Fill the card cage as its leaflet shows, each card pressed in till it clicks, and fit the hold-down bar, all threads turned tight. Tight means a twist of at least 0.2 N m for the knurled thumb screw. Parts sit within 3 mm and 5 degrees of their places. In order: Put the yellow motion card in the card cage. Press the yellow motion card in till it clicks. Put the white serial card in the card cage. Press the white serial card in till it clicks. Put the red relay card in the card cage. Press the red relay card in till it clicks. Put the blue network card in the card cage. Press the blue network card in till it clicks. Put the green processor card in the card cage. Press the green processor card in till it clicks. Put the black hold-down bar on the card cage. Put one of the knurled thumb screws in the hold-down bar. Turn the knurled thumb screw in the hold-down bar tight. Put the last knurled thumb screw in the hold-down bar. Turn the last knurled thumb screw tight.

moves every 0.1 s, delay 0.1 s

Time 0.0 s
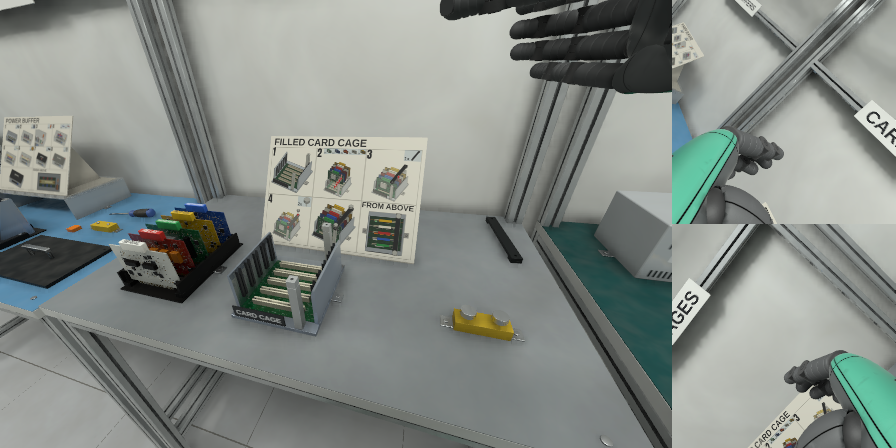C530 R531495312434503575575499566096t515488623i521606624m504606625r487607622l472604602e616531242 L454471329555506583583508445096t515512623i521394624m504394625r487393622l472396602e380516257 E517520

hold
R500497499 L500497499
R500492498e498497501 L499492498e499491495
R499484498501500500500e497492500 L499485497501500500500e498483492
R499478497e496485497 L499478496e498474490
R499475497e496481496 L499475497e499469489
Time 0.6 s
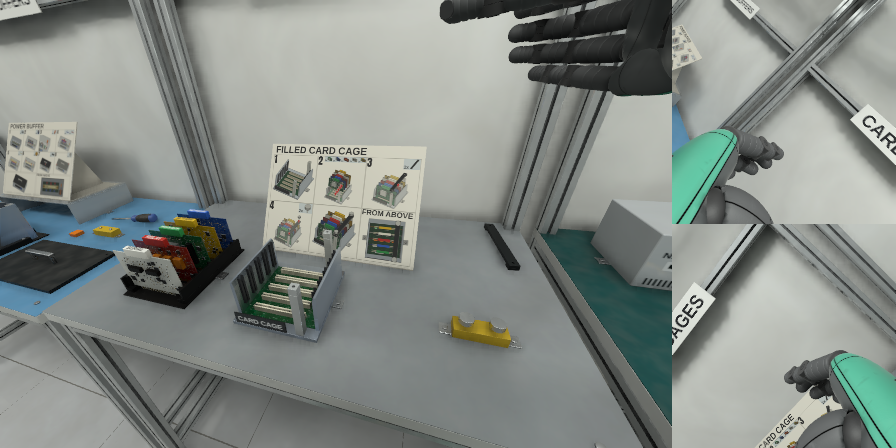C529 R531494314434502575575498566096t515488623i521606624m504606625r487607622l472604602e616534244 L455471330555505583583509445096t515512623i521394624m504394625r487393622l472396602e380517257 E517520

R500471498e495478497 L499471499e500466487
R500473500e496479497 L500473500e501468489
R500479502e497482496 L500478501e500473492
R500480501e498482496 L501480501e499474493
R500480501e498482495 L500480501e500474493
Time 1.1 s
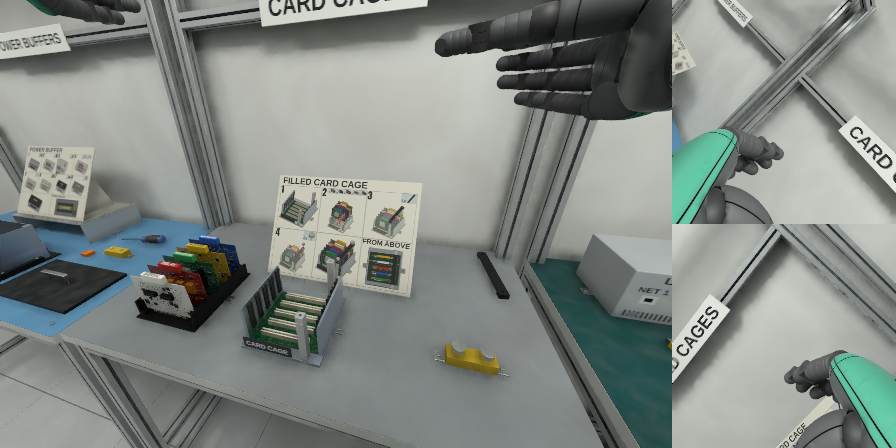C526 R533495319434502575575498566096t515488623i521606624m504606625r487607622l472604602e616538248 L457472336555505583583509445096t515512623i521394624m504394625r487393622l472396602e382515258 E517520

R500479500e498482496 L500479500e500474493
R501481500e498483496 L500480500e500476494
R501482500e498484496 L500482500e499477495
R501480501e498482497 L500480501e500475495
R500479501e497481497 L500480501e500474495
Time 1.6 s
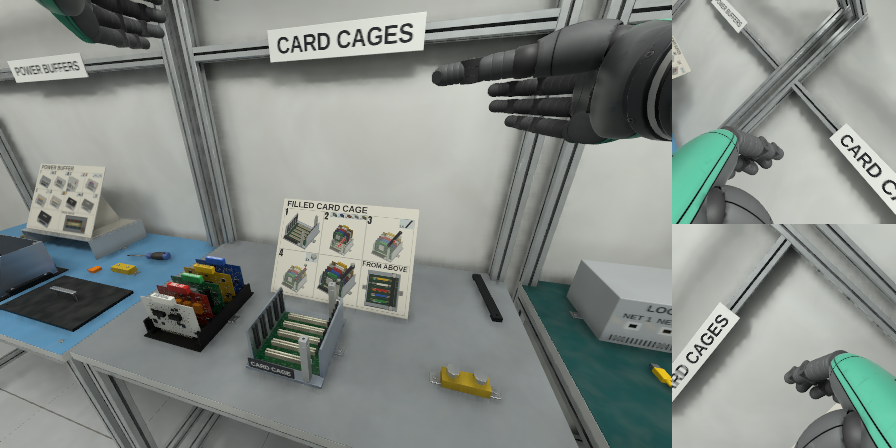C524 R534497324434502575575498566096t515488623i521606624m504606625r487607622l472604602e616541250 L458474341555505583583509444096t515512623i521394624m504394625r487393622l472396602e383514259 E517520

R500479501e497481497 L500480501e500474496
R500479501e497481498 L501479501e500473496
R501482501e498483497 L501481501499500500500e500475497
R501487501499500500500e499487497 L501487501e499480499
Re499494499 L500494501e499489500
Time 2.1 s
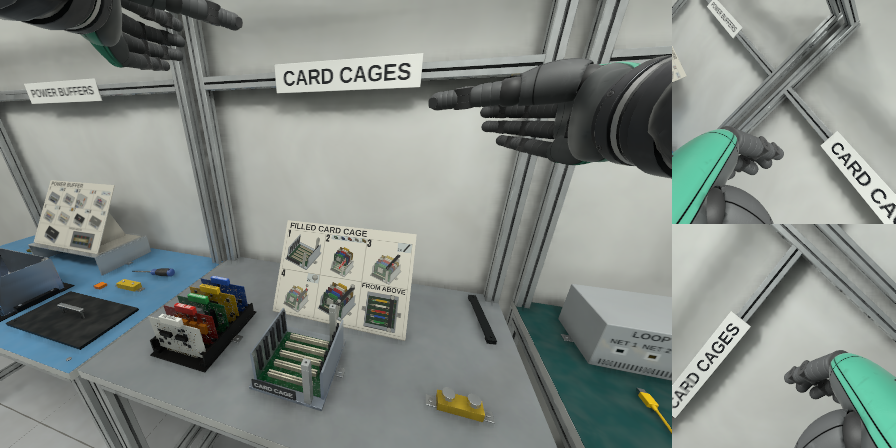C522 R536499328434502575575498566096t515488623i521606624m504606625r487607622l472604602e616544253 L460476345555506583583508444096t515512623i521394624m504394625r487393622l472396602e385513261 E517520

R500499501 L500498501
hold
hold
hold
R500498499
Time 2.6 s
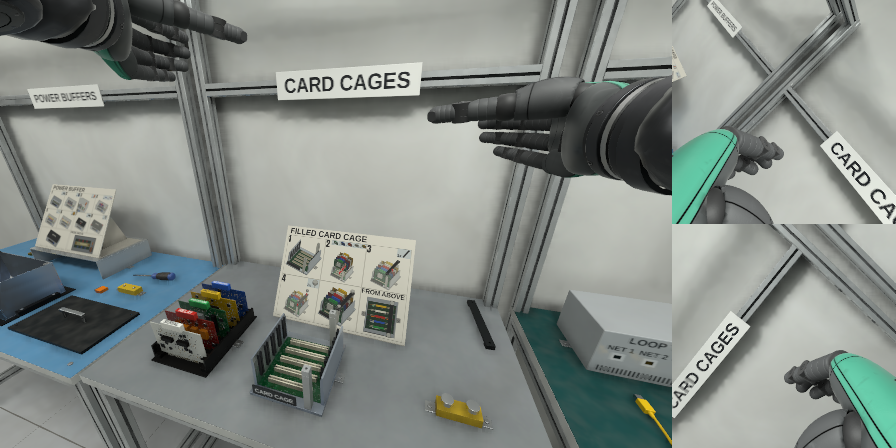C522 R536501329434503575575499566096t515488623i521606624m504606625r487607622l472604602e616545253 L460478346555506583583508444096t515512623i521394624m504394625r487393622l472396602e384512261 E517520

B500503500
B502511500
B504521500
B506531500
B507541500
B509549500
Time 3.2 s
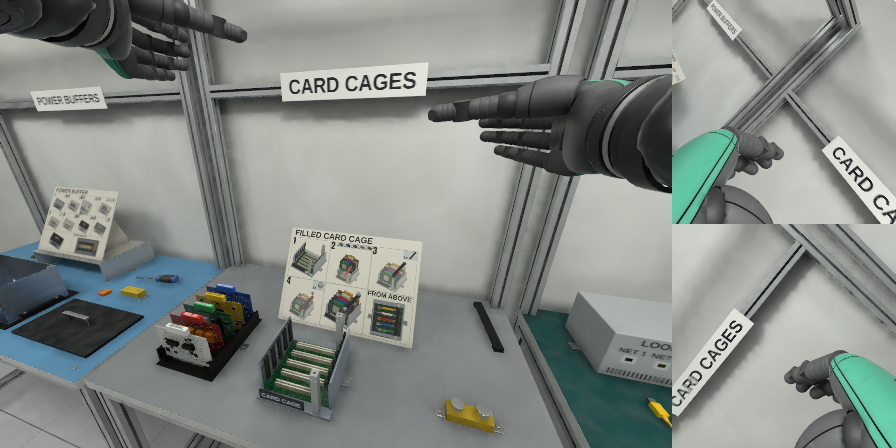C521 R536501329434502575575499566096t515488623i521606624m504606625r487607622l472604602e615545253 L460477346555506583583509444096t515512623i521394624m504394625r487393622l472396602e383512262 E517520

B510554500
B511557500
B511559500
B511559500
B510556500
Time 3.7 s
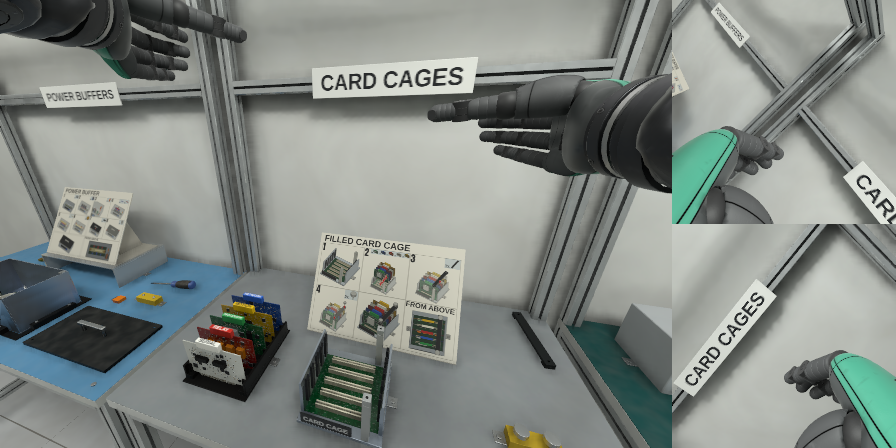C522 R536501329434503575575499566096t515488623i521606624m504606625r487607622l472604602e616545253 L460477346555506583583508444096t515512623i521394624m504394625r487393622l472396602e384512262 E517520

B509552500
B508545500
B507536499
B505526500
B502516500
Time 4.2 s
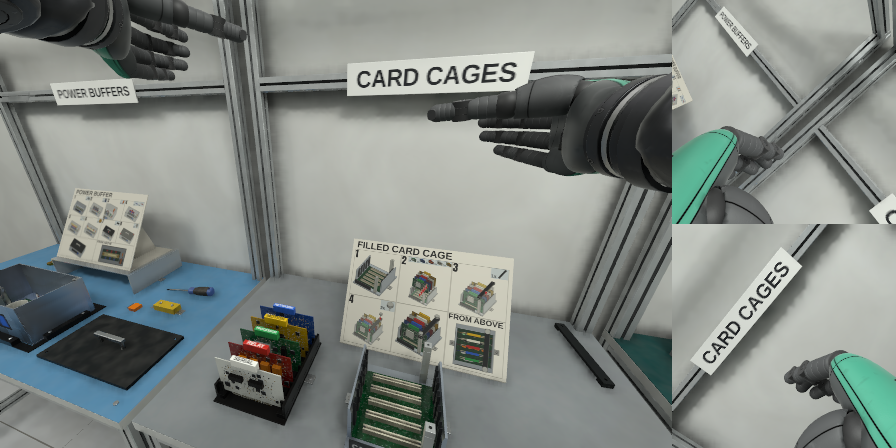C522 R536501329434503575575499566096t515488623i521606624m504606625r487607622l472604602e617545252 L460478346555506583583508444096t515512623i521394624m504394625r487393622l472396602e386512261 E517520

hold
hold
hold
hold
hold
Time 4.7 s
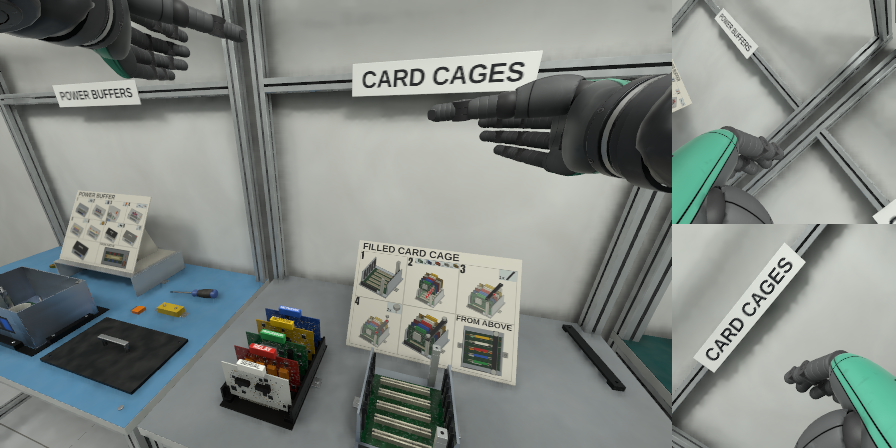C522 R536501329434502575575499566096t515488623i521606624m504606625r487607622l472604602e616545253 L460477346555506583583508444096t515512623i521394624m504394625r487393622l472396602e384512262 E517520

hold
hold
hold
hold
hold
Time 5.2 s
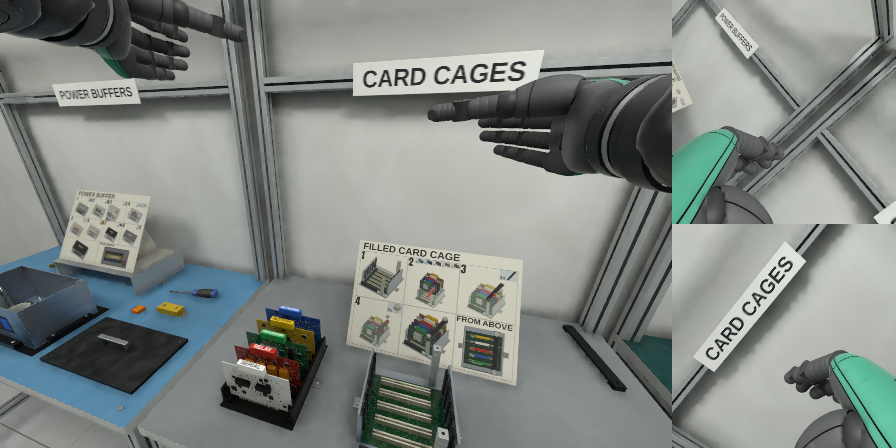C522 R536501329434503575575499566096t515488623i521606624m504606625r487607622l472604602e616545253 L460477346555506583583508444096t515512623i521394624m504394625r487393622l472396602e385512261 E517520

E499501
E490515
E472542
E452573
E440592
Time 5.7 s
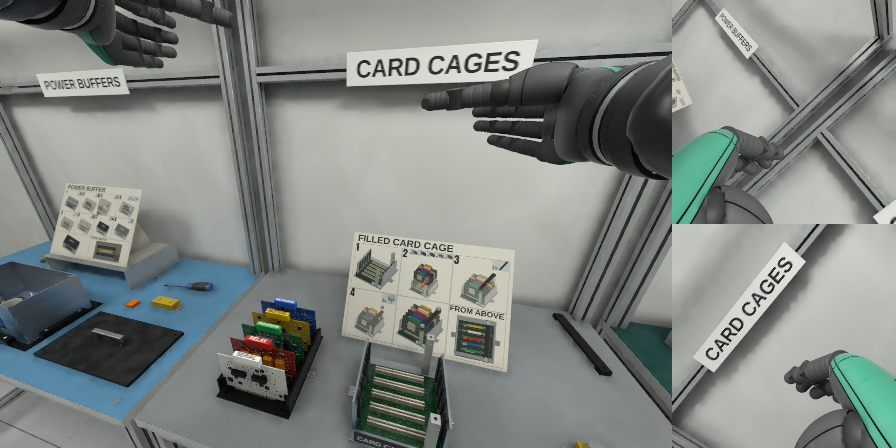C525 R533500330431503573573499569096t515488623i521606624m504606625r487607622l472604602e615544257 L456476345552506585585508447096t515512623i521394624m504394625r487393622l472396602e383511257 E515523

E442589
E458563
hold
hold
hold
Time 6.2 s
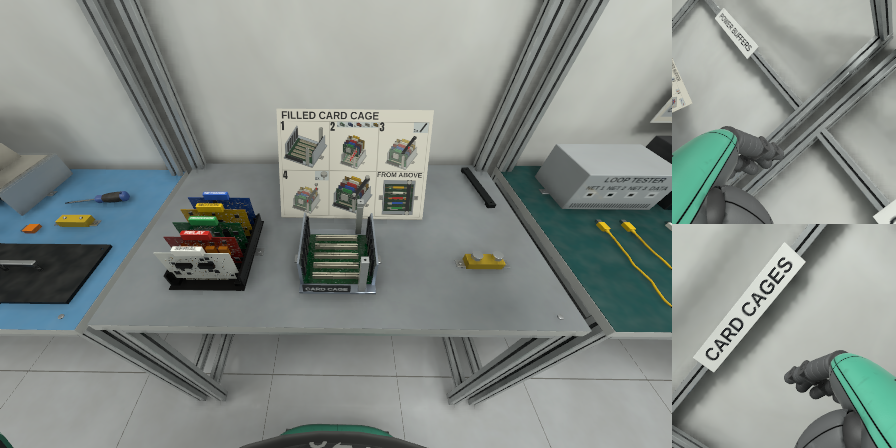C547 R506492338415503553553499585096t515488623i521606624m504606625r487607622l472604602e604536287 L428468332529506595595508470096t515512623i521394624m504394625r487393622l472396602e380503229 E501545

hold
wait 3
Li499500500m500504500
Li498500500m500524497r500516501l500505502
Li496500500m501551480r500543492l502529507
Li495500500m502555456r502562465l506558491
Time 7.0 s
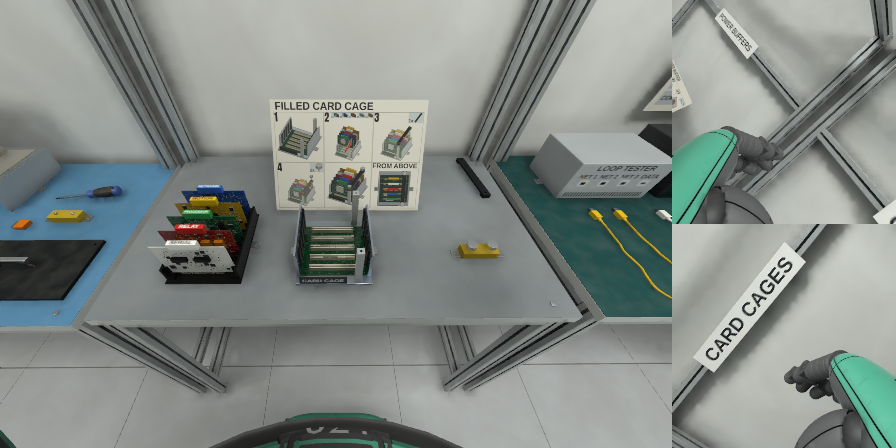C548 R505491338415503552552499585096t515488623i521606624m504606625r487607622l472604602e604536289 L427468331528506596595508471096t515512623i520394624m504401625r487397622l472397603e380503228 E500546

Lm502535456r503548448l507559463
Lm501512473l505533455
Lm501503492l501507466
Lm500501495l500500489
L500500500t500499500i500502500r500500495l500500495
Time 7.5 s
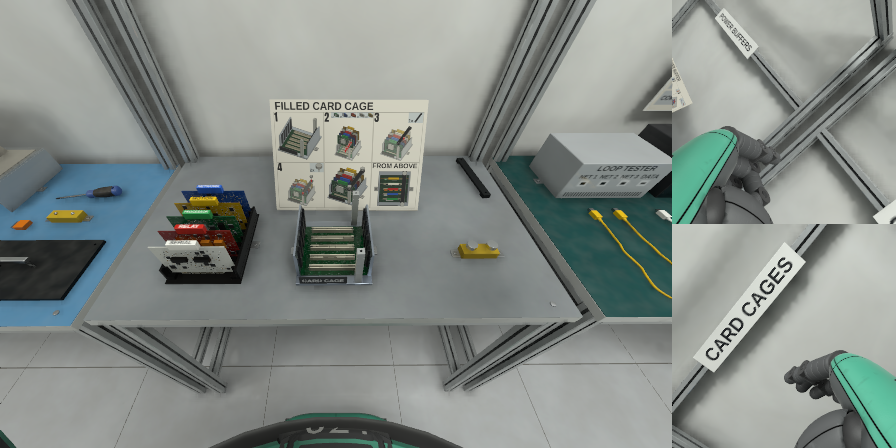C548 R505491338415503552552499585096t515488623i521606624m504606625r487607622l472604602e604536289 L427468331528506596595508471071t515512623i515396624m506456578r490460571l479461565e380503228 E500546

R507500500 L499503501500501502500t500493501i500507501
R516500500 L499508503501503506500t500488501i500511500
R528500500 L499515505502505510500t500492501i500507499
R538499500 L499521506502507514500t500494500
R544499500 L498528508502510518500t500496500
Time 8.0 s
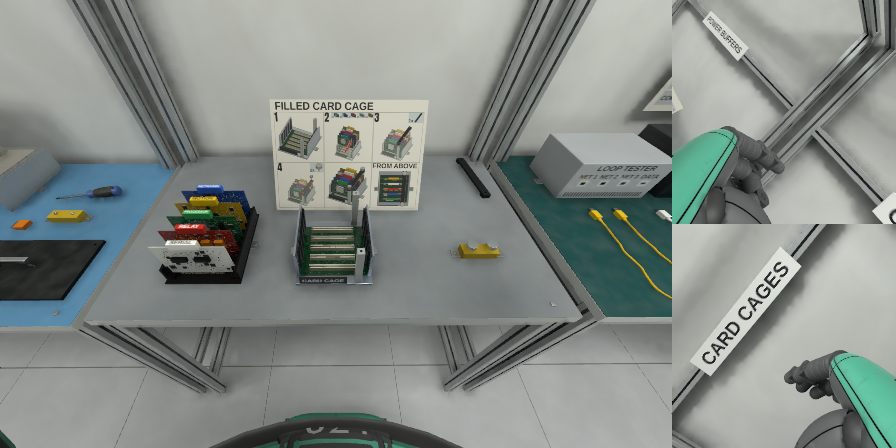C548 R511491338415502552552499585096t515488623i521606624m504606625r487607622l472604602e609537284 L427472333531507595593516468054t515502624i515409626m506456574r490460566l478461560e377509230 E500546

R546499500 L498532509503511521500t500494501i500503501
R547500500 L499535511504512523500t500498500i499500500e500599534
R548500500 L499536512504513525500
R548499500 L498537512504513526500i500498500
R545499499 L497537511504512525500
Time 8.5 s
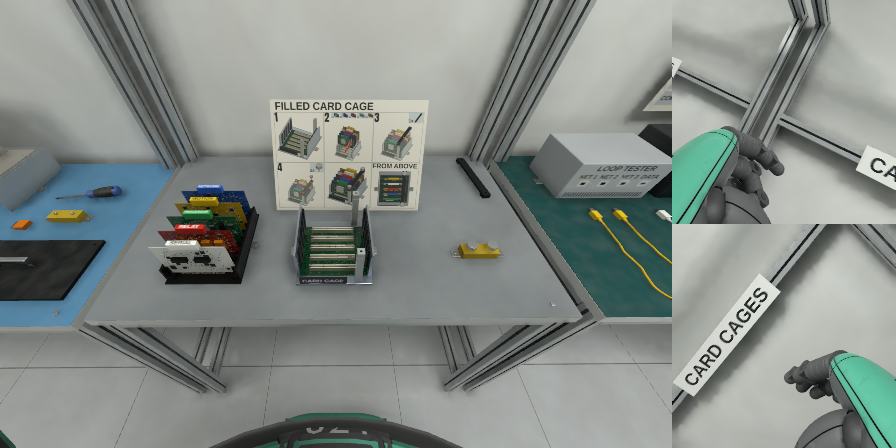C548 R535492338415503552552499585096t515488623i521606624m504606625r487607622l472604602e625536257 L426489337545518587572550452049t515497624i515410625m506456574r490460566l478461560e375551242 E500546

R537499498 L497538511504512525500
R526499499 L496538511504513525500
R514500500 L496538512504513525500e497496472
R505500501 L496538513504512525500
L498535512504511524500e489472479
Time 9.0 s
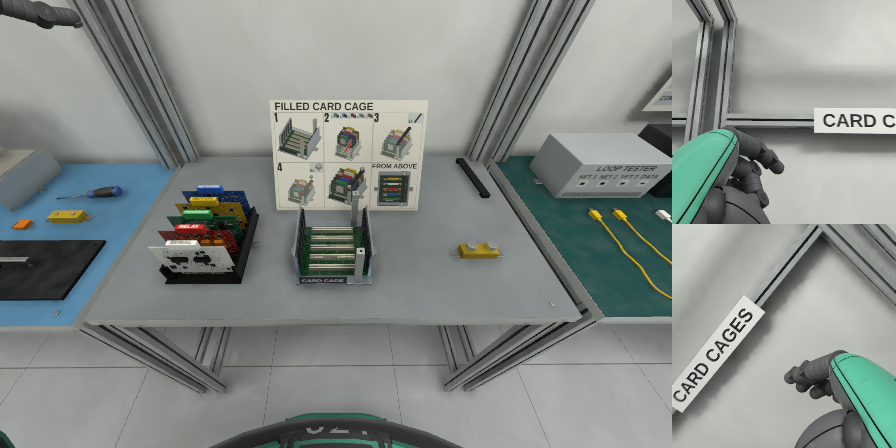C548 R551491338415502552552499585096t515488623i521606624m504606625r487607622l472604602e629530236 L425510343551536578530577444050t515498624i515408626m506456574r490460566l478461560e379566233 E500546

R500500501 L498531511503510521500
L498529511503510520500
L498532511503511523500
L499535511504512525500
L499537512504513526500
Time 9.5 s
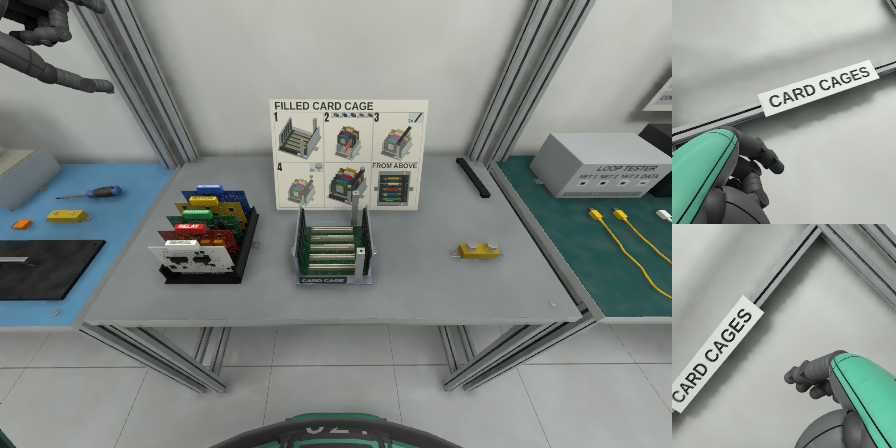C548 R551491338415503552552499585096t515488623i521606624m504606625r487607622l472604602e629530236 L423529349548553570486583447050t515498624i515408626m506456574r490460566l478461560e376558230 E500546

L499538512504513526500
L499538511504513526500
L500538511503512526500
L499538511503512526500e498489517
L499538511504512525500e499490517
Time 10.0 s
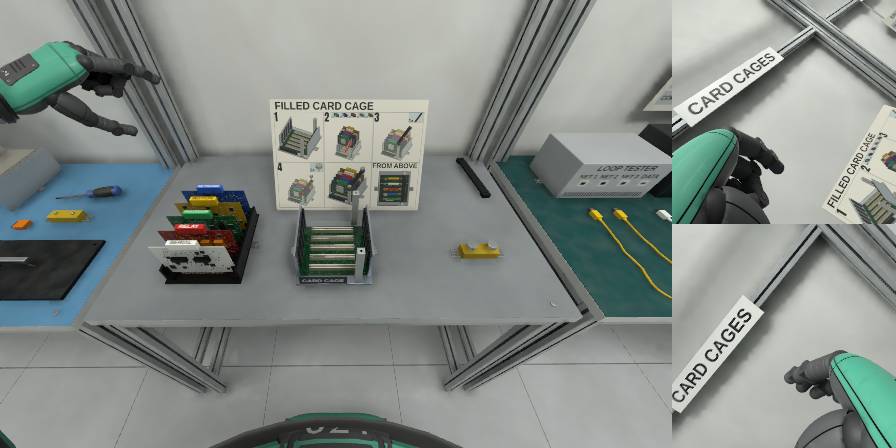C548 R551491338415503552552499585096t515488623i521606624m504606625r487607622l472604602e629530236 L423549355535568564439568460050t515498624i515408626m506456574r490460566l478461560e377560239 E500546

L499538512504512525500e502496519
L499539512503512526500
L499539512503512526500
L500539511503512525500
L500538510503511524500
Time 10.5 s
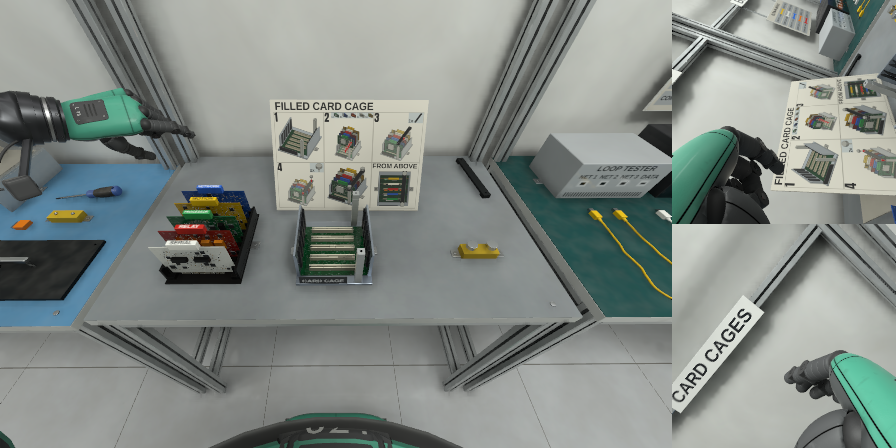C548 R551491338415503552552499585096t515488623i521606624m504606625r487607622l472604602e629530236 L422570361515577562408534481050t515498624i515408626m506456574r490460566l478461560e378559249 E500546

L500538509503510522500
L500541507502508516500
L500543504501505510500
L499536502501502505500
L500524500
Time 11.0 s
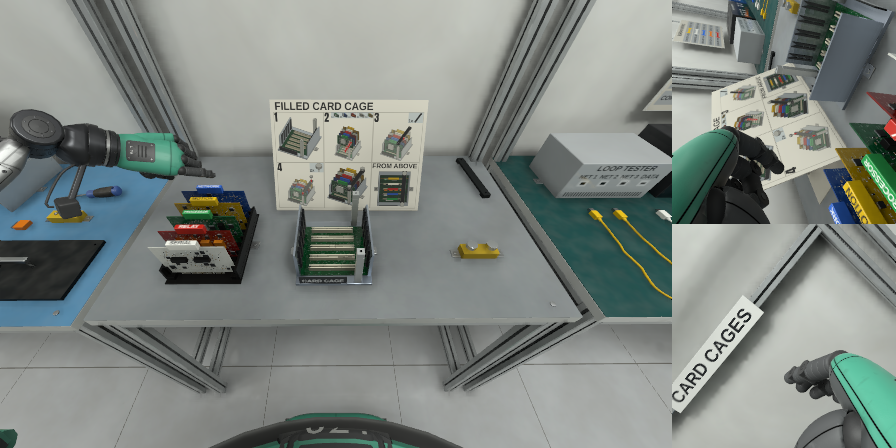C548 R551491338415503552552499585096t515488623i521606624m504606625r487607622l472604602e629530235 L421592365500577564400502498050t515498624i515408626m506456574r490460566l478461560e383565256 E500546

L500512500
hold
hold
hold
hold
L498506501501500500500t500498500i500502500
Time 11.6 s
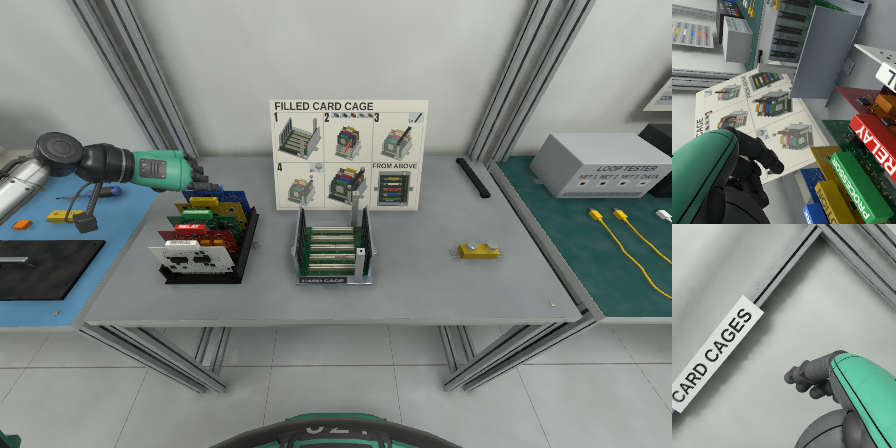C548 R551491338415503552552499585096t515488623i521606624m504606625r487607622l472604602e629530235 L421599365499577564400500499050t515498624i515408626m506456574r490460566l478461560e383567255 E500546

L497514502503500500500t500495500i500503500
L496521503505500500500t500499500i500501500e501506495
L495523504505500500500t500495500i500503500
L496521503504500500500t500488500i500510500m500500497r500499498l501500498
L498516501t500498500i499500500m501500500r500499500l501500500
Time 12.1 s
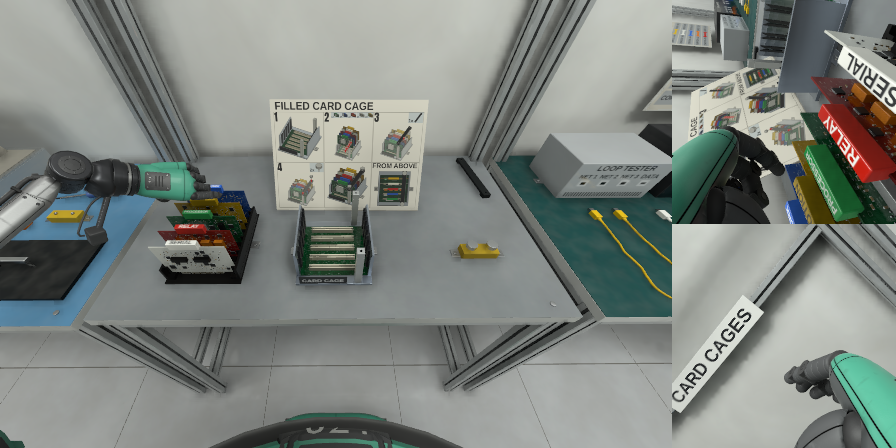C548 R551491338415503552552499585096t515488623i521606624m504606625r487607622l472604602e629530236 L419606366499573568400500499046t515495624i515411626m506456574r490460566l478461560e384569254 E500546

L499508500501500501500t500502500i500499500m500500501r500500501
L500503500t500505500l500500501
hold
L500500500t500497500i500501500
Lt500495500i500503500
hold
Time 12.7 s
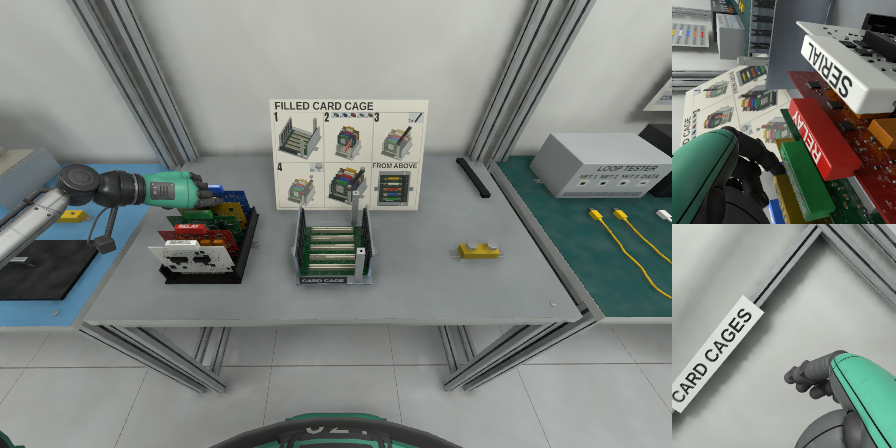C548 R551491338415503552552499585096t515488623i521606624m504606625r487607622l472604602e629530236 L419610367499572570400499499043t515493624i515413626m506456575r490460566l479461560e385571253 E500546

Lt500496500i500504500
Lt500501500i500499500
Lt501487499i501513499m500500498r500500498l500500499
Lt502472495i502527496m500500497r500500497l500500497
Lt503462491i504537492m500500497l501500497
Lt502464491i503535492m500500497r500500497
Lm500500497r500500497l501499497
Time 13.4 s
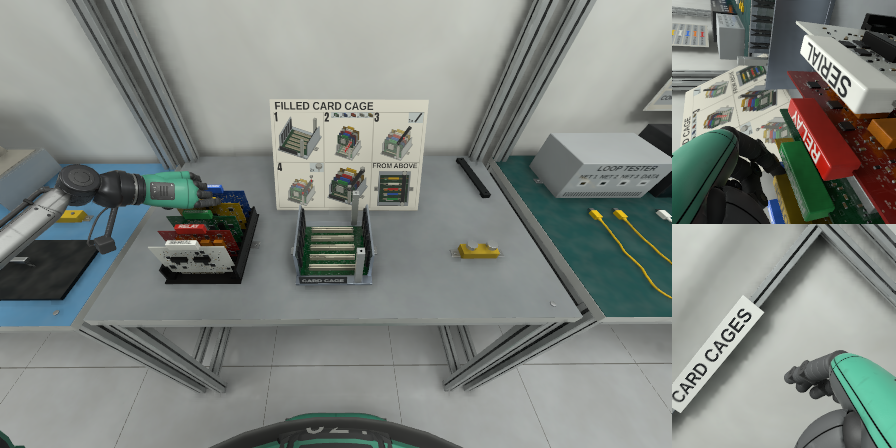C548 R551491338415503552552499585096t515488623i521606624m504606625r487607622l472604602e629530236 L419611367499572570400499499035t516487624i516417626m506456572r490460564l479461557e385571253 E500546

Lt502468493i502532493m500500497
Lt502472494i503529495m500500497r500500497
Lt502477496i503524497m500500497r500500497l500500498
L500498500t501482497i501519498m500500497l500500498
L500490501t501484498i501517498m500500497r500499497l500500498
L500479501499500500500t500485498i500516498m500500497l500499498
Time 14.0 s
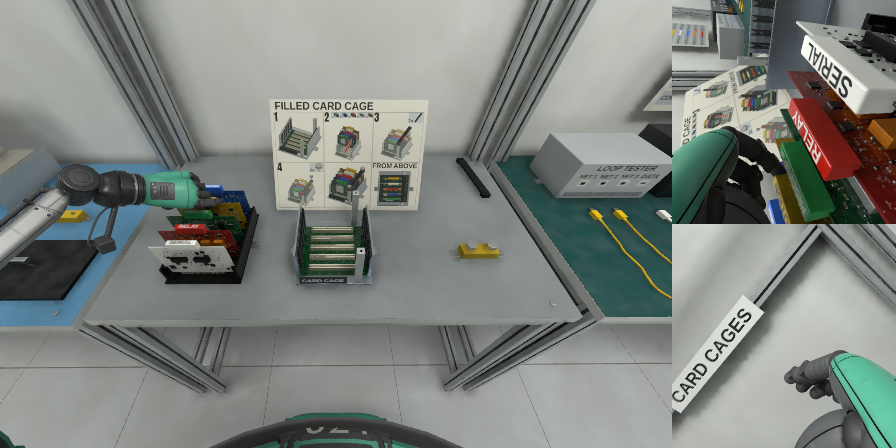C548 R551491338415503552552499585096t515488623i521606624m504606625r487607622l472604602e629530236 L419610367499572570400499499036t515487624i516416626m506456566r491460559l479460553e385571253 E500546

L503466502498500499500m500499498
L507458502497500499500t501481497i502519498m500499498r499499499
L518455502497500500500t501479497i502520498l500499499
L529457502497500500500t501478497i502521498r499499499
L537459502498500500500i502522497r500498499
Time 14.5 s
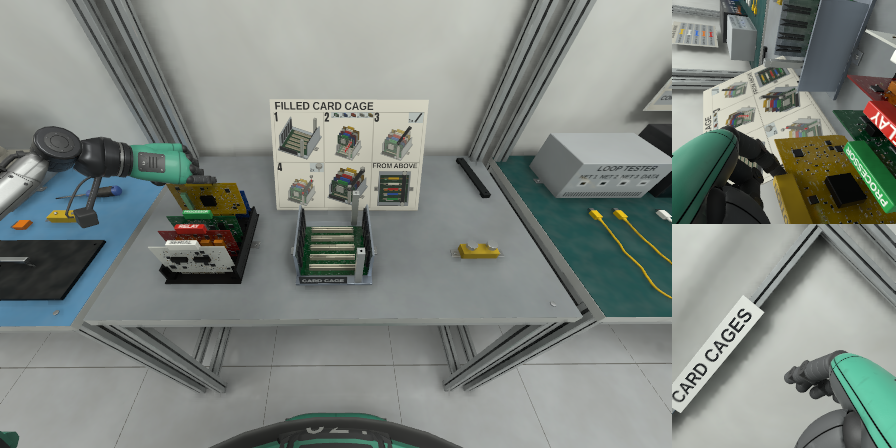C548 R551491338415503552552499585096t515488623i521606624m504606625r487607622l472604602e629530236 L422594368499574567400500499037t515488624i515416625m506455563r490459557l479459551e384566257 E500546

L540462502498500500500t501477496i502523497
L543468502498500500500
L547475501
L551484500
L554492499e517502522
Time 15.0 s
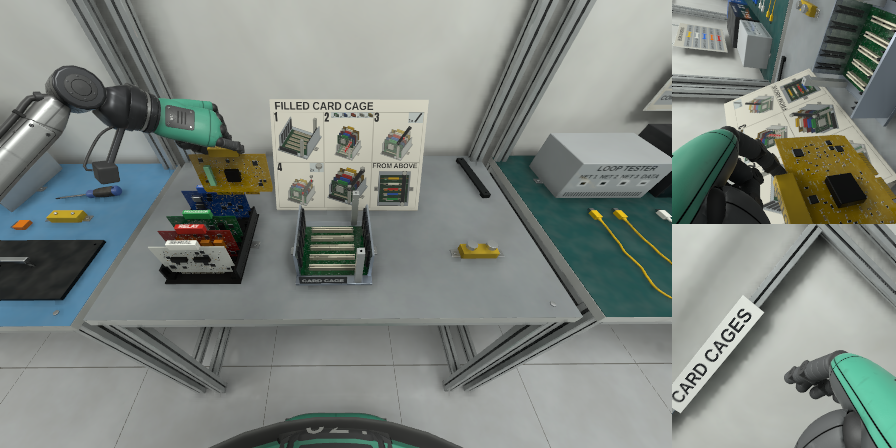C548 R551491338415503552552499585096t515488623i521606624m504606625r487607622l472604602e629530236 L444576369499577564400500498036t515487624i515416625m506455563r490457556l478458550e389564269 E500546

L555497499500501499500
L555499499
L554499499
L554500498500500500500
L554500498
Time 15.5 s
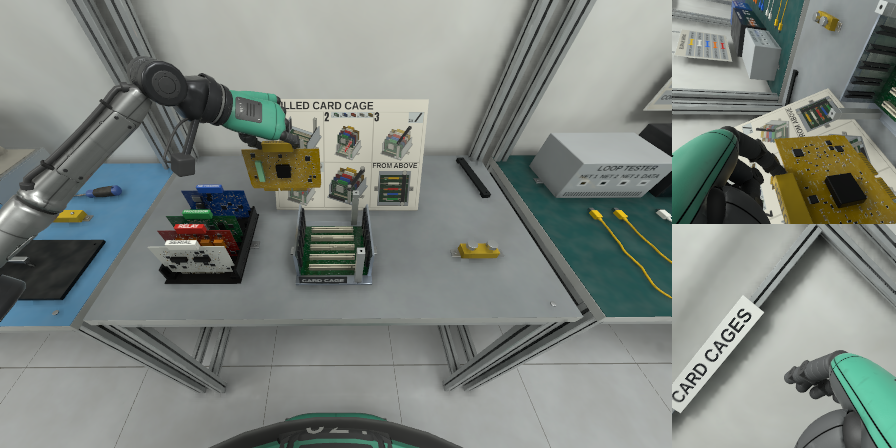C548 R551491338415503552552499585096t515488623i521606624m504606625r487607622l472604602e629530236 L472574369500577564400500499036t515487624i515416625m506455563r490457556l478458550e400566281 E500546

L551504499
L540514499
L527525499
L512528499
L503523500
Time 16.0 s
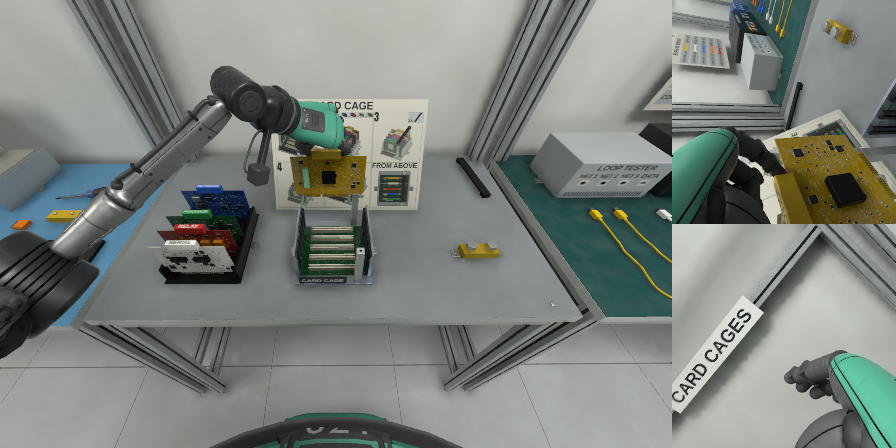C548 R551491338415503552552499585096t515488623i521606624m504606625r487607622l472604602e629530236 L495579369499577564400500499036t515487624i515416625m506455563r490457556l478458550e413570288 E500546

L499513500
hold
hold
hold
hold
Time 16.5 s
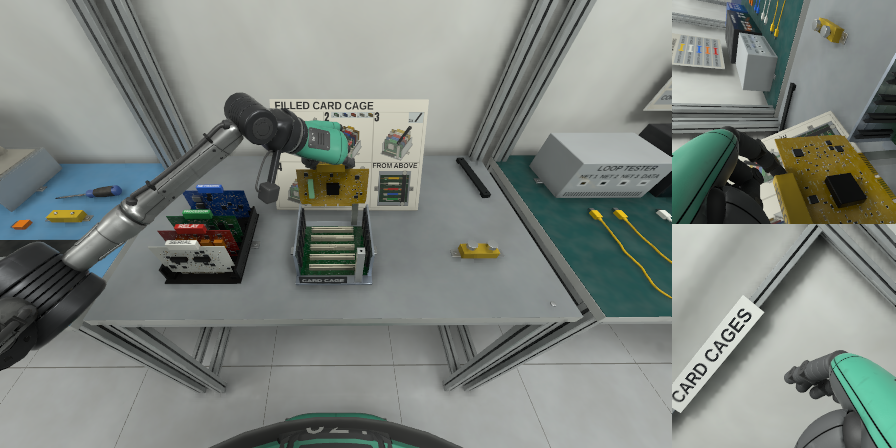C548 R551491338415503552552499585096t515488623i521606624m504606625r487607622l472604602e629530236 L496586369500577564400500499036t515487624i515416625m506455563r490457556l478458550e414572287 E500546

hold
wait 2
L501503498501500501500
L502506497
L502509497502499501500
L501509498
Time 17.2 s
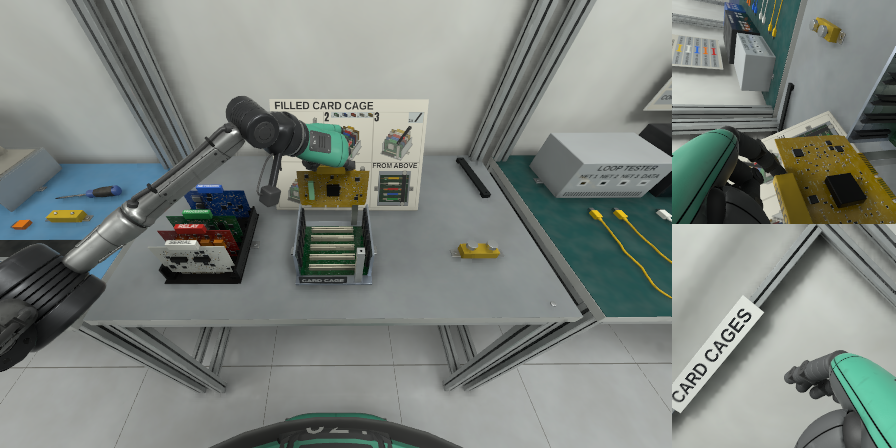C548 R551491338415503552552499585096t515488623i521606624m504606625r487607622l472604602e629530236 L497587368499576565400499499036t515487624i515416625m506455563r490457556l478458550e414573286 E500546

L500510499
L500510499
L500510500
L500509500
L500505500
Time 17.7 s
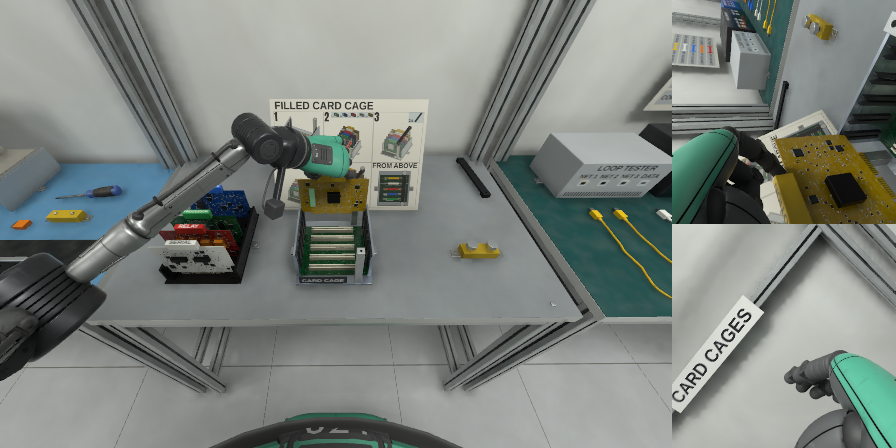C548 R551491338415503552552499585096t515488623i521606624m504606625r487607622l472604602e629530236 L497592368498575566400499498036t515487624i515416625m506455563r490457556l478458550e413575285 E500546

hold
hold
L500507500
L500515500
L500522499
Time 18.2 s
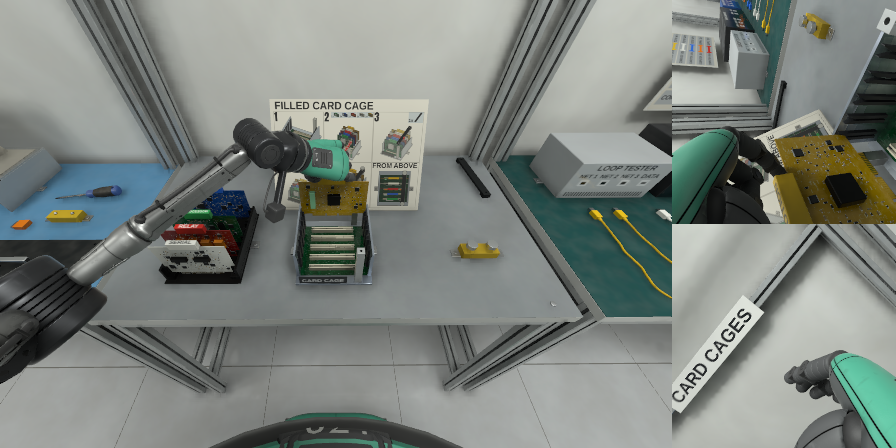C548 R551491338415503552552499585096t515488623i521606624m504606625r487607622l472604602e629530236 L497595368498575566400499498036t515487624i515416625m506455563r490457556l478458550e413576284 E500546

L500524500t500483498i501518498
L499522500t500494500i500506500
L499515500t500501500i500499500
L500507499t500501500
L500501500t500501500i500498500
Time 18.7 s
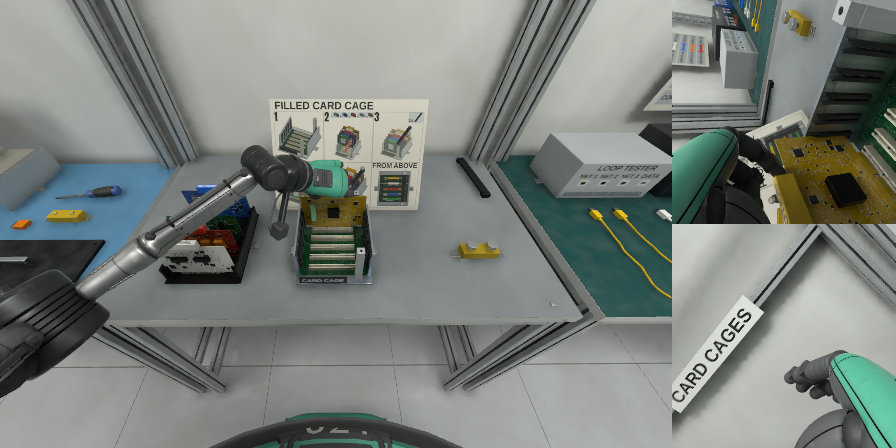C548 R551491338415503552552499585096t515488623i521606624m504606625r487607622l472604602e629530236 L497606368498575566400499498038t515489624i515415625m506455563r490457556l478458550e414579281 E500546

L500491500t500502500i500498500
L497483500t500507500i500494500m500500502r500501501l500501501
L486482499t500508500i500493500m500501506r500501502l500501503
L474488498i500496500m500502507r500502506l500502506
L468495498i499500500m500501507r500501504l500500504
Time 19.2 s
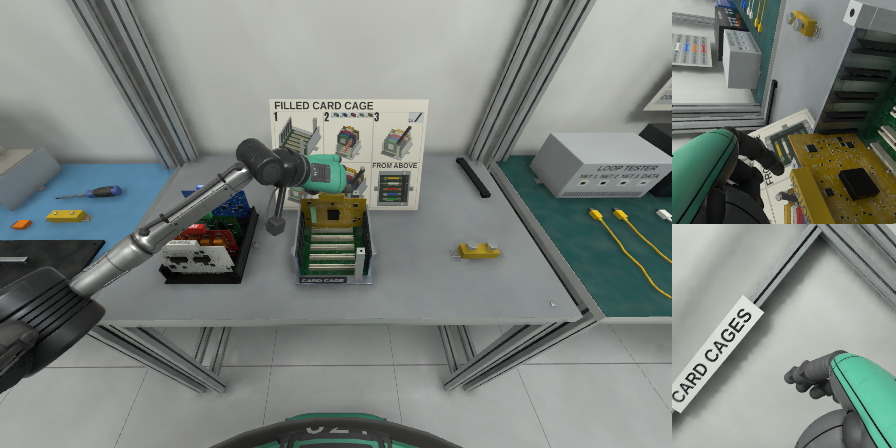C548 R551491338415503552552499585096t515488623i521606624m504606625r487607622l472604602e629530236 L495601368498575566400499498048t515495625i515409625m506456565r490458557l478459552e412578282 E500546

L470501499i500501500m500500506r500503504l500500502
L481508500i500501500r500502503l500500502
L492513500r500501503
R501500500 L498516499m500500501r500500502
L499514499r500500502l501500502
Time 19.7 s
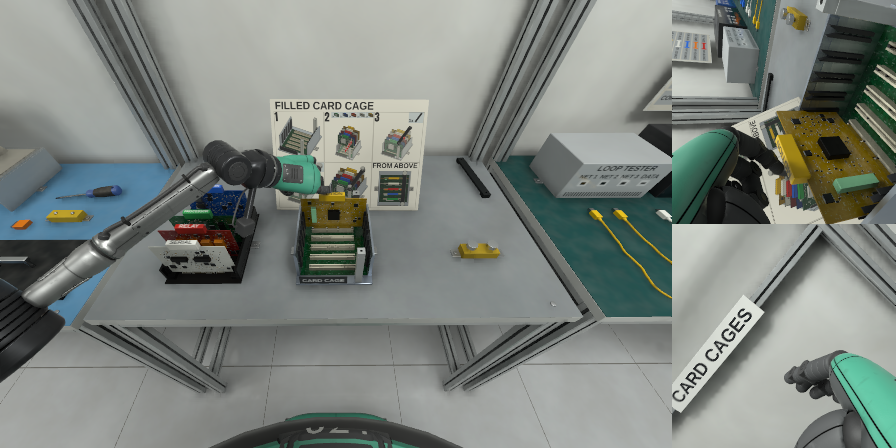C548 R551491338415503552552499585096t515488623i521606624m504606625r487607622l472604602e629530236 L483603367498575566400499498050t515498624i515409625m506456574r490461563l478460557e404576277 E500546

L498516499r500500502
L498517499i504502501r500499501
L498516499i505503501r500499501l500501501
L499515500i506504501
Li507505502
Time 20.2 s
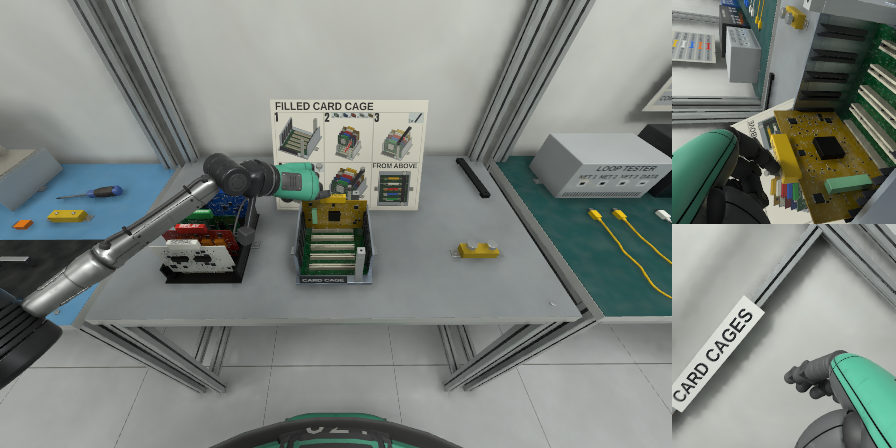C548 R551491338415503552552499585096t515488623i521606624m504606625r487607622l472604602e629530236 L483606368500574567400502498052t515498624i511405624m506457574r490460566l479460559e404578275 E500546

L500511500498500504500i507505502
Li508505502
Li508506502
Li509506501
L500507500
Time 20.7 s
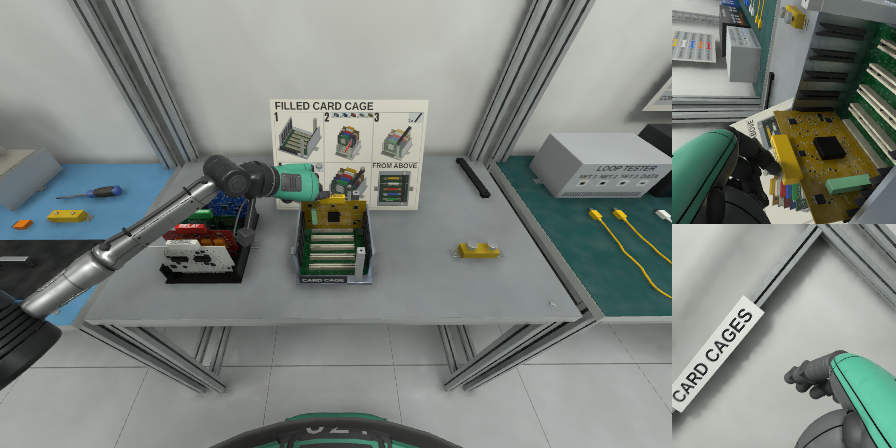C548 R551491338415503552552499585096t515488623i521606624m504606625r487607622l472604602e629530236 L483606368500574567400502498051t515498624i512407625m506457574r490460566l478461559e404578275 E500546

L499503500i510507501
L499495499
L498487496
L491478491i505506501
L483473487i498499500
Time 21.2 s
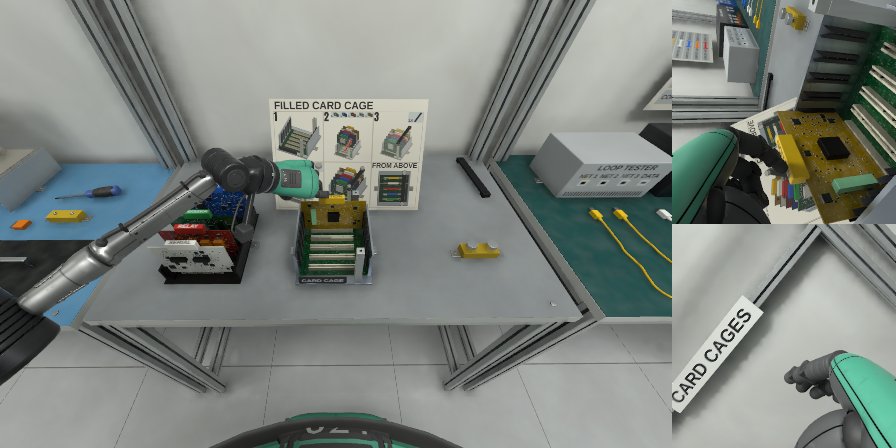C548 R551491338415503552552499585096t515488623i521606624m504606625r487607622l472604602e629530235 L482603366499575566400500498048t515498624i521412626m506457574r490460566l478461559e403577275 E500546

L470482482499500501500i496496500
L459494478498500500500i495495500
L453500477i496497500
L453501477498500500500i497499499
L453501477498500500500
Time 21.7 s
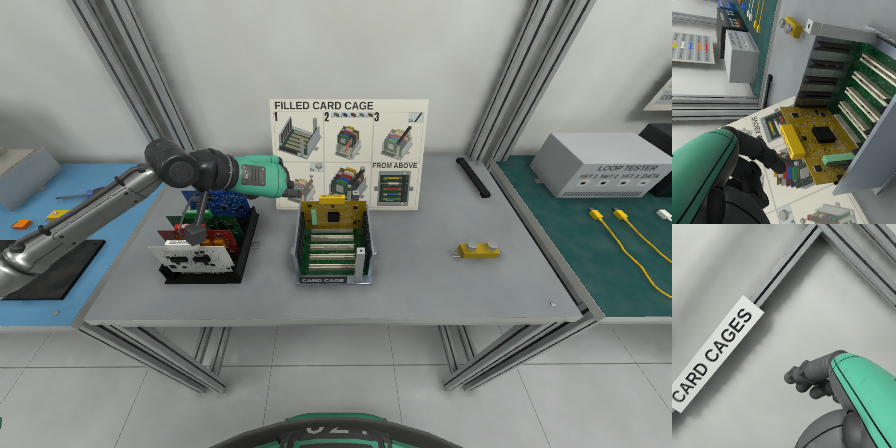C548 R551491338415503552552499585096t515488623i521606624m504606625r487607622l472604602e629530235 L466596357498576565400499498050t516498624i517409626m506457574r490460566l478461559e389569265 E500546

L453501477498500499500
L452501477498500499500
L452501477498500500500
L452501477498500500500
L453502477498500500500
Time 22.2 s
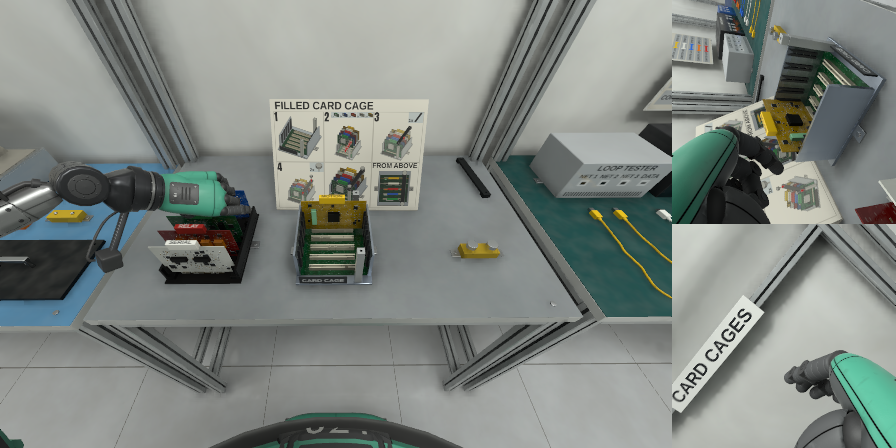C548 R551491338415503552552499585096t515488623i521606624m504606625r487607622l472604602e629530236 L441596344499578563400500498050t515498624i515409625m506457574r490460566l478461559e375550245 E500546

L454502479498500500500
L458504482
L471509488
L485514494
L495511498499500500500
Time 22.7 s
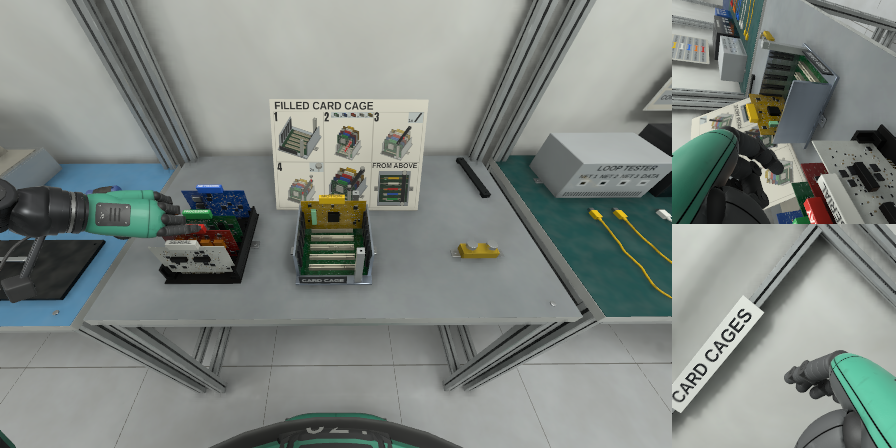C548 R551491338415503552552499585096t515488623i521606624m504606625r487607622l472604602e629530236 L421598334499579561400500499050t515498624i515409625m506457574r490460566l478461559e373525234 E500546

hold
hold
hold
hold
hold
L500509500501500500500t499498500i500501500
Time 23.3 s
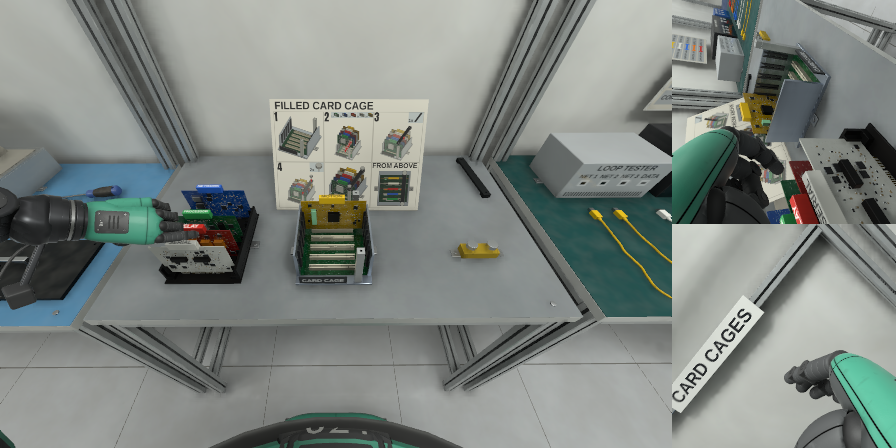C548 R551491338415503552552499585096t515488623i521606624m504606625r487607622l472604602e629530236 L419601334499579561400500499050t515498624i515409625m506457574r490460566l478461559e373526234 E500546

L501517500503500500500i500504500
L501520500t500497500i500505500
L500517500502500500500t501489500i501512500m500500498r500500498l501500498
L500510500t500499500i500502500m500500501r499500500l501500500
Lt499500500i500498500m500500501
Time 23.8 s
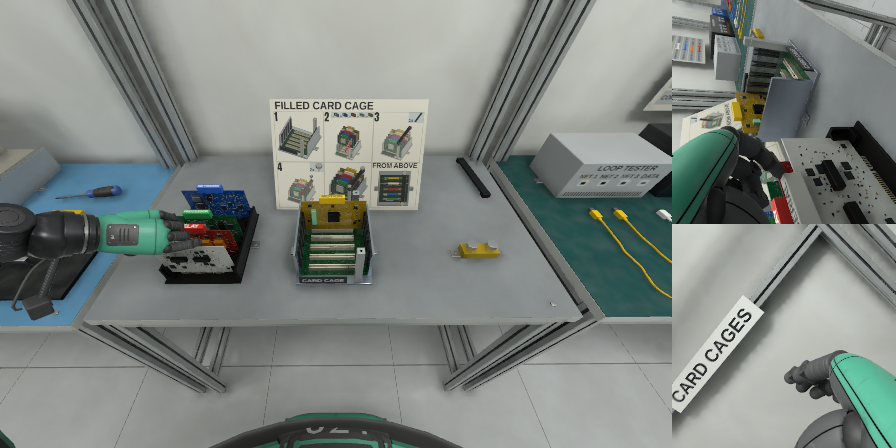C548 R551491338415503552552499585096t515488623i521606624m504606625r487607622l472604602e629530236 L419608334499578563400500499046t515495624i515413625m506457574r490460566l478461559e372530235 E500546

Lt500503500r500500501l500500501
Lt500498500i500504501
L500500500t500496500i500506500
hold
Lt500497500i500499500
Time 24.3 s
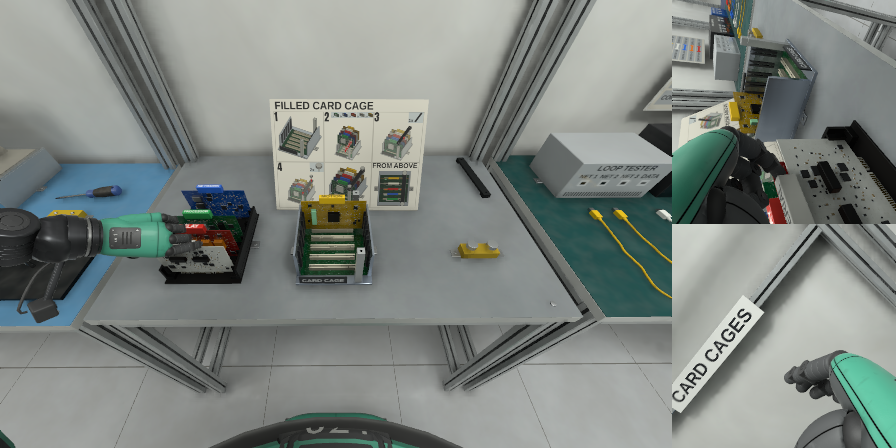C548 R551491338415503552552499585096t515488623i521606624m504606625r487607622l472604602e629530236 L420609334499577564400500499040t515492625i515416626m506457575r490460566l479461559e372531235 E500546

Lt501495500i501506500m500500499
Lt501480498i502521498m500500497r500499498l500499498
Lt502468494i503535493r500500497l501500497
Lt503464492i504538490m500500497l501500497
Lm500500497r500500497l501500498
Lt502467493i504534492m500500497r500500497l500500498
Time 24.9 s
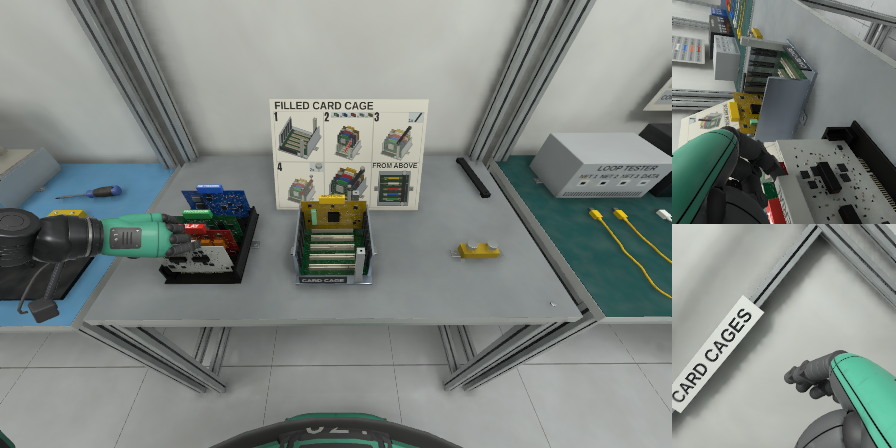C548 R551491338415503552552499585096t515488623i521606624m504606625r487607622l472604602e629530236 L420609334499577564400500499036t515488625i515418625m506457571r490460563l479461557e372531235 E500546

Lt502471494i503531493m500500497l500500498
Lt501475496i502527495m500500497r500500497l500500498
Lt501478497i502524496m500500497l500499498
L499499500t501482498i501520497m500500497r500499497l500499498
L499491500t501483498i501519498m500500497l500499498
L500480500t501484498i501518498
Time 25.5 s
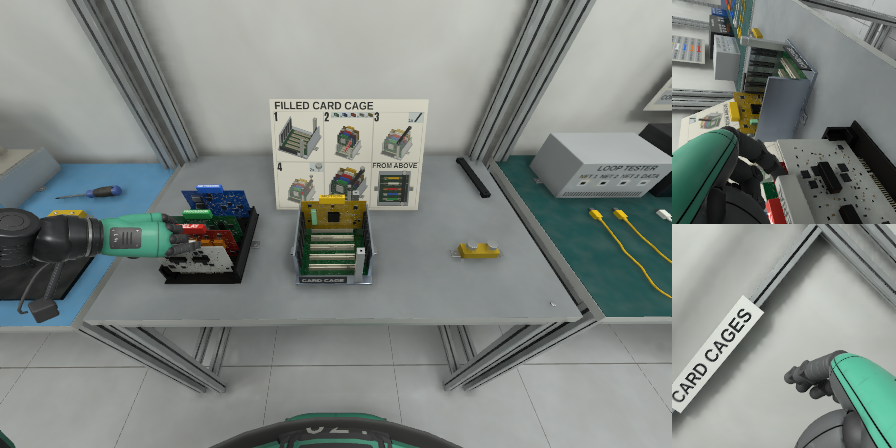C548 R551491338415503552552499585096t515488623i521606624m504606625r487607622l472604602e629530236 L420609334499577564400500499037t515489625i515418626m506456566r490460559l479460553e372531235 E500546

L503468501499500500500t500482498i501519498m500499498r499499499l500499499
L506460501t500480498i502521497r499499499l500499499
L517457501499500500500t500479497i502522496
L528459501499500500500r500499499
L535462502498500500500t501478497
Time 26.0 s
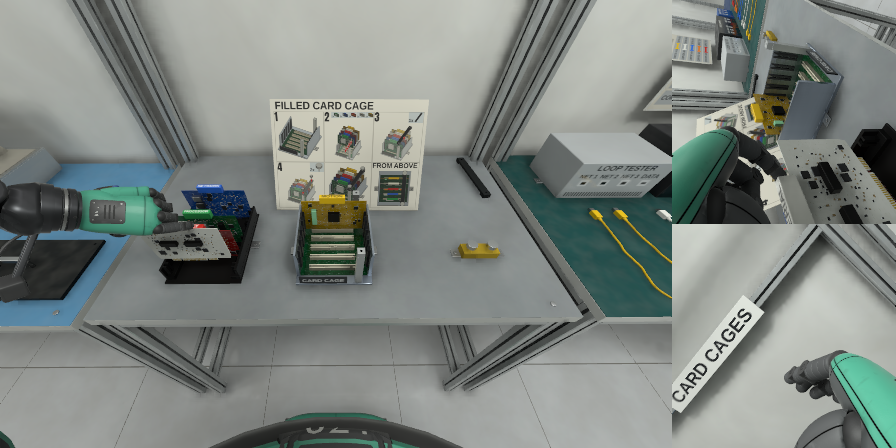C548 R551491338415503552552499585096t515488623i521606624m504606625r487607622l472604602e629530236 L423593334499578563400500499038t515490625i515418625m506455563r490458557l478458551e373523233 E500546

L536464502
L533472503499501499500
L526481504
L522487506500499499500e503492516
L524488508500499500500e510466521
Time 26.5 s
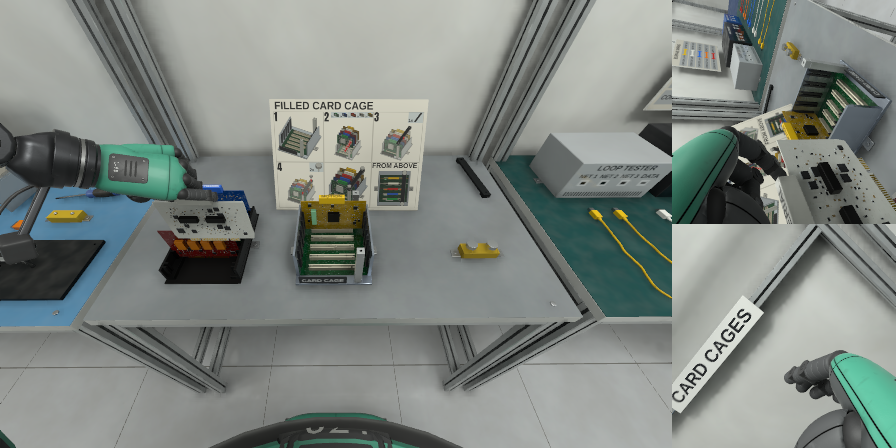C548 R551491338415503552552499585096t515488623i521606624m504606625r487607622l472604602e629530236 L439577336499579561400500499038t515490625i515419625m506455563r490458556l478458551e373524238 E500546

L535491512e518454533
L543495517t501479497i502520497r500499499e526456542
L548497520e533458546
L549499521e538465546
L548499522e542471544
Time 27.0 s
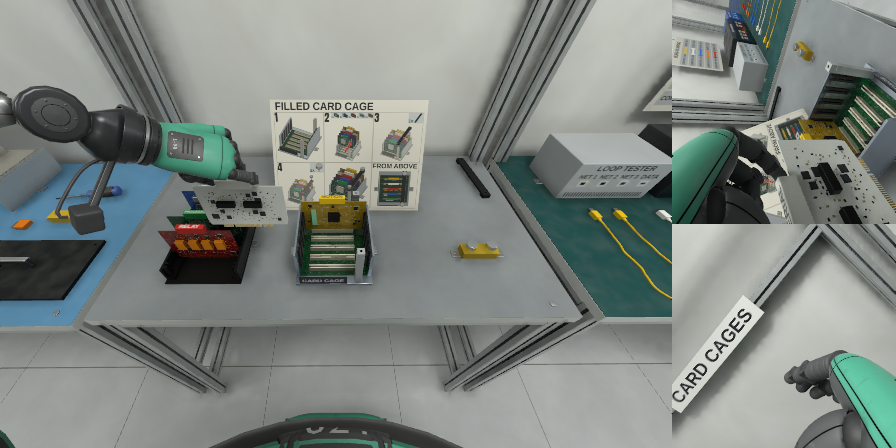C548 R551491338415503552552499585096t515488623i521606624m504606625r487607622l472604602e629530236 L455574342498580560400499498038t515490624i515419625m506455563r490457556l478458551e384503256 E500546

L548500522e545476540
L548500521
L547500520e541492533
L539500517500501500500e524506528
L530502514e510518524
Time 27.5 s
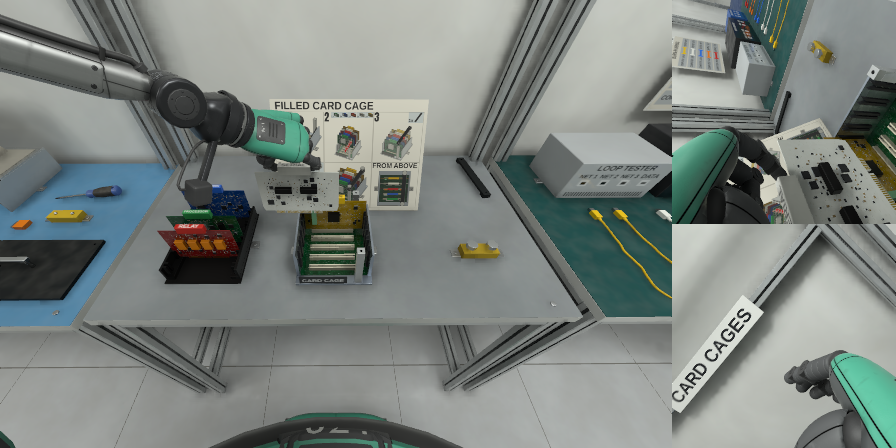C548 R551491338415503552552499585096t515488623i521606624m504606625r487607622l472604602e629530236 L483574354499580560400500499038t515490624i516419625m506455563r490457556l478458551e407492276 E500546

L524503512501500499500e504524521
L520510511e503527520
L516521508e502530520
L511527505e499532517
L505525503e497526511
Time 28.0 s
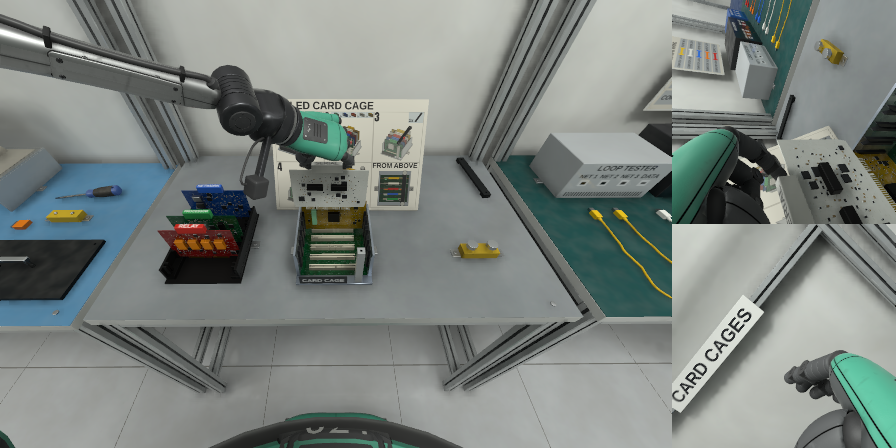C548 R551491338415503552552499585096t515488623i521606624m504606625r487607622l472604602e629530236 L496579360499580560400500499038t515490624i516419625m506455563r490457556l478458551e410504288 E500546

L500518501
hold
L499500499
hold
hold
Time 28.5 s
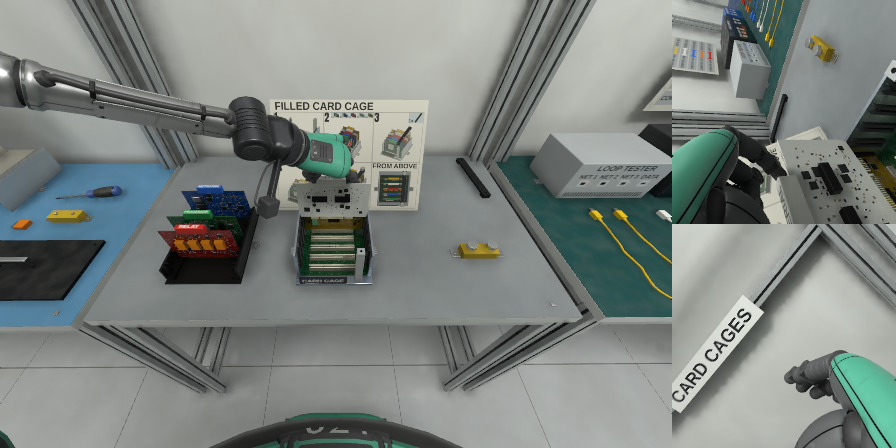C548 R551491338415503552552499585096t515488623i521606624m504606625r487607622l472604602e629530235 L497587361500579561400500499038t515490624i516419625m506455563r490457556l478458551e410512291 E500546

L500503502500499499500
L500506504
L499509503
L500509501
L500509500
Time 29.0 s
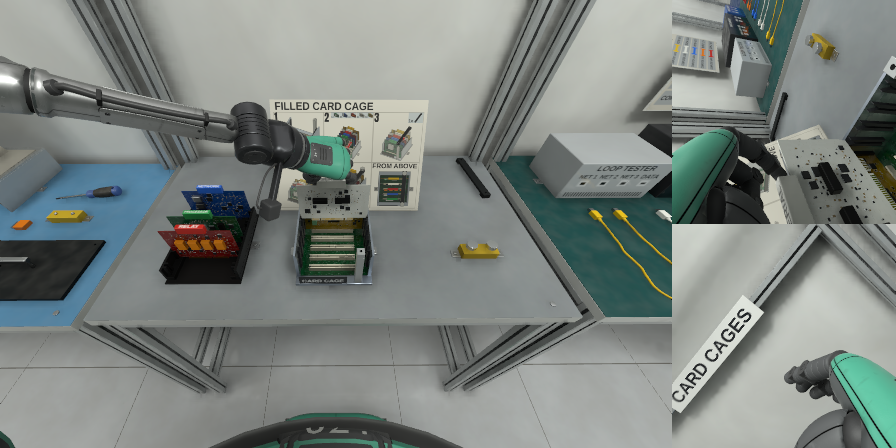C548 R551491338415503552552499585096t515488623i521606624m504606625r487607622l472604602e629530235 L497589362500579561400501498038t515490624i516419625m506455563r490457556l478458551e410514292 E500546

L500508500
hold
L500502499
hold
hold
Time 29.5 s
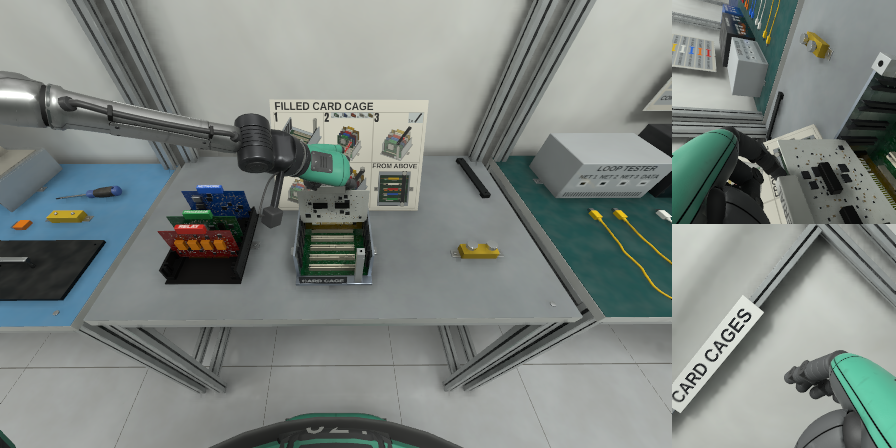C548 R551491338415503552552499585096t515488623i521606624m504606625r487607622l472604602e629530235 L497593362500579561400501498038t515490624i516419625m506455563r490457556l478458551e410516293 E500546

L499502500e502496500
L499503500e502496500
Le501498500
L500500499
hold
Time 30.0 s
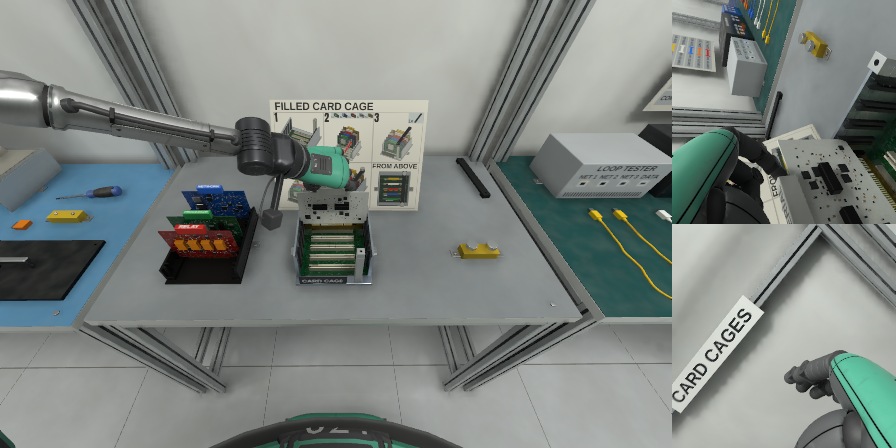C548 R551491338415503552552499585096t515488623i521606624m504606625r487607622l472604602e629530235 L497594362500579561400501498038t515490624i516419625m506455563r490457556l478458551e410516293 E500546

hold
hold
R500502500 L500499500
R500505500e500505500 Le500499499
R500509500e500509500 Le500500498
R500512500e500512501 L500500499e500502498
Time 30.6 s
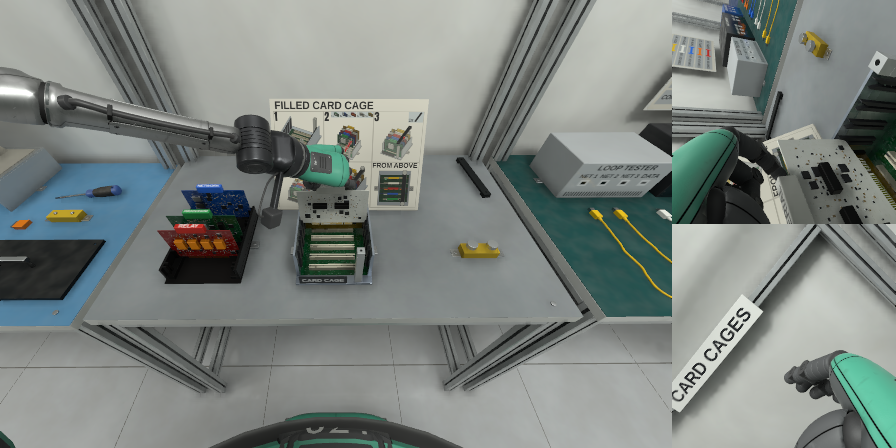C548 R551492338415503552552499585096t515488623i521606624m504606625r487607622l472604602e629529235 L497593361500579561400501498038t515490624i516419625m506455563r490457556l478458551e410514293 E500546

R500514501e500513500 L500497500500499500500e499501497
R500516500e500513499 Le499503496
R500519500e499515498 Le499504496
R500520500e499517498 L500499499e499506496
R500519500e499517498 Le498507496
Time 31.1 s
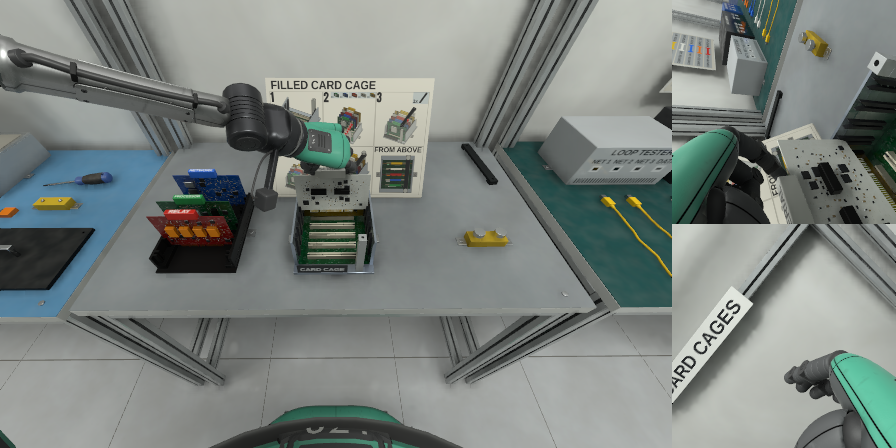C549 R551491336415503552552499585096t515488623i521606624m504606625r487607622l472604602e629526231 L497583359499579561400501497038t515490624i516419625m506455563r490457556l478458551e410507289 E500546

R500520500e499516496 Le497509496
R500520499e499515496 Le495512497
R499520499e498513494 Le495513498
R499517499e498513495 L500499500e495514498
R500518500e498513497 Le495515499
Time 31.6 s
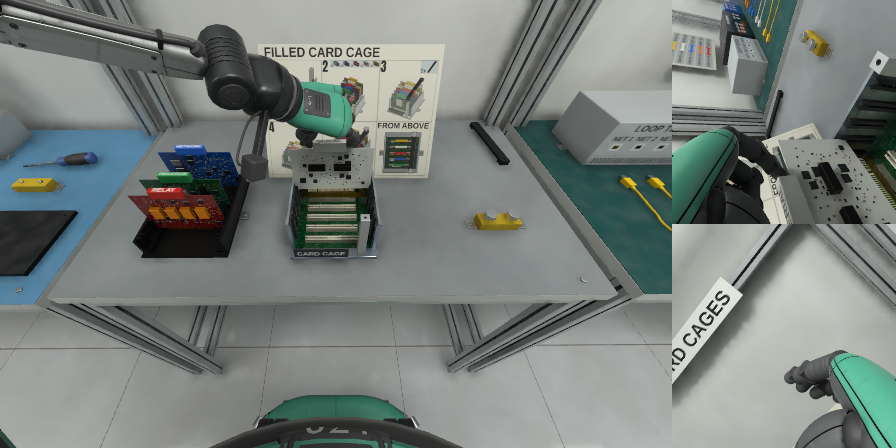C552 R551490332415503552552499585096t515488623i521606624m504606625r487607622l472604602e628522225 L497571355499579561400501497038t515490624i516419625m506455563r490457556l478458551e408500283 E500546

R500513499e498512497 Le495513499
R500509499e498507496 L500498500e497509499
R500508498e499506497 L500501499e498508500
Lt502478497
hold
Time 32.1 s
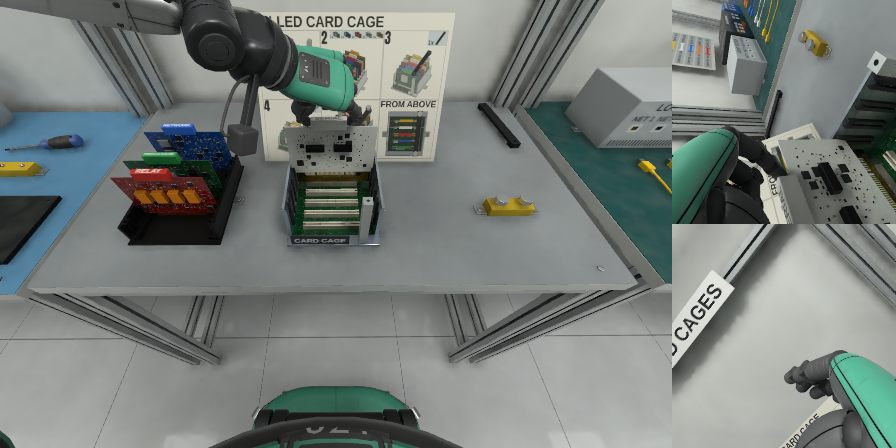C553 R551488328415503552552499585096t515488623i521606624m504606625r487607622l472604602e628520220 L497563351499579561400501497038t515490624i516419625m506455563r490457556l478458551e406498280 E500546

R500500499
hold
hold
hold
L501507500e498509504
L501514499499501500500e497514506
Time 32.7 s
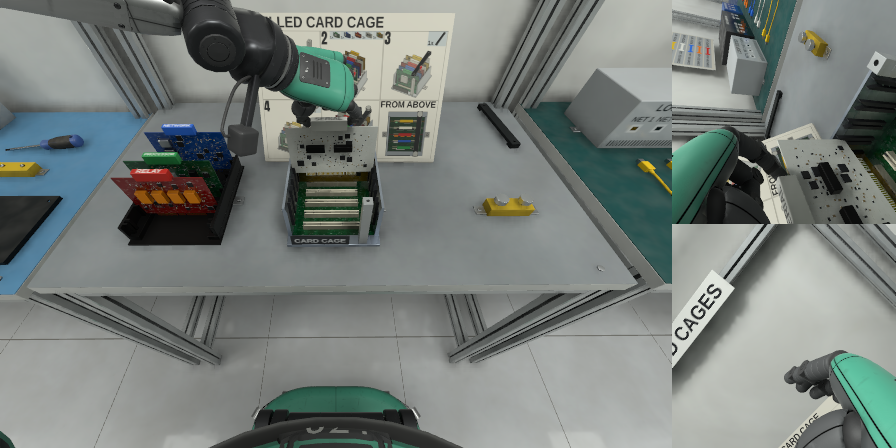C553 R551488328415503552552499585096t515488623i521606624m504606625r487607622l472604602e628520220 L497563352499579561400501497038t516490624i516419625m506455563r490457556l478458551e406499280 E500546

L500521500e499513507
L500523501t501483498i501515498e503509507
L501521500t500494500i500505500e504505506
L501515499t500501500i500499500e502504504
L501506499t500502500i500499500e501502502
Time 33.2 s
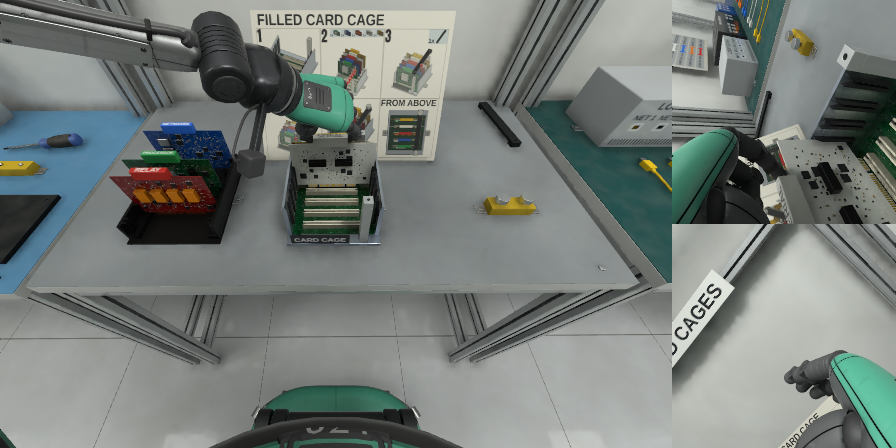C553 R551488328415503552552499585096t515488623i521606624m504606625r487607622l472604602e628520220 L497573351500580560400501498038t516490624i516418625m506455563r490457556l478458551e406504283 E500546

L500501499t500502500i500499500e500502501
L499491500t500502500i500498500
L496484500t500505500i500494500m500500502r500501501l500501501
L485484500t500505500i500492500m500501506r500501502
L474490499i500494500r500502506l501502505
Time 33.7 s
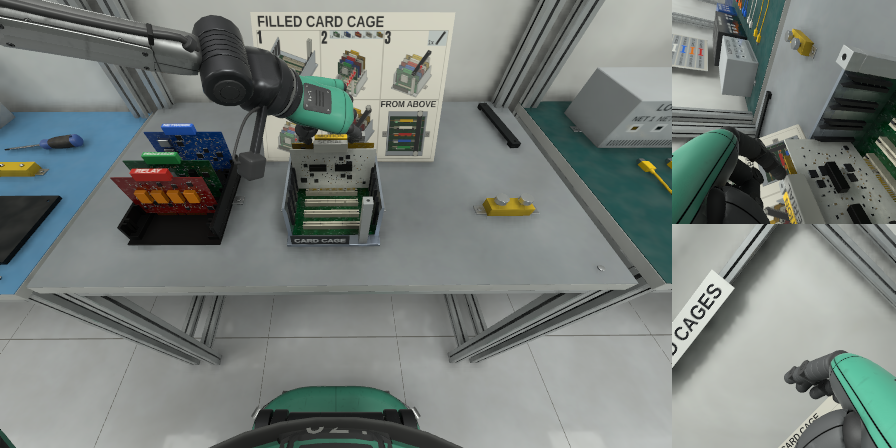C553 R551488328415503552552499585096t515488623i521606624m504606625r487607622l472604602e628520220 L497571352500580560400501498044t516494624i515414625m506455563r490457556l478459551e406503282 E500546

L468496499m500500506r500501504l501501504
L469502499m500500506r500501503l501502504
L479509499t499500500r500502503l500500504
L491514499r500502503l500500504
L499516499m500500501r500501503
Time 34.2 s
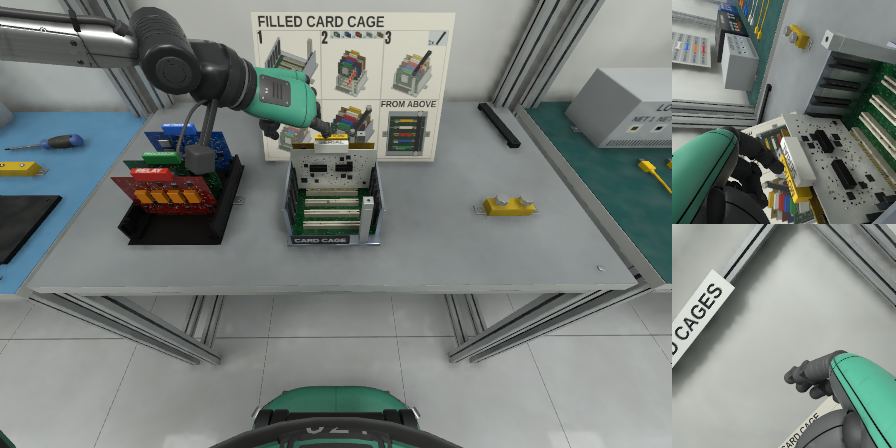C553 R551488328415503552552499585096t515488623i521606624m504606625r487607622l472604602e628520220 L483570351500580560400502498050t515498624i515409625m506456573r490460562l479461557e395507275 E500546

L500515499
L498517498r500499501
L498519499r500499501
L499518500i505501501r500499501
hold
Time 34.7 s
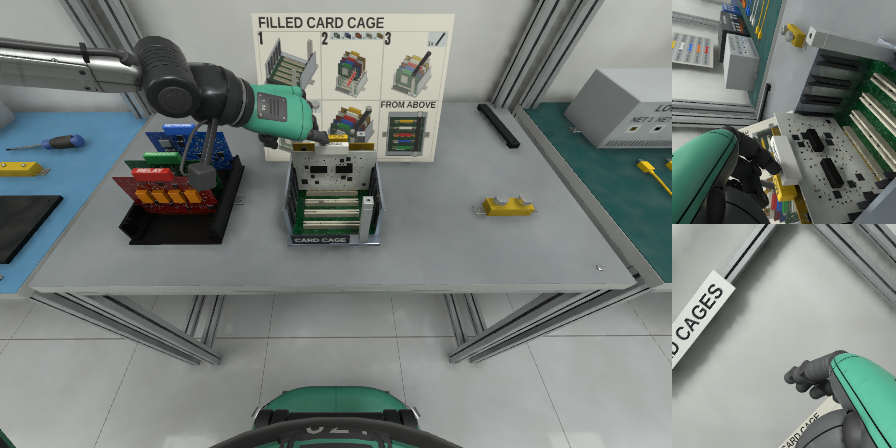C553 R551488328415503552552499585096t515488623i521606624m504606625r487607622l472604602e628520221 L483575351502579561400504498051t515498624i511407624m506456574r490460565l478461559e395509276 E500546

Li506503502r500500501
Li507504502
hold
Li508505501
Li509505501
hold
Li510506502
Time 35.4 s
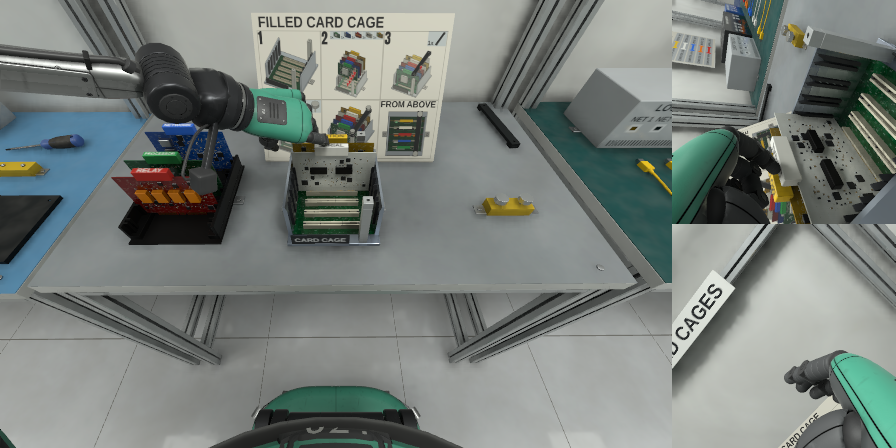C553 R551488328415503552552499585096t515488623i521606624m504606625r487607622l472604602e628520221 L483575351503579562400505498051t515498624i512407624m506456574r490460566l478461559e394509276 E500546

Li510506502
Li510506502
Li510507502
Li510507502
Li510507502
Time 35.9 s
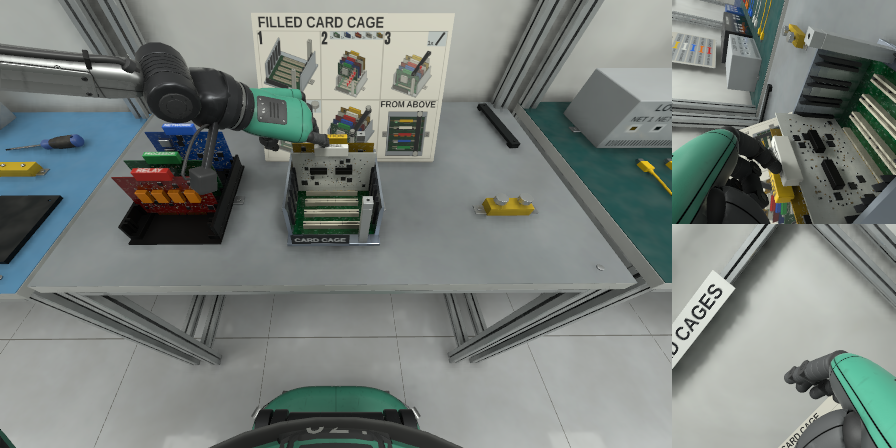C553 R551488328415503552552499585096t515488623i521606624m504606625r487607622l472604602e628520221 L483575351503579562400505498051t515498624i514407625m506456574r490460566l478461559e394509276 E500546

Li509507502
L498510500
L498506500i509508501
L499498499
L499489497
L491480493i506508501
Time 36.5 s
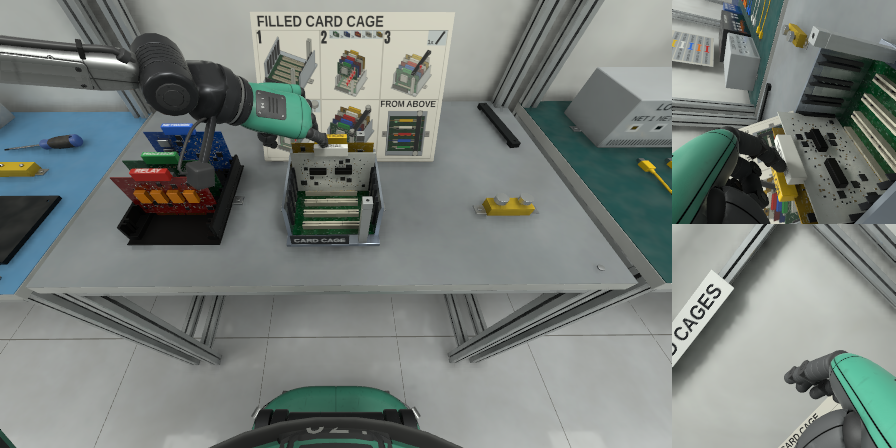C553 R551488328415503552552499585096t515488623i521606624m504606625r487607622l472604602e627520220 L482573350502580560400504498049t515498624i520410626m506456574r490460566l478461559e394508275 E500546

L480474491i500502500
L466480489i493495499
L454492488i492494499
L447499488500500501500i494495499
L446501489
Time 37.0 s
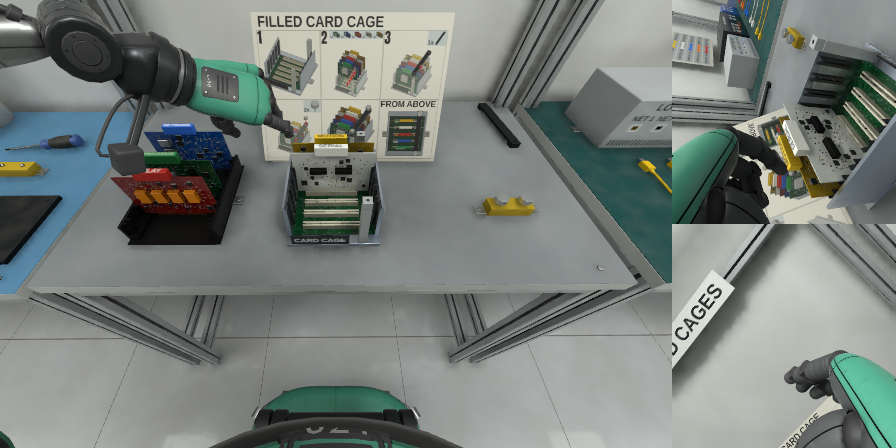C553 R551488328415503552552499585096t515488623i521606624m504606625r487607622l472604602e627520220 L467565345500580560400501498049t515498624i517410626m506456574r490460566l478461559e384512263 E500546

L446501489500501501500i499499500
R500500500 L446501488
L446501488
L446501488
L447502489500500500500
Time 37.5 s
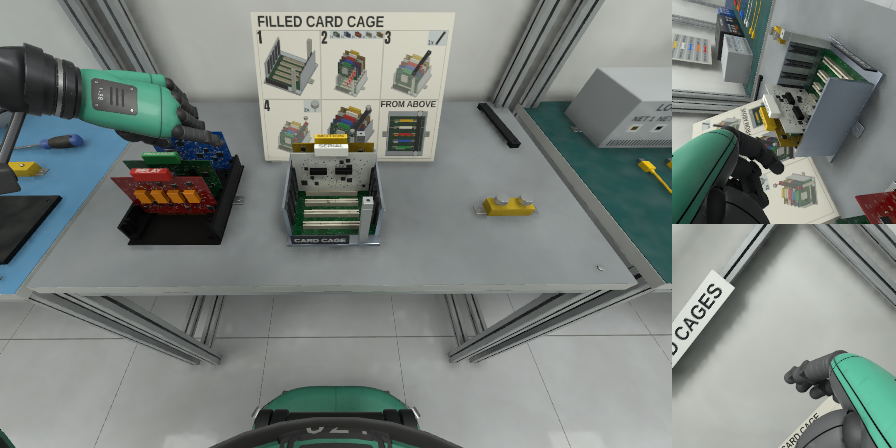C553 R551488328415503552552499585096t515488623i521606624m504606625r487607622l472604602e628520220 L438566338500579561400501499050t515498624i515409625m506456574r490460566l478461559e373528242 E500546

L450503490
L463508493500500501500
L480514497
L492513499
hold
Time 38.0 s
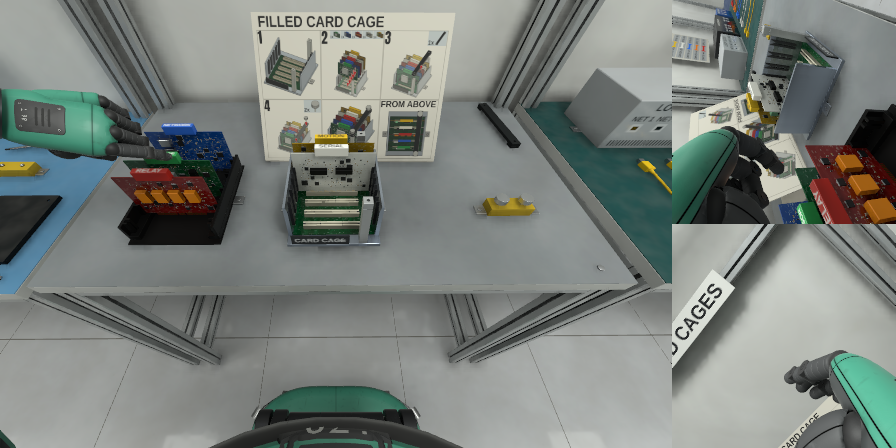C553 R551488328415503552552499585096t515488623i521606624m504606625r487607622l472604602e628520220 L420570334500579561400500500050t515498624i515409626m506456574r490460566l478461559e372539229 E500546

hold
hold
L499509501501499500500t501499500i500501500
L498518502503499500500t501493500i500507500m500500499r500500499l500500499
L498521501503499500500t500498500i500502500m500500501r499500500l501500500
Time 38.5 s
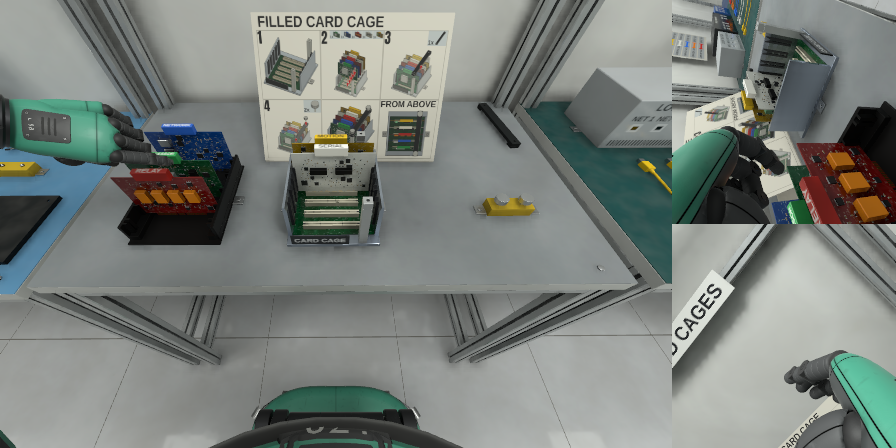C553 R551488328415503552552499585096t515488623i521606624m504606625r487607622l472604602e628520220 L419573334499579562400500499049t515497624i515409626m506456574r490460566l478461559e372540229 E500546

L499519501502500500500t500494500i500505500m500500501e499500495
L499511500t499500500i500499500m500500501r500500501l500500501
L500504500501500501500
L500500500t501501500
L500500500500500500500t501498500i500502500
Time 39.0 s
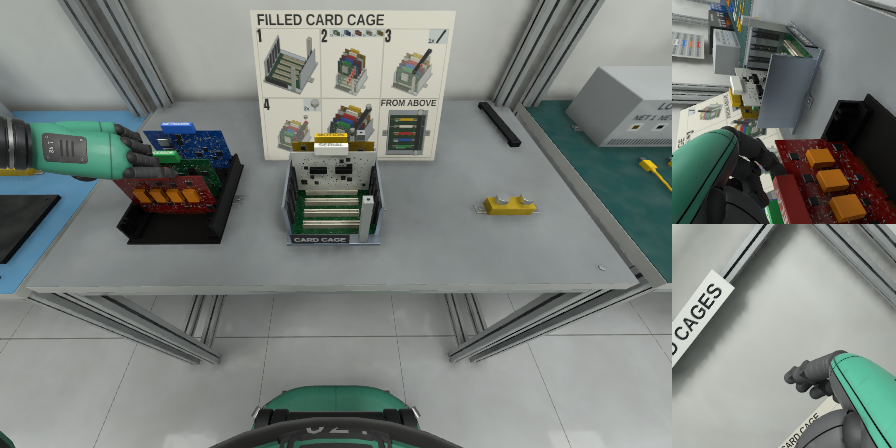C553 R551488328415503552552499585096t515488623i521606624m504606625r487607622l472604602e628520220 L419579335498577564400499499043t514493625i515413626m506457575r490460566l478461560e372540227 E500546

Lt501496500i500504500
Lt500496500i500504500
Lt500496500i500505500
Lt500501500i499500500
Lt501487499i501513499m500500498r500500498l501500498
Lt502473496i503527496m500500497r500500497
Lt503462491i504537491m500500497l501500497
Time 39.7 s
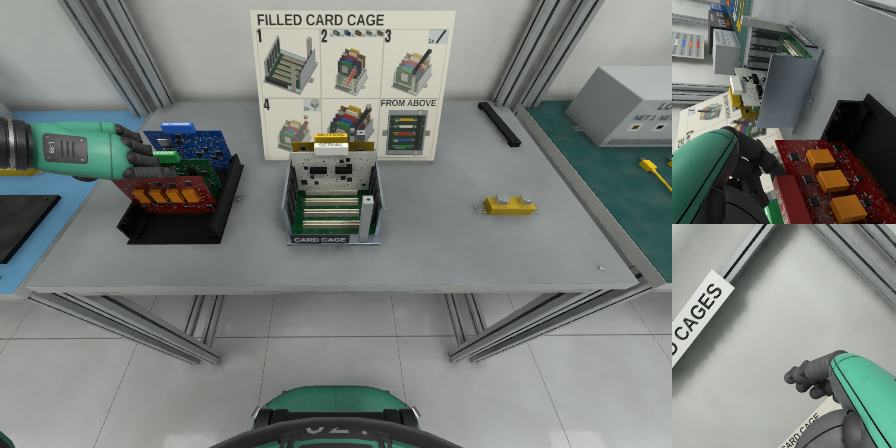C553 R551488328415503552552499585096t515488623i521606624m504606625r487607622l472604602e628520220 L419579335499577564400499499038t515489624i515417625m506456574r490460565l479461559e373540227 E500546

Lt502464492i503535492m500500497r500500497
Lm500500497r500500497l501500497
Lt502468493i503532493m500500497r500500497
Lt502472495i503528495m500500497r500500497l500500498
Lt502476496i502524496m500500497r500500497l500500498
L500498500t501481497i501520497m500500497l500500498
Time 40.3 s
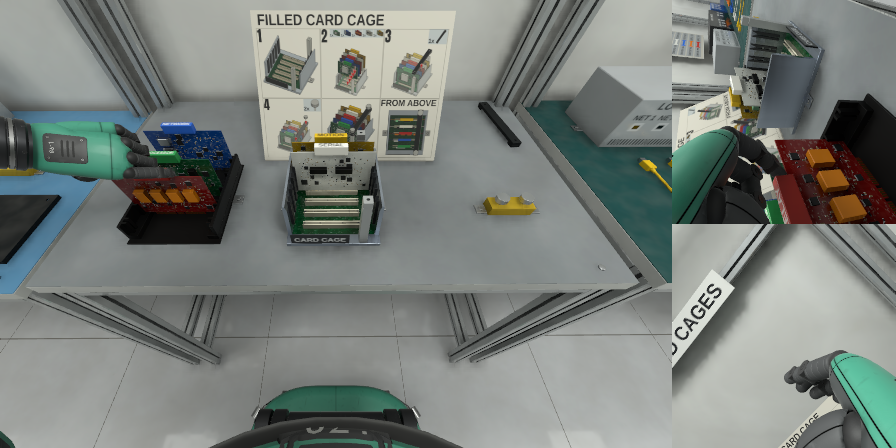C553 R551488328415503552552499585096t515488623i521606624m504606625r487607622l472604602e628520220 L419579335499577564400499499036t515488624i515418625m506456568r490460561l479461555e373540227 E500546

L500490500t501483498i501518498m500500497r500499498l500499498
L500478501t501484498i502516498m500500497l500499498
L503466501499500500500m500499498r499499498
L508458501498500500500t501481498i502518498m500499498r499499499l500499499
L520455501498500500500t501479497i501521497l500499499
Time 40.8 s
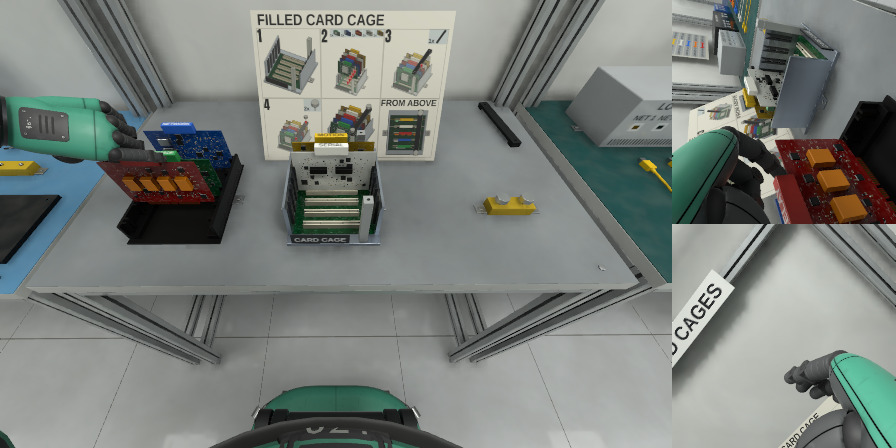C553 R551488328415503552552499585096t515488623i521606624m504606625r487607622l472604602e628520220 L420569335499577563400499499037t515489624i516417625m506456563r490459557l479459552e372540228 E500546

L531457501498501500500t501478497i501522497r500498499
L538460502498501500500
L541463502
L545470502r500499499
L549477503499500500500i502521497
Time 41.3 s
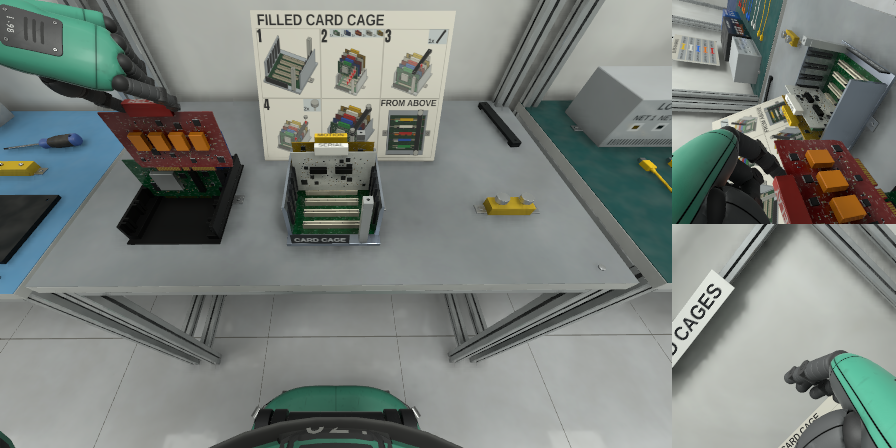C553 R551488328415503552552499585096t515488623i521606624m504606625r487607622l472604602e628520220 L437548336499579561400500499037t515489624i515418625m506455563r490458556l478459551e373528238 E500546

L552486505
L554494506e515471531
L555499506
L555500506
L554500506
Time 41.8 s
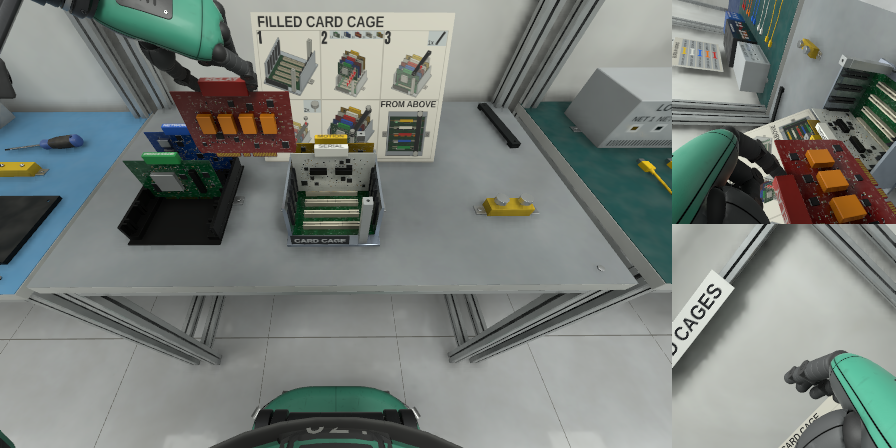C553 R551489328415503552552499585096t515488623i521606624m504606625r487607622l472604602e628520220 L465543340499580560400499499037t515489624i515418625m506455563r490457556l478459551e380512254 E500546

L554500507
L554502507
L550506506t500479497
L538517504
L523527503e518498517
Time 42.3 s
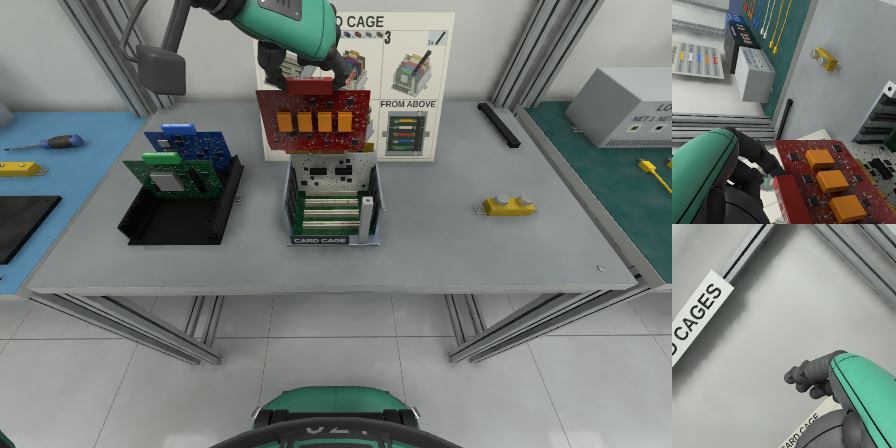C553 R551489328415503552552499585096t515488623i521606624m504606625r487607622l472604602e627520220 L493545343499580560400499499037t515489624i515417625m506455563r490457556l478459551e397497270 E500546

L510529502
L502524501
L499514500
hold
hold
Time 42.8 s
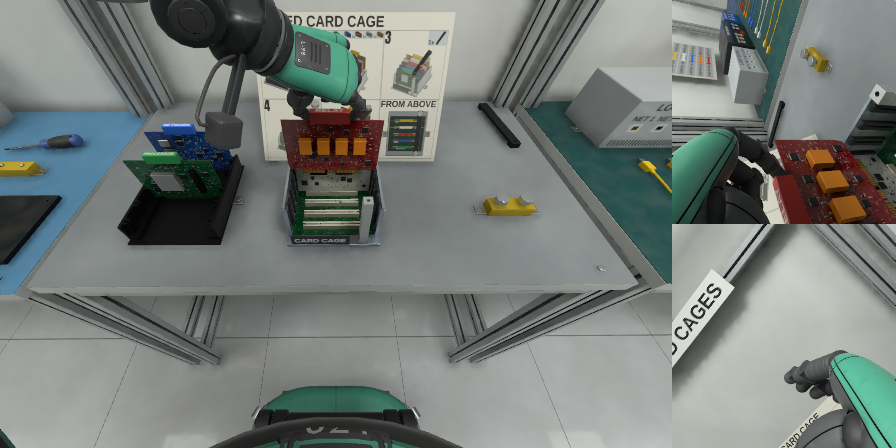C553 R551488328415503552552499585096t515488623i521606624m504606625r487607622l472604602e628520220 L497556344500579561400500499037t515489624i515417625m506455563r490457556l478459551e403496275 E500546

hold
L499504501499499500500
L499508502498499499500
L500510502
L500510501499500500500
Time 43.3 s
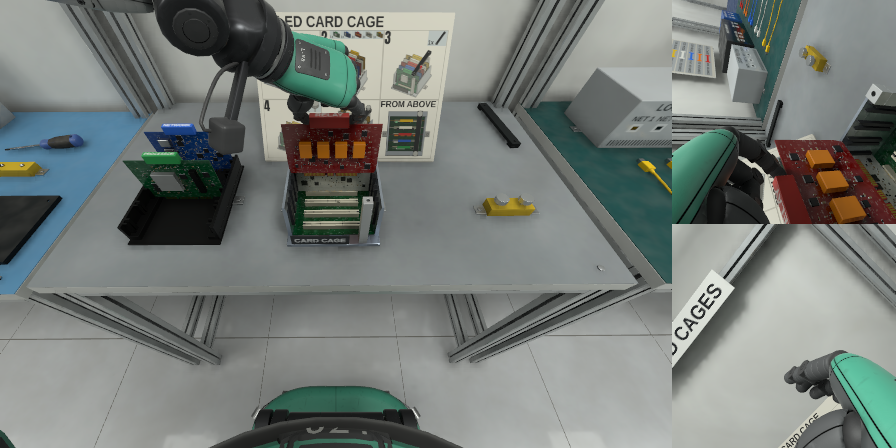C553 R551488328415503552552499585096t515488623i521606624m504606625r487607622l472604602e628520220 L497558344500580560400500499037t514489624i515417625m506455563r490457556l478459551e403497276 E500546

L500510500
L500509499e499506503
L500506499e498507503
hold
hold
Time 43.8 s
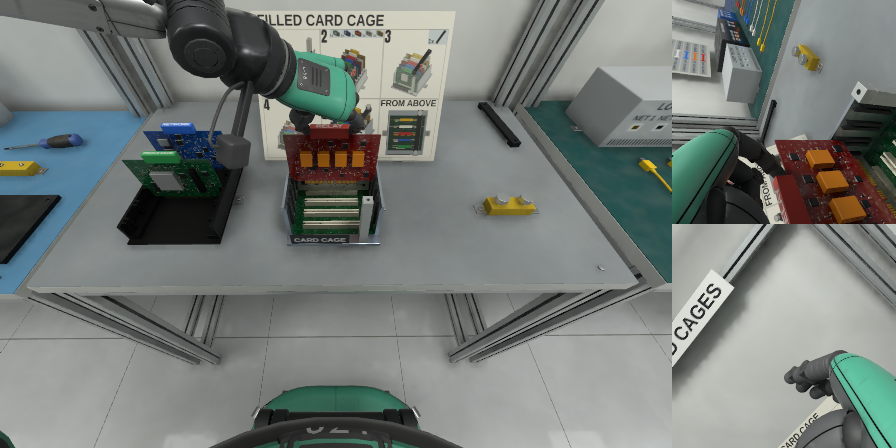C553 R551488328415503552552499585096t515488623i521606624m504606625r487607622l472604602e628520220 L497563344499581559400500499037t514489624i515417625m506455563r490457556l478459551e403499278 E500546

hold
L500506500
L500514500
L500522500
L500525500t501484499i501516499
L500522500t500495500i500505500
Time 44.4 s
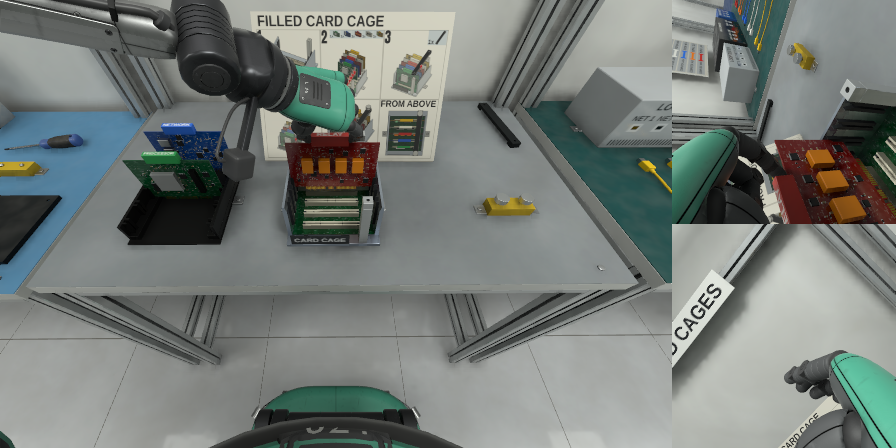C553 R551488328415503552552499585096t515488623i521606624m504606625r487607622l472604602e628520220 L497568344499581559400500499037t514489624i515417625m506455563r490457556l478459551e404500279 E500546

L500516499t500501500i500499500
L500507499t500501500i500499500
L500500500t500502500i500498500
L499491500t500502500i500498500
L496483500t500506500i500495500m500500502r500501501l500501501
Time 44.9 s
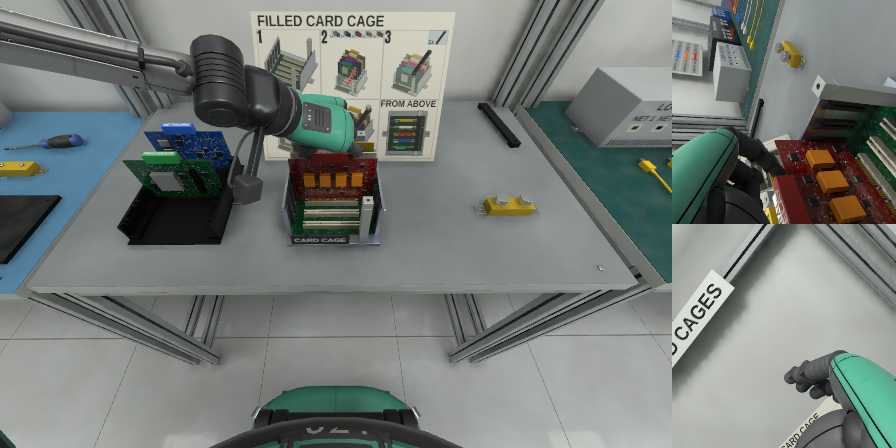C553 R551488328415503552552499585096t515488623i521606624m504606625r487607622l472604602e628520220 L497575344500581559400500499041t515491624i515415625m506455563r490457556l478459551e404503281 E500546

L486483499t500507500i500493500m500501506r500501502l501502503
L474489499t500505500i500495500m500502507r500502506l501502505
L468496499i500498500m500501507r500501504l500501504
L470501499m500500506
L481508499r500502503l500500502
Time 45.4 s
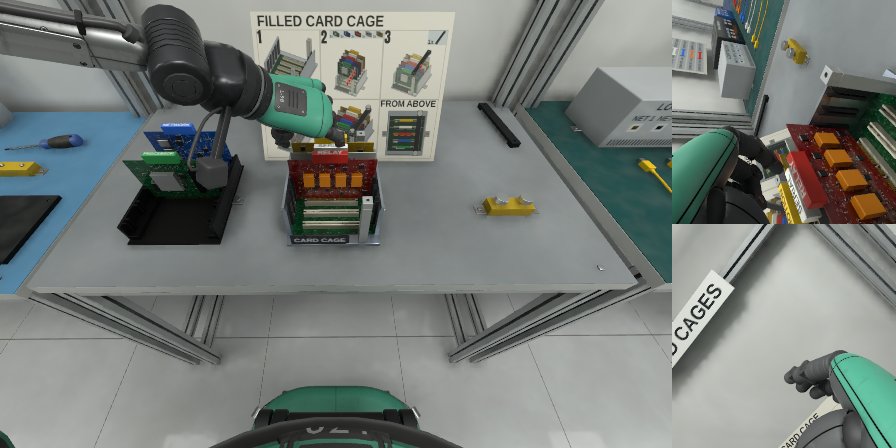C553 R551488328415503552552499585096t515488623i521606624m504606625r487607622l472604602e628520220 L488569344500581559400500499050t515498625i515408625m506457570r490459561l479461555e397502274 E500546

L492513499r500502503
L499515499m500500501r500501503l501500502
L499515499r500500502e499506503
L498517498i503501501l500500502
L498518499i504502501r500499501l500500502
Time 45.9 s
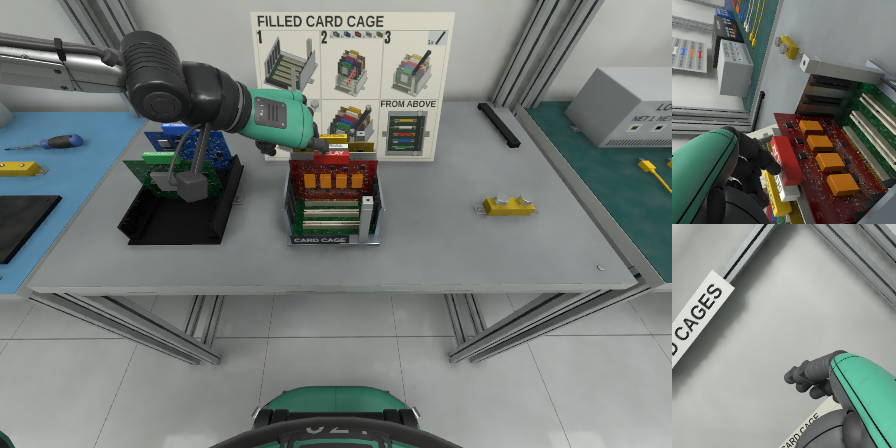C553 R551488328415503552552499585096t515488623i521606624m504606625r487607622l472604602e627520221 L483573344501580560400502499051t515498625i512407625m506457574r490461564l479461558e393505272 E500546

L498517500i505503501r500499501
Li506504501r500499501
Li507505501
Li507506502
Li508506502
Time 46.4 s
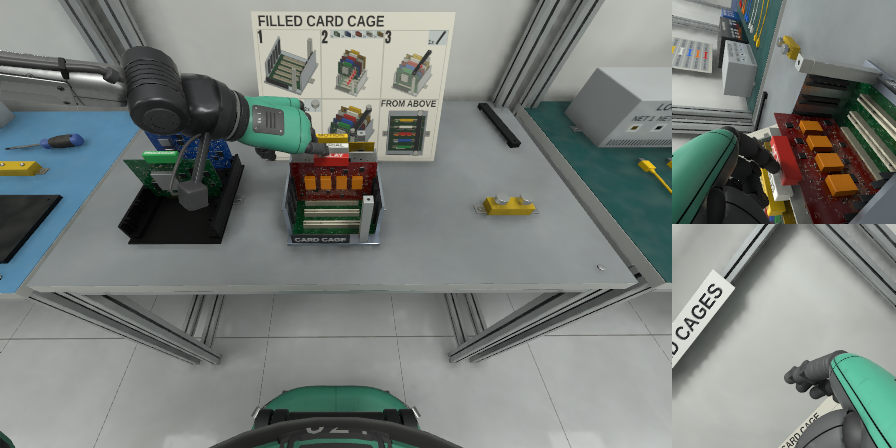C553 R551488328415503552552499585096t515488623i521606624m504606625r487607622l472604602e628520221 L483575344503579561400504499051t515498625i511406624m506457574r490460566l479461560e392507272 E500546

L499510500i508507502
L499506501i509507502
L500499500i510508502
L500491499
L495482499i507508501
L487474501500500502500i504506501
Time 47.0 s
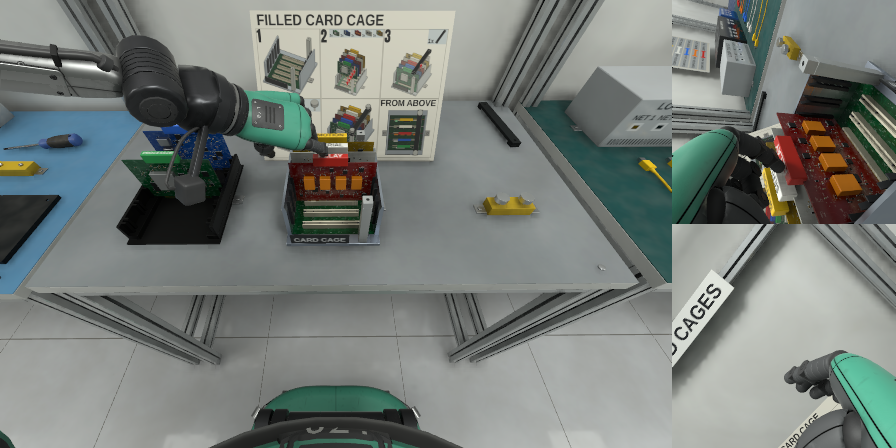C553 R551488328415503552552499585096t515488623i521606624m504606625r487607622l472604602e627520220 L483573343501580559400502499050t515498625i518409626m506457574r490460566l479461560e392505271 E500546

L475477507i497498500
L462488514501500501500i495495499
L455498519i495495499
L453501521501500500500i496497499
L453502521
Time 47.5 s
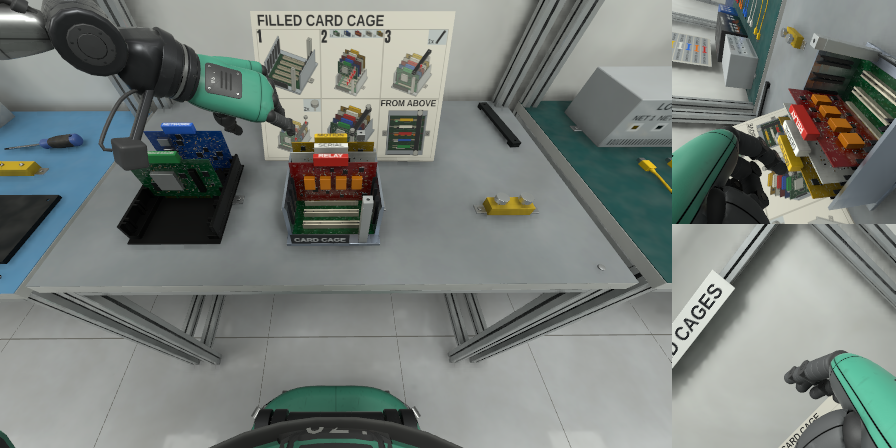C553 R551488328415503552552499585096t515488623i521606624m504606625r487607622l472604602e628520220 L468565348499580560400501498049t515498625i517410626m506457574r490460566l479461560e385511263 E500546

L453501521502500500500
L453500520
L452501520501500501500
L452501521501500501500e498505498
L453501521e499503499
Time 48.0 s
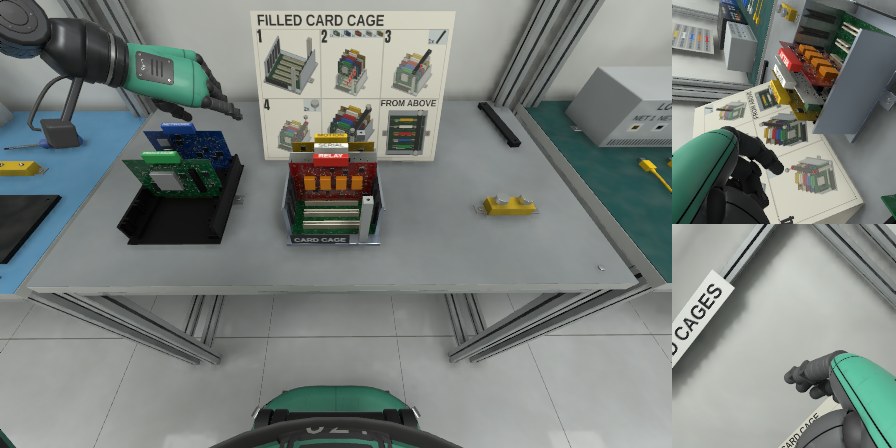C553 R551488328415503552552499585096t515488623i521606624m504606625r487607622l472604602e628520220 L443566358500579561400501499050t515498625i515409625m506457574r490460566l479461560e379520258 E500546

L455501520502500500500e500504502
L457503518
L467508514501500501500
L482513508e502501504
L494513503e502498504
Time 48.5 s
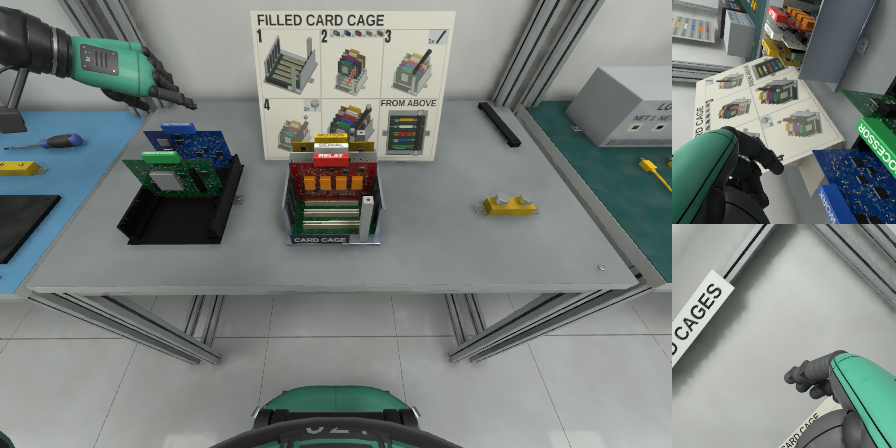C553 R551488328415503552552499585096t515488623i521606624m504606625r487607622l472604602e628520220 L420568367500578563400501499050t515498625i515409625m506457574r490460566l479461560e380522259 E500546

hold
hold
hold
L500501500i500501500
L500509501501500500500t500498500i500503500
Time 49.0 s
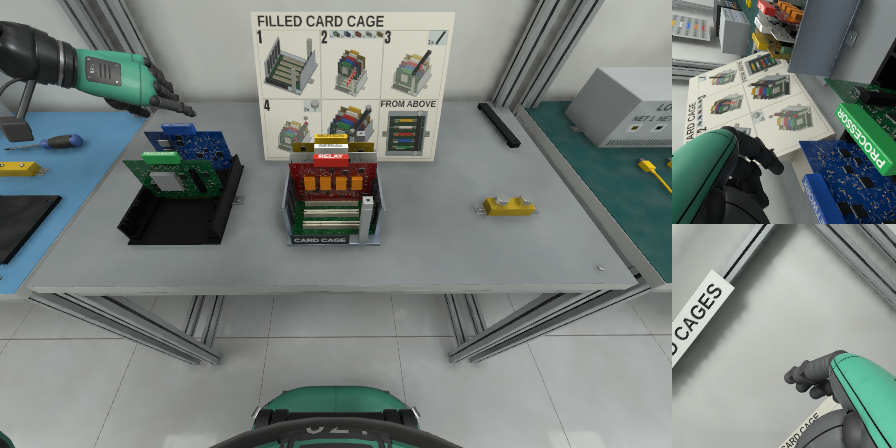C553 R551488328415503552552499585096t515488623i521606624m504606625r487607622l472604602e628520220 L419571368499578563400500499050t515498625i515409625m506457574r490460566l479461560e380522259 E500546

L500517502502500500500t501492500i501509500m500500499r500500499l500500499
L500521502502500500500t500496500i500503500m500500501r499500500l501500500
L500519501502500500500t501491500i501509500m500500499r500500499l500500499
L500512500t500501500i500497500m500500501r500500501l500500501
hold
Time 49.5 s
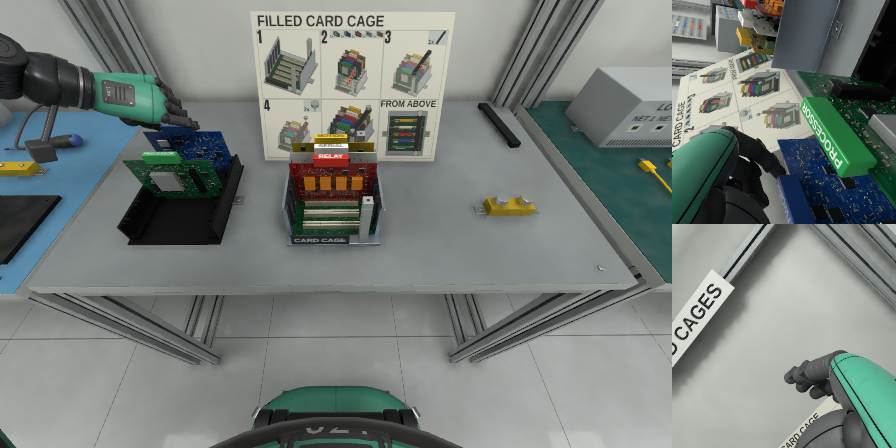C553 R551488328415503552552499585096t515488623i521606624m504606625r487607622l472604602e628520220 L419579369499576565400500499039t515491625i515416625m506457574r490460565l479461559e380524260 E500546

Lt500503500
Lt500499500i499503500
Lt501496500i500505500
Lt500496500
Lt500496500i501500500
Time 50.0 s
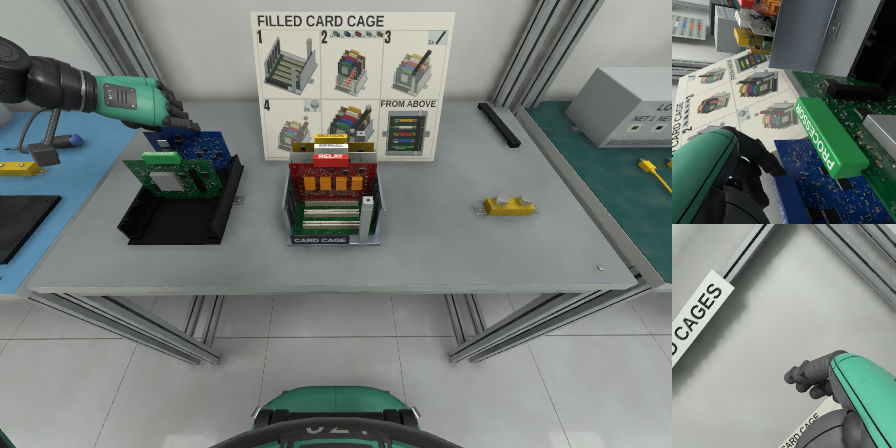C553 R551488328415503552552499585096t515488623i521606624m504606625r487607622l472604602e628520220 L419580369499576565400500499039t515490625i515416625m506457574r490460566l478461560e380524260 E500546

Lt501495500i501507500m500500499l501500499
Lt502480498i502521498m500500497r500500497l501500497
Lt503467494i503535493
Lt503463492i504537491m500500497r500500497
Lt503463491m500500497r500500497l501500497
Lt503466493i503533492m500500497r500500497
Lt501469494i501531493m500500497r500500497
Lt501472495i501528494m500500497r500500497l500500498
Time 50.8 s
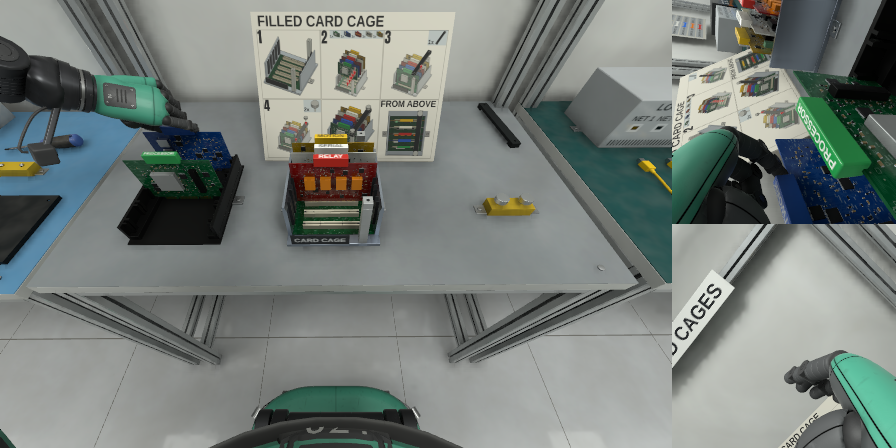C553 R551488328415503552552499585096t515488623i521606624m504606625r487607622l472604602e628520220 L418580369499576565400500499036t516489625i517418626m506457569r490460561l479461556e380525260 E500546

Lt501476496i501524496m500500497l500500498
L500498500t502482498i502519498m500500497r500499497l500500498
L500490501t502484498i501516498m500500497l500499498
L501479501t501485498i501515498m500499498
L503466501499500500500t501484498i501517498m500499498r499499499
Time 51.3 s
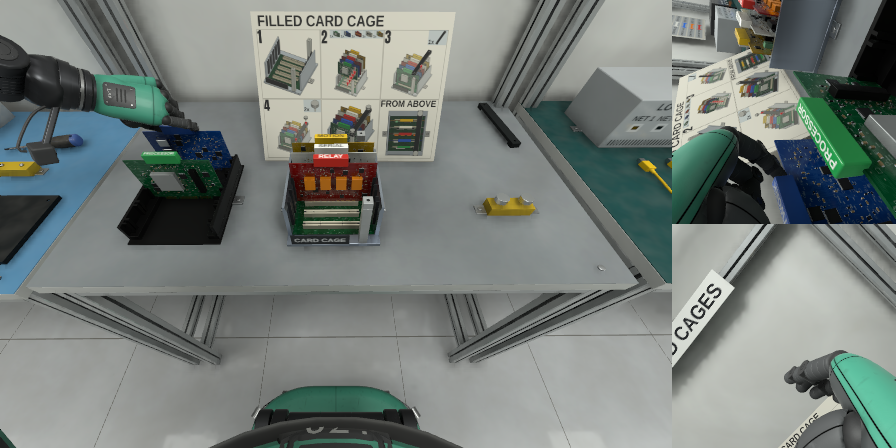C553 R551488328415503552552499585096t515488623i521606624m504606625r487607622l472604602e628520220 L419579369499576565400500499037t515489625i515418626m506457565r491459558l479460553e380524260 E500546

L508457500t501480498i502520497m500499499l500499499
L519455501499500500500t501478497i502521497r499499499
L530458501r500499499l500499499
L536460500499500500500r500498499
L539462498498500500500
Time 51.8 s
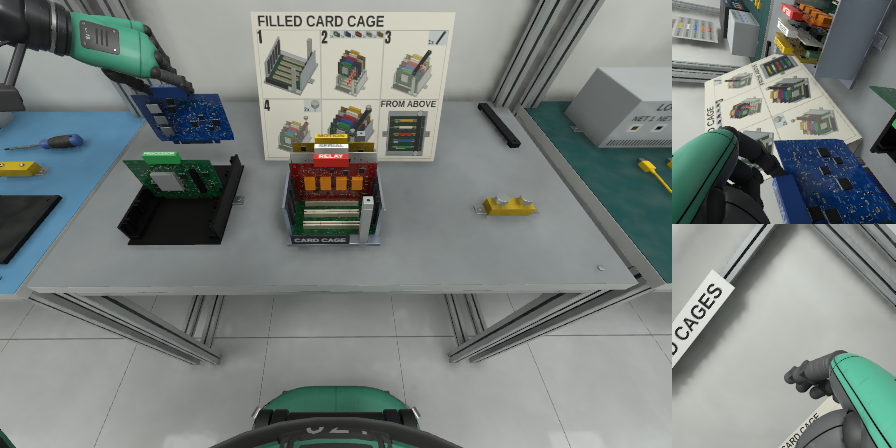C553 R551488328415503552552499585096t515488623i521606624m504606625r487607622l472604602e628520220 L424561370499577564400500499038t515490624i515418625m506455563r490458556l478459551e382517261 E500546

L542468493
L545476487
L547486479
L547493474
L546497472
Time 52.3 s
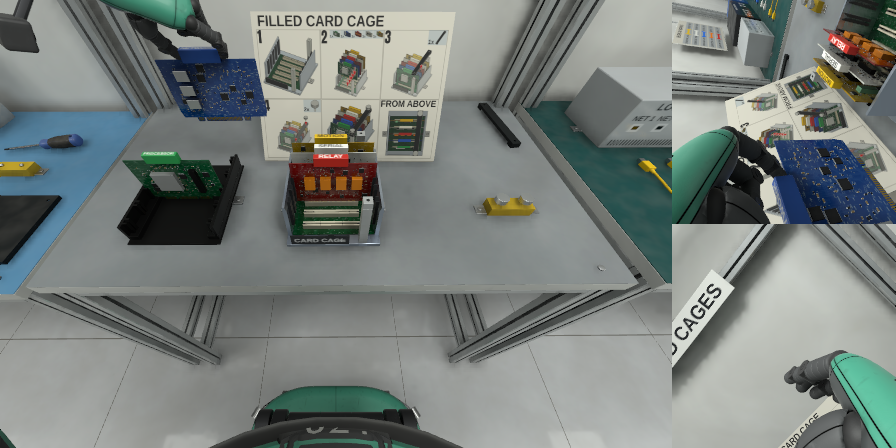C553 R551488328415503552552499585096t515488623i521606624m504606625r487607622l472604602e628520220 L446544366499578563400500499038t515490624i515418625m506455563r490457556l478458551e386507263 E500546

L546499472
L546500472
L546500471
L546499471499500500500
L546499471e526467499
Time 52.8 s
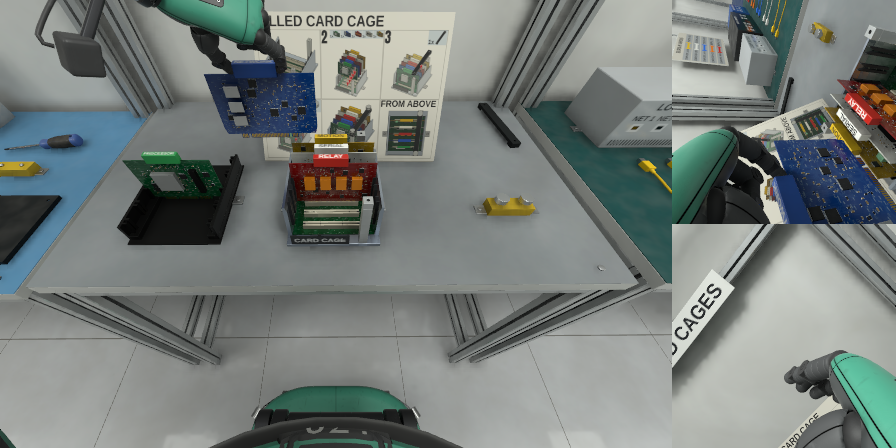C553 R551488328415503552552499585096t515488623i521606624m504606625r487607622l472604602e628520220 L473543351499577563400500499038t515490624i515418625m506455563r490457556l478458551e392497262 E500546

L545502473e528470501
L542506475e524480505
L531517481e517492510
L518527488e512499512
L508529494e506505512
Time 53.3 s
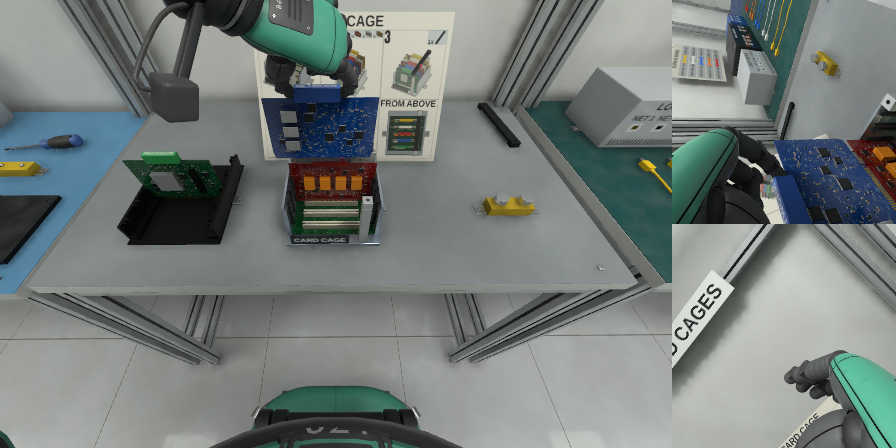C553 R551488328415503552552499585096t515488623i521606624m504606625r487607622l472604602e627520220 L495546338499578563400500499038t515490624i515418625m506455563r490457556l478458551e404484264 E500546

L503523497e501508511
L500513499e499507507
hold
hold
hold
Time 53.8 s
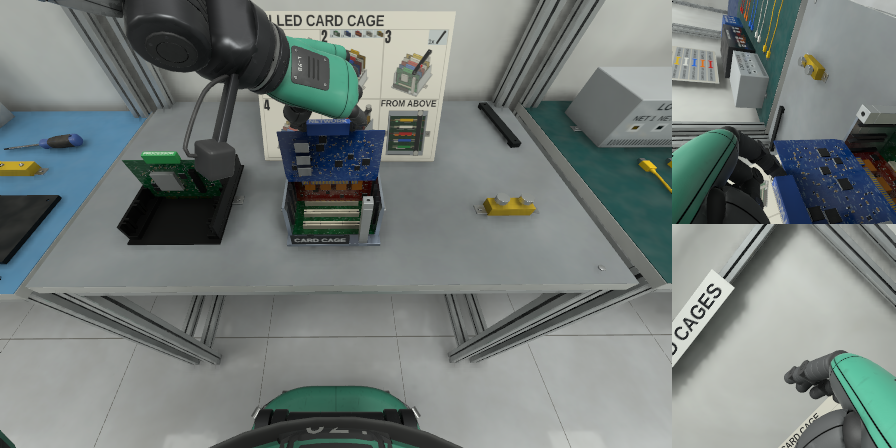C553 R551488328415503552552499585096t515488623i521606624m504606625r487607622l472604602e628520220 L497556336500578563400500499038t515490624i515418625m506455563r490457556l478458551e405487268 E500546

L501504501499501500500
L501508502e498509508
L501510501499501500500e497511509
L500510500e497510507
L500510499e497509506
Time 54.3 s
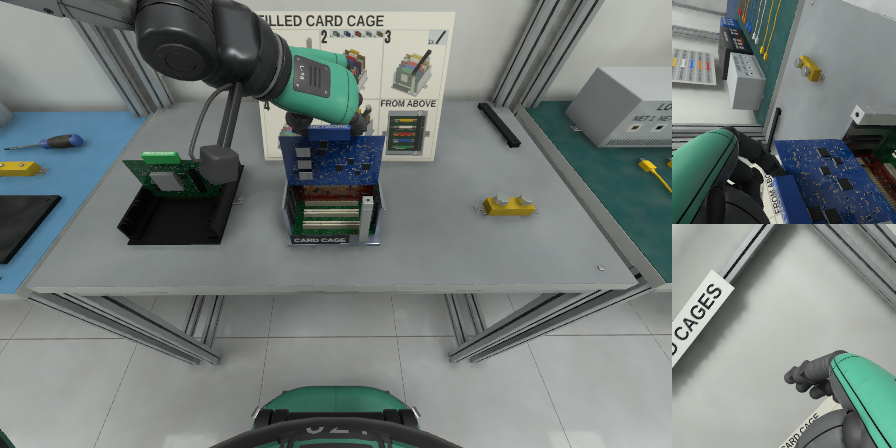C553 R551488328415503552552499585096t515488623i521606624m504606625r487607622l472604602e628520220 L498559337500579562400500500038t515490624i515418625m506455563r490457556l478458551e405489271 E500546

L500509499e497509506
L500505500e498506504
hold
hold
Lt500479498
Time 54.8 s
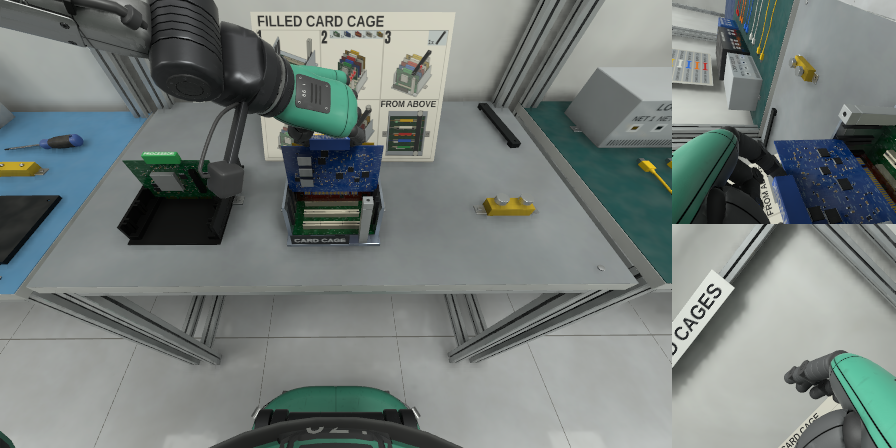C553 R551488328415503552552499585096t515488623i521606624m504606625r487607622l472604602e628520220 L498563337501579562400500501038t515490624i515418625m506455563r490457556l478458551e404493273 E500546

L500501499
L500507499e497509505
L500514500e495517509
L500521500t500477496i502523496e496519511
L500524500t500482498i501517498e498518511
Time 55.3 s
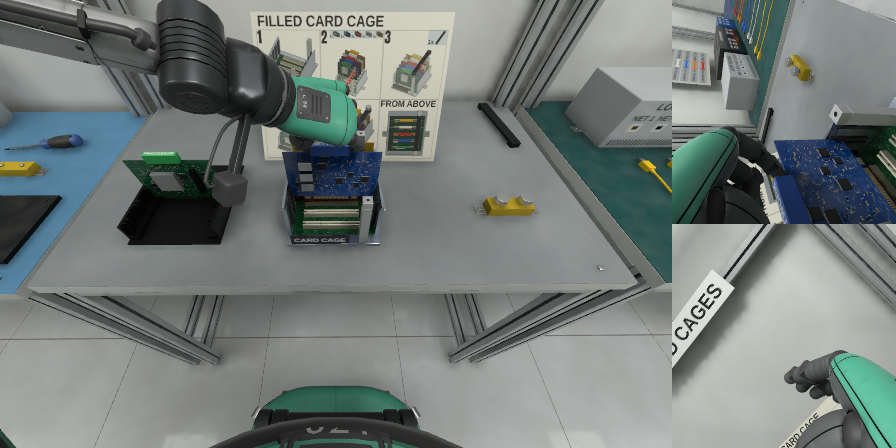C553 R551488328415503552552499585096t515488623i521606624m504606625r487607622l472604602e628520220 L498567337500579562400500500038t515490625i515418625m506455563r490457556l478458551e402496275 E500546

L500521500t500494500i500506500e498515509
L500515500t500501500i500499500e499512507
L500508499t500502500i500499500
L500501499t500502500i500498500
L499490500t500502500i500498500
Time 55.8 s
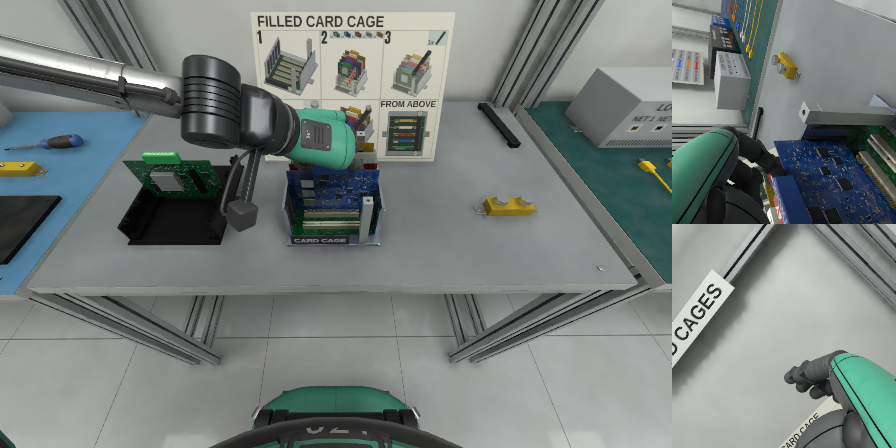C553 R551488328415503552552499585096t515488623i521606624m504606625r487607622l472604602e628520220 L498575337500579562400500500041t515492625i515416626m506455563r490457556l478458551e402503279 E500546

L497482500t500505500i500494500m500500502r500501501l500501501
L486483499t500505500i500493500m500501506r500501502
L474490499m500502507r500502506l501502505
L468495499m500501507r500501504l501501504e478501477
L469500499m500500505r500501507
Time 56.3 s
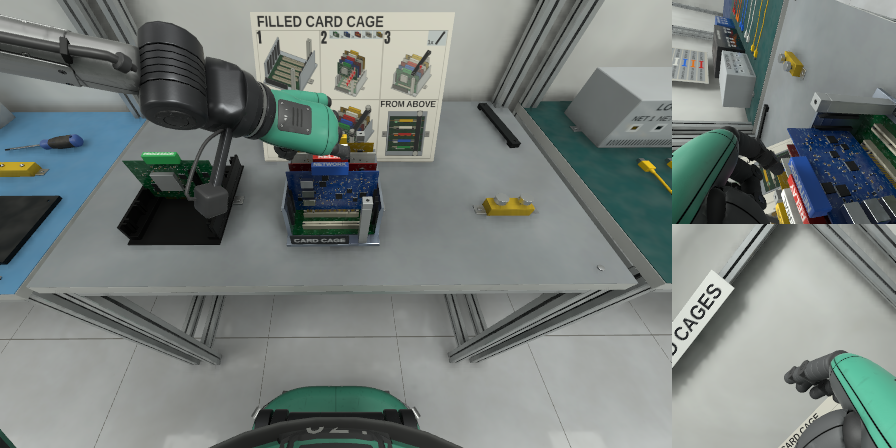C553 R551488328415503552552499585096t515488623i521606624m504606625r487607622l472604602e627520220 L490569337501578562400500501049t515497625i515409626m506457569r490459560l478460554e398499273 E500546

L480508499m500499504l500500502
L492514499r500501504
L499515499l500500502
L499514499r500500501l500500502
L498516499i503501500
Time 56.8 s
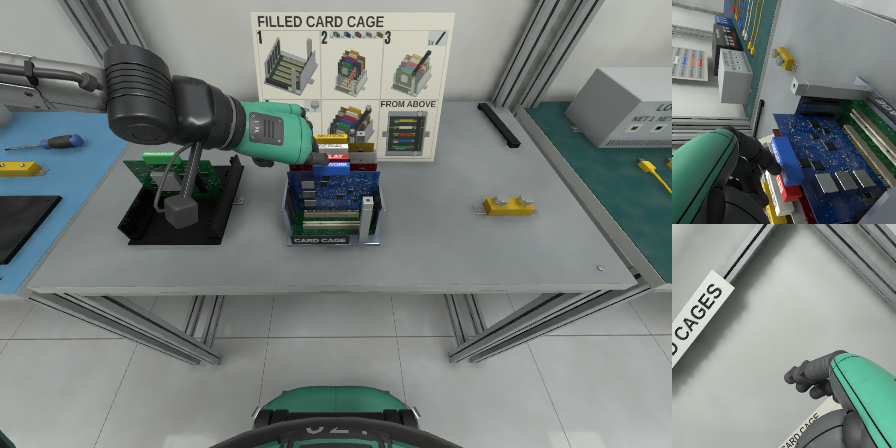C553 R551488328415503552552499585096t515488623i521606624m504606625r487607622l472604602e627520220 L483573336501578562400501501050t515497625i512408625m506456574r490460565l478460557e392502268 E500546

L498518499i504501501l500500502
L499517500i505502501
Li506503501
Li507504501
Li507505502
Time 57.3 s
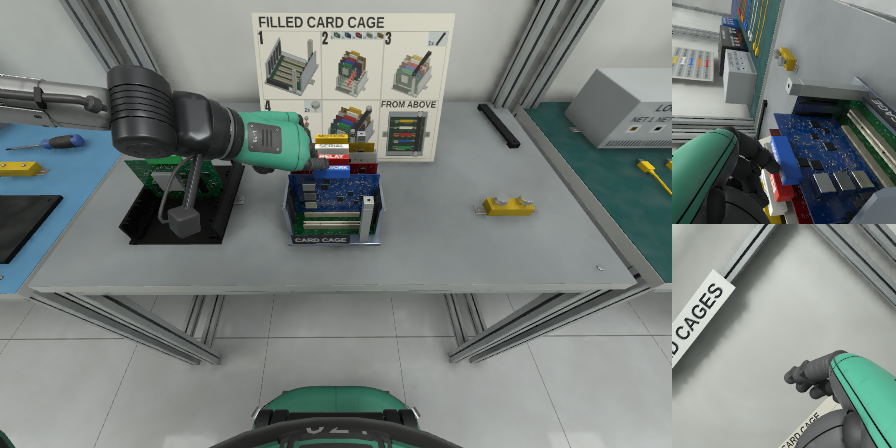C553 R551488328415503552552499585096t515488623i521606624m504606625r487607622l472604602e628520221 L483575336504577563400504501051t515497625i511406624m506456574r490460566l478460559e390506269 E500546

L500511500i508505502
L500508500i508505502
L500504500i509506502
L500495500
L498486498i509506502
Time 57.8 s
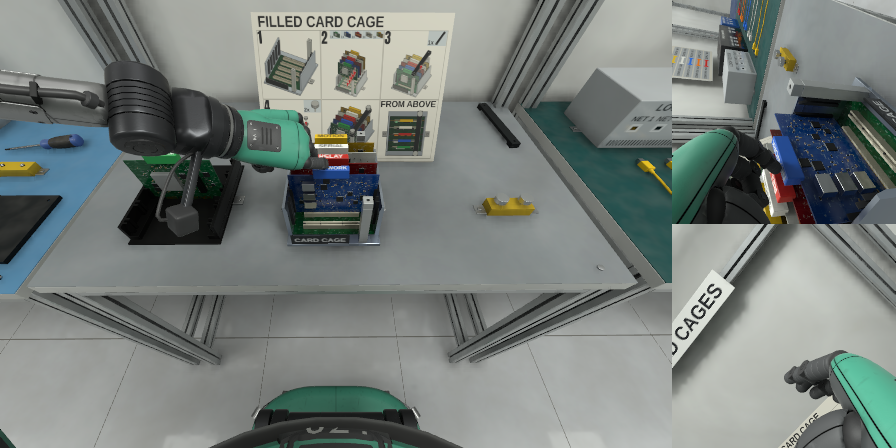C553 R551488328415503552552499585096t515488623i521606624m504606625r487607622l472604602e628520220 L483574336503578563400503500051t515497625i514407625m506456574r490460566l478460559e390505268 E500546

L488478498i506506501
L477474500i499500500e486500477
L462483504i495497499e474521473
L451494508i495496499e470536472
L446500511i496497499
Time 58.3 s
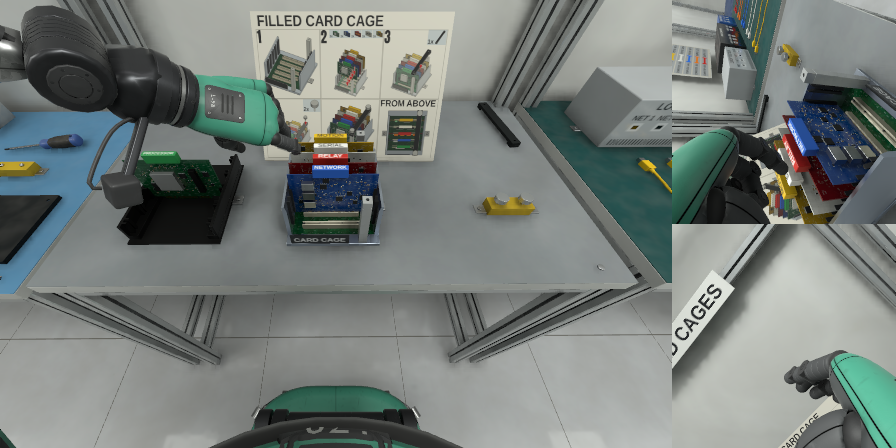C553 R551488328415503552552499585096t515488623i521606624m504606625r487607622l472604602e627520220 L474565336501578562400500501048t515497625i519412626m506456574r490460566l478460559e385504259 E500546

L445502512
L445501512499499500500
L445501511
L445501511
L445502512
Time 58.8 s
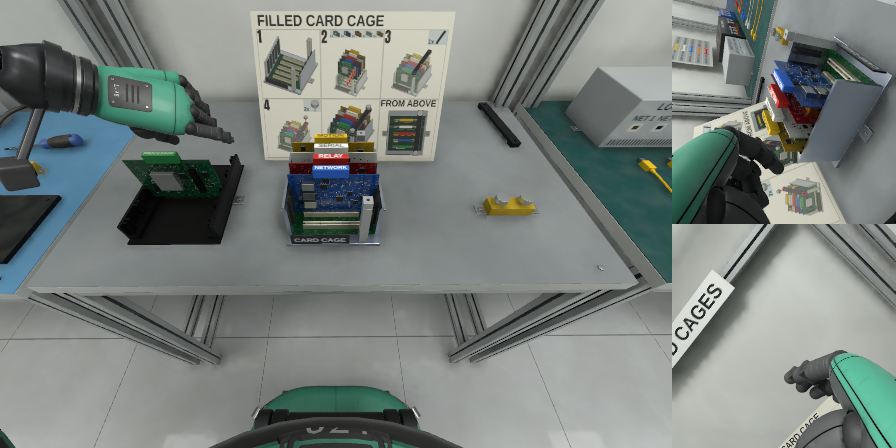C553 R551488328415503552552499585096t515488623i521606624m504606625r487607622l472604602e628520220 L443566341501579561400501500050t515497625i515409625m506456574r490460566l478460559e375522245 E500546

L446503512
L451504510499499501500
L466510507
L483515504
L494512501
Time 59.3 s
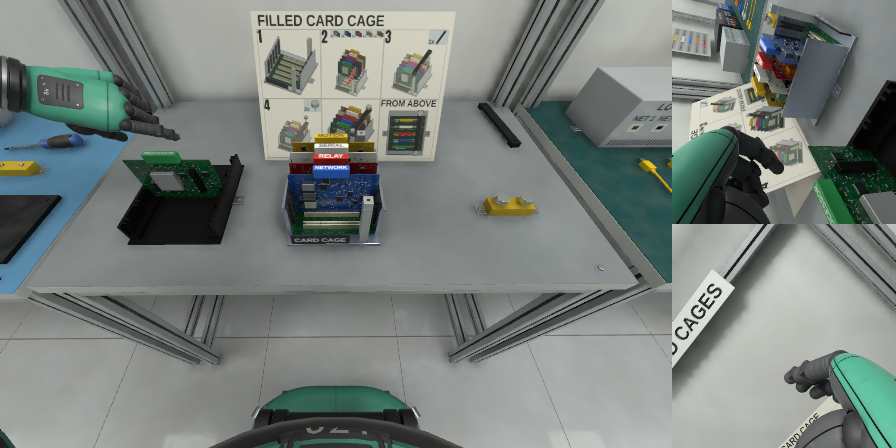C553 R551488328415503552552499585096t515488623i521606624m504606625r487607622l472604602e628520220 L420569345500580560400501500050t515497625i515409625m506456574r490460566l478460559e373529239 E500546

hold
L500500500
hold
L500501500t500499500i500502500
L500508501502500500500t500496500i500505500
L500516501503500500500t500499500i500502500
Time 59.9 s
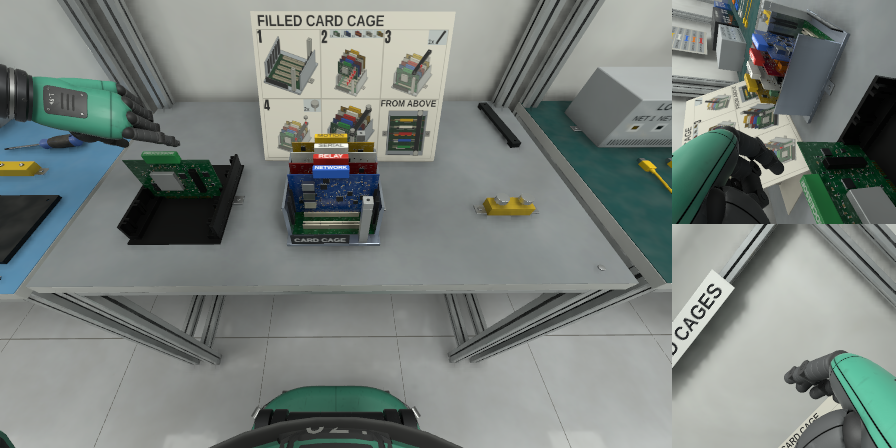C553 R551488328415503552552499585096t515488623i521606624m504606625r487607622l472604602e628520220 L419572346500580560400500499049t515497625i515410625m506456574r490460566l478460559e373529239 E500546

L500520501503500500500t500496500i500504500
L500519501502500500500t501487500i501513500m500500498r500500498l501500498
L500511500t500499500i500502500m500501500r500501500l501501500
Li500497500m500500501r500500501
Li500495500m500500501r500500501
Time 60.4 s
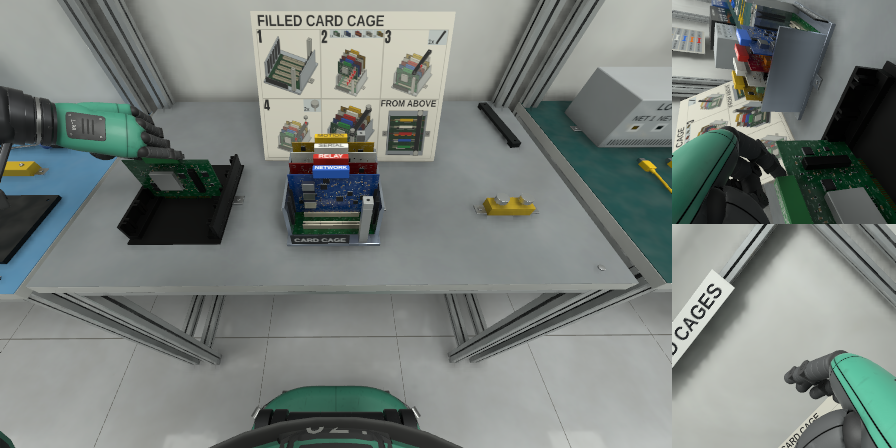C553 R551488328415503552552499585096t515488623i521606624m504606625r487607622l472604602e628520220 L419579346500577563400500500040t515492625i515416626m506457573r490460565l479461559e373531239 E500546

Lt500499500i500502500
L500500500t500497500
Lt500496500i500504500
Lt500496500i500504500
Lt500501500i500500499
Lt501488499i501513499m500500499r500500499l500499499
Lt502473496i502527496m500500497r500500497l500500498
Lt503462492i504537492l501500497
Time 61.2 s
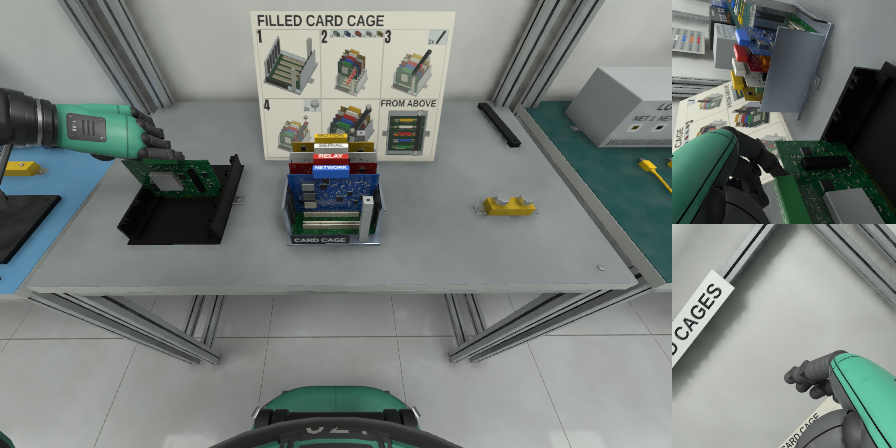C553 R551488328415503552552499585096t515488623i521606624m504606625r487607622l472604602e628520220 L419579346500577563400500500040t515491625i515416625m506456574r490460566l479461559e373531239 E500546

Lt502465493i503534492m500500497r500500497l501500497
Lm500500497r500500497
Lt502468494i503531493m500500497r500500497l500500498
Lt502472495i503527495m500500497r500500497l500500498
Lt502475496i503524496m500500497r500500497l500500498
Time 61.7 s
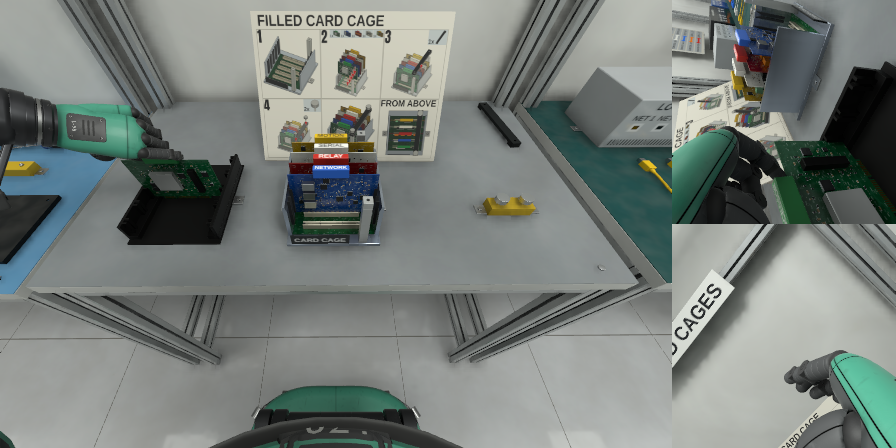C553 R551488328415503552552499585096t515488623i521606624m504606625r487607622l472604602e628520220 L419580346500577563400500500037t514489625i514419625m506456569r490460561l479461555e373531239 E500546

L500498500t502479497i502520497m500500497l500499498
L500489500t501481497i502519497m500500497r500499498l500499498
L501478501t501481498i502518498m500500497
L504465501499500500500t500481498i501518498m500499498r499499498l500499499
L509456501t500480497i501519497m500499498r499499499l500499499
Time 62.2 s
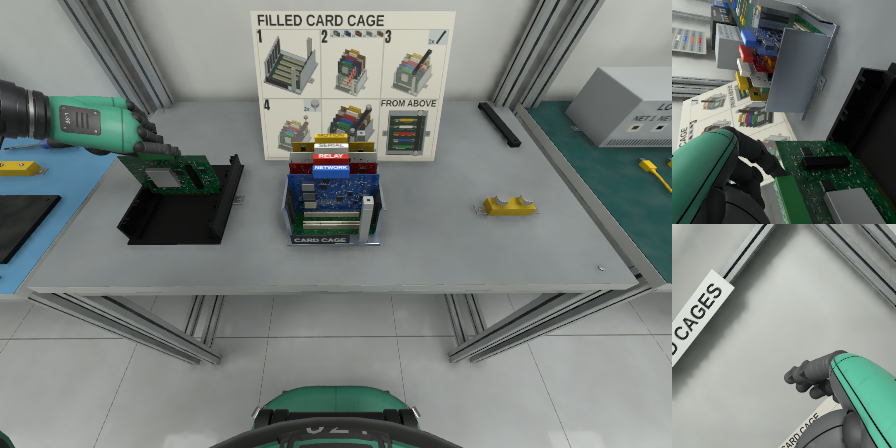C553 R551488328415503552552499585096t515488623i521606624m504606625r487607622l472604602e628520220 L419575346500577563400500500037t515490624i515419625m506456564r491460558l479460552e373531239 E500546

L521453501498500500500t500478497i501521497
L532456501
L539459501498500500500t501478497r500498499l500499499e507474516
L542462499
L546470495499500500500
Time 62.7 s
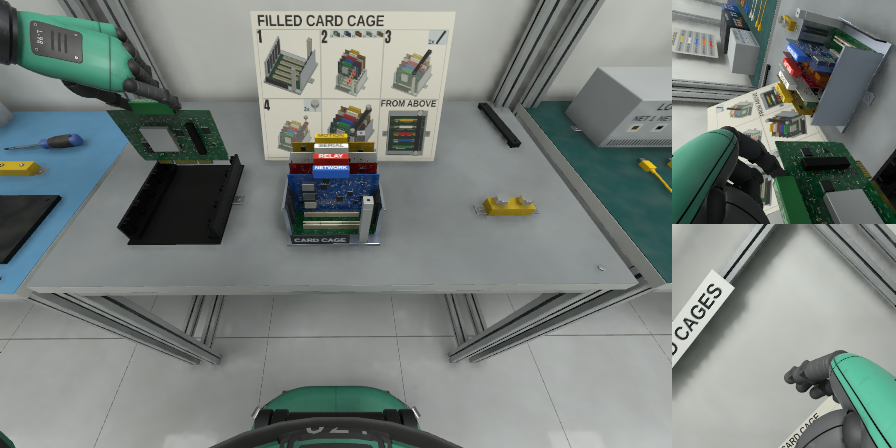C553 R551488328415503552552499585096t515488623i521606624m504606625r487607622l472604602e628520220 L431553347500579561400500499038t515490624i515419625m506455563r490458557l478459551e375520244 E500546

L550478490
L552488485500500500500
L553495482
L553498482
L553499481
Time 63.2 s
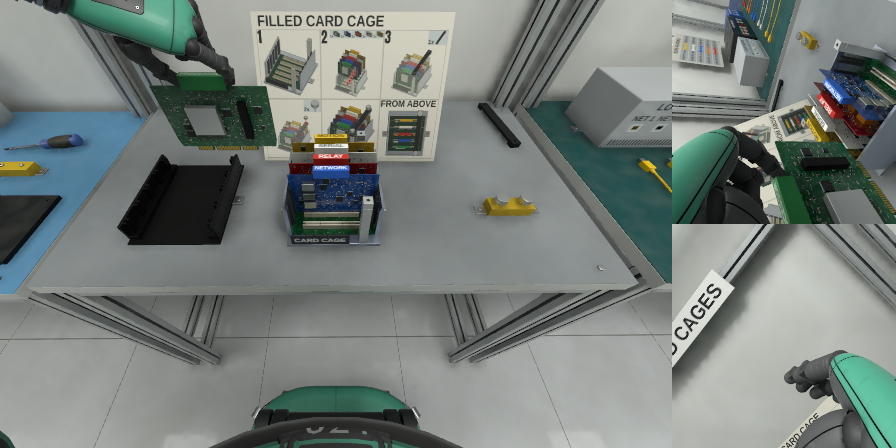C553 R551488328415503552552499585096t515488623i521606624m504606625r487607622l472604602e628520220 L457543342499580560400500499038t515490624i515419625m506455562r490457556l478458551e381507251 E500546

L553499481500500500500
L553500481
L552501482
L549505483e533472514
L538516487e526485516
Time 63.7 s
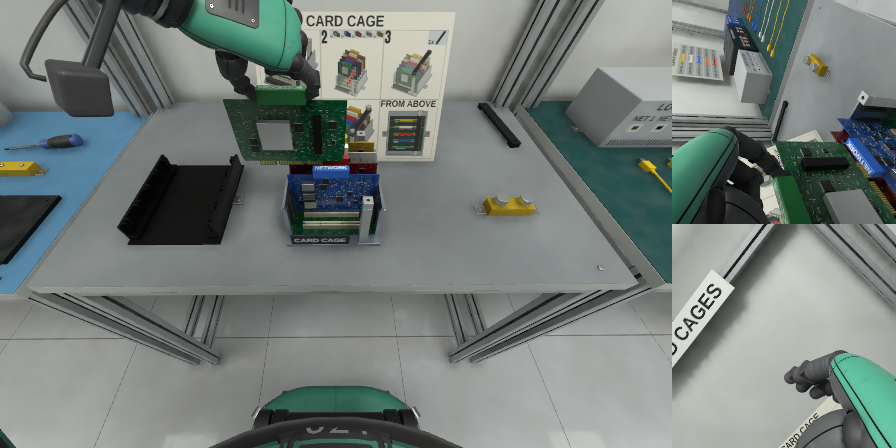C553 R551488328415503552552499585096t515488623i521606624m504606625r487607622l472604602e628520220 L485543333499580560400499499038t515490624i515419625m506455562r490457556l478458551e395489257 E500546

L524527492e517496518
L511529496e507505516
L503523498e500509513
L500514499e498509508
Le498504502
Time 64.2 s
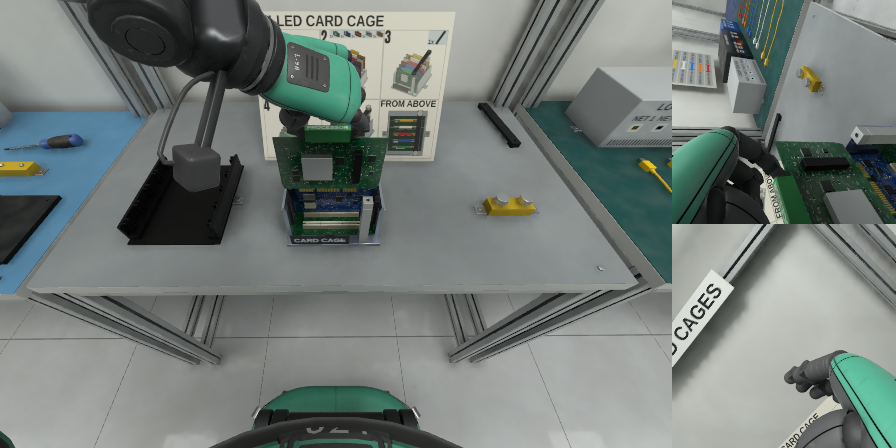C553 R551488328415503552552499585096t515488623i521606624m504606625r487607622l472604602e628520220 L498555329499580560400500499038t515490624i515419625m506455562r490457556l478458551e403487266 E500546

hold
hold
L500503500499501499500
L500508500498501499500e497508507
L500510500498500499500e496511509
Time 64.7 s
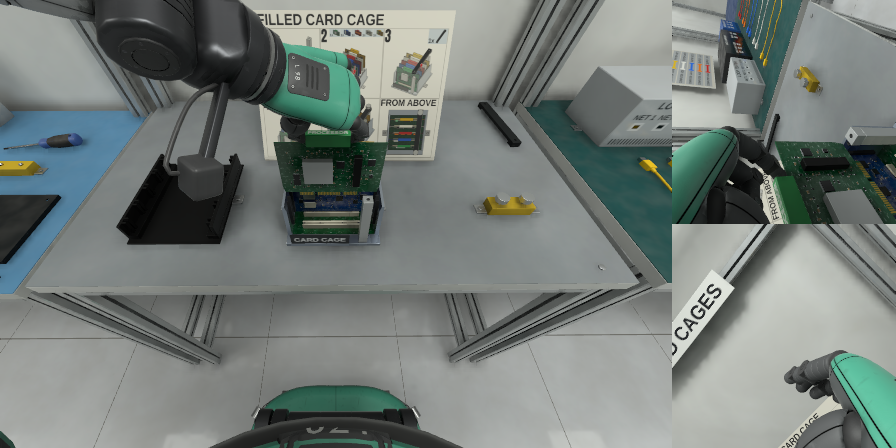C553 R551488328415503552552499585096t515488623i521606624m504606625r487607622l472604602e628520220 L498556329500580560400500500038t515490624i515419625m506455562r490457556l478458551e402488266 E500546

L500510500e497510508
L500510500e497510507
L500509500e498509506
L500505499e499507504
L500502499e500502501
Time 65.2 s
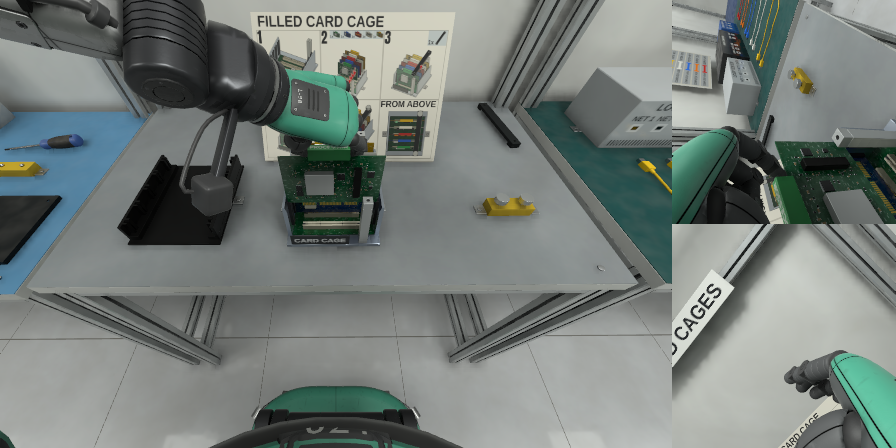C553 R551488328415503552552499585096t515488623i521606624m504606625r487607622l472604602e628520220 L498562329501581559400501500038t515490624i515419625m506455562r490457556l478458551e401493271 E500546

hold
hold
L500506500e497509505
L500514500e495517510
L500522500e497519512
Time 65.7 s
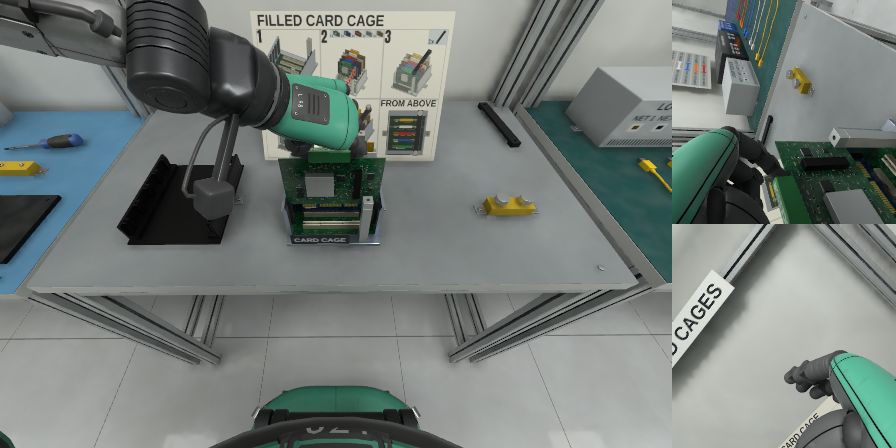C553 R551488328415503552552499585096t515488623i521606624m504606625r487607622l472604602e628520220 L498563329501581559400501500038t515490624i515419625m506455562r490457556l478458551e400495272 E500546

L500525500t500484498i501516498e499516511
L500522499t500495500i500505500e500513509
L500515499t500501500i500499500e499510506
L500507500t500501500i500499500e499505503
L500500500t500501500i500498500e500501501
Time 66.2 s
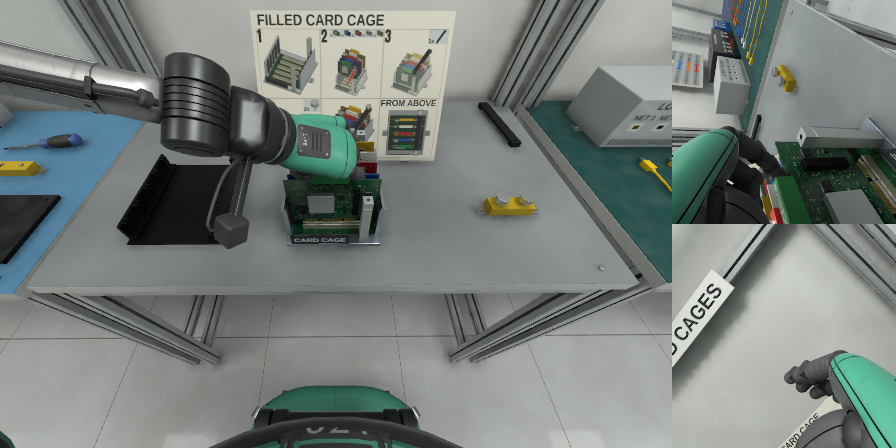C553 R551488328415503552552499585096t515488623i521606624m504606625r487607622l472604602e628520220 L498574329501581559400501500040t515491624i515418626m506455562r490457556l478458551e399503276 E500546

L499490500t500502500i500498500e500494496
L496483500t500505500i500494500m500500502r500501501l500501501e498489490
L486484499t500506500i500493500m500501506r500500503l501503503e490491483
L475489499m500502507r500501504l500501504e481497477
L468495499t500502500m500501507r500500505l501502504e477504475
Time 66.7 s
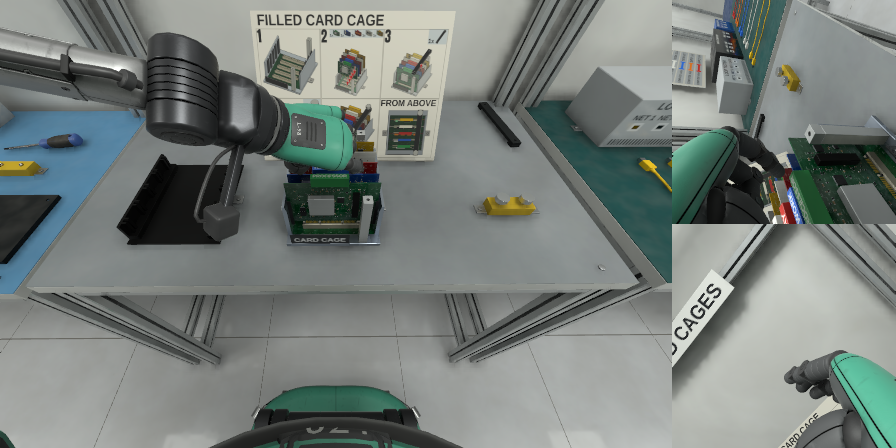C553 R551488328415503552552499585096t515488623i521606624m504606625r487607622l472604602e628520220 L496570329501581559400501500046t515495624i515412626m506455564r490458557l478458551e397500273 E500546

L469502499m500500506r500502505l501501506e478509478
L481508500r500500503l501501504
L493513500r500500502
L499515499m500500501r500500502l500500501
L499515499l500500501
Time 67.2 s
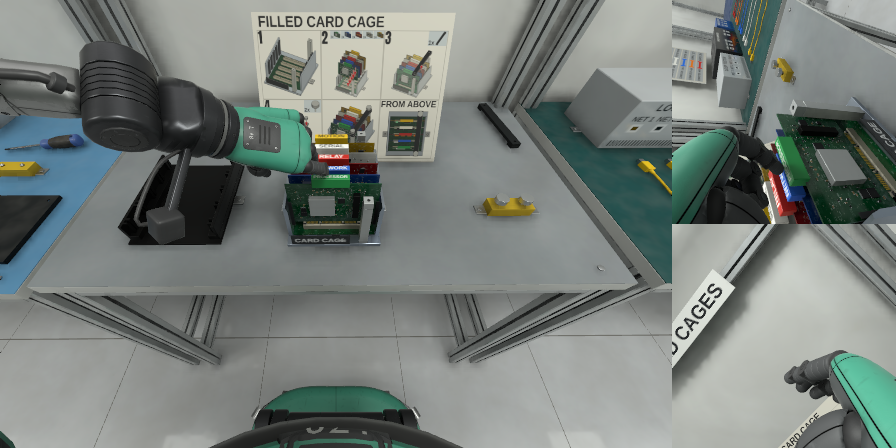C553 R551488328415503552552499585096t515488623i521606624m504606625r487607622l472604602e628520220 L484572329501581559400501500050t515498624i514409625m506457573r490459563l479461558e389504265 E500546

L498516498i503501500l500500501
L498517499r500501501
L499516500i505503501
Li506504502
hold
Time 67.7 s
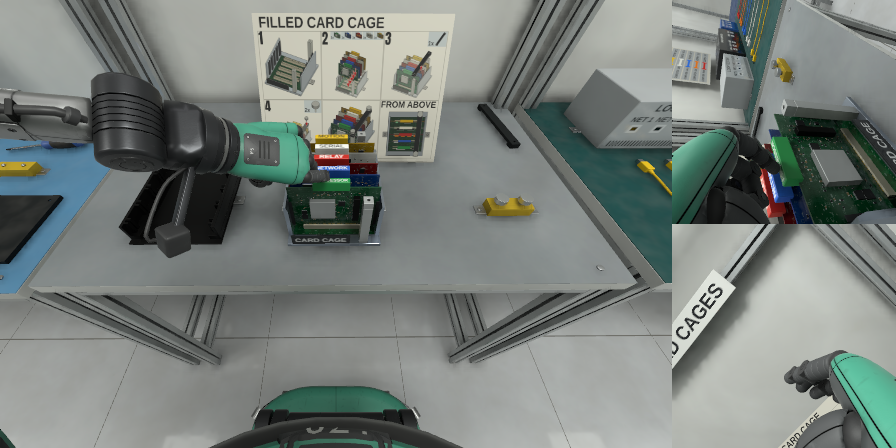C553 R551488328415503552552499585096t515488623i521606624m504606625r487607622l472604602e628520221 L484575329503580560400504500051t515498624i511407624m506457574r490459565l479461559e388507266 E500546

Li507504502
Li508504502
Ri499500500m500493500r500499500 Li508504502
Ri497500500m500467494r500480501l501492504 Li509505502
Ri495500500m501444473r501448487l503463506
Ri495500500m502449457r502437457l507439486 Li510505501
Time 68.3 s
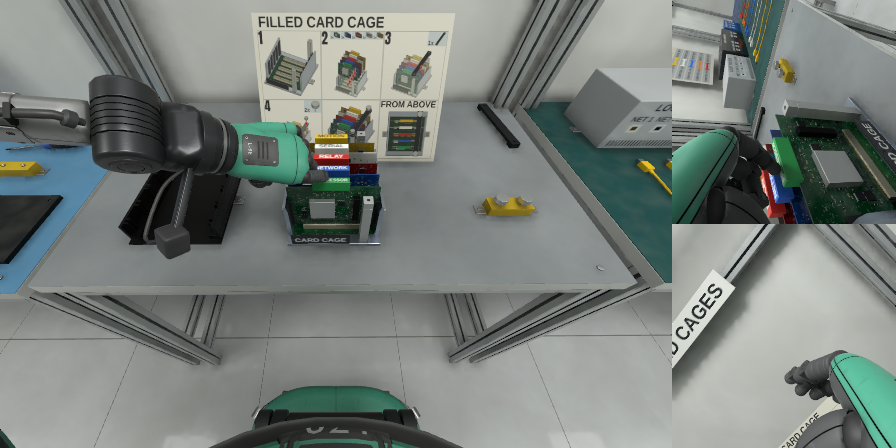C553 R551488328415503552552499585096t515488623i520606624m504595625r487602622l472603603e628520221 L483575329504579561400506500051t515498624i512408625m506457574r490460566l479461559e387508266 E500546

Rm501472460r502457447l506445457 Li511505501
Rr502485460l504473453
Rm501498492r501499486l501496471 Li512505502
Rm501499495r500500498l500501493 Li512506502
Rt500502501i500492502r500500497l501501497
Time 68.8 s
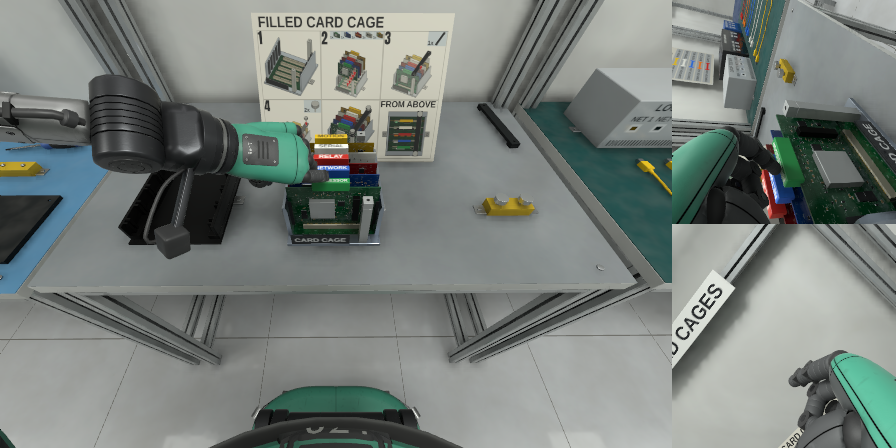C553 R551488328415503552552499585072t515488623i515605624m506544579r490540570l478538565e628520221 L484575329504579561400506500050t515498624i512408625m506457574r490460566l479461559e387508266 E500546

R502502503t500507502i500487502m500500497 L499510500i512506502
R503504504t500512501i500484501 L499505500
R504505505t500513501i500488500 L499498499i512507502
R504506505t500510500i500490500 L499490496
R505507505i500488500 L492480495i508508501e498490487
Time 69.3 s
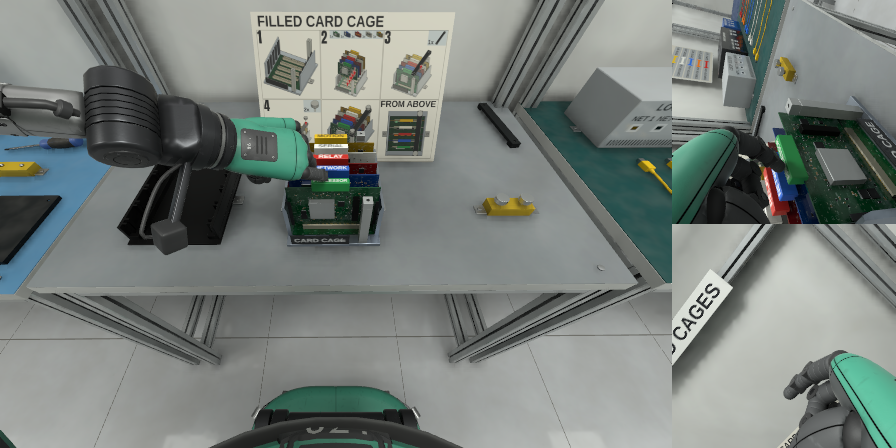C553 R552490329415503552552499585053t515498625i515588625m506544574r490540566l479539559e627520219 L483573329503580560400505499051t515498624i519408626m506457574r490460566l479461559e388506264 E500546

R506508506t500503498 L483472496500501503500i502504500e488499478
R507509507t500508500i500496500 L468476499500502502500i494496499e477518470
R507510508t500511500i500498500 L456485501500503501500i491494499
R508513510t500511500 L449492502500504500500
R509513511t500505500i500490499m500500499 L447493503501503500500i495498499
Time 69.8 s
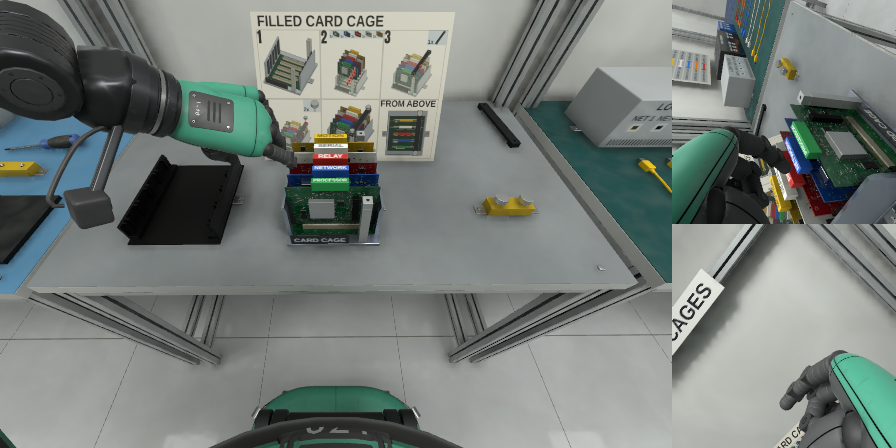C553 R556494332415503552552499585035t515510625i515578626m506544574r490540566l479539559e627519219 L471563327502581559400501502049t515498624i520411626m506457574r490460566l479461559e379511252 E500546

R510514510t500499500i500499500m500499500 L447493503501503501500
R510514510t500502500m500500501 L448493503500503501500
R510513509m500500501 L447493503500503501500
R508512509 L446493504500502501500
R507510508 L446493504500502501500
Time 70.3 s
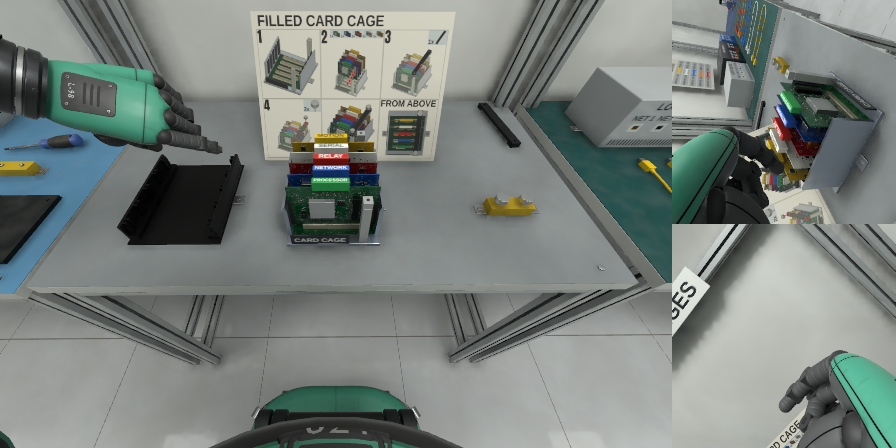C553 R560501338415502552552499585028t515516625i515575626m506543575r490540566l479539559e627520219 L444559328506580560400501508050t515498624i516409625m506457574r490460566l479461559e372533235 E500546

R506509507 L446493504500502501500
R506508506 L448494503501502501500
R505506504 L451494503501502501500
R504505503 L460495502
R503503503 L471497502499500501500e499495498
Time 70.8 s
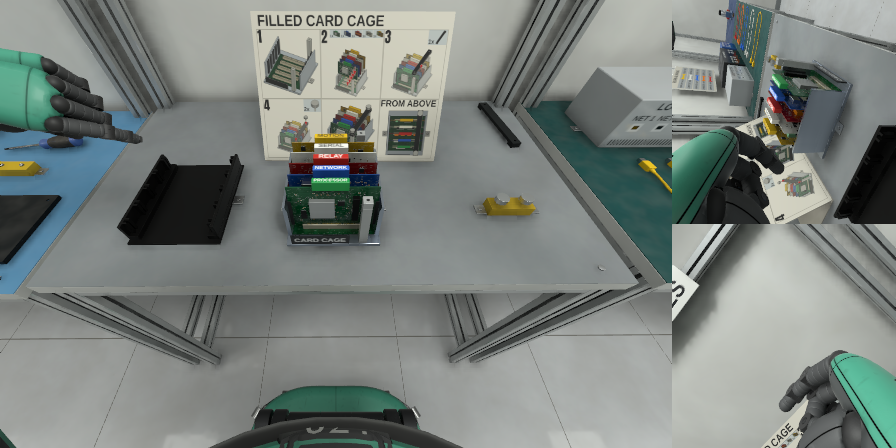C553 R564505341415502552552499585027t515517625i515576626m506543575r490540566l479539559e628521220 L417556329509579561401501513050t515498624i516409625m506457574r490460566l479461559e373543229 E500546

R501502502 L484499501499500501500e499494499
Le500498501
hold
hold
hold
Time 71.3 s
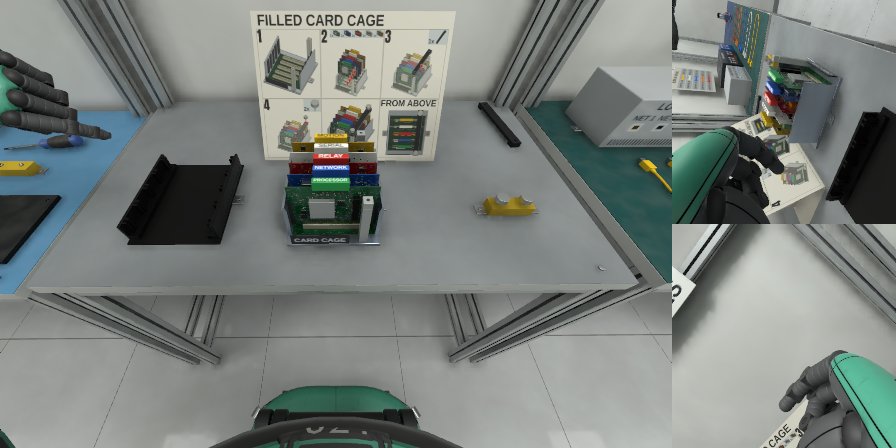C553 R564506342415502552552499585027t515517625i515576626m506543575r490540566l479539559e628521221 L409555329509579561401500514050t515498624i516409625m506457574r490460566l479461559e373542229 E500546

hold
R499498501500499502500
R498497501500497504500
R496495501500496507500
R494492501500495510500
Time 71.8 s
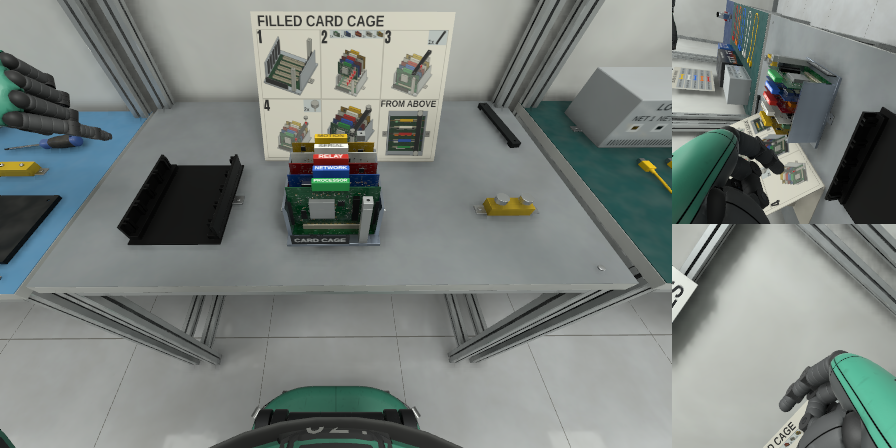C553 R564506342413499550550501587027t515517625i515576626m506543575r490540566l479539559e628522221 L409555329508579561401500514050t515498624i516409625m506457574r490460566l479461559e373542229 E500546

R493489501500494512500
R494487502500492515500
R495484503501491517500
R497480503501491520500
R499477504501491523500
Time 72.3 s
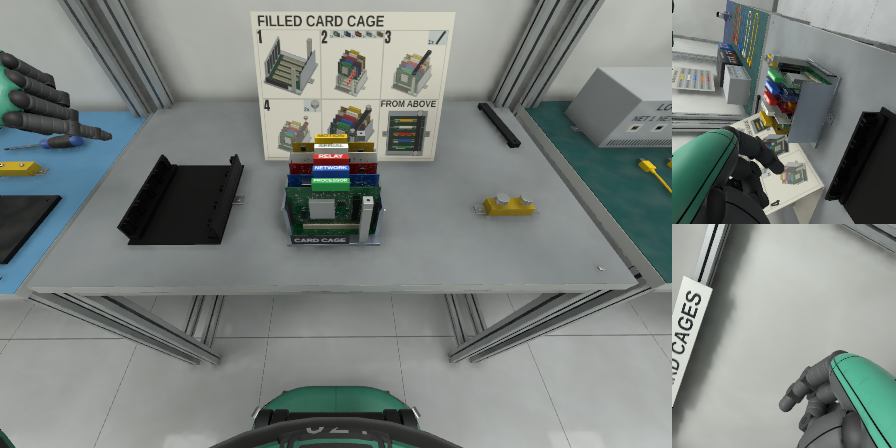C553 R560498343411476538536512592027t515517625i515576626m506543575r490540566l479539559e629524226 L409555329508579561401500514050t515498624i516409625m506457574r490460566l479461559e373542229 E500546

R503474505502491526500
R508472507502491528500
R514472510502492531500
R521473512502494534500
R529477516502496536500
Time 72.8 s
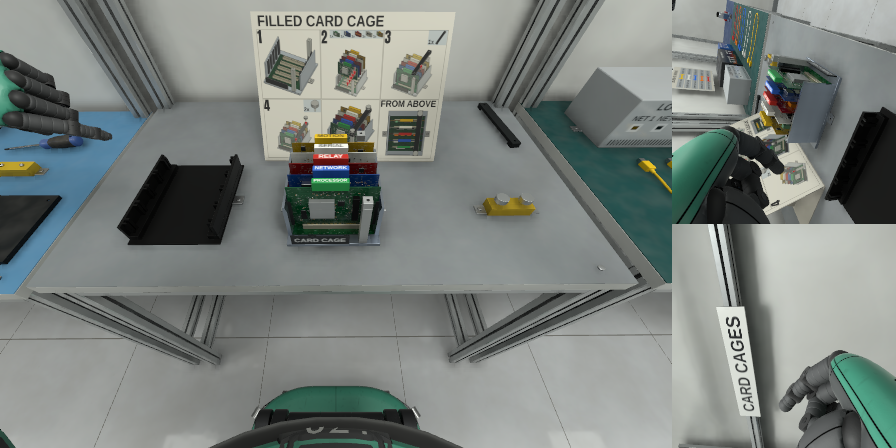C553 R564482346429434524512522597027t515517625i515576626m506543575r490540566l479539559e629531236 L409555329508579561401500514050t515498624i516409625m506457574r490460566l479461559e373542229 E500546

R536481520501497538500
R542489524499499539500
R546499529496501540500
R548511533493503542500
R547524537490504542500
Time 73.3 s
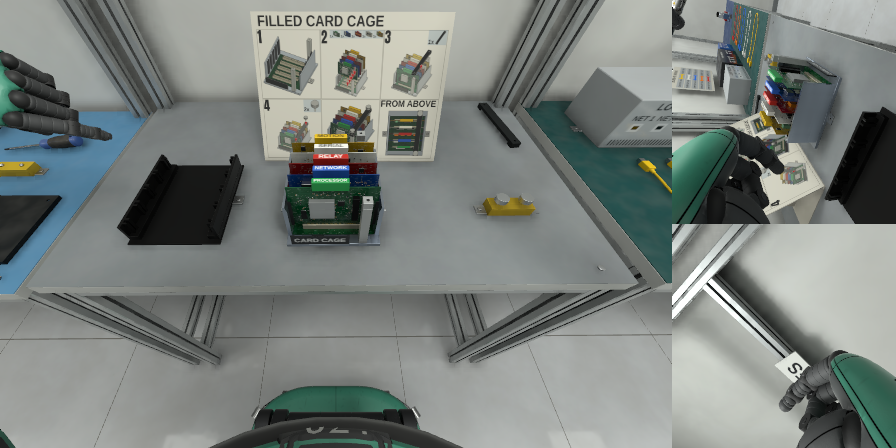C553 R587475359487404525493526596027t515517625i515576626m506543575r490540566l479539559e627538249 L409555329508579561401500514050t515498624i516409625m506457574r490460566l479461559e373542229 E500546

R544538539487506542500
R537552540483507541500
R528565539479507540500e484517528
R518575536475506538500e483516526
R511580531472506535500e483513524
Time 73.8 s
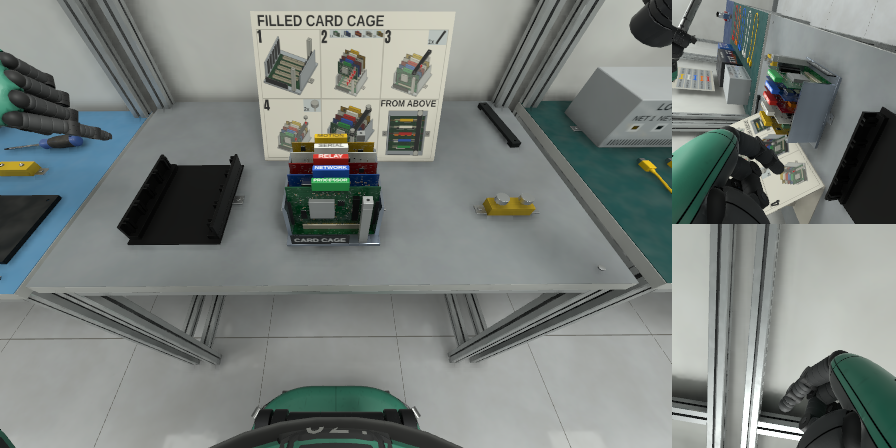C553 R609502380555432547479544587027t515517625i515576626m506543575r490540566l479539559e620546263 L409555329508579561401500514050t515498624i516409625m506457574r490460566l479461559e373542229 E500546

R509577523471506533500e484508522 L500499500
R511571515470506531500
R514563507470505529500
R514555501472502527500
R511547497474500526500
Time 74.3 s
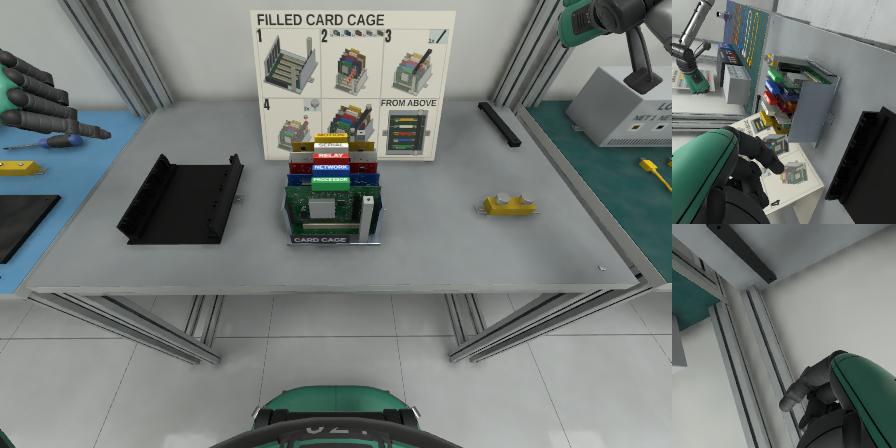C553 R617542389581500558456567561027t515517625i515576626m506543575r490540566l479539559e612550273 L409555329508579561401500514050t515498624i516409625m506457574r490460566l479461559e373542229 E500546

R505539495477497526500
R500531494480495526500e495492508
R495525494484493526500e497491506
R492518494487492525500e497492505
R489512494490491524500e497494505
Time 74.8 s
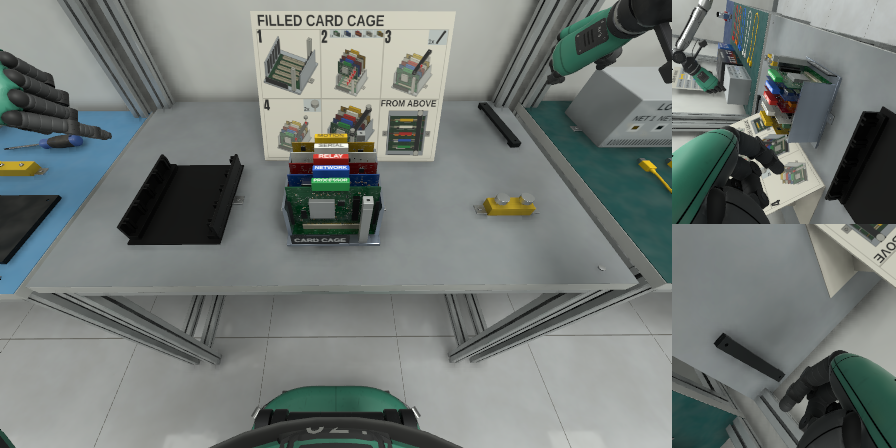C553 R617562386563555554424557532027t515517625i515576626m506543575r490540566l479539559e610547277 L409555329508579561401500514050t515498624i516409625m506457574r490460566l479461559e373542229 E500546

R487506495493491523500e497494505
R486502495495491522500e497495504
R486499495497492520500e498495504
R487496496498493518500e497496504
R489493497499493516500e496496504
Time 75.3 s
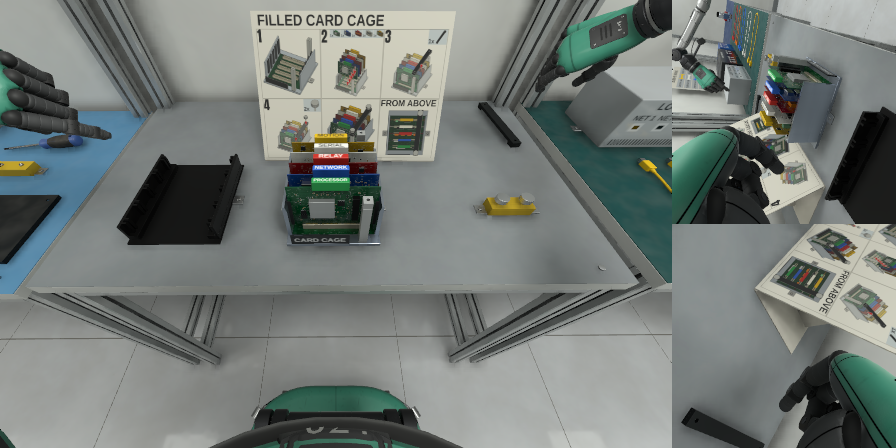C553 R608565384528579555404525513027t515517625i515576626m506543575r490540566l479539559e608545280 L409555329508579561401500514050t515498624i516409625m506457574r490460566l479461559e373542229 E500546

R491493498500494514500e497496503
R492493498501495512500e499497502
R494493499501496510500e499496501
R495494499501497507500
R497496499501498505500
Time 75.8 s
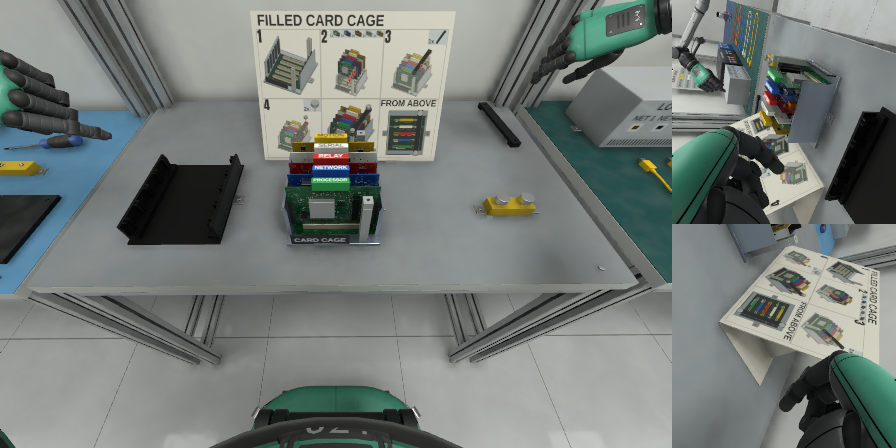C553 R604561383506582556400505505027t515517625i515576626m506543575r490540566l479539559e607543281 L409555329508579560401500514050t515498624i516409625m506457574r490460566l479461559e373542229 E500546

hold
hold
hold
B503495503
B508483508
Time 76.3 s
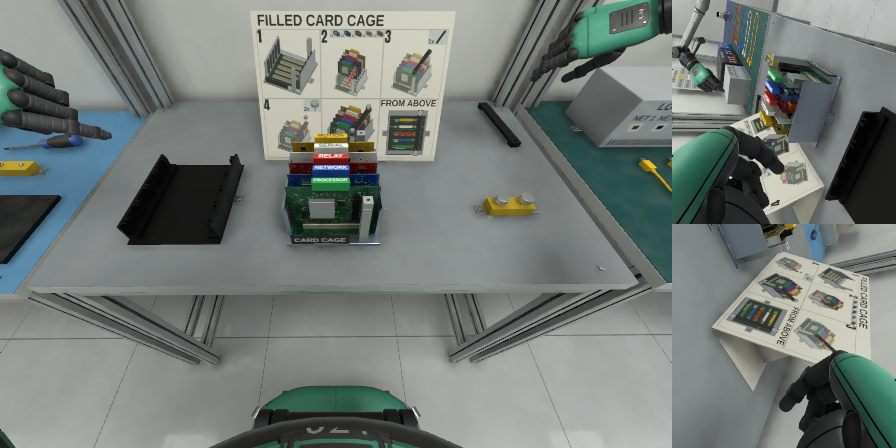C553 R603561383502582557400500503027t515517625i515576626m506543575r490540566l479539559e607543281 L409555329508579561401500514050t515498624i516409625m506457574r490460566l479461559e373542229 E500546

B514470515
B519458521
R506504502 B524450525
B526446527
B525448527
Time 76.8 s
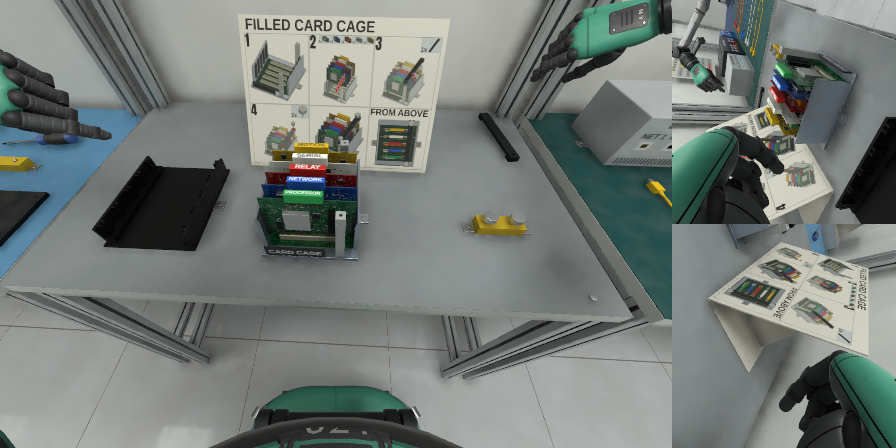C553 R603561383502582557400500503027t515517625i515576626m506543575r490540566l479539559e604543279 L409555329508579561401500514050t515498624i516409625m506457574r490460566l479461559e370542229 E500546

B523453524
B519461520
B513472514
B506485507
hold
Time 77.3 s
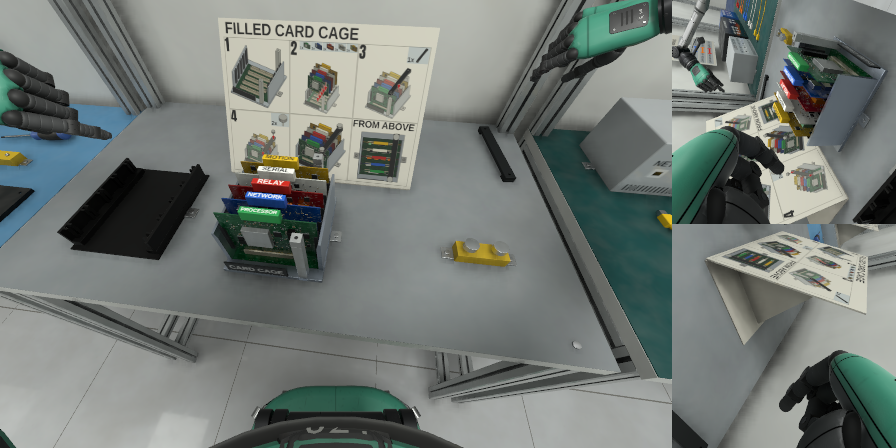C553 R602561382501582557400500503027t515517625i515576626m506543575r490540566l479539559e605542280 L409555329508579560401500514050t515498624i516409625m506457574r490460566l479461559e371542229 E500546

hold
hold
hold
hold
hold
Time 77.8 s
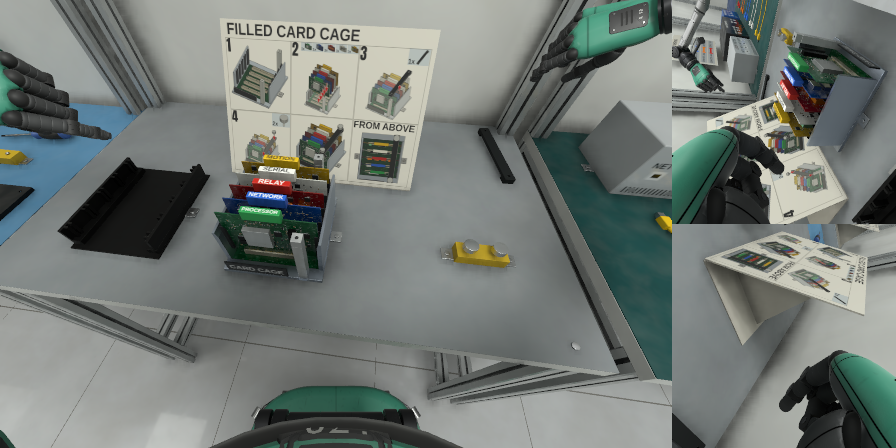C553 R603561383502582557400500503027t515517625i515576626m506543575r490540566l479539559e607543281 L409555329508579561401500514050t515498624i516409625m506457574r490460566l479461559e373542229 E500546

hold
hold
hold
hold
R501509500
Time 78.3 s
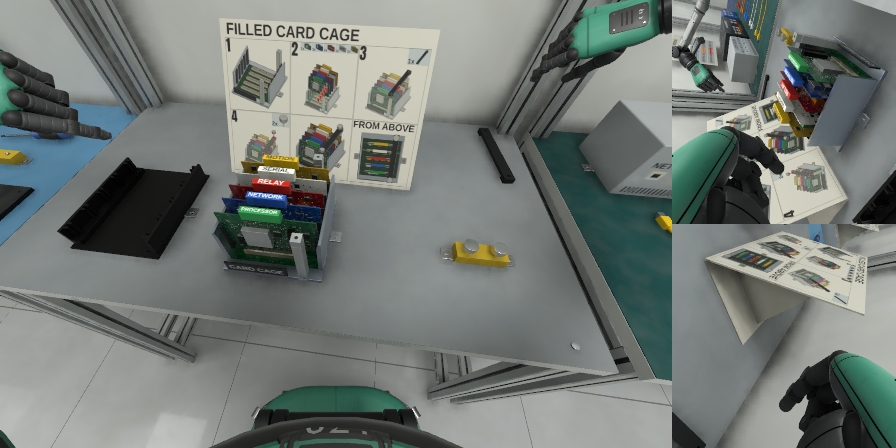C553 R603560383502582557400500503027t515517625i515576626m506543575r490540566l479539559e607543281 L409555329508579561401500514050t515498624i516409625m506457574r490460566l479461559e373542229 E500546

R500519500
R499531500
R499539501
R499546500
R499548500
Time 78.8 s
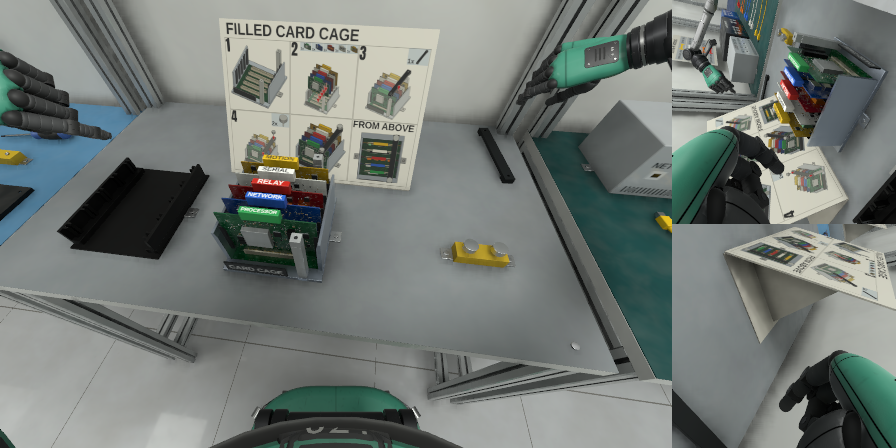C553 R602575383502582557400500503027t515517625i515576626m506543575r490540566l479539559e608548280 L409555329508579561401500514050t515498624i516409625m506457574r490460566l479461559e373542229 E500546

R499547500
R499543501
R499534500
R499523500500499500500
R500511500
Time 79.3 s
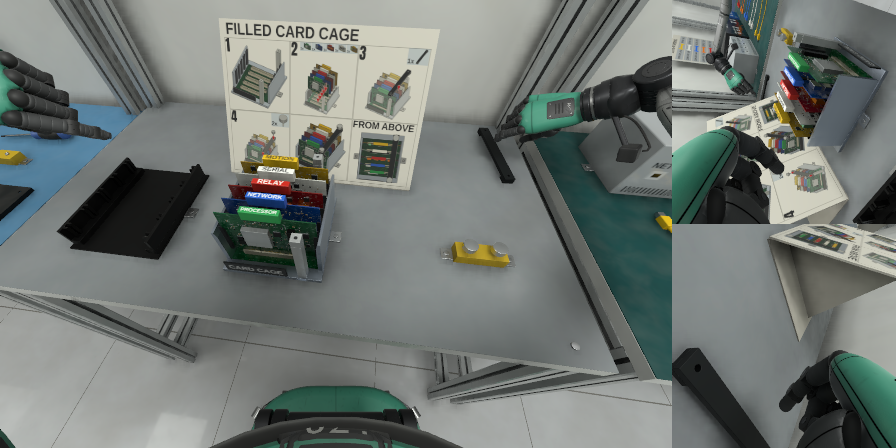C553 R602596383502582557400500503027t515517625i515576626m506543575r490540566l479539559e606557278 L409555329508579561401500514050t515498624i516409625m506457574r490460566l479461559e373542229 E500546

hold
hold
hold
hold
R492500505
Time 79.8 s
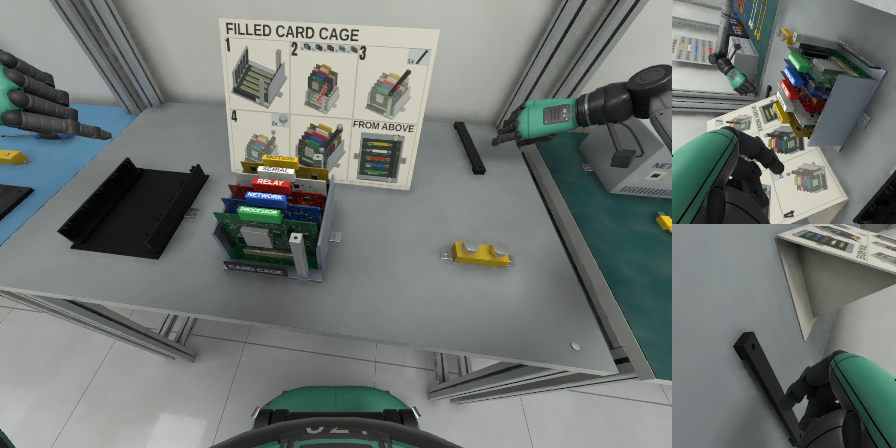C553 R602598383501582557400500502027t515517625i515576626m506543575r490540566l479539559e605558278 L409555329508579561401500514050t515498624i516409625m506457574r490460566l479461559e373542229 E500546

R483501510
R472503516501500500500
R468504519t500503500i500497500
R470510518t500505499i500496499m500500499
R478516513t501513498i501488498m500500497r500501498l500500498
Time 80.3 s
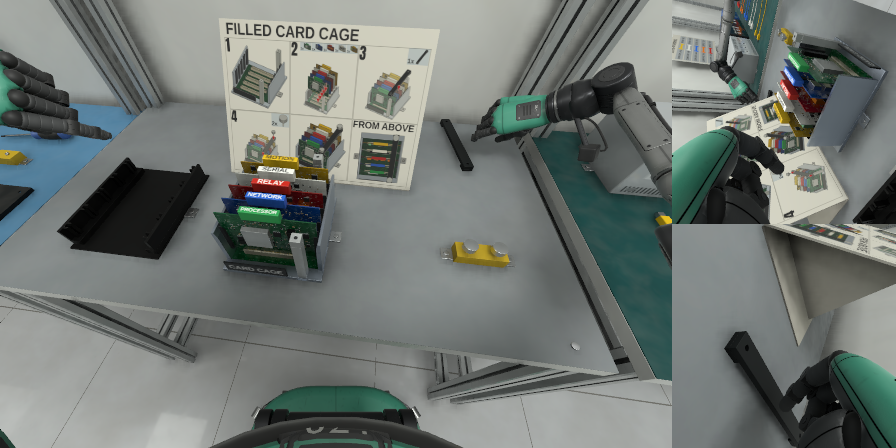C553 R590600390501582558400500502025t515519625i515575626m506543575r490540566l479539559e600558283 L409555329508579561401500514050t515498624i516409625m506457574r490460566l479461559e373542229 E500546

R488520507t500502500i500498500m500500499r500501500l500499500
R496518502t500507499i500492499m500500499r500500499l500500499
R500512500500500499500t499495501i499505501m500500502r500500501l500500501
Rt500502500i500500501l500500501
Rt500507501i501495502
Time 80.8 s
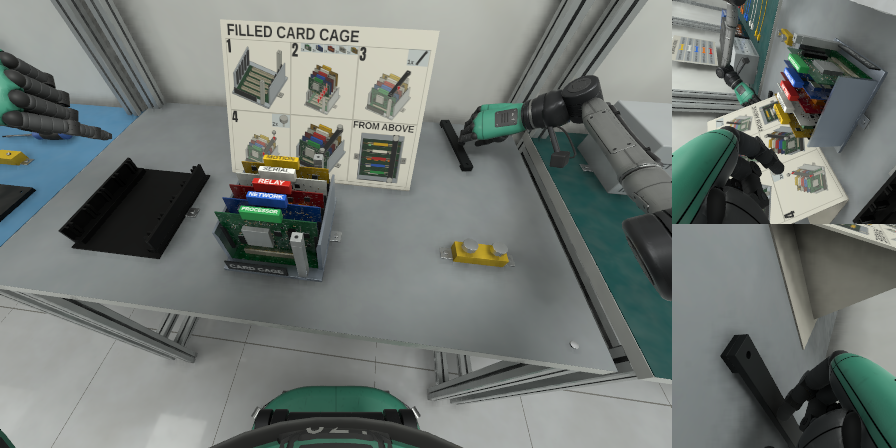C553 R585605393501581559400499503014t515525624i515566624m506543573r490540566l479539559e594560287 L409555330508579561401500514050t515498624i516409625m506457574r490460566l479461559e373542230 E500546

Rt500511500i501493501
Rt500503499i500500501
Rt501515496i502486496m500500498r500500498l500500498
Rt503525490i505475490m500500497r500500497l501500497
R504512500t504532485i507467484m500500497
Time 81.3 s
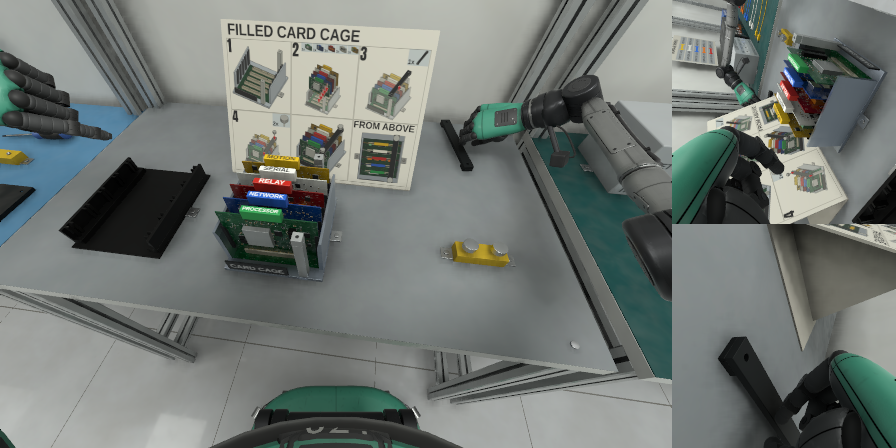C553 R585605393500581559400499502000t516538622i515561625m506543573r490540565l479539559e594560287 L409555329509579561401500514050t515498624i516409625m506457574r490460566l479461559e373542230 E500546

Rt503522488m500500497r500500497l501501497
Rt502515493i504483492m500500497r500500497
R499501499t499489503i499508503m500500503r500500503l500500503
Rt499490503
Rt499494502i500505502m500500502r500500502l500500502
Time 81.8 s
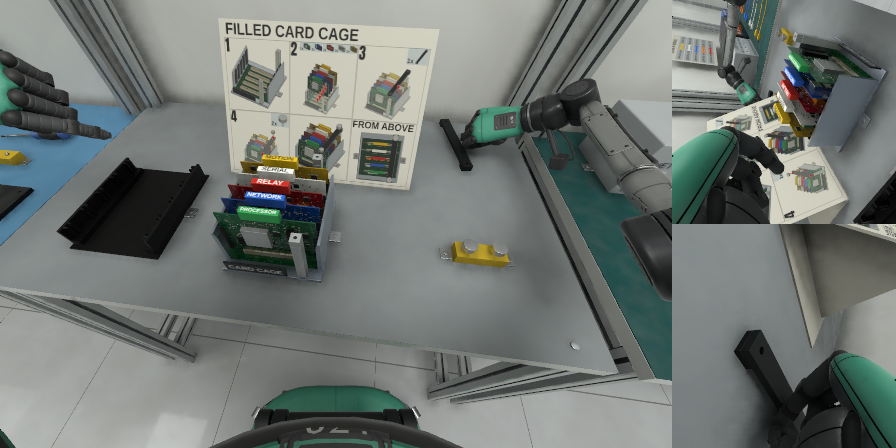C553 R586607393502581558400500502000t516541622i517554624m507543572r490540564l479539557e594560287 L409555329508579561401500514050t515498624i516409625m506457574r490460566l479461559e373542230 E500546

Rt500502499i500501500m500500498r500501498l500500499
Rt501512496i502492497m500500497r500500497l500500497
Rt501515495i502489495m500500497r500500497
Rt501512496i502490496m500500497r500500497l501501498
Rt500502500i500499500m500500497r500500497l501501498
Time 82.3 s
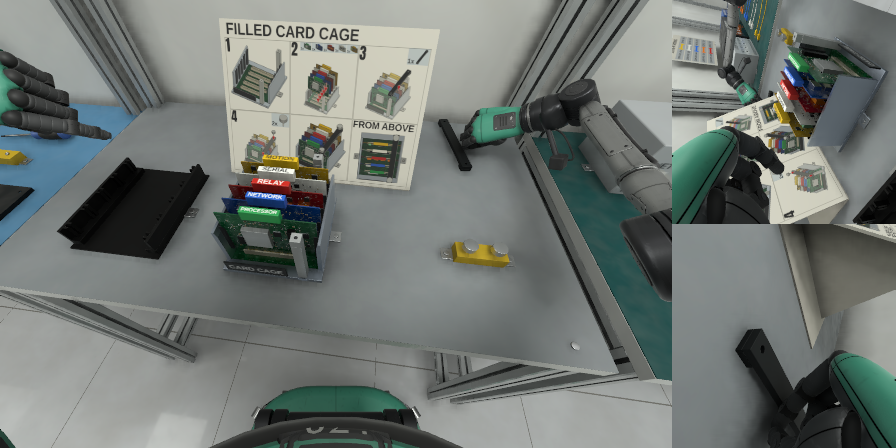C553 R586607393502581558400500502000t516543621i517553623m507543570r491540562l479539556e594560287 L409555329508579561401500514050t515498624i516409625m506457574r490460566l479461559e373542229 E500546

R500496498t500495502i499506502m500500497r500500497l501501498e506498497
R500487496m500500497r499501497l500500498
R498476490m500501498r499501499l499501499
R494469480t500503499i500497499m500501500
R490468470500501500500t499496501i499503501m500500508r500499508l500499506
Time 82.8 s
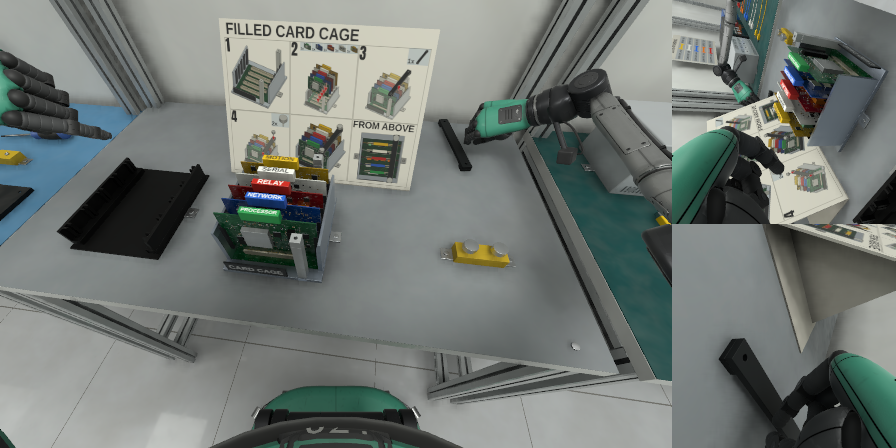C553 R585603390502582558400501502000t516539623i516558625m507544566r490541558l479540553e598560283 L409555329508579560401500514050t515498624i516409625m506457574r490460566l479461559e373542229 E500546

R486472461t500499500i500502500r500499507l501498506
R483476456500501501500t500503499i500499499m500499504r500500504l501499503
R482477454500501501500t501510497i501492497m500500497r500500497l501500498e532490460
R482477454t501512496i502489496m500500497r500500497
R481477454499501501500t501512496i502489496m500500497r500500497l501500498
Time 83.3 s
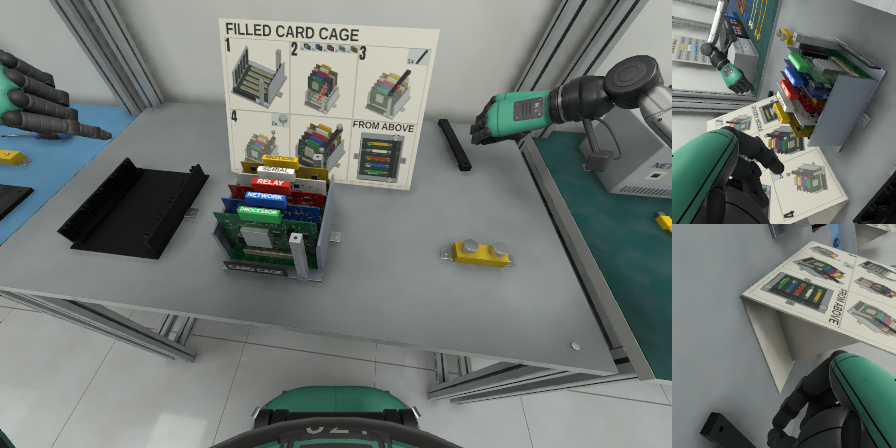C553 R577587368503581558400501505000t516543622i517555623m507543571r490540563l479539557e615559264 L409555329509579560401500514050t515498624i516409625m506457574r490460566l479461559e373542229 E500546

R480477455t501506498i501494498m500500497r500500497l501500498
R480477455499501501500t500497501i499503501l500500498
R477478456500501500500t500494501i499505502m500500497r500500497l500500498
R472479459500501500500m500501498r500501498l500501499
R466481464499501501500t500499500i500501500m500500499r500502500
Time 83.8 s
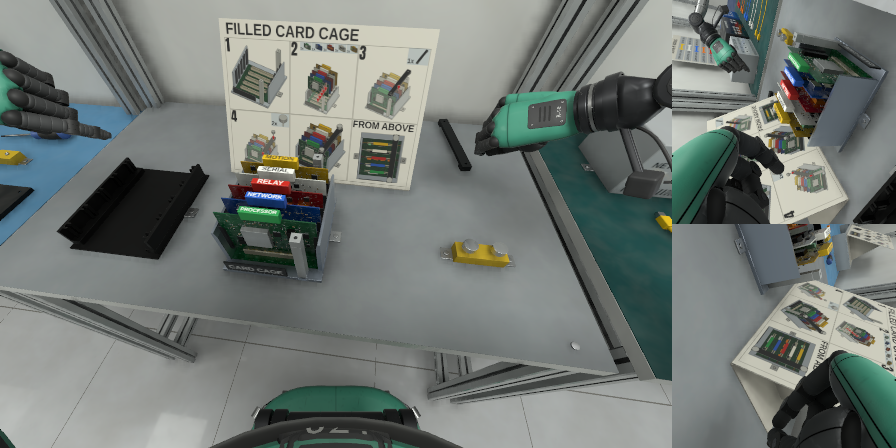C553 R566576345505581558400501507000t516541622i516558625m507544567r490540559l479540554e626547247 L409555329508579561401500514050t515498624i516409625m506457574r490460566l479461559e373542229 E500546

R460484469499502501500t500506498i501495498r500502500l500501500
R454487476t501509497i502492497m500500499r500501499l500501499
R451490482t501510496i502491496m500501498r499501498l500501498
R449493487500501500500t501509497i501492497
R447494490t500501500i499500500m500500497r500501497l500501498e478529543
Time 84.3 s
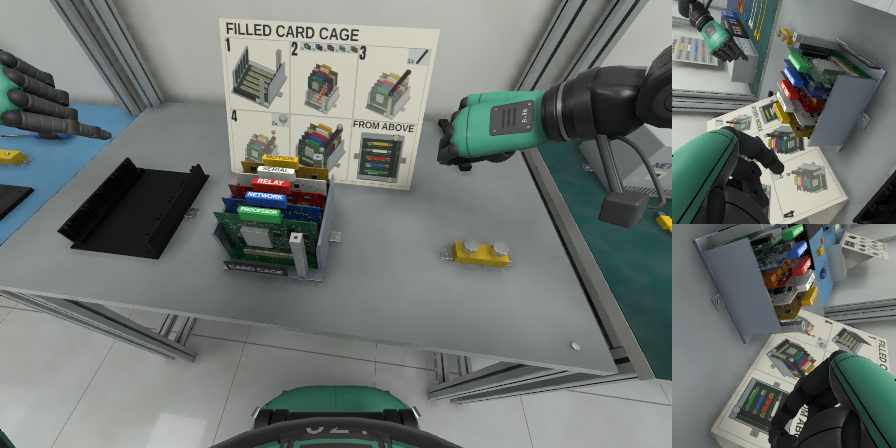C553 R543569331506582557400500509000t516544621i518555623m507545565r490542558l478541552e626546248 L409555329508579561401500514050t515498624i516409625m506457574r490460566l479461559e373542229 E500546

R446495491500501501500t499495502i498506502m500500498r500501498
R446495492500501501500m500500501r500500501l500500501
R446496492500501500500m500500503r500499503l501499502
R446496492500502500500t501503499i501496499m499499504r500499503l501498503
R448497492t502510496i502489496m499500501r500500501l501499501
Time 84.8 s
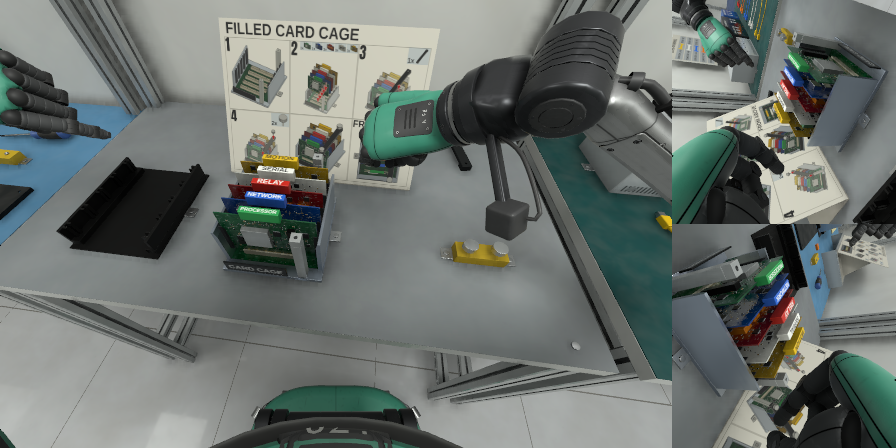C553 R515566326507582557401500511000t515540623i516560625m507545565r490542558l478541552e610560272 L409555329508579561401500514050t515498624i516409625m506457574r490460566l479461559e373542229 E500546

R452500493m500500499r500501499l500500499
R458505495i501494498m500501498r500501498
R464509497t500498501i499503501m500500497r500501497l500501498
R471510498500501500500t500495502i499506502m500500499r500500499
R477509499m500500501r500500501l501500501
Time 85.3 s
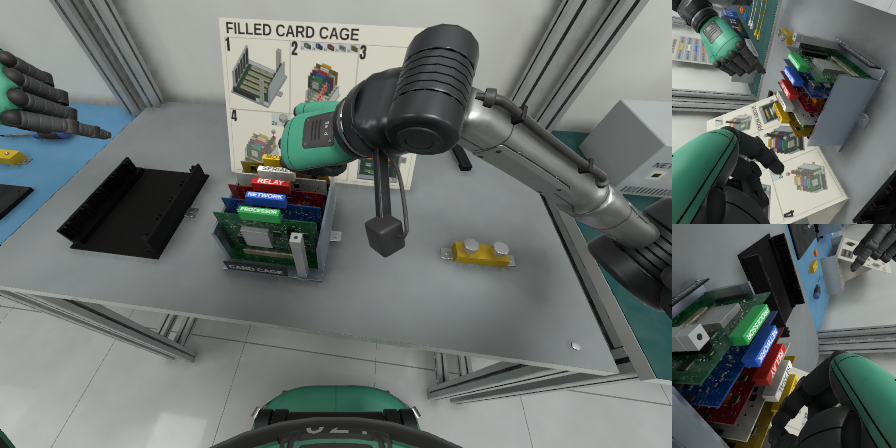C553 R493568324508582557401500513000t516543622i517557624m506545563r490543557l478541551e589564287 L409555329508579560401500514050t515498624i516409625m506457574r490460566l479461559e373542229 E500546

R484507499t500499500i500501500m500500503r500499503l501499503
Rt500506498i501493498l500499502
Rt500509497i501490497m500499500r500500499l500500499
Rt500509497i501491497m500500498
R500500500t500503499i500497499m500500497r500501497l500501498
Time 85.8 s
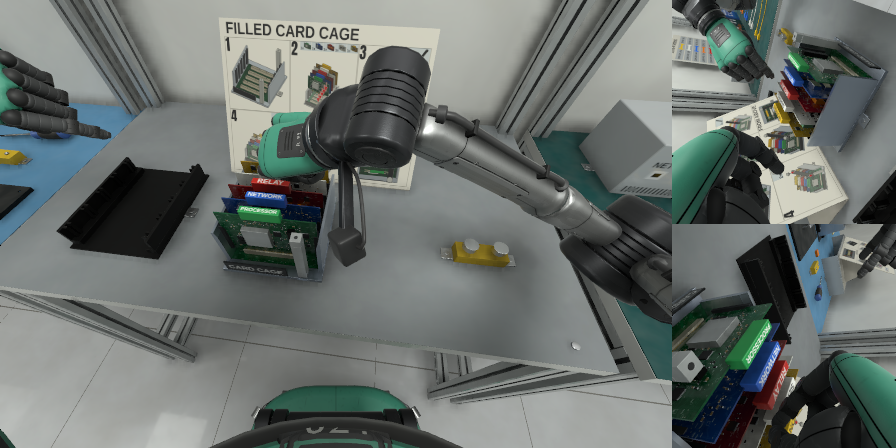C553 R487571323508582557401500513000t516544622i517555624m506544565r490542558l478541553e583565290 L409555329508579561401500514050t515498624i516409625m506457574r490460566l479461559e373542229 E500546

R505500501t501500500i500500499m500500499r500500499
R514499503500499500500t500489502i499510502m500499503r500498503l501499502
R528498505t499477503i498521503m500499508r500498507l501498506
R542498507500499500500t499474502i498523502m500500506r500499505l501498507
R551499508500498500500i499516501m500500503r500500503
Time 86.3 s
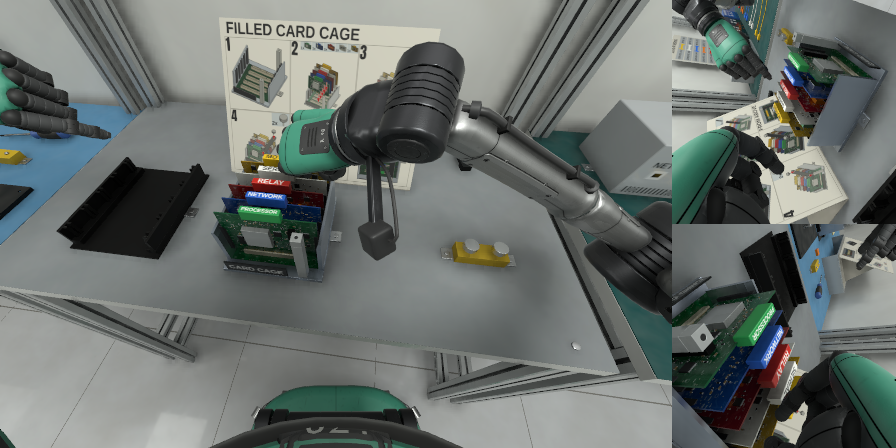C553 R495570325507582557401500512012t515530624i515570626m506543569r490540561l479540555e589565287 L409555329509579561401500514050t515498624i516409625m506457574r490460566l479461559e373542229 E500546

R554499509500498500500i500506500m500500504r500500502l500500503
R554499509500498500500i500501500
R554498509500498500500i500498499r500500502l500500501
R555498510500498500500r500500502
R555499510t500501500
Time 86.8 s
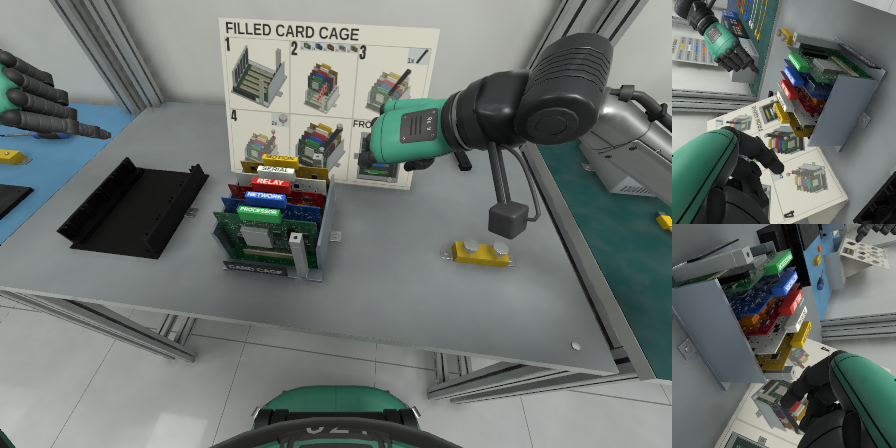C553 R523570330505582558400500508030t515516624i515579626m506543574r490540565l479539559e612559269 L409555329509579561401500514050t515498624i516409625m506457574r490460566l479461559e373542229 E500546

R554501512499498500500i500499500
R553502516
R550505522500498500500i500499500
R546509527500497499500i500499500
R541513533i500499500
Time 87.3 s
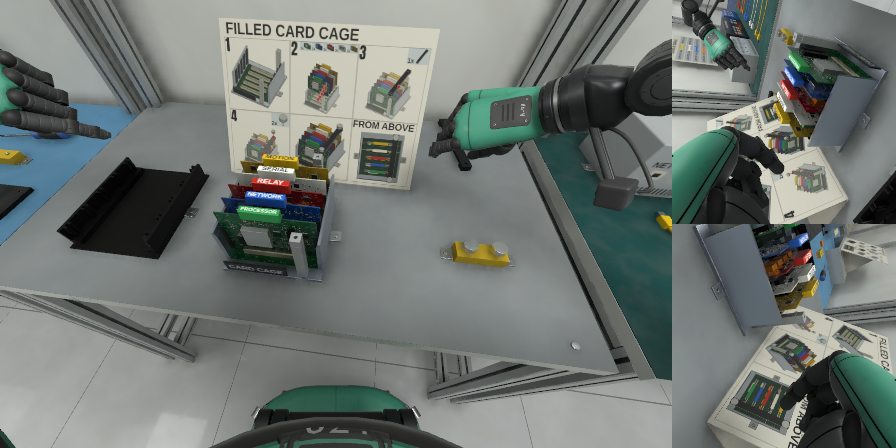C553 R550571339502582558400499505028t515517624i515578626m506543574r490540566l479539559e625548250 L409555329509579561401500514050t515498624i516409625m506457574r490460566l479461559e373542229 E500546

R535516538500498500500e493511513
R529519542500498500500e488516521
R523521544500498499500e483520528
R518523546500498499500e479520533
R515523547500498499500
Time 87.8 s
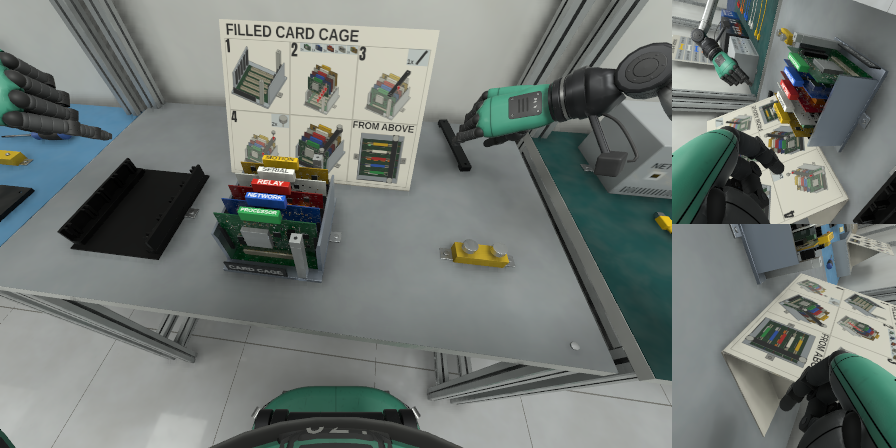C553 R566581360500582557400500501028t515517624i515577626m506543574r490540566l479539559e620555258 L409555329508579561401500514050t515498624i516409625m506457574r490460566l479461559e373542229 E500546

R514522548500498499500
R513523548501498499500
R513523546501498500500
R513521545
R510517539501499499500
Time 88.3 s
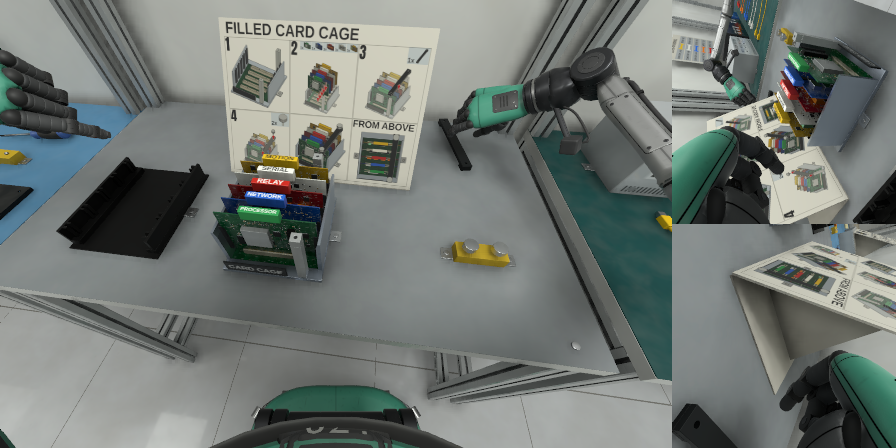C553 R574593385497582557400499497028t515517624i515577626m506543574r490540566l479539559e605560277 L409555329508579561401500514050t515498624i516409625m506457574r490460566l479461559e373542229 E500546

R507513529
R504508517500499498500
R502503507500500499500
hold
hold
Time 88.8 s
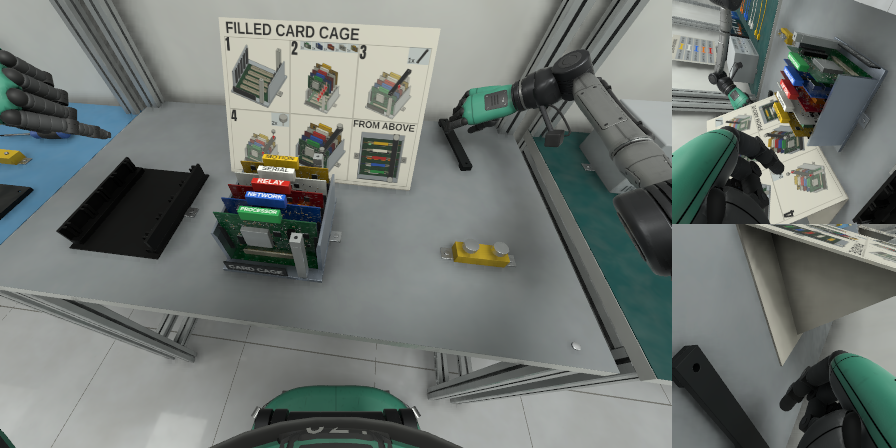C553 R577598395497582557400499495028t515517624i515577626m506543574r490540566l479539559e590554291 L409555329508579561401500514050t515498624i516409625m506457574r490460566l479461559e373542229 E500546

hold
R501509500i500498500
R501518499t501508499i501491498m500500499r500500499l500500499
R501522499501500499500t500502500i500497500m500500501r499500500l501500500
R501520499t500505500i500495500m500501500l501500500
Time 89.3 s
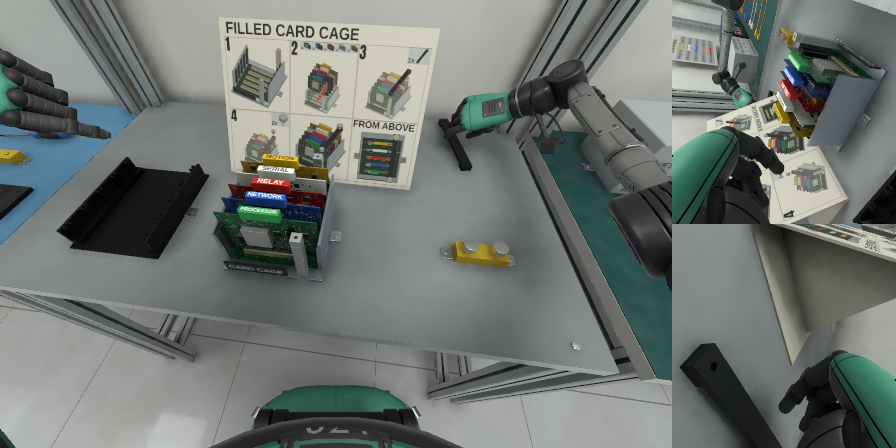C553 R577602395497582557400500496025t515519624i515574625m506543574r490540566l479539559e589555291 L409555329508579561401500514050t515498624i516409625m506457574r490460566l479461559e373542229 E500546

R500513499t501513497i501486497m500500498r500500498l500500498
Rt500502500i500497500m499500500r500500501l499500500
Rt500497501i500505501m500500501l500500501
Rt500500501i500500501r500500501
Rt501517496i502483495m500500498r500500498l501500499
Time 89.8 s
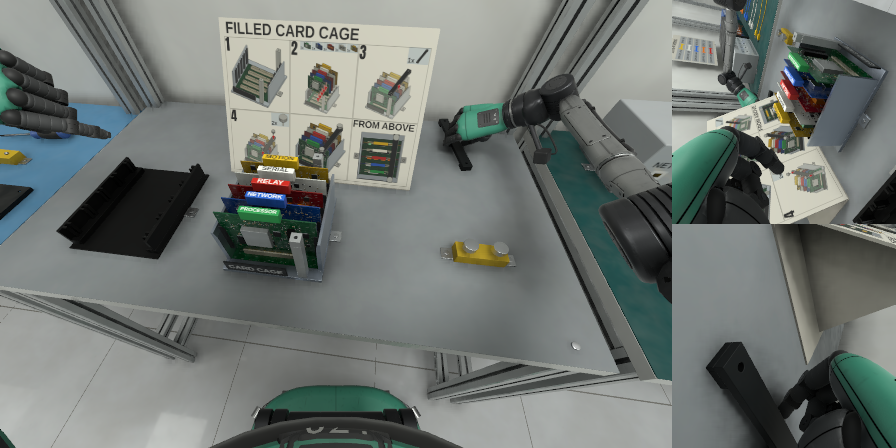C553 R577608395498581558400501496018t515524624i516569625m506543574r490540566l478539559e588557291 L409555329508579561401500514050t515498624i516409625m506457574r490460566l479461559e373542229 E500546

Rt503531489i505468487m500500497r500500497l501500497
Rt503533486i505469485m500500497r500500497
Ri506470486m500500497r500500497l501500497
Rt503531487m500500497r500500497
Rm500500497r500500497l500500498
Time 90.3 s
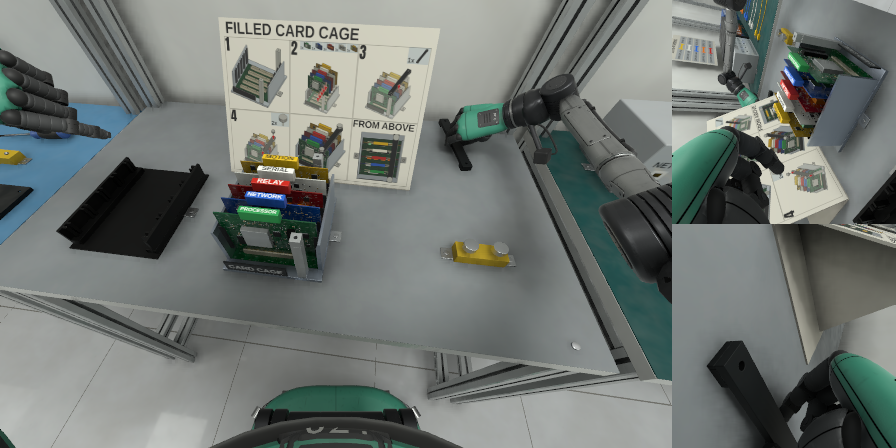C553 R577608395498581558400501496008t516530623i516562624m506544570r490540562l479539556e588557291 L409555329508579561401500514050t515498624i516409625m506457574r490460566l479461559e373542229 E500546

R500499500m500500497r500500497l500500498
hold
R500498500m500500497r500501497l500501498
R500490497
R499480493m500500497l500501498
R497472484500501500500e530505478
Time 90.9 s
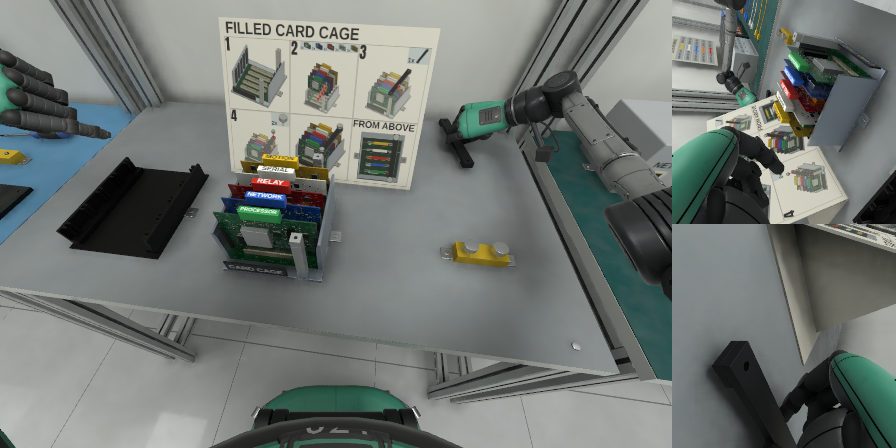C553 R577605394498581558400501496008t516530623i516562624m507544565r490541558l479540553e589557290 L409555329508579560401500514050t515498624i516409625m506457574r490460566l479461559e373542229 E500546

R495468474m500501498r500501499l500501499
R492471462500502501500
R490475455500502501500
R489478451500502501500r499501499
R488478451500502501500
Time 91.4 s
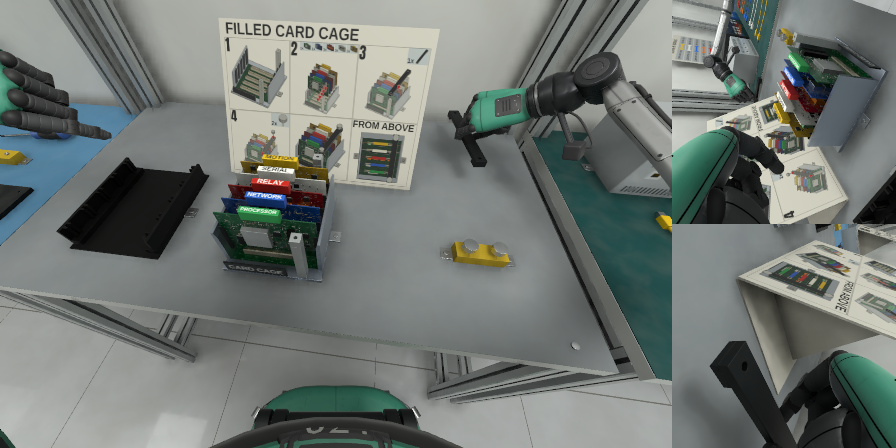C553 R573591377500581558400501499009t515530623i515562624m507545563r490542557l478541551e608561274 L409555329509579560401500514050t515498624i516409625m506457574r490460566l479461559e373542229 E500546

R488479451499502501500
R488479451499502501500
R488478451499502500500e525472462
R487478452500502500500
R483479453500502501500
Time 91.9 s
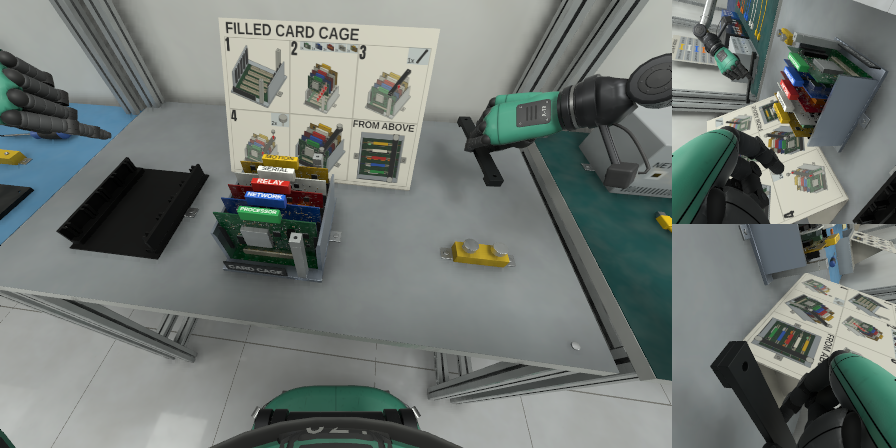C553 R567579352502581558400501503009t515530623i515562624m507545563r490542556l478541551e623552253 L409555329509579560401500514050t515498624i516409625m506457574r490460566l479461559e373542229 E500546

R478480455499502501500
R470481460499502500500
R462484467499502500500
R455487475500502501500
R451490482500502501500
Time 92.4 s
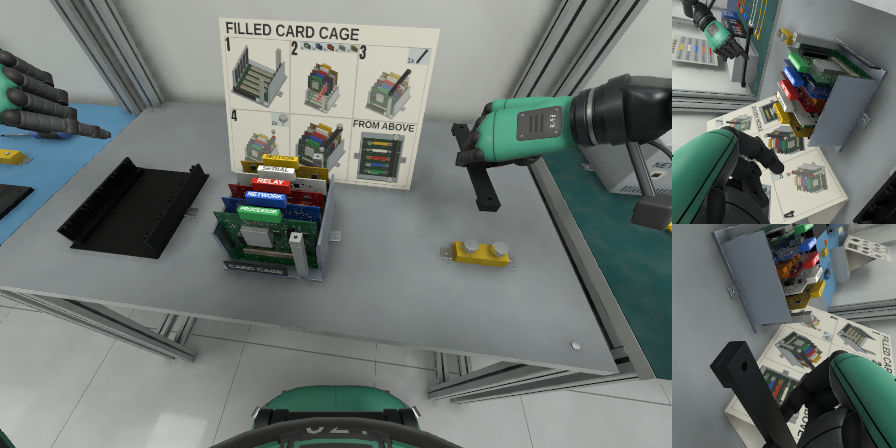C553 R552570331505582557400501507009t515530623i515562624m507545563r490542556l478541551e628538241 L409555329508579561401500514050t515498624i516409625m506457574r490460566l479461559e373542230 E500546

R448493488
R447494492500501501500
R446495493500502500500
R445495493500502500500
R445495493
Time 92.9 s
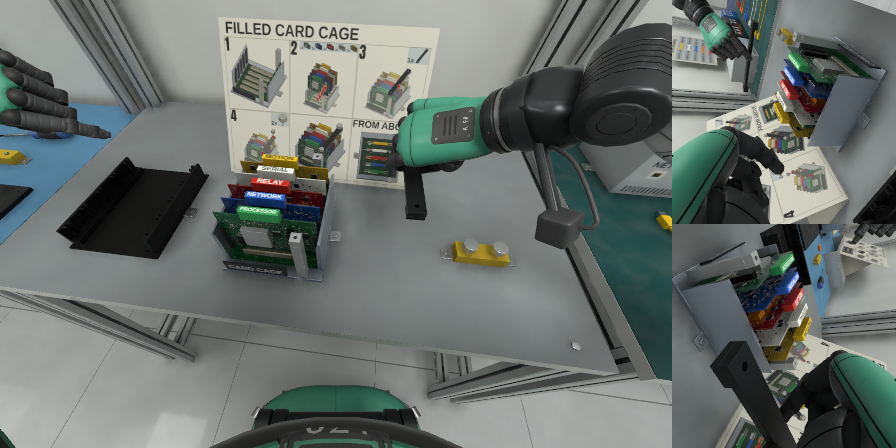C553 R525567325506582557401500510009t515530623i515562624m507545563r490542556l478541551e618556261 L409555329508579560401500514050t515498624i516409625m506457574r490460566l479461559e373542229 E500546

R446495493500501500500
R450498493500501500500
R454502495500501501500
R461506497501501501500
R467509498
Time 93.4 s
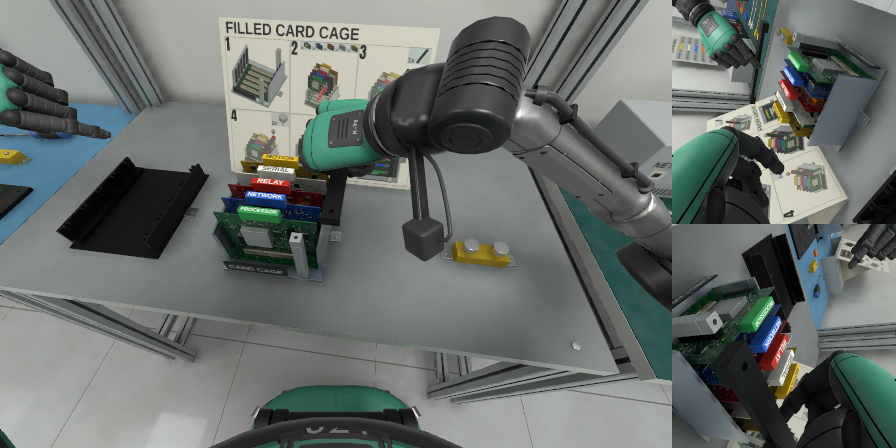C553 R499567322507582557401500512009t515530623i515562624m507545563r490542556l478541551e595563283 L409555329508579560401500514050t515498624i516409625m506457574r490460566l479461559e373542229 E500546

R474510499500500500500
R480509500
R488505500
hold
hold
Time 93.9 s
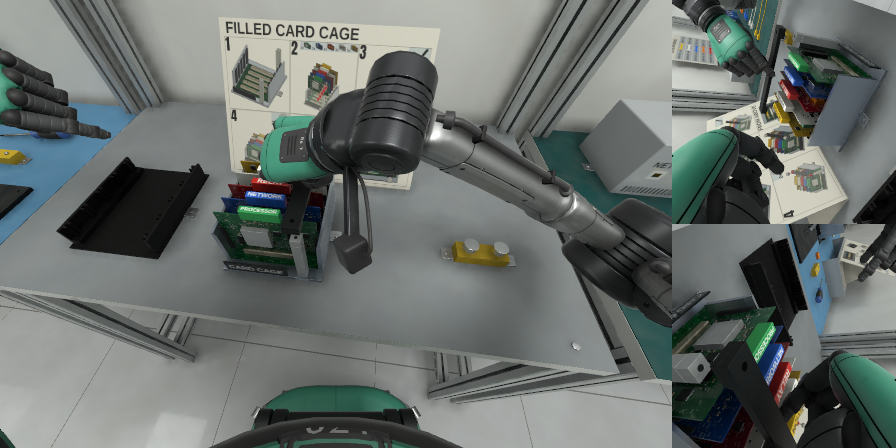C553 R488571322508582557401500513009t515530623i515562624m507545563r490542556l478541551e584566289 L409555329508579560401500514050t515498624i516409625m506457574r490460566l479461559e373542229 E500546

hold
hold
R500506500502500499500
R500512500504500498500
R501513499504499498500
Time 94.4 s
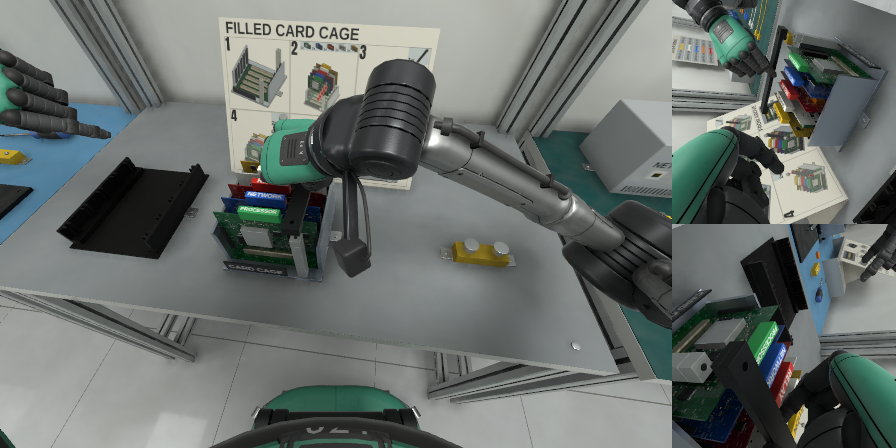C553 R488573322508581558401501513009t515530623i515562624m507545563r490542556l478541551e584566289 L409555329508579561401500514050t515498624i516409625m506457574r490460566l479461559e373542229 E500546

R501510499
R501507500501500499500
R501504500
hold
R500500501
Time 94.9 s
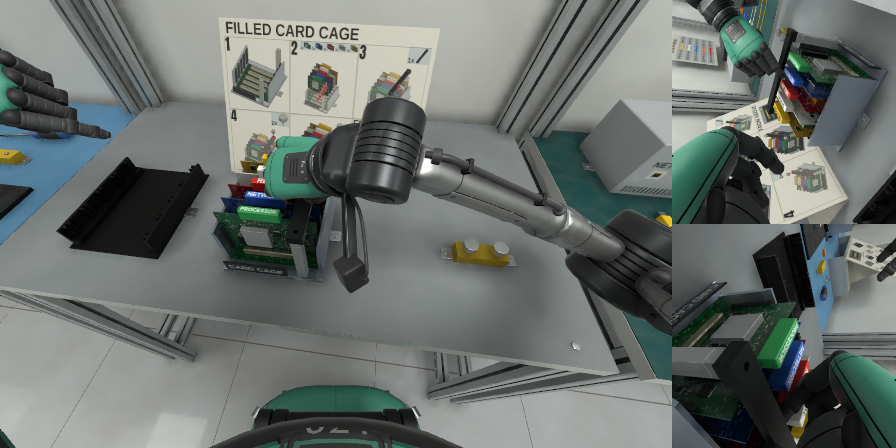C553 R489577322509579561401502512009t515530623i515562624m507545563r490542556l478541551e585568287 L409555329508579561401500514050t515498624i516409625m506457574r490460566l479461559e373542229 E500546

R499500501
R498500501
R498500500
R498500499
R499500497
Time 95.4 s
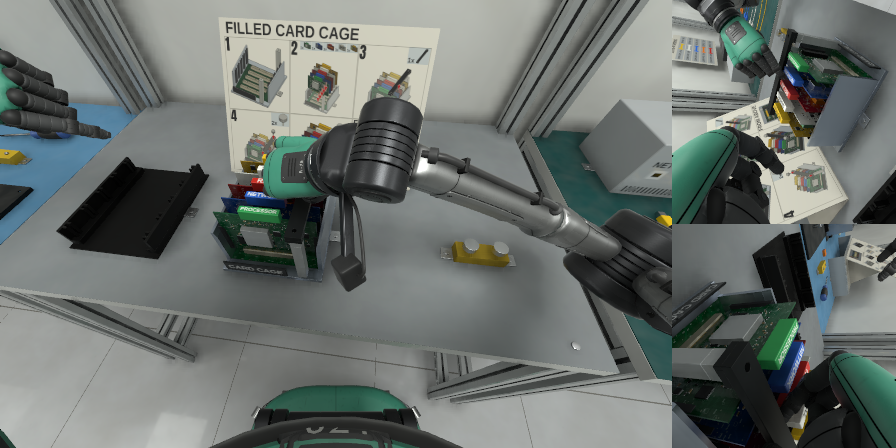C553 R488577322509579561401502512009t515530623i515562624m507545563r490542556l478541551e585568287 L409555329508579560401500514050t515498624i516409625m506457574r490460566l479461559e373542229 E500546

R501500497
R502500498
R503500498
R503500499
R502500500
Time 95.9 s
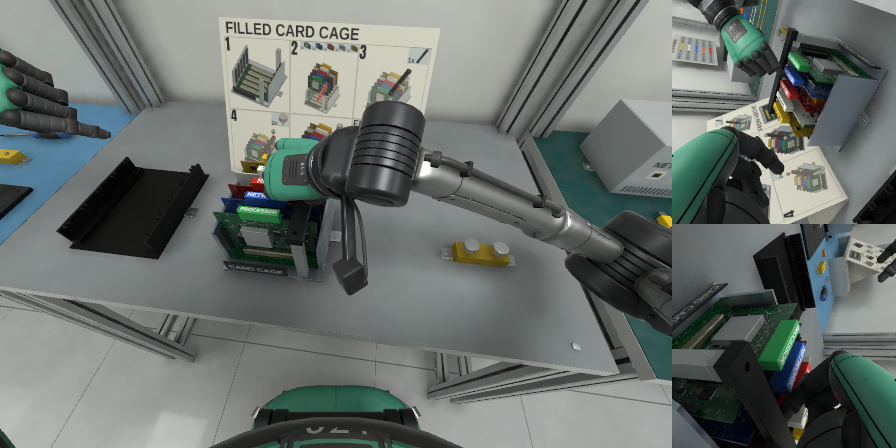C553 R488577321509579561401502512008t515531623i515563624m507545563r490542556l478541551e585568287 L409555329508579560401500514050t515498624i516409625m506457574r490460566l479461559e373542229 E500546

R501501500
R500502501
hold
R500501500
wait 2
Rt501516495i503484495
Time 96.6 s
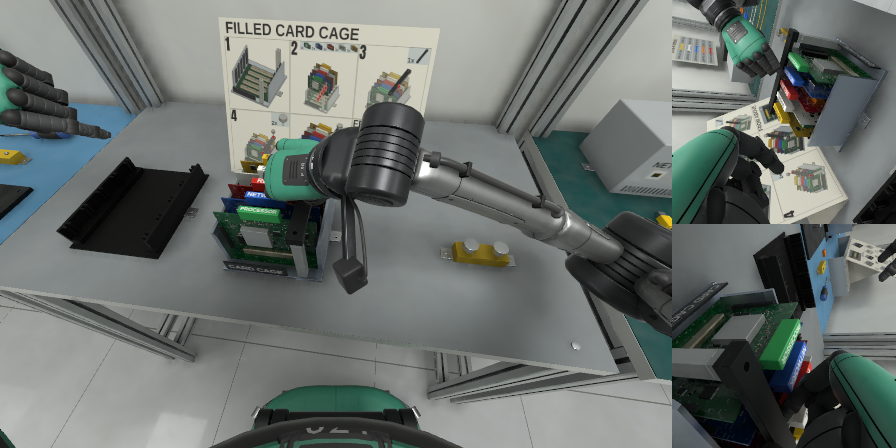C553 R488577322509579561401502512008t515530623i515563624m507545563r490542556l478541551e585569287 L409555329508579561401500514050t515498624i516409625m506457574r490460566l479461559e373542229 E500546

R501501500t500501500i500499500
Rt500499500i500501500
Rt500498500i500501500
R501500500t500498500i500501500
R500499499t500501500i500499500
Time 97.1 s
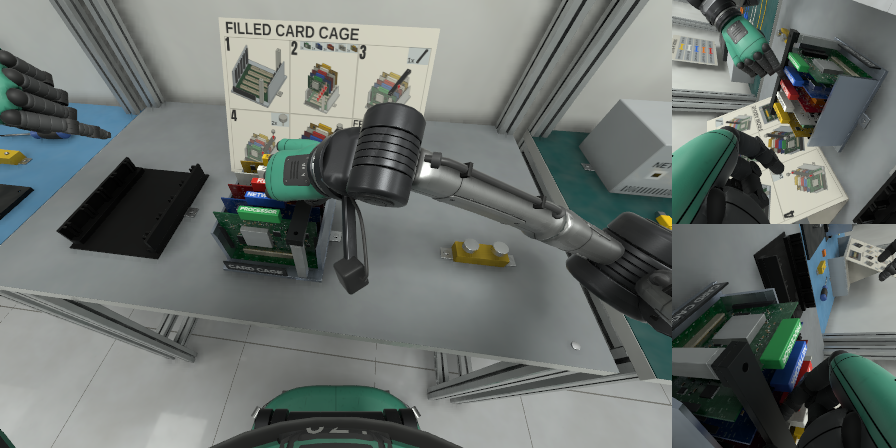C553 R488577322509579561401502512012t515528624i515565625m507545563r490542556l478541551e586569286 L409555329508579561401500514050t515498624i516409625m506457574r490460566l479461559e373542229 E500546

R500493497t500497500i500503500
R500486495e498491505
R505478492498499500500i501503499
R513475492496497500500t500498500i500502500m500499504r500498502l500499502
R524480494494496499500t500498500m500499506r500498506l500499503
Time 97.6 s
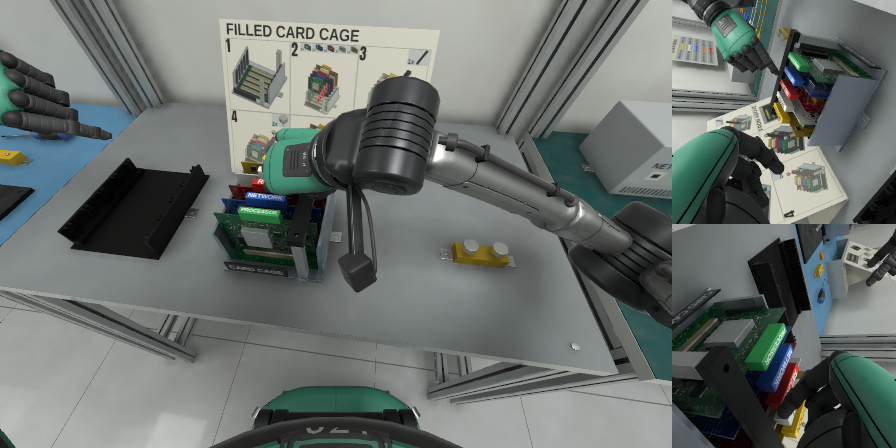C553 R490571319508580559401502511017t515525624i515568624m507545563r490542556l478541551e586566288 L409555329508579561401500514050t515498624i516409625m506457574r490460566l479461559e373542229 E500546

R532485497492495499500t500498501i500501501m500500506
R529490498492495500500i500501501m500500506l501499505
R521494499494496500500m500500505r500500502
R510497500m500499504r500500502l501499504
R503499500m500500502r500500502
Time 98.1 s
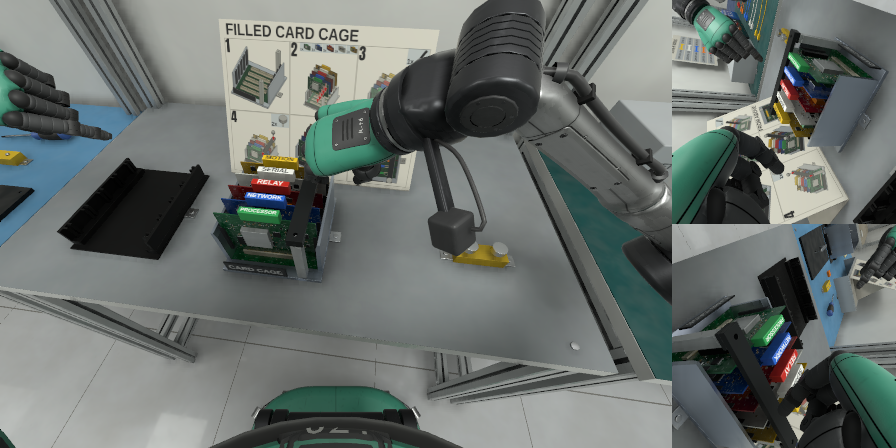C553 R502566318505586551400504503019t515523624i515571626m507544572r490540563l478539557e596562284 L409555329508579561401500514050t515498624i516409625m506457574r490460566l479461559e372542229 E500546

Rm500500502r500500502
Rr500500502l500500501
hold
Rt500497501i500505501m499500504
Rt500486502i500514502m498505523
Rt500474500i503526500m497528543
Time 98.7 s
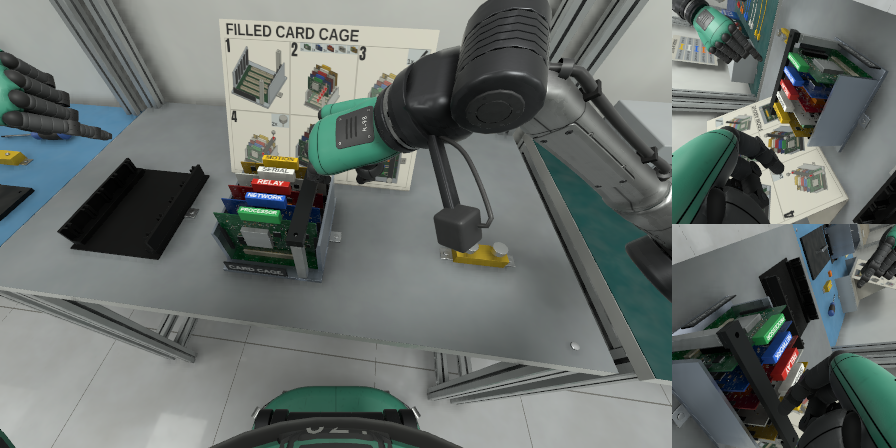C553 R503566318505586550400504503022t515521625i515574626m506543577r490540565l478539559e596562284 L409555329508579561401500514050t515498624i516409625m506457574r490460566l479461559e373542229 E500546

Rt500471498i507527498m500552545
Rt500478497i505519497m502552527
Ri505510498m501537508
Rm501518500
hold
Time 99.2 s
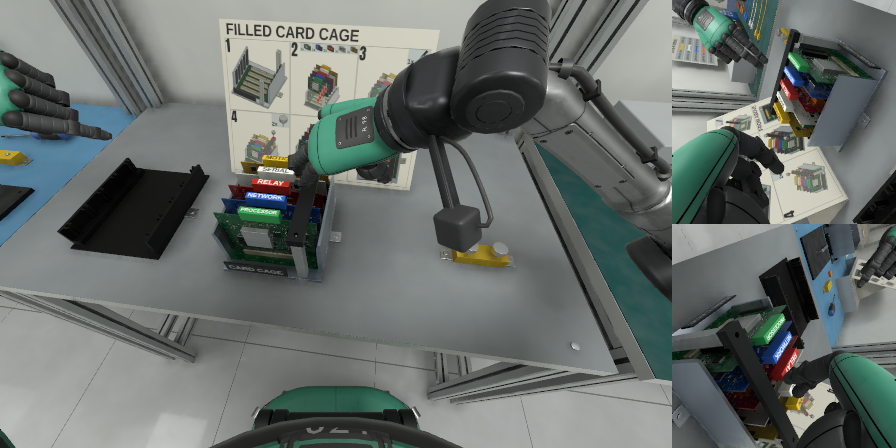C553 R503566318505586550400504503096t515489623i522605625m506601626r490540565l478539559e596562284 L409555329508579561401500514050t515498624i516409625m506457574r490460566l479461559e373542229 E500546

Rt500505501i501498500m500499499
R505501500498499500500t500511502i500492501m500491500
R512503499497498499500t500516501i500489500m500488500
R522505499495496499500t500513500m500488500
R529506498493495500500t500509500i501497498m500488500
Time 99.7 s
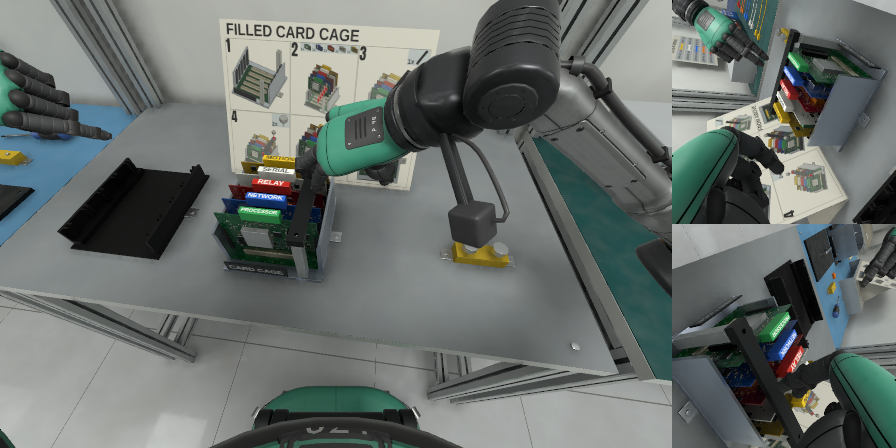C553 R506567317505588548400505501078t515501625i523593627m506595625r490540565l478539559e598562282 L409555329508579561401500514050t515498624i516409625m506457574r490460566l479461559e373542229 E500546

R535508498490494500500t500510500i501494499m500488500
R539510498489493499500t500513500i500489500m500488500
R540512498489493499500i500488500m500488500
R540514498489493499500t500503500i500488500m500495500
R539516498489493499500t500502500i500495500m500496500
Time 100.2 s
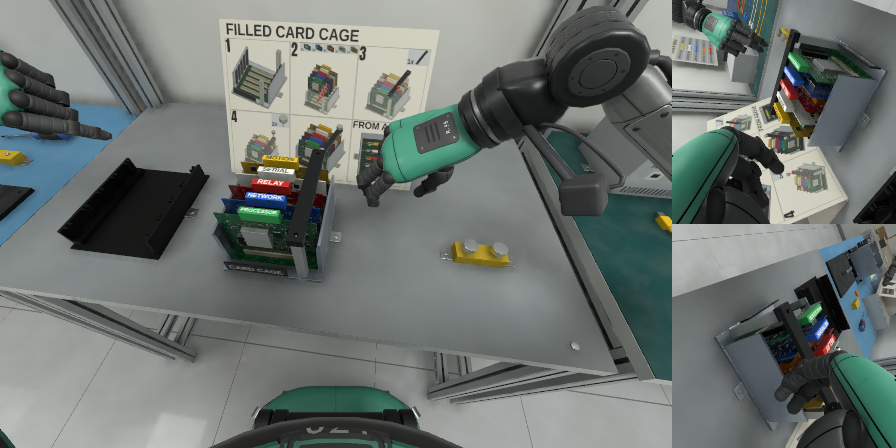C553 R525572316500595533401504488047t515517625i524581625m506577625r490540565l478539559e611560269 L409555329509579561401500514050t515498624i516409625m506457574r490460566l479461559e373542229 E500546

R538517499490493499500t500502500i500495500
R537518499490493498500t500505499i500499500m500496499
R537520498490493498500t500500499i500499500m500499500
R536521498490493499500t500501500i500499500
R535523498490494499500t500499500
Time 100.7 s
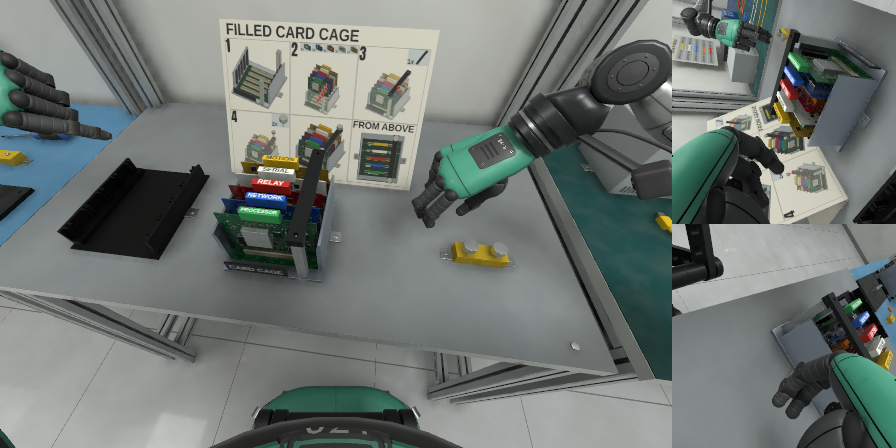C553 R544582314499599515403503475040t515520624i524575625m506574625r490540565l478539559e619557258 L409555329508579561401500514050t515498624i516409625m506457574r490460566l479461559e373542229 E500546

R533521498491494499500
R529519498492495499500
R522514499494496499500
R515510499496497499500
R508506499
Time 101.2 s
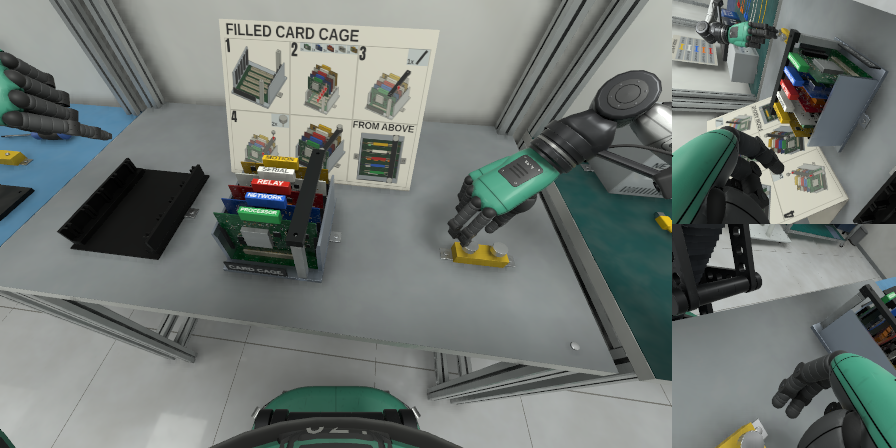C553 R559592313499600501406499466040t515519624i524574625m506574625r490540565l478539559e621557254 L409555329508579561401500514050t515498624i516409625m506457574r490460566l479461559e373542229 E500546

R503502500499500499500
hold
hold
R500509500t500501500i500498500m500498500
R499518501t500506500i500494500m500494500
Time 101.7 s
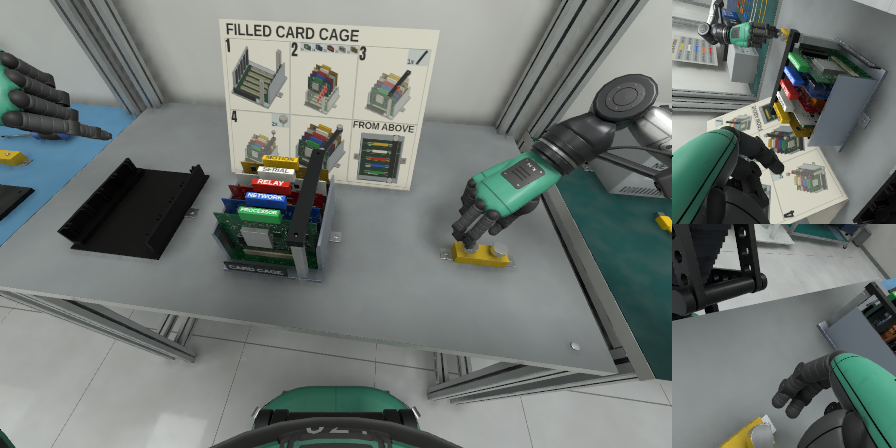C553 R560593313500600500406500465040t515519624i524574625m506574625r490540565l478539559e621557254 L409555329508579561401500514050t515498624i516409625m506457574r490460566l479461559e373542229 E500546

R499522501t500511500i500488500m500489500
R500519502t500511500i500489500m500490500
R500512501t500505500i500494500m500495500
Rt500499500m500497500
Rt501508498i499494498m500495498r500500499l501500499
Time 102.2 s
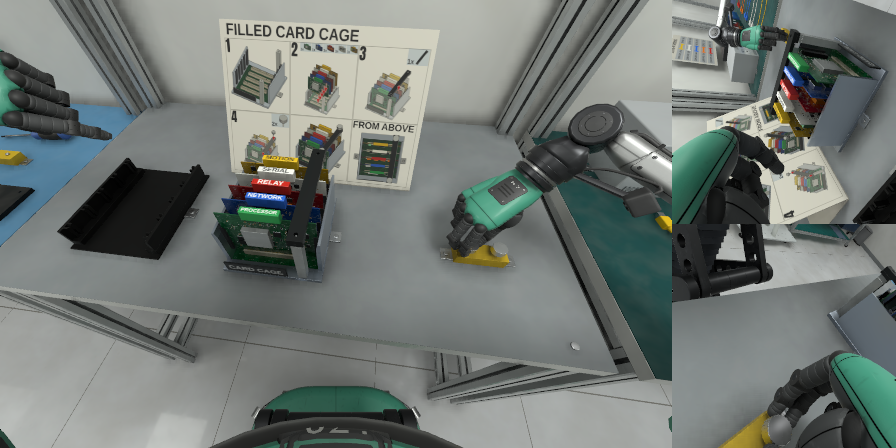C553 R560601314500600500406500465020t515529624i524564626m506563626r490540565l478539559e620559253 L409555329508579561401500514050t515498624i516409625m506457574r490460566l479461559e373542229 E500546

Rt502520494i498489496m500491496r500500497l501500497
R501499500t502520493
R500491500t502515495i499492497m500494497r500500497
R499481500500499500500t502513496m500495498r500500497l501501497
R493472504500498500500i498492498
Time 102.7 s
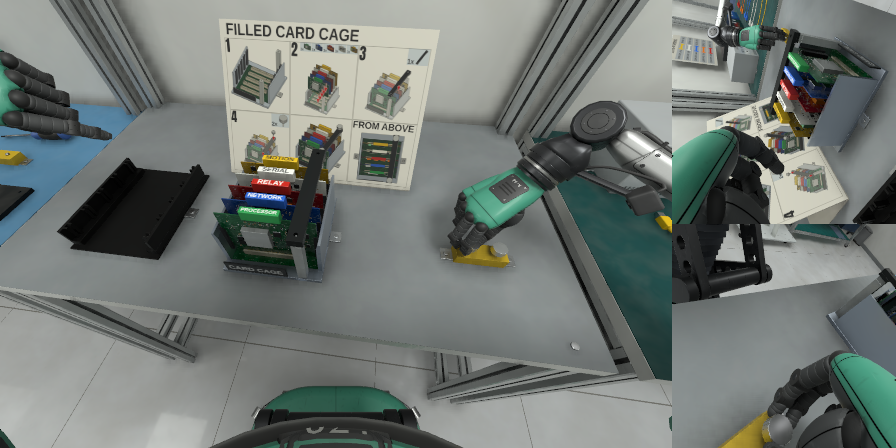C553 R560599314500600500406500465017t515530624i524563625m506562625r490540562l479539556e620559253 L409555329508579560401500514050t515498624i516409625m506457574r490460566l479461559e373542229 E500546

R484467508500497500500r500501497
R473467513500495500500r500501497l500500498
R466468517500493500500t501512497l500500498e475505541
R463470519500491499500e470501545
R462470519500491499500r500501498l500501498e467496544
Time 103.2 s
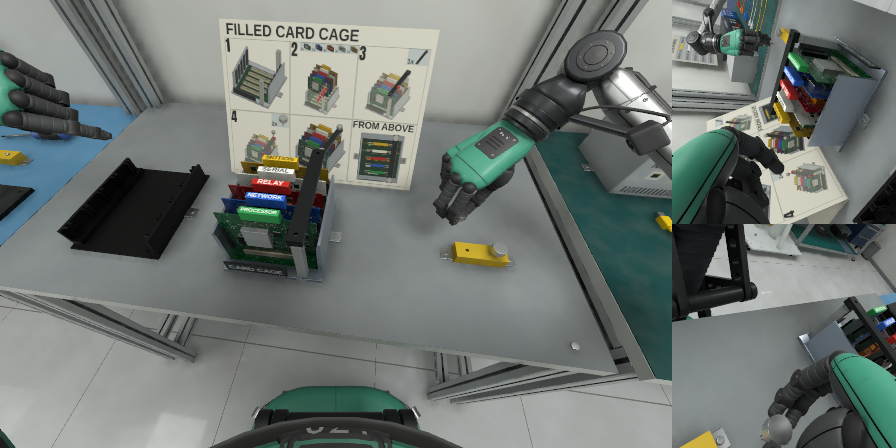C553 R548583320500600500410500457018t515530624i523563625m506562625r490541558l479540553e613561266 L409555329508579560401500514050t515498624i516409625m506457574r490460566l479461559e373542229 E500546

R460472519500491500500t501512497i499493498m500496499e468487541
R459474520500491501500m499496498r500501499e468481538
R458478521500491500500t501514496i499492498m499495498r500502499l500501499e467477535
R457481521501491500500t502515495i499491497m500494497e462478533
R456484522501491500500t502516495e459477529
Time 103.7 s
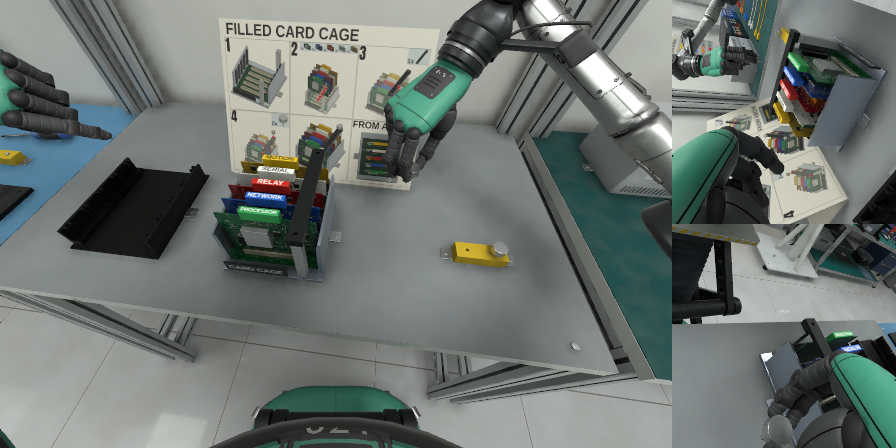C553 R527570330500600499418500442017t515530624i524563626m506562625r490543556l478541551e596553288 L409555329508579560401500514050t515498624i516409625m506457574r490460566l479461559e373542229 E500546

R455487522501490501500t502517495i498489497m500492498e456475526
R455490522501490501500e451477522
R455495522501490500500e446479518
R457501522500491500500t502516496m500493497e446475513
R460506520500491501500t501514496i499491497m500494497e447473508
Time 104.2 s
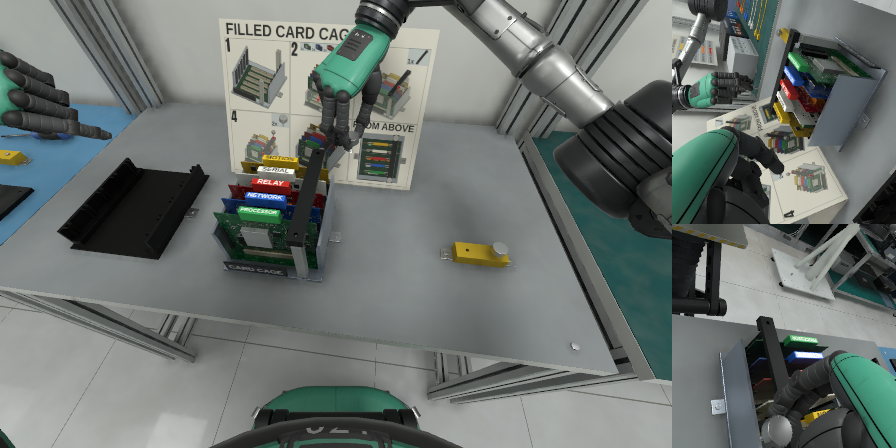C553 R503565342501600499430500428017t515530624i524562626m506561626r490543556l478542550e570541301 L409555329508579560401500514050t515498624i516409625m506457574r490460566l479461559e373542229 E500546

R470507516501493501500t501512497m500495498e455480502
R479506511502496501500t501511497i499493498m500496498
R490504506t501510497
R497502502501499500500i498494498m500497498
Rt501506498i499495498m500498499
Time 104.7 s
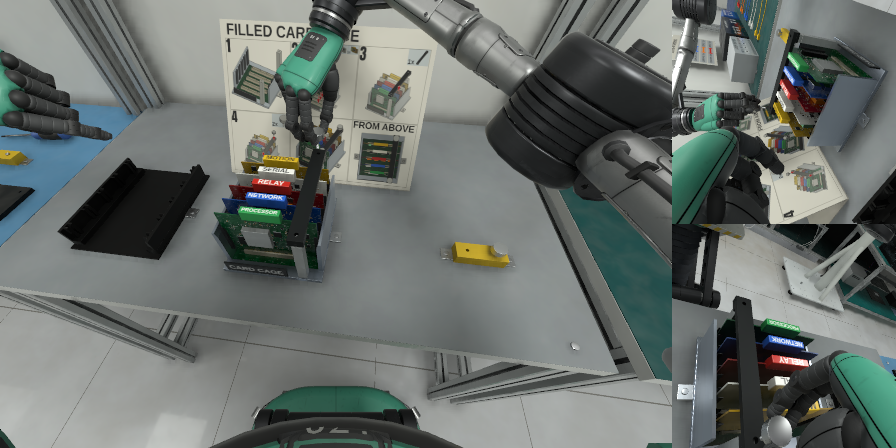C553 R491568348500600500436500423017t515529624i524562626m506561625r490543556l478542550e550533302 L409555329508579561401500514050t515498624i516409625m506457574r490460566l479461559e373542229 E500546

Rt501507498r500500501l500500501
Rt502510498i499494498m500497499
R500502499t502512497m500496499
R501505499t502513497i498493498r499500499
R501507499m500495498
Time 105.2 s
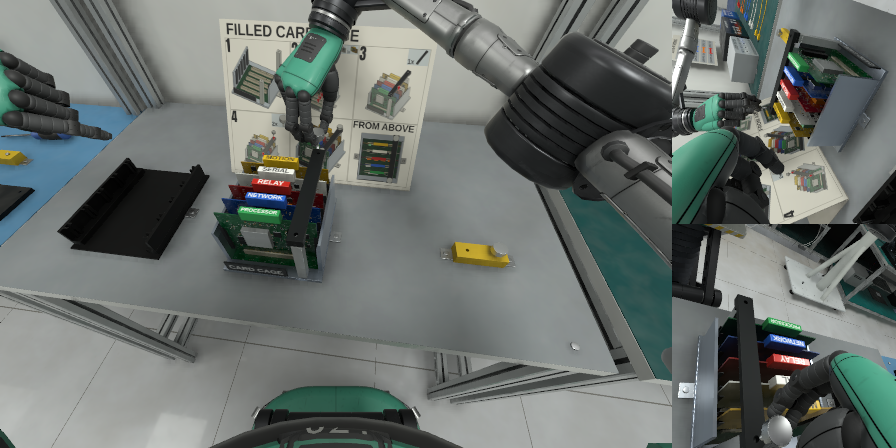C553 R491569348500600500437500422018t515529624i524562625m506562625r490543557l478542551e549533302 L409555329508579561401500514050t515498624i516409625m506457574r490460566l479461559e373542229 E500546

R500507500t502512497
R500506500t502511497m500496498
R500505500t501510497l501500499
Ri499493498
hold
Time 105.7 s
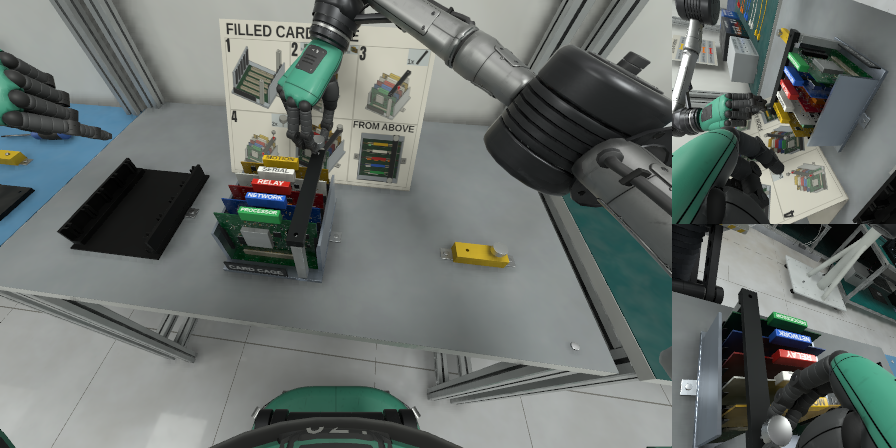C553 R491572348500600500437500422018t515529624i524562626m506561625r489543556l478542551e550535302 L409555329508579561401500514050t515498624i516409625m506457574r490460566l479461559e373542229 E500546

hold
R500500499
hold
R501503500t501512497i499492498
R501505500
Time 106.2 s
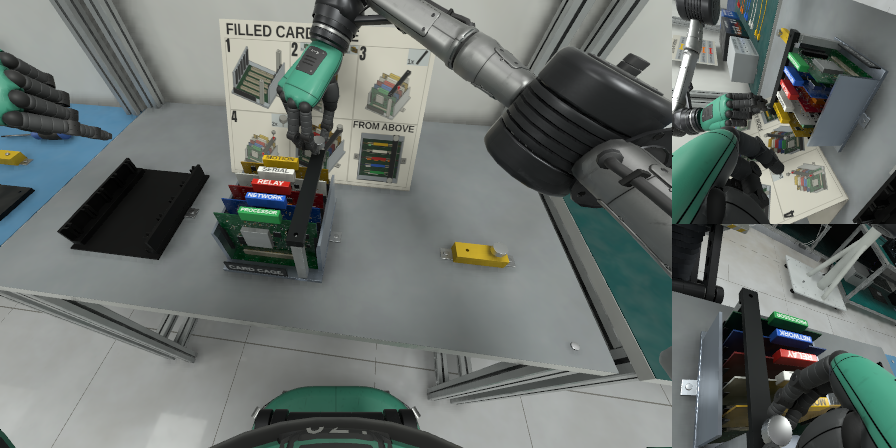C553 R491572348500600500437500422018t515529624i524562626m506561625r489543556l478542551e550535302 L409555329508579561401500514050t515498624i516409625m506457574r490460566l479461559e373542229 E500546

R500506500
R500507500500504500500
R500507500500522500500t502514497m500495499
R501505501500542500500t503516495i498491497m500494498e557517497
R502500500500554501500t501511497i498494498m500494498e566513492
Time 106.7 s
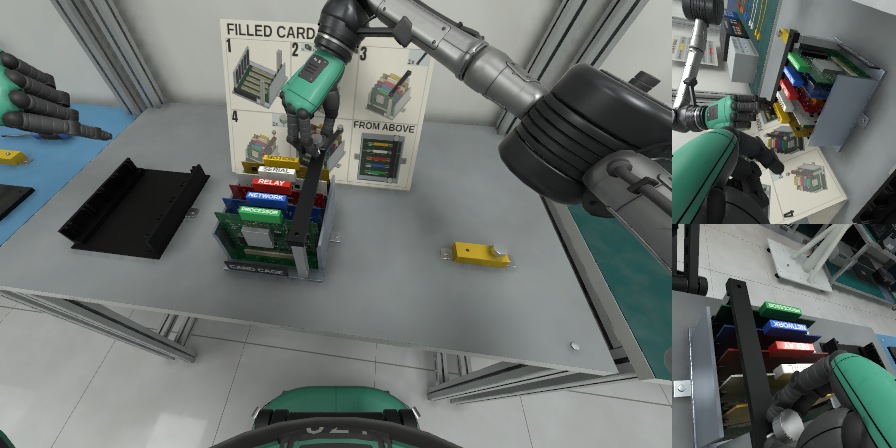C553 R492575348501600500422501437004t516538622i523557624m506558624r489543556l478542550e556538302 L409556329509579560401500514050t515498624i516409625m506457574r490460566l479461559e373542229 E500546

R502499499500557502500t500501500m500497499
R500498498501557502500t499497502i500500501m500499501
R499498498501556501500t499494502i501501501m500501501l500500501
R498498498501555501500t499495502r500500502l500499502e528487490
R499499499501553501500i501505501m500504501r500499503l501499503e514493495
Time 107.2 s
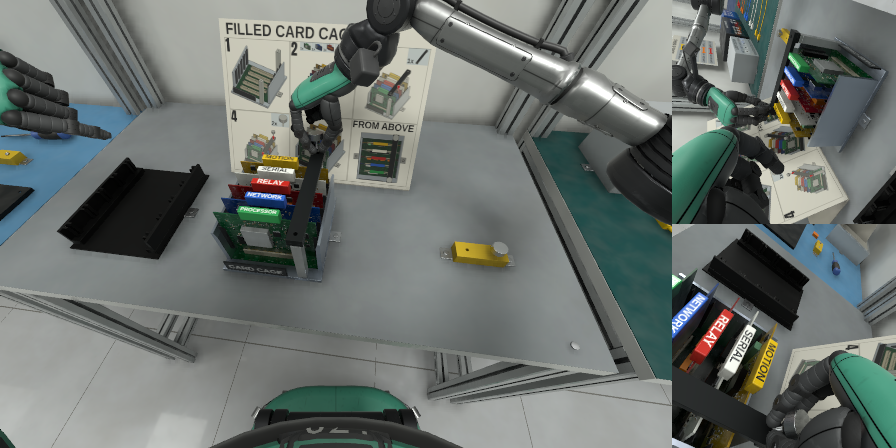C553 R492575347501600500405501532002t516538622i523555624m506556624r489543556l478542551e582541297 L409555329508579561401500514050t515498624i516409625m506457574r490460566l479461559e373542230 E500546

R499499499501554501500t500498501r500499504l501499503
R499499500501556501500t500498501r500499504l501499503
R498497500501558501500i500502500m500501500r500499504l501499503
R498498499501558500500m500501500
R499499499501558500500t500498500i500502500m500502500r501498504l500499504e455488513
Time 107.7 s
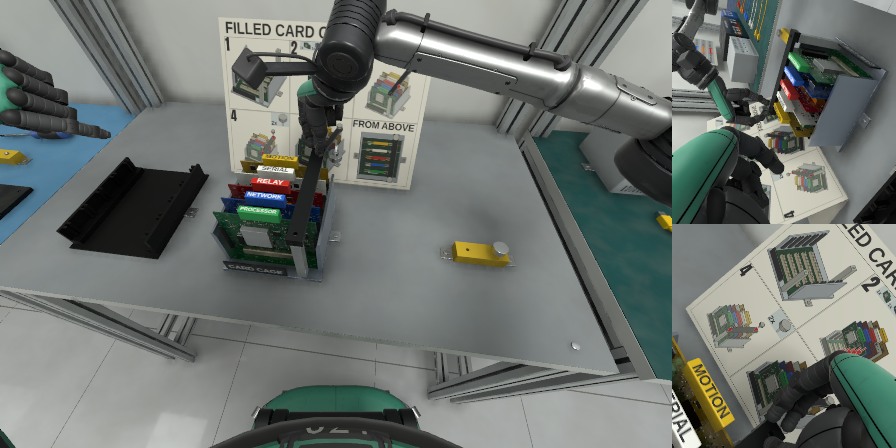C553 R491574347499600499475501597010t515534624i524560625m506560625r490541562l479540556e581537298 L409555329508579561401500514050t515498624i516409625m506457574r490460566l479461559e373542229 E500546

R499499500501558499500e450486511
R499497500500543499500m500501500r500499503l500500502e459485507
R499495499500521499500l500500501
R501495500e494490500
hold
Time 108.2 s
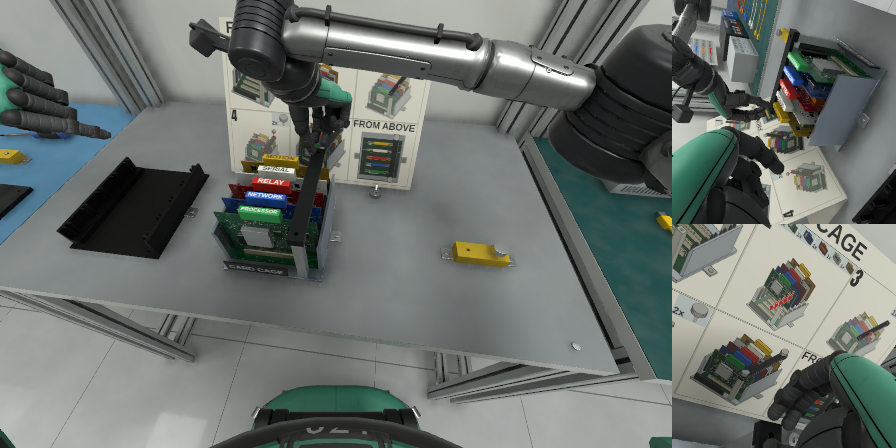C553 R491573347500600500544500590014t515533624i524562625m506562625r490540566l478539559e563531302 L409555329508579560401500514050t515498624i516409625m506457574r490460566l479461559e373542229 E500546

hold
hold
hold
R500498499
R500496499
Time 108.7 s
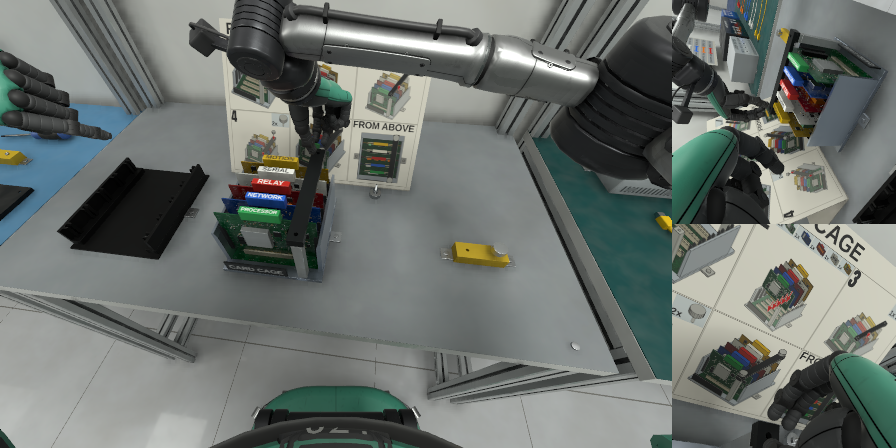C553 R491573347500600500544500590014t515533624i524562625m506562625r490540566l478539559e563530302 L409555329508579560401500514050t515498624i516409625m506457574r490460566l479461559e373542229 E500546

hold
hold
hold
R500498500
hold
R501498500
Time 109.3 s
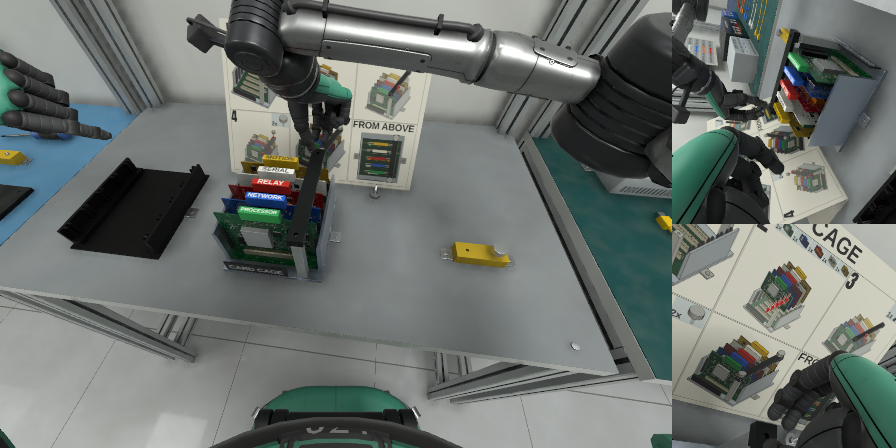C553 R491572347500600500543500590014t515533624i524562625m506562625r490540566l478539559e563529302 L409555329508579561401500514050t515498624i516409625m506457574r490460566l479461559e373542229 E500546

hold
R500499500
hold
R500499500
R500496500
R500493500e500490499
R500491500e500486499
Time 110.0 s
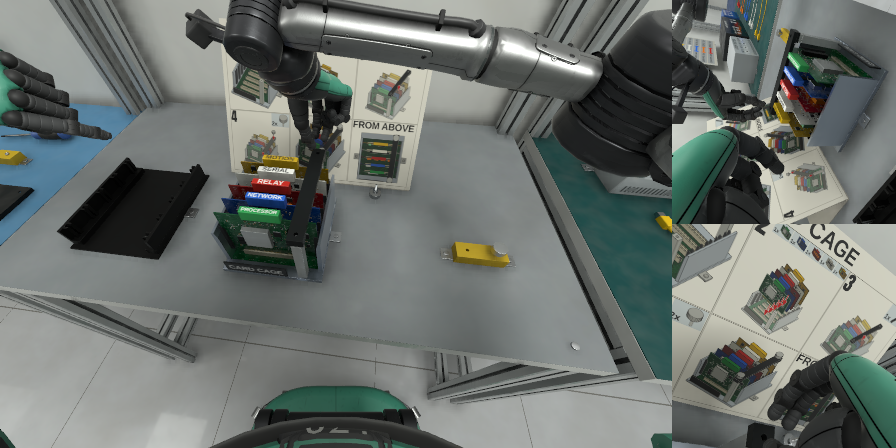C553 R491570347500600500543500590014t515533624i524562625m506562625r490540566l478539559e563529302 L409555329508579561401500514050t515498624i516409625m506457574r490460566l479461559e373542229 E500546

R501492500500497500500e505487498
R501496500499477500500e520495497
R501497500499456500500e538505494
R502500500500445500500
R502500500500442500500
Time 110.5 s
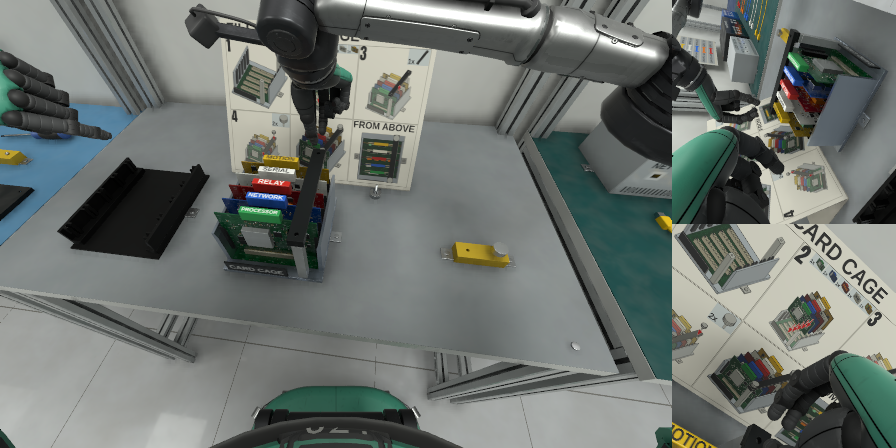C553 R491568347501600499504501600014t515533624i524562625m506562625r490540566l478539559e571525301 L409555329509579561401500514050t515498624i516409625m506457574r490460566l479461559e373542229 E500546

R501501499500443500500
R500501500500444500500
R500500501499445501500
R501500501499446501500
R501500500499447501500
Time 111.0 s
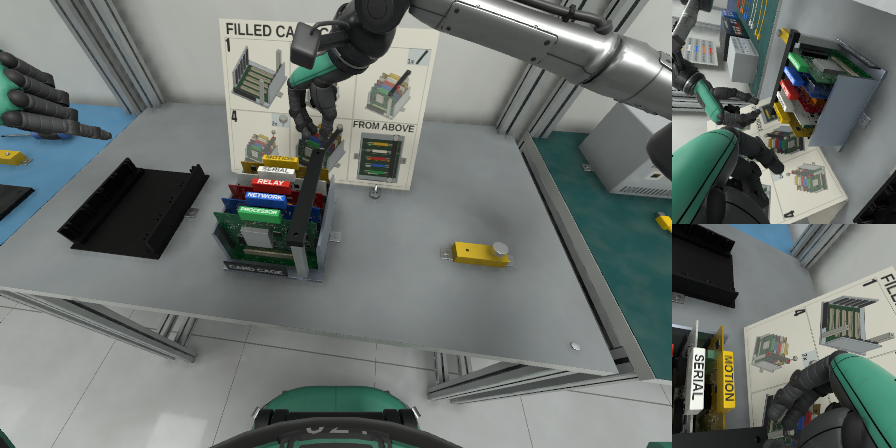C553 R491568347501600500418501557014t515533624i524562625m506562625r490540566l478539559e585533297 L409555329508579561401500514050t515498624i516409625m506457574r490460566l479461559e373542229 E500546

R500500500499446501500
R499500500499444501500e464505512
R499500500500443500500
R499500500500444500500e445488511
R499500500499445500500
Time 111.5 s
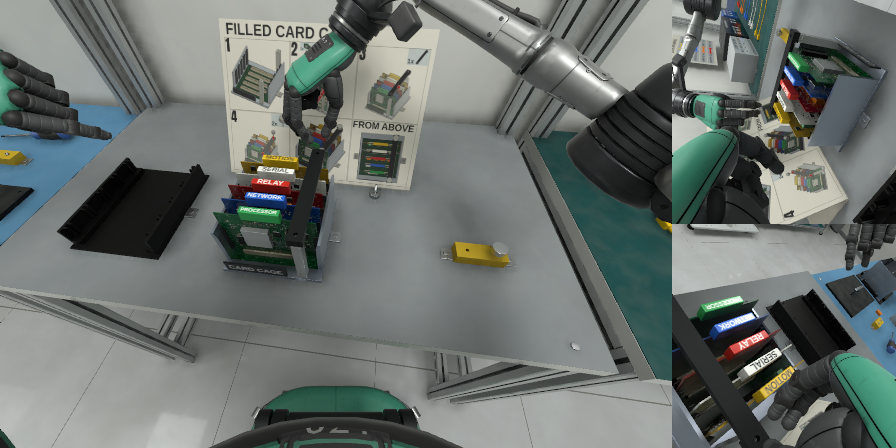C553 R492568347500600501407500462014t515533624i524562625m506562625r490540566l478539559e572537301 L409555329508579561401500514050t515498624i516409625m506457574r490460566l479461559e373542229 E500546

R500498500499456500500
R500499498500477499500
hold
R501500500500499499500
R501500500
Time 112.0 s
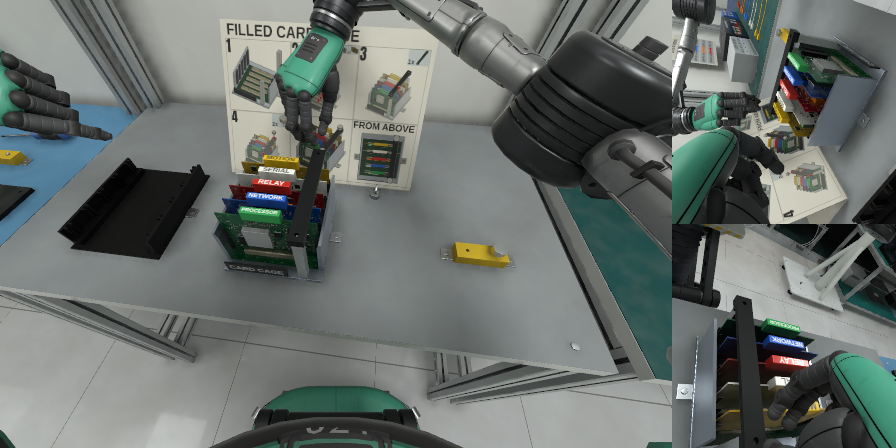C553 R491568348499600500437500423014t515533624i524562625m506562625r490540566l478539559e551532302 L409555329508579560401500514050t515498624i516409625m506457574r490460566l479461559e373542229 E500546

hold
Rt500499501i500501501
Rt499490502i499511503m499493494
Rt500475503i497527503m499482478
Rt500464500i494536499m499482462
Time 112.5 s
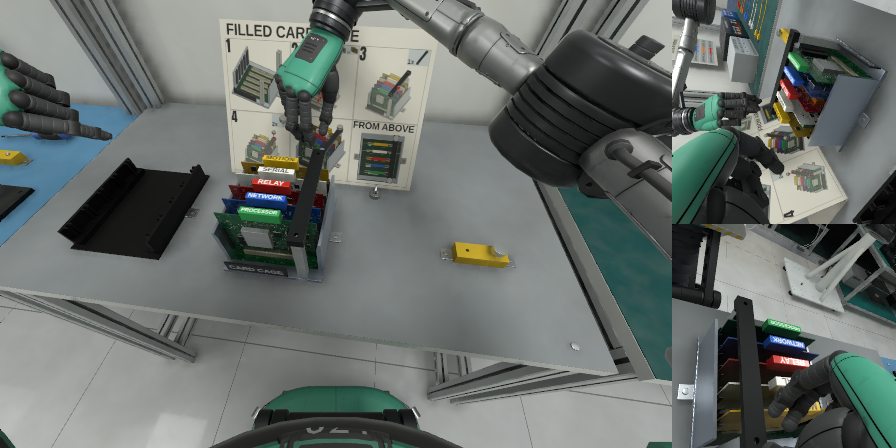C553 R491568348500600500437500422017t515530625i524565627m506560624r490540566l478539559e550532302 L409555329508579561401500514050t515498624i516409625m506457574r490460566l479461559e373542229 E500546

Rt501465497i495532496m501491463
Ri494518495m501499473
Rt500489497
Rm500500494
hold
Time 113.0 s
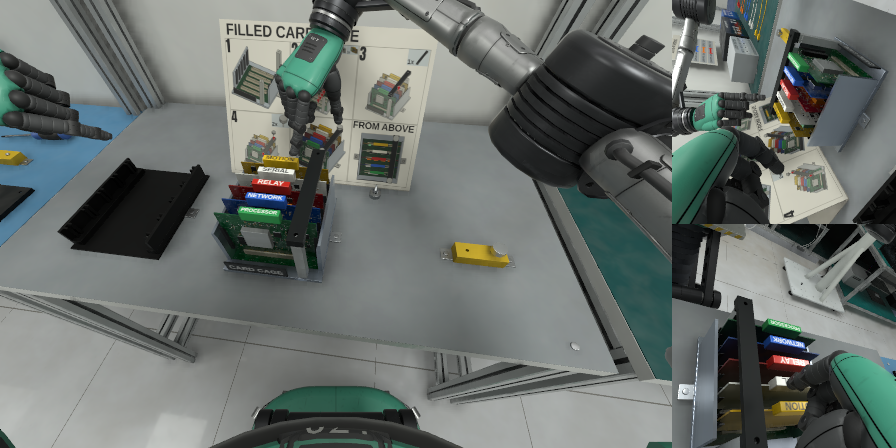C553 R491568348500600500437500423069t515489623i515601625m506543576r490540566l478539559e550532302 L409555329508579561401500514050t515498624i516409625m506457574r490460566l479461559e373542229 E500546

Rt500506501i500499500
R501499499500503500500t500512501i500493500
R503499499500507500500t500516501i500490500
R505498498499512500500t500513500
R507497497499517500500t500512500i500492499
R510497496498523499500t500513500i500489500e539505498
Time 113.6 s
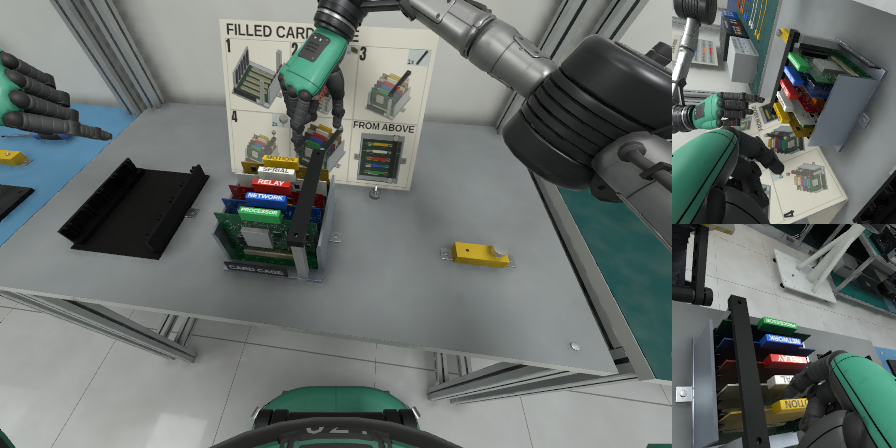C553 R492568347500600499430500429048t515504624i515591626m506543575r490540566l478539559e555534303 L409555329508579561401500514050t515498624i516409625m506457574r490460566l479461559e373542229 E500546

R512496496498527499500t500513500i500488500e543504495
R513495495498530500500t500511500i500488500e544505493
R513495495498531500500t500501500i500498500e544503489
R513496495497532500500t501511498i501487498m500500498r500501498l501500499
R513495495497532500500t499500500i500496500m500500499r500501500l501500500
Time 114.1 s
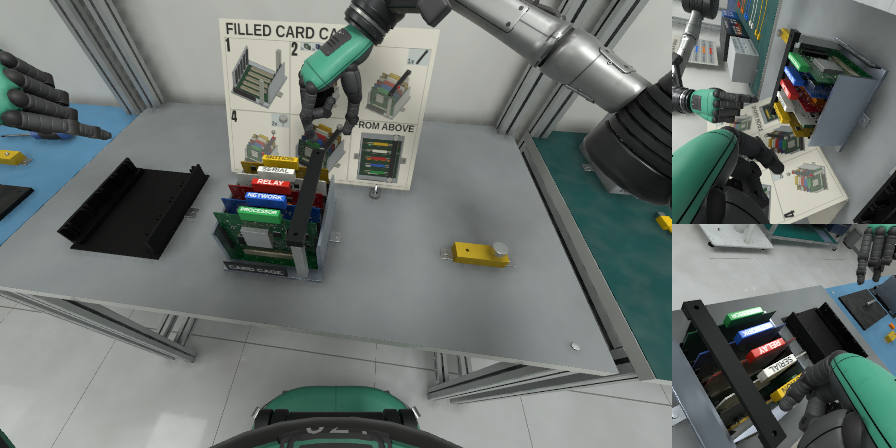C553 R498566345501600496406499465026t515519624i515576625m506543575r490540566l478539559e577536300 L409555329509579561401500514050t515498624i516409625m506457574r490460566l479461559e373542229 E500546

R513496495497532501500t500503500
R513498496497531501500t500508499i500492499r500501500l500500499
R513501497497531502500t500500501i499500500m500500501r500500501l500500501
R513503498496532503500t500499500e529496482
R514505498496532505500l500500501
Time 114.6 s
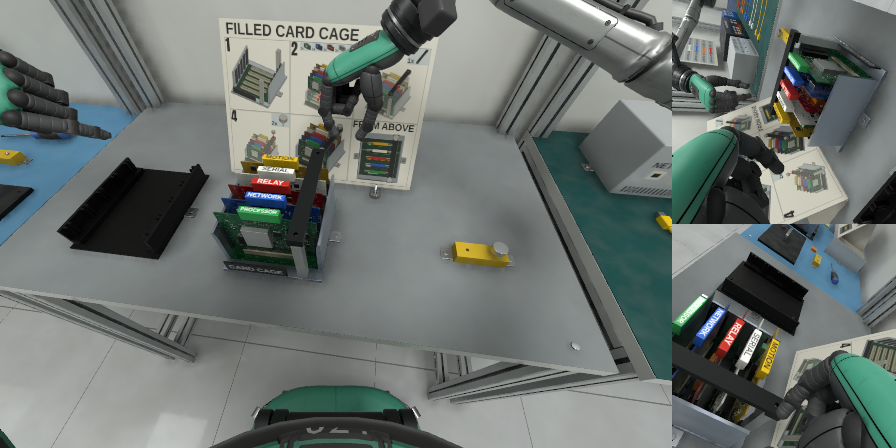C553 R505564342496600491404499527013t515527624i516567625m506543574r490541565l479539559e594536292 L409555329509579561401500514050t515498624i516409625m506457574r490460566l479461559e373542229 E500546

R514506499496531505500t500498500
R513507499496531505500
R512507500495531505500
R513507499495531506500
R513507499496531506500
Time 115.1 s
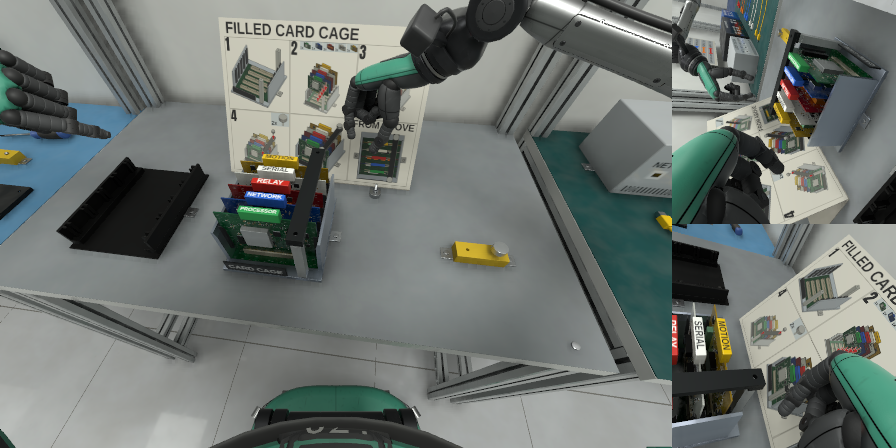C553 R511567342482598489433496575020t515522624i515571625m506543574r490540566l479539560e606535283 L409555329508579561401500514050t515498624i516409625m506457574r490460566l479461559e373542229 E500546

R513507499496531505500
R512508499496531505500e508498491
R511509499497531506500
R509509500499531507500
R508513501501531507500
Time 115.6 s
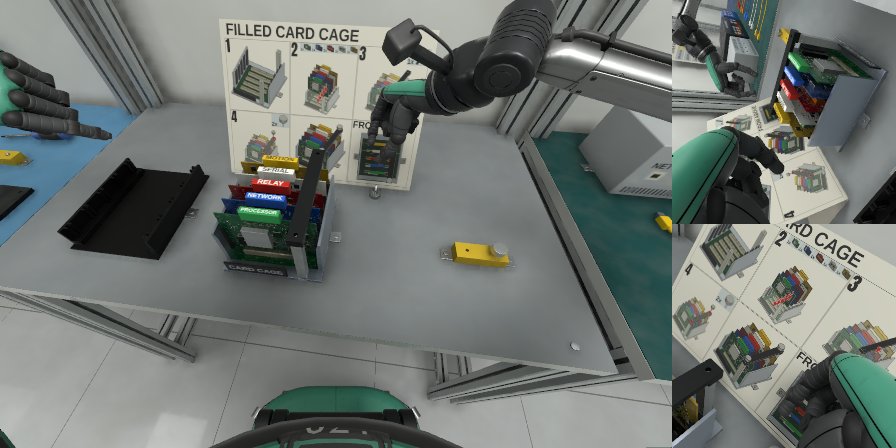C553 R517572342468595497484497599020t515522624i515571625m506543574r490540566l479539560e612535277 L409555329508579561401500514050t515498624i516409625m506457574r490460566l479461559e373542229 E500546

R506514503503531507500
R504516504504531508500
R503516504505531508500e489511511
R502516504505531508500
R502516504505530508500
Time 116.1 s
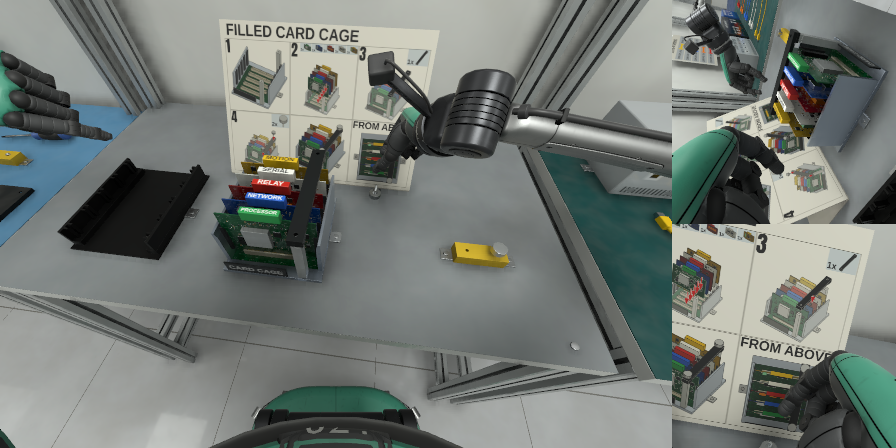C553 R520579344460589522539495592020t515522624i515571625m506543574r490540566l479539560e609541279 L409555329508579560401500514050t515498624i516409625m506457574r490460566l479461559e373542229 E500546

R501517504505530508500
R501517504505531508500e474518519
R501516503505529507500e473516518
R501515504505526506500e474516514
R501520506503520505500e478517509
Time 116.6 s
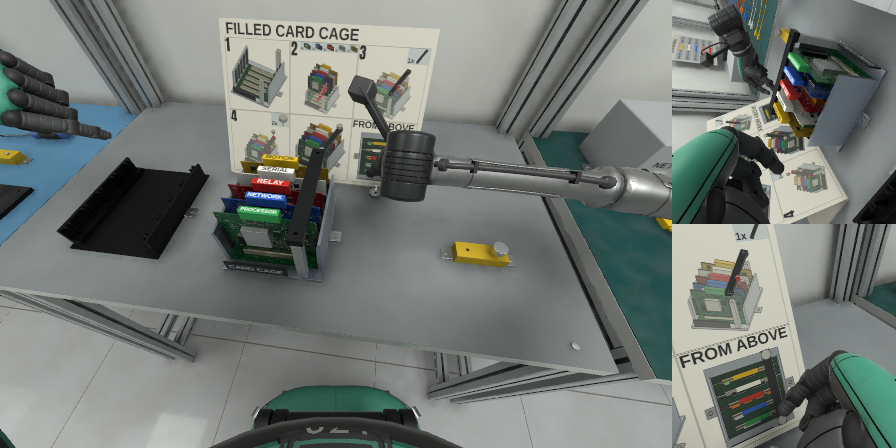C553 R521587347467580550581497558020t515522624i515571625m506543574r490540566l479539560e598549287 L409555329508579560401500514050t515498624i516409625m506457574r490460566l479461559e373542229 E500546

R501527507502514504500e483517505
R502529507501508502500e489514502
R501523507
R501514504
hold
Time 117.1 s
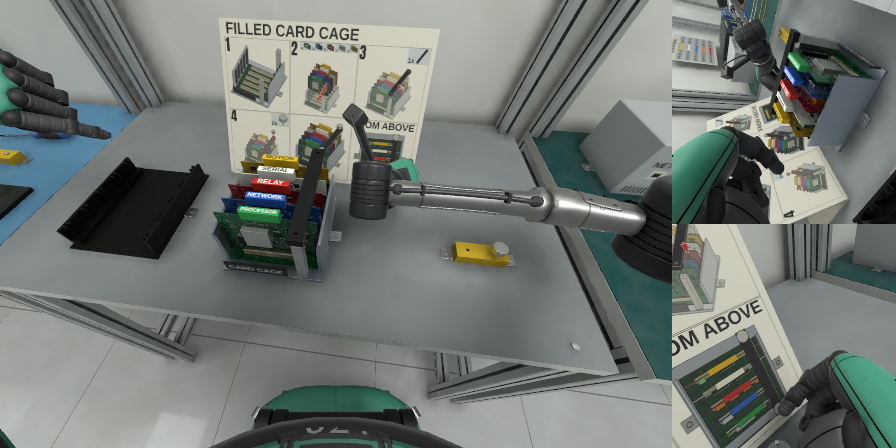C553 R522599351475577559592500538020t515522624i515571625m506543574r490540566l479539560e591557289 L409555329508579561401500514050t515498624i516409625m506457574r490460566l479461559e373542229 E500546

R500500500
hold
hold
R499504498
R498510497
R498513497
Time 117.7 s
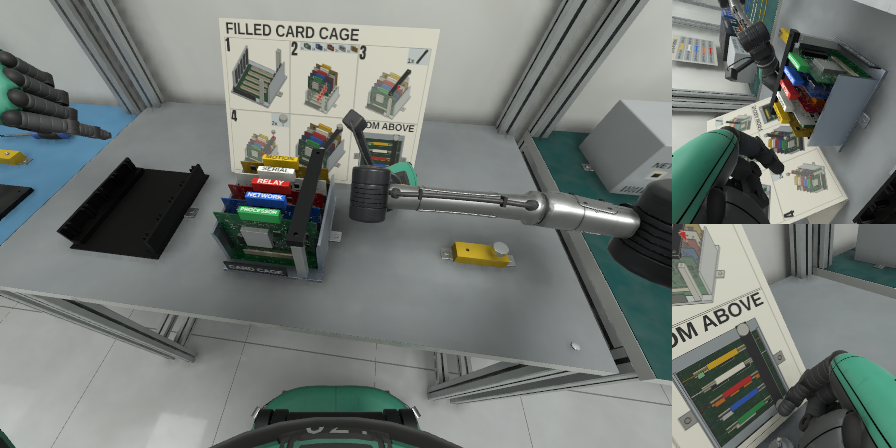C553 R522601351475577559592500538020t515522624i515571625m506543574r490540566l479539560e590558289 L409555329508579561401500514050t515498624i516409625m506457574r490460566l479461559e373542229 E500546

R499512498
R500511499
R500510499
R500506500
hold
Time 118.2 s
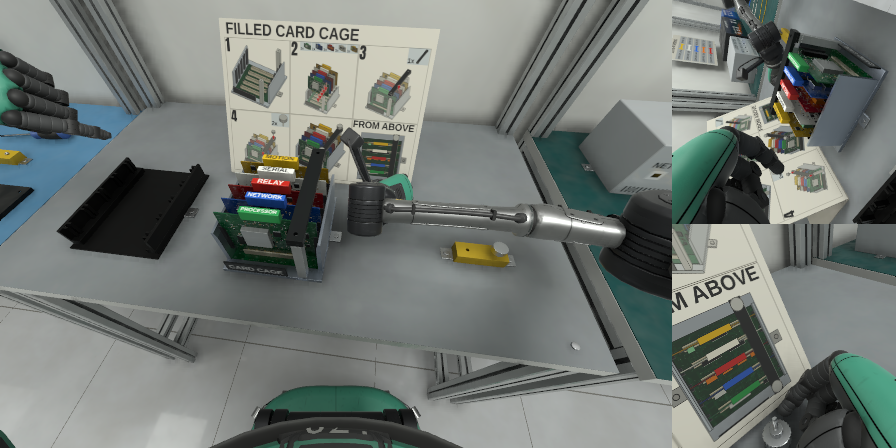C553 R521607350475577559592500538020t515522624i515571625m506543574r490540566l479539560e589561289 L409555329508579561401500514050t515498624i516409625m506457574r490460566l479461559e373542229 E500546

hold
Rt500502500i500498500
Rt500505500i500495500
hold
Rt499505500i500495500
R501500500t499505500i500496500
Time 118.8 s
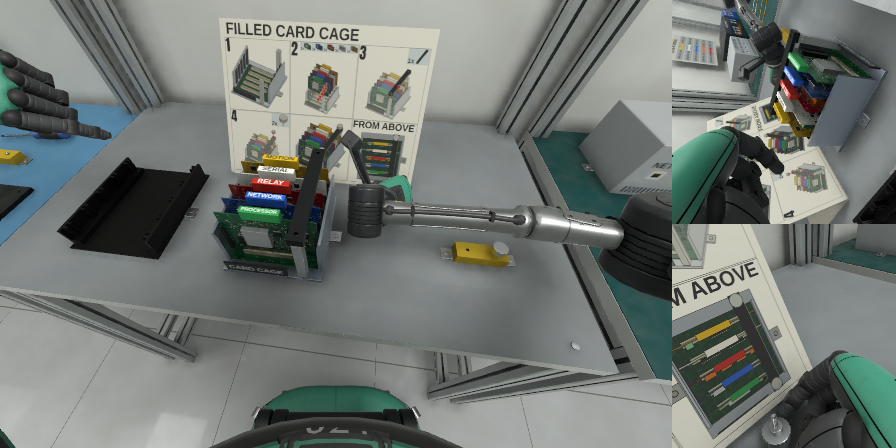C553 R521608350475577559592500538015t516525624i515567625m506543574r490540566l479539560e590561289 L409555329508579561401500514050t515498624i516409625m506457574r490460566l479461559e373542229 E500546

Rt499501500i500499500
Rt500508498i501493498m500500499r500500499l500500499
Rt500513496i502488496m500500497r500500497l501500497
Rt500509498i501491498
Rt500508498m500500497r500500497l501501497
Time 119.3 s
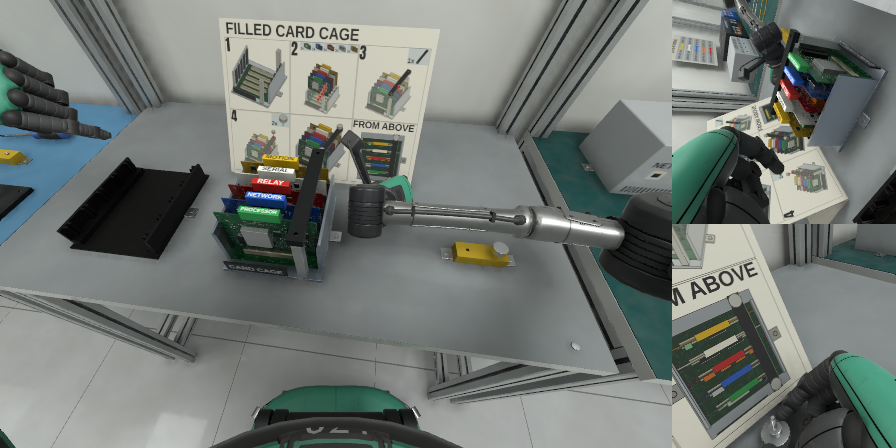C553 R522608350475577559592500538010t516529624i516564625m506543572r490540564l479539558e590561288 L409555329508579561401500514050t515498624i516409625m506457574r490460566l479461559e373542229 E500546

Rt500509498i501491498m500500497r500500497l501501497
Rt500508498m500500497r500500497
Ri501493498m500500497r500500497l500500498
R500499500t500507498i501494498m500500497r500500497l500500498
R499492498t500506498m500500497l500500498
R499483496t500506499m500500497r500501498l500501498e502491503
R501477494498497498500i501493498m500501498
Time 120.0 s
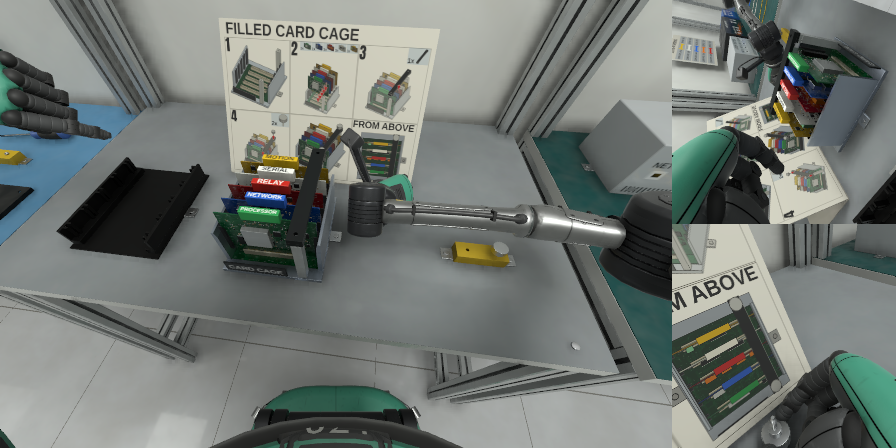C553 R521606350475577559592500538011t516528624i516564625m506543566r490540559l479540553e590561288 L409555329508579560401500514050t515498624i516409625m506457574r490460566l479461559e373542229 E500546

R503477493496493495500t500509498i501492498m500501498
R504483494494490492500r499501499l500501499
R505490495492487491500m500501498
R506493496492486491500r500501498
R507494496492486490500
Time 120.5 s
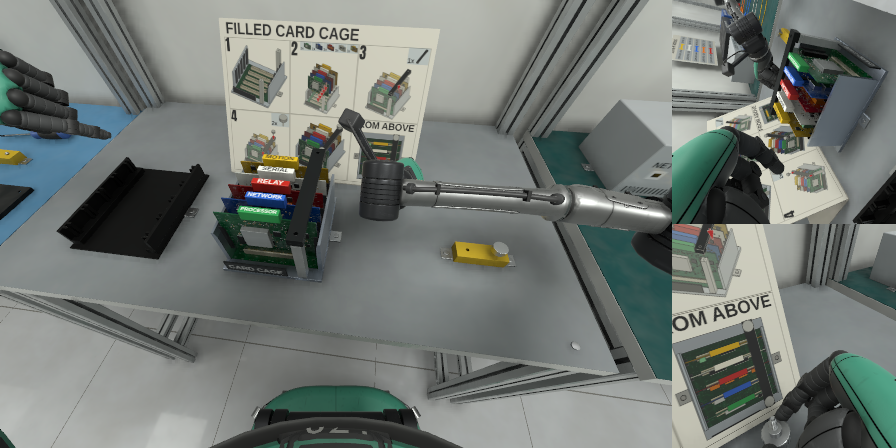C553 R523598346476585547585494553011t516528624i516564625m506545563r490542557l478541551e594554289 L409555329508579561401500514050t515498624i516409625m506457574r490460566l479461559e373542229 E500546

R506495496491486490500t501507498r500501499e510485497
R505495496491486490500e509483498
R506494496492486490500e509485497
R506494495492486490500
R506494496491486491500
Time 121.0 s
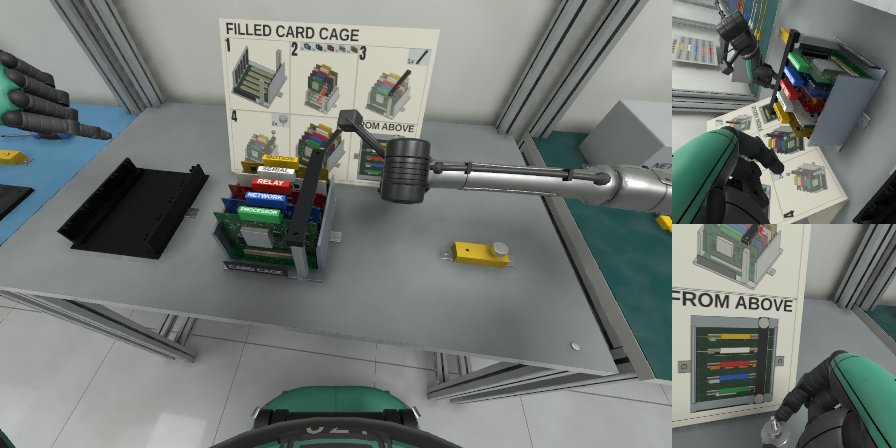C553 R527595344482594529567490574011t516528624i516564625m506545563r490543556l478542551e599547287 L409555329508579560401500514050t515498624i516409625m506457574r490460566l479461559e373542229 E500546

R505494496491486491500
R505494496491486490500
R505495495492486490500
R505495495492486490500
R505495496492486491500
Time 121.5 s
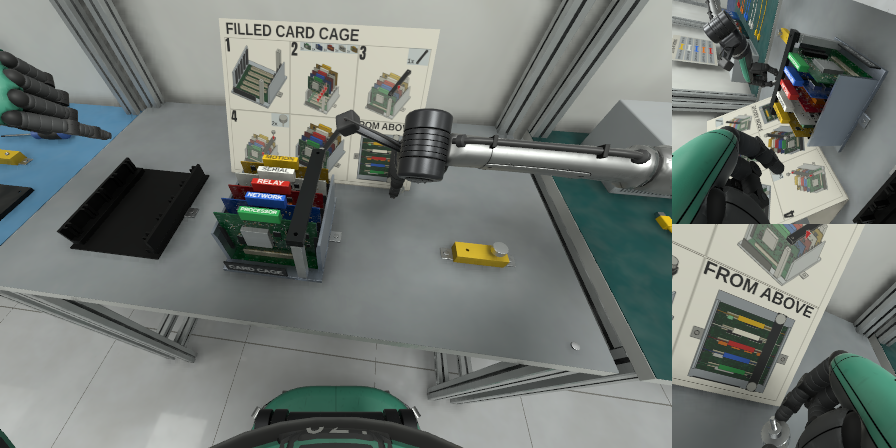C553 R530593341495599511544493590011t516528624i516564625m506545562r490543556l478542551e603542285 L409555329508579561401500514050t515498624i516409625m506457574r490460566l479461559e373542229 E500546

R505496497492486490500
R506497497493486489500
R505499497496486488500
R505502497498486488500e501492500
R506504498500486487500
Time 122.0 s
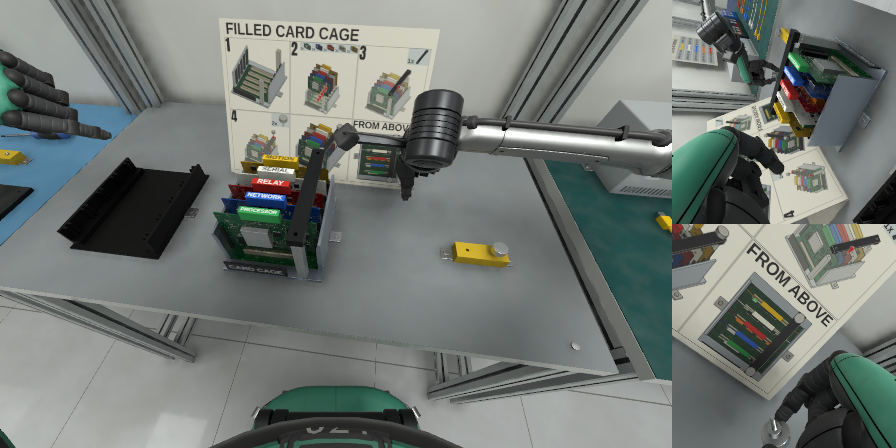C553 R533592339513599501518497598011t516528624i516564625m506545562r490543556l478542551e604538285 L409555329508579561401500514050t515498624i516409625m506457574r490460566l479461559e373542229 E500546

R506505499502486487500
R506506500503486487500
R506506500503487487500
R506507499503487487500
R506507499503486487500
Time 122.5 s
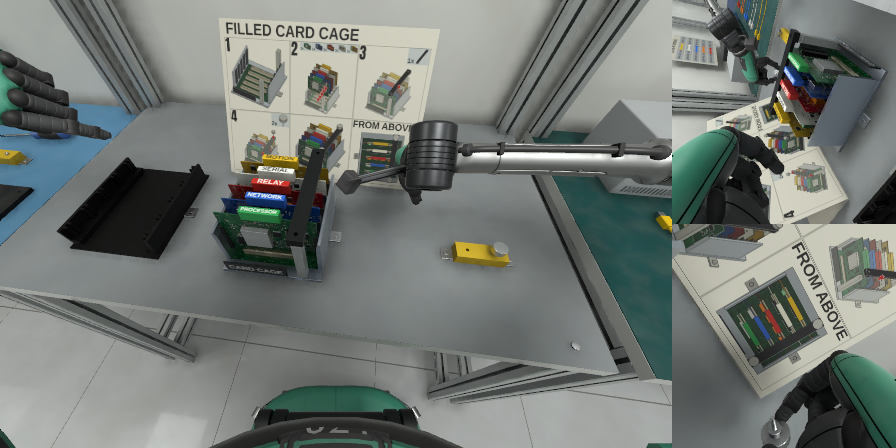C553 R537595339535593511492492599011t516528624i516564625m506545562r490543556l478542551e604536285 L409555329508579561401500514050t515498624i516409625m506457574r490460566l479461559e373542229 E500546

R506507499502486487500
R507507500502487487500
R507507499503487487500
R507507499503486487500e503496497
R507507499503486487500
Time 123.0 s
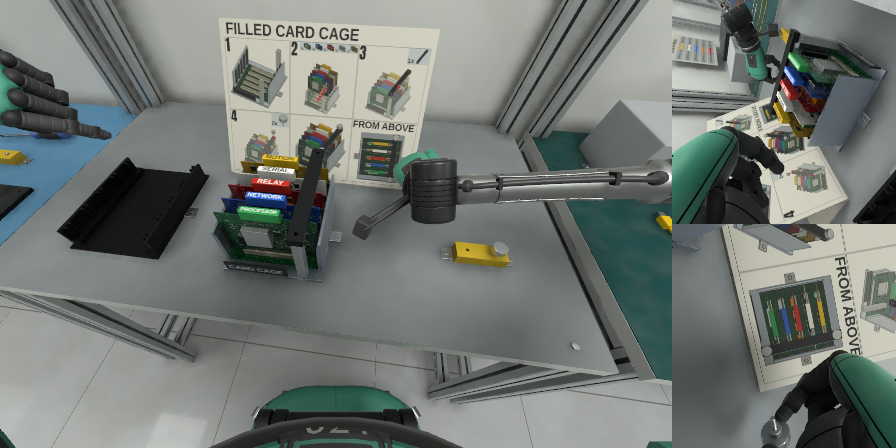C553 R541598339550583524468492594011t516528624i516564625m506545562r490543556l478542551e605536283 L409555329508579561401500514050t515498624i516409625m506457574r490460566l479461559e373542229 E500546

R507507499503487487500
R507507499503487487500
R506506499502488488500
R505505499502490490500
R504504500502493493500
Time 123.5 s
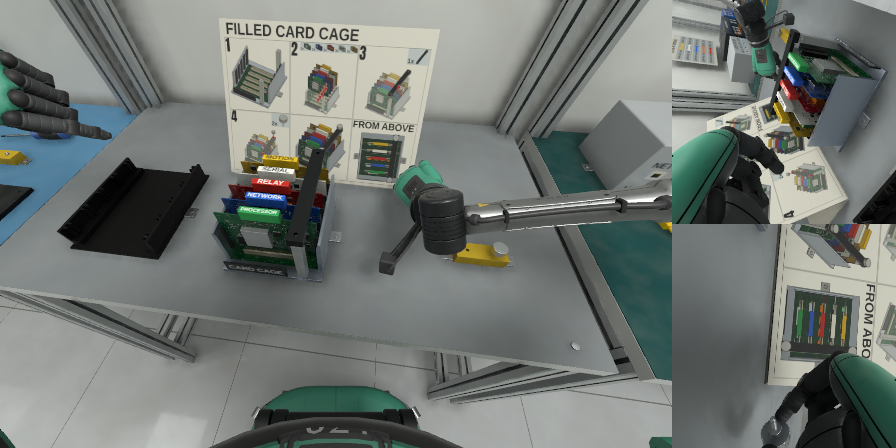C553 R545601339560567543443498582011t516528624i516564625m506545562r490543556l478542551e607535282 L409555329508579560401500514050t515498624i516409625m506457574r490460566l479461559e373542229 E500546

R502502500501496497500
hold
hold
R500507500
R501513500
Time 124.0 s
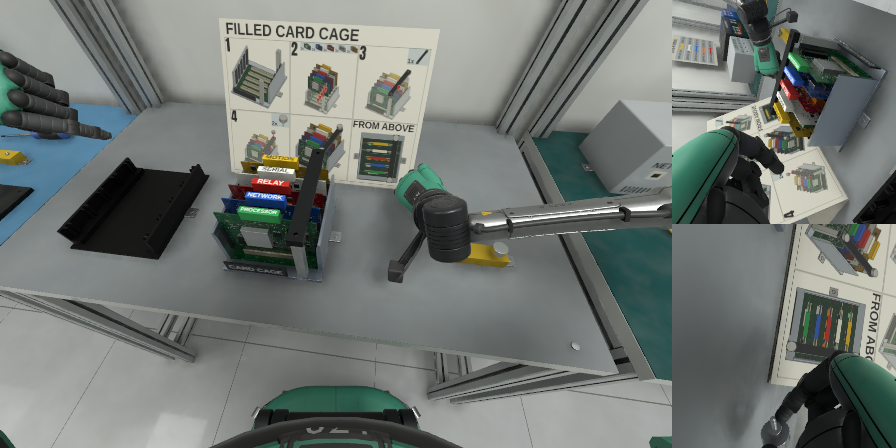C553 R546602339561564547439500579011t516528624i516564625m506545562r490543556l478542551e608536281 L409555329508579561401500514050t515498624i516409625m506457574r490460566l479461559e373542229 E500546

R501514499
R500510500
Re497499503
R500501500t501508498
hold
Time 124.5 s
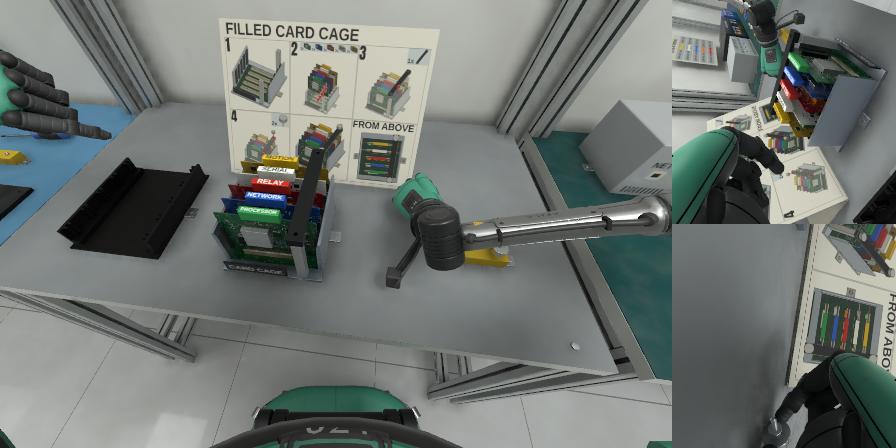C553 R546607340561564547439500579011t516528624i516563625m506545562r490543556l478542551e607538282 L409555329508579561401500514050t515498624i516409625m506457574r490460566l479461559e373542229 E500546

hold
Rt501507499i500494499
Rt500502500i500498500
Rt500499500i500501500
Rt500498500
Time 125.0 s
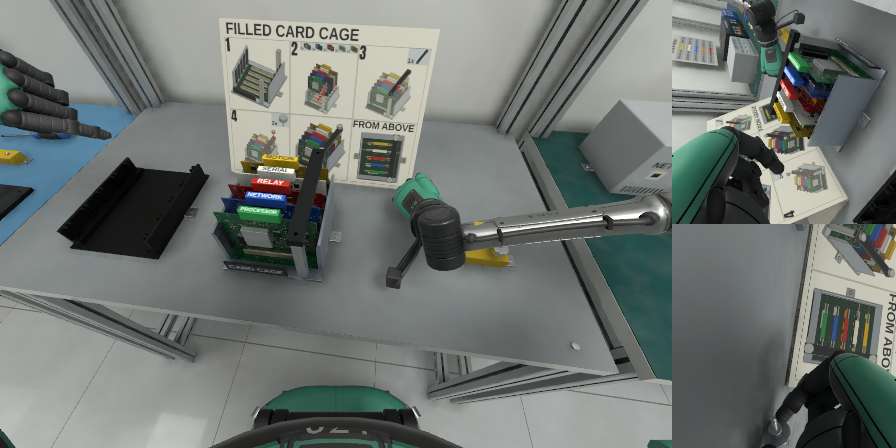C553 R546607339561564547439500579012t516528624i515564625m506545562r490543556l478542551e607537282 L409555329508579561401500514050t515498624i516409625m506457574r490460566l479461559e373542229 E500546

Rt500498500i500502500
R500500500t500498500i500502500
Rt500495500i500506500m500500502r500499501l500499501
Rt500494500i500507500m500499506r500497503l500499504
Ri500507500r500498506l500499503
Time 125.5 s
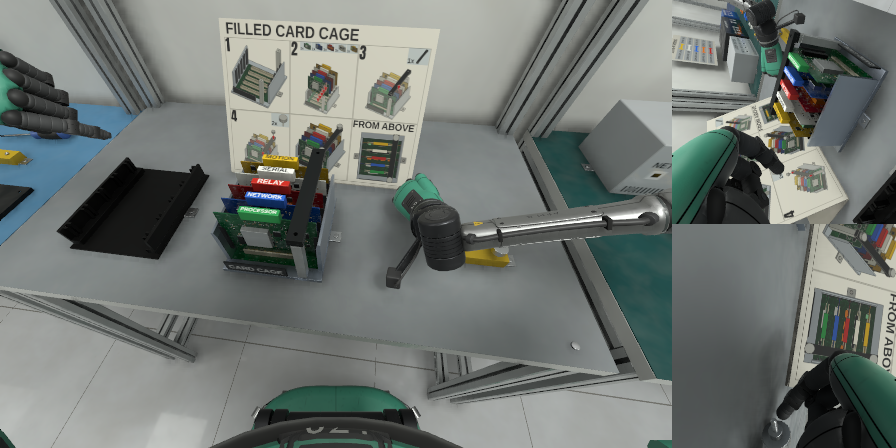C553 R546607339561564547439500579019t516523624i515569625m506545563r490542557l478541552e607537282 L409555329508579561401500514050t515498624i516409625m506457574r490460566l479461559e373542229 E500546

Rm500500506r500499504l501499506
Rm500500506r500500503
Rr500500502
Rm500499503r500500502l500500502
R501499500498500502500r500500502
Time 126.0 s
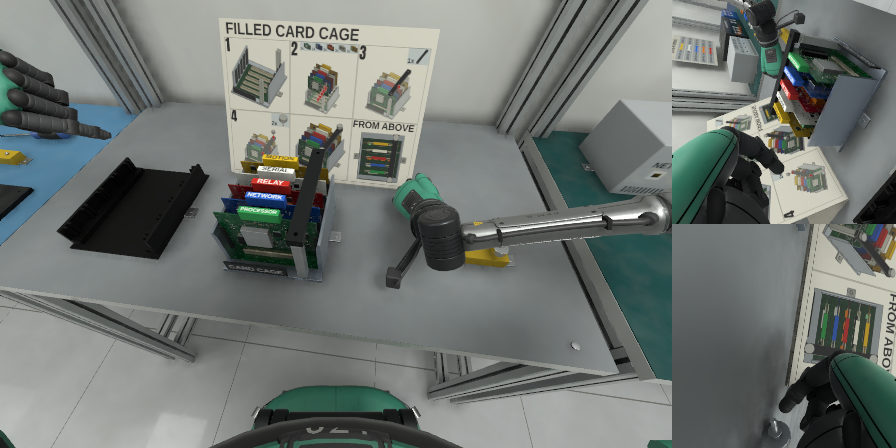C553 R546607339561564547439500579025t516520624i515574625m506544573r490540563l479540558e607537282 L409555329508579561401500514050t515498624i516409625m506457574r490460566l479461559e373542229 E500546

R501499501495500505500m500500501r500500502
R502498501492500510500m500500501r500500502l500499501
R502497501490500513500r500500502
R503496501489500515500
R503497502489500516500
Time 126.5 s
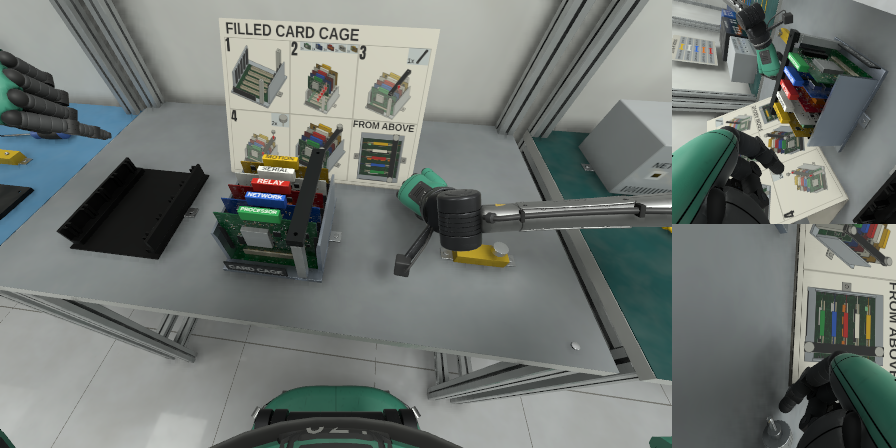C553 R546607339550578538439501579024t516520624i515574625m506543574r490540566l478539560e611536278 L409555329508579561401500514050t515498624i516409625m506457574r490460566l479461559e373542229 E500546

R504498502489500516500
R504497502488500515500
R503497502488500515500
R503498502488500516500
R503498502489500516500e507493489
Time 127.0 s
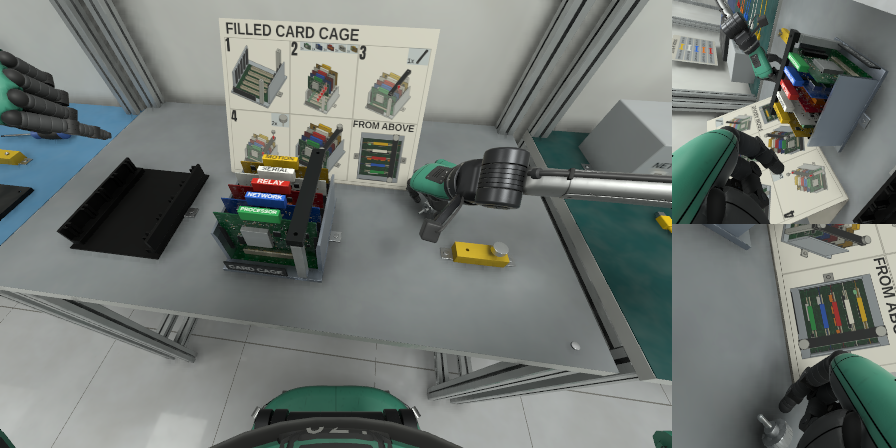C553 R547607340526595519439501580024t516520624i515574625m506543574r490540566l478539560e618533269 L409555329508579561401500514050t515498624i516409625m506457574r490460566l479461559e373542229 E500546

R504498502489500516500
R503499502488500516500
R503500501488500516500
R503499502488500515500
R504499501488500515500
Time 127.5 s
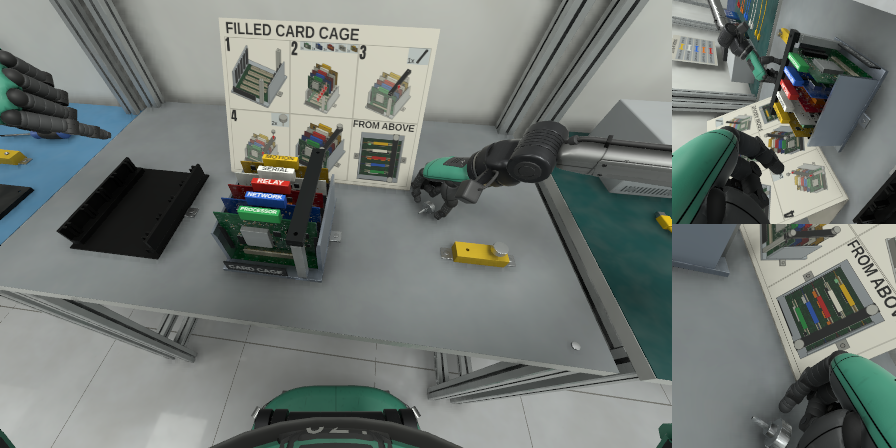C553 R547606340501600501439500579024t516520624i515574625m506543574r490540566l478539560e620532265 L409555329508579561401500514050t515498624i516409625m506457574r490460566l479461559e373542229 E500546

R503499501488500516500
R503500501488500516500
R503500502488500516500
R502500502489500516500
R502500501489500516500
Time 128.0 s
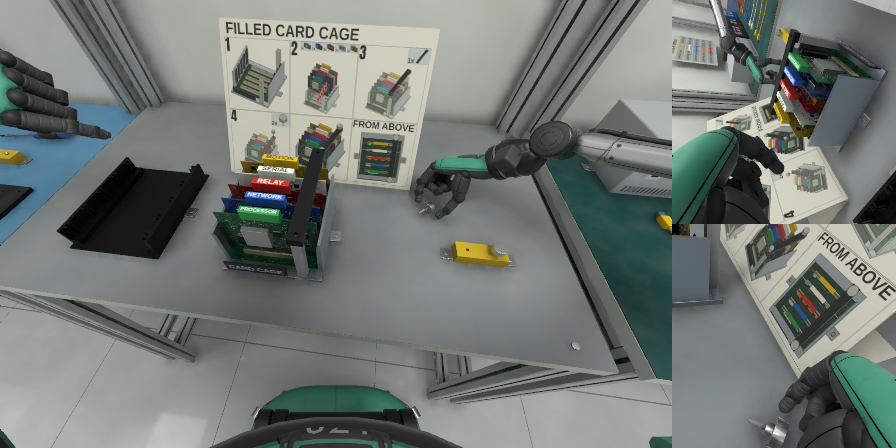C553 R548606340471593478440500580024t516520624i515574625m506543574r490540566l478539560e620535265 L409555329508579561401500514050t515498624i516409625m506457574r490460566l479461559e373542229 E500546

R502500501488500516500
R503500501488500515500
R502501501489500514500
R501501501492500511500
R501500501495500508500
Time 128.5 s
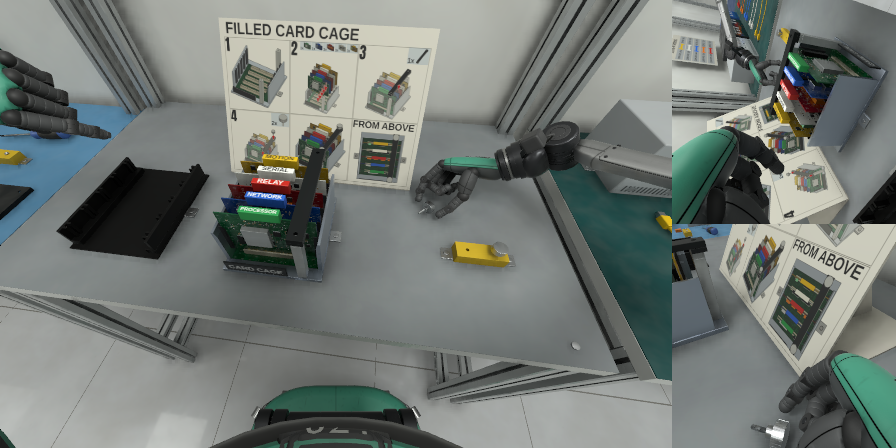C553 R549606340449576461439500580024t516520624i515574625m506543574r490540566l478539560e618541268 L409555329508579561401500514050t515498624i516409625m506457574r490460566l479461559e373542229 E500546

R501499500497500504500
hold
hold
hold
R501503502500500501500
R501506503499501502500t500507499i501493499m500500499r500500499l501501499
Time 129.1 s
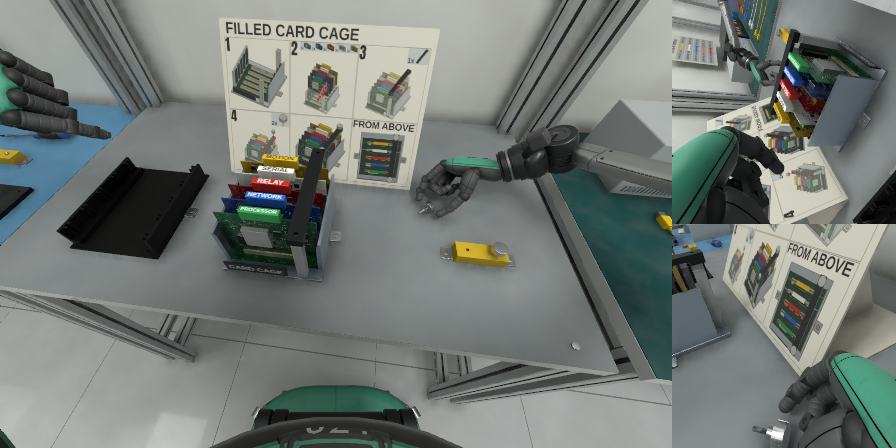C553 R549605341445572458439500580024t516520624i515574625m506543574r490540566l478539560e617543269 L409555329508579561401500514050t515498624i516409625m506457574r490460566l479461559e373542229 E500546

R501505502t500502500i500498500m499500500r500501500l501500500
R500502501t499507500i499494500m499500500r500501500
Rt499503501i499492501m500500501r500500501
Ri500496500
Rt500504500i500494500
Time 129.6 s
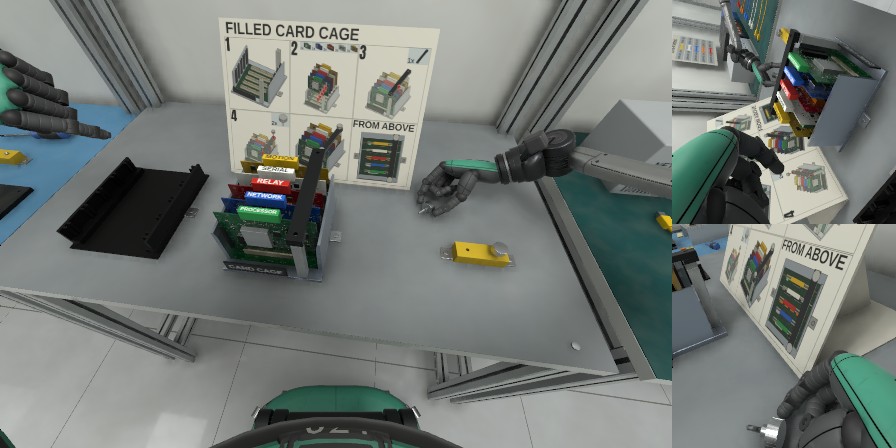C553 R549607342443571458440500580014t515526625i515567626m506543574r490540566l479539560e616545269 L409555329508579561401500514050t515498624i516409625m506457574r490460566l479461559e373542229 E500546

Rt501505499i501494499r500500499
Rt501516495i502483495m500500497r500500497l500500498
Rt502521493i504478492
Rt502518494i503481493m500500497r500500497l501500497
Rt502517495i503482494m500500497r500500497
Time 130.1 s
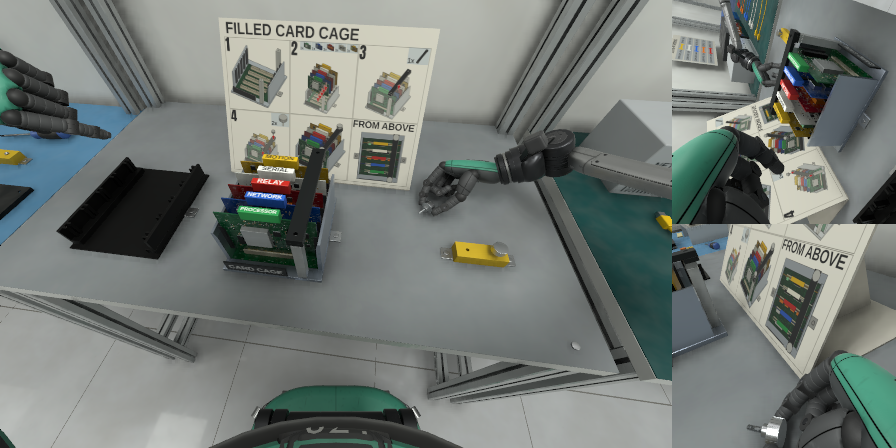C553 R549607342443571458440500580009t515529624i516563625m506543572r490540564l479539558e616545269 L409555329508579561401500514050t515498624i516409625m506457574r490460566l479461559e373542229 E500546

Rt502516495i502483494m500500497r500500497l501501497
Rt501515496i502484495m500500497r500500497
R500498500t501514496i501486495m500500497r500500497l500500498
R500490500t501513497m500500497r500500497l500500498
R499480500t502512497i502487496m500500497l500500498
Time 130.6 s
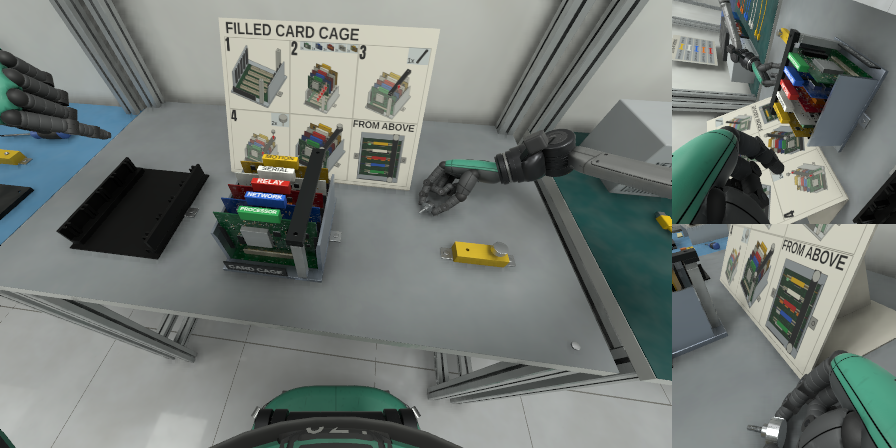C553 R549606341443571458440500580009t515529624i515563625m506544568r490540560l479539555e616545269 L409555329508579561401500514050t515498624i516409625m506457574r490460566l479461559e373542229 E500546

R496471499503499497500m500500497r500501498l500501498
R492467498506497494500i502488497m500500497
R486469498509495491500t501512497i502489497m500501498r499501499l500501499
R482474498511494488500m500501498r499501499l500501499
R480477497512494487500t501510498
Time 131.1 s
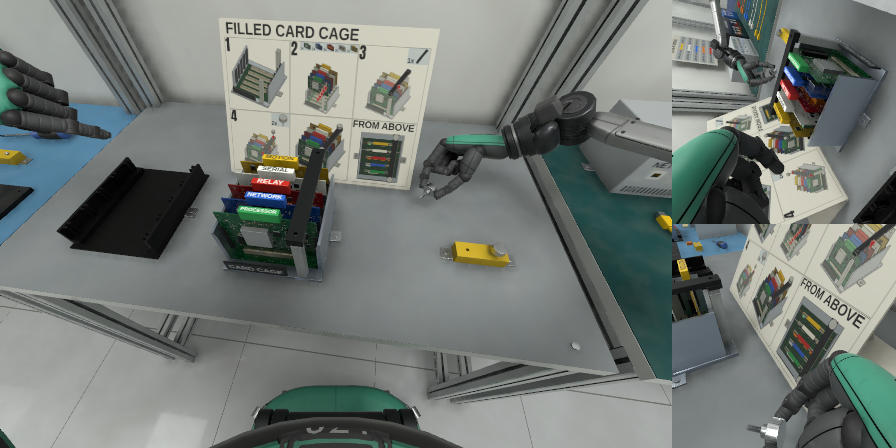C553 R545592341453580463436498577010t515528624i516563625m507544563r490541557l479541552e619539267 L409555329508579561401500514050t515498624i516409625m506457574r490460566l479461559e373542229 E500546

R480478497513494487500i501490497r500501499l500501499e499481502
R480478496513494487500t501509498i501491497r500501499
R480478496513494486500t501508498i501492498r500502499
R480479496513494486500
R479479497513494487500m500500501
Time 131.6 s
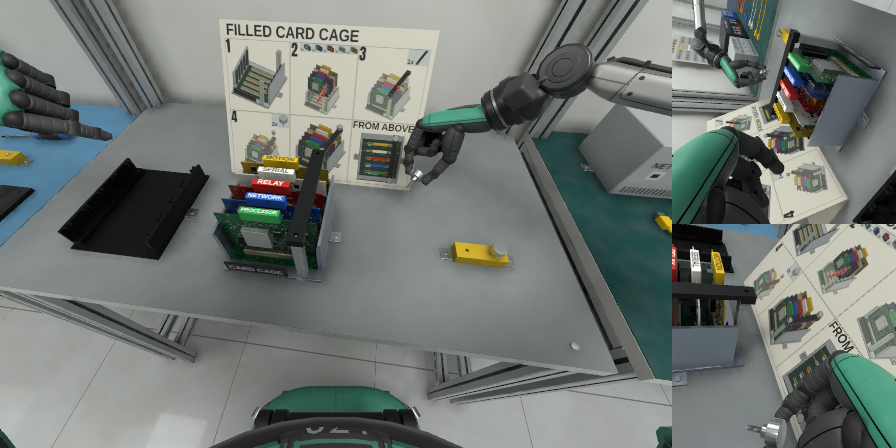C553 R536582340478595480428498569011t515528624i515563625m507545562r490543556l478542551e618530269 L409555329508579560401500514050t515498624i516409625m506457574r490460566l479461559e373542229 E500546

R479480498514494488500
R479481498514493488500i501492498
R478483498514493489500
R478485499515493490500
R478488501515492491500t501507499r500499501l500500501e488486511
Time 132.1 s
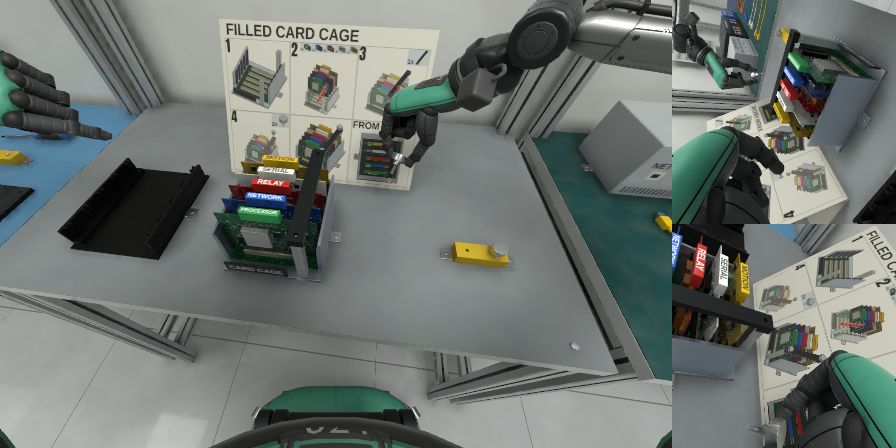C553 R525573340500600503419498559011t515528624i515563626m507545563r490543556l478542551e614523274 L409555329508579561401500514050t515498624i516409625m506457574r490460566l479461559e373542229 E500546

R478490502515491491500m500500501e488485510
R478491502516491492500i501493498
R478492502516491493500r500500501
R477492502516491493500t500506498i500494498m500500501l501499501
R478493502516491493500t500505499i500495499m500500502r500500501
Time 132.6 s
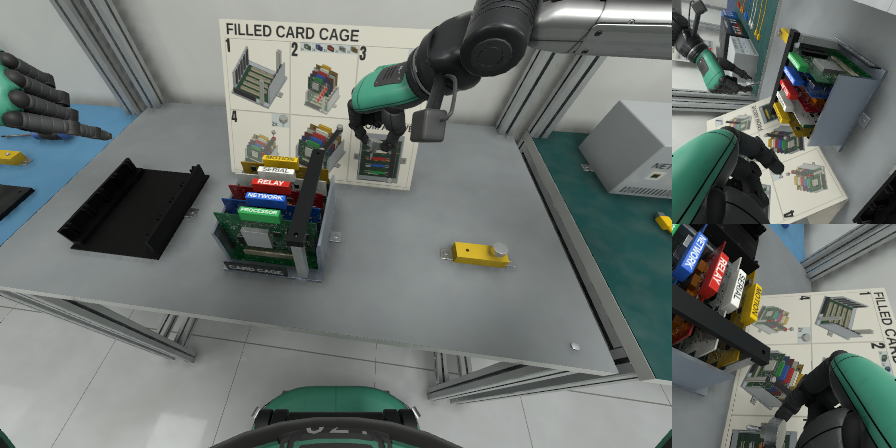C553 R514568342511594532411495544011t515528625i515563626m507545564r490542557l478542552e607517279 L409555329508579561401500514050t515498624i516409625m506457574r490460566l479461559e373542229 E500546

R478493502516491493500i501495499r500499502l501499501
R478493503516491493500t500508498i501492498r500500501
R478493503515491493500m500500499
R478495503515491493500i501491498r500501499l500501499e484493510
R476501503512493494500
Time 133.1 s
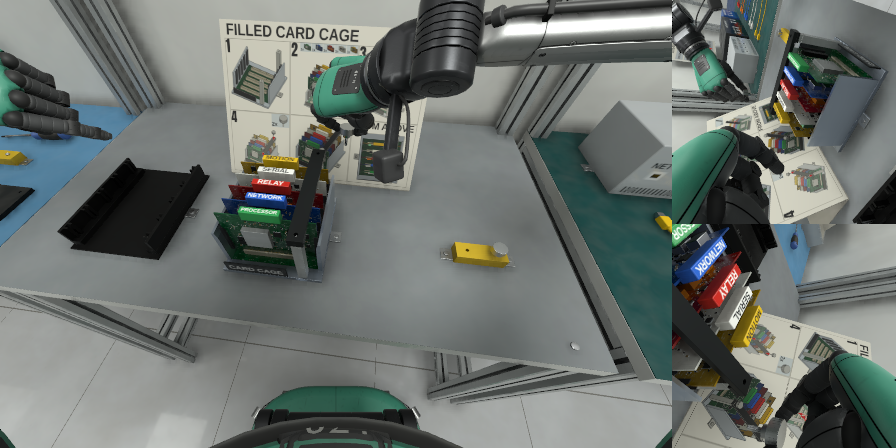C553 R504564344515581557405497530011t515528624i515563626m507544565r490542559l479541553e600514285 L409555329508579561401500514050t515498624i516409625m506457574r490460566l479461559e373542229 E500546

R474507503509495496500i501492498
R477510503505497498500t501507499m500500501
R482511503t501506499i501494498l500499501
R490507501m500500502r500499501
Rt501506499i501495499l501499502
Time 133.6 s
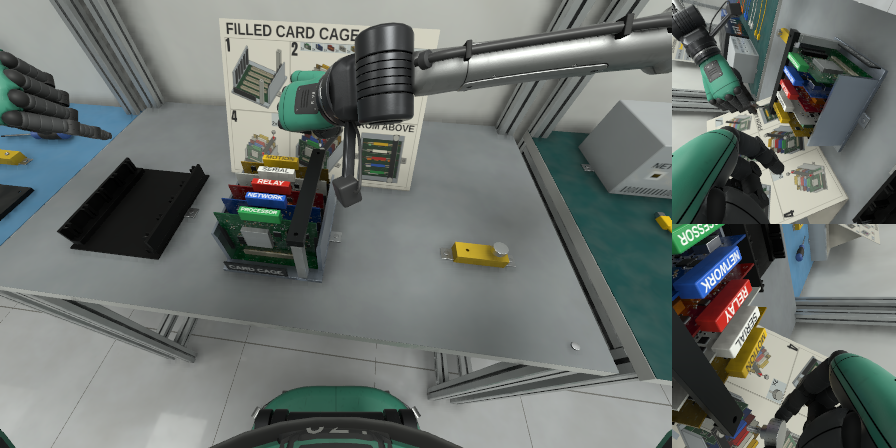C553 R491568346515572568402500522011t515527625i515563626m507544565r490543558l478541553e590514291 L409555329508579560401500514050t515498624i516409625m506457574r490460566l479461559e373542229 E500546

Rt500506499m500500502r500499502
Rt500508498i501493498m500500501r500500501
R500500500t500506498
R500503500499500499500t500505499i500494499
R500505500
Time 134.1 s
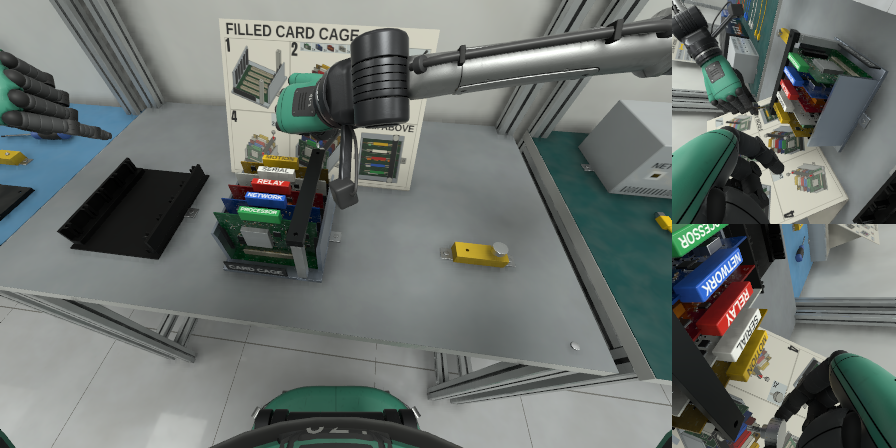C553 R491568346515571568402499522011t515527624i515563625m507544567r490542560l479540554e589514292 L409555329508579561401500514050t515498624i516409625m506457574r490460566l479461559e373542229 E500546

R499506500498500499500t501510498i501491498
R499505500498500499500t501508498i501492497m500500499r499500499l500501499
R500503500t501506499i501494498
Rt501505499i501495499
Rt500506499i501495499m500500501r500500501l500499501
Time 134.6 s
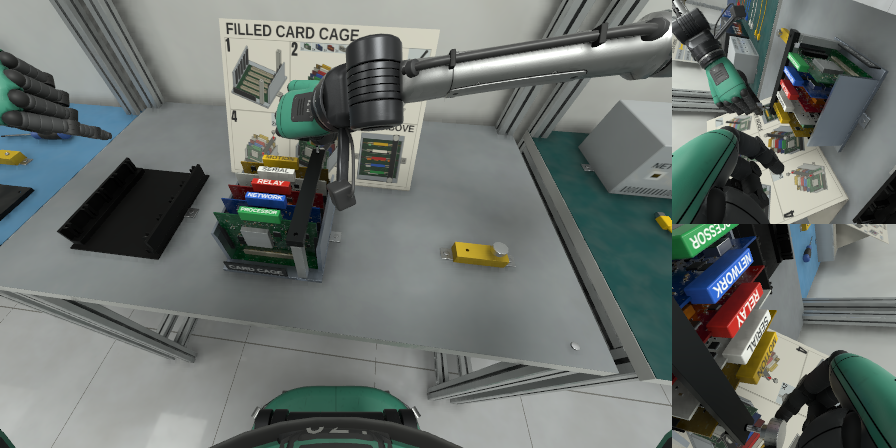C553 R491570346516573567402502521011t515527625i515563626m507544566r490542559l478541553e588515293 L409555329508579561401500514050t515498624i516409625m506457574r490460566l479461559e373542229 E500546

Rt500507498i501493498
R500500499t500505499i501494498
R500501499i500495499m500500501
R500503500t500506499i500494499r500500501
R500505500t501509498i501492498r500500499
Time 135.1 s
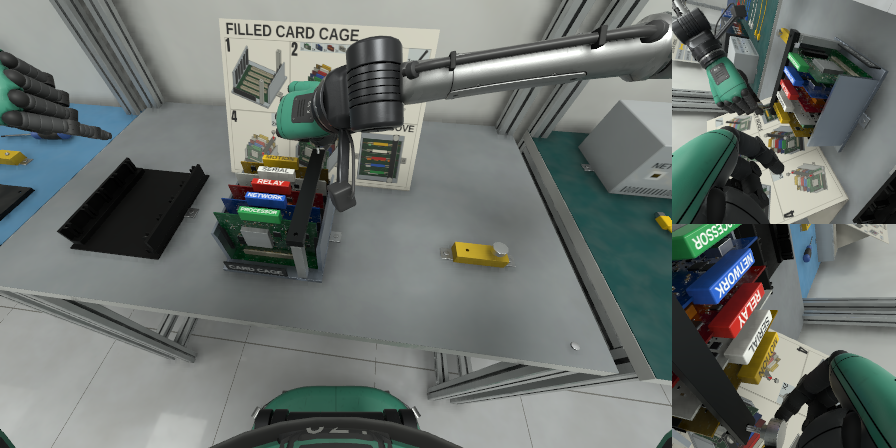C553 R491571346516573567402502522011t515527625i515563626m507544567r490542560l478540555e588515293 L409555329508579561401500514050t515498624i516409625m506457574r490460566l479461559e373542229 E500546

R500506500t500507499i501492498m500500499l501501499
R500505500t500506499i501494498
R500505500t500505499i500495499m499500500r500500501l501500500
Rt501504499i501496499m499500502l500499501
Ri501496499r500499502l500499502
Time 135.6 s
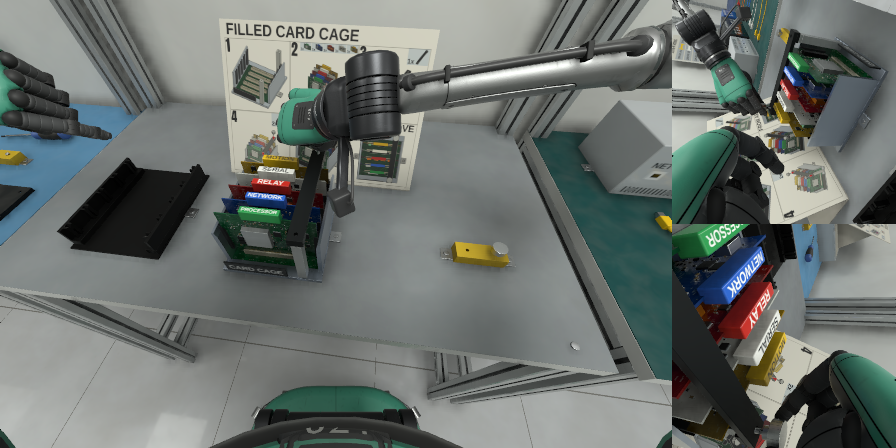C553 R491573346516573567402502522011t514527625i515563626m506544567r490542560l479540554e588517293 L409555329508579561401500514050t515498624i516409625m506457574r490460566l479461559e373542229 E500546

R500501500t502503500i501496499m500500503r500499502
Rr500499502l501500502
Rt502506499i500495499r500500501
Rt502505499
R500500501t502504499i500496499
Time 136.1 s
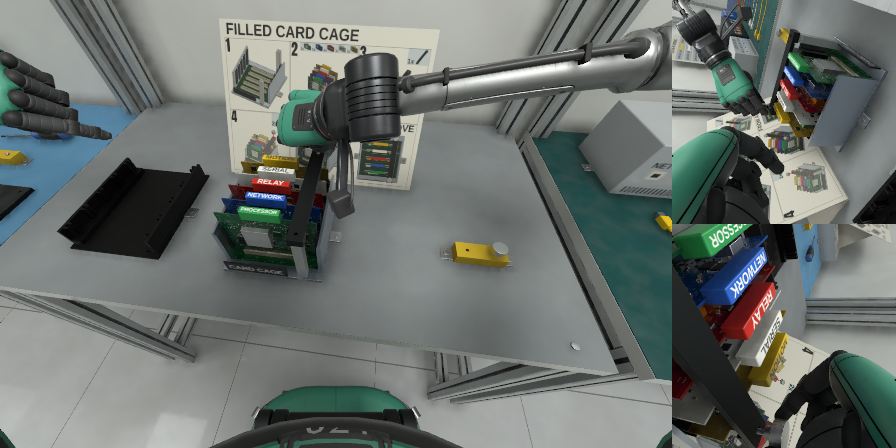C553 R491574346516573567402502522011t514528625i515563626m506544570r490541562l479540557e588517293 L409555329508579561401500514050t515498624i516409625m506457574r490460566l479461559e373542229 E500546

hold
R499500500t501503499
Ri500497499m500500501r500500501
R500501499t501504499i500496499
R500501498t502507499i501494499m500500499r500500499
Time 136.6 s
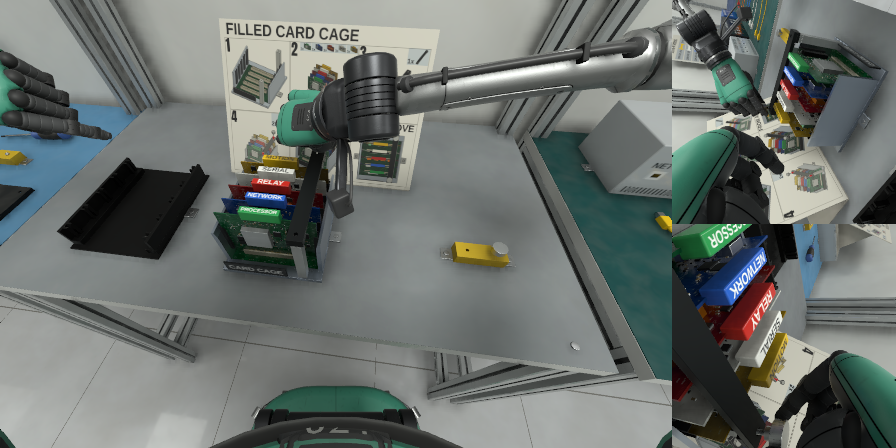C553 R490574346516573567402502522012t514527624i515563626m506544571r490541563l479540557e587517294 L409555329508579561401500514050t515498624i516409625m506457574r490460566l479461559e373542229 E500546

R501500498t502510498i501491498m500500497r500501498l500500498
R502500499r500500497
R502500501t502508498m500500497r500500497l500500498
R502501502t501506499i501493498m500500497r500501497l500501498
Rt501504499i501494498m500500499r500501499
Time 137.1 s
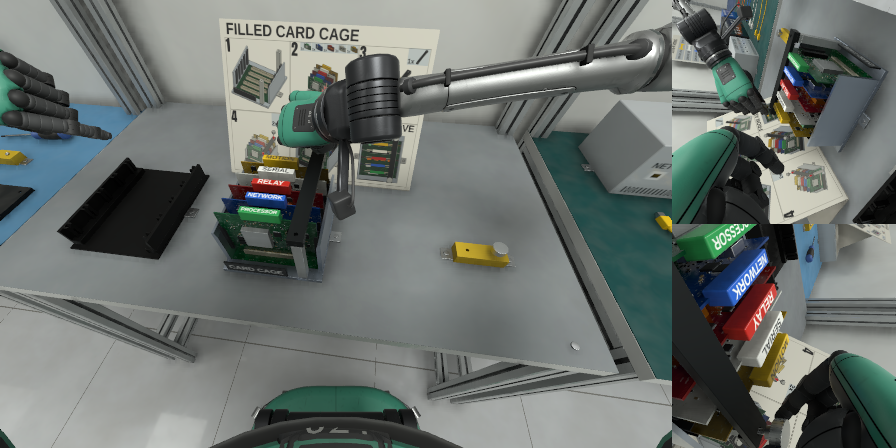C553 R491574346516573567402502521010t515528624i515563626m506544567r490541560l479540555e588517293 L409555329508579561401500514050t515498624i516409625m506457574r490460566l479461559e373542229 E500546

R501501502i501495498m500500501r500500501l501500500
R499501502m500500502l501499502
R498501501t501507499i501493499
R498500500t501511498i501489498m500500499l500501500e495496501
R498500499t502515497i502486496m500500498r500501498l500501498
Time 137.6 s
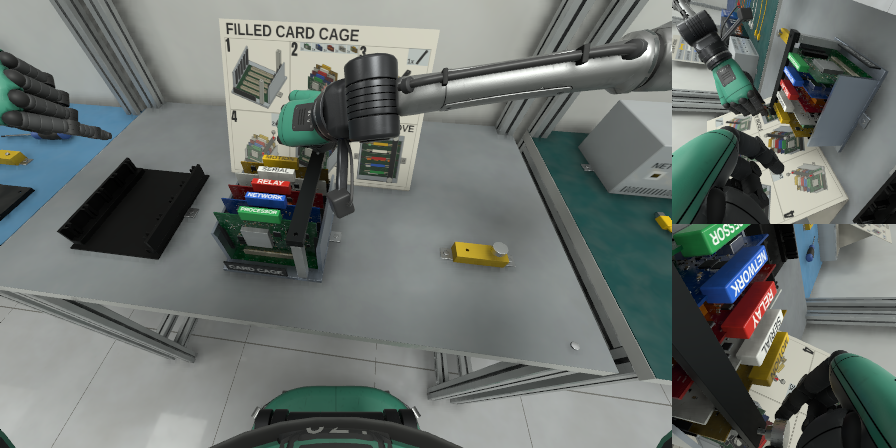C553 R491574346516573567402502522011t514528624i515563626m507544568r490541560l479540555e587517294 L409555329508579561401500514050t515498624i516409625m506457574r490460566l479461559e373542229 E500546

R499501498t502512497i502487496m500500497
R500501499t503509498i502491497m500500497r500501497l500501498
R502501500t503507498i501493498m500501498
Rt503506499i501495499m500501500r499500500
Rt502504499i500495499m500500502r500500501l500499501
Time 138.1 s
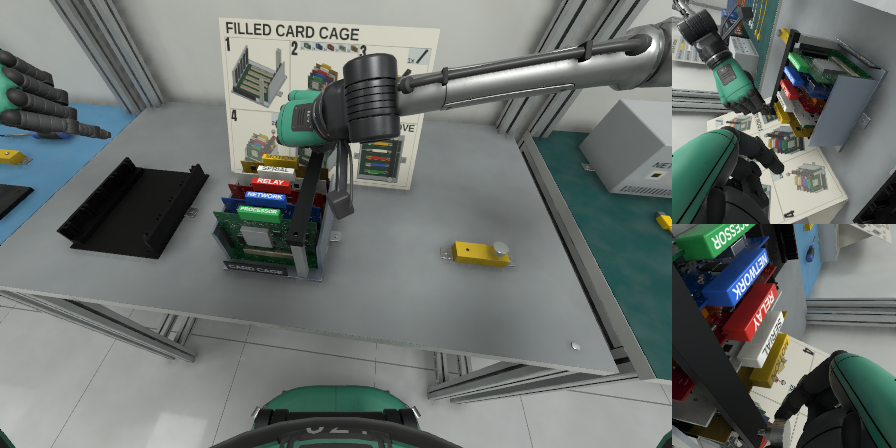C553 R491574346516573567402502522011t514528625i515563626m507544564r490542558l478541553e587516293 L409555329508579561401500514050t515498624i516409625m506457574r490460566l479461559e373542229 E500546

Rm500499503r500499503l501499502
Ri501495499m500499504l501499503
Rt501503500i500497499m500500502l500500501
Rt500501500i500499500m500500499r500500499l500500499
R501499501t500499500i500501500
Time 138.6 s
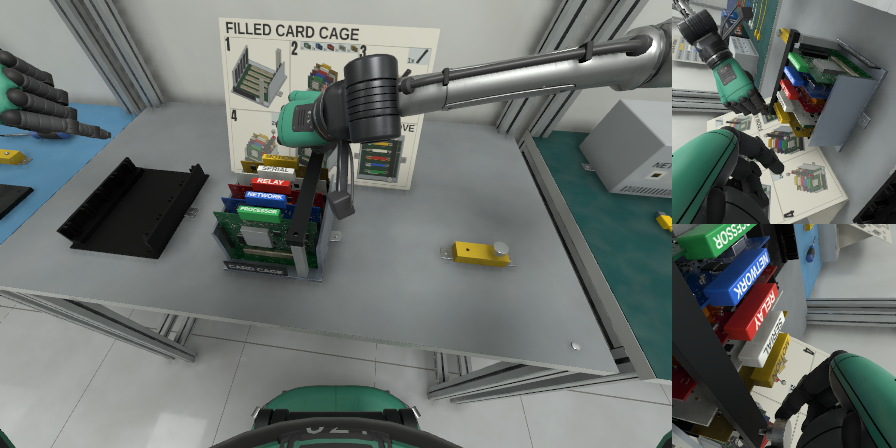C553 R491574346516573567402502521011t514527625i515564626m507544568r490541560l479541555e587516293 L409555329508579561401500514050t515498624i516409625m506457574r490460566l479461559e373542229 E500546

R500494501t500499500i500501500m500500498l500500499
R500489500t500498500i500502500r500501499
R500485499t500497500i499503500
R500484499t500495500i499507500m500500501r500500501l500500501
R500485500t501492500i500509500m500499503r500498503l500500502
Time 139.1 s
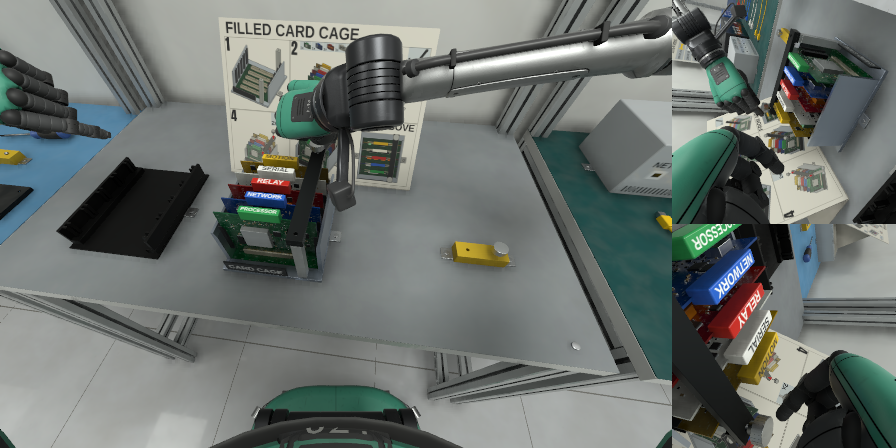C553 R491569346516573567402502521016t514525625i515567626m507544566r490542559l478541554e588514293 L409555329508579561401500514050t515498624i516409625m506457574r490460566l479461559e373542229 E500546

R500488500t501495499i501507499m500498504r500499505l500500503
R500493500m499500506r500499505
Rm499501505r500501503
Rr500500502l500500502
Rt500500501i500499500m500500502
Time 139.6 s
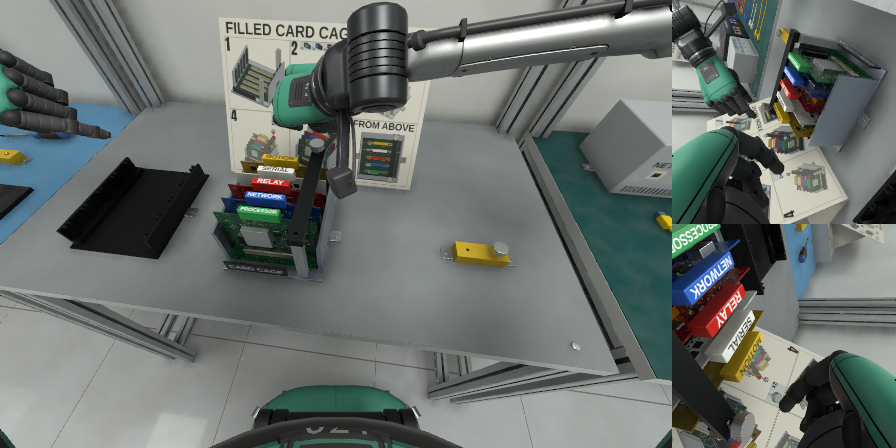C553 R491565346516573567402502522025t515519624i515575625m506543573r490541565l478541557e588512292 L409555329508579561401500514050t515498624i516409625m506457574r490460566l479461559e373542229 E500546

Ri500499500m500500501r500499501
Rt500497501i500504501m500500505l501499502
Rt500488502i501513502m499505523
Rt500477500i503523500m498528544
Rt500474498i506522499m499552544
Rt500480497i503517498m500552527
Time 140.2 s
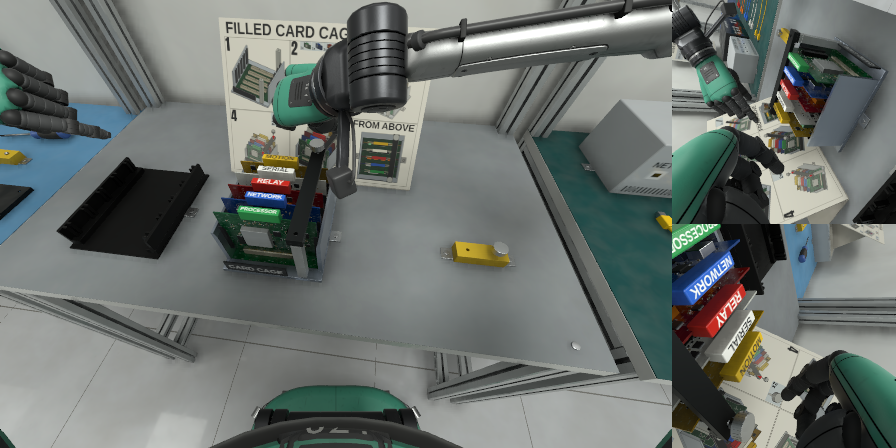C553 R491565346516573567402502522057t515503626i517592627m505556609r490540566l479539560e588512292 L409555329508579561401500514050t515498624i516409625m506457574r490460566l479461559e373542229 E500546

Ri505510498m502537508
Rm502518500
hold
R500499500499500499500t500503501i501497501m500497500
R501499500498498499500t500508501i500490501m500489500
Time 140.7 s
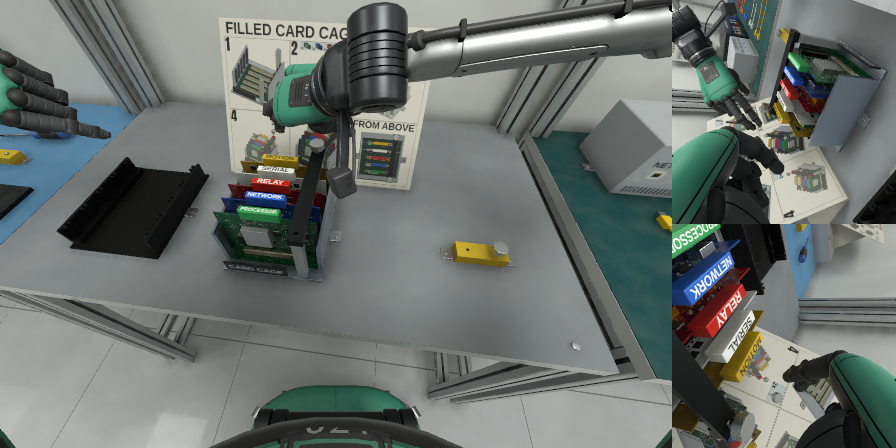C553 R491566346516573566402502521096t515488623i523606624m506606625r490540566l479539560e588512292 L409555329508579561401500514050t515498624i516409625m506457574r490460566l479461559e373542229 E500546

R501499501496495499500t500513501i500489501m500488500
R502500501493491498500t500514501i500488500m500488500
R502499501491487497500t500512500i501489500m500488500
R501499501490486497500t500512500i500489500m500488500
R501498502489486497500t500512500i500489500m500488500e500500500
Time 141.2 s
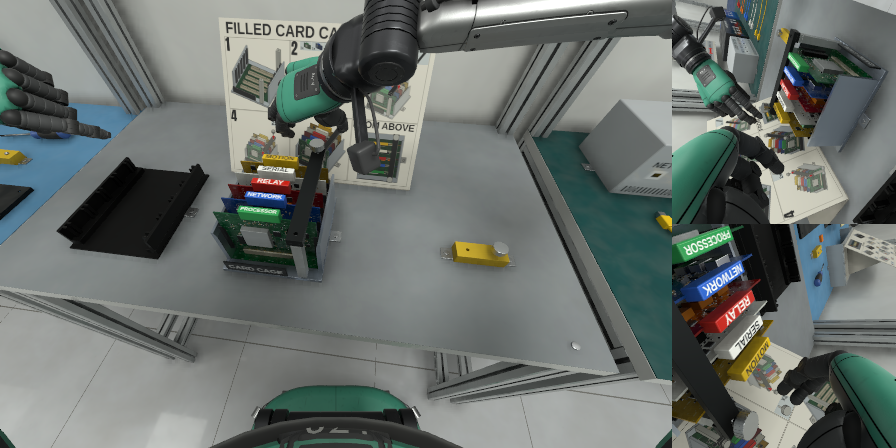C553 R491565346510579560400507506067t515505625i524588626m506587625r490540566l479539560e589511291 L409555329508579561401500514050t515498624i516409625m506457574r490460566l479461559e373542229 E500546

R501499502489485496500t500511500i500489500m500488500
R500499502489485497500t500510500i500490500m500495500
R500499501489485497500t500502500i500495500m500496500
R501499501489485497500t500502500i500497500
R501499501489485496500i500498500
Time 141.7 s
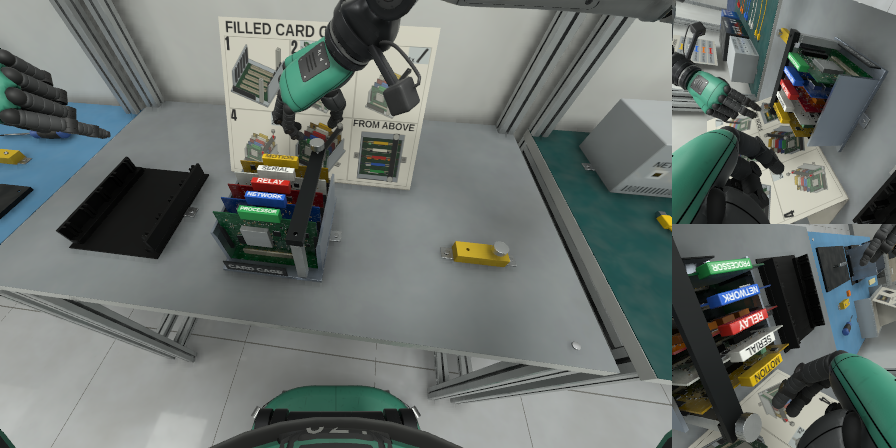C553 R491565346501589545403512478041t515518625i524574626m506575625r490540566l479539560e587514293 L409555329508579561401500514050t515498624i516409625m506457574r490460566l479461559e373542229 E500546

R501499502489485496500t501508499i500495499m500496499r500501499l500500499e482508510
R500499502489485497500t500502500i500499500m500499500r499500500l500499500
R500500502489485497500i500501500
R500500502489485496500r500500501
R501499502489486496500m500501500
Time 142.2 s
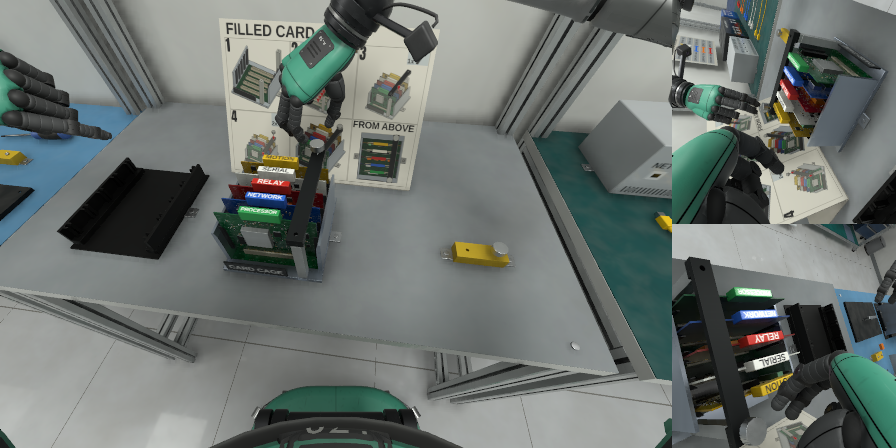C553 R491565347496596526414510451036t515521624i524572625m506572625r490540566l479539560e579520298 L409555329508579560401500514050t515498624i516409625m506457574r490460566l479461559e373542229 E500546

R500499502489486496500
R500499502490486496500
R500500502490486497500
R500500502490487497500
R500500501492490497500
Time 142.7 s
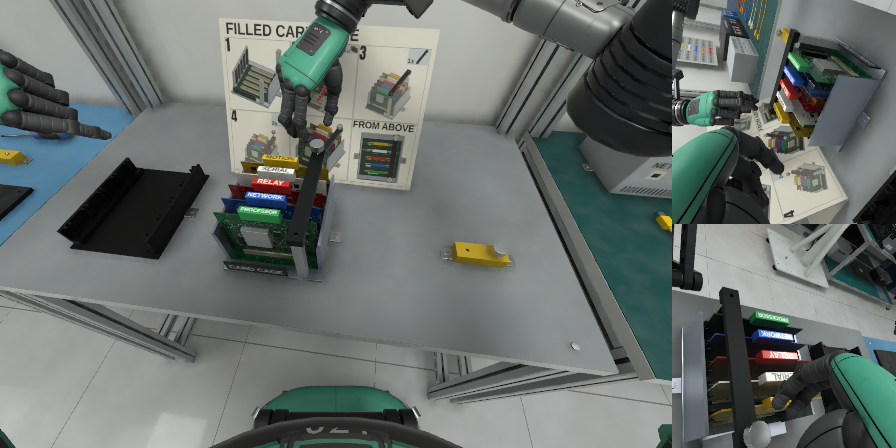C553 R491565347497600506430503429037t515521625i524573625m506573625r490540566l479539560e562523302 L409555329508579561401500514050t515498624i516409625m506457574r490460566l479461559e373542229 E500546

R499499500495493498500
hold
R500500500500499499500
R501500500
hold
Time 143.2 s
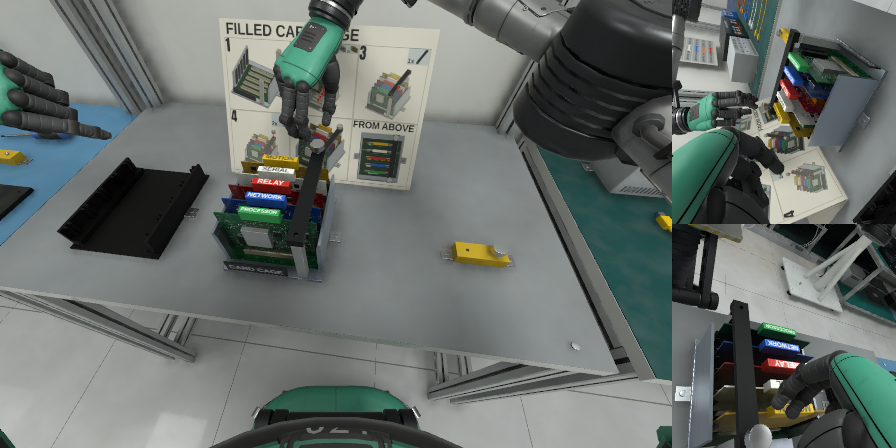C553 R491565348500600500437500423037t515521625i524573625m506573625r490540566l479539560e551524302 L409555329508579561401500514050t515498624i516409625m506457574r490460566l479461559e373542229 E500546

R500500500t500502500i500498500m500498500
R500505500t500505500r500500499l500501500
R500510500t500502500r499500500
R501514500
R501515500t500502500i500497500m500498500e502504501
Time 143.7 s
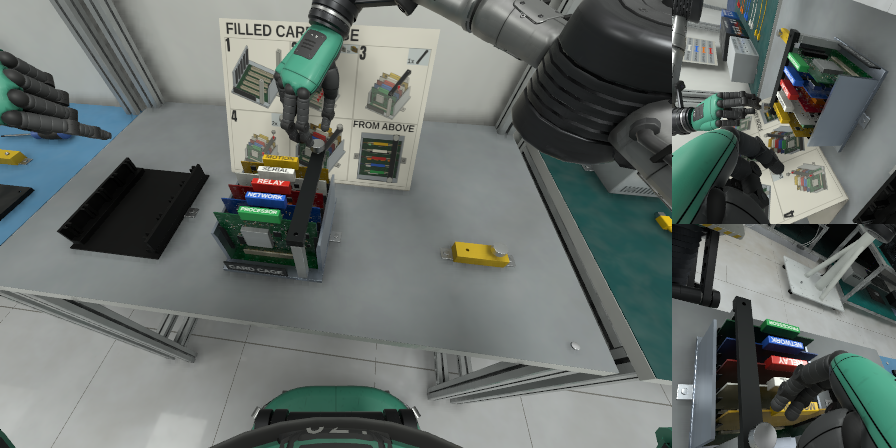C553 R491568347500600500436500423032t515524625i524571625m506571625r490540566l478539560e551525302 L409555329508579561401500514050t515498624i516409625m506457574r490460566l479461559e373542229 E500546

R500514500t500505500i500495500m500492500e501503501
R500512500i500495500m500493500r501500500
Rt500505500i500495500
Rt500505500i500495500m500496500
R500499500t501507498i500497499m500497499
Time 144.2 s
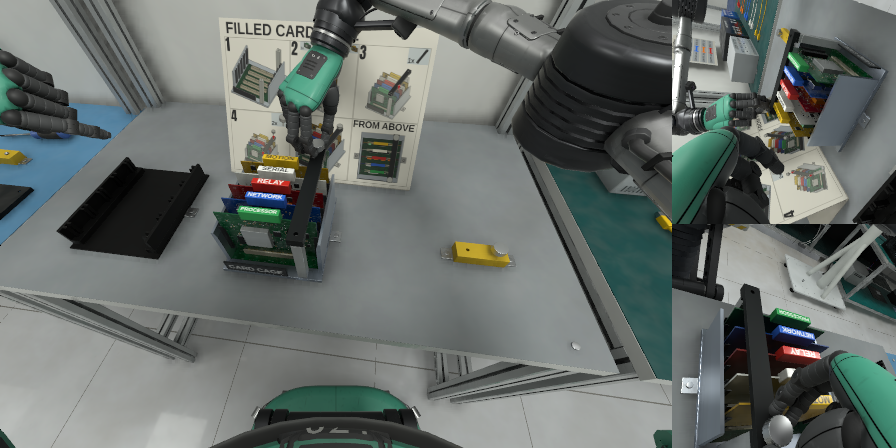C553 R491574347500600500436500423021t515528625i524565626m506565625r490540566l478539560e552527302 L409555329508579561401500514050t515498624i516409625m506457574r490460566l479461559e373542229 E500546

Rt502518494i499492497m500491496r500500497l501500498
R500500500t502525491i498489496m499488495
R500501500t502522492m499490496l501500497
R500502500500503500500i498489497m500489496r500500497
R500502500500522500500m500490496l500500498
R500502500500542500500t502520493r500500497l500500498e558496496
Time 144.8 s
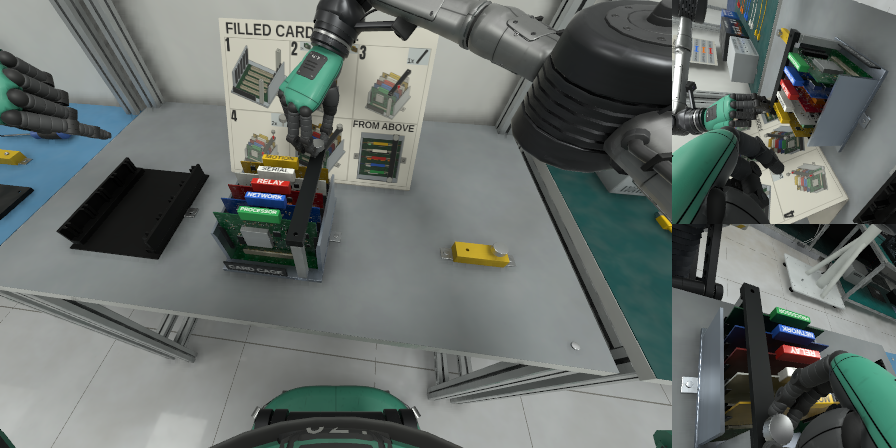C553 R491574348500600500435500424016t515531624i524564625m506562625r491540563l479539557e553528302 L409555329508579561401500514050t515498624i516409625m506457574r490460566l479461559e373542229 E500546

R501502500501554501500i499490497m500492497r500500497l500500498
R501501500501557501500t501519494l500501498e559483485
R500501500500555501500t501518494i498491497r499501497l500501498
R499501500500552501500t501517494l500501498e529463482
R499501500501548502500t502516495i498492498m499493497l500501498
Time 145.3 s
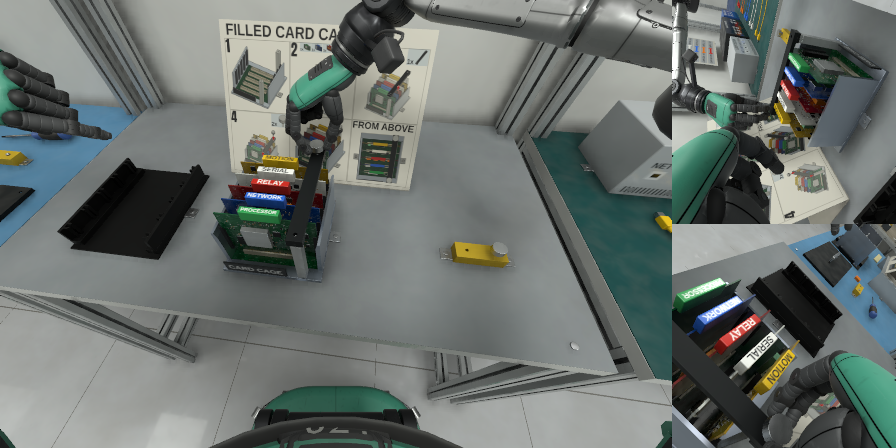C553 R491574348501600500400501492016t515531624i525563625m506562625r491540559l479540554e579521298 L409555329508579561401500514050t515498624i516409625m506457574r490460566l479461559e372542229 E500546

R500500500501544502500i499493498r500501498l500501498e499451483
R499500500500541501500t502518494
R498500500500540500500
R499499500501541500500r500502499
R499499501501542500500e467471491
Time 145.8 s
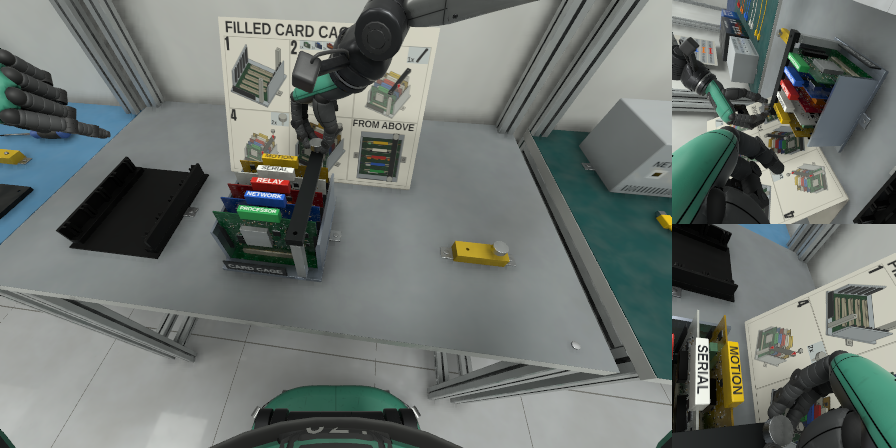C553 R491574347500600499431501572017t514530624i524562625m506562625r490542556l478542551e577497289 L409555329508579561401500514050t515498624i516409625m506457574r490460566l479461559e372542229 E500546

R499499501501548500500e470490501
R498499501501554500500e473509512
R498499501501557500500t504519494i498492497m500492497e473526521
R498498501500556500500e468528520
R498496501500538500500
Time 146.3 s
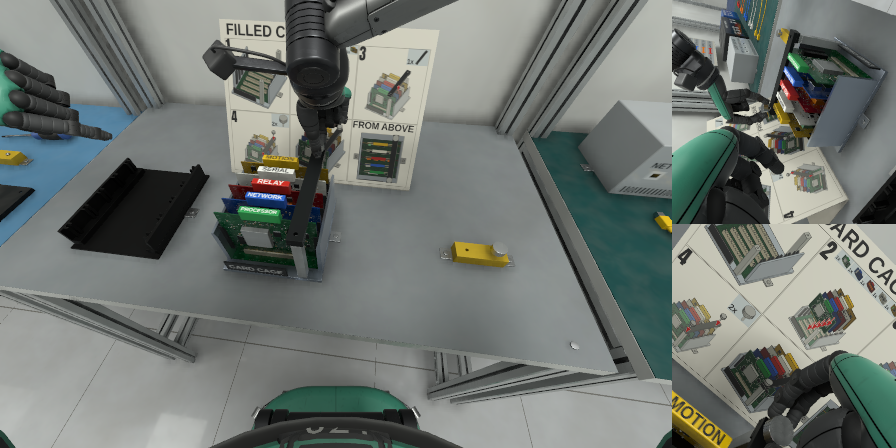C553 R491575347500600500511500599017t513530624i524562625m506562625r490543555l478542551e563495291 L409555329508579561401500514050t515498624i516409625m506457574r490460566l479461559e373542230 E500546

R498494501
R499494501
hold
Rt506519494i499493498
hold
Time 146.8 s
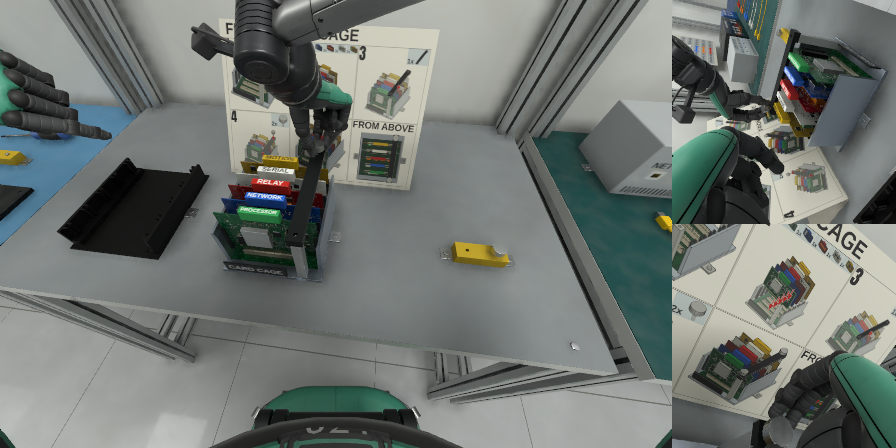C553 R491574347500600500543500590017t513530624i523562625m506562625r490543555l478542551e556499294 L409555329508579561401500514050t515498624i516409625m506457574r490460566l479461559e373542229 E500546

Rt504514496i499495498m500494497
R499496500t501506499i500498499m500498499
R500499499t499500500i500501500m500501500
Rt500499500
R500499499500498500500t500498500i500502500m500502500
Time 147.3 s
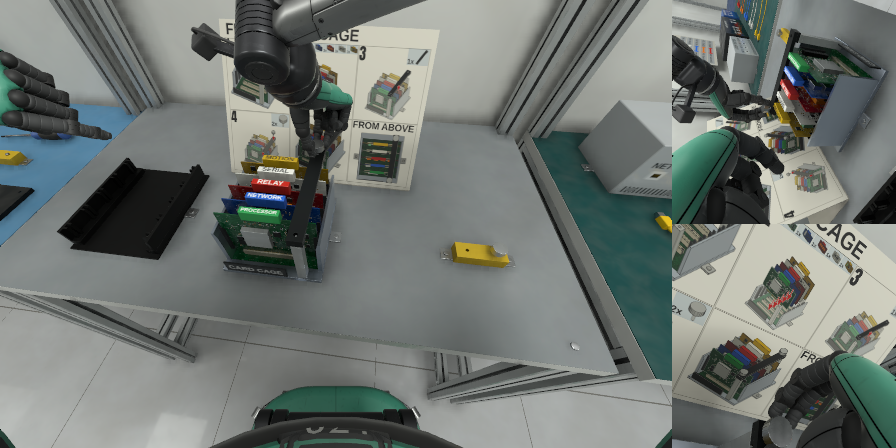C553 R491574347500600500543500590019t514529624i524563625m506563625r490543555l478542551e556499294 L409555329508579561401500514050t515498624i516409625m506457574r490460566l479461559e373542229 E500546

R500500500500480500500t500498500i500502500m500502500
R501500500499458499500t500496500i500505500m500506500r500499501l500500501
R502500500499445499500t501496500r500498504l500498504e549505495
R502500500500443500500r500497505l500499503
R501500500500447500500t501499500m501501500r500499506l501498505
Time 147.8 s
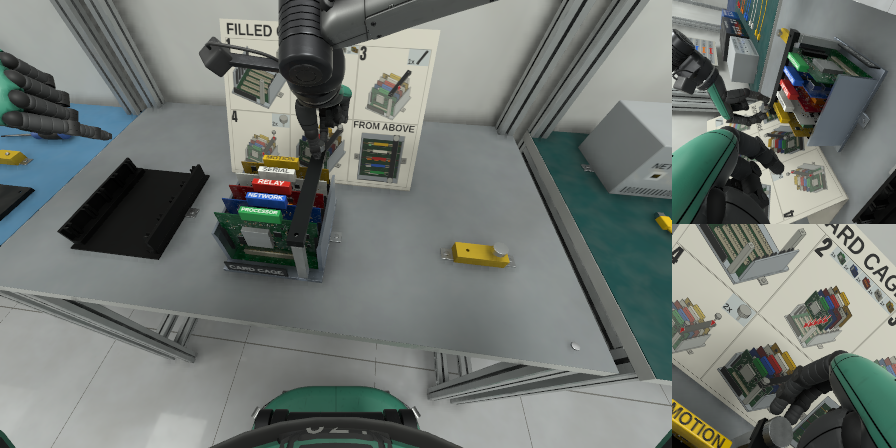C553 R492574347501600499495501600029t514525624i524568625m506569625r490542557l478541552e569500293 L409555329509579561401500514050t515498624i516409625m506457574r490460566l479461559e373542229 E500546

R501501500500452500500r500499504l501500503e531521499
R500501501499455500500l500500503
R500500501499456501500r500500502l500500502
R500500501499456501500r500500502e512550510
R500500501499454500500r500500502e501561513
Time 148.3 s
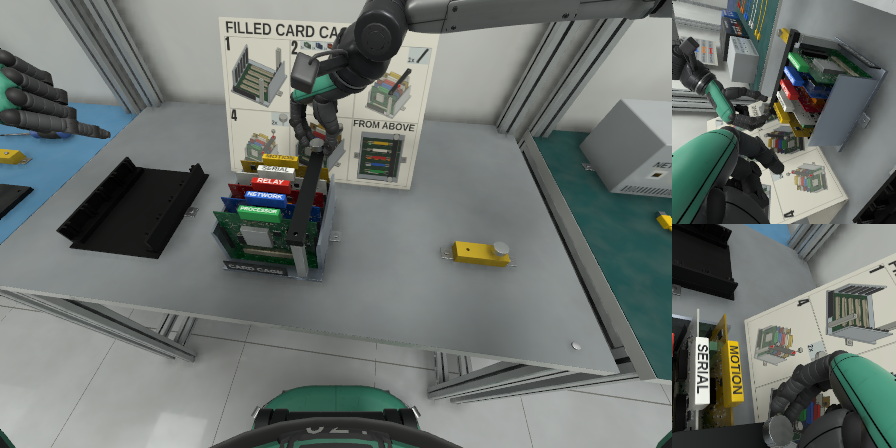C553 R492574347501600500426501567031t514524624i524569625m507570625r490540563l478540557e584511293 L409555329508579561401500514050t515498624i516409625m506457574r490460566l479461559e373542229 E500546

R501501500499451500500r500500502l501500501e486559514
R501502500499448500500t501505500i500497501m500495500
R500501500499445500500
R498499500499443500500t500505500i500496500m500495500
R498499499499443500500t500504500i500499500m500495500l500499501
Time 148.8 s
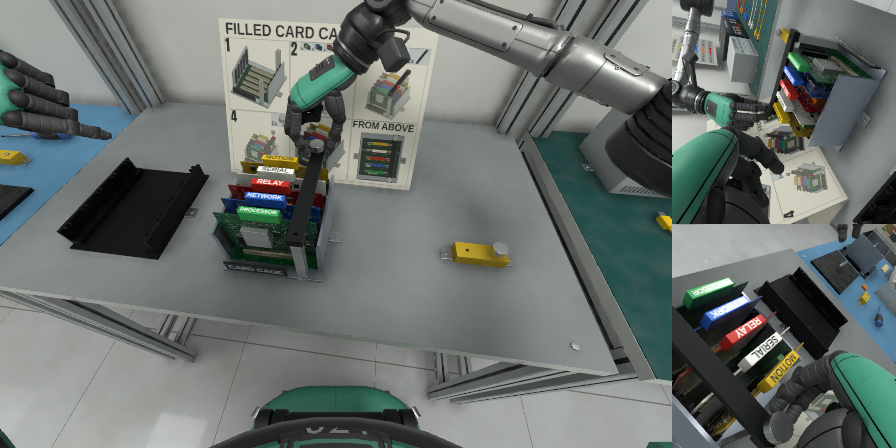C553 R492574348501600501401501486027t515526624i524568626m507567625r490540566l479540559e575534300 L409555329508579560401500514050t515498624i516409625m506457574r490460566l479461559e373542229 E500546

R498499498499453499500t500501499i500497499m500499499
R499499498500473499500t501509497i499493498m499495498r500500499l500500499
R500499499500499499500t502520493i499489497m499492496r500500497l500500497
R502499500500527499500t503529488i498486495m499487494l501500497e538501499
R502499500500547499500t502523492i498489496m500492496r500500497l501500497
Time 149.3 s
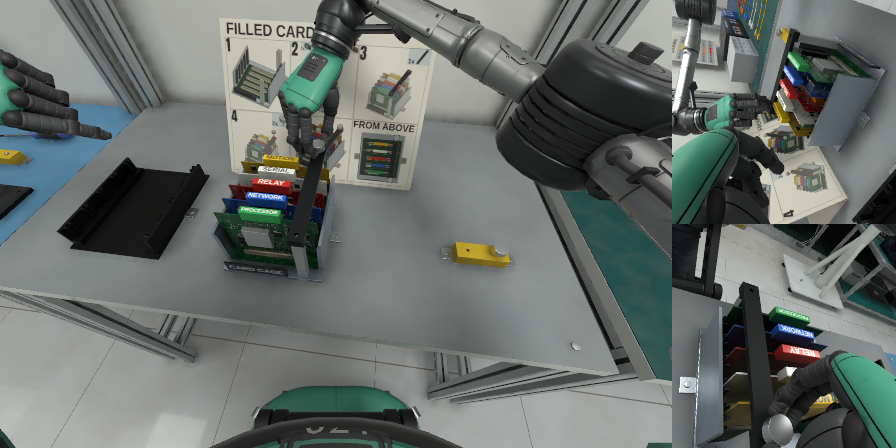C553 R491574348499600500434500425018t515530624i524564625m506562624r490540565l479539558e554534302 L409555329508579560401500514050t515498624i516409625m506457574r490460566l479461559e373542229 E500546

R502499499500556500500t502519494i498490497m500493497r500500497
R501499499501557501500t503521493i498488497m500492497l500500498e559495486
R501499499501554501500t504523492i498487496m500491496r500500497l500500498
R501499499501552501500t504522492l500500498
R500499499501550501500t504520493i498488496r500501497l500501498e522476489
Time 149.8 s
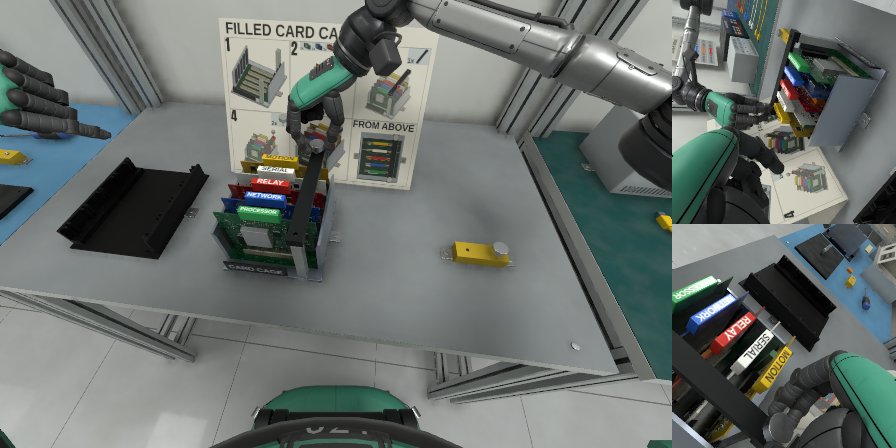C553 R492574348501600500400501507016t514532623i524564625m506562624r491540560l479539555e581532298 L409555329508579561401500514050t515498624i516409625m506457574r490460566l479461559e373542229 E500546

R500499499501548501500t503518494m500492497l500501498
R500499499501547501500t503517494i498490496m500493497e499481498
R499499499501550500500i498490497r499501498l500501499e490490503
R499498499501553500500t504515495m500494498l500501499
R499498499501555500500t504516494m500493497
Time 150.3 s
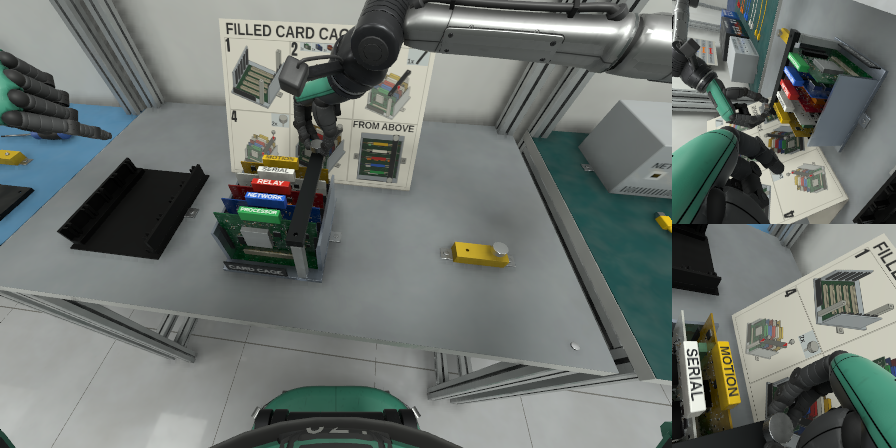C553 R492575347500600499441501581016t514532624i524564625m506562624r490541557l479540552e586523296 L409555329508579561401500514050t515498624i516409625m506457574r490460566l479461559e373542229 E500546

R498498499501557500500t502511497i498493498m500496498e459487511
R498498500501558500500t500503499i499498499m500499499r500500501
R498498500501552499500t499499500i500501500m500501500l500499501
R499498500501531499500t500499500i500502500m500501500
R499498500501504499500t501499500i500502500m500502500e494496500
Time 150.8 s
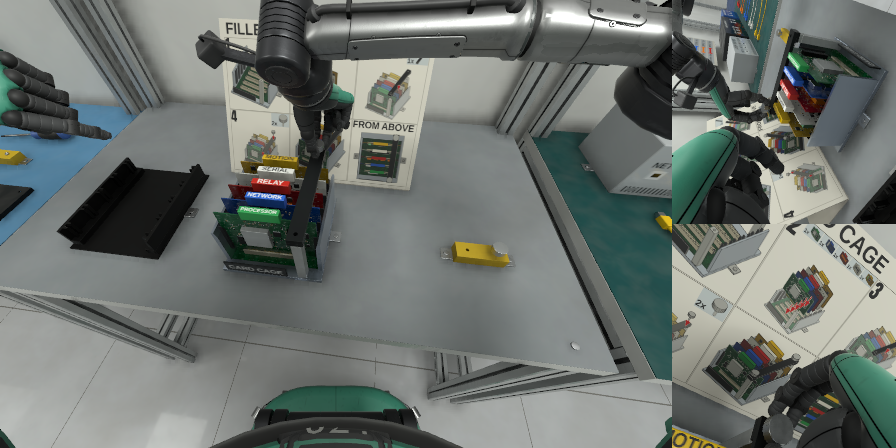C553 R492575347499600499535501594019t513530624i524564625m506563624r490541557l478541552e566520301 L409555329508579560401500514050t515498624i516409625m506457574r490460566l479461559e373542229 E500546

R501499500500474499500t501498500i500503500m500502500
R502499500500453499500t501496500i500503500m500503500
R502500500500444500500m500503500e548505489
R501500501500443500500r500500502l501500502
R501499501500446500500t501498500i500501500m500502500r500499504
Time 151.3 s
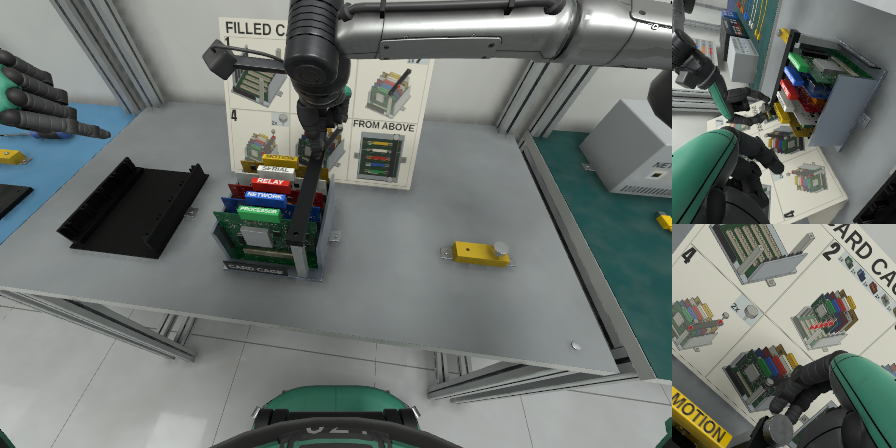C553 R491574347500600500489500599027t514526624i524568625m506567625r490541557l478540552e577520298 L409555329508579561401500514050t515498624i516409625m506457574r490460566l479461559e373542229 E500546

R501500501500448500500l501499505
R501500501499450500500
R500500501499451500500r500500502l500499504
R500500501499451501500r500500502l500500502
R499501501499451501500i499500500r500500502l500500502e483518508
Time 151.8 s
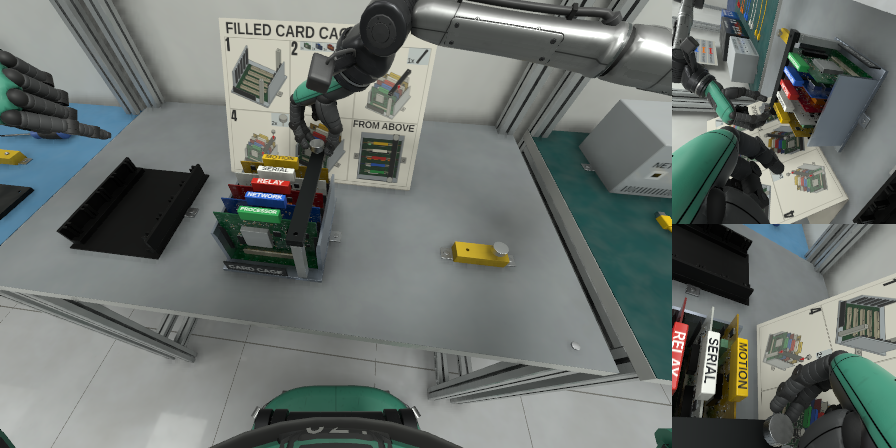C553 R492574347501600500414501551030t515524624i524569625m506569625r490540562l479539557e587528296 L409555329508579561401500514050t515498624i516409625m506457574r490460566l479461559e373542229 E500546

R499500501499449500500t500502500i499497500m500497500r500500503
R499499500500446500500t500503500i500496500m500496500r500500503
R499500500500444500500i500496500
R499500500499444500500t500503500i500496500m500496500
R499500499499449499500t500502501i500501500m500496501e432490505
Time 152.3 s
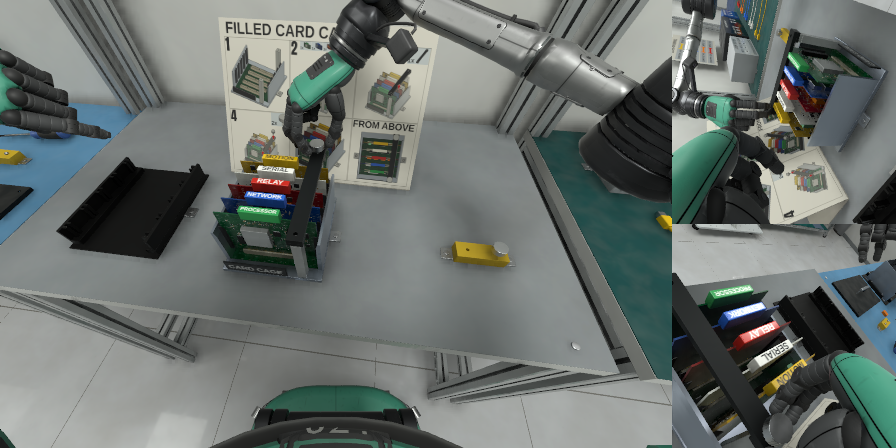C553 R492574348500600501408500461025t515526624i524566625m506566625r490540566l478539559e570535301 L409555329508579561401500514050t515498624i516409625m506457574r490460566l479461559e373542229 E500546

R499499498500469499500t500503501i500501500
R500499499500493499500t500503500m500498500
R502500500500522499500t500507498i499496499m500497498
R503501501501544499500t501516495i499491498m500493497r500500497l501500497e558506497
R503500500501555500500t502514496i499492498
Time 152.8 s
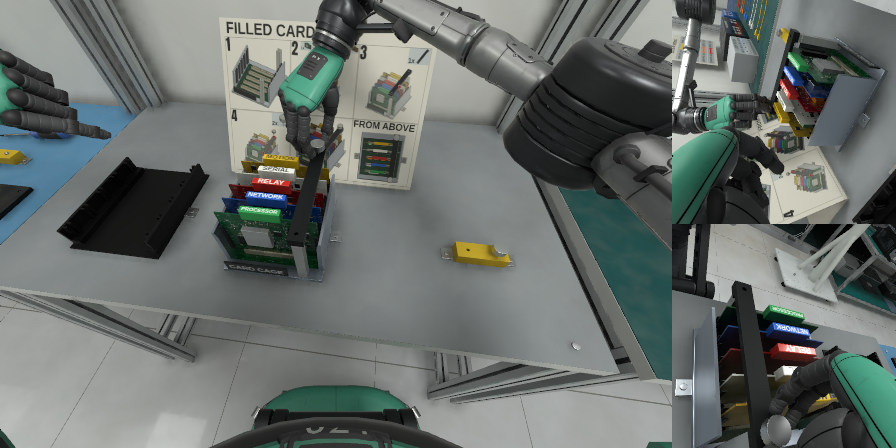C553 R491574348500600500432500426021t515528625i524567625m506562625r490540566l478539559e557534303 L409555329508579561401500514050t515498624i516409625m506457574r490460566l479461559e373542229 E500546

R502499498500557501500t503514496i499492498m499492497r500500497
R501499498500555501500t504515495i499491497m499491496r500500497l501501497e549490485
R501499498501552501500t504518494i498490497m499490496
R501499498501551501500t505520493i498490497m500491496r500500497
R500499498501550501500t504521493i498488497m500490496r500500497l500500498
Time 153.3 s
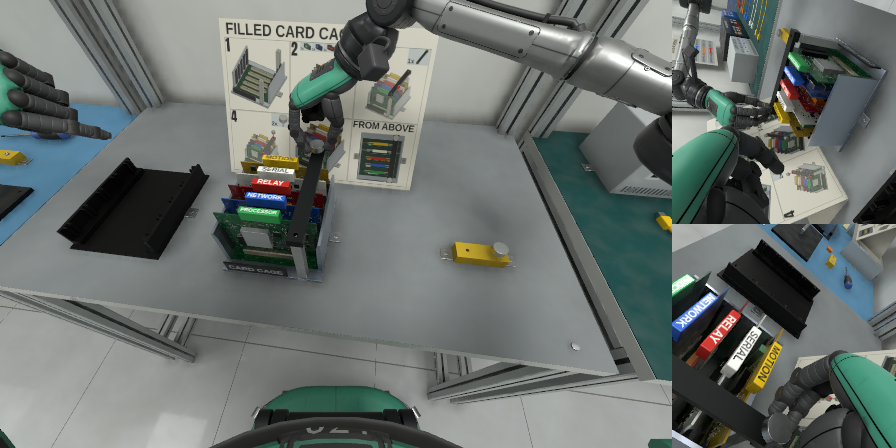C553 R492574348501600500402501521016t514531623i524564625m505560624r490540561l479540555e584531297 L409555329509579560401500514050t515498624i516409625m506457574r490460566l479461559e373542229 E500546

R500499498501549501500t504520493l500500498
R499499498501550501500m500491496r500501497l500500498e492487502
R498499498501553501500t504518494i498489496l500501498
R498499498501555500500t504516495i498490497m500493497
R498498498501557500500t503511497i499493498m500495498
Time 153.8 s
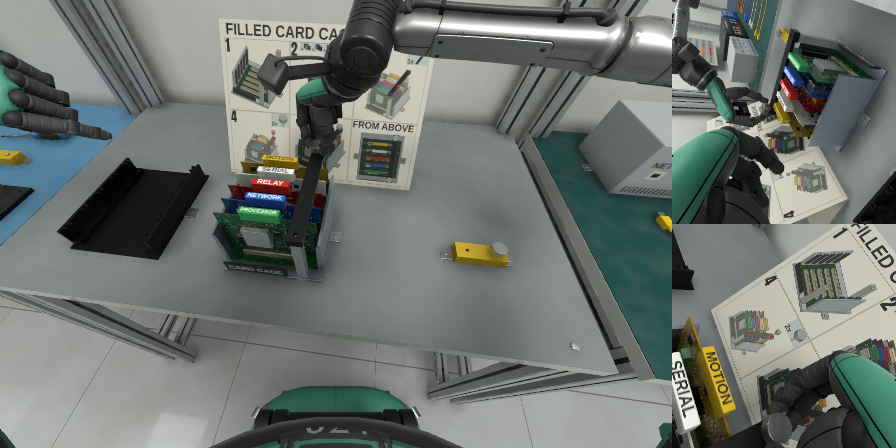C553 R492575347500600499456501590015t513531624i524564625m506560625r490541558l479540552e584523296 L409555329508579560401500514050t515498624i516409625m506457574r490460566l479461559e373542229 E500546

R497498499501558500500t501503499i500498499m500499499l500499501e451493512
R497498499501553500500t500499500i500501500m500501500r500500501
R498498499501533499500m500501500
R498498500501513499500t501499500i500502500m500501500
Rt501498500i500502500m500501499
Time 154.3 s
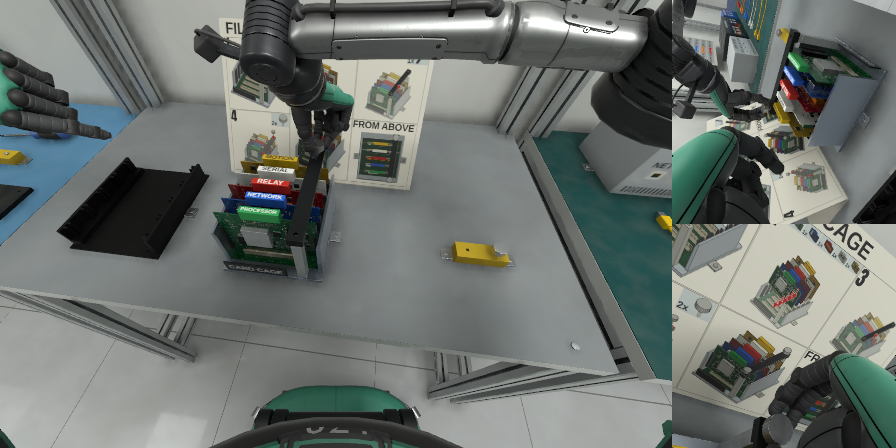C553 R492574347500600499542501591020t513530624i524565625m506563625r490541558l478540552e564521301 L409555329508579560401500514050t515498624i516409625m506457574r490460566l479461559e373542229 E500546

R500499500t501495500i500505500m500506499r500499502l501500501
R500499500500497500500t501495500i500503500m500507499r500498503l500500503
R500500500500479500500m501506500r500498503e519497497
R501500501500458499500t501499500r500501504
R503500500500446499500m501500501r500501504l500500502e546503490
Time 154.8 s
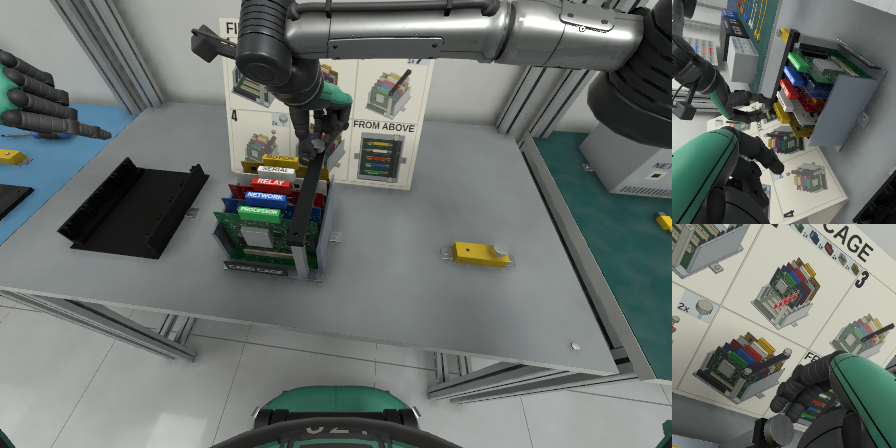C553 R491574347500600500533500594030t514524624i524569625m506570624r491539561l478540555e566520301 L409555329509579561401500514050t515498624i516409625m506457574r490460566l479461559e373542229 E500546

R503500500499442500500
R501500500499443500500l500500502
R500500501500446501500r500500502e528515491
R500500501500448501500l500500502
R500500501500450501500l501499502
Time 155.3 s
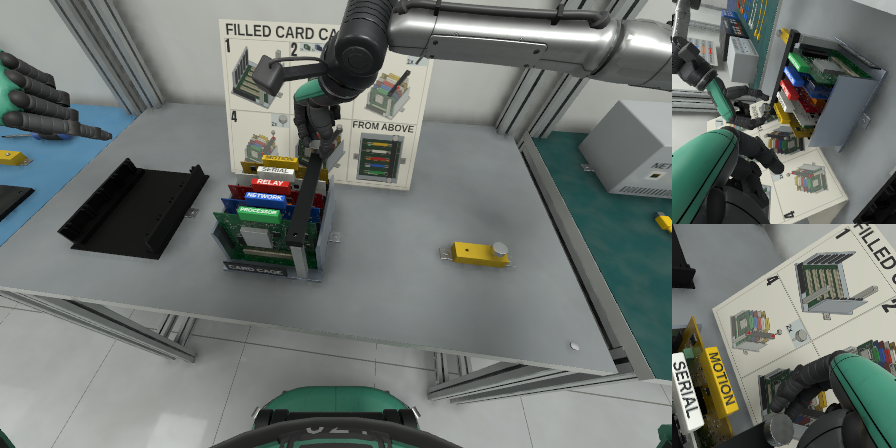C553 R491575347501600499448501585030t515524624i524569625m507570625r491540565l478540557e585525296 L409555329508579561401500514050t515498624i516409625m506457574r490460566l479461559e372542230 E500546

R500500501499451501500
R500500501499450500500
R500499501499447500500t500502501i500497500m500496500
R499500500499445501500t500503501i500496500m500495500e460509513
R499500500499443501500t500504500i500496500m500495500
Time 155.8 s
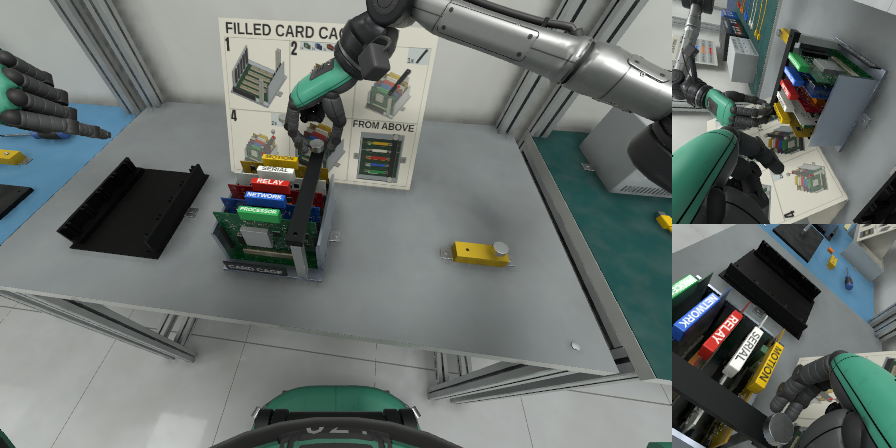C553 R492574348501600500400501502029t515525624i524569625m507569625r491540566l479539559e580535298 L409555329508579561401500514050t515498624i516409625m506457574r490460566l479461559e372542229 E500546

R499499500500443500500t500505500i500495500m500494500
R499499499500448499500t500501500i499500500m500499500
R499499499500467499500t501508498i499496499m499496498r499500499l500500499
R500499499500491499500t502518494i498492497m499493496r500500497l500500498
R502500500500520499500t503526490i498488496m499489495l501500497e527502500
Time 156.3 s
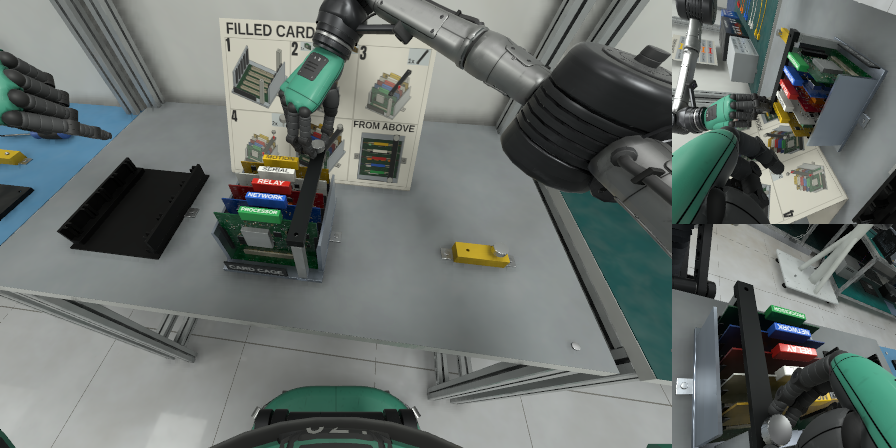C553 R491574348499600500435499424021t515528625i524565625m506563625r490540566l479539559e553534302 L409555329508579560401500514050t515498624i516409625m506457574r490460566l479461559e373542229 E500546

R502500500500542499500r500500497
R502500499501554500500t503525490i498487496m500490496r500500497l501501497
R502499499501557500500t503524491e562499487
R501499499500556501500r500500497l500500498
R501499499501554501500t503522492m500491496r500500497l500500498
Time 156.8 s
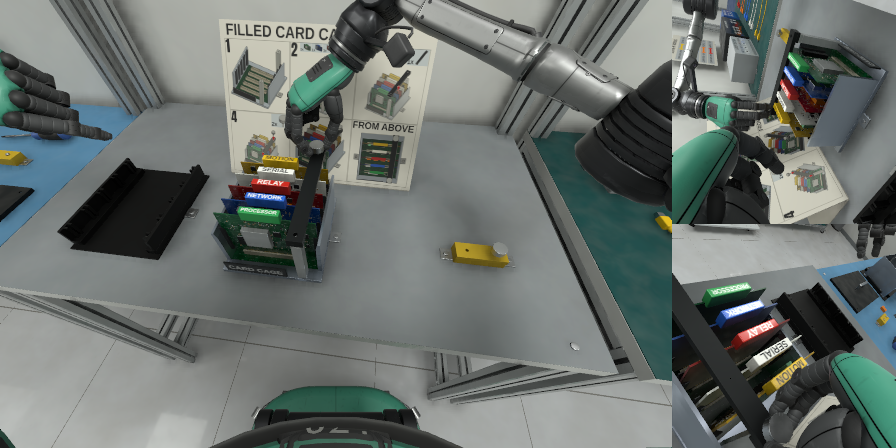C553 R491575348501600500402501482016t514532623i523564625m506561624r490540561l479540555e575536300 L409555329508579560401500514050t515498624i516409625m506457574r490460566l479461559e373542229 E500546

R501499498501552501500t503521493i499488497m500492497l500500498e526477489
R500499498501550501500t503519494i499489497r500501497l500501498
R500500498501550501500t503518494i499490497m500493498e503482497
R499499498501552500500t503516495i498491497l500501499e492492503
R499499499501555500500t503514496i498492498m499494498r499501499l500501499
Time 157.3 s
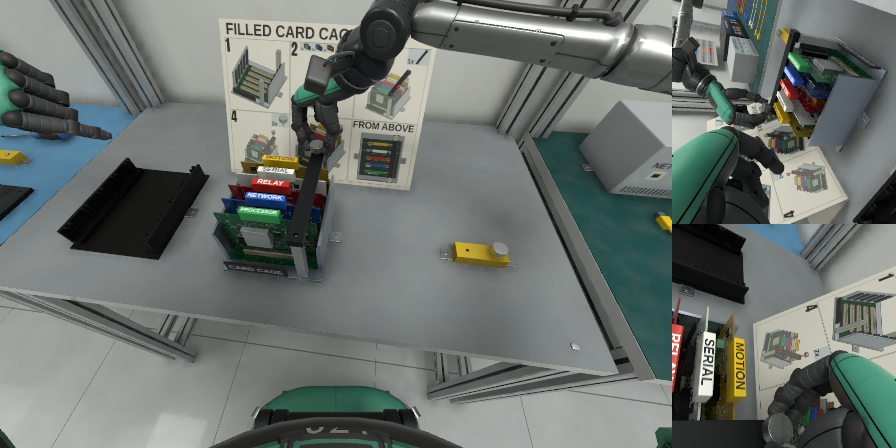C553 R492575347500600499426501568016t514532624i524564625m506562624r491541558l479540552e587526295 L409555329508579560401500514050t515498624i516409625m506457574r490460566l479461559e373542229 E500546

R498499499501557500500
R498499499501558500500t502509498i499495499m500496499e457488512
R498499499501558500500t500503500i500499500m501499500r501500500
R499499499501551499500t500500499i500501500m501501500l500499501
R499499499501531499500t501499500i500502500m500502500
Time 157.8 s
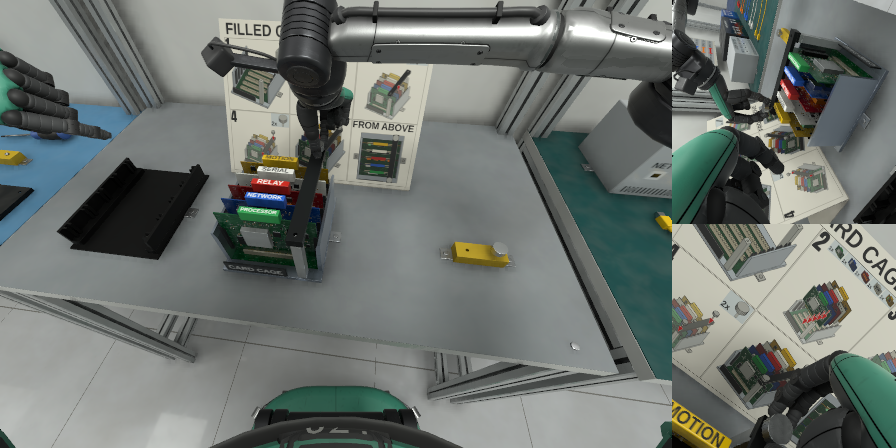C553 R492575347499600499518501598018t513530624i524564626m506562625r490541557l478541551e571522300 L409555329508579561401500514050t515498624i516409625m506457574r490460566l479461559e373542229 E500546

R499499500501505499500t501498499i500502499m500502499
R500499501500474499500t501498500i500502500m500502500e521495496
R501500501500453500500t501495500i500504500m500505500r499499502l501500502
R502499500500444500500i500503500m500505500l500500502
R502499500500443500500r499499506l500499505e543510488
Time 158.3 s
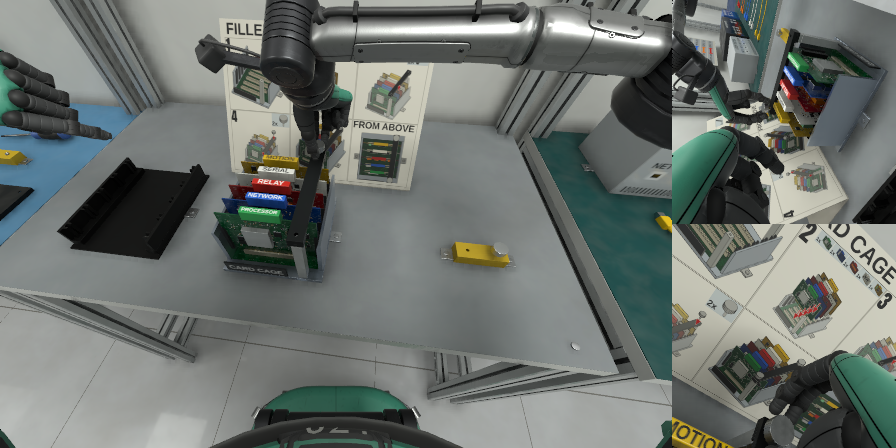C553 R491575347500600499510501600025t514527624i524568625m507567625r491541557l478540552e572522300 L409555329509579561401500514050t515498624i516409625m506457574r490460566l479461559e373542229 E500546

R501500501500444500500m500501500r500500504l500499504
R500500501500446500500r500500503l500500503
R501499501500449501500r500500502l501500502
R501499502500451501500t501500500r500500502
R500500502500451501500r500500502
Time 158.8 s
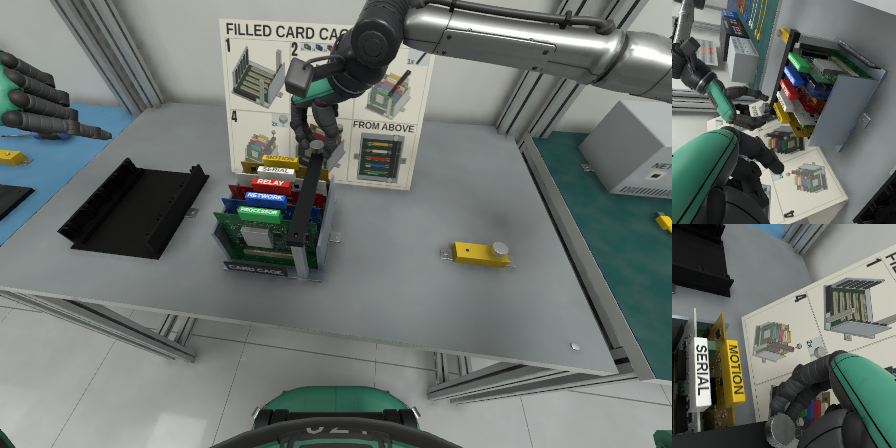C553 R492575347501600500423501564031t514524624i524570625m506570625r490540563l478540558e587529296 L409555329508579561401500514050t515498624i516409625m506457574r490460566l479461559e373542229 E500546

R499500501499449500500r500500502l500500501
R499500501499447500500t500504500i500496500m500496500r500500502l500500501e468512512
R499499500499444500500
R499499500500443500500i499496500m500495500
R499499500500443500500t500503500i499496500m500495500
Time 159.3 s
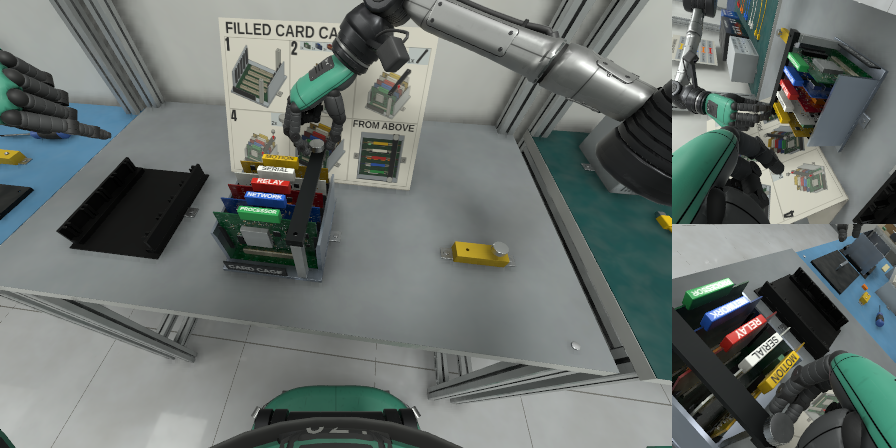C553 R492574348500600500403501476025t515527624i524567625m506567625r490540566l479539559e574536300 L409555329508579560401500514050t515498624i516409625m506457574r490460566l479461559e373542229 E500546

R499500499499453500500t500503500i500496500m500495500
R500499499499474499500i500501500m500499500
R501499499500499498500t500503499i500499499m500499499e498494499
R502500500501527498500t501516495i499493498m499494497r500500498l500500498
R502500500501547499500t503526490i498486496m499488495r500500497
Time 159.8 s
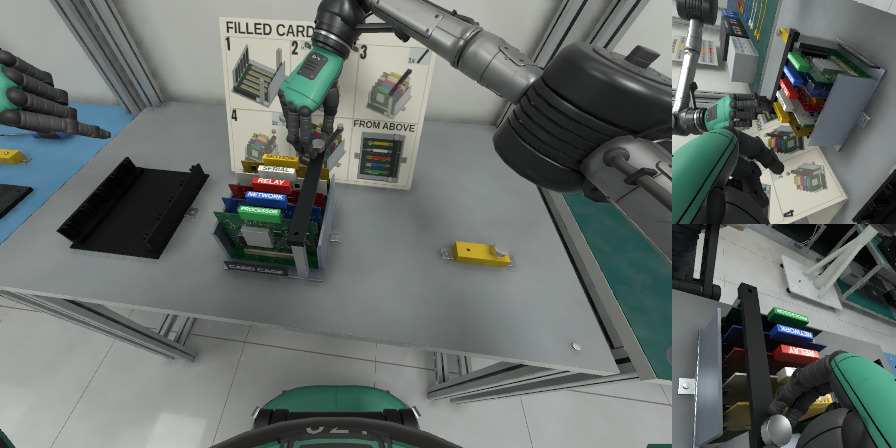C553 R491574347499600500434499425021t515528624i524565625m506563625r490540566l479539559e553534302 L409555329508579560401500514050t515498624i516409625m506457574r490460566l479461559e373542229 E500546

R503500499501556501500t504528489i498486496m499487495l501500497
R502499499501557501500i498485495r500500497e558498487
R501499499501556501500t505525491r500500497l501501498
R501499498501554501500t506522492i497486495m500490495l500500498
R501499498501551501500t506520493i497488496m500492496r500500497l500500498e523479490
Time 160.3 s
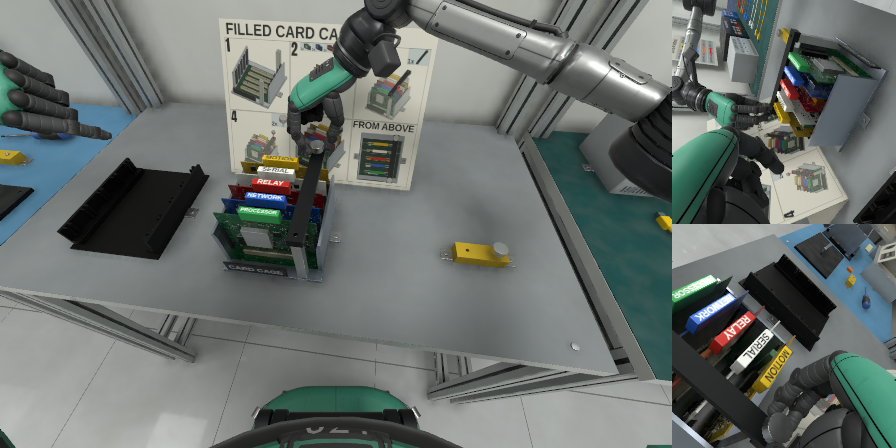C553 R492575348501600500400501508015t513532623i525563625m505560624r490540562l479540556e581534298 L409555329509579561401500514050t515498624i516409625m506457574r490460566l479461559e373542229 E500546

R500499498501549501500t505518494i497490497m500493497l500500498
R500499498501550501500t505516495i498490497m501494497r500501497l500501498e499494500
R499499498501553501500t504515496m501495498l500501498e487506506
R499499498501556501500t504514496r500501498l500501498
R498499498501557500500t504513496i498490497
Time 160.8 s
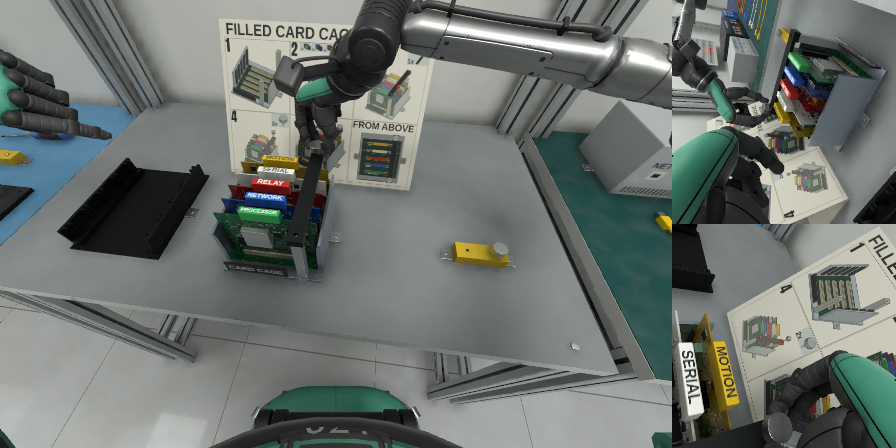C553 R492575347500600499445501584016t514531624i524564625m506561624r490541558l479540553e585529296 L409555329508579561401500514050t515498624i516409625m506457574r490460566l479461559e373542229 E500546

R497499499501558500500t502507498i499495499m500497499
R497499499501558500500t499500500i499500500m499500500r500500501l500500501e449493512
R497498499501546499500t500499500i500501500m500501500
R498498499501524499500t501499500i500502500m500502500
Rt501498500i500502500m501502500
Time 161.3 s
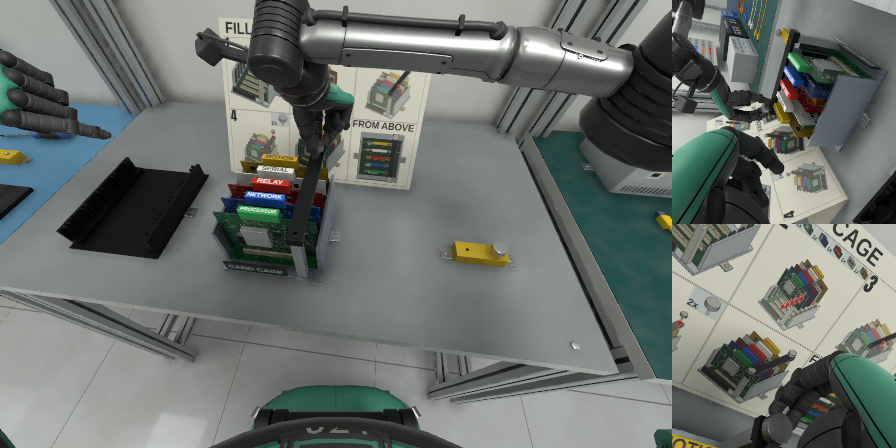C553 R492574347499600499538501593019t513530624i524565626m506562625r491541558l478541552e565527302 L409555329508579560401500514050t515498624i516409625m506457574r490460566l479461559e373542229 E500546

R500499500t501497500i500503500m500502500
Rt501495500i500504500m500506500r500500502l501499502
Ri500502500m500506500l501498503
R499500500500496499500m500504500r499501504l500499502
R500500501500477500500r499500504l500500502
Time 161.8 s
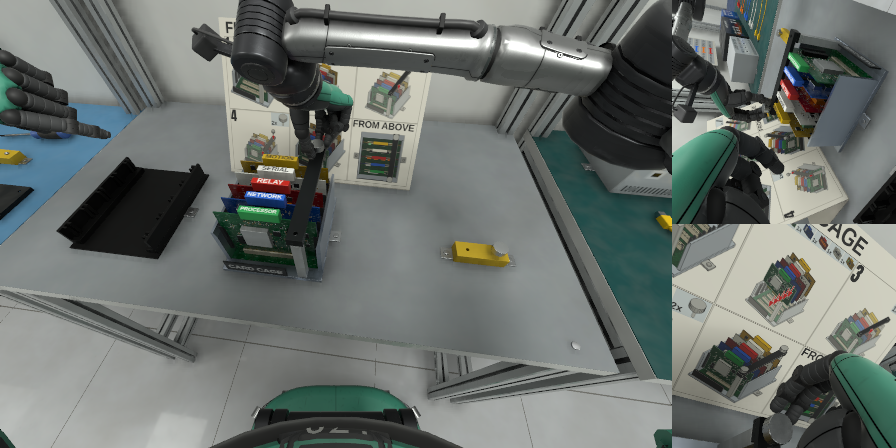C553 R491574347500600500543500590029t515525624i524570626m506569625r491541560l479540554e563527302 L409555329508579561401500514050t515498624i516409625m506457574r490460566l479461559e373542229 E500546

R502500501500456500500l500500502
R503499500500445500500r500500502e547503489
R502499500500443500500t500500501r500500502l500500502
R501499500500443500500
R500500501499444500500r500500502l500500502
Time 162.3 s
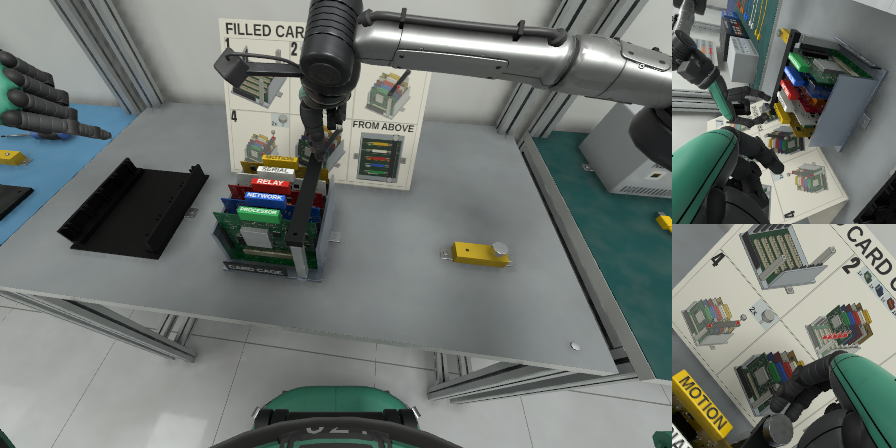C553 R491575347501600500473501596031t515524624i524569626m506570625r490541564l478539557e580529298 L409555329508579561401500514050t515498624i516409625m506457574r490460566l479461559e372542229 E500546

R500499502499446501500r500499501e514511494
R501500501500448501500
R501499501500449501500l501500501
R499500500499448501500
R499500501499447501500t500506500i500495500m500495500
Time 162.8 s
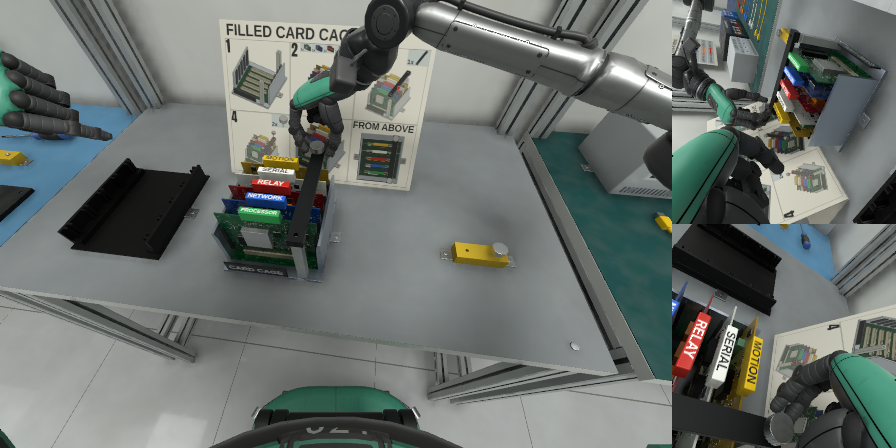C553 R492575347501600500406501533030t515524625i524569626m506570625r490540566l478539559e585536297 L409555329508579561401500514050t515498624i516409625m506457574r490460566l479461559e373542229 E500546

R499500501499445500500
R499499500499443500500t500506500i500494500m500495500
R498499499500443500500t500504500i500499500m500495500
R499499499500453500500t501508498i499495499m500497499l500500499
R500499499500474499500t502518494i498491497m500494497r500500497l500500497
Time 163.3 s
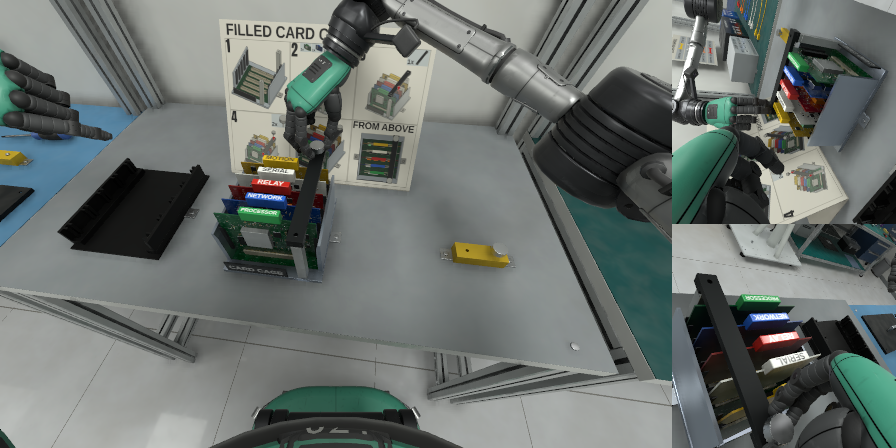C553 R491575348499600500420500439020t515529625i524565626m506564625r490540566l479539560e560538302 L409555329508579560401500514050t515498624i516409625m506457574r490460566l479461559e373542229 E500546

R500499499500499498500t502522492i498490497m500494497e498495500
R501499500501527499500t501518493i499492497r500500497e538504500
R501499500501547499500t501518494i499491497r500500497l501501498
R502499499501555500500t501517495l501501498
R501499499501557501500t502519494i498489497m500493497r500500497l501501498e558501487
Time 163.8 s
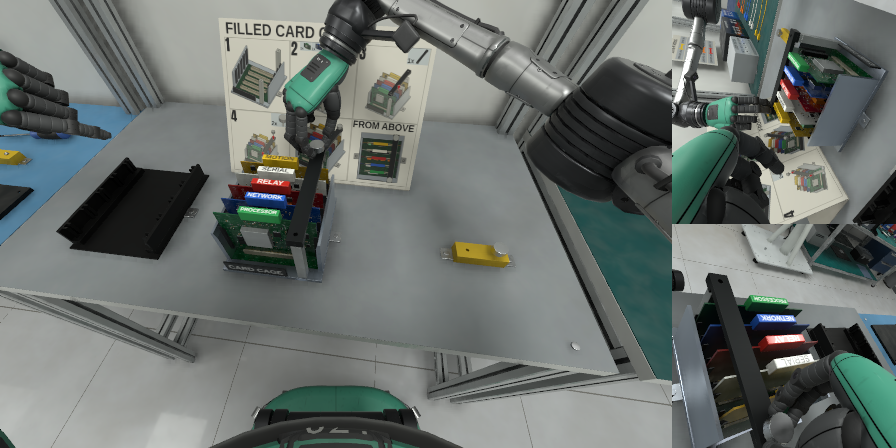C553 R491575348501600500414501450017t515531624i524564625m506563624r490540562l479540557e565537302 L409555329508579561401500514050t515498624i516409625m506457574r490460566l479461559e373542229 E500546

R501499499501556501500r500501497l500500498
R501499499501554501500t503518494i499490498m500493498l500500498
R500499500501552501500i499491498r500501497l500500498
R500499500501551501500t503516495m500494498l500501498
R500499499501552501500t503515496i498493498r500501498e500491500
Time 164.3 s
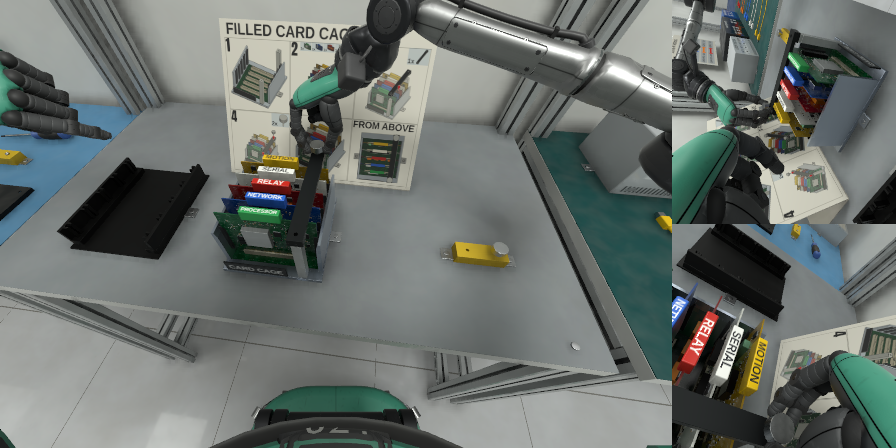C553 R492575347501600500410501544017t514531624i525563626m506563625r490541558l479540553e586534296 L409555329509579561401500514050t515498624i516409625m506457574r490460566l479461559e373542229 E500546

R500499499501554500500t503513496m499495498l500501499
R499499500501556500500t504512497i498493498r500501499l500501499
R499498500501557500500t503511497i499494498m500496498
R499498500501558499500t501505498i500497499m500498499e455491513
R499498500501558499500t499500500i501500500m501500500l500499501
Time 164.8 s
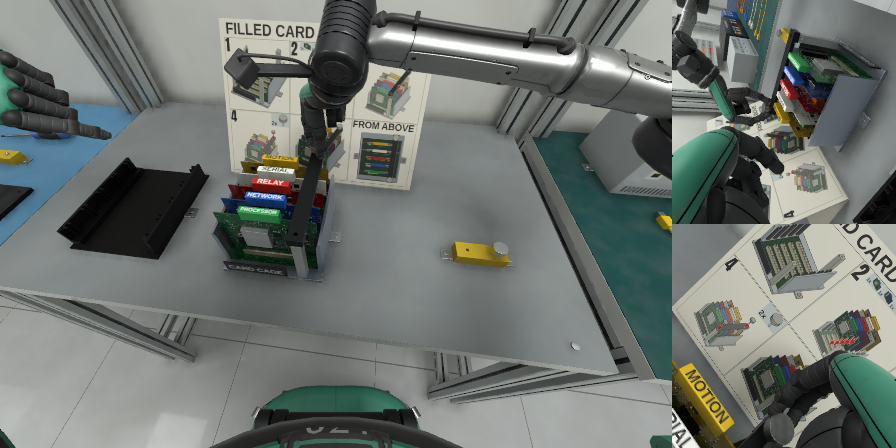C553 R492575347499600499485501599017t514531624i524564626m506563625r490542556l478542551e579530299 L409555329508579561401500514050t515498624i516409625m506457574r490460566l479461559e373542229 E500546

R499498500501544499500t500499500i500501500m500501500r500500501
R500498499501521499500t500499500i499502500m500502500
R501499500500492498500t501499500i499503500m500502500
R502499501500465499500t500497500i500504500m500503500e529497495
R502499501500448499500t501495500i500505500m500505500r500499502l500500502
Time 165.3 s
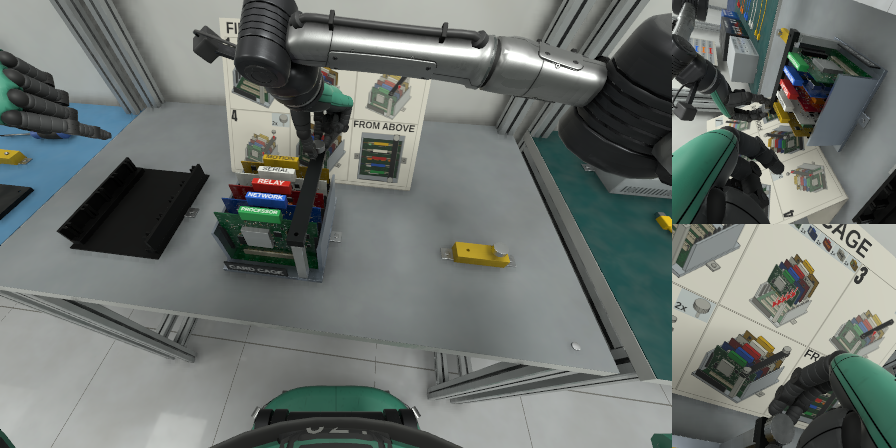C553 R491575347500600499537501593022t513529624i524566626m506566625r490542557l478541552e566529302 L409555329508579560401500514050t515498624i516409625m506457574r490460566l479461559e373542229 E500546

R502499500500442500500i500503500m500504500r500499504
R501501500500442500500m500501500l501498504e540509487
R501500501500444500500t501499500l501499503
R501500501500446500500i500499500r499501504l500500503
R500499502499448501500l500500503
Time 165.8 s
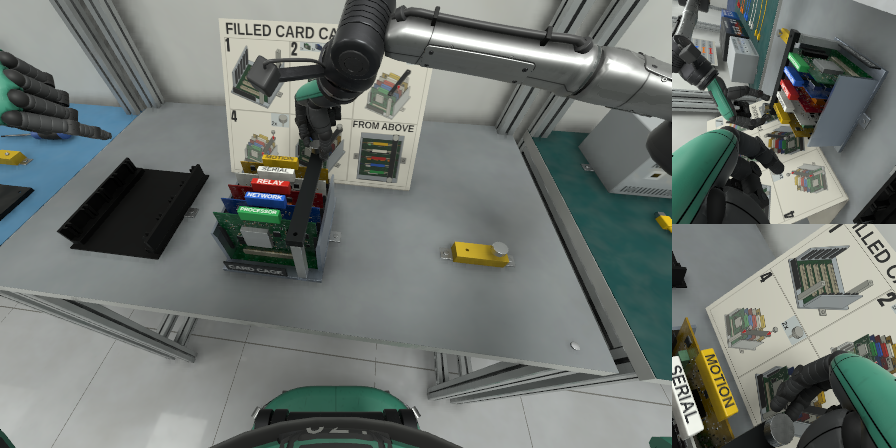C553 R492575347501600500444501583031t514524624i524570626m506570625r490541561l478540556e585532297 L409555329508579561401500514050t515498624i516409625m506457574r490460566l479461559e373542229 E500546

R500500502499449501500l500500502
R500500501500448501500r500500502
R500500501500447501500t500503500i500496500m500498500r501499502l501499501
R499499500499445500500t500505500i500494500m500495500
R499500500499444500500i500494500r500499501e447496515
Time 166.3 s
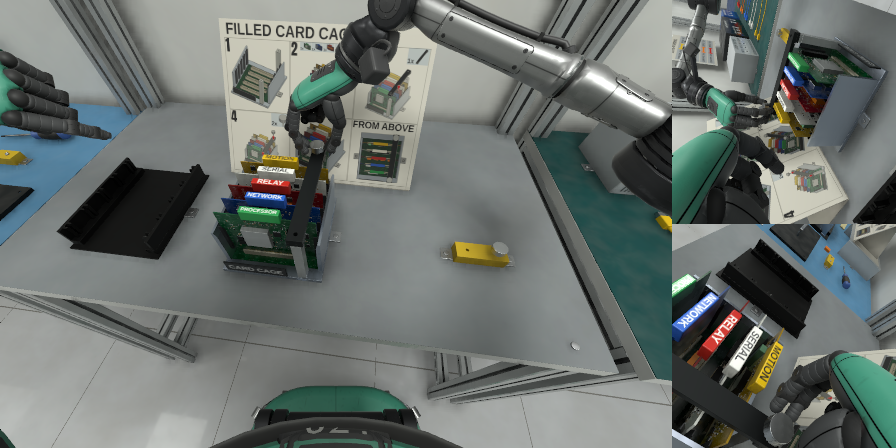C553 R492575348500600501400500504029t515525624i524569626m506569625r490541565l478540559e580539298 L409555329508579561401500514050t515498624i516409625m506457574r490460566l479461559e373542229 E500546

R498500500499444500500t500505500i500495499m500495500
R499499500500447499500t501500500i499498499m500501500
R500499499500464499500t501509497i499493498m500497498r500500499l500500499
R500499499500487499500t502520493i498489496m500492496r500500497l500500497
R501500500500517499500t502527489i498486495m499488495l501500497
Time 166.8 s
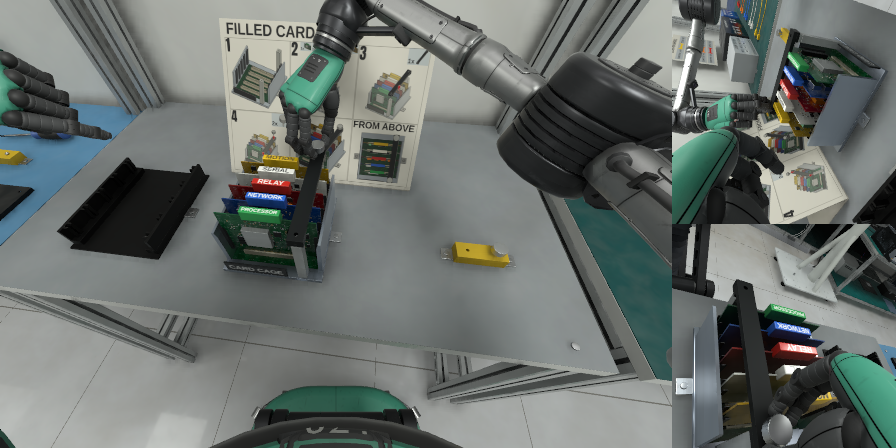C553 R491575348499600500435499424021t516529624i524564625m506565625r490540566l479539559e553536302 L409555329508579560401500514050t515498624i516409625m506457574r490460566l479461559e373542229 E500546

R502500500500541499500t502527490i498486496r500500497e554510498
R502499499501553500500i498485495r500500497l501501497
R502499499501557500500t503525491
R501500499500557501500t503523491i497486495m500492497r500500497e551498486
R501500499500555501500t504520493i497488496m500493498r500501497l500500498
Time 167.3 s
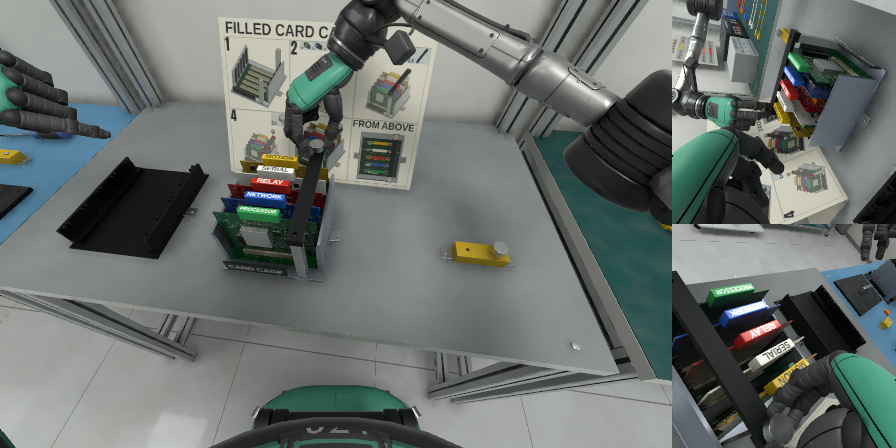C553 R491574347501600500402501480016t514532624i525563625m505562623r490540561l479540555e574539300 L409555329508579561401500514050t515498624i516409625m506457574r490460566l479461559e373542229 E500546

R501499499501552501500t504518494i497489497m501495498l500500498
R500499499501551501500t505516495i497490497r500501497
R500500499501552500500t505514495m500495498l500501498e503499499
R499500499501554500500t505513496i498490497m500495498r500501498e490507504
R499499499501557500500
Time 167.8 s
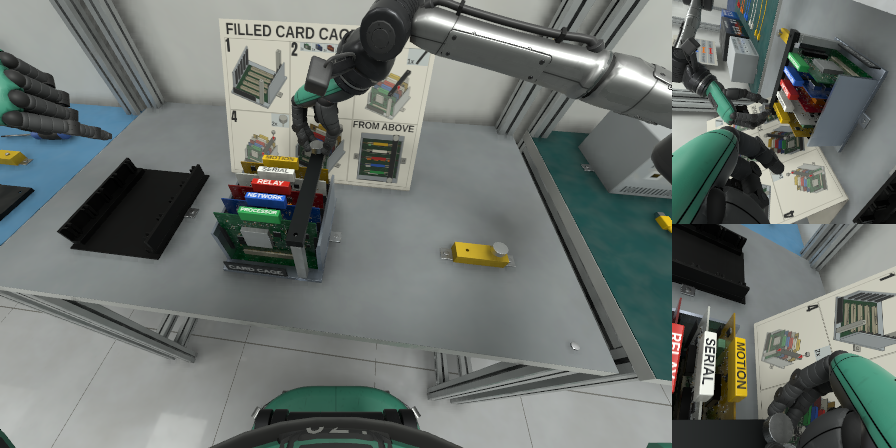C553 R492575347500600499426501568017t514531624i524564626m506562624r490541557l479540552e587535296 L409555329508579560401500514050t515498624i516409625m506457574r490460566l479461559e373542229 E500546

R499499499501558500500t504517495i498489497m500495498r499501499l500501500
R498499499501559500500t502510497i498493498m500497499r500501500
R498499499501559499500t500502500i499499500m500499500r500499500l500500501e450494513
R498499499501550499500t500499500i500501500m500501500r500499500l500499500e455490509
R499498499501528499500t501499500i500502500m500501500
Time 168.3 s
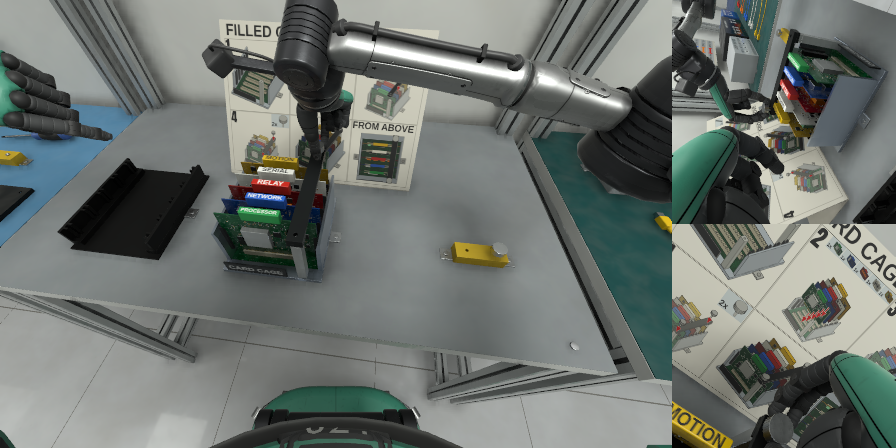C553 R492575347499600499520501598018t513530624i524564626m506562624r490542556l478541551e570534301 L409555329508579560401500514050t515498624i516409625m506457574r490460566l479461559e373542229 E500546

Rt501498500i500502500m500502500
Rt501497500i500503500m500502500
Rt500496500i500504500m500503500
R500500500
R500500501500499499500t500498500m500502500r500500502l500500503
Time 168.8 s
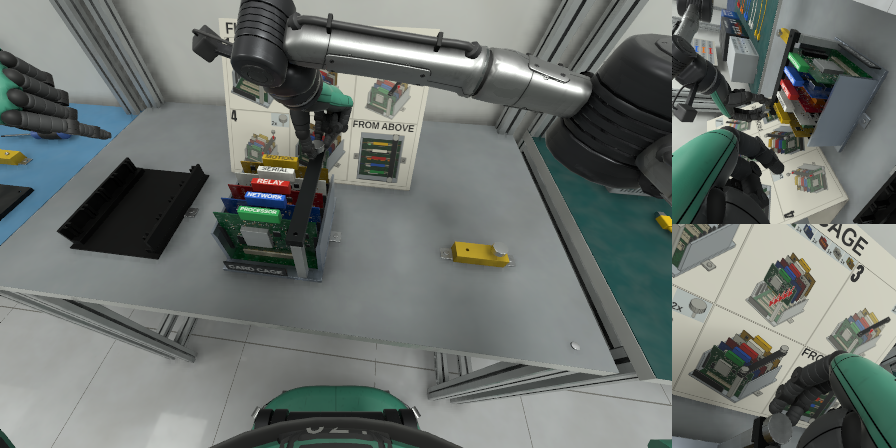C553 R491574347500600500543500590025t514527624i524568626m506566624r490541556l478541551e563532302 L409555329508579561401500514050t515498624i516409625m506457574r490460566l479461559e373542229 E500546

R500500501500482499500t501498500m500502500r500499506l501499503
R501500501500460500500r500499505l501499506
R502500500499446500500m500501501e549502489
R503500500499442500500r500500502l500500504
R501499500500443500500r500500502
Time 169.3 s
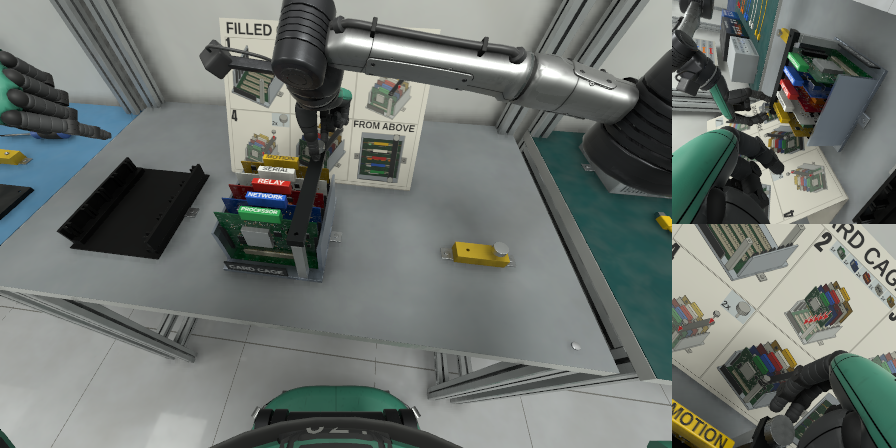C553 R491575347501600499498501600030t515524624i524570626m506569625r490540562l479539557e575533300 L409555329509579561401500514050t515498624i516409625m506457574r490460566l479461559e373542229 E500546

R500500500500444501500r500500502
R500500501500445501500r500500502l501500501
R501499502500446501500r500500502
R501499501499447501500r500500502
R499499501499446501500e479508508
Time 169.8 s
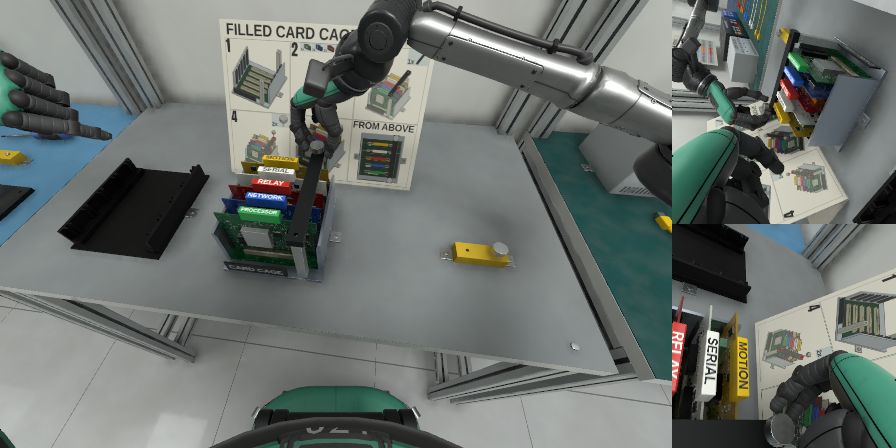C553 R492575347501600500415501552031t515524624i524570626m506569625r490540565l479539559e586538296 L409555329508579561401500514050t515498624i516409625m506457574r490460566l479461559e373542229 E500546

R499499501499444501500t500504501i500493500m501495500
R499499501499443500500
R498500499500443500500t500504500i500493499m500495499
R498500499500444500500t500506500i499498499m500496500
R499499499499453500500t501507498i499495498m500497499
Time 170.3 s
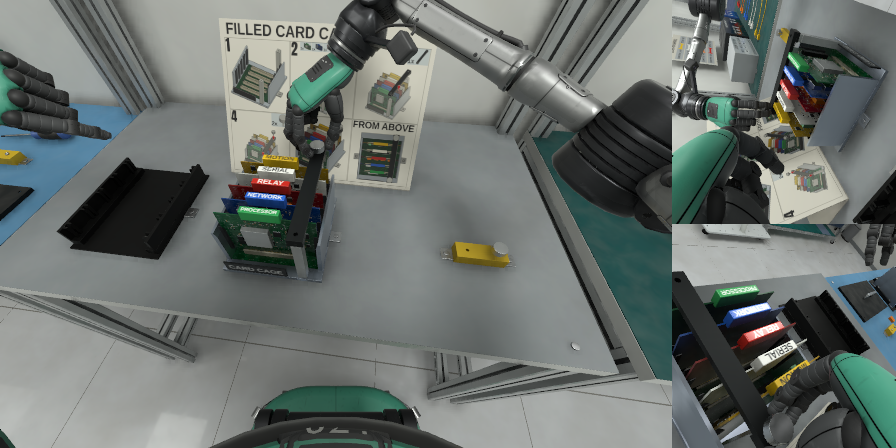C553 R491575348500600500410500457022t515527625i524565626m507565625r490540566l479539559e567540301 L409555329508579561401500514050t515498624i516409625m506457574r490460566l479461559e373542229 E500546

R500499499499473499500t502515495i498490497m500494497r500500497l500500498
R501499500500499499500t502524491i498486496m499490495e499494500
R502499500501527499500t501521493i498489497m499493497r500500497l501500497e540503500
R502499500501547499500t501516495i499491497m500496498r500500497
R502499500501556500500t502517494i498490497m500495498r500500497l501500498
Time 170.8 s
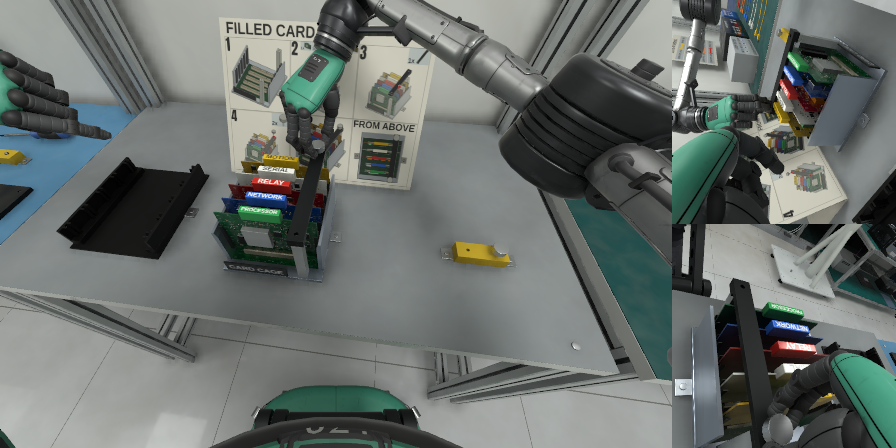C553 R491575348500600500425500434016t515531624i524563625m506561624r490540563l479540557e558537302 L409555329509579560401500514050t515498624i516409625m506457574r490460566l479461559e373542229 E500546

R502499500501557501500t503518494i498489497m500494498r500500497l500500498e558503487
R501499499501556501500t503518494m500493498r500500497l500500498
R501499499501554501500l500500498
R501499499501553501500t503517494r500501498l500501498e524483491
R501500499501551501500t503516495i498490497m500494498r500501498l500501498e512489495
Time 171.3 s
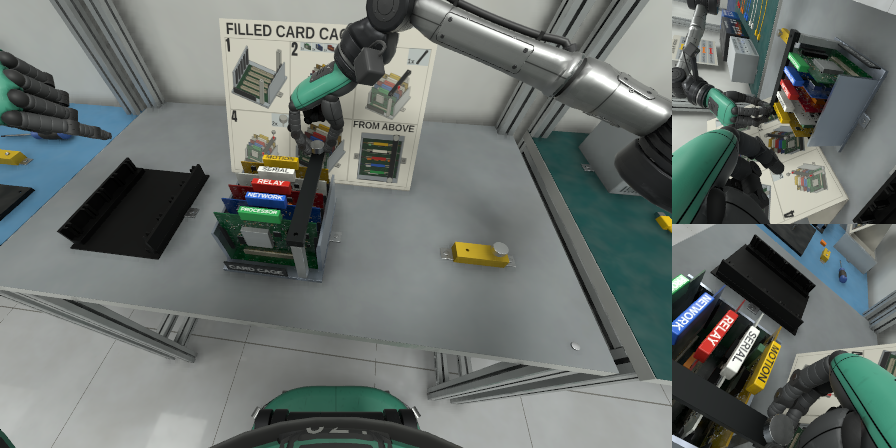C553 R492575347501600500401501517016t514531624i524563625m506562624r490540559l479540554e584537297 L409555329509579561401500514050t515498624i516409625m506457574r490460566l479461559e373542229 E500546

R500500499501553501500t503515496e500500500
R500499499501556500500t503514496i498491497m500495498r499501499l500501499
R500499499501558500500t503513496l500501499
R499499499501559500500t503512496i499492497
R499499499501559500500t501505498i499496499m500498499
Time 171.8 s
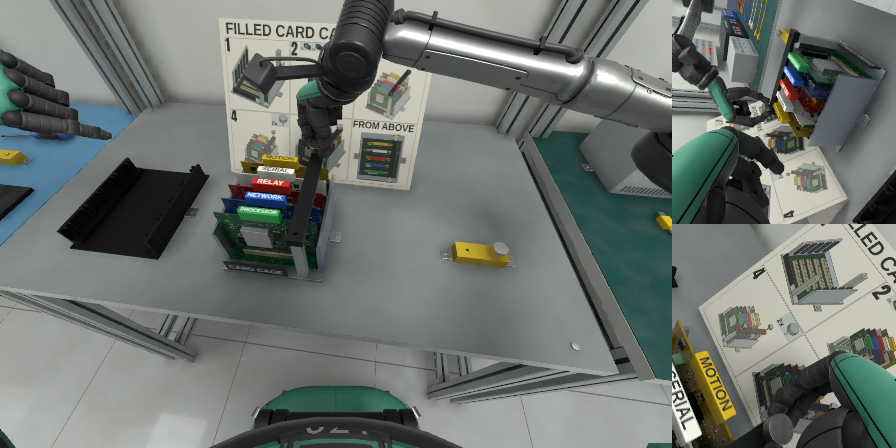C553 R492575347500600499466501594017t514531624i524563626m506562624r490541557l478541552e582534298 L409555329508579560401500514050t515498624i516409625m506457574r490460566l479461559e373542229 E500546

R499498499501558500500t499500500i500500501m500501500r501500500l500499501e450492511
R499498499501542499500t500499500i500501500
Rt500499500i500502500m500502500
R500499500501488499500t501498500i500502499m500502500e511496498
R501499500500462500500t500497500i500504500m500503500
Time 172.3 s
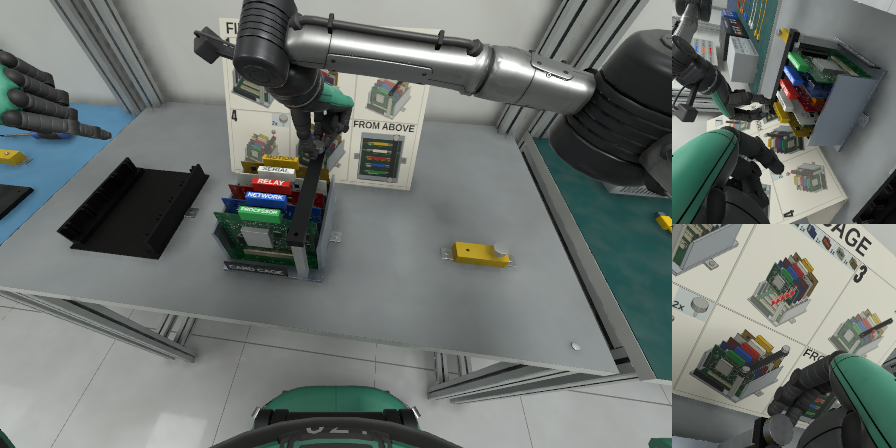C553 R492575347500600499543501590021t513529624i525565626m506564625r491541557l478541552e564532302 L409555329508579560401500514050t515498624i516409625m506457574r490460566l479461559e373542229 E500546

R502499500500447500500t501496500i499505500m500505500r500499504l500500502
R502500500500443500500m500504500e545505488
R501500501500443500500r499501505l501499505
R500500501500444500500r499500505
R500499501500445501500l500500503
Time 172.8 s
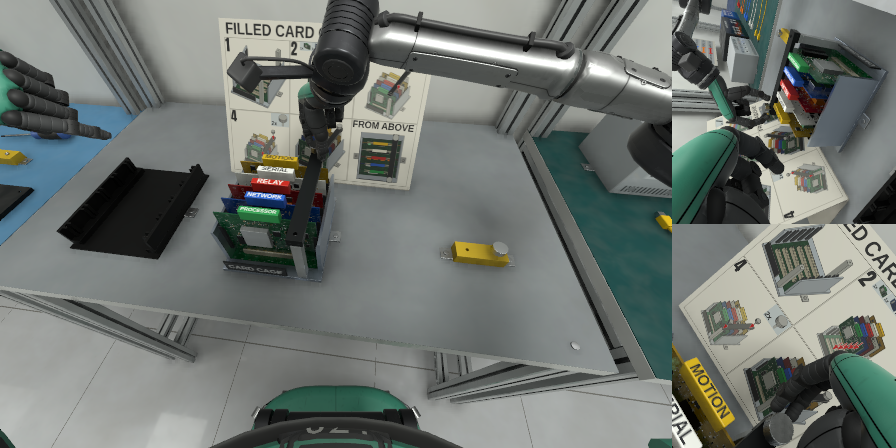C553 R492575347501600500460501592030t514525624i523570626m506570625r491540561l478540555e582533298 L409555329508579561401500514050t515498624i516409625m506457574r490460566l479461559e372542229 E500546

R500499501499446501500i500499500r500499503l500500502
R501499501499447501500t501504501i500494500m500496501r500500502l500499502
R500500501499447501500
R499500501499447501500i500494499m500495500
R499500501499445500500t500505500i500499500m500494500e457501513
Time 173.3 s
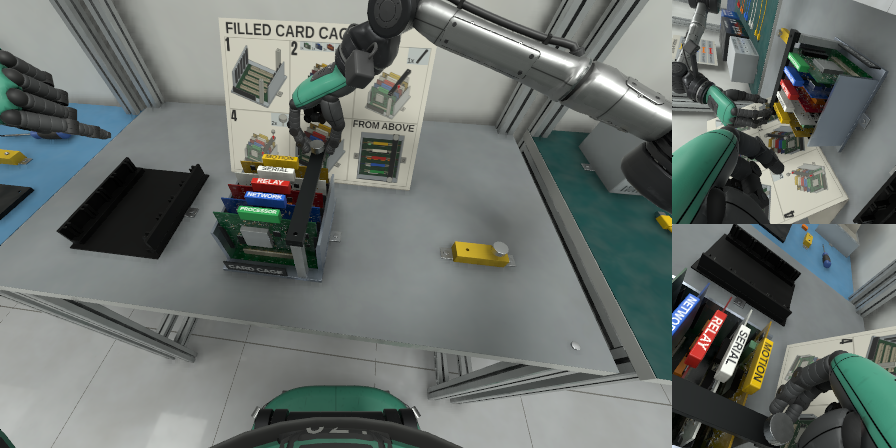C553 R492574347501600500402501519025t515527625i524567626m506567626r490540566l478539559e583539297 L409555329508579561401500514050t515498624i516409625m506457574r490460566l479461559e373542229 E500546

R499499500500450500500t500505499i500496499m500497499
R499499499500470501500t501514495i499492498m500494497r500500497l501501498
R500500499500496501500t502523491i498487496m499491495
R501500500501526500500t501522492i498490497r500500497l501501497
R501499500501547499500t502523492i498489497m499491497r500500497l501500498e543499489
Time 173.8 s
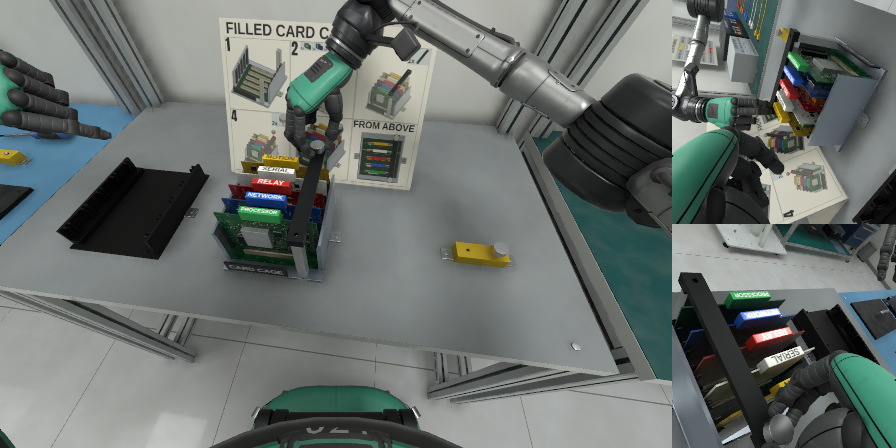C553 R492575347499600500409499458018t516530624i524563625m506562624r490540564l479539558e568540301 L409555329508579560401500514050t515498624i516409625m506457574r490460566l479461559e373542229 E500546

R501499500501554500500i498488496r500500497l500500498
R501499500501553501500r500500497l500500498
R500499500501552501500t502520493m500492497r500500497l500500498
R500499500501551501500t501518494i499489497m501493497l500501498
R500499499500552501500t501518494i499490497r500501497l500501498e499494501
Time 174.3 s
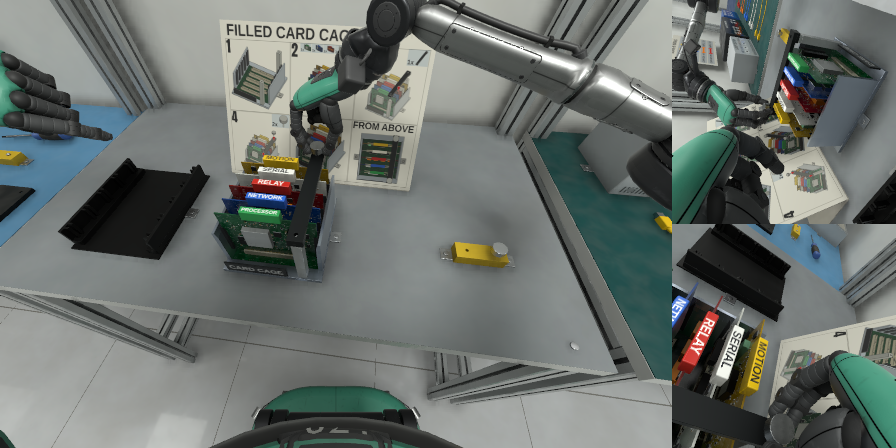C553 R492575347501600500410501544017t515531624i523564625m505562625r490540560l479540555e586537296 L409556329508579560401500514050t515498624i516409625m506457574r490460566l479461559e373542229 E500546

R500499499500554501500t501517494m500494497l500501498
R499499500500555500500t501516495l500501498
R499499500501557500500t502514496i498491498m499493498r500501499
R499499500501558500500t501507498i499496499m500497499e456492513
R500499499500558500500t500501500i500501500m501500500r500500501l500499501
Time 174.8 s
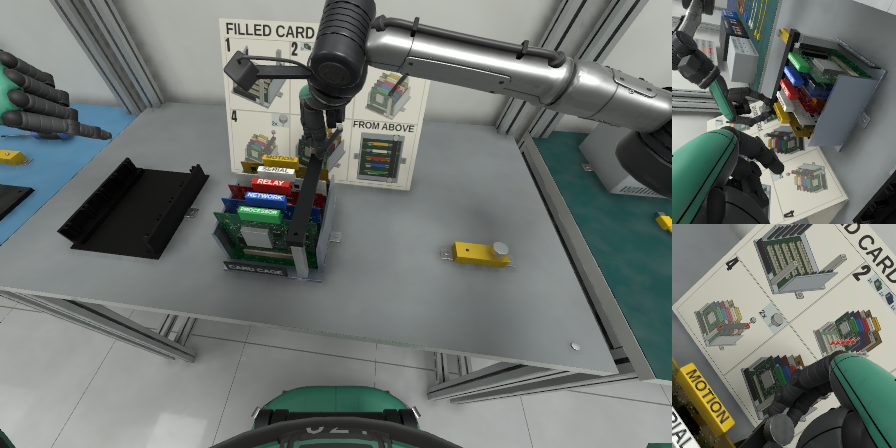C553 R491575347500600500485500599017t514531624i524563625m506563625r490541557l478541552e578534299 L409555329508579561401500514050t515498624i516409625m506457574r490460566l479461559e373542229 E500546

R500498499500544499500t500499500i500502500m501501500e460491507
R500499499500521499500i500502500m500502500
R500499500499491499500t501499500i500502500m500502500
R501500500499464499500t501498500i500503500m500503500
R502500500499448499500t501495500i500504500m500505500r500500502l501499502e544501491
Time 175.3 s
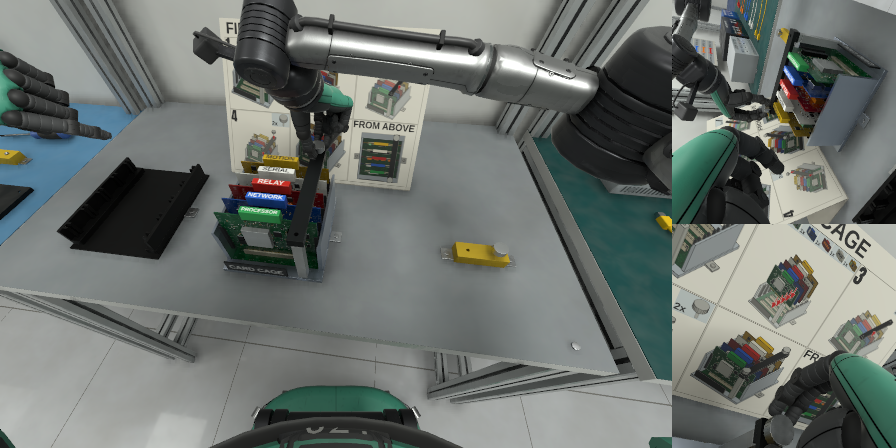C553 R491575347500600500537500593022t514529624i524566626m506566625r490541558l478540552e566531302 L409555329508579560401500514050t515498624i516409625m506457574r490460566l479461559e373542229 E500546

R502500500499443500500m500503500r500500504l501498503
R501500500500442500500r500499503l501499505
R501500500500443500500e530509488
R501500500499445500500r500500502l500500503
R500499501499446501500r500500502
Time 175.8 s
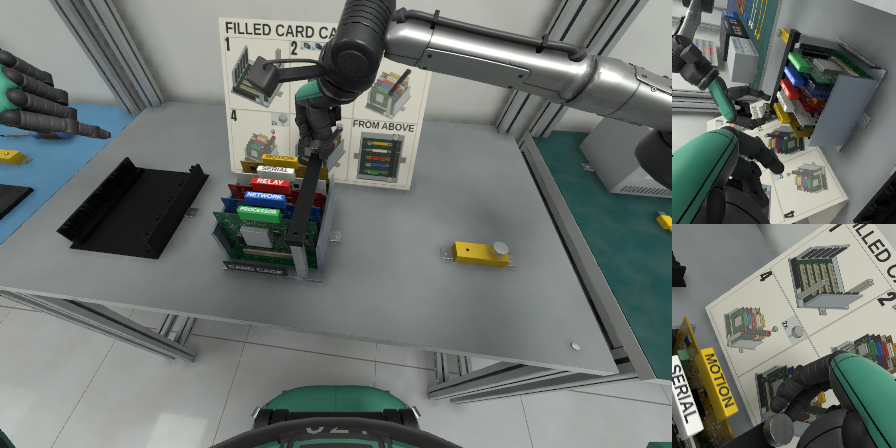C553 R492575347502600500444501583031t515524624i524570626m507570625r490540562l479539557e585534297 L409555329508579561401500514050t515498624i516409625m506457574r490460566l479461559e373542229 E500546

R500501501499447501500t500505500i500495500m500496500r500500504l500500502
R499500501499447501500i500494500m500495500
R499500501499447501500i500494500m500495500
R499500500499445501500t500504500i500499500m500495500
R499499500499448501500t500502500i499498499m500499500
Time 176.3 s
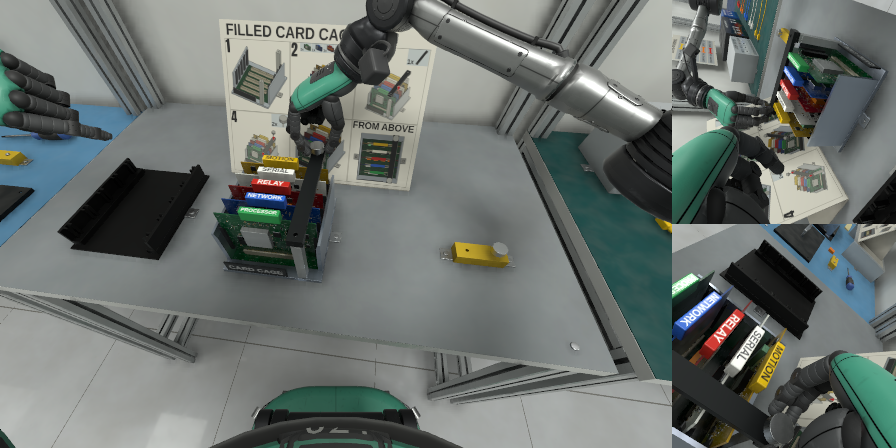C553 R492575348501600500400501502022t515528624i524565626m507565625r490540566l479539560e579540298 L409555329508579560401500514050t515498624i516409625m506457574r490460566l479461559e373542229 E500546

R499499499499467501500t501508498i499494498m500496498r500500499l500500499e468494508
R500499499500488500500t501517494i498488496m499493496r500500497l501500497
Rt501519493i499490497m499492496
Rt501516495m499494498r500500497
Rm500493497r500500497l501500497
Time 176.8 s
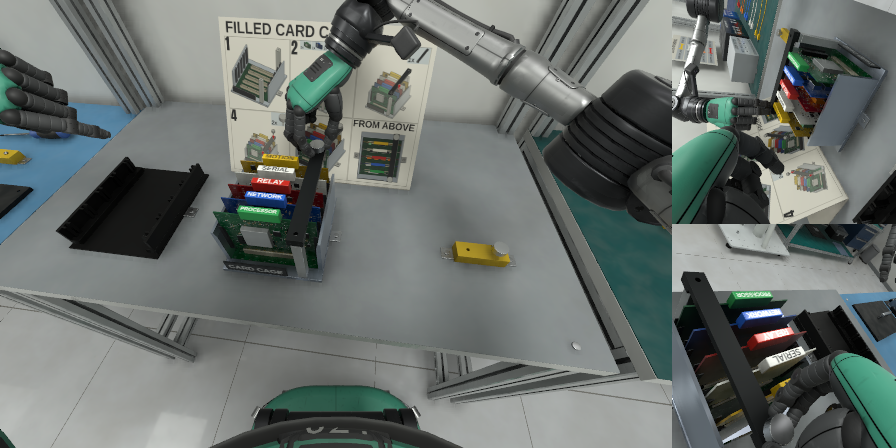C553 R491575347500600500411500455017t516531624i524564625m506563624r491540563l479539557e567539301 L409555329508579561401500514050t515498624i516409625m506457574r490460566l479461559e373542229 E500546

Rt501516495i498490497
Rm500493498r500500497
R500498499t501516495m500494498r499500497l500500498
hold
hold
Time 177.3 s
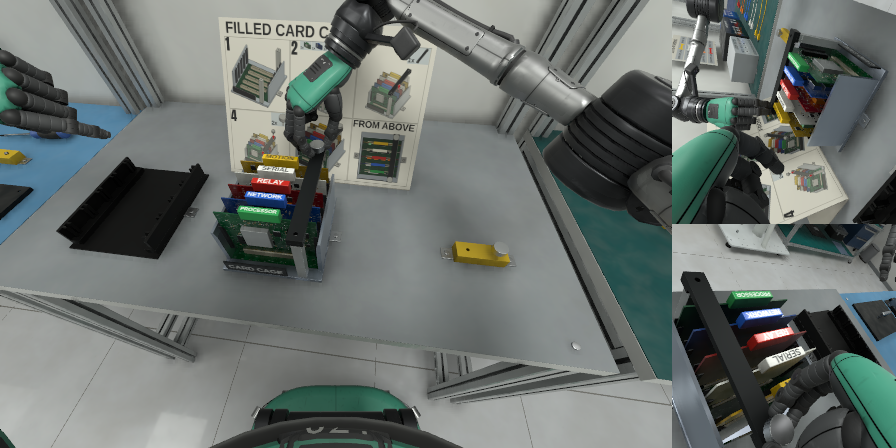C553 R491575347500600500411500455017t515530624i523563625m506562625r491540559l479539554e567539301 L409555329508579561401500514050t515498624i516409625m506457574r490460566l479461559e373542229 E500546

R501498500500523500500t501515496i499491498r500501498l500501499
R501498500500546500500l500501499
R502498499501555500500t501514496m500495498l500501499
R501499499501554501500t502516495i498490497m500494498r500501499l500501499e537489487
R501499499501552501500
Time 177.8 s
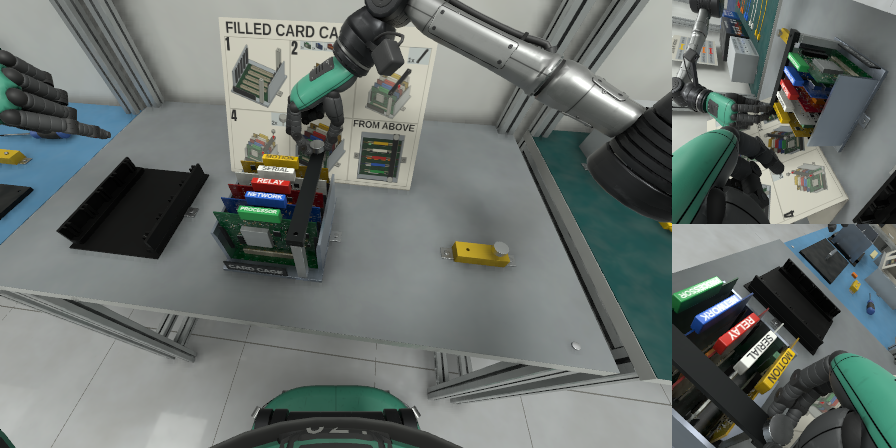C553 R492574347501600500400501504017t514531624i524563626m506563625r490541557l479540552e580540298 L409555329508579561401500514050t515498624i516409625m506457574r490460566l479461559e373542229 E500546

R501499499501551501500e515488494
R501499499501551500500t503514495r499502499l500501499e501496500
R500499499501553500500
R500498499501555500500t504512496i499491497
R500498499501557500500t504513496
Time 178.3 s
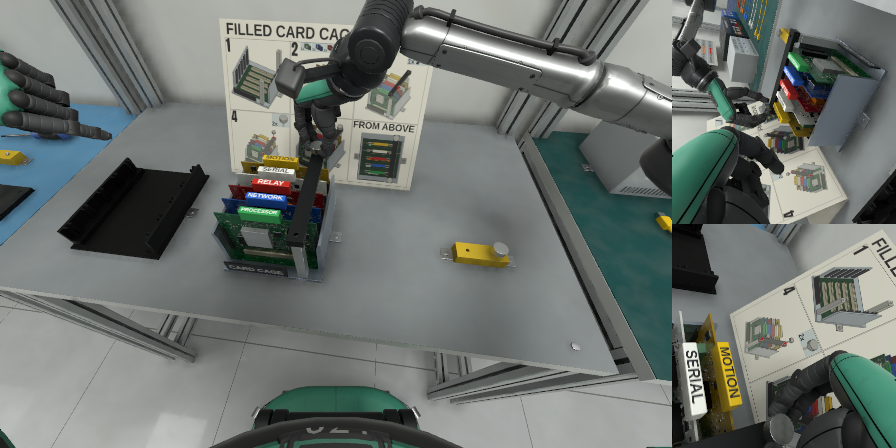C553 R492575347500600500444500583017t514531624i524563625m506563625r490543556l478542551e585536296 L409555329508579560401500514050t515498624i516409625m506457574r490460566l479461559e373542229 E500546

R499498499500558500500t502507498i499495498m500497498e456491514
R499498499500558499500t499501500i499500500m499500500
R499497499501547499500t499499500i499501500m500501500e456490508
R499497499501526499500t500499500i500502500m500502500
R501499499500498499500t500498500i500502500m500502500
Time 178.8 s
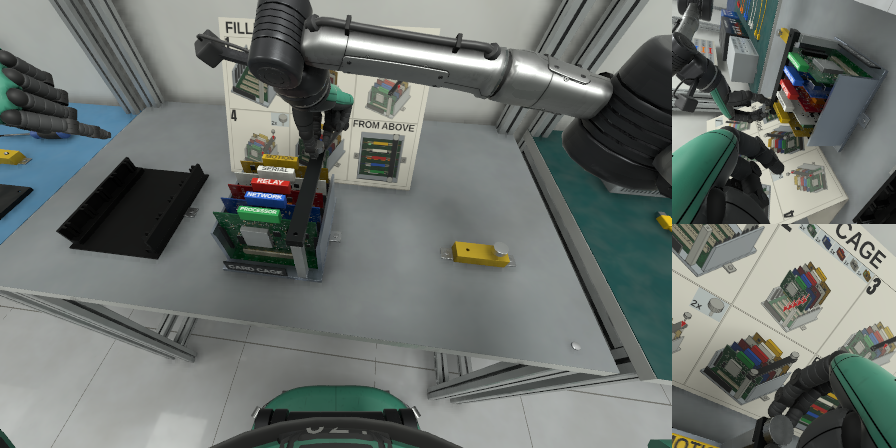C553 R491575347499600500537500593020t514529624i524564626m506564625r490543556l478542551e566532302 L409555329508579560401500514050t515498624i516409625m506457574r490460566l479461559e373542229 E500546

R502501499499469499500t500498500i500503500m500502500
R502500500499450499500t500496500i500505500m500505500r500499502l500499501e542501492
R502500501500443499500t501497500i500504500r500498507l501498505
R501500501500443499500m500503500r500499505l501498504
R500500500500444500500t501499500r500499503l501499506e531508488
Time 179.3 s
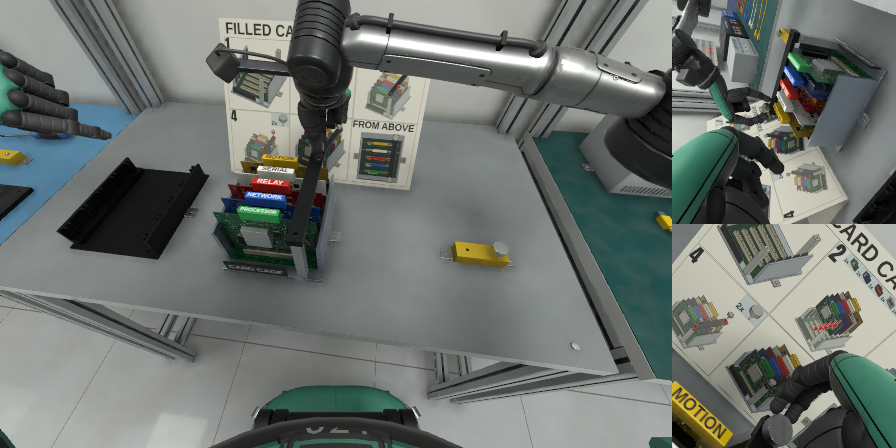C553 R492575347501600500485500599029t514525624i524569625m506569625r490542558l478541552e578532299 L409555329508579560401500514050t515498624i516409625m506457574r490460566l479461559e373542229 E500546

R500500500499444500500r501498503
R501499501499446501500r501498504l500499504
R501500502499447501500t500503500i500496500m500497500r500500504
R500500502500447501500t500504500i500495500m500495500
R499500501499447501500i500494500
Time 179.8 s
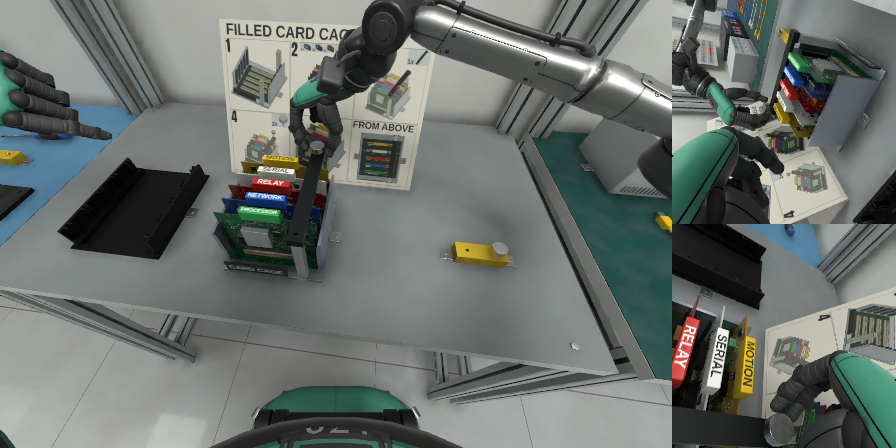C553 R492575347501600500410501543030t515525624i524569626m506569625r490539565l478539559e585537296 L409555329508579561401500514050t515498624i516409625m506457574r490460566l479461559e373542229 E500546

R499500500499445500500t500504500i500494500m500495500
R499499499499446500500i500499500m500496500
R499499499500463501500t500503500
R500499500500487500500t500503499i499495499
R501500500500518499500t501515495i499491497m500495497r500500498l501501498e519498496
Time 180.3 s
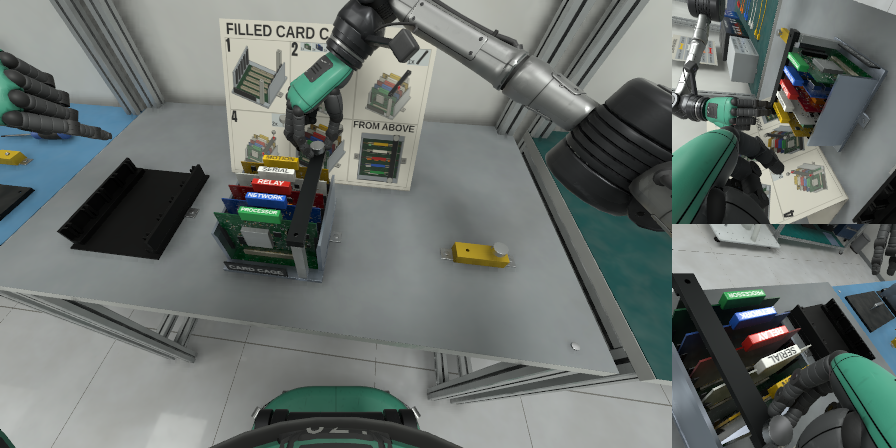C553 R492575347499600500410500457021t515528625i524565626m506563625r490540566l478539559e568540301 L409555329508579560401500514050t515498624i516409625m506457574r490460566l479461559e373542229 E500546

R501500500500543499500t501517495i498489497m500493497r500500497l501501497
R502500499501553500500i499491497m500494497
R502499499501554501500t503518494i498490497m500493497r500500497l501500498
R501499499501553501500t504519493i498488496m500492496r500500497l501500498e528485490
R500499499501552501500t504518494l500500498
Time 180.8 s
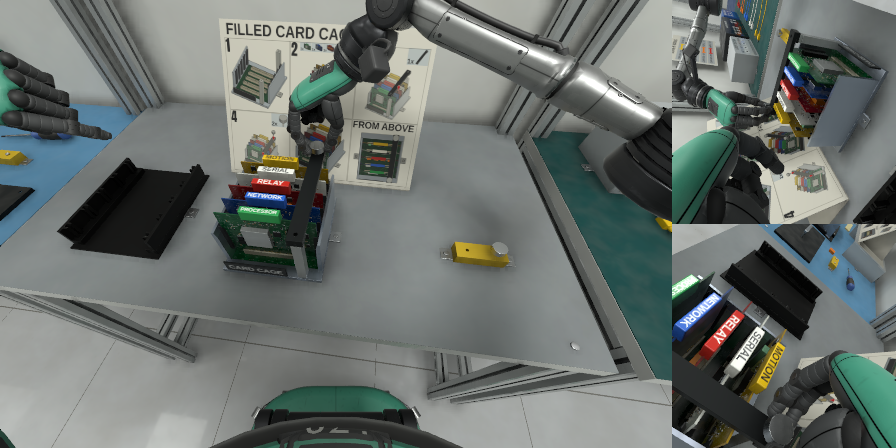C553 R492575347501600500402501521017t513531624i525563625m506563625r490540563l479540556e583539297 L409555329508579561401500514050t515498624i516409625m506457574r490460566l479461559e373542229 E500546

R500499499501551501500i498489497r500500497l500500498e503495499
R500499499501553501500t505517495l500500498
R500499499501555500500m499491497r500501497l500501498
R500498500502557500500t507516495l500501498
R499498499501558500500t505509497i498494498m500495498r500500499l500500499
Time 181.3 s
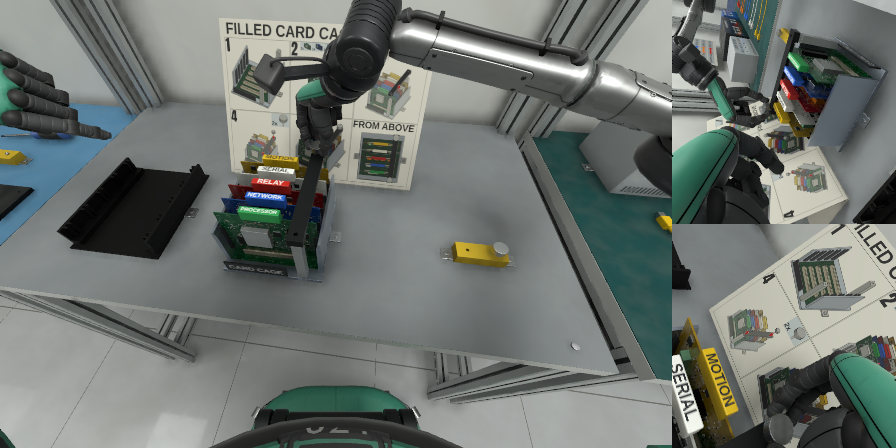C553 R492575347500600499459501591016t512532623i525563626m506563624r490540559l479540553e583535297 L409555329508579560401500514050t515498624i516409625m506457574r490460566l479461559e373542229 E500546

R499498499501559499500t502501500i499499500m501500500r500499501l500499501e451492512
R499498499501550499500t501499500i500501500m501502500e454488509
R498498499501529499500t502498500i500501500m500503500
R500499499500502499500t501498500i500502500m500503500
R501498500500472499500t501497500i500502500m500503500
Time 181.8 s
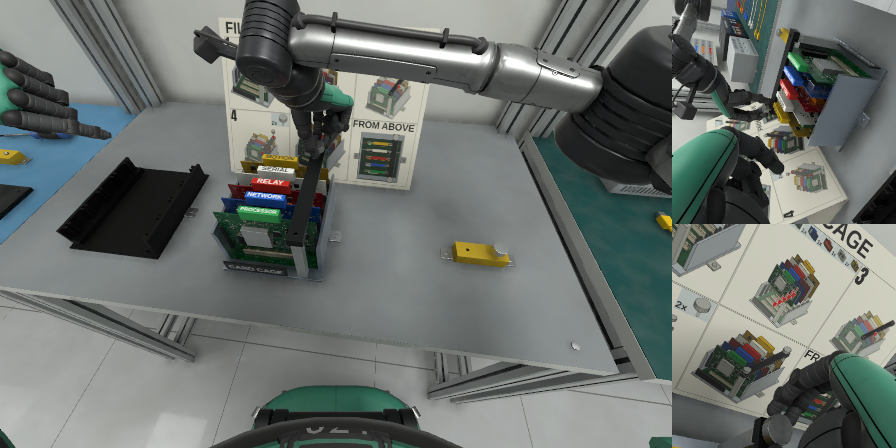C553 R492574347500600500542500591020t511530623i525565626m507565625r490540559l478539553e564531302 L409555329508579560401500514050t515498624i516409625m506457574r490460566l479461559e373542229 E500546

R502499501500451500500t502495500i499506499m500505500r500500502l501500502e541500492
R502499500500443500500t502496500i499504499m500504500l501499502
R501499500500442500500t503497501m499502500r500501504l501499503
R500500500500443500500r500500504l500500502e532509488
R500500501500445500500r500501503l500500502
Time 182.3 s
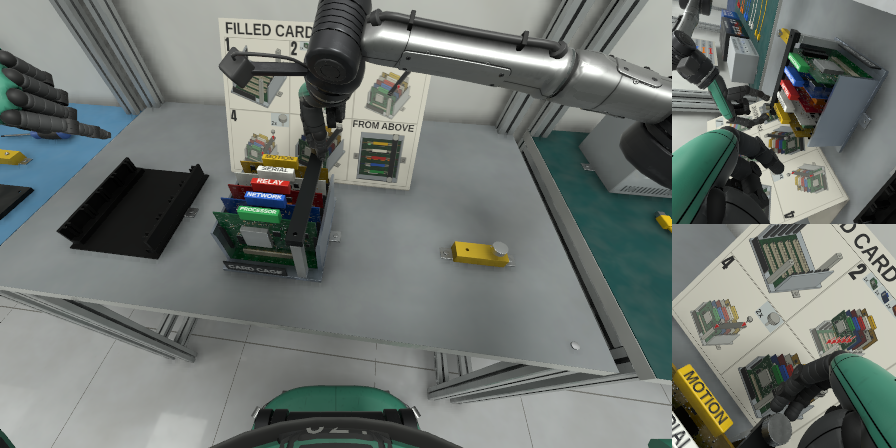C553 R492574347501600499467501594030t513525624i524570625m507570625r490540561l479539555e581533298 L409555329508579561401500514050t515498624i516409625m506457574r490460566l479461559e372542229 E500546

R501500502500446501500r500500502l500500502
R501500501499447501500r500500502
R500500501499446501500l500500502
R499500501499447501500
R499500500499464501500
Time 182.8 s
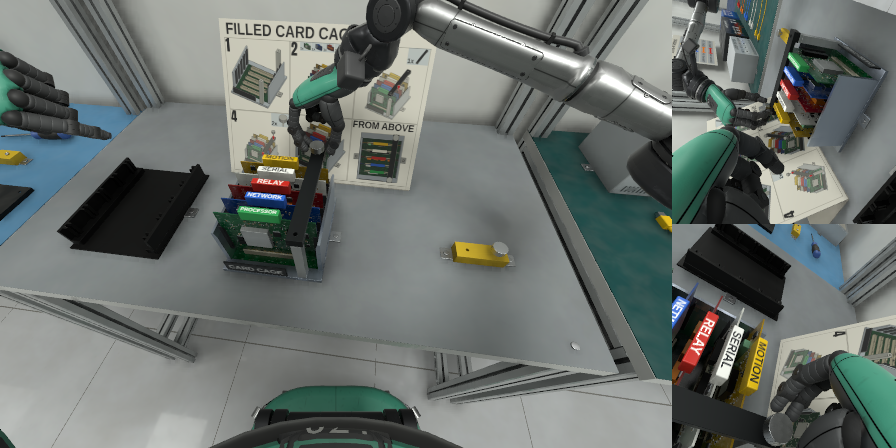C553 R492574347501600500403501526031t515524624i524570625m506570625r490540565l479539558e584539297 L409555329508579561401500514050t515498624i516409625m506457574r490460566l479461559e372542229 E500546

R499499499
R500499499
hold
hold
hold
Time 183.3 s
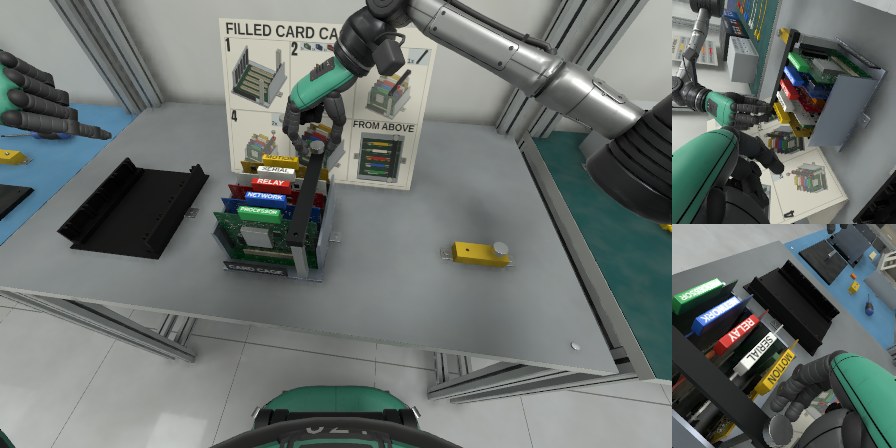C553 R492574347500600500400500495031t515524624i524570625m506570625r490540566l479539559e578541299 L409555329508579561401500514050t515498624i516409625m506457574r490460566l479461559e373542229 E500546

R500500501
R500501501
hold
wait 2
Rt500505500i500496500m500496500
R499500500t500511500i500490500m500490500
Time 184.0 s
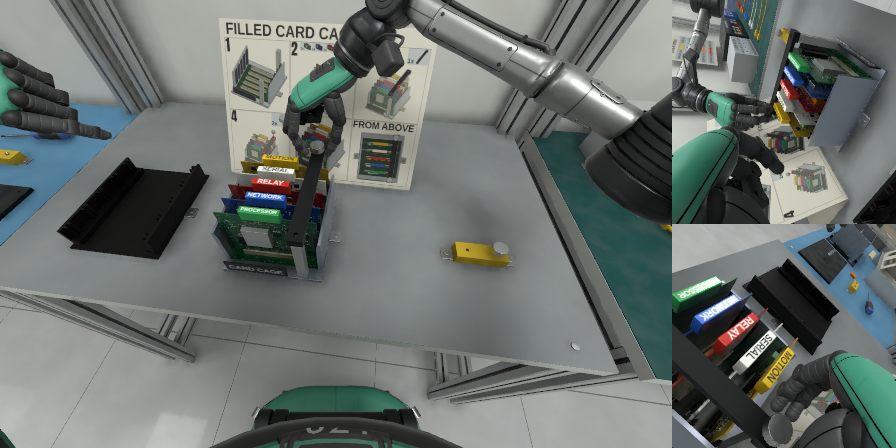C553 R492575348500600500400500495031t515524624i524570625m506570625r490540566l479539559e578541299 L409555329508579561401500514050t515498624i516409625m506457574r490460566l479461559e373542229 E500546

Rt500511500i500489500m500489500
R499500499t501504499i499499500m500499500
R499500499t502517494i498495497m500497497r500500498l500501498
R499501499t504529487i497489495m500491494r500500497l501500497
R498501499t504534485i498486495m500487494l501501497
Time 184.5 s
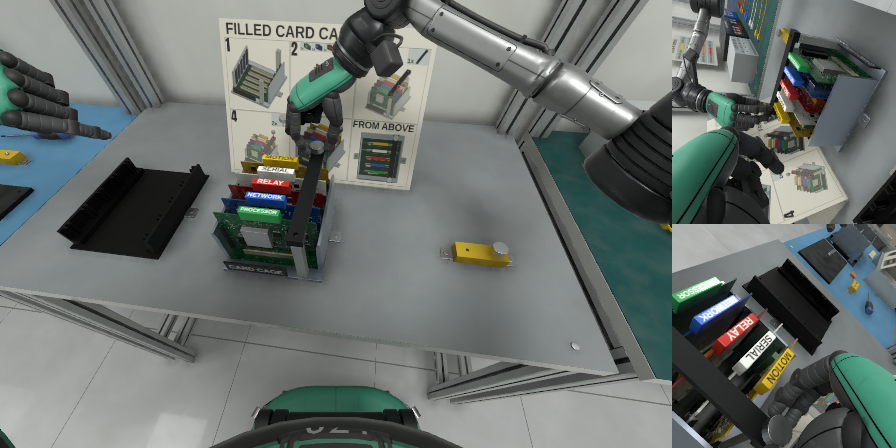C553 R491575348500600500400500495019t515529625i524564625m506563625r490540565l478539559e578541299 L409555329508579561401500514050t515498624i516409625m506457574r490460566l479461559e373542229 E500546

R497501499500501500500t505534484i498483494m499486494r500500497l501501497
R497500499500510500500t505533485r500500497e507496498
R498500498500520500500l500500498
R498500498501526501500t506534484m500489495r500500497l500500498
R498500499501527501500
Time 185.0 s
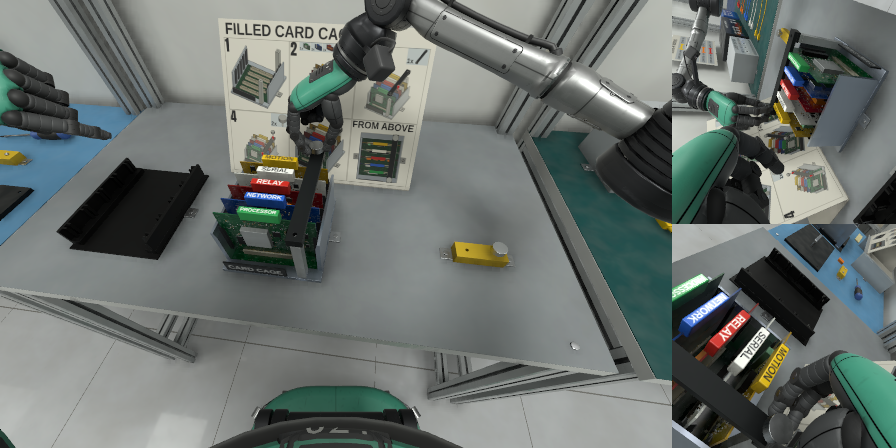C553 R491575347501600500400501509015t512532624i524563624m505560623r491540561l479540555e580540298 L409555329508579561401500514050t515498624i516409625m506457574r490460566l479461559e372542229 E500546

R497500500500527501500t509534484i497486495r499501497l500501498
R497500500500525501500
R498500501501517500500t514534485m500486494l500501498e504492499
hold
R498500502500502500500t517533485r500501499l500501499
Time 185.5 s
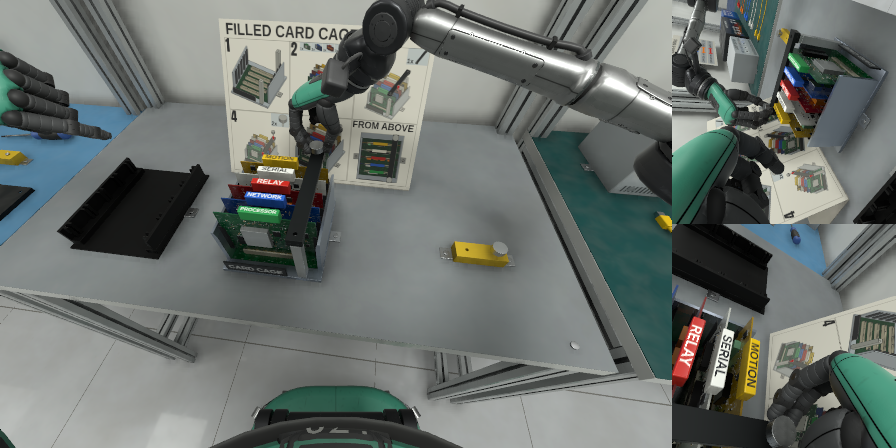C553 R491575347500600500413500548014t506533623i524560624m506562624r490541557l479541552e586537296 L409555329508579561401500514050t515498624i516409625m506457574r490460566l479461559e372542230 E500546

hold
R499500501500502500500t518533485i497489496m499487494r500502499
R499500501500511500500
R498500501500521500500t519533485
R498500501500526500500
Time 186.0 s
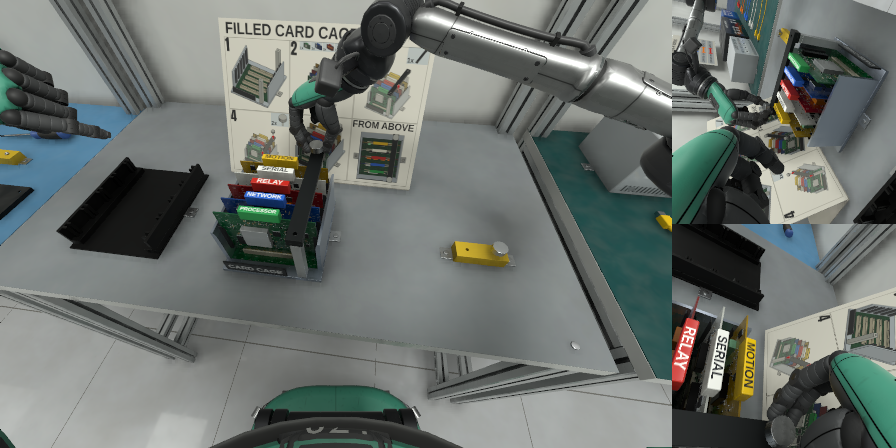C553 R491575347500600500416500554014t508532623i524560624m506562624r490543556l478542551e586536296 L409555329508579561401500514050t515498624i516409625m506457574r490460566l479461559e372542229 E500546

R498500501501528500500
R498500501501528500500t520533484i497488495
R499500502501526501500e492492503
R498499501500517501500
R496499500500507500500t520533484i496484494m499491496
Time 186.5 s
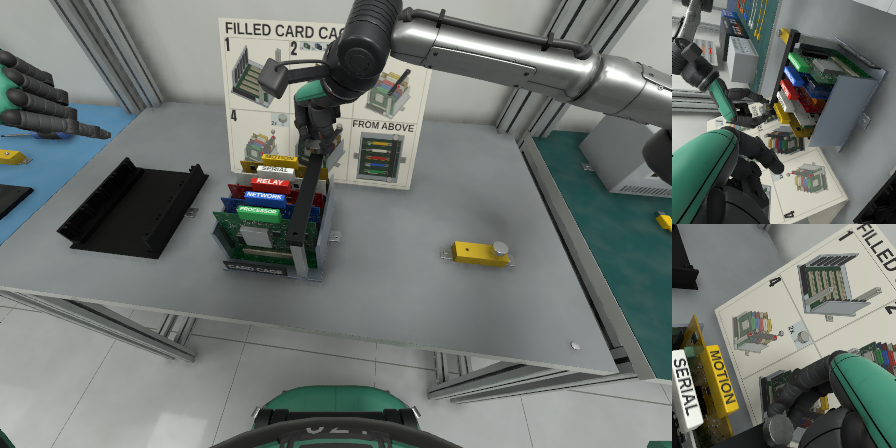C553 R491575347501600500445500584013t508533623i524562624m506560623r490543556l478542551e584533297 L409555329508579561401500514050t515498624i516409625m506457574r490460566l479461559e372542229 E500546

hold
Ri497482493m500496499
Rt513525490i498486495m500498499
Rt505509498i499495499m500499500
Rt500499500i499501500m500501500
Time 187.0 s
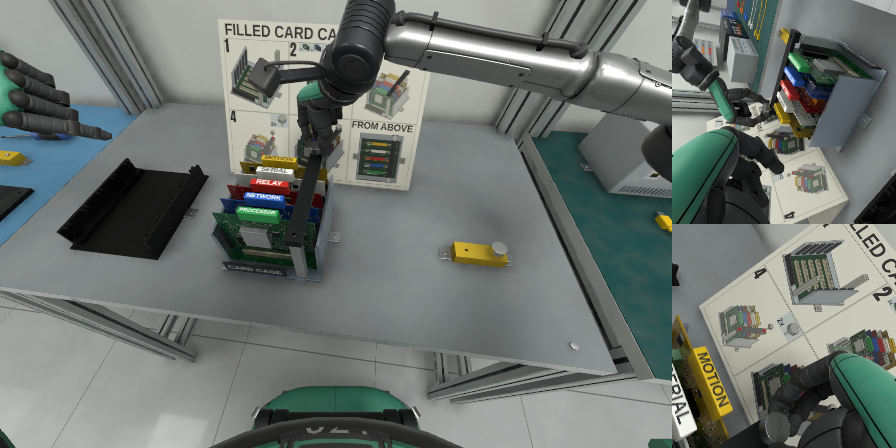C553 R492575348501600500454500589011t511533623i524563625m505556622r490543556l478542551e583532297 L409555329508579561401500514050t515498624i516409625m506457574r490460566l479461559e372542229 E500546

Ri500502500m500502500
R495500498t502499500i500503500m500502500
Rt503500500i500503500m500502500
Rt504495500i500506500m500506500r500499501l500499501
Rt507493500i500506500m501511501r500497503l500500503
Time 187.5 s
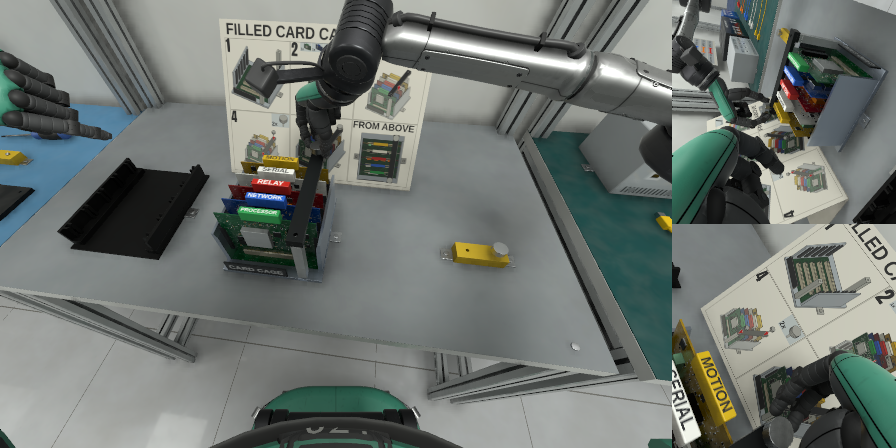C553 R491575347500600500454500589020t508528624i524566625m505560622r490543556l478542551e583532297 L409555329508579560401500514050t515498624i516409625m506457574r490460566l479461559e373542229 E500546

Rt507493500i500503500m501513502r500498506l500499504
Rt505496501m501508503r500499504l501497504
R501499500t504499501m501502502r500500503l501498505
R501498500t504501501r500500502l500500503
R501497499t503502500r500500502l500500503
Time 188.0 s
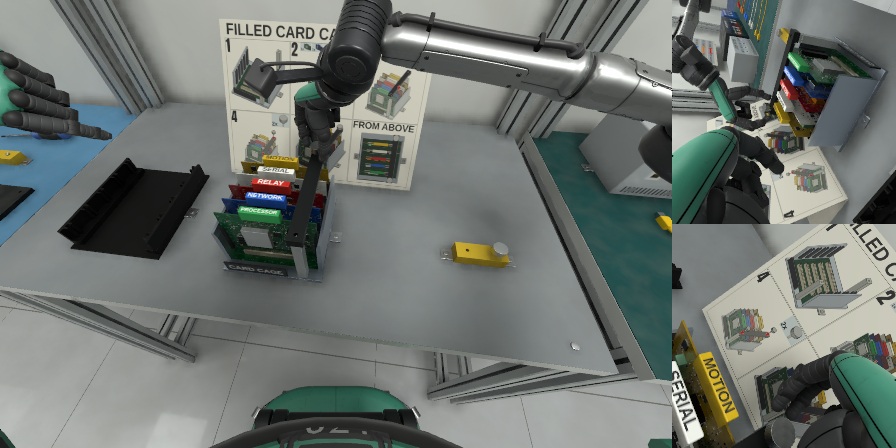C553 R491575347500600500454500589036t515520624i524571625m506572625r490540562l479539557e583532297 L409555329508579561401500514050t515498624i516409625m506457574r490460566l479461559e373542229 E500546

Rt502503500r500500502
Rt499502500r500500502
Rt498501500r500500502
Rr500500502
hold
R500500500500497500500t499501500i500499501m500499500
R500500500500480500500t500504499i500500501m500498499
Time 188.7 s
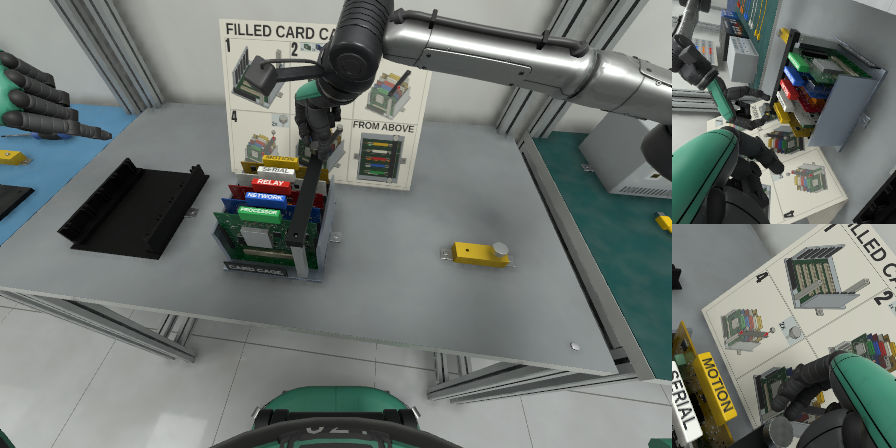C553 R491575347500600500454500589033t516523625i524571625m506571625r490540566l478539559e584532297 L409555329508579561401500514050t515498624i516409625m506457574r490460566l479461559e373542229 E500546

R501500500499461500500t500501500i500499500m500499500
R502500501499451500500
R501500501500452500500
R499500501500469501500
R499499500500488501500
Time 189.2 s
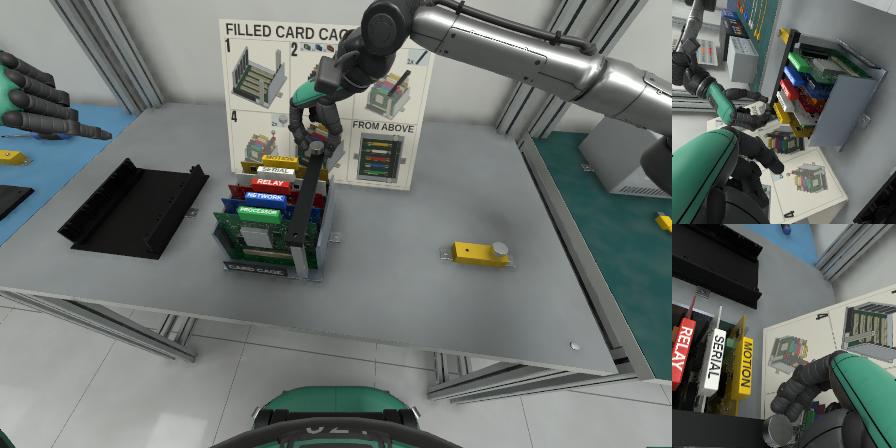C553 R491575347501600500411501545031t515524624i523569625m506570625r490540566l478539559e586536296 L409555329508579561401500514050t515498624i516409625m506457574r490460566l479461559e372542229 E500546

hold
hold
hold
hold
Rt500506500i500495500m500494500
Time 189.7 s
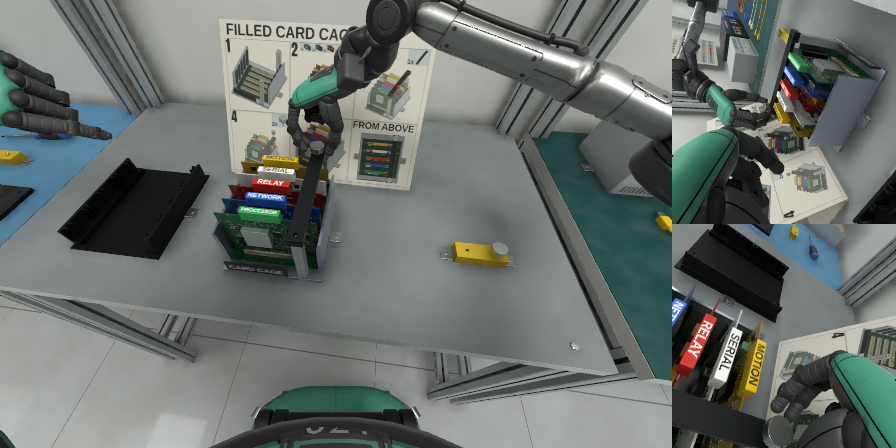C553 R491575347500600500407500536031t515524625i523569625m506570625r490540566l478539559e585538297 L409555329508579561401500514050t515498624i516409625m506457574r490460566l479461559e373542229 E500546

R500500500t500511500i500490500m500489500
Rt500509500i500491500m500492500
Rt500508497i500498499m500498498r500500499
Rt502521492i498493497m499494496r500500497l501500498
Rt504532485i498487494m499488493
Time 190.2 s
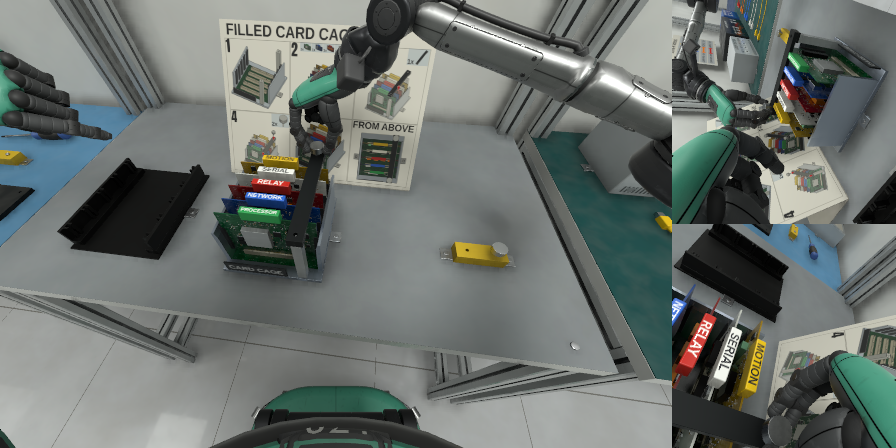C553 R491575347500600500407500536019t515529625i524563626m506563626r490540566l478539559e585538297 L409555329508579561401500514050t515498624i516409625m506457574r490460566l479461559e373542229 E500546

Rt504533486i498485495m499487494r500500497l501501497
R499499501t504533485i498483494m500485494r500500497
Rl501500498
R498500500r500500497l500500498
Rt503533485l500500498
R498501499
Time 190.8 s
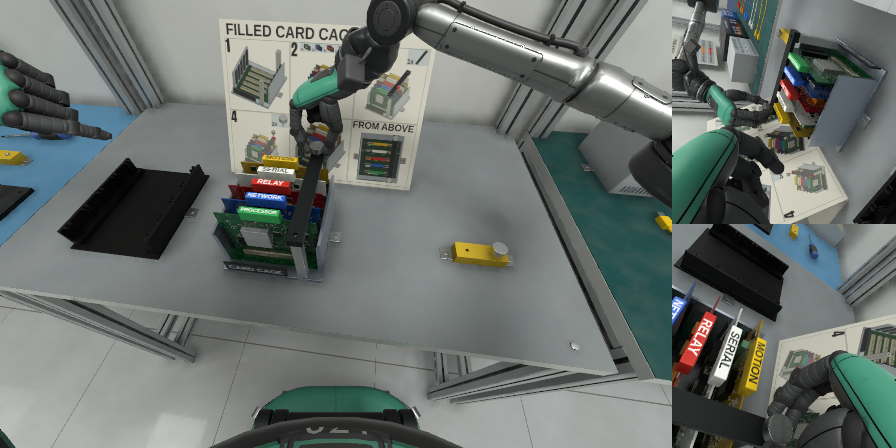C553 R491575348500600500407500536016t516531624i525563625m507561624r490540560l479540555e585538297 L409555329508579561401500514050t515498624i516409625m506457574r490460566l479461559e373542229 E500546

R497501499500505500500t503534485r500501497l500501498
R497501499500516500500e503492499
R497501499500524500500
R497501500500526500500t505534484r500501499l500501498
R497501500500526500500
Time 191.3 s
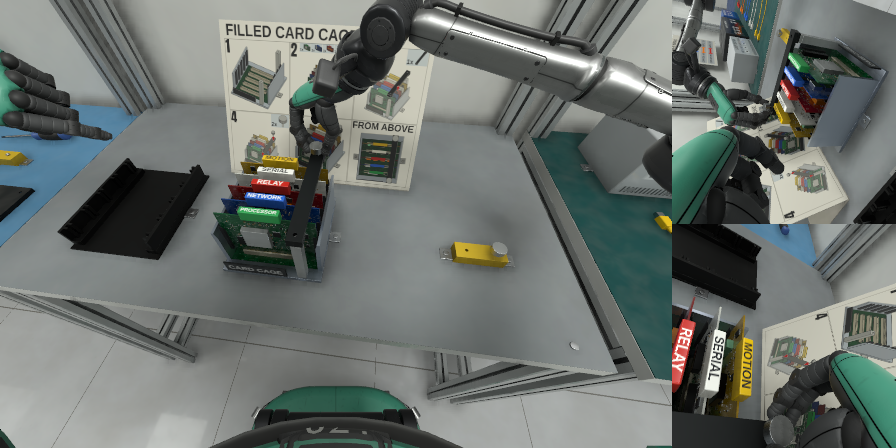C553 R491575347500600500418500557016t512531624i525561624m507562625r490541557l478541552e586535296 L409555329508579561401500514050t515498624i516409625m506457574r490460566l479461559e372542230 E500546

R497501500501527501500t510533485i497487495m498486493r499501499
R498501501501522501500
R498500501t515532486i497490496r499502499
hold
R499500501500501500500t518532486
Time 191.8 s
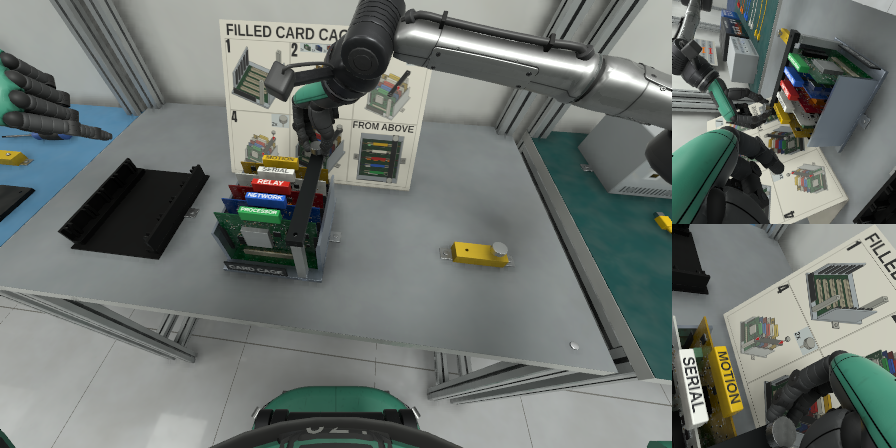C553 R491575347500600500440500580014t506532623i524559624m506562624r489543556l478542551e585533297 L409555329508579561401500514050t515498624i516409625m506457574r490460566l479461559e372542230 E500546

hold
Rt520532486
R498500502500507500500
R498500502500517500500e493493503
R498500501500524500500t521532486i497489496
R498500502500527500500
R496500500500528500500t522532485i497487494m500489495
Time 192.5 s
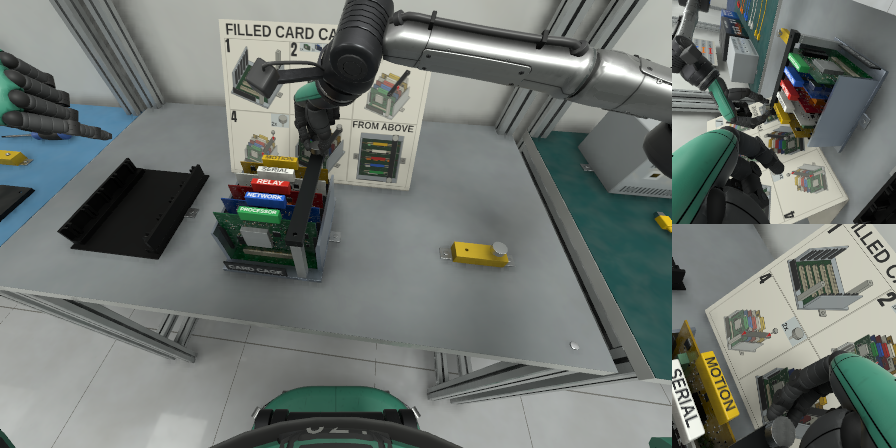C553 R491575347500600500457500590013t507532623i524560624m505560624r489543556l478542551e583531298 L409555329508579561401500514050t515498624i516409625m506457574r490460566l479461559e372542230 E500546

R496500499501528500500
R494499499501521500500t521531486i497485494m500496499
R492499499500511500500t509528489i497487496m500495498
hold
hold
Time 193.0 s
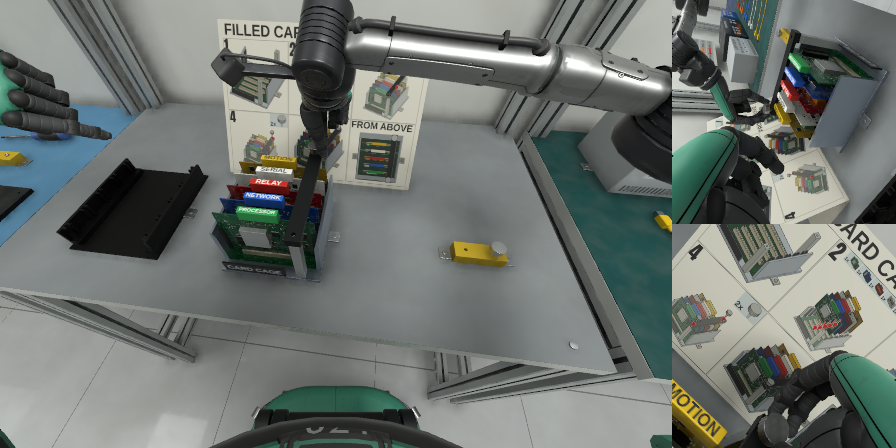C553 R492575348501600500494500600008t508535622i524562625m506554621r489543556l478542551e575530300 L409555329508579561401500514050t515498624i516409625m506457574r490460566l479461559e372542230 E500546

Rt512524490i498487495
R493499500t507513496i499494498m500498499
Rt501500500i500501500m500499500
R494499499t500499500m500501500
R495497498t501499500i500502500m500502500
R496497498t501499500i500502500m500503500
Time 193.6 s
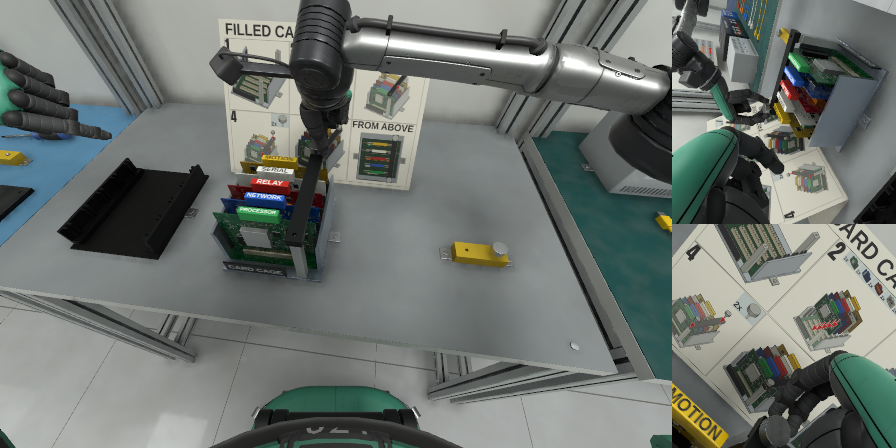C553 R492575348501600500495500600011t505533622i524563625m505555622r489543556l478542551e575530300 L409555329508579561401500514050t515498624i516409625m506457574r490460566l479461559e372542229 E500546

Rt502498500i500503500m500503500
Rt506491501i500508501m501510502r500498504l500499503
Rt509490501i500506500m501513502r500499503
Rt511490501m501513502r500498507l501498506
Rt505497501m501506501r500500504l501499503
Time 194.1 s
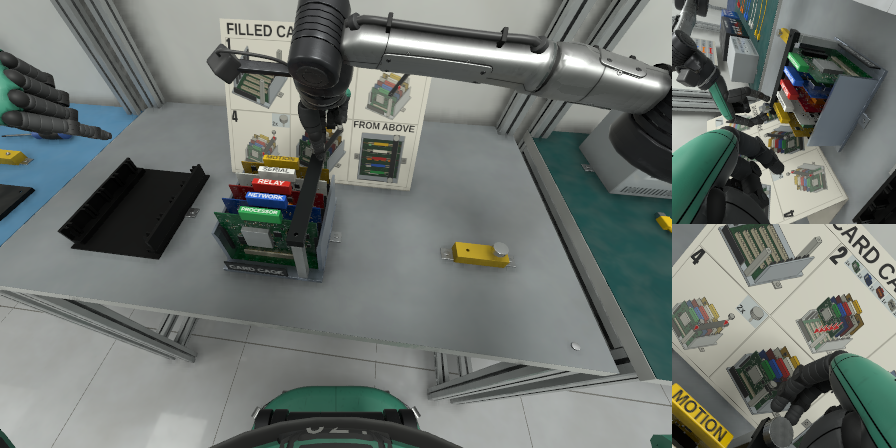C553 R491575347500600500495500600031t511523623i524571625m506569624r490542559l478541553e576530300 L409555329508579561401500514050t515498624i516409625m506457574r490460566l479461559e373542229 E500546

R500500500500488500500t502502501i500499501m500499501r500500504e510499497
R501500500500468500500r500500502l500500502
R502500500499453500500i500499500r500500502
R502500500499448500500r500500502e526509490
R501500501500447500500l500500502
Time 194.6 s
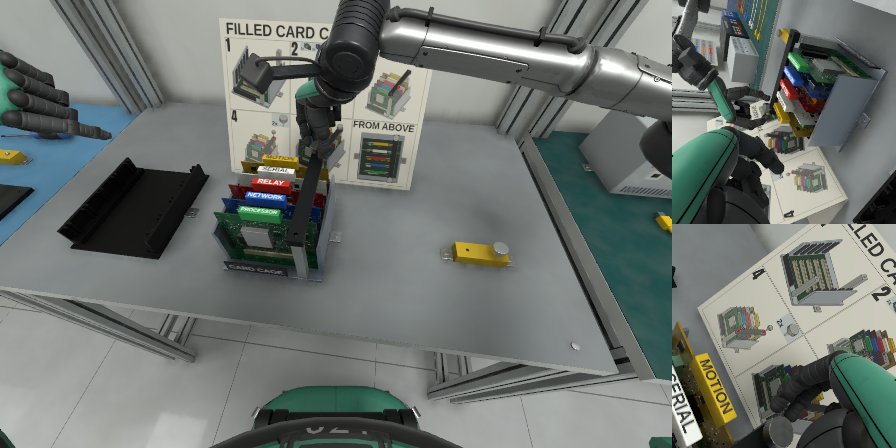C553 R491575347501600499449501586031t515524624i524570625m506570625r490541564l478540558e583531298 L409555329508579561401500514050t515498624i516409625m506457574r490460566l479461559e373542229 E500546

R500499501500448501500r500499501
R500500501500458501500l501500501
R500500501500477501500r500499501
R500500500
hold
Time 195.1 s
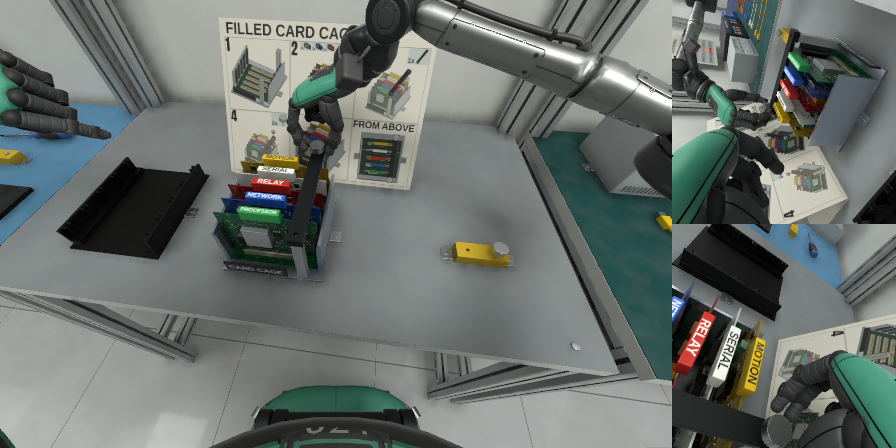C553 R491574348500600501407500536031t515524624i524570625m506570625r490540566l479540559e585536296 L409555329508579561401500514050t515498624i516409625m506457574r490460566l479461559e373542229 E500546

hold
hold
Rt500502500i500499500m500498500
Rt500508500i500493500m500492500
Rt500512500i500489500m500488500
Rt500505500i500494501m500498500
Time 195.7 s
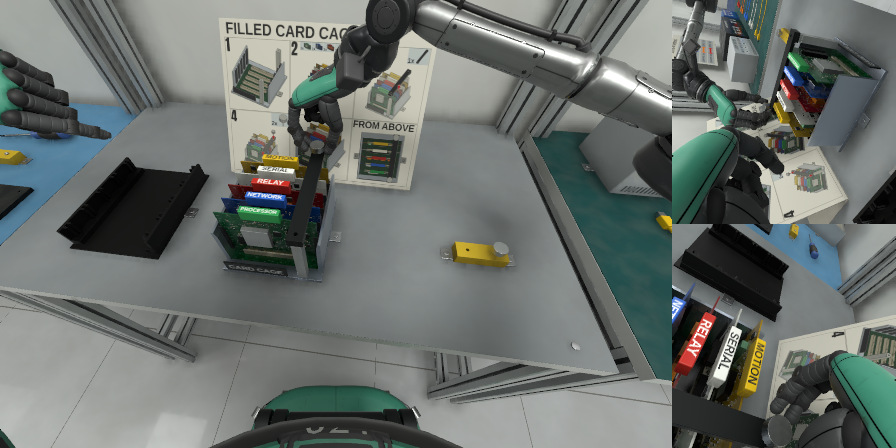C553 R491575347500600500407500536023t515528625i524566625m506565626r490540566l479540559e585536296 L409555329508579561401500514050t515498624i516409625m506457574r490460566l479461559e373542229 E500546

Rt501508497i499499499m500499498r500500499
Rt502521491i498493496m500494495r500500497l500500498
R500500500t504533485i498487494m499487493
Ri498486494r500500497l501500497
Rt504533486i498483494m499486494r500500497
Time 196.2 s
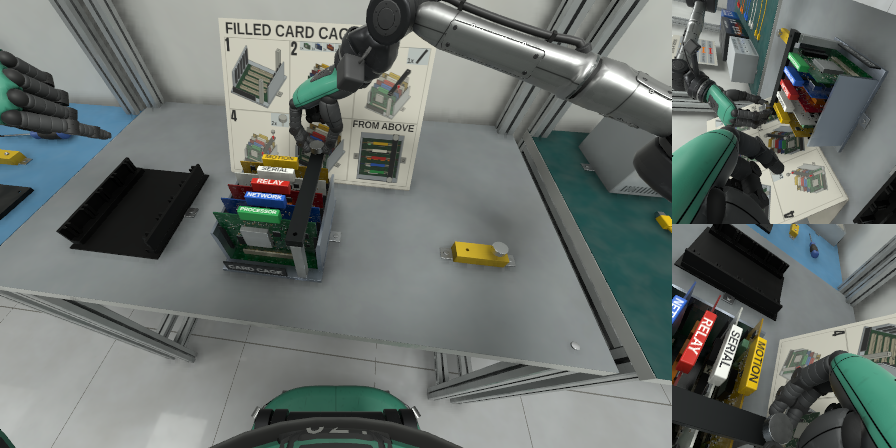C553 R492575347500600500407500536016t515532623i524564625m506562623r490540564l479540557e585537296 L409555329508579561401500514050t515498624i516409625m506457574r490460566l479461559e373542229 E500546

R498499500l501501498
Rr500500497l500500498
R498500499t505533485l500500498
R497501499500501500500r500501497l500500498
R497501499500509501500
R497501499500519501500r500501498l500501498
R497500499500525500500e503489499
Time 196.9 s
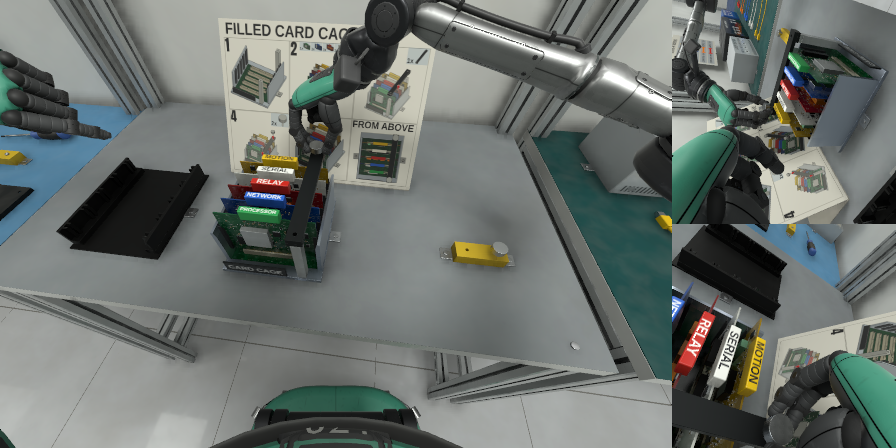C553 R491575347500600500409500540016t514531624i524563624m505561623r490541559l479540553e585536296 L409555329508579561401500514050t515498624i516409625m506457574r490460566l479461559e372542229 E500546

R496500499500527500500t508533485m500488495r500501498l500501498
R496500499500527500500
R496500500501526501500
R496500500501518501500t514534485i497487495m500486494r500502499
hold
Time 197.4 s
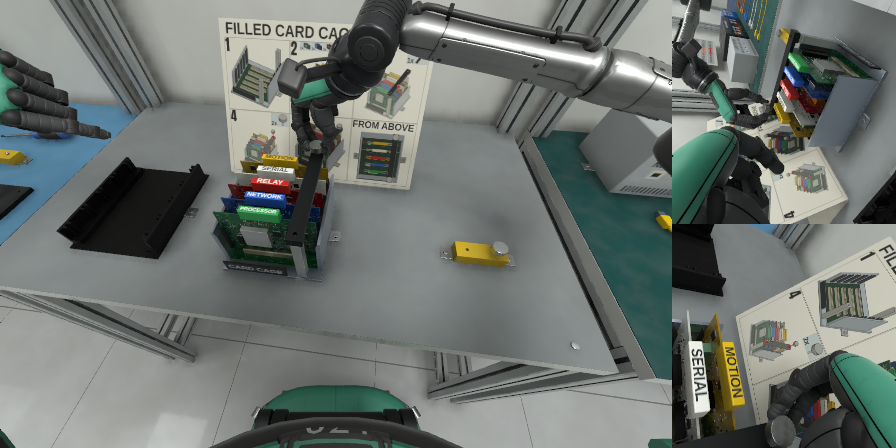C553 R491575347500600500436500577014t507532623i524560624m505562624r490542556l478541551e585532296 L409555329508579561401500514050t515498624i516409625m506457574r490460566l479461559e372542230 E500546

Rt518533485i497489496
hold
R498500500500502500500t519533486i497490496
R498500501500510500500t520532486
R497500501500520500500e489492504
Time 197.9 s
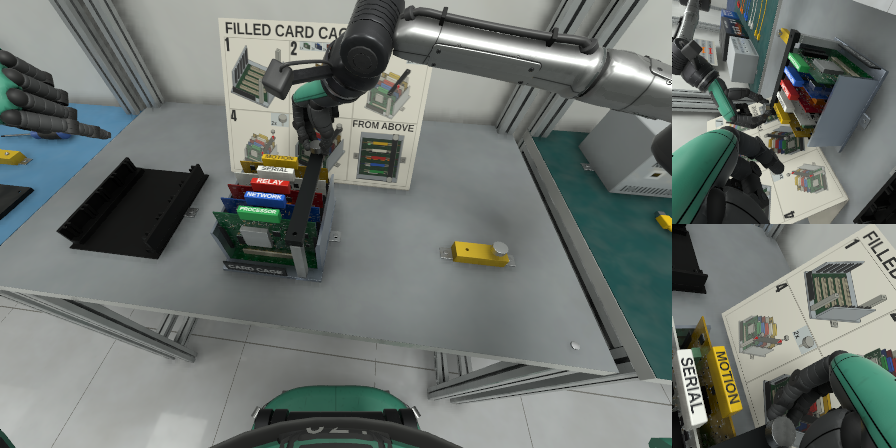C553 R491575347500600500442500582014t506532623i524560624m506562624r490543556l478541551e585532297 L409555329508579561401500514050t515498624i516409625m506457574r490460566l479461559e372542229 E500546

R497500501500526500500t522532486
R495500499500527500500i497488495m499489495
R495499499500527500500
R493499499500526500500t521530486i498486494m500495497
R491499499501517501500t509527489i499488496m501496498
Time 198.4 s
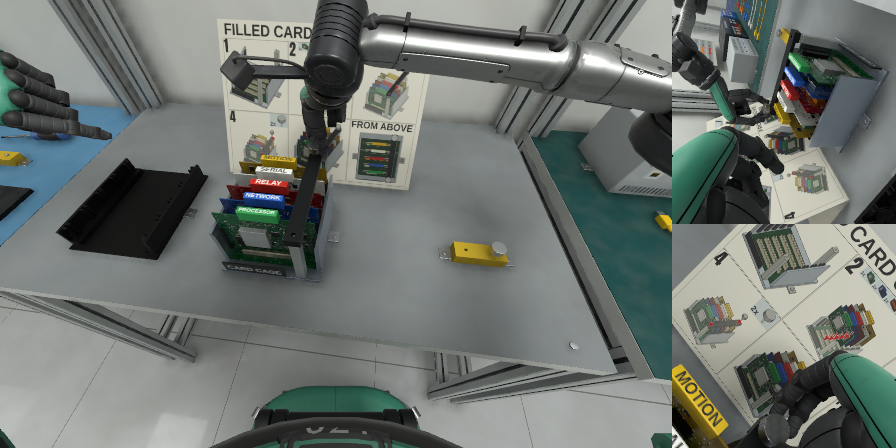C553 R492575348500600499484501599008t508534623i522562624m505553621r490543556l478541551e578529299 L409555329508579560401500514050t515498624i516409625m506457574r490460566l479461559e372542229 E500546

R491499499501507501500
hold
R491499499500500500500t512523490i499489496
Rt512523491
Rt510518494i499492497m500498499
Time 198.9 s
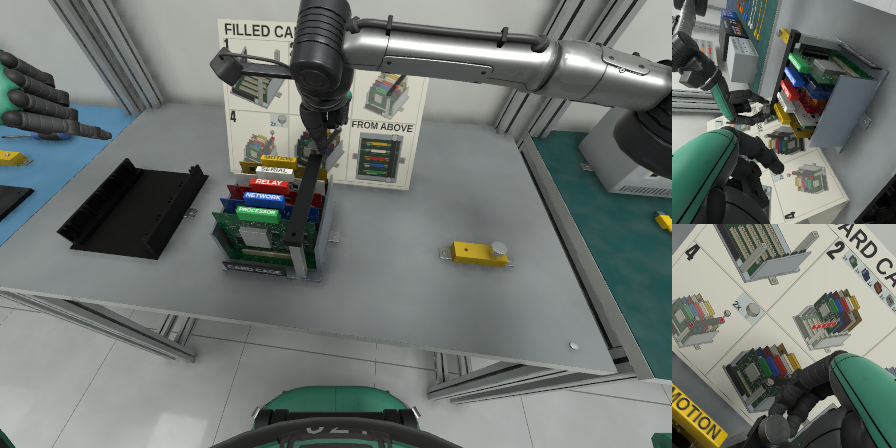C553 R492576348500600500495500600007t506536622i523561624m506554621r490543556l478541551e575529300 L409555329508579561401500514050t515498624i516409625m506457574r490460566l479461559e372542229 E500546

R492499499t504507498i499497499m500499499
Rt500499500i499501500m500501500
R494498498t500499500i500501500m500501500
R495497497t501499500i500502500m500502500
R496497497t502499500i500503500m500502500
R496497498t503494500i500505500m501506500r500499501l500500501
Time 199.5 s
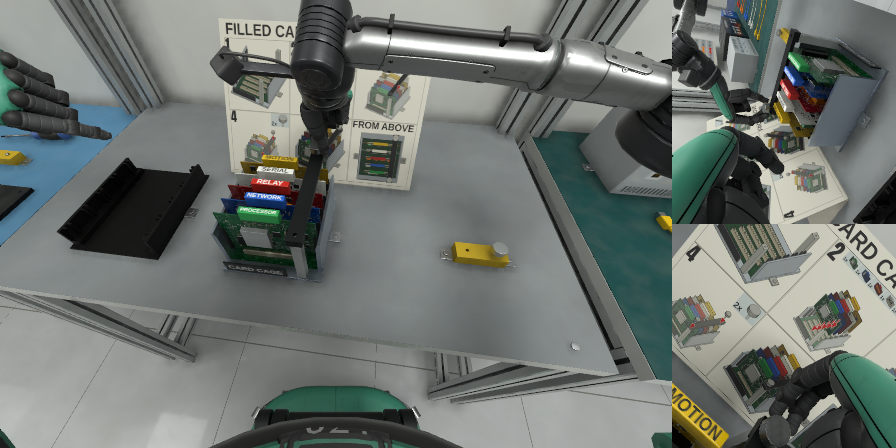C553 R492575347500600500495500600011t504533622i523563624m506556621r490543556l478541551e576529299 L409555329508579560401500514050t515498624i516409625m506457574r490460566l479461559e372542229 E500546

Rt507489502i500509501m501512503r500498504l500499503
R497498499t510488502i500507501m501514503r500499503
R499491499t508493502i500503501m500513503r500498506l501498506
R501482499500499500500t504498501m500505501r500499504l500500504e501489499
R507477497500496500500t501498500i500502500m500503500r500500504l500500503
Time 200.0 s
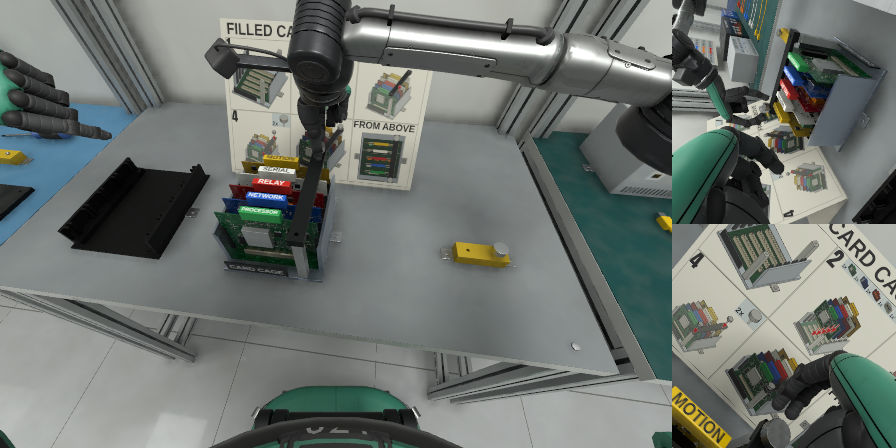C553 R491572347500600500495500600037t514521624i523572625m507574625r490541561l478539556e576528300 L409555329508579561401500514050t515498624i516409625m506457574r490460566l479461559e373542229 E500546

R514478494500491500500r500500502l500500502
R524485489500484500500m500501500r500500502l501499502
R533495485499478500500r500500502l501499502
R540500483499474500500r500500502
R543500482500472500500e551509467
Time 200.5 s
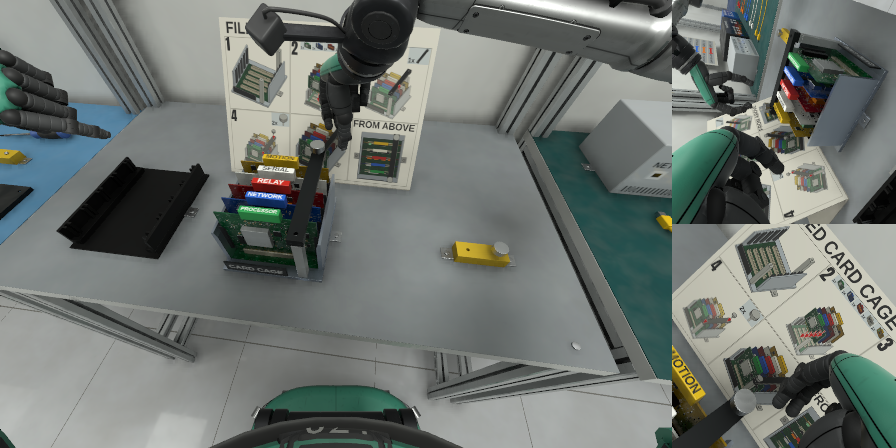C553 R500565343500600500473500596040t514519624i523574625m507575625r490541565l479539559e589526294 L409555329509579561401500514050t515498624i516409625m506457574r490460566l479461559e373542229 E500546

R543500481500472500500r500499501e549507462
R543500481499472500500
R543502481499471500500
R543505482499471500500
R543510482499471500500
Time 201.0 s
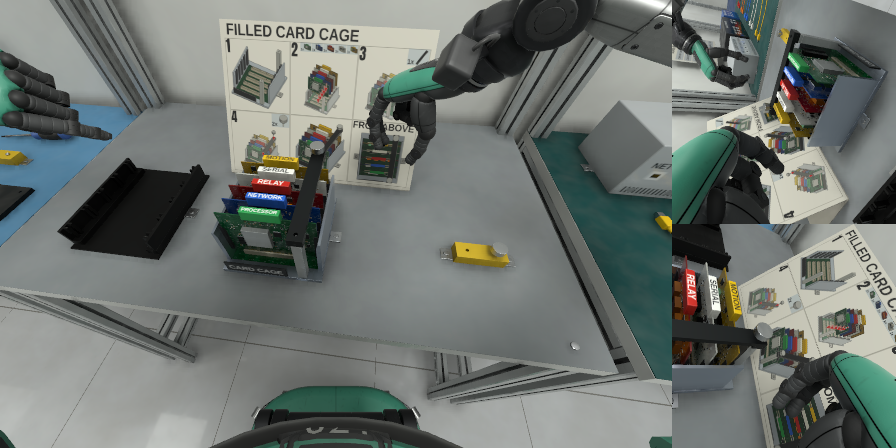C553 R525566333500600501426499568040t514519624i523574625m507575625r490540566l479539560e613531275 L409555329509579561401500514050t515498624i516409625m506457574r490460566l479461559e373542229 E500546

R543516481499471500500
R543522481499471500500
R543525482499471499500
R543528482499472499500
R542529482499472500500
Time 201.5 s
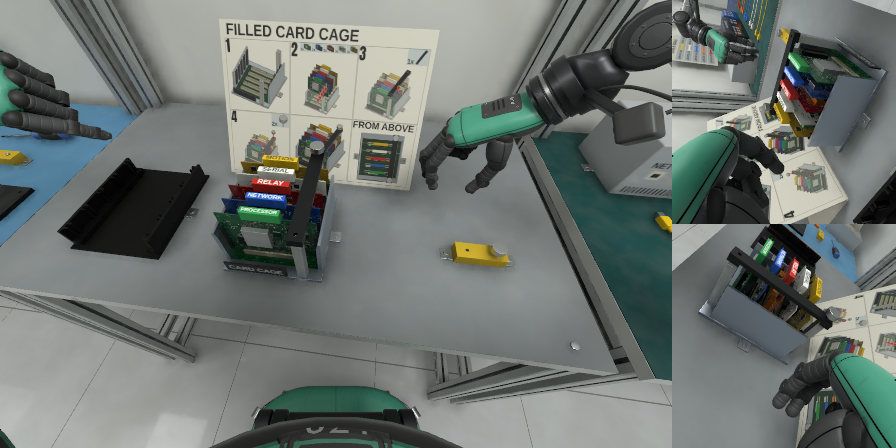C553 R547575323500600501403500523040t514519624i523574625m507575625r490540566l479539560e624536258 L409555329509579561401500514050t515498624i516409625m506457574r490460566l479461559e373542229 E500546

R542529482498472500500
R541528482499473499500
R536525484499476499500
R529520487499480500500
R522515491499485500500
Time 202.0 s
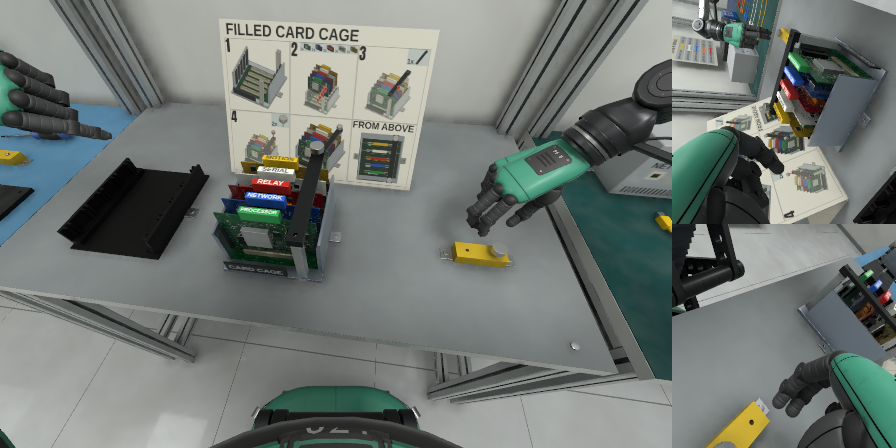C553 R567589314500600501403500477040t514519624i523574625m507575625r490540566l479539560e627537249 L409555329508579561401500514050t515498624i516409625m506457574r490460566l479461559e373542229 E500546

R515510494499490499500
R508506496499495499500
hold
hold
hold
R500508500t501504500i500497500m500496500
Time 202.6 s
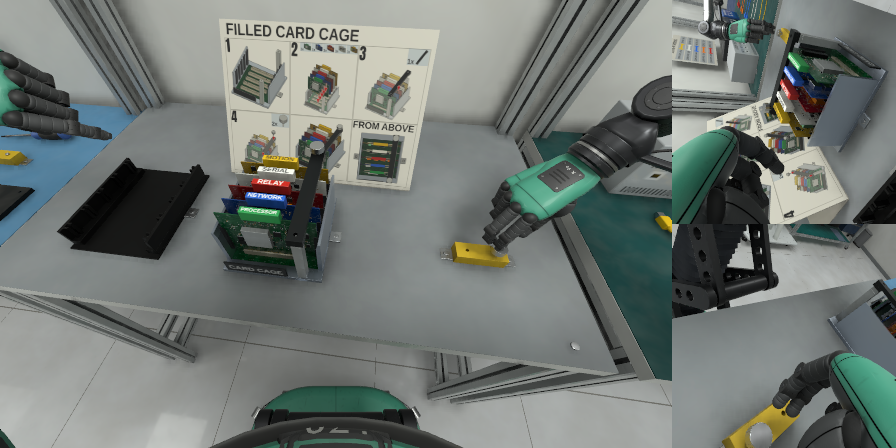C553 R572593312500600500406500465040t514519624i523574625m507575625r490540566l479539560e627538249 L409555329508579561401500514050t515498624i516409625m506457574r490460566l479461559e373542229 E500546

R500517500t501507499m500497499r500500499l500500499
R500521500t500501500i500499500m500499500r499500500l500501500
R500519500t500504500i500495500m500495500l500500501
R500511499t500508501i500490500m500489501l500500501
R500504499t501511498i500495499m500495499r500500499l500500499
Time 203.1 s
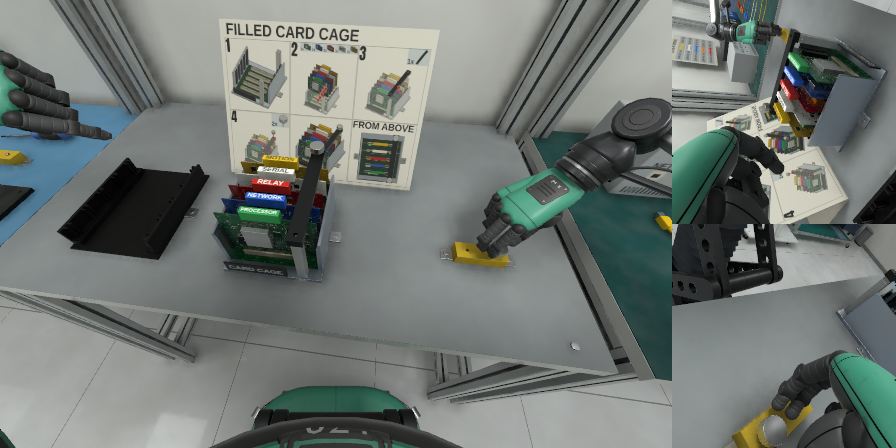C553 R572600312500600500406500465033t515523624i523571625m507572625r490540566l479539559e626540249 L409555329508579561401500514050t515498624i516409625m506457574r490460566l479461559e373542229 E500546

Rt500499500i500499500m500499500r501500500l501500500
Rt500502499i500498499m500497499
R499498500t501514496i499490498m499490497r500501498l500500499
R500489500t503529489i498484495m499484494r500500497l500500497
R498479500500499500500t504534486i498483495m499484493
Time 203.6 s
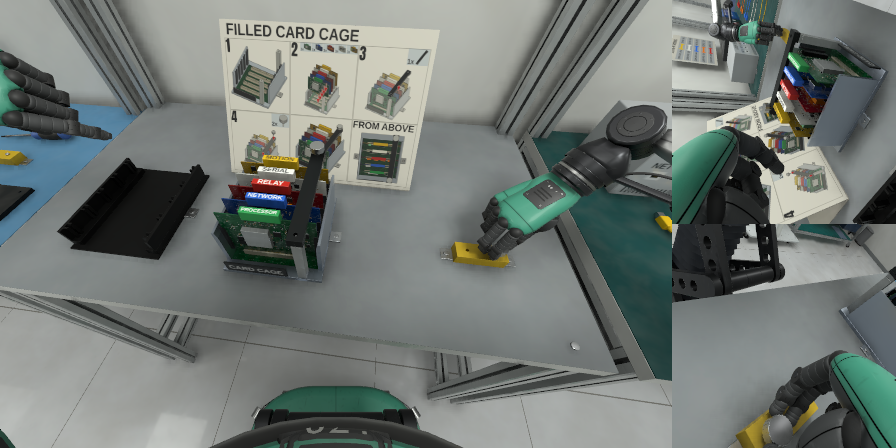C553 R572601312500600500406500465019t515530624i523564625m506563625r490540566l479539559e626540249 L409555329508579561401500514050t515498624i516409625m506457574r490460566l479461559e373542229 E500546

R488470499500496500500t503532486i498484494r500500497l501501497e499492506
R475467497500493500500t503530487r500500497
R463466497500490500500t502527489i497485495m500487495l501501498
R456468496500488500500t502524491i498487495m500488495r500500497l500500498
R453470496500487500500t502521492i498488496m500490496l500500498
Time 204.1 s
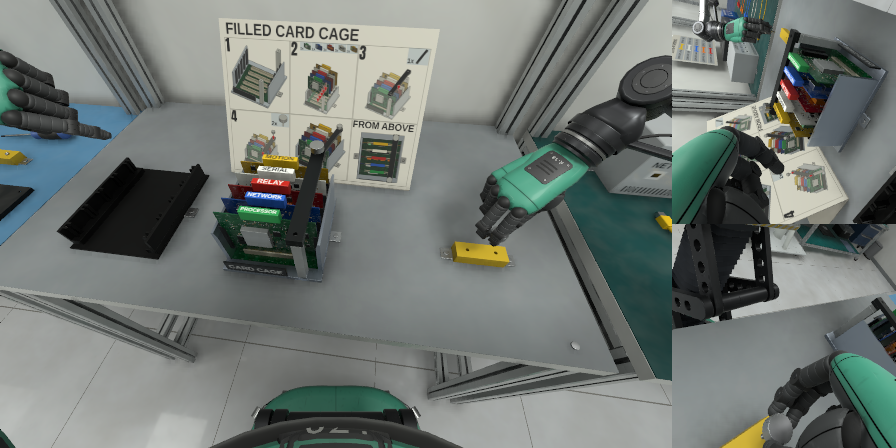C553 R565588311500600500409500458016t515532623i524563625m506562624r490540561l479540555e625537254 L409555329508579561401500514050t515498624i516409625m506457574r490460566l479461559e373542229 E500546

R452471495500486500500t502518494i498490497m499491496r500501497l500500498
R450473495499486500500t501516494i498491497m499492496l500501498
R448476495499486500500t501515495m499492497e474495541
R447479495500485500500t501514495i499491497m500493497r499501498
R447482495500485500500t502517495i498490497m500492497l500501499
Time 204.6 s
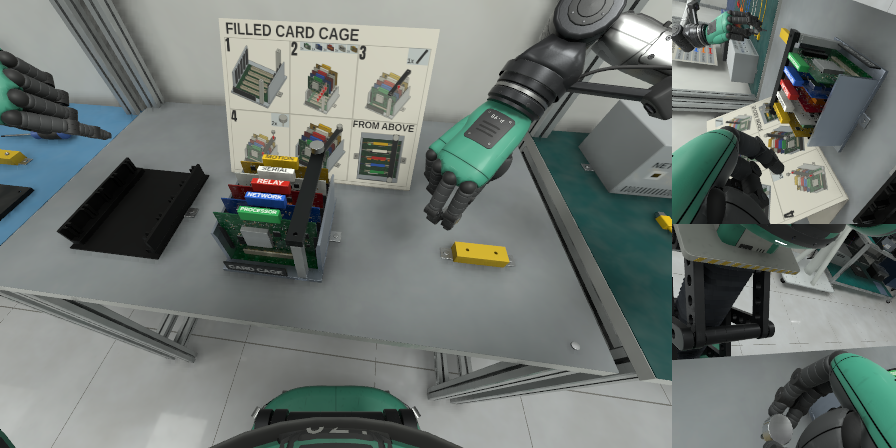C553 R538572308500600500424500435017t515531623i524564625m506562625r491541557l479541552e615536273 L409555329508579561401500514050t515498624i516409625m506457574r490460566l479461559e373542229 E500546

R446485495500485500500t502519494m500491497r499501499
R445489495500484500500r500502499e455494536
R444492495500484501500m500491496e450493533
R445494494500484501500i499489497e448494528
R447501494500485501500e448498523
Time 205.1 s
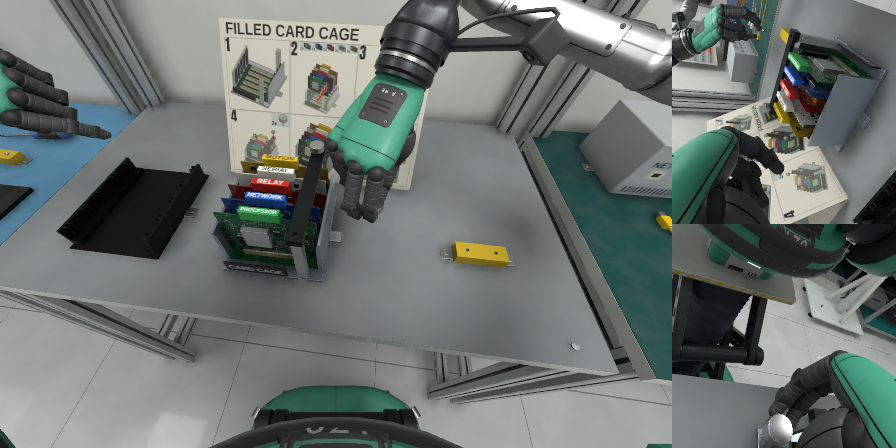C553 R509565306501600500445500416017t515531624i523564625m506562625r490543556l478542551e592533293 L409555329508579561401500514050t515498624i516409625m506457574r490460566l479461559e373542229 E500546

R450506495501486500500
R461508496501489500500
R473506497501493501500t501518494i498491497m500492497
R487503499500496501500t501517495m500493497
hold
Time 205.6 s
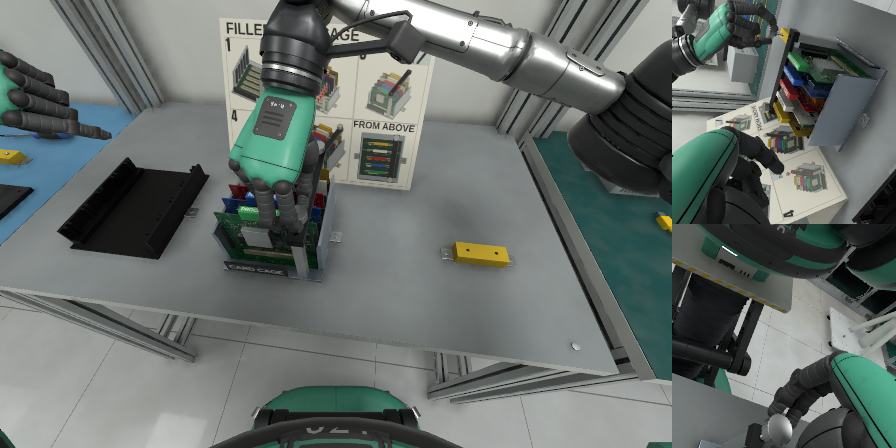C553 R487567303501600500465500406017t515531624i524563625m506562625r490543556l478542551e569533301 L409555329508579560401500514050t515498624i516409625m506457574r490460566l479461559e373542229 E500546

R501500500
Rt501517495
hold
R500502499
R500504499t501516495i499492497m500493497
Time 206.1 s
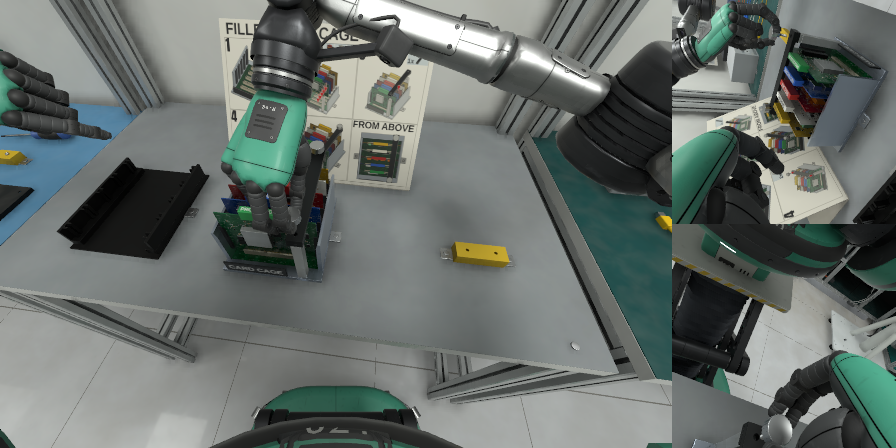C553 R486568303500600500466500406017t515531624i524563625m506562625r490543556l478542551e567534302 L409555329508579561401500514050t515498624i516409625m506457574r490460566l479461559e373542229 E500546

R500505499m500494497
R500505499t502515495
R501505499t502516495
R501505499t502517494i498491497m499492497
R500505499t502519494i498490497
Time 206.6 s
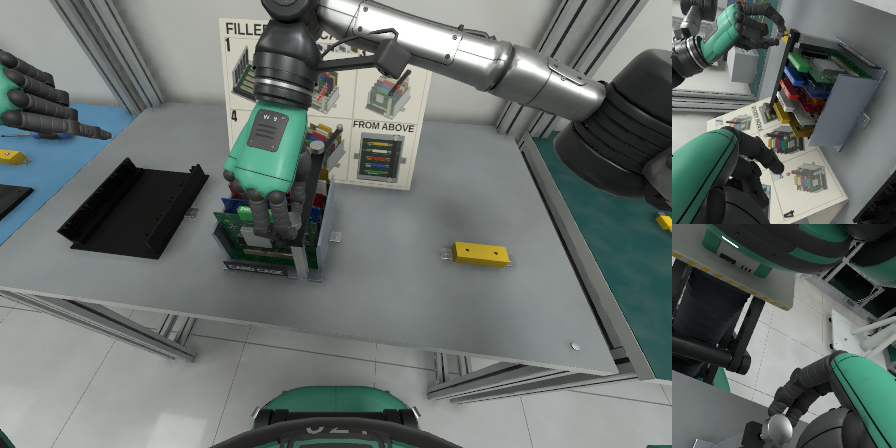C553 R485570303500600500466500406017t515531624i524563625m506563625r490543556l478542551e567535302 L409555329508579561401500514050t515498624i516409625m506457574r490460566l479461559e373542229 E500546

R500505500m500491497
R500503500t502519493
hold
hold
Rt502518494
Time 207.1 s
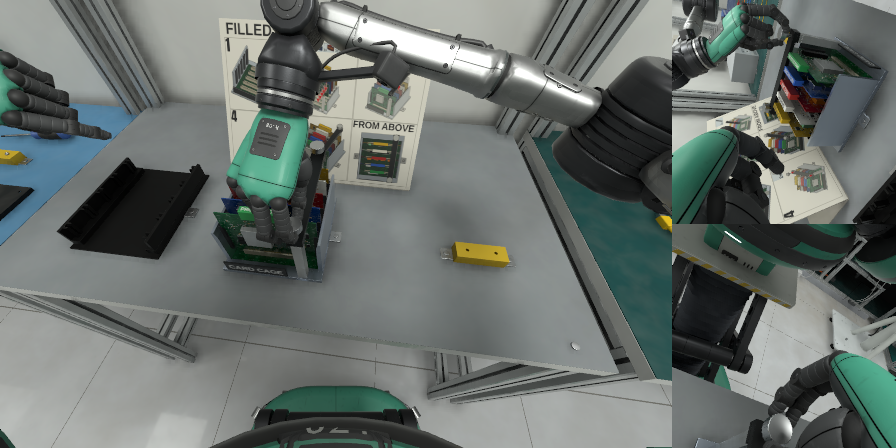C553 R485572303500600500466500406017t515531624i524564625m507563625r490543556l478542551e568536302 L409555329508579561401500514050t515498624i516409625m506457574r490460566l479461559e373542229 E500546

hold
hold
R501499499
Rt502517495m499492497
hold
hold
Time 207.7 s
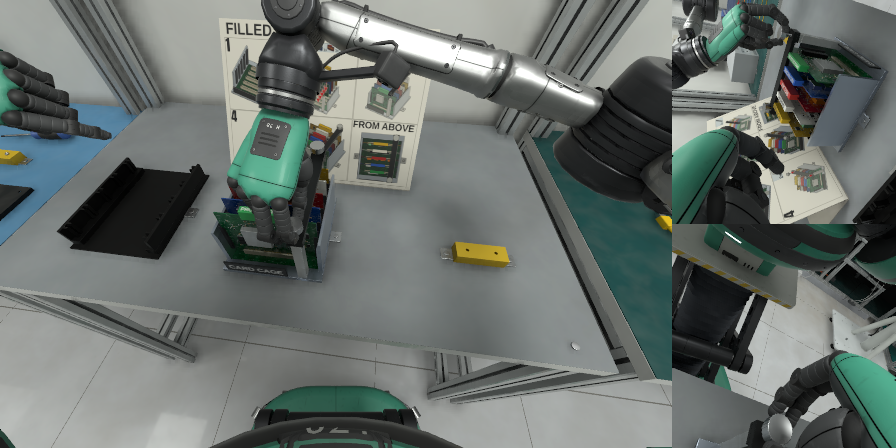C553 R486572303500600500466500406017t515531624i524563625m507563625r490543556l478542551e568536302 L409555329508579561401500514050t515498624i516409625m506457574r490460566l479461559e373542229 E500546

R500502499
R500503500
R500504500t502516495i498491497m500493497
R500504499e501498500
Rm500494497
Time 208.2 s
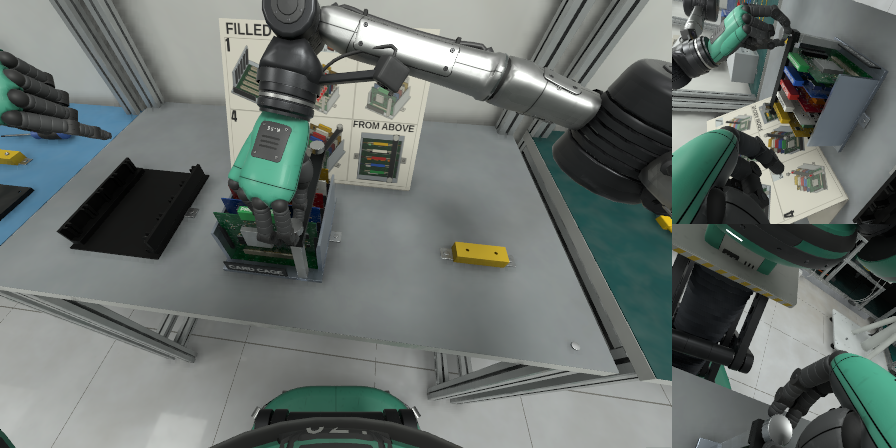C553 R486573303500600500466500406017t515531624i524563625m506562625r490543556l478542551e568537302 L409555329508579561401500514050t515498624i516409625m506457574r490460566l479461559e373542229 E500546

hold
Rt502518494
Rm500493497
Rt502519493i499491497
Rt503520493
Ri498490497
R500501500t503521493m500492497
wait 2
R499501500
R499501499
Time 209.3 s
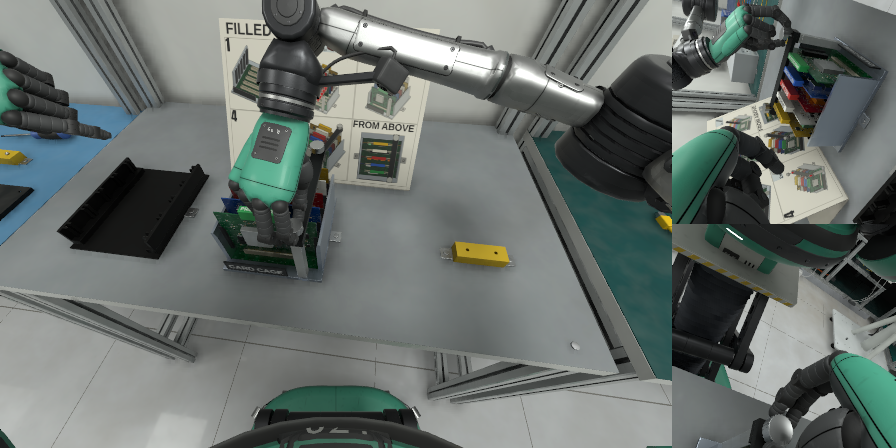C553 R486573303500600500466500406017t515531624i523563625m506562624r490543556l478542551e568536302 L409555329508579561401500514050t515498624i516409625m506457574r490460566l479461559e373542229 E500546

hold
R499501498
R500501498
R501501498
R502501498
R502501499t502520493m500493498
R502501500
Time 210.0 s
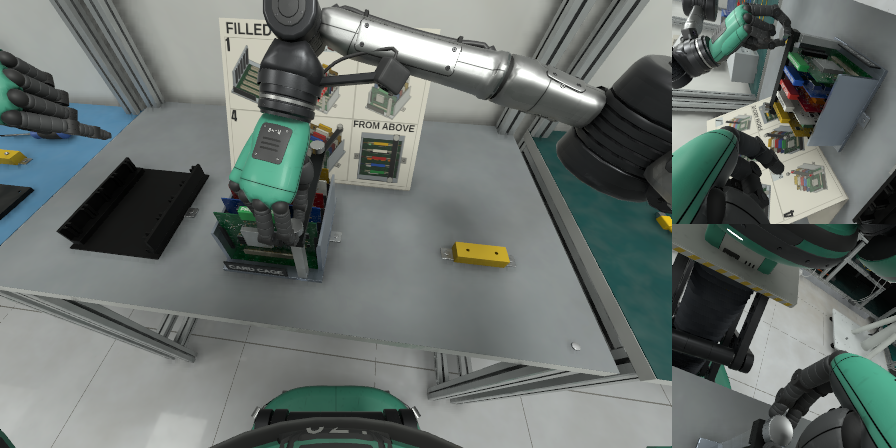C553 R486573302500600500466500406017t515530624i523563625m506562624r490543556l478542551e568536301 L409555329508579560401500514050t515498624i516409625m506457574r490460566l479461559e373542229 E500546

R501501501
R500502502
R499502501
R498502500t502518494i499490497
R498502499
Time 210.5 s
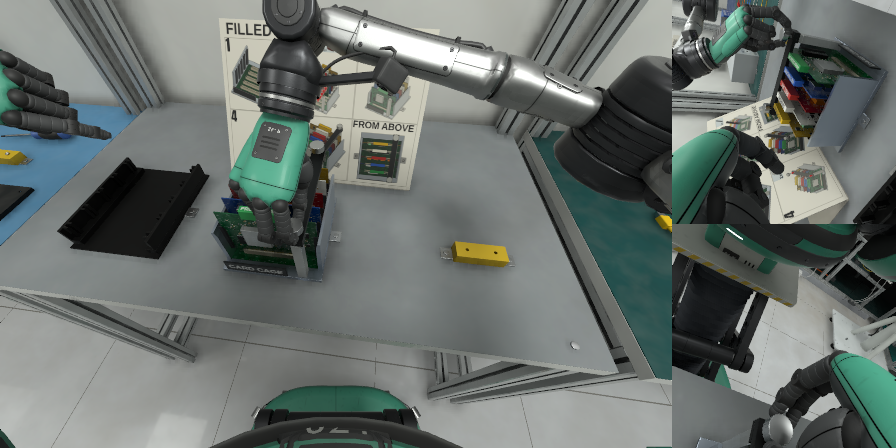C553 R486573303500600500466500406017t515531624i523563625m506562625r490543556l478542551e568536302 L409555329508579561401500514050t515498624i516409625m506457574r490460566l479461559e373542230 E500546

R498502498m500493497
R499501498
R501501499m500494498
hold
hold
hold
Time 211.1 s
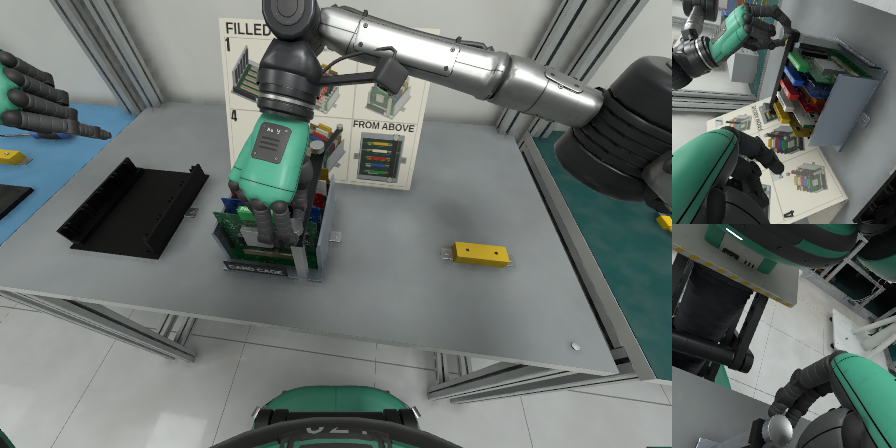C553 R486573303500600500466500406017t515530624i524563625m507562625r490543556l478542551e568536302 L409555329508579561401500514050t515498624i516409625m506457574r490460566l479461559e373542229 E500546

R500504499
R500505499500504500500
R500505500501523500500
R501505500501544500500e540499490
R501505500500556501500e549494485
R501504500500558501500
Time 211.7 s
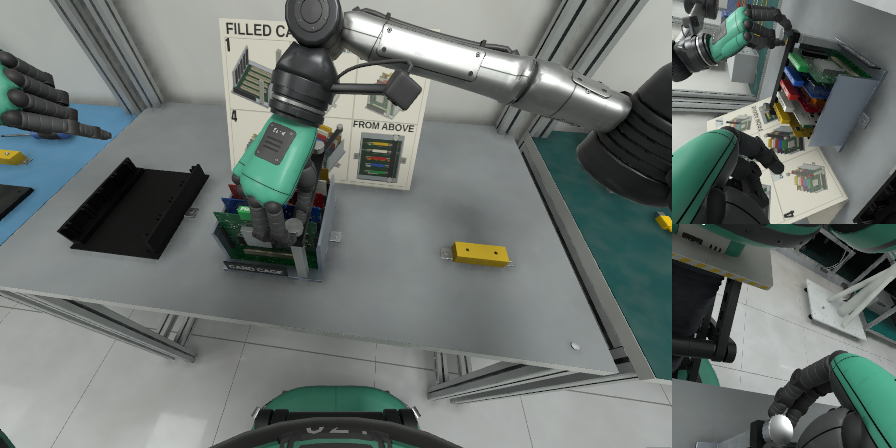C553 R486574303500600501439501421017t515530624i524563625m507562625r490543556l478542551e576536300 L409555329508579561401500514050t515498624i516409625m506457574r490460566l479461559e373542229 E500546

R500504500500556501500
R500504500500554501500
R500504499500551501500e518476488
R500503499500549501500e507477493
R499503499500549501500e498485499
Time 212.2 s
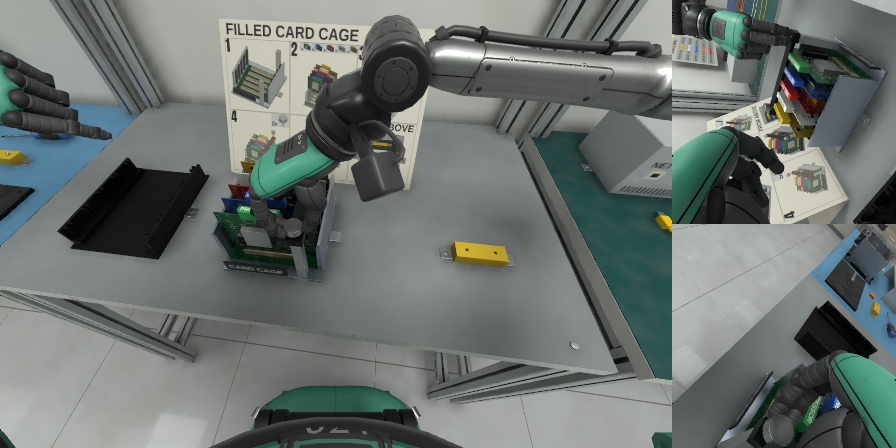C553 R486574303500600500400500507017t514531624i524562625m507562625r490543556l478542551e593527292 L409555329508579561401500514050t515498624i516409625m506457574r490460566l479461559e372542230 E500546

R499503500501550501500t504518494
R499503500501551500500
R498502500500554500500
R498502500500557500500e450487518
R498502500501558500500
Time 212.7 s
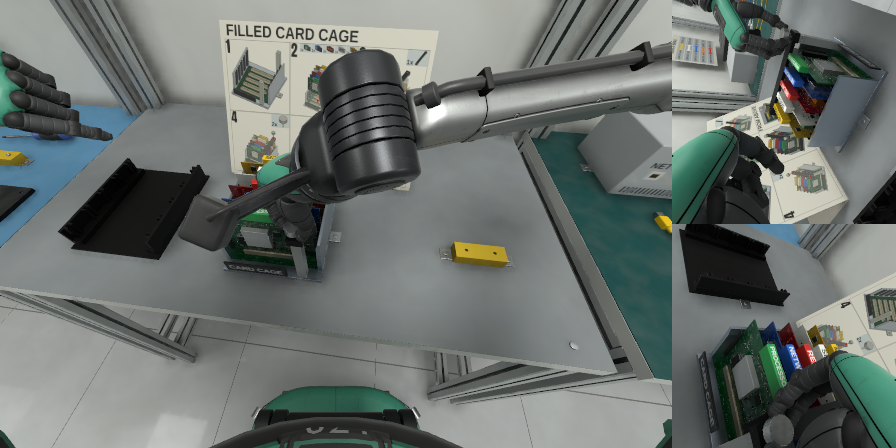C553 R486574303500600499444501583017t514531623i524562625m507562625r490543556l478542551e585521296 L409555329508579561401500514050t515498624i516409625m506457574r490460566l479461559e372542230 E500546

R498501500501553500500t506518494i498492497m499493497e444490511
R498499500501533500500
R499497500e486491500
R499497500e495491498
Rt505520494i499490497m500492497e497496499
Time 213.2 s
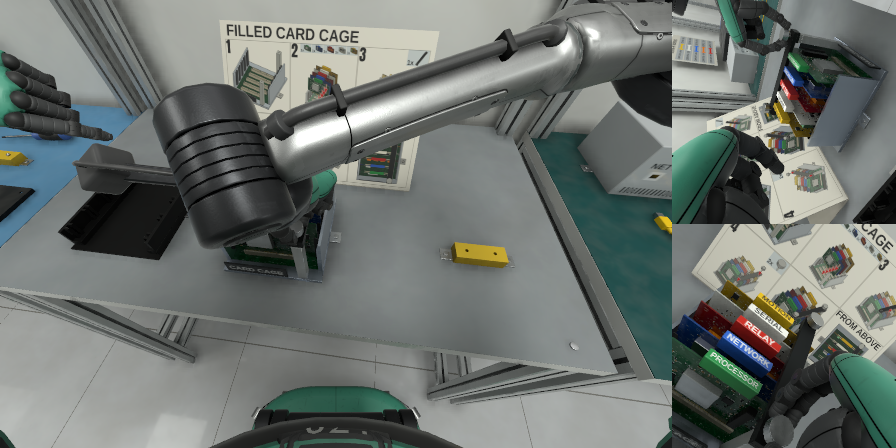C553 R486574302500600500511500599017t514531623i523563625m506562625r490543556l478542551e565516300 L409556329508579560401500514050t515498624i516409625m506457574r490460566l479461559e373542229 E500546

hold
Rt504520493i499489496m500492496
Rt503514496i499492498m500494498
R500499501t501504499i499498499m500498499
R501500501t500499500i500501500m500501500
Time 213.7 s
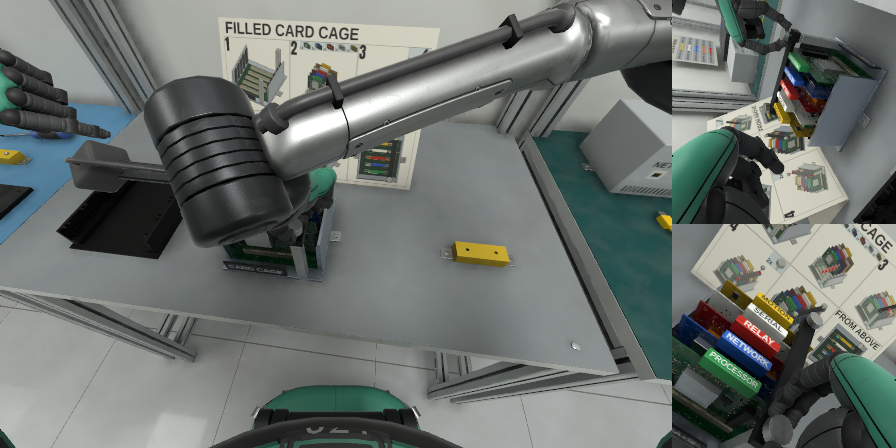C553 R486574302500600499511500599017t515531624i524563625m506562625r490543556l478542551e565515300 L409555329508579561401500514050t515498624i516409625m506457574r490460566l479461559e372542229 E500546

Rt500499500i500501500m500501500
R501500500500495500500t500499500i500502500m500502500
R501501501500475500500t500498500i500503500m500503500
R501501501500455500500t500496500i500504500m500504500e544505490
R502500501500445499500i500502500
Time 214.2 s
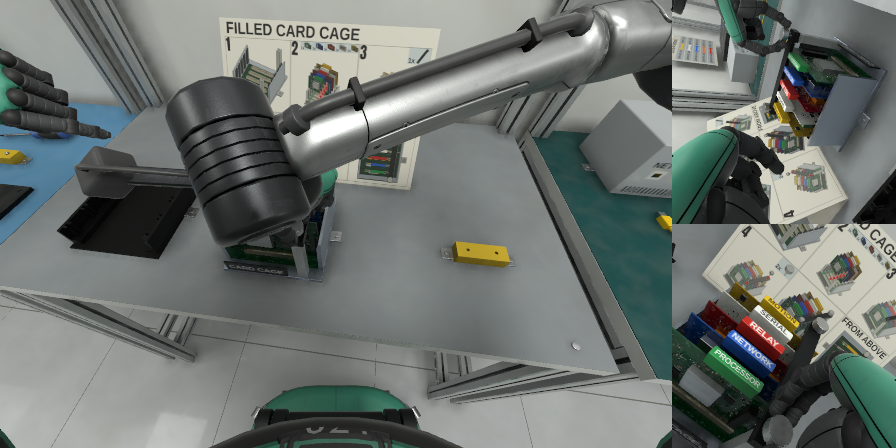C553 R486574302500600499497501600022t515528624i523566625m506565625r490543556l478542551e570515299 L409555329509579561401500514050t515498624i516409625m506457574r490460566l479461559e373542229 E500546

R501500500500443500500t500498499
R500501500500445500500t500499500m500502500r500499502l500500502e543516484
R500500501500448500500i500501500r500498506l501498505e532507485
R500499501499450501500r500498504l500499503
R499499501499452501500m501501500r500497504l501498505
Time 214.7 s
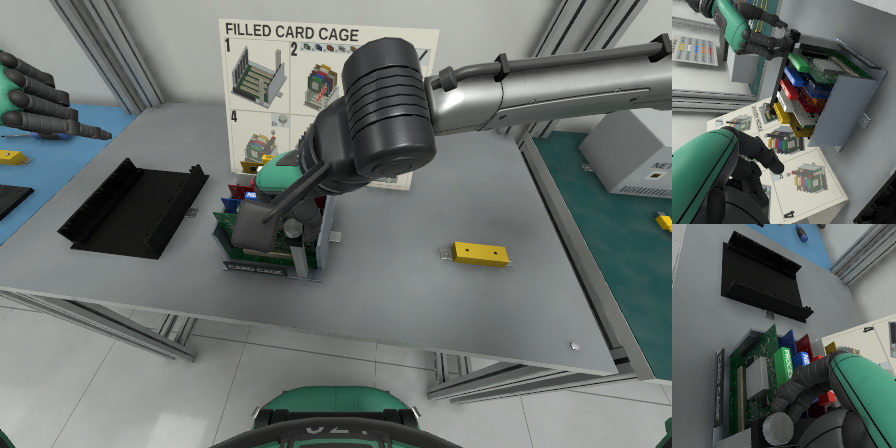C553 R486575303502600500416501554029t515524624i523568625m506569625r490542558l478541553e592521292 L409555329508579560401500514050t515498624i516409625m506457574r490460566l479461559e373542229 E500546

R499500500499452501500r500499505l500499504e499527505
R499500500499449500500i500501500e486538512
R499501500499446500500t500503500i500497500m500496500r500501504l500500502
R499500500499444500500t500504500i500496500m500495500
R499499499499442500500m500495500r500500501
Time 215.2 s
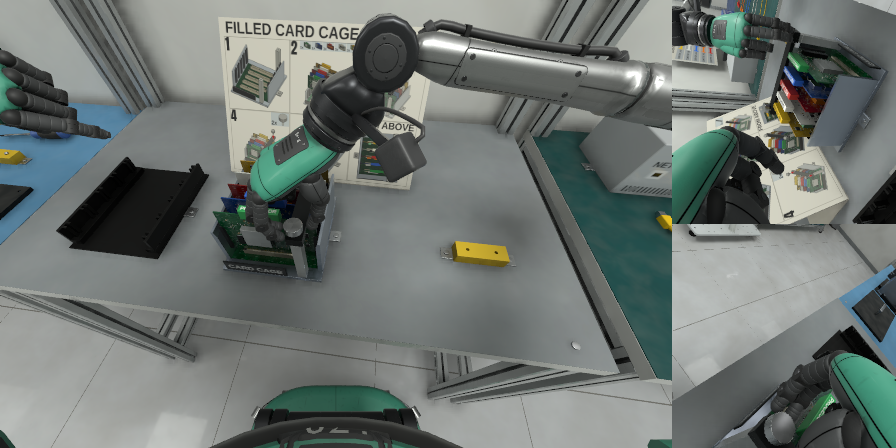C553 R486574303501600501406501467029t515525624i524569625m507569625r490540565l478539559e589534295 L409555329508579561401500514050t515498624i516409625m506457574r490460566l479461559e373542229 E500546

R499499498499442499500t500504500i500501500m500495500
R499499498499449499500m500499500e453500512
R499499499499470499500t500503500
R500500500500496499500t501507498i500496499m500495498r500500499
R501501500500526500500t502520493i499489497m499488495r500500497l501500498
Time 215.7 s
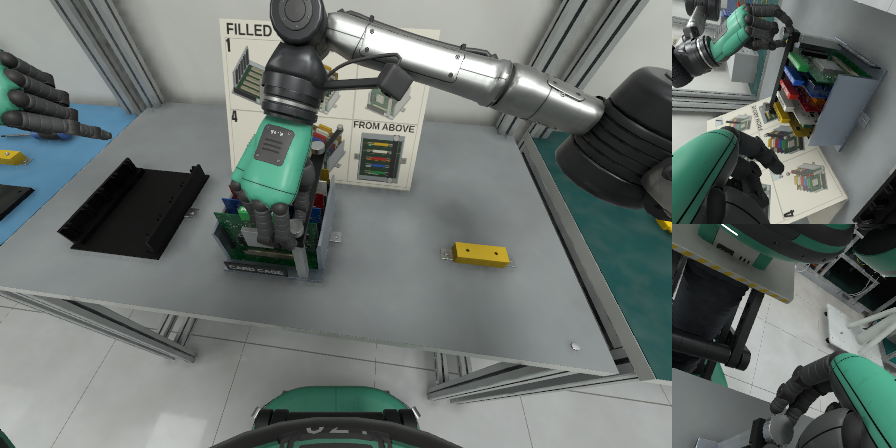C553 R486574303499600500464500407023t515529624i524568625m506564626r490540566l478539559e569538301 L409555329508579561401500514050t515498624i516409625m506457574r490460566l479461559e373542229 E500546

R501500500501547500500t504531486i498483495m499483492e541498490
R502500499500556500500t504531487r500500497l501500497
R502499499500558501500t504529488r500500497e545488483
R501499499500556501500t504527489m499486494r500500497l500500498
R501499499501554501500t504526489i498487496m499487494r500500497l500500498
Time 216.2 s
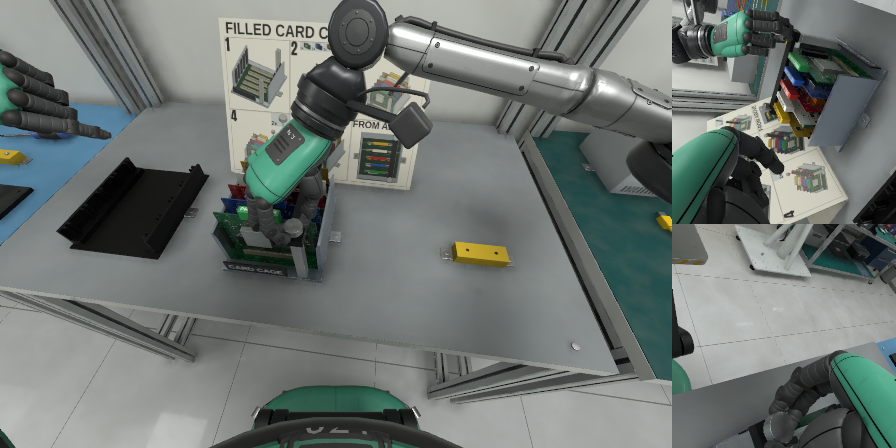C553 R486574303501600500410501456016t514532623i524564624m506562624r490540562l479540556e586535296 L409555329508579560401500514050t515498624i516409625m506457574r490460566l479461559e373542229 E500546

R501499499501551501500t504523491i498489497m500488495r500500497l500500498
R500499499501549501500t504521492m500489496l500501498
R500499499501550501500t503519493i498490497m500490496r500501497l500501498e496496502
R500499499501553501500t503518494m500491496l500501498
R499499500501556501500t502516494i498491497l500501498
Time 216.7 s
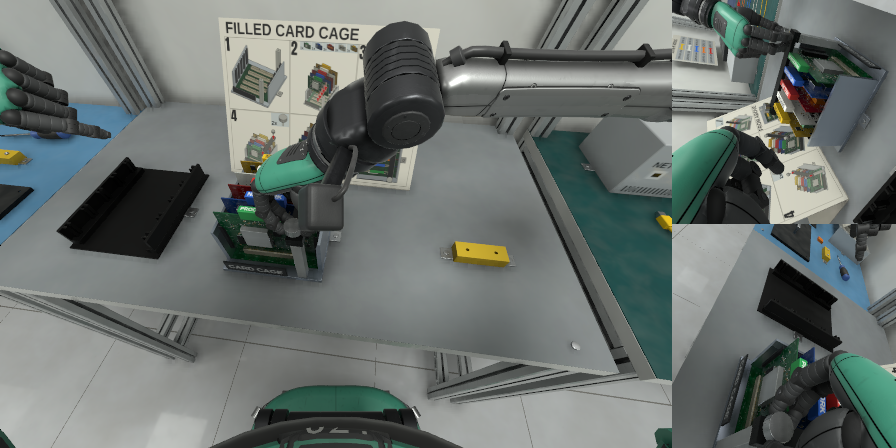C553 R486574302501600500410501544016t515532623i524565625m505561625r490540558l479540553e593528292 L409555329508579561401500514050t515498624i516409625m506457574r490460566l479461559e373542229 E500546

R499499500501558501500t502516495m500492497r499501499
R499498499501558501500t501509498i499496499m500496499r500501500
R499498499501558500500t500501500i500501500m499500500r500500501l500499501e441486515
R499498500501546500500t500500499m500501500
R499498500502524499500t500500499i500502500m500502499
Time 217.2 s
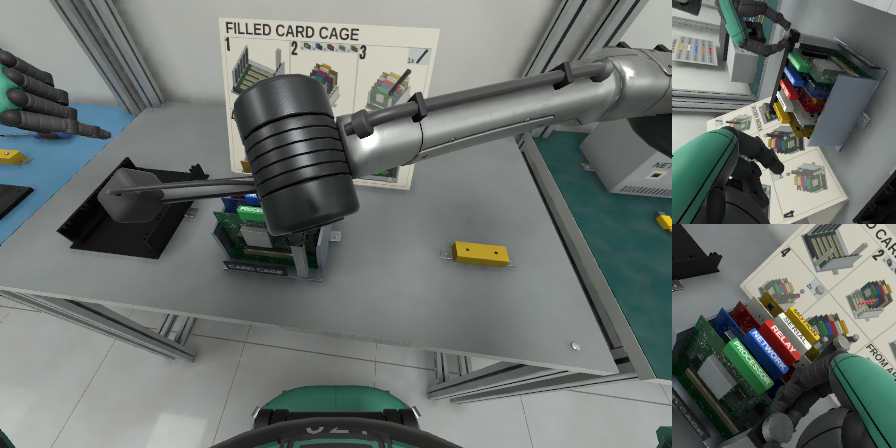C553 R487574302500600499490501599018t515530624i523565625m506561625r490541557l478541551e572524300 L409555329508579560401500514050t515498624i516409625m506457574r490460566l479461559e373542229 E500546

R500500500501495499500t501500499i500503500m500502499
R501500501500467499500t501499500i500504500m500503500e532497493
R501500501499449500500t501495500i500504500m500506500r500500502l500500502
R501499501500443500500t501494501i500502501l500500503
R501500501500443500500i500500501r500499506l500499503
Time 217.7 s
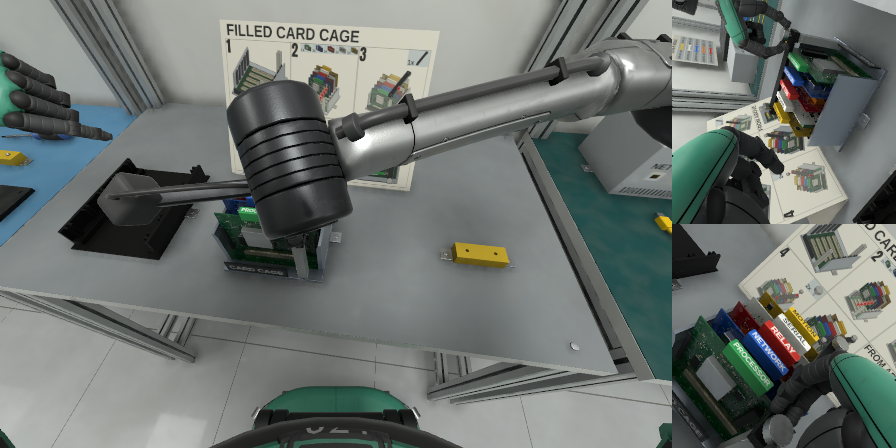C553 R486575303501600499470501595026t515527623i523569625m506566625r490541558l478540553e577523299 L409556329509579561401500514050t515498624i516409625m506457574r490460566l479461559e373542229 E500546

R500500501500445500500t500499501m501501501l501498503
R500500501499447500500r500500504l501499503e527510487
R500499500499448501500r500500502
R499499501499449501500r500500502l500500502
R499499501499449501500
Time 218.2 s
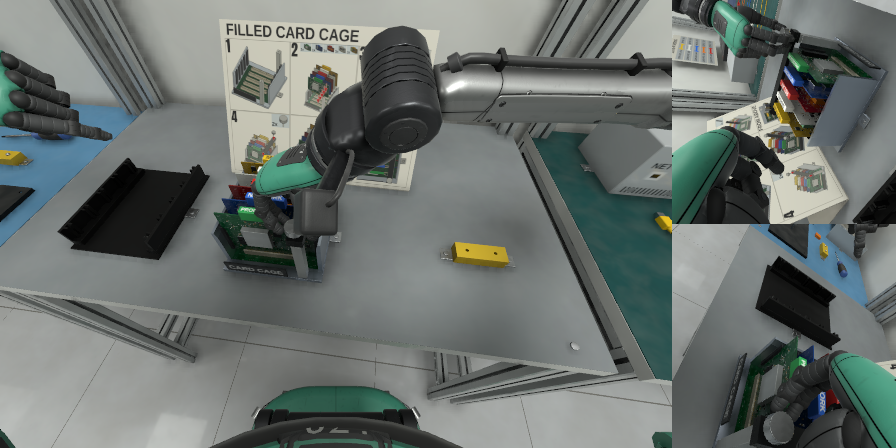C553 R486575303502600500404501529031t515524625i523569626m507570626r491540564l479539558e594529292 L409555329508579561401500514050t515498624i516409625m506457574r490460566l479461559e373542229 E500546

R499500500499448500500t500502500i500497500m500498500l500500502
R499500499499446500500t500506500i500494500m500494500
R498500499499443500500i500494500
R498499499499442500500t500505500i500494500m500494500e453506517
R499499499499444499500t500502499i500497499m500498499
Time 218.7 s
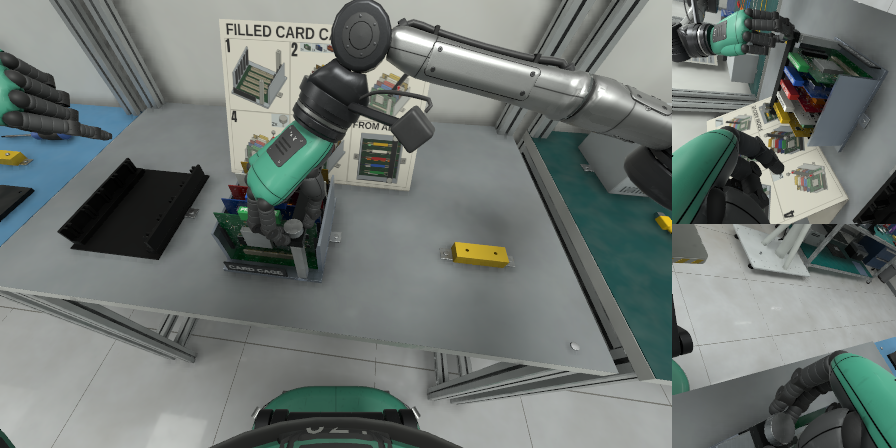C553 R486574303500600501421500438022t515528625i524566626m507565626r491540566l479539560e582539298 L409555329508579561401500514050t515498624i516409625m506457574r490460566l479461559e373542229 E500546

R500499500499461499500t500509497i499495498m500496498r499500499l500500498
Rt501517494i499491496m499493496r500500497l501500497
R501500500501515500500t501521493i498489496m499492496
R501500500501541500500t501522492i498488496m499491496r500500497l501501497e537497491
R502499500501554500500t502524491i498487496m500491496r500500497
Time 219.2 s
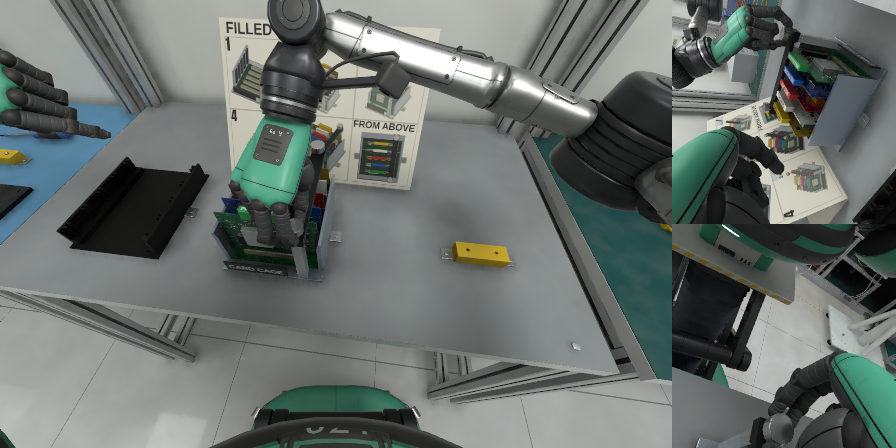C553 R486574303500600500457500410017t515531624i524564625m506562624r490540563l479539557e571539301 L409555329508579561401500514050t515498624i516409625m506457574r490460566l479461559e373542229 E500546

R501499500500557500500l501500498
R501500500500557501500t503523492m500490496r500500497l500500498e541486483
R501499500501555501500t503522492l500500498
R501499500501552501500
R501499500501551501500t503520493i498488496m500491496r500501498l500501498
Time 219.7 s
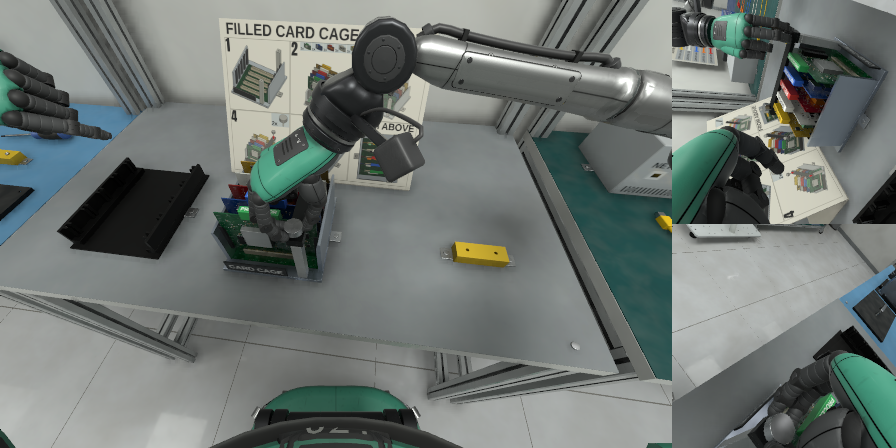C553 R486574303501600500403501477017t514531624i524563625m506563624r491540560l479540554e591533294 L409555329509579560401500514050t515498624i516409625m506457574r490460566l479461559e373542229 E500546

R501500500501551501500t503518494i498489497m500492497e501494499
R501499500501554501500e486504508
R500499500500557501500t504517495r499501499l500501499
R500499500500558501500t504516495r499501499
R499499500501558500500t502510497i498494498m500496498e448486519
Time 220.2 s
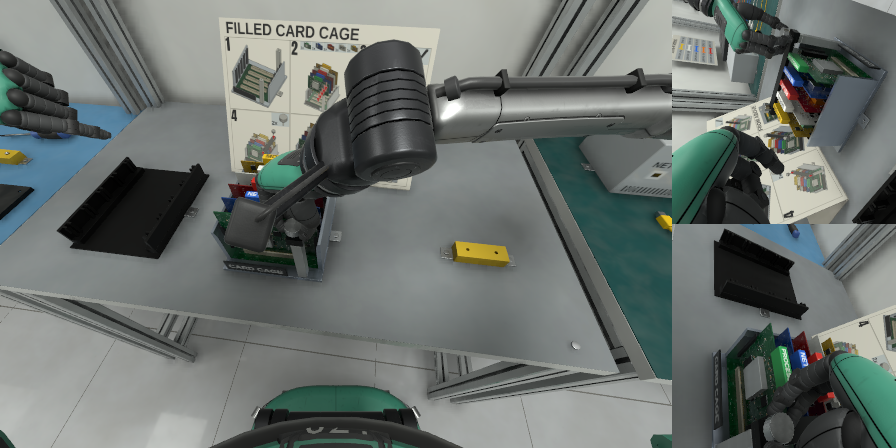C553 R486574302500600499431500572017t514531624i525563625m506563625r490541557l479541552e589529295 L409555329508579560401500514050t515498624i516409625m506457574r490460566l479461559e373542229 E500546

R499499499501558499500t500502499i500499500m500499500r501500500l500499500e441479516
R499498499501550499500t499500500i500501500m500502500r501499501e448471509
R500499500501528499500t500499500i500502500m500502500
R500499500500510499500i500503500m500502500
Rt501499500i500504500m500503500
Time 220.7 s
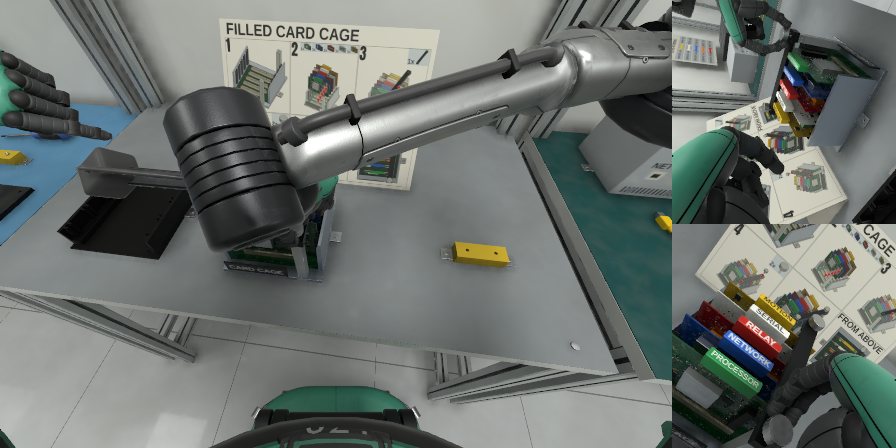C553 R486574302499600501510499600021t513528624i525564625m506564625r491541558l478540552e566521301 L409555329508579560401500514050t515498624i516409625m506457574r490460566l479461559e373542229 E500546

Rt501496500i500505500m500505500r500500502l501500502
R500500500500496499500t501495500l501499505
R500500500500477499500t501496500i499502500r499500504e524497496
R501500501499456500500t501499500m500501501
R502500501499444500500l500500502e558509485
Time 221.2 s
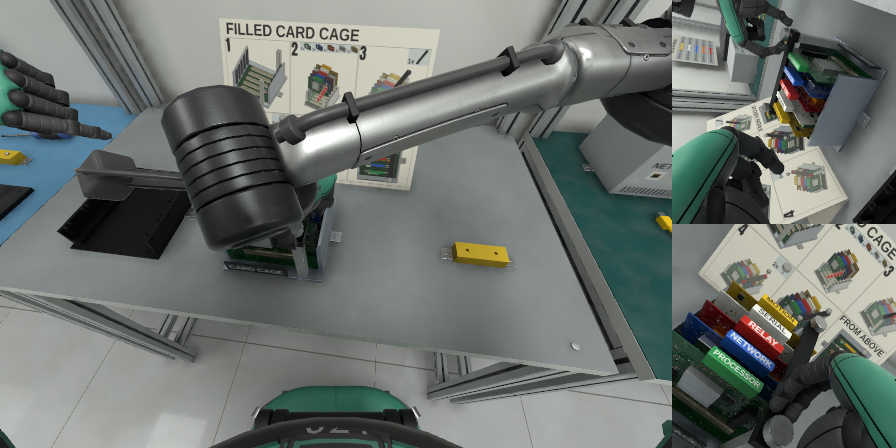C553 R486574302501600500499500600031t515524624i525570625m506569625r491540560l479539556e569520300 L409555329509579561401500514050t515498624i516409625m506457574r490460566l479461559e373542229 E500546

R502500500500442500500r500500502l500500502
R501500500500445500500r500500502
R500500500499448500500r500500502l500500502e533506484
R499499501499449500500r500500502
R499499501500451501500r500500502
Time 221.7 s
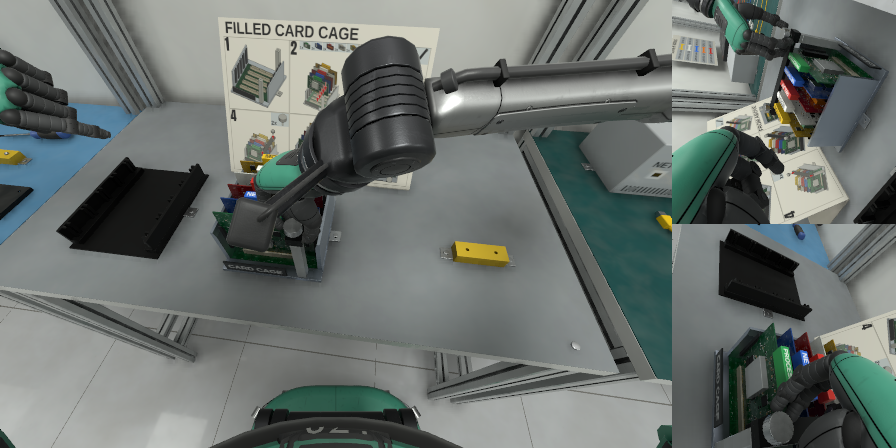C553 R486575302502600500417501555031t515524624i524570625m506570626r490540564l479539559e592525293 L409555329508579561401500514050t515498624i516409625m506457574r490460566l479461559e372542229 E500546

R499500500499451501500r500500502
R500500501499449501500
R499500501499447500500t500503500i500496500m500496500
R498500500499445500500t500504500i500495500m500494500
R498499498498443500500i500495500m500494500
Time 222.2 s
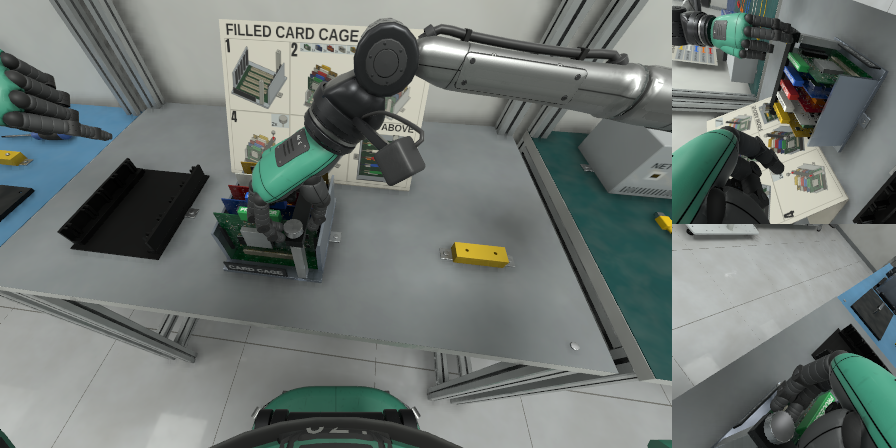C553 R486575303501600501405501468030t515524624i524569626m506569626r490540566l479539559e589534295 L409555329508579560401500514050t515498624i516409625m506457574r490460566l479461559e372542229 E500546

R499499498499442499500t500504501i500499500m500495500
R499499499499448499500t500503500m500499499
R500499499499468499500t500504500e470498507
R500500499499493500500t500506498i499495499m500495498r500500499
R501500500501523500500t501515495i499490497m499491497r500500497l500500498
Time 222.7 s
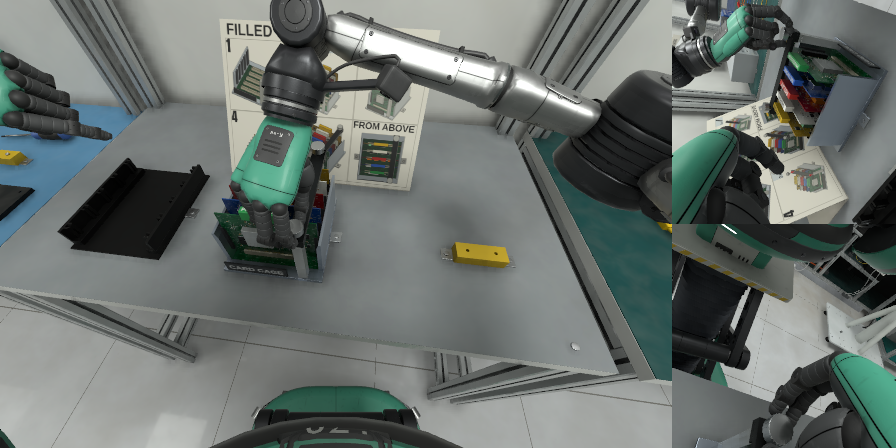C553 R486574303500600500464500407021t515529625i524566626m506564625r490540566l479539559e569538301 L409556329508579560401500514050t515498624i516409625m506457574r490460566l479461559e373542229 E500546

R502500500501546500500t501517494i499490497m499490496l501500497e541498490
R502500500500556500500m500491497r500500497
R502499500500558501500t503518494i498491497r500500497l501501497e545488483
R501499500501556501500t504519493i498490497m500490496r500500497
R501499500501554501500t504520493r500500497l500500498
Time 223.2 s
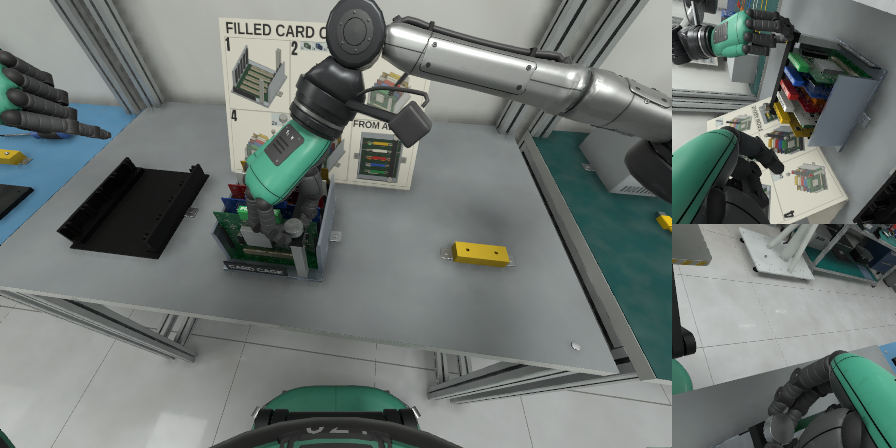C553 R486574303501600500411501454017t514531624i524564625m507562625r490540562l479540556e586535296 L409555329509579561401500514050t515498624i516409625m506457574r490460566l479461559e373542229 E500546

R501499500500552502500t503519494r500500497l500500498
R501499500500550502500l500500498
R501499499501550501500e497495501
R500499499501552500500t502517494r500501498l500501498
R500499499501555501500t502516495i498490497m500491497
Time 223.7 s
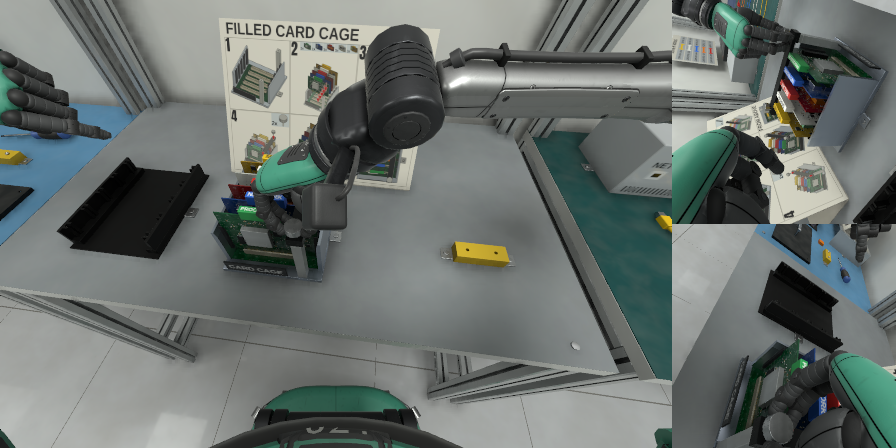C553 R486574303500600500410501543016t516531624i524564625m506561625r490540558l479540553e594528292 L409555329508579561401500514050t515498624i516409625m506457574r490460566l479461559e373542229 E500546

R500498499501557501500i498491497
R499498499501558500500t501509498i499495499m500495499
R499498499501558500500t500501500i500499500m500500499r500500501l500499501e441486516
R499498499501547499500t500499500i500501500m500501500
R500499499501525499500i500502500m500502500
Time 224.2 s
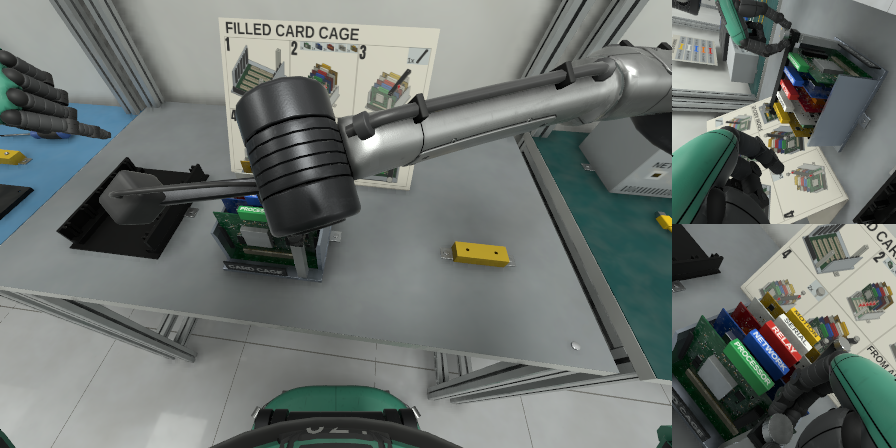C553 R486574302499600499489500599018t515529624i524564625m507562626r490541557l478541552e572523300 L409555329508579560401500514050t515498624i516409625m506457574r490460566l479461559e373542229 E500546

R500499500500497499500t501499500i500503500m500502500e500496499
R501500501499469499500t501499499i500503500m500502499e531499494
R501500501499451499500t500496500i500504500m500506500r500500502l501500502
R501500500500443499500t500496500r500500504l500500502e555510484
R501500500500442500500r500499503l501499505
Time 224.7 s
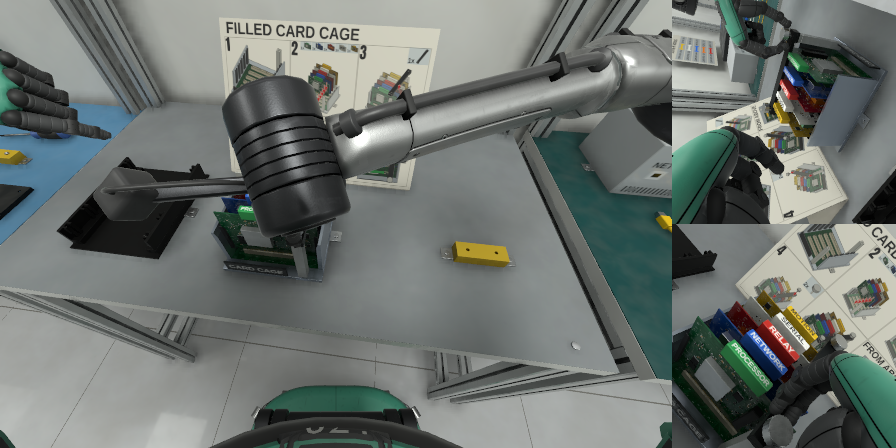C553 R486574302501600499473501596025t515527624i524568625m507566625r490541558l478540553e577523299 L409555329508579561401500514050t515498624i516409625m506457574r490460566l479461559e373542229 E500546

R500500500500444500500t500499500l500499504
R500500501499447500500r500500502l500499504
R500500501499448501500r500500502l500500502
R500500501499449501500
R499500501499449501500r500500502
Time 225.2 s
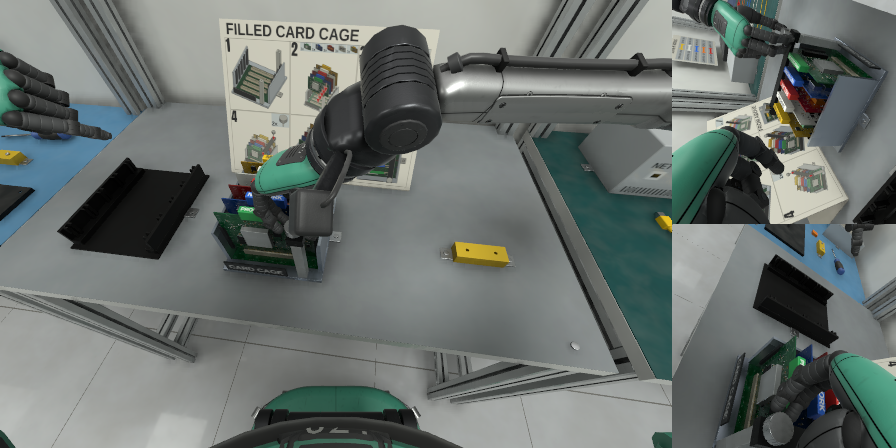C553 R486574303501600500405501531031t515524624i524570625m507570626r491540563l478539559e594530292 L409555329508579561401500514050t515498624i516409625m506457574r490460566l479461559e373542229 E500546

R499499500499448500500i500499500m500498500r499500503l500500501
R499500499499446500500t500504500i500495500m500494500e469514515
R498500499499443500500
R498499499499442500500t500504500i500495500m500494500
R499499499499443499500t500504500i500495500m500500499e450502514
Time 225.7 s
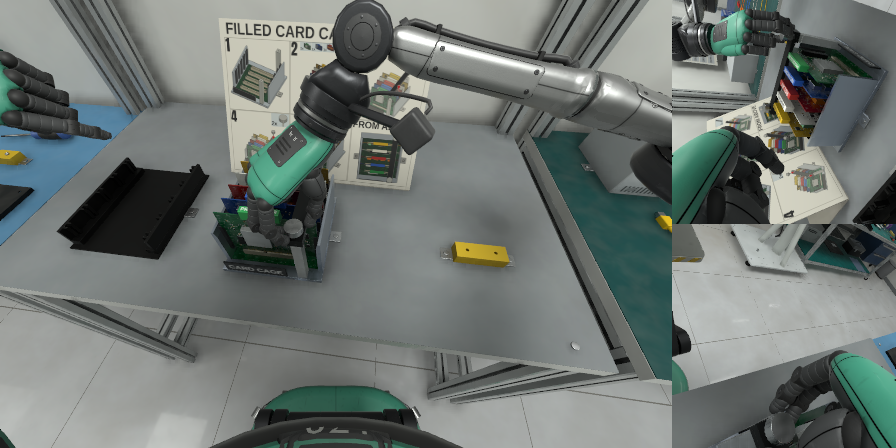C553 R486574303500600501420501440024t515526624i524566625m507565626r490540566l478539560e582538298 L409555329508579561401500514050t515498624i516409625m506457574r490460566l479461559e373542229 E500546

R500500499499459499500i500499500
Rt500504500
R501500500500512500500t500507498i499495498m499495499r500500499l501500499
R501500500501538500500t501516495i498490497m499490497r500500497l501500497e534498493
R501500500500553500500t502518494i498489497m499489497
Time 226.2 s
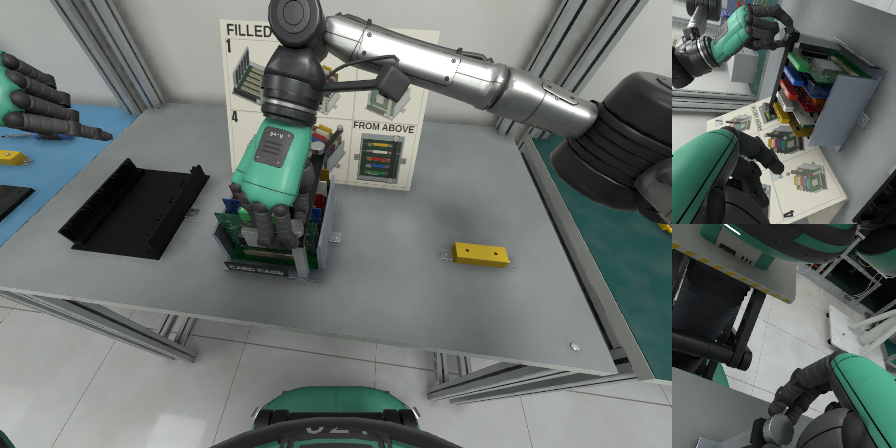C553 R486575303500600500464500407021t515529625i524565626m507565625r490540566l478539560e570539301 L409556329508579560401500514050t515498624i516409625m506457574r490460566l479461559e373542229 E500546

R501499500500558501500t503520493i498488496r500500497
R501499501500557501500t503521492i498488496m500490496r500500497l501501497e542486482
R501499500501555501500
R501499500501552501500t503519493m500491496r500500497
R501499500501550501500r500501497l500500498
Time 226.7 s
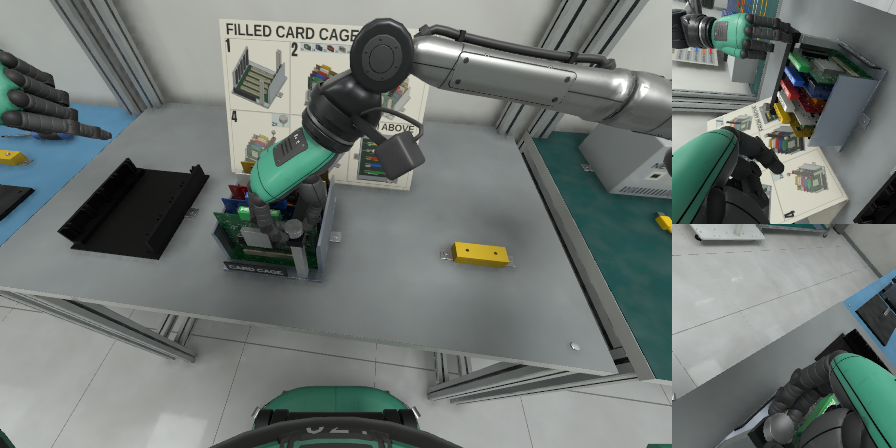C553 R486575303501600500401501484017t515531624i524564625m506562625r490540561l479540555e591533294 L409555329509579561401500514050t515498624i516409625m506457574r490460566l479461559e373542229 E500546

R501499500500549501500t503518494l500500498e503489498
R501499500501552501500r500501497l500500498e490501506
R501499500501554501500t502517495i499489497m500492497l500501498
R500499499501556501500r500501498
R500499499501557500500t501513496i499492498m500494498r500501499
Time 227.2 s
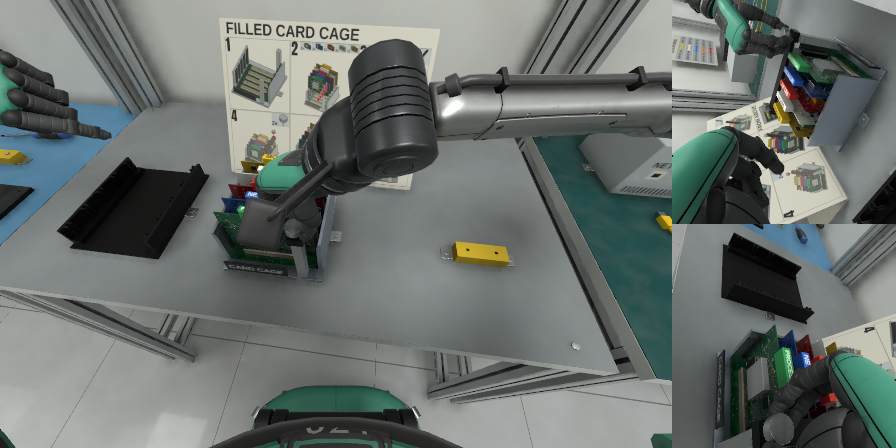C553 R486575302500600499427500568017t515531624i524564625m506561625r490541557l478540552e590529294 L409555329508579561401500514050t515498624i516409625m506457574r490460566l479461559e373542229 E500546

R499499499500558500500t500505499i499497499m500498499r500500501l500500501e444486518
R499498499500554500500t500500499i499501500m500501500l500499501e445473511
R500498499501535499500t500499500i499502500e463474504
Rt501499500i499503500m500502500
Rt501499500i500503500
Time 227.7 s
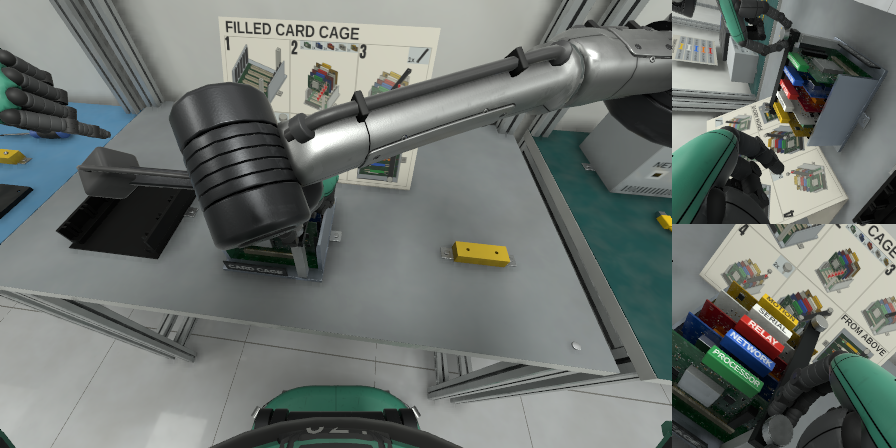C553 R487574302499600500509500600021t514528624i524565626m506563625r490541558l478540553e567520300 L409555329508579560401500514050t515498624i516409625m506457574r490460566l479461559e373542229 E500546

R501500500t501497500i500504500m500504500
R500500500500499500500
R499500500500482500500m500504500r500500502l501500502
R500501501499460499500r500500504l501499504e541503492
R501500501499446499500t500499500m500502500r500499503l500499503
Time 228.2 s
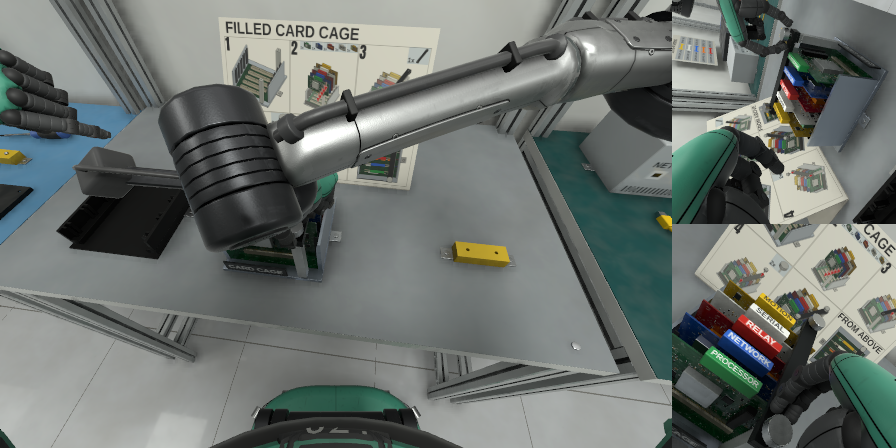C553 R486574302500600500502500600028t515525624i523569625m506568625r490541558l478540553e568520300 L409555329508579560401500514050t515498624i516409625m506457574r490460566l479461559e373542229 E500546

R502500501500442500500r500500502e555511482
R501500500500444500500r500500502l500500502
R500500500500447500500r500500502e534508484
R499499501499449501500r500500502
R500499501499450501500r500500502l501500502
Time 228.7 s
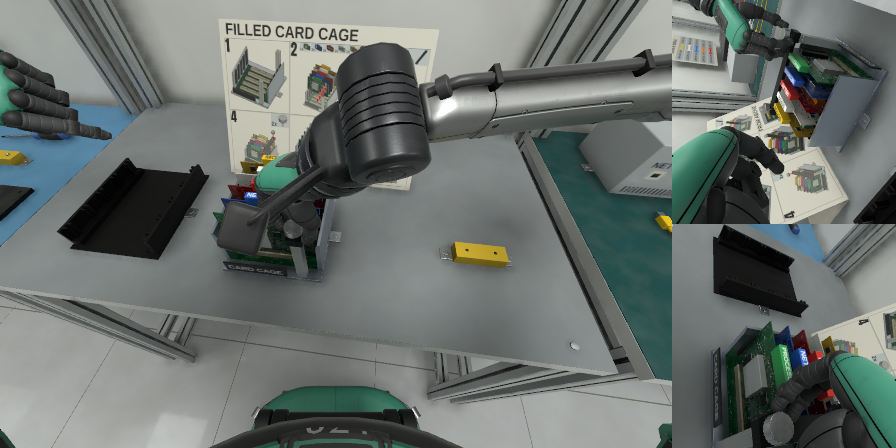C553 R486575302502600500419501558030t515525624i523569625m506569625r490540563l478539557e591524293 L409555329508579561401500514050t515498624i516409625m506457574r490460566l479461559e372542229 E500546

R500499501499451501500r500500502
R499500501499450501500r500500502
R499500501499448501500t500501500i500497500m500498500l500500501
R499500500499445500500t500504500i500495500m500495500
R498499499499443500500i500495500
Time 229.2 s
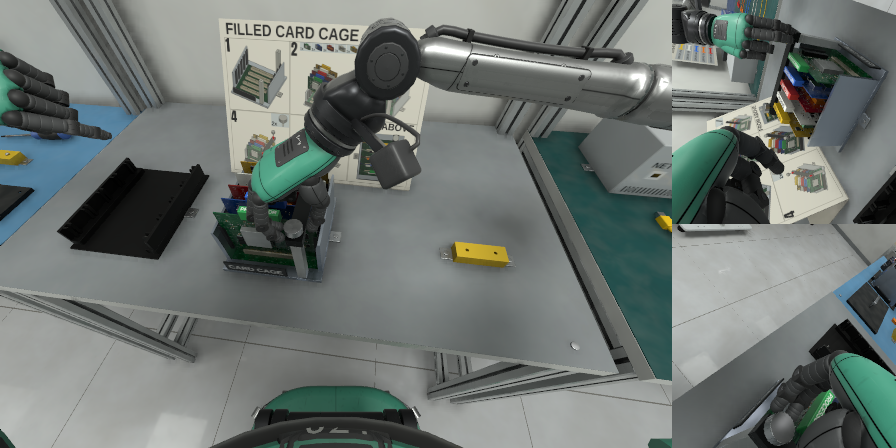C553 R486575303501600500402501482030t515525624i523569625m506569625r490540565l479539559e590533294 L409555329508579561401500514050t515498624i516409625m506457574r490460566l479461559e372542229 E500546

R498499499499442500500i500499500m500495500
R499499499499445499500t500503501m500496500e451502514
R500499499499463499500
R500500500500487499500t499504500m500501500
R501500500501518500500t500510497i499494498m500495498r500500499l500500499
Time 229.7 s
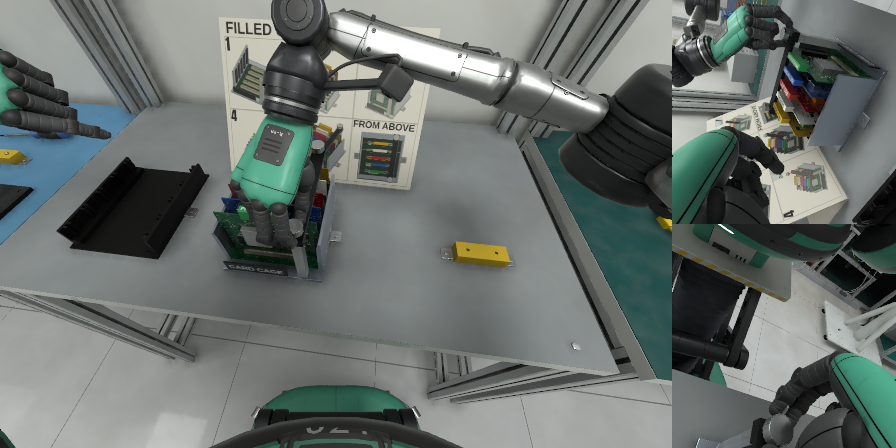C553 R486574302500600500464499407021t516528625i524566626m506563626r490540566l479539560e569537301 L409555329508579560401500514050t515498624i516409625m506457574r490460566l479461559e373542229 E500546

R502500500501543500500t501519493i499489497m500490496r500500497l501500497e539497490
R502500500500555500500t502522492i499488496m499488495
R502499500500558501500t504522492i499487497m499488495r500500497
R501499500500557501500t504520493i498488497r500500497l501500497e540485483
R501499499501555501500t505519493m500490496
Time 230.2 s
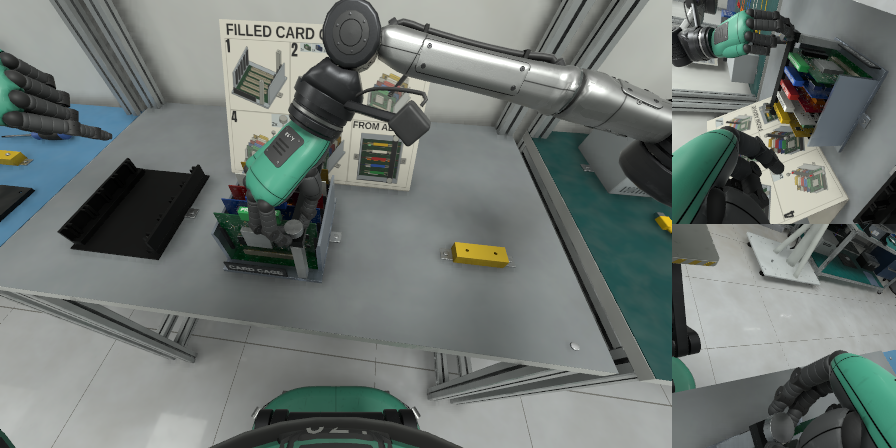C553 R486575303501600500413501450016t514532624i524564625m506562625r490540563l479539557e585536297 L409555329508579560401500514050t515498624i516409625m506457574r490460566l479461559e373542229 E500546

R501499499501552501500t504518494i498490497r500500497
R501499499501550502500t504516495m500492497r500500497l500500498
R501499499500549501500t503514495i498491497m500493497l500500498e500492499
R500499499500552501500t503513496r499501498e488501507
R500499499501555501500t503512497i498492498m500494498r499501498l500501499
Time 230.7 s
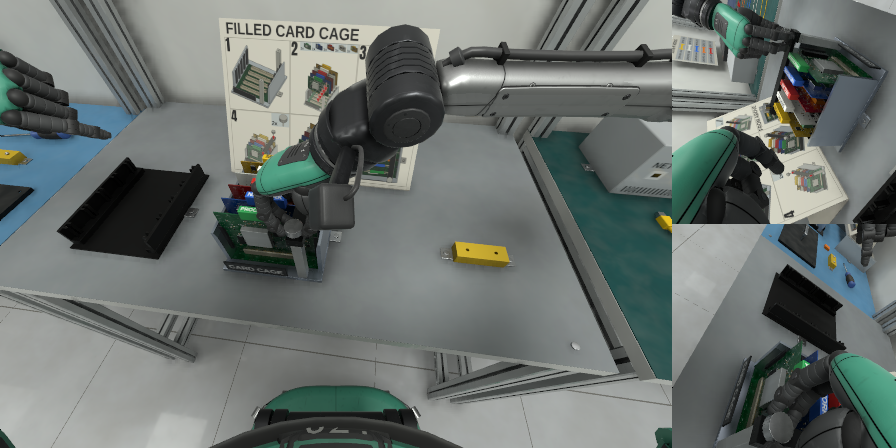C553 R486575303501600500408501539016t515532624i525564626m506561625r491540559l479539553e594527292 L409555329508579561401500514050t515498624i516409625m506457574r490460566l479461559e373542229 E500546

R500498499501557501500l500501499
R499498499501558500500t502509498i499495499m500496499
R499499499501559500500t500502499i500498499m500499499r500500501l500499500e440486517
R499498499502552500500t499500500i500501500m500501500e445477510
R499498500502530500500t500499500m500502500
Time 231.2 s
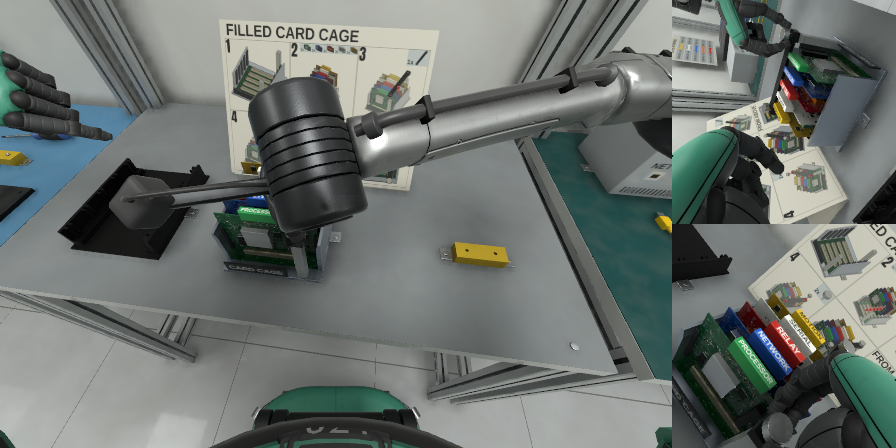C553 R487575302500600499484501599018t515530624i524564626m506561625r490541557l479540552e574524300 L409555329508579560401500514050t515498624i516409625m506457574r490460566l479461559e373542229 E500546

R499498500501504499500t501499500i500502500m500502500l501500501
R500499501500475499500t501498500i500503500m500502500e523497495
R501500501500453500500t501496500i500504500m500506500r500500502l501500502e547509490
R502500501500444500500t500495500m500506500r500498503
R502501500500443500500r500498503l500500504
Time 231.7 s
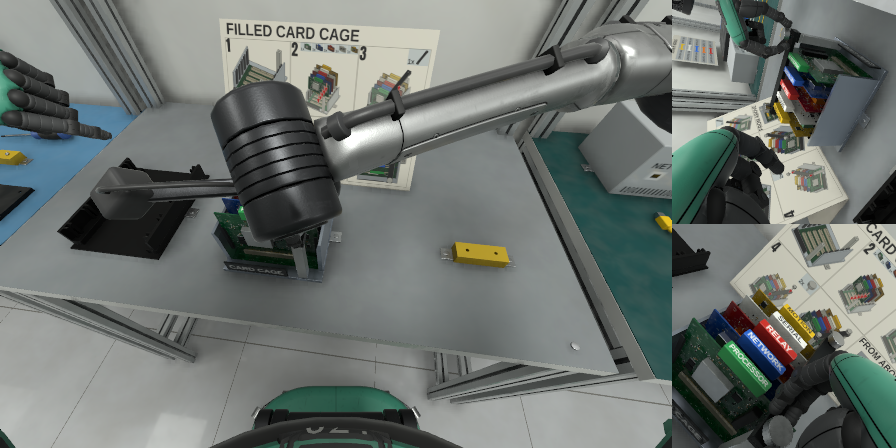C553 R486575303500600500476500597025t515526625i524568626m506566625r490541559l479539553e576521299 L409555329509579561401500514050t515498624i516409625m506457574r490460566l479461559e373542229 E500546

R500499501500444500500t500499500r500498503l500500504
R499499500499446500500r500500502
R499500501499448500500r500500502
R500500501499449501500l500500502e506513497
R500500501499449501500r500500502
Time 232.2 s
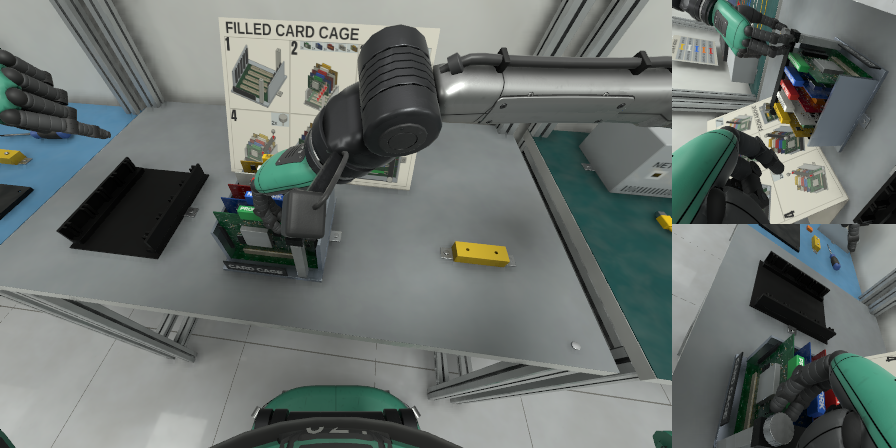C553 R486574302502600500406502534031t515524624i524569626m506570625r490539563l479539558e593529292 L409555329508579561401500514050t515498624i516409625m506457574r490460566l479461559e373542229 E500546

R499499500499448501500r500501501
R499500499499446500500t500506500i499494500m500495500r500501502
R499499500499444500500
R498500500499443500500i500494500m500495500r500501501e455508517
R499500499499443499500t500505500i500499500m500495500
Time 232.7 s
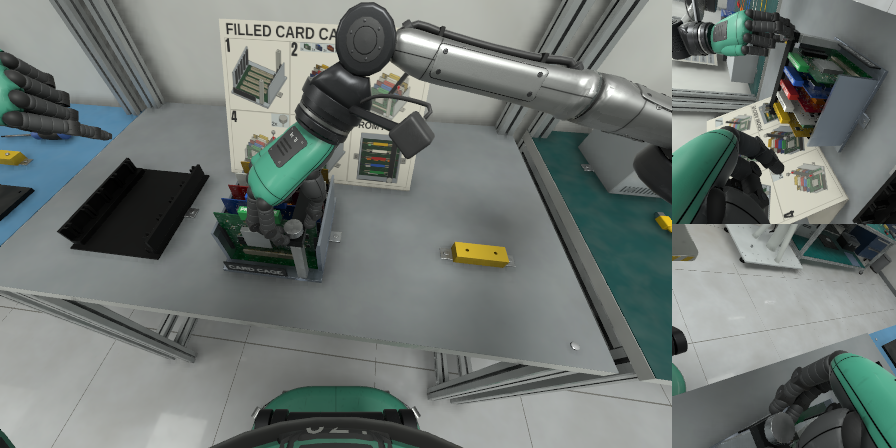C553 R486575303500600501418501443024t515528625i524566626m506567625r490540566l478539559e583538297 L409555329508579560401500514050t515498624i516409625m506457574r490460566l479461559e373542229 E500546

R500499499499455499500t501507498i499495498m500497498
R500499499499476499500t502517494i498490496m500493496r500500497l501500498
R500500499500505499500t502523491i498487495m500491495e504497499
R501499500501534500500t500518494i499490497m500494498r500500497l501501497
R501499500501552500500t500517495i499491498r500500497l501500497
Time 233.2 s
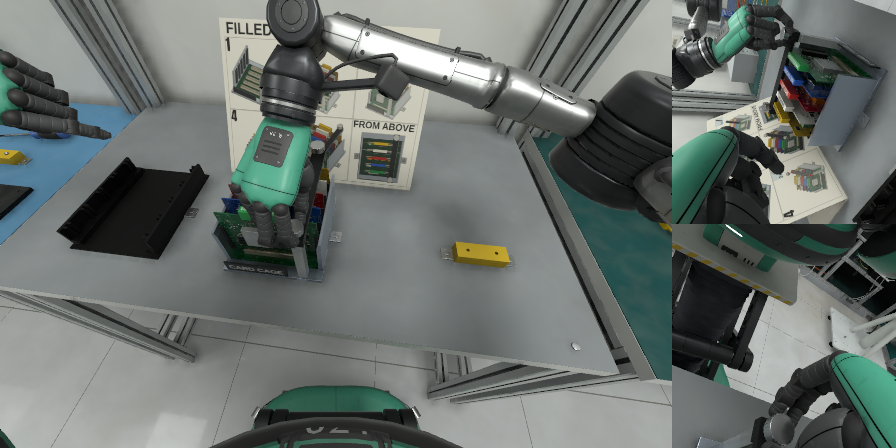C553 R486575303500600500461500408017t516531624i523563625m506562624r490540564l479539558e570538301 L409555329508579560401500514050t515498624i516409625m506457574r490460566l479461559e373542229 E500546

R501499500501557501500t501518494i499490497m499493498r500500497e548493484
R501499500500557501500t503520493i498489497m499492497r500500497l500500498
R501499501500555501500t503521492i498488496m499491496r500500497l500500498
R501499501501553501500l500500498e526478486
R500499500501550501500t503520493m500492497r500501497l500501498
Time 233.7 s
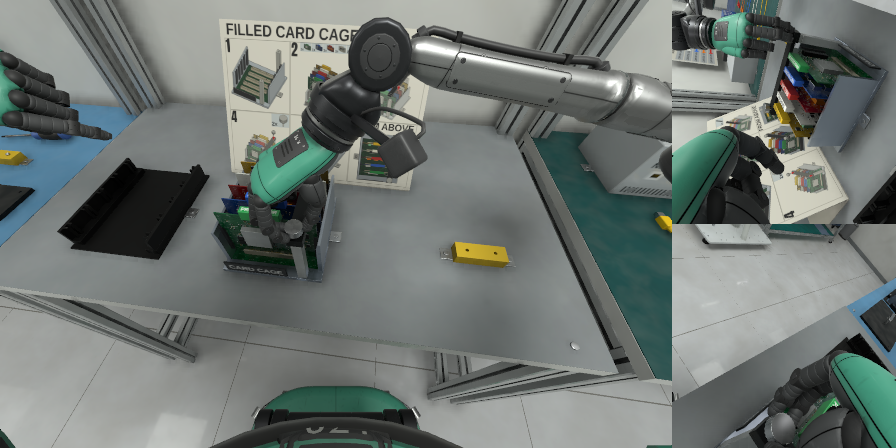C553 R486575303501600500402501480016t514532624i524563625m506563624r491540560l479539554e591534294 L409555329508579561401500514050t515498624i516409625m506457574r490460566l479461559e373542229 E500546

R500499500501549501500e504485497
R500499500500551501500e492502505
R500499500500554501500t503518494i497489497r499501499l500501499
R500498500500556501500m500493498
R500498500501557500500t502515495i498491497m500494498
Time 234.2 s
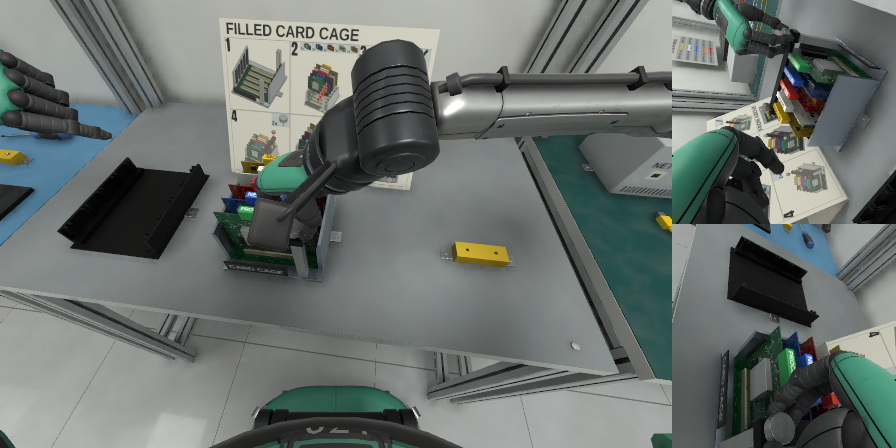C553 R486575302500600499425500566016t515532624i524563625m506562624r490541557l479541552e591529294 L409555329508579560401500514050t515498624i516409625m506457574r490460566l479461559e373542229 E500546

R500499500501558500500t500506498i500496499m500498499e444488518
R499498500501556499500t499500500i501500500m500501500r501499500l500499501e440473512
R500498500501539499500t499500500i500501500m500502500e458472505
R500498500501518499500t500499500i500502500m500502500
Rt501499500i500503500m500502500
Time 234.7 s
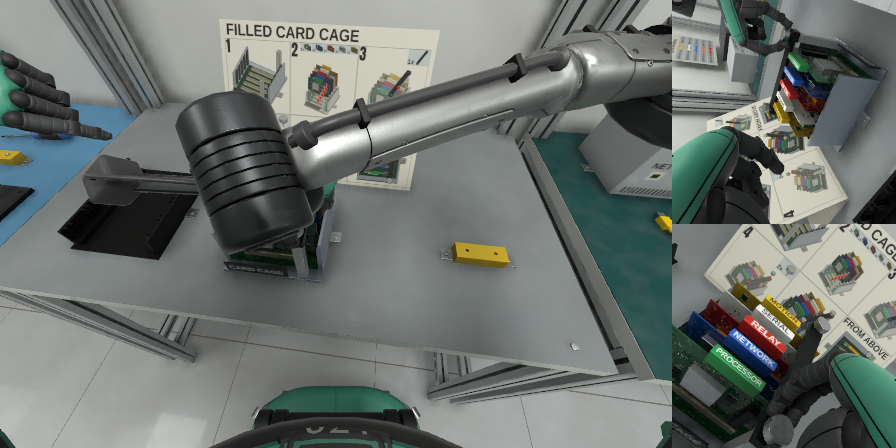C553 R486575302499600501507499600020t514529624i525564626m506564625r491541557l478540552e567520301 L409555329508579560401500514050t515498624i516409625m506457574r490460566l479461559e373542229 E500546

Rt501496500i500505500m500504500r500500501
R501500500t501496500m500504500r499500503l501500502
R500500500499485499500t501496500i499503500r500499504l501498503
R500501500499463499500t501498500m501502500r500500506l501499505
R501500501499448500500e554506487
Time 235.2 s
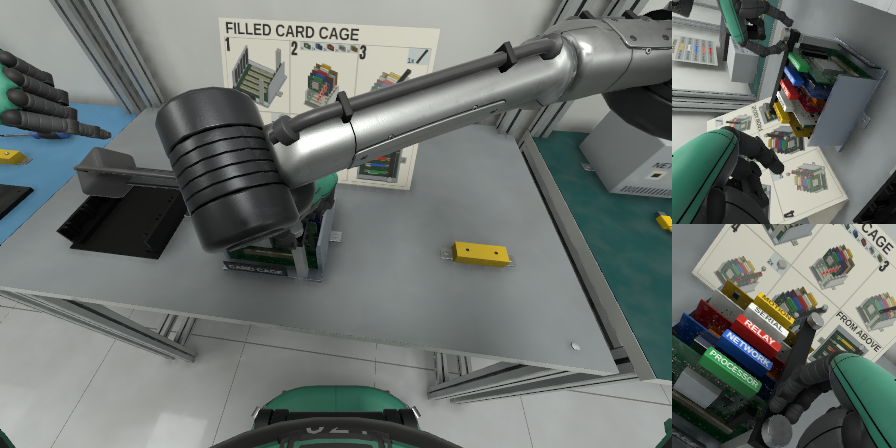C553 R486574302500600500504500600030t515524624i524570625m506568625r490540559l479540554e567519300 L409555329508579561401500514050t515498624i516409625m506457574r490460566l479461559e373542229 E500546

R502500501499443500500r499500502l500500503
R502500501500444500500r499500502
R500500500500446500500r500500502l500500502e537511484
R499500501500449501500r500500502e525505487
R499500501499450501500
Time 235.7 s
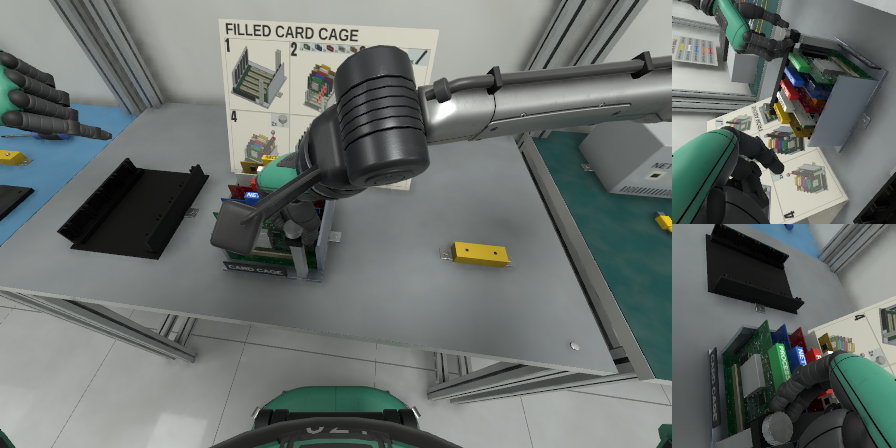C553 R486575302502600500421501561031t515524624i524570626m507569625r490540565l479539559e591524293 L409555329508579561401500514050t515498624i516409625m506457574r490460566l479461559e372542229 E500546

R500499501499451501500r500500501
R500499500499450501500
R499500500499449500500t500501500i500498500
R499500500499446500500t500505500i500494500m500496501
R498500500499444500500
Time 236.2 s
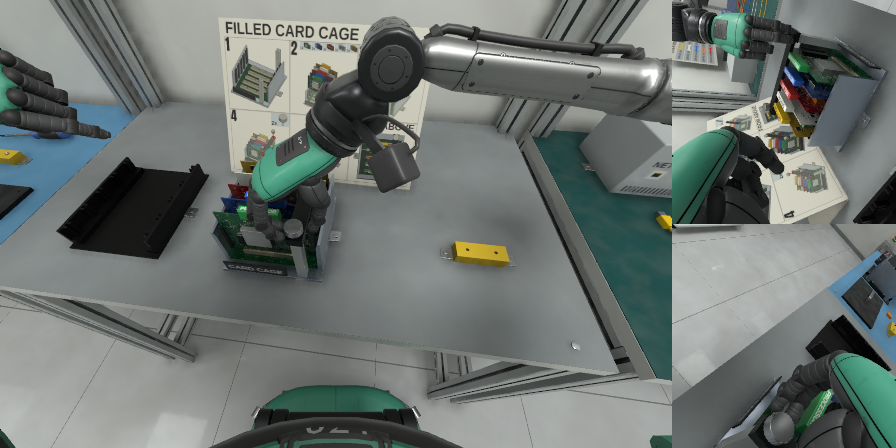C553 R486574303501600501403501476031t515524624i524570626m507569625r490540566l479539560e590532294 L409555329508579561401500514050t515498624i516409625m506457574r490460566l479461559e372542229 E500546

R498500499499442500500t500504500i500494500m500495500
R499500499499443499500t500504500i500499500m500495500
R500499499499459499500t500504500e462499509
Rt500505499i499495499m499497499
R501500500500512499500t501515495i498489497m499494497r500500497l500500498
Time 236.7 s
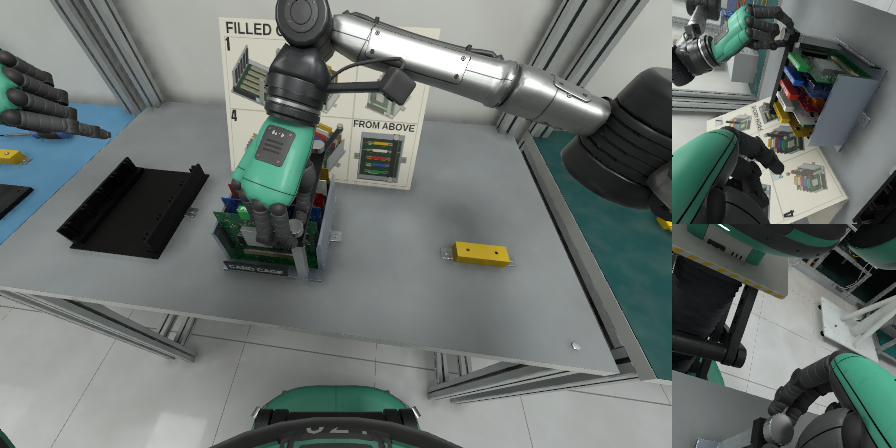C553 R486574303499600500462500408021t516529625i524565626m507563626r490540566l479539560e570538301 L409555329508579560401500514050t515498624i516409625m506457574r490460566l479461559e373542229 E500546

R501500500500538500500l501500497
R502500500501553500500i499490497m500494497r500500497e546496487
R502500500501557500500t502515496i499489497m500493498r500500497l501501497
R501499500500556501500t503516495m500492497r500500497e543484482
R501499500500555502500t504518494i498488496m500491496r500500497l500500498
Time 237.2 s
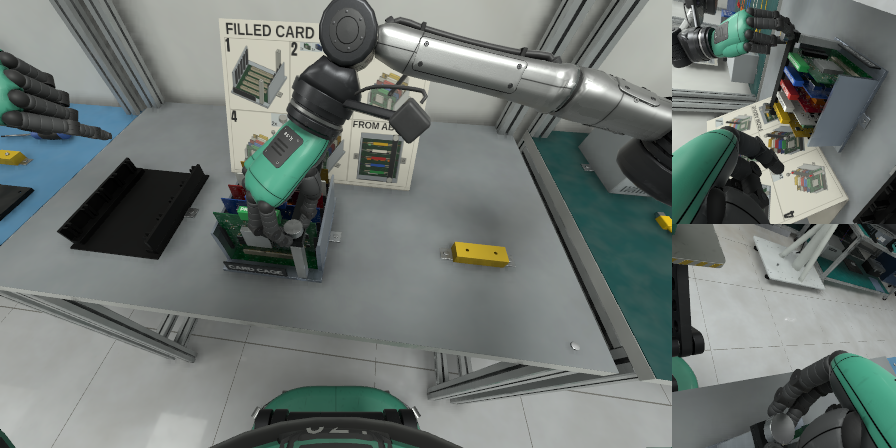C553 R486575303501600501415501447017t514531624i524563626m506563625r490540562l479539557e584536297 L409555329508579561401500514050t515498624i516409625m506457574r490460566l479461559e373542229 E500546

R501499500501553501500t504517495m500492497r500500497l500500498
R501499500501550501500t504516495i497489497m500493497l500500498
R501499500501549501500t504515496i497490497r500501497l500501498e502489498
R501499500501551501500l500501498e489502506
R500499500501554500500t503514496m500494498
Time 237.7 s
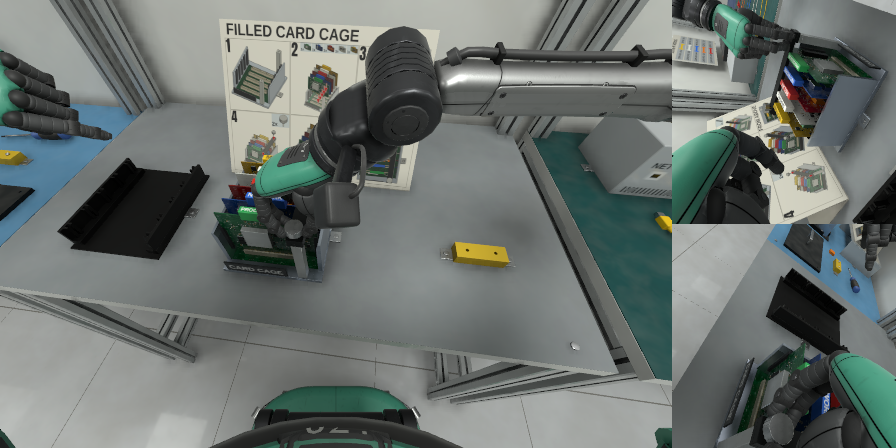C553 R486575303500600500407500536017t515531624i524563626m506562625r490540558l479540553e594527292 L409555329508579561401500514050t515498624i516409625m506457574r490460566l479461559e373542229 E500546

R500499500501556500500t503513496r499501499l500501499
R500499499501558500500t502510498i499492498m500496499
R500499499501558500500t500504499i500498499m500499499r500501500e444488517
R499498499501554500500t499500500i500501500m500501500r501499501l500499501e444479511
R500498499501535499500t500499500i499502500m500501500e461479504
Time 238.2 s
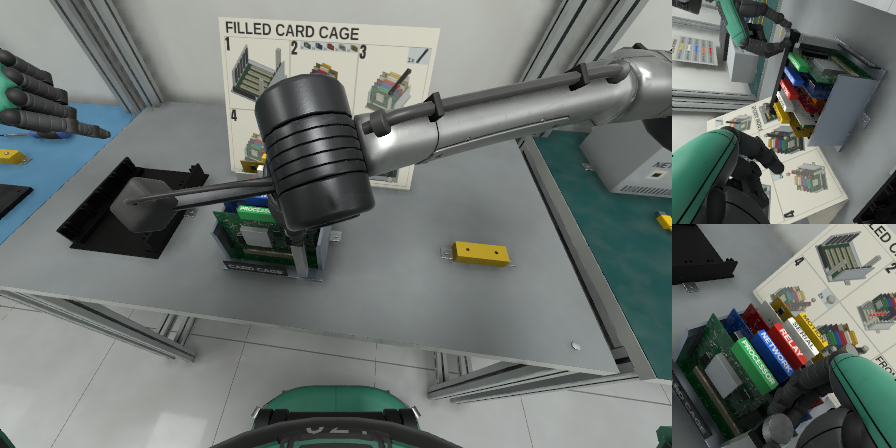C553 R486575302499600499480501598018t514530624i524563626m507562625r490541557l478541552e575524299 L409555329508579561401500514050t515498624i516409625m506457574r490460566l479461559e373542229 E500546

R500499500501510499500t501499500i499502500m500502500
R501500501500480499500t501498500i500503500m500502500
R501500501499456499500t501495500i500506500m500506500r500500501l501500501
R502500501500444499500t501494500i500505500r499500503l500500503
R501500500500442499500t501497500i500503500r499499504
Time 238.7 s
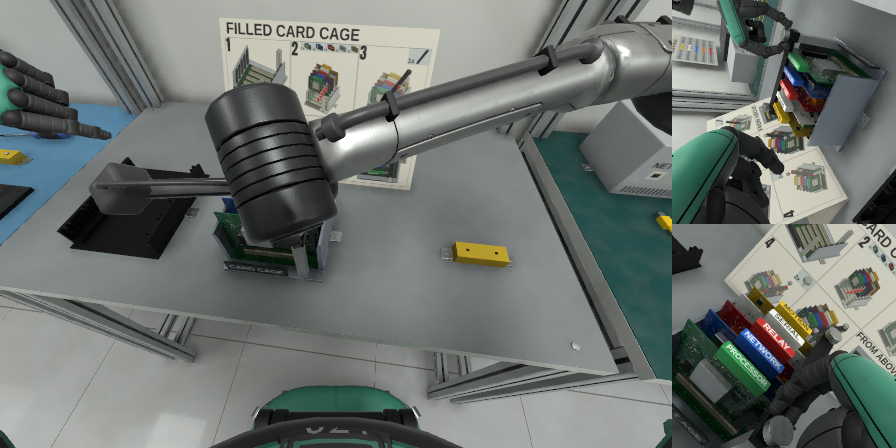C553 R486575302500600499481501598026t514526624i524568626m507566626r491540558l478540553e575520299 L409555329509579561401500514050t515498624i516409625m506457574r490460566l479461559e373542229 E500546

R500500500500444500500r499501505l500499502
R500500501500446500500t500501500i500499500r500501504l500500502
R500500501500447501500r500501503
R500500501499448501500r500500502l500500502
R499500501499449500500t500505500i500493500m500495500r500499502l501499503
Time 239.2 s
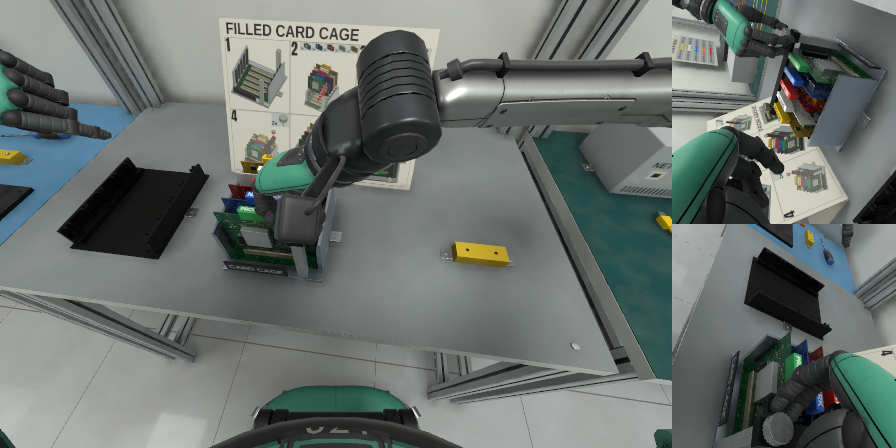C553 R486575302501600500407501538031t515523624i524570626m507570625r490541564l478540556e594528292 L409555329508579561401500514050t515498624i516409625m506457574r490460566l479461559e373542229 E500546

R499499500499448500500
R499499500499447500500t500505500i500493500m500494500
R499500500499445500500t500505500i500498499m500495500e466514515
R499500499499451500500t500501500i500496499m500499500
R500499499499472501500t500507498i499493498m500497498r500501499l500500499
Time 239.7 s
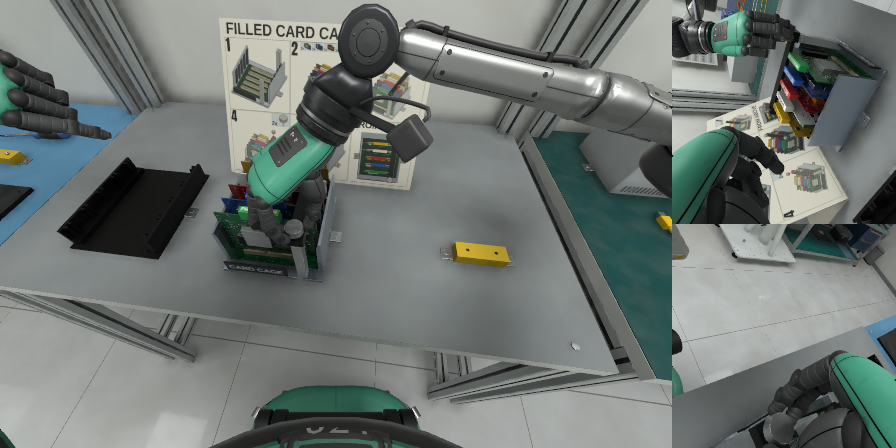C553 R486575303501600501415501447020t515529625i524565626m506564626r490540566l479539559e584537297 L409555329508579561401500514050t515498624i516409625m506457574r490460566l479461559e373542229 E500546

R501500500500499500500t501514495i498490497m499494496r500500497l500500497
R501500501500529500500t501517494i498491497m499493496l501500497e523493492
R501500501501548500500t502517494i498490497r500500497
R501499500501554501500t502519494i498489497m500493498r500500497l501501498
R501499500501554501500t502519493i498487496m500492497l500500498
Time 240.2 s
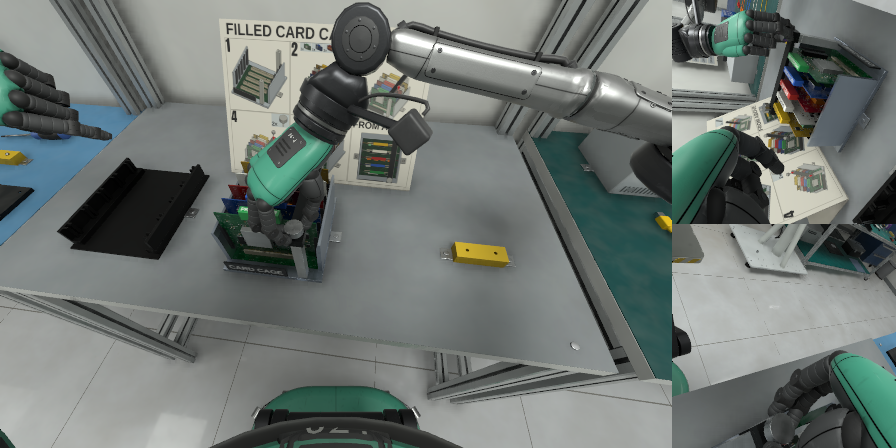C553 R486575303500600500414500449017t515531624i524563626m506562624r490540563l479539557e587536296 L409555329508579560401500514050t515498624i516409625m506457574r490460566l479461559e373542229 E500546

R501499500500552501500r500500497l500500498e518475489
R501499500500549501500t502518494m500492497r500500497l500500498e506481495
R501499500501550501500e495500503
R500499500501553501500t502517494i498488496m500493497r500501497l500501498
R500499500501556501500
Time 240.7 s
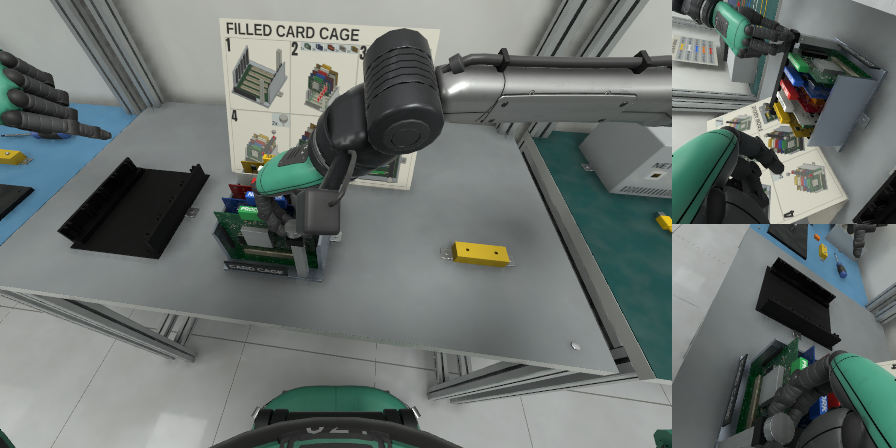C553 R486575302501600500411501546016t515531624i524563626m506562624r490540559l479540553e593528292 L409555329508579561401500514050t515498624i516409625m506457574r490460566l479461559e373542230 E500546

R500499500501557500500t502515495i498489497m500494498
R500498500500558500500t501507498i499495499m500497499r500500501
R500498500500557500500t499500500i499500500m500501500r500499501l500499501e442487514
R500498500501543500500t500499500i499501500
R500499500501521499500i500503500m500502500
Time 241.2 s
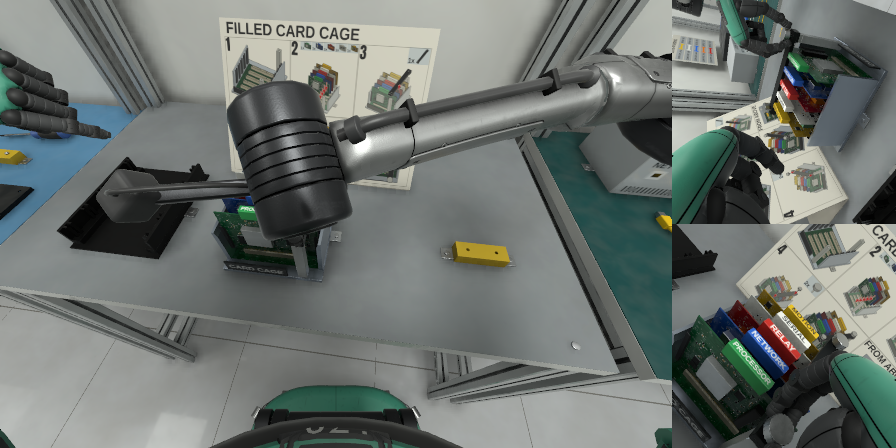C553 R486575302500600499493501600018t514529624i525563626m506563625r491540558l479540552e571525301 L409555329508579560401500514050t515498624i516409625m506457574r490460566l479461559e373542229 E500546

R501501500500492499500t501500500i500503500m500503500
R501501500499464499500t501498500i500504500m500504500e537499493
R501501501499447499500t501496500i500505500m500504501r500500502l500500503
R502500501499442499500t501495500m500504501r500501505
R501499500499443500500t501498500e550511481
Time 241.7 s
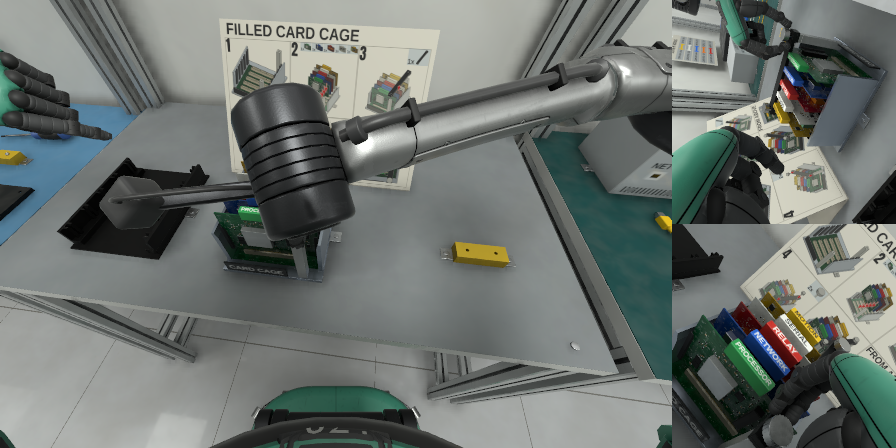C553 R486575303501600500469500595026t514526624i524568626m506567625r491540559l478539553e577524299 L409555329509579561401500514050t515498624i516409625m506457574r490460566l479461559e373542229 E500546

R500500500499445501500i499500500r500500503l501500502
R499500500499446501500r500500502
R499500500499448501500r499500502l500500502
R499500501499449501500t500503500i500495499m500497500r499500503l500500503
R499499501499448501500t500504500i500494499m500495500
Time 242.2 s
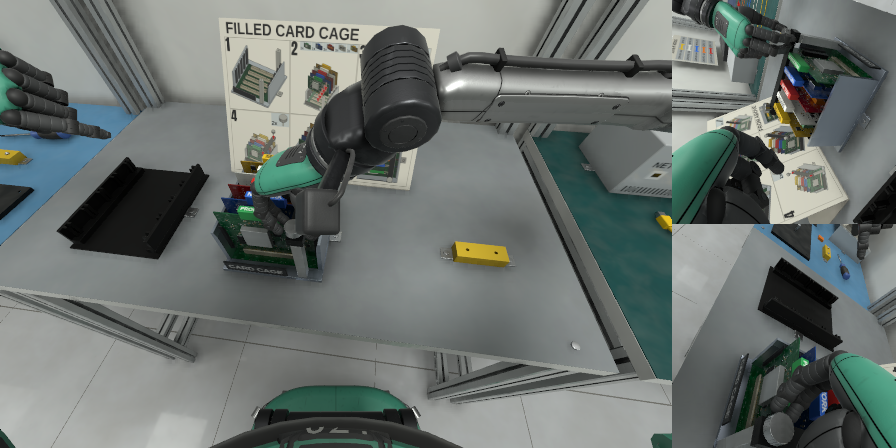C553 R486575302502600500404502527031t515524624i523570626m506569625r490540564l479539557e593530292 L409555329508579561401500514050t515498624i516409625m506457574r490460566l479461559e373542229 E500546

R499499500499447501500i500494500m500495500r500500501
R499499500499445501500t500504500i500501500m500495500e470514514
R499500500499446500500
R499499499499463500500t500503501m501500500
R500500499499485500500t500502500i500498500m500498499
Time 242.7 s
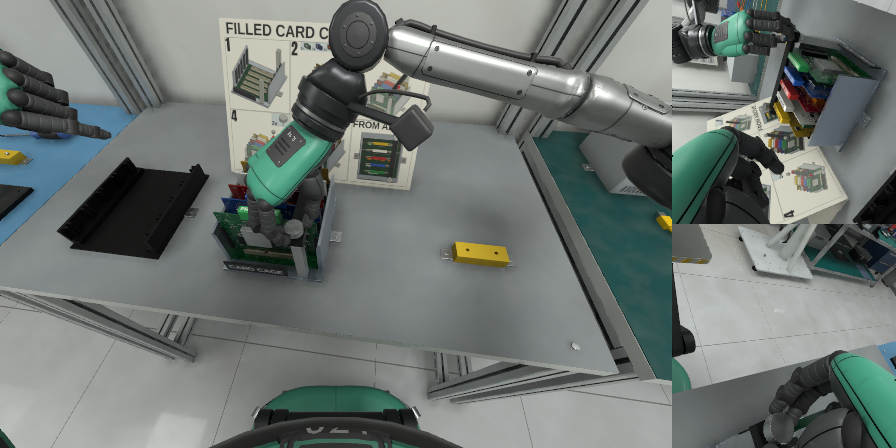C553 R486575303500600501416501445021t515529624i524566626m506564626r490540566l479539560e582538298 L409555329508579561401500514050t515498624i516409625m506457574r490460566l479461559e373542229 E500546

Rt501515495i499491498m500492497r500500498l500500498
R501500499t502524490i498486496m499487494r500500497l501500497
R500500499500500500500t502523491
Rt503524491i498488496m499486494r500500497l501501497
R500499499500511500500t503523492i499489497m500488495r500500497
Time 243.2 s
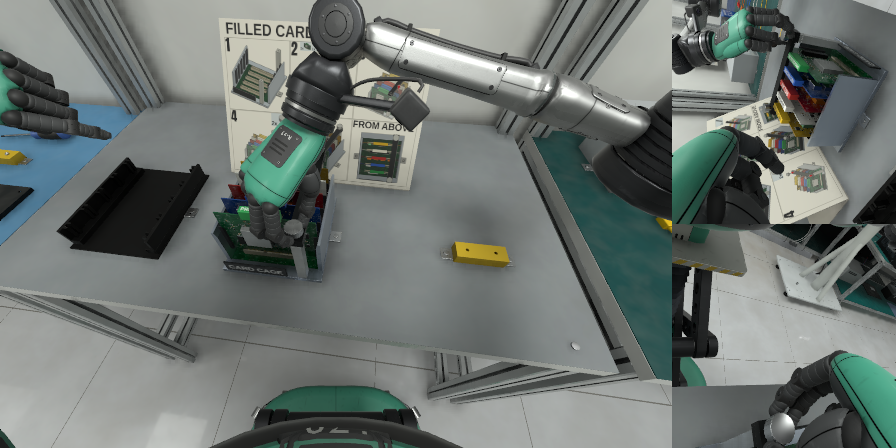C553 R486575303500600500431500428017t515531624i523564625m506562625r490540564l479539557e578539299 L409555329508579560401500514050t515498624i516409625m506457574r490460566l479461559e373542229 E500546

R501499500501533500500t503522492l500500498e525492491
R501499500501549500500t503522492i499490497m500489496r500500497l500500498
R502499500501554501500t502520493i498491497m500490496l500500498
R501499500500553502500t502518494r500501497l500501498e526480486
R501499500500552501500t502517495i498492498m500490496l500501498
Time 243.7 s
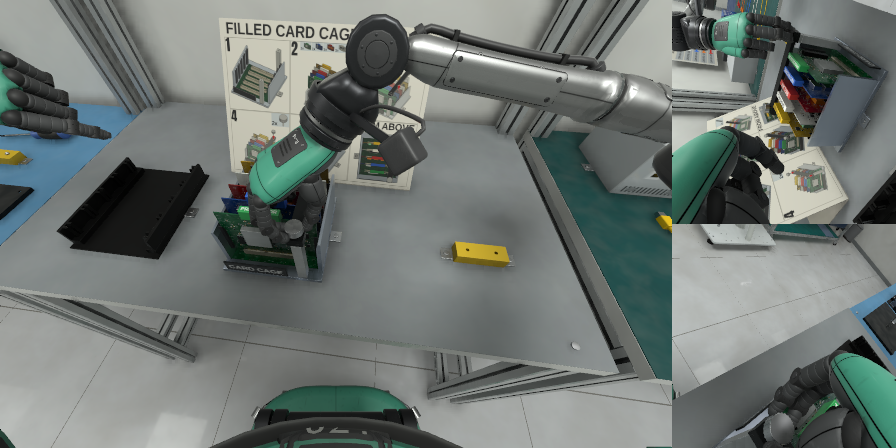C553 R486575303501600500402501478017t515531624i524564625m506562625r490540559l479540554e590535294 L409555329509579561401500514050t515498624i516409625m506457574r490460566l479461559e373542229 E500546

R501499500501551501500m499491496r500501498e504493497
R501500500501552501500t502516495r500501498l500501499e493504504
R501500500501555501500i499493498l500501499
R502500501500557500500t506516495i499495498r500501499
R503500502500558499500t504516495i499495498m498485495
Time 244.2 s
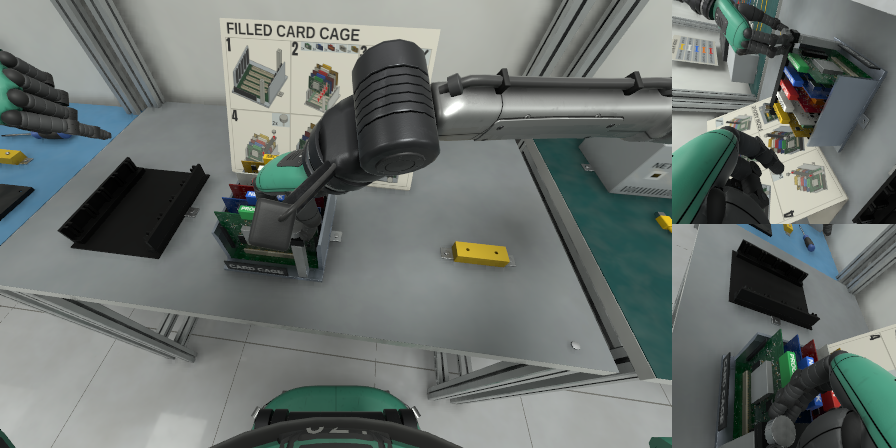C553 R486575302499600500418500557020t512530624i523563625m507567626r490541557l478541551e591531294 L409555329508579561401500514050t515498624i516409625m506457574r490460566l479461559e373542230 E500546

R501500501501558499500t501512497i499496499m500493497r500501501l501499501e444488519
R500500500501557499500t498502499i500501500m500500499r500498503l501498504e443485515
R501499500501540500500t498495500i500506501m500506500r500499506l500499505
R501499500501516499500t499493500i500506500m500507500l500498507
R502500501500485499500t499493500i500505500m500506500r500500503
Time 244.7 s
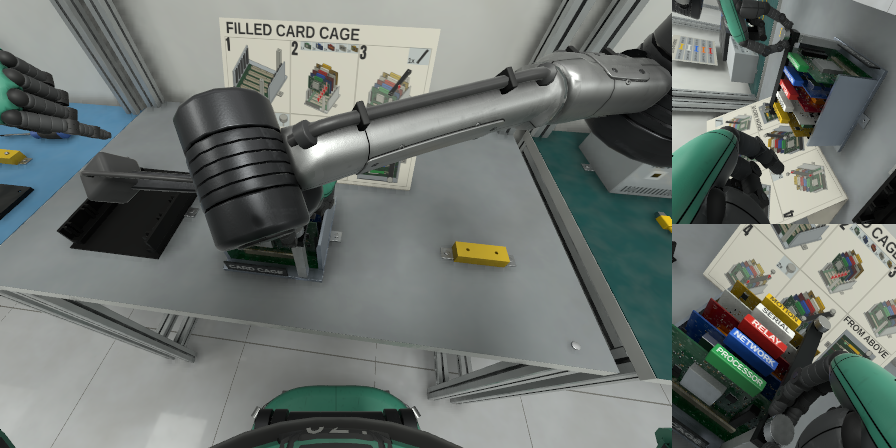C553 R486575302500600500508500600021t515529624i524565625m506565625r490541559l479540554e567526302 L409555329508579560401500514050t515498624i516409625m506457574r490460566l479461559e373542229 E500546

R502500501499459499500t500496500i500502500m500503500r500500502e541500491
R501500501499446500500t500499500r500500502
R500499500500442500500t500501500
R500500500500443500500r500500502e547511481
R500500501500445501500
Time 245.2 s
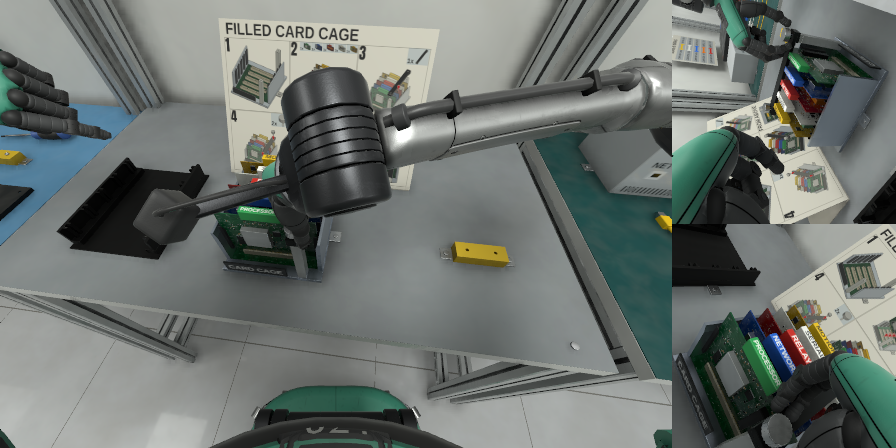C553 R486575302501600499447501585032t515523624i524570625m506570625r490541564l478539559e584528297 L409555329508579561401500514050t515498624i516409625m506457574r490460566l479461559e372542229 E500546

R500500501499447501500r500500502
R500500500499448501500
R499499500499448501500t500504500i500496500m500496500
R499499501499447501500i500495500
R498499501499445501500i500495500m500495500
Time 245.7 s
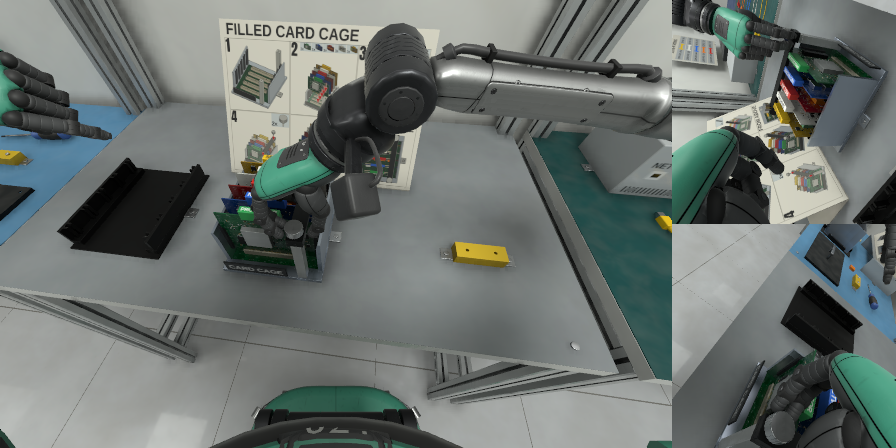C553 R486575303502600500400502506030t515525624i524569625m506570625r490541566l478539559e593534293 L409555329508579561401500514050t515498624i516409625m506457574r490460566l479461559e373542229 E500546

R498499500499443501500t500503500i500495500m500495500e466513515
R499499499499449501500t500503500i500499500m500495500
R499499499499470501500t500503500m500499500
R500500500500496500500t500501500i500497500m500499500
R502500500501526500500t501513497i499492498m500495498r500500498l501501499
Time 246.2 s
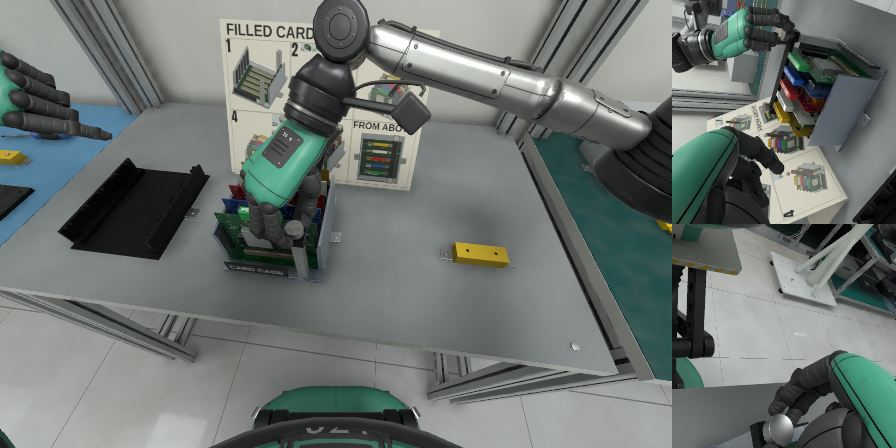C553 R486575303499600500430499429021t515528624i524565626m506563625r490541566l478539559e579540299 L409556329508579560401500514050t515498624i516409625m506457574r490460566l479461559e373542229 E500546

R502500500501547500500t502519494i498488497m500491496r500500497l501500497e537489486
R502500500500554500500t503519494m500491496
R501499500500554501500t504519493i498487496m499489495r500500497l501500497
R501499500501552501500t505519494r500500497
R501499500501551501500t506517494i498489496m499489496l500500498
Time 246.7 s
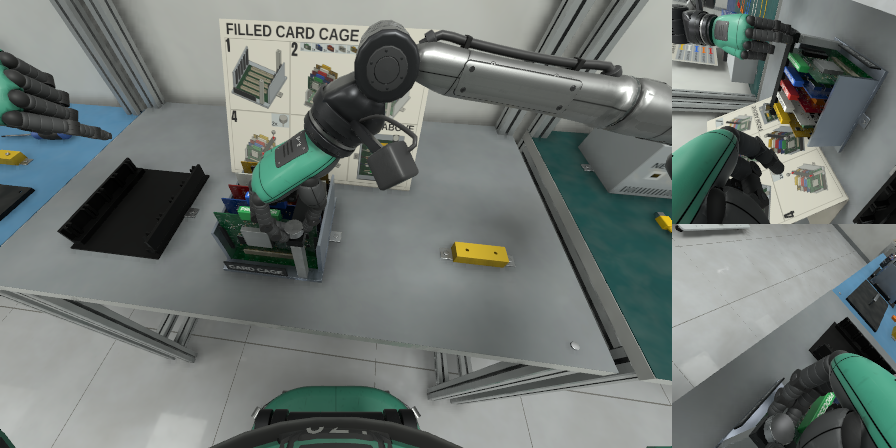C553 R486575303501600500400501492016t513532624i524563626m506563625r490541563l479539556e592535293 L409555329508579561401500514050t515498624i516409625m506457574r490460566l479461559e373542229 E500546

R501499500501552501500t507516495m500490497r499500497l500500498
R501499501501553501500t507515496i498490497m500491497l500500498
R501499501501554501500t508514496i498491497m500492497r500500497l500501498
R500499499501556501500t509513496m500495498r500501497l500501498
R499498498501558500500t504506499i498495499m500498500r500500499l500500499
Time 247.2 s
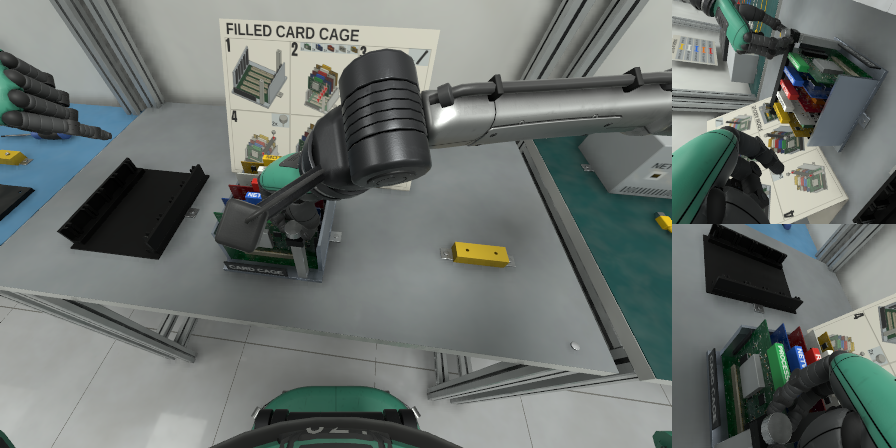C553 R487575303500600499434501576014t511532623i525563626m506559624r490540559l479540553e588528295 L409555329508579560401500514050t515498624i516409625m506457574r490460566l479461559e373542229 E500546

R497498497500558500500t500499500i499500500m500503501r500500502l500499501e438486516
R498498498501546499500i499500499m500503500r500500502
R498499498501523499500t502498500i500502500m500503500
R500500499500494499500t502499500i500503500m500502500
R501500500499466499500t502498500i500503500m500502500e533498493
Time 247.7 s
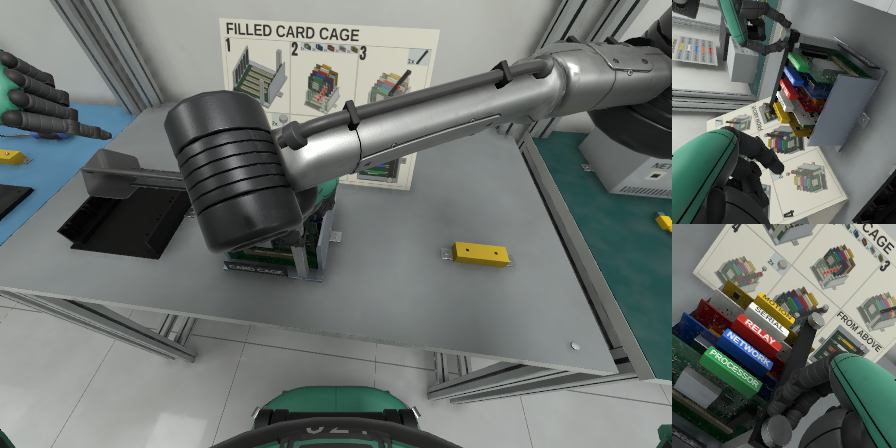C553 R487575302500600501511500599019t509529624i525564625m506562625r490541559l478539553e566523301 L409555329508579560401500514050t515498624i516409625m506457574r490460566l479461559e373542229 E500546

R501499501499449499500t503495500i500505500m500507500r500500502l501500502
R501499501500443499500t504495500m500507500r500501503
R501500500500443500500i499503500r500500504l500501504e549513481
R500500500499445500500t502499501i499501500l500500503
R500500500499447500500l500500503
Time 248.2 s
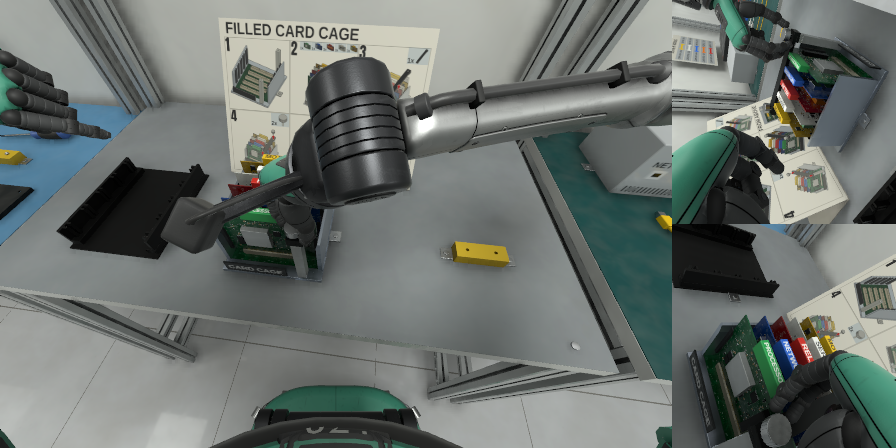C553 R486574303501600500443500582030t513524624i525570625m506569625r490541562l479539555e587526295 L409555329508579561401500514050t515498624i516409625m506457574r490460566l479461559e372542229 E500546

R499500501499448501500m501500500r500500502
R499500501499449501500l500500502
R499499501499449501500
R499499500499449500500r500499501
R499499499499464501500e484510508
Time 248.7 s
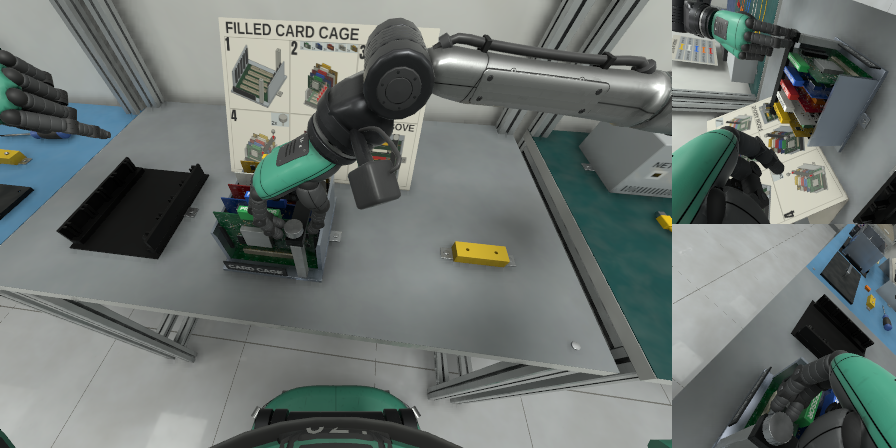C553 R486574303501600501400501493031t514524625i524570625m507570625r490541565l479539559e592533293 L409555329508579561401500514050t515498624i516409625m506457574r490460566l479461559e373542229 E500546

R499500499499484501500
R500500499
hold
Rt501503500i500498500m500499501
R499500500t501508500i500493500m500494501
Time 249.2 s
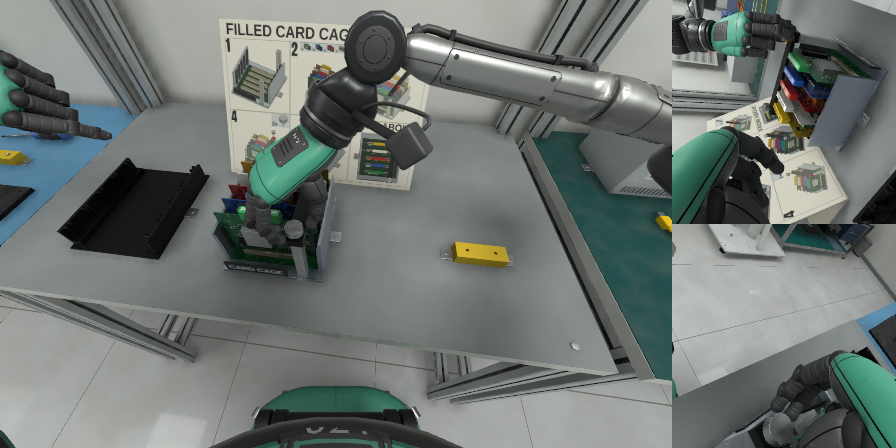C553 R486575303500600501408500462031t514524625i524570625m507570625r490540566l478539560e588536295 L409555329508579561401500514050t515498624i516409625m506457574r490460566l479461559e373542229 E500546

R498500499t500511500i500488500m500488500
Rt500504499i500498500m500498499
Rt501514495i499496498m499496497r500501498l500500498
Rt503527489i498491496m499492495r500500497l501500497
R499500499t505535484i498485494m499486493
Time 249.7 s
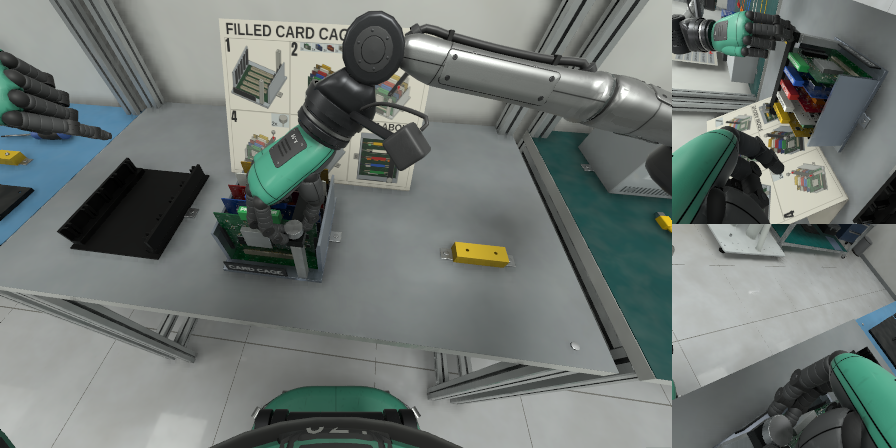C553 R486575303500600500408500462020t515529625i524564625m506564625r490540565l478539559e587536295 L409555329508579561401500514050t515498624i516409625m506457574r490460566l479461559e373542229 E500546

R498500498i498484494r500500497l501501497
R497501498t504534485i497483494m500487495r500500497
R497501498500508500500l500500498
R498500498500519500500r500500497l500500498
R498501498500525500500t505535484l500500498
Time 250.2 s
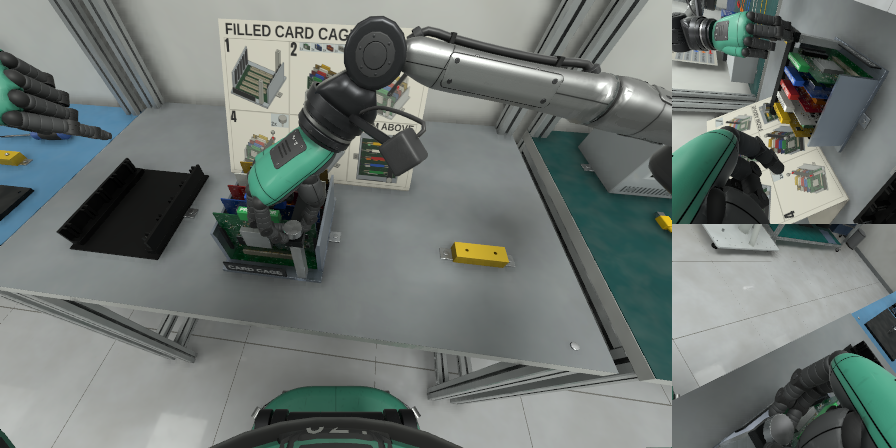C553 R485575303500600500405500469016t514531624i523562625m507561624r490540561l479540555e588536295 L409555329508579561401500514050t515498624i516409625m506457574r490460566l479461559e372542229 E500546

R498501499500527500500e512488494
R498500500500527501500t510535484i498486495m499487494r500501498l500501498
R498500501500526501500
R498500501500519501500
Rt514534485r499501499l500501499
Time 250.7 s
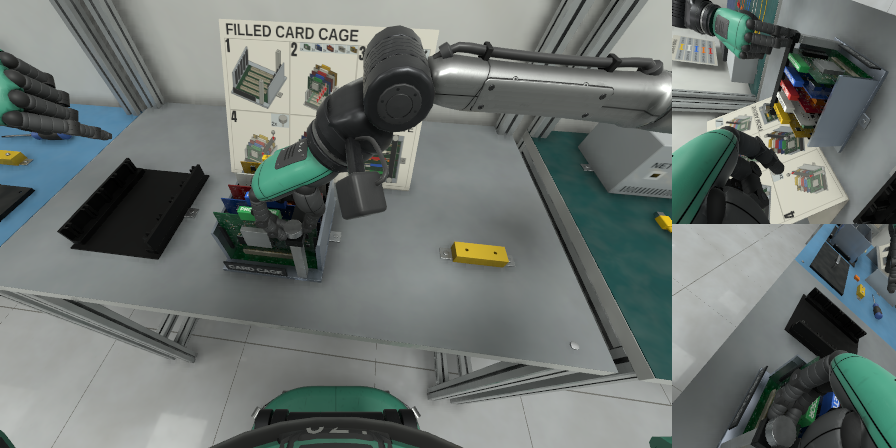C553 R485575302500600500401500514015t508531623i524561624m507562624r491541557l479541552e593531293 L409555329508579561401500514050t515498624i516409625m506457574r490460566l479461559e372542230 E500546

hold
Rt516534485i498488496r499501499
R498500501500501500500
R498500501500509500500
R498500501501519500500t517533485r500501499
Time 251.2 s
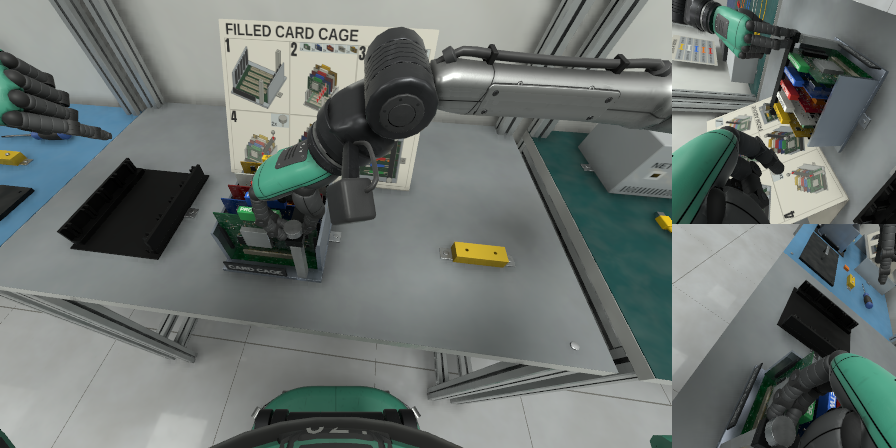C553 R485575302500600500402500519015t509531624i525560625m507562624r490542556l478542551e593530292 L409555329508579561401500514050t515498624i516409625m506457574r490460566l479461559e372542229 E500546

R498500501501518500500e497492501
Rt517532486
Rt517532486i496489495m499487494
Rt518532486
R498500500500502501500
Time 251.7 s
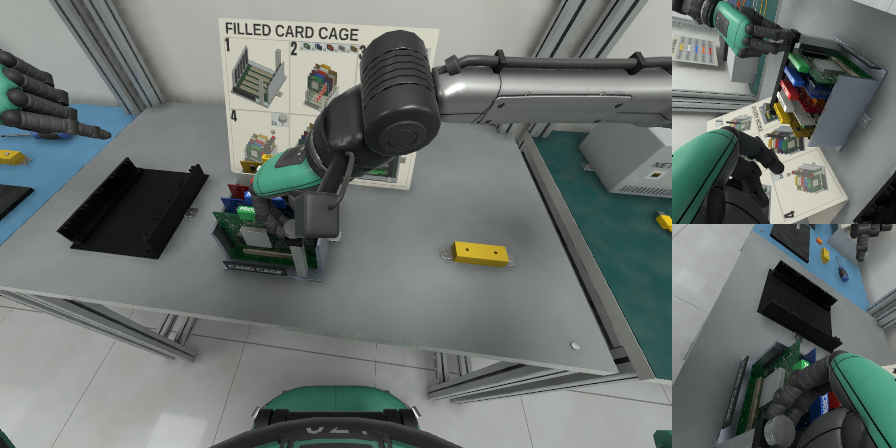C553 R486575302500600500407500536015t510531624i524561625m507562624r490543556l478542551e593528292 L409555329508579561401500514050t515498624i516409625m506457574r490460566l479461559e372542229 E500546

R497500499500509501500t517533485i498486495
R497500498500519500500t516535484
R497500498500517500500
Rt516534484i497484494m499491496
hold
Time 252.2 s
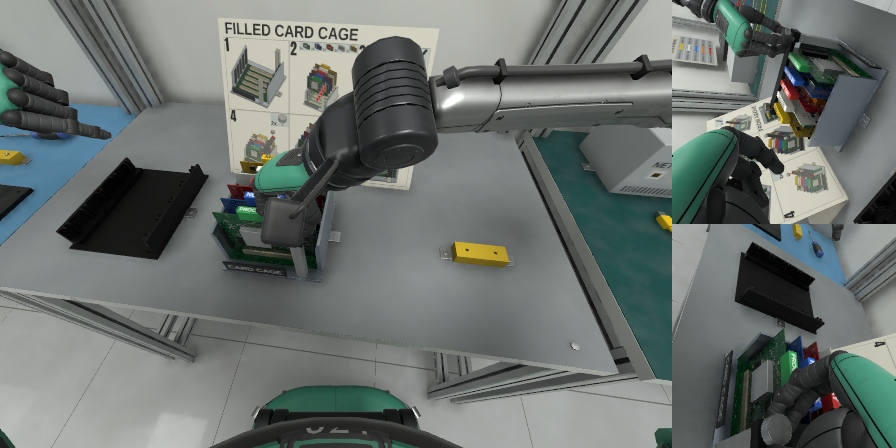C553 R486575303500600500415500553014t511532624i525562625m507559623r490543556l478542551e592527293 L409555329508579561401500514050t515498624i516409625m506457574r490460566l479461559e372542229 E500546

hold
Rt512521493i497491497m499495498
R496500498500501500500t502503500i499498500m500499500
R497500498t500499500i500501500m501501500
Rt501499500i501502500m501502500
Rt502499500i500503500m500502500
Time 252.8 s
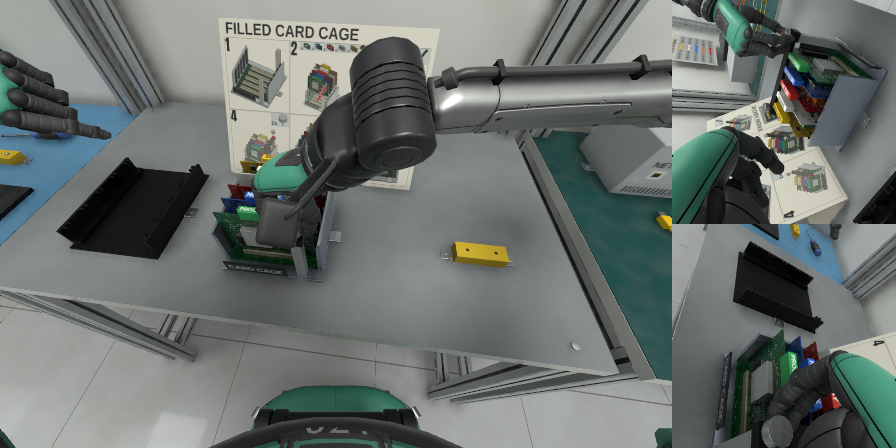C553 R486575303500600500415500553018t509529624i525563625m506560623r490543556l478542551e592527293 L409555329508579560401500514050t515498624i516409625m506457574r490460566l479461559e373542229 E500546

Rt503499500i500503500m500503500
Rt504493500i500507501m500509501r500499502l500499502
Rt505494499i500506500m500511501r500499504l501498503
Rt505495500i499504500m500507501r500497505l501498505
Rt502499500i499501500m500502501r500499506l500499503
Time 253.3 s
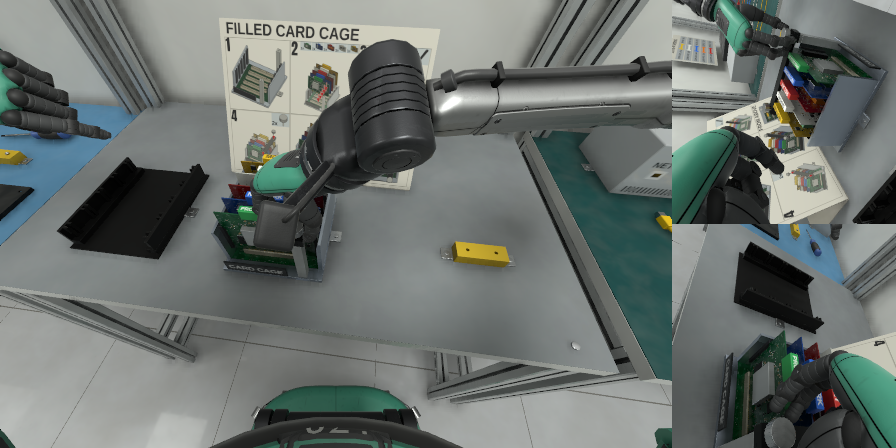C553 R485575302500600500416500553031t513523624i525569625m506569624r490542558l478541553e592527293 L409555329508579561401500514050t515498624i516409625m506457574r490460566l479461559e373542229 E500546

Rt501501500r500500504
R501498500t500502500r500500504l500500502
Rm500500501r500500502
R501498500r500500502
Rl501500502
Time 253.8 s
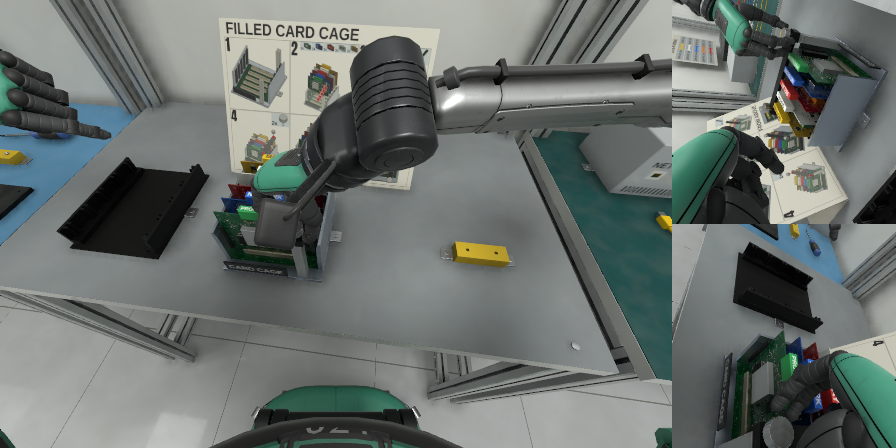C553 R486575302500600500416500554033t515523624i524571625m506571626r490540565l478539557e592527293 L409555329508579561401500514050t515498624i516409625m506457574r490460566l479461559e373542229 E500546

Rr500500501
R500496500
R500487500l500500501e500491499
R503478502501502500500t500495500i500505500m500505499e502486497
R511472508503505500500t500489500i500511500m500510499e507486493
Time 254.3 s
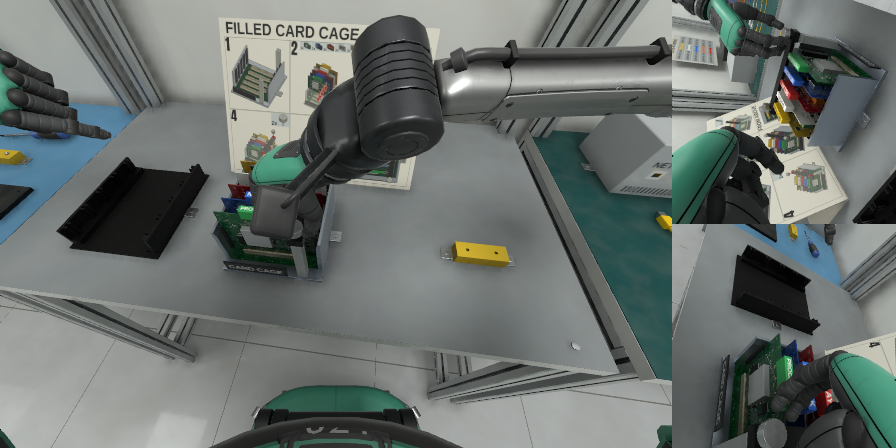C553 R486571302500600500416500554033t515523624i524571625m506571626r490540566l479539559e592525293 L409555329508579560401500514050t515498624i516409625m506457574r490460566l479461559e373542229 E500546

R520473516505508500500t500487501i500513500m500513500e514486488
R529479523508512499500t500491500m500509500e519490485
R534485528510515499500t500495500
R536488529510516499500
R536489530510516499500
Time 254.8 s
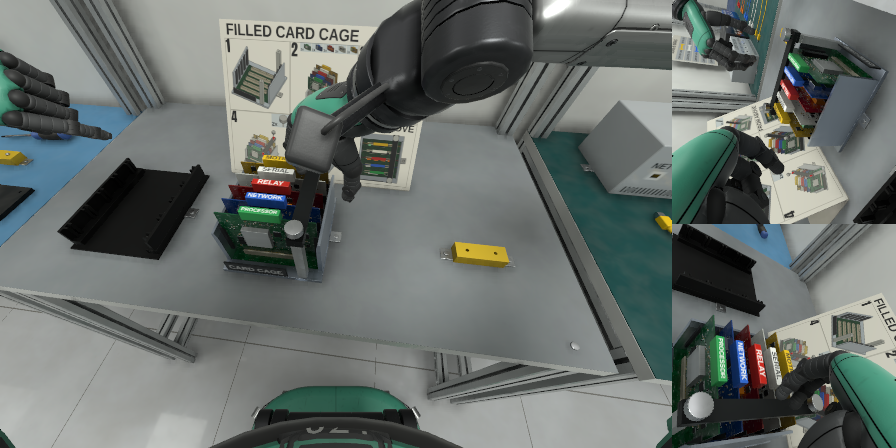C553 R499560314502599513428493569059t515510624i524584625m506584625r490540566l479539559e600520287 L409555329508579561401500514050t515498624i516409625m506457574r490460566l479461559e373542229 E500546

R536488530511516499500
R535488529511516498500
R534488528510516498500e512496488
R530489525509514499500
R523492519507511499500
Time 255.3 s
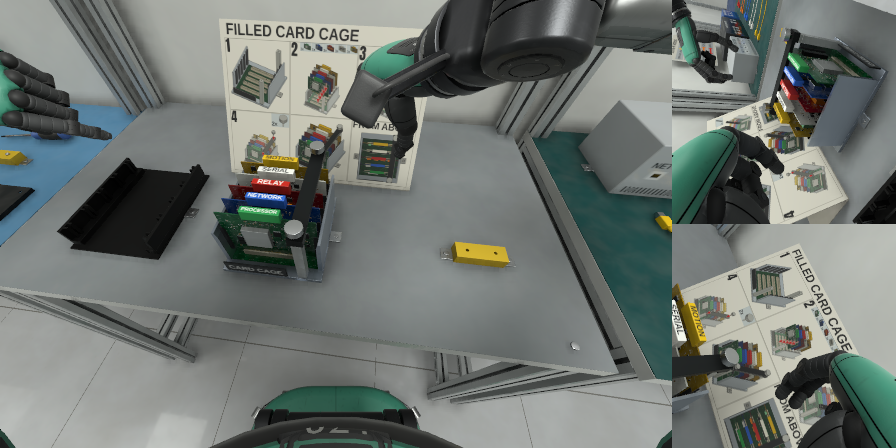C553 R517554330510595529450480584060t515509624i524584625m506584625r490540566l479539559e608520279 L409555329508579561401500514050t515498624i516409625m506457574r490460566l479461559e373542229 E500546

R514496512505507499500
R507498506
hold
hold
hold
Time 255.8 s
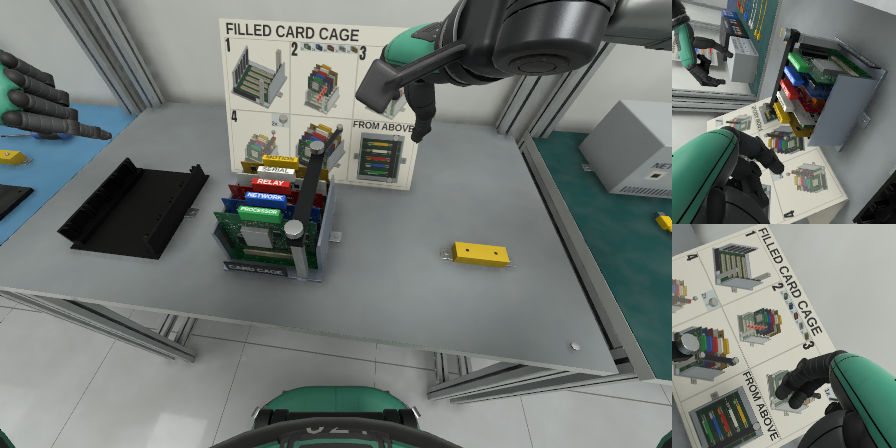C553 R523552335513593534457475587060t515509624i524584625m506584625r490540566l479539559e610520277 L409555329508579561401500514050t515498624i516409625m506457574r490460566l479461559e373542229 E500546

hold
hold
hold
hold
hold
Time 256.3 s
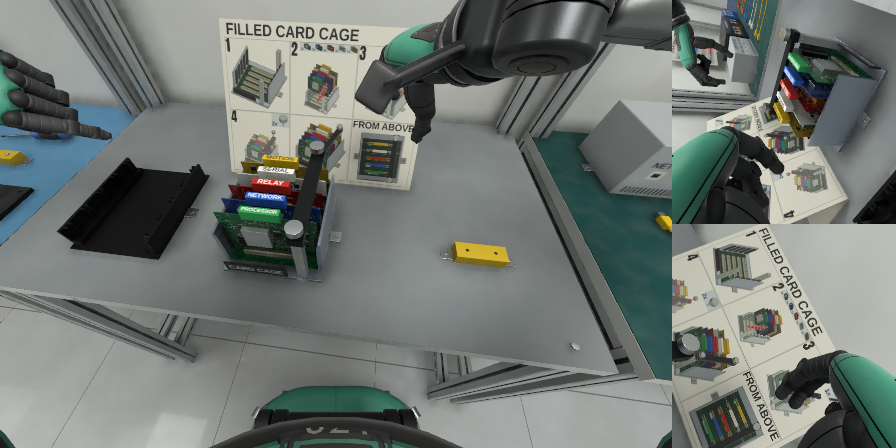C553 R523552335513593534457475587060t515509624i524584625m506584625r490540566l479539559e610520277 L409555329508579561401500514050t515498624i516409625m506457574r490460566l479461559e373542229 E500546

hold
hold
hold
hold
hold
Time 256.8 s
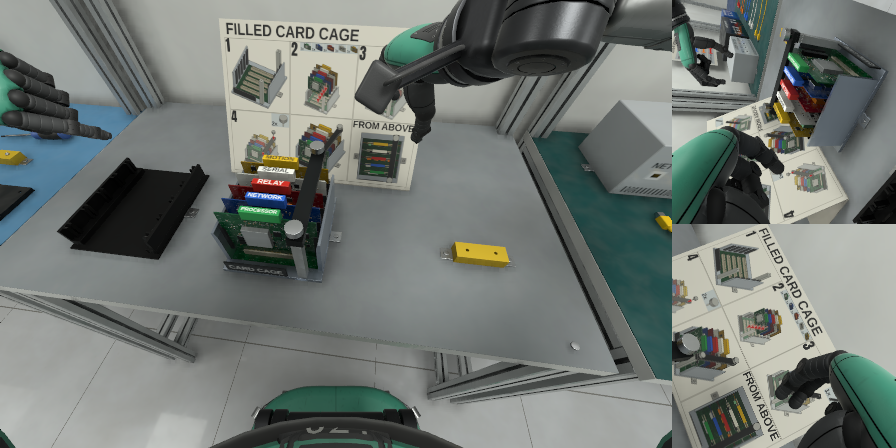C553 R523552335513593534457475587060t515509624i524584625m506584625r490540566l479539559e610520277 L409555329508579561401500514050t515498624i516409625m506457574r490460566l479461559e373542229 E500546

done
